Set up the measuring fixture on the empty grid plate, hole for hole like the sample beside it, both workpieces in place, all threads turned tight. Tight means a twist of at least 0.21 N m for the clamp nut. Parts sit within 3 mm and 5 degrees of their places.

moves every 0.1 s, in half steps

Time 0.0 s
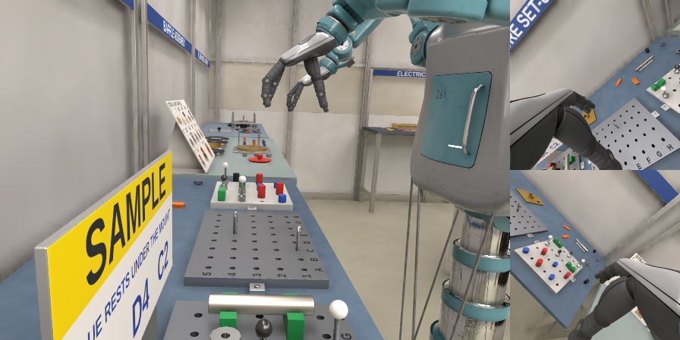C511 R545511569500600500401500489096t515488623i521606624m504606625e620412573 L521504449500600500599500511096t515512623i521394624m504394625e562464380

hold
R500494500e498492496 L500494500e499526506
R500482500e495476493 L500482502e500560516
R500474500e491466491 L500474500e505576530
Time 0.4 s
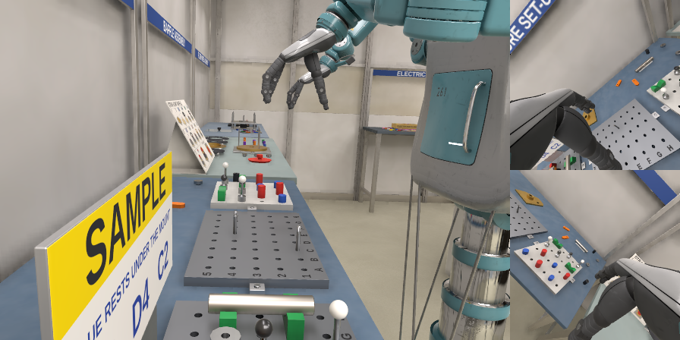C511 R545508569500600500401500489096t515488623i521606624m504606625e619410572 L521501449500600500599500511096t515512623i521394624m504394625e562470382

R500478500e489470493 L500480500e510578537
R500492500e489482493 Le510570535
L500502500
hold
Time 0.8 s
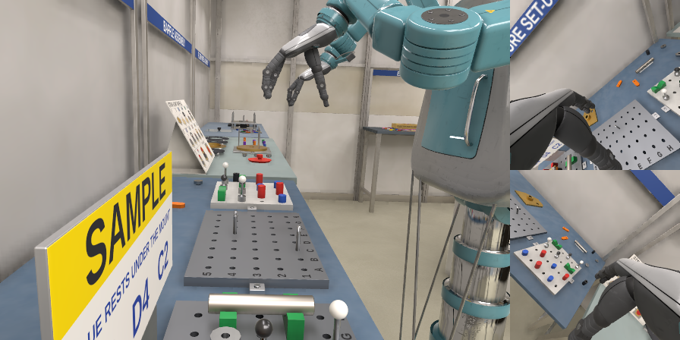C511 R545506569500600500401500489096t515488623i521606624m504606625e617406571 L521500449500600500599500511096t515512623i521394624m504394625e563483388

hold
hold
hold
B504500506
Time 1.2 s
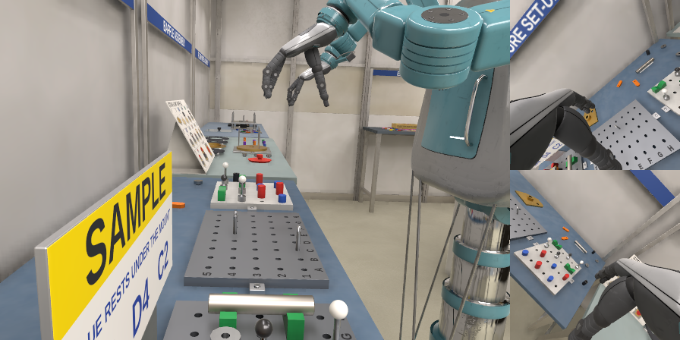C511 R545506569500600500401500489096t515488623i521606624m504606625e617406571 L522500449500600500599500511096t515512623i521394624m504394625e563483388

B512500520
B521501537
B530502551
B536503561
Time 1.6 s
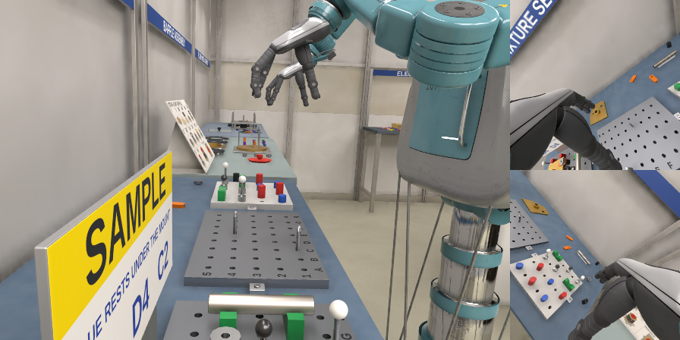C511 R523506555500600500403500477096t515488623i521606624m504606625e599406567 L514499433500600500597500523096t515512623i521394624m504394625e563483379

B539503565
L500500498 B538502564
B534502558
B527502546
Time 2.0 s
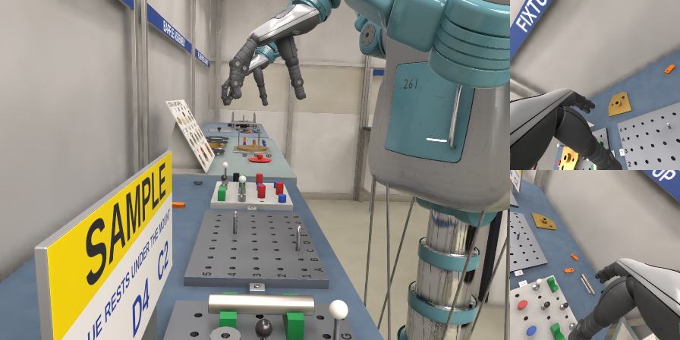C511 R492506529501600500409501459096t515488623i521606624m504606625e564405553 L506500407500600500591500541096t515512623i521394624m504394625e564483363

B518501531
B507500514
hold
hold
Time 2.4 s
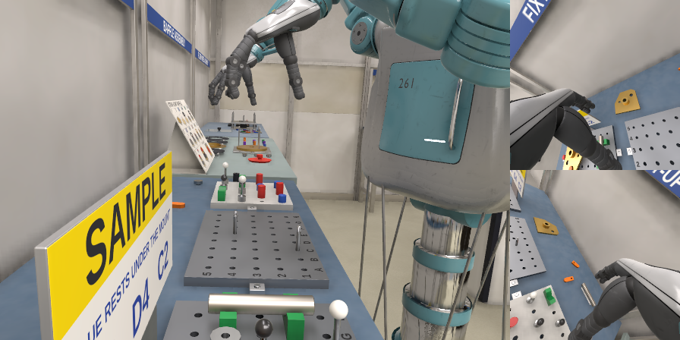C511 R487506523500600500410500456096t515488623i521606624m504606625e554405548 L506499401500600500590500544096t515512623i521394624m504394625e566483358

hold
hold
hold
hold
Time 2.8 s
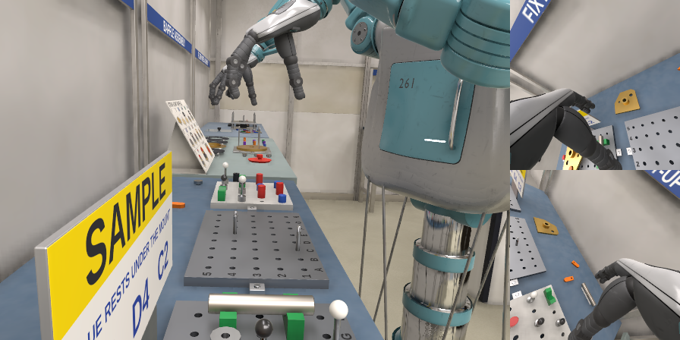C511 R487506523500600500410500456096t515488623i521606624m504606625e554406549 L505500401500600500590500544096t515512623i521394624m504394625e566483358

hold
hold
hold
R513520507t500505501i500495501m500495500 L509508475500498500500t500496501i500505501m500505500e515490472
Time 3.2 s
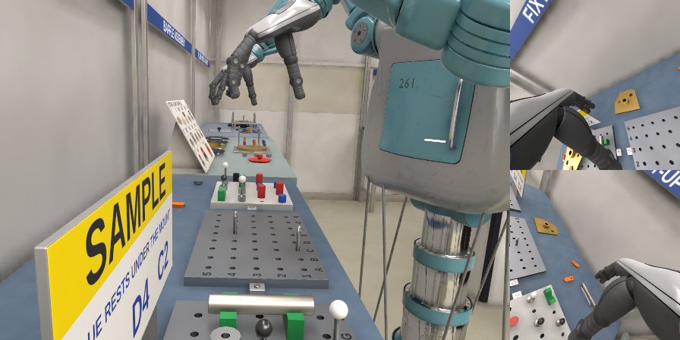C511 R487506523500600500410500456096t515488623i521606624m504606625e554406549 L505500401500600500590500544096t515512623i521394624m504394625e566483358

R530540517500498500500t500510501i500490501m500489500 L518516448500494500500t500490501i500510501m500511500e533478442
R545560525500496500500t500511501i500488501m500488500 L527522418500492500500t500489501i500512501m500512500e553468419
R552572530500496500500t500513500i500488500m500488500 L531526404500490500500t500487500i500512500m500512500e567474416
R558582531500496500500t500512500i500489500m500488500 L534530395500490500500t500488500i500511500m500512500
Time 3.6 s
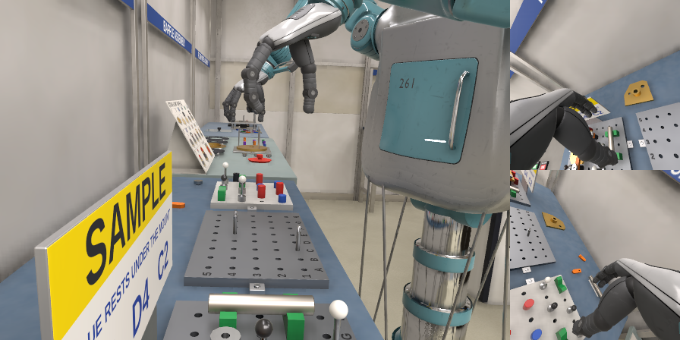C511 R497520528500600499411500454072t515503624i521590626m504591625e557415559 L511505384500600500587500550073t515497624i521410626m504409625e576478343

R558582531500496500500t500512500i500489500m500488500 L534530397500490500500t500488500i500511500m500512500
R558582531502494500500t500513500i500489500m500488500 L536530397500490500500t500488500i500511500m500512500
R558582533t500511500i500489500m500488500 L534530395500490500500t500489500i500511500m500512500
R560582533502496498500t500499500i500499500m500499500 L534530395500490498500t500491500i500505500m500505500
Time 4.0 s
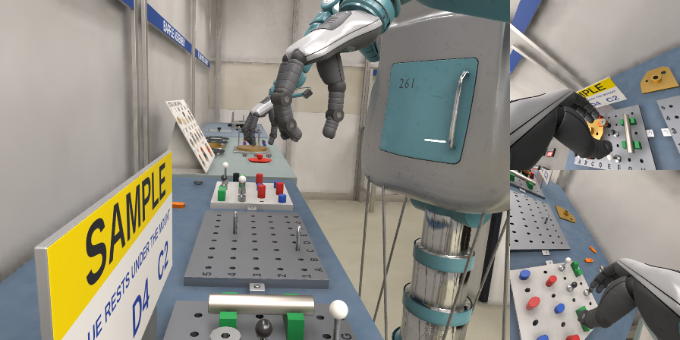C511 R509537535500600500413499451044t515517624i521576626m504576625e565431572 L518511362500600500583500556044t515483625i521424626m504424625e592481331

R558582533500496498500t500507499i500494499m500497499 L534530395500488498500t500498500i500505500m500505500
R556584532500496500500t500501500i500497500m500497500 L534528395500488500500t500497500
R551584526502496500500t500504500i500496500m500495500 L534530395500490500500t500499500m500502500
R536576516t500505500i500496500m500499500 L534530397500490500500t500492499i500506499m500503499
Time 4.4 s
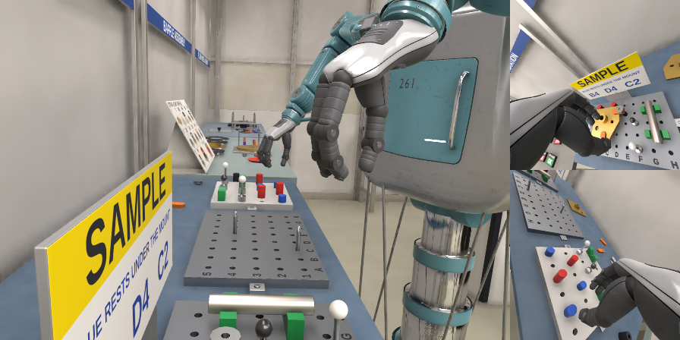C511 R520554541499600500415499448039t515519624i521573625m504573625e575447578 L526517340500600500579500562037t515480625i521428626m504427625e609481325

R517564506t501517497i500489498m500496499 L533530400500490500500t500499500i500501500m500501500
R504544502500500498500t500501500i500499500m500499500 L526524416498492500500i500499500
R500524502i500504501 L519518439498494500500m500499500
Ri500506501 L510508467t500501500
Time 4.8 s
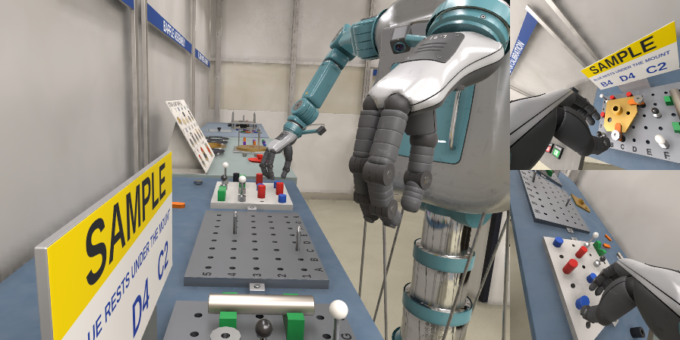C511 R521562541500600500415500448031t515525624i521570625m504572625e575456579 L530522325500600500575500566035t515478624i521428625m504428625e620481323

R500502500
hold
hold
hold
R500510500t500505500i500494500m500495500
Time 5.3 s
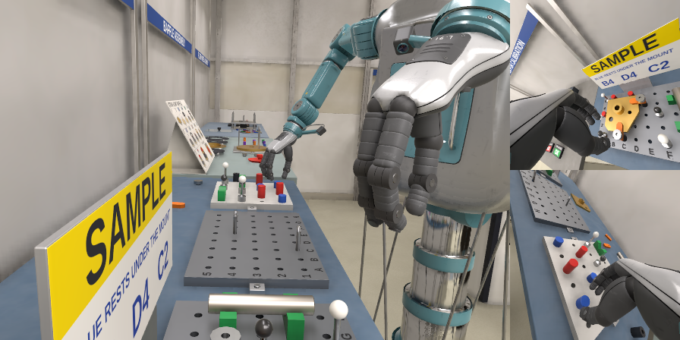C511 R521562541500600500415500448036t515522624i521572626m504572625e575457579 L531522324500600500575500566036t515479624i521428625m504428625e621481323

R500520500
R500526500t500505500i500494500m500495500
R500526498t500504500i500494500m500495500
R500518500t500504500i500494500m500495500
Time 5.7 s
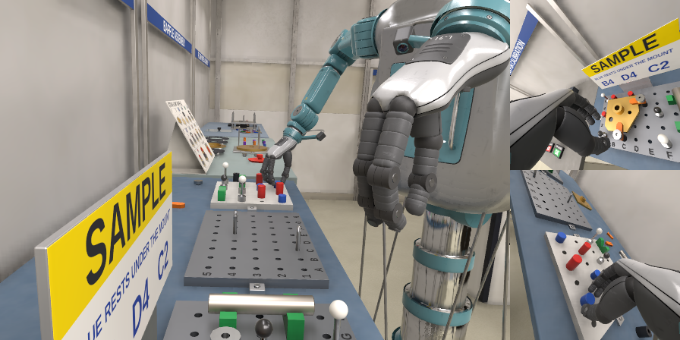C511 R521567541500600500415500448023t515527624i521565626m504566625e575461579 L531522324500600500575500566036t515479624i521428625m504428625e621481323

R500508500t500504500i500494500m500495500
Rt500501500i500498500m500495500
R500502500t500499500m500495500
Ri500500499m500495500
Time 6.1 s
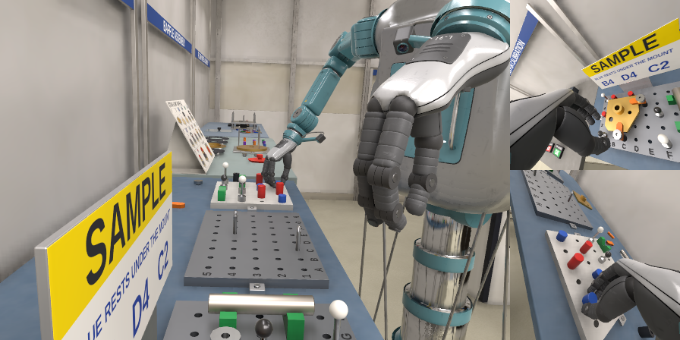C511 R521568541500600500415500448018t515528625i521562626m504560625e575462579 L531522324500600500575500566036t515479624i521428625m504428625e621481323

R500502502t500504499i500496499m500500499
Rt501509498i500494498
Ri500495499m500501499
R500500500t500507499m500499500
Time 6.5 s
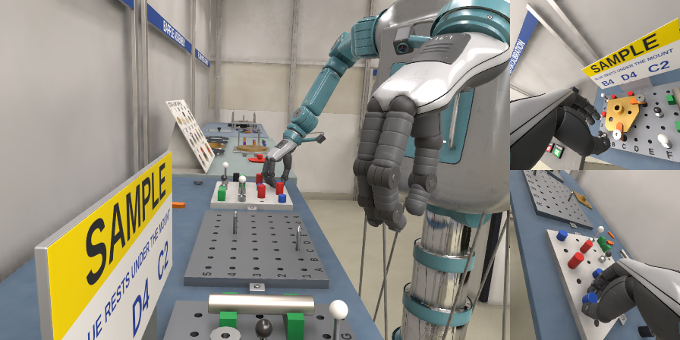C511 R521568541500600500415500448016t515529624i522561625m504560625e575463579 L531522324500600500575500566036t515479624i521428625m504428625e621481323

hold
R500496500
R500492500
R500482500
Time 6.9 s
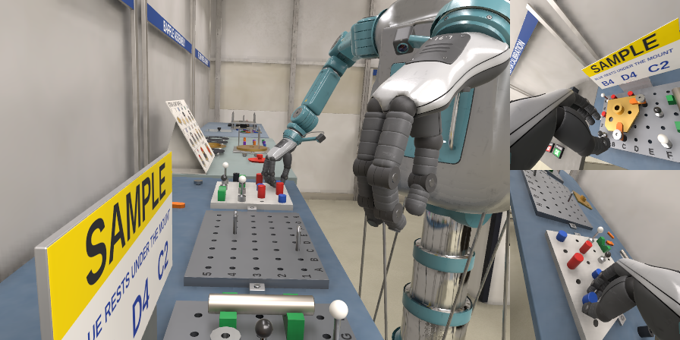C511 R521568541500600500415500448016t515530625i522561626m504560625e575462579 L531522324500600500575500566036t515479624i521428625m504428625e621481323

R500468500
R500446500
R498428496
R489420477500498500500
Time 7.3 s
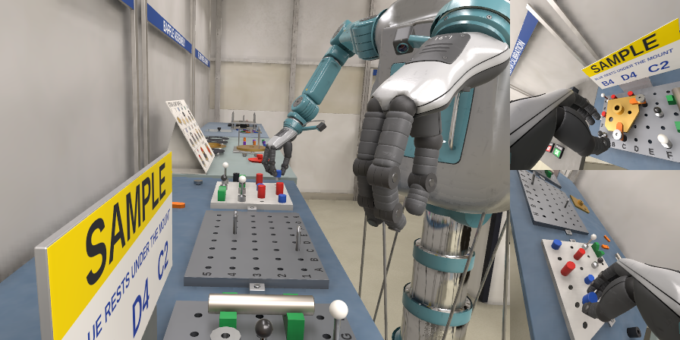C511 R521559541500600500415500448016t515530625i522561626m504560625e576451579 L531522324500600500575500566036t515479624i521428625m504428625e621481323

R479426454t501507498i499494498m500498499
R465454426500496500500i499493498 L500502500
R455482407500494500500t502508498e404492487
R452498399498492500500
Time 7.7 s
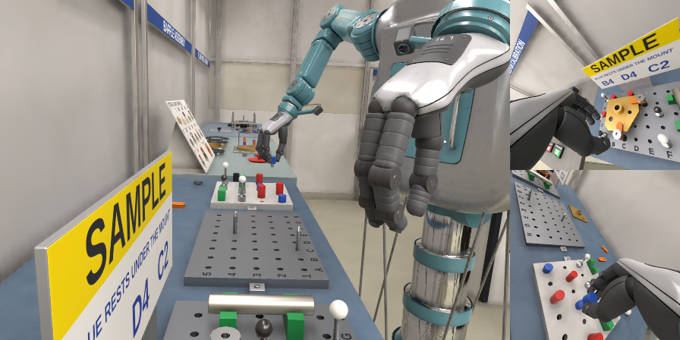C511 R514547527500600501416501445016t515530624i521561626m504559625e563443576 L531522324500600500575500566036t515479624i521428625m504428625e621481323

R454500397498494500500
R458498396500494502500t501507498
R462498396500494502500t501506499i500495499m500499500
R462498396498492502500
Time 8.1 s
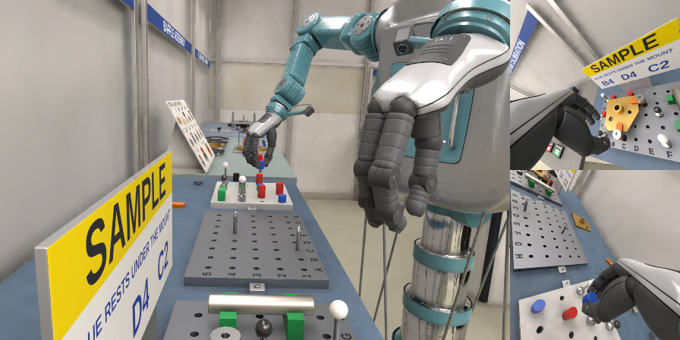C511 R505547506500600500419501442016t515529624i521561626m504559625e545453572 L531522324500600500575500566036t515479624i521428625m504428625e621481323

R463498394498492500500
R467498393500494500500i499494498
R469500393500494502500
R471500393500492502500
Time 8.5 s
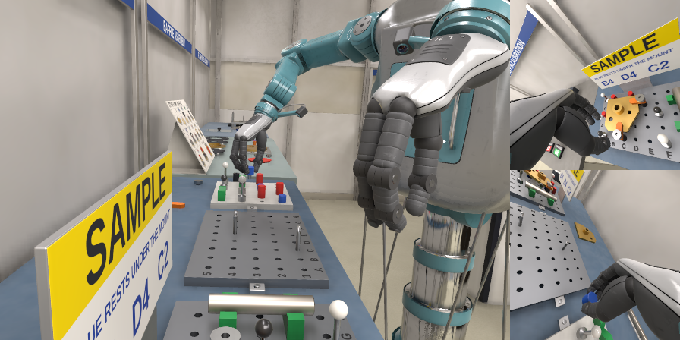C511 R499547486501600500422501438016t515529625i521560626m504559625e533474566 L531522324500600500575500566036t515479624i521428625m504428625e621481323

R475498390500492500500e441588428
R481498389498492500500
R485500389498492502500
R489500391500494502500
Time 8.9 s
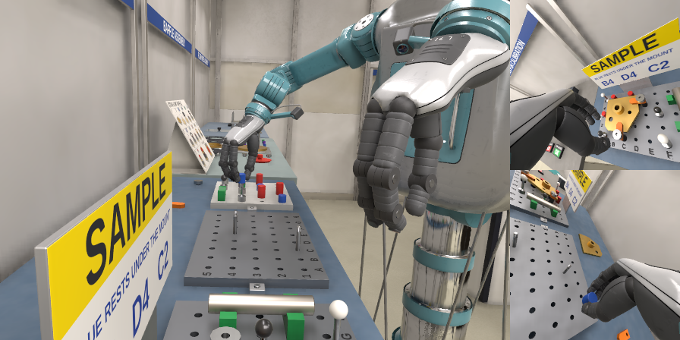C511 R494547463501600500425500433016t515529625i521560626m504559625e522491549 L531522324500600500575500566036t515479624i521428625m504428625e621481323

R491498390500492500500
R497500388500492500500
R499506391498492500500
R503530407498494502500t501508498e486532415
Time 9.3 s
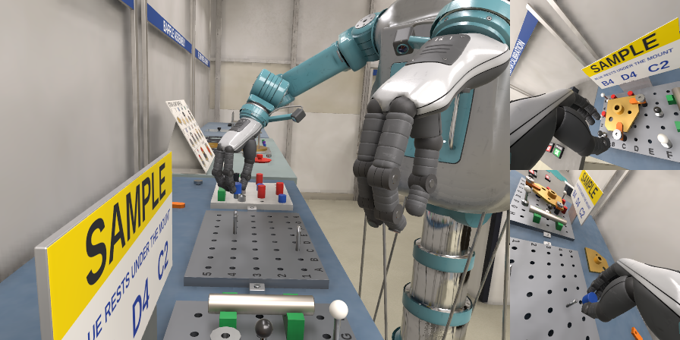C511 R493547437501600500430501429016t515529625i521560626m504559625e514501528 L531522324500600500575500566036t515479624i521428625m504428625e621481323

R504556431500496502500i500493498
R502570462t501509498
R500568486498498500500
R500550500
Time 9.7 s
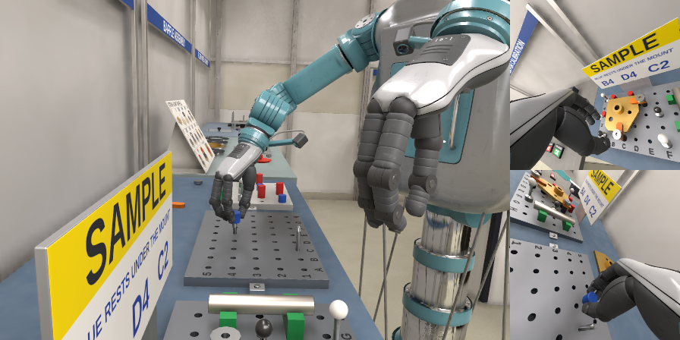C511 R493560427500600501431500427015t515530625i522560626m504559625e516507518 L531522324500600500575500566036t515479624i521428625m504428625e621481323

R500526502t501507498
R500510500t501506498i499494498
hold
hold
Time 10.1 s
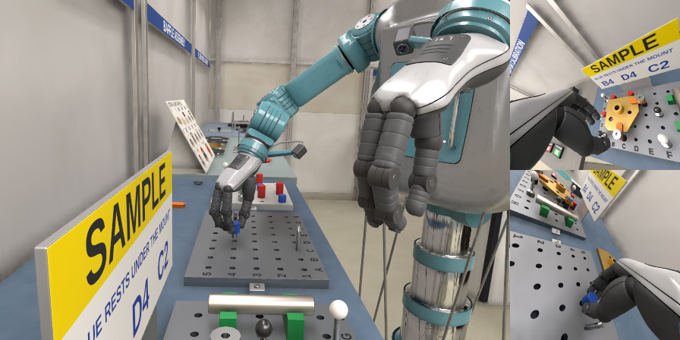C511 R493564427500600500431500427016t515529624i521560626m504559625e517509518 L531522324500600500575500566036t515479624i521428625m504428625e621481323

hold
R500500500t501509498i500493498
R502504498
R502508498
R500510500
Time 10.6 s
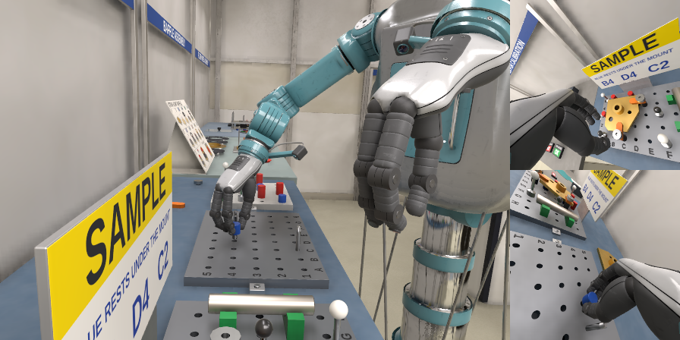C511 R493565427500600500431500427015t515530624i522560626m504559625e517509518 L531522324500600500575500566036t515479624i521428625m504428625e621481323

R500510500
R500508500
hold
hold
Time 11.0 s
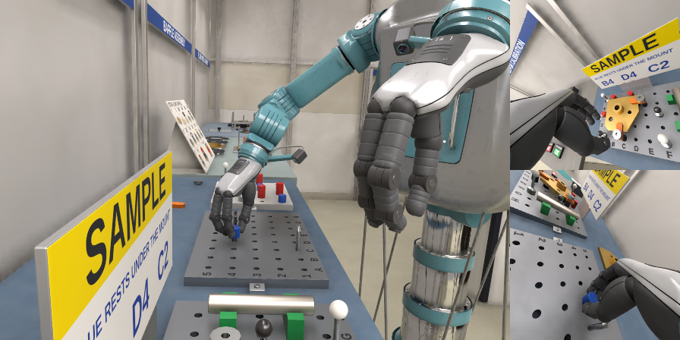C511 R493566427500600500431500427015t515530624i522560626m504559625e517510518 L531522324500600500575500566036t515479624i521428625m504428625e621481323

hold
R500510500
R500516500
hold
R500504500
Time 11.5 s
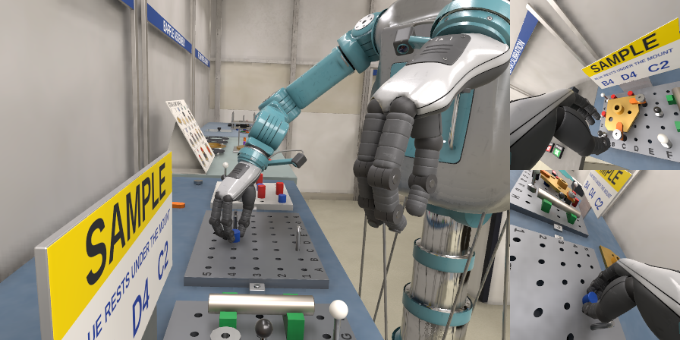C511 R493568427500600500431500427015t515530624i522560626m504559625e518511518 L531522324500600500575500566036t515479624i521428625m504428625e621481323

hold
hold
hold
Rt501504499i499496499
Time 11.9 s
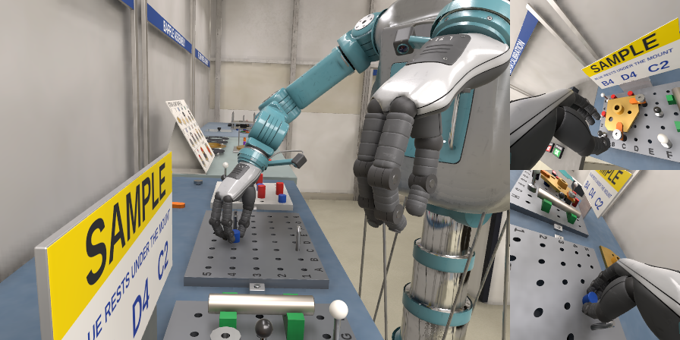C511 R493568427500600500431500427015t515530624i522560626m504559625e518511518 L531522324500600500575500566036t515479624i521428625m504428625e621481323

R500498500t501500500i500499500m500499500
Rt500499500i500501500m500501500
R500498500t500499500i500502500m500502500
R500498500t500498500i500502500m500503500
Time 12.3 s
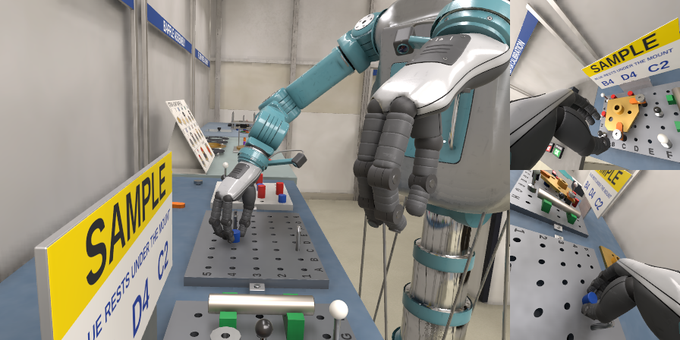C511 R493568427500600500431500427018t515528624i522562626m504560625e518511518 L531522324500600500575500566036t515479624i521428625m504428625e621481323

R500492500t500497500i500503500m500504500
R500468502t500492500i500510499m500510500
R500442504t500494500m500510500
R500418518t500497500e476462521
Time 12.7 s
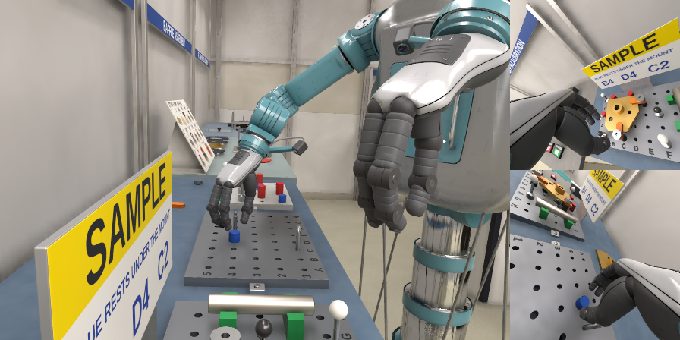C511 R493560428500600500431500427035t515521624i522571625m504571625e517509519 L531522324500600500575500566036t515479624i521428625m504428625e621481323

R500408534502498500500
R500424550502490500500
R501452560500480498500i499500500
R501476576500470498500
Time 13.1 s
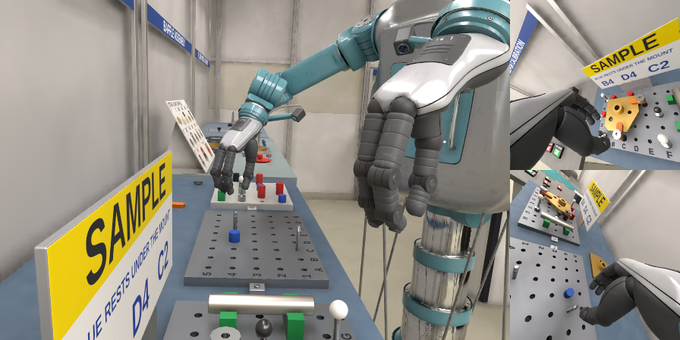C511 R493546439500600500439500421036t515521624i521572625m504572625e514499529 L531522324500600500575500566036t515479624i521428625m504428625e621481323

R501488591500466500500
R502496604500464500500
R503500612502464500500
R504502616502464498500
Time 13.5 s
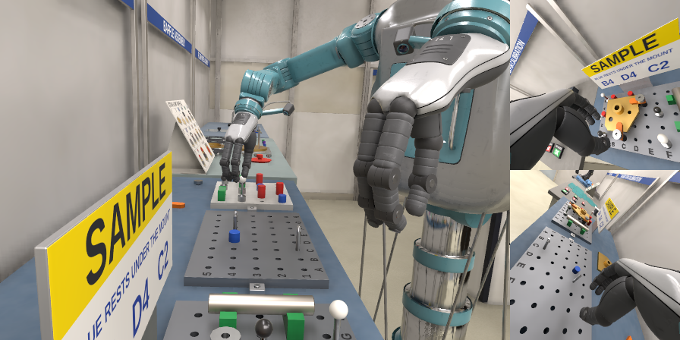C511 R494545461499600500461500408036t515521624i521572625m504572625e520487550 L531522324500600500575500566036t515479624i521428625m504428625e621481323

R502500617502464498500
R500500619500464498500
R502500617500462500500
R503502608500464500500
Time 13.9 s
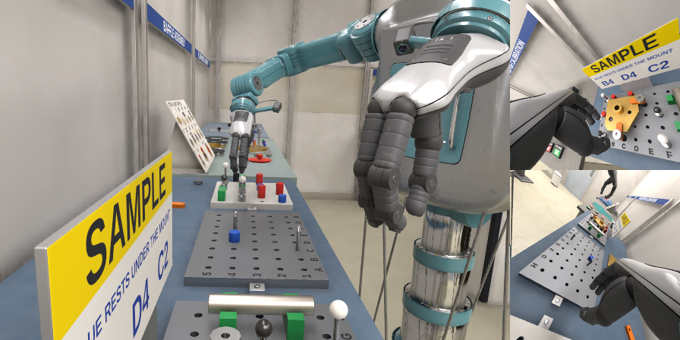C511 R494545486500600500486500401036t515521624i521572625m504572625e531472564 L531522324500600500575500566036t515479624i521428625m504428625e621481323

R503508594500466500500
R503530574500474500500
R500554554500484500500
R500572530502492498500
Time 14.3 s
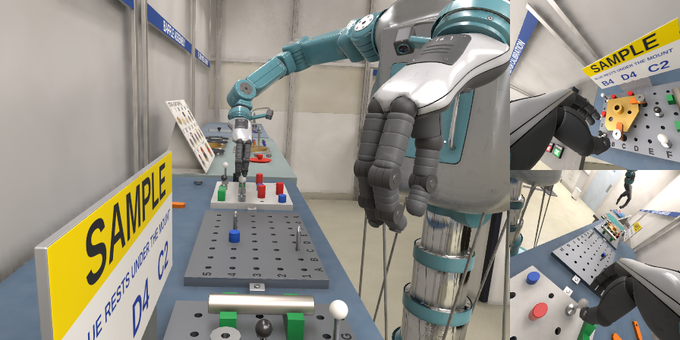C511 R494551499499600500501500400036t515521624i521572625m504572625e535468568 L531522324500600500575500566036t515479624i521428625m504428625e621481323

R501574510
R502554500
R500530498
hold
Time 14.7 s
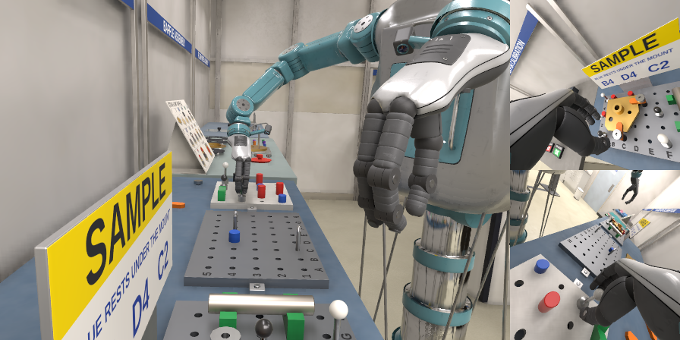C511 R495562500501600500502500400036t515521624i521572625m504572625e533474565 L531522324500600500575500566036t515479624i521428625m504428625e621481323

R500502500
hold
hold
R500510500t500506500i500496500m500495500
R498520500
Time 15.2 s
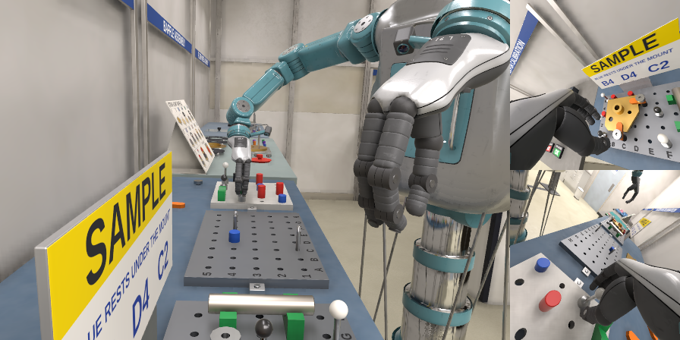C511 R495564500500600500502500400031t515524625i521570625m504570625e532475565 L531522324500600500575500566036t515479624i521428625m504428625e621481323

R500528498498500502500t500505500i500496500m500495500
R500526500t500505500i500496500m500495500
R500518500t500504500i500496500m500495500
R500510500t500505500i500496500m500495500
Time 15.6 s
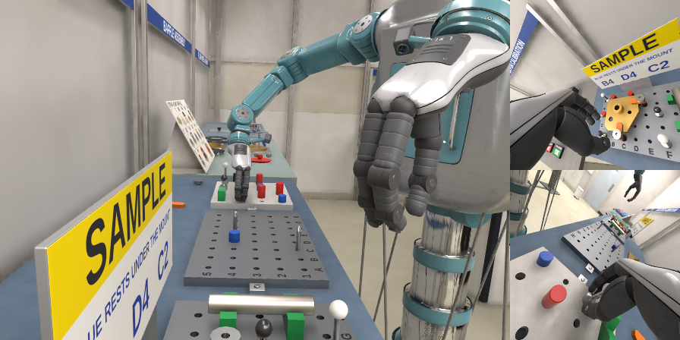C511 R494568500499600500502500400020t515530625i521565625m504563625e532477564 L531522324500600500575500566036t515479624i521428625m504428625e621481323

Rt500504500i500496500m500495500
R500502500t500500499i500496500m500495500
Rt500503499i500499499m500499499
Rt501509498i500497499m500499499
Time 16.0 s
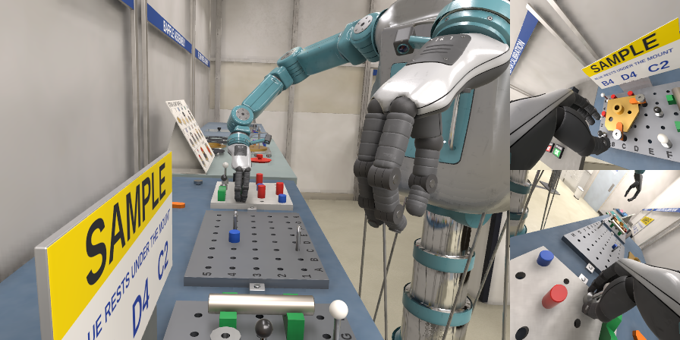C511 R494569500499600500502500400017t515530624i521563625m504561625e532478564 L531522324500600500575500566036t515479624i521428625m504428625e621481323

Rt501514496i500495498m500498498
Rt501514496i500493498m500496498
R500496500i500492498
R500492498
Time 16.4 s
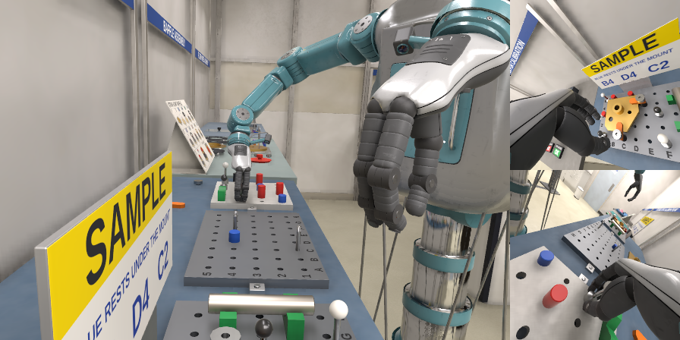C511 R494568500499600500502500400014t515533624i522563625m504561625e532478564 L531522324500600500575500566036t515479624i521428625m504428625e621481323

R500480498
R500470498t501510497i499493498
R505456489t501508498i499495498m501497499
R513450476
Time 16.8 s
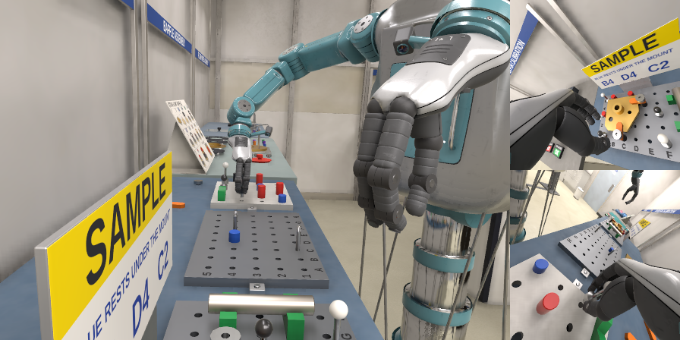C511 R495563499499600500502500400015t515532624i521563625m504561625e533474565 L531522324500600500575500566036t515479624i521428625m504428625e621481323

R530462448
R541480423t501510497i500493498
R550492408t501511497m500496499
R551494405t501512497i499492498e473528473
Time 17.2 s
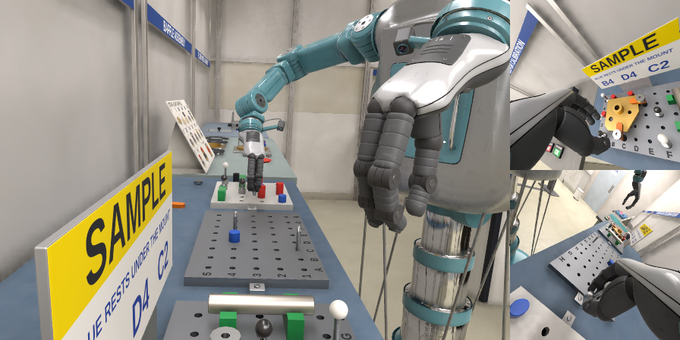C511 R504557483499600500502500400015t515533624i522563625m504561625e531476564 L531522324500600500575500566036t515479624i521428625m504428625e621481323

R551494405
R551492405m500496498
R554494407500500498500t501512496
R552494407
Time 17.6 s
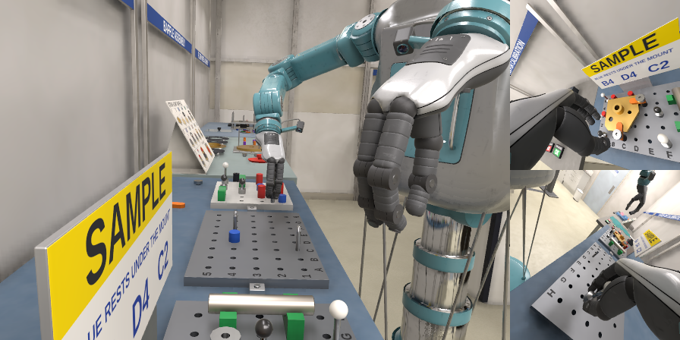C511 R515556463500600500503500400014t515533624i521564625m504561625e524484556 L531522324500600500575500566036t515479624i521428625m504428625e621481323

R550498410
R546504414498500500500
R531526442
R513546476
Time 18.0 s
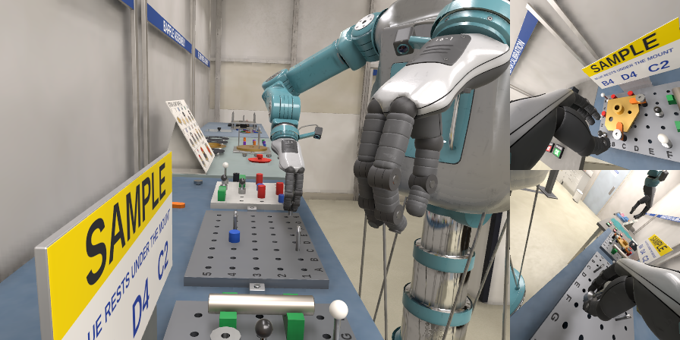C511 R523559448500600500503500400014t515533624i521564625m504561625e520496544 L531522324500600500575500566036t515479624i521428625m504428625e621481323

R504542496
R500524500
hold
R500502500
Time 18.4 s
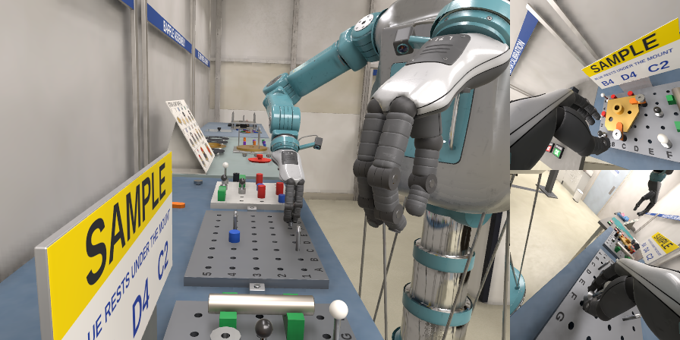C511 R523564448500600499503499400014t515533624i521564625m504561625e521499543 L531522324500600500575500566036t515479624i521428625m504428625e621481323

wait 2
R500502504502500500500
R501504506
R500508504
R500512502
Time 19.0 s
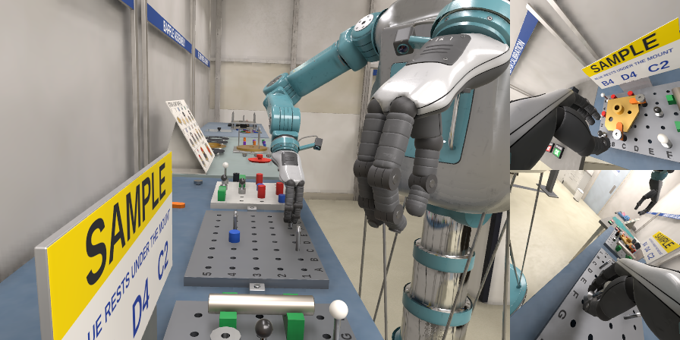C511 R523565449500600500503500400014t515533624i521564625m504561625e521499543 L531522324500600500575500566036t515479624i521428625m504428625e621481323

R500512500
R500508500
R500504500t500511496i500491497
hold
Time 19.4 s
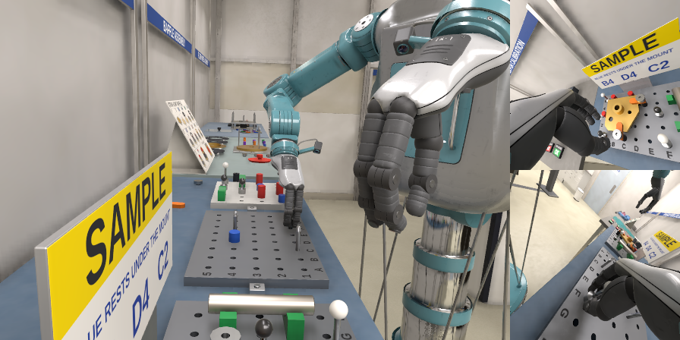C511 R523567449500600500503500400014t515533624i521564625m504561625e522500542 L531522324500600500575500566036t515479624i521428625m504428625e621481323

hold
hold
R500508500
R500514502
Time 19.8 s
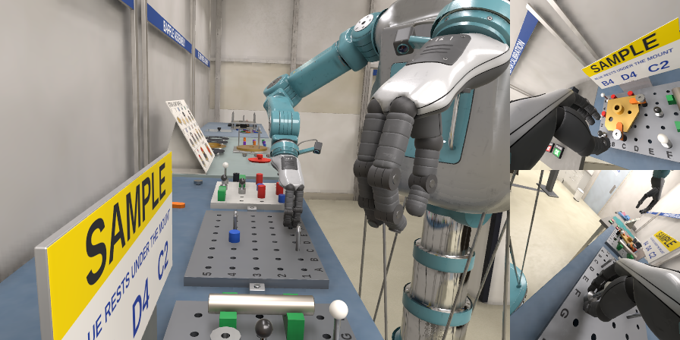C511 R523567449500600500503500400014t515533624i522563625m504561625e522500542 L531522324500600500575500566036t515479624i521428625m504428625e621481323

R500512502
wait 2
Rt501509498i499494498m501497499
R500500500t500503500i500498500m500499500
R500498500t500499500i500501500m500501500
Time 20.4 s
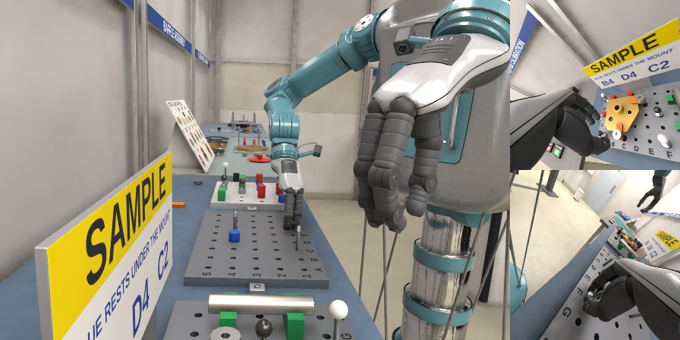C511 R523569449500600500503500400015t515532624i521563625m504561625e522501542 L531522324500600500575500566036t515479624i521428625m504428625e621481323

Rt500499500i500501500m500501500
Rt500498500i500502500m500502500
R500494500t500498500i500502500m500502500
R500472500t500494500i500506500m500508500
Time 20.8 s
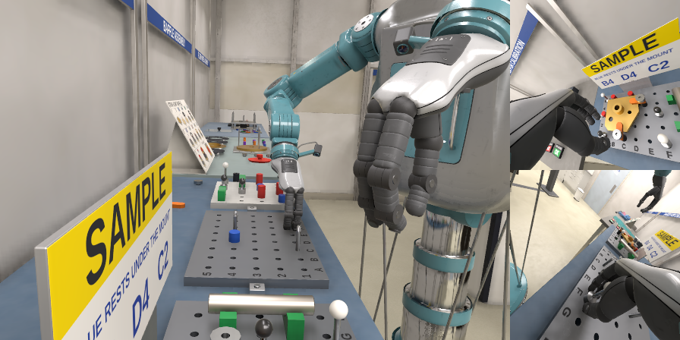C511 R523568449500600500503500400020t514530624i522566625m504563625e522501542 L531522324500600500575500566036t515479624i521428625m504428625e621481323

R500444500t501492500i500507500m500509500
R500418502i500505500
R499406512
R499420542500494500500t500498500
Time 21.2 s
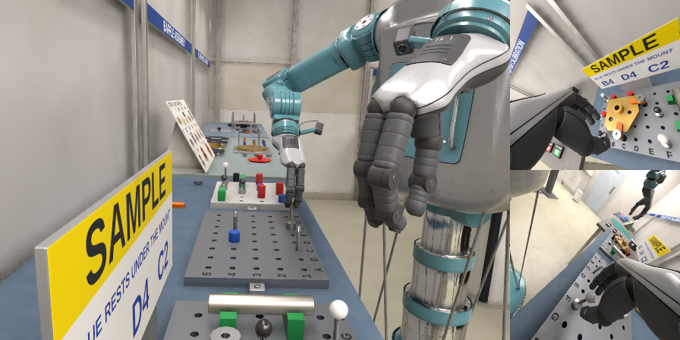C511 R523556449500600500503500400034t515523624i522572625m504572625e520494545 L531522324500600500575500566036t515479624i521428625m504428625e621481323

R499448577500488500500
R499476599500484500500
R498492607500484500500
R497500609502484498500i499500500
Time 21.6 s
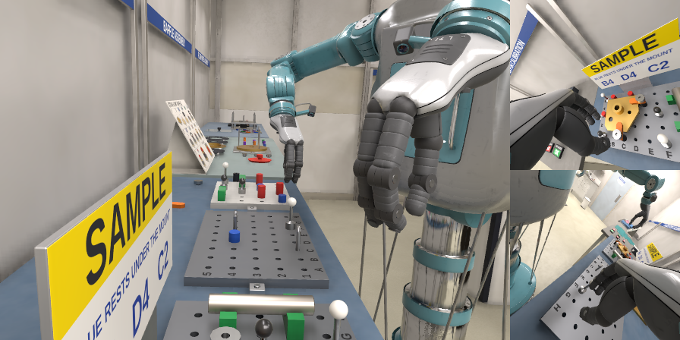C511 R523546469499600500513500401036t515521624i522572625m504572625e528478561 L531522324500600500575500566036t515479624i521428625m504428625e621481323

R497502609502484498500
R497502609502484500500
R498506607500484500500
R499528591500486500500
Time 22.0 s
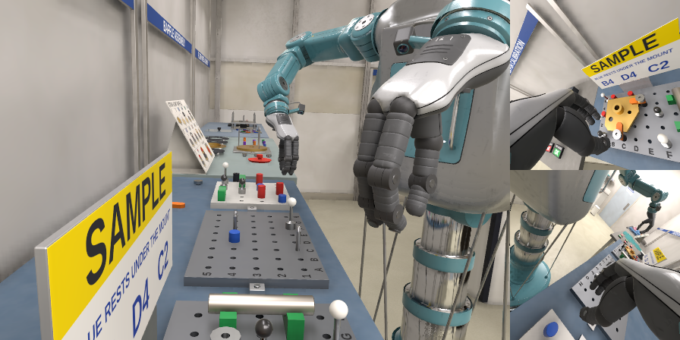C511 R522546491499600500523500403036t515521624i521572625m504572625e539463570 L531522324500600500575500566036t515479624i521428625m504428625e621481323

R498556571500488500500
R499570540
R498566514
R500546502
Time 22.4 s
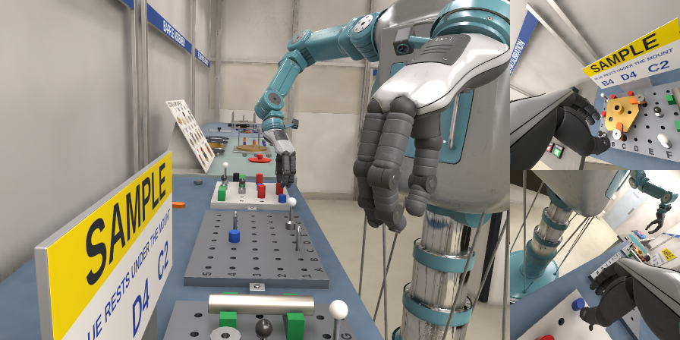C511 R522559501500600500528500404036t515521624i521572625m504572625e539465570 L531522324500600500575500566036t515479624i521428625m504428625e621481323

R502526500
R500510500
hold
hold
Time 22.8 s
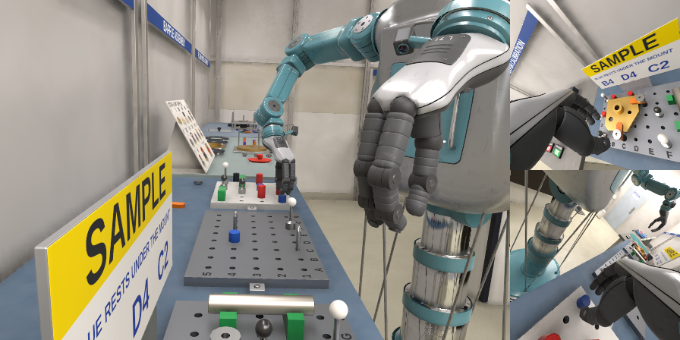C511 R522562501500600500528500404036t515521624i521572625m504572625e538467570 L531522324500600500575500566036t515479624i521428625m504428625e621481323

hold
R500510498t500503500i500498500m500497500
R500520498t500505500i500496500m500495500
R500526498i500496500m500495500
R498526498500500498500t500504500i500496500m500495500
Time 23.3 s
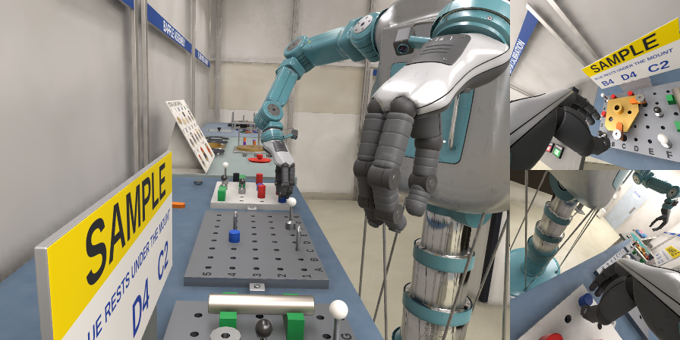C511 R522566501499600500528500404028t515525624i521569625m504568625e537469569 L531522324500600500575500566036t515479624i521428625m504428625e621481323

R500518500t500504500i500496500m500495500
R500510500t500504500i500496500m500495500
R500504500t500504500i500496500m500495500
Rt500504500i500496500m500495500
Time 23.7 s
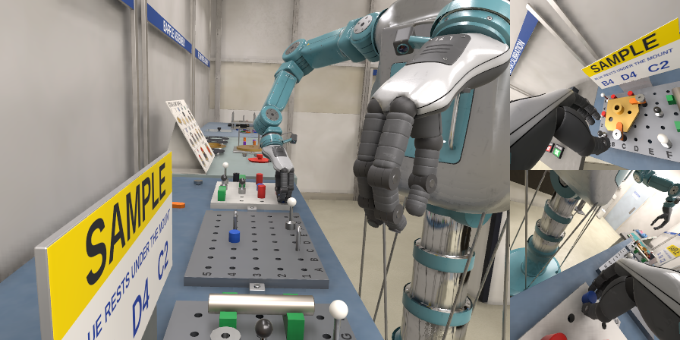C511 R522568501500600500528500404020t515529624i521565625m504563625e536471568 L531522324500600500575500566036t515479624i521428625m504428625e621481323

Rt500499500i500498500m500495500
Ri500501500m500495500
Rm500494500
Rt500505499i500498499m501500499
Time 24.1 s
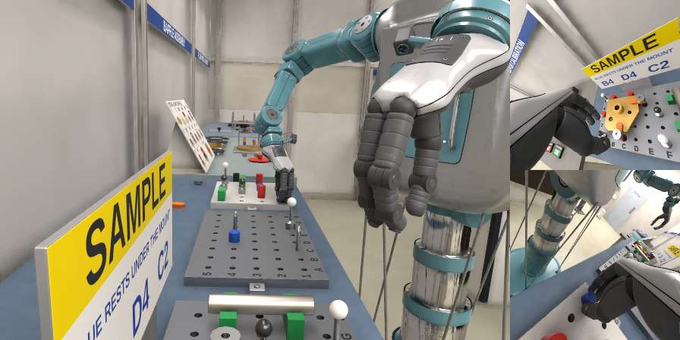C511 R522568501500600500528500404017t515528624i521564625m504556626e536471568 L531522324500600500575500566036t515479624i521428625m504428625e621481323

Rt500507499i500496499m501500499
Rt500505499
R500498500
R500492500t501505499i500496499m500498499
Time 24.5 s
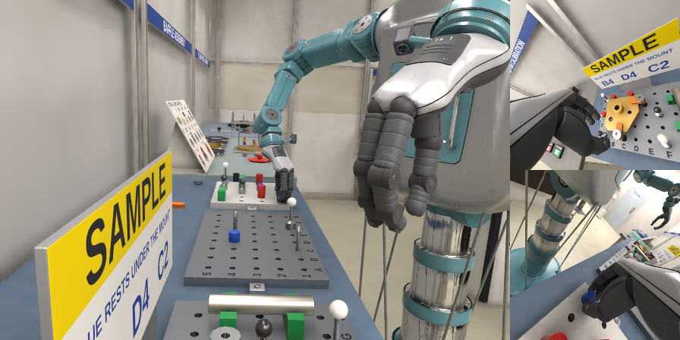C511 R521568501500600500528500404015t515530624i521563625m504557625e536471568 L531522324500600500575500566036t515479624i521428625m504428625e621481323

R500480500
R502468500
R502448500
R500428496
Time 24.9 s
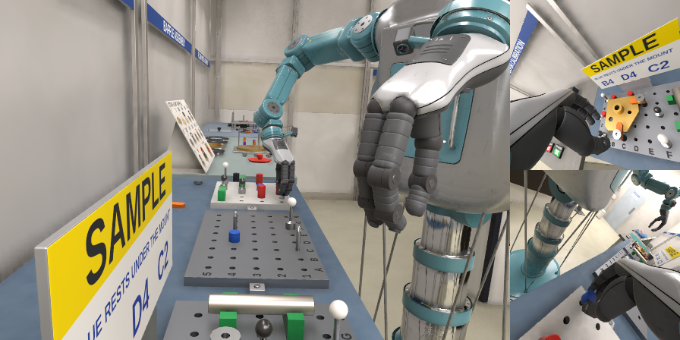C511 R522562501500600500528500404015t515530624i521563625m504557625e538467570 L531522324500600500575500566036t515479624i521428625m504428625e621481323

R497420474
R494426448
R491452421
R490482400t501506498i500495499
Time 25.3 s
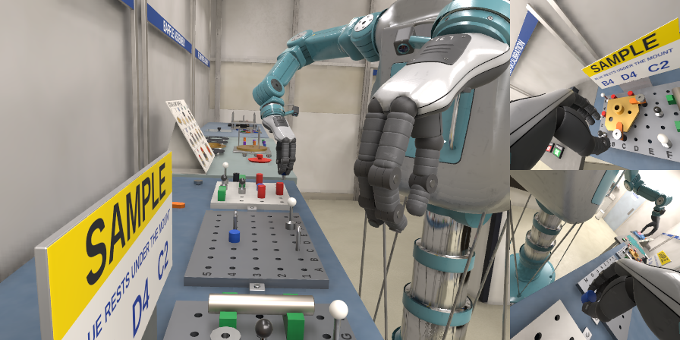C511 R521547491500600500529500404015t515530624i521563625m504557625e538465570 L531522324500600500575500566036t515479624i521428625m504428625e621481323

R489498389t501506499i500496499e436574449
R489500387500500500500t501505499m500499500
R489498389
R491500388t501506499i499495499
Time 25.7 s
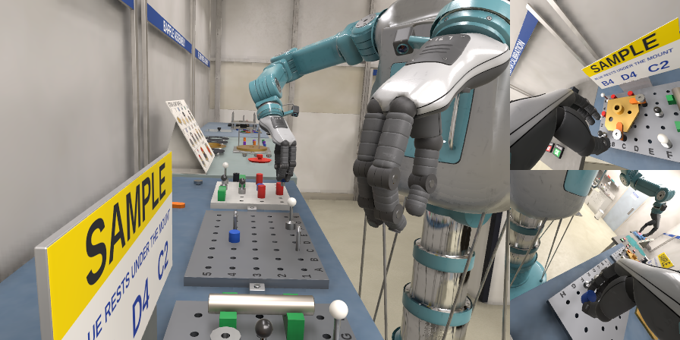C511 R519547471500600501529500404014t516531624i521563625m504556625e524480557 L531522324500600500575500566036t515479624i521428625m504428625e621481323

R489500389t501505499
R489500391
R489498391t501506498m500499499
R491498388t501507498
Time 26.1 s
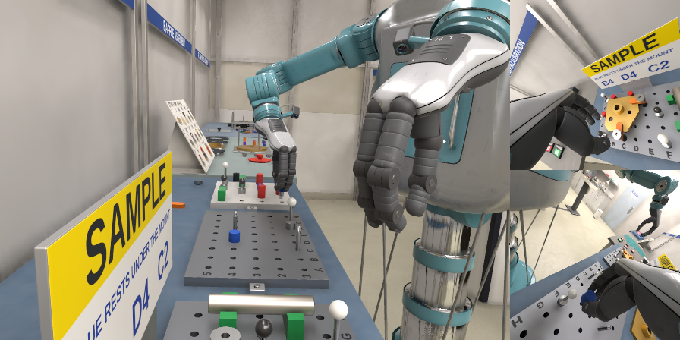C511 R516547445501600501529501404014t516531624i521563626m504556625e513491538 L531522324500600500575500566036t515479624i521428625m504428625e621481323

R491500388i500494498
R489506393e476520398
R491530408e488522411
R494556430e502530429
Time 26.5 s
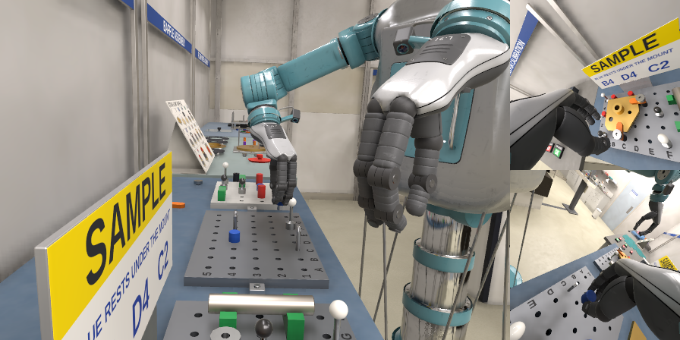C511 R514548425501600501529501404014t516531624i521563625m504556625e508497516 L531522324500600500575500566036t515479624i521428625m504428625e621481323

R498572462e511534460
R499568488
R500550502
R500528502t500506498
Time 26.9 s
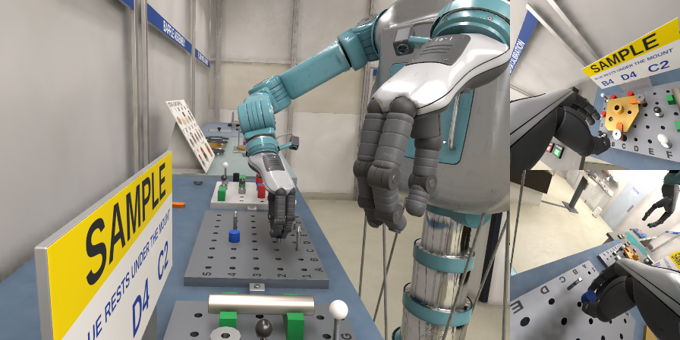C511 R514562418501600501529501404014t516531624i521563625m504556625e511503510 L531522324500600500575500566036t515479624i521428625m504428625e621481323

R500510500t500505499i500496499m500500501
hold
hold
Rt501505499m500500499
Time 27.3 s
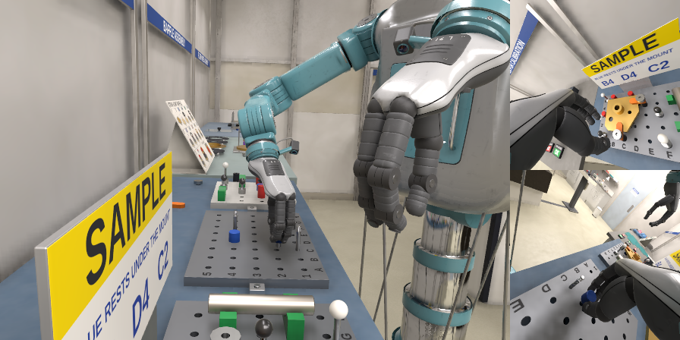C511 R514564418500600500529500404014t515531624i521563625m504557626e511503510 L531522324500600500575500566036t515479624i521428625m504428625e621481323

hold
R498502500498500498500t501507498i499494498m500499499
R492504503497500492500
R492506503497500490500t501508498i499493498m500498500
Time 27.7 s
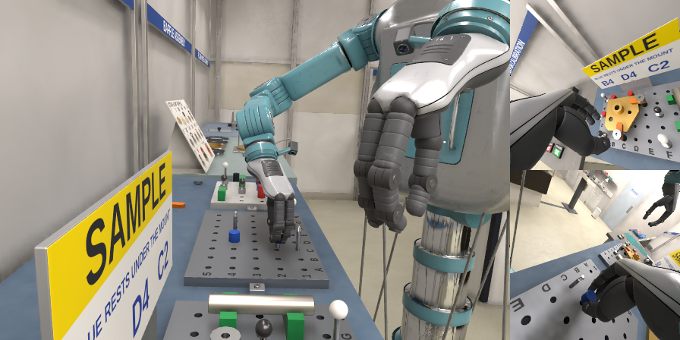C511 R513564418501600500529499404014t515531624i521563625m504557625e511503510 L531522324500600500575500566036t515479624i521428625m504428625e621481323

R496508500i500493498
R500510500
R500510500
hold
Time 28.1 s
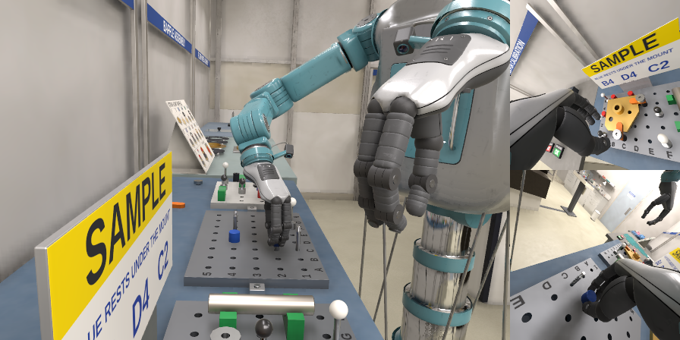C511 R513566418505600498529497404014t515531624i521563625m504556625e512504510 L531522324500600500575500566036t515479624i521428625m504428625e621481323

R500504500
hold
hold
hold
R500508500
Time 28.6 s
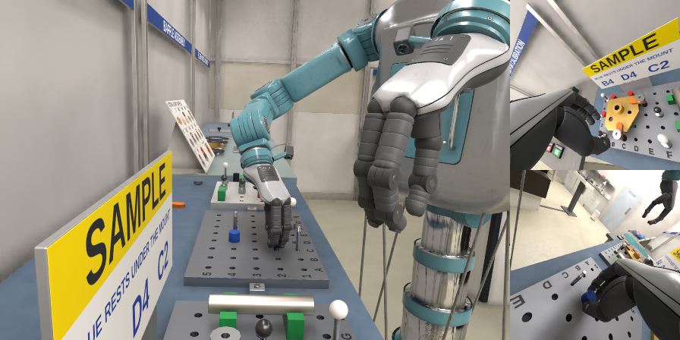C511 R513567418505600498529497404014t515531624i522563625m504556625e512505510 L531522324500600500575500566036t515479624i521428625m504428625e621481323

R500514500
R500512500
hold
hold
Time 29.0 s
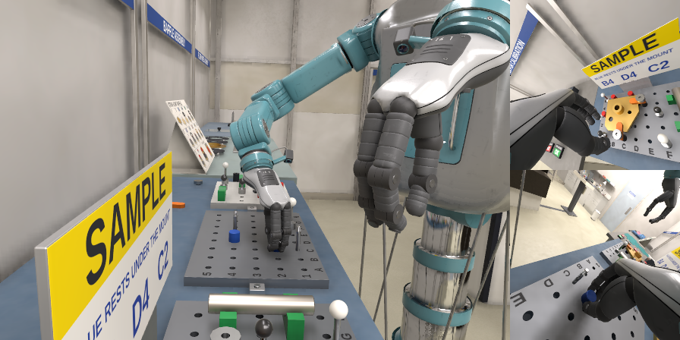C511 R513568418505600498529497404013t515531624i522563625m504556625e513505510 L531522324500600500575500566036t515479624i521428625m504428625e621481323

Rt501506499i499495499m500500499
R498498500t500502500i500498500m500500499
Rt500499500i500501500m500501500
R500498500t500499500
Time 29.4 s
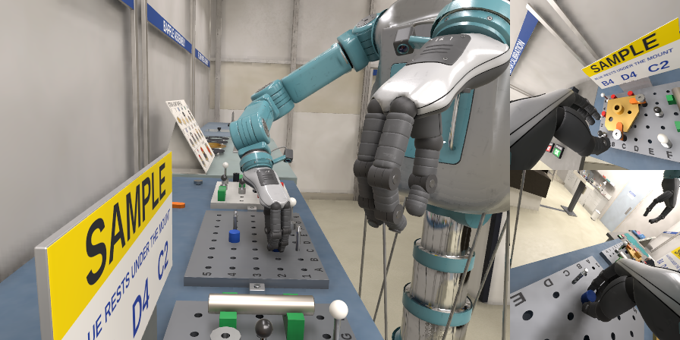C511 R513568418505600498529497404016t515530624i522564626m504557625e512505510 L531522324500600500575500566036t515479624i521428625m504428625e621481323

Rt500498500i500502500m500502501
R500494502t500498500i500502500m500503501
R501470506t500494500i500505500m500508500
R500446514t500492500i500508500m500513500
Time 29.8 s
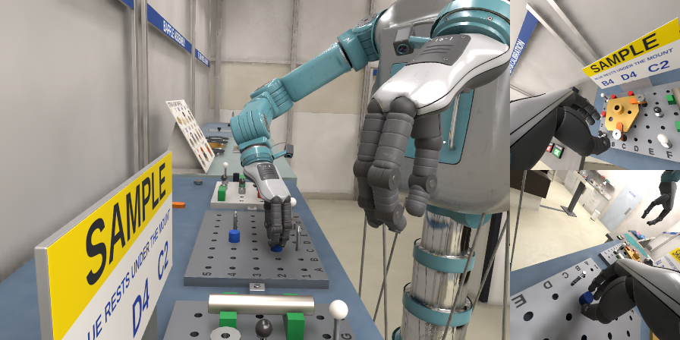C511 R513564419505600498529497404025t515526625i522568626m504562625e512504511 L531522324500600500575500566036t515479624i521428625m504428625e621481323

R497442547t500494500m500512500
R496452583i500503500
R494474607500500500500
R495490613e520464602
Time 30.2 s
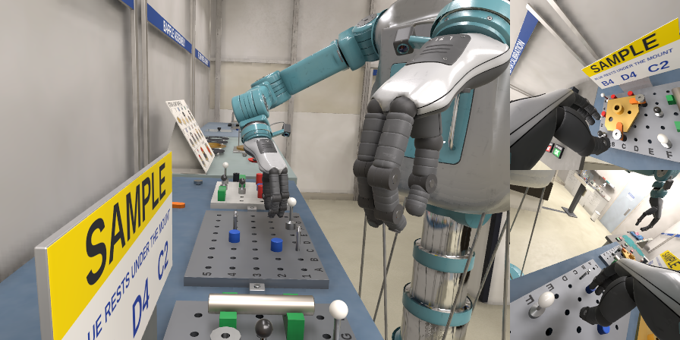C511 R512556437504600498529497404036t515521624i522573626m504572626e512498526 L531522324500600500575500566036t515479624i521428625m504428625e621481323

R495496615e526460600
R496498617502500502500e533456597
R494498618
R493498616
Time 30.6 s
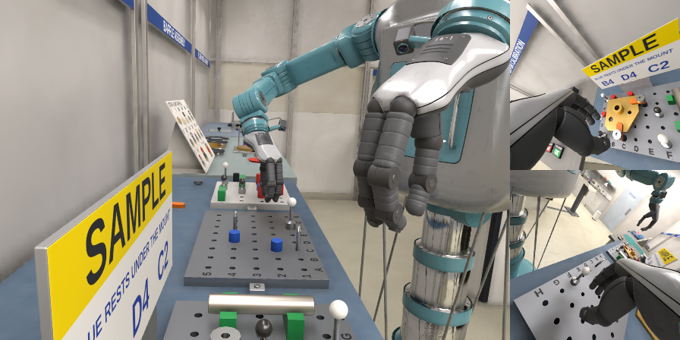C511 R511555458503600498528498404037t515521624i522573626m504572626e519489547 L531522324500600500575500566036t515479624i521428625m504428625e621481323

R495498615
R493498616502500502500
R493498616
R493496616
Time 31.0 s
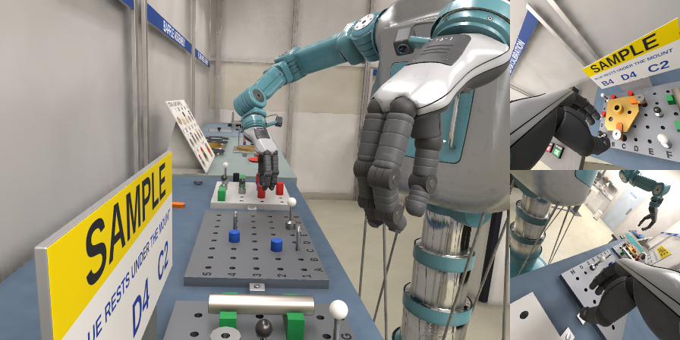C511 R509555485502600499528499404037t515521624i522573626m504572626e529477562 L531522324500600500575500566036t515479624i521428625m504428625e621481323

R493498616500498502500
R493498616
R496498617
R496496617502500502500
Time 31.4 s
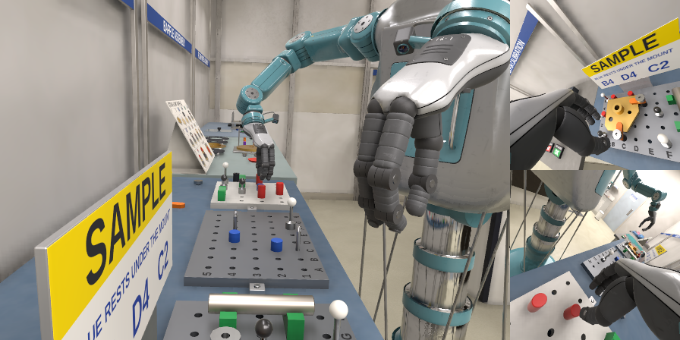C511 R508554510501600499529499404037t515521624i522573626m504572626e538465570 L531522324500600500575500566036t515479624i521428625m504428625e621481323

R495498615
R495502609
R495526581
R497548547
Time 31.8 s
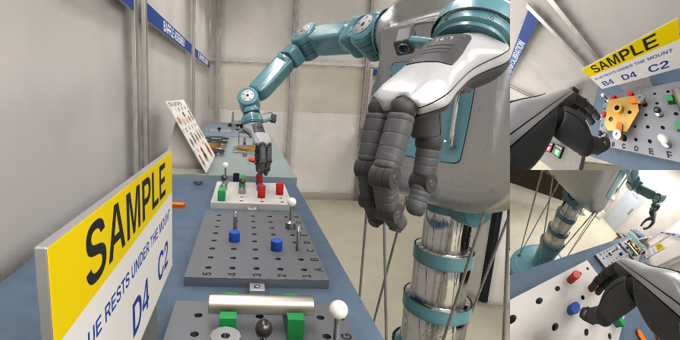C511 R507555528500600499528499404037t515521624i522573626m504572626e542458572 L531522324500600500575500566036t515479624i521428625m504428625e621481323

R500546518
R498528504
hold
hold
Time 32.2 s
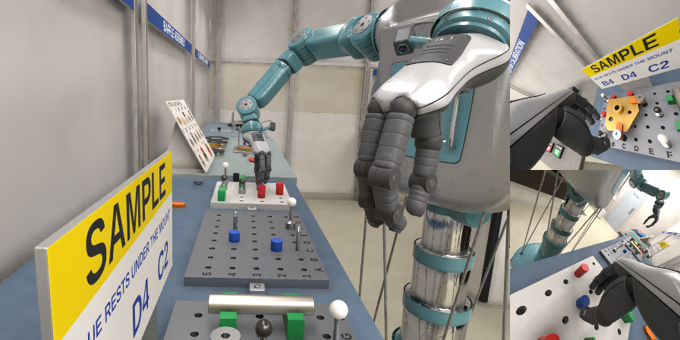C511 R507562531500600500529500404037t515521624i522573626m504572626e540462571 L531522324500600500575500566036t515479624i521428625m504428625e621481323

R500500500
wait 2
R500510498t500507500i500494500m500494500
R500520498
R500528500t500506500i500494500m500494500
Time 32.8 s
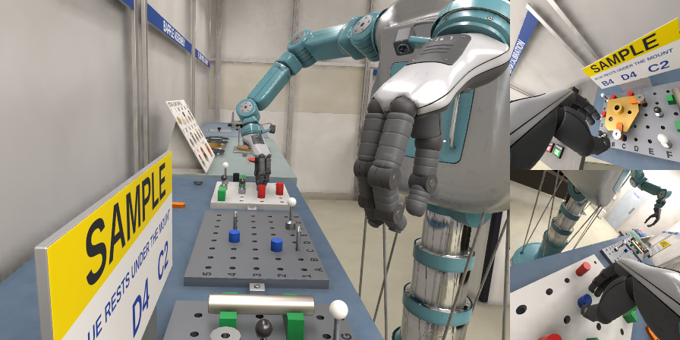C511 R507565531500600500529500404026t515527625i522568626m504567626e540464571 L531522324500600500575500566036t515479624i521428625m504428625e621481323

R500526500500500502500t500505500i500494500m500494500
R500520500t500505500i500494500m500494500
R500510500i500494500m500494500
Rt500499500i499499500m500494500
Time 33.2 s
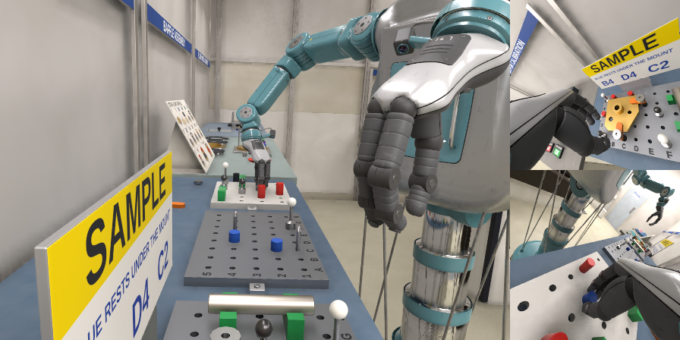C511 R507568531499600500529500404017t515530625i522563626m504560626e539466570 L531522324500600500575500566036t515479624i521428625m504428625e621481323

Ri499499499m500494499
R500502500t500504499i499495499m500499499
Rt501510498i500493499
Ri500494499
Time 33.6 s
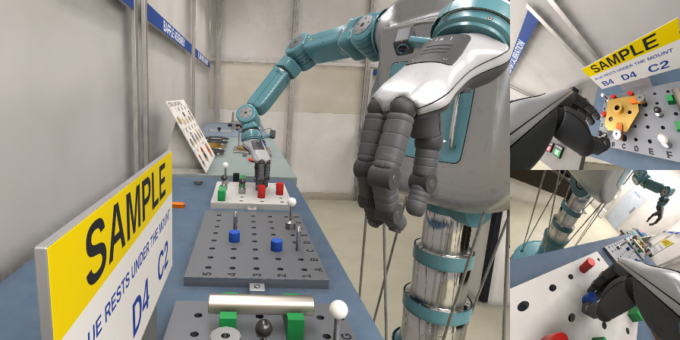C511 R507568531499600500529500404016t515530625i521561626m504559625e539466570 L531522324500600500575500566036t515479624i521428625m504428625e621481323

Rm500499499
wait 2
R500498500
R500492500
R500480500
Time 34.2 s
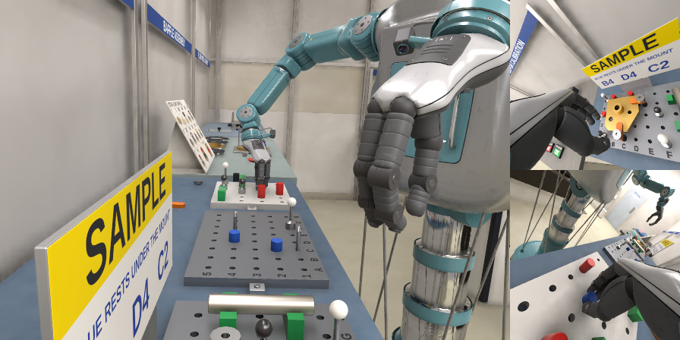C511 R507568531499600500529500404015t515530625i521562626m504559625e539466570 L531522324500600500575500566036t515479624i521428625m504428625e621481323

R500468500
R500448500
R499432492
R496434464
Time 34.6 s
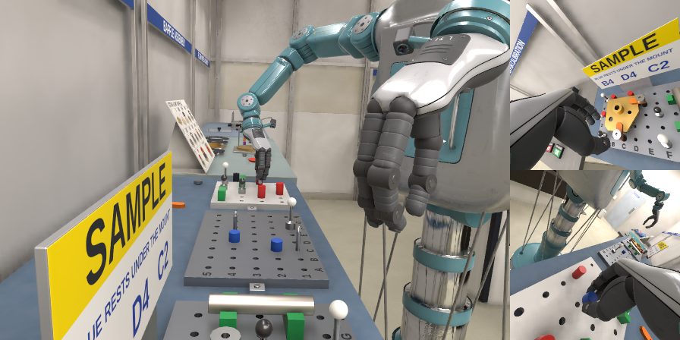C511 R507558530499600500529500404015t515530625i521562626m504559625e542459572 L531522324500600500575500566036t515479624i521428625m504428625e621481323

R492448430
R489472405
R487490393
R489500389
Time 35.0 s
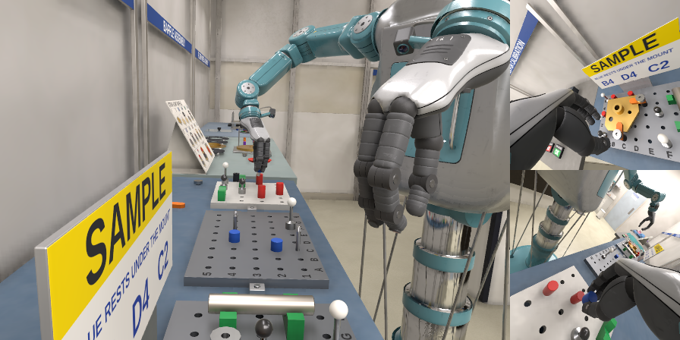C511 R505551512499600500529500404015t515530625i521562626m504559625e540461571 L531522324500600500575500566036t515479624i521428625m504428625e621481323

R489500389
R489500391
R487498391e453558459
R489500389
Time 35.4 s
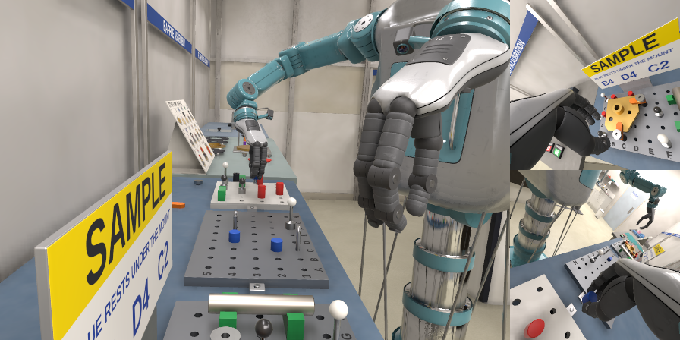C511 R503551489500600500529500404015t515530625i521562626m504559625e531474564 L531522324500600500575500566036t515479624i521428625m504428625e621481323

R489500389
R489500391
R487498391t500508498m500499500
R487500391498502500500
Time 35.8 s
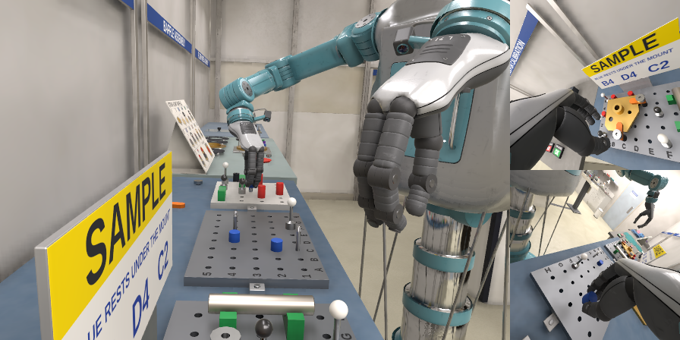C511 R500551466500600500529500404015t515530625i521562626m504559625e520486550 L531522324500600500575500566036t515479624i521428625m504428625e621481323

R489500391
R489500391
R489500391t501509498i500493498e461524406
R489500389
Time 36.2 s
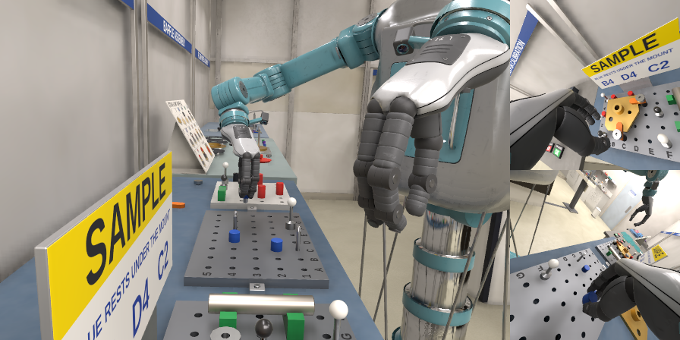C511 R498551443500600500529500404015t514530625i521562626m504559625e512493532 L531522324500600500575500566036t515479624i521428625m504428625e621481323

R489498389t502510497i499492497
R489498391
R489502393
R488516399
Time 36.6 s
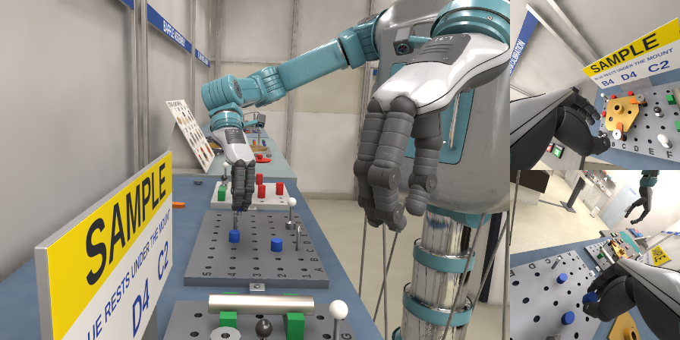C511 R495551423500600500529500404015t514531624i521562626m504560625e507496510 L531522324500600500575500566036t515479624i521428625m504428625e621481323

R490534411
R494550446
R498560480
R500548500
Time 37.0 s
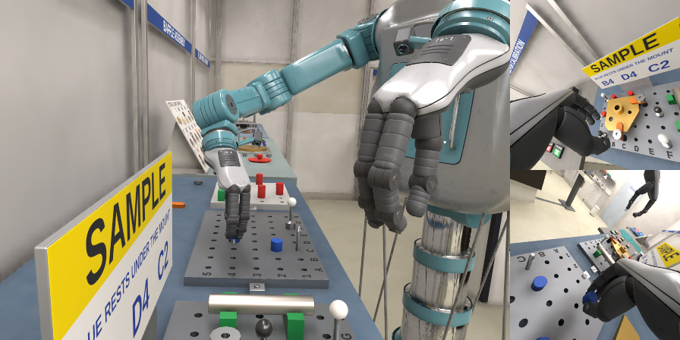C511 R494558407500600500529500404015t514531624i521562626m504560625e510500495 L531522323500600500575500566036t515479624i521428625m504428625e621481323

R500528502
hold
R500504500
hold
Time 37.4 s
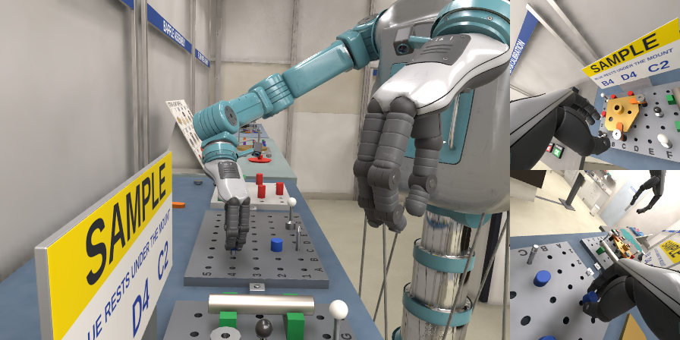C511 R494564407500600499529500404015t514531624i521562626m504560625e511502494 L531522324500600500575500566036t515479624i521428625m504428625e621481323

hold
hold
R502502502502500500500t503512497i500490497m500497499
R502504504t503513497
R500506502
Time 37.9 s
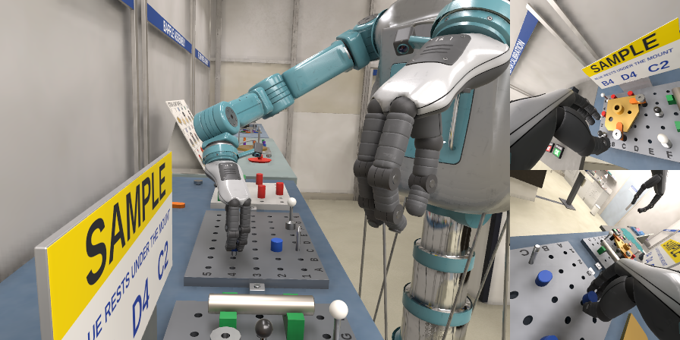C511 R494564408500600500529500404014t514531624i522562626m503559625e511502494 L531522324500600500575500566036t515479624i521428625m504428625e621481323

R500510502
R500510500
R500508500
R500506500
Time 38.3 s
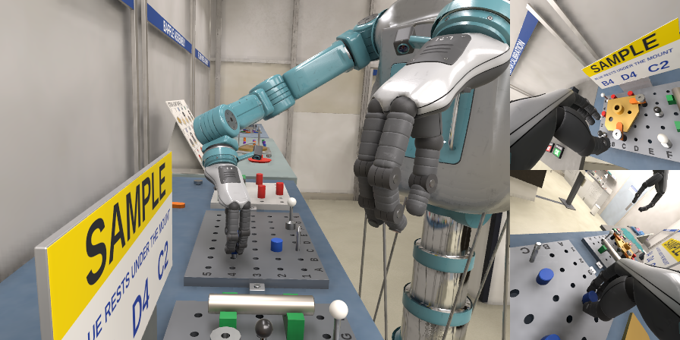C511 R494566408500600500528500404014t514531624i522562626m503559625e511503494 L531522324500600500575500566036t515479624i521428625m504428625e621481323

hold
hold
R500498500
R500492500
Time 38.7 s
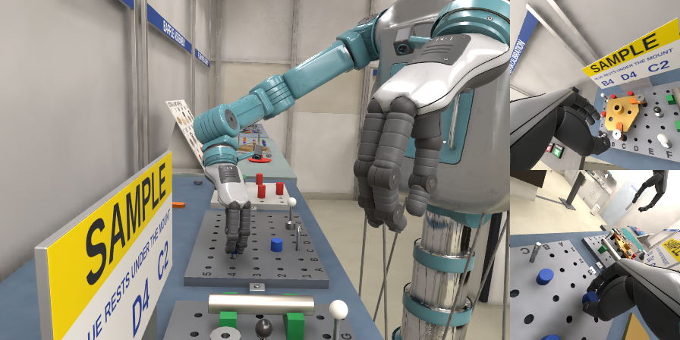C511 R494565408500600500529500404014t514531624i522562626m503559625e511503494 L531522324500600500575500566036t515479624i521428625m504428625e621481323

R500488500e494488503
R500490500
R500494500
Rt504513496i498489496
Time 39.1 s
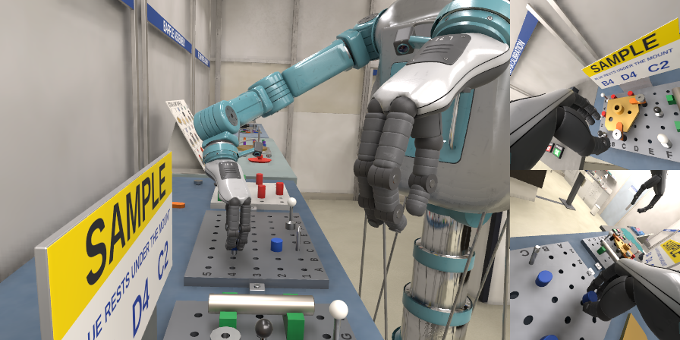C511 R494564408500600500529500404014t514531624i522562626m503559625e510501495 L531522324500600500575500566036t515479624i521428625m504428625e621481323

hold
hold
R498502498
R498504498
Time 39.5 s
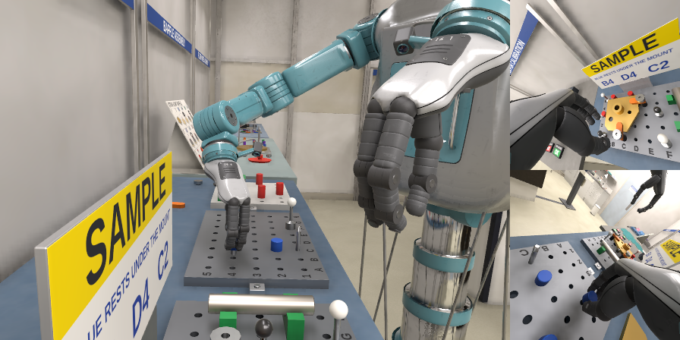C511 R494564408500600500529500404014t516531624i521562626m503559625e510501494 L531522324500600500575500566036t515479624i521428625m504428625e621481323

R498510498500500498500
R498512500
R500510500
R502508498
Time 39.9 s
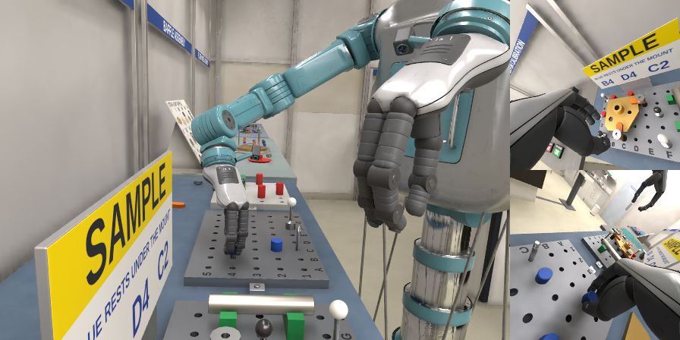C511 R494566408500600500529500404014t516531624i521562626m503559625e511502493 L531522324500600500575500566036t515479624i521428625m504428625e621481323

Rt501513496
R500502500
hold
hold
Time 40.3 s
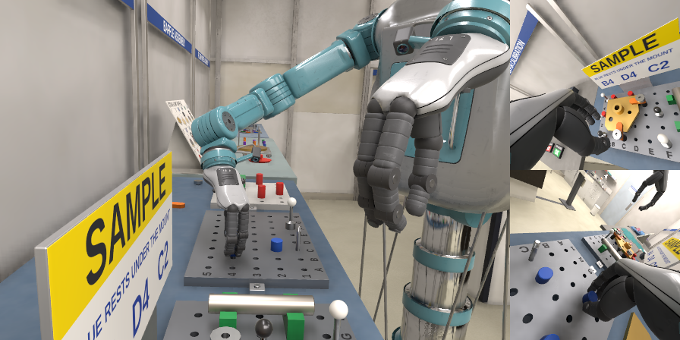C511 R494567407500600500529500404014t515531624i521562626m503559625e511502493 L531522324500600500575500566036t515479624i521428625m504428625e621481323

R500508500
R500514500
R500512500
hold
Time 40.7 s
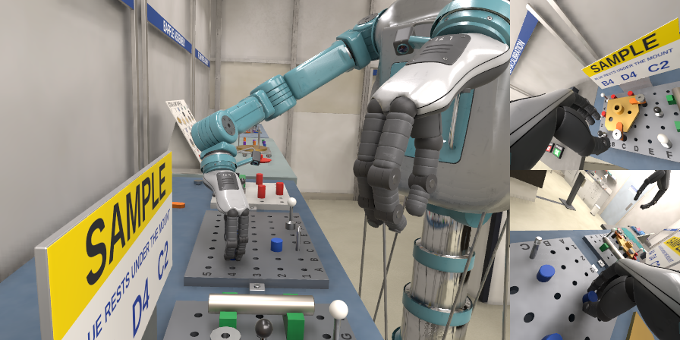C511 R494568408500600500529500404014t515531624i521562626m503559625e512503493 L531522324500600500575500566036t515479624i521428625m504428625e621481323

hold
R500500500t501510498i500492498
Rt500503499i500497499m500499500
R500498500t500499500i500501500m500501500
Rt500499500m500502500
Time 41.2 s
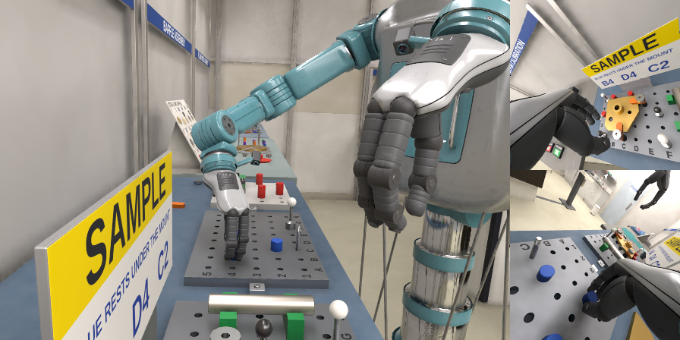C511 R494568407500600500529500404015t514530625i522562626m503559625e512503493 L531522324500600500575500566036t515479624i521428625m504428625e621481323

Rt500499500i500502500m500502500
R500494500t500498500i500502500m500503500
R500472504t500495500i500505500m500507500
R501450512t501491500i500509500m500511500
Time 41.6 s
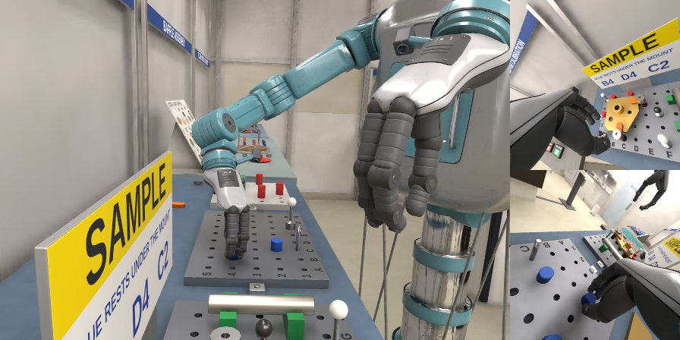C511 R494566408500600500529500404023t514527625i521566626m503563625e511502494 L531522324500600500575500566036t515479624i521428625m504428625e621481323

R509442541t501494500i500507500
R519450574500500500500m501505500
R523468596
R526486606e503484610
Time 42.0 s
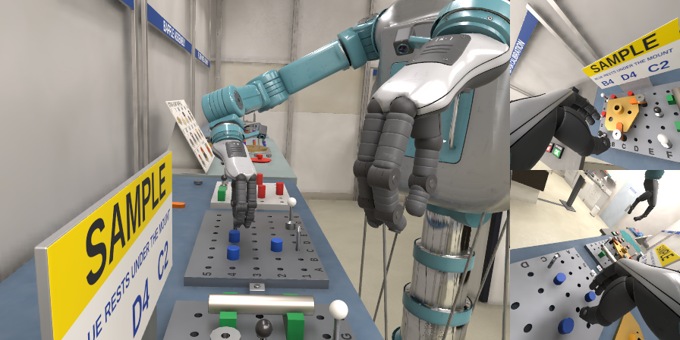C511 R496556418500600500528500404036t515521625i521573626m504572625e509499510 L531522324500600500575500566036t515479624i521428625m504428625e621481323

R527496608
R527496608
R527496608
R527496608
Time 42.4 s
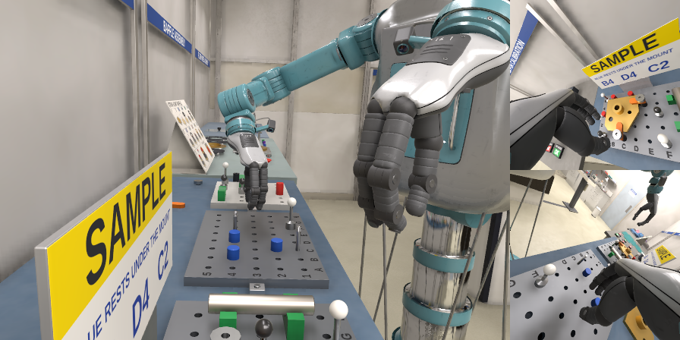C511 R502555443500600500528500404036t515521625i521573626m504572625e513495533 L531522324500600500575500566036t515479624i521428625m504428625e621481323

R525496608
R525496608
R527496608
R527496608
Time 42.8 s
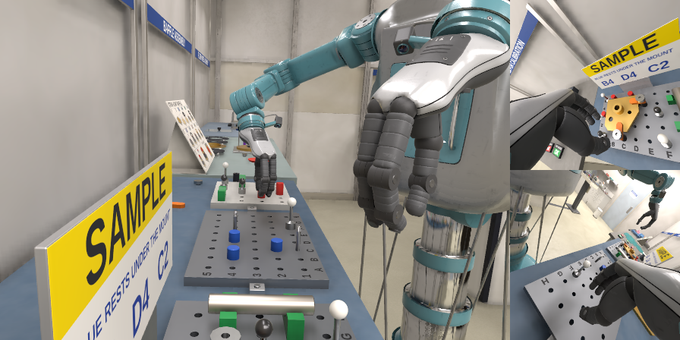C511 R508554466500600500528500404036t515521625i521573626m504572625e522486553 L531522324500600500575500566036t515479624i521428625m504428625e621481323

R525496608
R525496608
R527496608
R527496608
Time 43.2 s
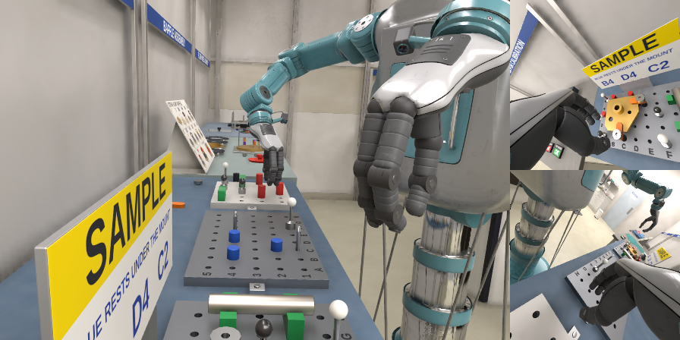C511 R513553489500600500528500404036t515521625i521573626m504572625e534472567 L531522324500600500575500566036t515479624i521428625m504428625e621481323

R526494606
R524496606
R525498608
R524502602e544452515
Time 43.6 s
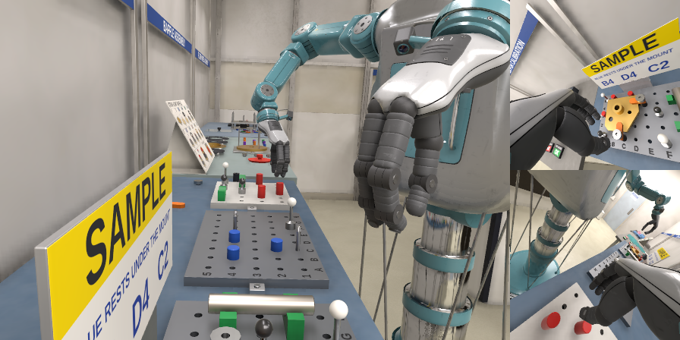C511 R519552511500600500528500404036t515521625i521573626m504572625e544456572 L531522324500600500575500566036t515479624i521428625m504428625e621481323

R516524571
R508546535
R503544512
R500526502
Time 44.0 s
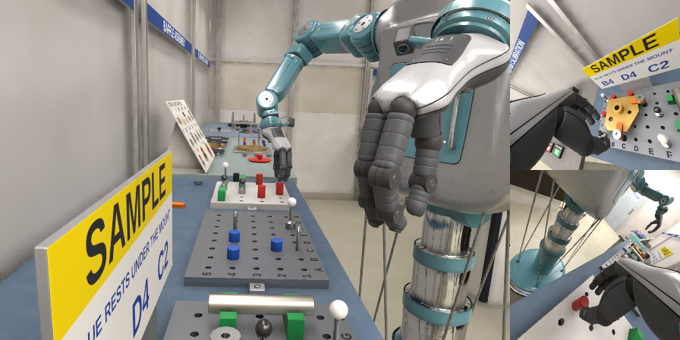C511 R521558521500600500528500404036t515521625i521573626m504572625e545456573 L531522324500600500575500566036t515479624i521428625m504428625e621481323

R500510500
hold
hold
hold
R500510498t500507500i500492500m500495500
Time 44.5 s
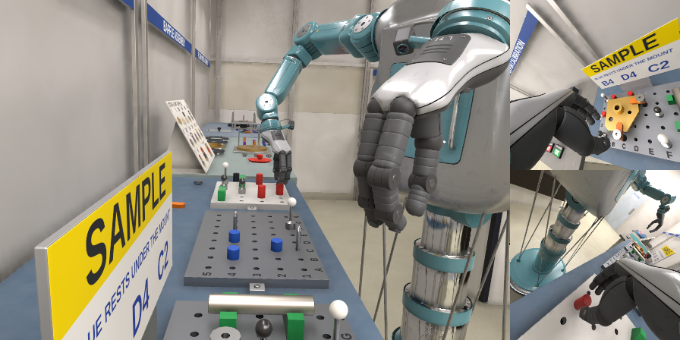C511 R521560521500600500528500404036t515521625i521573626m504572625e545457573 L531522324500600500575500566036t515479624i521428625m504428625e621481323

R500522498
R500528500t500507500i500492500m500495500
R500526500t500506500i500492499m500495500
R500520500t500505500i500492499m500495500
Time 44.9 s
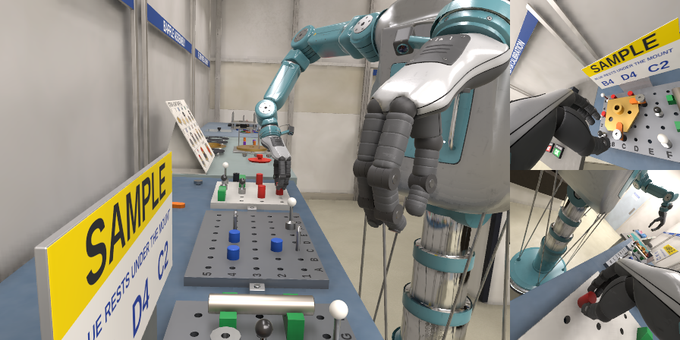C511 R521565521500600500528500404021t515529625i522563626m504566625e543461572 L531522324500600500575500566036t515479624i521428625m504428625e621481323

R500510500t500500499i500498500m500495500
Rm500495500
Rm500495499
R498502500i499499499m500494500
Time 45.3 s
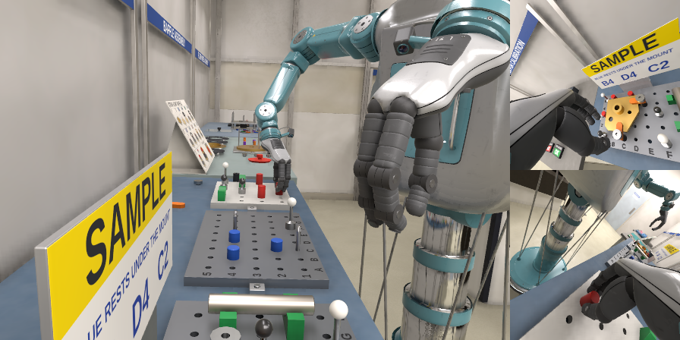C511 R521566521500600500528500404018t515528624i522562626m504560626e542461572 L531522324500600500575500566036t515479624i521428625m504428625e621481323

Rt500503500i499495499m500500499
Rt500508499i499493498m500500499
Rt500509498i500493498m500500499
Rt500507498i500494498
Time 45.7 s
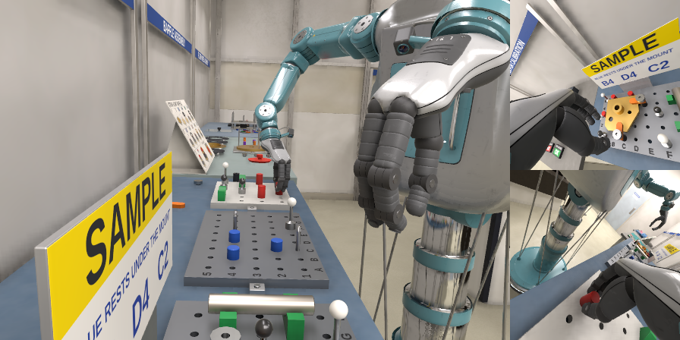C511 R521566521500600500528500404016t515529624i521560626m504559625e542462572 L531522324500600500575500566036t515479624i521428625m504428625e621481323

R500500500t501505499i500495499
R500498500
R500492500
R500480500
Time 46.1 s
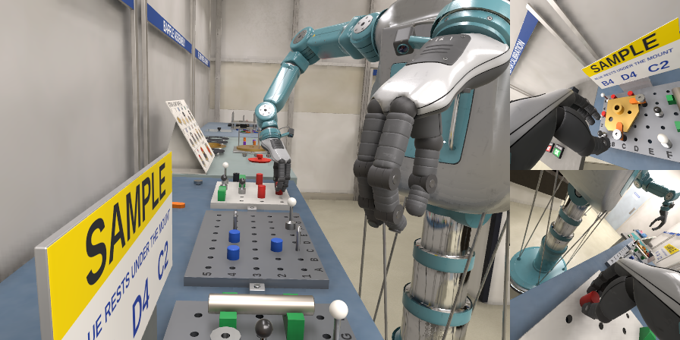C511 R521566521500600500528500404016t515529624i522560626m504559625e542461572 L531522324500600500575500566036t515479624i521428625m504428625e621481323

R500468498
R498456484
R496452464
R492466430t500507498i499495498
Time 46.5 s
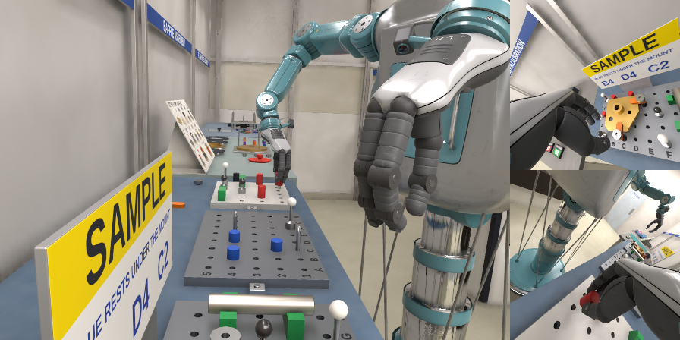C511 R521557517500600500528500404016t515529624i522560626m504559625e545457573 L531522324500600500575500566036t515479624i521428625m504428625e621481323

R487486403i499494498
R485496389t501508498
R485496387t501507499
R485496387t501505499i500495498
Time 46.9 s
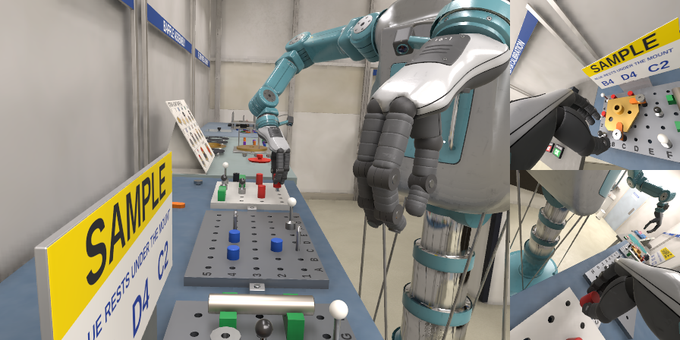C511 R518555496500600500529500404016t514529624i521560626m504559625e537467569 L531522324500600500575500566036t515479624i521428625m504428625e621481323

R485496387
R485496387
R485496389t501506499e446564436
R483496389
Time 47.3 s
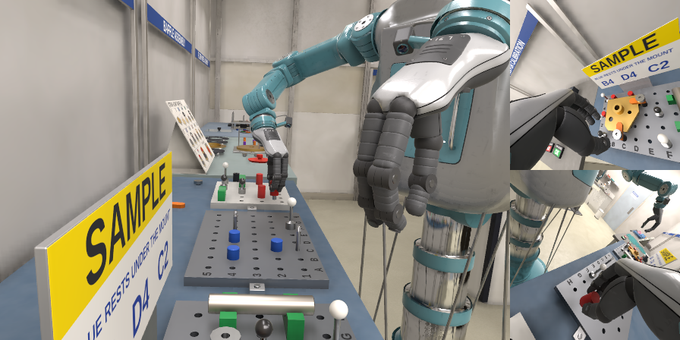C511 R514555472501600500529500404016t514529624i522560625m504559625e526482558 L531522324500600500575500566036t515479624i521428625m504428625e621481323

R485496387t501507498
R485496387t501508498
R485496389i499494499
R485496389
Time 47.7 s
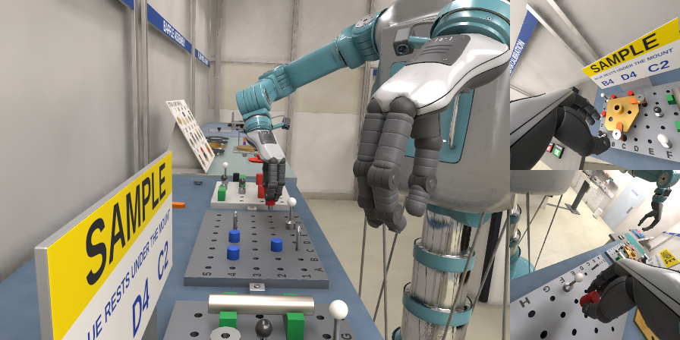C511 R511554449501600500529500404016t515529624i521561626m504559625e516493540 L531522324500600500575500566036t515479624i521428625m504428625e621481323

R485496389i499493498
R485496387
R485496389
R485496389e481506391
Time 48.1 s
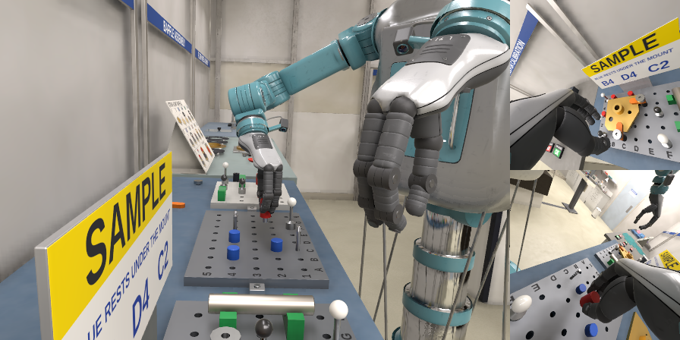C511 R508553425501600500529500404016t514529624i521560626m504559625e510499518 L531522324500600500575500566036t515479624i521428625m504428625e621481323

R485496389
R485498389
R486504395
R489526427498500502500
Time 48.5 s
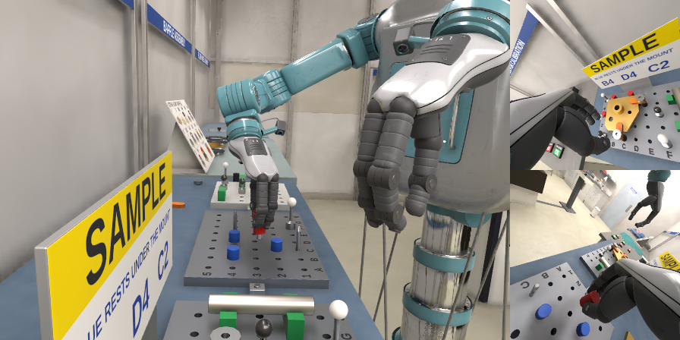C511 R505553402501600501529500404016t514529624i521560626m504559625e509499494 L531522324500600500575500566036t515479624i521428625m504428625e621481323

R496548464
R499546490
R498528500t502507498i500494498
R498512500t502506498i500495498
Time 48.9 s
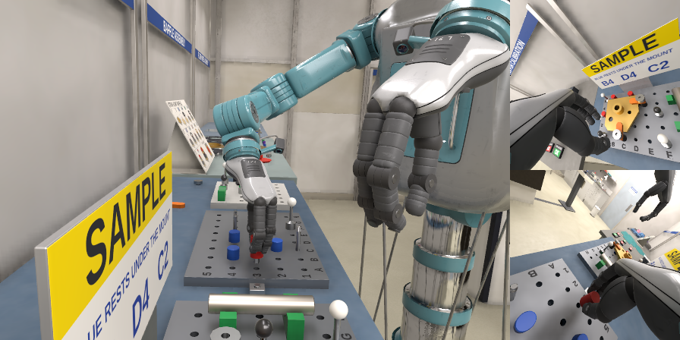C511 R504561398500600500529500404016t514529624i521560626m504559625e512502488 L531522324500600500575500566036t515479624i521428625m504428625e621481323

Rm500500501
Rt501506499
hold
hold
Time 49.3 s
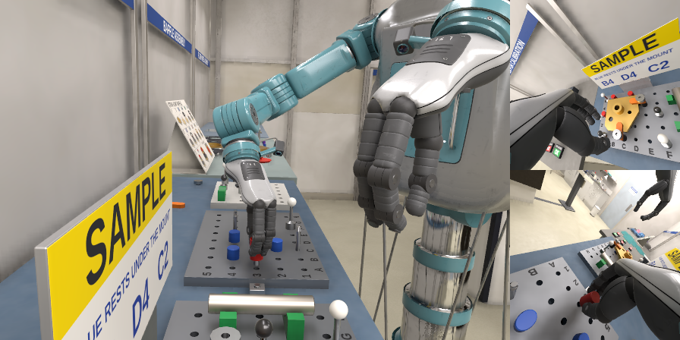C511 R504562398500600500529500404016t515529624i521561626m504560626e513503488 L531522324500600500575500566036t515479624i521428625m504428625e621481323

R502500500t501508498i499494498m500498498
R502504502i499493498
R502508502t501509498m500498499
R500512500i500492498
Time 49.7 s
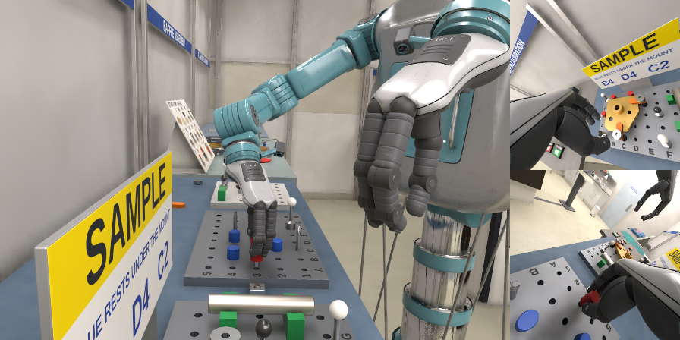C511 R504562398500600500529500404016t515530624i521561626m504559625e513503488 L531522324500600500575500566036t515479624i521428625m504428625e621481323

R500510498
R500508500
hold
hold
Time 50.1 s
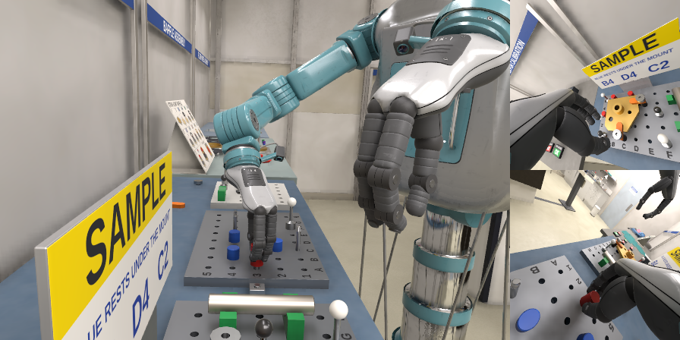C511 R504564398500600500529500404015t515530624i522560626m504559625e513504488 L531522324500600500575500566036t515479624i521428625m504428625e621481323

hold
R500508500
R500514500
R502512500
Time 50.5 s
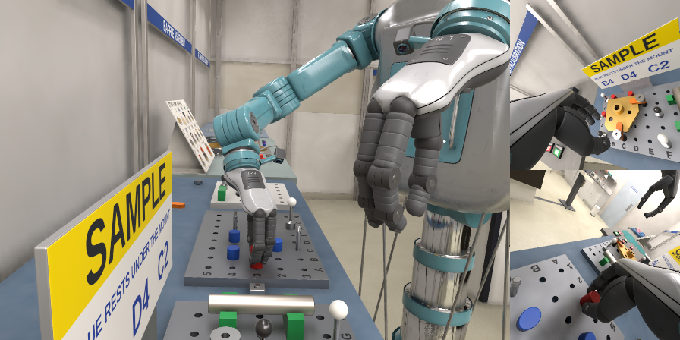C511 R504566398500600500529500404015t515530624i522560626m504559625e514504487 L531522324500600500575500566036t515479624i521428625m504428625e621481323

hold
hold
R500500500
hold
Rt501505499i499496499m500499500
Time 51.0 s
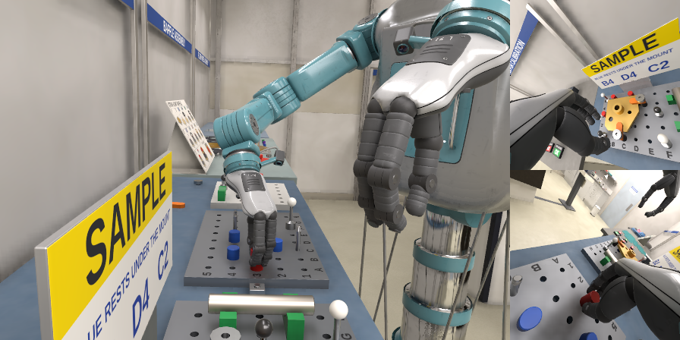C511 R504566398500600500529500404015t515530624i522560626m504559625e514505487 L531522324500600500575500566036t515479624i521428625m504428625e621481323

R500498500t500501500i500499500m500500501
Rt500499500i500501500m500501500
Rt500498500i500501500m500502500
R500498500t500498499i500502499m500503499
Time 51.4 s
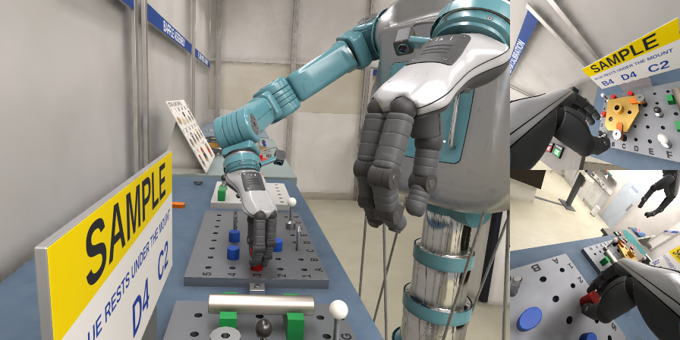C511 R504566398500600500529500404019t515528624i522562626m504560626e514504487 L531522324500600500575500566036t515479624i521428625m504428625e621481323

Rt500497500i500503500m500503500
R500484502t500492500i500510500m500510500
R500460504t500494500i500510500m500510500
R501442522t501497500
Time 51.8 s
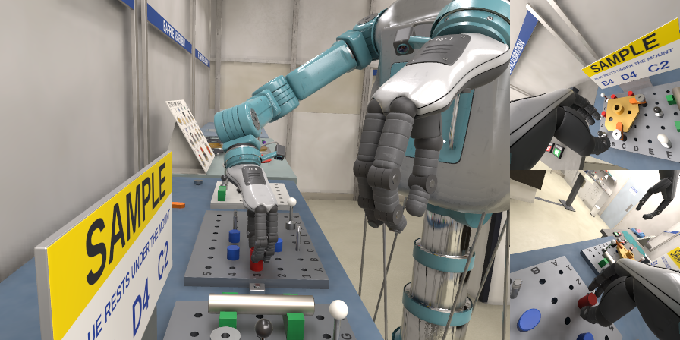C511 R505562398500600500529500404033t514521624i522570626m504569626e513503489 L531522324500600500575500566036t515479624i521428625m504428625e621481323

R500438550i499502499e473474562
R501454580e476478587
R501476598
R505494608
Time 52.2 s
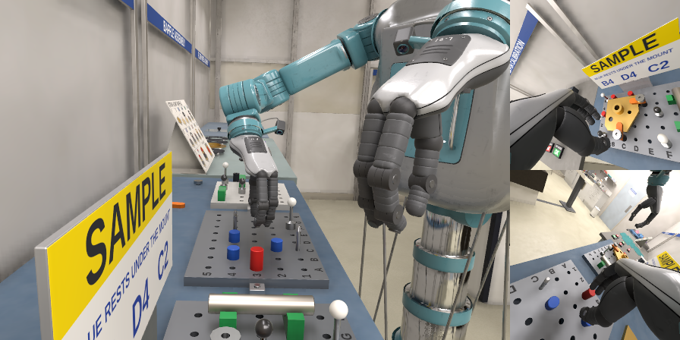C511 R505553413499600500529500404036t515521624i521572625m504572625e509499505 L531522324500600500575500566036t515479624i521428625m504428625e621481323

R503500608
R503500608
R503500608
R503498608
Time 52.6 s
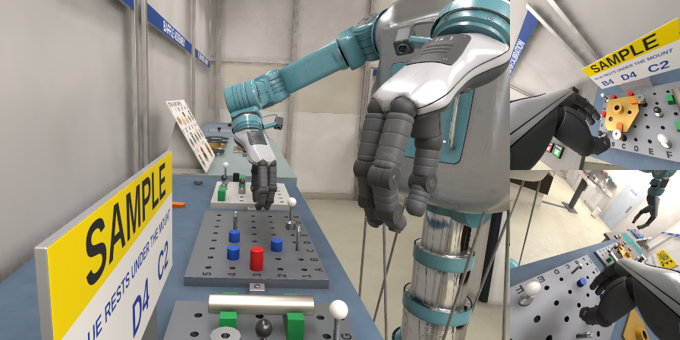C511 R505552436500600500529500404036t515521624i521572625m504572625e512497527 L531522324500600500575500566036t515479624i521428625m504428625e621481323

R503498608
R505500608
R503500608
R503500608
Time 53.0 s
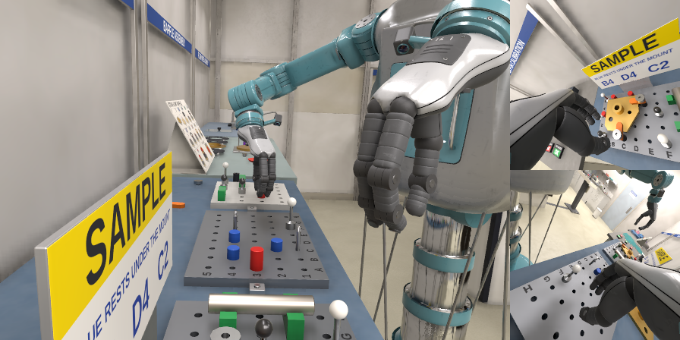C511 R506552458500600500529500404036t515521624i521572625m504572625e519490547 L531522324500600500575500566036t515479624i521428625m504428625e621481323

R503498608
R503498608
R503498608
R503498608
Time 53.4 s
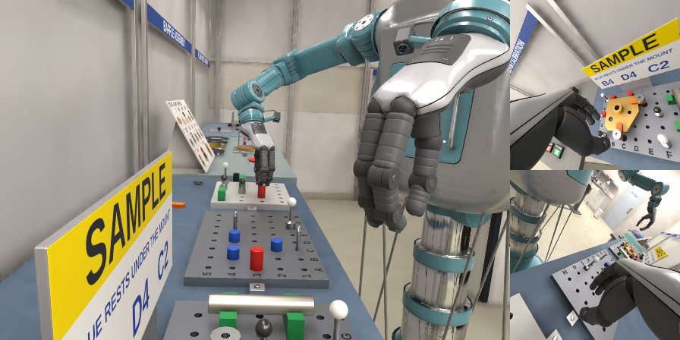C511 R507551481500600499528500404036t515521624i521572625m504572625e529478562 L531522324500600500575500566036t515479624i521428625m504428625e621481323

R503500608
R503500608
R503502608
R502516586
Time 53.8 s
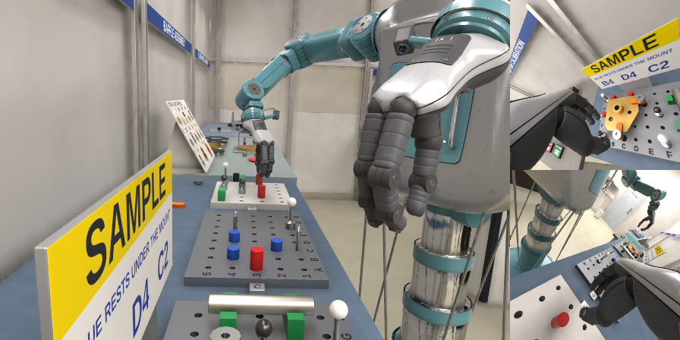C511 R508551501500600500528500404036t515521624i521572625m504572625e538464570 L531522324500600500575500566036t515479624i521428625m504428625e621481323

R500540550
R500548518
R500534504
R500518500
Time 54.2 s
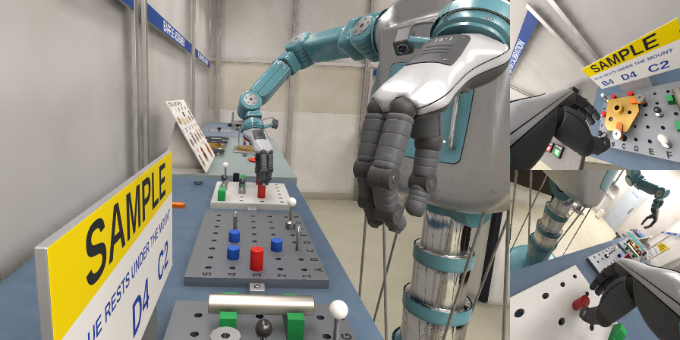C511 R508558511500600499528499404036t515521624i521572625m504572625e538465570 L531522324500600500575500566036t515479624i521428625m504428625e621481323

hold
hold
hold
R500510500t500505500i500496500m500495500
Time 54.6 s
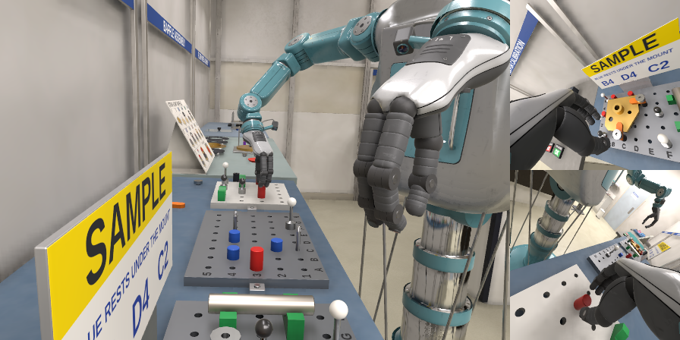C511 R508560511500600500528500404036t515521624i521572625m504572625e537466569 L531522324500600500575500566036t515479624i521428625m504428625e621481323

R500520498
R500526498502500500500t500505500i500496500m500495500
R500526498t500504500i500496500m500495500
R500518500t500504500m500495500
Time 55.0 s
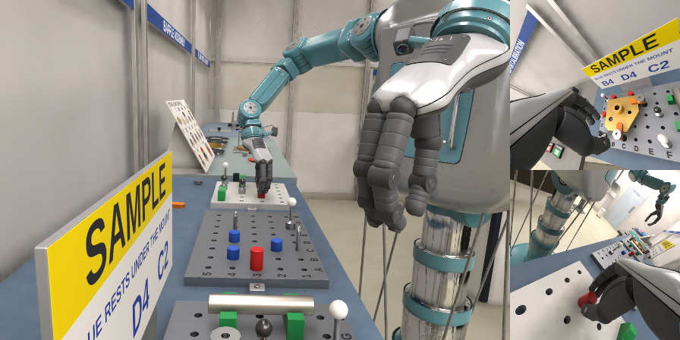C511 R508565510500600501528501404023t516527624i521566625m504565625e536470568 L531522324500600500575500566036t515479624i521428625m504428625e621481323

R500510502t500504500i500496500m500495500
Rt500504500i500496500m500495500
Rt500504500i500496500m500495500
Rt500499500i500501500m500494500
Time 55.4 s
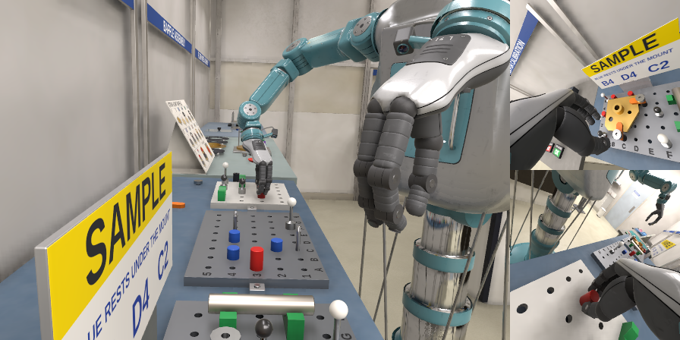C511 R508566511500600501528501404017t515530625i521564625m504560626e536470568 L531522324500600500575500566036t515479624i521428625m504428625e621481323

Rt500501500i500499500m500499500
R500502500t500506499i500497499m500499499
Rt500508498i500496499
Rt500506498i500497499
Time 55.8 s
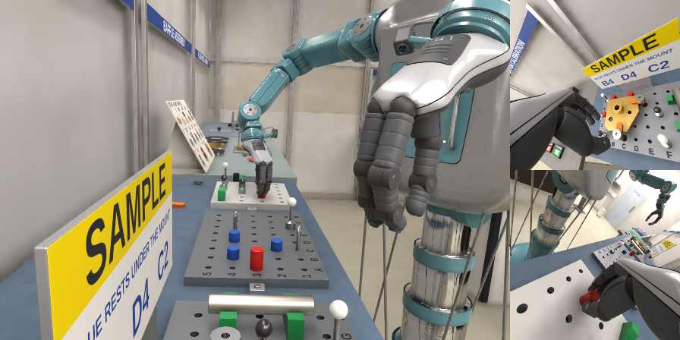C511 R508566511500600501528501404015t515531624i521563625m504559626e536470568 L531522324500600500575500566036t515479624i521428625m504428625e621481323

R500500500
R500496500
R500492500i500496499
R500480500
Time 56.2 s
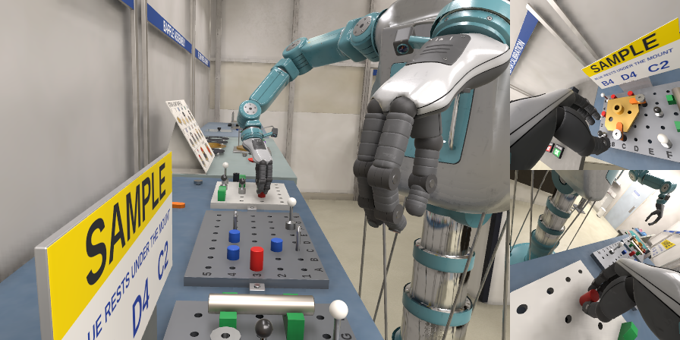C511 R508565511500600501528501404015t515531624i521564625m504559626e536470568 L531522324500600500575500566036t515479624i521428625m504428625e621481323

R500468500
R500446500
R499428494
R493420477
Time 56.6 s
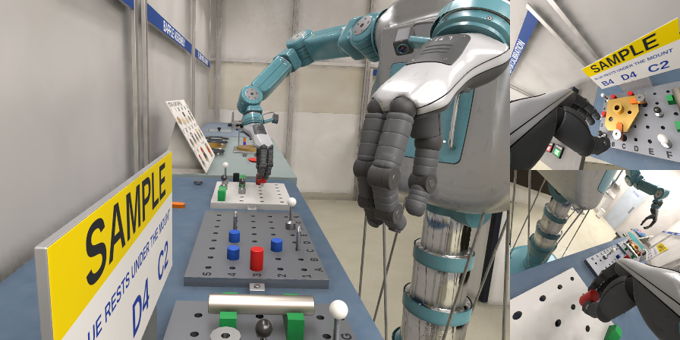C511 R508553510500600501528501404015t515531624i521564625m504559626e539463570 L531522324500600500575500566036t515479624i521428625m504428625e621481323

R488426451m500498499
R481452424t501506499
R478482402t501507499i500495499
R475498392t501507498e447572460
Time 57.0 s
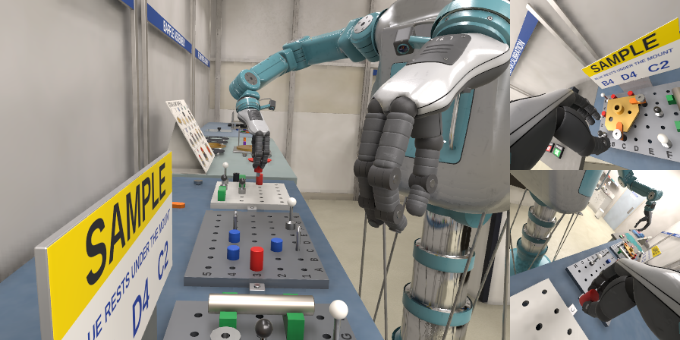C511 R504545493500600501529501404015t516531624i521564625m504559625e535468568 L531522324500600500575500566036t515479624i521428625m504428625e621481323

R475500390t501508498i499494499m501497499
R475498390t500505499i499495499m501498499
R477500392
R475500392
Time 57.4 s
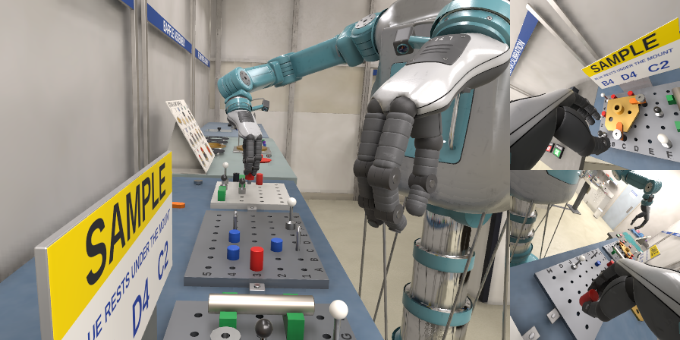C511 R499544473500600501529501404015t516531624i521563626m504558625e523482555 L531522324500600500575500566036t515479624i521428625m504428625e621481323

R475500392i500496499
R475500392t501507498
R475500392i500495498
R475498392t501508498e461520404
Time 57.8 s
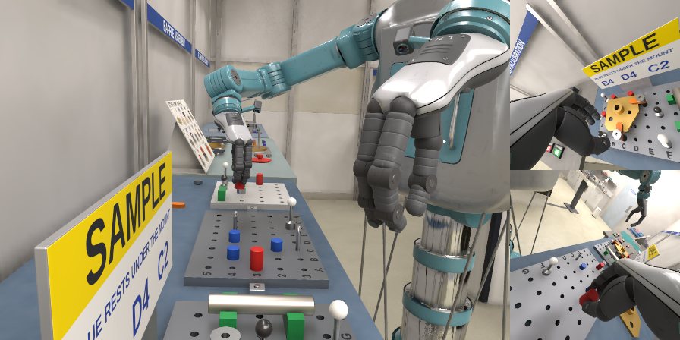C511 R493545447501600501529501404015t516531624i521563625m504558625e513491536 L531522324500600500575500566036t515479624i521428625m504428625e621481323

R475498392i499494498e464512401
R475500392
R476500394
R475498392
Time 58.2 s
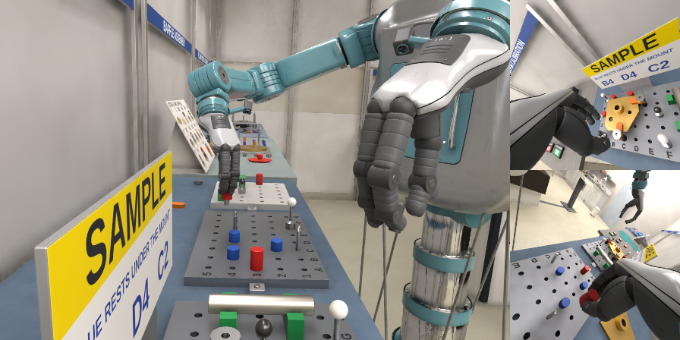C511 R489545428501600501529501404015t516531624i521563625m504558625e507493515 L531522324500600500575500566036t515479624i521428625m504428625e621481323

R478504396
R480530412
R484558433
R492572463
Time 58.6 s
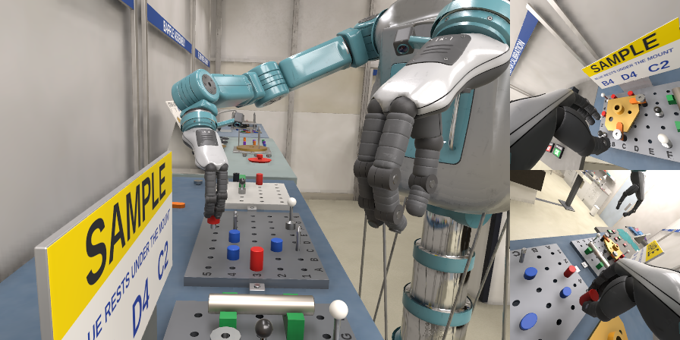C511 R484550409501600501529501404015t516531624i521563625m504558625e507495493 L531522324500600500575500566036t515479624i521428625m504428625e621481323

R497570488
R498550500
R498528502t500506499i500495499
Rt500505499i500496499m500499500
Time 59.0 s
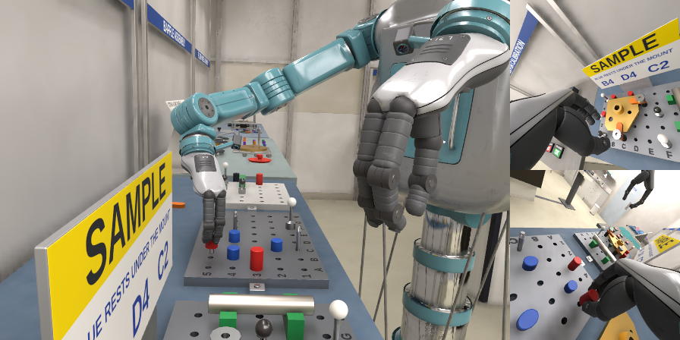C511 R484561407500600501529501404015t516531624i521563625m504558625e510499488 L531522324500600500575500566036t515479624i521428625m504428625e621481323

hold
hold
R500500500
hold
R500500500498500498500t500508498i500494498
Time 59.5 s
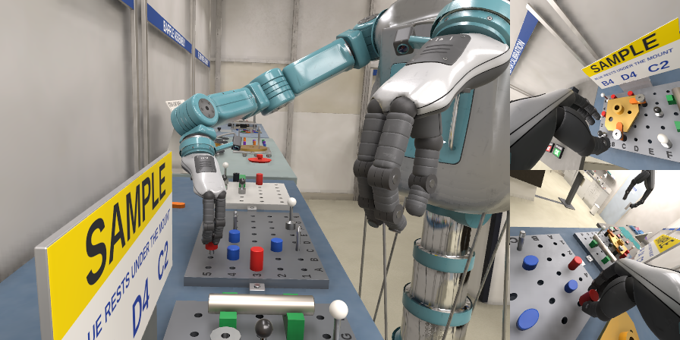C511 R484561407500600501529501404015t516531625i521563625m504559625e510499488 L531522324500600500575500566036t515479624i521428625m504428625e621481323

R498502500495500495500m500498499
R496506502495500493500
R498510502t501508498
R498512500
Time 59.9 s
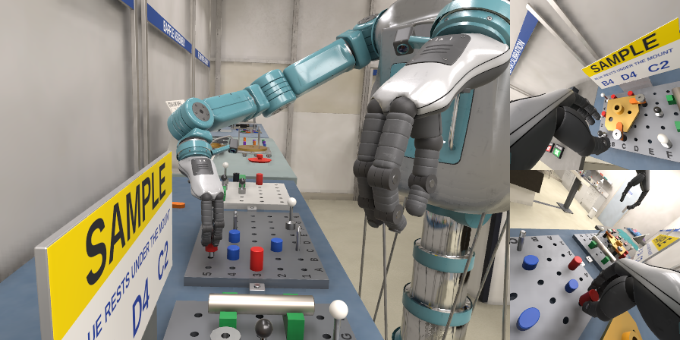C511 R484563407504600498529497404015t515531624i521563625m504558625e511500488 L531522324500600500575500566036t515479624i521428625m504428625e621481323

R500510500
R500506500
Rt501509498
Rt502510497i499493498
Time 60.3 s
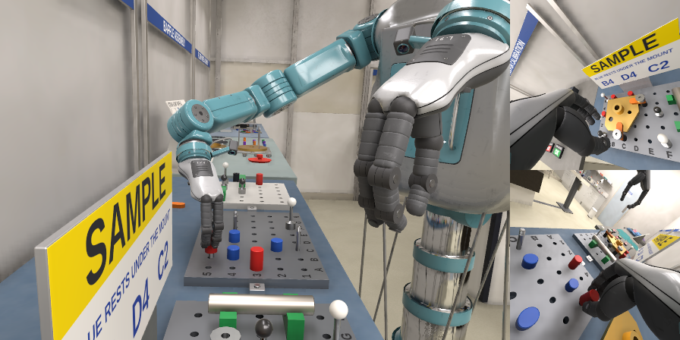C511 R483563407504600498529497404014t515531624i521563625m504558625e511501487 L531522324500600500575500566036t515479624i521428625m504428625e621481323

Rt502511496m500498499
Rt502512496i499492498
Rm500497499
R500496502
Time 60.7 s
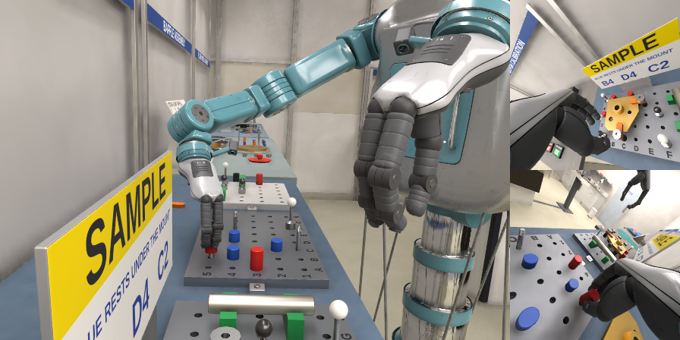C511 R483563407504600498529497404014t516532624i521563625m504558625e511501487 L531522324500600500575500566036t515479624i521428625m504428625e621481323

R500490502
R500488500t501509498i500492498m500498499
R500490500t501507498i500493498
R500494500
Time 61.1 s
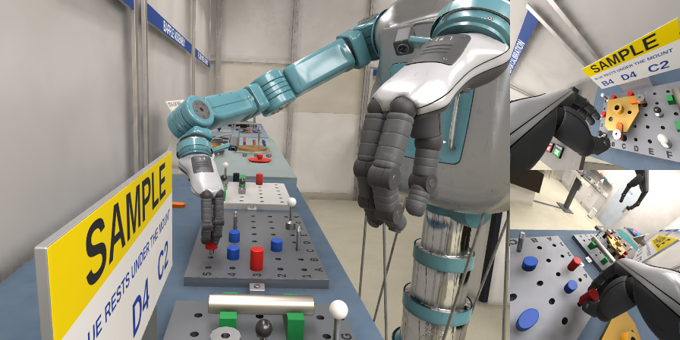C511 R483561407504600498529497404014t516532624i521563625m504558625e511500488 L531522324500600500575500566036t515479624i521428625m504428625e621481323

Rm500499500
hold
hold
R498502500498500500500
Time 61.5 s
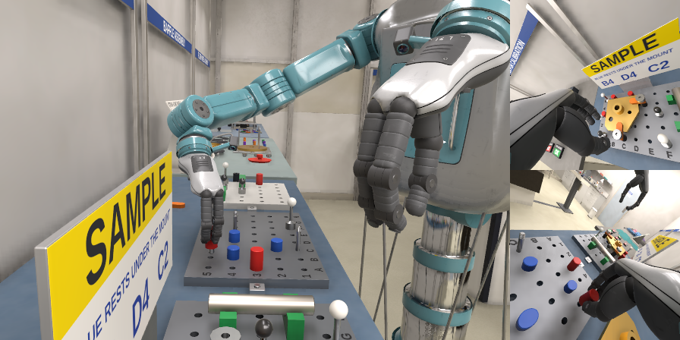C511 R483561407504600498529497404014t516531624i521563625m504558625e511500488 L531522324500600500575500566036t515479624i521428625m504428625e621481323

R496506500496500498500
R496510500
R500512500
R500512500
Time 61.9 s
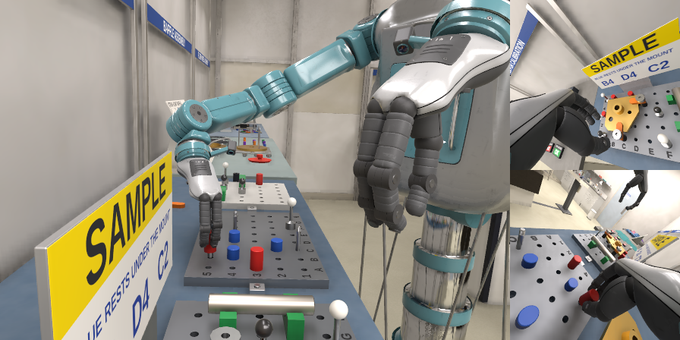C511 R483563408504600496529495404014t516531624i521563625m504558625e511501487 L531522324500600500575500566036t515479624i521428625m504428625e621481323

R500508500
hold
hold
hold
R500508500
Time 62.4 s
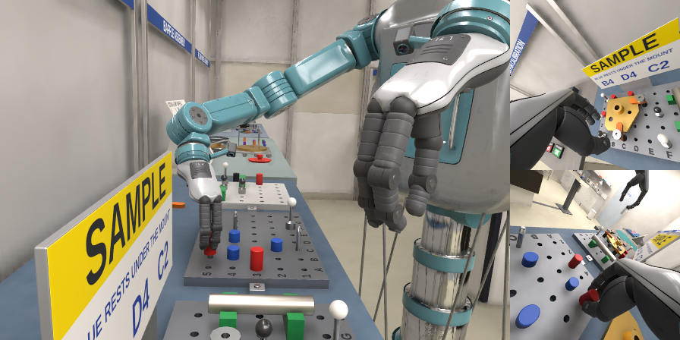C511 R483564407504600496529495404014t516531624i521563625m504558625e512501487 L531522324500600500575500566036t515479624i521428625m504428625e621481323

R500516500
hold
R500504500
hold
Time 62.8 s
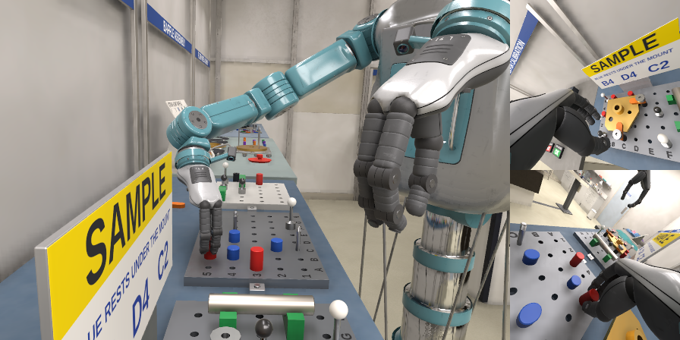C511 R483566407504600496529495404014t516531624i521563625m504558625e512502486 L531522324500600500575500566036t515479624i521428625m504428625e621481323

hold
Rt500504499i500497499
R500500500t500499500i500499500m500499500
Ri500501500m500501500
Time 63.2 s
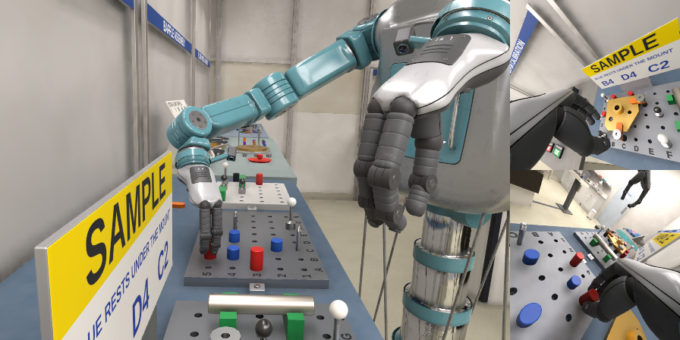C511 R483566407504600496529495404016t516530624i522564625m504558625e512502486 L531522324500600500575500566036t515479624i521428625m504428625e621481323

R498498500t500499500i500502500m500502500
Rt500498500i500502500m500503500
R500492500t500497500i500503500m500504500
R502468500t500492500i500508500m500512500e488484516
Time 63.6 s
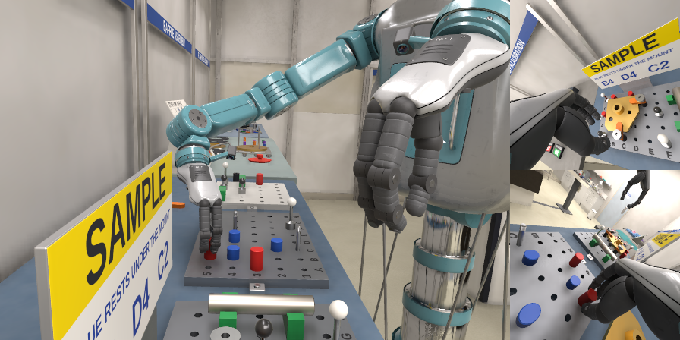C511 R483565407504600496529495404022t516528624i522567626m504562625e512502486 L531522324500600500575500566036t515479624i521428625m504428625e621481323

R500440502i500506500m500511500
R500414514t499495500
R500406532
R497418563500498500500
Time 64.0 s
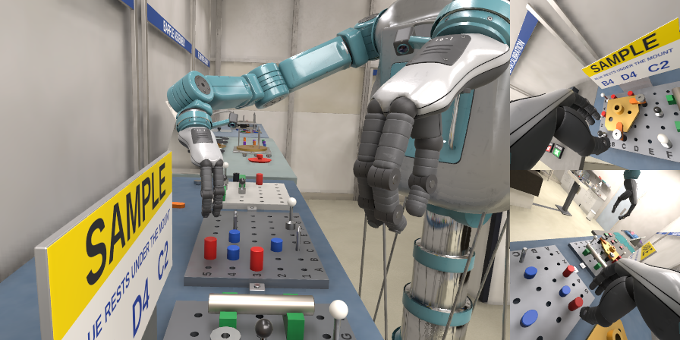C511 R483547412504600496529495404036t515522624i522572626m504572625e507496495 L531522324500600500575500566036t515479624i521428625m504428625e621481323

R497442591500494500500
R497470609502492500500e496484601
R497490615502492500500
R498500617502494500500
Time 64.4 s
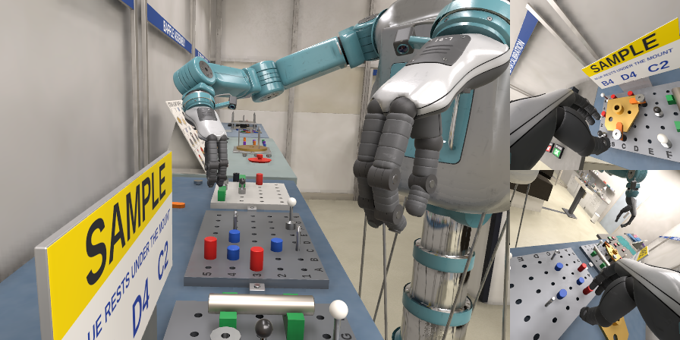C511 R482542435503600497533496406036t515521624i522572626m504572625e506493515 L531522324500600500575500566036t515479624i521428625m504428625e621481323

R498502617500494500500
R498502617500494500500
R497500615502494500500
R495500615502492500500
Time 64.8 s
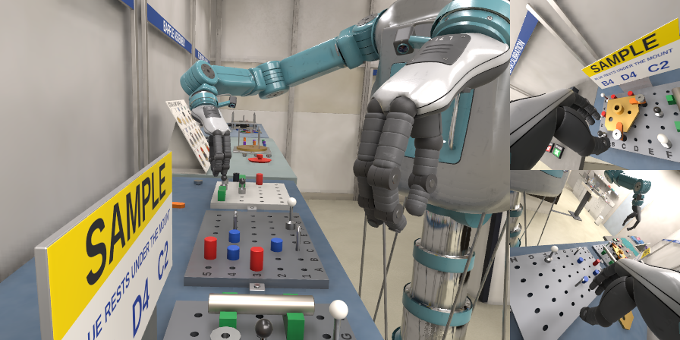C511 R482542459502600497537497407036t515521624i522572626m504572625e512491534 L531522324500600500575500566036t515479624i521428625m504428625e621481323

R495502615502492500500e531472573
R498502617502494500500
R498500617502494502500
R498500617502494502500
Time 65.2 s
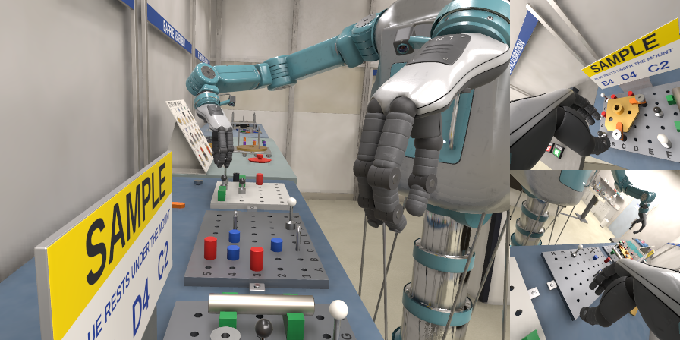C511 R481542481502600498541498409036t515521624i522572626m504572625e518485549 L531522324500600500575500566036t515479624i521428625m504428625e621481323

R497500615502494500500
R498500617502494500500
R496500617500494500500
R495500615500494500500
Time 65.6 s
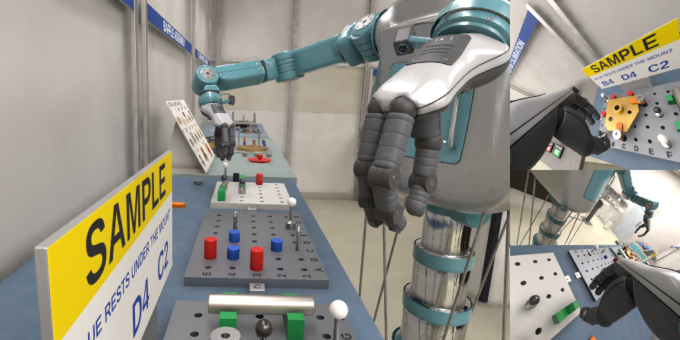C511 R480542505501600498545498411036t515521624i522572626m504572625e525479559 L531522324500600500575500566036t515479624i521428625m504428625e621481323

R497502615502494502500
R497500615502494502500
R498500617502492500500
R497504615502492500500
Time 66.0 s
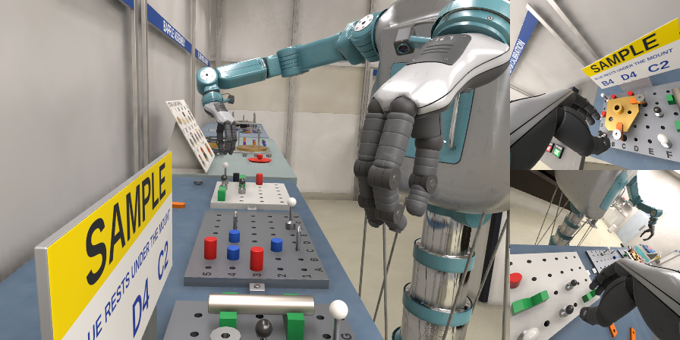C511 R480541529501600499549498413036t515521624i522572626m504572625e530474563 L531522324500600500575500566036t515479624i521428625m504428625e621481323

R497512611502492502500
R498542589
R499576563
R500590532e476546469
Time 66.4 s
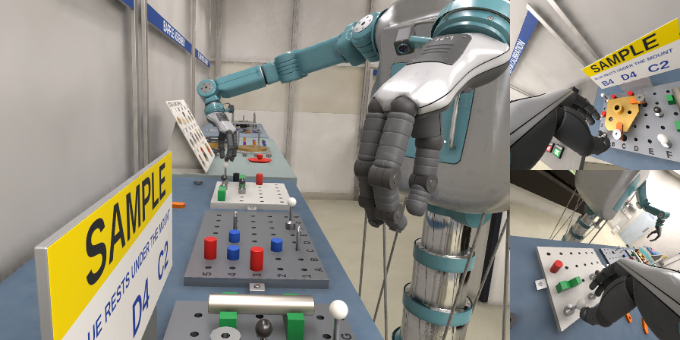C511 R480550549500600499552499415036t515521624i522572626m504572625e528478561 L531522324500600500575500566036t515479624i521428625m504428625e621481323

R499582510
R498554498
R500530498
R500512500502500500500
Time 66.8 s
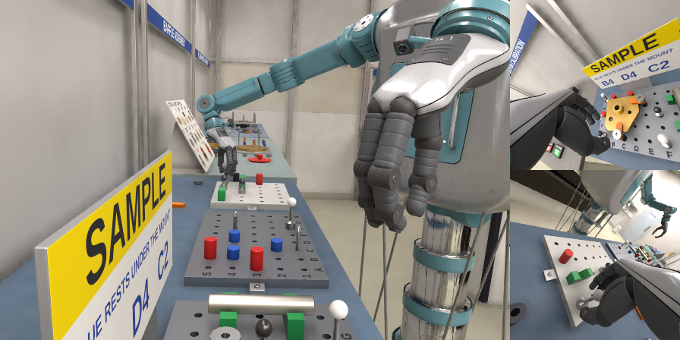C511 R479562550500600499552499415036t515521624i522572626m504572625e525485556 L531522324500600500575500566036t515479624i521428625m504428625e621481323

hold
hold
hold
R498510498t500505500i499494500m500495500
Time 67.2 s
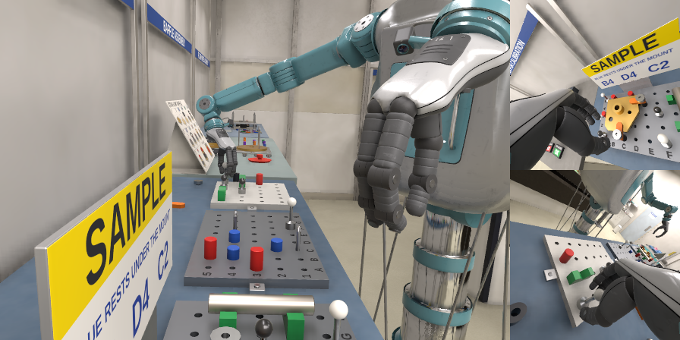C511 R479562550500600500552500415036t515521624i522572626m504572625e525486556 L531522324500600500575500566036t515479624i521428625m504428625e621481323

R498520498
R498526498i500494500m500495500
R500526500t500504500i500494500m500494500
R500520500i500494500m500495500
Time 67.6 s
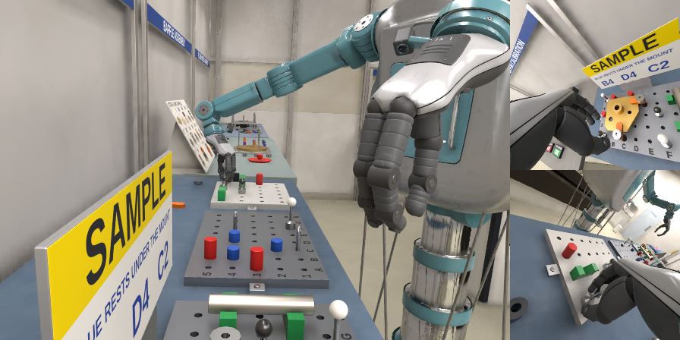C511 R479568550500600500552500415022t515527624i521564626m504565626e523489552 L531522324500600500575500566036t515479624i521428625m504428625e621481323

R500510500t500504500i500494500m500494500
R500504500t500504500i500494500m500494500
Rt500499500i500499500m500494500
Ri500500499m500494500
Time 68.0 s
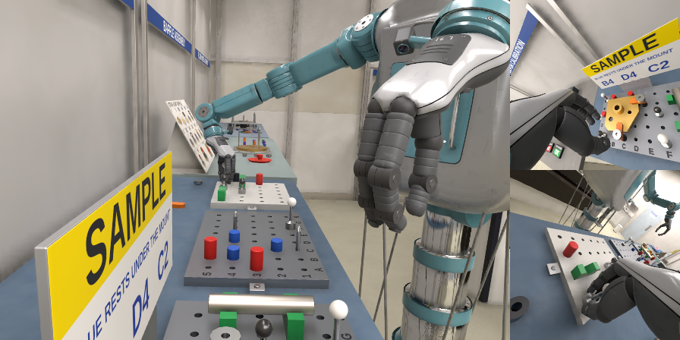C511 R479569550500600500552500415017t515527625i521561626m504558626e523490551 L531522324500600500575500566036t515479624i521428625m504428625e621481323

Rt500502500i500496499m500499500
Rt501508499i500493499m500499499
Rt501512497i499490498m501498498
R500496502
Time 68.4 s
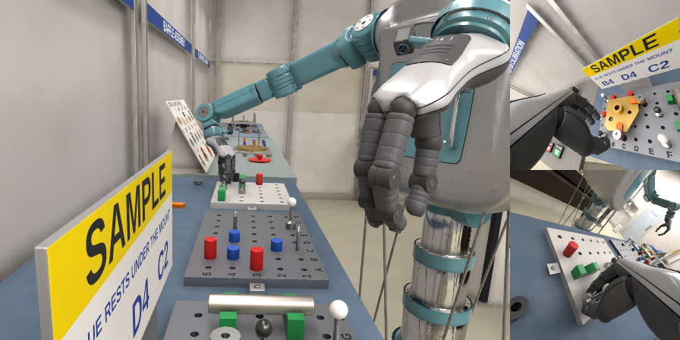C511 R479569550500600500552500415015t515529624i521559626m504557625e523490551 L531522324500600500575500566036t515479624i521428625m504428625e621481323

R500492502i499492497
R500480500
R500466500i500491497
R500444500
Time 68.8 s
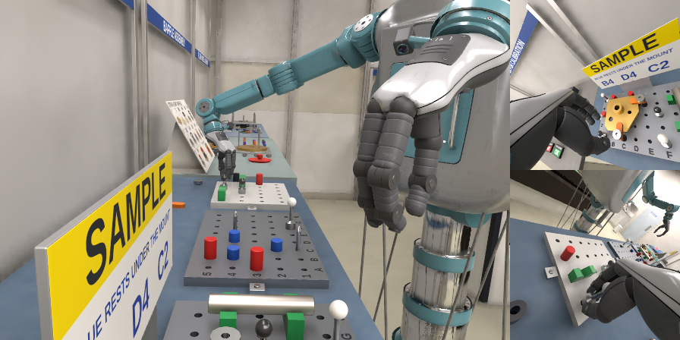C511 R479563550500600500552500415015t515529624i522559626m504557625e524487554 L531522324500600500575500566036t515479624i521428625m504428625e621481323

R500430496t501511497
R499434476500506500500t501513497i499490497m500496498
R502450451500512500500t502514496i499490496
R503472425500518500500i499489496
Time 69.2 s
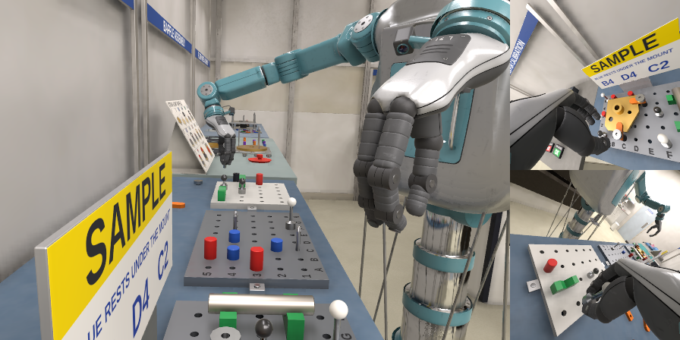C511 R479551543500600501547501412014t515529624i522559626m504557625e529478561 L531522324500600500575500566036t515479624i521428625m504428625e621481323

R503490405500524500500
R504500393498526500500
R503500389498528500500
R503500387498528500500
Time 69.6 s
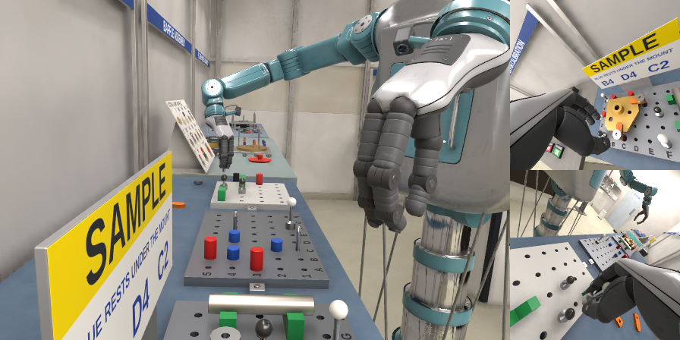C511 R480551521500600501530501405014t515529624i522559626m504557625e531476564 L531522324500600500575500566036t515479624i521428625m504428625e621481323

R503500387498528500500e491502493
R503500387498528500500
R503498387498528500500
R503498387500528500500
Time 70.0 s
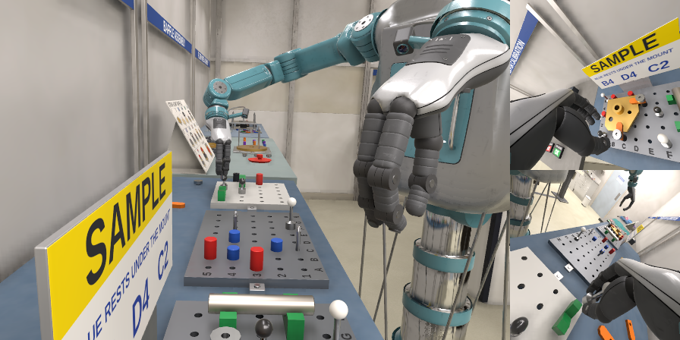C511 R481551500500600501513500401014t515529624i522559626m504557625e528478561 L531522324500600500575500566036t515479624i521428625m504428625e621481323

R503498387500528500500
R503500387498528500500
R505500387498528500500
R503498387498530500500
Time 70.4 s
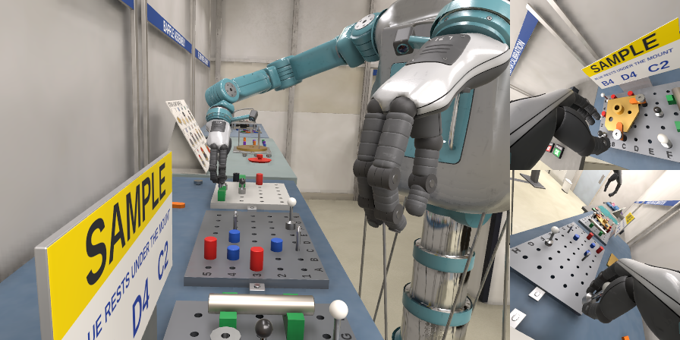C511 R482551473500600501490501400014t515529624i522559626m504557625e523484554 L531522324500600500575500566036t515479624i521428625m504428625e621481323

R503498387500530500500
R505500389500528500500t503514496
R505500389500528502500
R503498387498530502500
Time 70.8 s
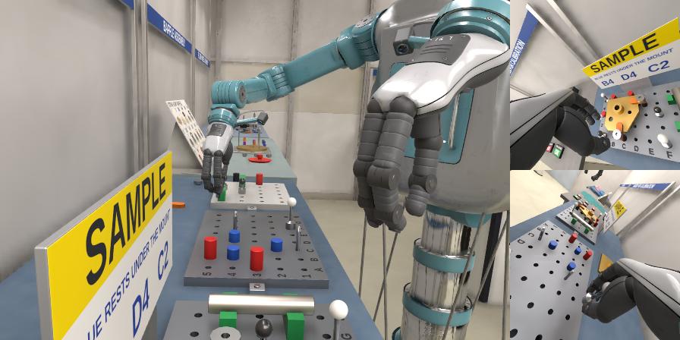C511 R482551450500600501471501404014t515529624i522559626m504557625e516492541 L531522324500600500575500566036t515479624i521428625m504428625e621481323

R503498387498530500500
R503500389500528500500e477532404
R503500389500528500500
R503500389500528500500
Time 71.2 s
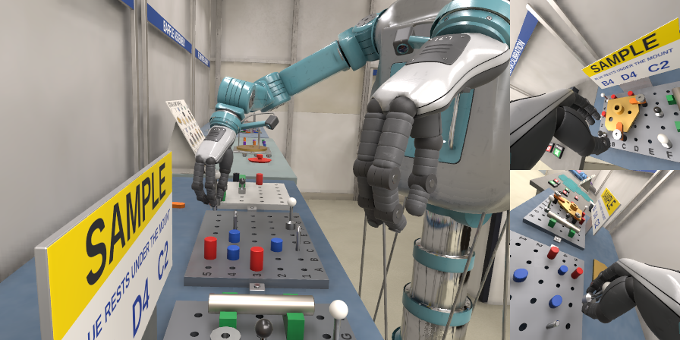C511 R483551426501600501452501412014t515529624i522559626m504557625e511500521 L531522324500600500575500566036t515479624i521428625m504428625e621481323

R505500389498528500500
R503498389498528502500
R504500395500526502500
R504514413500522500500
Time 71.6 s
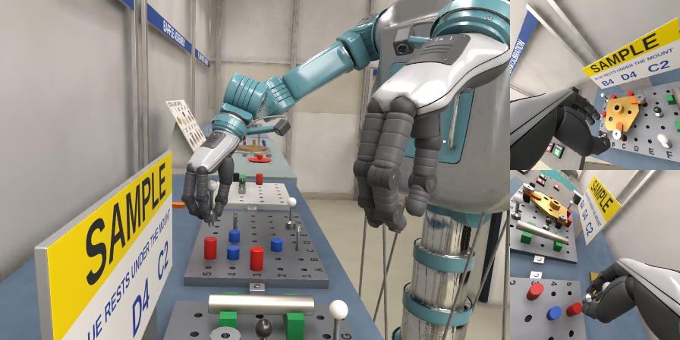C511 R484551404501600500436501423014t515529624i522559626m504557625e512504497 L531522324500600500575500566036t515479624i521428625m504428625e621481323

R503530437500516500500
R500552466500510502500
R499562488
R500550500
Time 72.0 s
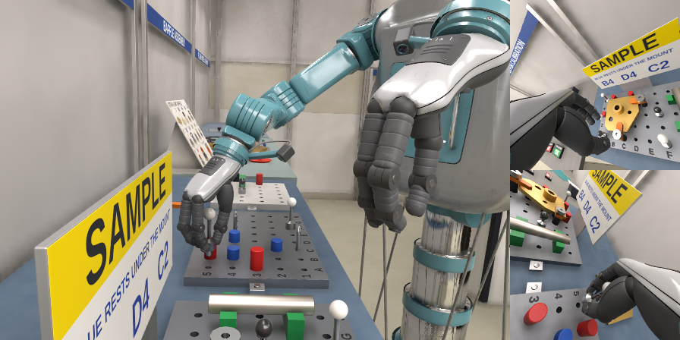C511 R484562397500600501431501427014t515529624i522559626m504557625e516507486 L531522324500600500575500566036t515479624i521428625m504428625e621481323

R500528502
R500510500
Rt504514496i498489496m500497499
hold
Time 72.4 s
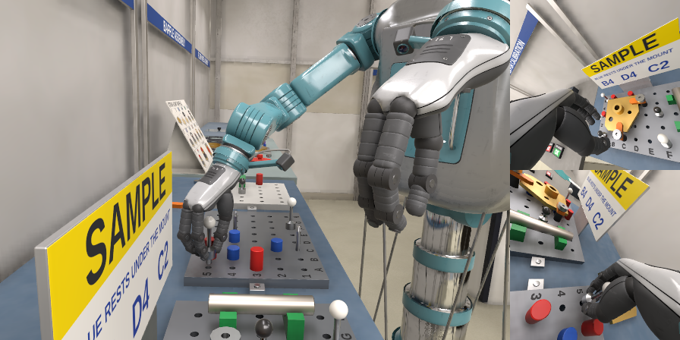C511 R484564397500600501431500427014t516529624i522559626m504557625e517508486 L531522324500600500575500566036t515479624i521428625m504428625e621481323

hold
R500502502494500501500e495500511
R500504502490500501500
R500508502
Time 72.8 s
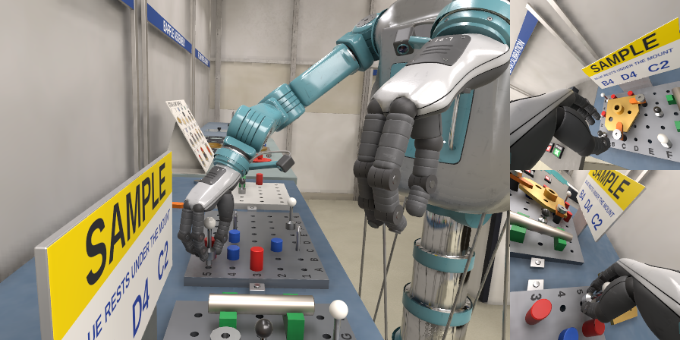C511 R484564397499600497431497427014t517529624i521560626m504556625e517509487 L531522324500600500575500566036t515479624i521428625m504428625e621481323

R500510502
R500510500t501514496
R500508500
hold
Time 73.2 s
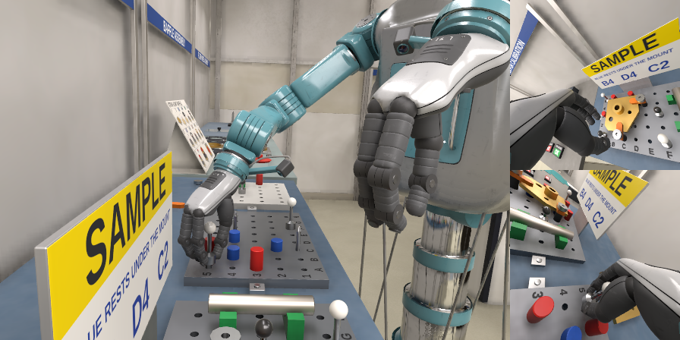C511 R484567397499600496431497427014t516529624i521559626m504557625e518510488 L531522324500600500575500566036t515479624i521428625m504428625e621481323

hold
hold
R500508500
R500514500
R500512500
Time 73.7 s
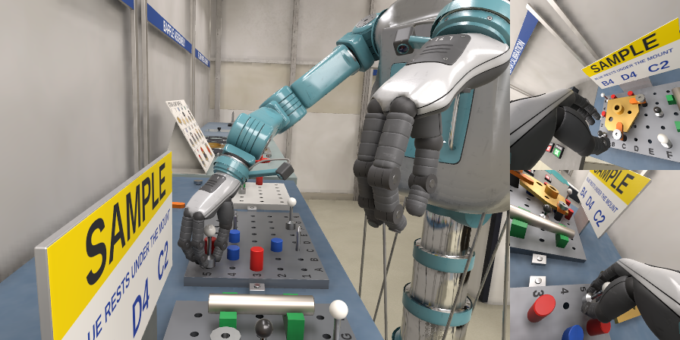C511 R484568397499600496431497427014t516529624i521559626m504557625e518510487 L531522324500600500575500566036t515479624i521428625m504428625e621481323

hold
hold
hold
Rt500507498i500494498m500499499
R500498500t501500500i500499500m500499500
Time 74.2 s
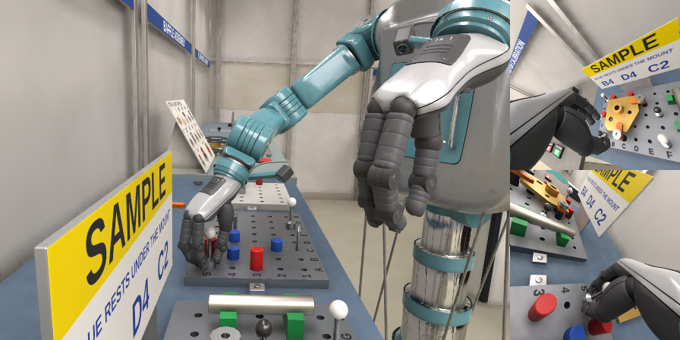C511 R484569397499600496431497427015t516529624i521560626m504557625e518510487 L531522324500600500575500566036t515479624i521428625m504428625e621481323

Rt500499500i500501500m500501500
Rt500499500i500502500m500502500
R500498500t500498500i500502500m500503500
R500492500t500498500i500503500m500503500
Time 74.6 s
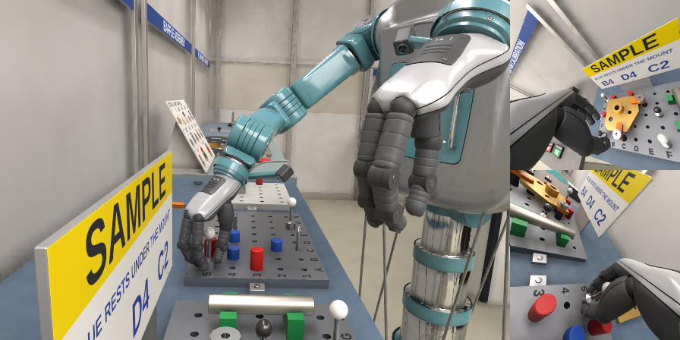C511 R484568397499600496431497427018t516527624i522562626m504558625e518510487 L531522324500600500575500566036t515479624i521428625m504428625e621481323

R500470500t500493500i499510499m500511500
R500444502t499494500m500511500
R500418504t499497500
R499404512t499501500i500502500
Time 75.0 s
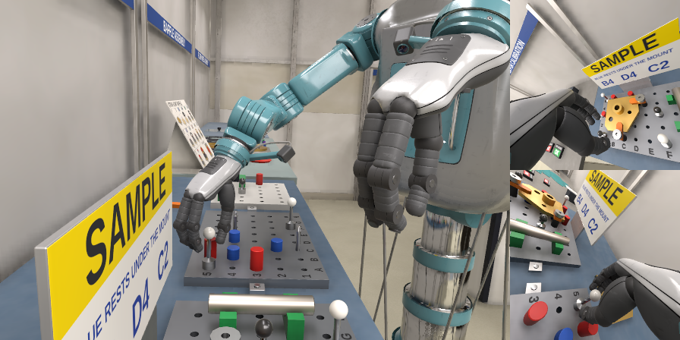C511 R484558398499600496431497427035t516521624i521571625m504570625e515507489 L531522324500600500575500566036t515479624i521428625m504428625e621481323

R498422534500506500500
R499450559500514500500t500501500m500501500e482486554
R498478585500520500500
R496494603502522498500
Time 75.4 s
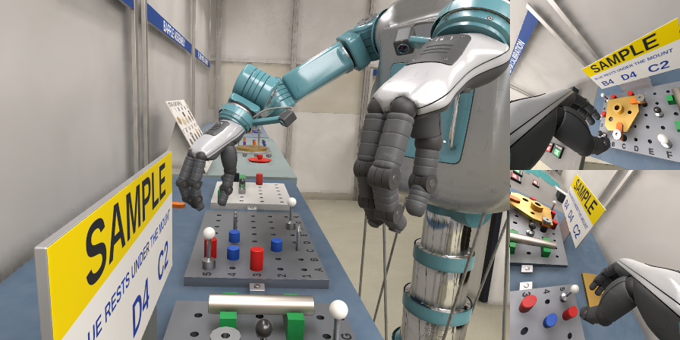C511 R484546409498600496425496433034t515522624i521572625m504571625e512504500 L531522324500600500575500566036t515479624i521428625m504428625e621481323

R497502611502524498500
R495500611502524498500
R497500611502524498500
R497500611502524498500
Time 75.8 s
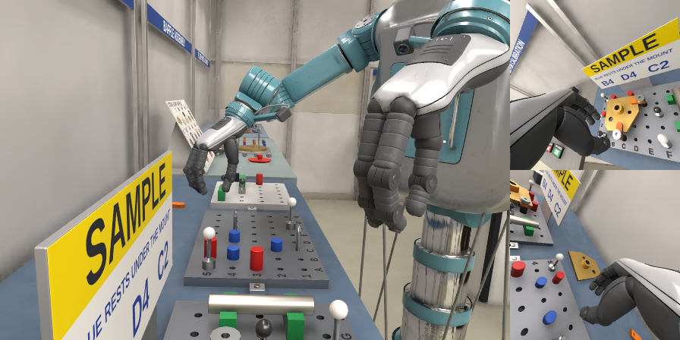C511 R483546432499600497415497447034t515522624i521572625m504572625e514505520 L531522324500600500575500566036t515479624i521428625m504428625e621481323

R497502611502524500500e519478590
R495502611502524500500
R495500611502524500500
R497500611502524498500
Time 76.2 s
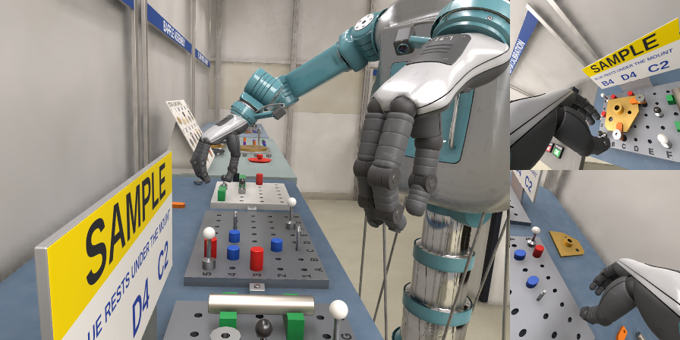C511 R482546456499600497407498463034t515522624i521572625m504572625e519500539 L531522324500600500575500566036t515479624i521428625m504428625e621481323

R495500611502524498500
R495500611502524498500
R497500611502524500500
R497500609502524500500
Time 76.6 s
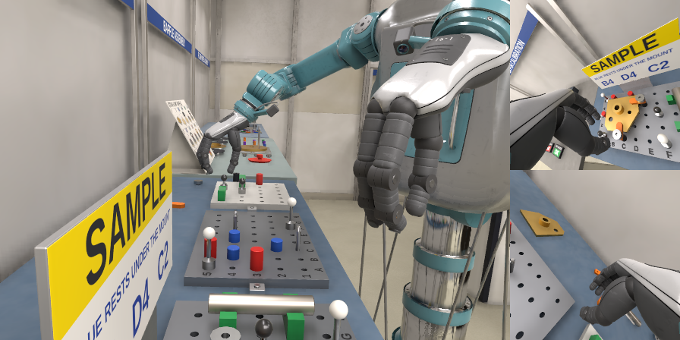C511 R481546479499600498402499480034t515522624i521572625m504572625e527489556 L531522324500600500575500566036t515479624i521428625m504428625e621481323

R496502605502524498500
R496508599502522498500
R497528579500516500500
R499550557500510500500
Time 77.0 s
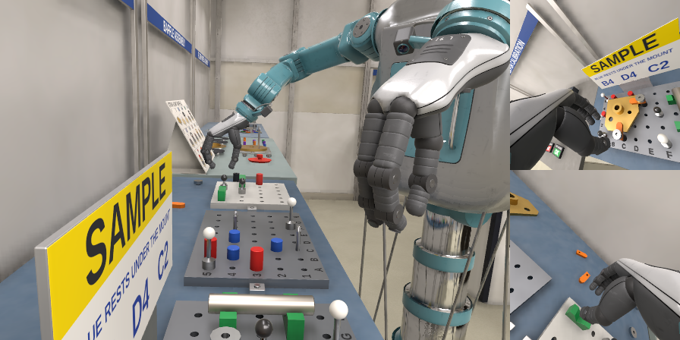C511 R481548499500600499400500495034t515522624i521572625m504572625e533476565 L531522324500600500575500566036t515479624i521428625m504428625e621481323

R500566530
R499568510
R500550500
R500528500
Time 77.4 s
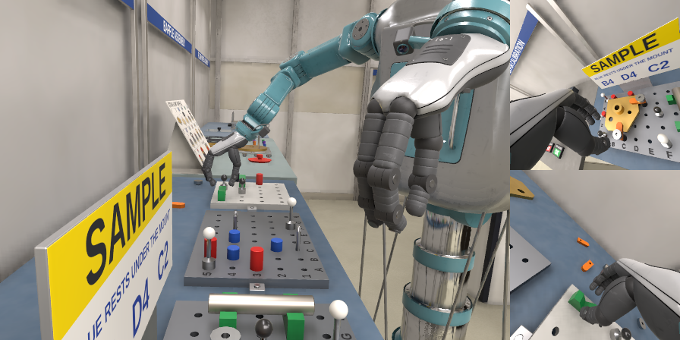C511 R481561503500600499400500497034t515522624i521572625m504572625e534481565 L531522324500600500575500566036t515479624i521428625m504428625e621481323

hold
R500504500
hold
R500500500
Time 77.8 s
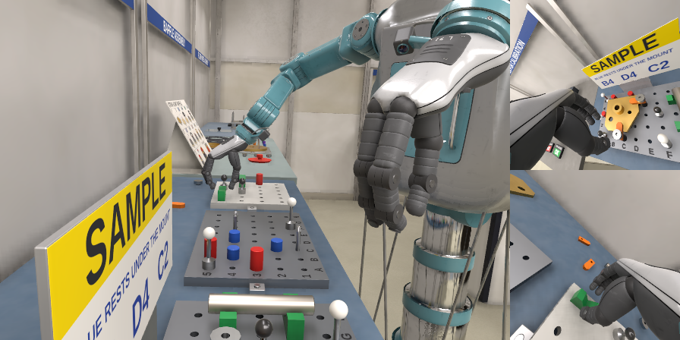C511 R481562503500600499400500497034t515522624i521572625m504572625e534482564 L531522324500600500575500566036t515479624i521428625m504428625e621481323

hold
R500504500500502500500t500505500i500495500m500495500
R500514500502502500500
R500524498t500505500i500495500m500495500
R502526498t500504500i500495500m500495500e495514491
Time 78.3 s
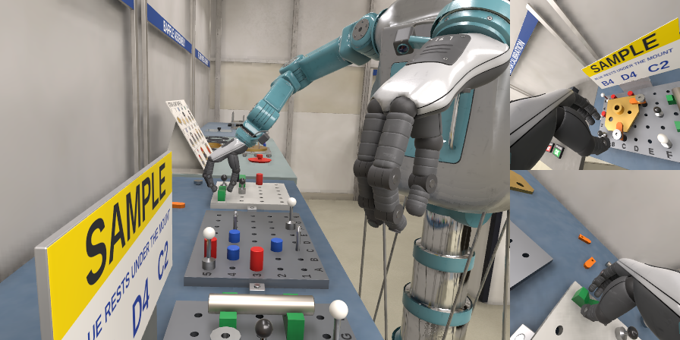C511 R481564503500600500400500498026t515526624i521567625m504567625e534484564 L531522324500600500575500566036t515479624i521428625m504428625e621481323

R500522500t500504500i500495500m500495500
R500514500t500504500i500494500m500495500
Rt500504500i500494500m500495500
R500502500t500502499i500498499m500499499
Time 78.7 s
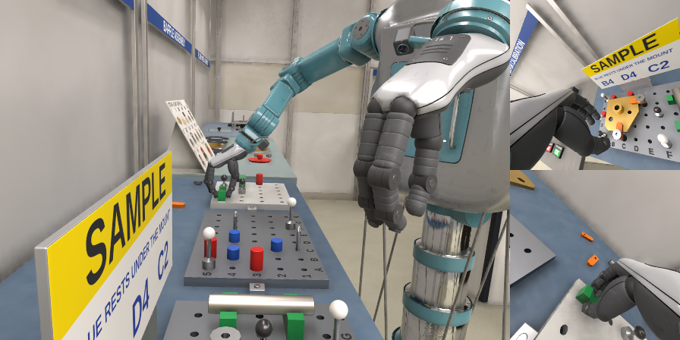C511 R481568503500600500400500497018t515530625i521562626m504562626e533485563 L531522324500600500575500566036t515479624i521428625m504428625e621481323

Rt501508497i500495497m500498498
Rt501514496i500492497m500496498
Rt501515495i500490497m500495498
hold
Ri499490497
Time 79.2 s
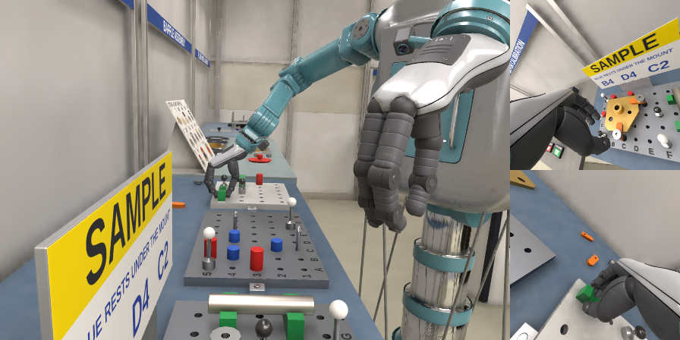C511 R481568503500600500400500497015t516531624i522561625m504562625e533485563 L531522324500600500575500566036t515479624i521428625m504428625e621481323

R500496500t501514496m501495498
R500486500
R500472500
R503460490
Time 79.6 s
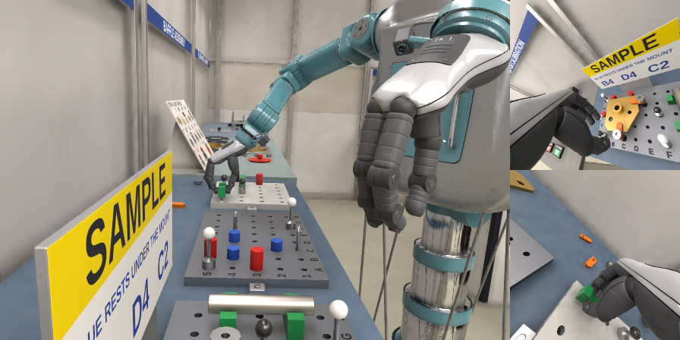C511 R481564503500600500400500498015t515531624i521561625m505562625e533484563 L531522324500600500575500566036t515479624i521428625m504428625e621481323

R509450473
R516454446
R522470415
R528486394
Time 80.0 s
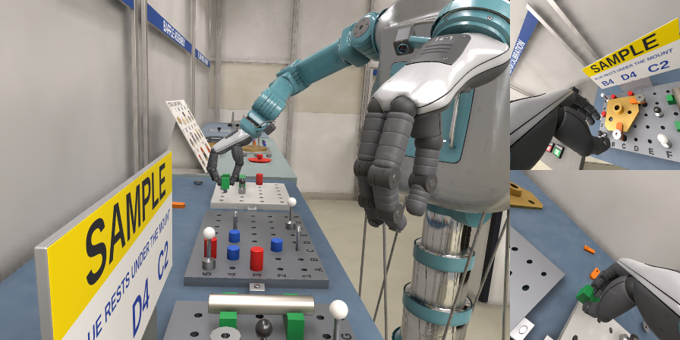C511 R484557493500600500400500498015t515531624i521561625m505562625e531487560 L531522324500600500575500566036t515479624i521428625m504428625e621480323

R531490388
R531490388e468578413
R531492388e469570403
R525508406e480558414
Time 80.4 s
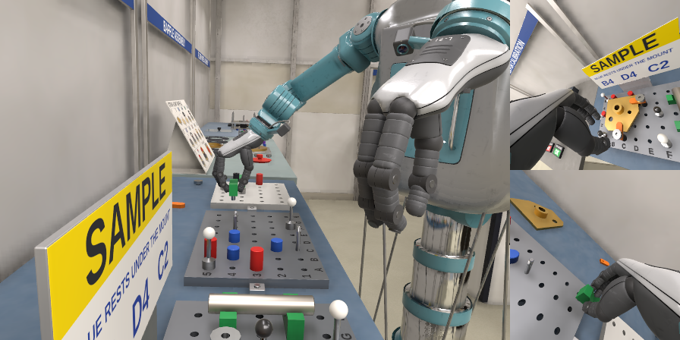C511 R491555466500600500400500497015t515531624i521561625m505562625e525504543 L531522324500600500575500566036t515479624i521428625m504428625e621481323

R515538442e499544442
R507550475e509528473
R503538494e507514491
R502518498
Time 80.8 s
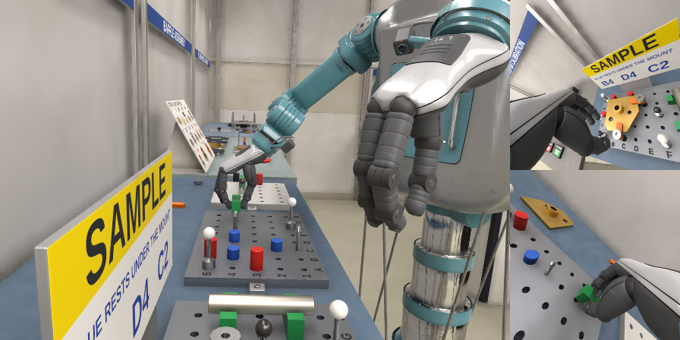C511 R492563461500600500400500497015t515531624i521561625m505562625e525511535 L531522324500600500575500566036t515479624i521428625m504428625e621481323

R500506500
hold
hold
hold
R500500502500504500500
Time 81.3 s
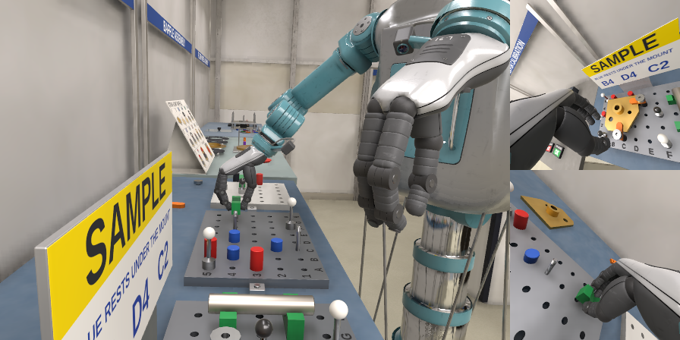C511 R492564461500600500400500498015t515531624i521561625m505562625e525511535 L531522324500600500575500566036t515479624i521428625m504428625e621481323

R500502502
R500508500500504500500
R500512500
R500510500
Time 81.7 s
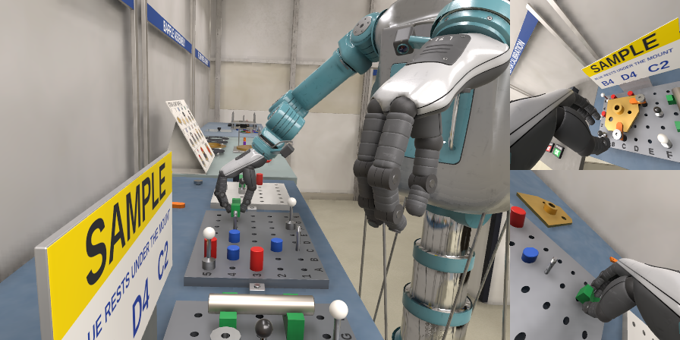C511 R492565461500600500400500500015t515531624i521561625m505562625e526512534 L531522324500600500575500566036t515479624i521428625m504428625e621481323

R500508500
hold
hold
hold
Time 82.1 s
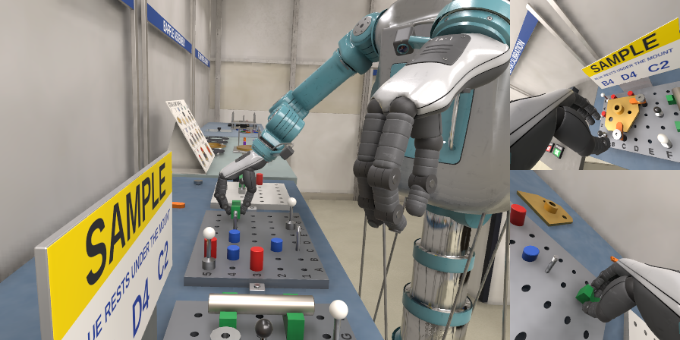C511 R492566461500600500400500500015t515531624i521561625m505562625e526512534 L531522324500600500575500566036t515479624i521428625m504428625e621481323

R500506500
R500514500
R500512500
hold
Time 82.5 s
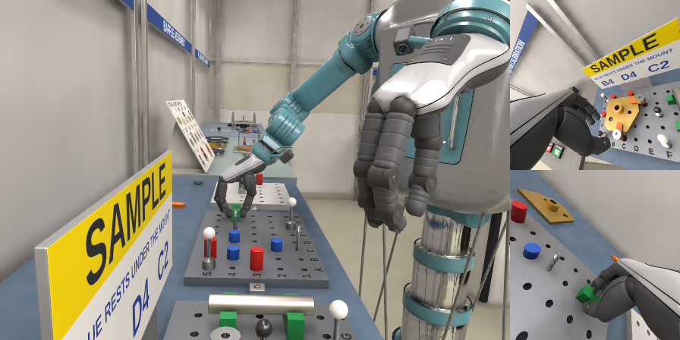C511 R492568461500600500400500500015t515531624i521561625m505562625e526513534 L531522324500600500575500566036t515479624i521428625m504428625e621481323

hold
Rt502511497i500493498m500496499
Rt501504499i500498499m500499499
R500498502t500499500i500501500m500501500
Rt500499500i500501500m500501500
R500498500t500498500i500502500m500502500
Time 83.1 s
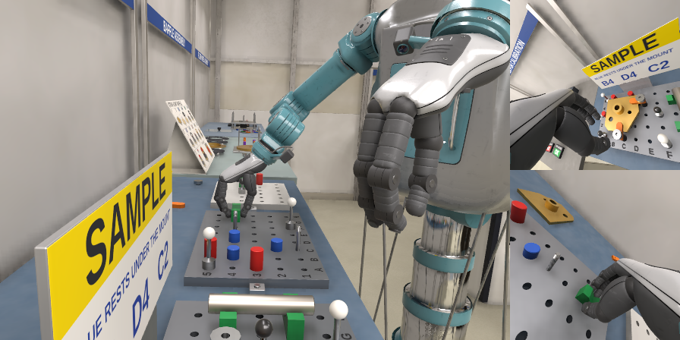C511 R492568461500600500400500500019t516529624i521563625m505563625e526513534 L531522324500600500575500566036t515479624i521428625m504428625e621481323

R500492500t500498500i500502500m500503500
R498472502t500495500i500507500m500506500
R499452512t500494500i500507500m500506500
R501452546m500505500
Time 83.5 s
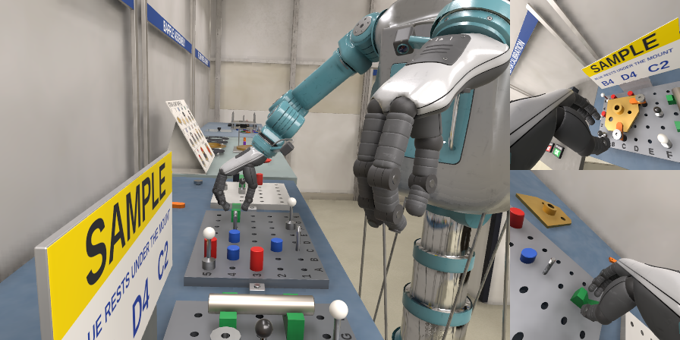C511 R492563462500600500400500500029t516525624i521569625m505569625e526511536 L531522324500600500575500566036t515479624i521428625m504428625e621481323

R502464582
R502480604e519424596
R501488609500498500500
R501492611
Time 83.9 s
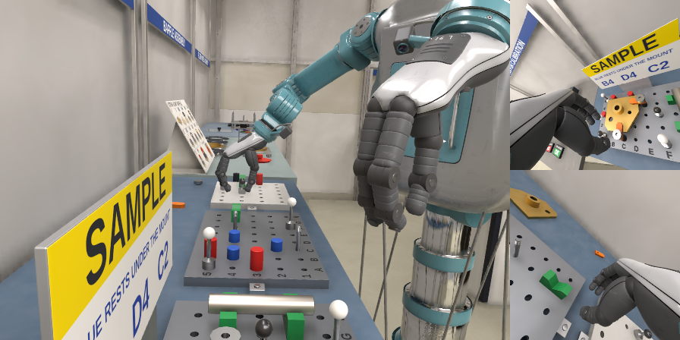C511 R492557482500600500400500500033t515523624i521571625m504571625e529496554 L531522324500600500575500566036t515479624i521428625m504428625e621480323

R501494611
R501494611
R501494609
R501492609502498500500
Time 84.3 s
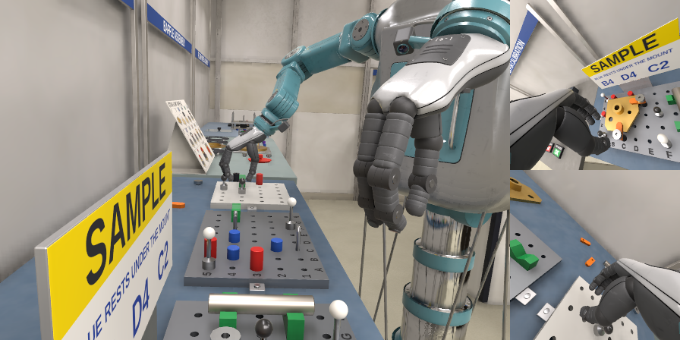C511 R493556502500600500400500499034t515523624i521571625m504571625e536473568 L531522324500600500575500566036t515479624i521428625m504428625e621481323

R501494611
R501494611
R501494611
R501494611
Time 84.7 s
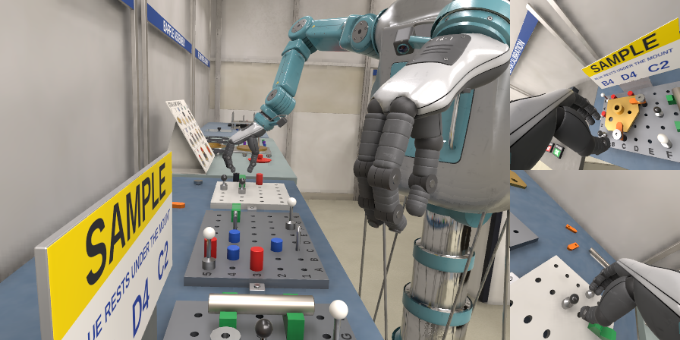C511 R493554528500600500400500498034t516523624i521571625m504571625e541451570 L531522324500600500575500566036t515479624i521428625m504428625e621481323

R502500604
R500524572500498500500
R500546536
R501544510
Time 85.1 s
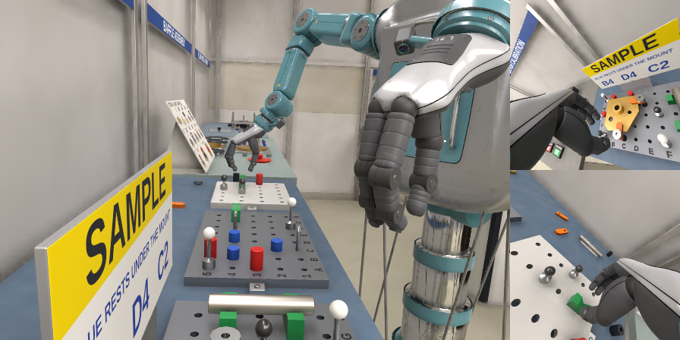C511 R493559543500600500400500497034t515523624i521571625m504571625e543449571 L531522324500600500575500566036t515479624i521428625m504428625e621481323

R500526502
hold
R500502500
hold
hold
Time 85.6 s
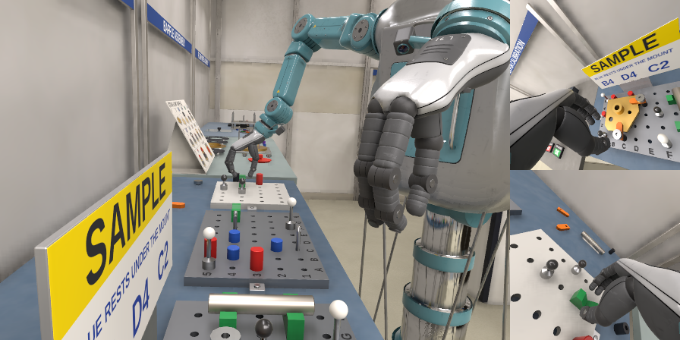C511 R493562544500600500400500497034t515523624i521571625m504571625e543452571 L531522324500600500575500566036t515479624i521428625m504428625e621481323

R500510500t500505500i500495500m500495500
R500522498
R502528498500500498500i500495500m500495500
R502526500t500504500i500495500m500495500
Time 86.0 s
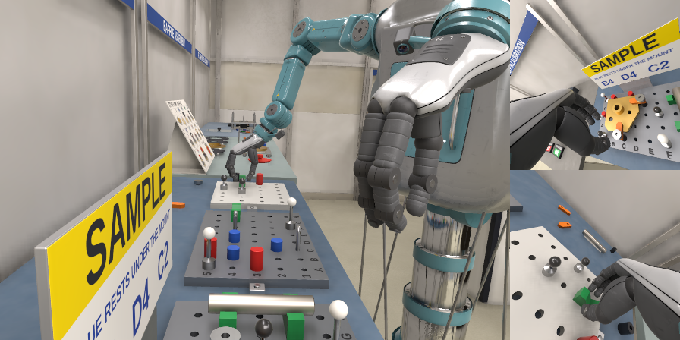C511 R493566543500600500400500497024t516527624i521566625m505566625e542455571 L531522324500600500575500566036t515479624i521428625m504428625e621481323

R500518500i500495500m500495500
R500510500t499503500i500495500m500495500
Rt499504500i500499500m500495500
Rt500503499i499497499m500500499
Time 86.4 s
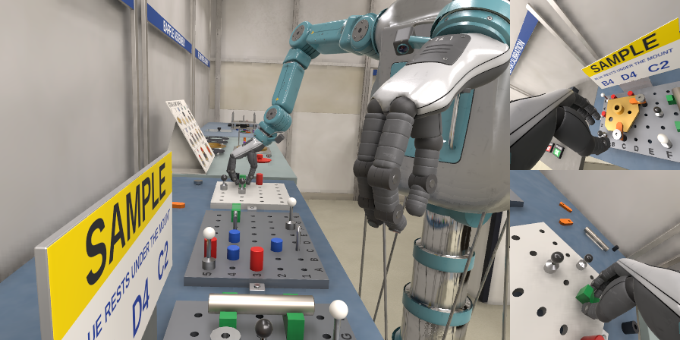C511 R493568544500600500400500497018t515529624i522562626m505562626e541457571 L531522324500600500575500566036t515479624i521428625m504428625e621481323

R500502500t501508498i499494498m500498499
R500504500t501514496i499490497m500496498
R500502500t501514496i500490497m500495498
Rt501515495i500489496m500495498
R500498500
R500492500
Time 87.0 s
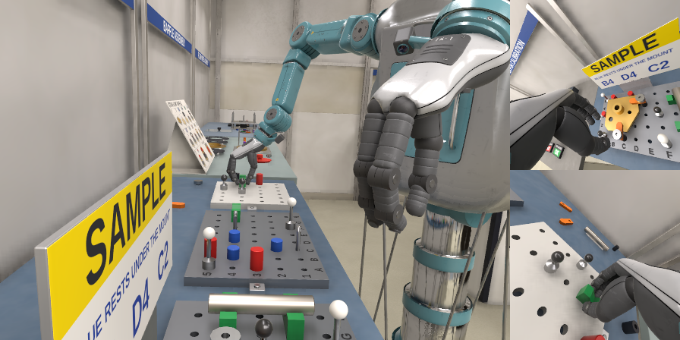C511 R493568544501600500400501497015t515531624i522561625m504562625e541457571 L531522324500600500575500566036t515479624i521428625m504428625e621481323

R500482500
R500468500
R500448500
R499432494
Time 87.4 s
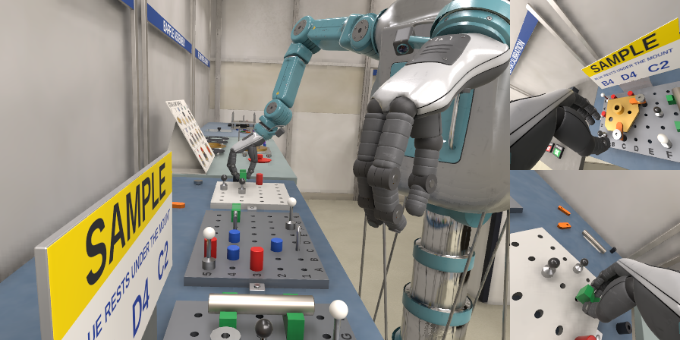C511 R493564544501600500400501497015t515531624i522560625m504562625e543451571 L531522324500600500575500566036t515479624i521428625m504428625e621481323

R494432466
R490446433
R489470407
R490490396
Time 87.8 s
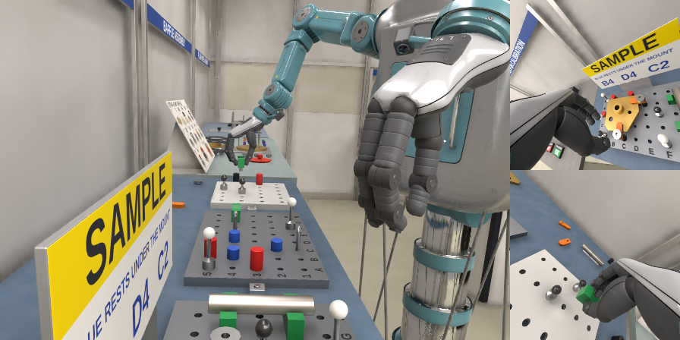C511 R491551532500600501400500497015t515531624i522560625m504562625e542446570 L531522324500600500575500566036t515479624i521428625m504428625e621481323

R497500392
R503500391
R510498392
R515498391498500502500
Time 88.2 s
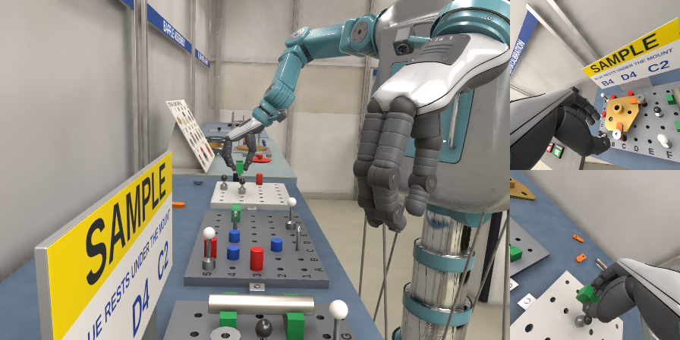C511 R492551512501600501400501497015t515531624i522560625m504562625e537465569 L531522324500600500575500566036t515479624i521428625m504428625e621481323

R524500393t503515496i499490497m500495498
R530500396
R537500399e476620436
R543500400e477612422
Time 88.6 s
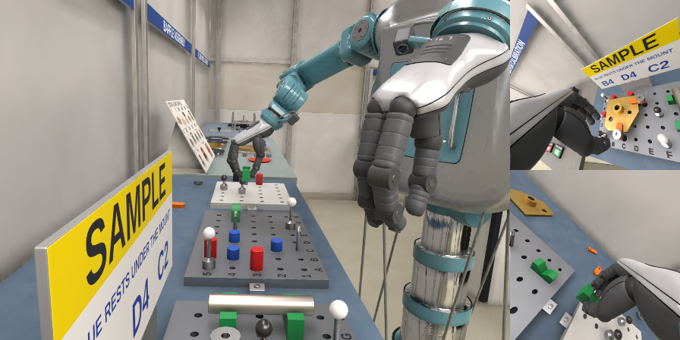C511 R498551487500600500400500497015t516531624i521561625m504561625e533491560 L531522324500600500575500566036t515479624i521428625m504428625e621481323

R549500402e482604412
R553502405e489596405
R552516413e497582408
R546536426e507566421
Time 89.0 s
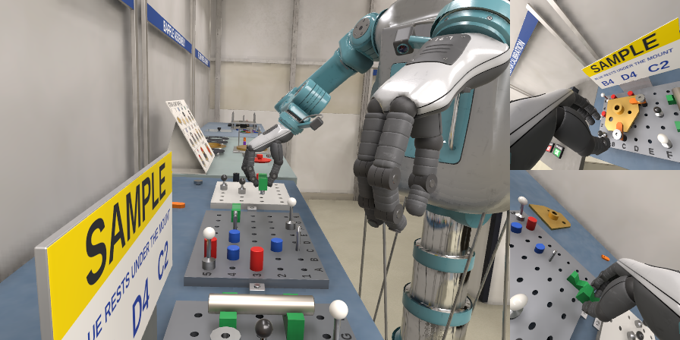C511 R508552467500600500400500497015t516531624i521561625m504561625e530511541 L531522324500600500575500566036t515479624i521428625m504428625e621481323

R529552456500502498500
R512560484
R502546500
R500526502
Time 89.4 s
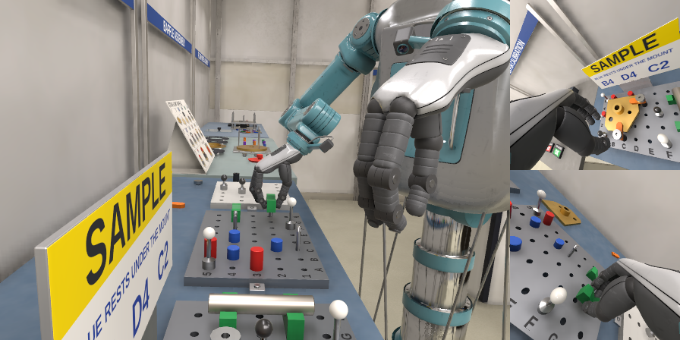C511 R512562461500600500400500498015t516531624i521561626m504561625e534518535 L531522324500600500575500566036t515479624i521428625m504428625e621481323

R500510500
hold
hold
hold
R498498500500496502500t501514495i499489496
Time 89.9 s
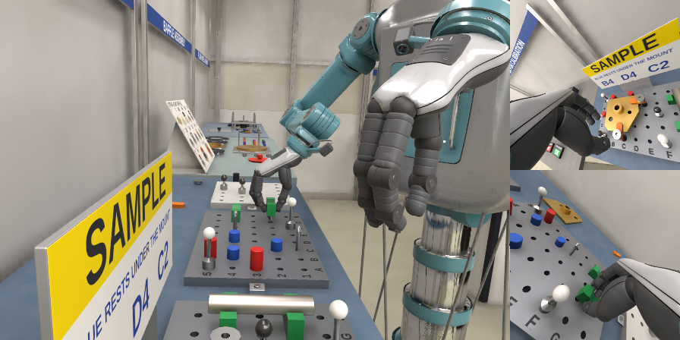C511 R512564461501600500400501498015t516531624i521561626m504561625e534518536 L531522324500600500575500566036t515479624i521428625m504428625e621481323

R498500500500494502500
R500504500
R500510500500498500500
R500510500
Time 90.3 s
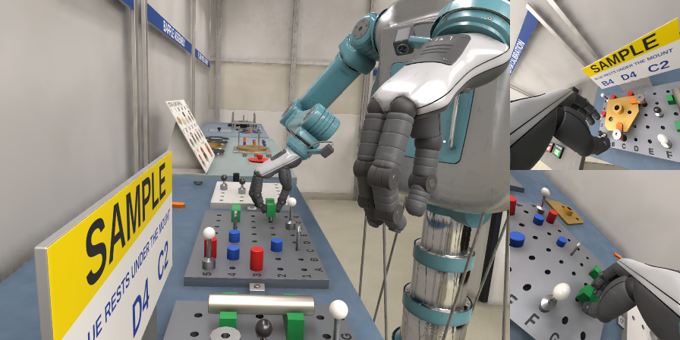C511 R512565461500600500400500495015t516531624i521561625m504561625e534518536 L531522324500600500575500566036t515479624i521428625m504428625e621481323

R500508500
hold
hold
hold
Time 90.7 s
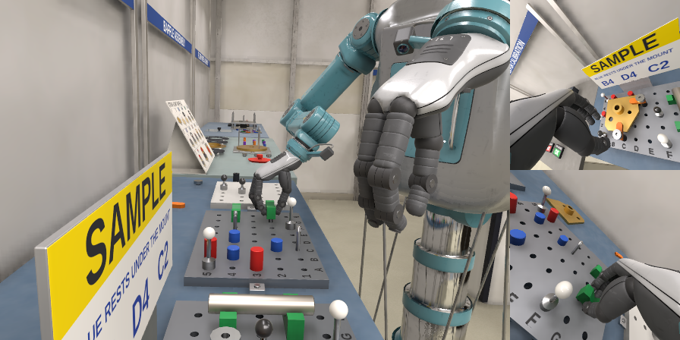C511 R512566461500600500400500495015t516531624i521561625m504561625e534518536 L531522324500600500575500566036t515479624i521428625m504428625e621481323

R500508500
R500514500
R500512500
hold
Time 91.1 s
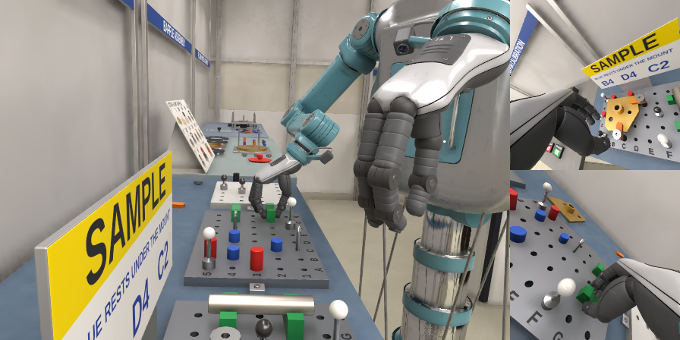C511 R512568461500600500400500495015t516531624i521560625m504561625e535518536 L531522324500600500575500566036t515479624i521428625m504428625e621481323

hold
hold
Rt500508498i500495498m500498499
R498498500t501500500i500499500m500499500
Rt500499500i500501500m500501500
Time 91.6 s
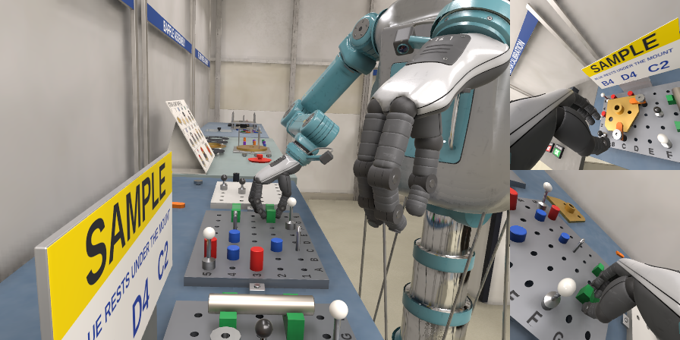C511 R512568461500600500400500495017t516529624i521561625m504561625e535518536 L531522324500600500575500566036t515479624i521428625m504428625e621481323

R500498500t500499500i500502500m500502500
R500498500t500499500i500502500m500503500
R500492500t500498500i500503500m500503500
R498472502t500492500i500509500m500508500
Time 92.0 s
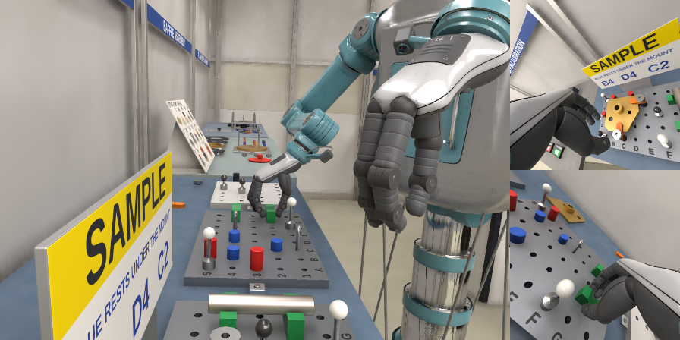C511 R512566462500600500400500495023t516527624i521564625m504565625e535518536 L531522324500600500575500566036t515479624i521428625m504428625e621481323

R495452511m500508500
R483452540t500496500i500506500e483458540
R468462572
R463476595
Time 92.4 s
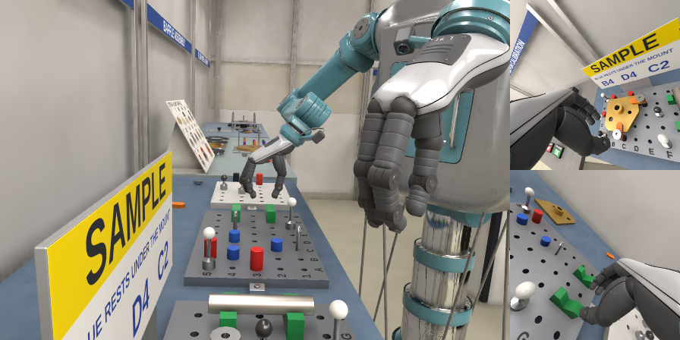C511 R507558472500600500400500495036t516521624i521572625m504572625e532510544 L531522324500600500575500566036t515479624i521428625m504428625e621481323

R465488601
R468492604
R472492604t499500500
R480490607500502500500
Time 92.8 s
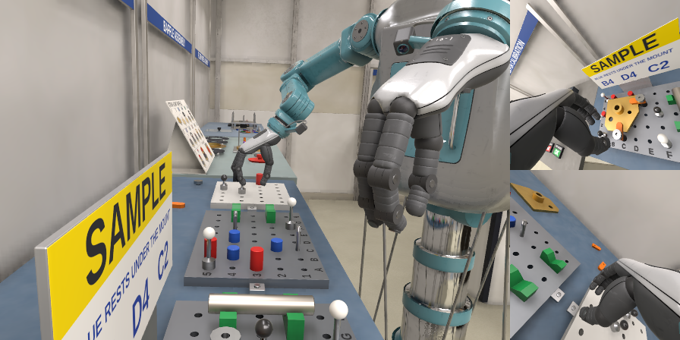C511 R502556491500600500400500495036t516521624i521572625m504572625e535488563 L531522324500600500575500566036t515479624i521428625m504428625e621481323

R485490609
R490490608
R497492609
R503492608
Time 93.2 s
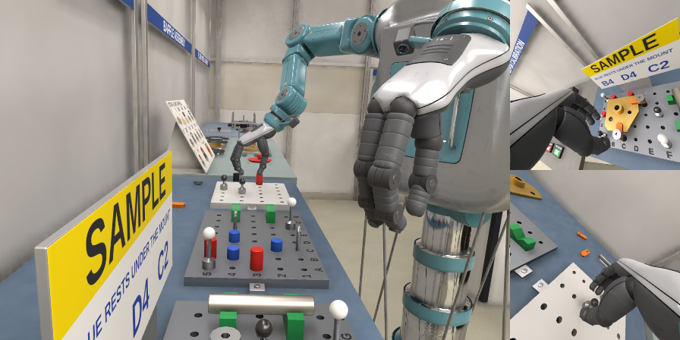C511 R500554516499600500400499496036t515521624i521572625m504572625e538459570 L531522324500600500575500566036t515479624i521428625m504428625e621481323

R509492608e524402499
R515490607
R521490606500502500500
R524494606
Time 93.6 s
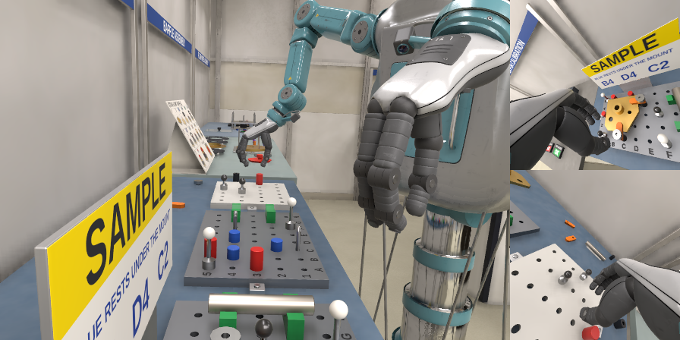C511 R503552539499600500400499496036t515521624i521572625m504572625e544441569 L531522324500600500575500566036t515479624i521428625m504428625e621481323

R526502600
R520524568
R512544533
R503542508
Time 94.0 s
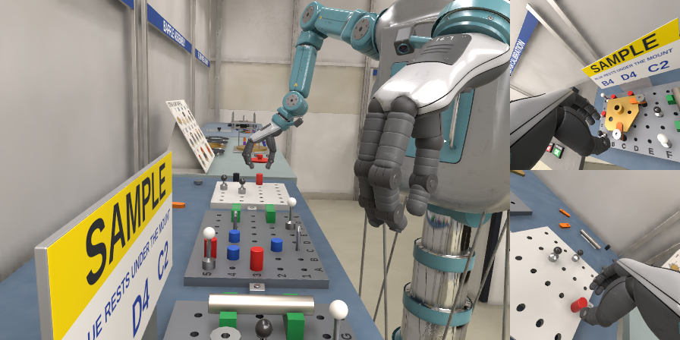C511 R507558551500600499400500497036t515521624i521572625m504572625e549442572 L531522324500600500575500566036t515479624i521428625m504428625e621481323

R500526502
hold
hold
hold
hold
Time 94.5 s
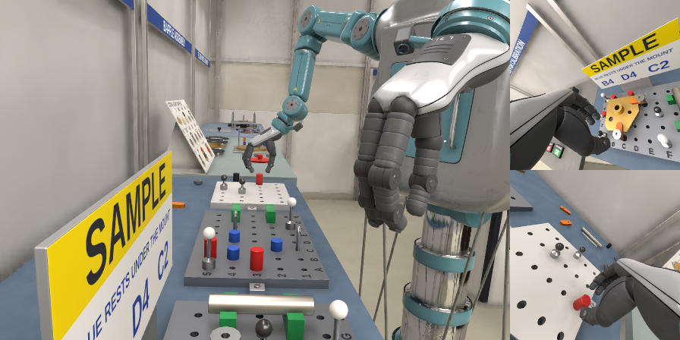C511 R507560551499600500400499497036t515521624i521572625m504572625e548445572 L531522324500600500575500566036t515479624i521428625m504428625e621481323

R500512498t500505500i500495500m500496500
R502522498
R502528500i500495500m500496500
R500528500502500498500t500504500i500495500m500496500
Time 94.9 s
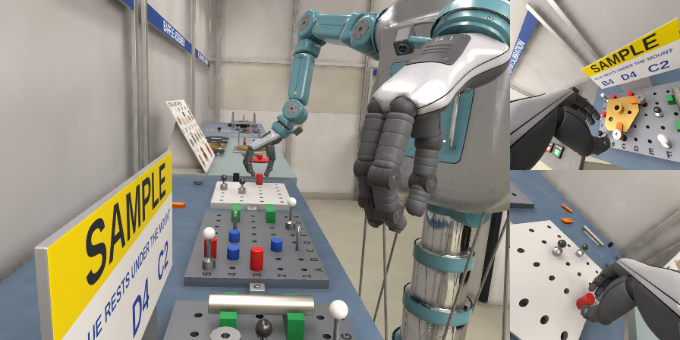C511 R507563551500600500400500497027t515526624i521567625m504568625e546448572 L531522324500600500575500566036t515479624i521428625m504428625e621481323

R500520500i500495500m500496500
R500510500t500504500i500495500m500496500
Rt500504500i500494500m500496500
R500502500t500504500i500499500m500496500
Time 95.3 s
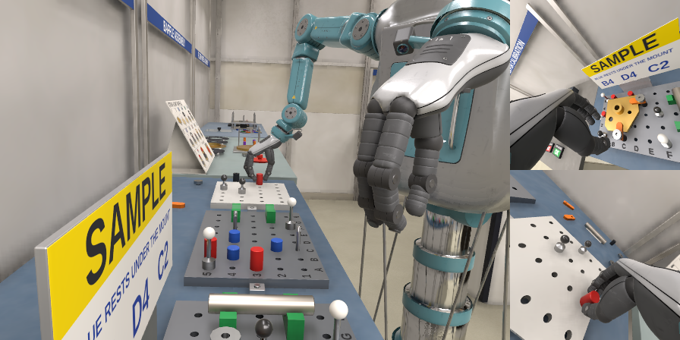C511 R507566551500600500400500497019t515529624i521562626m504563625e545451572 L531522324500600500575500566036t515479624i521428625m504428625e621481323

Rt500499500m500495500
Rm500495500
Rt500503499i500497499m500501500
Rt501508498i500494498m500501499
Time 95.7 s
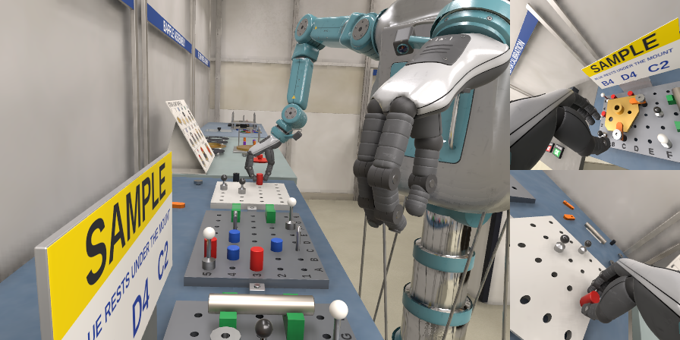C511 R507566551500600501400500497018t515528624i521562626m504560626e545451572 L531522324500600500575500566036t515479624i521428625m504428625e621481323

Ri500495499
Rm500499499
R500496500
R500492500
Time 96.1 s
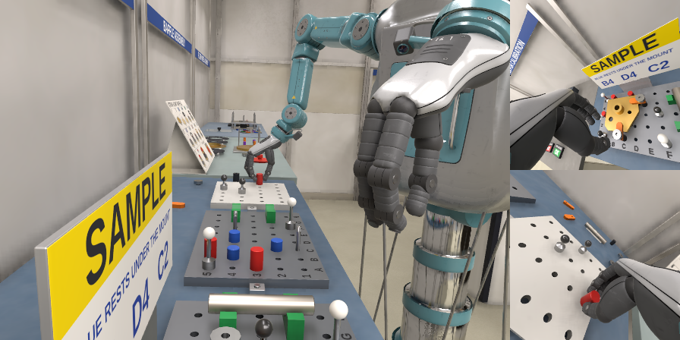C511 R507566551500600500400500497016t515530624i522561626m504561625e545451572 L531522324500600500575500566036t515479624i521428625m504428625e621481323

R500480500
R500466500
R500446496
R496434486i499494498
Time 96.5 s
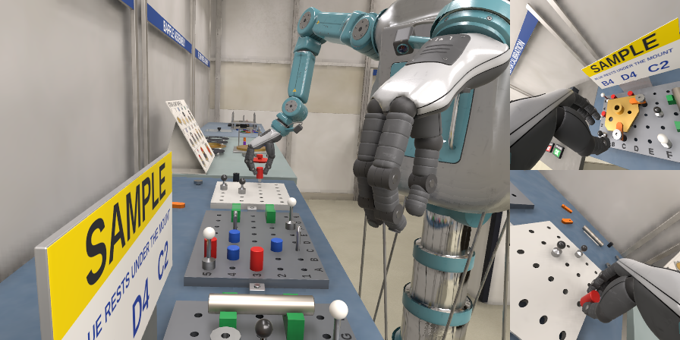C511 R507559550500600501400500497016t515530624i522561626m504561625e548444572 L531522324500600500575500566036t515479624i521428625m504428625e621481323

R492450465498490500500t501507499m500498500
R489476441498480500500t501508499i499493498
R484492415500472500500t501508498
R480498398500468500500e460520489
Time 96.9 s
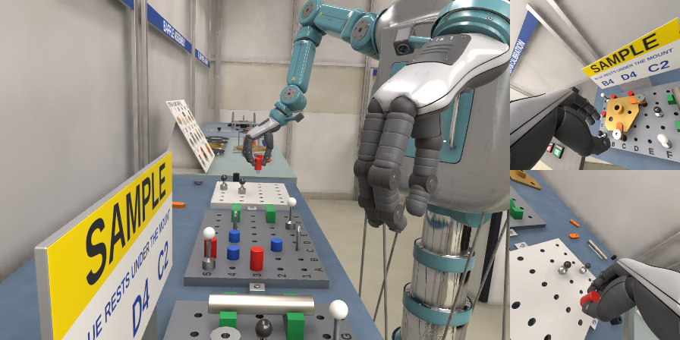C511 R505552542500600500401500487016t515530624i521561626m504560625e547440570 L531522324500600500575500566036t515479624i521428625m504428625e621481323

R479500388500466500500t501506499i500495499m500499500
R479500388500466500500
R479500388500466500500
R479500388498466502500i499495498m500499499
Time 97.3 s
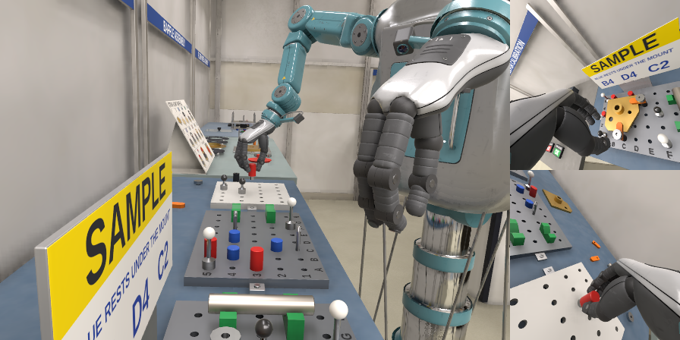C511 R500552516501600501408501461016t515530625i522561626m504561625e538448568 L531522324500600500575500566036t515479624i521428625m504428625e621481323

R477500386498466502500
R475498386500466502500t501507498i499494498
R475498390500466500500t501508497m500498499
R477498390500466500500
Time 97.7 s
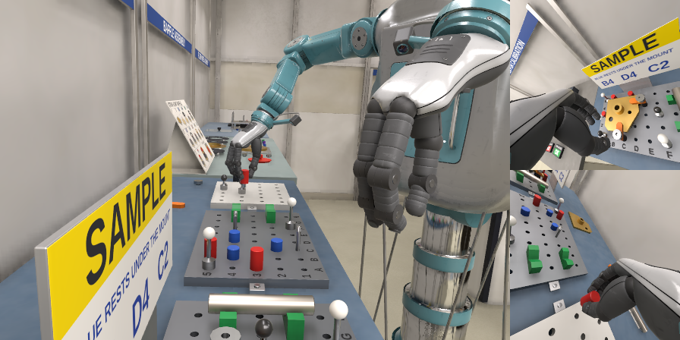C511 R495553492500600501420501441016t515530624i521561626m504561625e537472569 L531522324500600500575500566036t515479624i521428625m504428625e621481323

R479498388498464500500t500505499i500495499m500499500
R480498383498464500500
R480500383500464502500
R479500386500464502500
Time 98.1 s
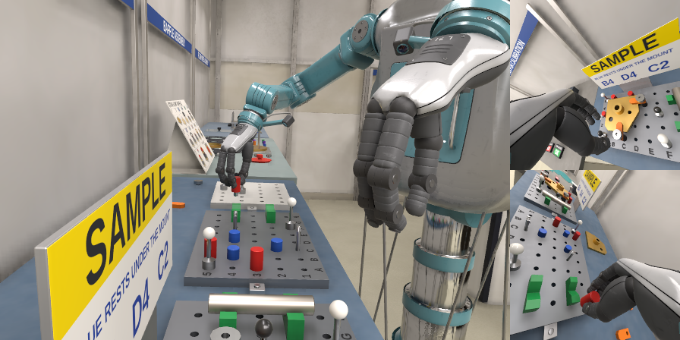C511 R491552469500600500437500422016t514530624i521561626m504561625e533499555 L531522324500600500575500566036t515479624i521428625m504428625e621481323

R479500388500464502500t501507498i499495498
R479498388500466500500t501508498i499494498
R479498388500466500500
R479500392498466500500m501498499
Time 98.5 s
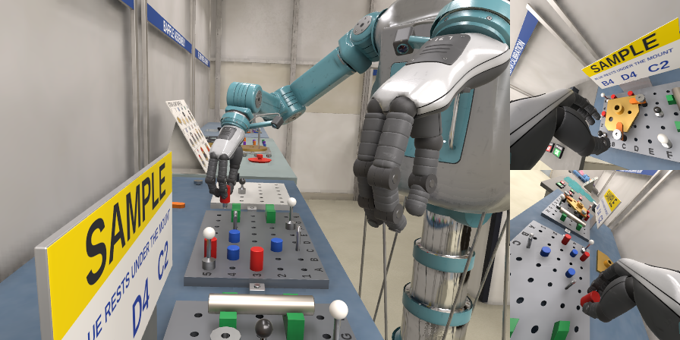C511 R487552448500600501456501410016t514530624i521561626m504561625e523509533 L531522324500600500575500566036t515479624i521428625m504428625e621481323

R483502403498468502500
R487508421498474502500
R490530451500484500500
R493550475
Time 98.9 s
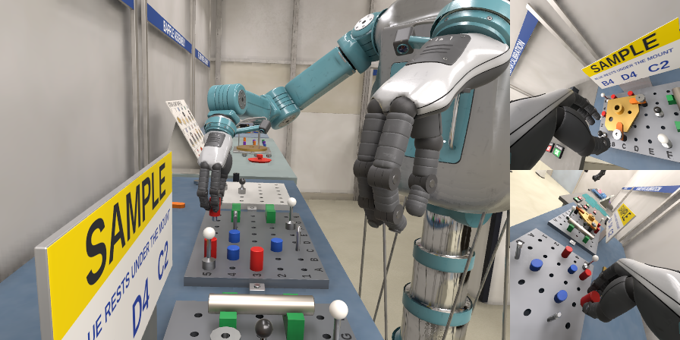C511 R483555428500600500477500403016t514530624i521561626m505561625e517510517 L531522324500600500575500566036t515479624i521428625m504428625e621481323

R499546492
R500526498
R500510502
hold
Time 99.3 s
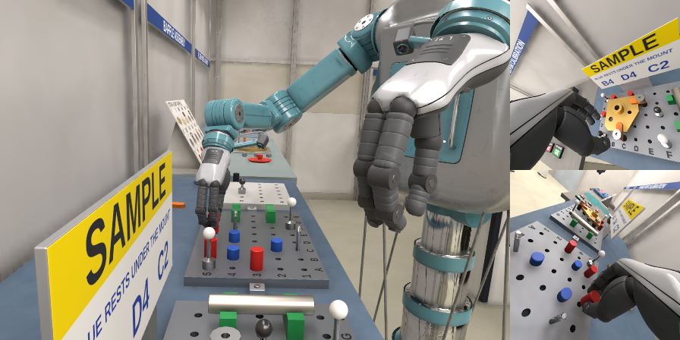C511 R483562427500600500477500403016t514530624i521561626m505561625e519512515 L531522324500600500575500566036t515479624i521428625m504428625e621481323

hold
hold
R502500500t502511497i500492497m500497499
R504502498t502512497i500491497
R504506500
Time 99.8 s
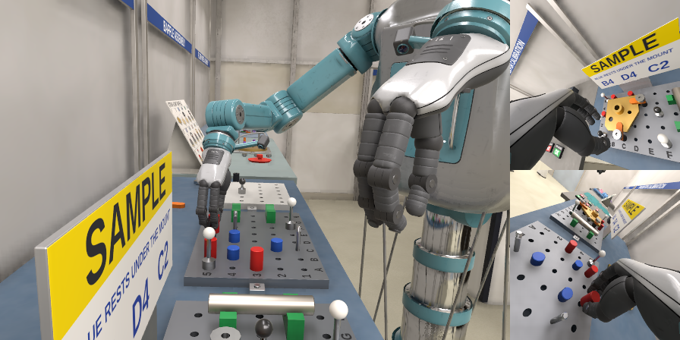C511 R483562427500600500477500403015t514530624i521561625m505560625e519512515 L531522324500600500575500566036t515479624i521428625m504428625e621481323

R502510500
R500512500
R500508500
R500504500
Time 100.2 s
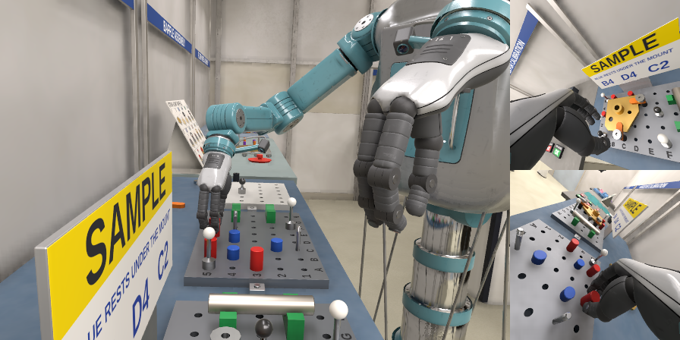C511 R484564427500600500477500403015t514531624i522560625m504560625e520513515 L531522324500600500575500566036t515479624i521428625m504428625e621481323

hold
hold
hold
R500508500
R500514500
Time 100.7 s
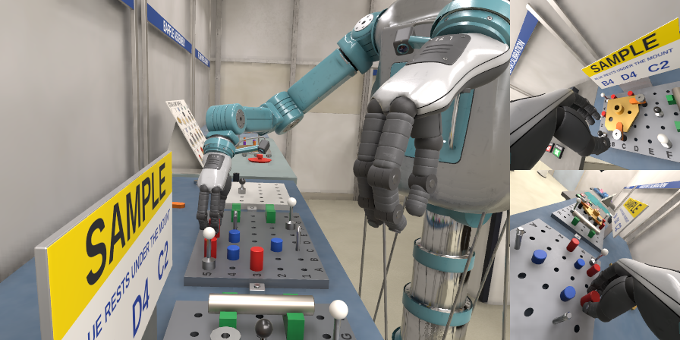C511 R484564427500600500477500403015t514531624i522560625m504560625e520513514 L531522324500600500575500566036t515479624i521428625m504428625e621481323

R500512500
hold
hold
R500500500
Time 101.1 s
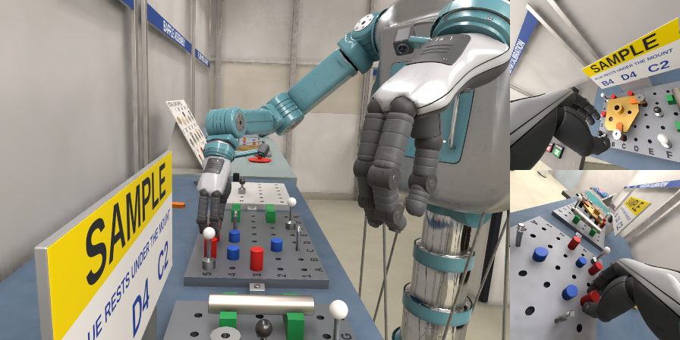C511 R484566427500600500477500403015t514531624i522560625m504560625e520514514 L531522324500600500575500566036t515479624i521428625m504428625e621481323

Rt503512497
Rt502506499i499496499m500499500
R500498500t499500500i500499500m500499500
Rt499499500i500501500m500501500
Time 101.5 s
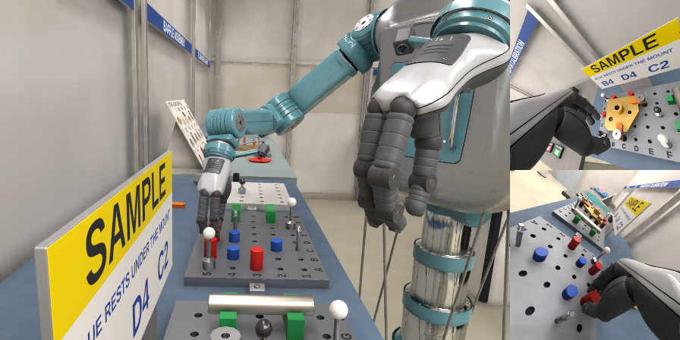C511 R484566427500600500477500403016t515530625i521561626m504561625e520514514 L531522324500600500575500566036t515479624i521428625m504428625e621481323

Rt500499500i500501500m500502500
R500498500t500498500i500502500m500503500
Rt500498500i500503500m500503500
R500484502t500492500i500509500m500509500
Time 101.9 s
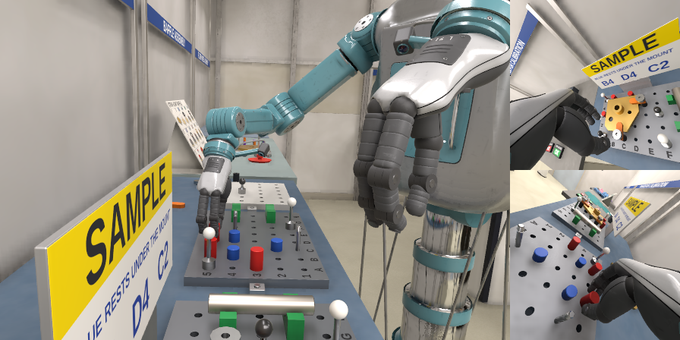C511 R484566427500600500477500403021t514527625i522564626m504564625e520514514 L531522324500600500575500566036t515479624i521428625m504428625e621481323

R500460504t501494500i500509500
R499442522m500506500
R496440555
R496456583
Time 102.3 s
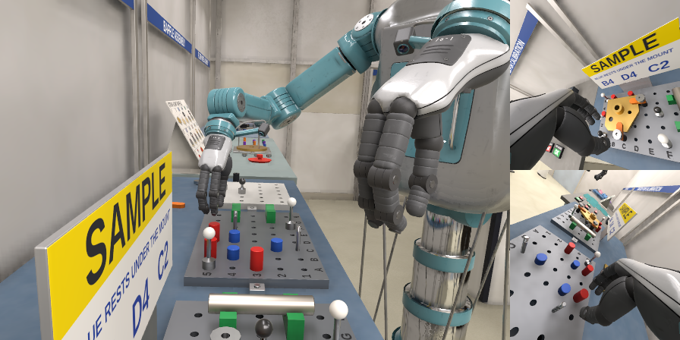C511 R483554434500600500477500403035t515522625i522572626m504572625e518510520 L531522324500600500575500566036t515479624i521428625m504428625e621481323

R498480601
R497496609
R497500611500500500500
R495500609
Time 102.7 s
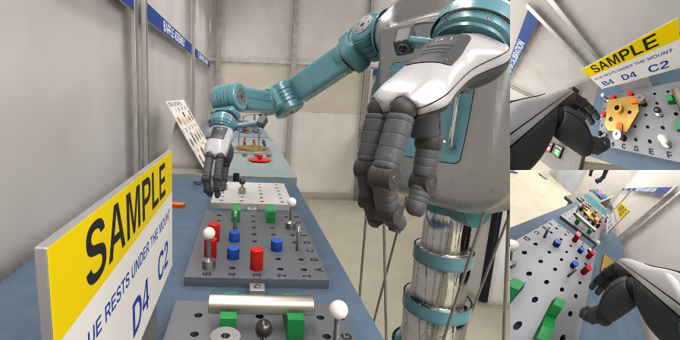C511 R483553457499600500477500403036t515522625i522572626m504572625e523504540 L531522324500600500575500566036t515479624i521428625m504428625e621481323

R495500609
R495502609
R497502609
R497500609
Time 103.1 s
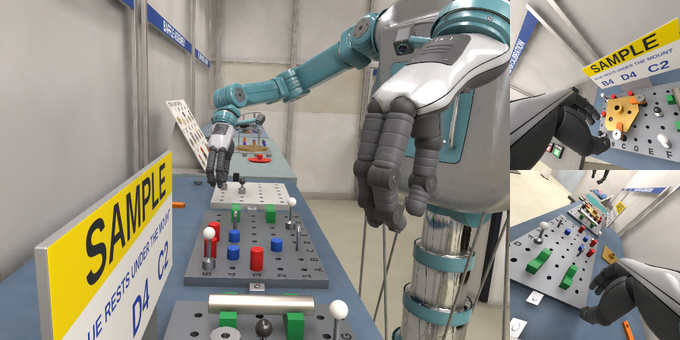C511 R482553477500600500477500403036t515522625i522572626m504572625e529493556 L531522324500600500575500566036t515479624i521428625m504428625e621481323

R495500611
R495500611
R497500609
R497500609
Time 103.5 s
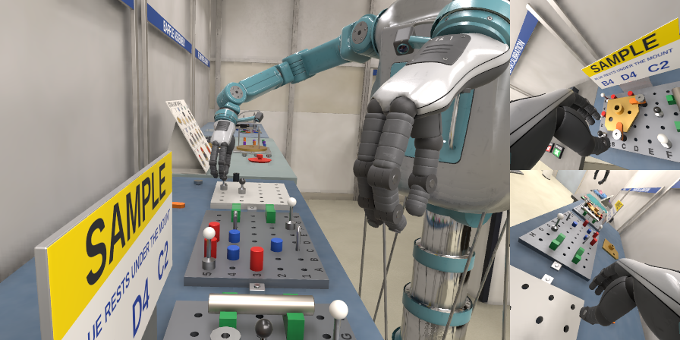C511 R481553500499600500476500403036t515522625i522572626m504572625e535478566 L531522324500600500575500566036t515479624i521428625m504428625e621481323

R497502609500500498500
R495502609
R494506607
R496520585
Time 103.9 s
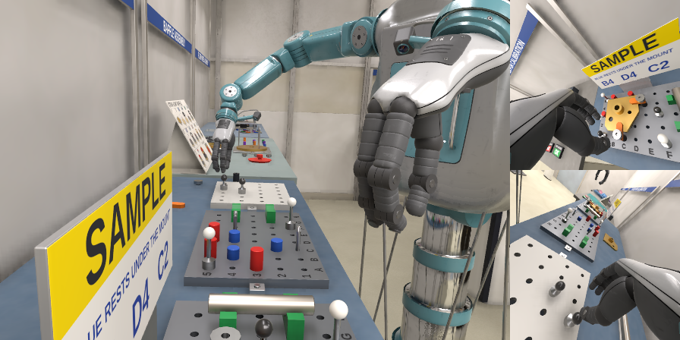C511 R480553523500600500476500403036t515522625i522572626m504572625e536464569 L531522324500600500575500566036t515479624i521428625m504428625e621481323

R500544548
R502550518
R500536502
R500516498
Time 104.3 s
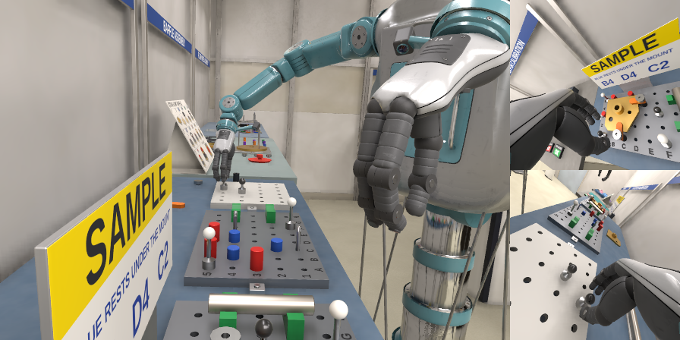C511 R480562530500600499476500403036t515522625i522572626m504572625e537471569 L531522324500600500575500566036t515479624i521428625m504428625e621481323

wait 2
R500500500
hold
R500502500t500504500i499495500m500497500
R500512500t500507500i499493500m500495500
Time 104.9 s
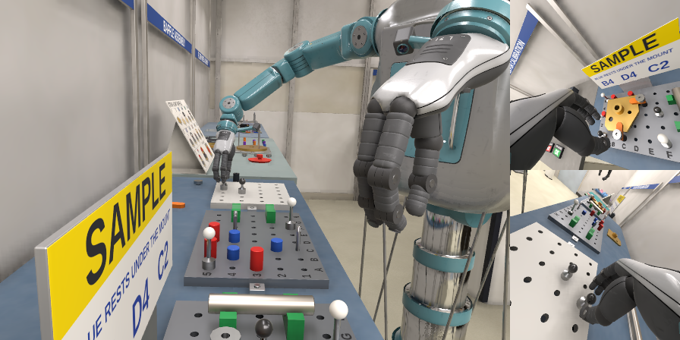C511 R480562530500600500476500403034t515522625i521571626m504571625e537472569 L531522324500600500575500566036t515479624i521428625m504428625e621481323

R498520500500500502500i500493500m500495500
R498526500t500506500i500493500m500495500
R500526500t500505500i500493500m500495500e495522495
R500520500t500505500i500493500m500495500
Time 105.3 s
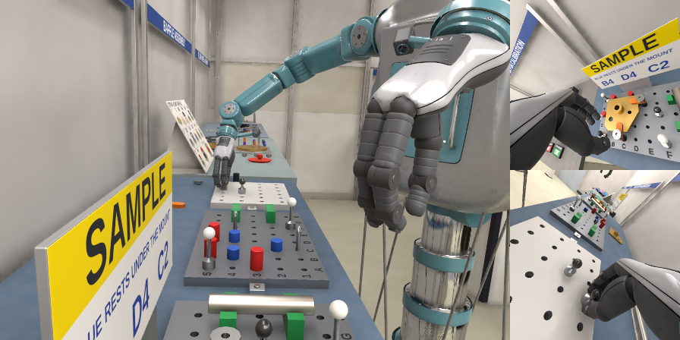C511 R480567530500600500476500403019t515530625i521563626m504565625e537477568 L531522324500600500575500566036t515479624i521428625m504428625e621481323

R498510500t500500499i500498499m500495500
R500506500m500495500
Rm500495500
Rt500504499i500496499m500500499
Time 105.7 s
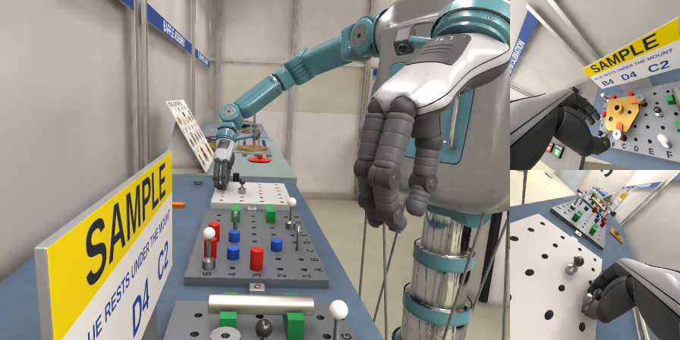C511 R480569530499600500476500403017t515528624i521561626m504559626e537478568 L531522324500600500575500566036t515479624i521428625m504428625e621481323

Rt501509499i500493499m500500499
Rt501512497i499492498m500499498
Ri499493498m500497499
R500498500i499492497
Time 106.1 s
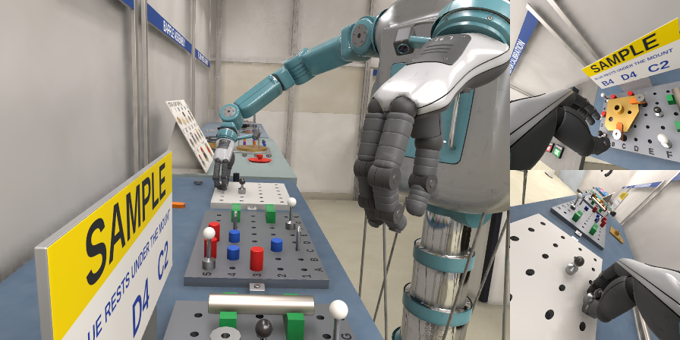C511 R480569530499600500476500403015t515530624i521560626m504560625e537478568 L531522324500600500575500566036t515479624i521428625m504428625e621481323

R500492500
R500480500
R500468498
R503456490500498500500
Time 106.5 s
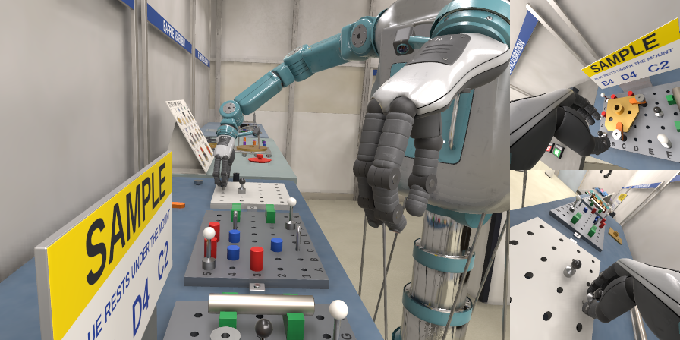C511 R480565530499600500476500403015t515530624i521560626m504560625e537474568 L531522324500600500575500566036t515479624i521428625m504428625e621481323

R507452473500494500500t501511497
R515464442500488500500t501512497
R524482415500484500500i500491497m500497498
R528494398500482500500t501514496i500490497m500496498
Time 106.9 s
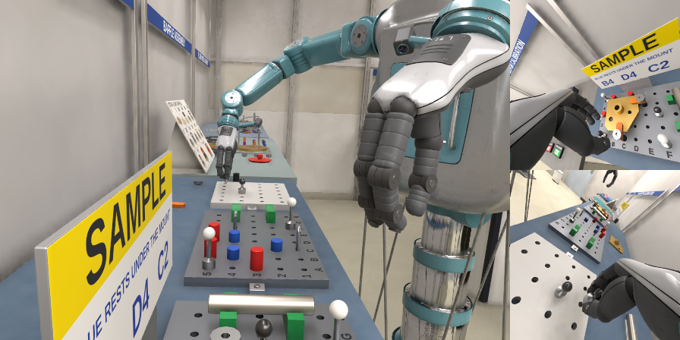C511 R483558519499600500484500401015t515530624i521560626m504560625e536470569 L531522324500600500575500566036t515479624i521428625m504428625e621481323

R530496392500480500500
R529494390498480500500
R531494390498480500500
R532494392500480500500
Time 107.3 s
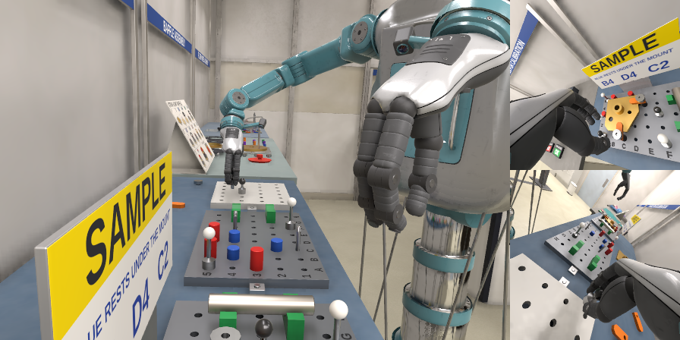C511 R488557499499600500496500400014t514530624i522560626m504560625e535481565 L531522324500600500575500566036t515479624i521428625m504428625e621481323

R532494392500480500500
R529494390500480500500
R531496390498480500500
R531496390498480500500t503513497e466554432
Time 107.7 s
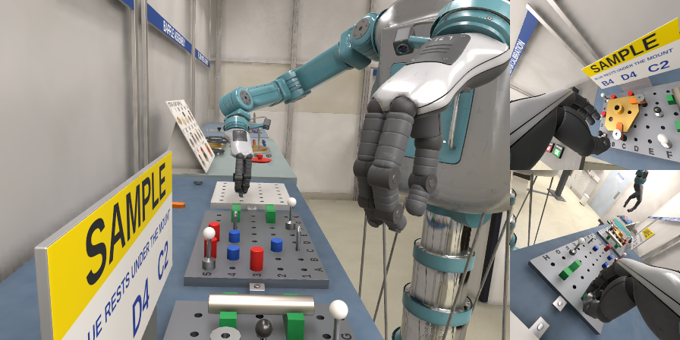C511 R496556473499600500513500401014t514531624i522560626m504560625e529496555 L531522324500600500575500566036t515479624i521428625m504428625e621481323

R532496392500480500500
R528496398500480500500
R526504410500482500500
R517526442500488500500
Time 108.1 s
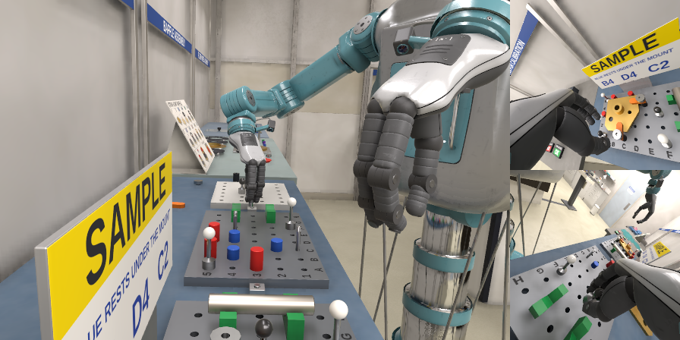C511 R502556452499600500527500404014t515531624i522560626m504560625e523505539 L531522324500600500575500566036t515479624i521428625m504428625e621481323

R509548471
R503544492
R502526498
R500510500
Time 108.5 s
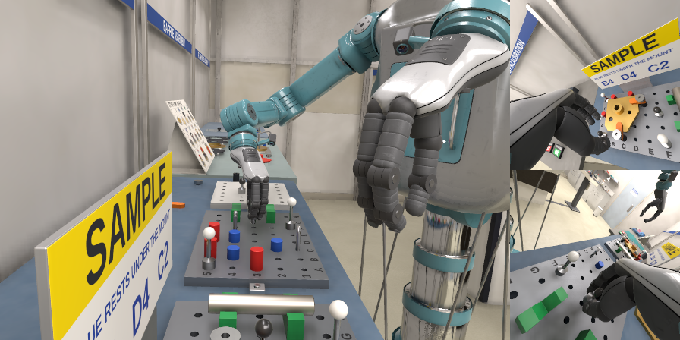C511 R503564448499600500529500404014t515531624i522560626m504560625e523509534 L531522324500600500575500566036t515479624i521428625m504428625e621481323

hold
hold
hold
R500502502
R502504500500500498500
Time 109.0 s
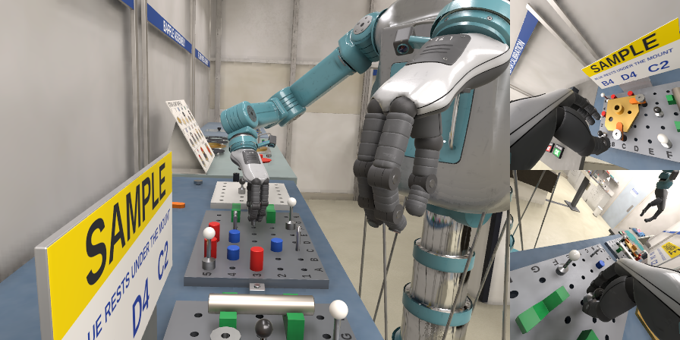C511 R503565448499600500529500404014t515531624i522560626m504560625e524509534 L531522324500600500575500566036t515479624i521428625m504428625e621481323

R502508500
R500510500
R500510500t503513496i498490496
R500508500
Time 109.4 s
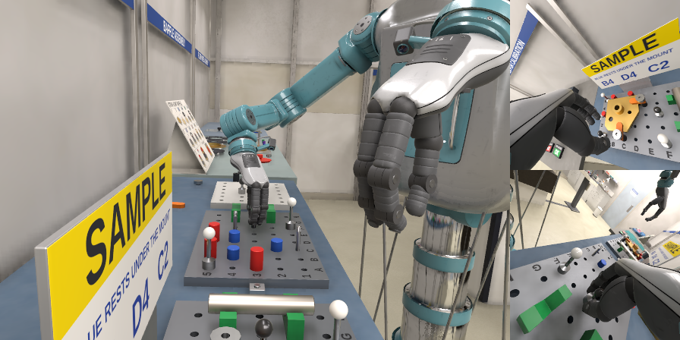C511 R503566448500600500529500404014t515531624i521560626m504560625e524510534 L531522324500600500575500566036t515479624i521428625m504428625e621481323

hold
hold
hold
R500508500
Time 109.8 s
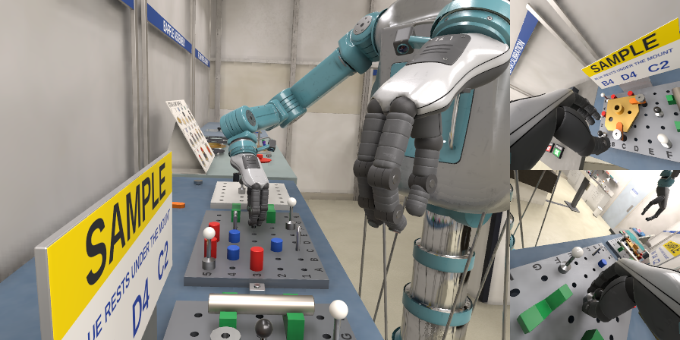C511 R503567448500600500529500404015t515531624i521560625m504559625e524510534 L531522324500600500575500566036t515479624i521428625m504428625e621481323

R500514500
R500512500
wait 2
R500500502t501510498i500492498m500498500
Rt500503499i500497499m500499500
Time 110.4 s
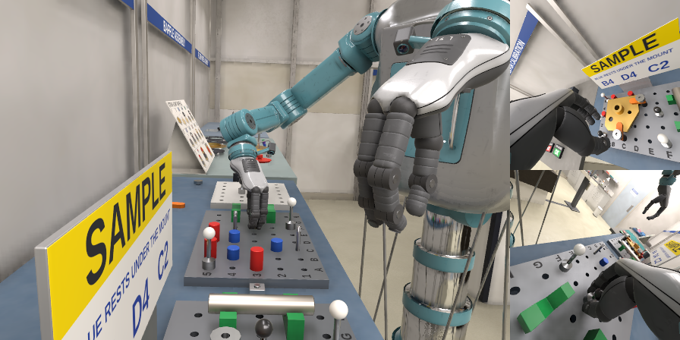C511 R503569448500600500529500404015t515530624i521561626m504559625e524511533 L531522324500600500575500566036t515479624i521428625m504428625e621481323

Rt500499500i500501500m500501500
R500498500t500499500
Rt500498500i500502500m500502500
R500494500t500498500i500502500m500502500
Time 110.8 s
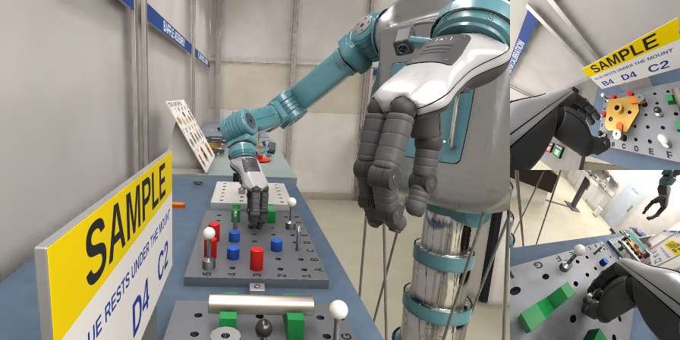C511 R503568448500600500529500404019t515528624i521563626m504561625e524511533 L531522324500600500575500566036t515479624i521428625m504428625e621481323

R500472500t500495500i500507500m500507500
R500444502t500493500i500509500m500510500
R498422516t500495500
R494416537
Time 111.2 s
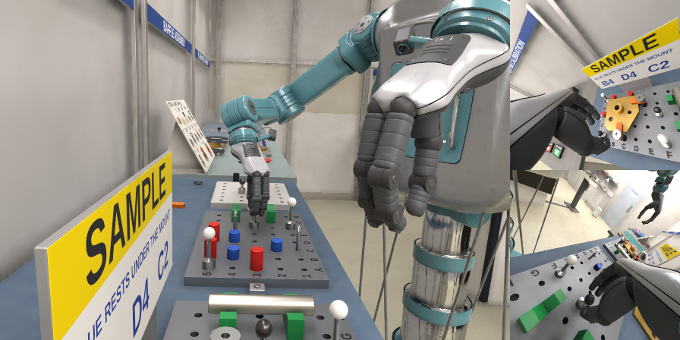C511 R503561448500600500529500404032t515523625i521570626m504569625e523507536 L531522324500600500575500566036t515479624i521428625m504428625e621481323

R492440569
R489472594
R487494608
R485498611
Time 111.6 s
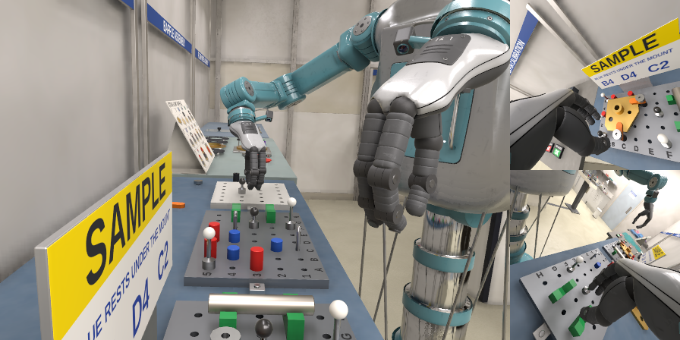C511 R501550467500600499529499404035t515522624i521572626m504572625e526497551 L531522324500600500575500566036t515479624i521428625m504428625e621481323

R485500611
R485500611
R487500610
R487500610
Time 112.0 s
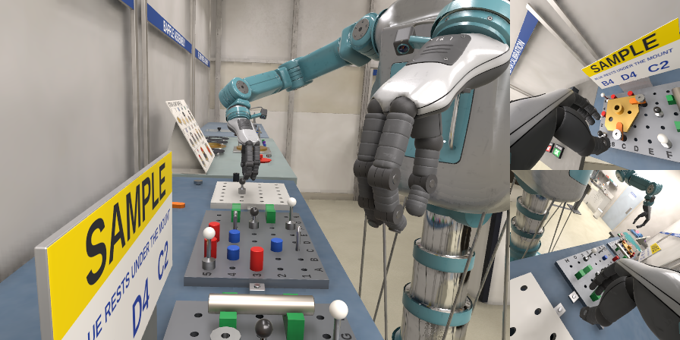C511 R498550487500600499529499404036t515522624i521572626m504572625e533482564 L531522324500600500575500566036t515479624i521428625m504428625e621481323

R487502610
R485504609
R486514604
R489526592
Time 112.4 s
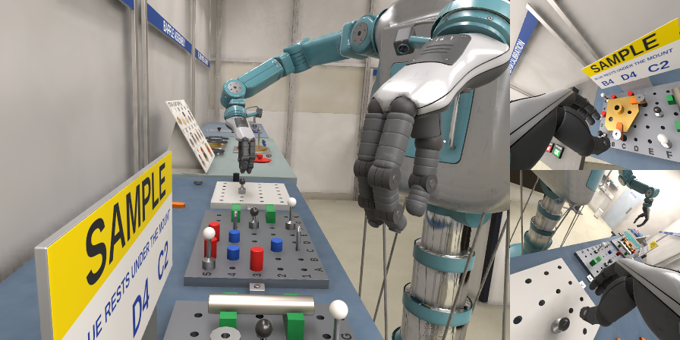C511 R495551510500600499528499404036t515522624i521572626m504572625e536468568 L531522324500600500575500566036t515479624i521428625m504428625e621481323

R493546559
R499560524
R500550502
R500526498
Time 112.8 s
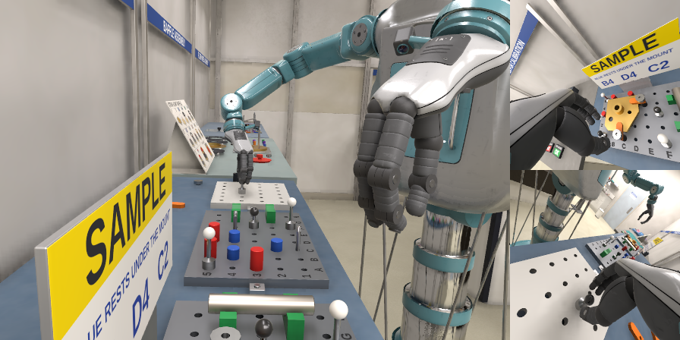C511 R494561521500600499528499404036t515522624i521572626m504572625e536474568 L531522324500600500575500566036t515479624i521428625m504428625e621481323

R500508498
hold
R500500500
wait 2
R500510498t500506500i500494500m501495500
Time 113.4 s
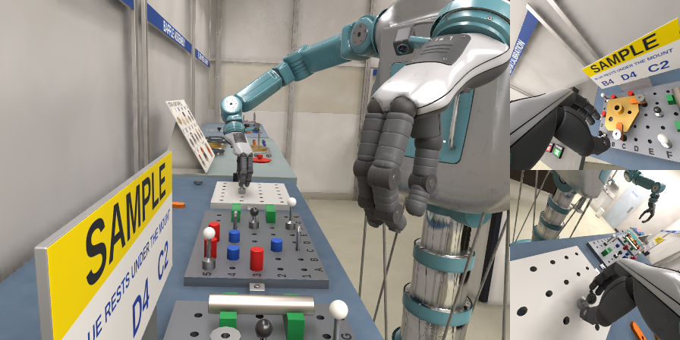C511 R494562520500600500528500404036t515522624i521572626m504572625e536475568 L531522324500600500575500566036t515479624i521428625m504428625e621481323

R498522498502500500500
R498528498t500506500i500493500m500495500
R500526500t500505500i500493500m500495500
R502520500t500505500i500493500m500495500
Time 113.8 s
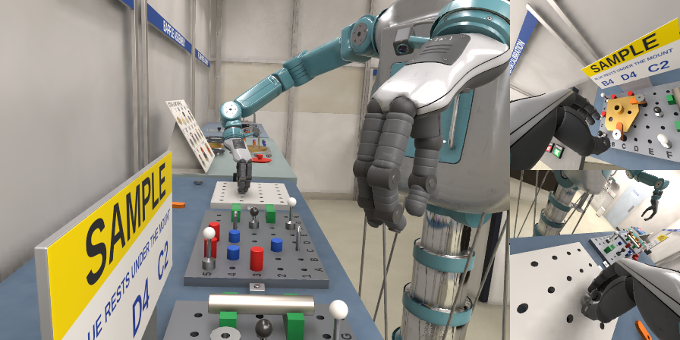C511 R494567520500600500528500404021t515529625i521564626m504566625e536480567 L531522324500600500575500566036t515479624i521428625m504428625e621481323

R500510500t500504500i500493499m500495500
R500504500t500499500i500499499m500495500
Rm500495500
Rt500502499i499498499m500500499
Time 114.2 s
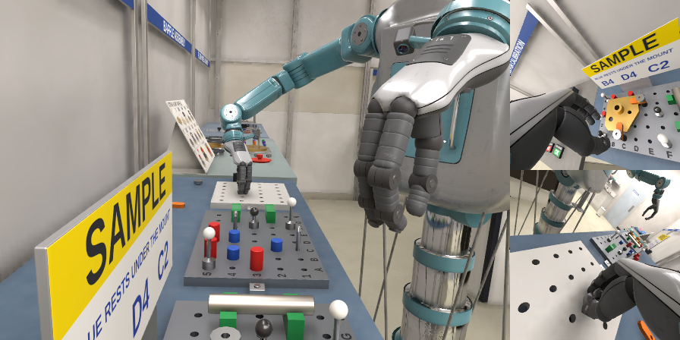C511 R494569520500600500528500404018t515528625i522562625m504560626e536481566 L531522324500600500575500566036t515479624i521428625m504428625e621481323

R500502500t501509498i499494499m500500499
Rt501513497i499492498m500499499
R500500500
R500498500i500492498m500497499
R500492500
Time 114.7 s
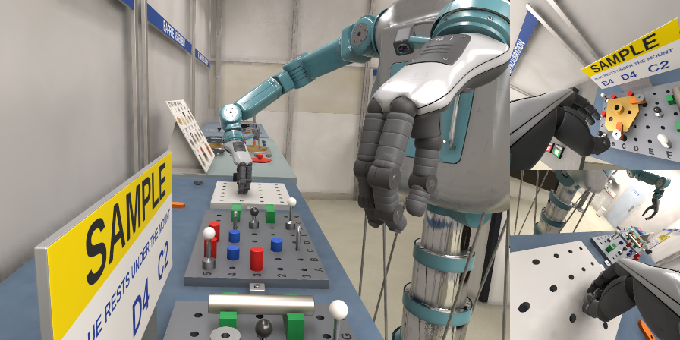C511 R494569520500600500528500404015t515531624i521561626m504560625e536481566 L531522324500600500575500566036t515479624i521428625m504428625e621481323

R500480500
R500468500
R500448500t501511497i499491497
R499432494t501512497
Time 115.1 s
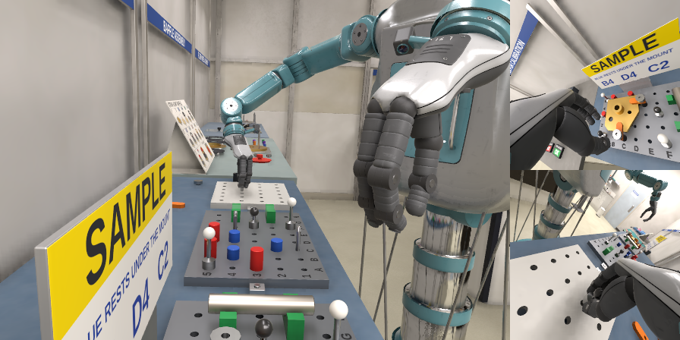C511 R494562520500600501528501404015t515531624i522561626m504560625e536475568 L531522324500600500575500566036t515479624i521428625m504428625e621481323

R505432477500494500500t501514496i499490497m500497499
R513448454500490500500
R518470431500484500500
R520488413500478500500i499490496
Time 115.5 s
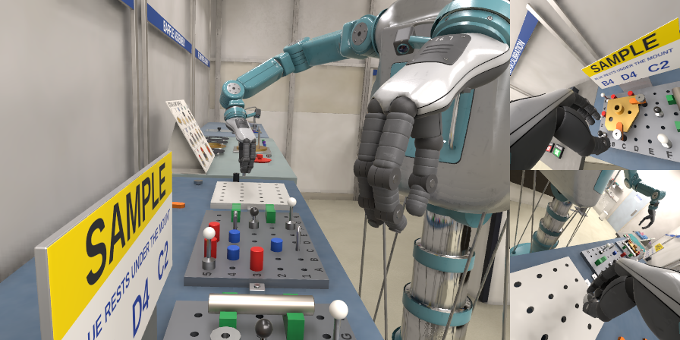C511 R496551512500600501535501406015t514531624i522561626m504560625e536470568 L531522324500600500575500566036t515479624i521428625m504428625e621481323

R525500400498474500500e481578472
R524500395498474500500e473580461
R526500392500474500500e468578449
R528500392500474500500
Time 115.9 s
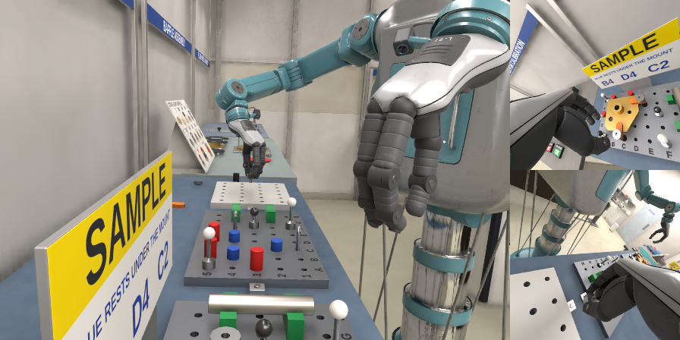C511 R501551493500600500550500413014t514531624i521560626m504560625e531487561 L531522324500600500575500566036t515479624i521428625m504428625e621481323

R528500394500474500500
R528500394500474498500
R528498394500474498500
R528498392498474500500
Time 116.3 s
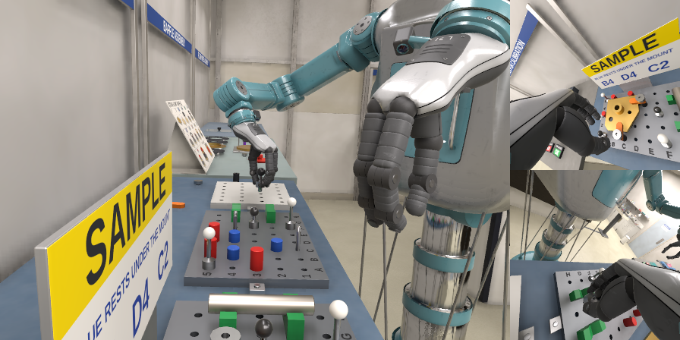C511 R507551468500600501567500426014t514531624i521560626m504560625e523501544 L531522324500600500575500566036t515479624i521428625m504428625e621481323

R526500392498474500500
R526500394500474500500
R528500394500474500500
R528500394498474500500
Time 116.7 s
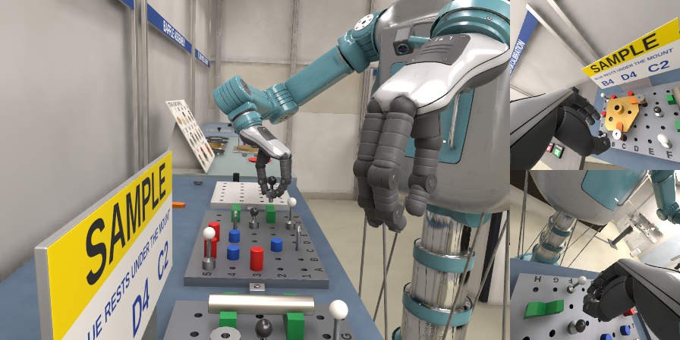C511 R513551445500600501580500440014t514531624i521560626m504560625e517508522 L531522324500600500575500566036t515479624i521428625m504428625e621481323

R528500394498474500500
R528498394500474500500
R526498394500474502500t503514496
R526498394498474502500
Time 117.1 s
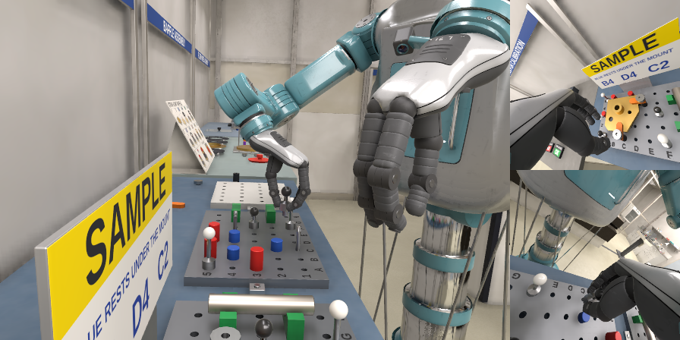C511 R518551426500600501589500455014t514531624i521560626m504560625e515508497 L531522324500600500575500566036t515479624i521428625m504428625e621481323

R526500396498474500500
R527502402500476500500
R523516419500480500500
R517532438498486500500e523472421
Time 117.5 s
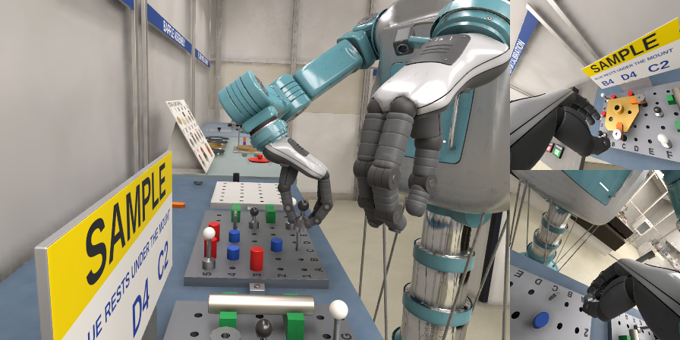C511 R523552403500600501596500473014t515531624i521561626m504560625e519503473 L531522324500600500575500566036t515479624i521428625m504428625e621481323

R508552467498492500500e515480452
R501558488e507490475
R498546500e503500490
R498524500e502498496
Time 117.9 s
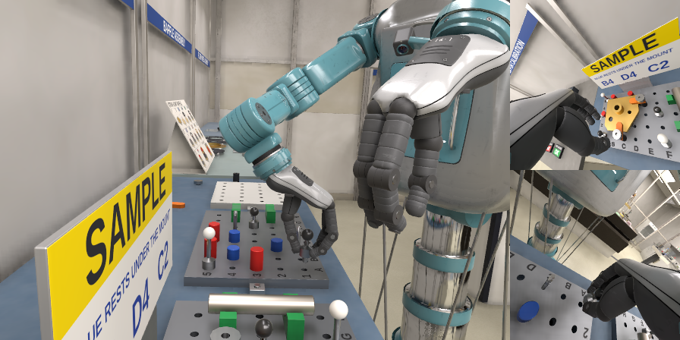C511 R524563399500600500597500477014t515531624i521561626m504560625e522501466 L531522324500600500575500566036t515479624i521428625m504428625e621481323

R500510500e500498498
R500504500500500502500
hold
hold
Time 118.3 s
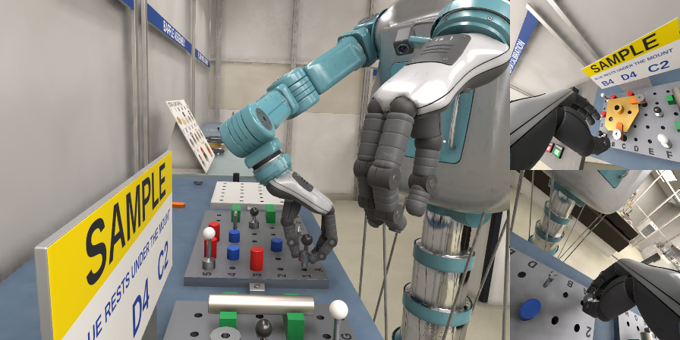C511 R524564399499600500597501477014t515531624i521561626m504560625e522500465 L531522324500600500575500566036t515479624i521428625m504428625e621481323

hold
R500498502500500498500
R498500502
R498506502e498494498
R500510502e496494496
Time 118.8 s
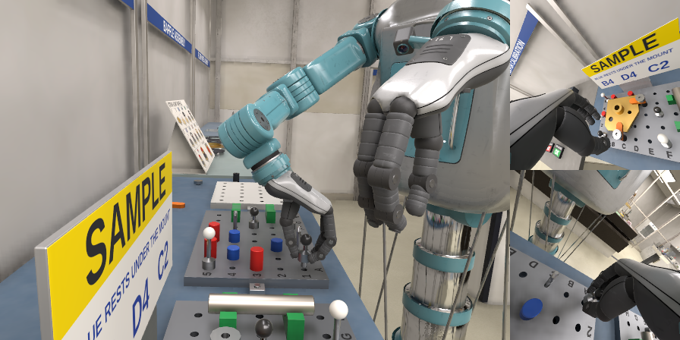C511 R524565399500600500597500477014t515531624i521561626m504560625e521500465 L531522324500600500575500566036t515479624i521428625m504428625e621481323

R500510500e498494496
R500508500e500496496
hold
hold
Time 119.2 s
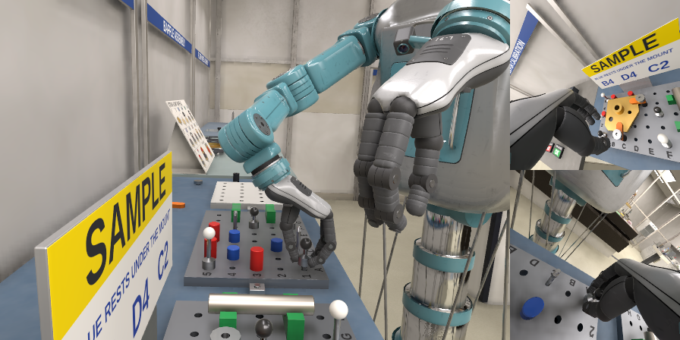C511 R524566399500600500597500477014t515531624i521561626m504560625e521499465 L531522324500600500575500566036t515479624i521428625m504428625e621481323

L500500500
hold
hold
R500508500
R500516500
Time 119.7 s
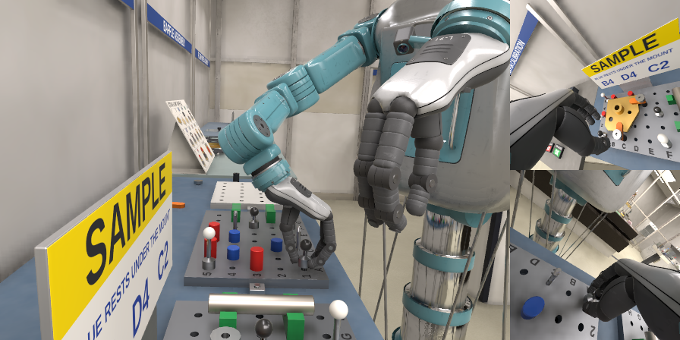C511 R524567399500600500597500477014t515531624i521561626m504560625e521499464 L531522324500600500575500566036t515479624i521428625m504428625e621481323

hold
hold
R500500502
hold
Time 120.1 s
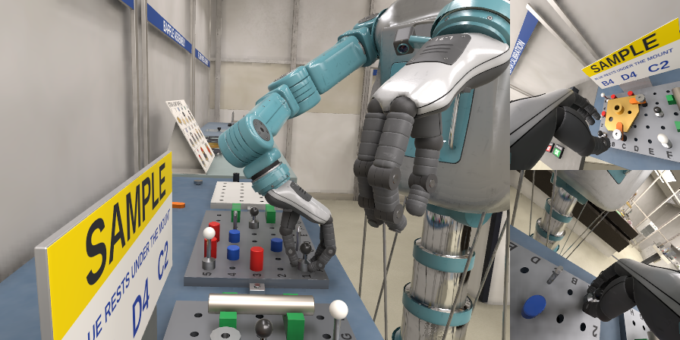C511 R524568399500600500597500477014t515531624i521561626m504560625e522499464 L531522324500600500575500566036t515479624i521428625m504428625e621481323

hold
Rt501507498i500495498m500498499
R500498500t501500500i501500500m500499500
Rt500499500i500501500m500501500
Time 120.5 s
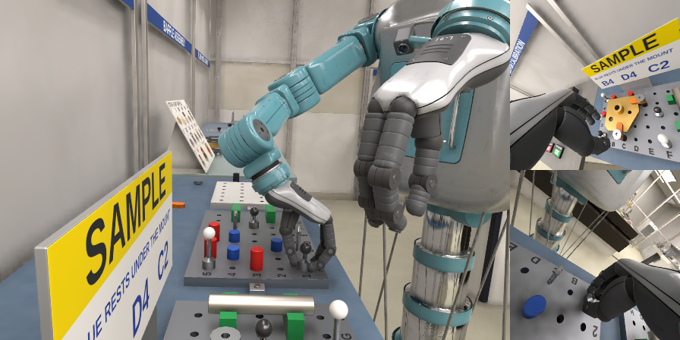C511 R524568399500600500597500477016t515530624i522561626m504560625e522500464 L531522324500600500575500566036t515479624i521428625m504428625e621481323

Rt500499500i499502500m500502500
R500498500t500498500i499502500m500503500
R500492500t500497500i500503500m500503500
R500470500t500492500i500508500m500509500
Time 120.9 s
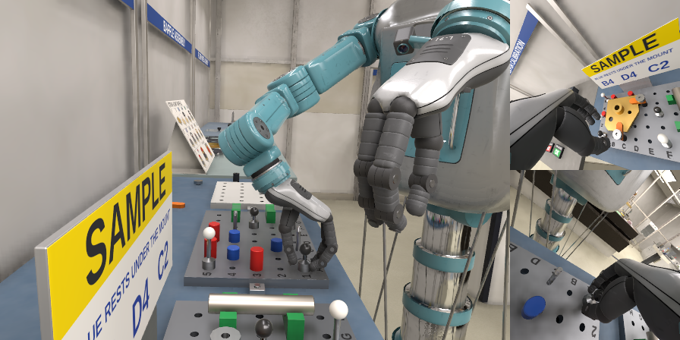C511 R524567399500600500597500477023t515527625i521565626m504564625e522499464 L531522324500600500575500566036t515479624i521428625m504428625e621481323

R498444502i500508500m500509500e470476520
R495426513500502500500
R495426525502506500500
R492446535500518498500
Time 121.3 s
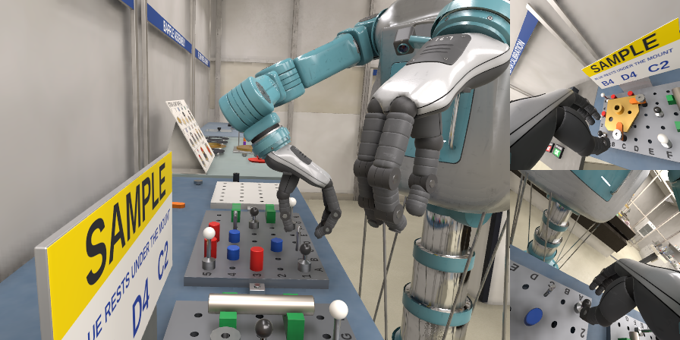C511 R524554402500600500597500475036t514521625i521572626m503572625e514495471 L531522324500600500575500566036t515479624i521428625m504428625e621481323

R491472541500532498500t501500500
R490490552500538498500m501500500
R487498560500540500500
R487500564500538500500
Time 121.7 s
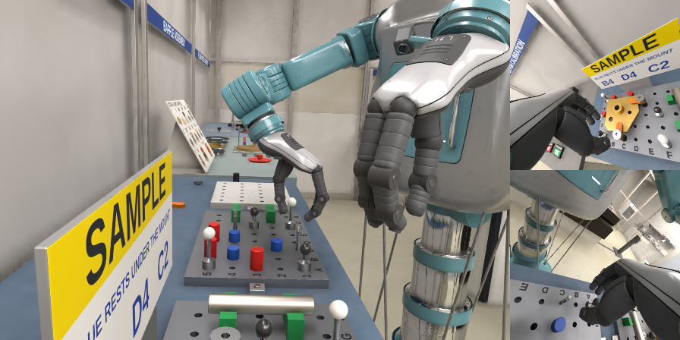C511 R521550414500600500586500448036t515521625i521572626m504572625e509496490 L531522324500600500575500566036t515479624i521428625m504428625e621481323

R488500566500538500500e487500598
R485500564500538498500e493496597
R485500564500540498500e501494595
R485500564500540498500
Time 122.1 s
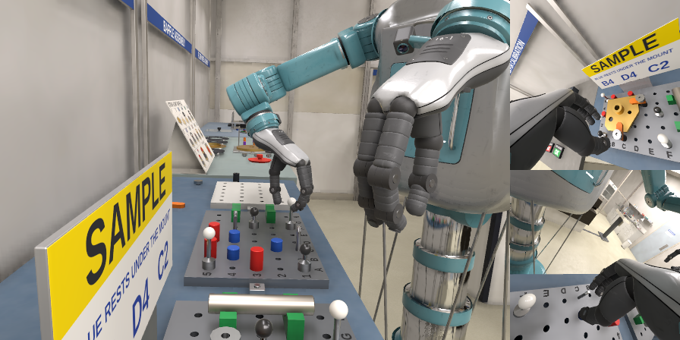C511 R518550427500600500568500426036t515521625i521572626m504572625e507496511 L531522324500600500575500566036t515479624i521428625m504428625e621481323

R488500566500538500500
R488502566500538500500
R485502564500538500500
R485502564500538500500
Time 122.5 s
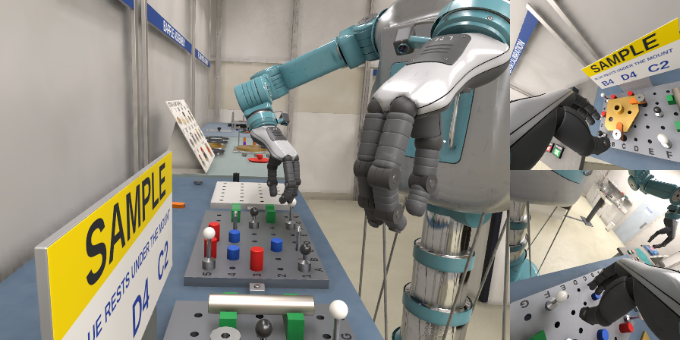C511 R515550441500600500544500410036t515521625i521572626m504572625e511494529 L531522324500600500575500566036t515479624i521428625m504428625e621481323

R485500564500538500500
R486500566500538500500
R488500566500538500500
R487500564500538500500
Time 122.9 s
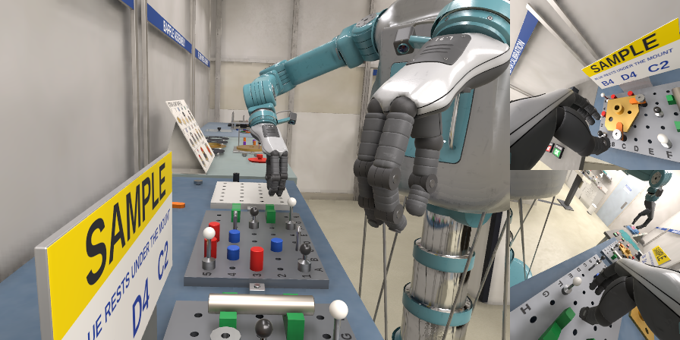C511 R513550453500600499521499402036t515521625i521572626m504572625e517489545 L531522324500600500575500566036t515479624i521428625m504428625e621481323

R485500564500538498500
R485500564500538498500
R485500564502540500500
R488500566502540500500
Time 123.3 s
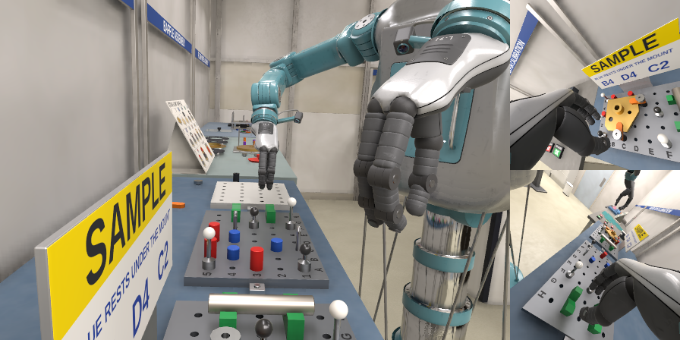C511 R509550468500600500489500401036t515521625i521572626m504572625e525482558 L531522324500600500575500566036t515479624i521428625m504428625e621481323

R488500566500538500500
R485500564500538500500
R485500564500538500500
R485500564500538500500
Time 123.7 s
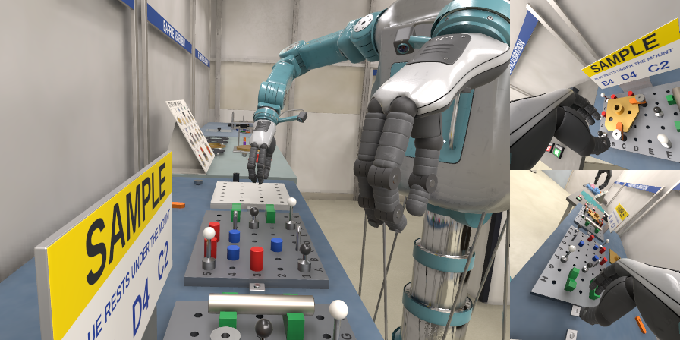C511 R507550480500600499466500406036t515521625i521572626m504572625e533472566 L531522324500600500575500566036t515479624i521428625m504428625e621481323

R487502564500540500500
R487502564500540500500
R488500566500540500500
R486500566500538500500
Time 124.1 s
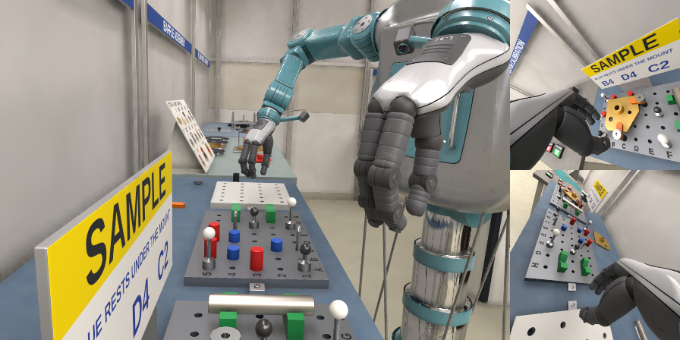C511 R504550494500600499441500420036t515521625i521572626m504572625e539463571 L531522324500600500575500566036t515479624i521428625m504428625e621481323

R485500564500538500500
R485500564500540500500
R485500564500540500500
R485500564500540500500e532484512
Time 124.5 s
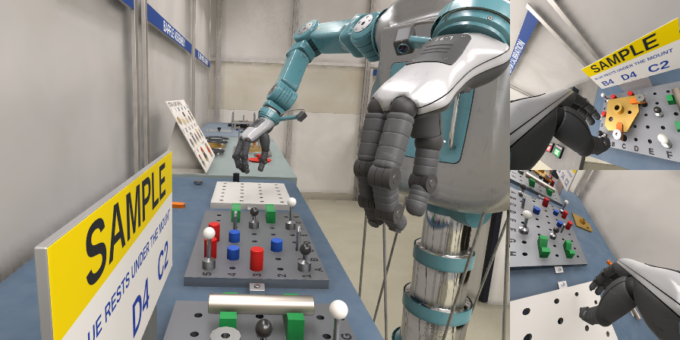C511 R501550509500600499419499442036t515521625i521572626m504572625e545456573 L531522324500600500575500566036t515479624i521428625m504428625e621481323

R485500564500540500500
R486500566500540500500
R488500566502538500500
R487500564500538500500
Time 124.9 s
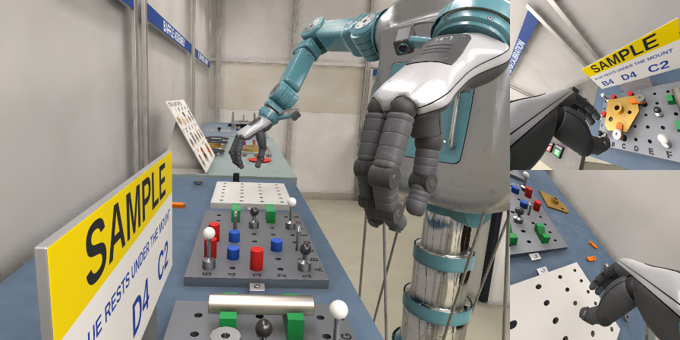C511 R498550523500600500406500467036t515521625i521572626m504572625e551453575 L531522324500600500575500566036t515479624i521428625m504428625e621481323

R485500564500540500500
R486500566500540500500
R487500564500538500500
R485500564500538500500
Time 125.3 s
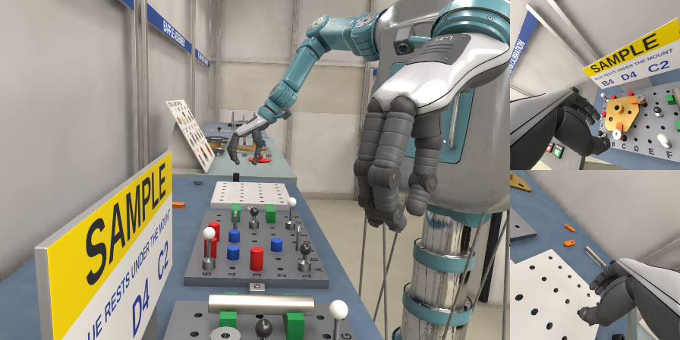C511 R495550536500600499400500495036t515521625i521572626m504572625e555451576 L531522324500600500575500566036t515479624i521428625m504428625e621481323

R486502566502538500500
R485500564502540500500
R487500564500540500500
R487500564500538500500
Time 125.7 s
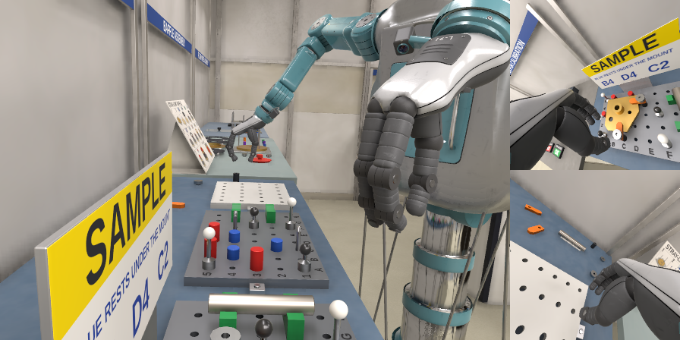C511 R492551550500600499403500524036t515521625i521572626m504572625e556450576 L531522324500600500575500566036t515479624i521428625m504428625e621481323

R487500564500538500500
R485500564500538500500
R486500566500538500500
R485500564502538500500
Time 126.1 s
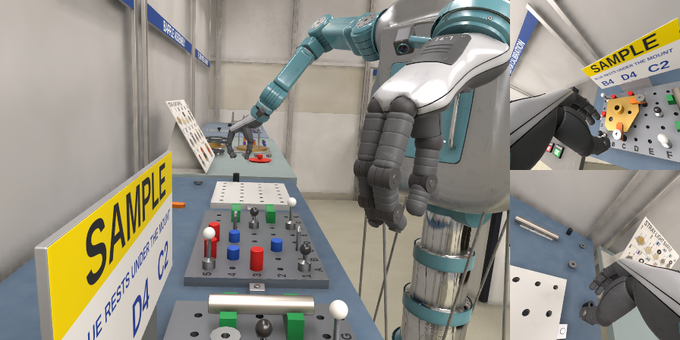C511 R489551564500600499413500549036t515521625i521572626m504572625e557450576 L531522324500600500575500566036t515479624i521428625m504428625e621481323

R487502562502538500500
R488510556500536500500
R491524545500528500500
R493546527500516500500
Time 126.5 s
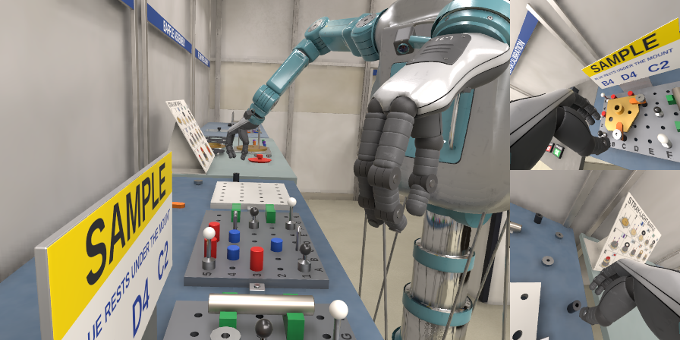C511 R487554574500600499427500568036t515521625i521572626m504572625e554453576 L531522324500600500575500566036t515479624i521428625m504428625e621481323

R497562510
R498550502
R500528500502500500500
R500510500
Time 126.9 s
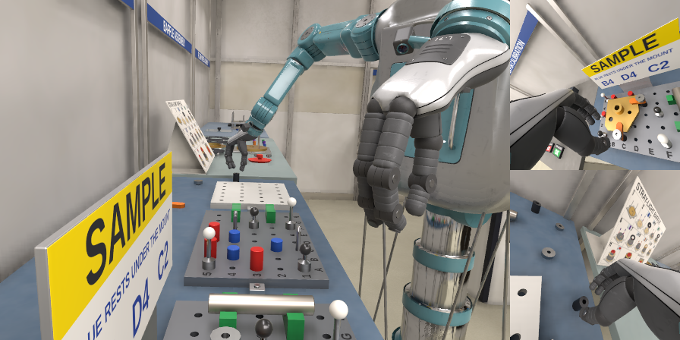C511 R487563575500600500427500569036t515521625i521572626m504572625e548458574 L531522324500600500575500566036t515479624i521428625m504428625e621481323

hold
hold
hold
R500510500t500506500i500494500m500495500
R500522502
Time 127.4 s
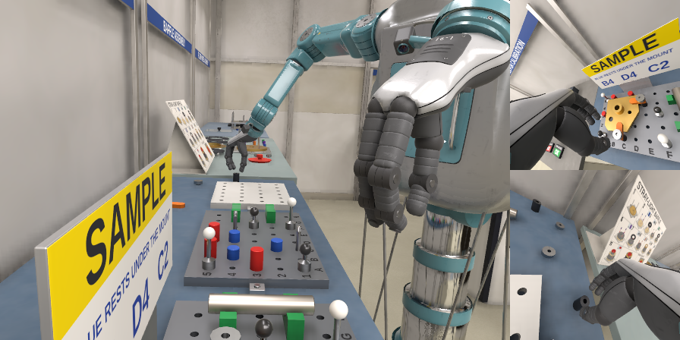C511 R487564575500600500427500569030t515524625i521569626m504570625e548459574 L531522324500600500575500566036t515479624i521428625m504428625e621481323

R500528502t500505500i500494500m500495500
R500526500t500505500i500493500m500495500
R500520500t500505500i500494500m500495500
R500512500t500505500i500493500m500495500
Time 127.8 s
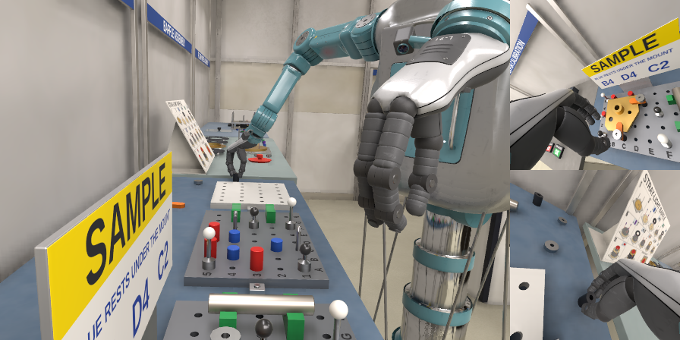C511 R487569575500600500427500569018t515529625i521562626m505563625e545462573 L531522324500600500575500566036t515479624i521428625m504428625e621481323

Rt500499500i500498500m500495500
Rt500499500i500499499m500495500
Rm500495500
Rm500495500
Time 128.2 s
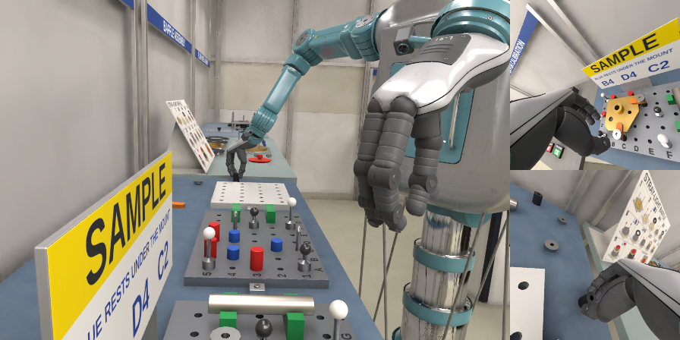C511 R487569575500600500427500569017t515528625i521561626m505558625e545462573 L531522324500600500575500566036t515479624i521428625m504428625e621481323

Rm500495500
Rt500504499i500499500m500500499
Rt500509498i500496499m500500499
Rt500507498i500497499
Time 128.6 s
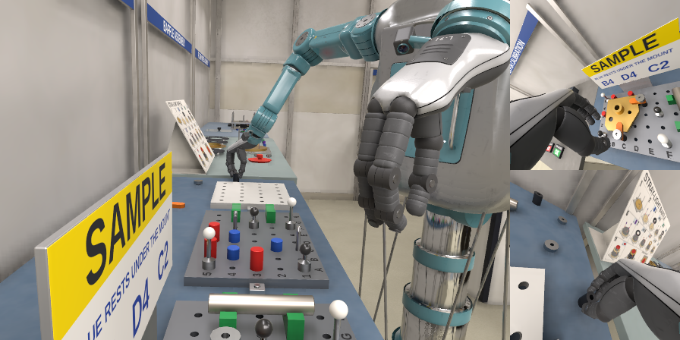C511 R487569575500600500427500569014t515530624i522561626m504557625e545462573 L531522324500600500575500566036t515479624i521428625m504428625e621481323

R500498500
R500490500i499496499m500498499
R500468498t501506499
R501450492
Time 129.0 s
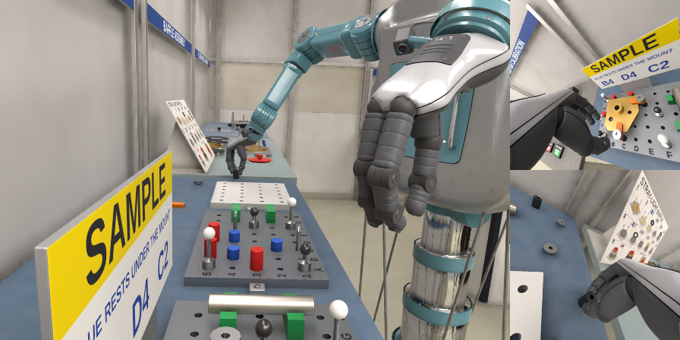C511 R487567575500600500427500569014t515530624i521561626m504557625e546460574 L531522324500600500575500566036t515479624i521428625m504428625e621481323

R503452457
R503464421
R504476399i500495498
R503482391
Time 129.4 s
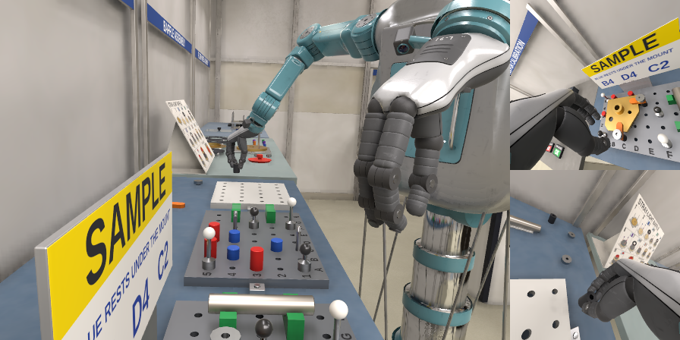C511 R488558559500600500427500569014t515530625i521561625m504557625e548458574 L531522324500600500575500566036t515479624i521428625m504428625e621481323

R505486391
R505488391i500496499
R505486391
R503486391
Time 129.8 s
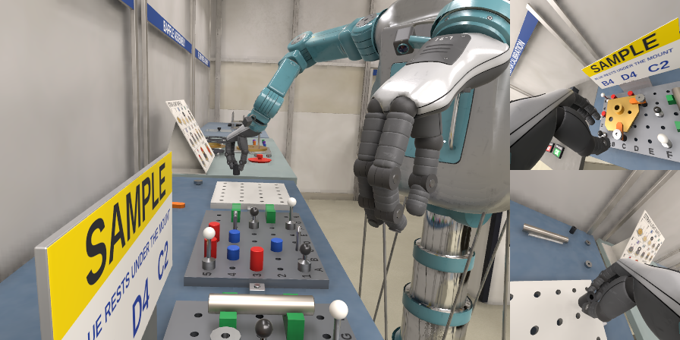C511 R489555539500600500427500569014t515530625i521561625m504557625e540465571 L531522324500600500575500566036t515479624i521428625m504428625e621481323

R503486391
R505486391
R505486391e435542445
R506488393e434542435
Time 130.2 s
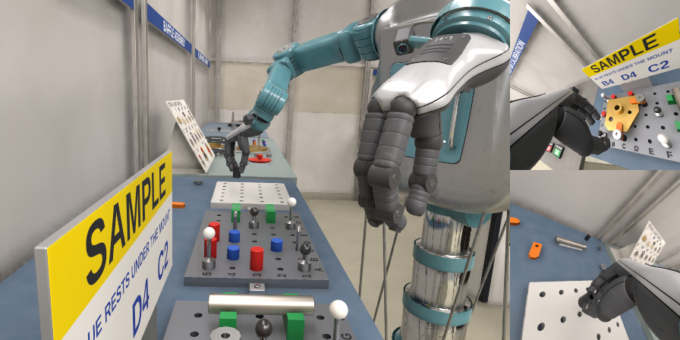C511 R490552516500600500427500569014t515530625i522561625m504557625e528474562 L531522324500600500575500566036t515479624i521428625m504428625e621481323

R504486393e437542427
R506486393e440542420
R503486391
R505486391
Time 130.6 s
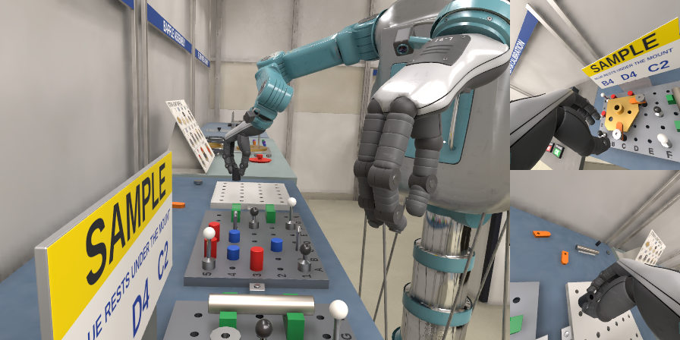C511 R491549490500600500427500569014t515530625i522561625m504557625e515483545 L531522324500600500575500566036t515479624i521428625m504428625e621481323

R505486391
R505486391t500507498i499495498e462522396
R505486391t500508498i499494498e461500392
R505486391m500498499e462478386
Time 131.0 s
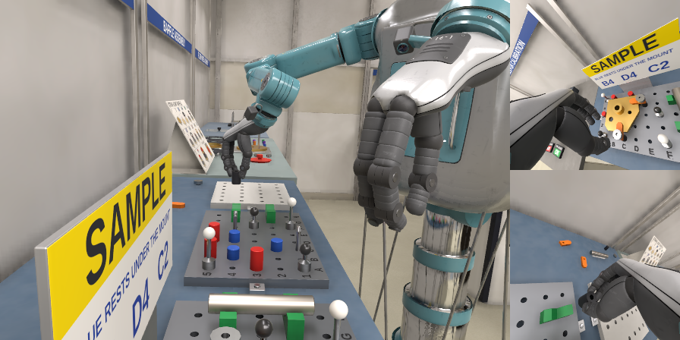C511 R492546470500600500427500569013t515530624i521561625m504557625e506487524 L531522324500600500575500566036t515479624i521428625m504428625e621480323

R505486391t501508498e468466383
R503486391498500500500e476456384
R506488393e488450381
R504496401e499454389
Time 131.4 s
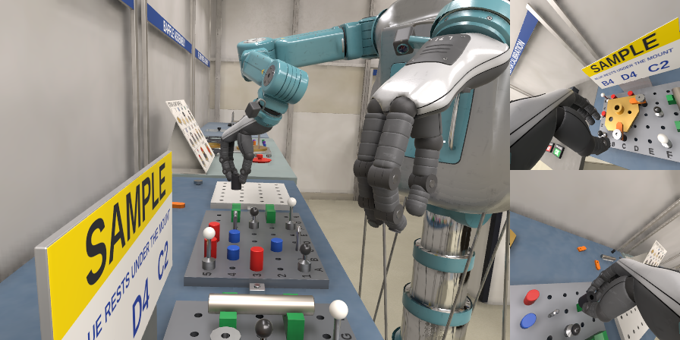C511 R493544445500600500427500569013t515530624i521561625m504556625e501479499 L531522324500600500575500566036t515479624i521428625m504428625e621481323

R502520431e507484423
R500544468e509514461
R501542492
R500526500t501505499i500495499m500499500
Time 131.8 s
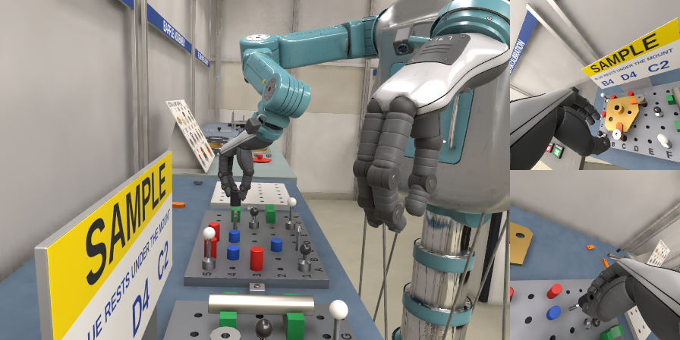C511 R493550438500600500428500569013t515530624i521561625m504556625e503479488 L531522324500600500575500566036t515479624i521428625m504428625e621481323

hold
hold
R500500500
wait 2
R498500502t501508498i499494498m500498499
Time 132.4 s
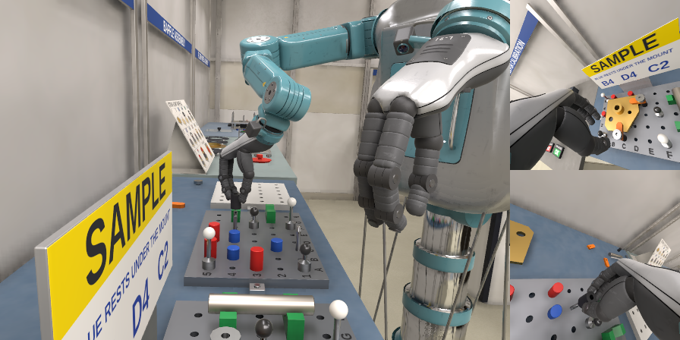C511 R493552438500600500427500569014t515530625i521561625m504557625e503479488 L531522324500600500575500566036t515479624i521428625m504428625e621481323

R498502502t501509498
R498508502502500500500i500493498m500497499
R500512502
R500510500
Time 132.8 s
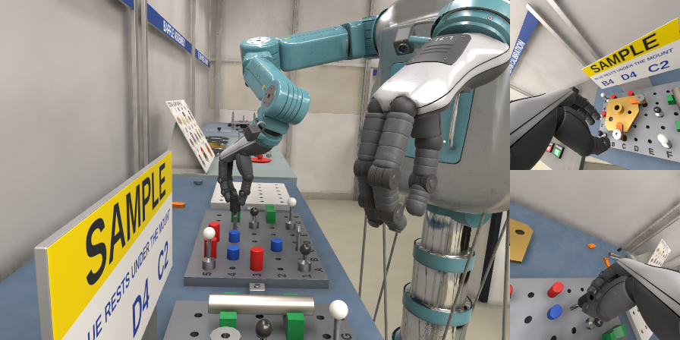C511 R493553438500600500427500569013t515530625i522560625m504556625e503480488 L531522324500600500575500566036t515479624i521428625m504428625e621481323

R500508500
hold
hold
hold
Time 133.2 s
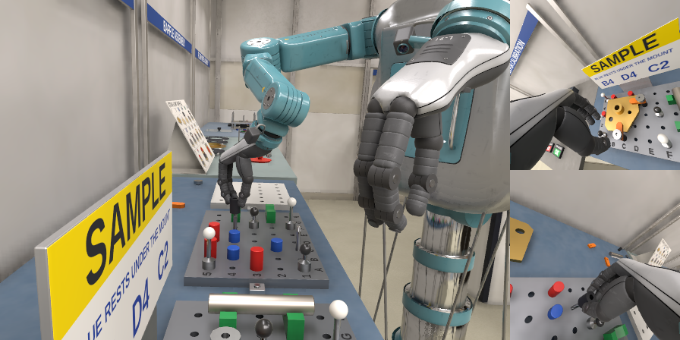C511 R493554438500600501427500569013t515530625i522560625m504556625e503481488 L531522324500600500575500566036t515479624i521428625m504428625e621481323

R502516500
R500534500
R500544500
R500544500
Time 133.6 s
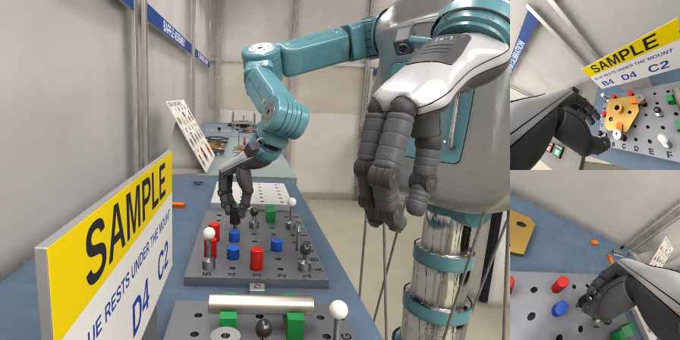C511 R493560438500600501427500569013t515530625i522560625m504556625e504484487 L531522324500600500575500566036t515479624i521428625m504428625e621481323

R500536500
R498524500
R498512500
hold
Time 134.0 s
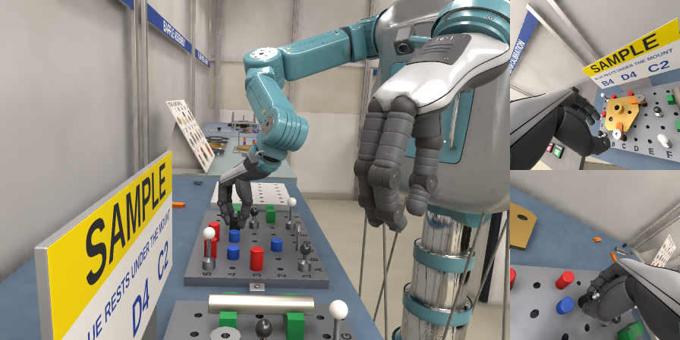C511 R493565438500600501427500569013t515530625i522560625m504556625e506487486 L531522324500600500575500566036t515479624i521428625m504428625e621481323

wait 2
Rt501505499i499497499m500499500
R500498500t501500500i500499500m500499500
Rt500499500i500501500m500501500
R500498500t500499500i500502500m500502500
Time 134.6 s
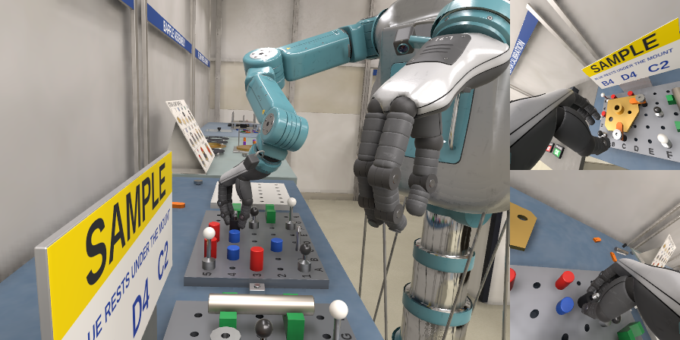C511 R493565438500600500427500569015t515528625i522561626m504556625e506487486 L531522324500600500575500566036t515479624i521428625m504428625e621481323

R500498500t500498500i500502500m500503500
R500494500t500497500i500503500m500503500
R500474500t500493500i500508500m500512500e492478503
R500450500t500493500i500509500m500514500
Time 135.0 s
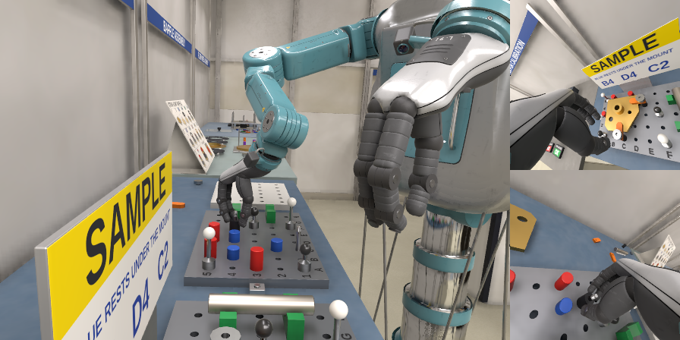C511 R493564438500600500427500569021t514526625i522564626m504560625e505486486 L531522324500600500575500566036t515479624i521428625m504428625e621481323

R500426500t501496500
R500414500
R500422500m500501500
R500442500
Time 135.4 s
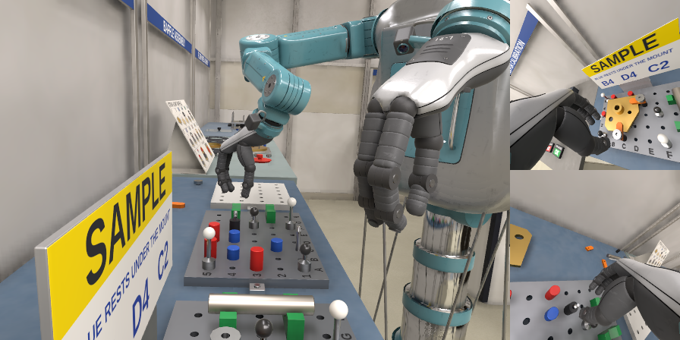C511 R493548438500600500427500569037t515521625i522572626m504572625e502477489 L531522324500600500575500566036t515479624i521428625m504428625e621481323

R500470500e496478500
R500488500
hold
Rt500501500
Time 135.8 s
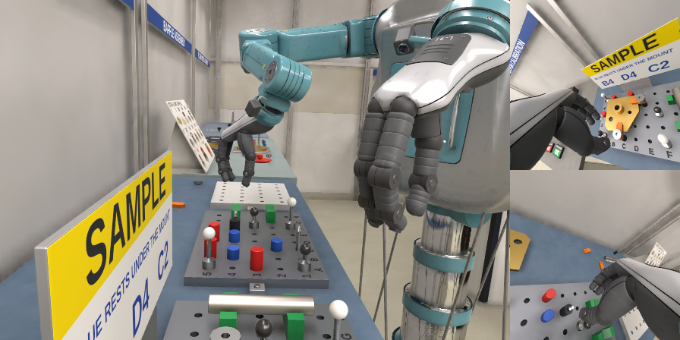C511 R493543438500600500427500569037t515521625i522572626m504572625e502475489 L531522324500600500575500566036t515479624i521428625m504428625e621481323

hold
B503497505
B511489518
B519481532
B522479536
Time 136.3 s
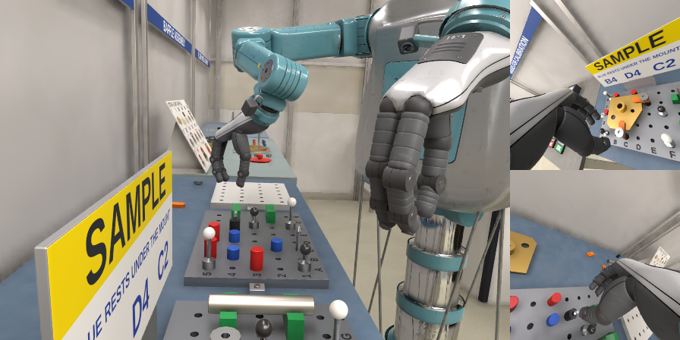C511 R489542434500600501424499565036t515521625i522572626m504572625e495475485 L533522322500600500572500570036t515479624i521428625m504428625e622481325

B516485525
hold
hold
hold
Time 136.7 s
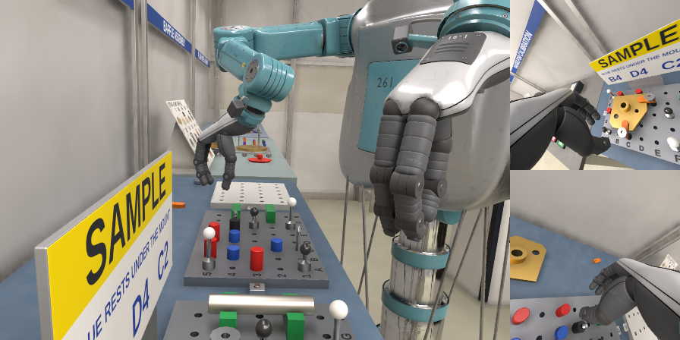C511 R484543431500600501421500562036t515521625i522572626m504572625e488475482 L533522320500600500568500573036t515479624i521428625m504428625e622481327

hold
hold
hold
hold
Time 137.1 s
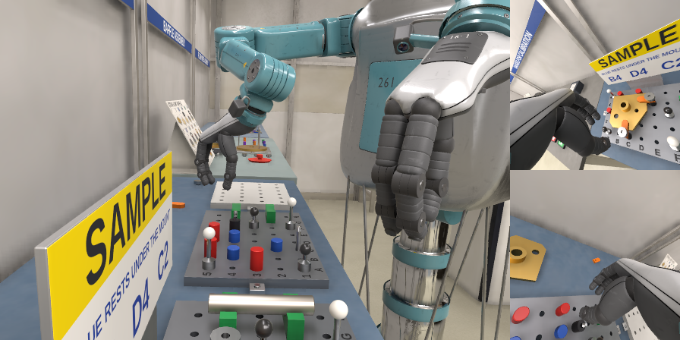C511 R484543431500600500421500562036t515521625i522572626m504572625e488475482 L533522320500600500569500573036t515479624i521428625m504428625e622481327

R500500500
hold
hold
hold
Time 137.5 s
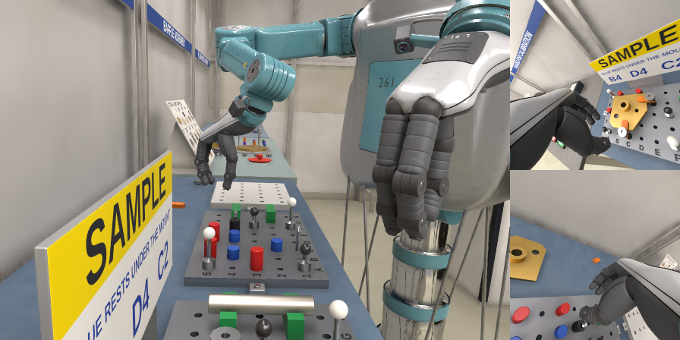C511 R484543431500600500421500562036t515521625i522572626m504572625e488475482 L533522320500600500569500573036t515479624i521428625m504428625e622481327

R500510500e503546510 L500510500e498528504
R500528500e506594517 L498528500e495562507
R498546502e503596512 L498546500e493586509
R498548500e496566502 L500548500e491590511
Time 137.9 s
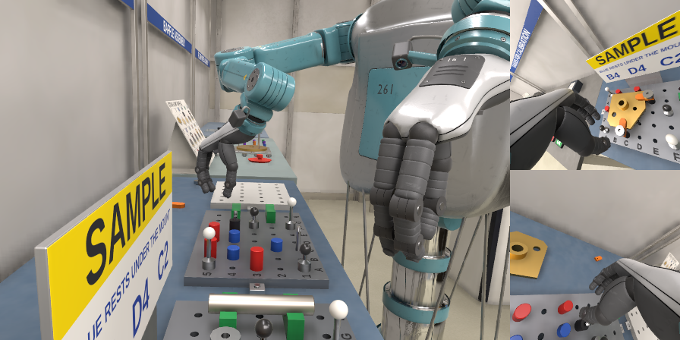C511 R484548431500600501421500562036t515521625i522572626m504572625e489489484 L532527320500600500569500573036t515479624i521428625m504428625e621491329

R500540500e492544497 L502540500e491584511
R502526500e492528497 L502526500e489570511
Le489546511
hold
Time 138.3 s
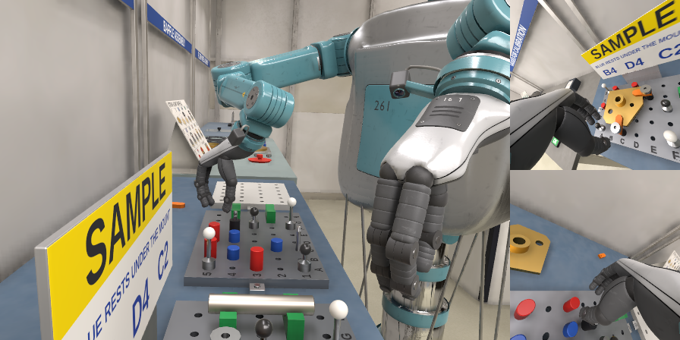C511 R484554431500600501421500562036t515521625i522572626m504572625e487495484 L533533320500600500569500573036t515479624i521428625m504428625e620506331

hold
hold
hold
R487502524e488480521
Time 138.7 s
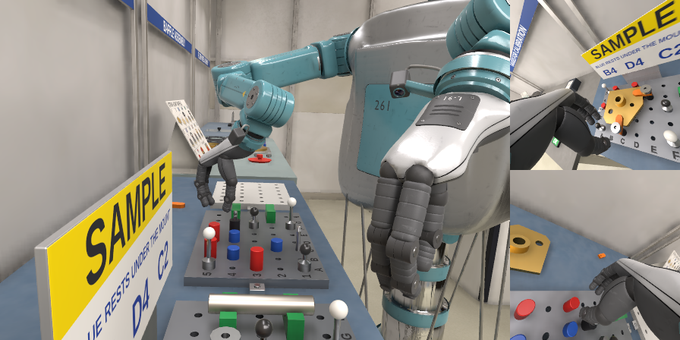C511 R484554431500600500421500562036t515521625i522572626m504572625e487495484 L533533320500600500569500573036t515479624i521428625m504428625e619506331

R472500550500498500500e479456543
R454500574500496500500e476452569
R446500587e482464589
R443500595500496500500e492478600
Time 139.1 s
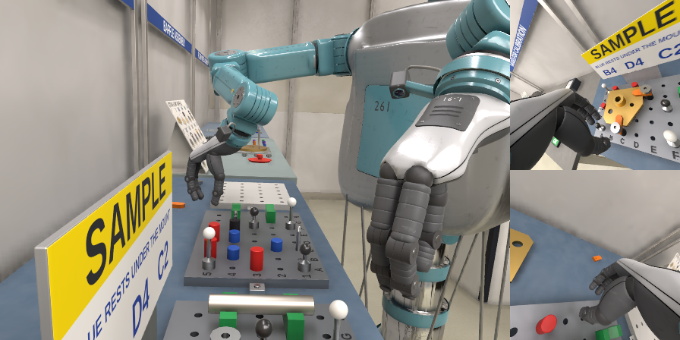C511 R477554442500600501420499560036t515521625i522572626m504572625e483487497 L533533320500600500569500573036t515479624i521428625m504428625e619506331

R443500595500496500500e500482601
R443502595500496500500e506480600
R443500595500496500500
R443500595500496500500
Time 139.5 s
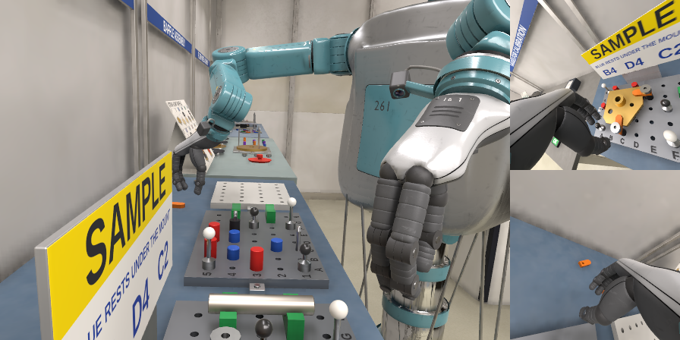C511 R464554464500600500418500558036t515521625i522572626m504572625e484483518 L533533320500600500569500573036t515479624i521428625m504428625e620506331

R443500595
R443500595500496500500
R443500595
R443500595500496500500
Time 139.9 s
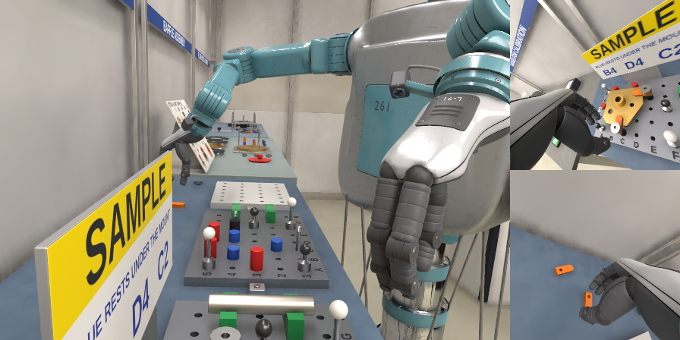C511 R452554484500600500417500555036t515521625i522572626m504572625e491481537 L533533320500600500569500573036t515479624i521428625m504428625e619506331

R443500595502496502500
R443500595502496502500
R443502595500496500500
R443500595500496500500
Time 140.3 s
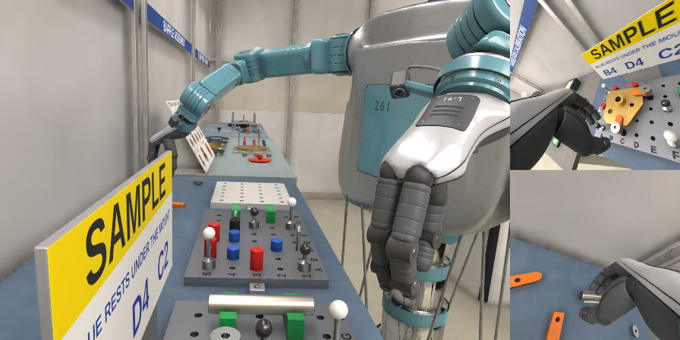C511 R440554504500600500415500553036t515521625i522572626m504572625e498480548 L533533320500600500569500573036t515479624i521428625m504428625e619506331

R443500595500496500500
R443500595500496502500
R443500595500496502500
R443500595
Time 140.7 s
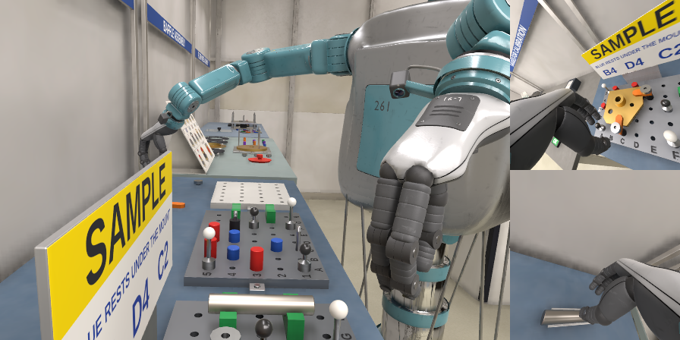C511 R428554524500600500414500550036t515521625i522572626m504572625e503479554 L533533320500600500569500573036t515479624i521428625m504428625e619506331

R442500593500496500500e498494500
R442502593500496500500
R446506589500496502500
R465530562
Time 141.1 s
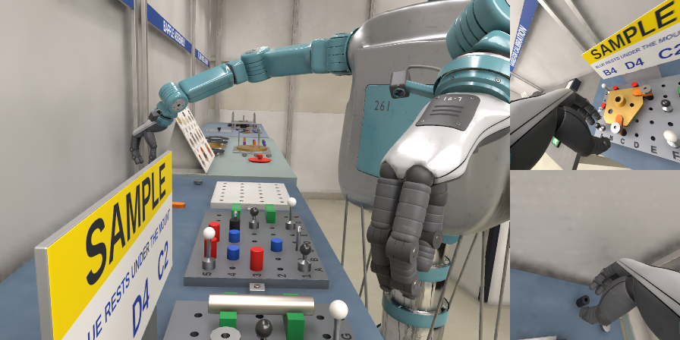C511 R416555544500600500412500548036t515521625i522572626m504572625e502479553 L533533320500600500569500573036t515479624i521428625m504428625e619506331

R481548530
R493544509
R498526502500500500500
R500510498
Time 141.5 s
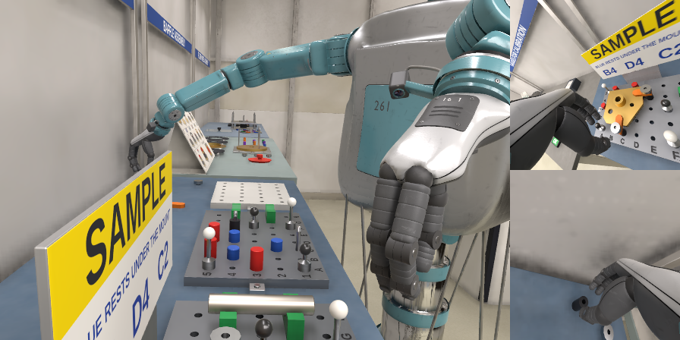C511 R413563548500600500412500548036t515521625i522572626m504572625e499482550 L533533320500600500569500573036t515479624i521428625m504428625e619506331

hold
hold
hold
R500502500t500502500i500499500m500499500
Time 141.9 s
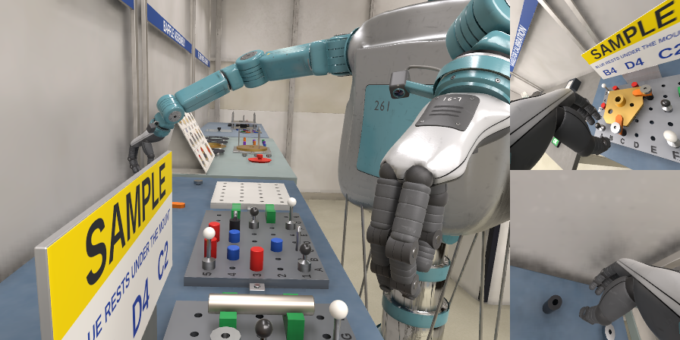C511 R413563548500600500412500548036t515521625i522572626m504572625e499482549 L533533320500600500569500573036t515479624i521428625m504428625e619506331

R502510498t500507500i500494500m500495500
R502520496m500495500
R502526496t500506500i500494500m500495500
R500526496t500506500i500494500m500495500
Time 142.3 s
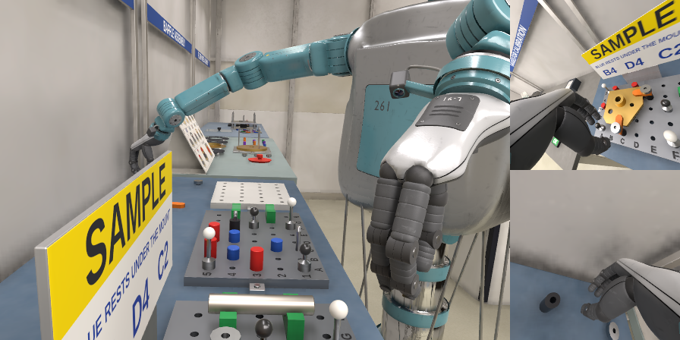C511 R413566547500600500412500548025t516527625i522567626m504568625e498484548 L533533320500600500569500573036t515479624i521428625m504428625e619506331

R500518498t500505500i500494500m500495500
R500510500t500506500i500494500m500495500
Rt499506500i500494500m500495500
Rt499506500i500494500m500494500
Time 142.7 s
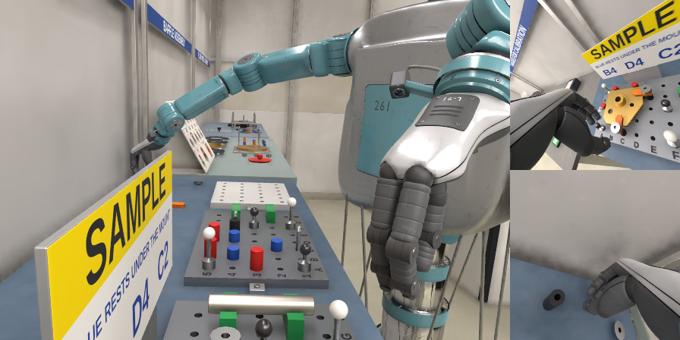C511 R414569547500600500412500548010t515535625i522558626m504561626e498485547 L533533320500600500569500573036t515479624i521428625m504428625e619506331

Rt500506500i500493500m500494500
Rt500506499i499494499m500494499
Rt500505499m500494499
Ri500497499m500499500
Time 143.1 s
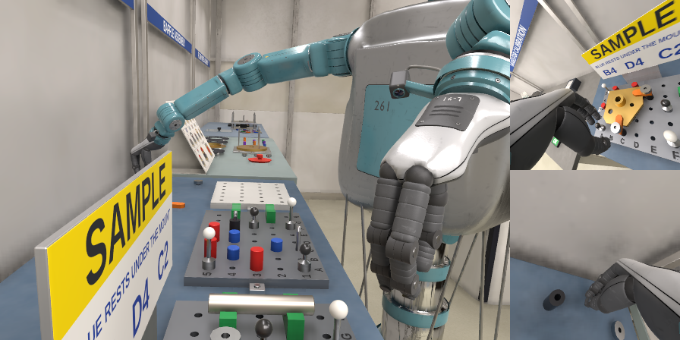C511 R413569547500600500412500548000t515541625i521552626m504553625e498485547 L533533320500600500569500573036t515479624i521428625m504428625e619506331

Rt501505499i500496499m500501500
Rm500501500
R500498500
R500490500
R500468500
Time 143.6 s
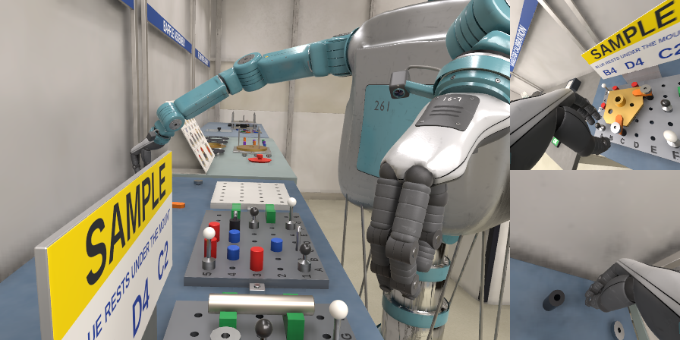C511 R413569547500600500412500548000t515542625i521552626m504554625e498484547 L533533320500600500569500573036t515479624i521428625m504428625e619506331

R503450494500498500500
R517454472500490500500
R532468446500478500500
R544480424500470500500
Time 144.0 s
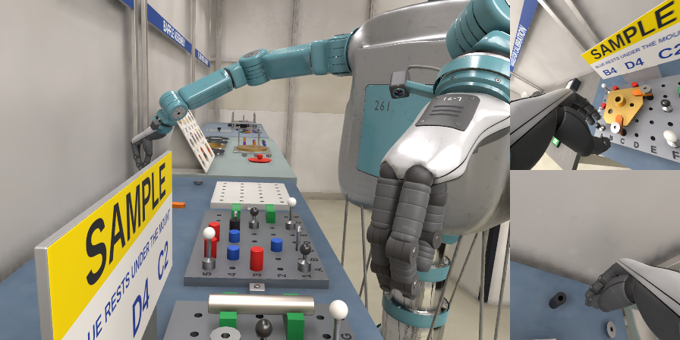C511 R417560541500600500409500541000t515542625i521552626m504554625e502480553 L533533320500600500569500573036t515479624i521428625m504428625e619506331

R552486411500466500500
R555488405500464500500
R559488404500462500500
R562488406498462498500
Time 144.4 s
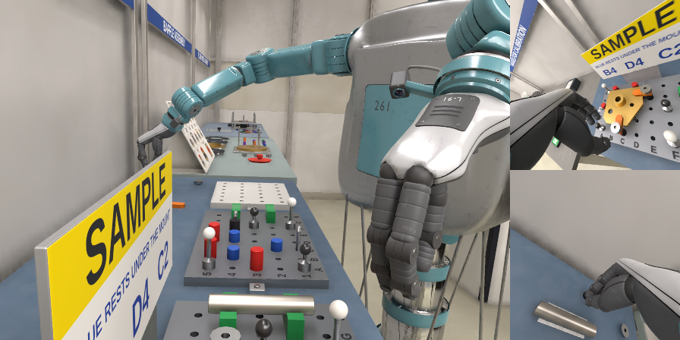C511 R426557524499600501402499520000t515542625i521552626m504554625e507479558 L533533320500600500569500573036t515479624i521428625m504428625e619506331

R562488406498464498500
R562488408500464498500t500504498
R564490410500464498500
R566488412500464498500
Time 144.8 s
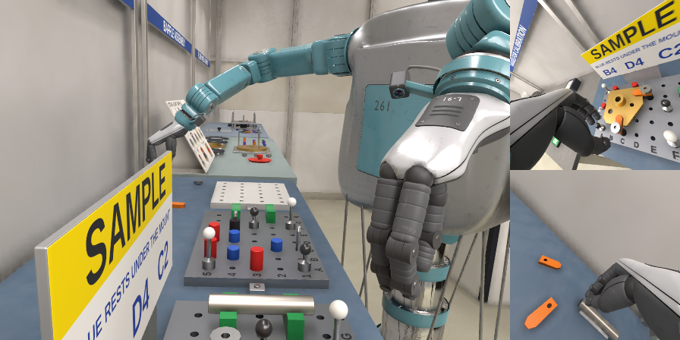C511 R441554503500600500401500490000t514542624i521552626m504554625e508478559 L533533320500600500569500573036t515479624i521428625m504428625e619506331

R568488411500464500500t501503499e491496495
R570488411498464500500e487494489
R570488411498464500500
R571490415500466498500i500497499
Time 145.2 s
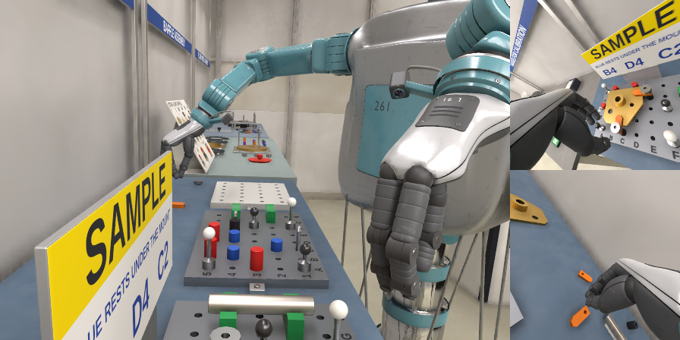C511 R456552484499600500407499464000t514542624i521552626m504554625e505478557 L533533320500600500569500573036t515479624i521428625m504428625e619506331

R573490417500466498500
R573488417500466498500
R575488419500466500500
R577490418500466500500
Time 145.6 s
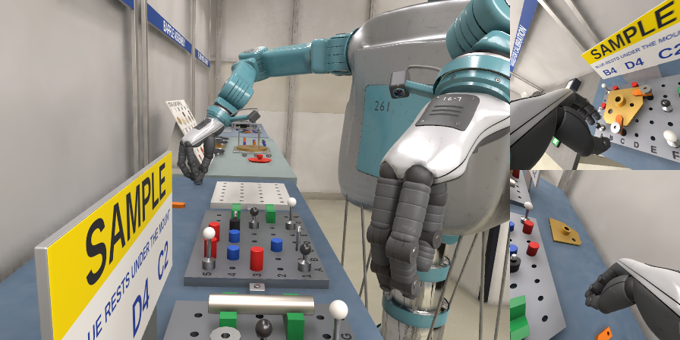C511 R471549467499600500418500443000t515542624i522552626m504554625e500479551 L533533320500600500569500573036t515479624i521428625m504428625e619506331

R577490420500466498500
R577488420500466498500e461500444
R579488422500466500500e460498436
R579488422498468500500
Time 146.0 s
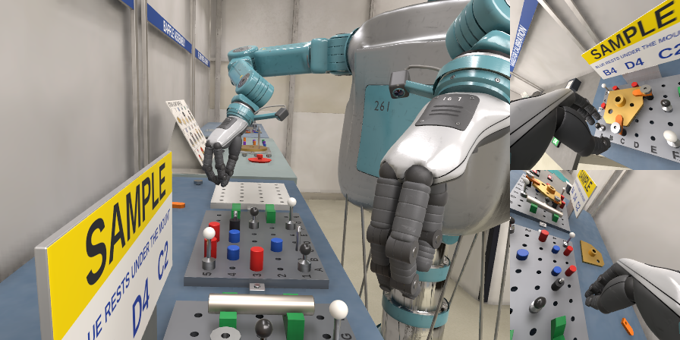C511 R487547450500600500435500424000t515542624i522552626m504554625e492479539 L533533320500600500569500573036t515479624i521428625m504428625e619506331

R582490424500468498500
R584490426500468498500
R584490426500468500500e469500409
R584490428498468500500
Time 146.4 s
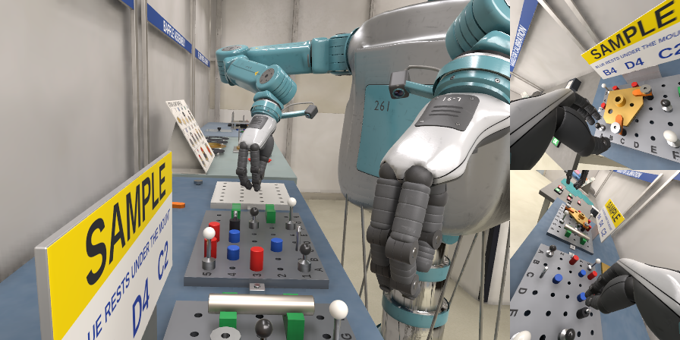C511 R505545434500600500454500411000t515542624i522552626m504554625e485481521 L533533320500600500569500573036t515479624i521428625m504428625e619506331

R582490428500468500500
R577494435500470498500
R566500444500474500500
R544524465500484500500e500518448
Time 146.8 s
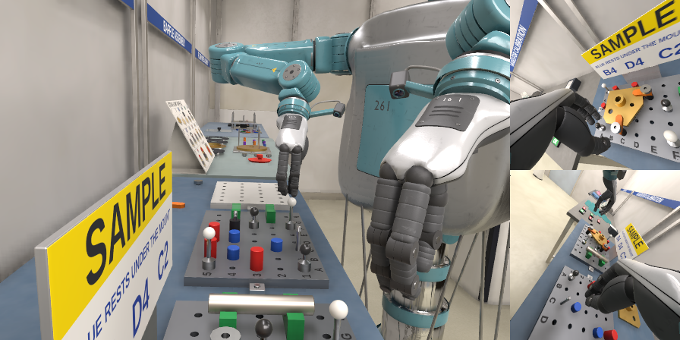C511 R521544421500600500474500403000t515542624i522552626m504554625e482482502 L533533320500600500569500573036t515479624i521428625m504428625e619506331

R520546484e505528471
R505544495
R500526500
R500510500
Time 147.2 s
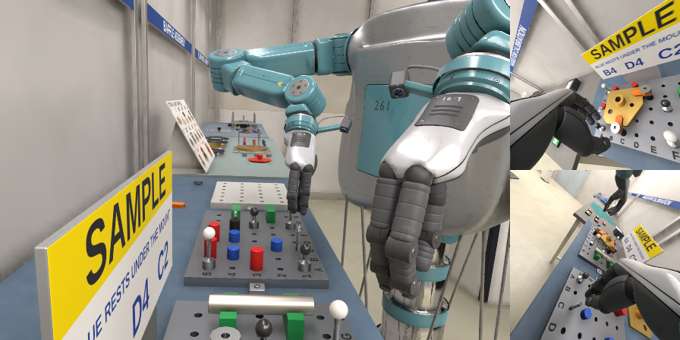C511 R524551418500600500476500403000t515542624i522552626m504554625e483487498 L533533320500600500569500573036t515479624i521428625m504428625e619506331

hold
R500500500
hold
hold
R482500518500502500500t500501499i499499499m500501500
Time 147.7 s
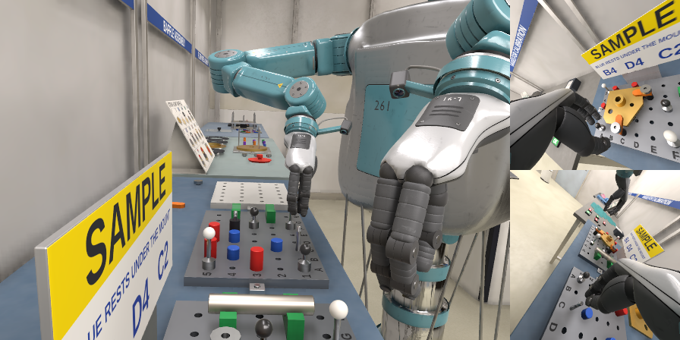C511 R523552419500600500476500403000t515542624i522552626m504554625e483487498 L533533320500600500569500573036t515479624i521428625m504428625e619506331

R460500541500508500500t500492501i500508501m500508501
R441502561498512500500t500482500i500515501m500516500
R430502573500514500500t500480500i500517500m500516500e506478606
R425502579500516500500t501487500i500514499m500511500e517474611
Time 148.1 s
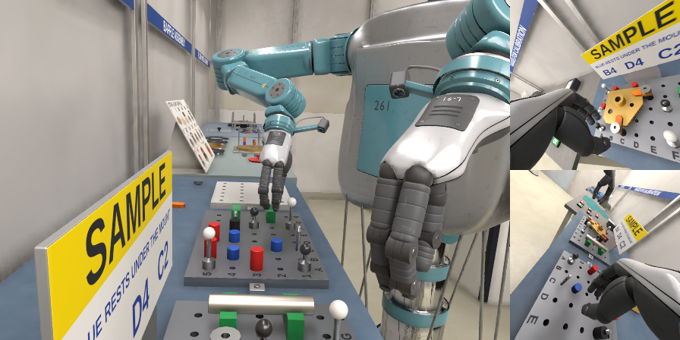C511 R511552432500600500468500405029t514525624i521567626m504570625e484485515 L533533320500600500569500573036t515479624i521428625m504428625e620506331

R425502579500516500500
R425502579500516500500
R425502579502516500500
R423502580502516500500
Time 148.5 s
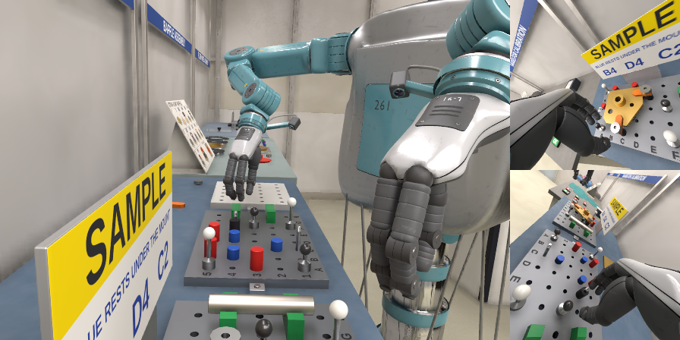C511 R495552449500600500457500410036t515521625i522573625m504572625e491481537 L533533320500600500569500573036t515479624i521428625m504428625e620506331

R425504579500516500500
R425502579500516500500
R425502579500516500500
R423502580500516500500
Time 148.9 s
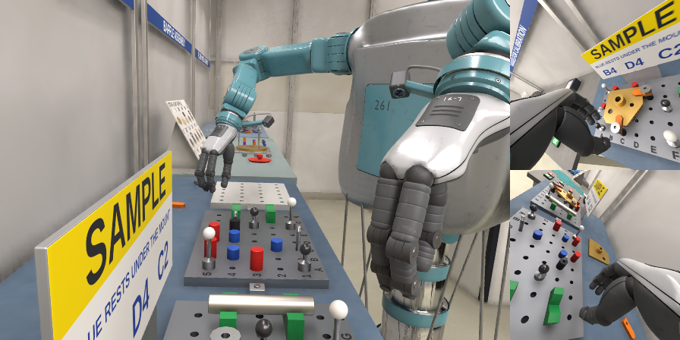C511 R481553463500600499448500414036t515521625i522573625m504572625e501478552 L533533320500600500569500573036t515479624i521428625m504428625e620506331

R423502580502516500500
R425502579502516502500
R425502579500516502500
R425502579500516500500
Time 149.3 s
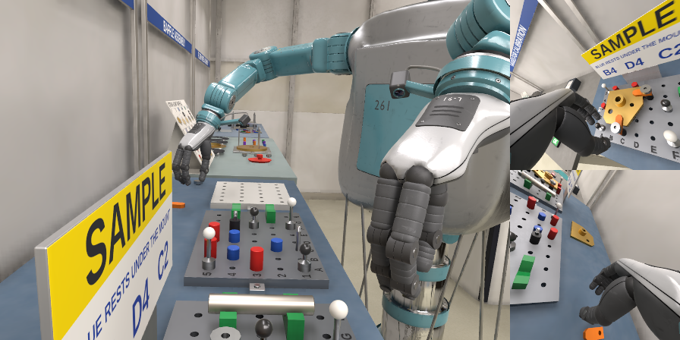C511 R463553482500600500437500422036t515521625i522573625m504572625e509477560 L533533320500600500569500573036t515479624i521428625m504428625e620506331

R423502580500516500500
R423502580500516500500
R425502579502516500500
R425502579502516500500
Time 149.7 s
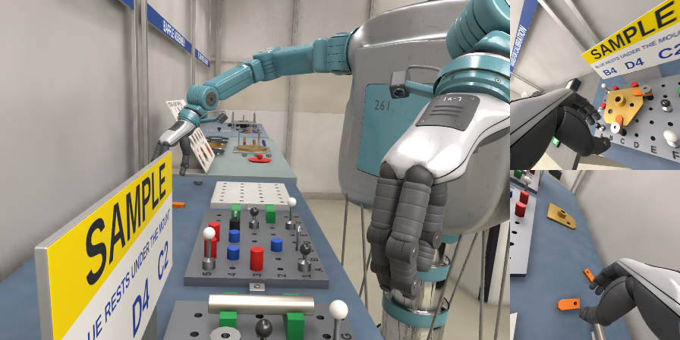C511 R447553499501600500429500430036t515521625i522573625m504572625e511477562 L533533320500600500569500573036t515479624i521428625m504428625e620506331

R425502579500516502500
R425504579500516502500
R425502579500516500500
R425502579500516500500
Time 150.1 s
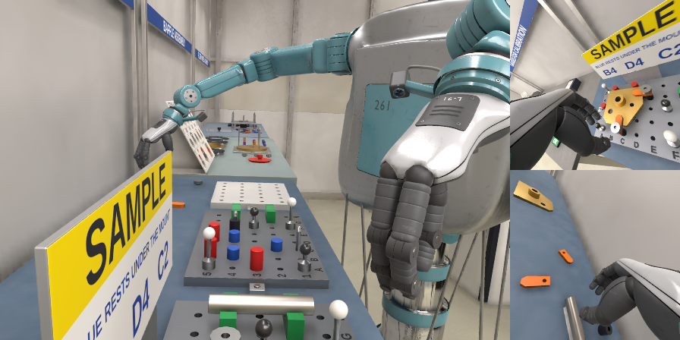C511 R431554515500600499421500439036t515521625i522573625m504572625e509477560 L533533320500600500569500573036t515479624i521428625m504428625e620506331

R425502579502516500500e469500473
R428504575502516502500e462502466
R433508566500514502500
R457532545
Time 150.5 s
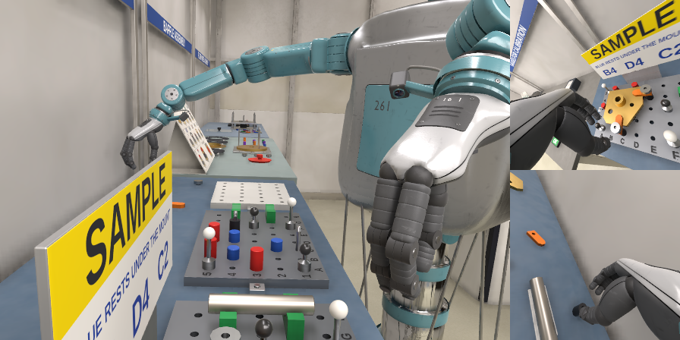C511 R419555529500600499416500446036t515521625i522573625m504572625e502478553 L533533320500600500569500573036t515479624i521428625m504428625e619506331

R478548523
R493542509502502502500
R498526502
hold
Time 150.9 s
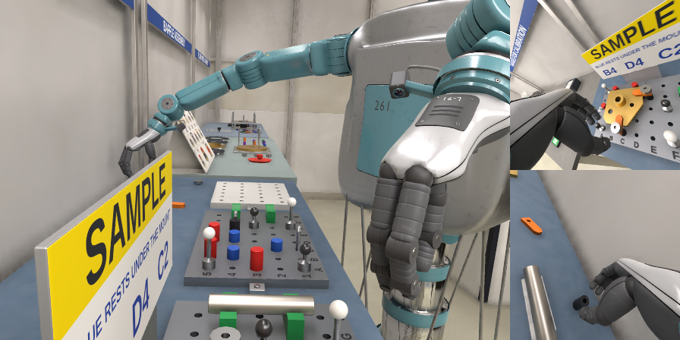C511 R416563532500600500415500448036t515521625i522573625m504572625e499483549 L533533320500600500569500573036t515479624i521428625m504428625e619506331

hold
R500500500
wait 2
R498510500t500506500i499495500m500495500
R498520498
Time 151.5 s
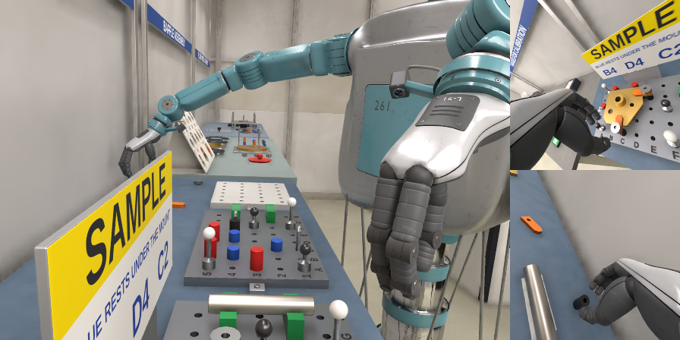C511 R416564532500600500415500448034t515523625i521572625m504571625e498484548 L533533320500600500569500573036t515479624i521428625m504428625e619506331

R498526496t500506500i500495500m500495500
R498526500t500505500i500495500m500495500
R500520500t500505500i500495500m500495500
R500510500t500505500i500494500m500495500
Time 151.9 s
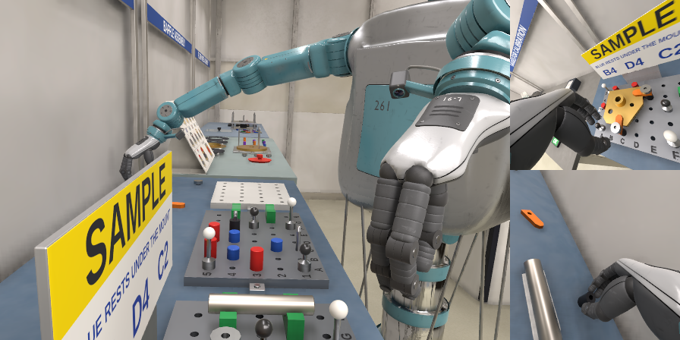C511 R415569531500600500415500448020t516530625i521565626m504564625e497487546 L533533320500600500569500573036t515479624i521428625m504428625e619506331

R500504500t500505500i500494500m500495500
Rt500500499i500499500m500495500
Rt500500499m500494500
Rm500494499
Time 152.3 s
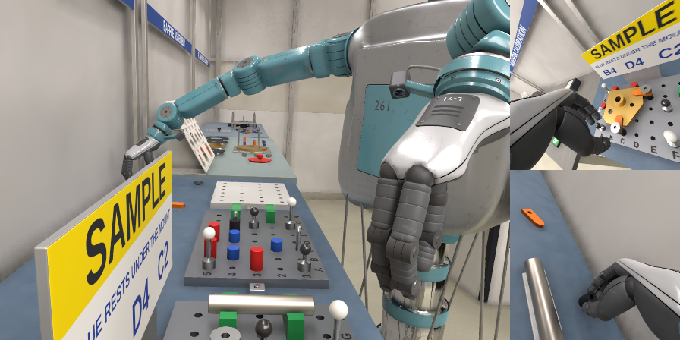C511 R415569531500600500415500448016t515530625i521563626m504559626e497487546 L533533320500600500569500573036t515479624i521428625m504428625e619506331

Rt500506499i500495499m500500499
Rt500511498i500493498m500501499e504508504
Ri500493498
Rt501508498m500499499
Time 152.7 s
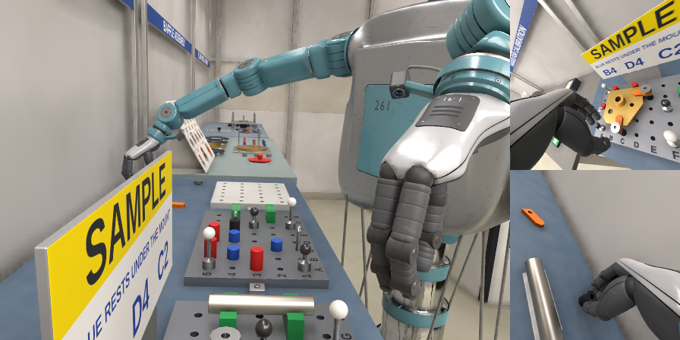C511 R415569531500600500415500448014t515532624i521562626m504558625e498488546 L533533320500600500569500573036t515479624i521428625m504428625e619506331

R500496500t502506498i499494498
R500490500
R500466500
R505446493
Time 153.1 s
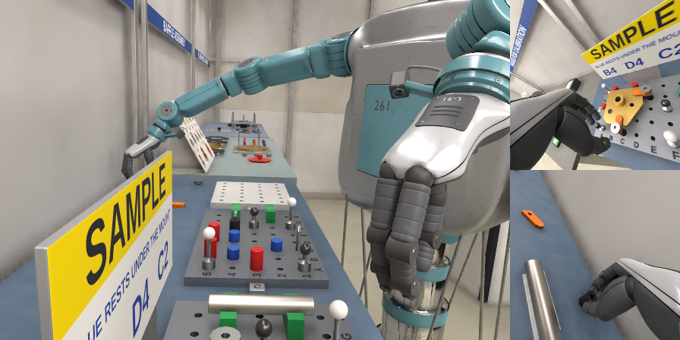C511 R415567531500600500415500448014t515531624i521562626m504558625e498486548 L533533320500600500569500573036t515479624i521428625m504428625e619506331

R527450473500494500500
R550468448500488498500
R568482430498486498500
R577486420498484500500t501508498
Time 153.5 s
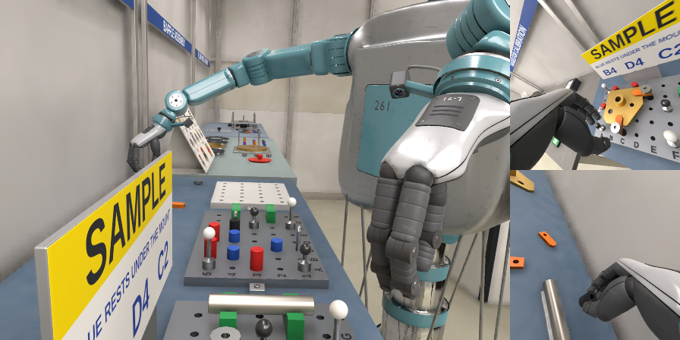C511 R424559522500600500418500442014t515531624i521562626m504558625e505480556 L533533320500600500569500573036t515479624i521428625m504428625e619506331

R581486416500482500500t501509498i500493498
R581484414500482500500
R581486414500484498500
R583488414500484498500t502509498
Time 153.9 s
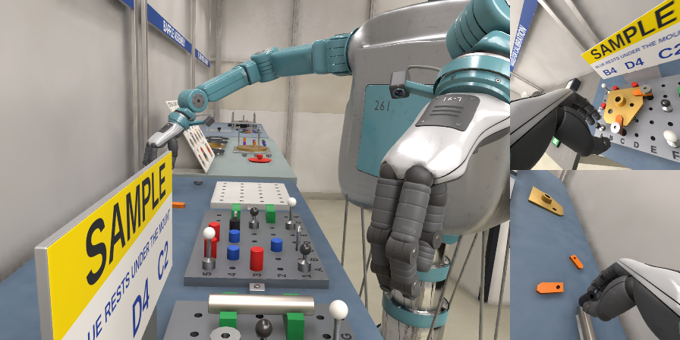C511 R441556504500600500426500433013t515532624i521562626m504558625e510478561 L533533320500600500569500573036t515479624i521428625m504428625e619506331

R583488416500484498500
R581486416498482500500
R581486416498482500500
R581488414500482498500
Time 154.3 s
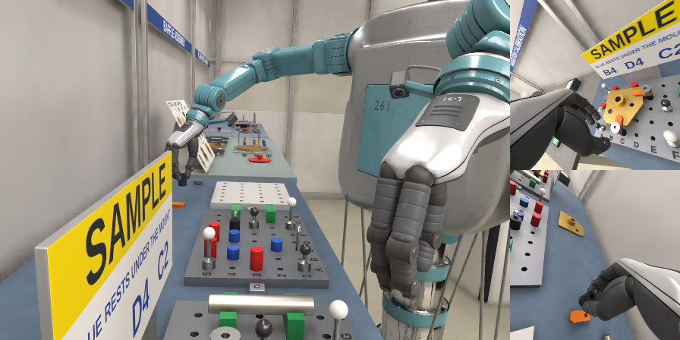C511 R458553487499600500435500424013t515532624i521562626m504558625e511478561 L533533320500600500569500573036t515479624i521428625m504428625e619506331

R581488414500484498500
R581488416500484500500e469498475
R581488416500482500500e464500466
R579484416500482500500
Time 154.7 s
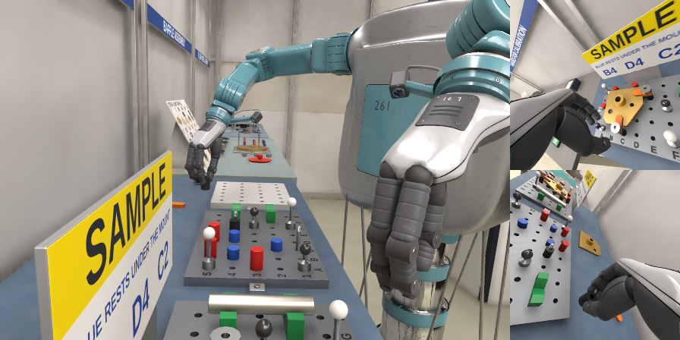C511 R475550469499600500445500417013t515532624i521562626m504558625e505478556 L533533320500600500569500573036t515479624i521428625m504428625e619506331

R581488416500484498500
R581486416498484498500
R581486416498482498500
R581488416500482498500e448510415
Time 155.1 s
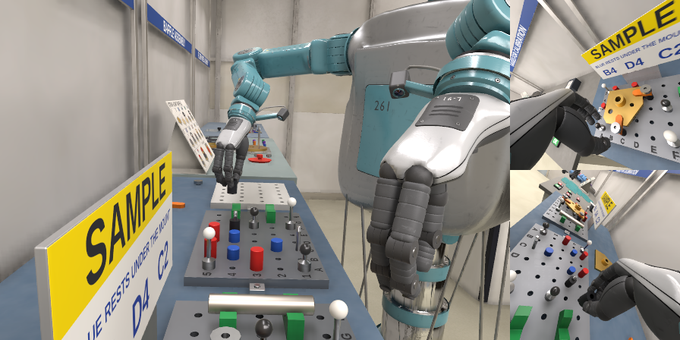C511 R492547452500600500455500411013t515532624i521562626m504558625e495480544 L533533320500600500569500573036t515479624i521428625m504428625e619506331

R581488416500484500500e448508403
R579486416500484500500
R579486416498482500500
R581486416500482500500
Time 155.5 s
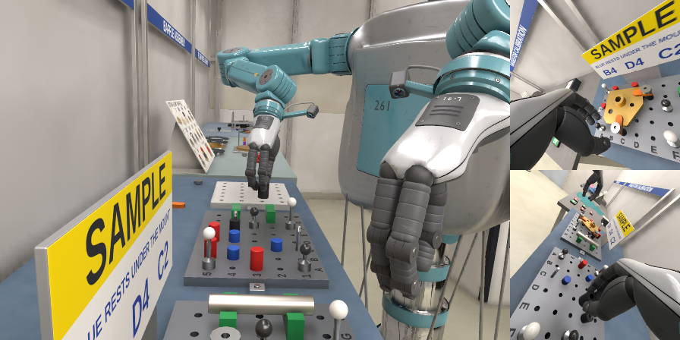C511 R509545434500600500467500406013t515532624i521562626m504558625e485483523 L533533320500600500568500573036t515479624i521428625m504428625e619506331

R577488420500482500500e480508382
R568496430500484498500t502506499m500500501e491504392
R547522452e502522427
R525546475498496500500t502505499i499495499
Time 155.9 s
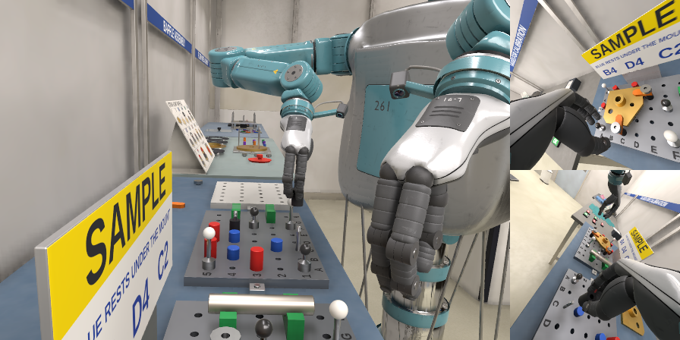C511 R522544420500600500476500403014t515532625i521562626m504558625e483485501 L533533320500600500569500573036t515479624i521428625m504428625e619506331

R509544491
R502528498m500499499
hold
hold
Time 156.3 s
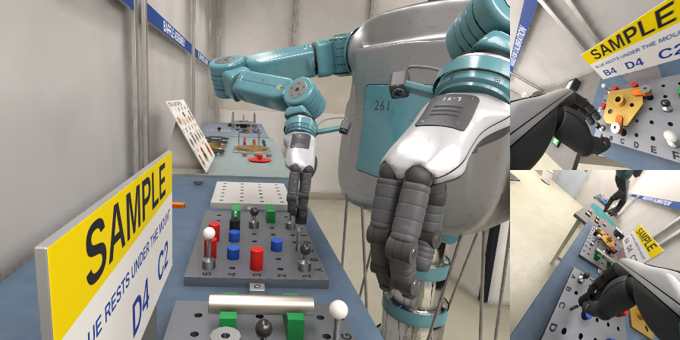C511 R524552418500600500477500403014t516531625i521562626m504558625e484491500 L533533320500600500569500573036t515479624i521428625m504428625e619506331

hold
R498500502
R496502502502500500500t500507498i500494498
R498508502
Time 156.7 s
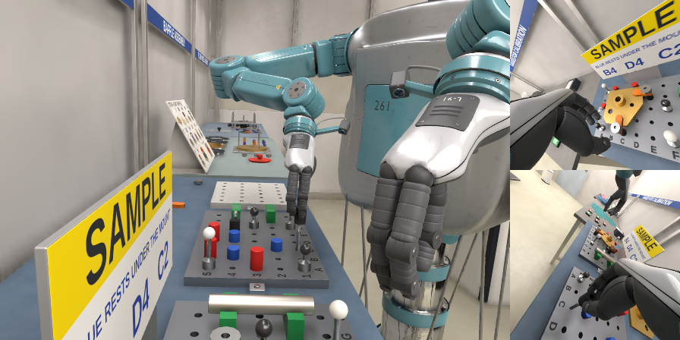C511 R523552419500600500477500403014t515532625i521562626m504558625e484491500 L533533320500600500569500573036t515479624i521428625m504428625e619506331

R498512500
R500512500t501507498i500493498
R500508500t502508498
Rt502509498i499492498m501498500
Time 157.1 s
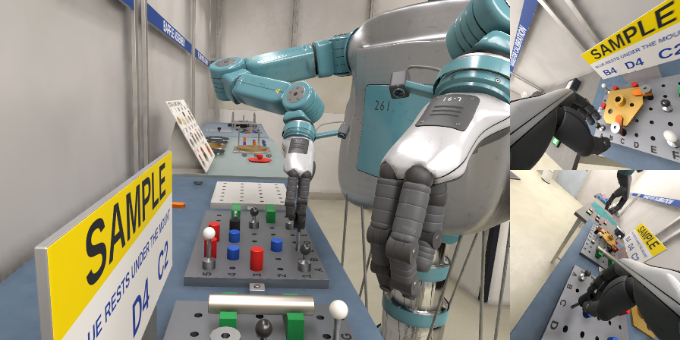C511 R523554419500600500477500403013t515532625i522562626m504558625e484492500 L533533320500600500569500573036t515479624i521428625m504428625e619506331

Rt501506498i499494498m501499500
Rt501507498i499493498
Rt501508498
Rt501510497i500492497
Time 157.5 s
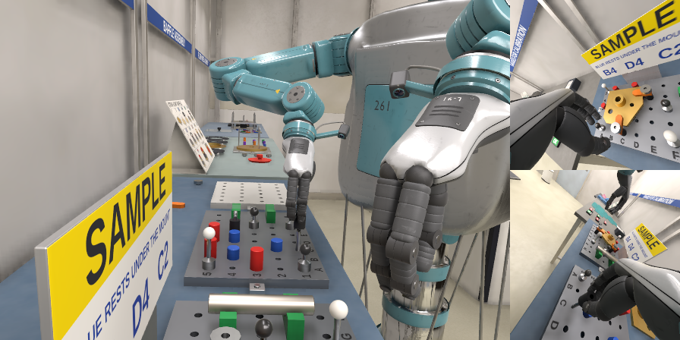C511 R523554419500600500477500403013t515531624i521562626m505558625e484492500 L533533320500600500569500573036t515479624i521428625m504428625e619506331

R500510500
R500524500i500492498
R500538500t502509498i499492498m500498499
R500544500
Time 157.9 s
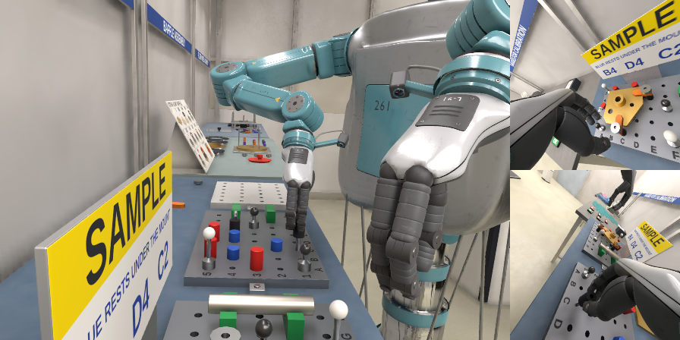C511 R523560419500600501477501403013t515532624i521562626m505558625e485495500 L533533320500600500569500573036t515479624i521428625m504428625e619506331

R500540500e506520497
R500532500
R500520500
hold
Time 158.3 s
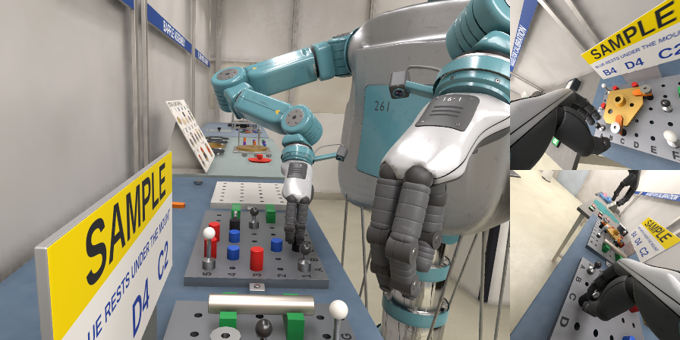C511 R523565419500600500477500403013t516532625i521562626m504558625e486499500 L533533320500600500569500573036t515479624i521428625m504428625e619506331

hold
hold
Rt501505499i500496499m500499500
R500498500t500501500i500499500m500499500
Rt500499500i500501500m500501500
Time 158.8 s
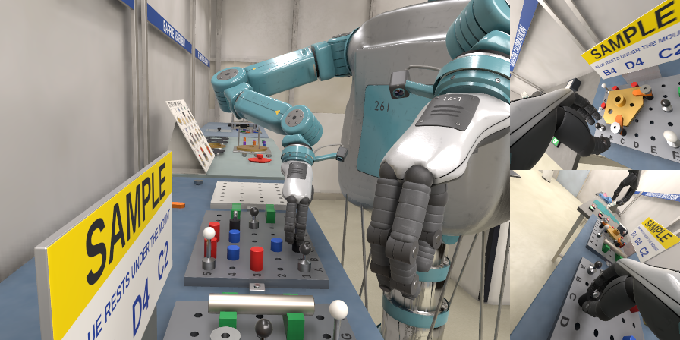C511 R523565419500600500477500403014t515531625i521562626m504558625e486499500 L533533320500600500569500573036t515479624i521428625m504428625e619506331

R500498500t500498500i500502500m500502500
R500498500t500498500i500502500m500503500
R498492500t500498500i500503500m500503500
R498472500t500493500i500507500m500510500
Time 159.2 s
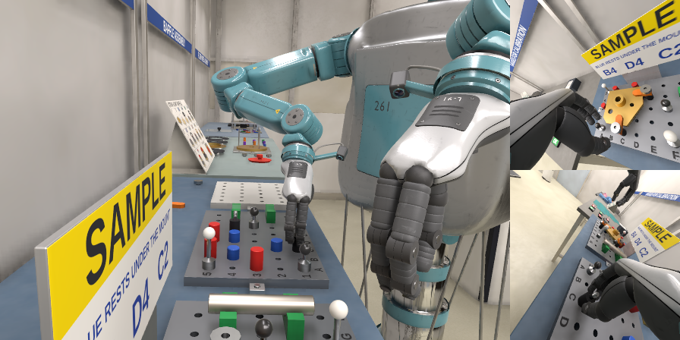C511 R523564419500600500477500403019t515529625i521565626m504561625e486498500 L533533320500600500569500573036t515479624i521428625m504428625e619506331

R494446499t500488500i500511500m500514500
R477426493t500484499i500514499m500518500
R460422487500502500500t500489499e485434506
R454440485500512500500
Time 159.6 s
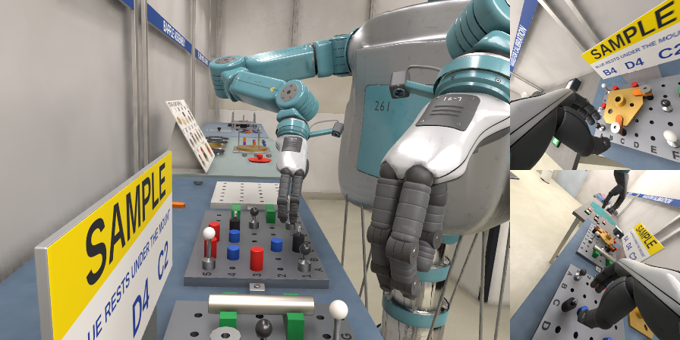C511 R520553418500600500477500403047t515515624i521578626m504577625e483489501 L533533320500600500569500573036t515479624i521428625m504428625e619506331

R452464485500522500500
R448484486500530500500
R440492483500536500500
R429496478500538500500
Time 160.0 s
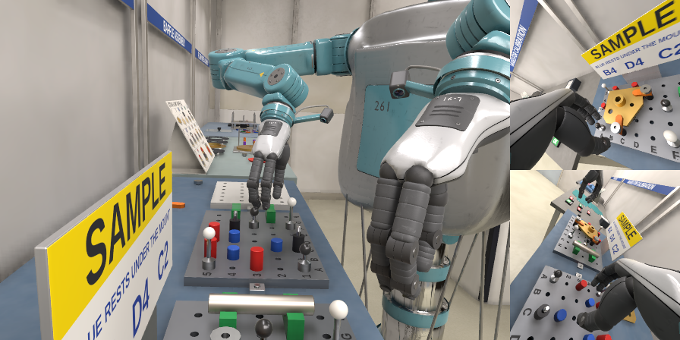C511 R508546414501600500457500409054t515512624i521581625m504581625e483486501 L533533320500600500569500573036t515479624i521428625m504428625e619506331

R416498474500538502500e500494484
R408500472500538502500e500492480
R408500471500538500500
R408500472500536500500
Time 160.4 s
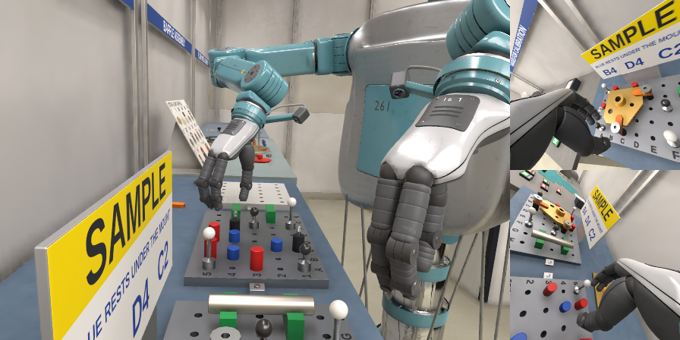C511 R489546409501600500434501425054t515512624i521581625m504581625e483485496 L533533320500600500569500573036t515479624i521428625m504428625e619506331

R408500472500536500500
R408500472500538502500
R408500472498538502500e507498457
R408500472498538502500e509496453
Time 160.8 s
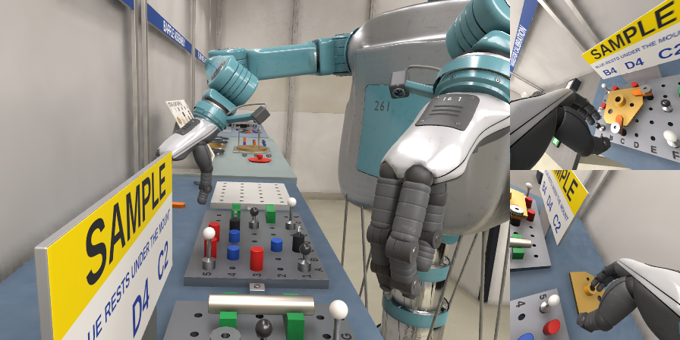C511 R472546404501600501418501442054t515512624i521581625m504581625e484485489 L533533320500600500569500573036t515479624i521428625m504428625e619506331

R410500474500536502500e512498448
R425504477500536500500
R441512481500534502500
R454540485500522502500
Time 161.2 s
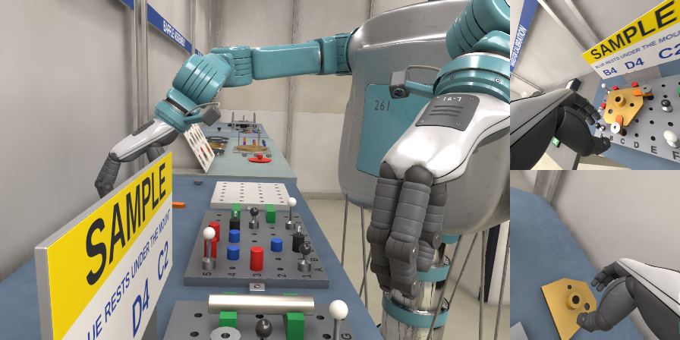C511 R454547398501600501405501468054t515512624i521581625m504581625e487486478 L533533320500600500568500573036t515479624i521428625m504428625e619506331

R464566488
R479576494
R492570499
R498548500
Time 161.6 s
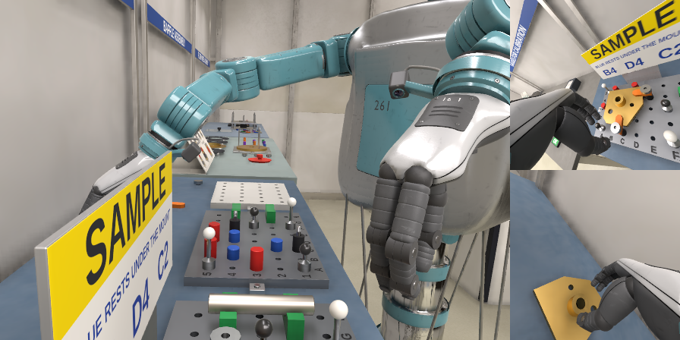C511 R449559397501600501404501472054t515512624i521581625m504581625e491494472 L533533320500600500569500573036t515479624i521428625m504428625e619506331

R502526500
R502510500
hold
hold
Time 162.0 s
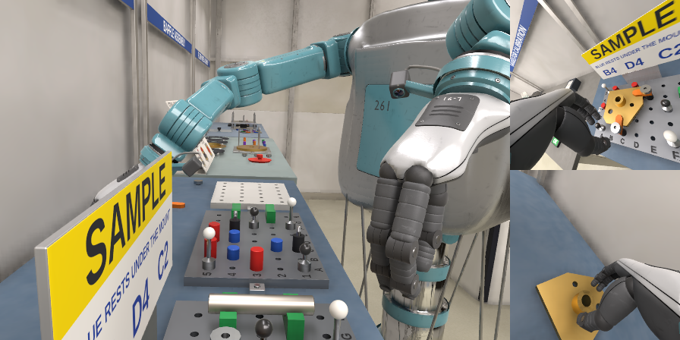C511 R449564397500600501404501472054t515512624i521581625m504581625e492496472 L533533320500600500569500573036t515479624i521428625m504428625e619506331

R502510500t500504500i500497500m500497500
R502520498498500500500t500506500i500495500m500495500
R502528498i500495500m500495500e505508493
R500526500t500504500i500495500m500495500
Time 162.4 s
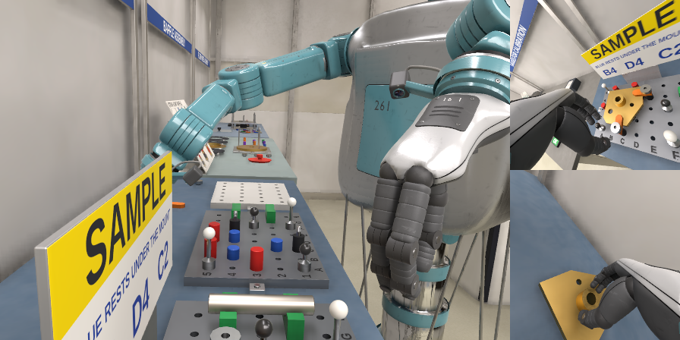C511 R449568396500600500404500472044t515517624i521576625m504576625e493497471 L533533320500600500569500573036t515479624i521428625m504428625e619506331

R500518500t500504500i500495500m500495500
R502510500i500496500m500495500
Rt500503500i500496500m500495500
R500502500t500503500i500496500m500495500
Rt500503500i500501500m500500499
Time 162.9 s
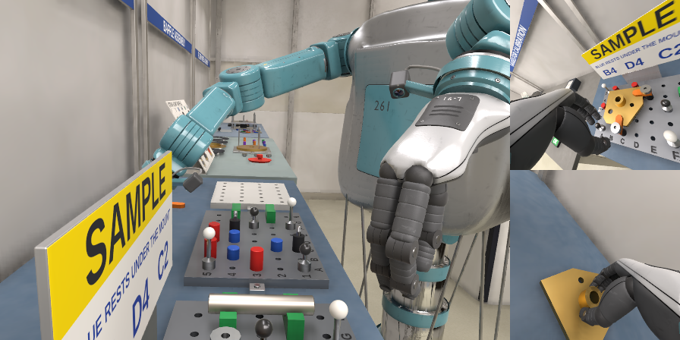C511 R449570396500600500404500472035t515521624i521570625m504570626e493498470 L533533320500600500569500573036t515479624i521428625m504428625e619506331

Rt500502500i500499500m500499499
Rt501510499i499493499m500496499
Rt501518496i499487497m500493498
Rt501521494i499486496m500492497
Rt502522494i500485496m500491498
R500498500
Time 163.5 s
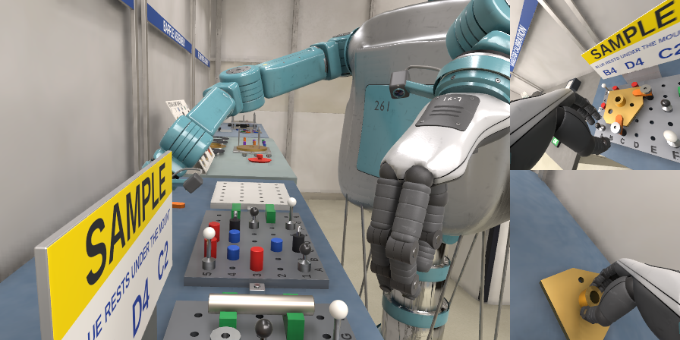C511 R449570396500600500404500472031t515523624i521569625m504569625e493498470 L533533320500600500569500573036t515479624i521428625m504428625e619506331

R500496500
R500492500
R500486500
R500478500t502524493i499484495
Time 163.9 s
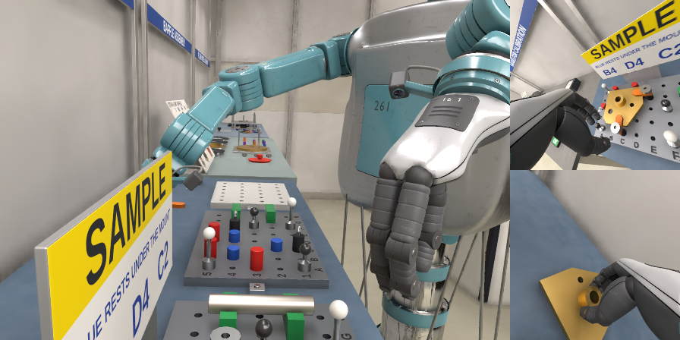C511 R449570396500600500404500472030t515523624i522569625m504568625e493498471 L533533320500600500569500573036t515479624i521428625m504428625e619506331

R500472500
R500466500
R498464500m501492497
R500462500
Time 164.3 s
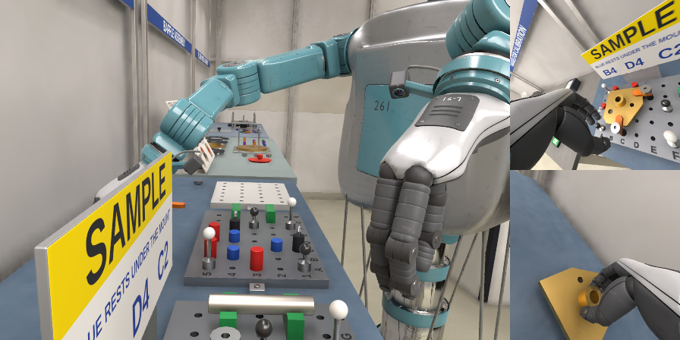C511 R449564397500600500404500472030t515523624i522569625m504568625e491495472 L533533320500600500569500573036t515479624i521428625m504428625e619506331

R502460500
R500456500
R500458500
R500474500
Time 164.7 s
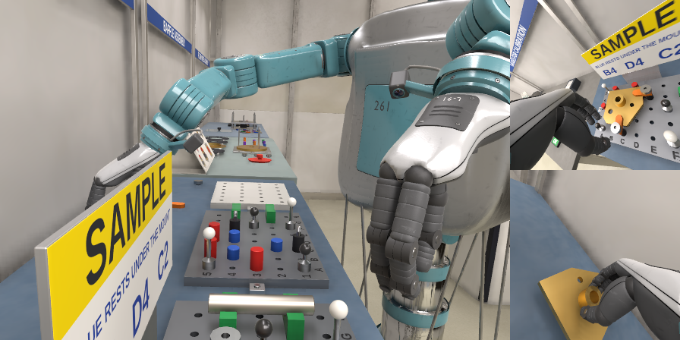C511 R449555396500600500404500472030t515523624i522569625m504568625e489491474 L533533320500600500569500573036t515479624i521428625m504428625e619506331

hold
hold
hold
R502470500
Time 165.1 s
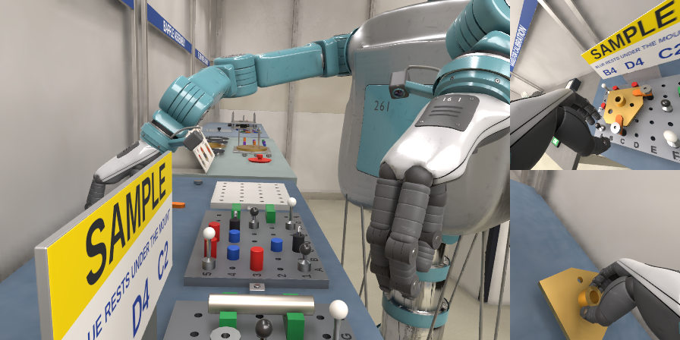C511 R449554397500600500404500472030t515523624i522569625m504568625e489491474 L533533320500600500569500573036t515479624i521428625m504428625e619506331

R504444502500498500500e489468509
R508444503500488502500e486466520
R515464506500476500500e485478530
R517482508500466500500e484486536
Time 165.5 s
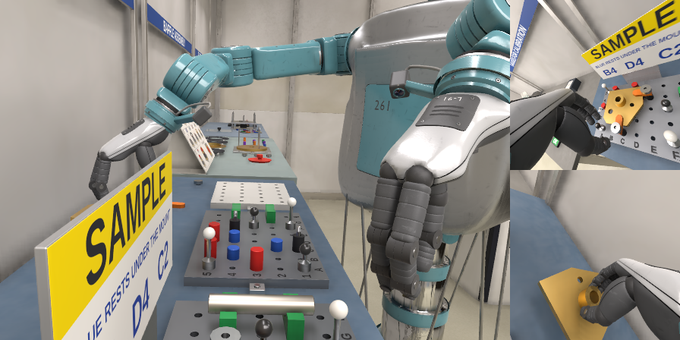C511 R451545397500600500408500461030t515523624i522569625m504568625e487486478 L533533320500600500569500573036t515479624i521428625m504428625e620506331

R517488508500462500500
R521496508500462500500
R521494508500462500500
R521498510500460500500
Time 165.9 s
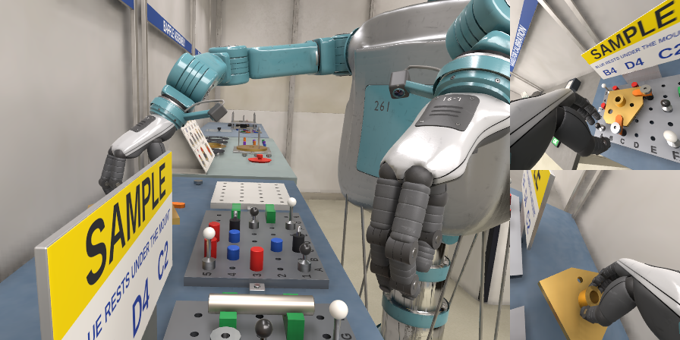C511 R456545399500600500423500437030t515523624i522569625m504568625e484485486 L533533320500600500569500573036t515479624i521428625m504428625e619506331

R521498510500460500500
R523498507500460498500
R523496507500460498500
R521496508500462500500
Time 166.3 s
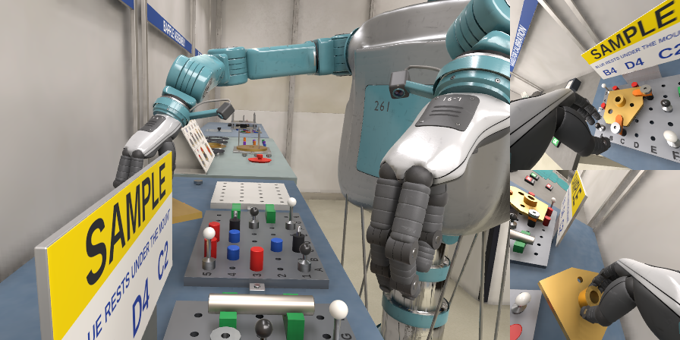C511 R460545401500600500444500417030t515523624i522569625m504568625e483485492 L533533320500600500569500573036t515479624i521428625m504428625e619506331

R521498510500462500500
R521498510500460500500
R521496508500460500500e497494512
R521496508500462500500e499494510
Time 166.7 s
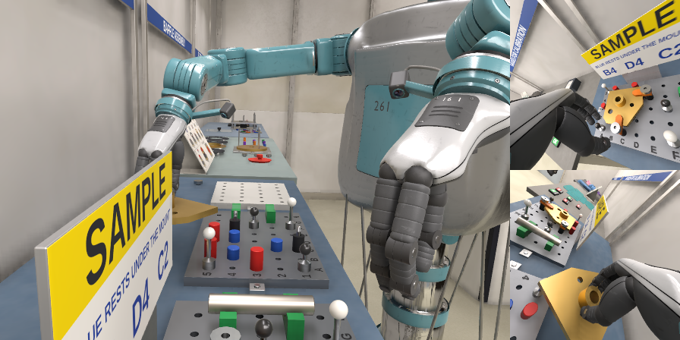C511 R465545402500600500470500405030t515523624i522569625m504568625e483485496 L533533320500600500569500573036t515479624i521428625m504428625e619506331

R521496510500462500500e499500508
R523498509500460498500e501508508
R523498509502460498500e500508502
R521496508500460500500e500506500
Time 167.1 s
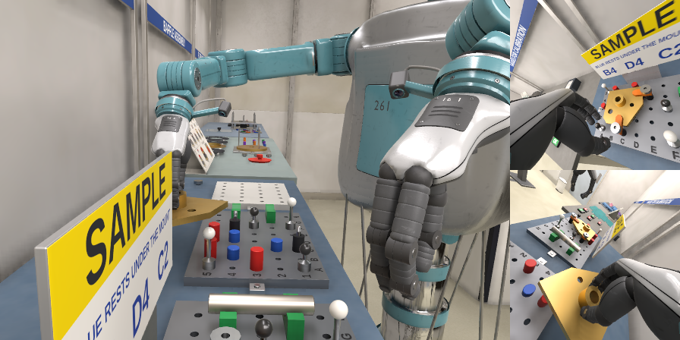C511 R469545404501600501497501400030t515523624i522569625m504568625e483486497 L533533320500600500569500573036t515479624i521428625m504428625e619506331

R521498508500460500500
R521498510500460500500
R523498509500460500500
R523496507500460500500
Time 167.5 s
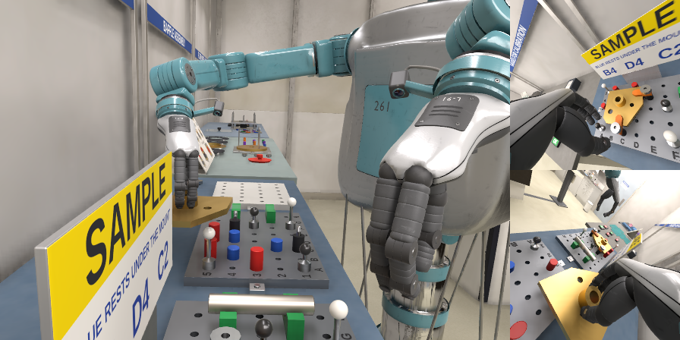C511 R474545406501600500526500403030t515523624i522569625m504568625e483488497 L533533320500600500569500573036t515479624i521428625m504428625e619506331

R523496507500460500500
R523498509502460500500
R521496510500462500500t503524493i498484496
R521498508500462500500
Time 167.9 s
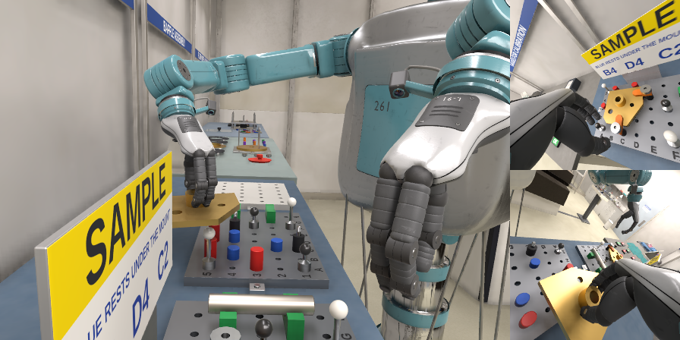C511 R478545408501600501549500413030t515523624i522569625m504568625e484490494 L533533320500600500569500573036t515479624i521428625m504428625e619506331

R521498508500460498500
R521498510502460498500
R523496507500462500500e503496477
R523496507500462500500e503494477
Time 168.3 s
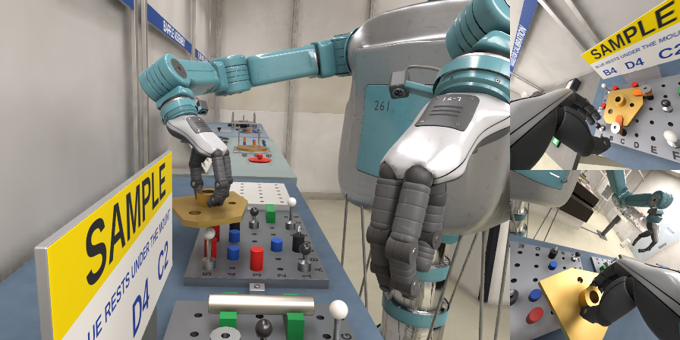C511 R483545409501600501574500433030t516523624i522569626m504568625e485491490 L533533320500600500569500573036t515479624i521428625m504428625e619506331

R521496508500460500500e505498475
R521498510500460500500e503498475
R521498508500462500500
R521498510502462500500
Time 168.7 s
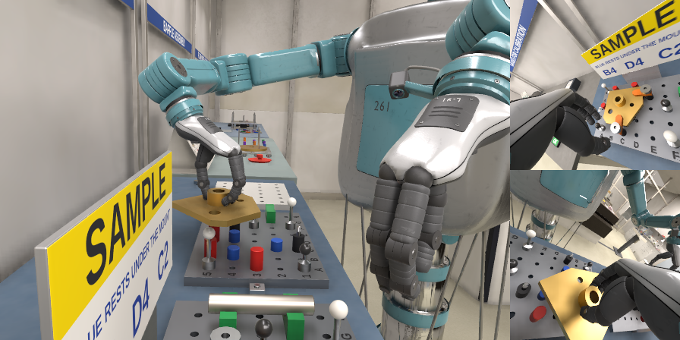C511 R487545411501600501590500456030t516523624i522569626m504568625e486490485 L533533320500600500569500573036t515479624i521428625m504428625e619506331

R523498509502460500500
R523496509500460498500
R521496508500462498500
R521498508500462500500
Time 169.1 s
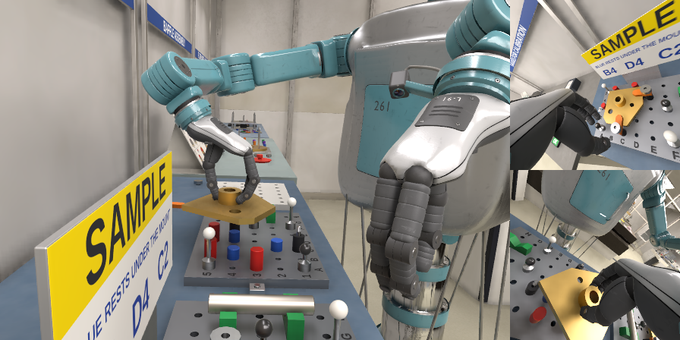C511 R492545413501600501599499484030t516523624i522569626m504568625e487491480 L533533320500600500569500573036t515479624i521428625m504428625e619506331

R523498507500460500500
R523496509500460500500
R521496510502462500500e507492477
R521498508502462500500e507490475
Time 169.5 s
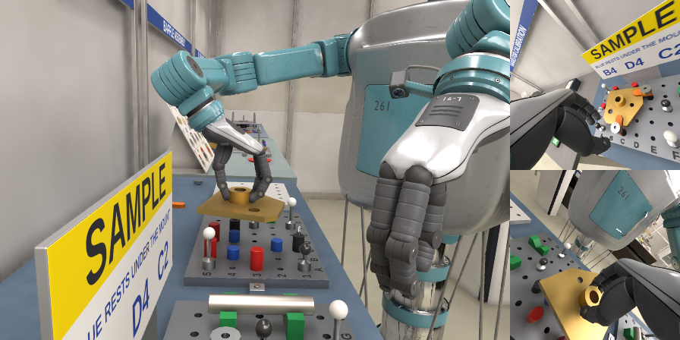C511 R496545415501600502600499509030t516523624i522569626m504568625e489490475 L533533320500600500569500573036t515479624i521428625m504428625e619506331

R519500506500462498500e509494477
R519506506500462498500e510502479
R517516508500466500500e510506481
R513538507500480500500e509516487
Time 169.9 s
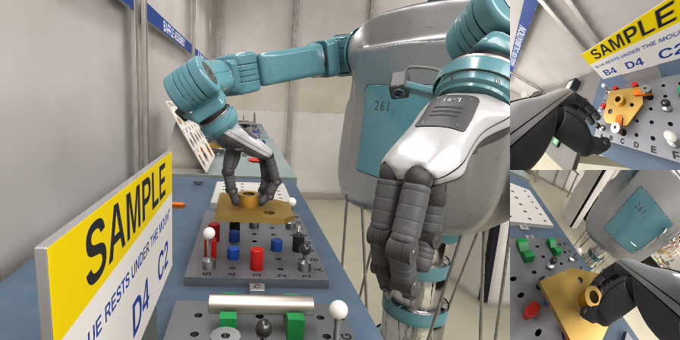C511 R500548416501600502593499537030t516523624i522569626m504568625e491490471 L533533320500600500569500573036t515479624i521428625m504428625e619506331

R506554503
R502548502
R502526500
R500508500
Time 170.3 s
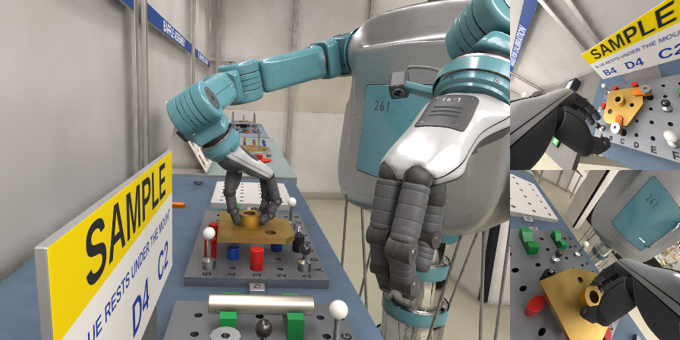C511 R501556417501600502593498538030t516523624i522569626m504568625e492495469 L533533320500600500569500573036t515479624i521428625m504428625e619506331

R500500500
hold
hold
Ri498483495m501493498
hold
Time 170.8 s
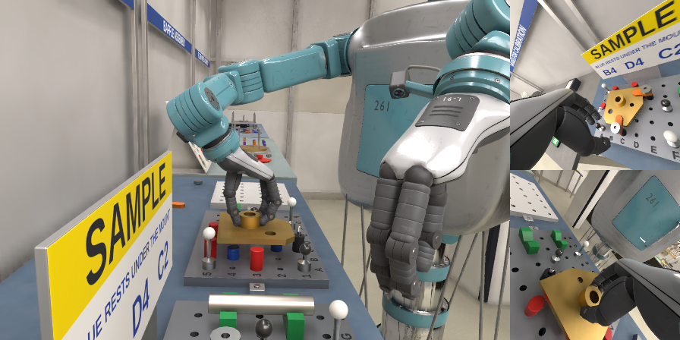C511 R501556416501600502593499538030t516523624i521569626m504568626e493495469 L533533320500600500569500573036t515479624i521428625m504428625e619506331

R502498500500502498500
R504500500498504498500
R504502502
R502504502
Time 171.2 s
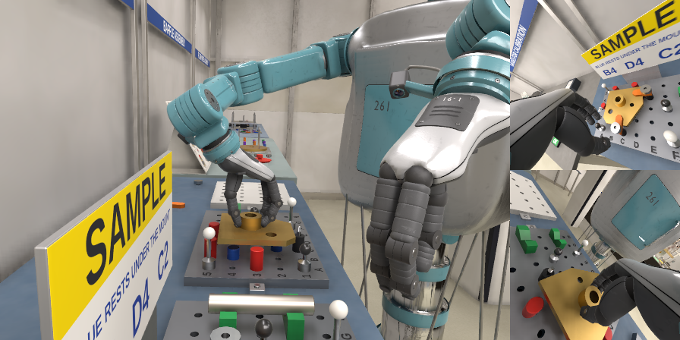C511 R501557417502600501593498536030t516523624i521569626m505568626e492495470 L533533320500600500569500573036t515479624i521428625m504428625e619506331

R500506500
R500504498
R500502500
hold
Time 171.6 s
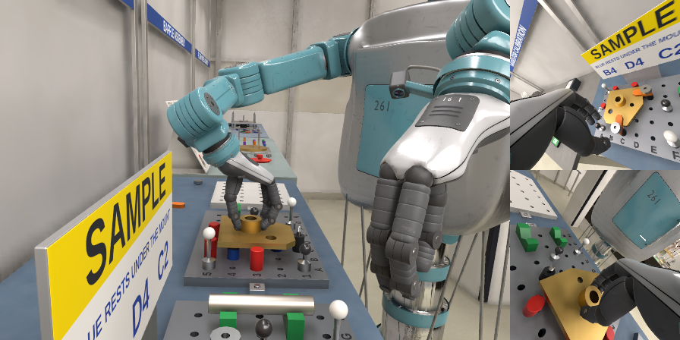C511 R501558417502600501593498536030t516523624i521569626m505568626e493496470 L533533320500600500569500573036t515479624i521428625m504428625e619506331

hold
hold
R500504498
R500510498
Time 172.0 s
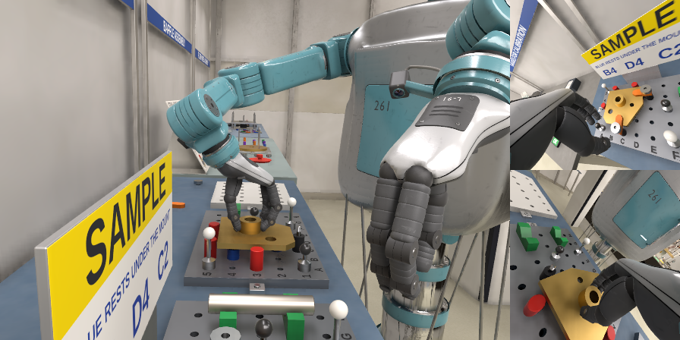C511 R501559416502600501593498536030t516523624i521569626m505568626e493496470 L533533320500600500569500573036t515479624i521428625m504428625e619506331

R500510498
R498504498
R498502500
R500502500
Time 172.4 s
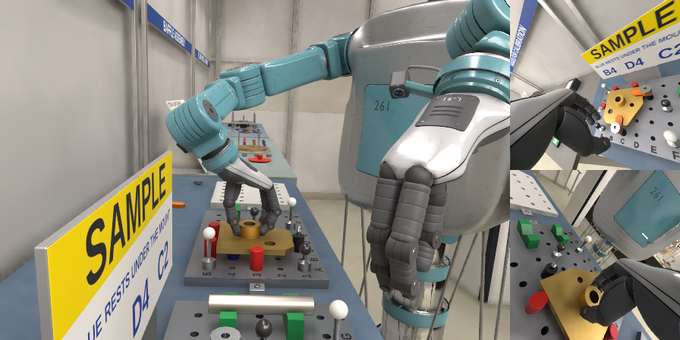C511 R501561416502600501593498536030t516523624i521569626m505568626e494497469 L533533320500600500569500573036t515479624i521428625m504428625e619506331

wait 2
R500502500t501518495i500488496m500495498
R500500500t500506499i500496499m500498500
Rt500499500i500501500m500501500
R500498500t500499500i499501500m500502500
Rt500499500i499502500m500502500
R500494500t500498500i500502500m500502500
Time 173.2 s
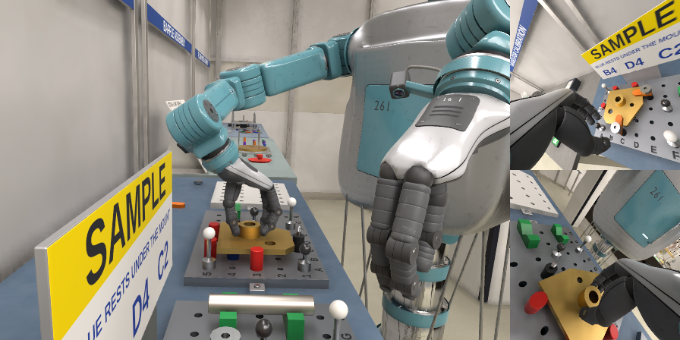C511 R501561416502600501593498536035t516521624i520571626m504570626e494497469 L533533320500600500569500573036t515479624i521428625m504428625e619506331

R496474504t500495500i500505500m500507500
R493454511500502500500t500494500i500506500m500507500
R486458520500514500500t500497500i500504500
R481474528500526500500e474486551
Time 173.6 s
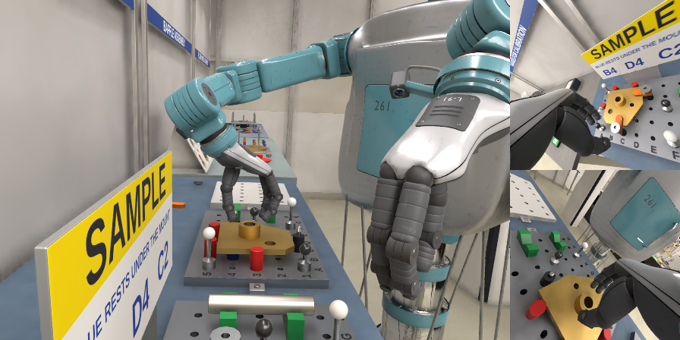C511 R499554418501600501595499533046t515516624i520577626m504577626e491495473 L533533320500600500569500573036t515479624i521428625m504428625e619506331

R472490539500534500500i501500500e473492564
R467500548502536500500e478498573
R466504550500538498500e483502575
R466504550500538498500
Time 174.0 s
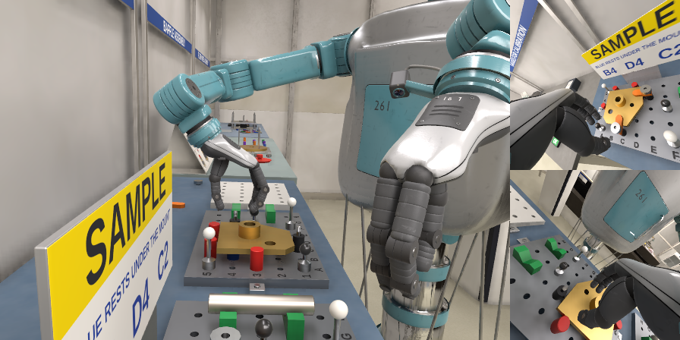C511 R493553427502600500600498507046t515516624i521577626m504577626e486494488 L533533320500600500569500573036t515479624i521428625m504428625e620506331

R466504550500538500500
R466504550500538500500
R466504550500538500500
R466504550500538500500
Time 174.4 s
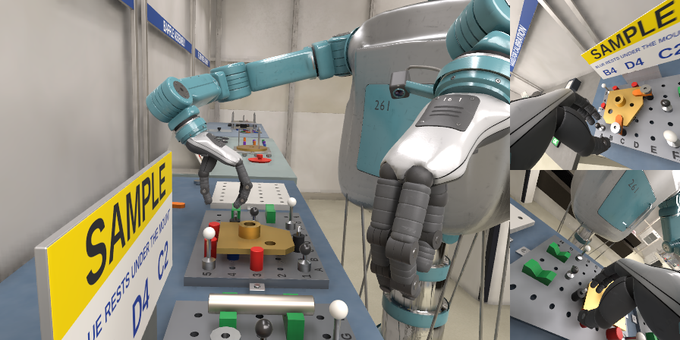C511 R486554438502600500598498480046t515516624i521577626m504577626e485494504 L533533320500600500569500573036t515479624i521428625m504428625e620506331

R466504550500538500500
R466504550502536500500
R466502550502536500500e507488562
R466504550500538500500
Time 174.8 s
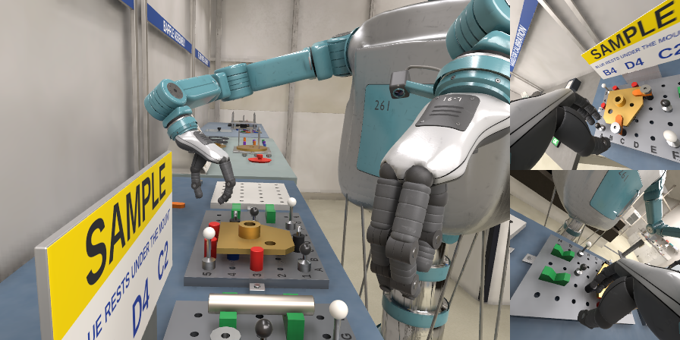C511 R479555448502600500589499454046t515516624i521577626m504577626e486493517 L533533320500600500569500573036t515479624i521428625m504428625e620506331

R466504550500538500500
R466504550500538500500
R465502548500538502500
R465504548500538502500
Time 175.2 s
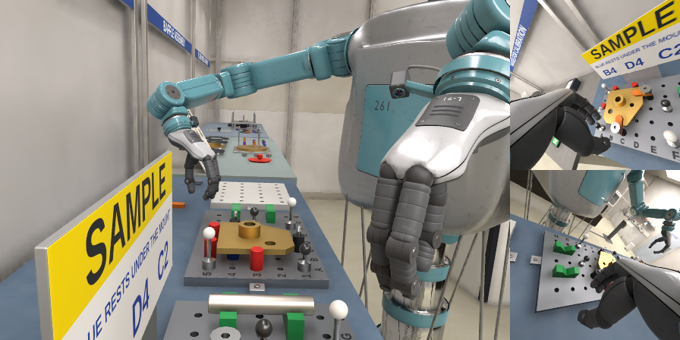C511 R471555459501600500572499431046t515516624i521577626m504577626e489492530 L533533320500600500569500573036t515479624i521428625m504428625e620506331

R466504550500536500500
R466502550500536500500
R466504550500538500500
R466504550500538500500
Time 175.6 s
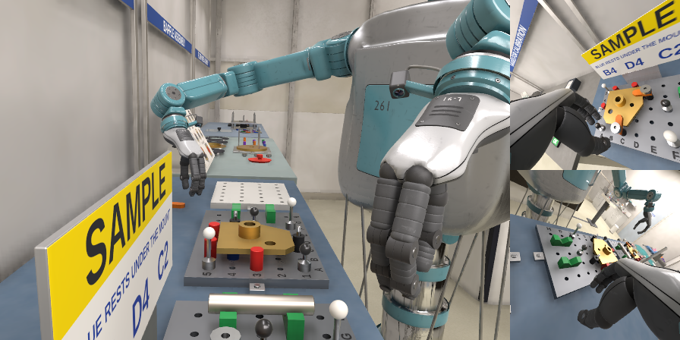C511 R465556468501600500554499416046t515516624i521577626m504577626e494490539 L533533320500600500569500573036t515479624i521428625m504428625e620506331

R466504550500538500500
R466502550500538502500
R466504550502538502500e518482532
R466504550500538500500
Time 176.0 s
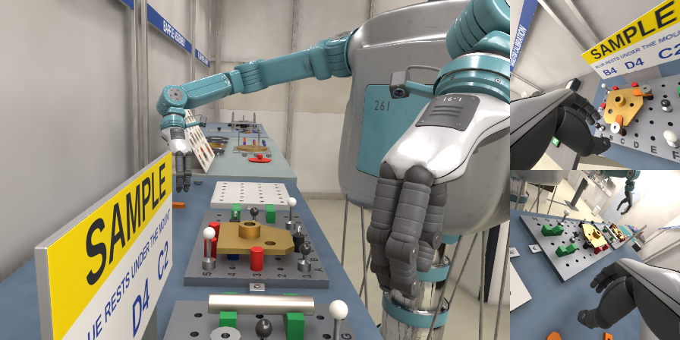C511 R457557480501600500526500403046t515516624i521577626m504577626e498487547 L533533320500600500569500573036t515479624i521428625m504428625e619506331

R465504548500538500500
R467504548500538500500
R469506546500536502500
R473510541500534502500
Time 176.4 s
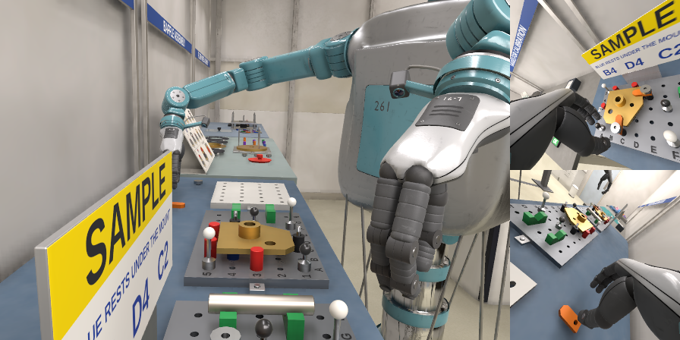C511 R450558490500600500499500400046t515516624i521577626m504577626e502485552 L533533320500600500569500573036t515479624i521428625m504428625e619506331

R481530528500522500500
R490548515
R495544505
R498526500
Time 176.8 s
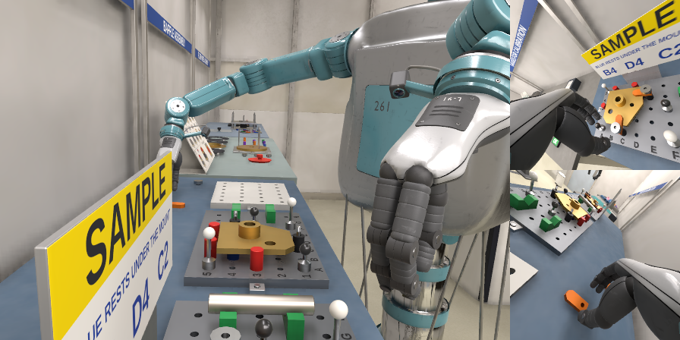C511 R447565494501600499489499401046t515516624i521577626m504577626e502488551 L533533320500600500569500573036t515479624i521428625m504428625e619506331

hold
hold
R500500500
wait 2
R500506502502502500500t500505500i500495500m500494499
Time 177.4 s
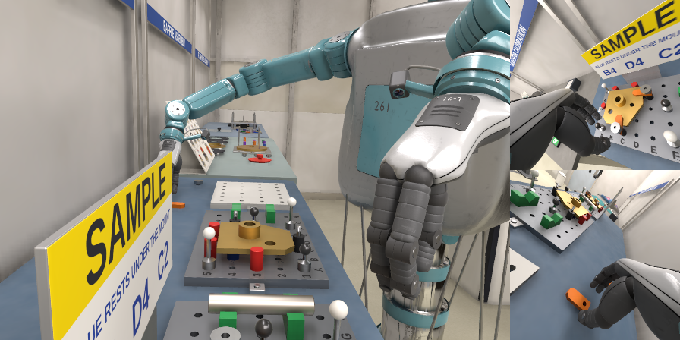C511 R447566494500600500489500401046t515516624i521577626m504577626e502488551 L533533320500600500569500573036t515479624i521428625m504428625e619506331

R498512502
R498520500t500505500i500494500m500494500
R500522500t500504500i500494500m500495500
R500520500500500502500t500504500i500494500m500495500
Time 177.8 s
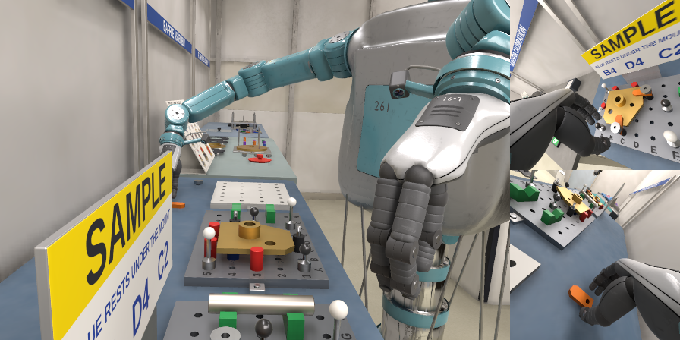C511 R447570494501600500488500401034t516522624i521570626m504570625e501490550 L533533320500600500569500573036t515479624i521428625m504428625e619506331

R500514500t499504500i500494500m500495500
R500510500t499504500i500494500m500495500
R500508500t500504500i500494500m500495500
Rt500505500i500494500m500495500
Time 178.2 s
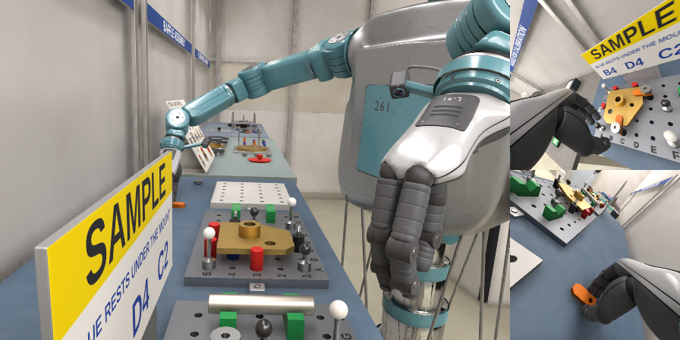C511 R447572494500600500488500401024t515526624i521564626m504564625e501491550 L533533320500600500569500573036t515479624i521428625m504428625e619506331

R500502500t500505500i500494500m500495500
Rt500500499i500499500m500495500
Rt500505498i499496498m500499499
Rt501511497i499493497m500499498
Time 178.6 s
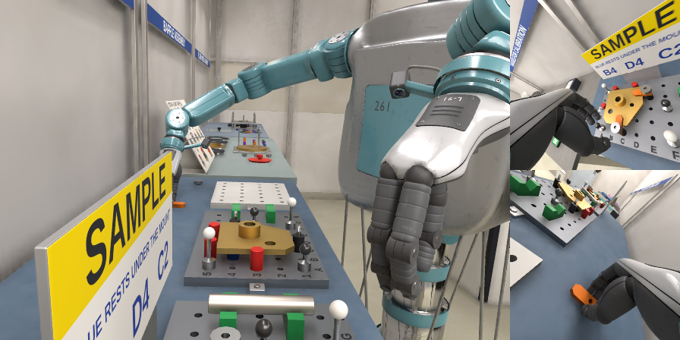C511 R447573494500600500488500401019t515526624i521560626m504560626e501491549 L533533320500600500569500573036t515479624i521428625m504428625e619506331

R500502500t501516496i499491497m500498498
hold
R500500500m500496499
R500496500t502514497i500491497
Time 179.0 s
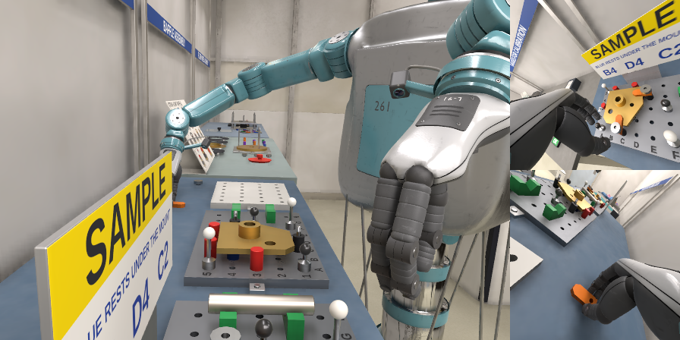C511 R447573494500600500488500401018t514528624i521560626m504561625e501491549 L533533320500600500569500573036t515479624i521428625m504428625e619506331

R500490500
R500468498
R504448496500502500500
R514450482500512500500
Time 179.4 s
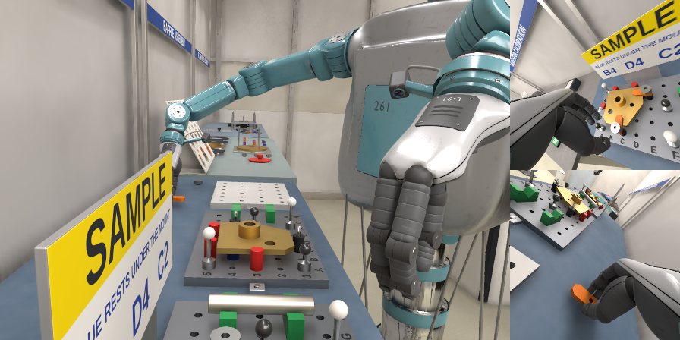C511 R447567494500600500488500401017t515528624i521560626m504561625e502488551 L533533320500600500569500573036t515479624i521428625m504428625e619506331

R527466469500524500500
R537478455500534500500
R544480447500538498500
R546480442500540498500
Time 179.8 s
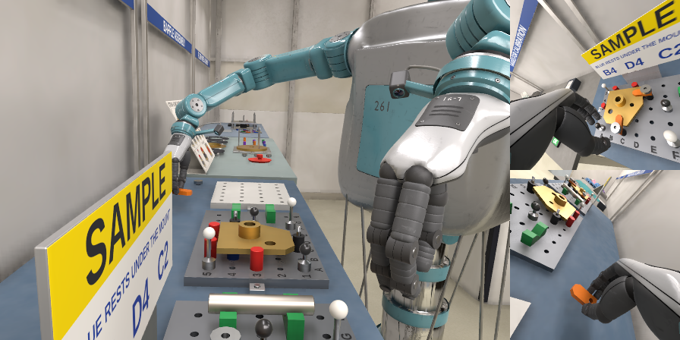C511 R454561486500600501467501406017t515528624i521560626m504561625e505484556 L533533320500600500569500573036t515479624i521428625m504428625e619506331

R546482442500540500500
R546482442498540500500
R544482443498540500500e489498489
R544482445498542500500e484506482
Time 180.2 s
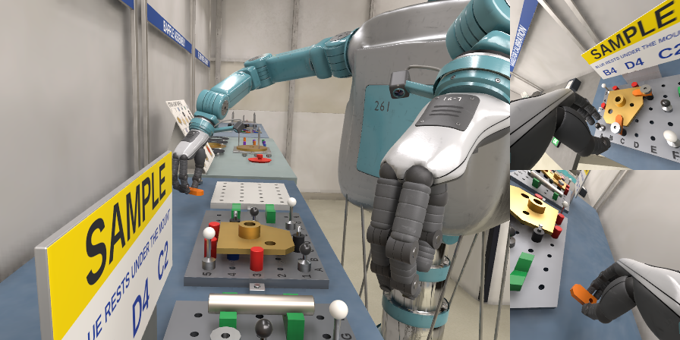C511 R463558475500600501445501417017t515528624i521560626m504561625e504483555 L533533320500600500569500573036t515479624i521428625m504428625e619506331

R544482445500542500500
R544484445500542498500
R542482443498540500500
R544482443498540500500
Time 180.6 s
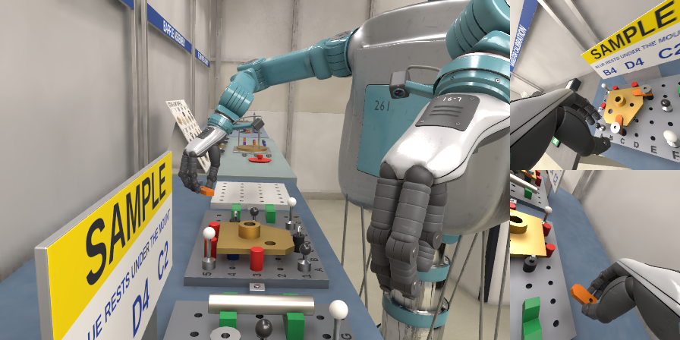C511 R472554463501600501423501436017t515528624i521560626m504561625e499488548 L533533320500600500569500573036t515479624i521428625m504428625e619506331

R544482445500540500500
R544482445500540500500
R546482444500540500500
R546482444500540500500e467536393
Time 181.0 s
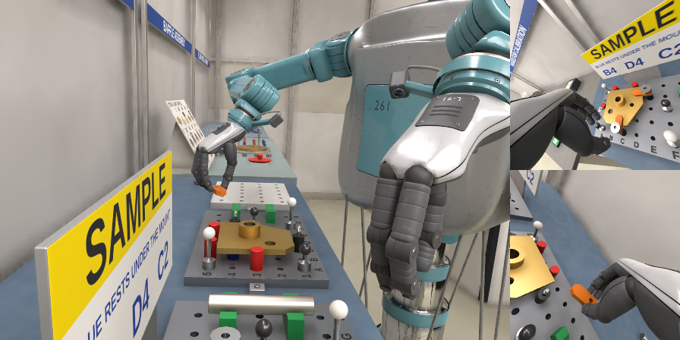C511 R483550450500600500407500464017t515528624i521560626m504561625e492497532 L533533320500600500569500573036t515479624i521428625m504428625e619506331

R544484447502540500500e475532386
R539486451502540500500e485530391
R534494460500538500500e493520402
R525522471500524500500e496510434
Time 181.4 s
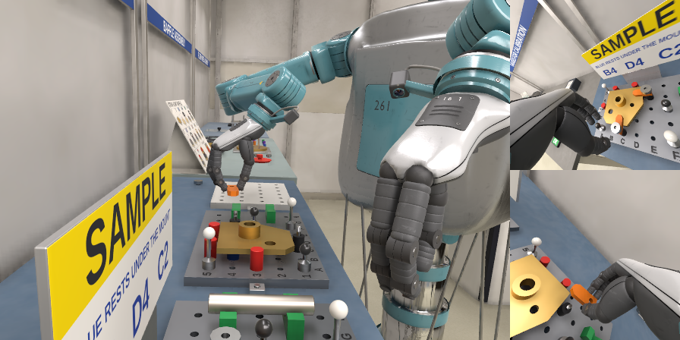C511 R491547440500600500400500491017t515528624i521560626m504561625e488502510 L533533320500600500568500573036t515479624i521428625m504428625e619506331

R514544482e502512466
R507542491
R502526498
R500512500
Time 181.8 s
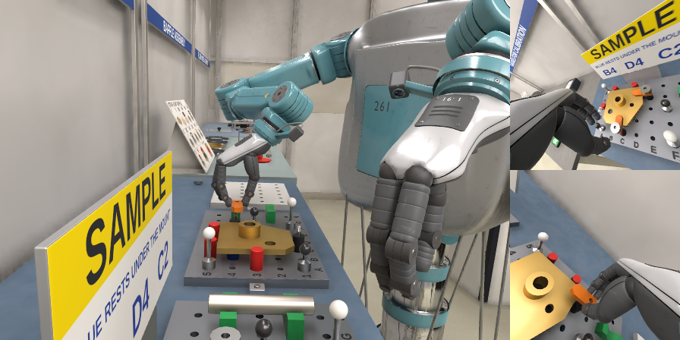C511 R493554437500600500400500495017t515528624i521560626m504561625e488505505 L533533320500600500569500573036t515479624i521428625m504428625e619506331

hold
hold
hold
R498500500500502500500
R496502500
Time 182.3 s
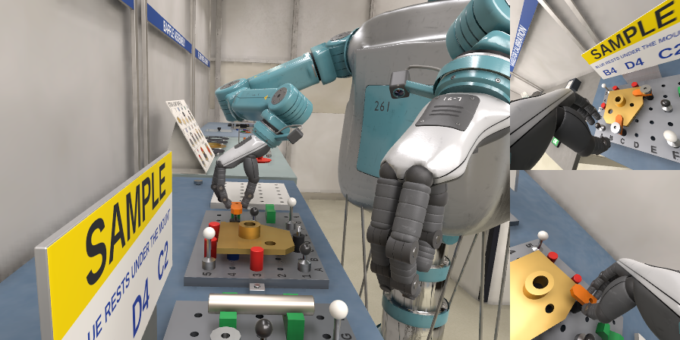C511 R493555437500600500400500496017t515528624i521560626m504561625e488505505 L533533320500600500569500573036t515479624i521428625m504428625e619506331

R496506500
R498510500
R500510500
R500508500
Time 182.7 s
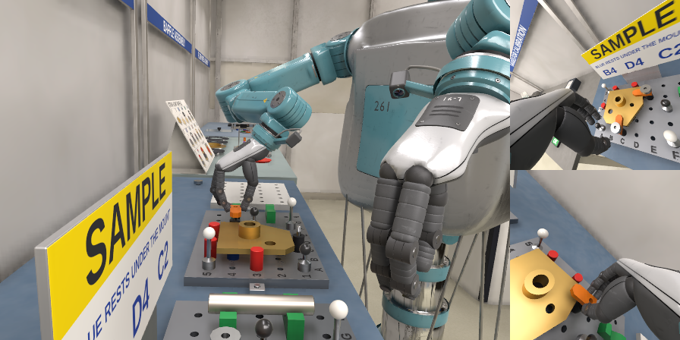C511 R492557437500600500400500496017t515528624i521560626m504561625e489506506 L533533320500600500569500573036t515479624i521428625m504428625e619506331

hold
R500502500
hold
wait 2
R500510500
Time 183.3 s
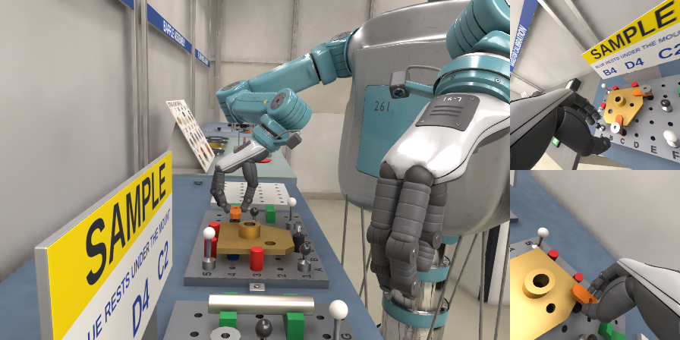C511 R492557437500600500400500496017t515528624i521560626m504561625e489506506 L533533320500600500569500573036t515479624i521428625m504428625e619506331

R500518500
R500520500
R500514500
R500508500
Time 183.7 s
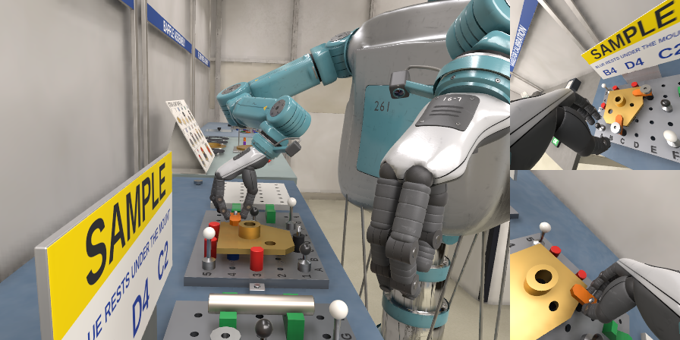C511 R492561437500600500400500496017t515528624i521560626m504561625e490508506 L533533320500600500569500573036t515479624i521428625m504428625e619506331

hold
hold
Rt503514496m500496498
hold
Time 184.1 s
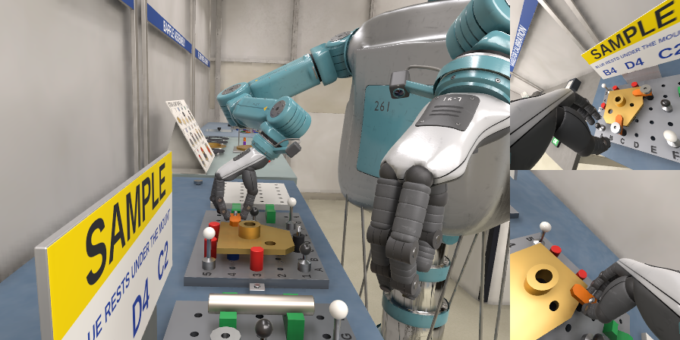C511 R492561437500600500400500496017t515528624i521560626m504561625e490508506 L533533320500600500569500573036t515479624i521428625m504428625e619506331

Rt501507498i500495498m500498499
R500502500t499500500i500499500m500500501
Rt499499500i500501500m500501500
Rt499499500i500502500m500502500
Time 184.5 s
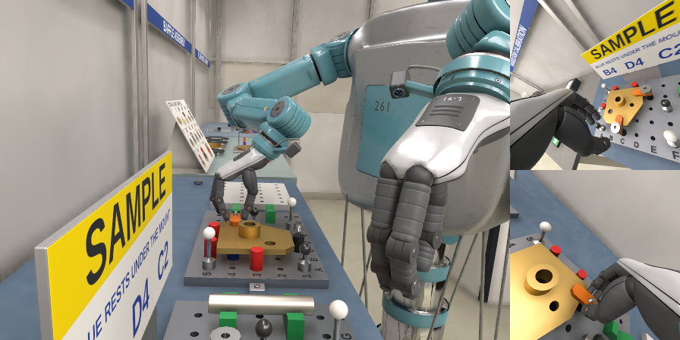C511 R492561437500600500400500496020t515526625i522561626m504562625e490508506 L533533320500600500569500573036t515479624i521428625m504428625e619506331

Rt500498500i500502500m500503500
R500500500t500498500i500503500m500503500
R498484502t500493500i500510500m500509500
R494458503t500495500
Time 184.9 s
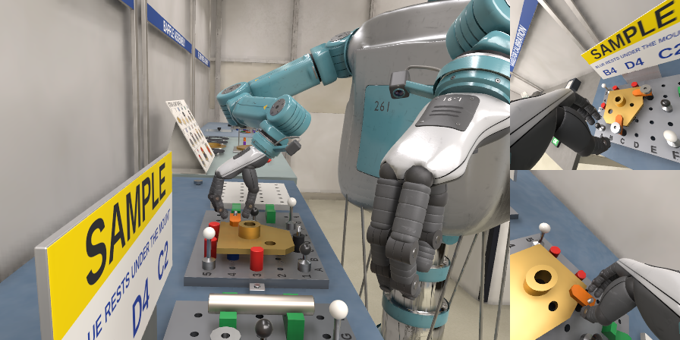C511 R492560437501600500400500496028t515523624i522566626m504566625e490508506 L533533320500600500569500573036t515479624i521428625m504428625e619506331

R479446511500498500500t500498500e486464516
R460450523500492500500
R438466535500484500500
R419484548500480500500
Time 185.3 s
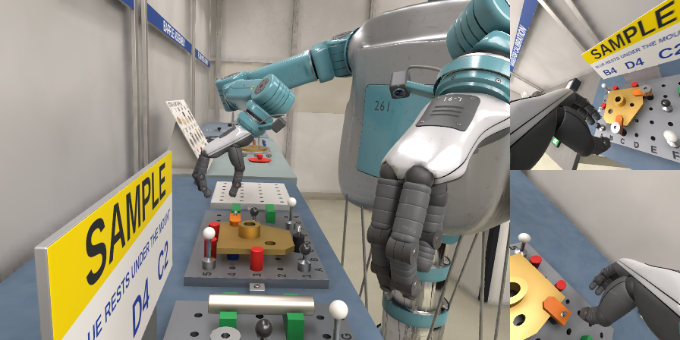C511 R482550443500600500401500488036t515521624i522572626m504572625e487500514 L533533320500600500569500573036t515479624i521428625m504428625e619506331

R406496553500480500500
R402500556500478500500
R402500554500478500500e519462574
R402498554500478502500e519464562
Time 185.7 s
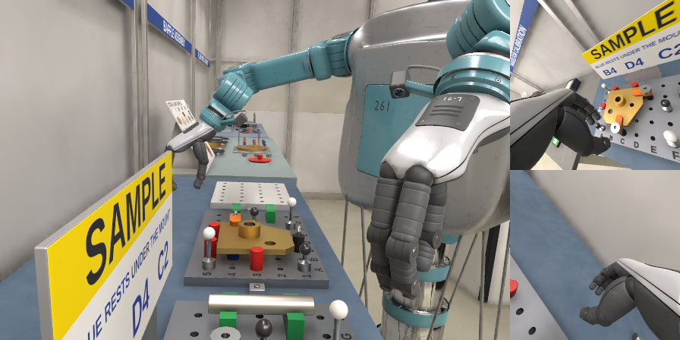C511 R462550454501600500404501473036t515521624i522572626m504572625e490492532 L533533320500600500569500573036t515479624i521428625m504428625e619506331

R402500556500478502500e518470550
R404500556500478500500
R404500554500478500500
R403500552498478500500
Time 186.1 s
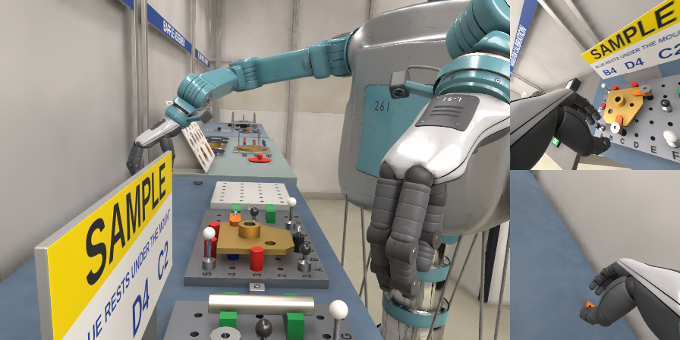C511 R442550466501600501409501458036t515521624i522572626m504572625e494487541 L533533320500600500569500573036t515479624i521428625m504428625e619506331

R417516548498482500500
R436540538500486502500
R460562523502490502500
R483570508
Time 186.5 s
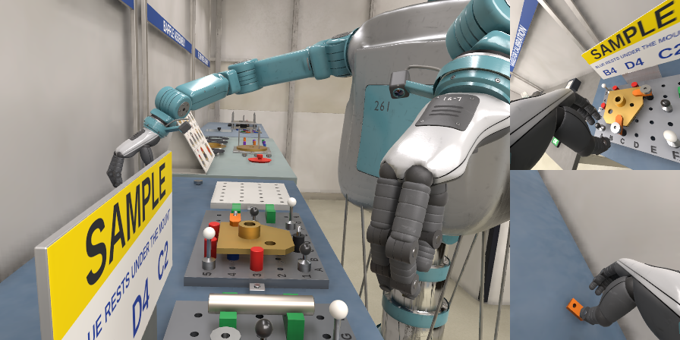C511 R430559472501600500413501450036t515521624i522572626m504572625e493488540 L533533320500600500569500573036t515479624i521428625m504428625e619506331

R496560502
R500538500
R500518500
hold
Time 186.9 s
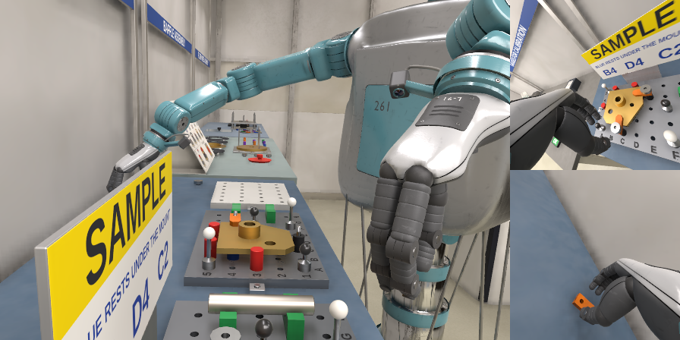C511 R429567473500600501413501450036t515521624i522572626m504572625e493492538 L533533320500600500569500573036t515479624i521428625m504428625e619506331

hold
hold
hold
R502510498498502500500t500505500i499496500m500497500
R502520498t500507500i499493500m500495500
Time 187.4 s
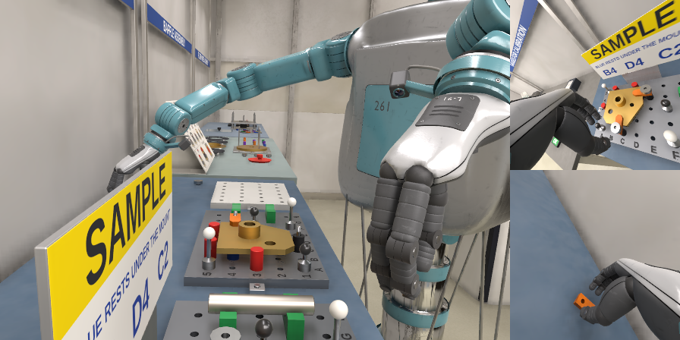C511 R430568472500600500413500451032t515524625i521570626m504570625e493492537 L533533320500600500569500573036t515479624i521428625m504428625e619506331

R502526500i500493500m500495500
R500526500500502500500t500505500i500493500m500495500
R500520500t500505500i500493500m500495500
R500510500i500493500m500495500
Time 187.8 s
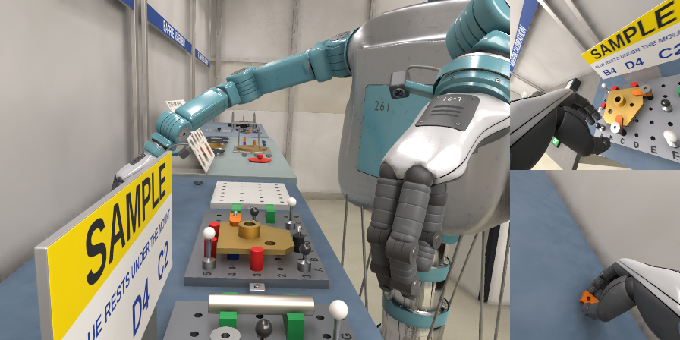C511 R430572472500600499413500452019t515529625i521562626m504564626e493495536 L533533320500600500569500573036t515479624i521428625m504428625e619506331

Rt500499500i500498499m500495500
Rt501503499i500495498m500499499
Rt501509498i500493498m500499499
Rt502515496i499490497m500498498
Rt502516496i499489497m500496499
hold
R500500500
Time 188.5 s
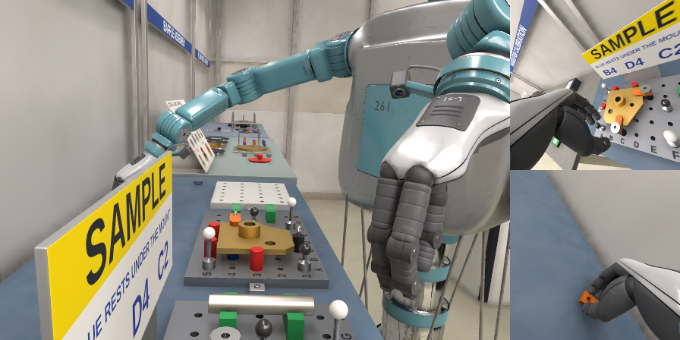C511 R430572472500600499412500452017t515530625i521561626m504562625e493495536 L533533320500600500569500573036t515479624i521428625m504428625e619506331

R500494500
R500472500e499482508
R506452497500498500500t501510497i500492497m500498499e500472514
R524452485500492500500t501506498i500495498m500498499
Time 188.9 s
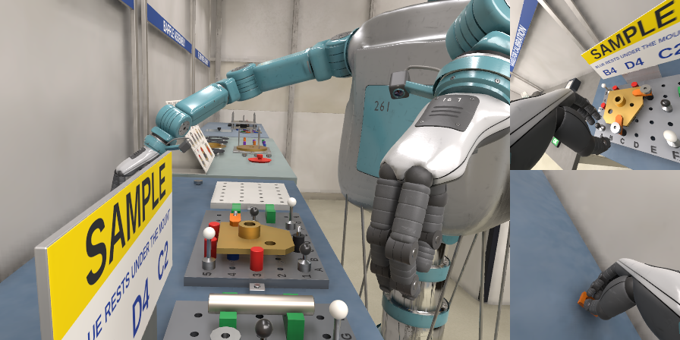C511 R430567472500600500413500451007t515536623i521556625m504561625e493492538 L533533320500600500569500573036t515479624i521428625m504428625e619506331

R549466472500484500500t501507498i500494498m500497499
R570474460500476500500t501508498
R585478450500470500500t501509497i499493498
R592482447500468500500
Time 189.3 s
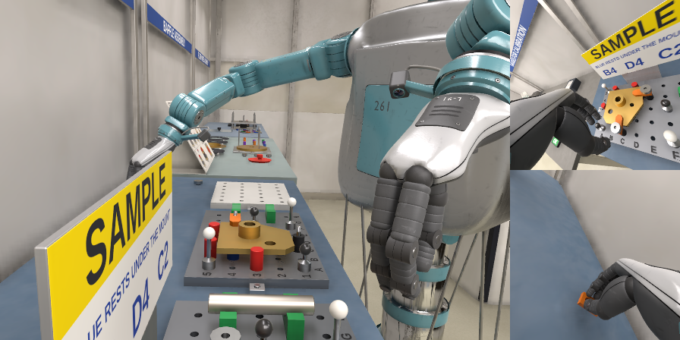C511 R441561466500600500420500440007t515536624i521555625m504561625e495490541 L533533320500600500569500573036t515479624i521428625m504428625e619506331

R594482445500466500500
R594482445500466500500
R594482445500468498500
R596482444500468498500e490498485
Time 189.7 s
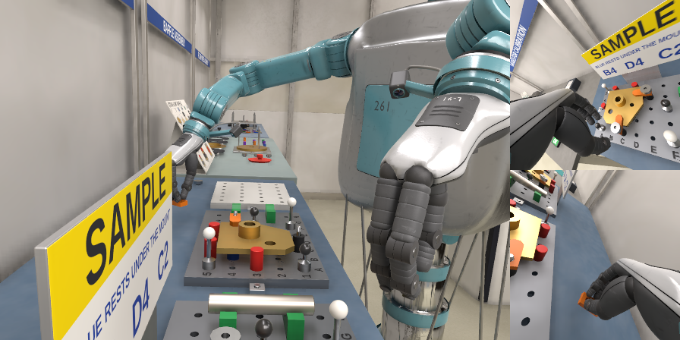C511 R463557453499600500438500421007t515536623i521555625m504561625e494490541 L533533320500600500569500573036t515479624i521428625m504428625e619506331

R594482445500468498500e487498477
R594482447500468500500e487504473
R594482445500468500500e484508468
R594482447500466498500
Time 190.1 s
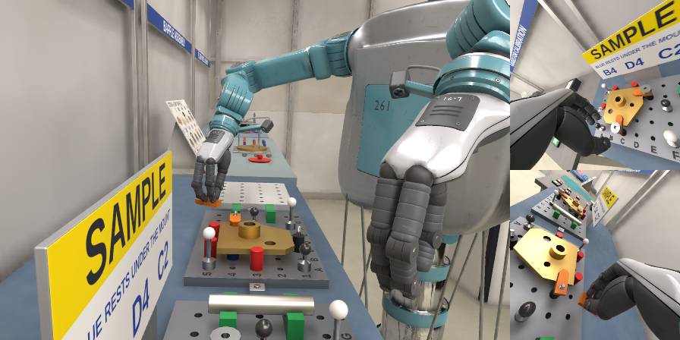C511 R483553441499600500458500409007t515536623i521555625m504561625e492491535 L533533320500600500569500573036t515479624i521428625m504428625e619506331

R594482445500466498500
R594482445500468500500
R594482445500468500500
R594482445500468498500e481508428
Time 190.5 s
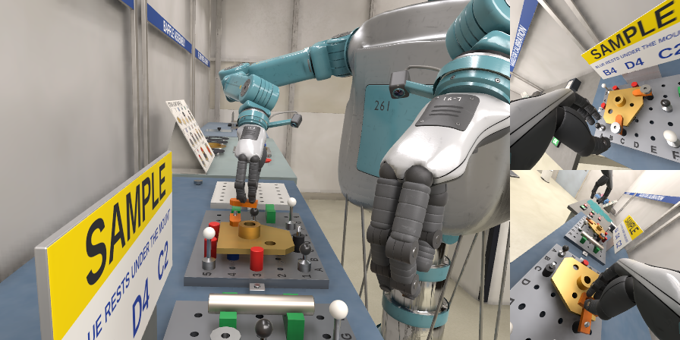C511 R501550431499600500478500402007t515536623i521555625m504561625e488493524 L533533320500600500569500573036t515479624i521428625m504428625e619506331

R592482447500468498500e483504423
R581486454500470500500
R566498462500474500500
R541524475
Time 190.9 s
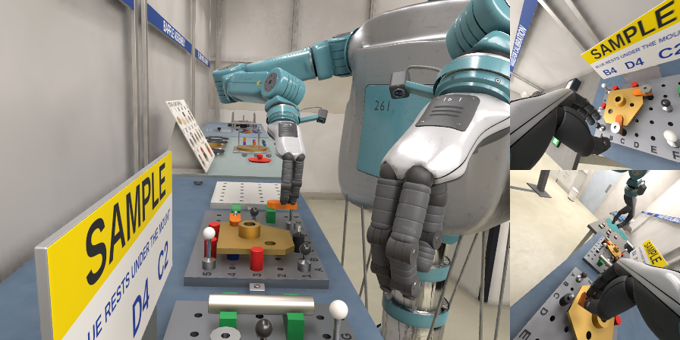C511 R519547421500600500500500400007t515536623i521555625m504561625e485495509 L533533320500600500569500573036t515479624i521428625m504428625e619506331

R521546488500494498500
R508542497
R502524500
R500510500
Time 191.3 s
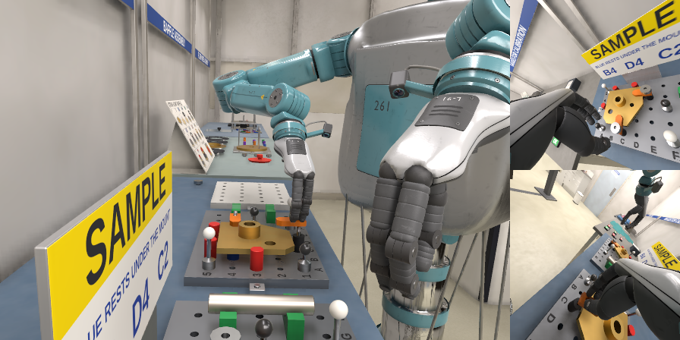C511 R523554418501600500505500400007t515536623i521555625m504561625e487500507 L533533320500600500569500573036t515479624i521428625m504428625e619506331

hold
hold
hold
hold
R498502500
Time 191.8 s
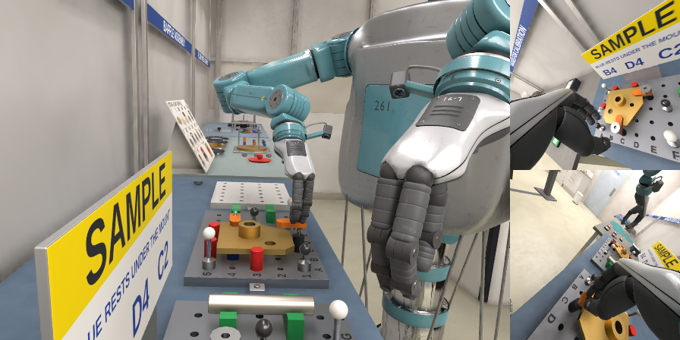C511 R523555418501600500505500400007t515536623i521555625m504561625e487500507 L533533320500600500569500573036t515479624i521428625m504428625e619506331

R498504500
R500506500
R500508500
R500508500
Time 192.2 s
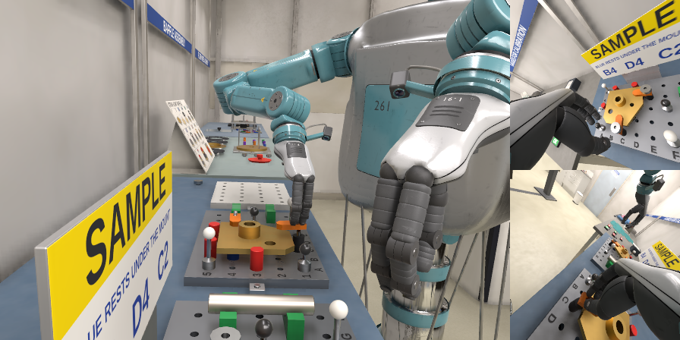C511 R523556418501600500505500400007t515536623i521555625m504561625e487501507 L533533320500600500569500573036t515479624i521428625m504428625e619506331

R500506502
hold
R498502500
hold
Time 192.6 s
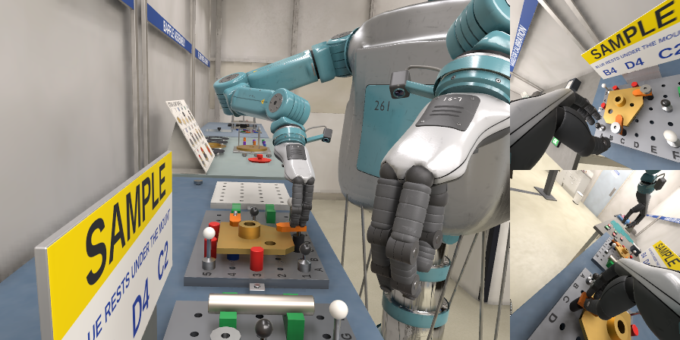C511 R523557418501600500505500400007t515536623i521555625m504561625e487501507 L533533320500600500569500573036t515479624i521428625m504428625e619506331

hold
hold
R500504500500508502500
R500510500500514502500
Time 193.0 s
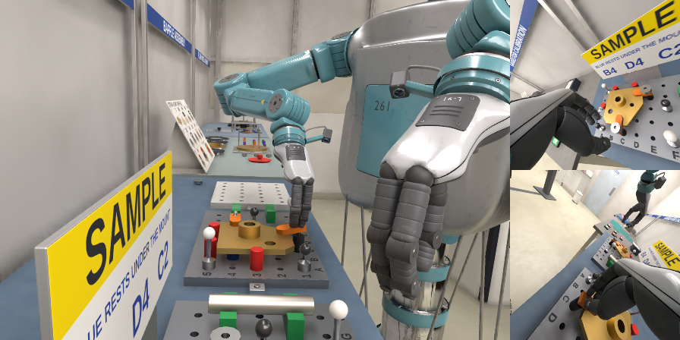C511 R523557418500600500503500400005t515537623i521556625m504558624e487502507 L533533320500600500569500573036t515479624i521428625m504428625e619506331

R500512500500516500500
R500514500500514500500
R500512500
R500510500
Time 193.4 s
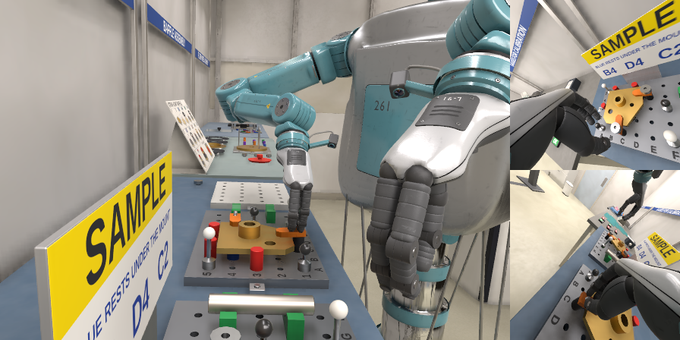C511 R523559418500600500494500400005t515537623i521556625m504558624e489505507 L533533320500600500569500573036t515479624i521428625m504428625e619506331

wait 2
R498504500i500494497
R498502500t501502499i500500499m500504501
Rt500490501i500512500m500510501
Rt500482501i500514500m500516501
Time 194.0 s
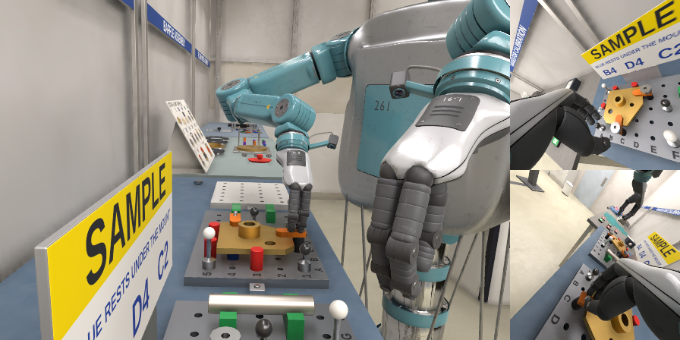C511 R523559418500600500494500400010t515535623i521558625m504561624e489505507 L533533320500600500569500573036t515479624i521428625m504428625e619506331

R500500500t500482501i500518501m500514501
R500494500m500511501
R496472504m500505500
R489454513500502500500m500502500e487466514
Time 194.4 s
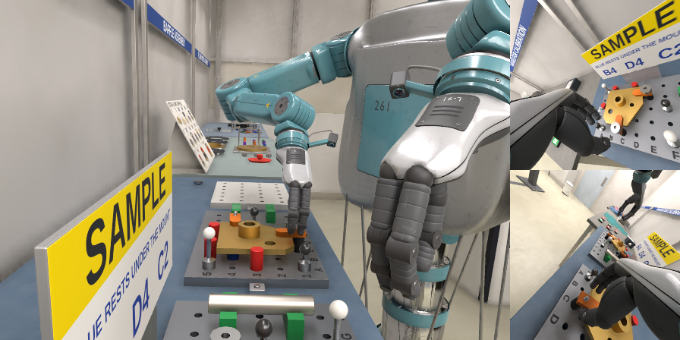C511 R523558418500600500494500400043t515518624i521575625m504576625e488504507 L533533320500600500569500573036t515479624i521428625m504428625e619506331

R471460532500512500500e490466537
R452480552500524500500e499476564
R436496570500530500500
R427502581500532500500
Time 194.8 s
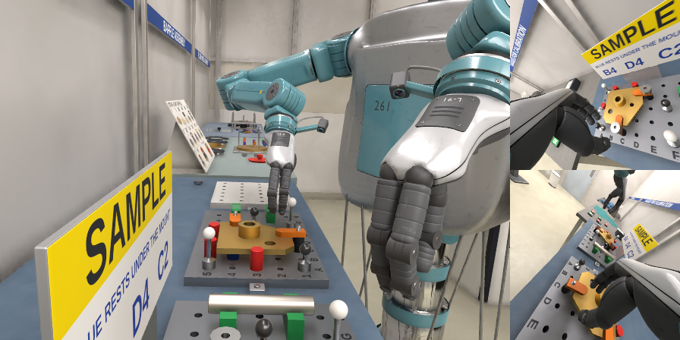C511 R515552426500600500483500402045t515517624i521576626m504577625e488498519 L533533320500600500569500573036t515479624i521428625m504428625e619506331

R423504585500534500500
R423504585500536500500
R424504587500536500500
R426504589500536500500
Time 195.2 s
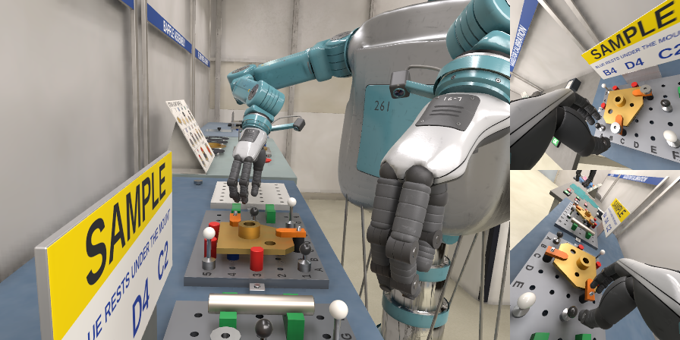C511 R499553444500600499459499409045t515517624i521576626m504577625e495493540 L533533320500600500569500573036t515479624i521428625m504428625e620506331

R426504589502536500500
R428504589502536500500
R428504591500536500500
R430504593500536500500
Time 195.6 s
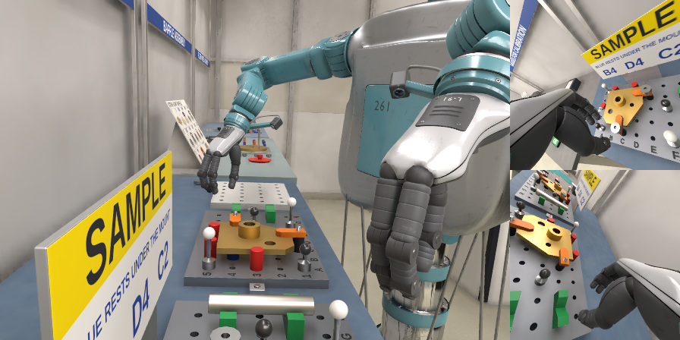C511 R482553465501600500434500425045t515517624i521576626m504577625e504485554 L533533320500600500569500573036t515479624i521428625m504428625e620506331

R430504593500536502500
R432504593502536502500
R435504594502538500500
R435504594500538500500
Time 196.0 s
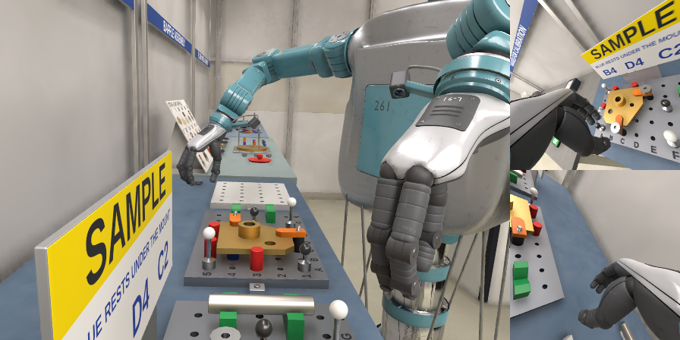C511 R468554485500600500416500445045t515517624i521576626m504577625e512478562 L533533320500600500569500573036t515479624i521428625m504428625e619506331

R437504596500538500500
R439504598500538500500
R439504598500538500500
R439506600500538500500
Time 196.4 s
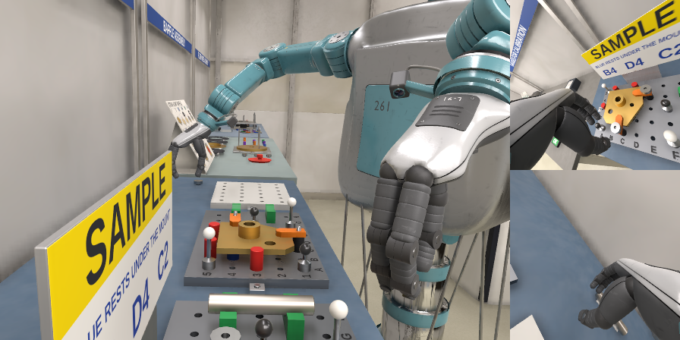C511 R455555505501600500405500470045t515517624i521576626m504577625e517474566 L533533320500600500569500573036t515479624i521428625m504428625e619506331

R441504600502538502500
R445504601502538502500
R445504601500538500500e504504504 Le502500500
R446504603500540500500
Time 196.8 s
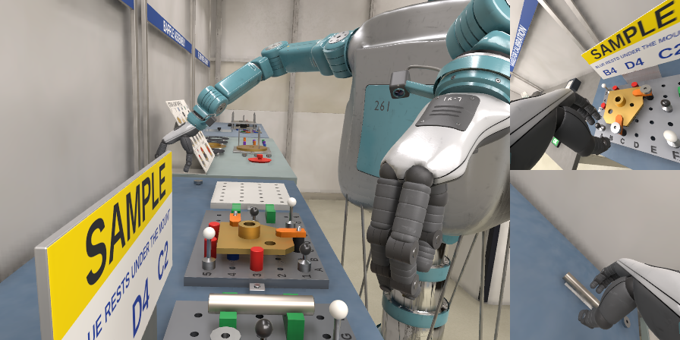C511 R443556527501600500400501497045t515517624i521576626m504577625e518473567 L533533320500600500569500573036t515479624i521428625m504428625e619506331

R447504601502540502500
R452506602502538500500
R454504604500538500500
R456502604500540502500
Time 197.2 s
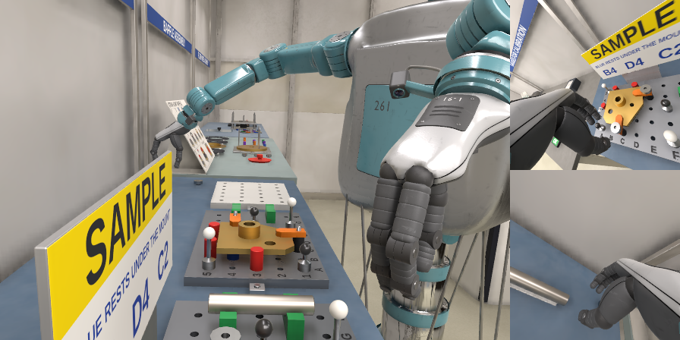C511 R433557548501600500403501525045t515517624i521576626m504577625e517475566 L533533320500600500569500573036t515479624i521428625m504428625e619506331

R459504595502538502500
R463510581502534500500
R476530555502522500500
R487548530
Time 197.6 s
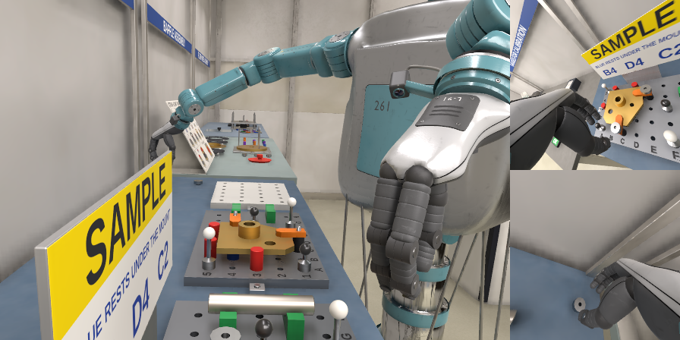C511 R425560565501600500412501547045t515517624i521576626m504577625e512479562 L533533320500600500569500573036t515479624i521428625m504428625e619506331

R495544511
R498528502
hold
hold
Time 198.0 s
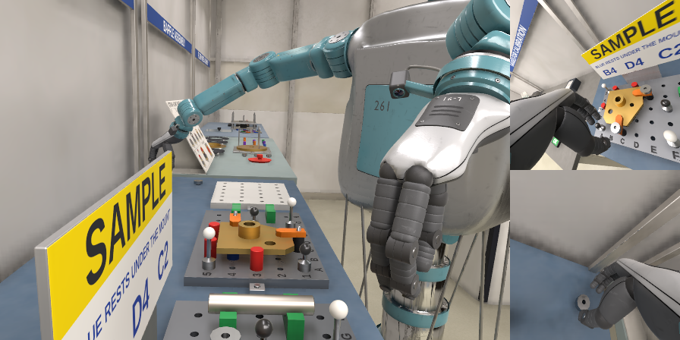C511 R425566567500600500412500548045t515517624i521576626m504577625e509482560 L533533320500600500569500573036t515479624i521428625m504428625e619506331

hold
R502508500t500505500i500495500m500495500
R504516498
R502522498t500505500i500494500m500495500
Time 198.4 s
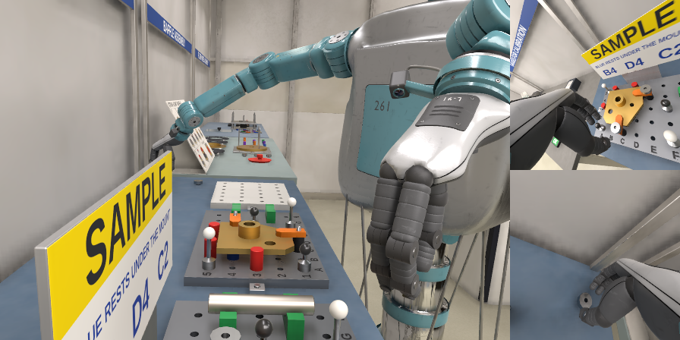C511 R425568566500600501412500548038t515520624i521572626m504573625e509482560 L533533320500600500569500573036t515479624i521428625m504428625e619506331

R500524498498500500500t500504500i500494500m500495500
R500520500i500494500m500495500
R500514500t500503500i500494500m500495500
R500508500t500503500i500494500m500495500
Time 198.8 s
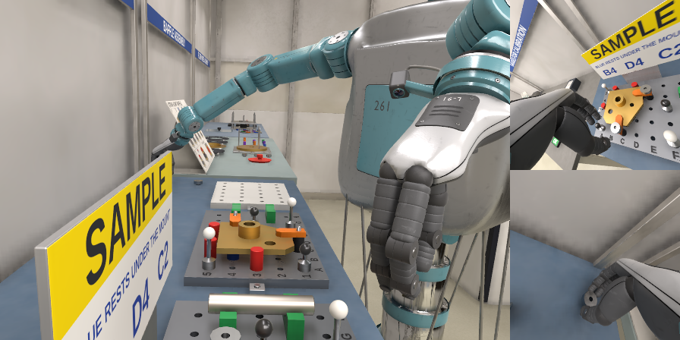C511 R425572566500600500412500548028t515524624i521565626m504567625e508484558 L533533320500600500569500573036t515479624i521428625m504428625e619506331

Rt500504500i500499500m500495500
Rt500499500m500495500
Rt500501500i500498499m501500500
R500502500t500505499i500494499m500499499
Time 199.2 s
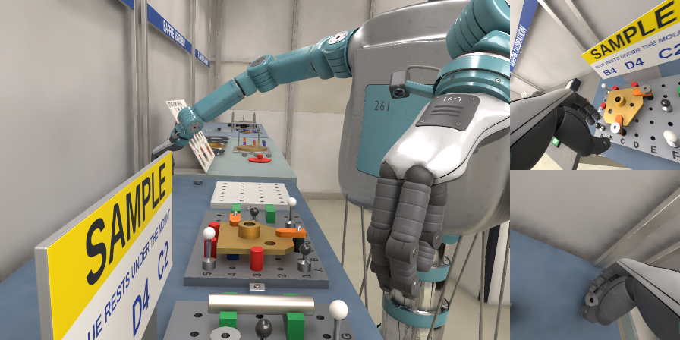C511 R425572566500600500412500548025t515524624i521564626m504563626e508485558 L533533320500600500569500573036t515479624i521428625m504428625e619506331

Rt501510498i500492498m500499499
Rm500498499
hold
Rm500498499
R500500500
R500496500
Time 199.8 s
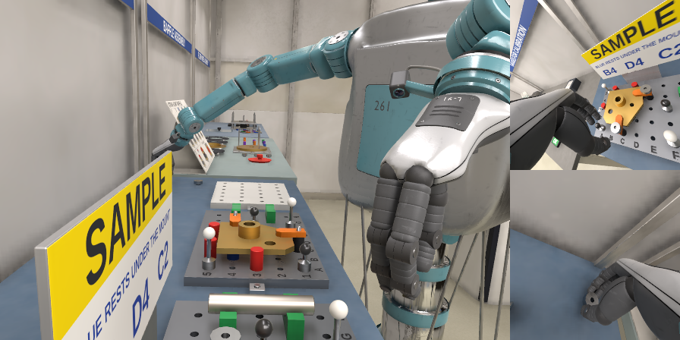C511 R425573566500600500412500548022t515525624i521561625m504563625e508485558 L533533320500600500569500573036t515479624i521428625m504428625e619506331

R500492500
R500478500
R500466500
R500462502
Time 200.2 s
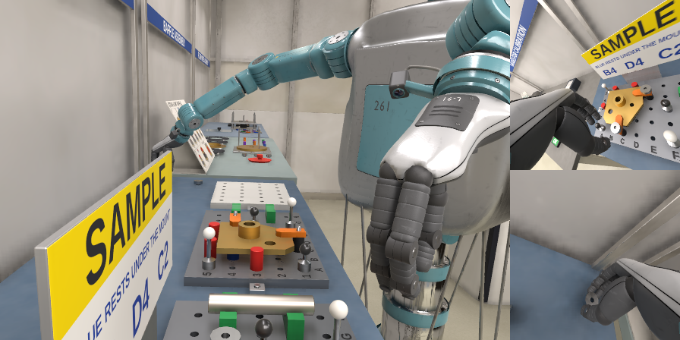C511 R425570566500600500412500548022t515525624i521561625m504563625e509483560 L533533320500600500569500573036t515479624i521428625m504428625e619506331

R500468500
R500480500
Rt501511498i499493498
Rt501512497m500497499
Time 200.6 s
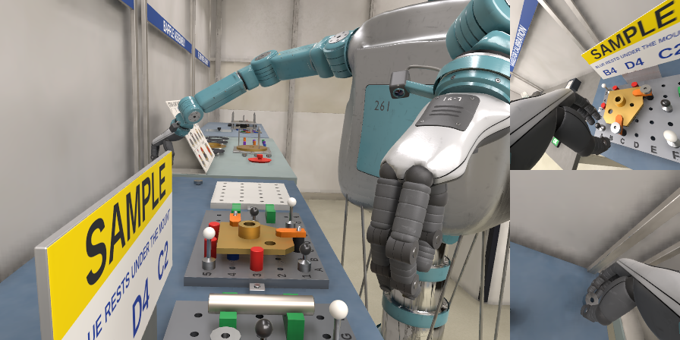C511 R425564566500600500412500548022t515526624i521562625m504563625e510481561 L533533320500600500569500573036t515479624i521428625m504428625e619506331

Ri499492498
hold
R500496500 L500496500
R500484500e502486500 L500482500e497498508
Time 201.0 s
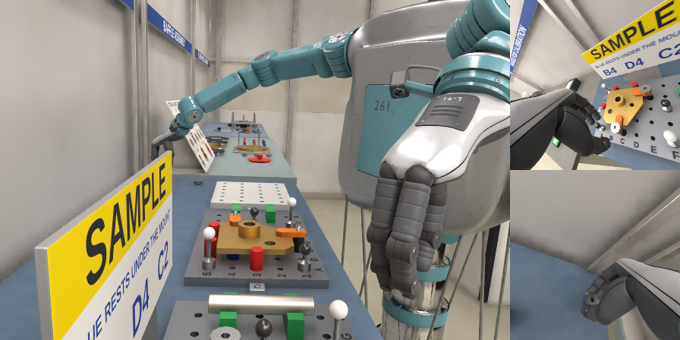C511 R425564566500600500412500548021t515526624i521562626m504563625e511481561 L533533320500600500569500573036t515479624i521428625m504428625e619506331

R500466500e504472502 L500466500e496488515
R500452500e506462501 L502452502e494476515
R500446500e509460505 L502444500e491470513
R498448498e506460503 L500448500e493468511
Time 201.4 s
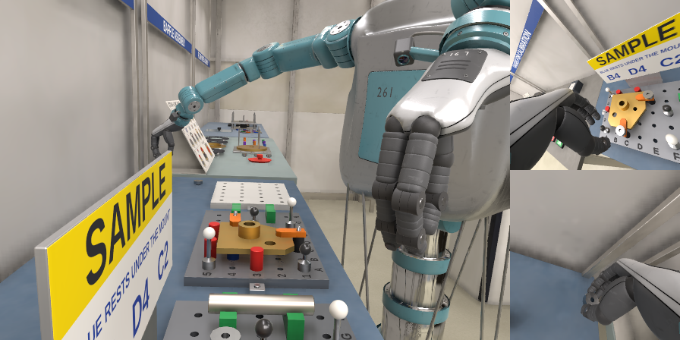C511 R425556566500600500412500548021t515526624i521562626m504563625e512474562 L533525320500600500569500573036t515479624i521428625m504428625e618502334

R500456500e504464502 L500458500e495468511
R500462500e504468500 L500464500e497470510
R500462502e504468502 L500462500e497470510
R500460500e504468502 L500462500e495470511
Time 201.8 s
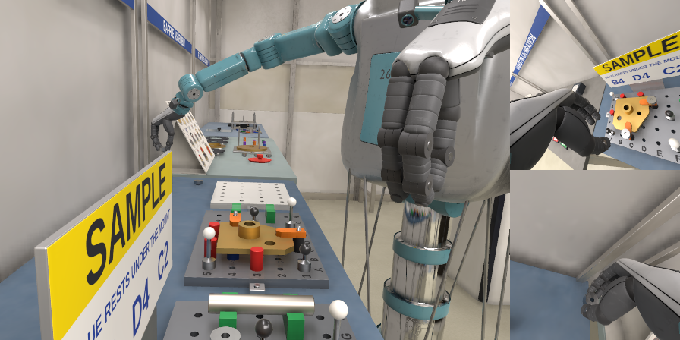C511 R425546566500600500412500548021t515526624i521562626m504563625e512466562 L533515320500600500569500573036t515479624i521428625m504428625e617495336

R500462500e504470500 L498464500e495472513
R500474500e502476498 L500474498e498476516
R500488500e502490498 L500488500e498492514
hold
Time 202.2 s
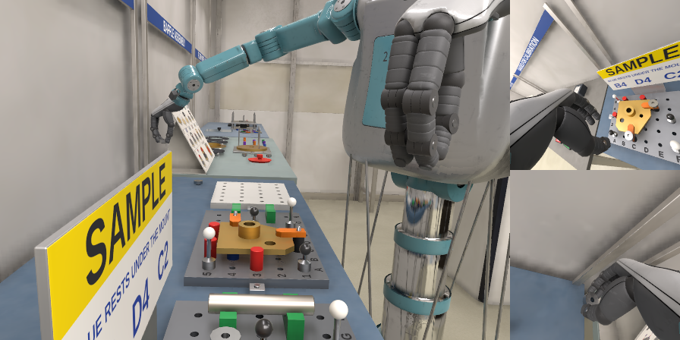C511 R425540566500600500412500548021t515526624i521562626m504563625e513462561 L533509320500600500569500573036t515479624i521428625m504428625e616491339

hold
hold
hold
hold
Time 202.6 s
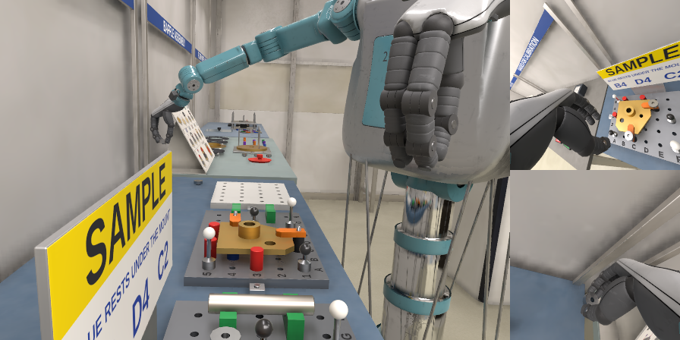C511 R425540566500600500412500548021t515526624i521562626m504563625e513462561 L533509320500600500569500573036t515479624i521428625m504428625e616491339

R511500477500492500500 L500500500
R524502451500480500500
R540502429500470500500
R547502416500466500500
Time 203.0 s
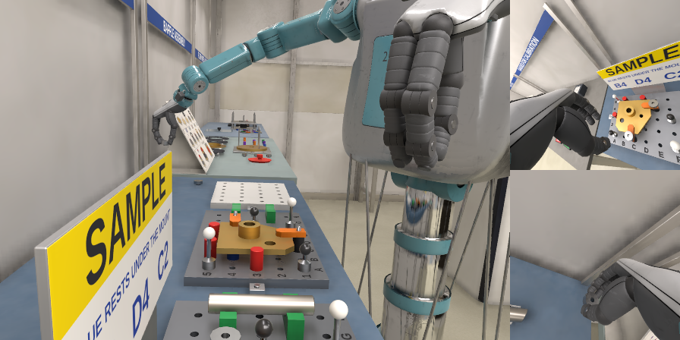C511 R428541560500600500408500539021t515526624i521562626m504563625e515458564 L533509320500600500569500573036t515479624i521428625m504428625e616491339

R548502410500464500500
R548504408500462500500
R548504410500462500500
R550504408498462500500
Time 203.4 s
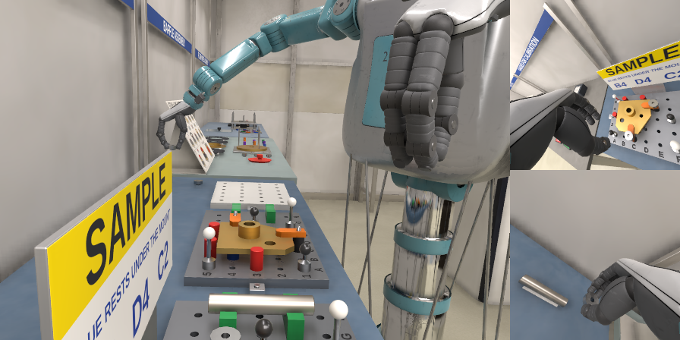C511 R440542539499600501401499510021t515526624i521562626m504563625e517453566 L533509320500600500569500573036t515479624i521428625m504428625e616491339

R548502410500464498500
R548502410500464498500
R548502408500462500500
R550504408498462500500
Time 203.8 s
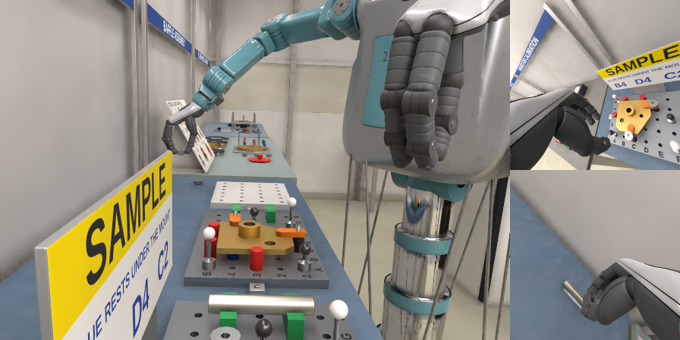C511 R448542522500600500401500487021t515526624i521562626m504563625e517453566 L533509320500600500569500573036t515479624i521428625m504428625e616491339

R550504410498462498500
R548504410500462498500
R548502410500462500500
R548502410500464500500
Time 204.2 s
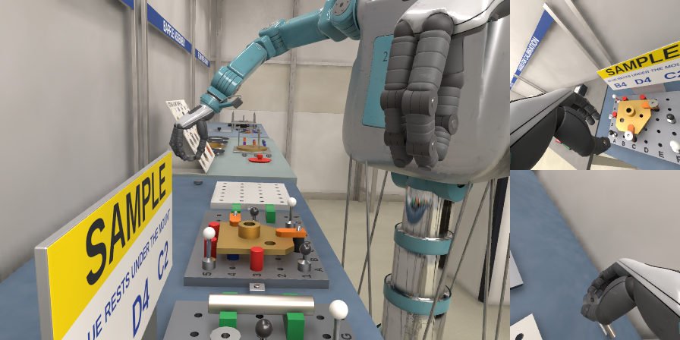C511 R460543500500600500410500457021t515526624i521562626m504563625e516458564 L533509320500600500569500573036t515479624i521428625m504428625e616491339

R548504410500464500500
R548504408498462500500
R548502408498462500500t500511498i500491497
R548502410500462500500
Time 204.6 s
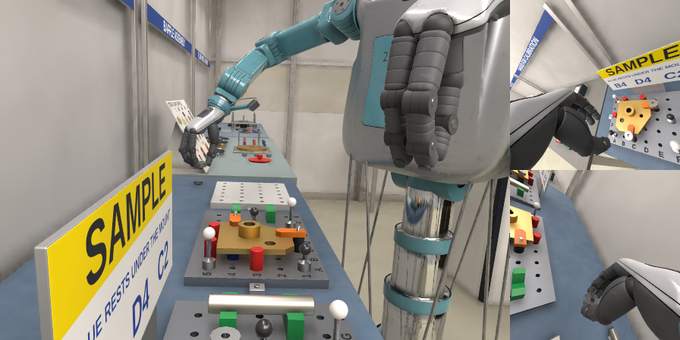C511 R470544481499600500424499435021t515526624i521562626m504563625e513467560 L533509320500600500569500573036t515479624i521428625m504428625e616491339

R548504410500464500500e477544462
R548504410500464498500
R548502410500462498500
R548504410500462500500
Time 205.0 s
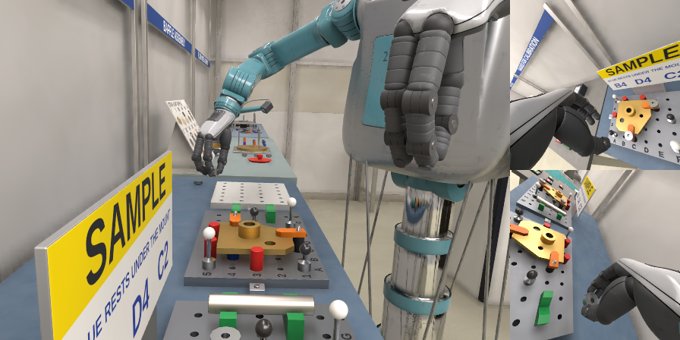C511 R479544465500600500442500419021t514526624i521561625m504563625e508477551 L533509320500600500569500573036t515479624i521428625m504428625e616491339

R548502410498464500500
R548504410498464500500
R543506418500466500500
R536514431500470500500t502512497
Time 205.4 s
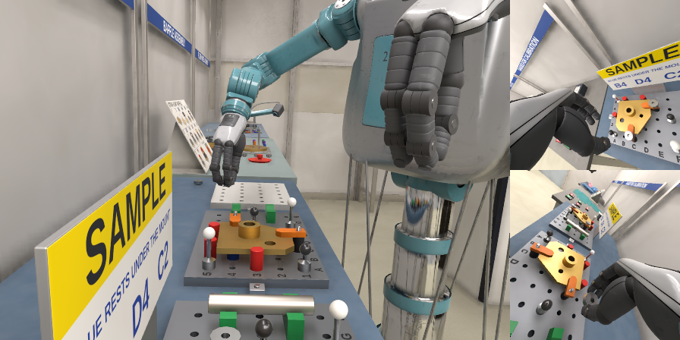C511 R490545444500600500468500405021t514526624i521561625m504563625e504485539 L533509320500600500569500573036t515479624i521428625m504428625e616491339

R523532457500480500500
R512548479
R504542496
R502524500
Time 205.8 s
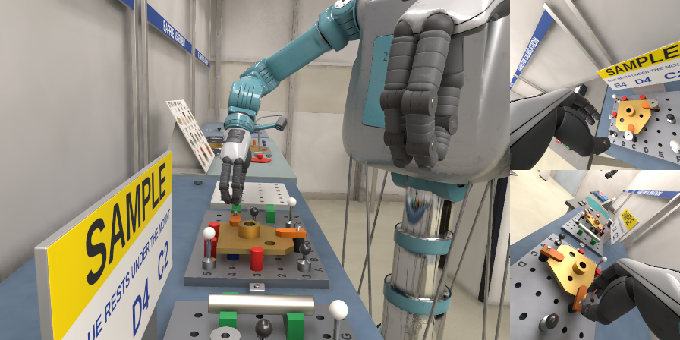C511 R493553438500600500477500403021t515526624i521561625m504563625e504491532 L533509320500600500569500573036t515479624i521428625m504428625e616491339

R500510500
hold
hold
hold
R502498498
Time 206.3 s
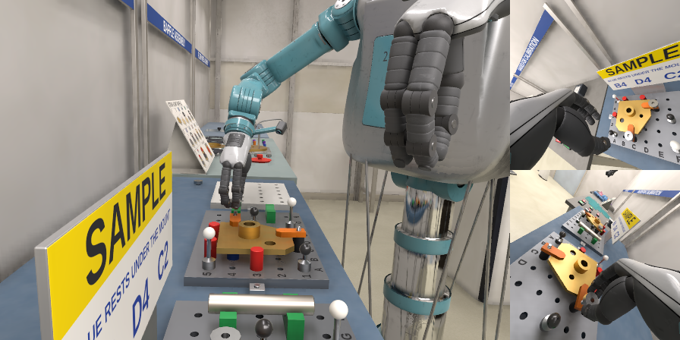C511 R493554438500600500477500403021t515526624i521561625m504563625e504491532 L533509320500600500569500573036t515479624i521428625m504428625e616491339

R505498493
hold
R502500498t503512497m500498500
hold
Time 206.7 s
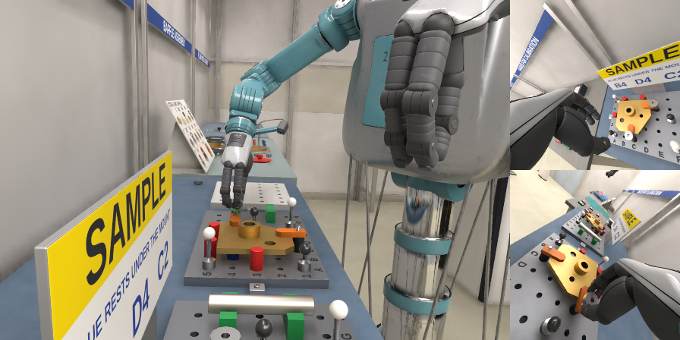C511 R494554437500600499477499403021t515526624i521561625m504563625e504492531 L533509320500600500569500573036t515479624i521428625m504428625e616491339

Rt503510498i499492498
Rt502508499i499493498
R500502500502500500500
R500504502t500508498
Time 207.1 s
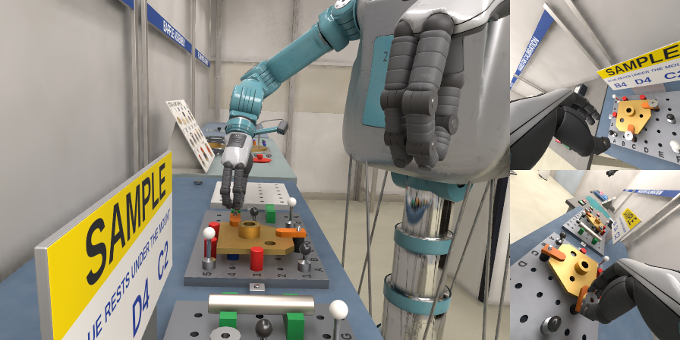C511 R494555437500600500477500403022t516526625i521562626m504563625e504492531 L533509320500600500569500573036t515479624i521428625m504428625e616491339

R500508502m501499500
R500512502
R500514500
R500512498
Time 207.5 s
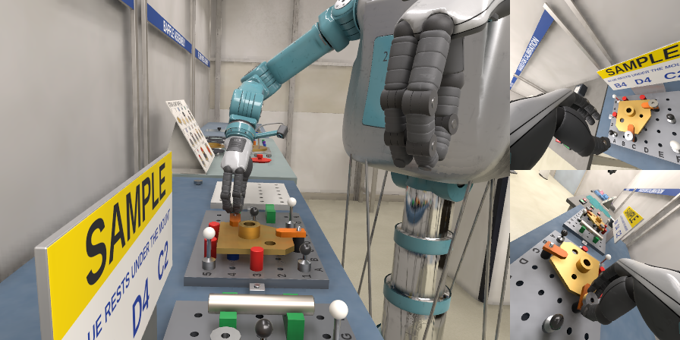C511 R494557437500600500477500403022t515526624i521562626m504564626e505493531 L533509320500600500569500573036t515479624i521428625m504428625e616491339

hold
hold
Rt501510498m500498499e494494499
Rt501508498i500494498e483480496
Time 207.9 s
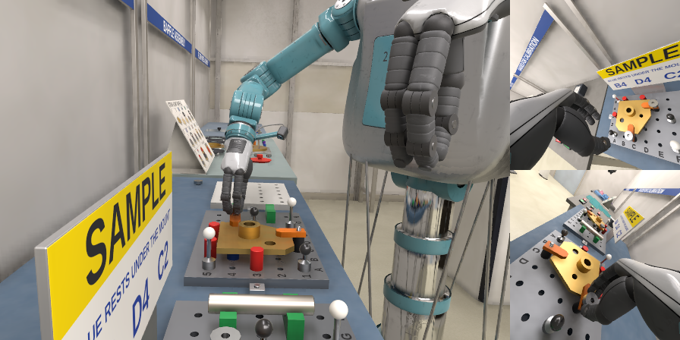C511 R494557437500600500477500403022t515526624i521561625m505563626e504492531 L533509320500600500569500573036t515479624i521428625m504428625e616491339

Re477470495
R500502500e475464491
Re473462489
Re474464487
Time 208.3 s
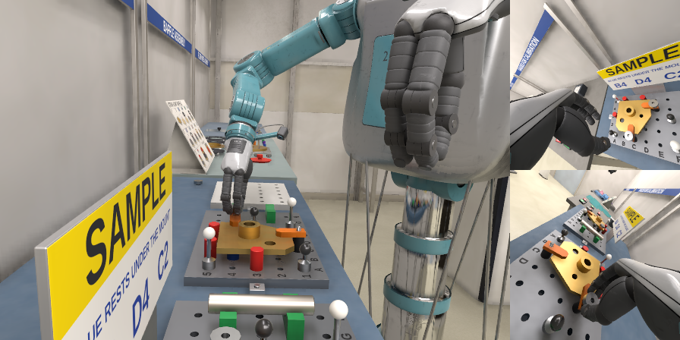C511 R494557437500600500477500403022t515525624i521561625m504563625e499485529 L533509320500600500569500573036t515479624i521428625m504428625e616491339

Re476464487
Re478466486
R500502502500508498500t501507499i500495499m500499500
R499502506500518498500
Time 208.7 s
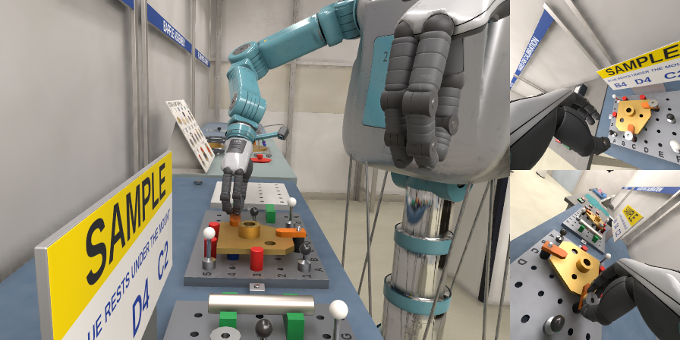C511 R494557437500600500475500403022t515526624i521561625m504563626e495480527 L533509320500600500569500573036t515479624i521428625m504428625e616491339

R499502506502548500500
R498502502502580500500i499494498m500497499e525554493
R498502502500600500500t501504499i499494498m500498499
R496502502500606502500t501503500i499495499
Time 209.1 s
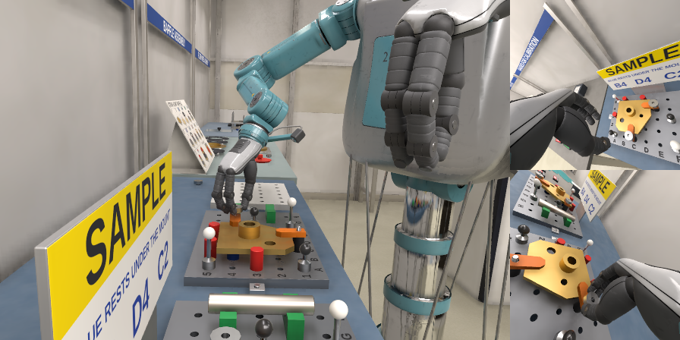C511 R494557437501600500426501433022t516527624i522562626m504565626e500489525 L533509320500600500569500573036t515479624i521428625m504428625e616491339

R496500502500608502500t501502500i499496499e529564440
R498500504500606502500m500497499
R498502504500606500500m500498499e529548418
R498502504502604500500t500502500i500497499
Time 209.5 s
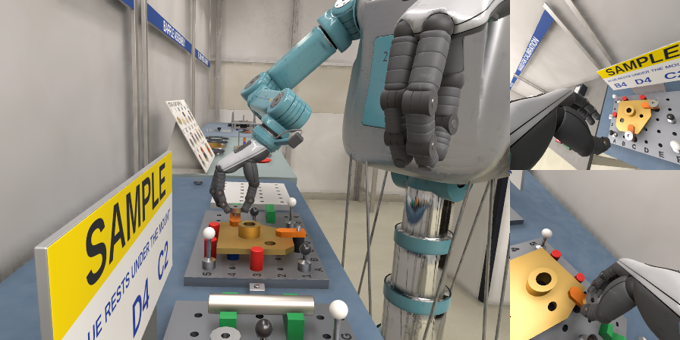C511 R493557437501600499400501502022t516526625i521562626m504564626e506501512 L533509320500600500569500573036t515479624i521428625m504428625e616491339

R500500504502594500500t500501499e531534422
R502500504502582500500i500498499
R504502502500576500500e492486432
R504502502500580498500t500505499i499496499m500497499e451438425
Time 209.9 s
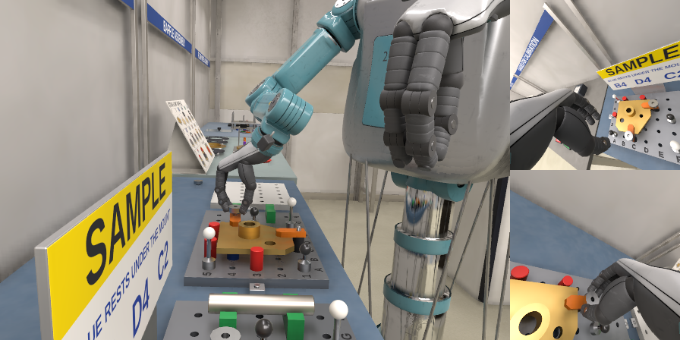C511 R493558437500600499418501558023t516526624i522563626m504565626e509504497 L533509320500600500569500573036t515479624i521428625m504428625e616491339

R500500502502584500500t500507499i499492498m500495499e449424425
R500498502502562500500t500509498i499491497m500495498e474450449
R502498502502528498500
R504498502500508498500t500508499i499493498
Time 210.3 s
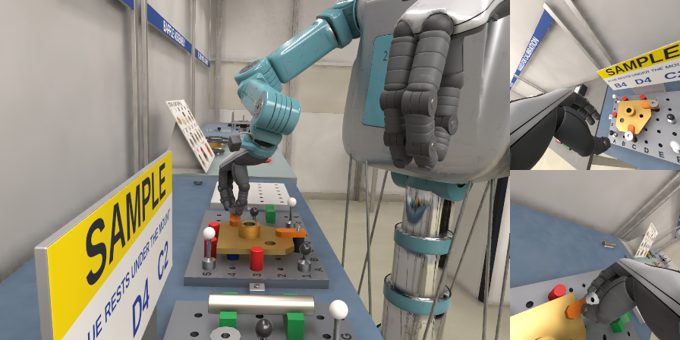C511 R492557438500600500444500583021t516527624i521562625m504564625e503494486 L533509320500600500569500573036t515479624i521428625m504428625e616491339

R504498500
hold
R504500500500496498500t500505499i500495499m500498500
R504500500500488498500t500501500i500499500m500499500
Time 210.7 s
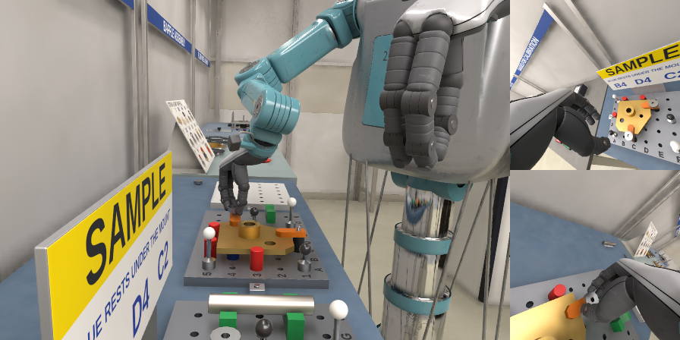C511 R492557438500600499443500582022t517527624i521563626m504564626e503494486 L533509320500600500569500573036t515479624i521428625m504428625e616491339

R504500500500472500500t500499500i500500499m500500499
R502500500500436500500t499498499i500501499m500501499
R502500498500404500500t499497500i500501500m500502500e465468546
R502498498500390500500t499497500i500501500m500503500
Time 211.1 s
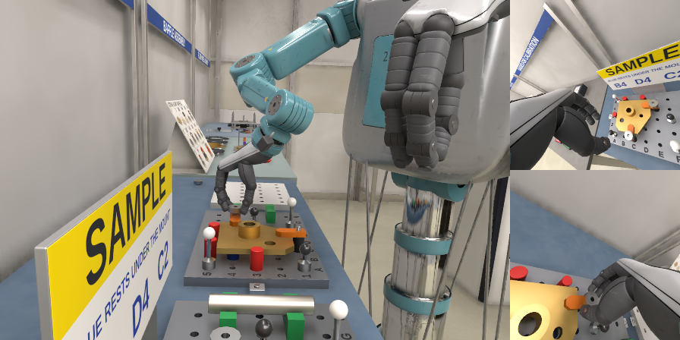C511 R493557437500600500410500544027t516524624i522566626m504566625e499491492 L533509320500600500569500573036t515479624i521428625m504428625e616491339

R502498500500390500500t500497500i500501500
R502500500500390500500t500499500e470448570
R502500500500390500500t500501500i500503500m500502500
R502500500500390498500
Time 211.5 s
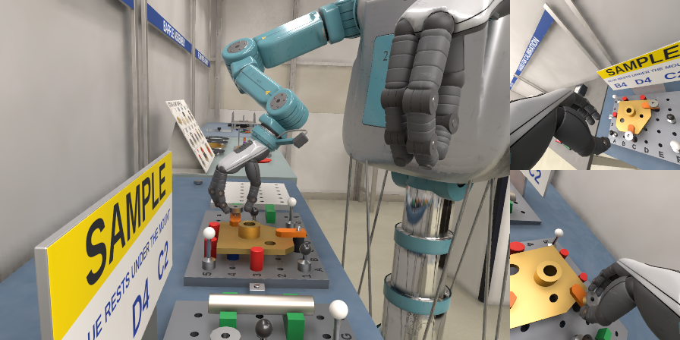C511 R493557437500600500406500466030t516523624i522568626m504569625e492480506 L533509320500600500569500573036t515479624i521428625m504428625e616491339

R502500502500390498500t499502500e482442567
R500498502500390500500t499501500
R500498500500390500500e486434532
R498500500500390498500
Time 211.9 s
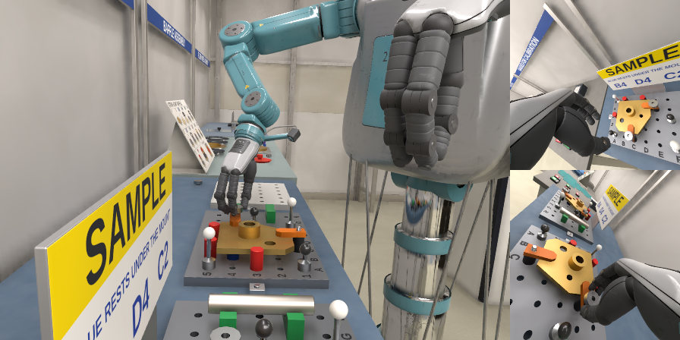C511 R494558438500600501450501414030t516524624i522569626m504569625e489468517 L533509320500600500569500573036t515479624i521428625m504428625e616491339

R498500500500404498500
R496498498498444500500
hold
R498498500500498498500
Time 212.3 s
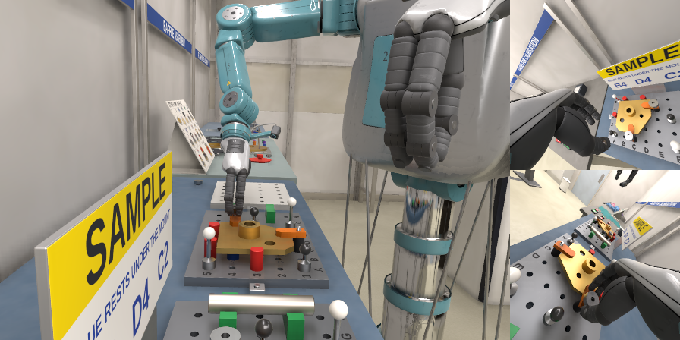C511 R494557438500600500492500400030t516524624i522569626m504570625e487459513 L533509320500600500569500573036t515479624i521428625m504428625e616491339

hold
R498500498
Rt500501500i500498500m500499500
R500500500500502500500t500505500i500495500m500495500
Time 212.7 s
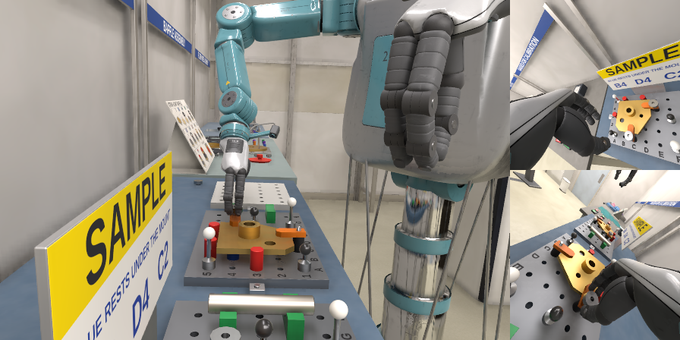C511 R494557438500600500492500400029t516525624i522568626m504569625e487458513 L533509320500600500569500573036t515479624i521428625m504428625e616491339

R500500500500504500500
R500500500500506500500t500501500i499498500m500499500
R500500500500508500500t500504499i499497499
R500500500500514500500t500508498i499494498m500499499
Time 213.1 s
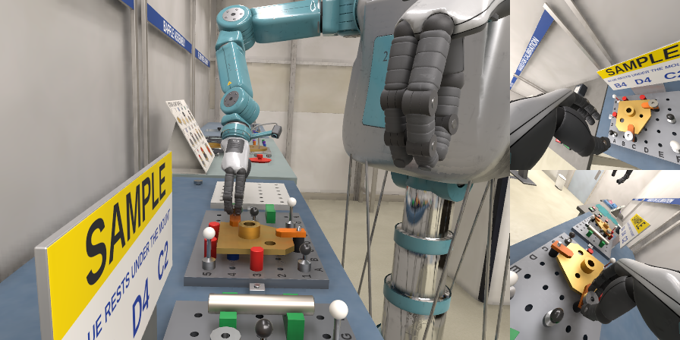C511 R494557438501600500487500401024t515527624i521565626m504567625e487459514 L533509320500600500569500573036t515479624i521428625m504428625e616491339

R498500500500524500500e504516514
R500500498500550500500t500505499i500496499
R498500498500584502500e516564520
R496500500500604502500t501506499i500496499
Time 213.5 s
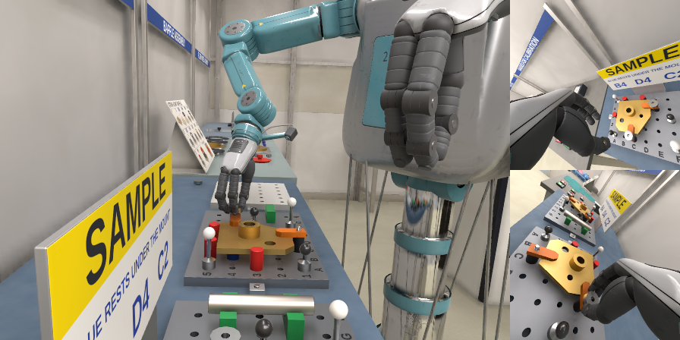C511 R494557437501600501446501416023t515528624i521564625m504566625e489468517 L533509320500600500569500573036t515479624i521428625m504428625e616491339

R496500500500608500500t501507499i500495499m500498500e515564470
R496500500500608500500t502508498i500494498
R496500500500610502500t502509498i499493498m500497499e516556432
R496500500500610502500
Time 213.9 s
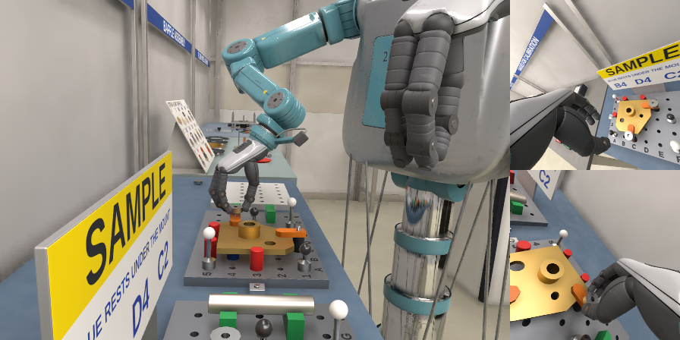C511 R493557437501600499402501479022t515528624i521563625m504566625e492481508 L533509320500600500569500573036t515479624i521428625m504428625e616491339

R496500502500610502500e525550425
R498500502502608502500
R498500502502608500500
R498500504500608500500e535538439
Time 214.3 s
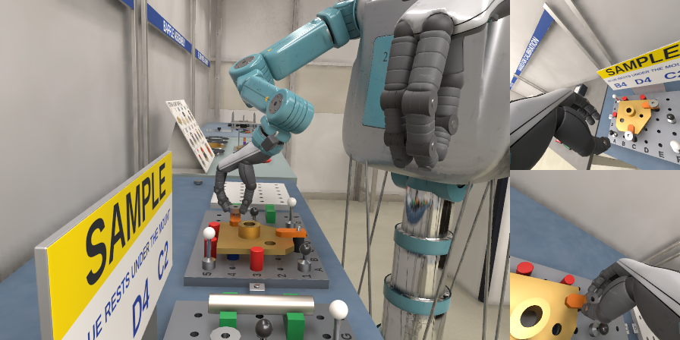C511 R493557437501600499416501554022t516528624i521564625m504566625e498491494 L533509320500600500569500573036t515479624i521428625m504428625e616491339

R498500504500606500500e529522442
R500500502502576502500e517506456 L500500500
R502498502502536502500
hold
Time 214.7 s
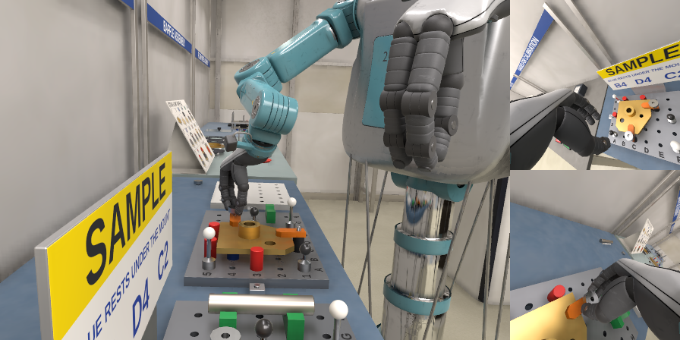C511 R493557437500600500449500586022t516528624i521564625m504565625e502494485 L533509320500600500569500573036t515479624i521428625m504428625e616491339

hold
R500500502500490500500t499509498i500494499
R500500500500476500500t500504499i500497499m500499500
R500500500500442500500t500499500i499500500m500501500
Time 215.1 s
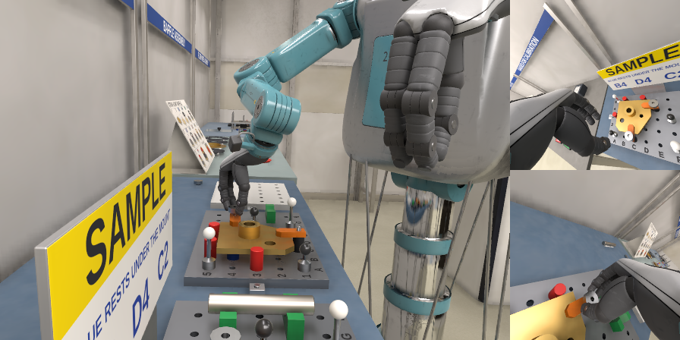C511 R493557437500600500439500580022t517528624i521564626m504565625e502493486 L533509320500600500569500573036t515479624i521428625m504428625e616491339

R500500500498408500500i500501500e469470546
R502500500500390500500t499498500i500502500m500502500
R502500500500388500500t499498500i500502500m500503500e463454563
R502500500500388500500i500502500
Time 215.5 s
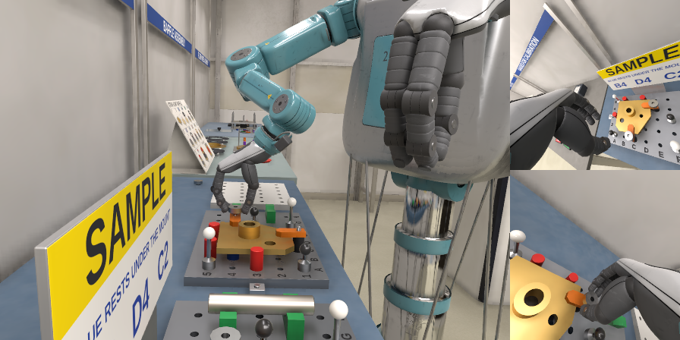C511 R493558437500600500403500525027t517525625i521567626m504567625e495486496 L533509320500600500569500573036t515479624i521428625m504428625e616491339

R502498500500388500500m500501500e470446572
R502498500500388500500i500502500
R502500502500390498500t499500500e480442571
R502500502500390498500
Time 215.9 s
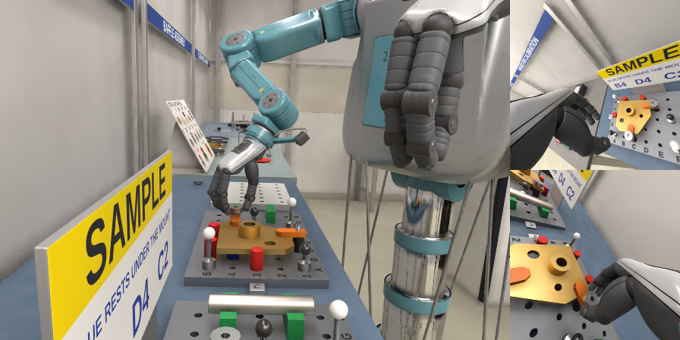C511 R493558438500600501420501439030t516524625i521569626m504569625e490475511 L533509320500600500569500573036t515479624i521428625m504428625e616491339

R502498500500390498500e487438544
R500498500500388500500
R500500500498396500500m500501501e483426478
R498498500498434498500
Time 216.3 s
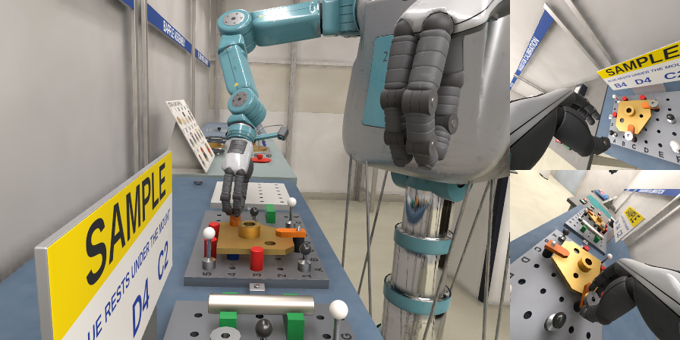C511 R494558438499600501477500403030t516524625i521569626m504569625e487462515 L533509320500600500569500573036t515479624i521428625m504428625e616491339

R496498500
hold
R500500500500500500500
hold
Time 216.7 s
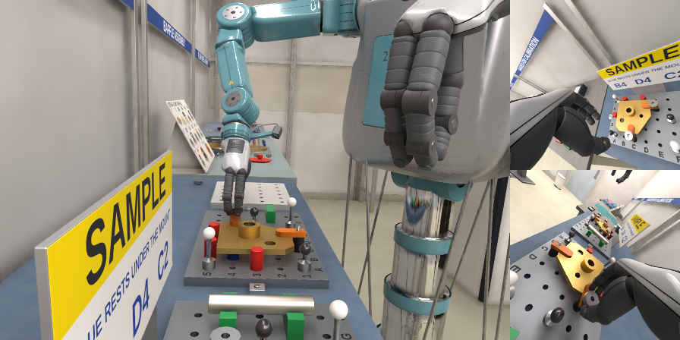C511 R494557438500600500488500401030t516524625i521569626m504570626e487458512 L533509320500600500569500573036t515479624i521428625m504428625e616491339

R500500498500502500500t499506500i500495500m500494500
R500500500500504500500t500505499i500496499m500498499
R500500500500506500500t500502500i500497500m500498500
R500500500500508500500t500503499i500498499m500498499
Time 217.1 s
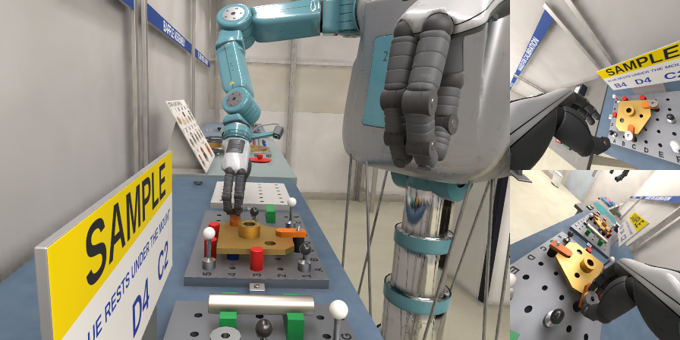C511 R494557438500600500486500401024t515527624i521566625m504567625e487459513 L533509320500600500569500573036t515479624i521428625m504428625e616491339

R498500500500514500500t500506499i500495499m500497499
R498500500500520500500t501510498i500493499m500496499
R498500498500544500500i500494499
R500500498500576500500t501510497i499494498
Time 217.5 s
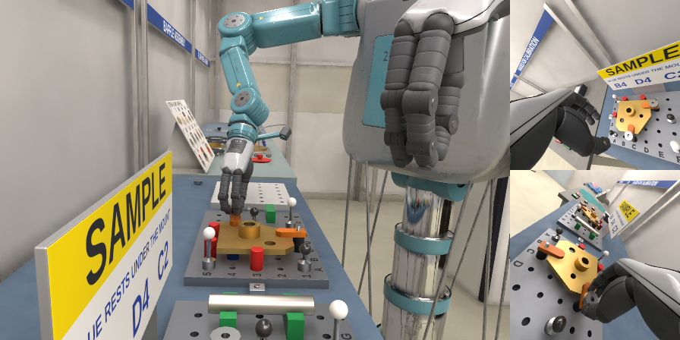C511 R494558438501600501461501408022t515528624i522564625m504565625e488463516 L533509320500600500569500573036t515479624i521428625m504428625e616491339

R498500498500600500500e516568498
R498500498500608500500t501509498i499495499
R496500500500610502500e514558446
R496500500500610502500
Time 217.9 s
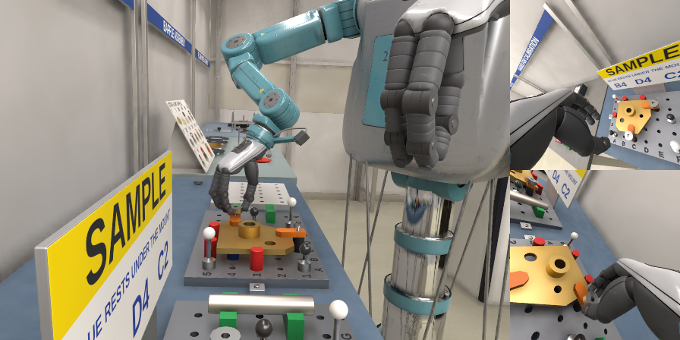C511 R493557437501600500408501461022t515528624i521564626m504565625e491477511 L533509320500600500569500573036t515479624i521428625m504428625e616491339

R496500500500608502500e520552427
R498500502500608500500t501509498i500496498
R498500502502608500500t501508498e530546430
R498500502502610500500t501507498i500497499
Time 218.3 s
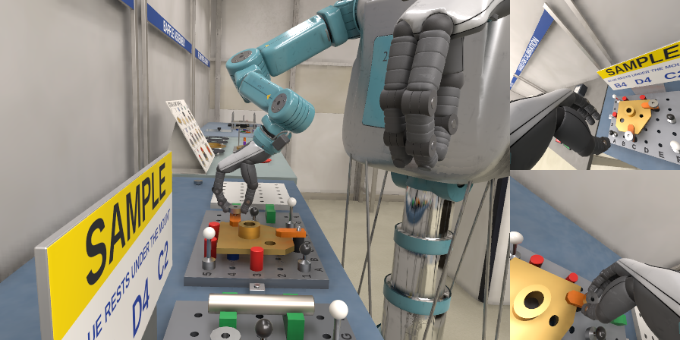C511 R493558437501600499407501537022t515528624i521564625m504565625e496488497 L533509320500600500569500573036t515479624i521428625m504428625e616491339

R498500502502610502500t501508498i500496499
R498500504500608502500t501509498i499495499e532528444
R500498502500584502500t501510498i499494499e517508456
R500498502500542500500m501496499
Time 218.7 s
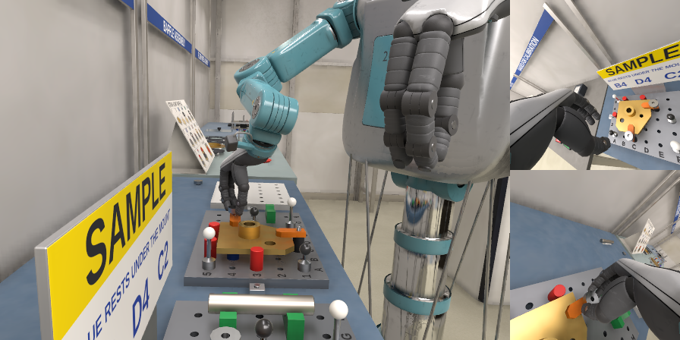C511 R493558437500600499447501585022t516528624i521564625m504565625e502493485 L533509320500600500569500573036t515479624i521428625m504428625e616491339

hold
R500500502500500500500t500508498i500495498m500497499
Rt500508498
Rt500507498i500497499m500498499
Rt500505499i500498500
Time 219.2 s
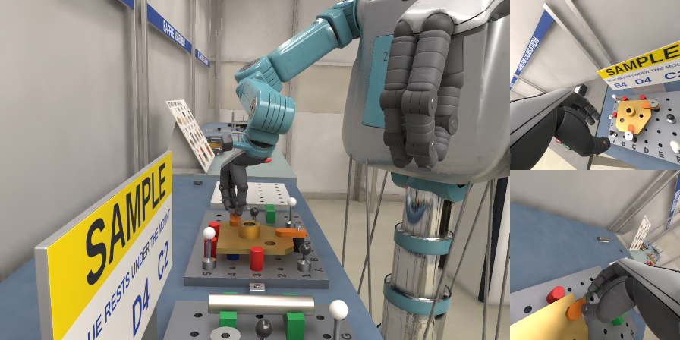C511 R493558438500600500452501588022t516528624i522564625m504565625e502493485 L533509320500600500569500573036t515479624i521428625m504428625e616491339

R502500500500490500500t500502500i500499500m500499500
R502500500500478500500t500499500i499500500m500501500
R500500500500444500500t500499500i500501500
R500500498500410500500t499498500i500502500m500502500e468470540
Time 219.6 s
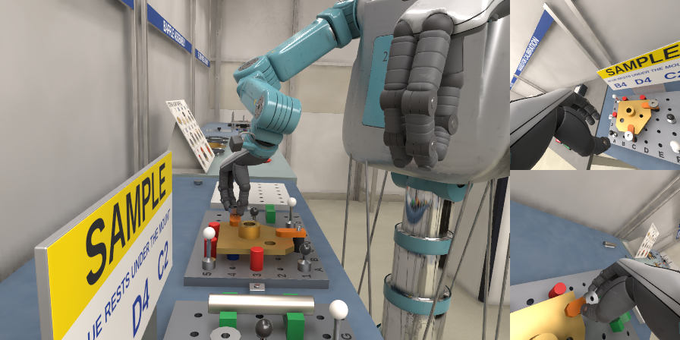C511 R493558437500600500436501577025t516526625i521566626m504566625e501492487 L533509320500600500569500573036t515479624i521428625m504428625e616491339

R500498498500392500500t499498500i500502500m500503500
R502498500500390500500t499498500i500502500m500503500
R502500500500390500500i500502500e467452566
R502500500500390500500
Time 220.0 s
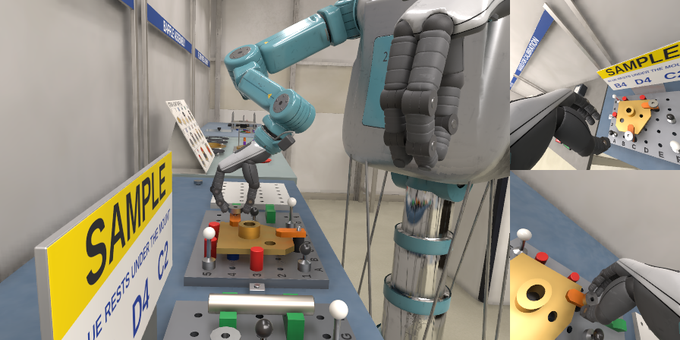C511 R493557437500600500402500519029t516524625i521568626m504569625e494484499 L533509320500600500569500573036t515479624i521428625m504428625e616491339

R502500500500390500500t500500499e474444571
R502500502500390498500t500501500
R500500502500390498500e483440564
R500500502500390500500
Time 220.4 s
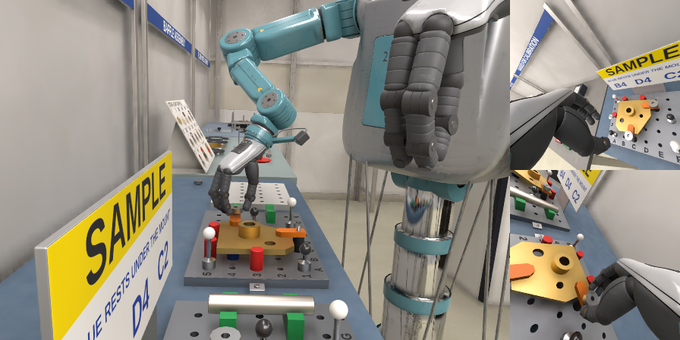C511 R494558438500600501418501443030t516524624i521569626m504569625e489472513 L533509320500600500569500573036t515479624i521428625m504428625e616491339

R500500500500390500500
R498498500500398498500
R496498500498436498500
R496498498498476498500
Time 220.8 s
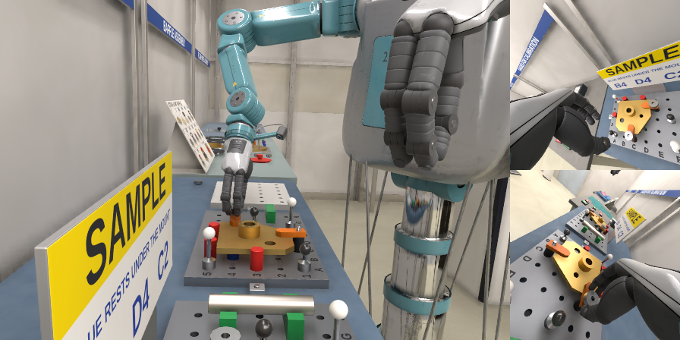C511 R494558438500600501479501402030t516525625i521569626m504569625e487461515 L533509320500600500569500573036t515479624i521428625m504428625e616491339

hold
R498500498500500500500
hold
R498500498500502500500t500505500i500495500m500495500
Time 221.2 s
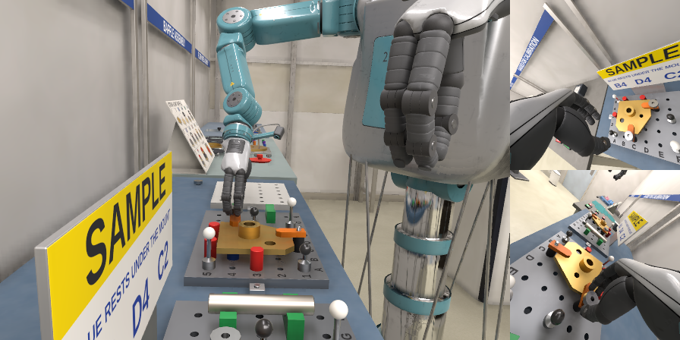C511 R494558438500600500484500401029t516525625i521569626m504569625e487461514 L533509320500600500569500573036t515479624i521428625m504428625e616491339

R500498500500504500500t500505499i499496499m500498499
R500500500500506500500t499501500i500497500m500498500
R500500500500508500500t500502500i500498500
R498500500500514500500t500506499i500496499m500498500
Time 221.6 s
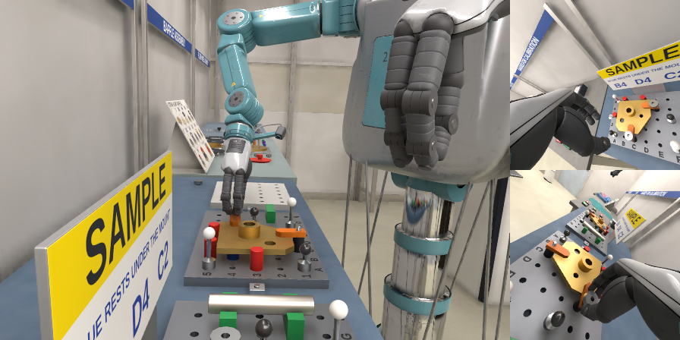C511 R494557438500600500479500402024t515527625i521565626m504567625e487461515 L533509320500600500569500573036t515479624i521428625m504428625e616491339

R498500500500522500500t501511497i499493498m500497499
R500500498500544500500m500497499
R498500498500576500500m500496499
R498500498500598500500e516564484
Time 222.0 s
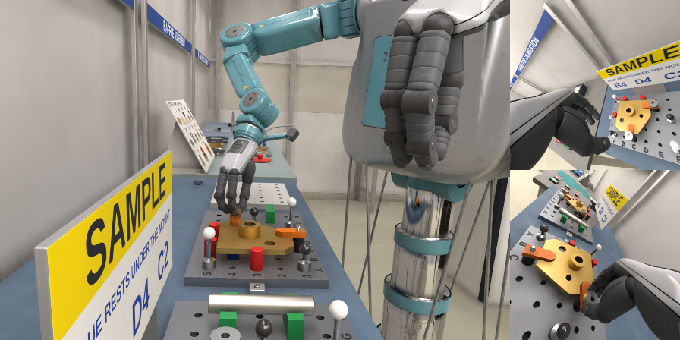C511 R494558438501600500442501419022t515528624i521565625m504566625e489469518 L533509320500600500569500573036t515479624i521428625m504428625e616491339

R498500498500608500500t501511497i500493498
R496500498500610502500e515558442
R496500500500610502500
R496500500500608502500e521552425
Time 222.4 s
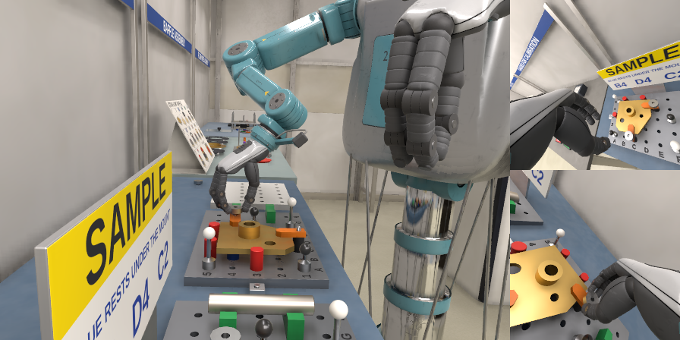C511 R493558437501600499401501484021t515528624i521564625m504565625e493482508 L533509320500600500569500573036t515479624i521428625m504428625e616491339

R496500502500608500500
R498500502502610500500e530544428
R498500502502610500500
R498500502502608502500
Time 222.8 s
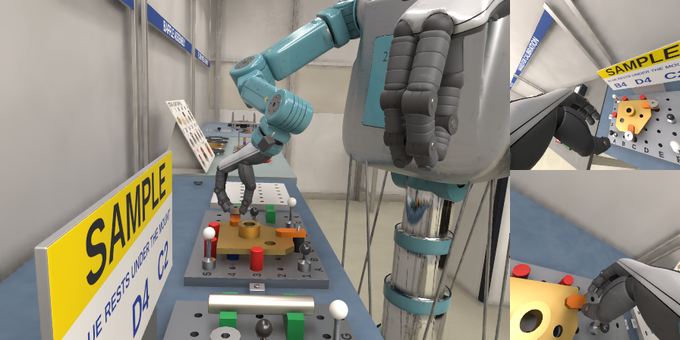C511 R493558437501600499419501559021t515528624i521564625m504565625e499491493 L533509320500600500569500573036t515479624i521428625m504428625e616491339

R498500504500608500500e527518442
R500498504500584500500e509494455
R500498502500542502500
hold
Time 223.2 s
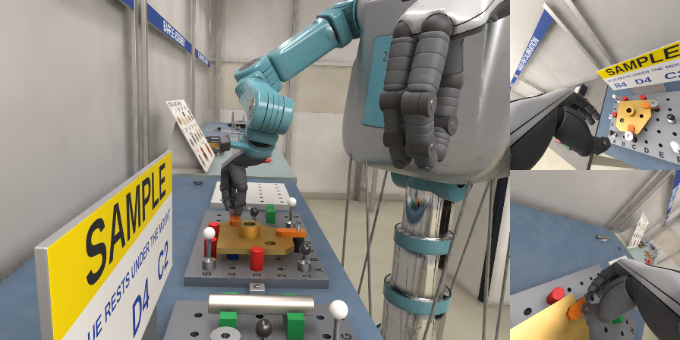C511 R493558437500600500456500590021t515528624i521564625m504565625e502493484 L533509320500600500569500573036t515479624i521428625m504428625e616491339

R500498502500500500500
hold
Rt501508498i499496499m500498499
R500500500500490500500t500503500i500499500m500499500
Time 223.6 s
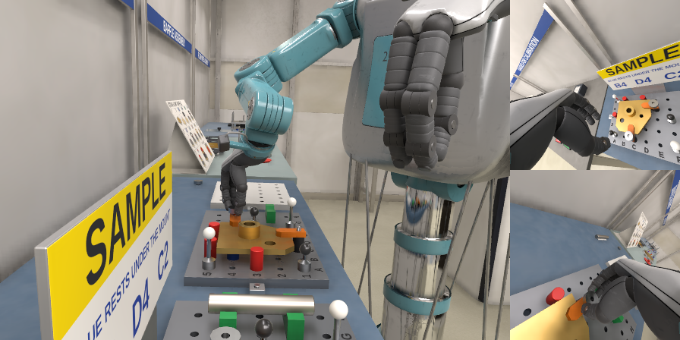C511 R493558438500600500456500590022t516528624i521564625m504565625e502493484 L533509320500600500569500573036t515479624i521428625m504428625e616491339

R500500500500476500500t500499500i500501500m500501500
R500498500500442500500t500499500i500501500m500502500
R500500500500410500500t499498500i500502500m500502500e470472540
R502500500500392500500t499498500i500502500m500503500
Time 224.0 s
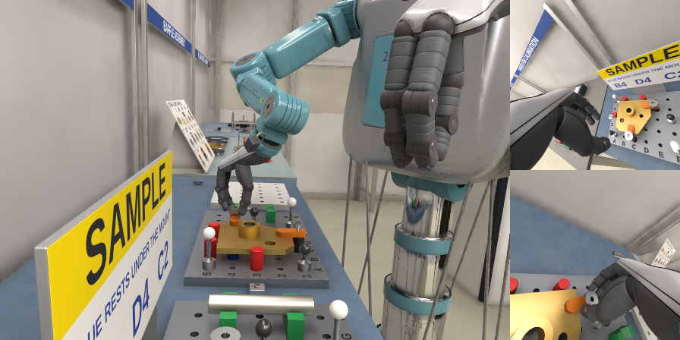C511 R493558437500600500420500560027t516525625i521567625m504567625e499490488 L533509320500600500569500573036t515479624i521428625m504428625e616491339

R502500500500388500500
R502500500500390500500i500502500e465452562
R502500500500390500500
R502500500500390498500e474446571
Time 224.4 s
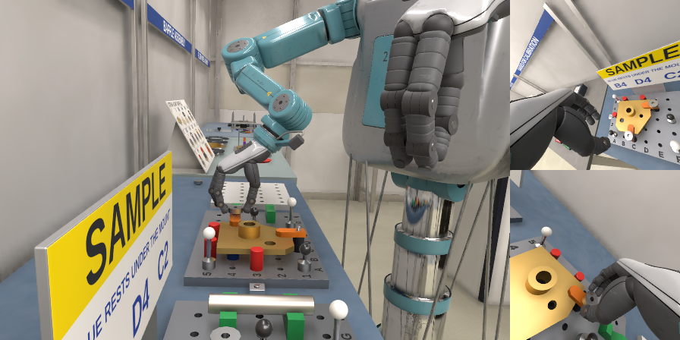C511 R493558437500600501401500483030t516524625i522569625m504569625e492481501 L533509320500600500569500573036t515479624i521428625m504428625e616491339

R502500500500390498500
R502498500500390500500e483442564
R502498502500390500500
R500500502500390498500
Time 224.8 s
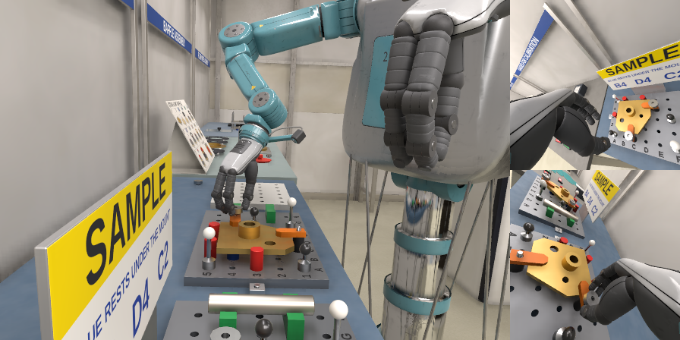C511 R494558438500600501435501424030t516524625i522569625m504569625e489469514 L533509320500600500569500573036t515479624i521428625m504428625e616491339

R498500502500396498500
R496498498498434498500
hold
R500500498500496498500
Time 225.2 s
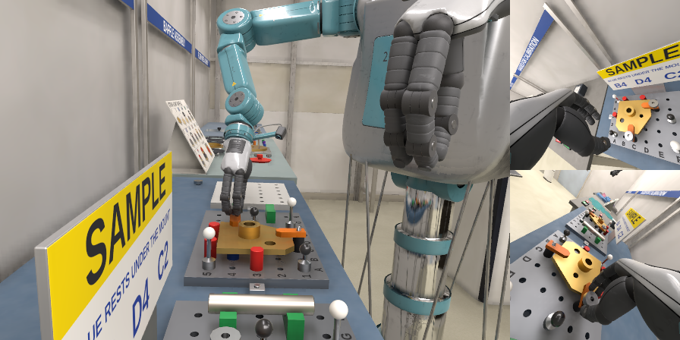C511 R494558438500600500479500402030t516524625i522569625m504569625e487461515 L533509320500600500569500573036t515479624i521428625m504428625e616491339

R500500500500500500500
hold
hold
R498500500500502500500t499506500i500495500m500495500
R500500500500504500500t500505499i499497499m500498499
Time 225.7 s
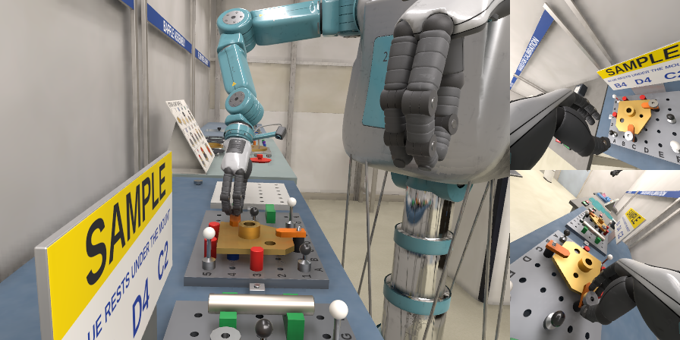C511 R494558438500600500480500402029t516524625i522569625m504569625e487461515 L533509320500600500569500573036t515479624i521428625m504428625e616491339

R500500500500508500500t500502500i500498500m500498500
R500500498500510500500t500502500i500498500
R500500498500518500500t500506499i500496500m500498500
R500500500500530500500t501511497i499494498m500497499
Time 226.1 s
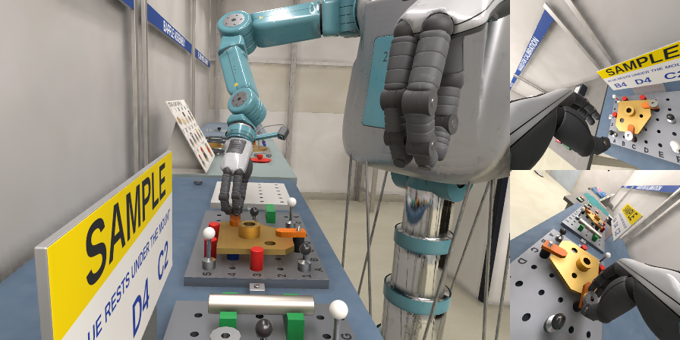C511 R494558438500600501471501404024t515527625i521565626m504566625e488463516 L533509320500600500569500573036t515479624i521428625m504428625e616491339

R498500500500558500500t501512497i499494498m501497499
R498500498500586500500i500494498m501496498e513556494
R496500498500600500500
R496500498500604502500m500496499e513556452
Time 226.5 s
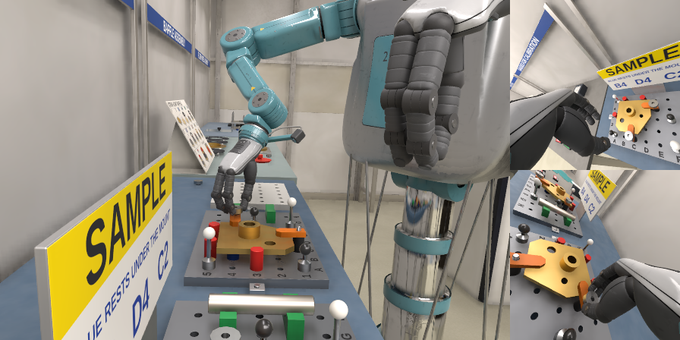C511 R494558437501600500432501426022t515529624i521564625m504566625e490474515 L533509320500600500569500573036t515479624i521428625m504428625e616491339

R496498500500604502500
R496498500500604502500e518550431
R496500500500604502500
R496500502500604502500e528546430
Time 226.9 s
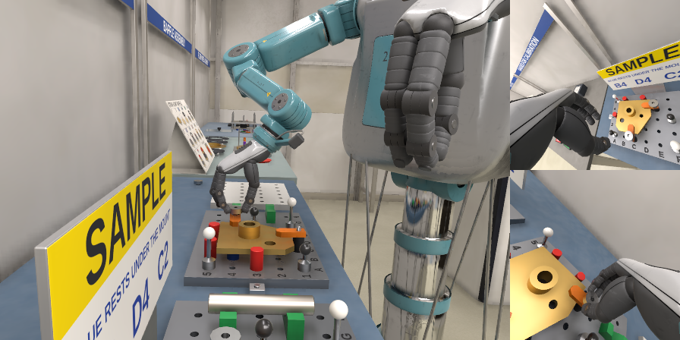C511 R493558437501600499400501501021t515528624i522564625m504565625e494485502 L533509320500600500569500573036t515479624i521428625m504428625e616491339

R498500502500604500500
R498500502502604500500
R498500502502604500500t501510498i499495499e534532444
R498500504500596500500e522514449
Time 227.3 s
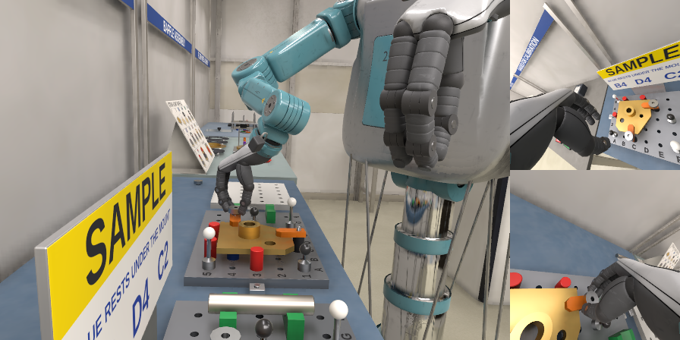C511 R493558437501600499422501563021t515528624i522564625m504566625e501493489 L533509320500600500569500573036t515479624i521428625m504428625e616491339

R500498504500562502500
Rt501509498i499496499
Rt501508498m500497499
hold
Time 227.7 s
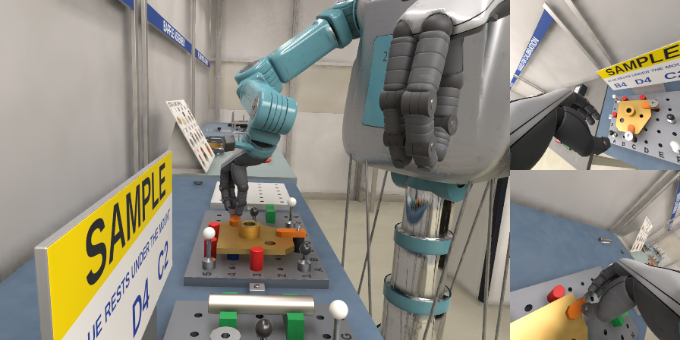C511 R493558437500600499450500587022t516528625i521564625m504565625e503494485 L533509320500600500569500573036t515479624i521428625m504428625e616491339

Rt500507498i500497499m500498499
R500500500500494500500t500504499i500498500m500499500
R500500500500488500500t500501500i500499500m501500500
R500500500500462500500t500499500i500501500m500501500
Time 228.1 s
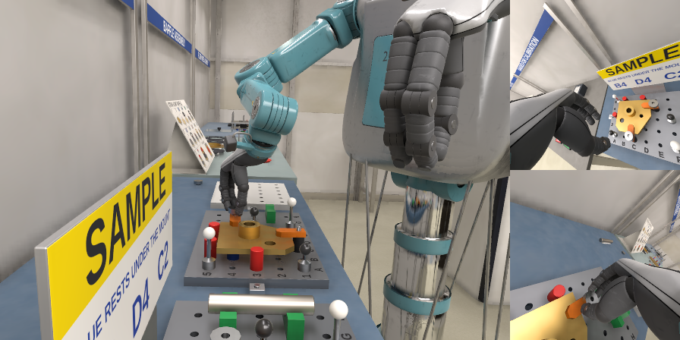C511 R493558437500600500448500585023t516527625i521565626m504565625e502494485 L533509320500600500569500573036t515479624i521428625m504428625e616491339

R500500500500424500500t500498500i500502500m500502500e472476536
R502500500500396500500t499498500i500502500m500503500
R502500500500388500500t499498500i500503500m500503500e463456559
R502500500500388500500
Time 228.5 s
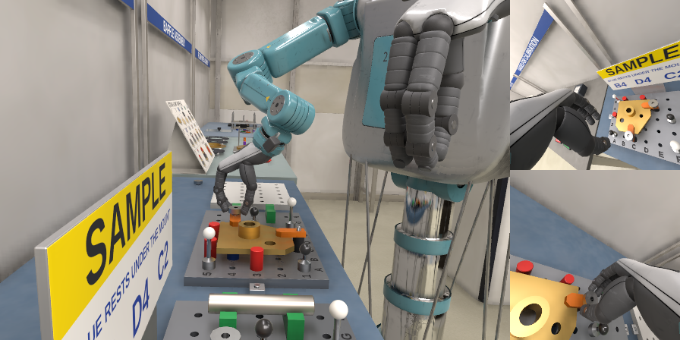C511 R493558437500600500407500536028t516525625i521568626m504568625e496487494 L533509320500600500569500573036t515479624i521428625m504428625e616491339

R502498500500388500500
R502500500500388500500e472446572
R502500500500388498500
R502500500500390498500e482440567
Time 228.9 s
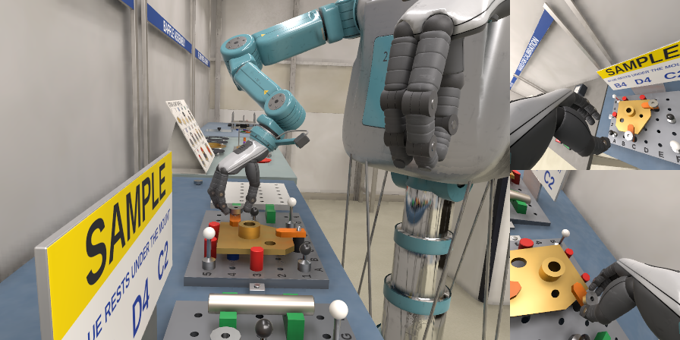C511 R493558437500600501410500457030t516524625i521569626m504569625e491477509 L533509320500600500569500573036t515479624i521428625m504428625e616491339

R500498502500390500500t499500500
R500498502500388500500e488434532
R500500500500388498500
R498498498500412498500
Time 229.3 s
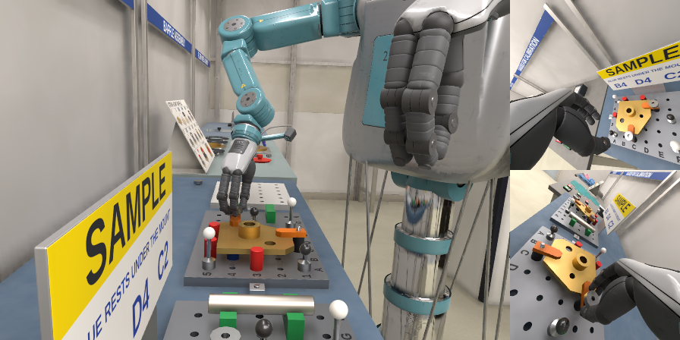C511 R494558438500600501469501405031t515524625i521569626m504570625e488463515 L533509320500600500569500573036t515479624i521428625m504428625e616491339

R494498499498456498500
hold
R498500500500500500500
hold
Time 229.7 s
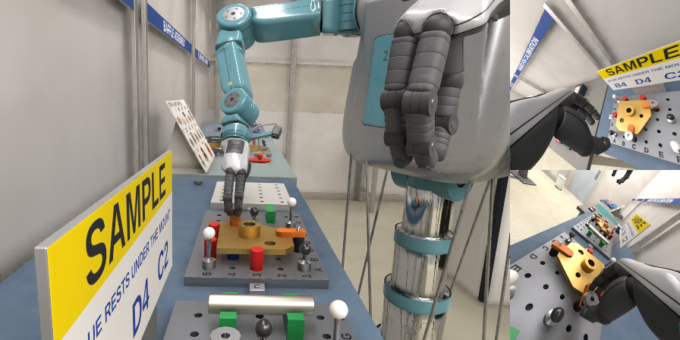C511 R494558438500600500488500401031t515524625i521569626m504570625e487459513 L533509320500600500569500573036t515479624i521428625m504428625e616491339

hold
hold
hold
R500500500500502500500t500506500i500495500m500495500
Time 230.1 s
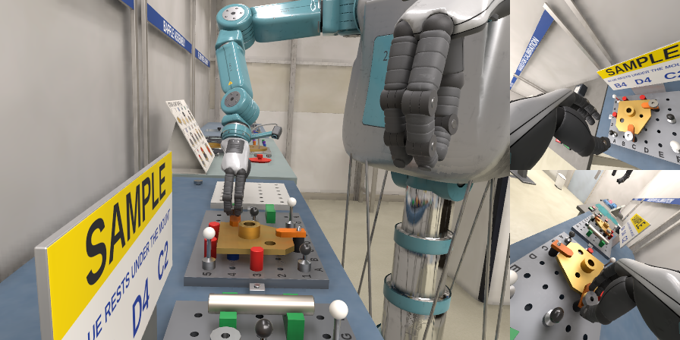C511 R494558438500600500488500401030t515524625i521569626m504569625e487459513 L533509320500600500569500573036t515479624i521428625m504428625e616491339

R500500500500504500500
R500500500500508500500t500503500i500498500m500499500
R500500500500510500500t500506498i500498499m500500499
R500500500500518500500t501510497i499496498m500499499
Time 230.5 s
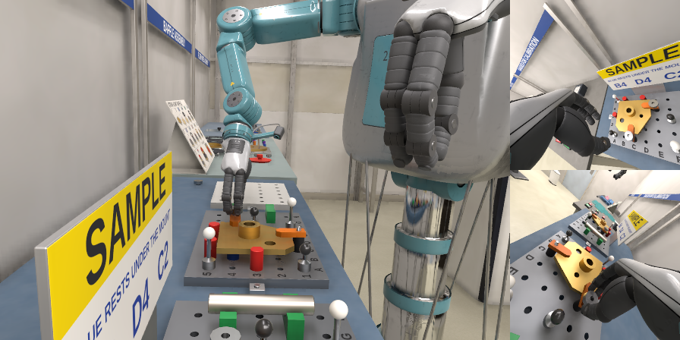C511 R494558438500600501482501402024t515528625i521566625m504567625e487460514 L533509320500600500569500573036t515479624i521428625m504428625e616491339

R500500498500530500500i499495498e505524509
R500500498500560500500i500495498m500498499
R498500498500590500500t500509498i500495499e513558505
R496500498500606500500t501510498i500495499m500497499
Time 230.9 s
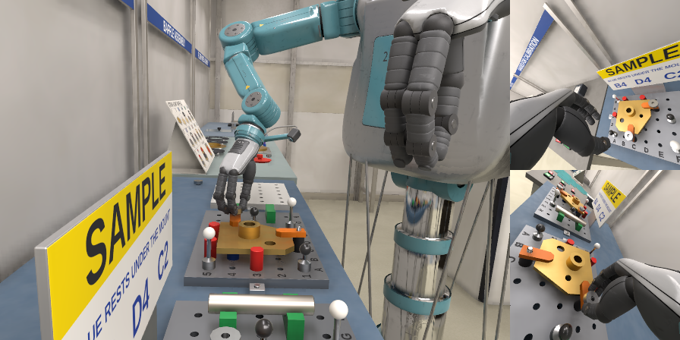C511 R494558438501600501438501422022t515529624i521565625m504567625e489469516 L533509320500600500569500573036t515479624i521428625m504428625e616491339

R496498498500608502500e513560456
R496500500500610502500
R496500500500610502500e518554431
R496500502500608502500
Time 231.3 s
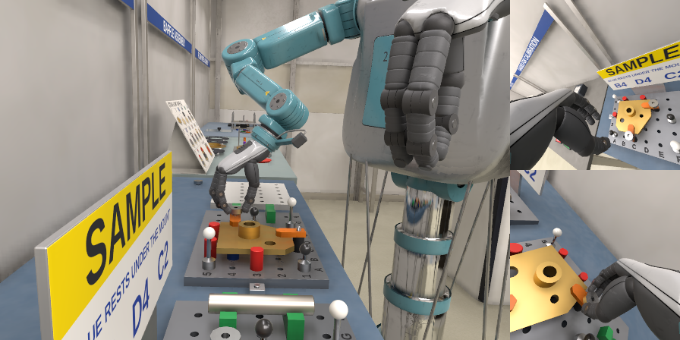C511 R493558437501600500401501489022t515529624i522564625m504566625e492481506 L533509320500600500569500573036t515479624i521428625m504428625e616491339

R496500502500608502500e528546428
R496500502500610500500
R496500502502610500500
R498500504502608500500e533536442
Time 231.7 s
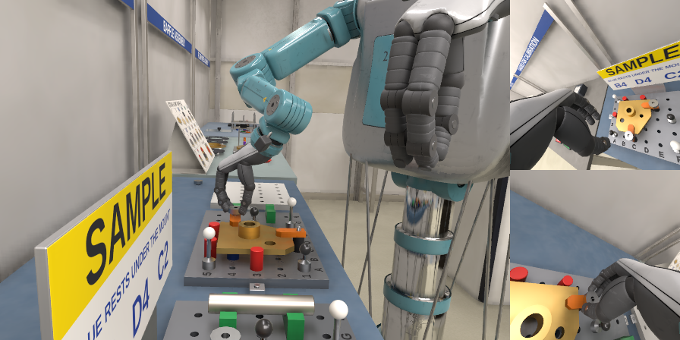C511 R493558437501600499422501563022t515529624i522564625m504566625e499491492 L533509320500600500569500573036t515479624i521428625m504428625e616491339

R498500504502600502500e526520449
R500498504502564502500
hold
hold
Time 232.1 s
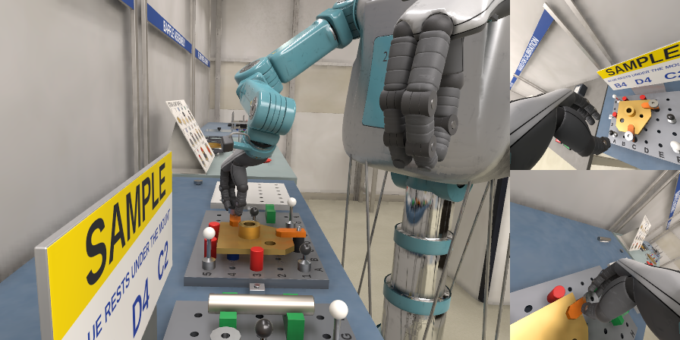C511 R493558437500600500452500588022t516529625i522564625m504566625e503494485 L533509320500600500569500573036t515479624i521428625m504428625e616491339

R500500502
hold
R500500502500494500500t500505499i500498500m500499500
R500500502500486500500t500499500i500499500m500499500
R500500502498460500500i500501500m500501500
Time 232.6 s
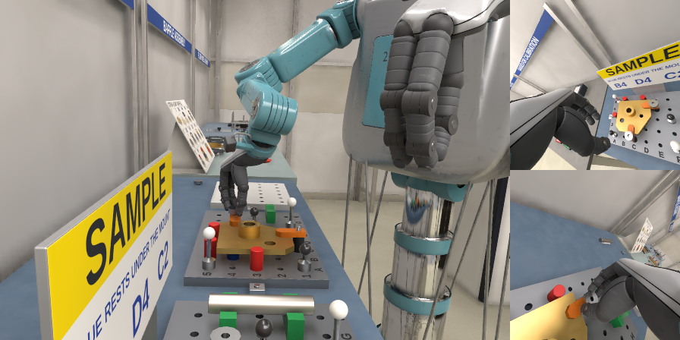C511 R493558437500600500447500584023t517527625i522565625m504566625e503494485 L533509320500600500569500573036t515479624i521428625m504428625e616491339

R500500500498422500500t500499500i500502500m500502500e472474536
R500500500500396500500t499498500i500503500m500503500
R502500500500388500500
R502500500500386500500m500501500e465454564
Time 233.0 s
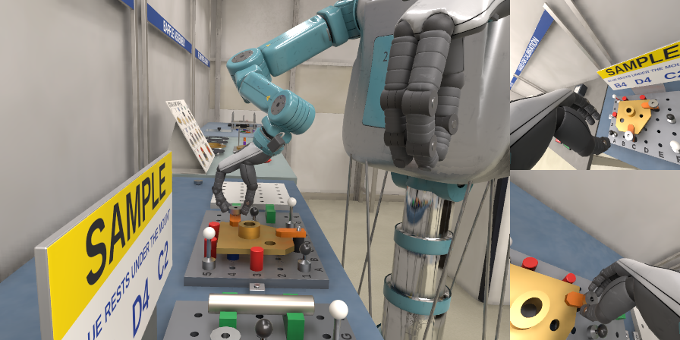C511 R493558437500600500404500528028t516525625i522568625m504569625e496488494 L533509320500600500569500573036t515479624i521428625m504428625e616491339

R502498500500388500500t499499500
R502498500500388500500e472444570
R502500500500388500500
R502500502500388498500i499501500e482440569
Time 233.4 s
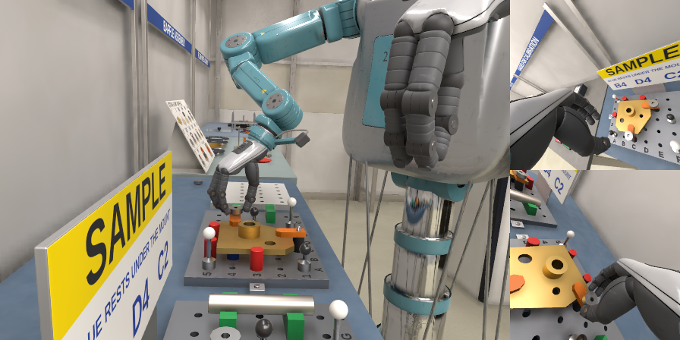C511 R493558437500600501414500449029t515524625i522568625m504569625e491477508 L533509320500600500569500573036t515479624i521428625m504428625e616491339

R502500502500388498500
R500500500500388498500m500501500e487436530
R500500500500388498500
R498498500498412500500
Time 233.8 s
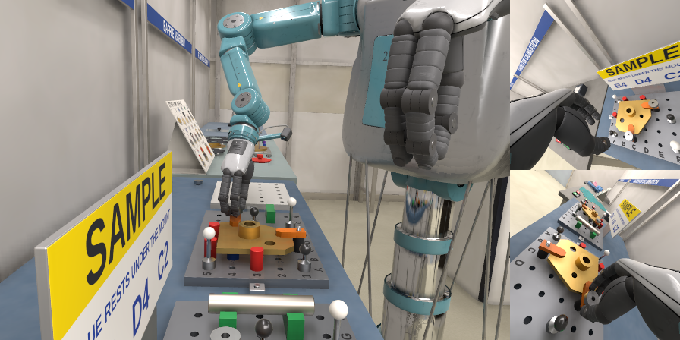C511 R494558438500600501476501403030t515524625i521569625m504569625e488463515 L533509320500600500569500573036t515479624i521428625m504428625e616491339

R498496500498454500500
hold
hold
R498500498
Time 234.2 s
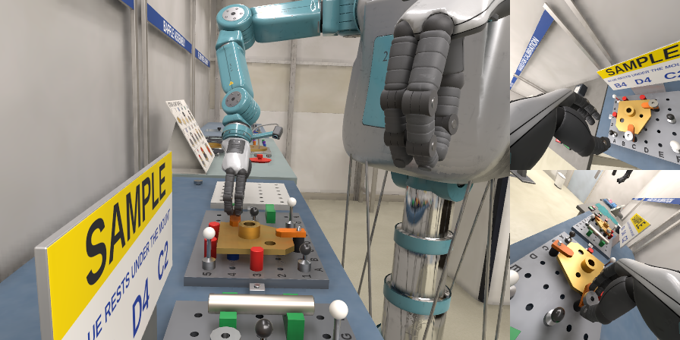C511 R494558438500600500488500401030t515524625i521569625m504570625e487459513 L533509320500600500569500573036t515479624i521428625m504428625e616491339

Rt500505499i500498500m500498500
R500500498500502500500i500495500m500496500
R500500500500506500500t500505500m500496500
R500500500500508500500t500501500i501500500m500501500
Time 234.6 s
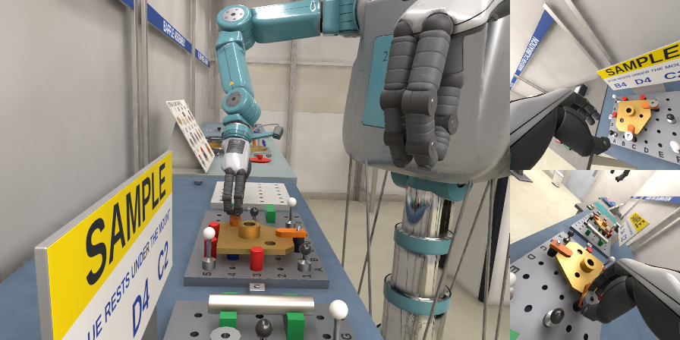C511 R494558438500600501486500401025t515526625i521566626m504566625e487460513 L533509320500600500569500573036t515479624i521428625m504428625e616491339

R500500500500510500500t500505499i500499499m500501500
R500500500500516500500t500508498i500496499m500499500e502512504
R500500498500530500500t500509498i499495499
R500500498500560500500t501509498i500494499m500497499
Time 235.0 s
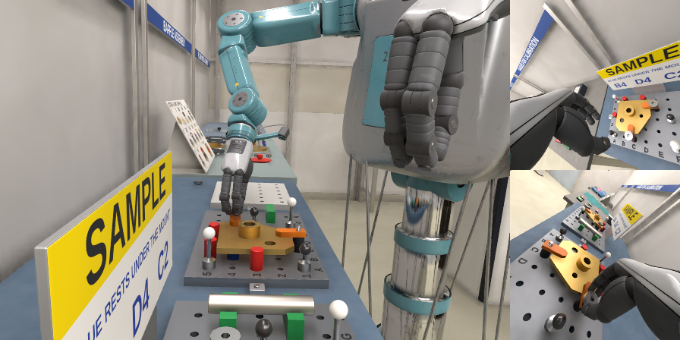C511 R494558438500600501468501405023t515528624i521565625m504567625e487462515 L533509320500600500569500573036t515479624i521428625m504428625e616491339

R498500498500590500500t501510498m500497499e515562504
R496500498498606500500m500497499
R496500498498610500500t501510497i499494498e513558454
R496500500500610502500m500496499
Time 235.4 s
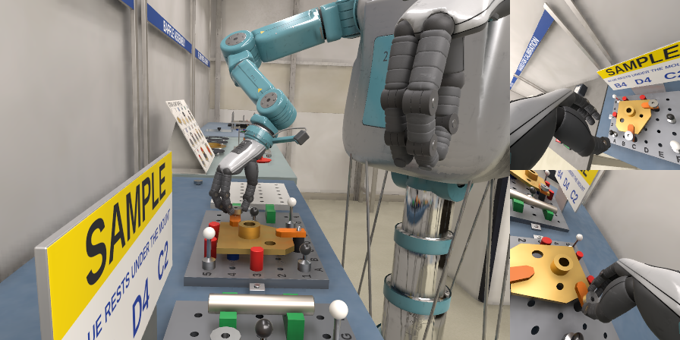C511 R494558437501600500412501452022t515529624i521564625m504566625e490475512 L533509320500600500569500573036t515479624i521428625m504428625e616491339

R496500500502608502500t502510497
R496500502500608502500e524552429
R496500502500610500500
R496500502502610500500e530544432
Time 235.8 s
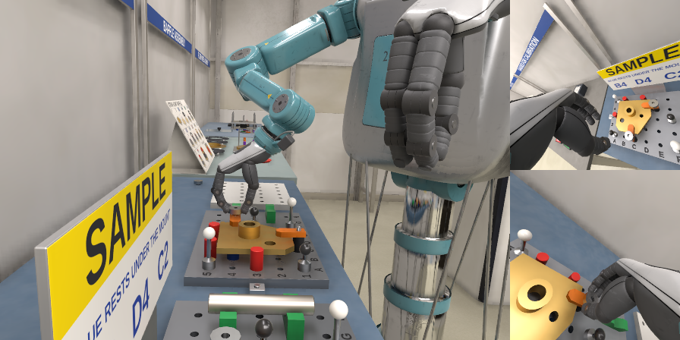C511 R493558437501600499404501529021t516529624i521564625m504566625e495486498 L533509320500600500569500573036t515479624i521428625m504428625e616491339

R498500504502608500500
R498500504502608502500
R498500504500600502500e530522450
R500500504500564502500
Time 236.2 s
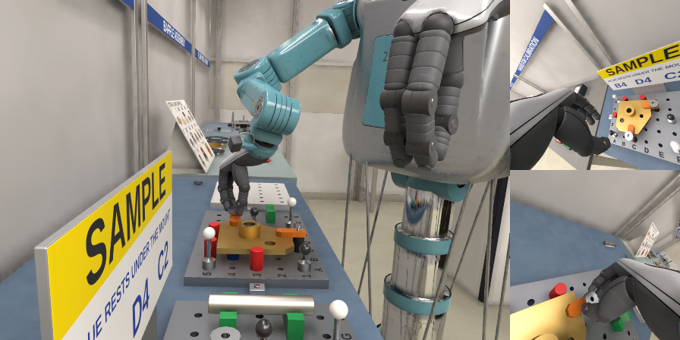C511 R493558437500600499448501585021t516529624i521564625m504566625e502493486 L533509320500600500569500573036t515479624i521428625m504428625e616491339

R500500502500524500500
hold
hold
R500500502500490500500t499508498i500496499m500498499
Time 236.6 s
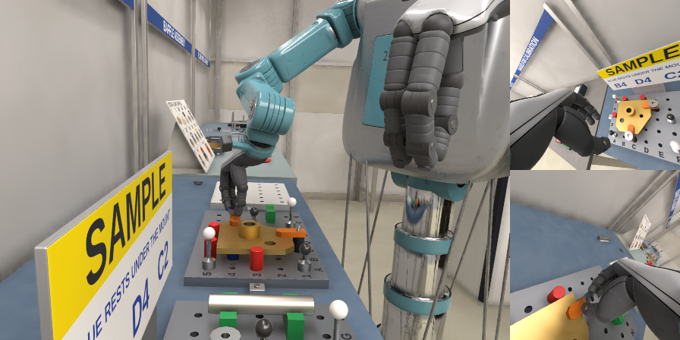C511 R493558437501600499453501588021t516529624i521564625m504565625e503494485 L533509320500600500569500573036t515479624i521428625m504428625e616491339

R502500502500476500500t500503500i500499500m500499500
R500500500500440502500t500499500i500501500m500501500
R500500500500406502500t499499500i500501500m500502500e467470542
R502500500500388500500t499498500i500502500m500502500
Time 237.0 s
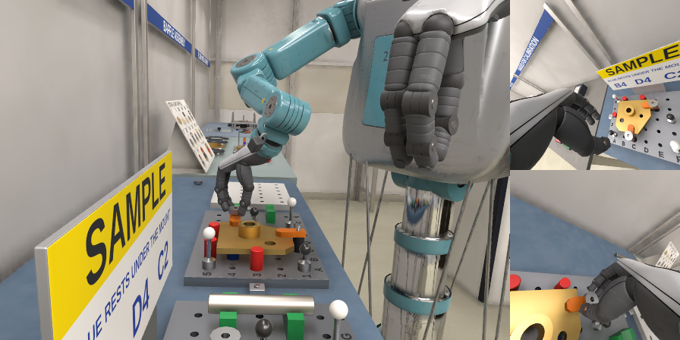C511 R493558437500600500417500556026t517526625i521566625m504567625e499491489 L533509320500600500569500573036t515479624i521428625m504428625e616491339

R502500500500386500500m500502500e461452563
R502498500500386500500
R502498500500386500500e468446572
R502500502500386500500
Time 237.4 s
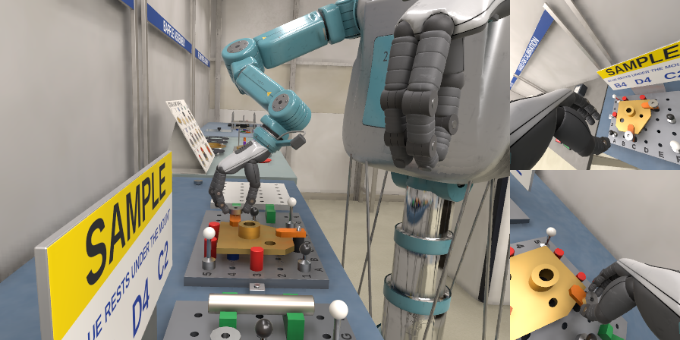C511 R493558437500600500403500477028t517525625i521567625m504568625e492481503 L533509320500600500569500573036t515479624i521428625m504428625e616491339

R502500502500386498500e480442573
R502500502500386498500t500499500
R502498500500386500500t499499500e487436544
R500500502500386500500i500501500m500501500
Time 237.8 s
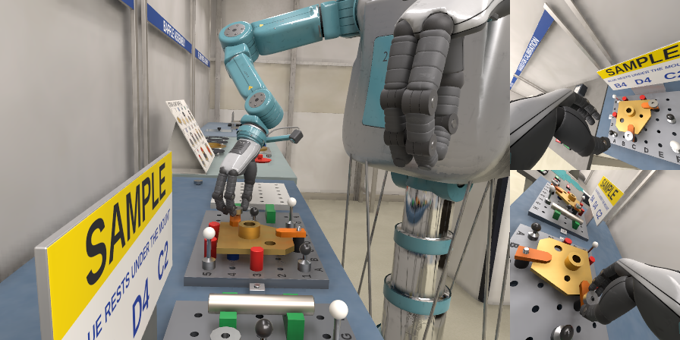C511 R494558438500600501450501413028t516525625i521568625m504569625e489469515 L533509320500600500569500573036t515479624i521428625m504428625e616491339

R500500500500394498500e483426478
R498498500498432498500
hold
Ri500501500
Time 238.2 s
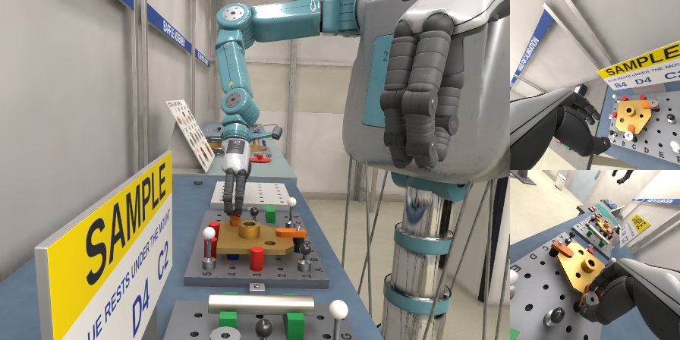C511 R494558438500600500488500401029t516525625i522568625m504569625e487459513 L533509320500600500569500573036t515479624i521428625m504428625e616491339

R498500500t499500500
hold
Rt499505500i500496500m500495500
R500500500500502500500t500505500
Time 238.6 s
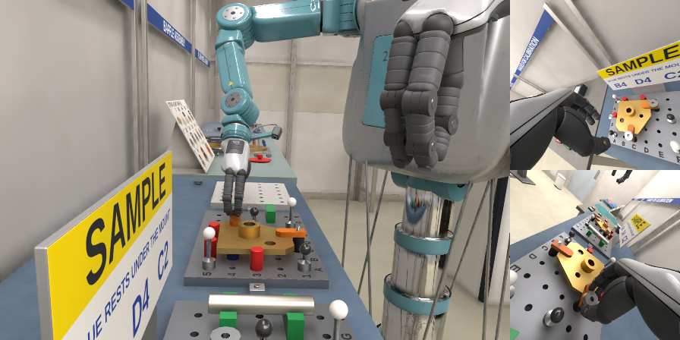C511 R494558438500600500488500401026t515526625i522567625m504567625e487459513 L533509320500600500569500573036t515479624i521428625m504428625e616491339

R500500500500506500500t500501500i500496500
R500500500500508500500t500504499i499500500m500501500
R500500500500514500500t501508498i499498499m500500499
R500500500500522500500m500499499
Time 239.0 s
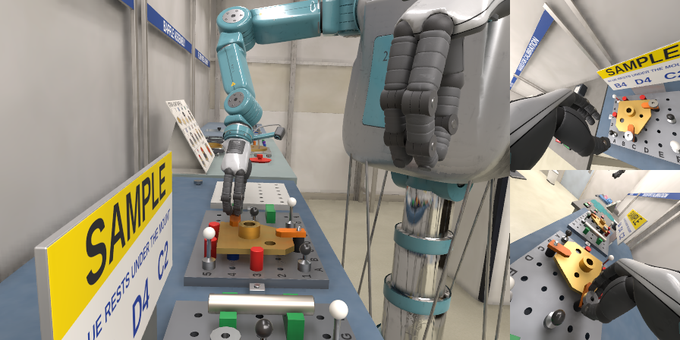C511 R494558438500600500480500402023t515528624i521566625m504567625e487460514 L533509320500600500569500573036t515479624i521428625m504428625e616491339

R500500498500544500500t500508498i500496499m500497499
R498500496500576500500e511552511
R498500498500600500500
R496500498500608500500t501508498i500496499m500497499e512560468
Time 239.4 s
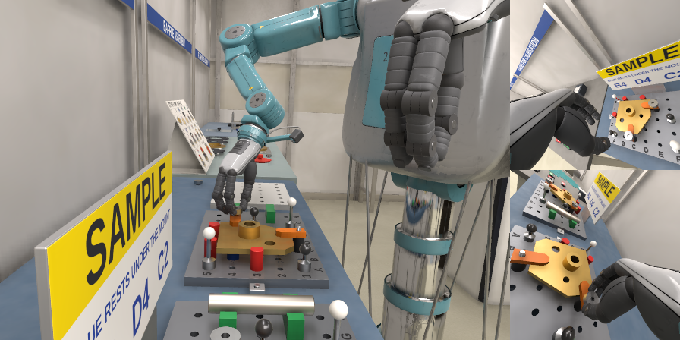C511 R494558437501600500438501422022t515528624i521565625m504566625e489470516 L533509320500600500569500573036t515479624i521428625m504428625e616491339

R496500498500610502500t501509498m500496499
R496500500500610502500t501510498i500495499e516554434
R496500500500608502500
R496500500502608502500
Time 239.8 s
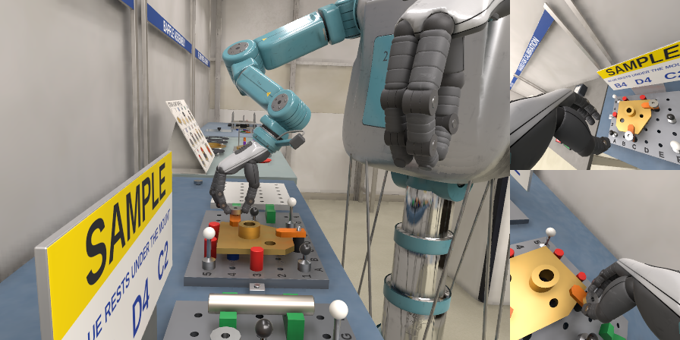C511 R493558437501600499400501498022t515528624i522564625m504566625e493482503 L533509320500600500569500573036t515479624i521428625m504428625e616491339

R496500502502610500500e530548430
R496500502500610500500
R498500504500608502500
R498500504502608502500e534530446
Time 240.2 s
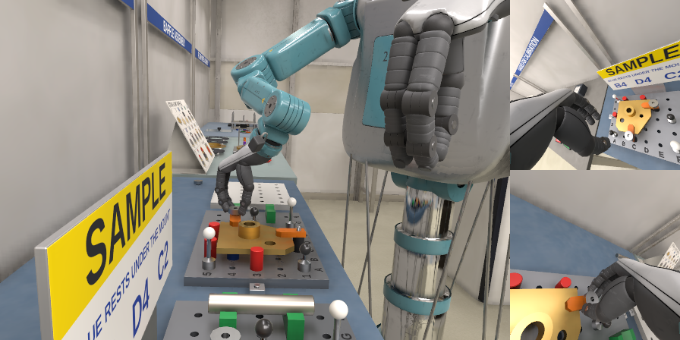C511 R493558437500600499429501570022t515528624i522564625m504566625e500492490 L533509320500600500569500573036t515479624i521428625m504428625e616491339

R500500504502584500500t502509498i499497499
R500500502500542500500t501509498
hold
hold
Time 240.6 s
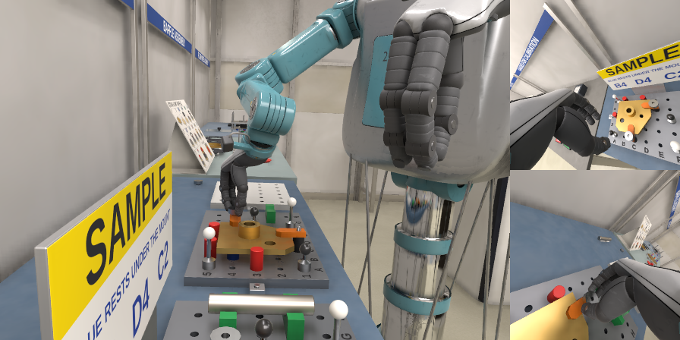C511 R493558437500600499452501588022t516528625i521565625m504565625e503494485 L533509320500600500569500573036t515479624i521428625m504428625e616491339

hold
R500500502500490500500t500507498i500497499m500498499
R500500502500478500500t500502500i500499500m500499500
R500500500500448500500t500499500i500501500m500501500e480482520
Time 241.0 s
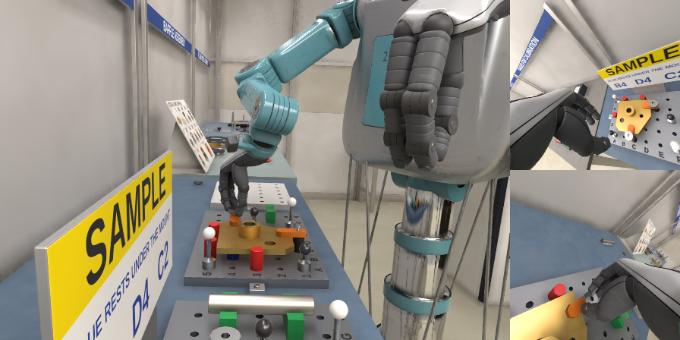C511 R493558437501600499443501582023t517528625i521565625m504565625e503494486 L533509320500600500569500573036t515479624i521428625m504428625e616491339

R500500500500418502500t499499500i500501500m500502500
R500500500500402500500t499498500i500502500m500503500
R502500500500400500500t499498500i500503500m500503500e466460552
R502498500500400500500
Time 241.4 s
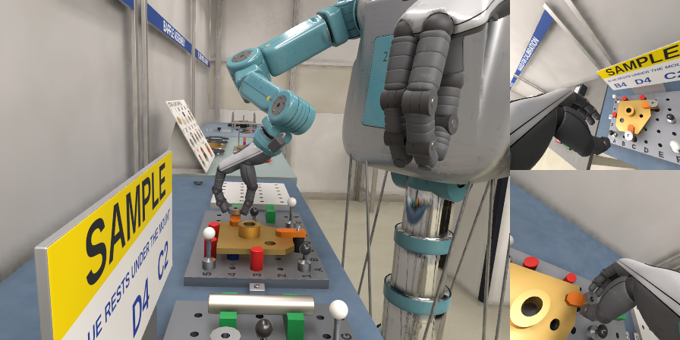C511 R493558437500600500407500536028t516525625i521568625m504568625e496488494 L533509320500600500569500573036t515479624i521428625m504428625e616491339

R502498500500402500500t499498500i500501500
R502500500500402500500e475454563
R502500500500402500500t499500499
R502500500500402498500
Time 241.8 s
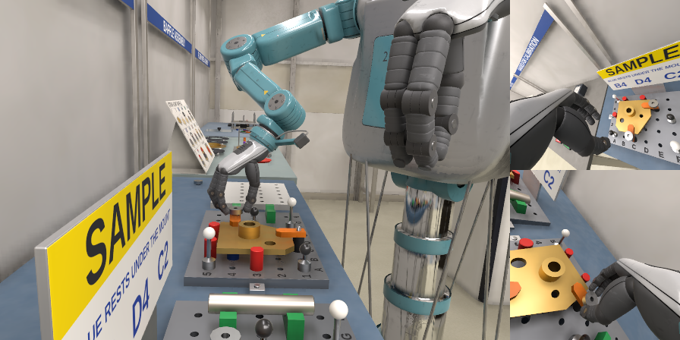C511 R493558437500600501409500458030t515524624i521569625m504569625e491478507 L533509320500600500569500573036t515479624i521428625m504428625e616491339

R502500502500404498500e486448556
R500500502500402500500
R500498500500402500500e487438524
R500500502500402498500
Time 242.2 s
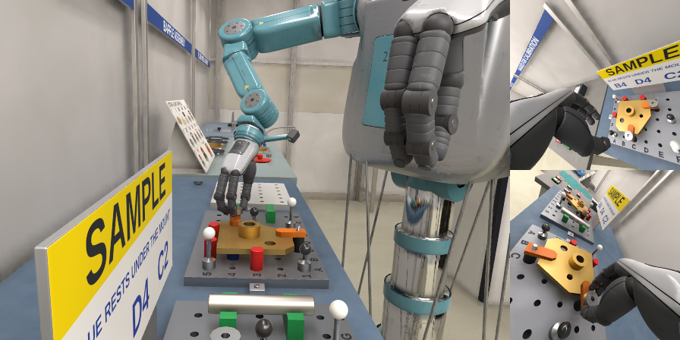C511 R494558438500600501459501409030t515524624i521569625m504569625e488467516 L533509320500600500569500573036t515479624i521428625m504428625e616491339

R498500500500410498500
R498498500500442498500
hold
hold
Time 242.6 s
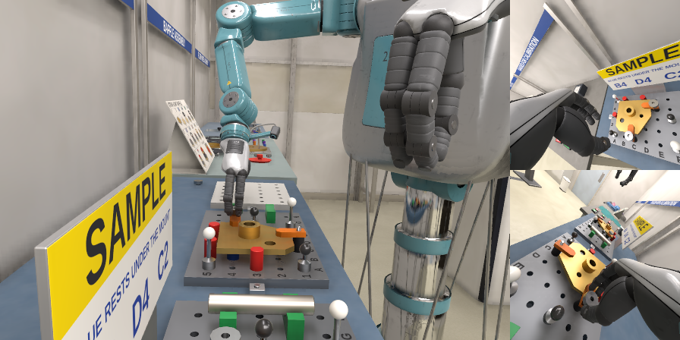C511 R494558438500600501492501400030t515524624i521569625m504569625e486458512 L533509320500600500569500573036t515479624i521428625m504428625e616491339

hold
hold
R500500498500502500500t500504500i500496500m501496500
R500500498500504500500
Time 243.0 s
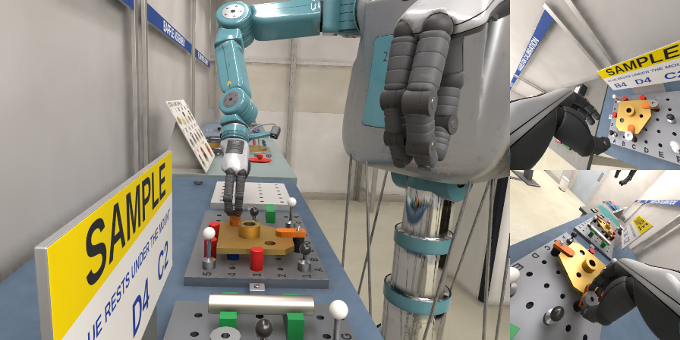C511 R494558438500600501491501400028t515525624i521568625m504568625e486458512 L533509320500600500569500573036t515479624i521428625m504428625e616491339

R500500500500508500500i500496500m500496500e504516516
R498500500498510500500t500501500i499500500m500501500e504518518
R500500500498516500500t500505499i500498499m500500499
R500500500500530500500t500506499i500497499m500499499
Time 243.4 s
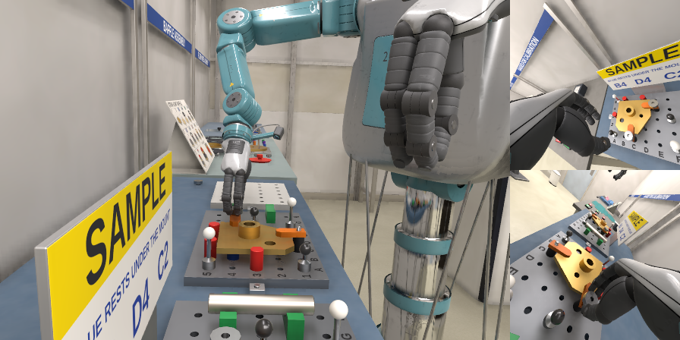C511 R494558438500600500481500402024t515527624i521565625m504566625e487461515 L533509320500600500569500573036t515479624i521428625m504428625e616491339

R500502498500560500500t500507499i500496499m500497500
R498502498500590500500e518568514
R496500498500606500500t501507498i499496499
R496500498500610502500t501507498m500497499e515562460
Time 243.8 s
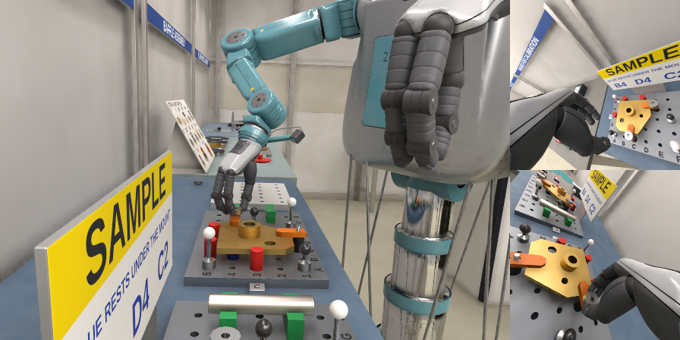C511 R494558437501600500426501433022t515528624i521564625m504566625e490473517 L533509320500600500569500573036t515479624i521428625m504428625e616491339

R496500500500610502500t502509498i500495499
R496500500500610502500i500495499m500497499e518556431
R496500502500608500500t501510498i500495499m500496499
R498500502502608502500e528548426
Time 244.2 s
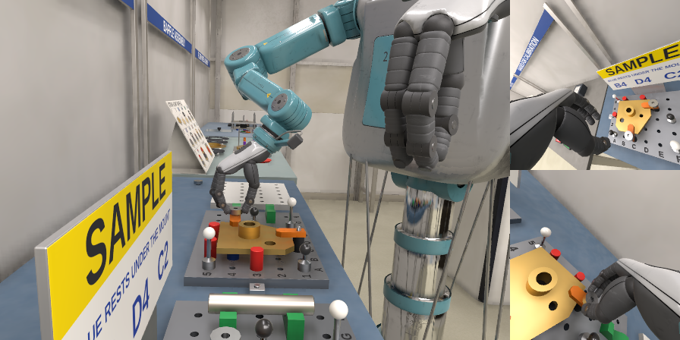C511 R493558437501600499400501505022t515528624i522564625m504565625e494485504 L533509320500600500569500573036t515479624i521428625m504428625e616491339

R498500502502610502500
R498500502502608502500
R498500504500608500500e533534440
R498500504500600500500e522512445
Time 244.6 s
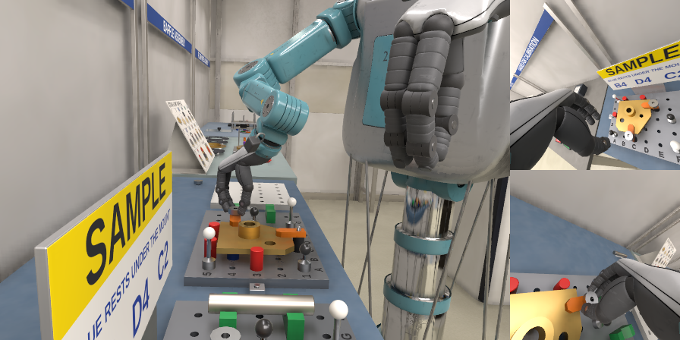C511 R493558437501600499433501574022t516528624i522564625m504565625e501494490 L533509320500600500569500573036t515479624i521428625m504428625e616491339

R500500502500564500500
R500500502500526502500
Rt500508498
R500500502500498500500
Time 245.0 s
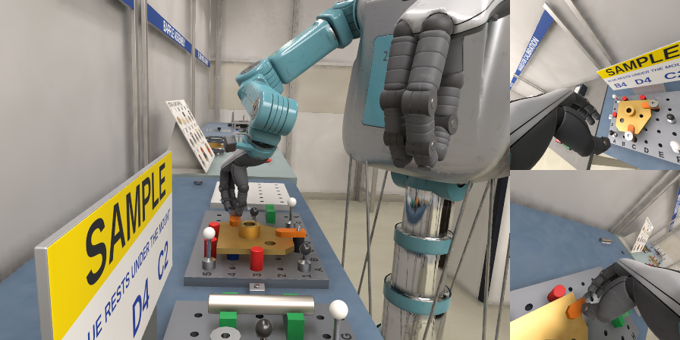C511 R493558437500600499449500586022t516528624i522564625m504565625e503495485 L533509320500600500569500573036t515479624i521428625m504428625e616491339

hold
hold
R500500500500490500500t500504499i500498499m500498499
R502500500500478500500t500501500i500501500m500501500
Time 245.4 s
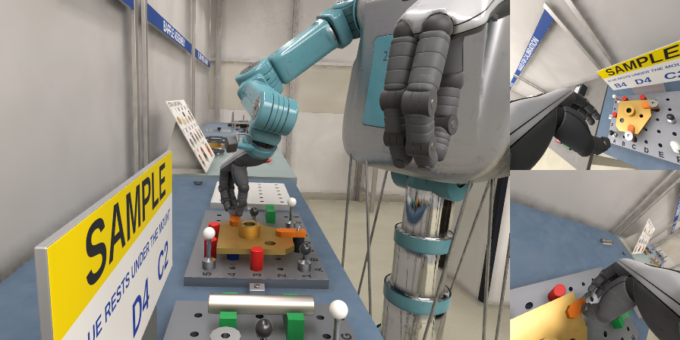C511 R493558437500600500446500584022t516528624i522564625m504565625e503494486 L533509320500600500569500573036t515479624i521428625m504428625e616491339

R500500500500446500500t500499500e478482523
R500500500500416500500t499498500i500501500m500502500
R500500500500402500500t499498500i500502500m500502500
R502500500500400500500t499498500m500503500e466460556
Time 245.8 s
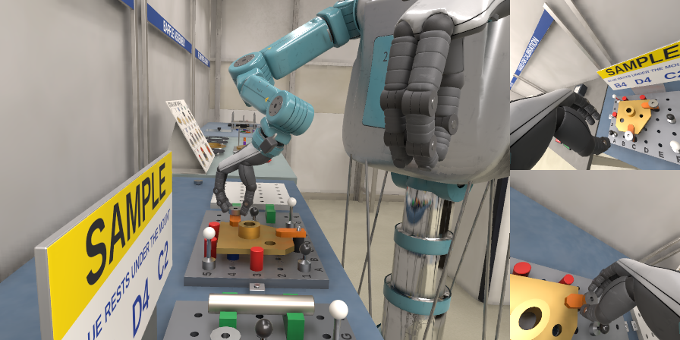C511 R493558437500600500408500540027t516525625i522567625m504567625e498490493 L533509320500600500569500573036t515479624i521428625m504428625e616491339

R502498500500400500500i500502500
R502498500500400500500e471452562
R502500500500400500500t499500500
R502500500500400498500e479448565
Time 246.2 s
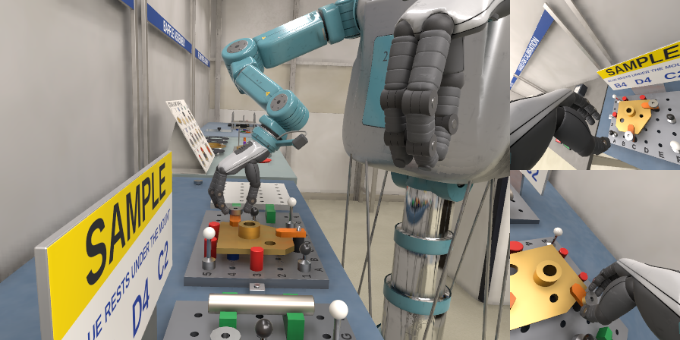C511 R493558437500600500402500478030t516524625i522568625m504569625e492481505 L533509320500600500569500573036t515479624i521428625m504428625e616491339

R502500502500400498500i499501500
R500500500500400500500e486446554
R500500500500400500500
R500500500500400498500e486438516
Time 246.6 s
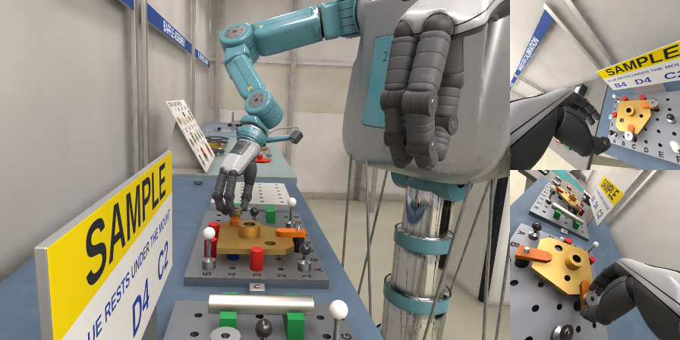C511 R494558438500600501442501419030t515524625i521569625m504569625e489470516 L533509320500600500569500573036t515479624i521428625m504428625e616491339

R500500500500402498500
R498498500500408498500
R496498500498442498500
R496498498500478500500
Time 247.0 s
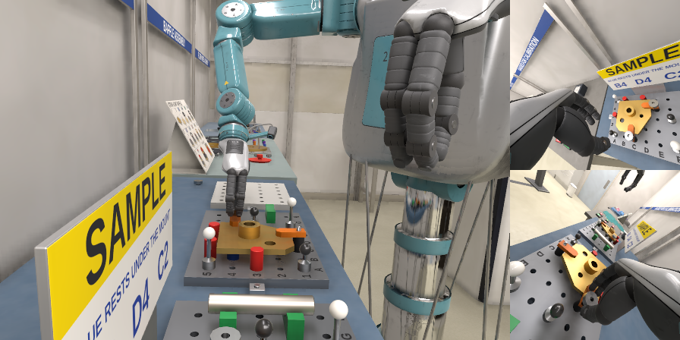C511 R494558438500600500499500400030t515524625i521569625m504569625e486457511 L533509320500600500569500573036t515479624i521428625m504428625e616491339

hold
R498498498500500500500
hold
hold
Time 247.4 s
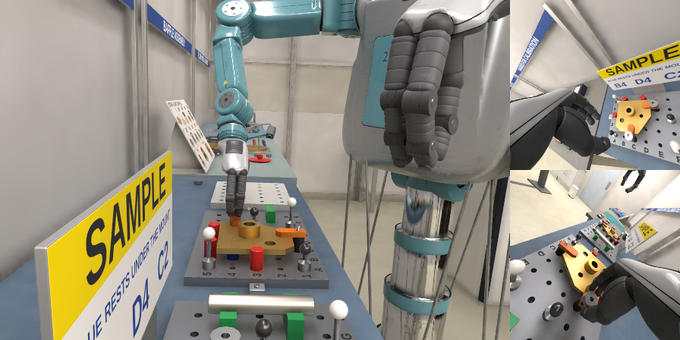C511 R494558438500600500501500400030t515524625i521569625m504569625e486456510 L533509320500600500569500573036t515479624i521428625m504428625e616491339

R500500500500502500500t500506500i500495500m500495500
R500500500500504500500
R500500500500508500500t500501500i500495500
R500500500500510500500t500504498i500499499m500500499
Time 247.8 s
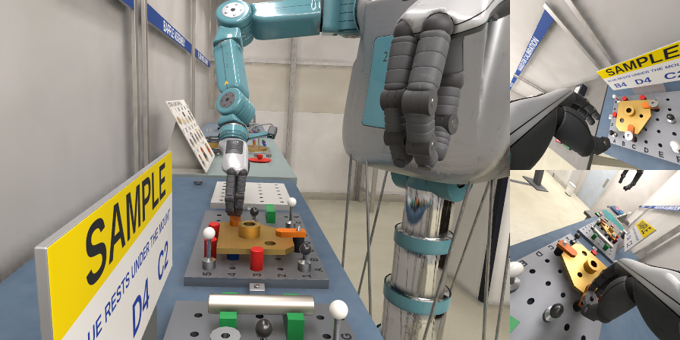C511 R493558438500600500498500400025t515526625i521566626m504566626e486457511 L533509320500600500569500573036t515479624i521428625m504428625e616491339

R500500500500518500500t501508498i500497499m500499499e503514510
R500502500500530500500t501512497i500496498
R502500496500562500500t501510498m500498499
R500500496500594500500t501507498i500497499e518574530
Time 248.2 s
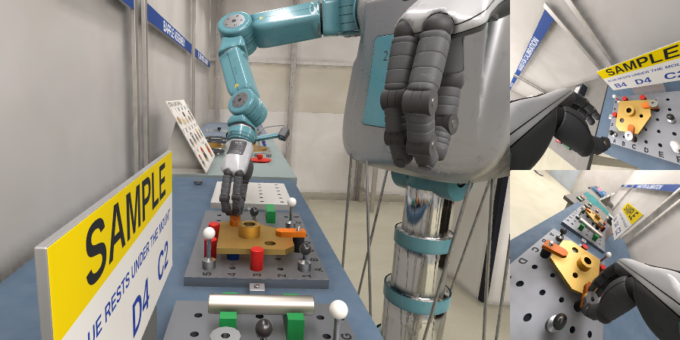C511 R494558438501600501464501407022t515529624i521565624m504566625e488463515 L533509320500600500569500573036t515479624i521428625m504428625e616491339

R496500498498610500500m500497499
R496498498498614502500t501507498e515566470
R496498498500614502500t501509498i499496499
R496500500500614502500m501496499e518556429
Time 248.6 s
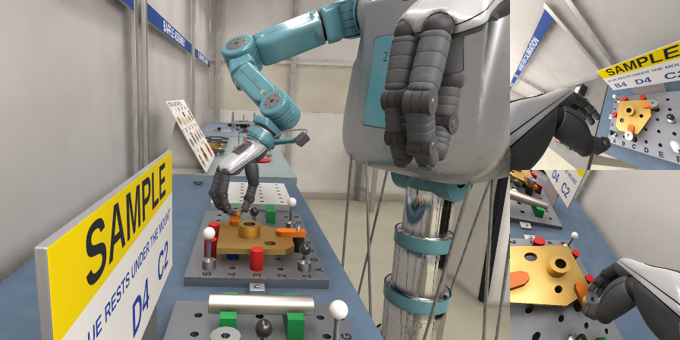C511 R494558437501600500408501462022t515529624i521564624m504566625e491478511 L533509320500600500569500573036t515479624i521428625m504428625e616491339

R496500502500614500500
R496500502500614500500e527552424
R496500502502614500500
R496500502502614502500
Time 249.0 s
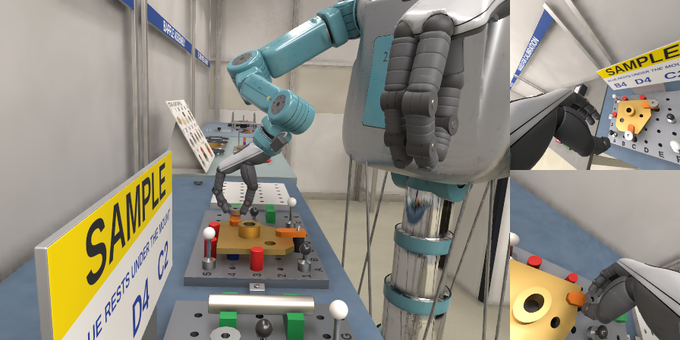C511 R493558437501600499409501542022t515529624i521564624m505566625e497489496 L533509320500600500569500573036t515479624i521428625m504428625e616491339

R498500504502614502500e539538437
R498500504502606500500e530520444
R500500504500568500500
hold
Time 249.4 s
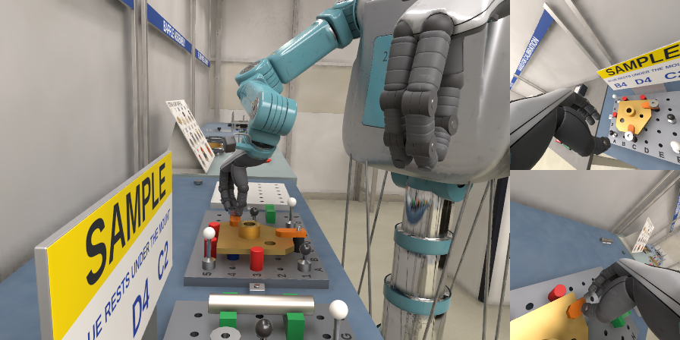C511 R493558437500600499450501587022t516528624i521564624m505565625e503494485 L533509320500600500569500573036t515479624i521428625m504428625e616491339

hold
hold
hold
R500500502500490500500t499505499i500498500m500498500
R502500502500478500500t500499500i500499500m500499500
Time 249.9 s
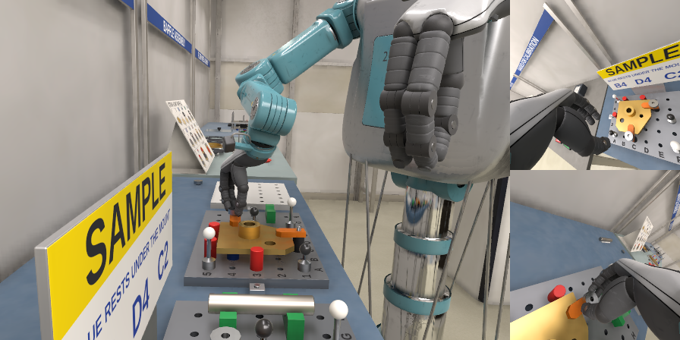C511 R493558437500600499449501586022t517528624i521565625m505565625e503494486 L533509320500600500569500573036t515479624i521428625m504428625e616491339

R500500500500446500500i500501500m500501500e478480523
R500500500500414500500t499498500i500502500m500502500
R502500500500400500500m500502500
R502500500500398500500e466460554
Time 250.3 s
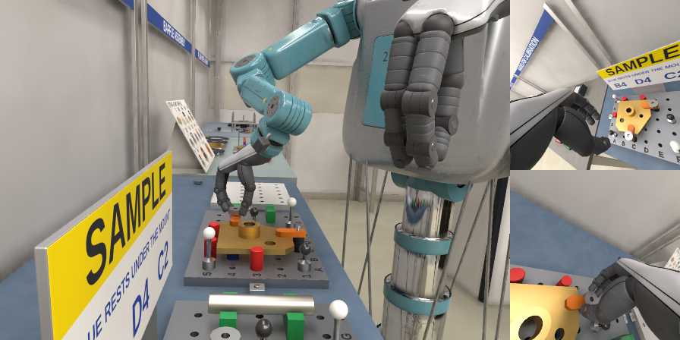C511 R493558437501600500418501557026t517526624i521567625m505567625e498490492 L533509320500600500569500573036t515479624i521428625m504428625e616491339

R502500500500398500500
R502500500500398500500m500501500
R502500500500400500500i500499500e475452565
R500498500500400500500
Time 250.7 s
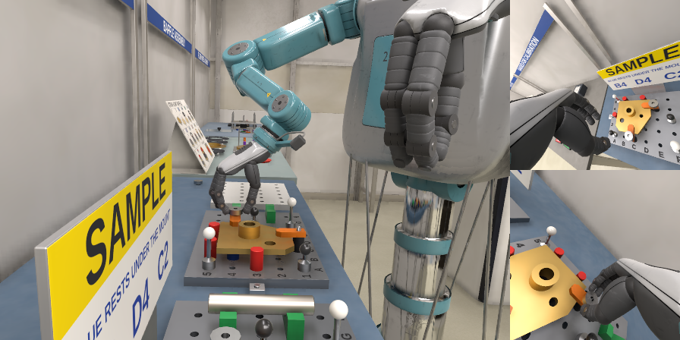C511 R493558437500600500402500479027t516525624i521567625m505568625e492481505 L533509320500600500569500573036t515479624i521428625m504428625e616491339

R502498500500400500500e483446562
R502500502500400498500
R500500502500400498500e487442540
R500500502500400498500
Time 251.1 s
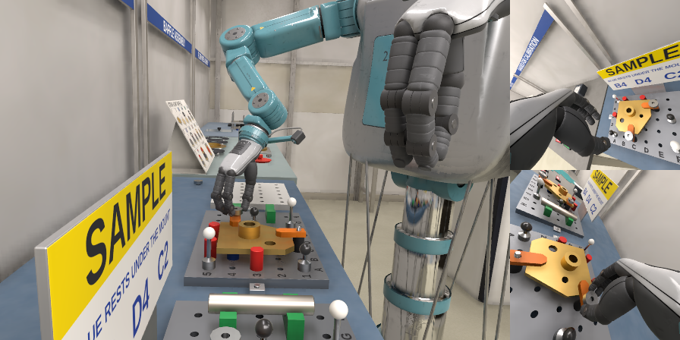C511 R494558438500600501441501419027t516526624i521567625m505568625e489470516 L533509320500600500569500573036t515479624i521428625m504428625e616491339

R500500500500400498500e484430482
R500498500498406498500i500499499
R498498500498440500500
R498500500500476500500
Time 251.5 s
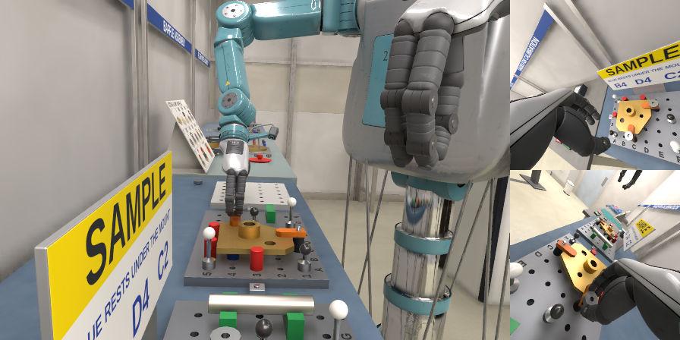C511 R494558438500600500499500400027t516525624i521566624m505568625e486457510 L533509320500600500569500573036t515479624i521428625m504428625e616491339

R500500500
hold
Ri500500501
R500500498500502500500t499504500i500504501m500496500
R500500500500504500500i500501500m500498499
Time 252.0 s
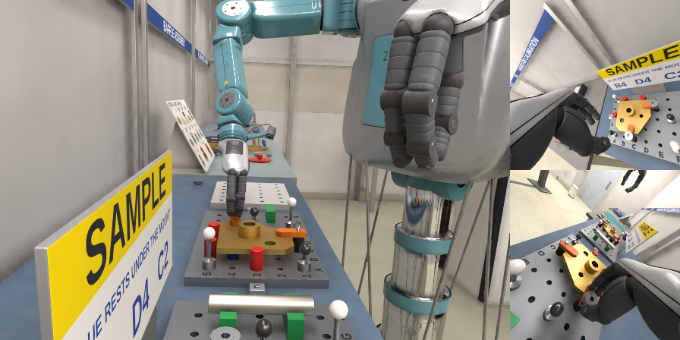C511 R494558438500600500500500400027t516526624i521568625m505567625e486456509 L533509320500600500569500573036t515479624i521428625m504428625e616491339

R500500500500506500500t499508498i500497499m500498499
R500500500500508500500t500510497i500494499m500498499
R500500498500514500500
R500500498500522500500i500496499m500496499
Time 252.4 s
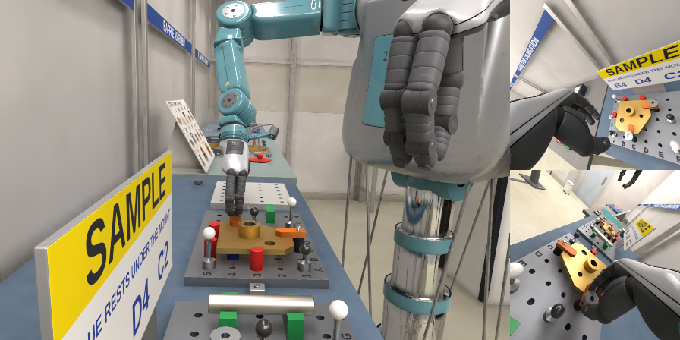C511 R494558438500600501494501400023t516528624i521566625m505566625e486458511 L533509320500600500569500573036t515479624i521428625m504428625e616491339

R500500496500544500500e507536529
R500500496500578500500t501509498
R498498498500604500500t501508498i499498500e518572516
R496498498498614500500t501509498
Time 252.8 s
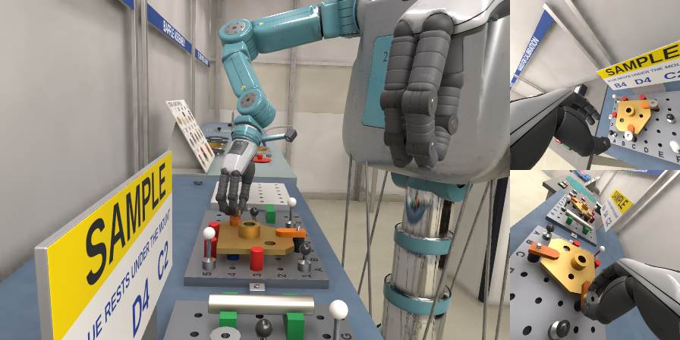C511 R494558438501600501456501410022t515528624i521565624m504566625e489469516 L533509320500600500569500573036t515479624i521428625m504428625e616491339

R496500498498614502500e515564456
R496500500500614502500i500497499m500496499
R496500500500614502500e519556425
R496500500500614500500
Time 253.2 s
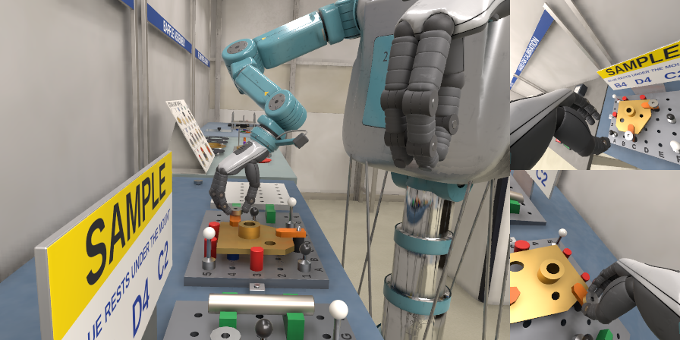C511 R493558437501600499402501482022t516529624i521565624m504566625e493482505 L533509320500600500569500573036t515479624i521428625m504428625e616491339

R496500502502614500500e530550426
R496500504502614500500t501507499i500498500
R498500504502614502500t501508499e537540435
R498500504502614502500t501509498i500497499
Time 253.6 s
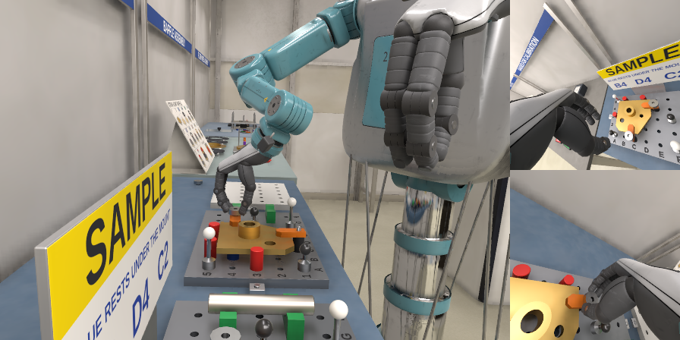C511 R493558437501600499420501560022t516528624i521565625m504566625e500492491 L533509320500600500569500573036t515479624i521428625m504428625e616491339

R500500504502588502500t501510497i499496499m500495498e525516455
R500500504500544500500t501509498
R500500502500512500500
Rt502510498
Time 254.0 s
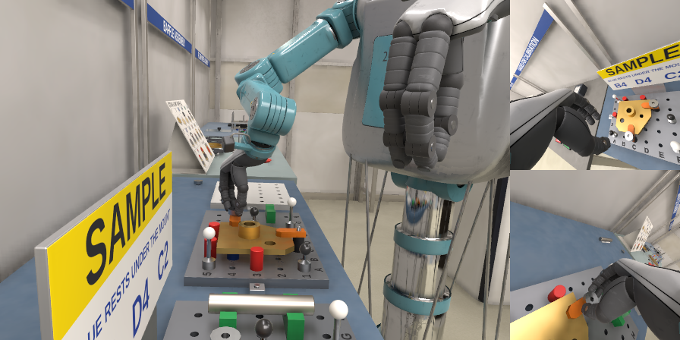C511 R492558437500600499451501587022t515528624i521564625m504566625e503494485 L532509320500600500569500573036t515479624i521428625m504428625e616491339

Rm500495499
Rt501508498i500497499m500496499
R500500502500496500500t500503500i500499500m500499500
R500500502500492500500t500499500i500501500m500501500
R502500502500486500500t500499500
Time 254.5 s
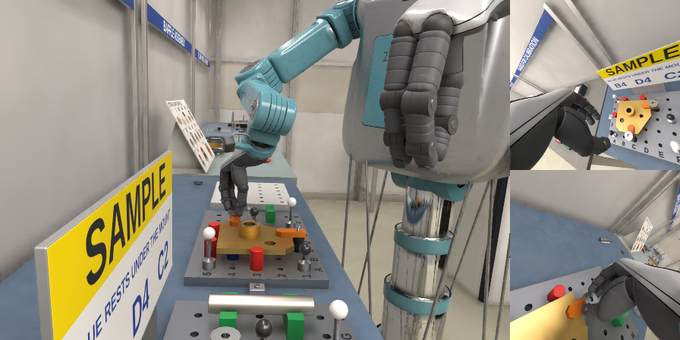C511 R493558438501600500449500586024t516527625i521565625m504566625e503494485 L533509320500600500569500573036t515479624i521428625m504428625e616491339

R502502502500478500500t500498500i500502500m500502500
R500500500500452500500m500502500
R498500498498426500500
R500500498498414500500e469468542
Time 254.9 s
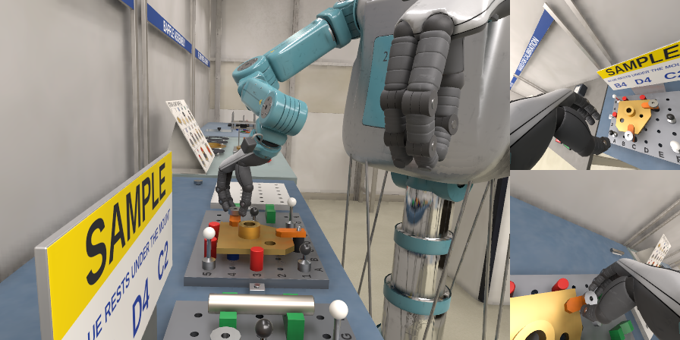C511 R493558437501600500424501565028t516525625i521567625m504568625e500492490 L533509320500600500569500573036t515479624i521428625m504428625e616491339

R500500500500412502500i500499500
R502500500500412500500
R502500500500412500500t500499500e474460553
R502500500500412500500
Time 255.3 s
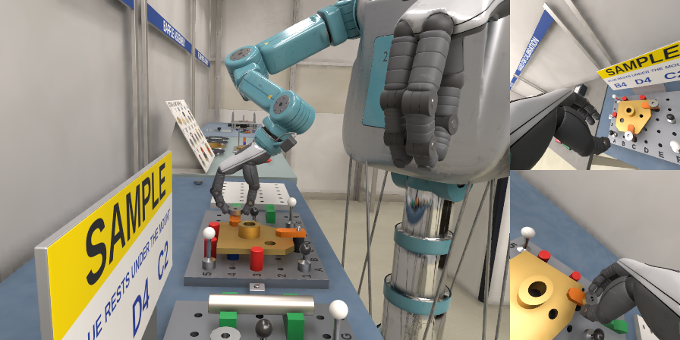C511 R493558437500600500401500515028t516525625i521567625m504569625e494484500 L533509320500600500569500573036t515479624i521428625m504428625e616491339

R500498500500418500500i500501500
R500500502500448498500
hold
R502500500500498500500i500501500
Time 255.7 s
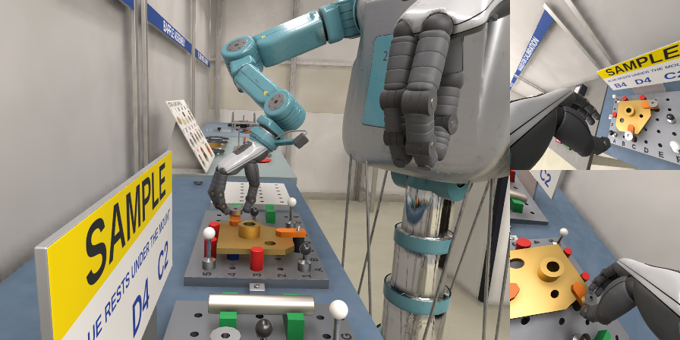C511 R493558438501600500405501468029t516524625i521568625m504569625e492479508 L533509320500600500569500573036t515479624i521428625m504428625e616491339

hold
R500500500
Rt499506500i500496501m500495500
hold
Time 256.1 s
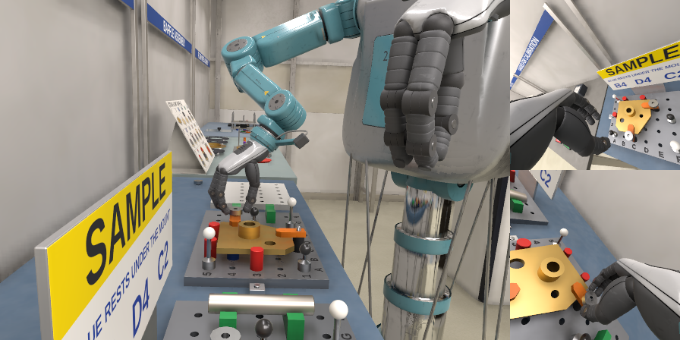C511 R493558438500600500405500469029t516524625i521568625m504568625e492479507 L533509320500600500569500573036t515479624i521428625m504428625e616491339

R500500500500504500500t500506500i500495500m500495500
Rt500506498i499495498m500498499
R500502500500506500500t502517495i499489497m500495498
R500502500500510500500t503527490i499483494m500492496
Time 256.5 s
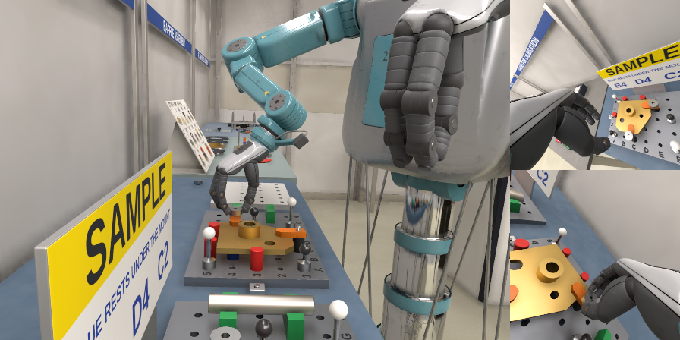C511 R493558438500600500404500471023t515528625i521566626m504565626e492480507 L533509320500600500569500573036t515479624i521428625m504428625e616491339

R500500500500518500500t503529489i499480493m500491496e500504486
R500500500500528500500t504529489m500491496
R498500498500538500500
R498500500500544500500m501491497
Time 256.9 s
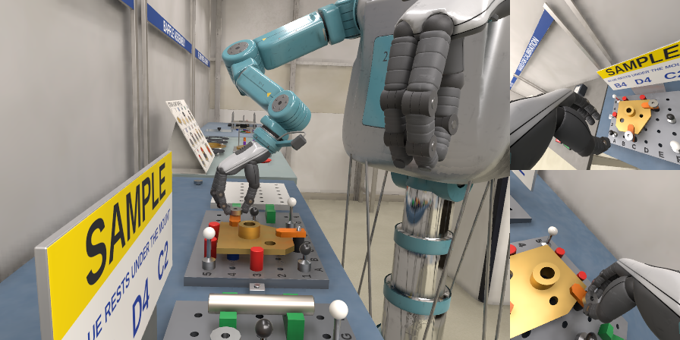C511 R493558437500600500401500490020t512529624i521564625m503564625e493482503 L533509320500600500569500573036t515479624i521428625m504428625e616491339

R498498500500546500500t507529489e511518471
R498500502500542500500
R498500502500532500500
Rt510529489
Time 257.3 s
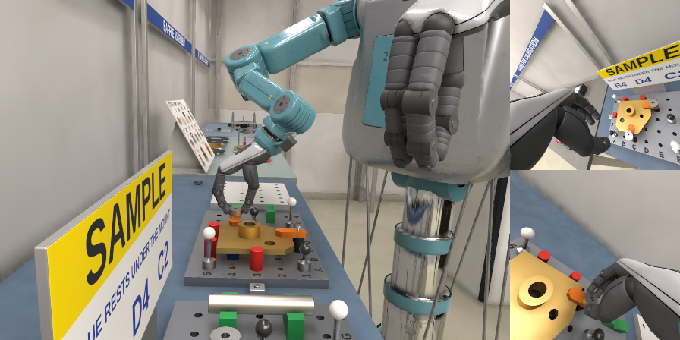C511 R493558437500600500402500518020t510529624i522564625m504564625e495486498 L533509320500600500569500573036t515479624i521428625m504428625e616491339

hold
hold
R498500500500520500500
R498500500500538500500t511529488
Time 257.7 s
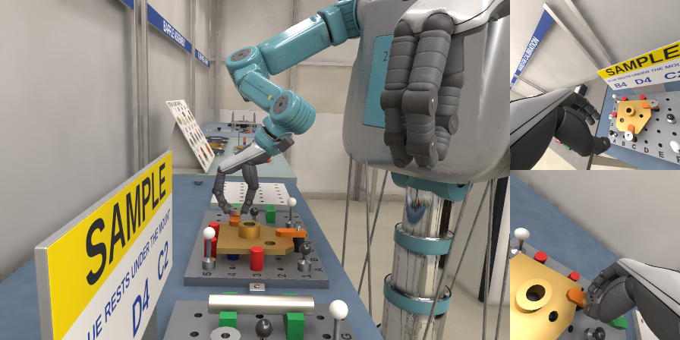C511 R493558437500600500403501525020t511529624i522564625m504564625e496487497 L533509320500600500569500573036t515479624i521428625m504428625e616491339

R498500500500544500500e511514473
R498500502500540500500
R498500500500526500500
Rt512530489
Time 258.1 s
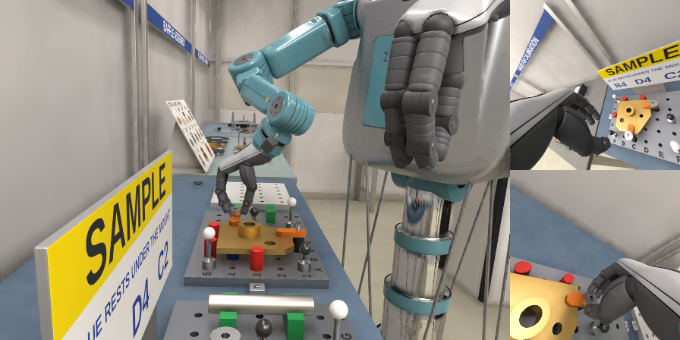C511 R493558437500600500413501549020t511529624i522564625m504564625e498490493 L533509320500600500569500573036t515479624i521428625m504428625e616491339

hold
hold
R500500500500520500500t514530488
R498500500500538500500
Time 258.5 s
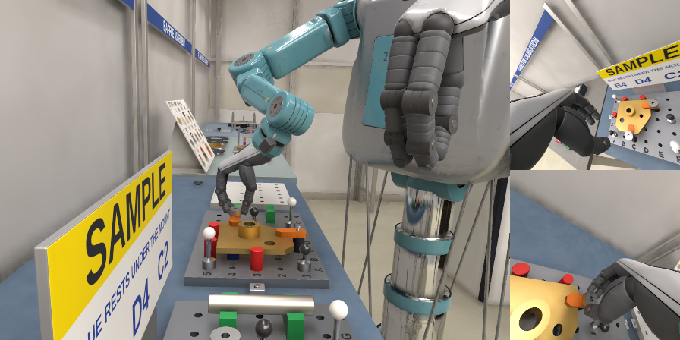C511 R493558437500600500414500550020t510529624i522564625m504564625e498490492 L533509320500600500569500573036t515479624i521428625m504428625e616491339

R498500500500544500500
R498500500500540500500t515530488
R498500500500526500500
Rt517530488m500491496
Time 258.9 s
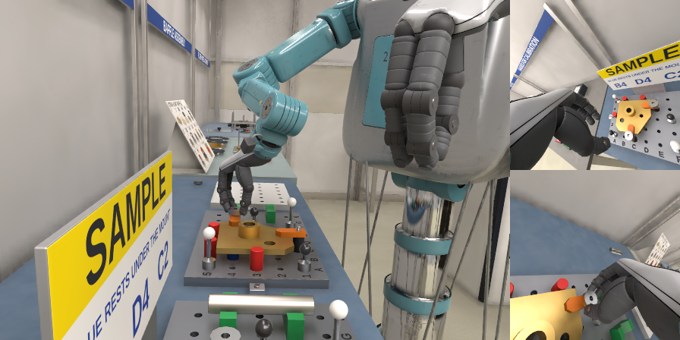C511 R493558438500600500432500573020t510529624i522564625m504564625e501493488 L533509320500600500569500573036t515479624i521428625m504428625e616491339

hold
hold
R498500500500516500500
R498500500500528500500e507502487
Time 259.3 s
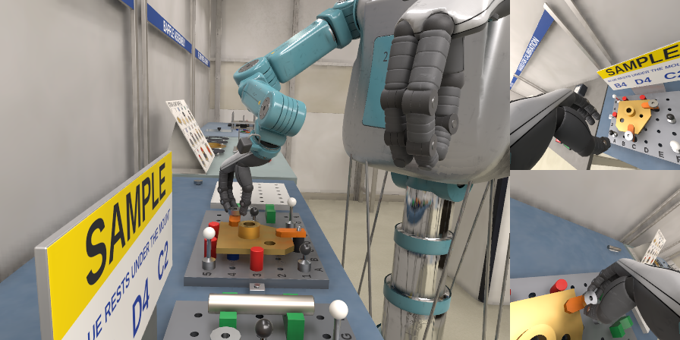C511 R493558438500600500435500576020t511529624i522564625m504564625e502493488 L533509320500600500569500573036t515479624i521428625m504428625e616491339

R498500500500532500500t518531488i498481493
R496498498498528500500
R496500498500518500500
Rt507529488m501492497
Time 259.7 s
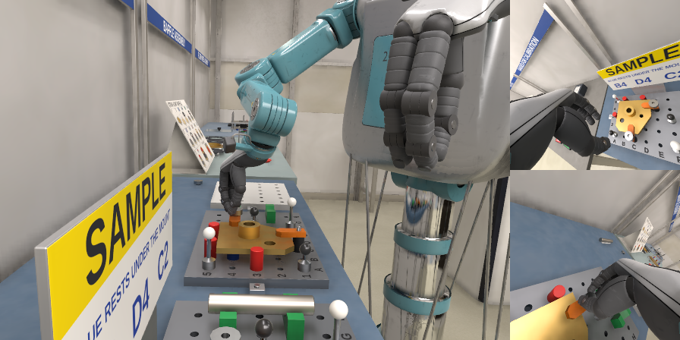C511 R492558438500600500450500586007t531540621i522560625m503563624e503494485 L532509320500600500569500573036t515479624i521428625m504428625e616491339

Rt497522491m501491497
Rt489509497i499486495m501492498
Rt489505499
Rt492502500i499489496m500495498
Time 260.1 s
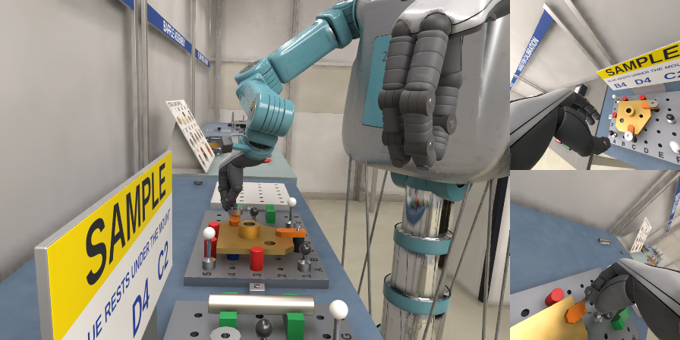C511 R491558439499600501451499587000t527553617i521557624m504559624e503494485 L532509320500600500569500573036t515479624i521428625m504428625e616491339

R509500493498494498500t490490504i500498498m500501499
R511500493498490498500t491476507i500508500m500507500
R511500493498484498500t490472508i501511501m500509501
R511504495500466498500t488469508m500508502
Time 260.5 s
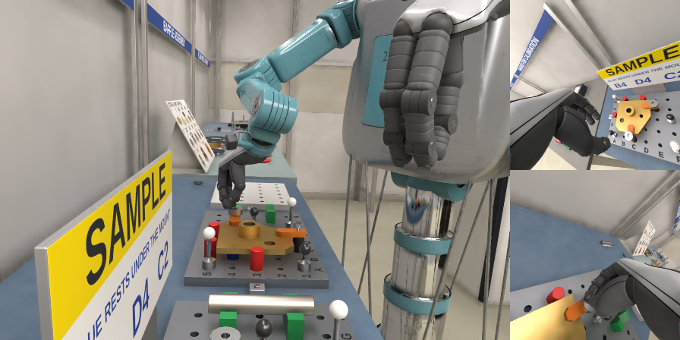C511 R492557438499600500446500584003t524547618i521564624m504566624e502493486 L533509320500600500569500573036t515479624i521428625m504428625e616491339

R510508497500438498500t487467507i500505501m500504501
R506512497502416498500t488469504e474476537
R506514499502408498500t490471503e471470542
R506512499502408498500t496486501e473468545
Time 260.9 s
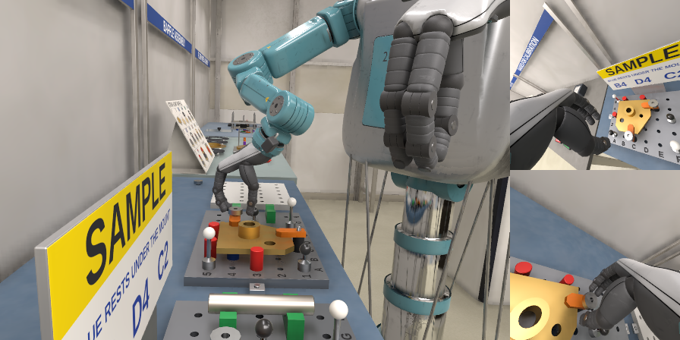C511 R493558437500600500408500539043t510511625i521569625m504569626e498489493 L533509320500600500569500573036t515479624i521428625m504428625e616491339

R504500500500410500500t503507500e472462552
R502498500500412500500t505513500
R502500502500412500500t504511500
R502500500500432500500
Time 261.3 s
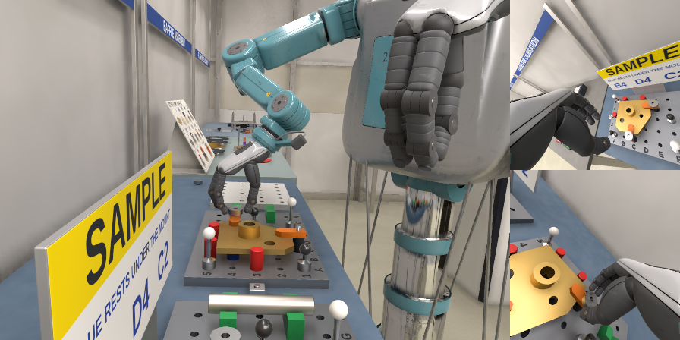C511 R493558438500600500403500477032t514522625i521569625m504569626e492482504 L533509320500600500569500573036t515479624i521428625m504428625e616491339

R502500500500466500500e492478521
R500500500500490498500
hold
hold
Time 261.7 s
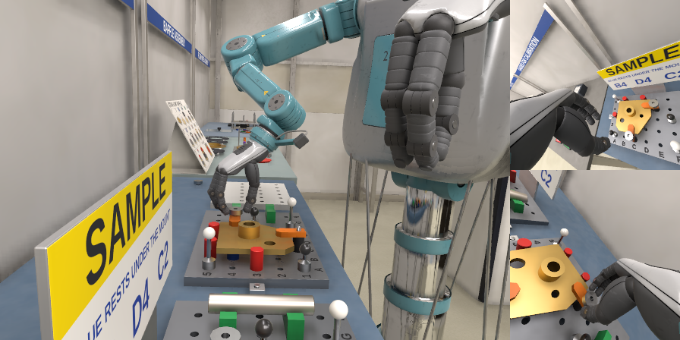C511 R493558438501600500405501468031t514524625i521569625m504569626e491479507 L533509320500600500569500573036t515479624i521428625m504428625e616491339

R500500500500502500500t501504500i500497500m500497500
R500500500500504500500t501506500i500495500m500495500
R500500498500504500500t501507500i500495500m500494500
R500500500500504500500t500501500i501500500m500494500
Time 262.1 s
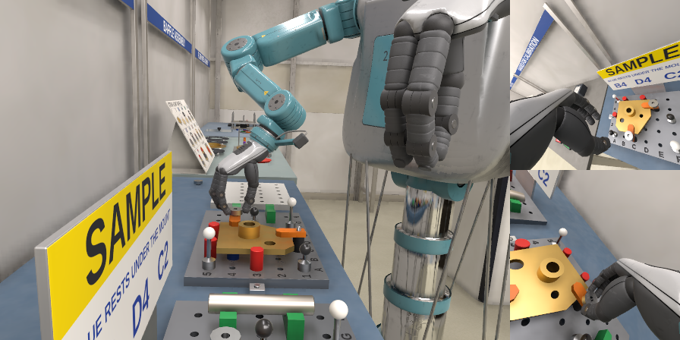C511 R493558437501600500405501470024t515527625i521566626m504565626e492479507 L533509320500600500569500573036t515479624i521428625m504428625e616491339

R500500500500508500500t500503499i500498500m500499500
R500500500500512500500t502515496i500491498m500496498
R500500500500522500500t503526491i499484495m500493496
R500500500500534500500t504530489i499482494m501491496
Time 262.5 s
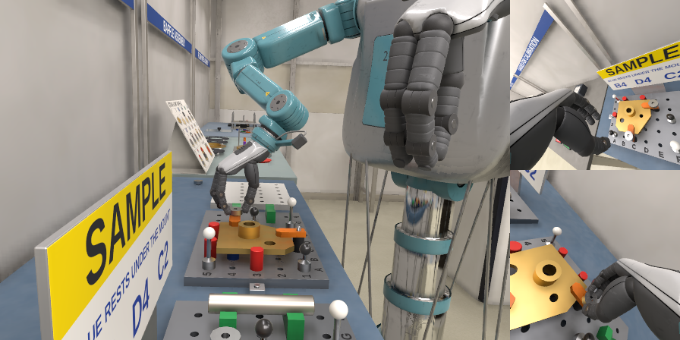C511 R493558438501600500402501482021t513529624i522565626m504564625e492480505 L533509320500600500569500573036t515479624i521428625m504428625e616491339

R500500498500542500500t505530488i499481493m501491496
R498500500500546500500t507532487i498480492m501490495e510518467
R498498500500544500500t509532487
R498498500500540500500t512531488m500488496
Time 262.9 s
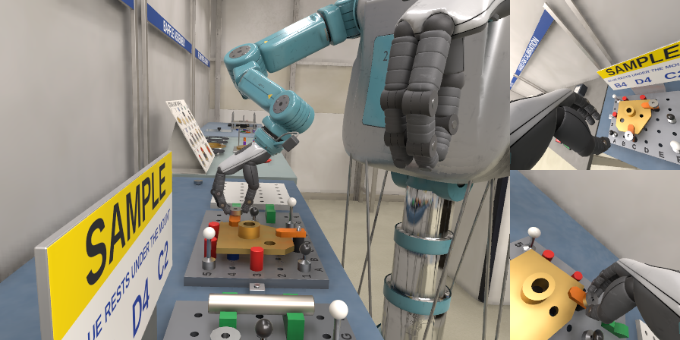C511 R493558437501600499401501513020t507529624i521563625m505565625e494484499 L533509320500600500569500573036t515479624i521428625m504428625e616491339

R498498502502526500500t515532487i499482493
hold
R501500506
Rt506530487m500486494
hold
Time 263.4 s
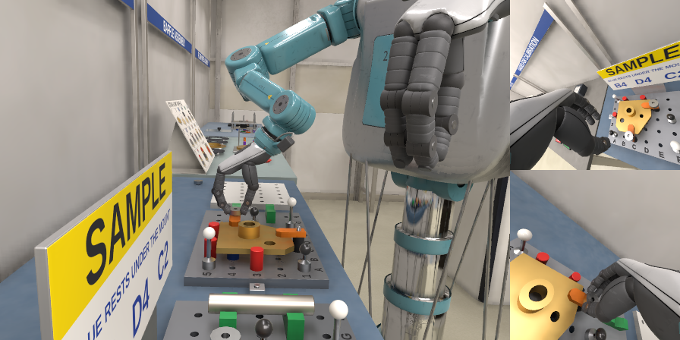C511 R493558437501600500402501520019t516530624i522562625m504566626e495486497 L533509320500600500569500573036t515479624i521428625m504428625e616491339

R499500506500510500500
R499500506500530500500
R499500506500542500500
R501500508502544500500
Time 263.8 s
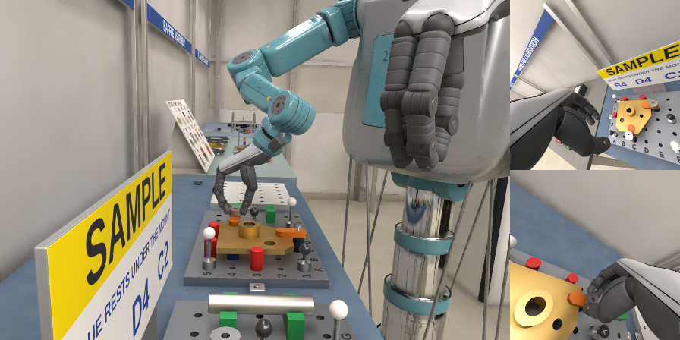C511 R493558436501600499408501539019t513530624i523561625m504567626e497488495 L533509320500600500569500573036t515479624i521428625m504428625e616491339

R501500508502534500500
hold
Rt511530488i497485494m501485494
hold
hold
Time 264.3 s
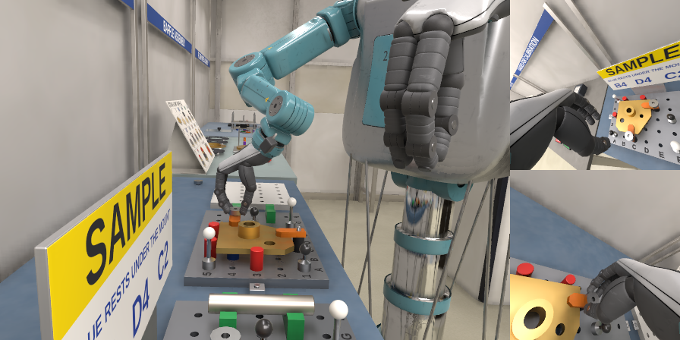C511 R493558436501600499413501549019t512530624i523561625m503567626e498490492 L533509320500600500569500573036t515479624i521428625m504428625e616491339

R501500508500516500500e499500494
R501500508500528500500t512531488
R501500510502532500500
R501500510502528500500i497484494m502483493
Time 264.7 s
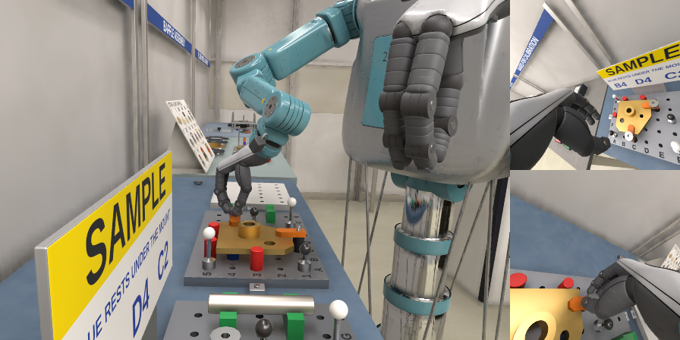C511 R492558436500600499422500563002t525544620i522557623m503565625e499491490 L532510320500600500569500573036t515479624i521428625m504428625e616491339

R505500511502518500500t499525489i498485494m502481492
Rt493513494i499487495m501488496
R515500506502500498500m501489496
Rt493513494i499487495m501489496
Rt493514493i498485494m501487495
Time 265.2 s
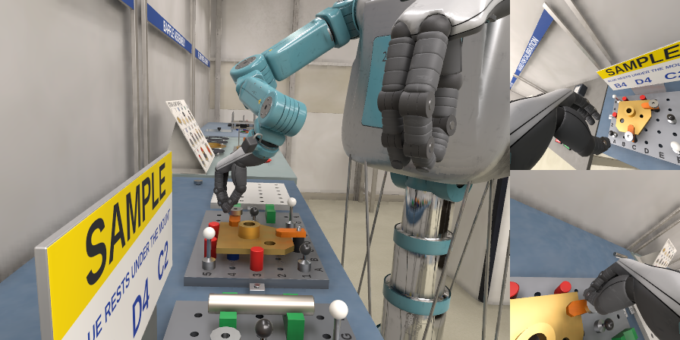C511 R491558437499600499426500567000t527548619i522556624m504562626e500492489 L532510320500600500569500573036t515479624i521428625m504428625e616491339

Rt494511495i498488495m501489496
R515500504502496498500t491497501i499498499m500496498
R516502502500490498500t491480506i501509501m500506500
R514502500500484498500t490473506i501512501m500509500
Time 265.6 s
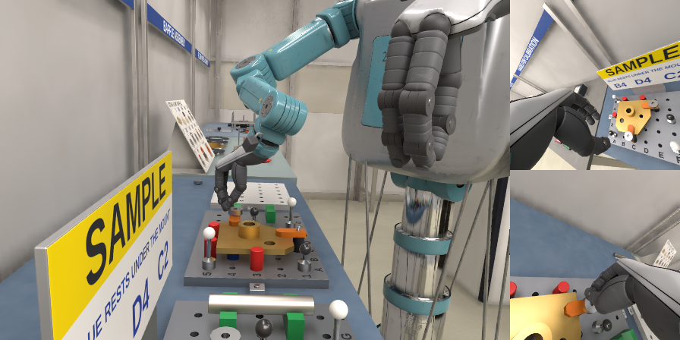C511 R491558438499600499425499566000t526550618i520560624m504562625e500491490 L532509320500600500569500573036t515479624i521428625m504428625e616491339

R514504500502462496500t488469507m500509500
R514508500502430496500t486466506m500505500e480476533
R510512501502408498500t486468504m500501500e471466548
R508514503502400498500t489472502e473462558
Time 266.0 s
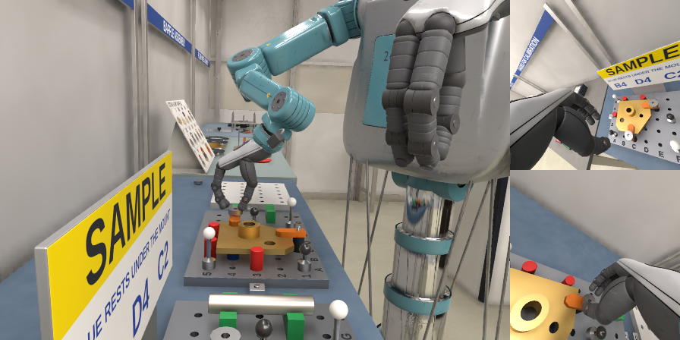C511 R493557437500600499404500529033t514522624i521569625m504570625e496487496 L533509320500600500569500573036t515479624i521428625m504428625e616491339

R502506500502398500500t497493501e475458563
R502500500500400500500t504508500
R502500502500422500500t506513500
R502498502500460500500e491476527
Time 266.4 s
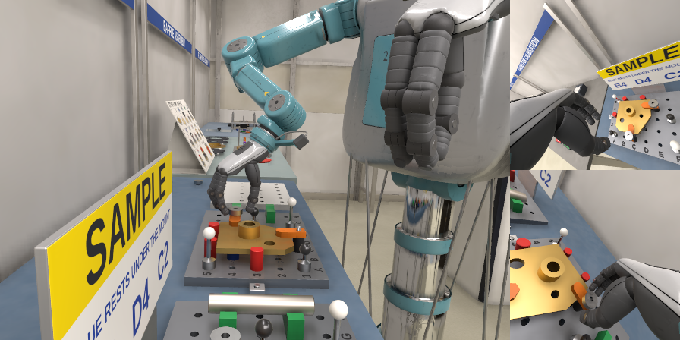C511 R493558438500600500407500464035t513519624i521569625m504569625e492479508 L533509320500600500569500573036t515479624i521428625m504428625e616491339

Rt502505500
hold
hold
Rt500502500i500497500m500497500
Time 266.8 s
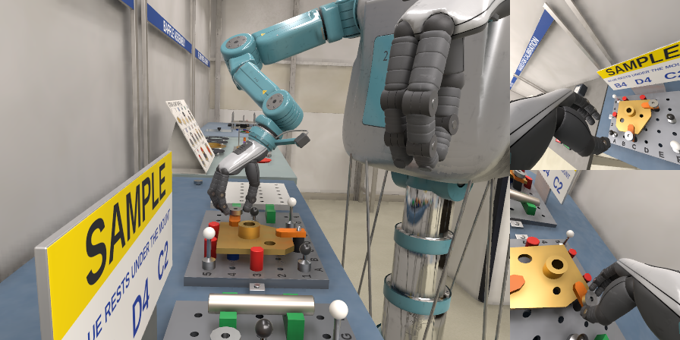C511 R493558437500600500409500459031t515524624i521569625m504569625e491477509 L533509320500600500569500573036t515479624i521428625m504428625e616491339

R500500500500502498500t500504500i500495500m500495500
R500500500500504500500t500504500m500495500
R500502500500506500500t500504500i501500500m500495500
R500502500500508500500t500505499i500496499m500499499
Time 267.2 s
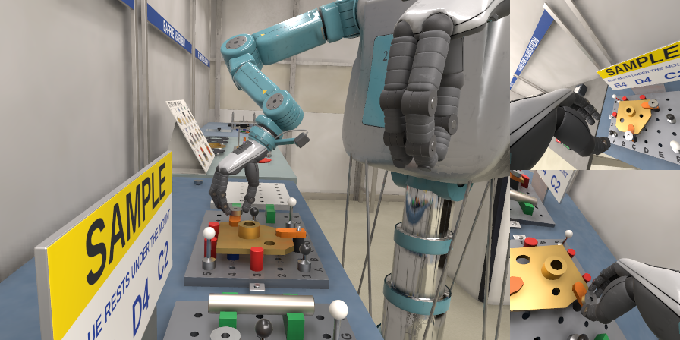C511 R493558437500600500408500461025t515526625i521566626m504565626e491478509 L533509320500600500569500573036t515479624i521428625m504428625e616491339

R500500500500512500500t502517495i500488497m500495498
R500500500500522500500t502522493i499485495m500494497
R500500500500532500500m500493497
R498500500500542500500t503522493i499484495m501492497
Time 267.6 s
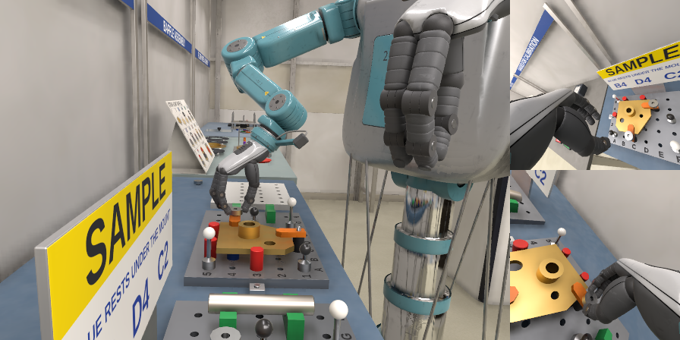C511 R493558437500600500403500475021t513529624i521565625m504564625e492480506 L533509320500600500569500573036t515479624i521428625m504428625e616491339

R498500500500546500500t506524492i499484495e508518467
R498500500500544500500t508527490i499483494m501491497
R500500502500538500500t510530488i498482493m500489496
R500500502500524500500t512530488
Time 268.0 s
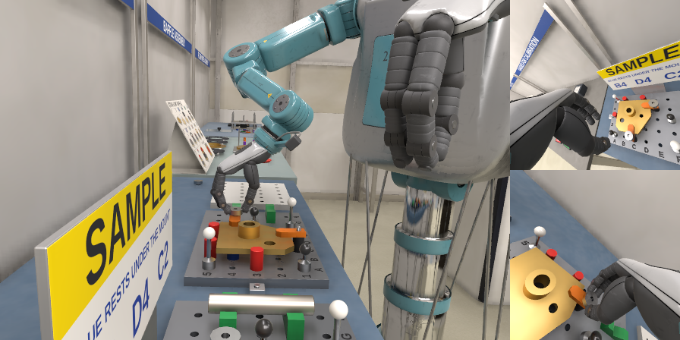C511 R493558437501600500400501502020t509529624i522563625m505565625e494484500 L533509320500600500569500573036t515479624i521428625m504428625e616491339

hold
Rt515530488i498482493
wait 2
Rt508516496i498490497m500494498
Rt499500500i499500500m500499500
Rt500499500i500501500m500501500
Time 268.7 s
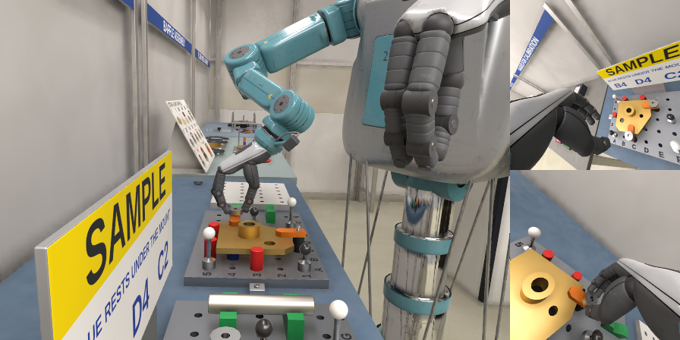C511 R493558437500600500400500509021t507528624i522564625m504565625e494485500 L533509320500600500569500573036t515479624i521428625m504428625e616491339

Rt501499500i500502500m500502500
R500500500500502500500t501499500i500502500m500502500
R500500500t501498500i500502500m500503500
Rt503493500i500507500m500506500
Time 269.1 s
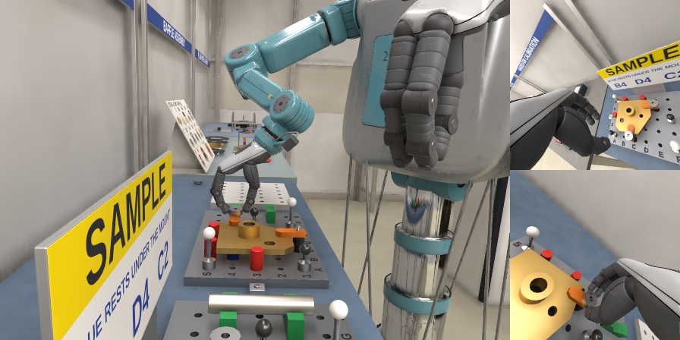C511 R493558438500600500400500510026t508526624i522567625m504568626e494485500 L533509320500600500569500573036t515479624i521428625m504428625e616491339

Rt506493500i499506500m500505500
Rt505496501i499503500
Rt504500501
hold
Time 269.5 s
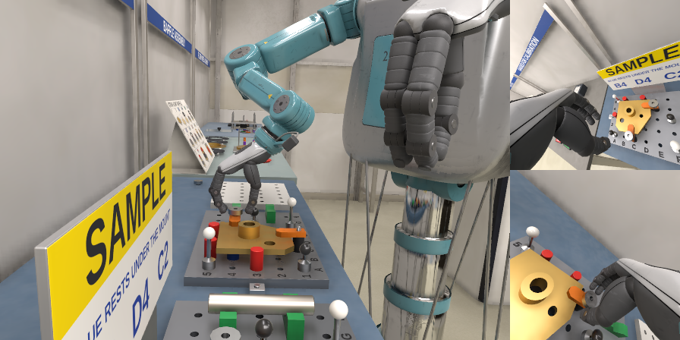C511 R493558438500600500401500510036t514521625i521572625m504573626e494485500 L533509320500600500569500573036t515479624i521428625m504428625e616491339

hold
hold
R497474508t501496500i500504500m500504500
R493452523
R481460559500506500500e484468556
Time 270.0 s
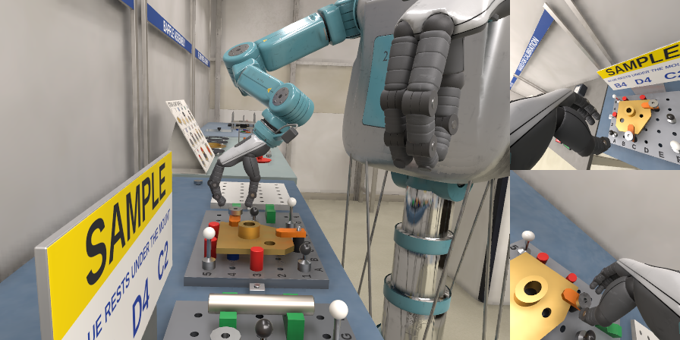C511 R492553440500600499400500510042t515519625i521575625m504576626e493483502 L533509320500600500569500573036t515479624i521428625m504428625e616491339

R472484590500510500500e489472582
R466500609502512500500i500501500e499474599
R467506613502510500500e508474602
R467506613500510500500e516472601
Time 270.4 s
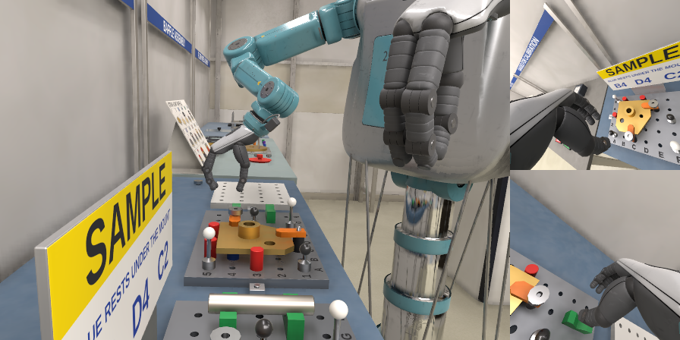C511 R486552460500600500402500517044t515517625i521576625m504577626e493477521 L533509320500600500569500573036t515479624i521428625m504428625e616491339

R467508611500510500500e522470600
R465506611500512500500e529468595
R467508611500512500500e535466589
R467508611500510500500e540464584
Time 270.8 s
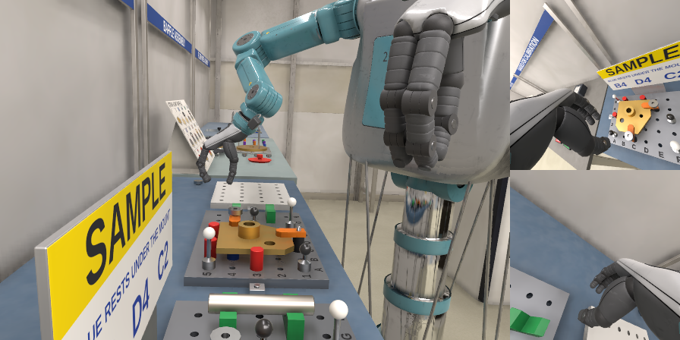C511 R480553481500600499403500524044t515517625i521576625m504577626e498470542 L533509320500600500569500573036t515479624i521428625m504428625e616491339

R467506613502510500500e543464577
R467506613502510500500e544464569
R467506611500510500500
R465506611500510500500
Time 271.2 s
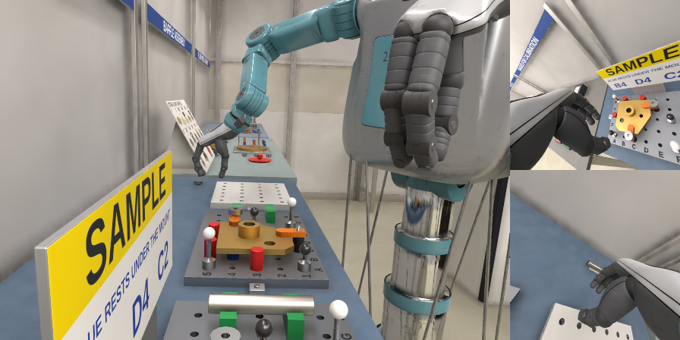C511 R473554504501600500405501531044t515517625i521576625m504577626e508462557 L533509320500600500569500573036t515479624i521428625m504428625e616491339

R467506611500510500500
R467506611500512500500
R467506611500512500500
R465506611500510502500
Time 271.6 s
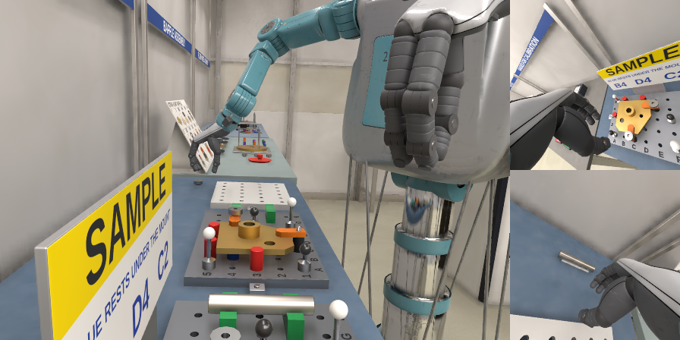C511 R466556527501600500408501539044t515517625i521576625m504577626e516457565 L533509320500600500569500573036t515479624i521428625m504428625e616491339

R467506611500510502500
R467508613500512500500
R468512606500512500500
R477532575
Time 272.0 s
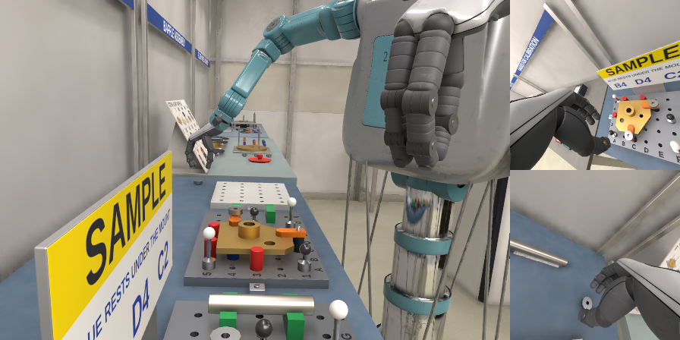C511 R458558553501600499412501547044t515517625i521576625m504577626e520454568 L533509320500600500569500573036t515479624i521428625m504428625e616491339

R487550540
R496546515
R498526504
R500510500
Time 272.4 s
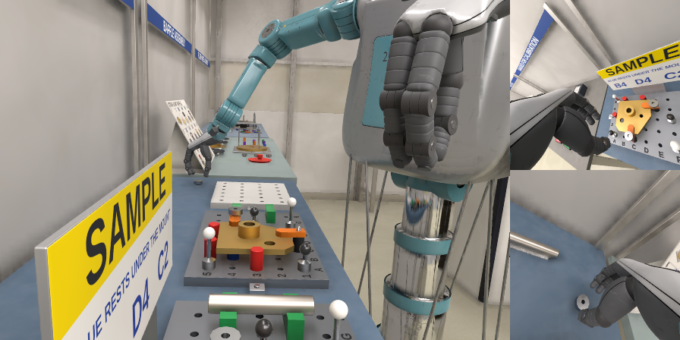C511 R456566559501600499412501547044t515517625i521576625m504577626e516458565 L533509320500600500569500573036t515479624i521428625m504428625e616491339

hold
hold
R500510500t500504500i500497500m500496500
R502522498502500500500t500506500i500495500m500494500
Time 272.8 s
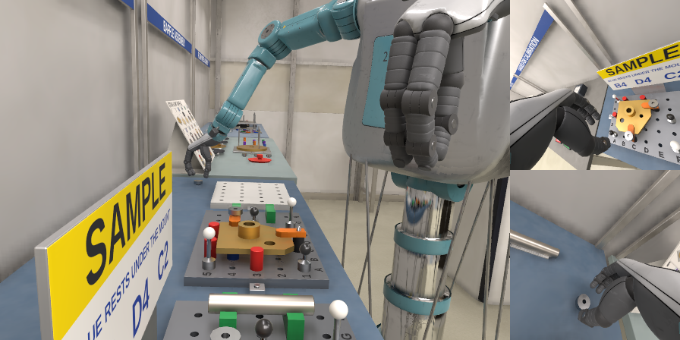C511 R456567559500600499412501547043t515518625i521576625m504576626e516459564 L533509320500600500569500573036t515479624i521428625m504428625e616491339

R502528498i500495500m500494500
R502526498t500505500i500495500m500494500
R500518500t500505500i500495500m500494500
R500510500t500505500i500495500m500494500
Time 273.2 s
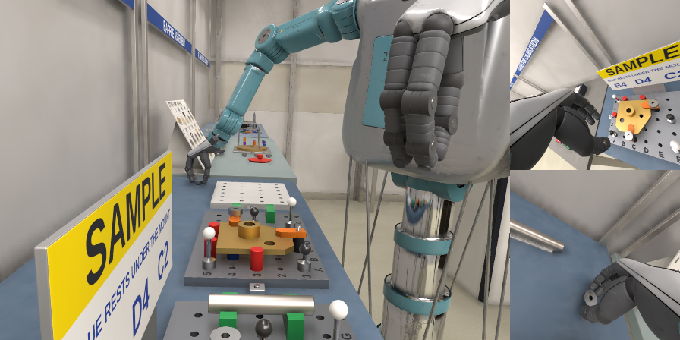C511 R457572558501600500412500547030t515524625i521570625m504569626e514462562 L533509320500600500569500573036t515479624i521428625m504428625e616491339

Rt500505500i500495500m500494500
R500502500t500506500i500495500m500494500
Rt500502499i500499499m500499499
Rt500507498i500497499m500499499
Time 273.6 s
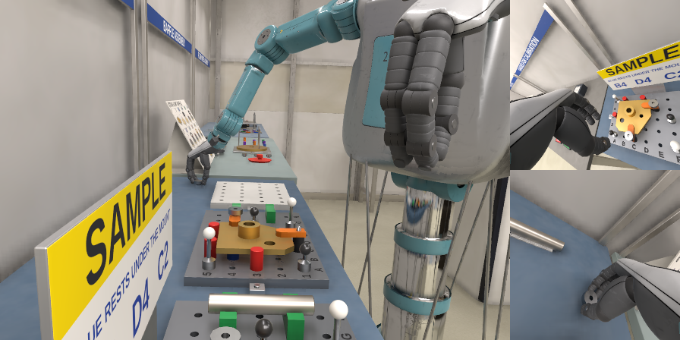C511 R457572559500600500412500547023t515527625i521566626m504563626e513463562 L533509320500600500569500573036t515479624i521428625m504428625e616491339

Rt500511496i499494498m500497498
Rt501513496i499492498m500496498
Rt501512497
hold
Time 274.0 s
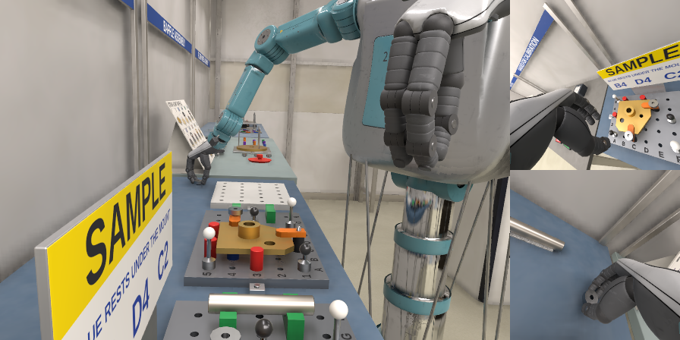C511 R457573559500600500412500547021t515529624i521566625m504563625e513463562 L533509320500600500569500573036t515479624i521428625m504428625e616491339

R498496500m501496499
R500490500
R500468498
R504450496
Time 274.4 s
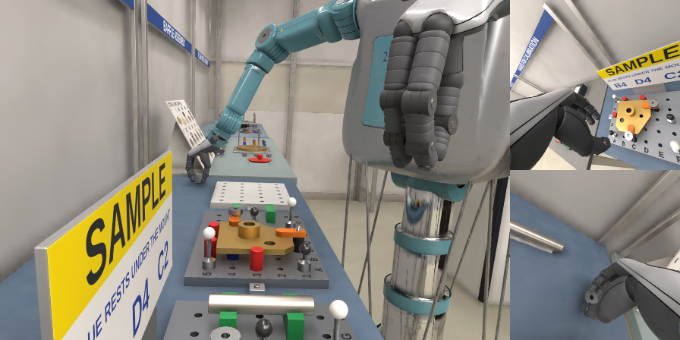C511 R457570558500600500412500547021t515529624i521566625m504563625e515461563 L533509320500600500569500573036t515479624i521428625m504428625e616491339

R510454481500488502500
R518470462500476502500
R526482447500468500500
R529488438500464498500
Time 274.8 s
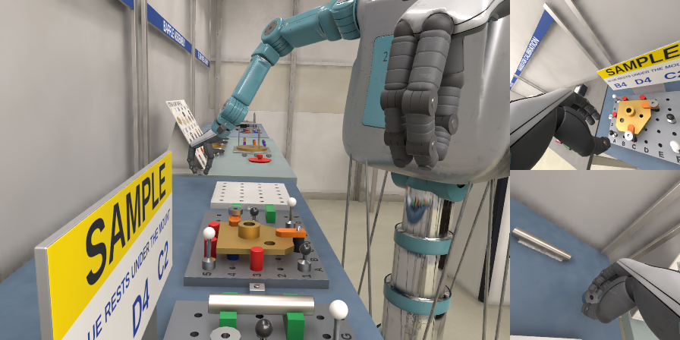C511 R460562552500600501406499534021t515529624i521566625m504563626e519456567 L533509320500600500569500573036t515479624i521428625m504428625e616491339

R531492434500462498500
R531492436500462500500
R531492436500462500500
R531492436500462500500
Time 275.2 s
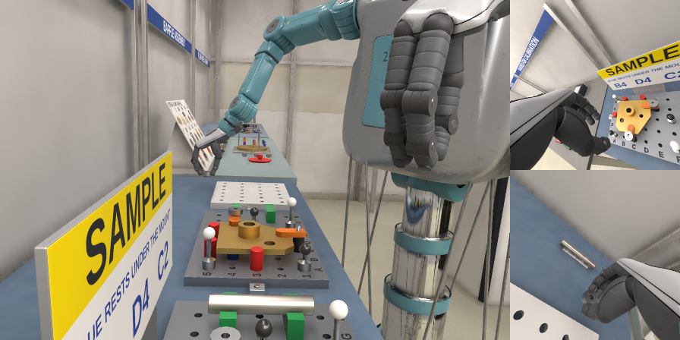C511 R466561538500600501400500507021t515529624i521566625m504563626e520454568 L533509320500600500569500573036t515479624i521428625m504428625e616491339

R531492436500462500500
R533492436500462500500
R533492436498462500500
R531492436498462498500
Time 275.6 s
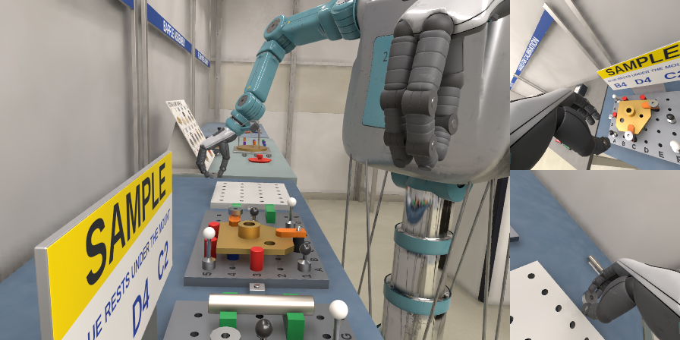C511 R473559524499600501402499480021t515529624i521566625m504563626e520454568 L533509320500600500569500573036t515479624i521428625m504428625e616491339

R529492436500462498500
R531492436500462500500
R531492436500462500500
R531492436500462500500
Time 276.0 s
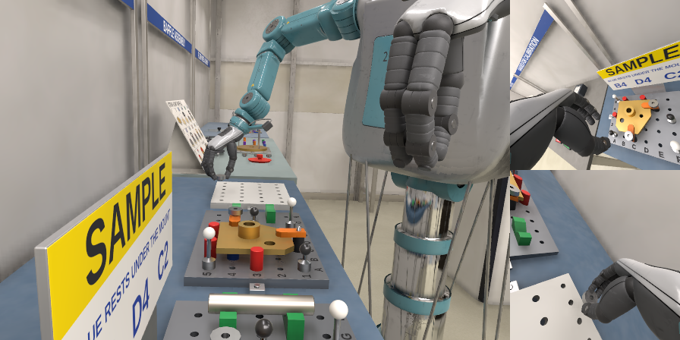C511 R479557511499600501411500454021t515529624i521566625m504563626e519455567 L533509320500600500569500573036t515479624i521428625m504428625e616491339

R531492436500462500500
R533492436498462500500
R531492436498462498500
R531490436500462498500
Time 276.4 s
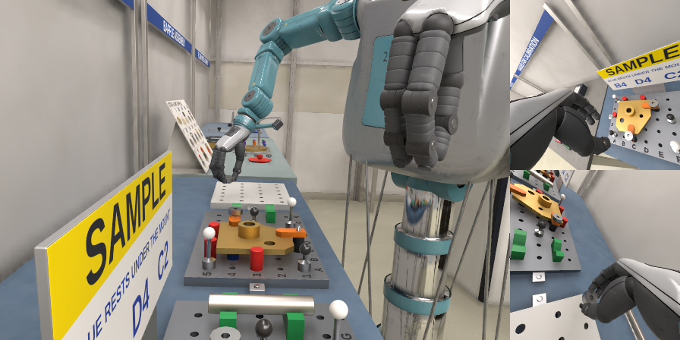C511 R486556498499600500428500431021t515529624i521566625m504563626e517457565 L533509320500600500569500573036t515479624i521428625m504428625e616491339

R531490434500462500500e476512481
R531492434500462500500e471510475
R529490436500462500500
R531492438500462500500
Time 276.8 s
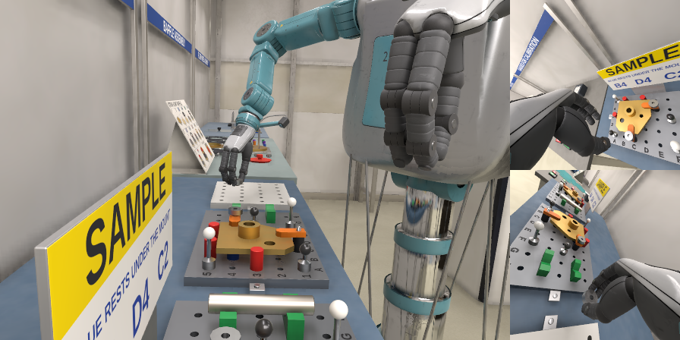C511 R492554484500600500449500414021t515529624i521566625m504563626e512460561 L533509320500600500569500573036t515479624i521428625m504428625e616491339

R531492436500462500500
R531492436500462500500
R531492436500462500500
R531492436500462500500
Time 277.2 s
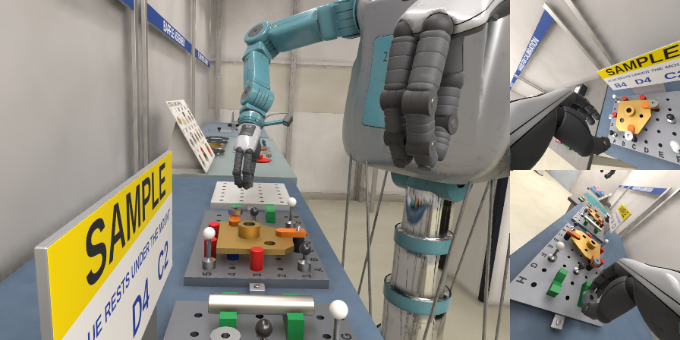C511 R498552472499600500471500404021t515529624i521566625m504563626e505462553 L533509320500600500569500573036t515479624i521428625m504428625e616491339

R531490436500462500500
R531490434500462498500e454492433
R531492434500462498500e453486425
R531492436500464500500e456482419
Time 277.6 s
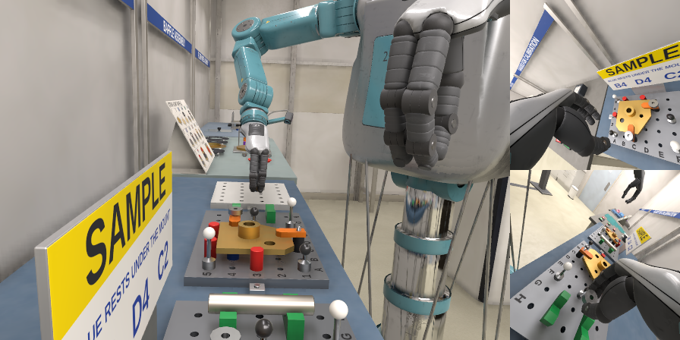C511 R504551459500600500499500400021t515529624i521566625m504563626e495461539 L533509320500600500569500573036t515479624i521428625m504428625e616491339

R531492438500464500500e462482418
R531490436500462500500e468486417
R533490434500462500500e473488410
R531490434500462500500e478482412
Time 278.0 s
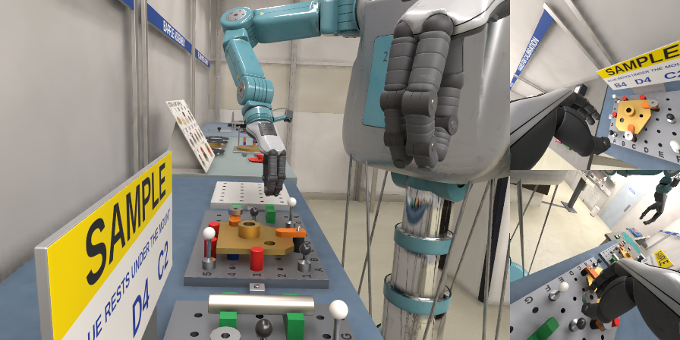C511 R512549443500600500529500404021t515529624i521566625m504563626e488458522 L533509320500600500569500573036t515479624i521428625m504428625e616491339

R531492436500462500500e486488411
R531492436498462500500e493500420
R531492436498462500500e498514432
R531492438500462500500e503524437
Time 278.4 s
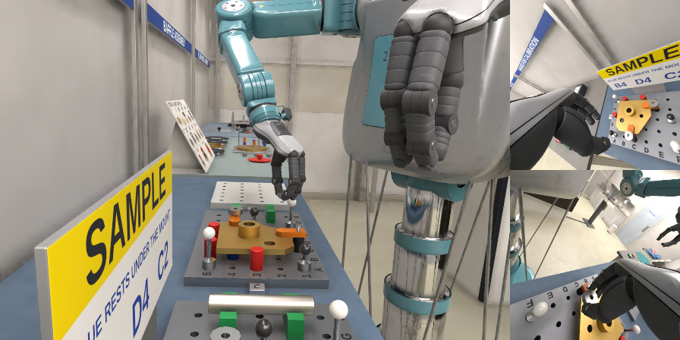C511 R518547430499600499554500416021t515529624i521566625m504563626e486457505 L533509320500600500569500573036t515479624i521428625m504428625e616491339

R529494442500462500500e507530439
R526502449500466500500
R518526466500478498500
R510546481
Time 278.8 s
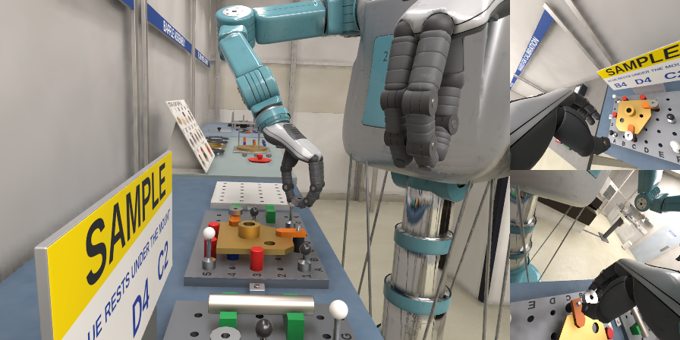C511 R523547420500600500571500430021t515529624i521566625m504563626e488464494 L533509320500600500569500573036t515479624i521428625m504428625e616491339

R503542494
R500524498
R498510500498500502500
hold
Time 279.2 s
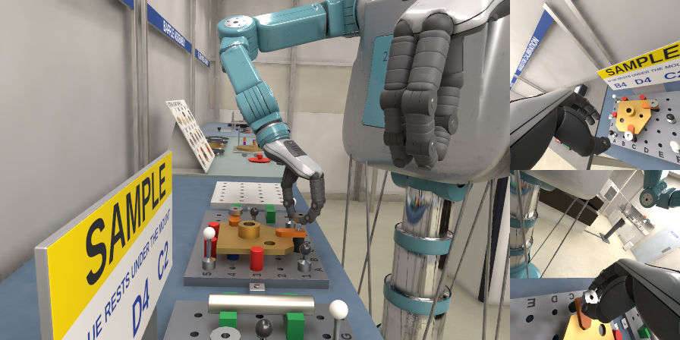C511 R524555418500600499572500431021t515529624i521566625m504563626e489469492 L533509320500600500569500573036t515479624i521428625m504428625e616491339

hold
hold
R500502502502500500500
R498504502
R498510500
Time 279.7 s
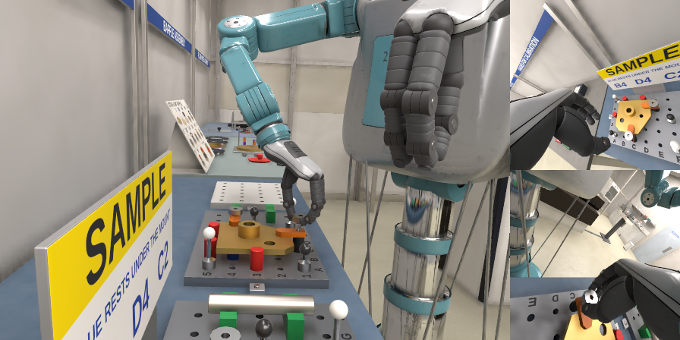C511 R524555419500600500572500431021t515529624i521566625m504563626e489469492 L533509320500600500569500573036t515479624i521428625m504428625e616491339

R500514500
R500512500
R500508500
hold
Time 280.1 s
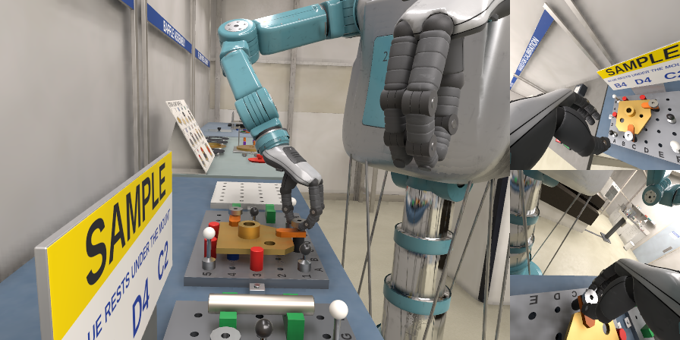C511 R523557419500600500572500431021t515529624i521566625m504563626e490471492 L533509320500600500569500573036t515479624i521428625m504428625e616491339

hold
R502502502502508500500t502510497i500493498m500496498e498490496
R502502502500516500500t501509498e495480495
R502502502500524500500t502508499i500494499m500497499e494466487
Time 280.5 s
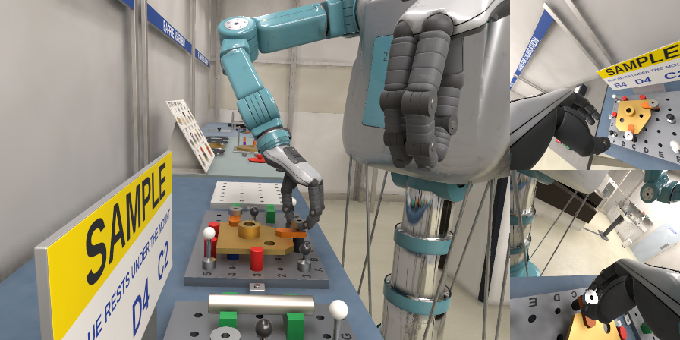C511 R523557419500600500570500428021t515528624i521565625m504563625e489469491 L533509320500600500569500573036t515479624i521428625m504428625e616491339

R502502502500530500500t502509498i500495499
R500502502500532500500e497458474
R504502504502530498500t503508498i500496499e498486498
R506502501502530498500t503507499
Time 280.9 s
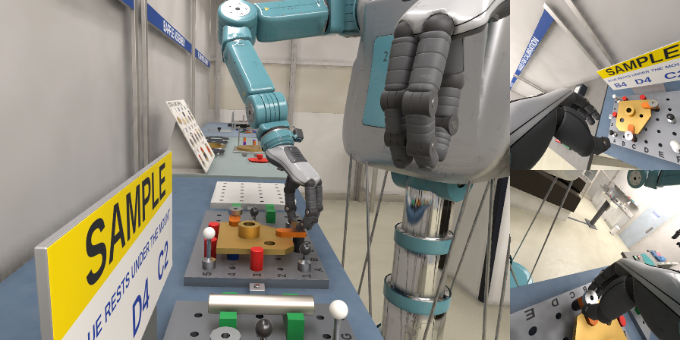C511 R524557419500600500552500414022t514528624i522565625m504563625e488462488 L533509320500600500569500573036t515479624i521428625m504428625e616491339

R504502502500532500500m500498499
R504502502500538500500i500497499
R504502502500560500500t503507498
R504502500500584500500
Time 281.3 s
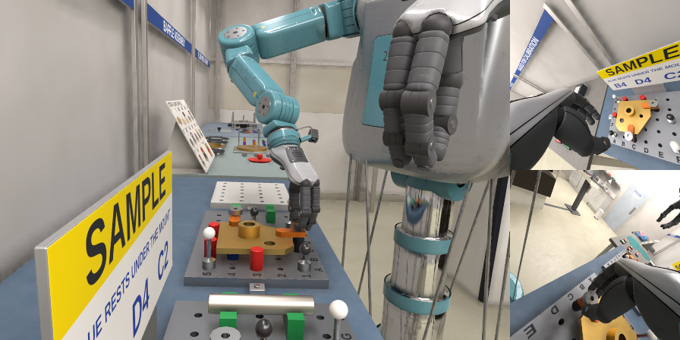C511 R524558419500600501524501403022t514527625i522565625m504563625e491477500 L533509320500600500569500573036t515479624i521428625m504428625e616491339

R500500500498600500500
R500500500498608500500t505509498i499496499m500497499e558598515
R500500498498612502500t505511498i499494499m500496499
R500498498498612502500
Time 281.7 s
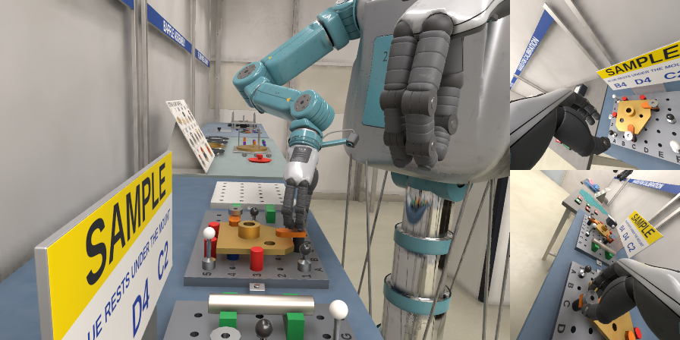C511 R524558419501600501453501412022t515527624i521565625m503563625e502497505 L533509320500600500569500573036t515479624i521428625m504428625e616491339

R500498498498612500500e570570443
R498498498500612500500t503510498
R498498498500612502500t502509498i500495499
R498498498500610502500t502508498i500496499m501498499e580542424
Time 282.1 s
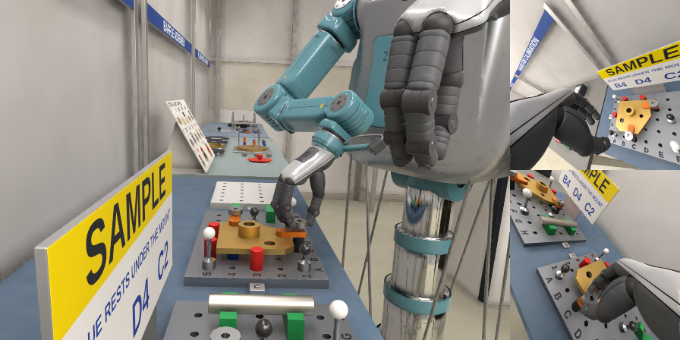C511 R524558418501600500404501472022t516527625i521565625m503563625e517510493 L533509320500600500569500573036t515479624i521428625m504428625e616491339

R500498498500586502500t502507498i500497499
R501496492498558500500t502507499m500499500e599544468
R498498496500542500500i499497499m500498499e635554486
R498502504502538500500t502508498m500495498e629540483
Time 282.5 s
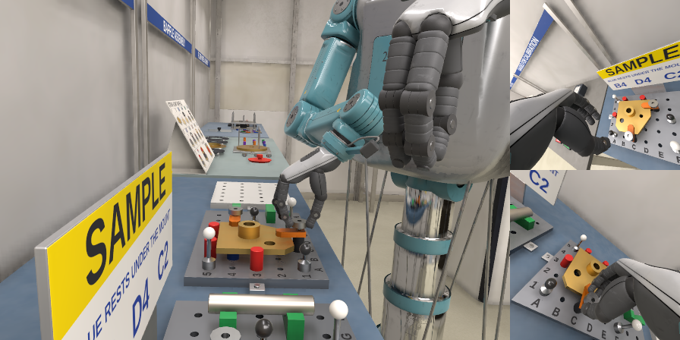C511 R523557417501600498402501520021t517528625i521564625m503565626e537519485 L532509320500600500569500573036t515479624i521428625m504428625e616491339

R499502508504530502500t500505499e586518482
R499504506502518502500e545506487
Rt499505499
R501502506t499506498
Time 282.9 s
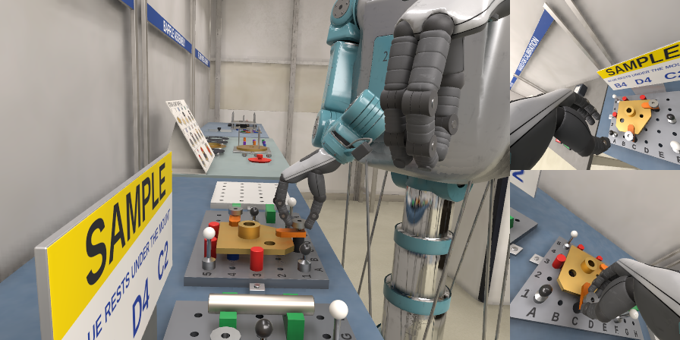C511 R523557418500600499406500533021t517528625i521564625m503564626e549521482 L533509320500600500569500573036t515479624i521428625m504428625e616491339

hold
hold
Rt498508498i500498499
R500502504502498500500t499506499m500496499
R501502506504492498500t500502500i500499500m500499500e487500506
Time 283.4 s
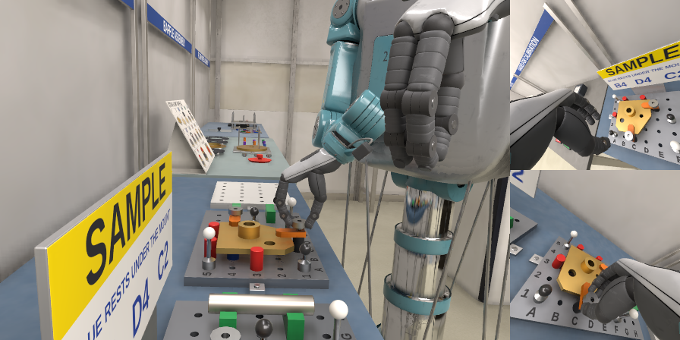C511 R523557418499600499406500533021t517528624i521564624m503564626e549521482 L533509320500600500569500573036t515479624i521428625m504428625e616491339

R501502508506478497500t500499500i500501500m500501500
R501502506504442500500t499498500i500501500m500501500
R500502504502410500500t499498500i500502500m500503500
R500502504502394500500t499498500i500502500m500503500
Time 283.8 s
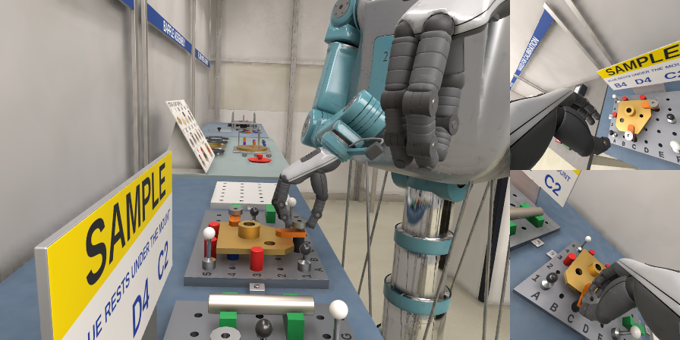C511 R524557418500600501400500505025t518525625i521566625m503565626e542522491 L533509320500600500569500573036t515479624i521428625m504428625e616491339

R500502504502390500500e418480592
R502502502500390500500i500501500
R502500502500390498500t499500500m500501500
R502500504500390498500m500502500e406442561
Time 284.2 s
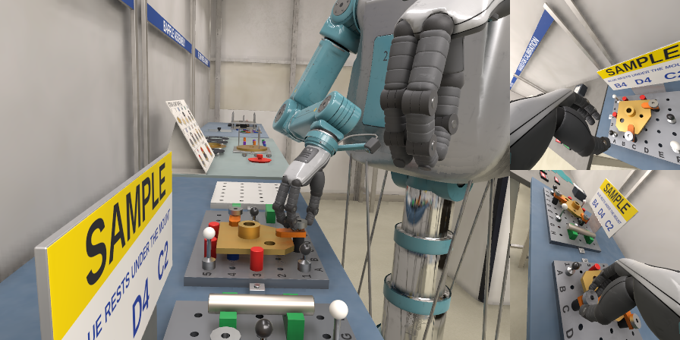C511 R524558419499600501432500427029t518524625i521568625m503568626e525516508 L533509320500600500569500573036t515479624i521428625m504428625e616491339

R500500504500390498500
R500500504500390498500t499500500
R498500502500390498500
R496500502500396498500
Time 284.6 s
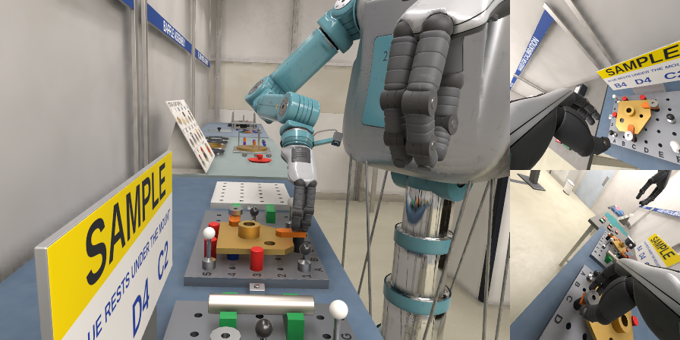C511 R525558419498600500504501400030t516524625i521569625m503570626e507501513 L533509320500600500569500573036t515479624i521428625m504428625e616491339

R496498502500402498500
R496498500500406500500
R496498500500406500500
R496498500502402498500
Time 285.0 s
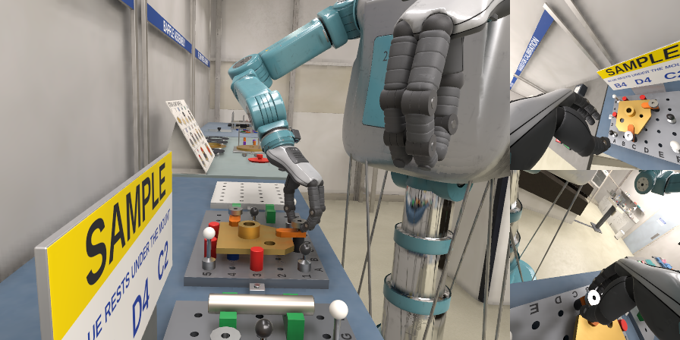C511 R524558420498600500567501426030t516524625i521569625m503570626e497489504 L533509320500600500569500573036t515479624i521428625m504428625e616491339

R498498500502396498500
R498498498500392498500m501499499
R500498498498390500500
R500500498500390500500t499500500i500501500
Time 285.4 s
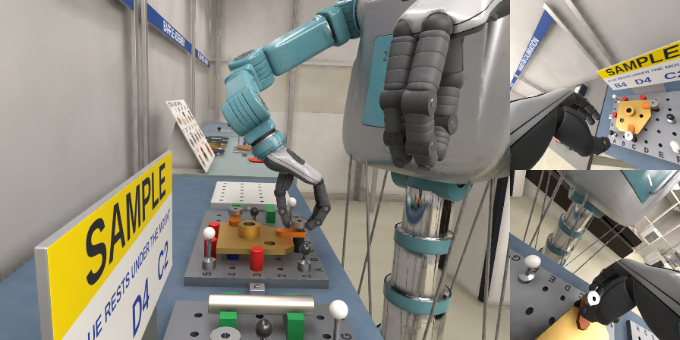C511 R523558420500600498600500492030t516524625i521568625m504569625e499488486 L533509320500600500569500573036t515479624i521428625m504428625e616491339

R498500500500392500500
R498500498500392502500
R498500498500390502500e538478413
R498500498500390502500
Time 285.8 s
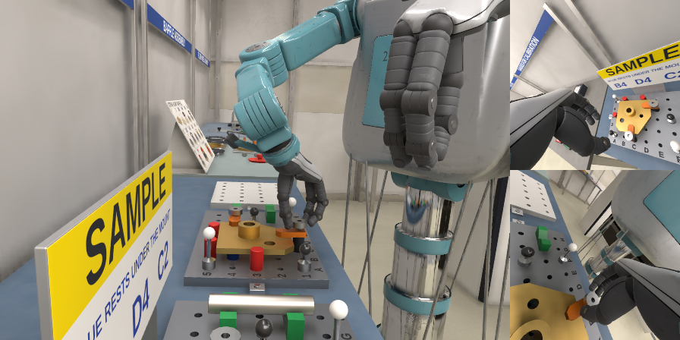C511 R523558420501600498576500565031t516524625i521569625m504569625e506485466 L533509320500600500569500573036t515479624i521428625m504428625e616491339

R498502498500390502500e540498447
R498502498500414502500
R500502500500456502500
R500500500
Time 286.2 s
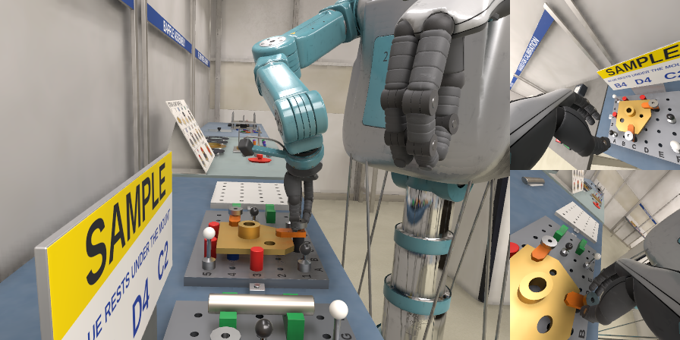C511 R523558419502600499529500596031t516524625i521569625m504569625e511484459 L533509320500600500569500573036t515479624i521428625m504428625e616491339

hold
hold
R500500500500502500500i500498501m500498501
R500500500500504500500i500496501m500496501
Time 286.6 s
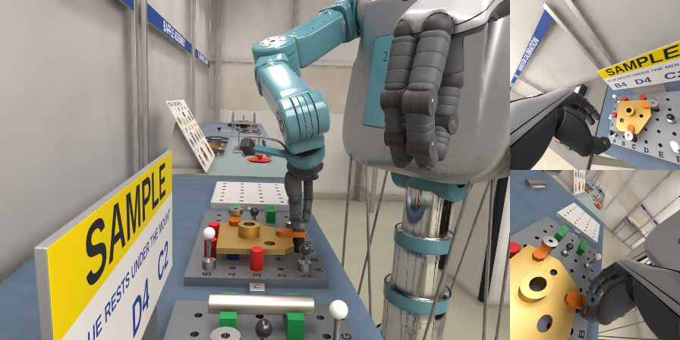C511 R523558419501600499528500596030t516524625i521569625m504569625e511484459 L533509320500600500569500573036t515479624i521428625m504428625e616491339

R500502500500508500500i500495500m500495500
R500502500500510500500t500504499i500499499m500500499
R500500502500518500500t500508499i500498499m500500499
R500500502500530500500t500513497i500494498m500498499
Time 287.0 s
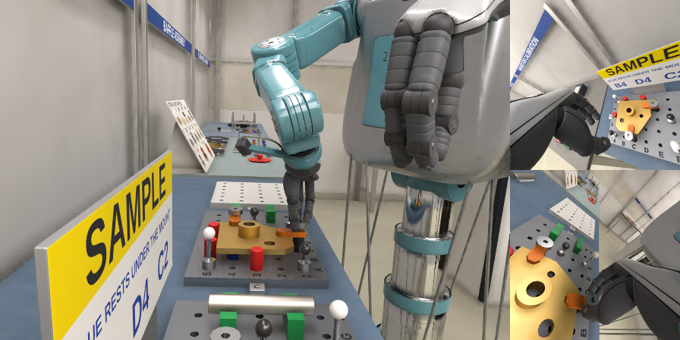C511 R523558419501600499538500592025t515526624i521565625m504566625e511484459 L533509320500600500569500573036t515479624i521428625m504428625e616491339

R500500502500560500500
R502500504500590500500
R502500504500608500500t502510498
R502500504500612500500
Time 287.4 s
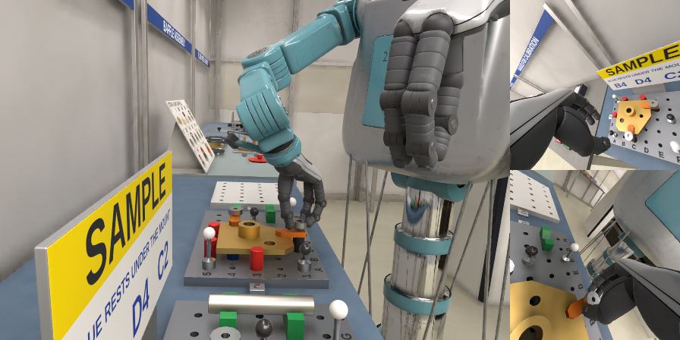C511 R523558420500600499586501551022t514528624i522563624m504565625e507488468 L533509320500600500569500573036t515479624i521428625m504428625e616491339

R502500502500612500500e465522595
R502500502500610498500i499496499m500497499
R502500502498612498500
R502500500498612500500
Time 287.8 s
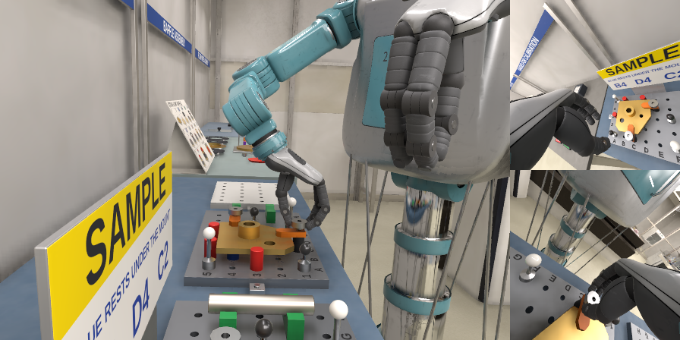C511 R524558420499600499597501475021t514529624i521564625m504566625e501493489 L533509320500600500569500573036t515479624i521428625m504428625e616491339

R500500500500612500500
R500502500500612500500
R500500500498610500500
R498500500498606500500i500494498m500495498e540542570
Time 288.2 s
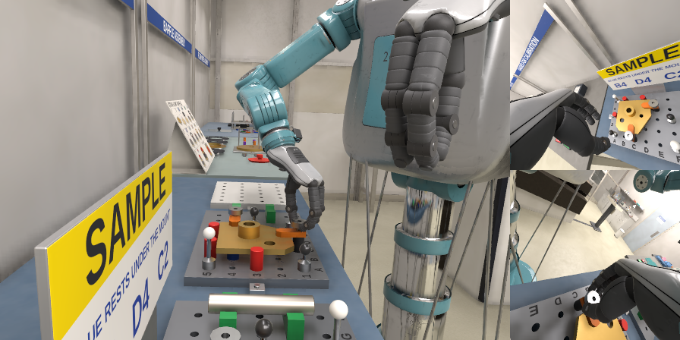C511 R524558419498600500551501414021t515530624i521564625m504567625e502497507 L533509320500600500569500573036t515479624i521428625m504428625e616491339

R498502498498608500500
R498502498498612500500
R496500500498612500500
R494500501498612502500
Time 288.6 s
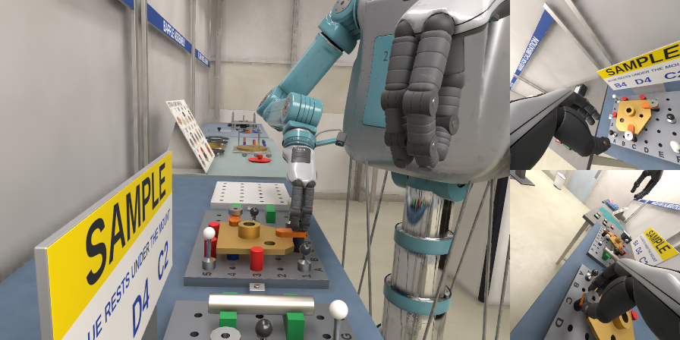C511 R525558419500600501476501403021t516530624i522565625m504567625e516510514 L533509320500600500569500573036t515479624i521428625m504428625e616491339

R494500501500614502500
R494500501500614502500
R494500503500614502500e595542435
R495500505500612502500e581526422
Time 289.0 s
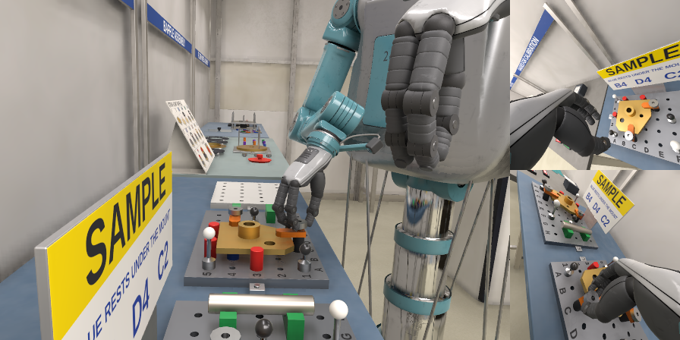C511 R524558418501600500414501449021t517529624i522565625m504566625e537522505 L533509320500600500569500573036t515479624i521428625m504428625e616491339

R495500505502612502500
R495500505502612502500t497508498e563502404
R497500506502612502500e527488404
R497500506502584502500
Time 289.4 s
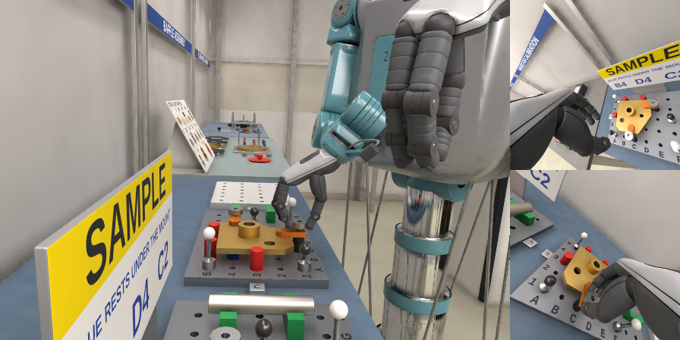C511 R524558418501600500403501524021t517528624i522564624m504565624e549523486 L533509320500600500569500573036t515479624i521428625m504428625e616491339

R499500506502540502500
hold
hold
hold
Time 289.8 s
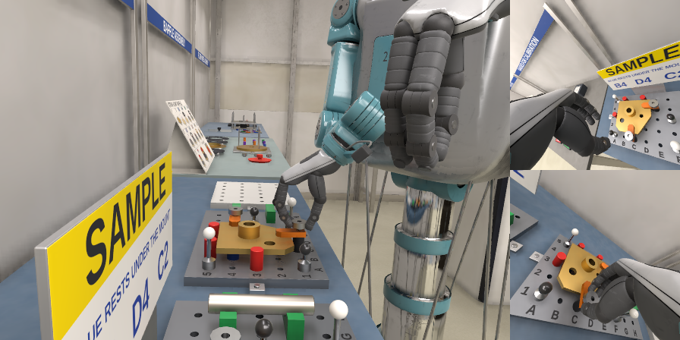C511 R523558418501600500406501533021t517528624i522564624m504565624e550522482 L533509320500600500569500573036t515479624i521428625m504428625e616491339

R499500506500494502500t497508498i499496499m500498500e479498511
R499500508500480502500t499503500i500498500m500499500e467500524
R499500508500446502500t500499500i500501500m500501500
R501500506502412502500i500501500m500502500
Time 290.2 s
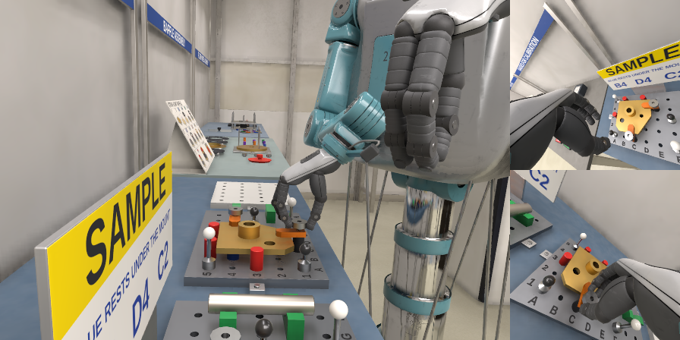C511 R523558419500600500400500507025t518526625i522565625m504565624e545522487 L533509320500600500569500573036t515479624i521428625m504428625e616491339

R500500504502394500500t499499500i500502500m500503500
R500500502500388500500e416480592
R502500500500388500500
R504498502500388500500t500500499
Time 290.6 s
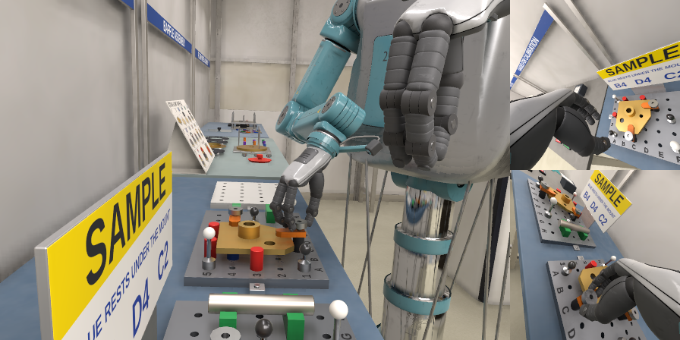C511 R523558419499600501424499435028t517525625i522567625m504568624e529518505 L533509320500600500569500573036t515479624i521428625m504428625e616491339

R504498502500388498500i500499499e405440564
R502498502500388498500
R502498504500388498500
R502500504500390498500i500497499
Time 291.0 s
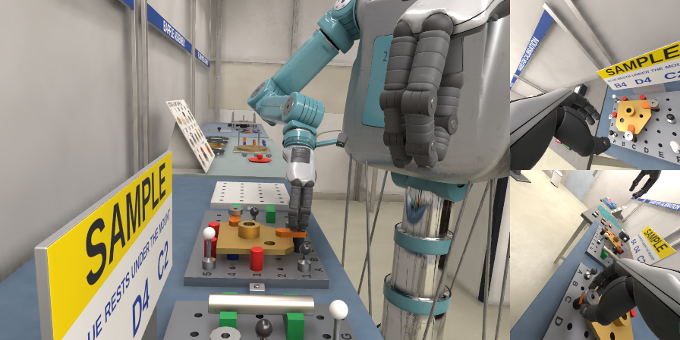C511 R524558419499600500493500400028t517525624i522568625m504568625e510505514 L533509320500600500569500573036t515479624i521428625m504428625e616491339

R500500504500396498500m500499500
R498498502500404498500i500497499
R496498502500408498500
R496498502500408498500i499496499
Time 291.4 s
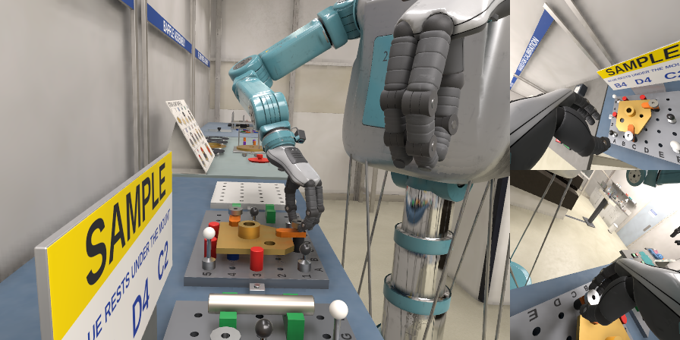C511 R524558420499600500558500418028t517525624i522567624m504569625e497490507 L533509320500600500569500573036t515479624i521428625m504428625e616491339

R498498502500406498500i499497500m500497499
R498498502500398500500
R498500502500392500500i500497500
R498500500502390500500m501497499
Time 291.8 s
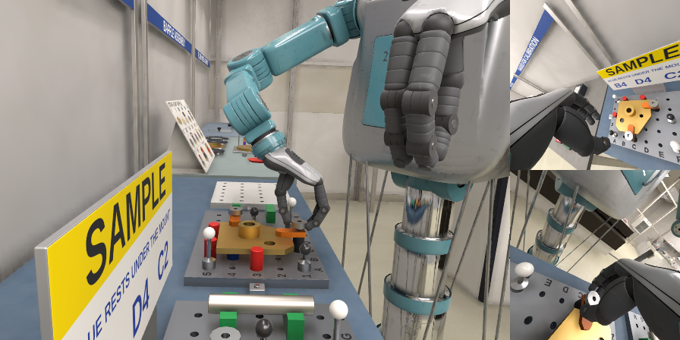C511 R524558420500600499595500469027t517525624i522567624m503568625e497488492 L533509320500600500569500573036t515479624i521428625m504428625e616491339

R498498500502390500500i500497500
R498498500500390500500i500499500
R498500500500392500500i500501500e535480403
R498500498500392502500m500499499
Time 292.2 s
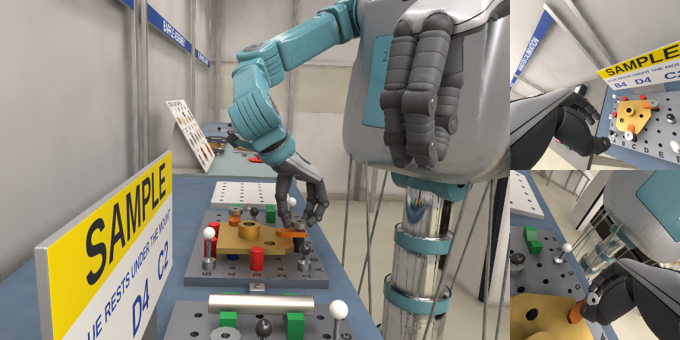C511 R523558420501600500584499554026t517525624i522565624m504566624e503485471 L533509320500600500569500573036t515479624i521428625m504428625e616491339

R498498498500390502500
R500498498500390502500e544500445
R500500498500404500500m500501500
R502502500500444500500m500502501
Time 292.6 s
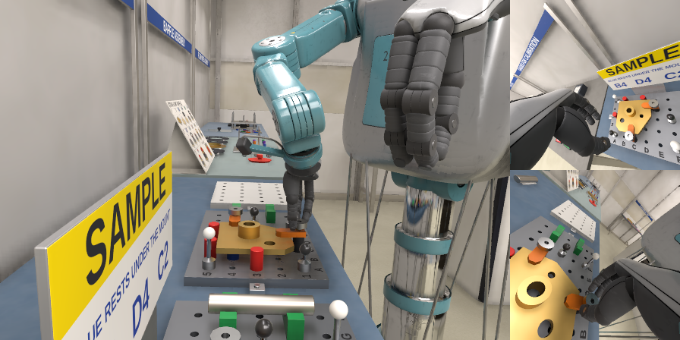C511 R523557420501600500529499596027t518524624i522566624m504566623e511484459 L533509320500600500569500573036t515479624i521428625m504428625e616491339

Rt499501500
R500500500
R500500500500500500500t498502500
hold
Rt497500500i499502501m500501501
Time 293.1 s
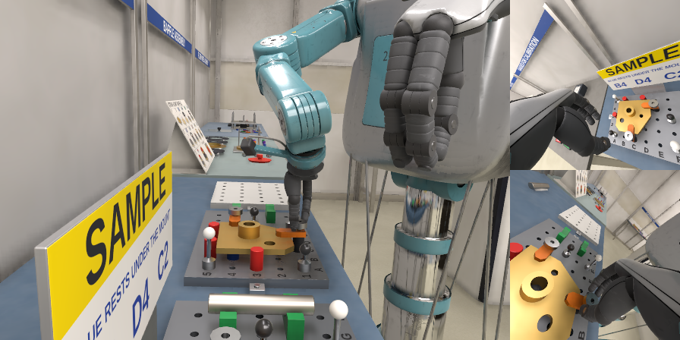C511 R523557420501600500525500597027t517524624i522566624m504567624e512483458 L533509320500600500569500573036t515479624i521428625m504428625e616491339

R502500500500502500500i499498501m500497501
R502500500500504500500t498500500
R500500502500506500500t499504500i500500499m500501500
R500502502500508500500t500508499i500499499m500501500
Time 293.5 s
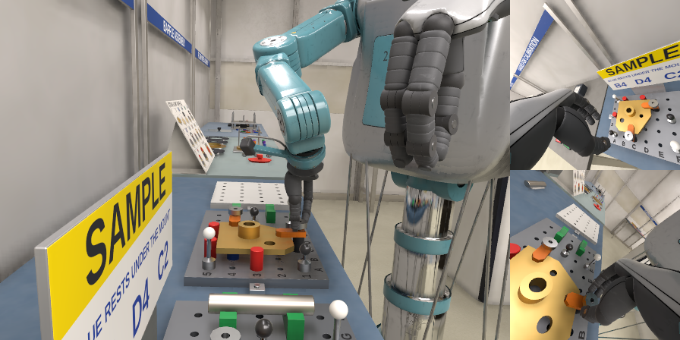C511 R523557420501600500528500596027t515524625i521565625m504566625e512484458 L533509320500600500569500573036t515479624i521428625m504428625e616491339

R500502500500514500500t501512498i500497499m500500499
R500500502500524500500
R500500504500552500500t501512497i500496499m500497499
R501500506500584500500
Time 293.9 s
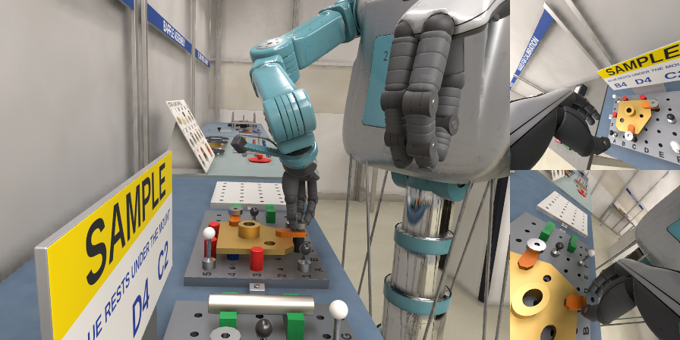C511 R523558419501600500553500585024t515526624i521564625m504565624e511485460 L533509320500600500569500573036t515479624i521428625m504428625e616491339

R501502506500604500500i500496499
R500500504500610500500e461520577
R502500504500612498500i500496499
R502500502500612498500t501509498m500497499
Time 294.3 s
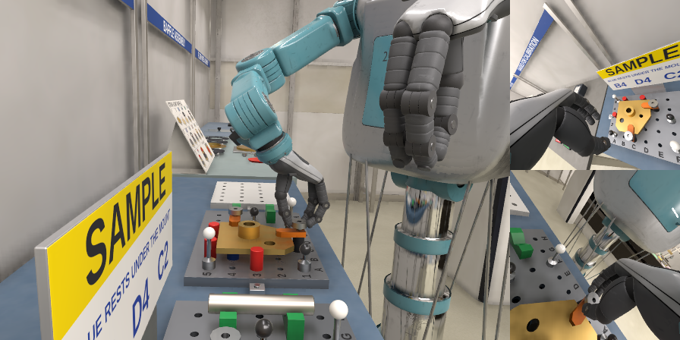C511 R523558420500600500595500532021t515529624i521563624m504566625e503489475 L533509320500600500569500573036t515479624i521428625m504428625e616491339

R502500500500610498500t501507499e474520604
R502500500500610500500t501507499m500495499
R500500498500610500500i499496499
R498500498498610500500
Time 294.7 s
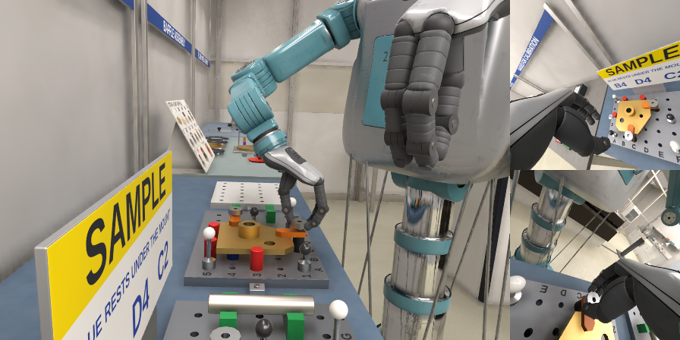C511 R524558420500600500584500446020t515530624i521563625m504567625e500493497 L533509320500600500569500573036t515479624i521428625m504428625e616491339

R498502498498608500500
R496502498498604500500e523528574
R496502498500602500500
R496502498500604502500
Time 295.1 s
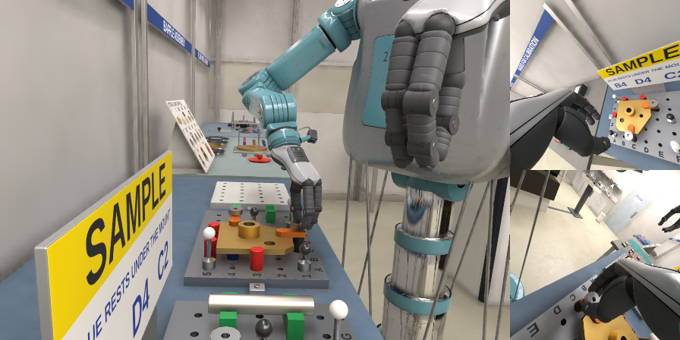C511 R525558419501600500526500403020t516530624i521564625m504567625e504499512 L533509320500600500569500573036t515479624i521428625m504428625e616491339

R494502499500606502500i500494499m501494498
R492502501500610502500
R490502501500612504500t499505498
R490502503502614504500i499494498
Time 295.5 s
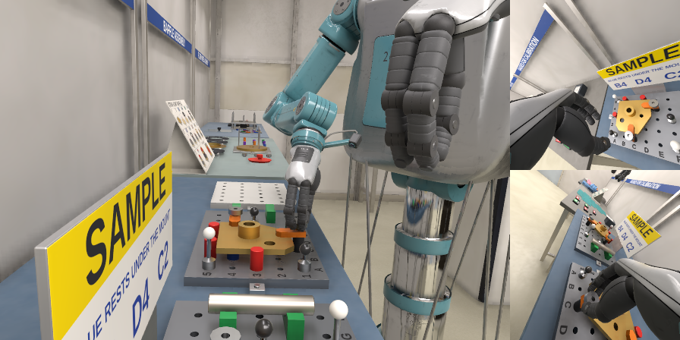C511 R525558418501600499460499408021t516530624i522564625m505567625e521513513 L533509320500600500569500573036t515479624i521428625m504428625e616491339

R493502505502614502500
R493502505502614502500
R493502507502612504500e593528415
R495502507504612504500e584514406
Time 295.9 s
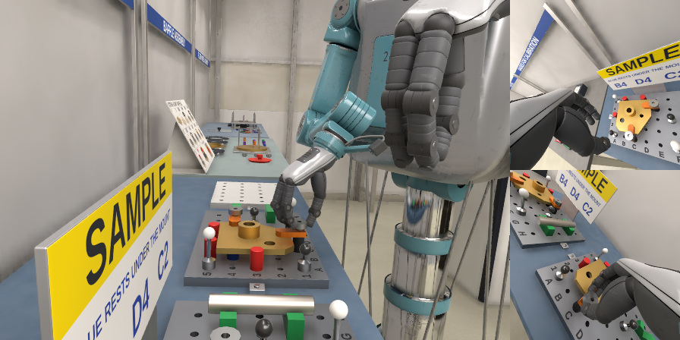C511 R524558418500600499403500474022t517528624i521564625m505565625e542523500 L533509320500600500569500573036t515479624i521428625m504428625e616491339

R497502506504612502500e559498400
R497502508504604500500t497509499m500498499e529486408
R499500508504568502500e509486441
hold
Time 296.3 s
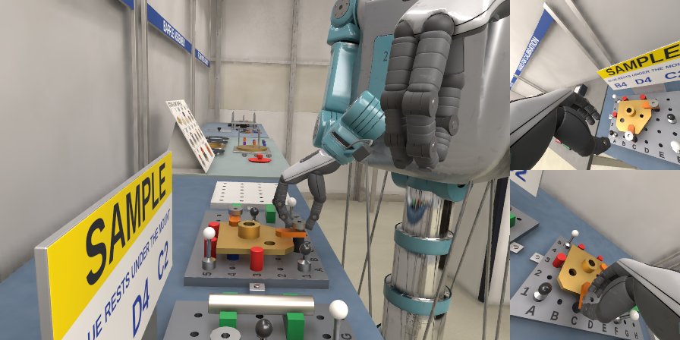C511 R523558418500600499405500531022t516527625i521563625m505564625e549522483 L533509320500600500569500573036t515479624i521428625m504428625e616491339

hold
hold
Rt498509497i500496499
Rt498507498i500497499
R501502506504494500500t499503500i500499500m500499500e489500505
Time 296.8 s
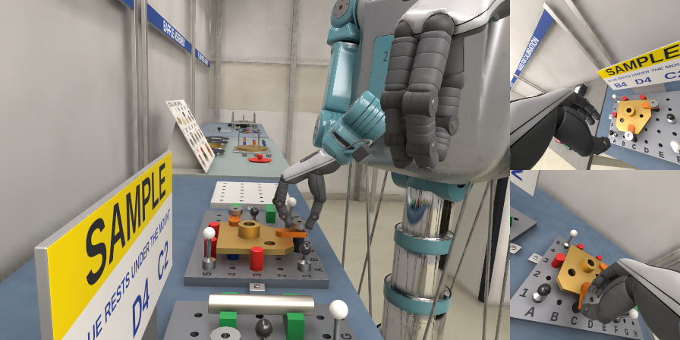C511 R523558418499600499406500533022t516527625i522563625m505564625e549521482 L533509320500600500569500573036t515479624i521428625m504428625e616491339

R501502506504482500500t500500501i499500500m500501500e475500513
R503502506504448500500t500499500i500501500
R502502504504414500500t500499500i500502500m500503500
R502500504504394500500t499498499i500502500m500503500
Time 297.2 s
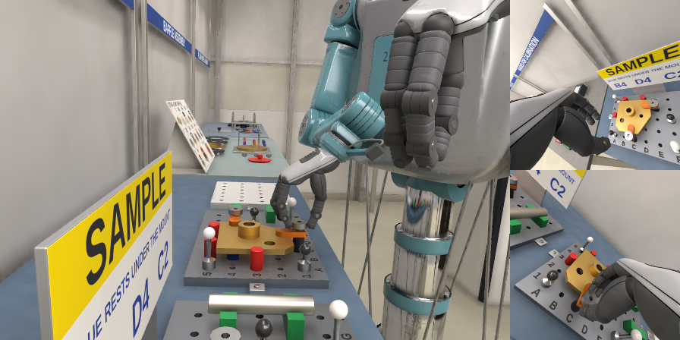C511 R523558419500600500400500500027t517524625i521565625m505566625e542522491 L533509320500600500569500573036t515479624i521428625m504428625e616491339

R502500502502388500500i500502500
R504500502502388500500e413468585
R504502502502388500500
R502502502500388500500i500499499
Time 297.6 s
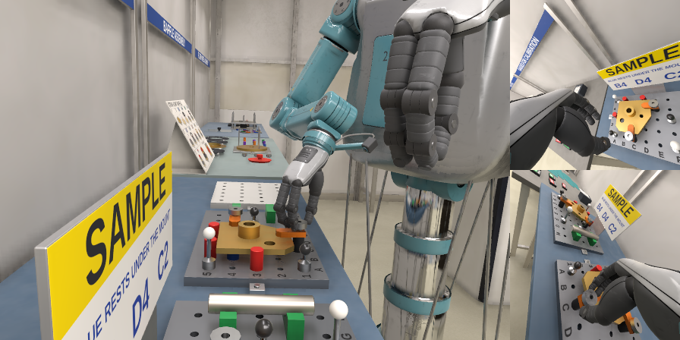C511 R524558419499600501437500422031t516523625i521568625m505568625e525516508 L533509320500600500569500573036t515479624i521428625m504428625e616491339

R502502502500388500500e405432547
R502500504500388500500
R500502504502390500500
R498502504502396500500i499498500m500499500
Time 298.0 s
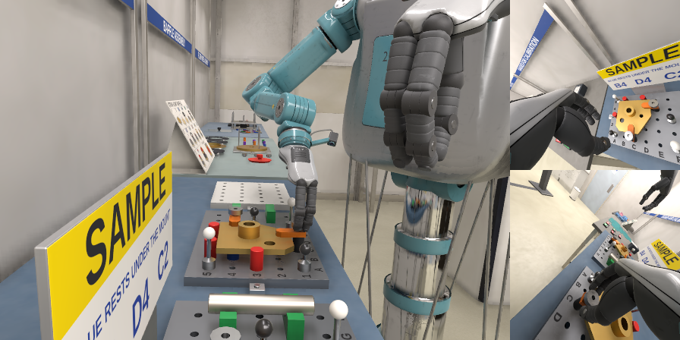C511 R524558419498600499511500401031t516523624i521569625m505569625e507502514 L533509320500600500569500573036t515479624i521428625m504428625e616491339

R498502504502402500500i499497500
R496502504502406500500
R494502503502408500500m500498499
R496502502502406500500i500497499m501497499
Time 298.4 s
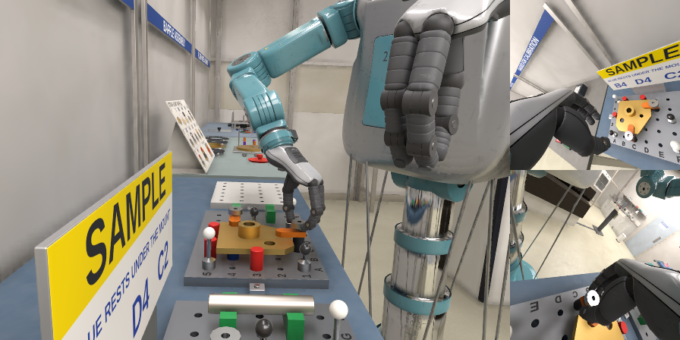C511 R524558420499600499569500428031t516523624i521568625m504569625e496489505 L533509320500600500569500573036t515479624i521428625m504428625e616491339

R496502502502398500500
R496500502502392500500
R496500500500390498500m500497499
R498500498500388500500i501499500
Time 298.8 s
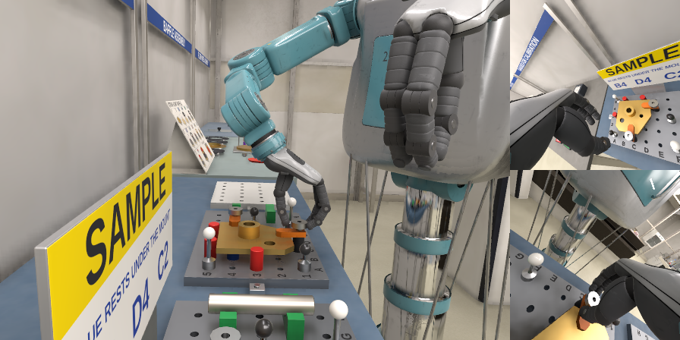C511 R523558420501600498600499496029t516523624i521566624m505568624e498487487 L533509320500600500569500573036t515479624i521428625m504428625e616491339

R498500500500388500500i501500500
R498498500500390502500i500501500
R498500498502390502500e542476409
R498500498500390502500i500502501m499501501
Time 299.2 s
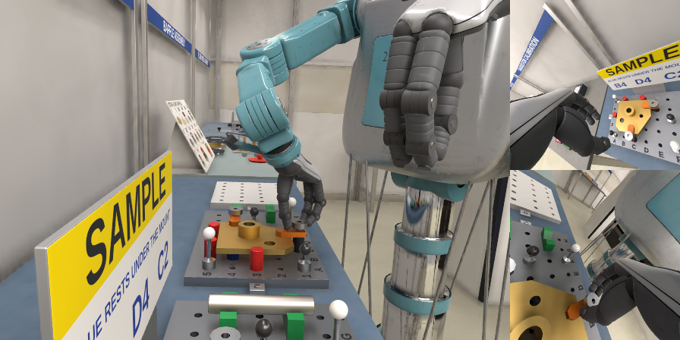C511 R523558420502600499572499569029t516523625i521566624m505566624e505484467 L533509320500600500569500573036t515479624i521428625m504428625e616491339

R500500498500390502500t499501500i500502501m499502501e542498443
R500500498500400502500i500502501m499503501
R500500498500438500500
hold
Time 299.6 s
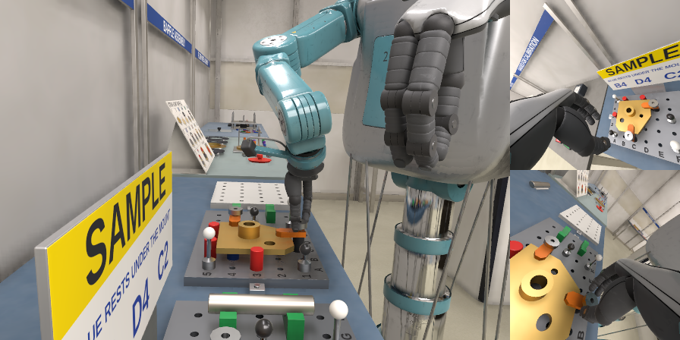C511 R523558420502600500523500597031t516523625i521569625m504569625e512483458 L533509320500600500569500573036t515479624i521428625m504428625e616491339

hold
Rt500502500i500499500
R502502500500502502500t500506500i500495500m500495500
R502502500500504502500t500501500
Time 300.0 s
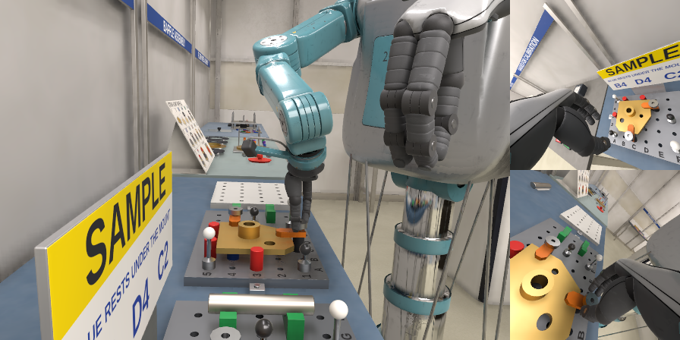C511 R523558419501600500524500597027t516525625i521566625m504567625e512483458 L533509320500600500569500573036t515479624i521428625m504428625e616491339

R500502502500508500500t500502500i500499500m500498500
R500500502500510498500t500505499i500499500m500501500
R500500502500518500500t500510498i500497499m500501500
R500500502500530500500t500512497i500495498m500499499
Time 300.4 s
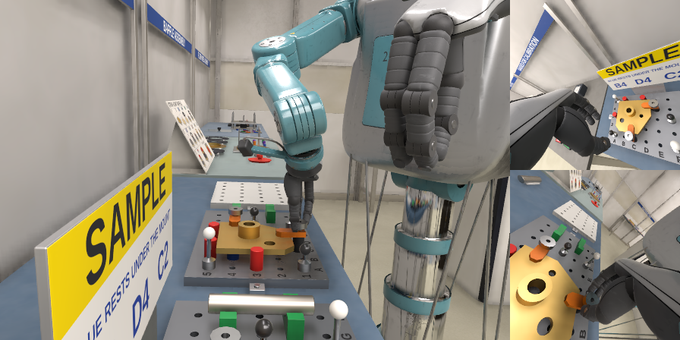C511 R523558419501600500534500594024t515525625i521563625m504566625e511484459 L533509320500600500569500573036t515479624i521428625m504428625e616491339

R500500502500560500500t501512497
R500500504500592500500t502513497i500496499m500497499
R501500506500608500500
R502500504500610500500t502511498i499495499
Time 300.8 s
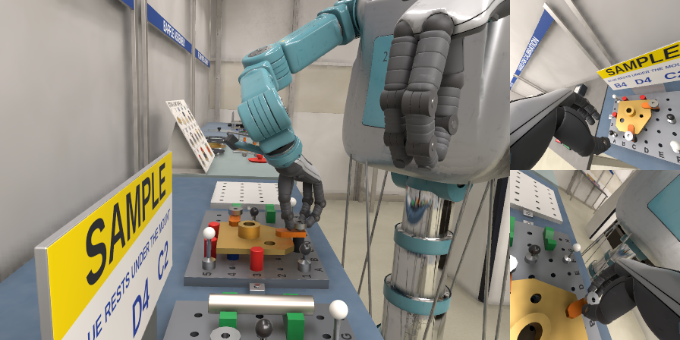C511 R523558420501600499583500555022t514527624i521562625m504565625e507488467 L533509320500600500569500573036t515479624i521428625m504428625e616491339

R502500504500612498500e463520593
R502500504500612498500
R502500502500612500500
R502500500500612500500
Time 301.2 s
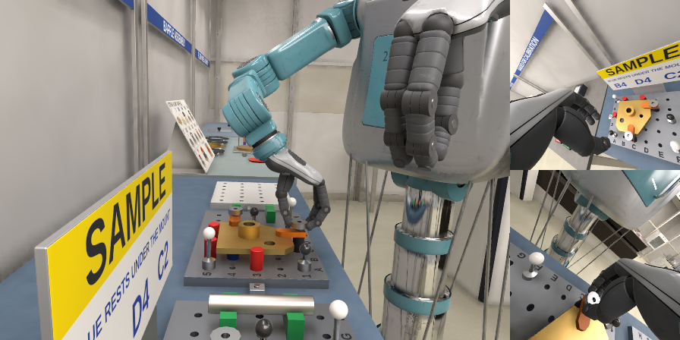C511 R524558420499600499598500479021t514528624i521563625m504566625e501492487 L533509320500600500569500573036t515479624i521428625m504428625e616491339

R500500500498612500500
R498500500498612500500
R498500500498608498500
R498500500498604498500t502507498m501495498
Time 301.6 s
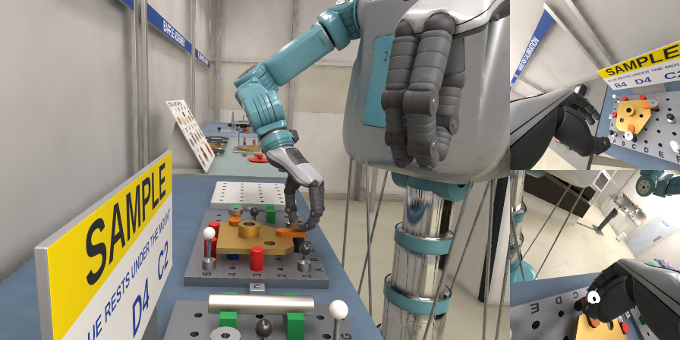C511 R524558420499600500563500422021t515530624i521564625m504567625e501496506 L533509320500600500569500573036t515479624i521428625m504428625e616491339

R498500500498604500500e543546557
R498500500498606502500
R496500500498608502500
R494500501498610500500
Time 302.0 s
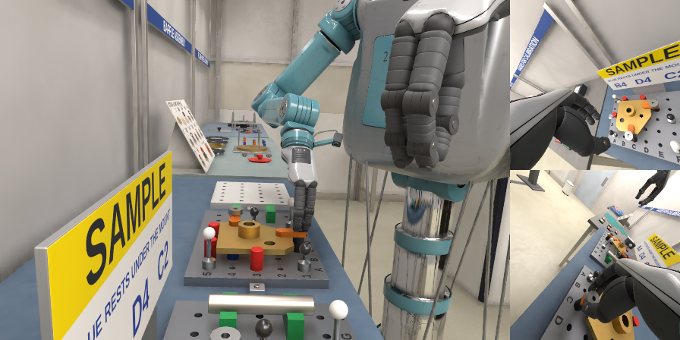C511 R525558419499600500494500400021t515530624i521565625m504567625e513507515 L533509320500600500569500573036t515479624i521428625m504428625e616491339

R494500501500614500500
R492500503500614502500i500492498
R492500503500614502500
R495500505500614502500e596538426
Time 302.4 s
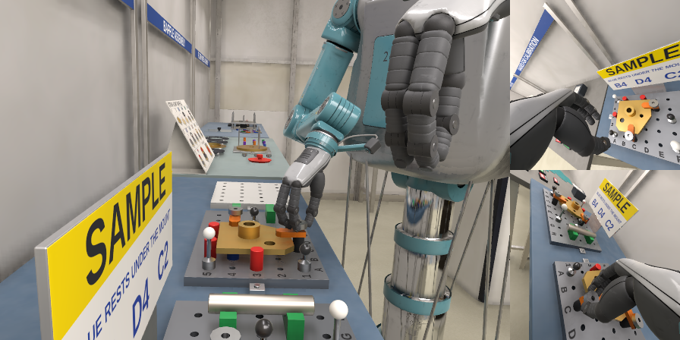C511 R524558418500600500418500442021t518529624i522564625m505566625e534521507 L533509320500600500569500573036t515479624i521428625m504428625e616491339

R495500507502614502500
R495500507502612502500
R497500506502612502500t497507498e547494404
R497500508502598502500e514484416
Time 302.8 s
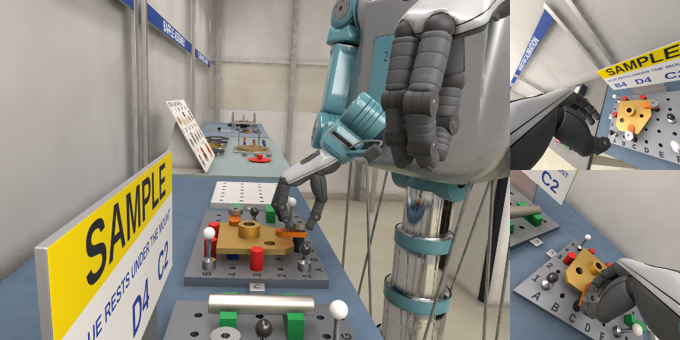C511 R524558418500600500401500517021t518528624i522564625m505565624e549523488 L533509320500600500569500573036t515479624i521428625m504428625e616491339

R497500508502558502500e502486451
hold
R501500508t496509498m500498500
R501500508502502500500
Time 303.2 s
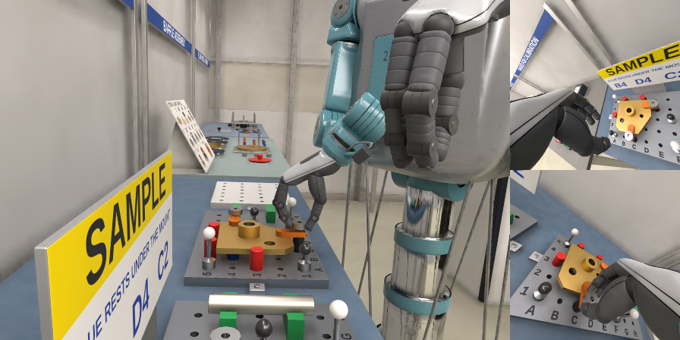C511 R523558418500600501405500533021t518528624i522563625m505565624e550521482 L533509320500600500569500573036t515479624i521428625m504428625e616491339

hold
R501500508502498500500t497506499i499496499
R501500508500492500500t500502500i500499500m500500499e481502512
R501500508500474500500t500499500i500501500m500501500e471504528
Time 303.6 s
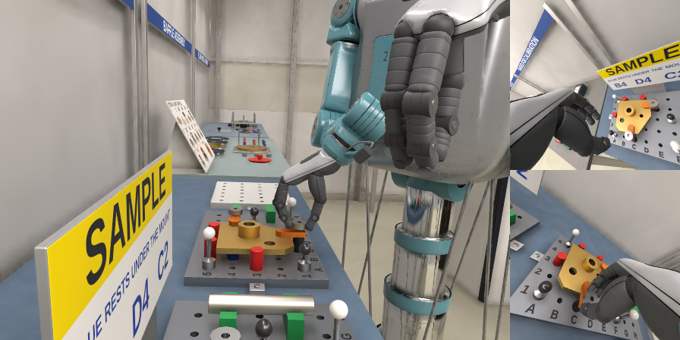C511 R523558419500600500404500529023t518527625i522564626m505565624e548521483 L533509320500600500569500573036t515479624i521428625m504428625e616491339

R501500506500438500500t500499500i500501500m500502500
R500500502500406500500t499498499i500501499m500503500
R500500502500390500500i500501499m500502500
R502500502500388500500e412476591
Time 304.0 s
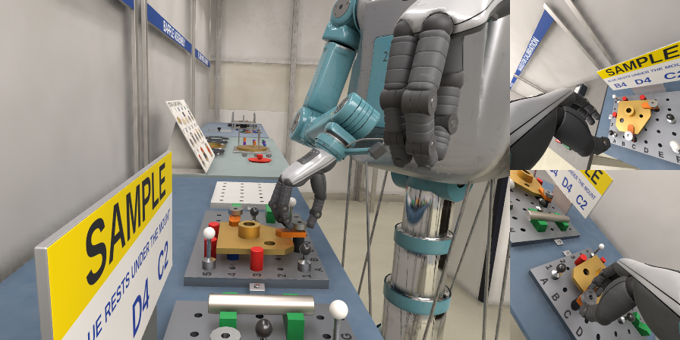C511 R523558419500600501404500474028t518525624i522567625m505567624e537522497 L533509320500600500569500573036t515479624i521428625m504428625e616491339

R502498500500388500500
R502498500500390500500
R502498502500390498500
R502500504500388498500e404426539
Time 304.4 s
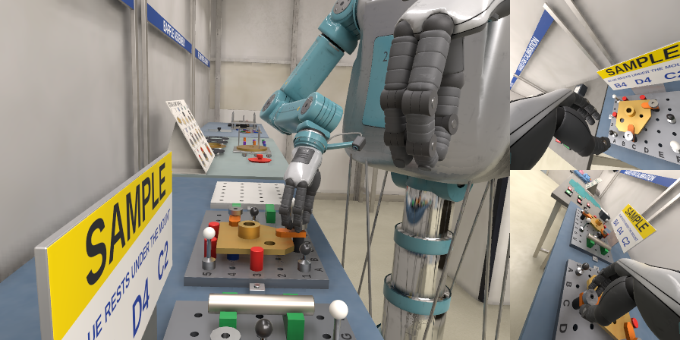C511 R524558419498600501452500412029t518524624i522569625m505567624e519512512 L533509320500600500569500573036t515479624i521428625m504428625e616491339

R502500504500388498500i499496500
R500500504500392498500
R500500502500398498500
R498500502502404498500i500496499
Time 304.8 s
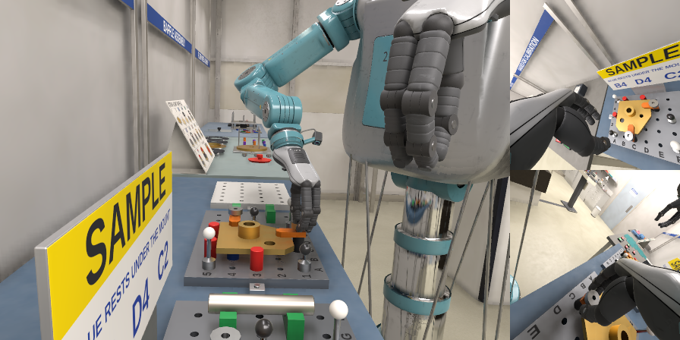C511 R524558420498600499535500406029t518524624i522568626m504569625e501496511 L533509320500600500569500573036t515479624i521428625m504428625e616491339

R496500502502408498500i500496499m500498499
R496500502502408498500
R496498502500404500500m500497499
R498498502500396500500
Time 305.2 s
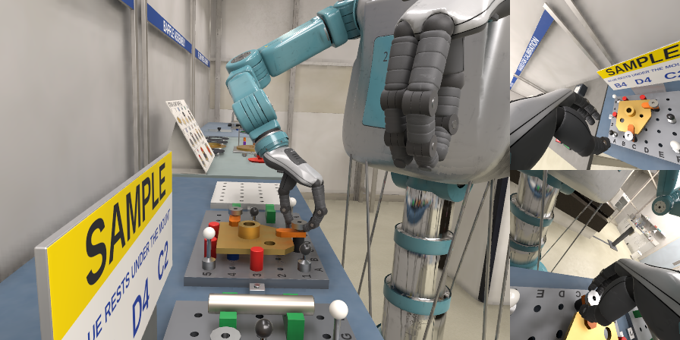C511 R524558420499600499581500441029t518524624i522567625m504569624e496488499 L533509320500600500569500573036t515479624i521428625m504428625e616491339

R498498500502392500500m501497500
R498498500502390500500i500497500
R498500500500388500500
R498500498500388500500i500501500
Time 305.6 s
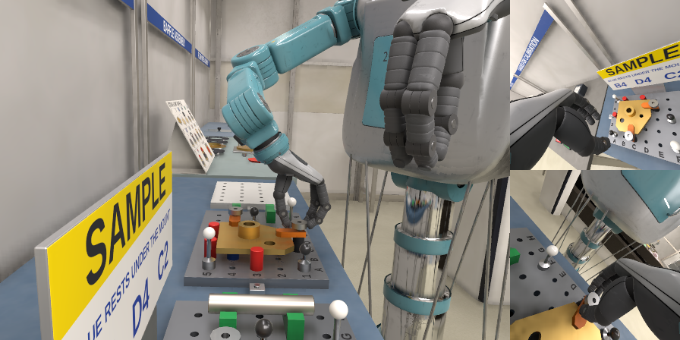C511 R523558420501600499599500516026t518524624i522564625m505567625e500487479 L533509320500600500569500573036t515479624i521428625m504428625e616491339

R498500498500388500500i500502500e541478403
R498500498500390502500i500503500
R498498498500390502500m500500499
R500500498500390502500m499501500e539504453
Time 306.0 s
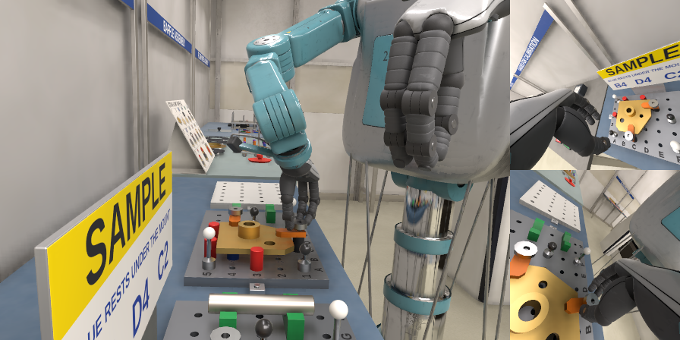C511 R523558420501600499549500587027t518524624i522567625m505566624e508483462 L533509320500600500569500573036t515479624i521428625m504428625e616491339

R500500498502410500500t499500500i500502500m499502500
R502500500502452500500
R502500500500484500500e506506499
Rt498502500
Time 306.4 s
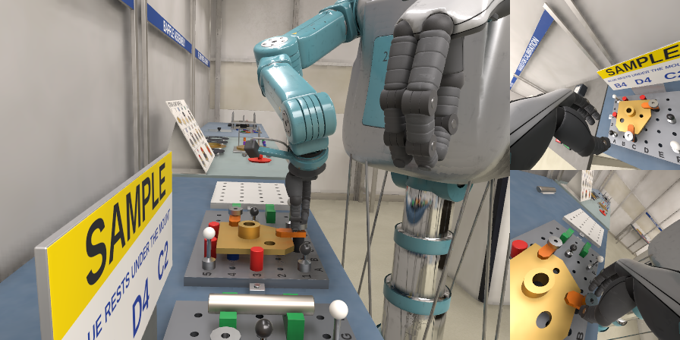C511 R523558420501600501519499598030t518523624i522568625m504568624e512484458 L533509320500600500569500573036t515479624i521428625m504428625e616491339

hold
Rt497500500i499499500m500500501
R500500500500502500500t498500500i499496500m500497501
R500500500500504500500
R500500502500508500500t500502500i500501500m500501500
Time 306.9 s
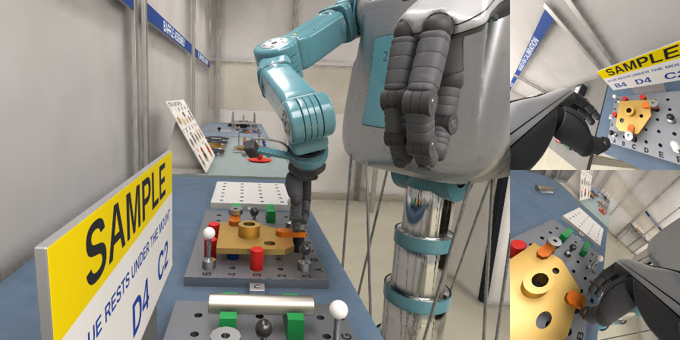C511 R523558420501600500521499598028t515522624i521565625m504566625e513485458 L533509320500600500569500573036t515479624i521428625m504428625e616491339

R500500502500510500500t500506499i500500499m500501499
R500500500500516500500t501510498i500497499m500500499
R500502500500528500500t501511498i500495499m500498499
R500502504500558502500t501511498m500498500
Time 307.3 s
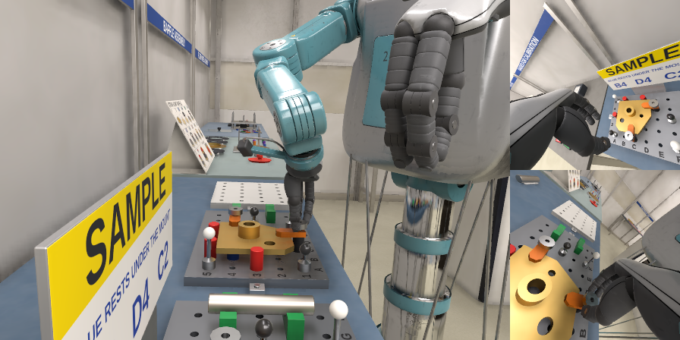C511 R523558419501600500537499593025t514525624i521564624m504566624e512485459 L533509320500600500569500573036t515479624i521428625m504428625e616491339

R501500506500590500500i500497499m500498500
R501500506500610500500e463518565
R501500506500614500500
R500500504500614500500t503510498
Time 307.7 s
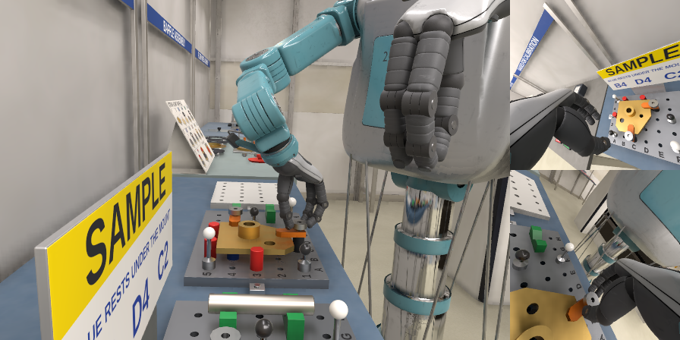C511 R523558420500600499586500551024t513526624i521563624m504565624e506489471 L533509320500600500569500573036t515479624i521428625m504428625e616491339

R500500504500614498500
R500500504500614498500t504510498i500496499m500497499e475524612
R502500500498614500500t501507499m500495499
R502500498498614500500m500494498
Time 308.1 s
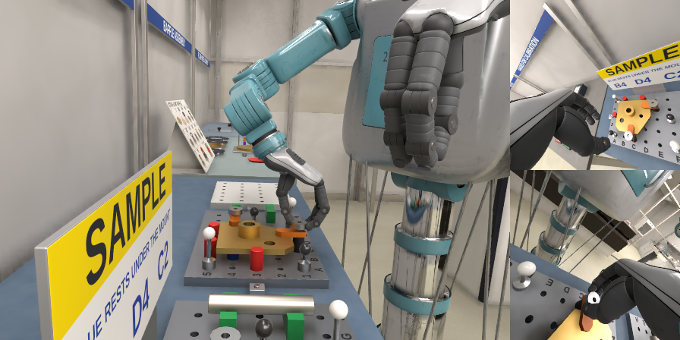C511 R524558420499600500593500462020t516529624i521563624m504567625e501494492 L533509320500600500569500573036t515479624i521428625m504428625e616491339

R500500498498614500500
R498500498498612500500
R496500498498610500500t500505499e539540574
R496502498498610500500i499495499
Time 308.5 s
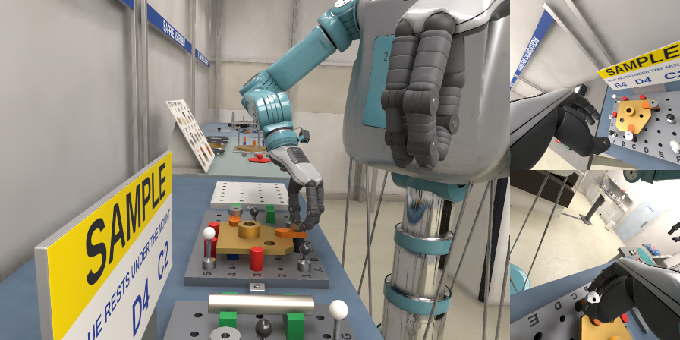C511 R525558420500600500538500408020t516530624i522563624m504567625e505500510 L533509320500600500569500573036t515479624i521428625m504428625e616491339

R494502499498612500500
R494500501500614502500m500493498
R492500501500614502500
R490502503500616502500t499504499
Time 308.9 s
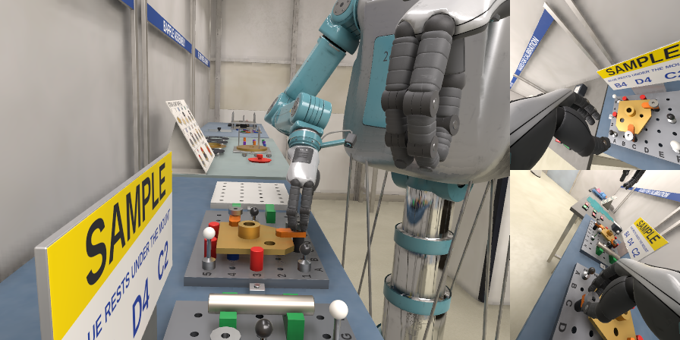C511 R525558418501600500460500408020t517530624i521564625m504567625e522514514 L533509320500600500569500573036t515479624i521428625m504428625e616491339

R490502503500616504500
R491502505502616504500e605544433
R493502507502616502500t497505499e589528419
R493502509502616502500e582516410
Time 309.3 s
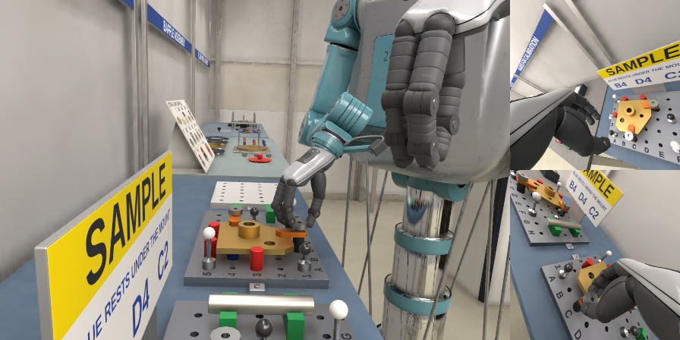C511 R524558418500600499406500466021t517528624i521564625m504565625e543523502 L533509320500600500569500573036t515479624i521428625m504428625e616491339

R495502509504614502500e569502401
R499502508504610500500e531486402
R499502508504578502500t496508498m501497499e502484433
R501500508504534502500e495492470
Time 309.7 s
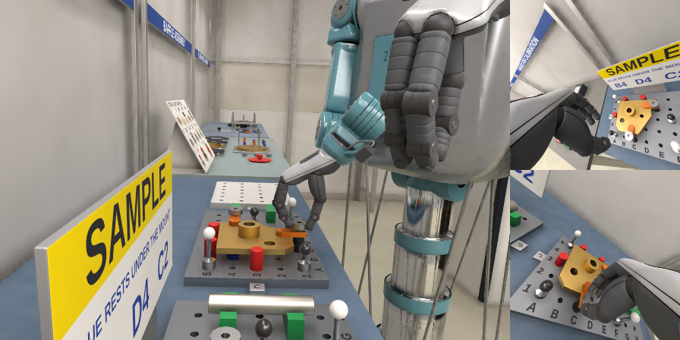C511 R523558418500600500404500529022t517527625i521563625m504564625e551522484 L533509320500600500569500573036t515479624i521428625m504428625e616491339

hold
hold
hold
R503502506502492500500t496508498i500496499m500498499
R503502506504480500500t498503499i500499499m500499499e478502519
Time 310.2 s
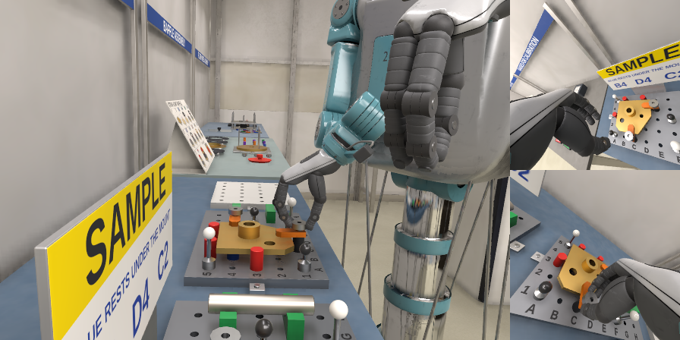C511 R523558418500600500404500528022t517527625i521563625m505564625e550522484 L533509320500600500569500573036t515479624i521428625m504428625e616491339

R503502506504444500500t500499500i500501500m500501500
R503502506502410500500m500501500e435500578
R503500506502392500500t500499500i500501500m500502500
R502500502502388500500t500498500i500501500m500503500
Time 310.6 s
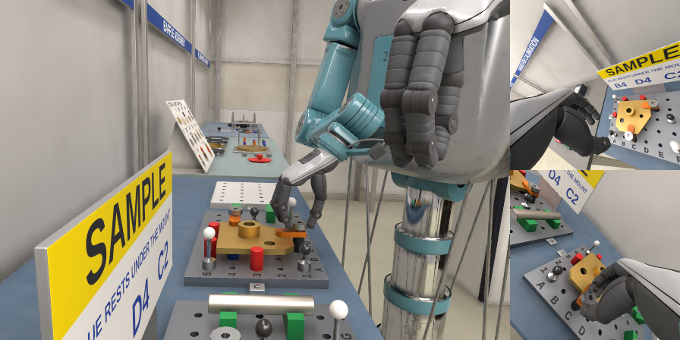C511 R523558419499600501403499475026t517525625i521566625m505565625e538522497 L533509320500600500569500573036t515479624i521428625m504428625e616491339

R504500500500388500500i500501500e411466583
R504500500500388500500
R502500504500388500500i500499499
R500500504500390498500
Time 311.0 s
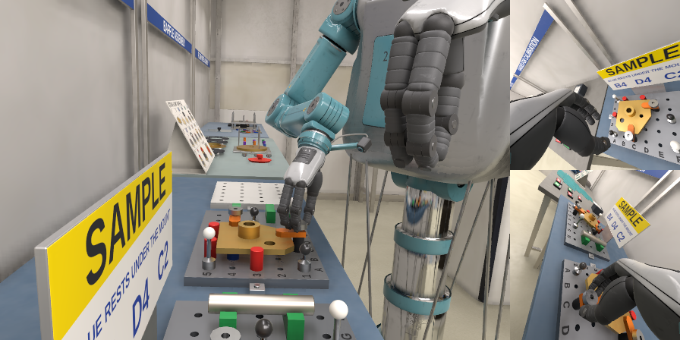C511 R524558419498600500451499413030t517523625i522569625m505568625e520513512 L533509320500600500569500573036t515479624i521428625m504428625e616491339

R502502504502390498500i499497499e403420515
R502502502502390498500
R500500504502396498500i499496499
R498500504500404498500i500496500
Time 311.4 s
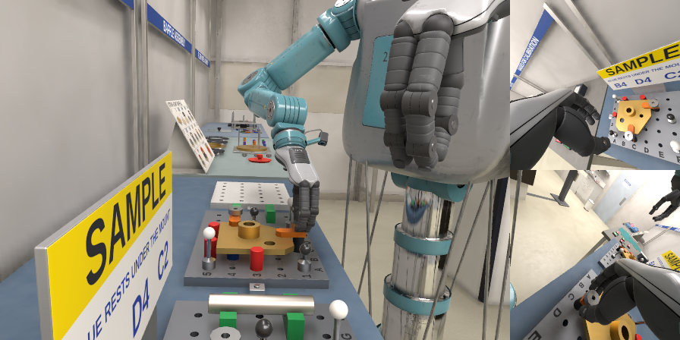C511 R524558420499600500526500404031t517523625i521568625m505569625e502496512 L533509320500600500569500573036t515479624i521428625m504428625e616491339

R496502502502406500500m501498500
R496502502502406500500
R496500502502402500500i500497499m500497500
R498500502502396498500i500497499
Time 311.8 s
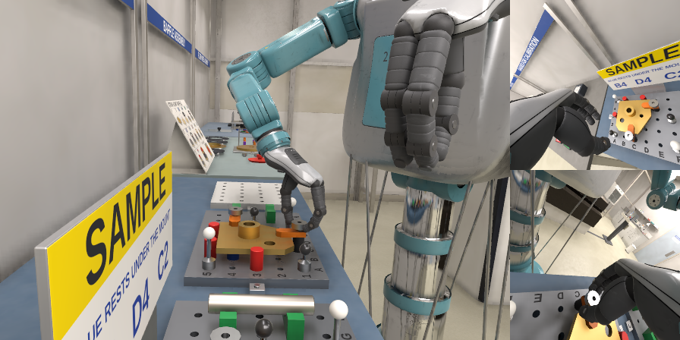C511 R524558420499600499581500441030t517523625i521567625m505569625e496488500 L533509320500600500569500573036t515479624i521428625m504428625e616491339

R498500500500390500500m500497499
R498500500500388500500
R498500498500388500500i501500500
R498500498502388500500i500501501
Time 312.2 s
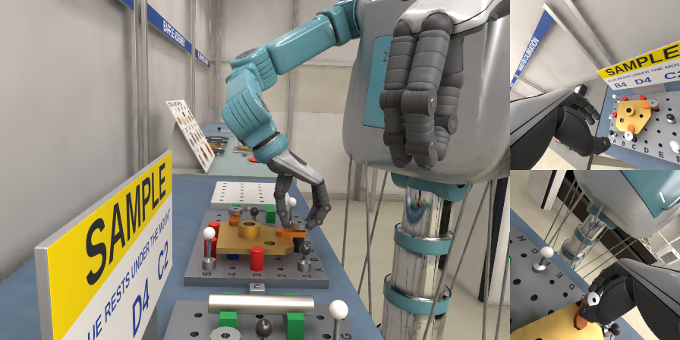C511 R524558420501600498600499506028t517523625i521565624m505567625e500487479 L533509320500600500569500573036t515479624i521428625m504428625e616491339

R498500498500390502500i500502501
R498500500500390502500i500501500m500501500e541478417
R498500498500390502500t499500500i500501500e542490433
R500500498500388502500t499501500i500502500m499502501
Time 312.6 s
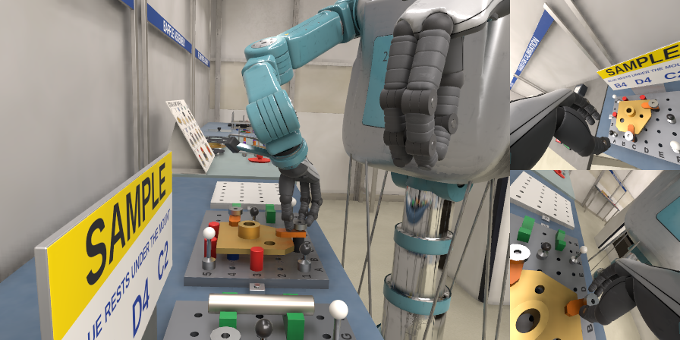C511 R523558420502600499565499576029t517523625i521566625m505567625e509484462 L533509320500600500569500573036t515479624i521428625m504428625e616491339

R502500498500406502500e531506470
R500500498500446502500
Rt498502499m500501500
R500502500500498500500
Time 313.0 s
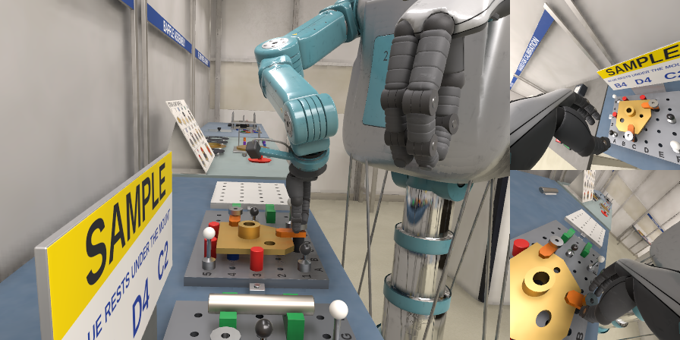C511 R523558420501600500517499599031t516523625i521568625m504569625e513485458 L533509320500600500569500573036t515479624i521428625m504428625e616491339

Rt499502499
R502500500
Rt499501500m500498500
R500500502500502500500i500497500m500495500
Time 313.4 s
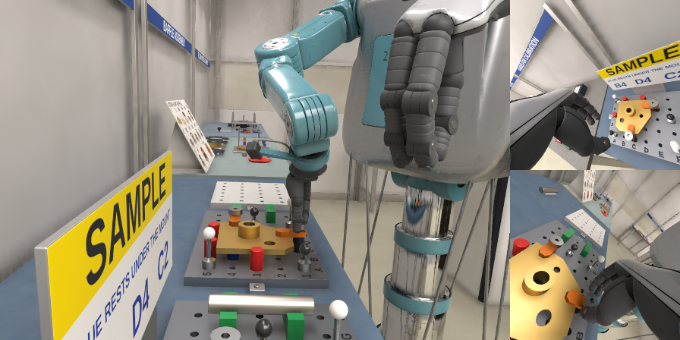C511 R523558420501600500517499598030t515523624i521568625m504569625e513485458 L533509320500600500569500573036t515479624i521428625m504428625e616491339

R500500500500504500500t499500500
R500500500500506500500t500501500i500496500
R500500500500508500500t501504500i500501500m500500499
R500502502500516500500t501508498i500499499m500500499
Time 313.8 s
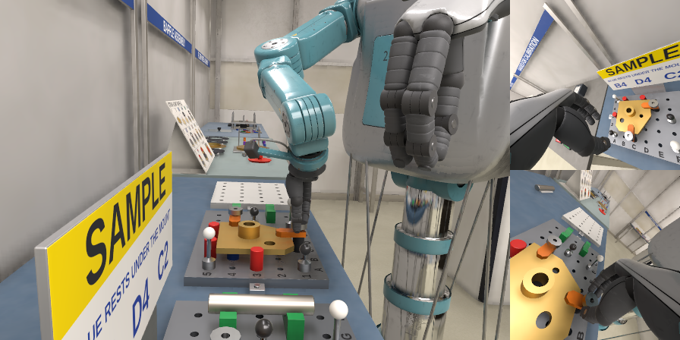C511 R523558420501600500521499598027t515523624i521565625m504564625e513485458 L533509320500600500569500573036t515479624i521428625m504428625e616491339

R500502502500526500500t501511498i500497499m500499499
R500500502500554500500
R500500504500588500500t501511498i500497500m500498500
R501500506500608500500t502510498m500498500
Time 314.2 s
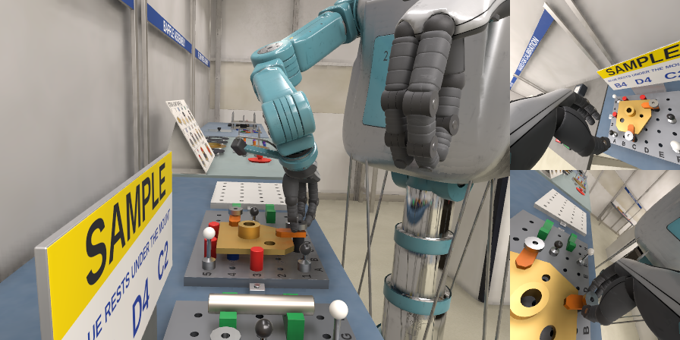C511 R523558419501600500556500583023t514526624i521564625m504564624e511487462 L533509320500600500569500573036t515479624i521428625m504428625e616491339

R501500506500614500500i499497499e459522579
R501502506500614500500t503510498
R501500506500614500500t504510498
R501500506500614500500
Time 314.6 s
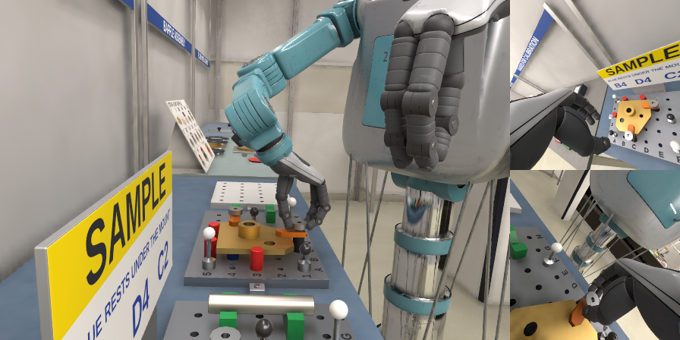C511 R524558419500600499599500517023t513526624i521564624m504564625e504492480 L533509320500600500569500573036t515479624i521428625m504428625e616491339

R500502504500614498500e483522613
R500502504500614498500i500496499m500497499
R500500504500614500500
R500502504498612500500
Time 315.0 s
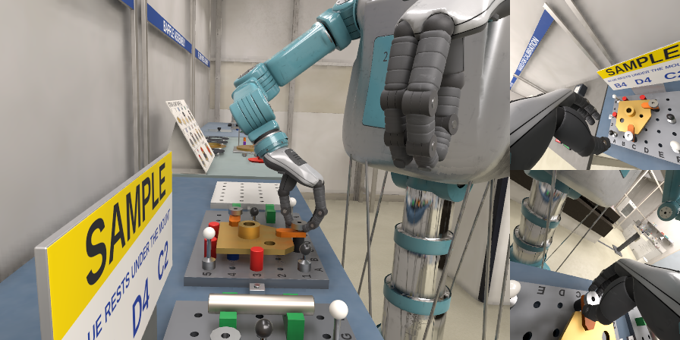C511 R524558419499600500580501440023t513527624i521565625m504566625e502497501 L533509320500600500569500573036t515479624i521428625m504428625e616491339

R500502504498610500500e538540582
R498500500498610500500t501505499m500493498
R496500500498614500500t500504499e576566547
R494500501498614500500
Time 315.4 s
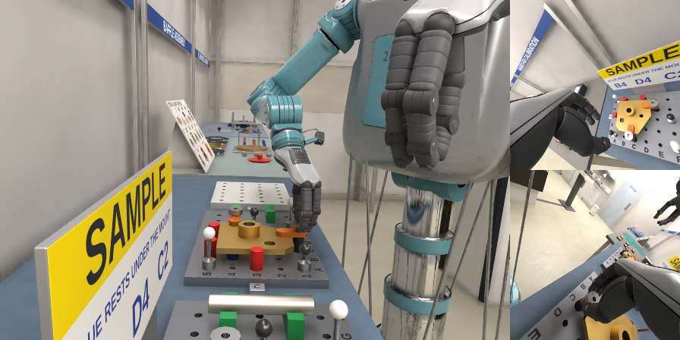C511 R525558419499600500515500401020t516530623i521564625m504567626e512507514 L533509320500600500569500573036t515479624i521428625m504428625e616491339

R494500501498616502500
R492500503500616502500t499503499m501492497
R492500503500616502500
R493502505502616502500e603544438
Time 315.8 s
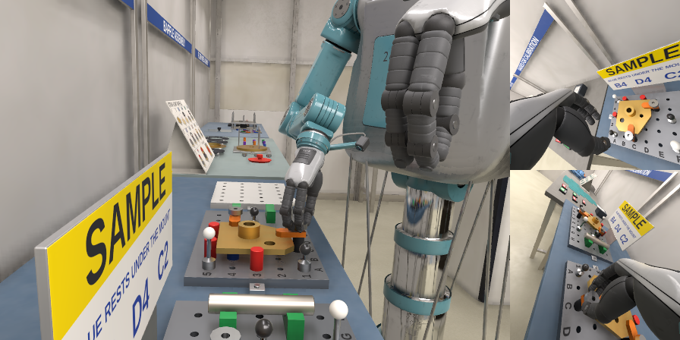C511 R525558418500600500447500415021t517530623i521565625m504567626e534521510 L533509320500600500569500573036t515479624i521428625m504428625e616491339

R495502507502616502500t498504499e590528423
R495500507502616502500t497504499
R497500506502616502500i500494499m500494498e573502405
R499500508502606502500e534490409
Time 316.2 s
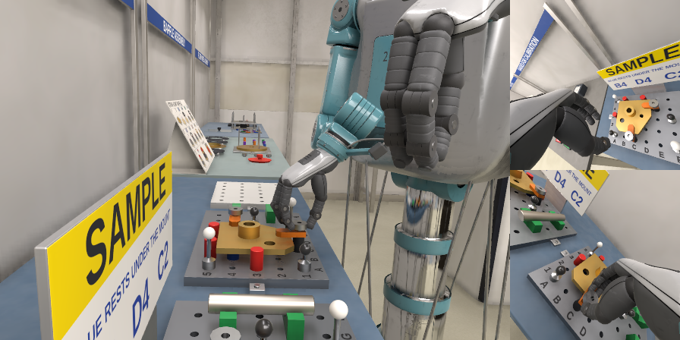C511 R524558418501600500400501491022t517528624i521565625m504565625e552524493 L533509320500600500569500573036t515479624i521428625m504428625e616491339

R499500508502568502500m500495498e503488443
R501500506502528502500
hold
hold
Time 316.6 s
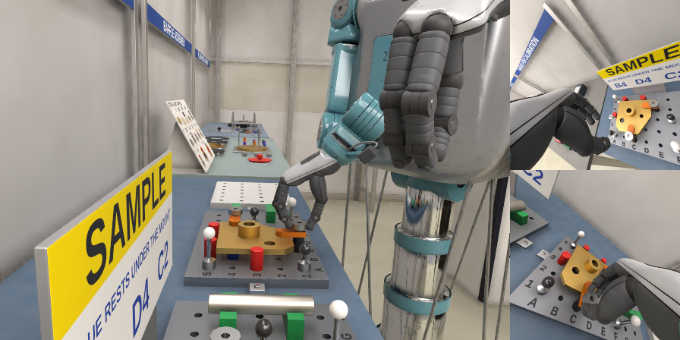C511 R523558418500600501402500521022t517527624i522564625m504564625e552523485 L533509320500600500569500573036t515479624i521428625m504428625e616491339

Rt496507498i499496498
hold
R501500506500498500500t497504499i499497499m500497499
R501500506500490500500t500501500i500499500m500499500e484502514
R501500506500480500500t500499500i500500501m500501500e475502523
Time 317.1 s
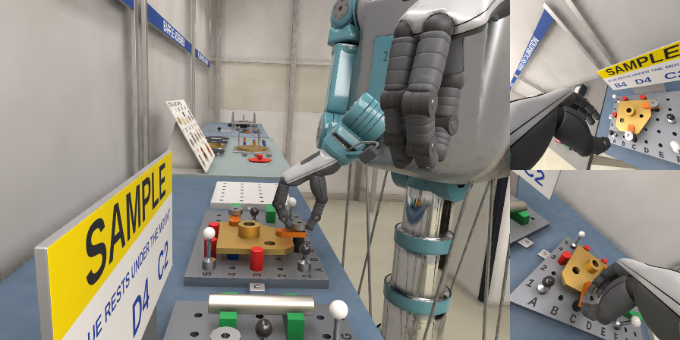C511 R524558418500600501402500520023t517527624i522565625m504564625e551523486 L533509320500600500569500573036t515479624i521428625m504428625e616491339

R500500504500462500500t500499500i500501500m500502500
R500500502500456500500t500498500i500501500m500502500
R500500502500470500500
hold
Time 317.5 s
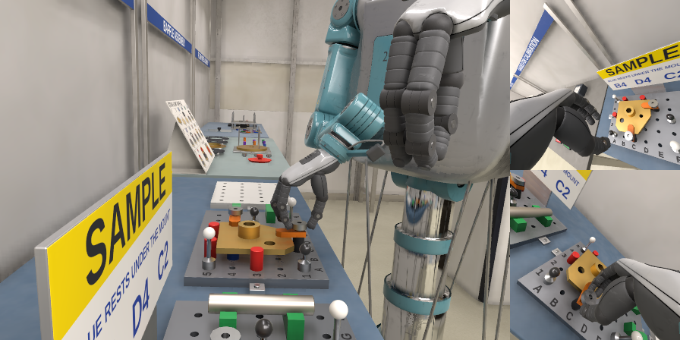C511 R524558419500600501400500496027t517525624i522567625m504566625e546523493 L533509320500600500569500573036t515479624i521428625m504428625e616491339

Rt500501500
hold
hold
R500500500500494500500
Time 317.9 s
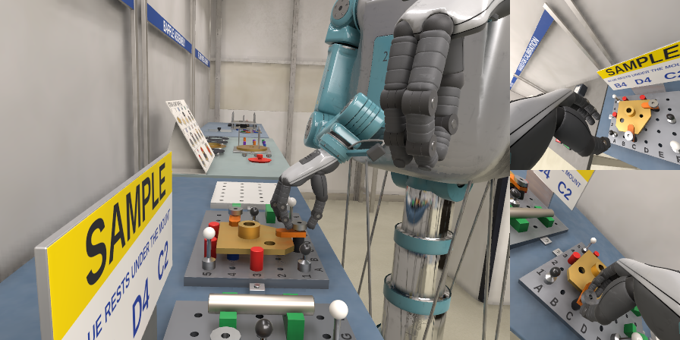C511 R524558419500600500400500493027t517525624i522567625m504567625e546523493 L533509320500600500569500573036t515479624i521428625m504428625e616491339

R500500500500486500500
R500500500500470500500
R500500500500456500500
R500500500500462500500
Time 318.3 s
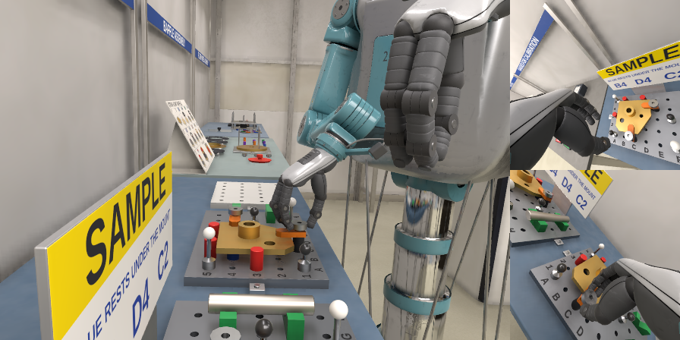C511 R524558419500600501405500470027t517525624i522568625m504567625e542523498 L533509320500600500569500573036t515479624i521428625m504428625e616491339

hold
Ri500499499
hold
Ri500498499
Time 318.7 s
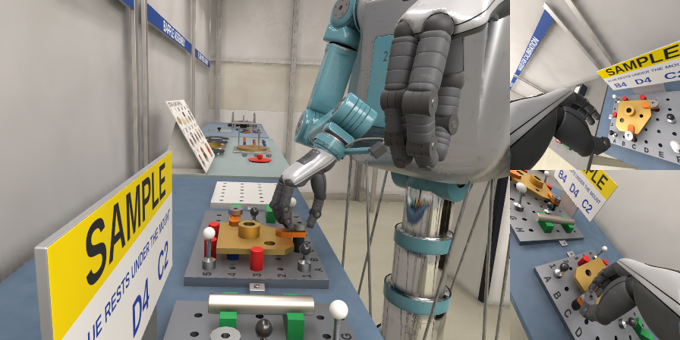C511 R524558419500600501406500467027t517525624i522568625m504567625e541523500 L533509320500600500569500573036t515479624i521428625m504428625e616491339

R500500500500496500500
R502500500500490500500
R502500500500480500500i500498500e478494517
R502498500500462500500
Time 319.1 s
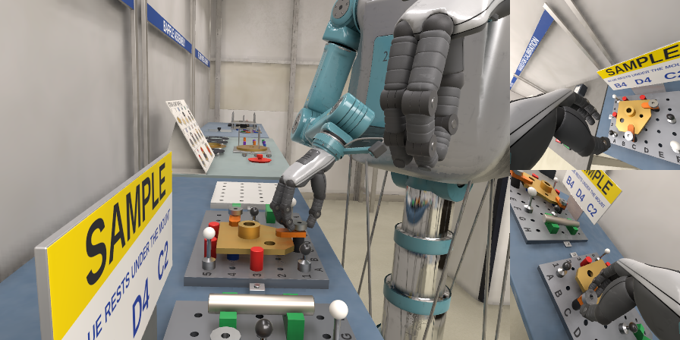C511 R524558419499600501408500460027t517525624i522568625m504567625e538522501 L533509320500600500569500573036t515479624i521428625m504428625e616491339

R500498502500456500500i500497500
R500500502500472500500
R500500502500490500500
hold
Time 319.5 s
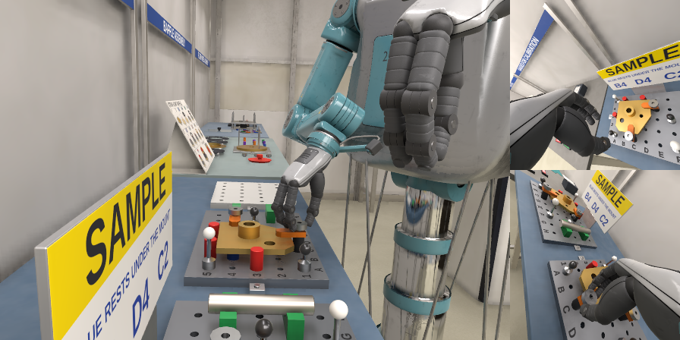C511 R524558419499600500419500442027t517525624i522568625m504567625e533520506 L533509320500600500569500573036t515479624i521428625m504428625e616491339

Ri500496500
Rt498500500i499498499
R500502498t498504500i499500499m500496500
R500502496498502498500i499500499
R500500496498504498500t499501500i499501500m500498500
R500500498500504498500t501508498i499496499m500499499
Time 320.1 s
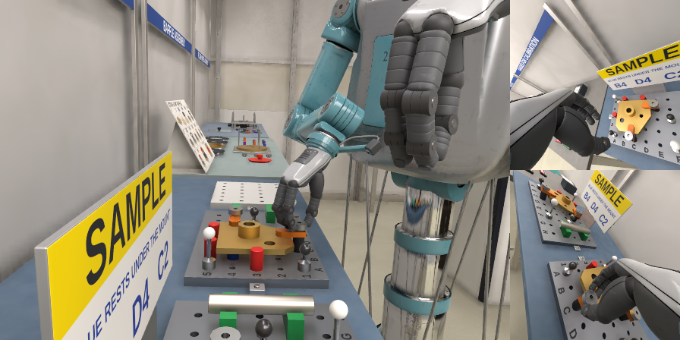C511 R524558419500600500418500443025t515526624i521568625m504565625e534521505 L533509320500600500569500573036t515479624i521428625m504428625e616491339

R500502498500506500500t502520494i499488497m500495498
R500500498500510500500t503530489i499482494m500491496
R500500498500520500500t503526491i500485496m500492497
R498500498500530500500t503521493i500487497
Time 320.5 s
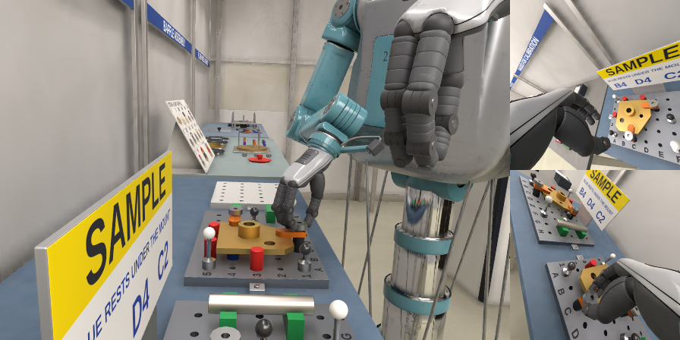C511 R524558418500600500414500449021t515529624i521565624m504564625e536521504 L533509320500600500569500573036t515479624i521428625m504428625e616491339

R498500498500540500500t503522492
R498500498500546500500t504526491i499486496m501491497e530508464
R498500500500546500500t504529489i499484494m501490496
R498500500500542500500i499483494
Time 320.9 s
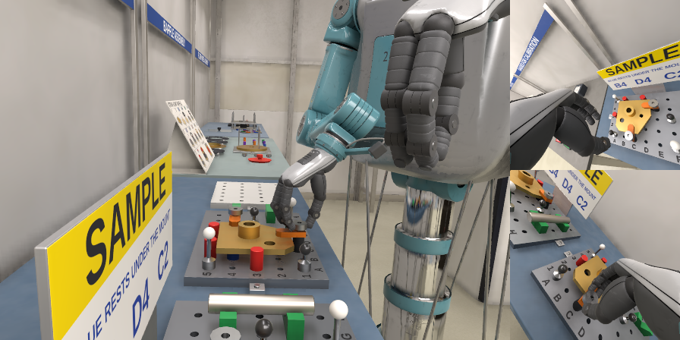C511 R524558418501600499403500477021t515529624i522565625m504564625e542523497 L533509320500600500569500573036t515479624i521428625m504428625e616491339

R500500500500528500500i499484494
Rt504522493i499490497m500493498
Rt504521494
hold
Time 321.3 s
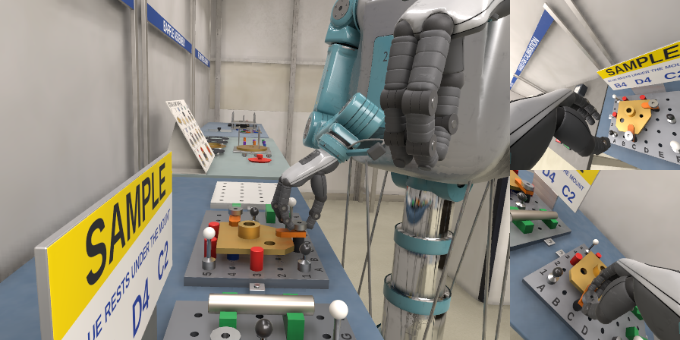C511 R524558418501600499401500490021t515528624i522565625m504564625e545523494 L533509320500600500569500573036t515479624i521428625m504428625e616491339

Rt504521493
R498500498500506500500
R498500498500520500500
R498500498500530500500t504523492i499487496m501493497
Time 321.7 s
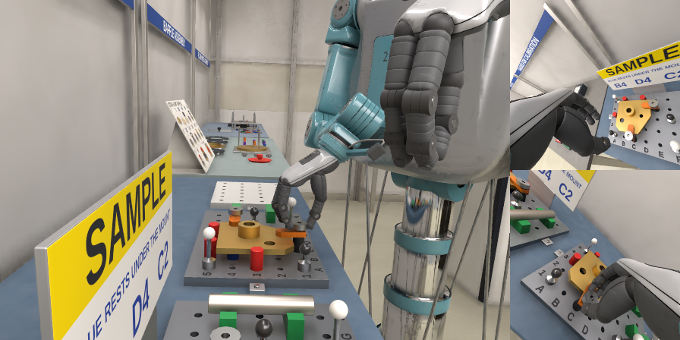C511 R524558418500600499400500493021t516528624i522565625m503564625e546523492 L533509320500600500569500573036t515479624i521428625m504428625e616491339

R498500498500532500500t504526490i499485495m501492496
R498500500500528500500t504529488i498484494m501491496
R498500500500516502500i498484494
Rt504528489
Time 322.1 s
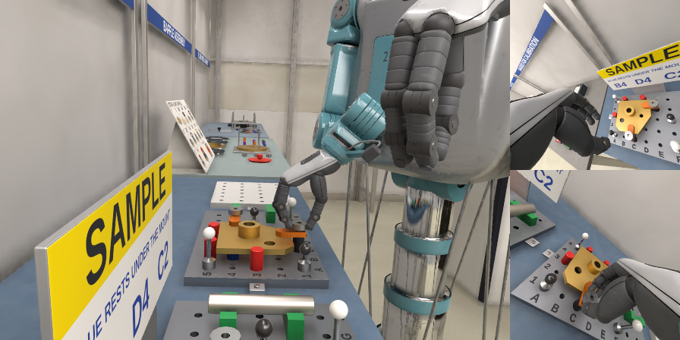C511 R524558418500600499401501513021t516529624i521565625m504564625e550523488 L533509320500600500569500573036t515479624i521428625m504428625e616491339

R498500500500502500500t503527490i500484495
Rt503529489i500483494
Rt502526491i499485495
R498500498500498500500t501512497i499493498m500496499
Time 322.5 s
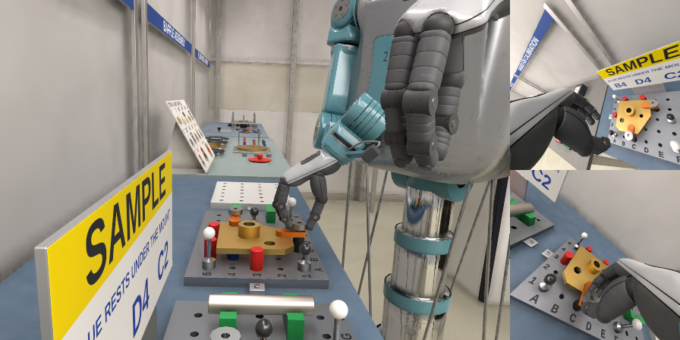C511 R524558418500600500401500515021t517529624i521565625m504564625e550523487 L533509320500600500569500573036t515479624i521428625m504428625e616491339

R498500498500496500500t500499500i499500500m500501500
R498500500500490500500i500501500
R500500500500484500500t500499500i500502500m500502500
R500500500500458500500t500499500i500502500m500503500e468500536
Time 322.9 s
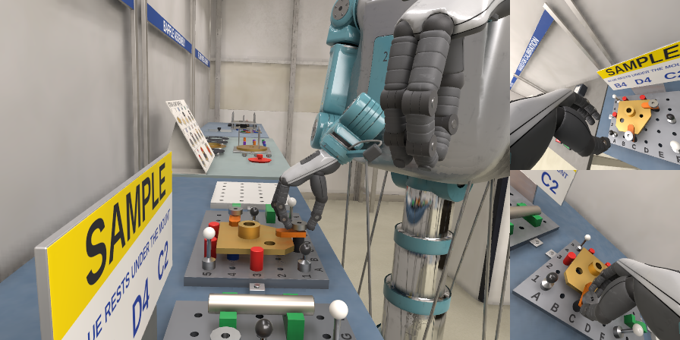C511 R524558418500600499400500508025t517526624i521566625m504565625e549523489 L533509320500600500569500573036t515479624i521428625m504428625e616491339

R500500500500426500500t500497500i500504500m500504500
R500500502500406500500t500497499i500503500
R502502502500400500500t500498499i500501500m500502500e419480580
R502500500500398500500t499499500
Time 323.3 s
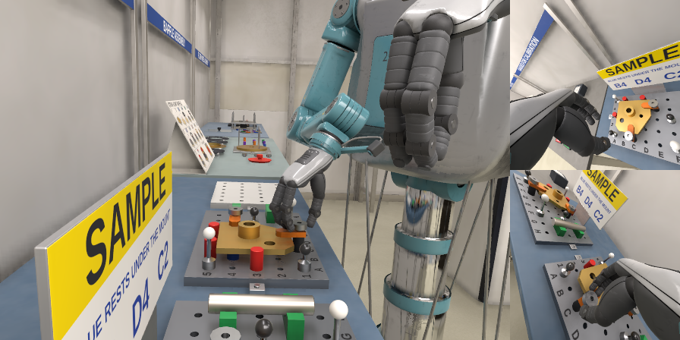C511 R524558418500600500413500450031t517523624i521570625m504569625e536521503 L533509320500600500569500573036t515479624i521428625m504428625e616491339

R502500500500398498500i500500501m500501500
R502500502500398498500i500501500m500501500
R500500502500398498500t499500500
R500500502500398498500e405428515
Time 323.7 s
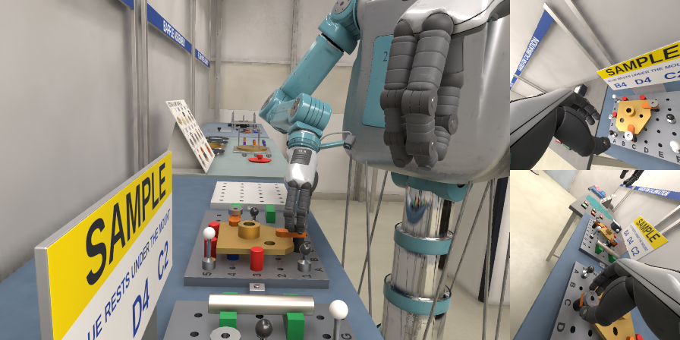C511 R524559419500600500478500403033t516523624i521570625m504570625e518512513 L533509320500600500569500573036t515479624i521428625m504428625e616491339

R500500502500400498500
R498500502500400498500
R498498500500400498500
R496496500500428498500
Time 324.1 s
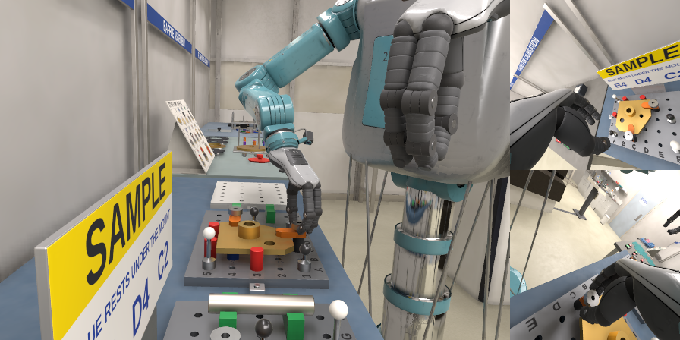C511 R524558419500600500545500411033t516522624i521570625m504570625e502497509 L533509320500600500569500573036t515479624i521428625m504428625e616491339

R500496498500466498500
R502500500
hold
hold
Rt500503500i500498500m500497500
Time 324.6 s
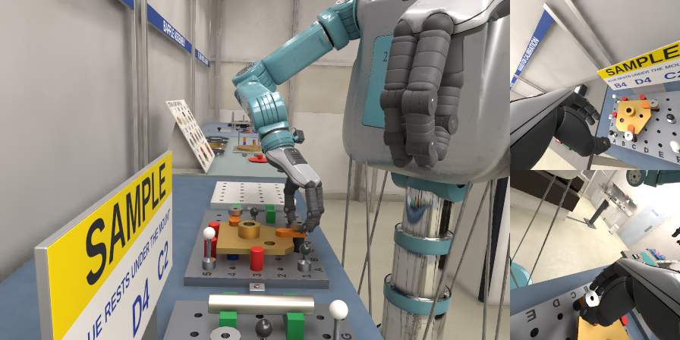C511 R524558419500600500552500415033t516523624i521570625m504570625e500494507 L533509320500600500569500573036t515479624i521428625m504428625e616491339

R500502500500502500500t500504500i500497500m500496500
R500502500500504500500t500504500i500497500m500496500
R500500500500506500500t499504500i500496500m500496500
R500498500500508500500t499503500m500496500
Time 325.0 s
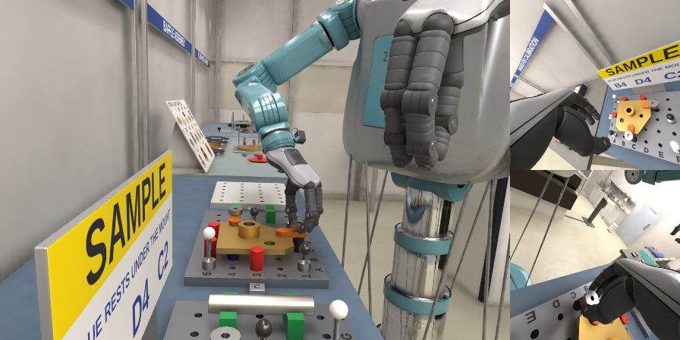C511 R524558419500600500550500413025t515527624i521567625m504566625e500495507 L533509320500600500569500573036t515479624i521428625m504428625e616491339

R500500500500512500500t500499500i500501500m501500500
R498500500500522500500t501511497i500494498m500497498
R498500500500534500500t503523493i500487496m500493497
R500500500500554500500t504530489i499482494m500490496
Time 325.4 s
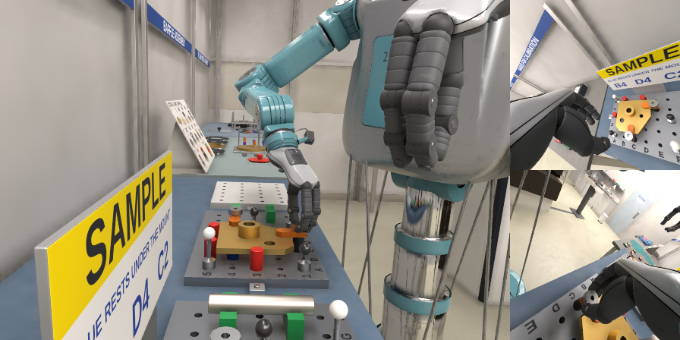C511 R524559419501600501536500407022t515529624i521566625m504565625e502496510 L533509320500600500569500573036t515479624i521428625m504428625e616491339

R502500500500568500500t503528489i499482494
R500500498500568500500t503528489i499481493m501490496
R500498498500558500500
R500498498498536502500
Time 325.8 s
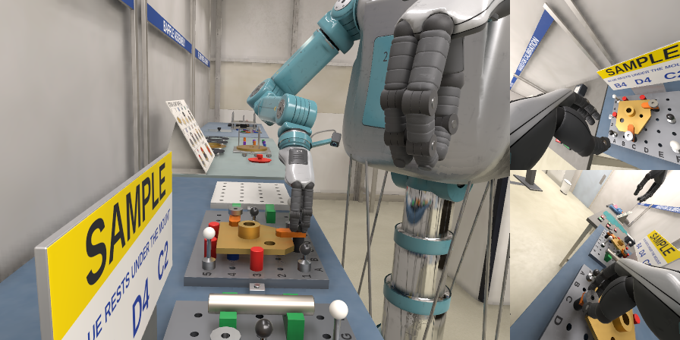C511 R524559419501600501492501400020t515530624i522565625m504565625e510505514 L533509320500600500569500573036t515479624i521428625m504428625e616491339

hold
R500498498500502500500
hold
R500498498500500500500
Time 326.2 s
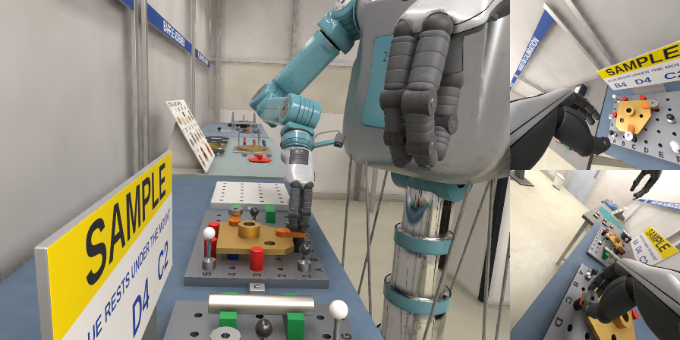C511 R524559419501600500485500401020t515530624i522565625m504565625e511506514 L533509320500600500569500573036t515479624i521428625m504428625e616491339

R500498498500518500500
R500500498500546500500
R498498498500566500500t505528489i498482494
R498498498500572502500
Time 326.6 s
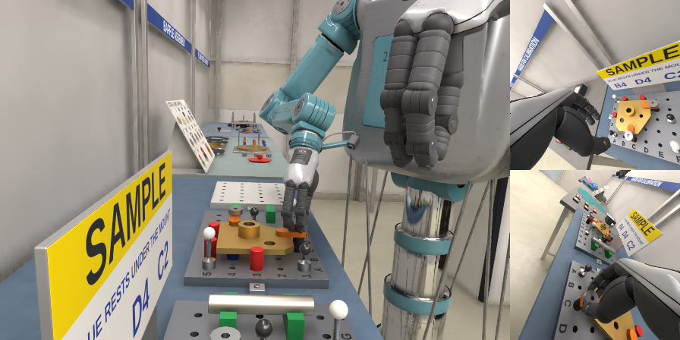C511 R524559419501600500459501409020t515530624i522565625m504565625e518512513 L533509320500600500569500573036t515479624i521428625m504428625e616491339

R498498498498556502500
R500498498498528500500
R500498500500508500500
hold
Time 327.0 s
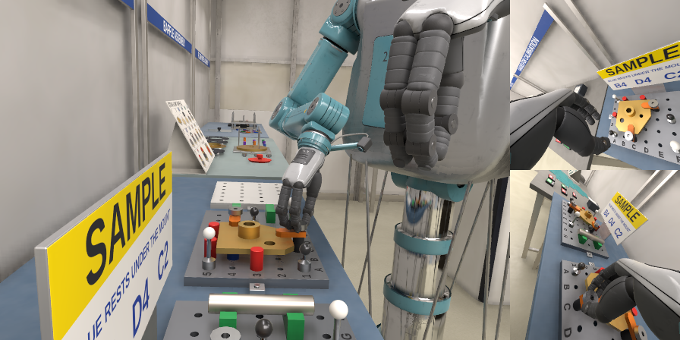C511 R524559419501600500438500422020t516530624i522565625m504564624e525516510 L533509320500600500569500573036t515479624i521428625m504428625e616491339

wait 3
R500498498
hold
hold
R500498498500530500500
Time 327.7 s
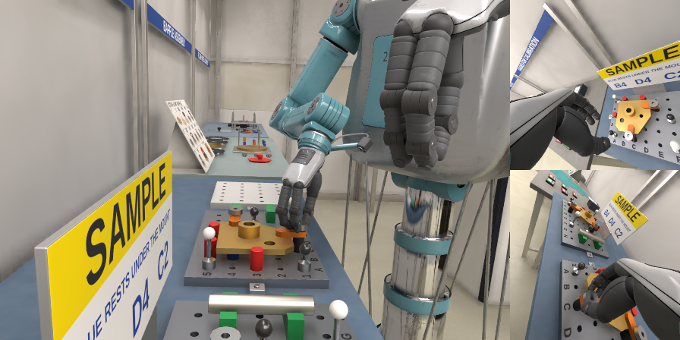C511 R524559419501600500438500422020t516529624i522565625m504564624e525516510 L533509320500600500569500573036t515479624i521428625m504428625e616491339

R498498498500562500500
R498498498500574500500
R498498498500566502500e553520452
R500498498500542502500
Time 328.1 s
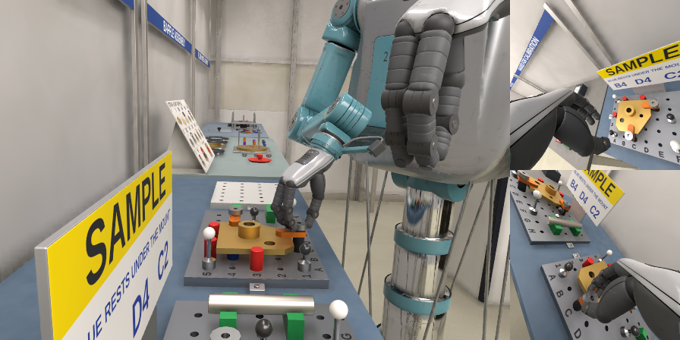C511 R524559418501600500408501460020t516529624i522565625m504564624e536522502 L533509320500600500569500573036t515479624i521428625m504428625e616491339

hold
hold
hold
R498498498500532500500
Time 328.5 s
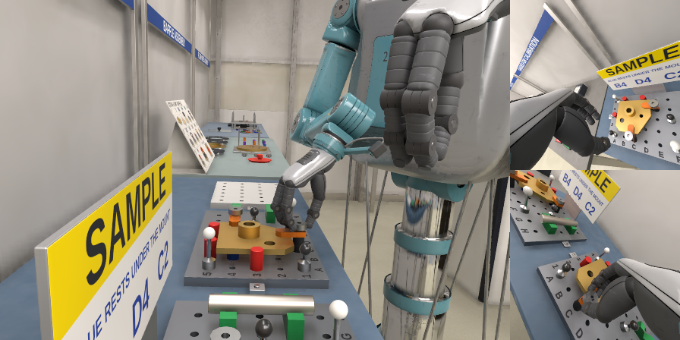C511 R524559418501600500406500465020t516529624i522565625m504564624e538522500 L533509320500600500569500573036t515479624i521428625m504428625e616491339

R498498498500562500500
R498498500500574500500e549504438
R498498500500566502500
R498498500500542502500
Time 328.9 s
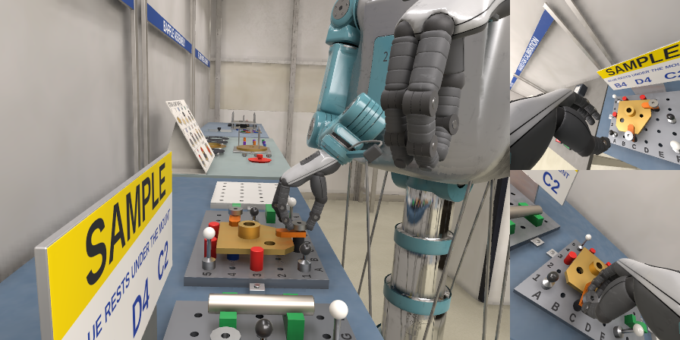C511 R524559418500600500401500511020t516529624i522564625m504564624e547523489 L533509320500600500569500573036t515479624i521428625m504428625e616491339

hold
hold
Rt503522492i498486495m501493498
R498498500500496500500t501508498i499495499m500498499
R498498500500490500500t500499500i500501500m500501500
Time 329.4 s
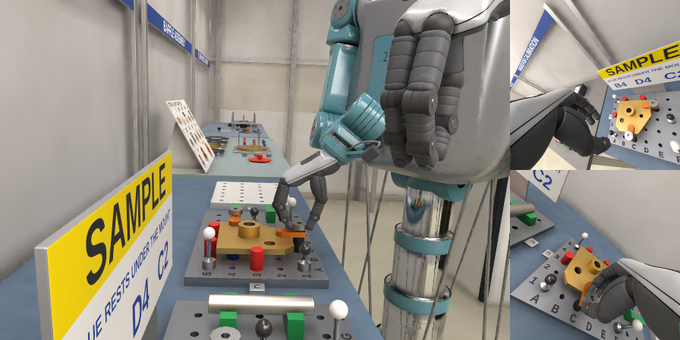C511 R524558418500600500401500514021t516529624i522565625m504564625e548523487 L533509320500600500569500573036t515479624i521428625m504428625e616491339

R500498500500480500500t500499500
R500498500500452500500t500499500i500502500m500502500
R500500500500426500500t500499500i500503500m500502500e445496565
R500500502500412500500t500496500i500504500m500504500
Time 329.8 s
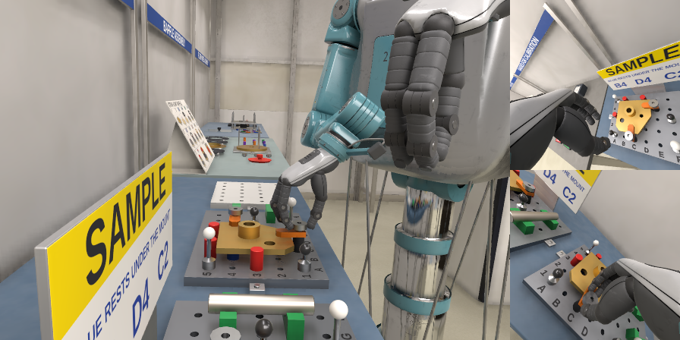C511 R524558418500600499402500481026t516526624i522567625m504567625e542523495 L533509320500600500569500573036t515479624i521428625m504428625e616491339

R500502502500410500500t499496500
R502502502500408500500i499502500e423470567
R502500502500408500500t499499500m500501500
R500500502500408498500t499500500m500501500
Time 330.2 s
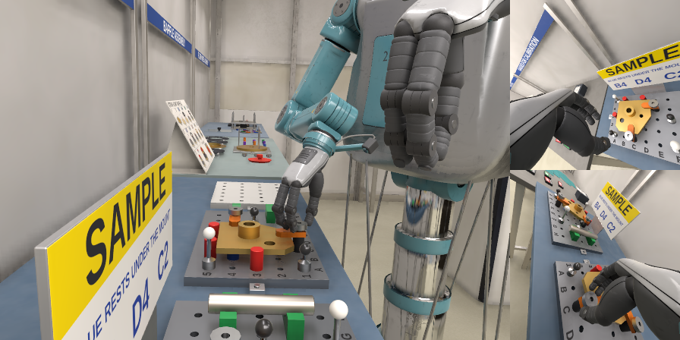C511 R524558418500600500433500425033t516522624i521570625m504570625e527517509 L533509320500600500569500573036t515479624i521428625m504428625e616491339

R500500502500414498500
R500500502500446498500t500501500
hold
hold
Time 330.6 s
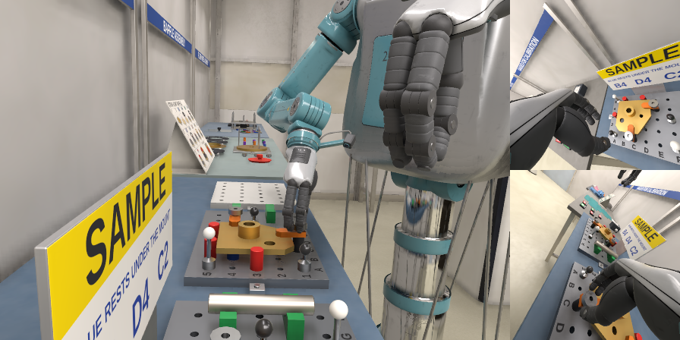C511 R524558418500600500468500405033t515523624i521570625m504571625e517511514 L533509320500600500569500573036t515479624i521428625m504428625e616491339

R500500500500500500500
hold
Rt500505500i500496500m500496500
R500502500
R500502500500502500500t500505500i500496500m500496500
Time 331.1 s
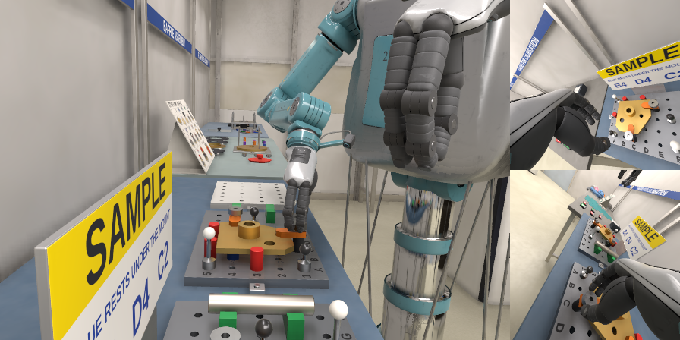C511 R524558418500600500468500405027t515526625i521567625m504568625e517511514 L533509320500600500569500573036t515479624i521428625m504428625e616491339

R500502500500504500500t500500499i500496500m500496500
R500500500500506500500i500496500m500496500
R500500500500510500500t500499500i500501500m500496500
R500500500500518500500m500495500
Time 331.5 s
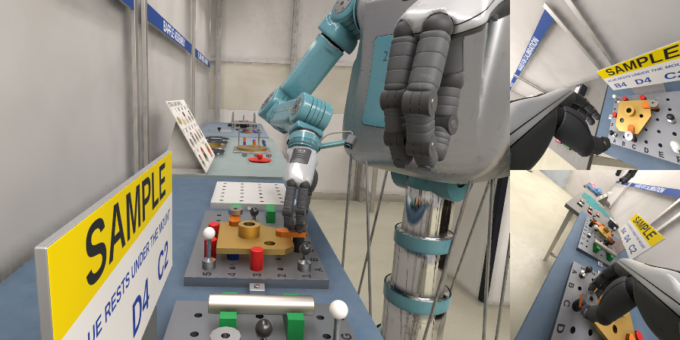C511 R524558418500600500464500407025t515525624i521566625m504564625e518511513 L533509320500600500569500573036t515479624i521428625m504428625e616491339

R500500500500528500500t501506499i500495499m500499499
R500500500500538500500t502517496i499488497m501496498e526520485
R502500500500544500500t503526491i499482494m501492496
R502500500500544500500t504529489i499481493m501491496
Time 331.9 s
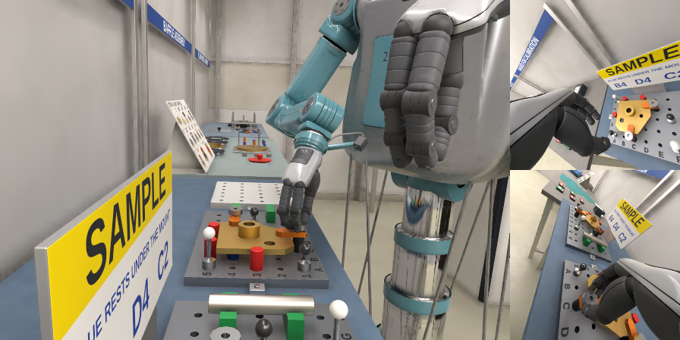C511 R524558419501600500442500419021t515528624i521564625m504563625e524515511 L533509320500600500569500573036t515479624i521428625m504428625e616491339

R502498498500542500500t504529489i499480493m500490496
R500498498500532500500
hold
Ri499480492
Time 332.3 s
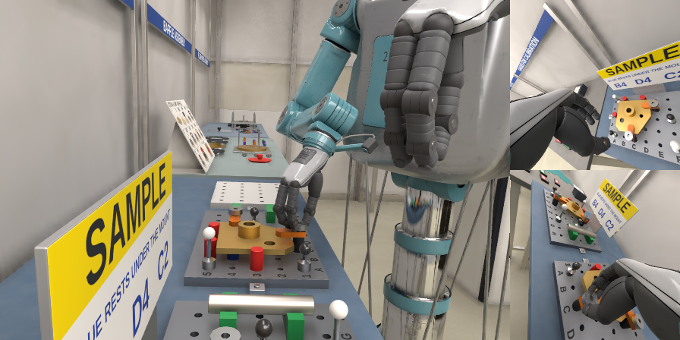C511 R524558418501600500425500434020t514528624i521564625m504562625e530519507 L533509320500600500569500573036t515479624i521428625m504428625e616491339

hold
hold
R502500498500520500500
R500500498500538500500
R500498500500544500500
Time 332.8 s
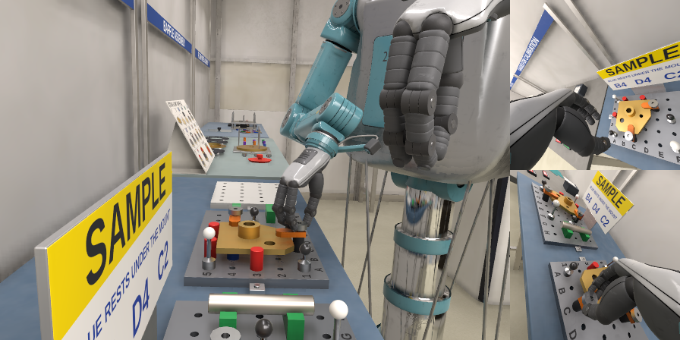C511 R524558418501600499420500441020t514528624i521564625m504562625e533520505 L533509320500600500569500573036t515479624i521428625m504428625e616491339

R500498500500540500500
R502500498500524500500
hold
R500498500500502500500
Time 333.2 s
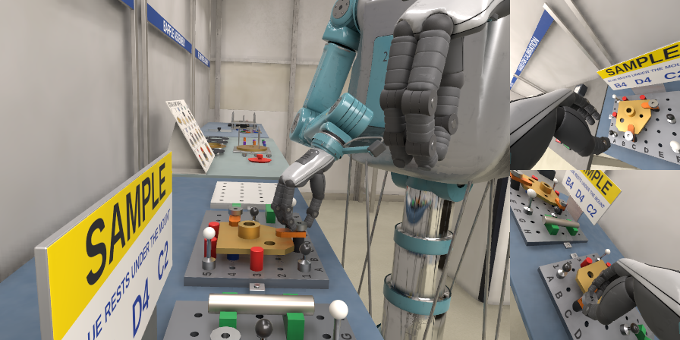C511 R524558418500600499408500460020t514528624i521564625m503562625e538522501 L533509320500600500569500573036t515479624i521428625m504428625e616491339

hold
hold
R500500498500518500500e508500481
R500500498500538500500
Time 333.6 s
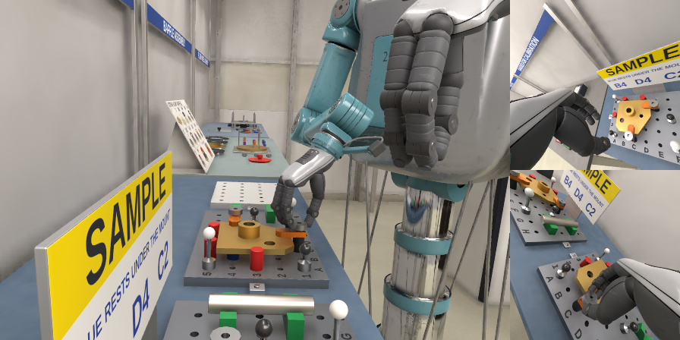C511 R524558418501600499407500464020t514528624i521564625m503562625e538522500 L533509320500600500569500573036t515479624i521428625m504428625e616491339

R500498498500544500500t506529489
R500498498500538500500
R500500498500524500500
hold
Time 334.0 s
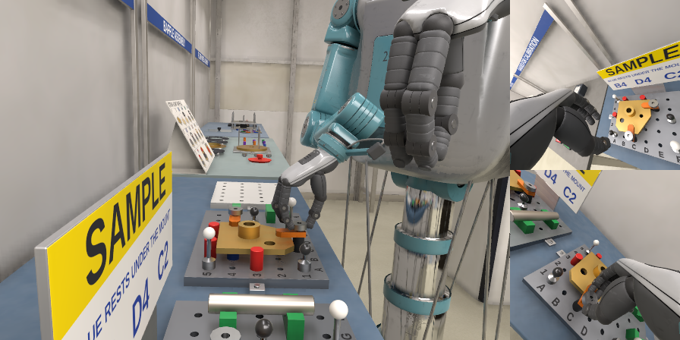C511 R524558418501600499401500488020t514528624i521564625m503562625e544523494 L533509320500600500569500573036t515479624i521428625m504428625e616491339

hold
R500498498500516500500
R500498498500530500500
R500500498500534500500
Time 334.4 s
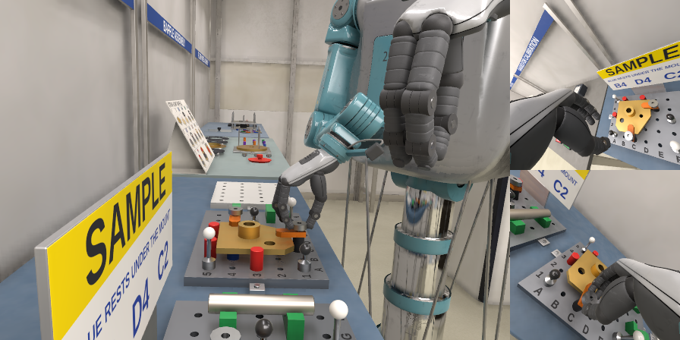C511 R524558418501600499400501501020t514528624i521564625m503562625e546523491 L533509320500600500569500573036t515479624i521428625m504428625e616491339

R500500498500530500500
R500498498500518500500
hold
hold
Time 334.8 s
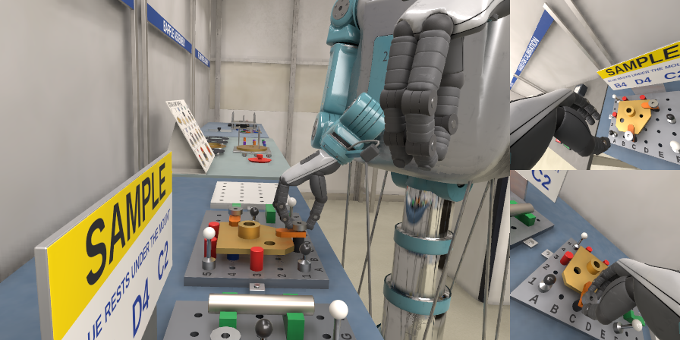C511 R524558418500600499401501514020t515528624i521564625m503562625e549523487 L533509320500600500569500573036t515479624i521428625m504428625e616491339

Rt504522493i500485495m501494498
R500500498500496500500t501508498i500495498m500498499
R500500498500488500500t500499500i500501500m500501500
R500498498500478500500t500499500i499501500m500501500e478500517
R500500498500448500500t500498500i500501500m500502500
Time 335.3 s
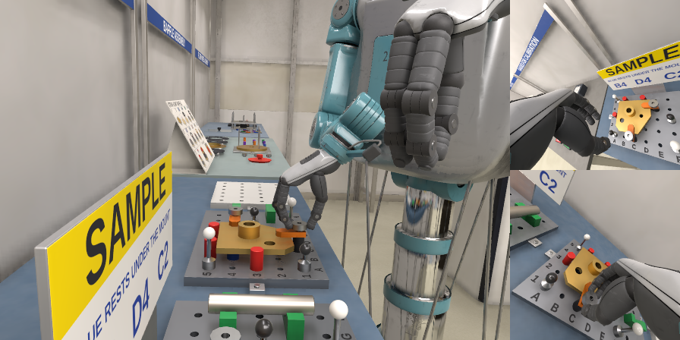C511 R523558418500600499400500507024t515526624i521566625m503563625e547523489 L533509320500600500569500573036t515479624i521428625m504428625e616491339

R500500498500418500500t500498500i500502500m500502500
R502500502500402500500t500496500i500505500m500506500e425486579
R502500502500400500500t500497500m500507500
R500500502500400500500t500499500m501505500
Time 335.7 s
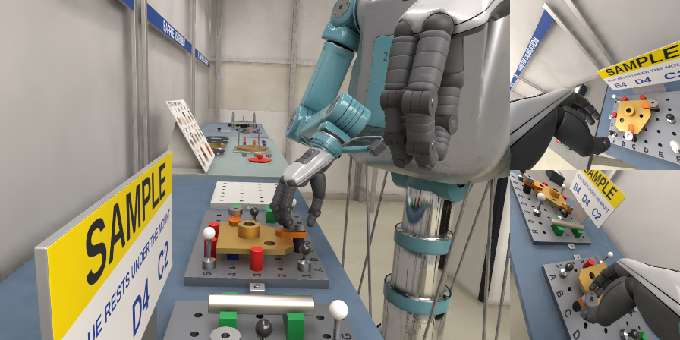C511 R524558418500600500416500445032t514522624i521570625m503569625e533520504 L533509320500600500569500573036t515479624i521428625m504428625e616491339

R500500500500398500500
R500500502500398498500e409442545
R498500502500400498500t501500500
R498500502502400498500
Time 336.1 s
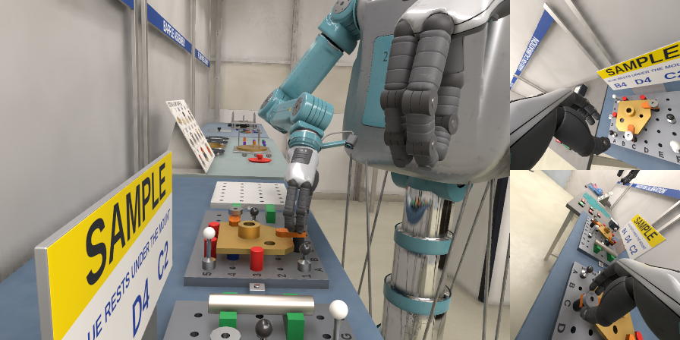C511 R524558419500600500474500403034t515522624i521571625m504571625e515509514 L533509320500600500569500573036t515479624i521428625m504428625e616491339

R498500502502400498500
R498500500500400498500
R496500500500406498500
R496498498500440498500
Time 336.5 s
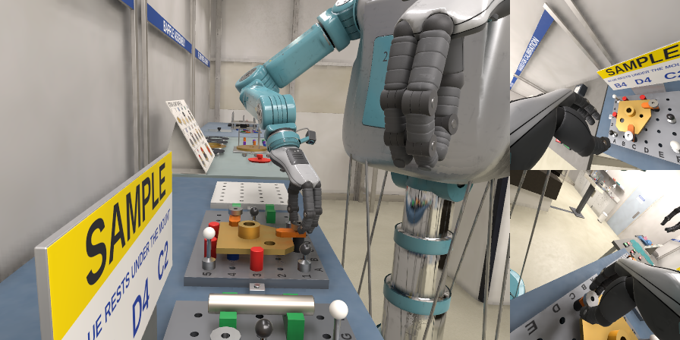C511 R524558419500600501543501410034t515522624i521571625m504571625e501495509 L533509320500600500569500573036t515479624i521428625m504428625e616491339

R498498498500476498500
hold
hold
hold
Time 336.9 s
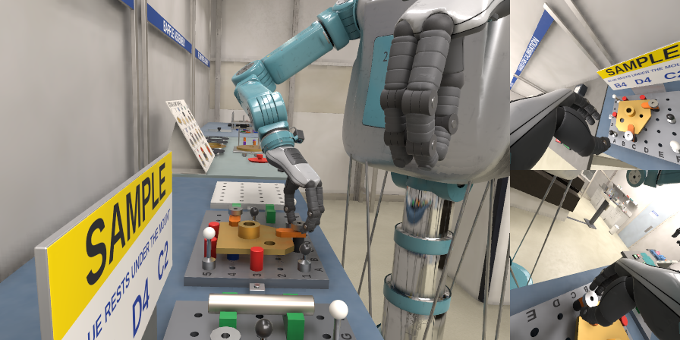C511 R524558419500600500553500415034t515522624i521571625m504571625e500494507 L533509320500600500569500573036t515479624i521428625m504428625e616491339

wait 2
R500502500
hold
R500502500
hold
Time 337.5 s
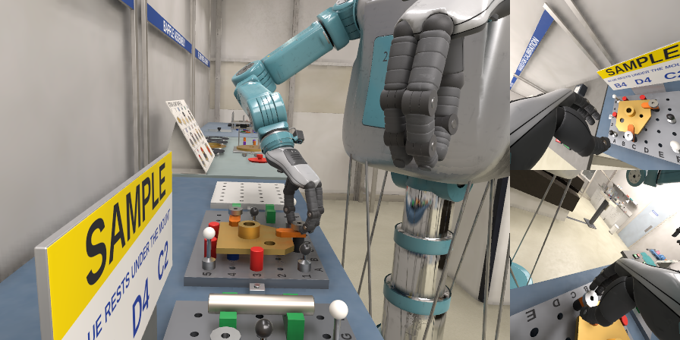C511 R524558419500600500552500415034t515522624i521571625m504571625e500494507 L533509320500600500569500573036t515479624i521428625m504428625e616491339

hold
Rt500502500i500498500m500497500
R500500500500502500500t500504500i500495500m500495500
R500500500500504500500t500504500m500495500
R500500500500506500500t500504500i500495500m500495500
R500500500500508500500t500499500i500495500m500495500
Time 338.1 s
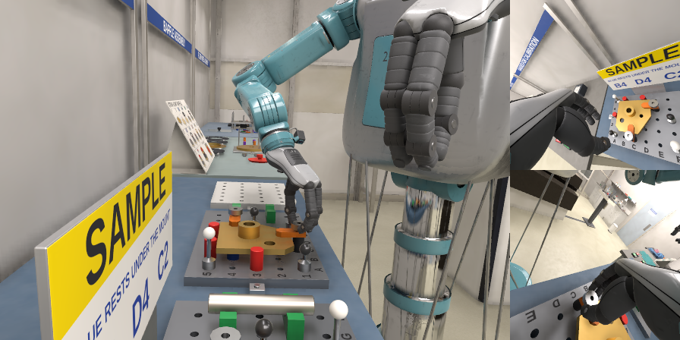C511 R524558419501600501550500414025t515526624i521566625m504566625e500494507 L533509320500600500569500573036t515479624i521428625m504428625e616491339

R500500500500512500500i501500500m500495500
R500502500500522500500t500506499i500496499m500499499
R500502502500534500500t501519495i499489496m500495497
R500500502500552502500t502523493i499486495m500494496
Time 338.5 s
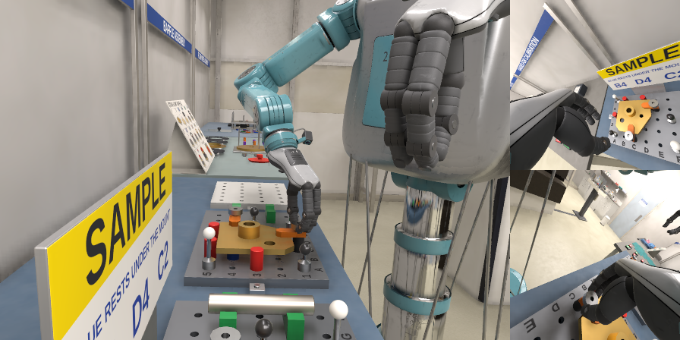C511 R524559419501600500536500407022t515527624i521564625m504564625e502496510 L533509320500600500569500573036t515479624i521428625m504428625e616491339

R498500500500568502500t502520494m500492497
R498500498500570500500t502521494i499486496m500491497
R498498498498560500500t503524492i499484494m500490496
R498498500498536500500t502519494i499487496m501492497
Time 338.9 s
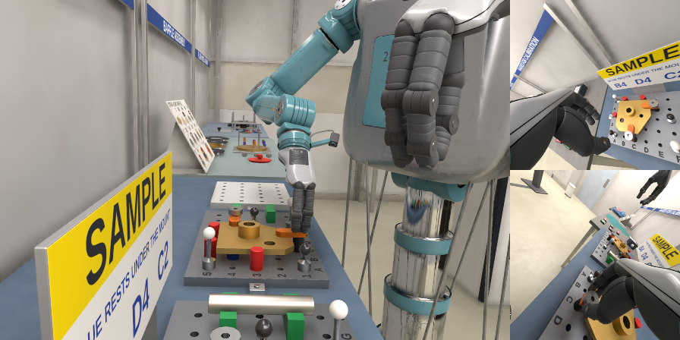C511 R524559419501600501496501400021t515528624i521563625m504564625e510505513 L533509320500600500569500573036t515479624i521428625m504428625e616491339

hold
Rt503522493i499485495m501491497
Rt503525491i499483494m500490496
Rt503528489i499481492m500489495
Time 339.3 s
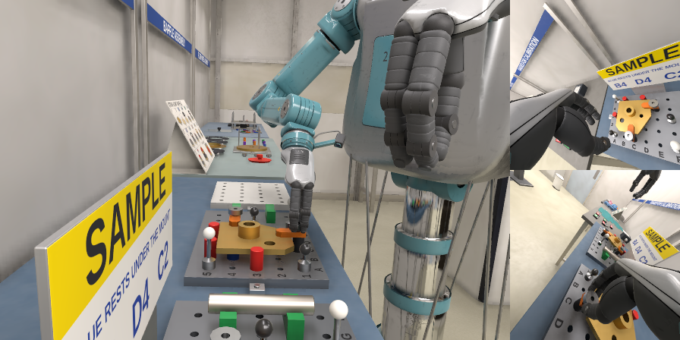C511 R524559419501600500485500401020t515529624i521564625m504564625e512506514 L533509320500600500569500573036t515479624i521428625m504428625e616491339

R498500500500516500500
R498500498500546500500i499481493
R498498498500566502500
R498498500500572502500t502521493i499486495m500491497e558542477
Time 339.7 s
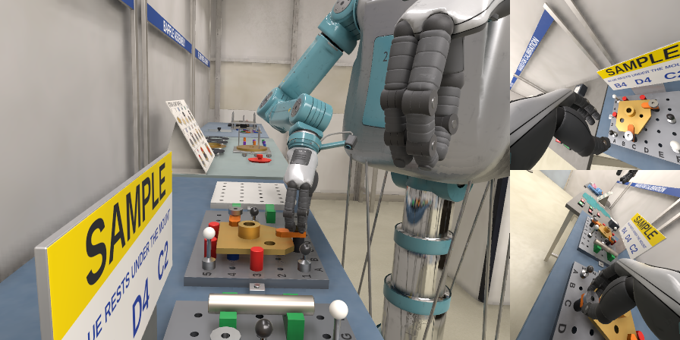C511 R524559418501600500465500406020t515529624i522563625m504564625e518512513 L533509320500600500569500573036t515479624i521428625m504428625e616491339

R498498500500556500500t502519494i498488496m500492497
R498498500500528500500
hold
Rt502523493i499485495m501491497
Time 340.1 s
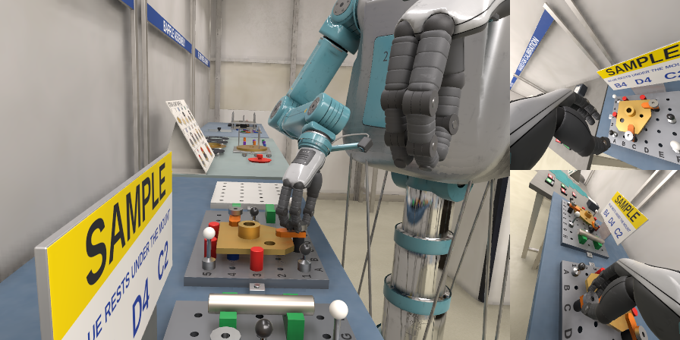C511 R524559418501600500437500422021t515528624i521563625m504564625e524516510 L533509320500600500569500573036t515479624i521428625m504428625e616491339

Rt502526491i499483494m501490496
R498500500500504500500t503528489i499481493m501489496
R498500500500530500500
R498500500500558500500
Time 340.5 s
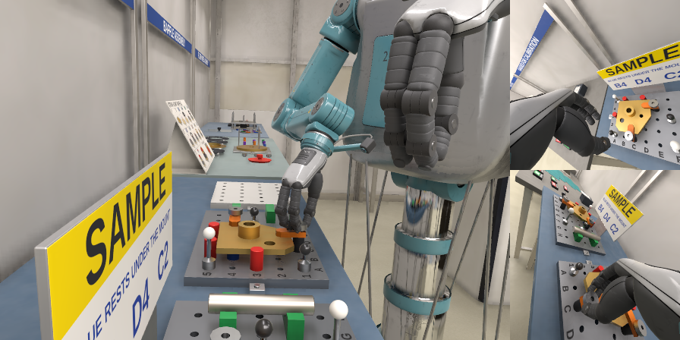C511 R524559418501600499427500432020t515528624i522563625m505564625e526517508 L533509320500600500569500573036t515479624i521428625m504428625e616491339

R498500500500570502500
R498498500500564502500e549520454
R498498502500540500500
hold
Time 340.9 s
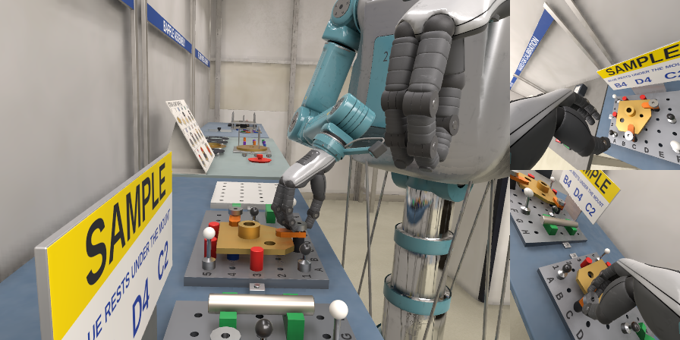C511 R524559418500600499407500462020t514528624i522562625m505564625e536521500 L533509320500600500569500573036t515479624i521428625m504428625e616491339

hold
hold
R498500502502530500500
R498500502502560500500
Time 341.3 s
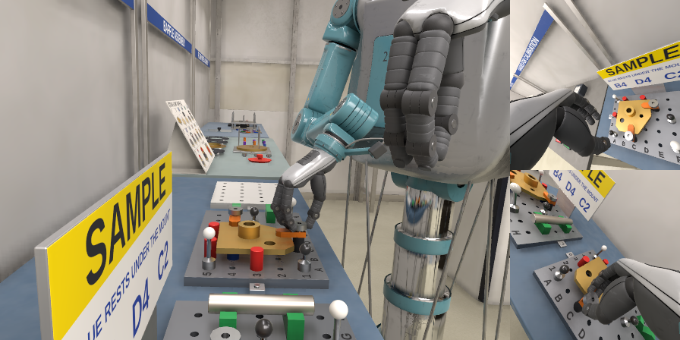C511 R524559418501600499403501477020t514528624i522562625m505564625e538522498 L533509320500600500569500573036t515479624i521428625m504428625e616491339

R498500502502572500500
R498500504500566500500
R498500504500542500500t507529489i498484494m500488495
hold
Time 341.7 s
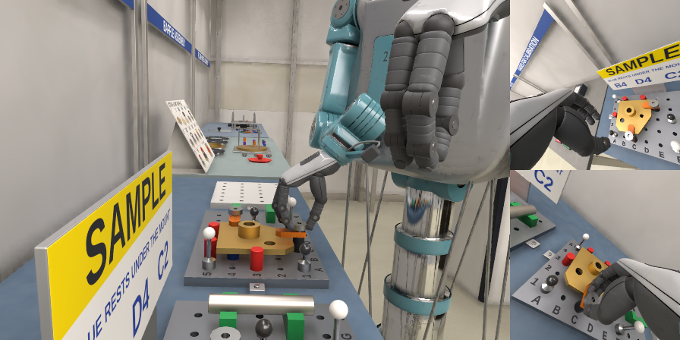C511 R523559417500600499401501514020t511528624i522561625m505565626e548523487 L533509320500600500569500573036t515479624i521428625m504428625e616491339

R501500506
Rt510529489
R501500506502500500500
Rt505515496i499492497m500493498
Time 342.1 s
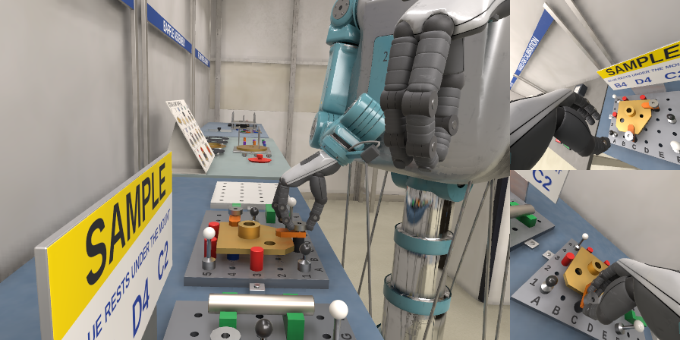C511 R523559418500600499401500515020t513528624i522561625m505565626e548523487 L533509320500600500569500573036t515479624i521428625m504428625e616491339

R501500506502498500500t499500500i500499500m500500501
R501500506502492500500t498499500i500501500m500501500
R500500504500486500500t499499500i500501500m500502500e484500514
R500500502500466500500t499499499i500501499m500502499
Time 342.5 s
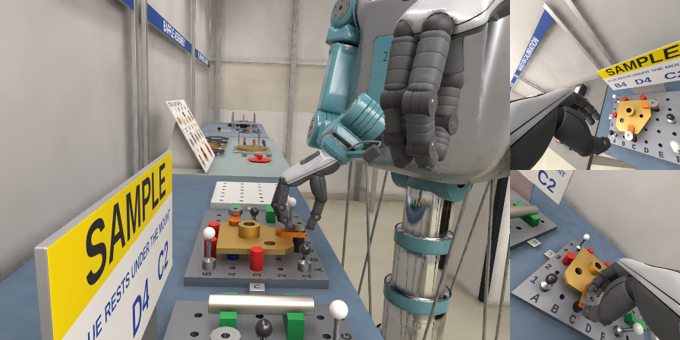C511 R523558418500600499400500508026t512525624i522564625m505567626e547523488 L533509320500600500569500573036t515479624i521428625m504428625e616491339

R500500500500436500500t499498499i499502499m500503499
R502500500500414500500t501496500i499506500m500504500
R502500500500408498500t502497500m500503500e426482575
R502500500500406498500t503499501
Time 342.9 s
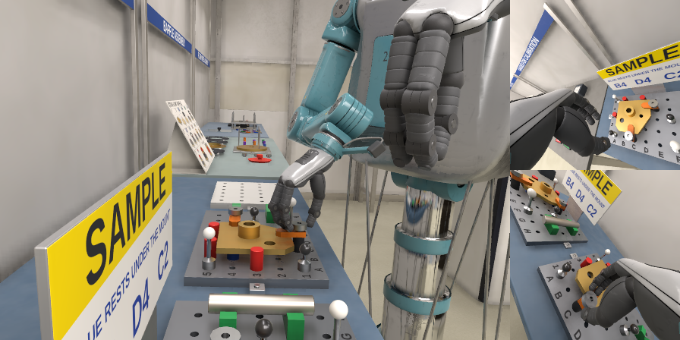C511 R523558418500600500409500460033t513522624i522569625m505571626e536521501 L533509320500600500569500573036t515479624i521428625m504428625e616491339

R502500500500406500500t502501500
R504500500500406500500
R504500502500406498500m499500500e416448542
R502498502500426498500
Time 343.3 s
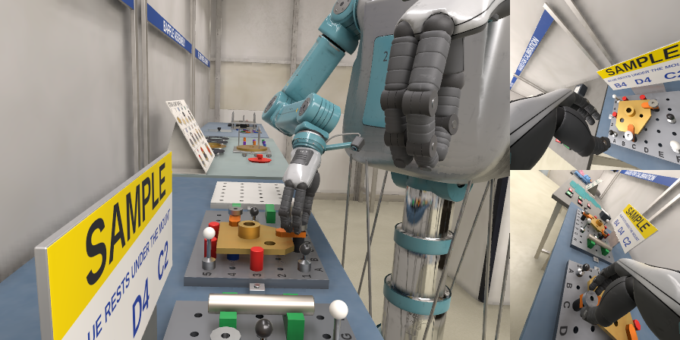C511 R524559418500600500452500412033t515523624i521570625m505571626e520513512 L533509320500600500569500573036t515479624i521428625m504428625e616491339

R500498502500460498500
hold
R502500500
hold
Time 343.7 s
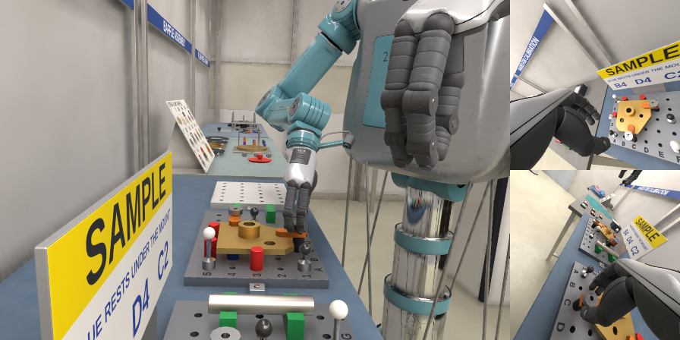C511 R524558419500600500468500405033t515523624i521570625m504571626e515510513 L533509320500600500569500573036t515479624i521428625m504428625e616491339

Rt500502500i500498500m500497499
Rt500504500i500496500m500494499
R500500500500502500500i500496500m500495500
R500500500500504500500t500503500i500496500m500496500
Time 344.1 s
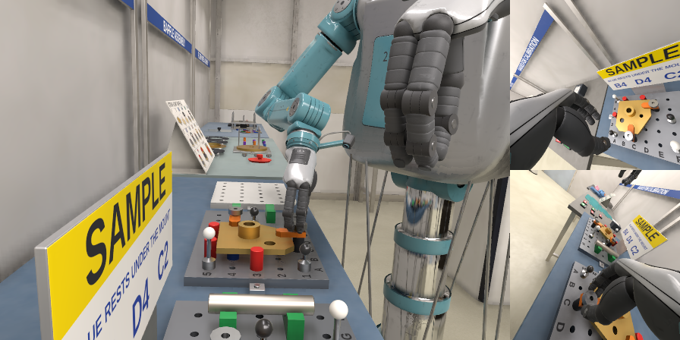C511 R524558419501600500467500405025t515526624i521567625m504566625e516510513 L533509320500600500569500573036t515479624i521428625m504428625e616491339

R500500500500506500500t500503500i500496500m500496500
R500500500500508500500t500498500i500501500m500495500
R500500500500512500500
R500500500500522500500t501511498i499492498m500498499
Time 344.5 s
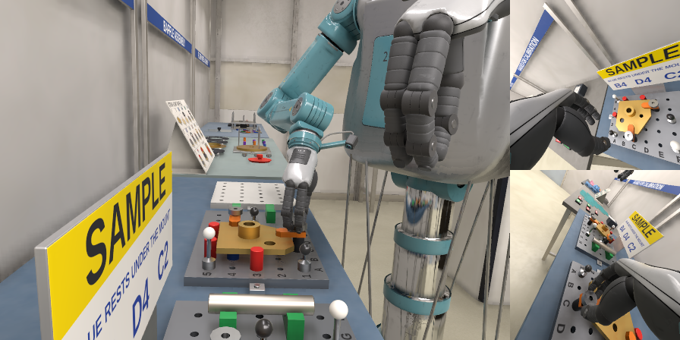C511 R523558419501600500460500408025t515525624i521567625m504562626e517511513 L533509320500600500569500573036t515479624i521428625m504428625e616491339

R502500500500532500500t502521494i499486496m501495497
R502500500500542500500t502519495
R502500498500546500500t504521494i499487496m500493497
R500500500500544500500t507523493i499485495m500491497
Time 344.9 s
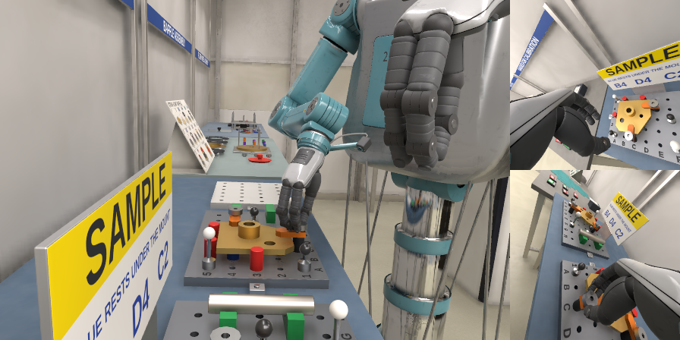C511 R524558418501600500439501421021t510528624i522564625m504564625e524516510 L533509320500600500569500573036t515479624i521428625m504428625e616491339

R500500500500538502500t509526491i499484494m500490496
R498500500500524502500t511529489i499482493m501489495
Rt512529489
R498500500500504500500i497483494
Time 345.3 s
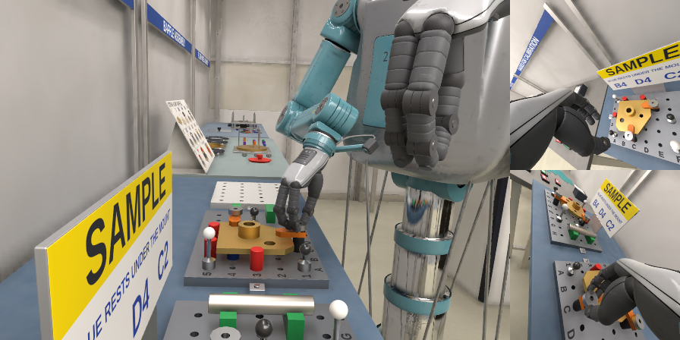C511 R524559418500600500426500433020t509528623i524563625m504564625e529519507 L533509320500600500569500573036t515479624i521428625m504428625e616491339

Rt513529489m500489495
hold
R498500500500508500500
R498500502500520500500e511504487
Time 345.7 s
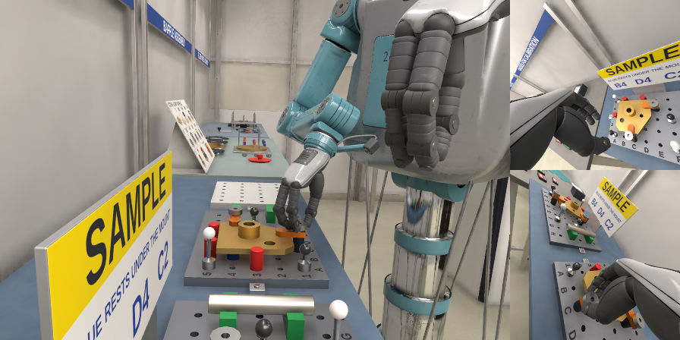C511 R524559418501600499423500436020t516529624i522562625m503564625e530519507 L533509320500600500569500573036t515479624i521428625m504428625e616491339

R496500502500528500500
R496500502500528502500t505528489
R496500502502522502500
R496500502502512500500
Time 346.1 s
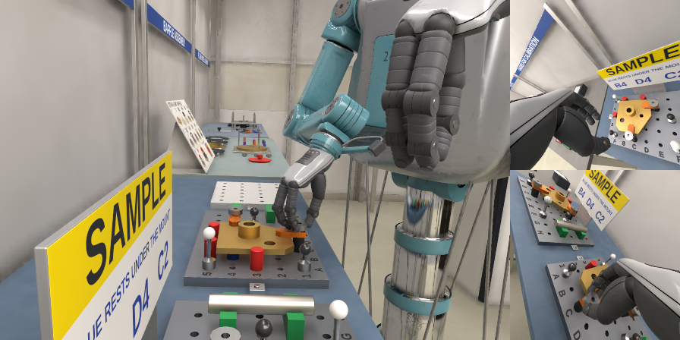C511 R524558418500600500414500449020t513529623i522562625m503565625e533520503 L533509320500600500569500573036t515479624i521428625m504428625e616491339

hold
hold
R495500505500522502500
R495500505500540502500
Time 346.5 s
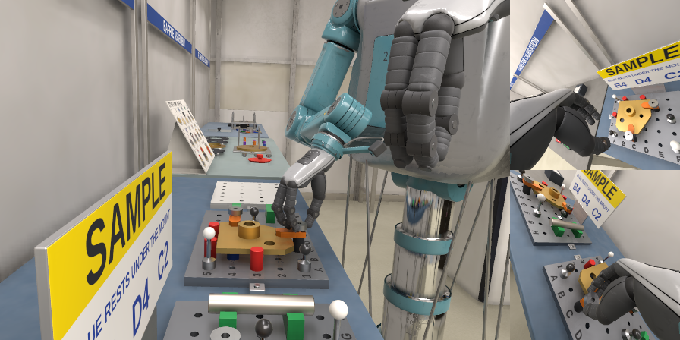C511 R524558418500600499409500457020t513529623i522562625m503565625e535521502 L533509320500600500569500573036t515479624i521428625m504428625e616491339

R495500505500546500500
R495500505502542500500t510528490m502487495
R495500507502528500500
hold
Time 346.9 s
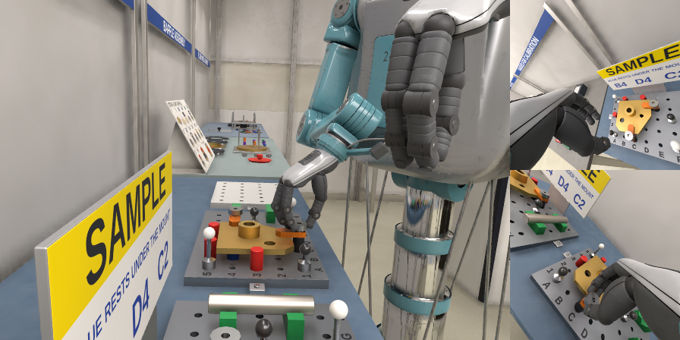C511 R524558417501600499402500479020t511528624i522561625m504565625e541523496 L533509320500600500569500573036t515479624i521428625m504428625e616491339

hold
R497500506502516500500t512529489i498485494
R497500506502530500500e514500478
R497500506500534502500
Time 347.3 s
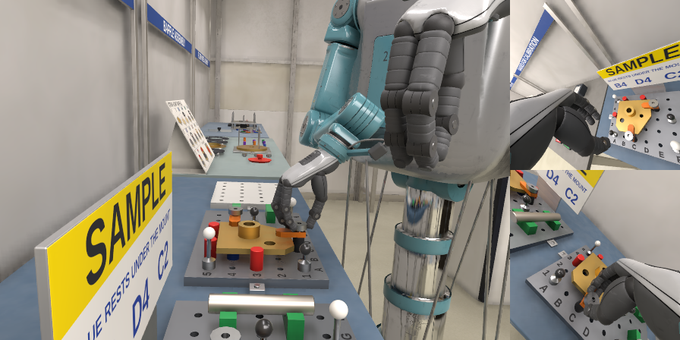C511 R524558417501600499400501490020t511528624i522561625m504565626e543523493 L533509320500600500569500573036t515479624i521428625m504428625e616491339

R497500508500528502500t513529489m500486494
R497500508502518500500
Rt502525490i498484494m501482493
Rt494516493m501487495
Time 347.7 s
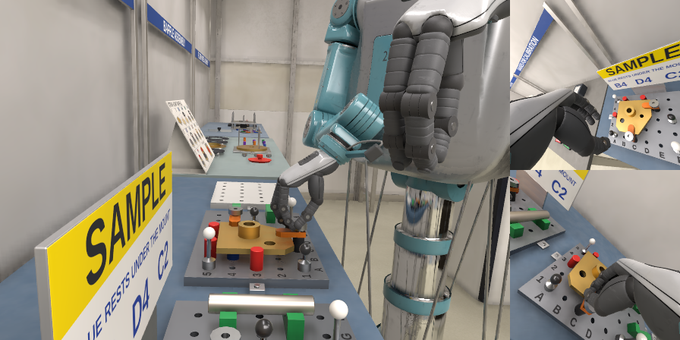C511 R523558417500600499400500500000t527548617i521556623m504562625e545522490 L532510319500600500569500573036t515479624i521428625m504428625e616491339

Rt492510496i499486494m501488496
Ri499486494m500488496
Rt493507497i499488495m500490496
Rt491493503i499500499m500498498
Rt491477506i500513502m501508500
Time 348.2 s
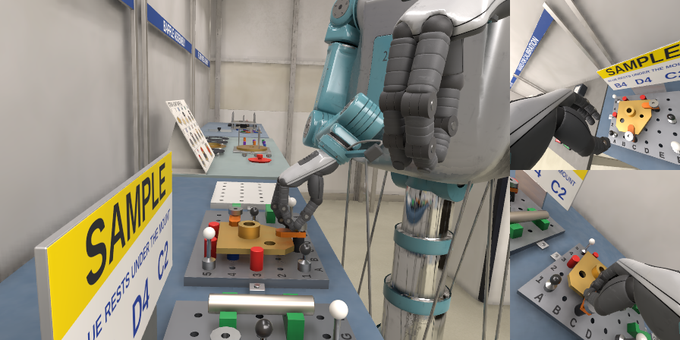C511 R523558417500600499400500500000t527548618i521556624m503562625e545522490 L532510320500600500569500573036t515479624i521428625m504428625e616491339

R508498513t490473506i500517502m501509500
Rt488469506i500516501m501511500
Rt487472503i500507500m500506500
R497490506t490485500
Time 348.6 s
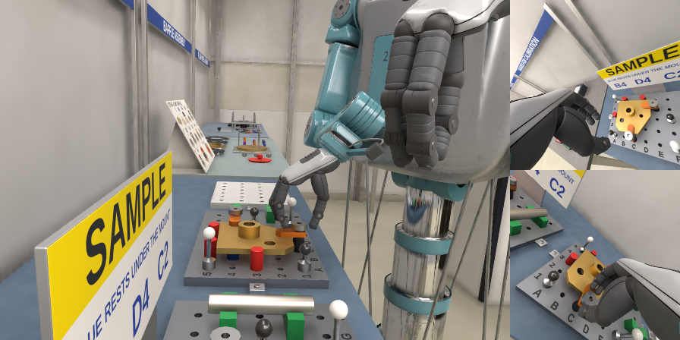C511 R524558418500600500400500501041t516518624i521574625m504573625e545523491 L533509320500600500569500573036t515479624i521428625m504428625e616491339

R491460509t497500500
R473454529t501506500
R448474558t503507500
R431494581t502504500e459496579
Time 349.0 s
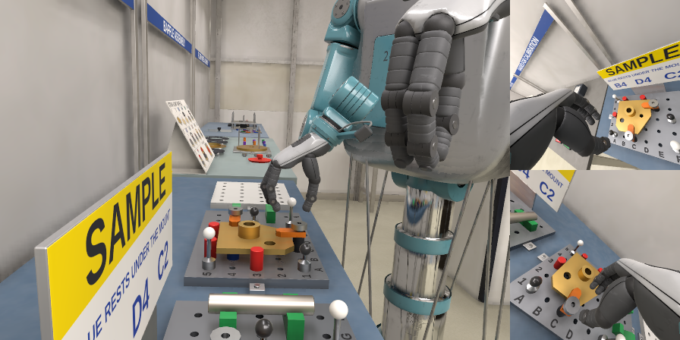C511 R518551425500600500400500501040t514518624i521574625m504573625e541522496 L533509320500600500569500573036t515479624i521428625m504428625e616491339

R426502587e456492592
R424506587
R424506587
R424506587500498500500
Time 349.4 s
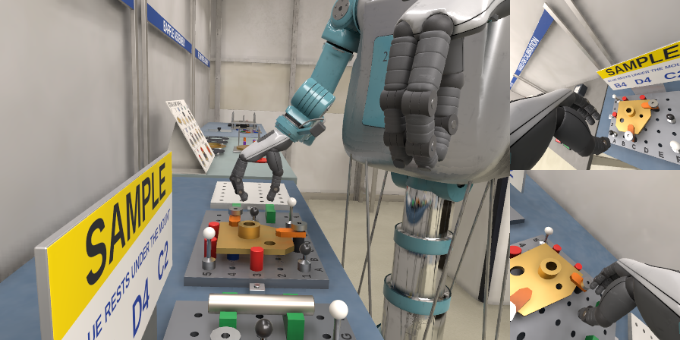C511 R502552443501600500400501500038t515520624i521574625m504573625e534520515 L533509320500600500569500573036t515479624i521428625m504428625e616491339

R424506587e472466592
R426506587e472460588
R426506587
R424506587
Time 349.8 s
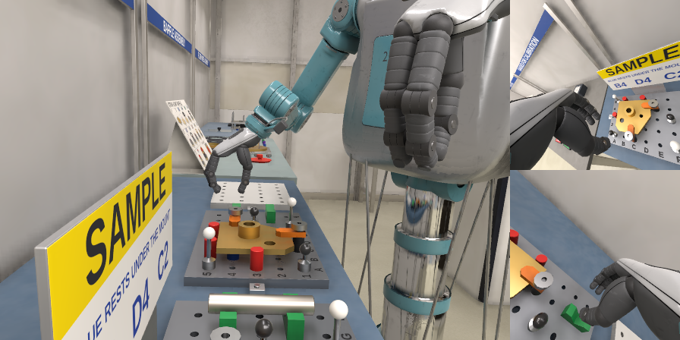C511 R486553461501600499400501500038t515520624i521574625m504573625e529512533 L533509320500600500569500573036t515479624i521428625m504428625e616491339

R424508587
R426508587500498502500
R426506587e483442562
R426506587
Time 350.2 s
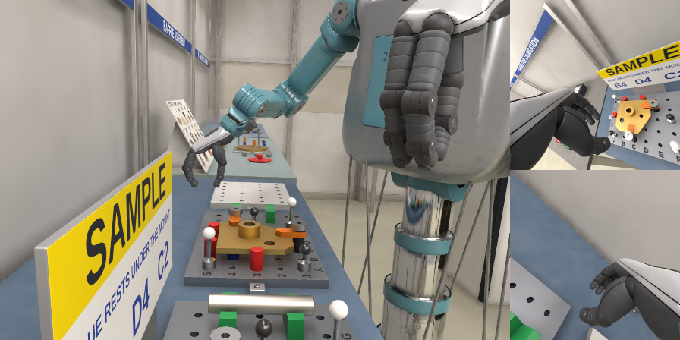C511 R473555477500600499400500499038t515520624i521574625m504573625e526501547 L533509320500600500569500573036t515479624i521428625m504428625e616491339

R424506587
R424506587
R424506587
R426506587500498500500
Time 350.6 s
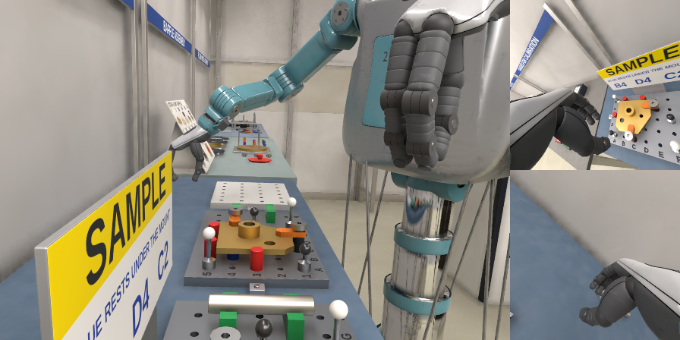C511 R456556496500600499400500499038t515520624i521574625m504573625e523491555 L533509320500600500569500573036t515479624i521428625m504428625e616491339

R424506587
R424506587
R424506587
R440520571
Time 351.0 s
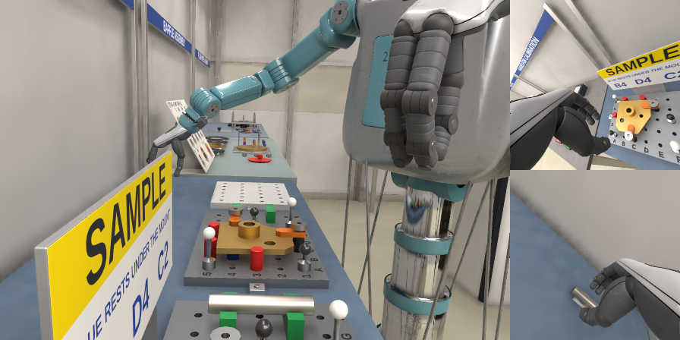C511 R439558516501600499400501498038t515520624i521574625m504573625e520485557 L533509320500600500569500573036t515479624i521428625m504428625e616491339

R461544547
R484552520
R495538505
R500518500
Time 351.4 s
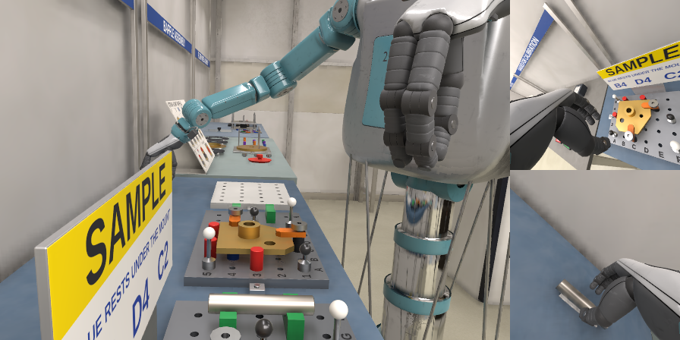C511 R433565523500600499400500498038t515520624i521574625m504573625e518490553 L533509320500600500569500573036t515479624i521428625m504428625e616491339

hold
hold
hold
R502508500502500500500t500504500i500495500m500495500
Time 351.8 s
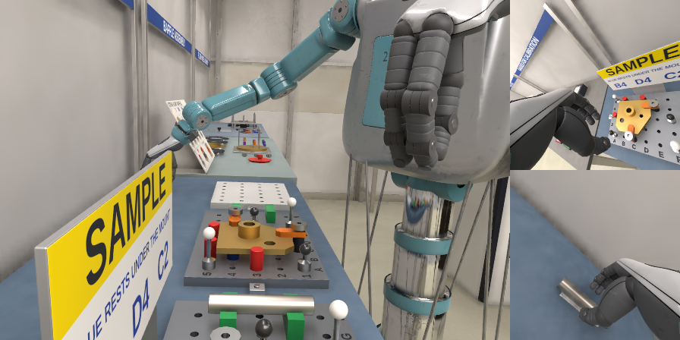C511 R433567523500600499400500498038t515520624i521573625m504573625e518490552 L533509320500600500569500573036t515479624i521428625m504428625e616491339

R502516500502498500500
R502522500t500504500i500495500m500495500
R502522500t500504500i500495500m500495500
R502518500t500504500i500495500m500495500
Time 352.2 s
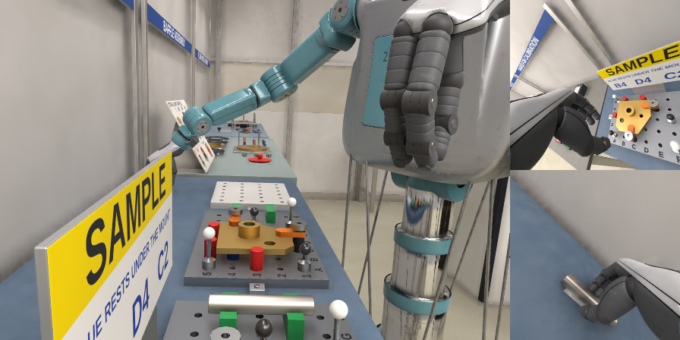C511 R434571523500600500400500497028t515525624i521567625m504567625e519492551 L533509320500600500569500573036t515479624i521428625m504428625e616491339

R500512500t500504500i500495500m500495500
R500510500t500504500i500501500m500501500
R502508502502500500500t500504500m500501500
Rt500499500i500499500m500499500
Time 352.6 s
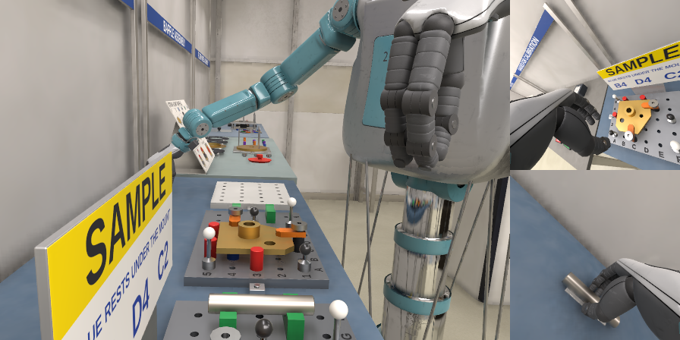C511 R434572523500600500400500497022t515529624i521567626m504566625e518493550 L533509320500600500569500573036t515479624i521428625m504428625e616491339

Rt500508498i500492498m500495499
Rt501517495i499485496m500492498
R502506502t502525491i499482494m500490497
hold
R504504502
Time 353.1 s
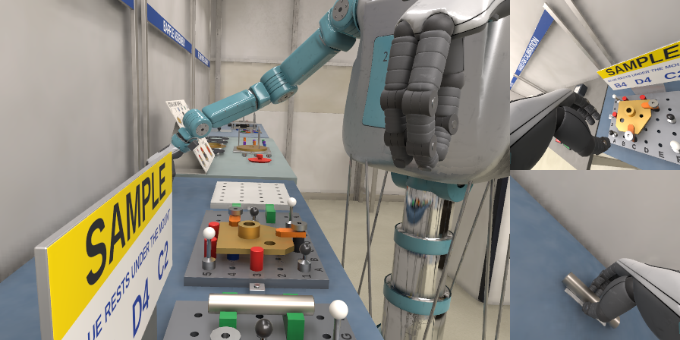C511 R433572523499600501400499497018t515531624i521564625m504564625e518493549 L533509320500600500569500573036t515479624i521428625m504428625e616491339

Ri499483494
hold
R504502502
R504500502
R502496502
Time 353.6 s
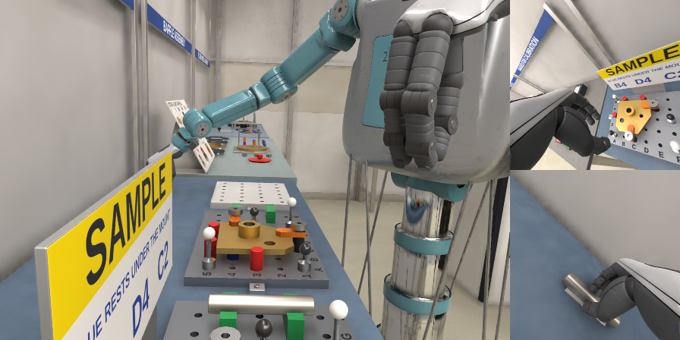C511 R433572523500600501400500497018t515531624i520564625m504564625e519493550 L533509320500600500569500573036t515479624i521428625m504428625e616491339

R502490502
R502482502
R500472500
R500466500e496474519
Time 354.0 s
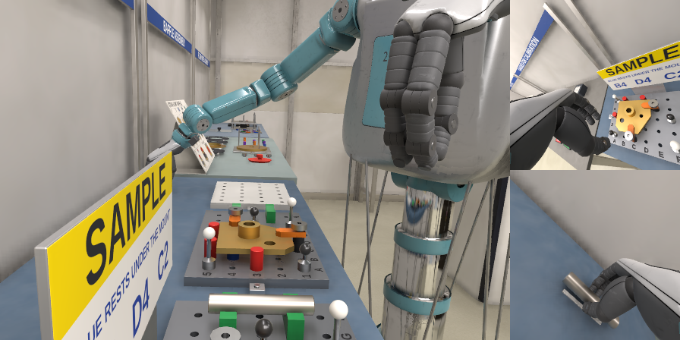C511 R434568523500600501400500497018t515531624i520564625m504564625e519491551 L533509320500600500569500573036t515479624i521428625m504428625e616491339

R500460500
R500460500
R500464500
R500478500
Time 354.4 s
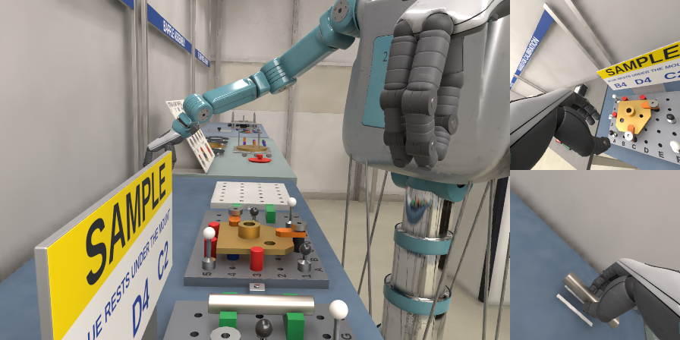C511 R434561523500600501400500497018t515531624i520564625m504564625e518486555 L533509320500600500569500573036t515479624i521428625m504428625e616491339

hold
hold
hold
B500502500
B502509500
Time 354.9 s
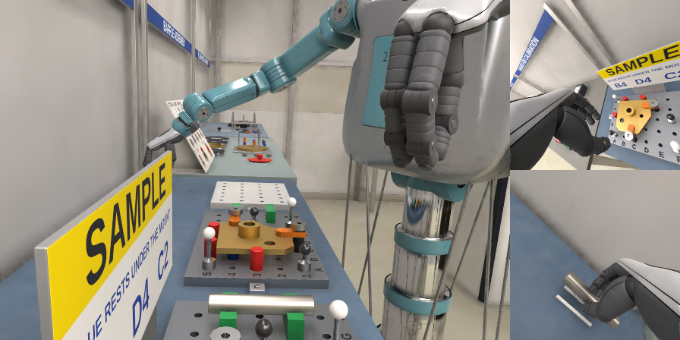C511 R434561523500600501400500497018t515531624i520564625m504564625e518486555 L533509320500600500569500573036t515479624i521428625m504428625e616491339

B504519500
Rm501490496 B507530500
B509539500
B511547500
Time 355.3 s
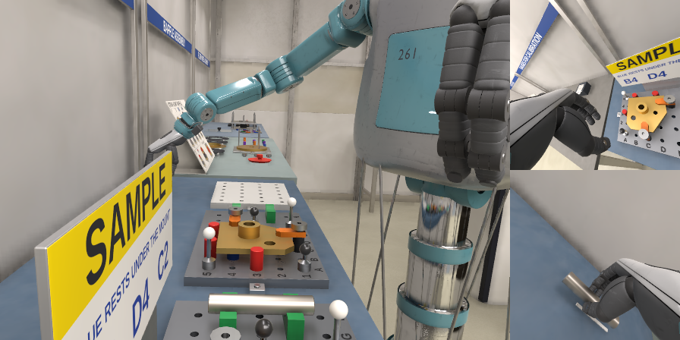C511 R439561509500600501400500497018t515531624i520564625m504564625e522486544 L537509306500600500569500573036t515479624i521428625m504428625e620491327

B512554500
B513559500
B514563500
B515565500
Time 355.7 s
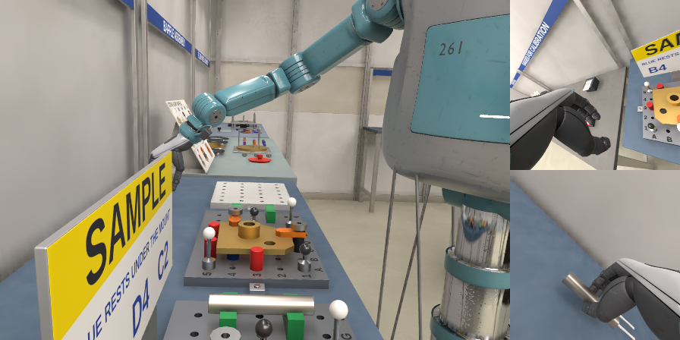C511 R447561483500600501400500497018t515531624i520564625m504564625e530486519 L546509280500600500569500573036t515479624i521428625m504428625e628491303

B515566500
B514565500
R500498500 B514562500
B513558500
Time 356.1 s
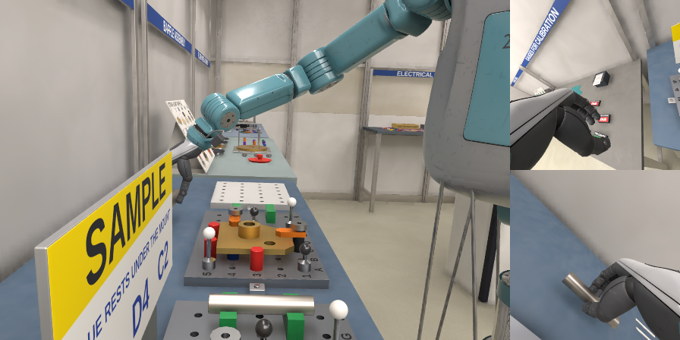C511 R456561459500600501400500497018t515531624i520564625m504564625e540486492 L555509256500600500569500573036t515479624i521428625m504428625e638491275

B512552500
B510545500
B508537500
B506528500
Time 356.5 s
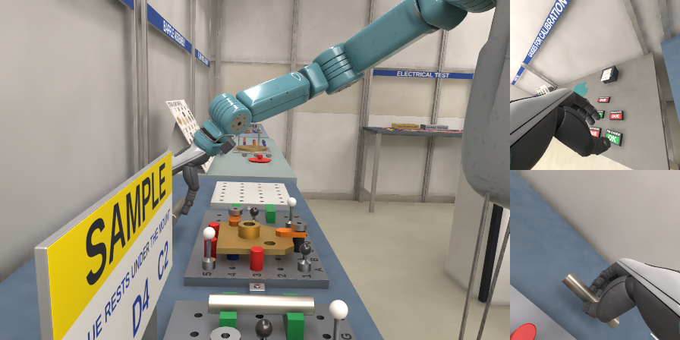C511 R463561438500600501400500497018t515531624i520564625m504564625e547486472 L562509235500600500569500573036t515479624i521428625m504428625e645491256

B504519500
B502509500
hold
hold
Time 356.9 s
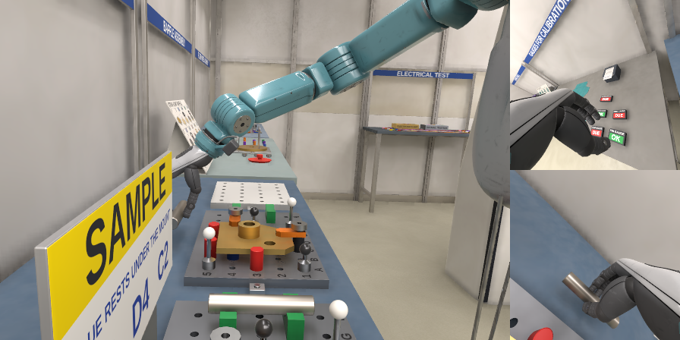C511 R464561434500600501400500497018t515531624i520564625m504564625e548486467 L563509231500600500569500573036t515479624i521428625m504428625e646491251

hold
hold
hold
hold
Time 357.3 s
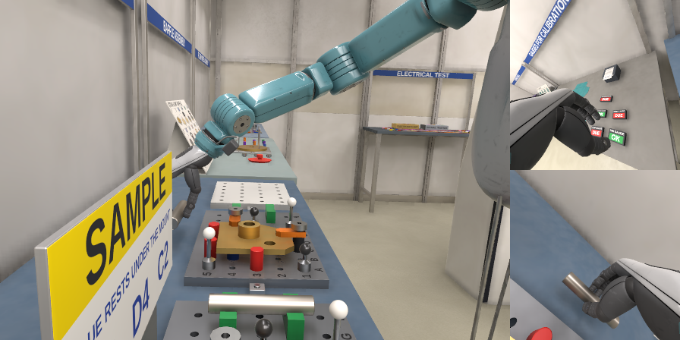C511 R464561435500600501400500497018t515531624i520564625m504564625e548486467 L563509232500600500569500573036t515479624i521428625m504428625e646491251

hold
R509478507500502500500
R515458510500506500500
R518462514500518500500
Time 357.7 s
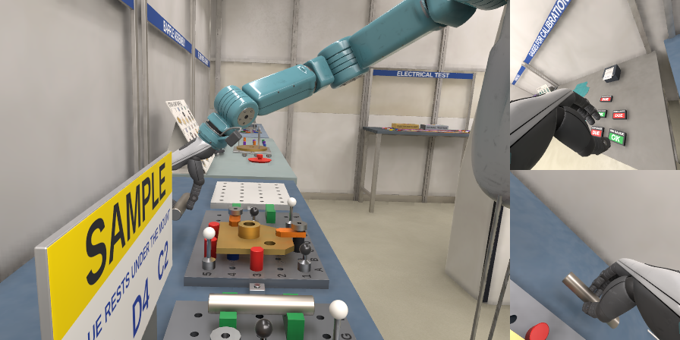C511 R466556436500600501400500500018t515531624i520564625m504564625e549482470 L563509232500600500569500573036t515479624i521428625m504428625e646491251

R520480514500530500500
R524492517500536500500
R527494521500538500500
R531496523500540500500
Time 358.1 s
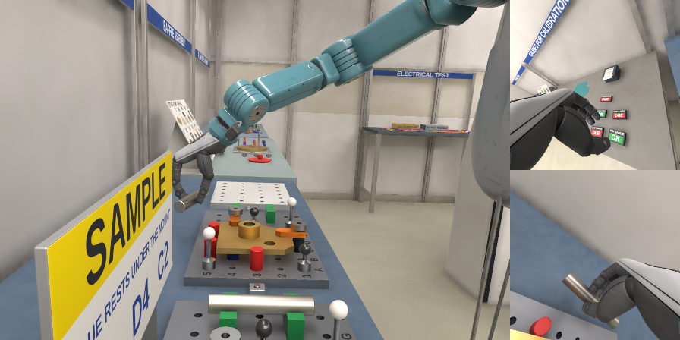C511 R471554440500600501404500526018t515531624i520564625m504564625e552481473 L563509232500600500569500573036t515479624i521428625m504428625e646491251

R531496523500540500500
R531498523500538500500
R531498525500538500500
R533498524500538500500
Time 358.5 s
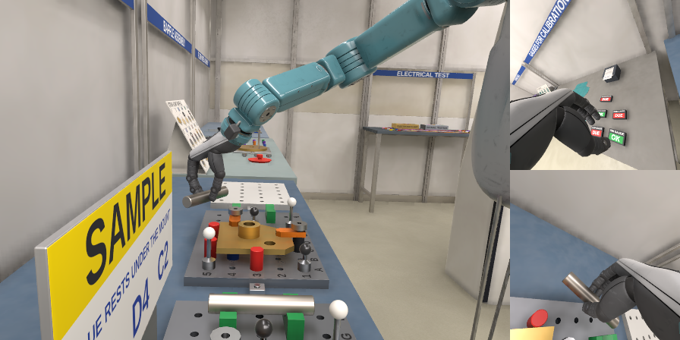C511 R478554445500600500415500552018t515531624i520564625m504564625e554482474 L563509232500600500569500573036t515479624i521428625m504428625e646491251

R535498524500540500500
R535498524500540500500
R533496524500538500500e506502503
R531496525500538498500e504500504
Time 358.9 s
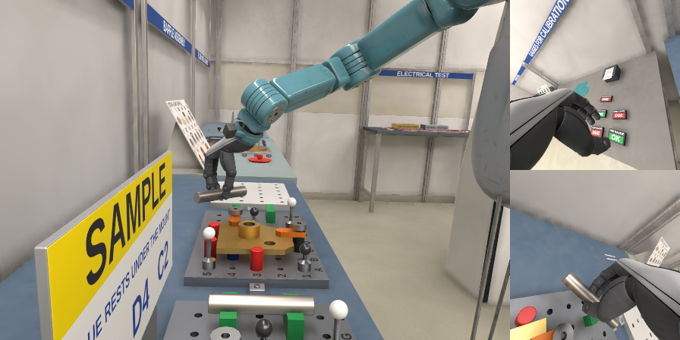C511 R484553450500600500430500572018t515531624i520563625m504564625e557483475 L563509232500600500569500573036t515479624i521428625m504428625e646491251

R533496526500538498500
R533498524500538500500
R531496525502538500500
R531498523502538500500
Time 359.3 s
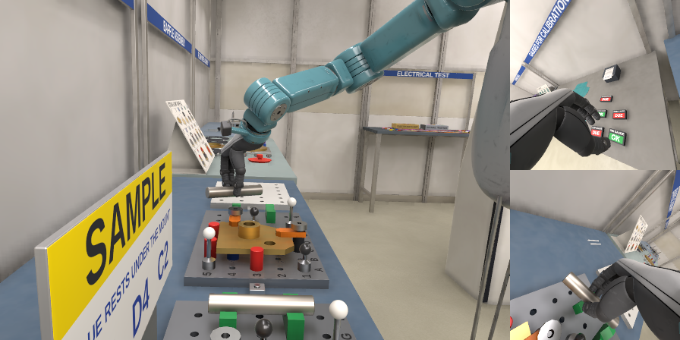C511 R492553456500600500456500590018t515531624i520564625m504564625e559484476 L563509232500600500569500573036t515479624i521428625m504428625e646491251

R531498523500540500500
R533498522500540500500
R533496524500538498500
R529500523500538500500
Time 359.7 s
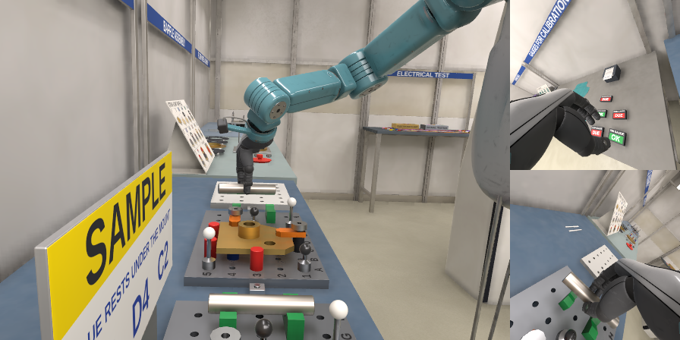C511 R497553460500600500480500598018t515531624i520564625m504564625e561487475 L563509232500600500569500573036t515479624i521428625m504428625e646491251

R524508519500536500500e505514493
R518528512500524500500e503516490
R511546509
R507542505
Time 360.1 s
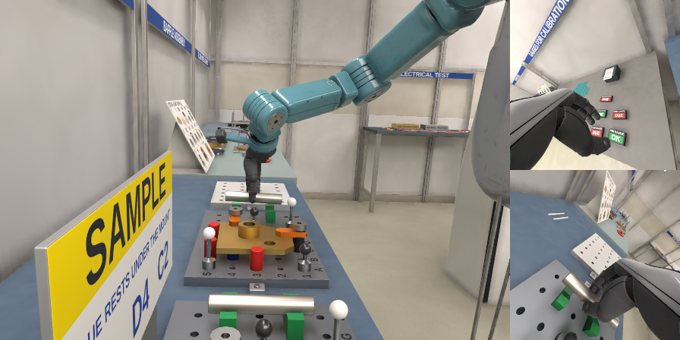C511 R502560463500600500497500600018t515531624i520564625m504564625e563491473 L563509232500600500569500573036t515479624i521428625m504428625e646491251

R502524502
R500508498
hold
hold
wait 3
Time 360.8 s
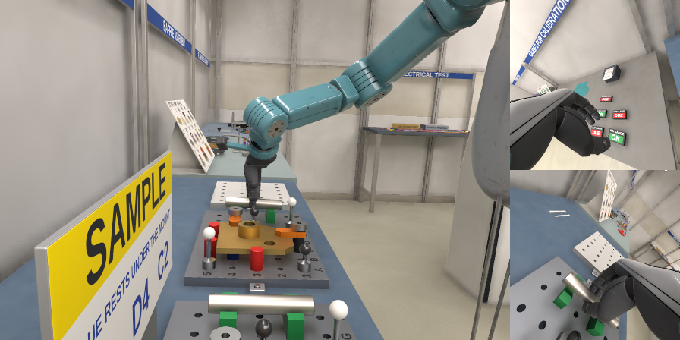C511 R502562463500600500497500600018t515531624i520564625m504564625e563493472 L563509232500600500569500573036t515479624i521428625m504428625e646491251

R500498502
hold
hold
hold
R496500500503502494500
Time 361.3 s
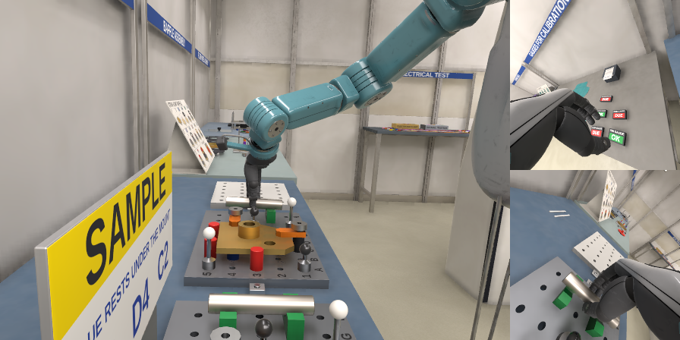C511 R502562463500600500497500600018t515531624i520564625m504564625e563492472 L563509232500600500569500573036t515479624i521428625m504428625e646491251

R494504499505502489500
hold
R500504500
R500506500
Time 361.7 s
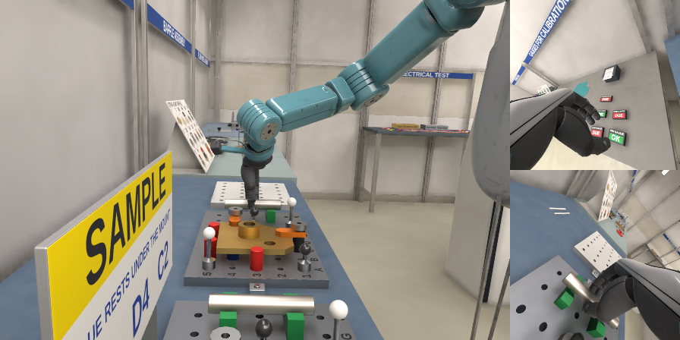C511 R501563463505600502498498600018t515531624i520564625m504564625e561494470 L563509232500600500569500573036t515479624i521428625m504428625e646491251

R500508500
hold
hold
hold
Rt501518494i500488496m500492496
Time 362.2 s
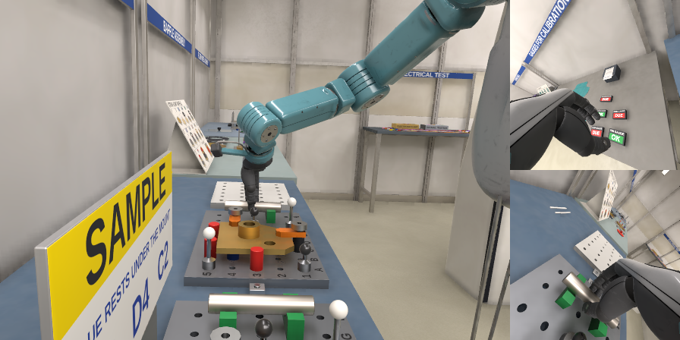C511 R501564463504600502498498600018t515530624i520563625m504564625e561494470 L563509232500600500569500573036t515479624i521428625m504428625e646491251

R500500500500500498500t500506498i500496499m500497499
Rt500499500i500501500m500501500
R500498500i500502500m500502500
Rt500499500i500502500m500502500
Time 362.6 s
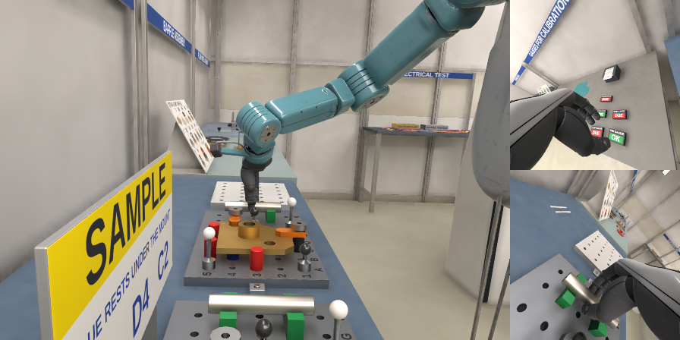C511 R501564463505600502498498600022t515528624i521565625m504565625e561494470 L563509232500600500569500573036t515479624i521428625m504428625e646491251

R500492500t500499500i500502500m500502500
R500474500t500495500i500505500m500505500
R500452500t500489500i500511500m500510500
R500426500t500491500i500509500
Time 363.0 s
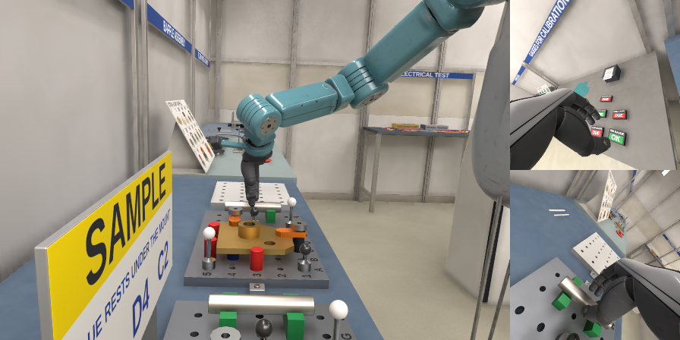C511 R501558463505600502498498600033t515523624i521571625m504571625e561492471 L563509232500600500569500573036t515479624i521428625m504428625e646491251

R500412500e493452529
R500422500e489446527
R500442500e486450522
R500470500e491470513
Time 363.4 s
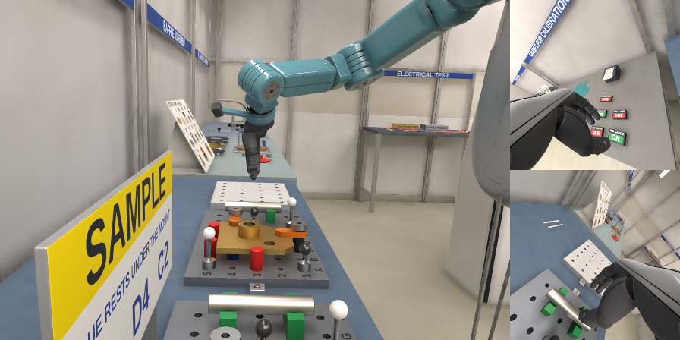C511 R501543463505600502498498600044t515518624i521576625m504576625e559482477 L563509232500600500569500573036t515479624i521428625m504428625e646491251

R500490500500500500500
hold
R500500500
hold
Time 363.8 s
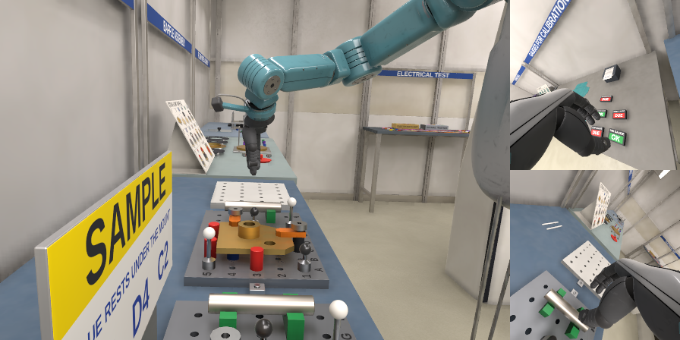C511 R501541463505600502498498600044t515517624i521576625m504576625e558481477 L563509232500600500569500573036t515479624i521428625m504428625e646491251

hold
hold
hold
hold
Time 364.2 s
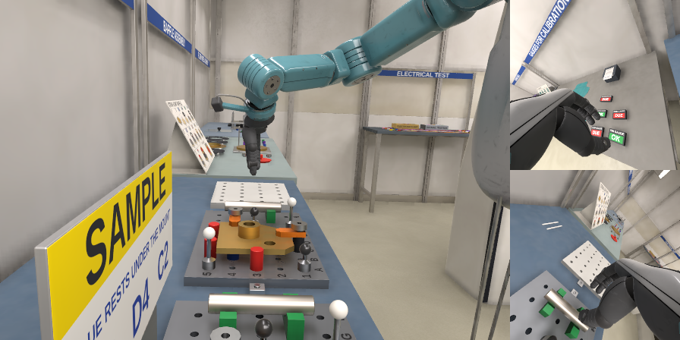C511 R501541463505600502498498600044t515517624i521576625m504576625e558481477 L563509232500600500569500573036t515479624i521428625m504428625e646491251

hold
hold
hold
hold
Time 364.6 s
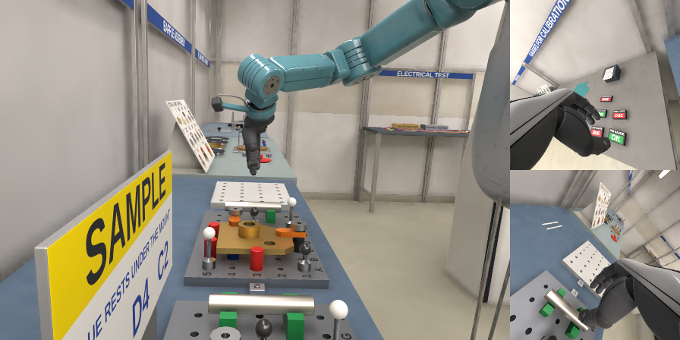C511 R501541463505600502498498600044t515517624i521576625m504576625e558481477 L563509232500600500569500573036t515479624i521428625m504428625e646491251

done
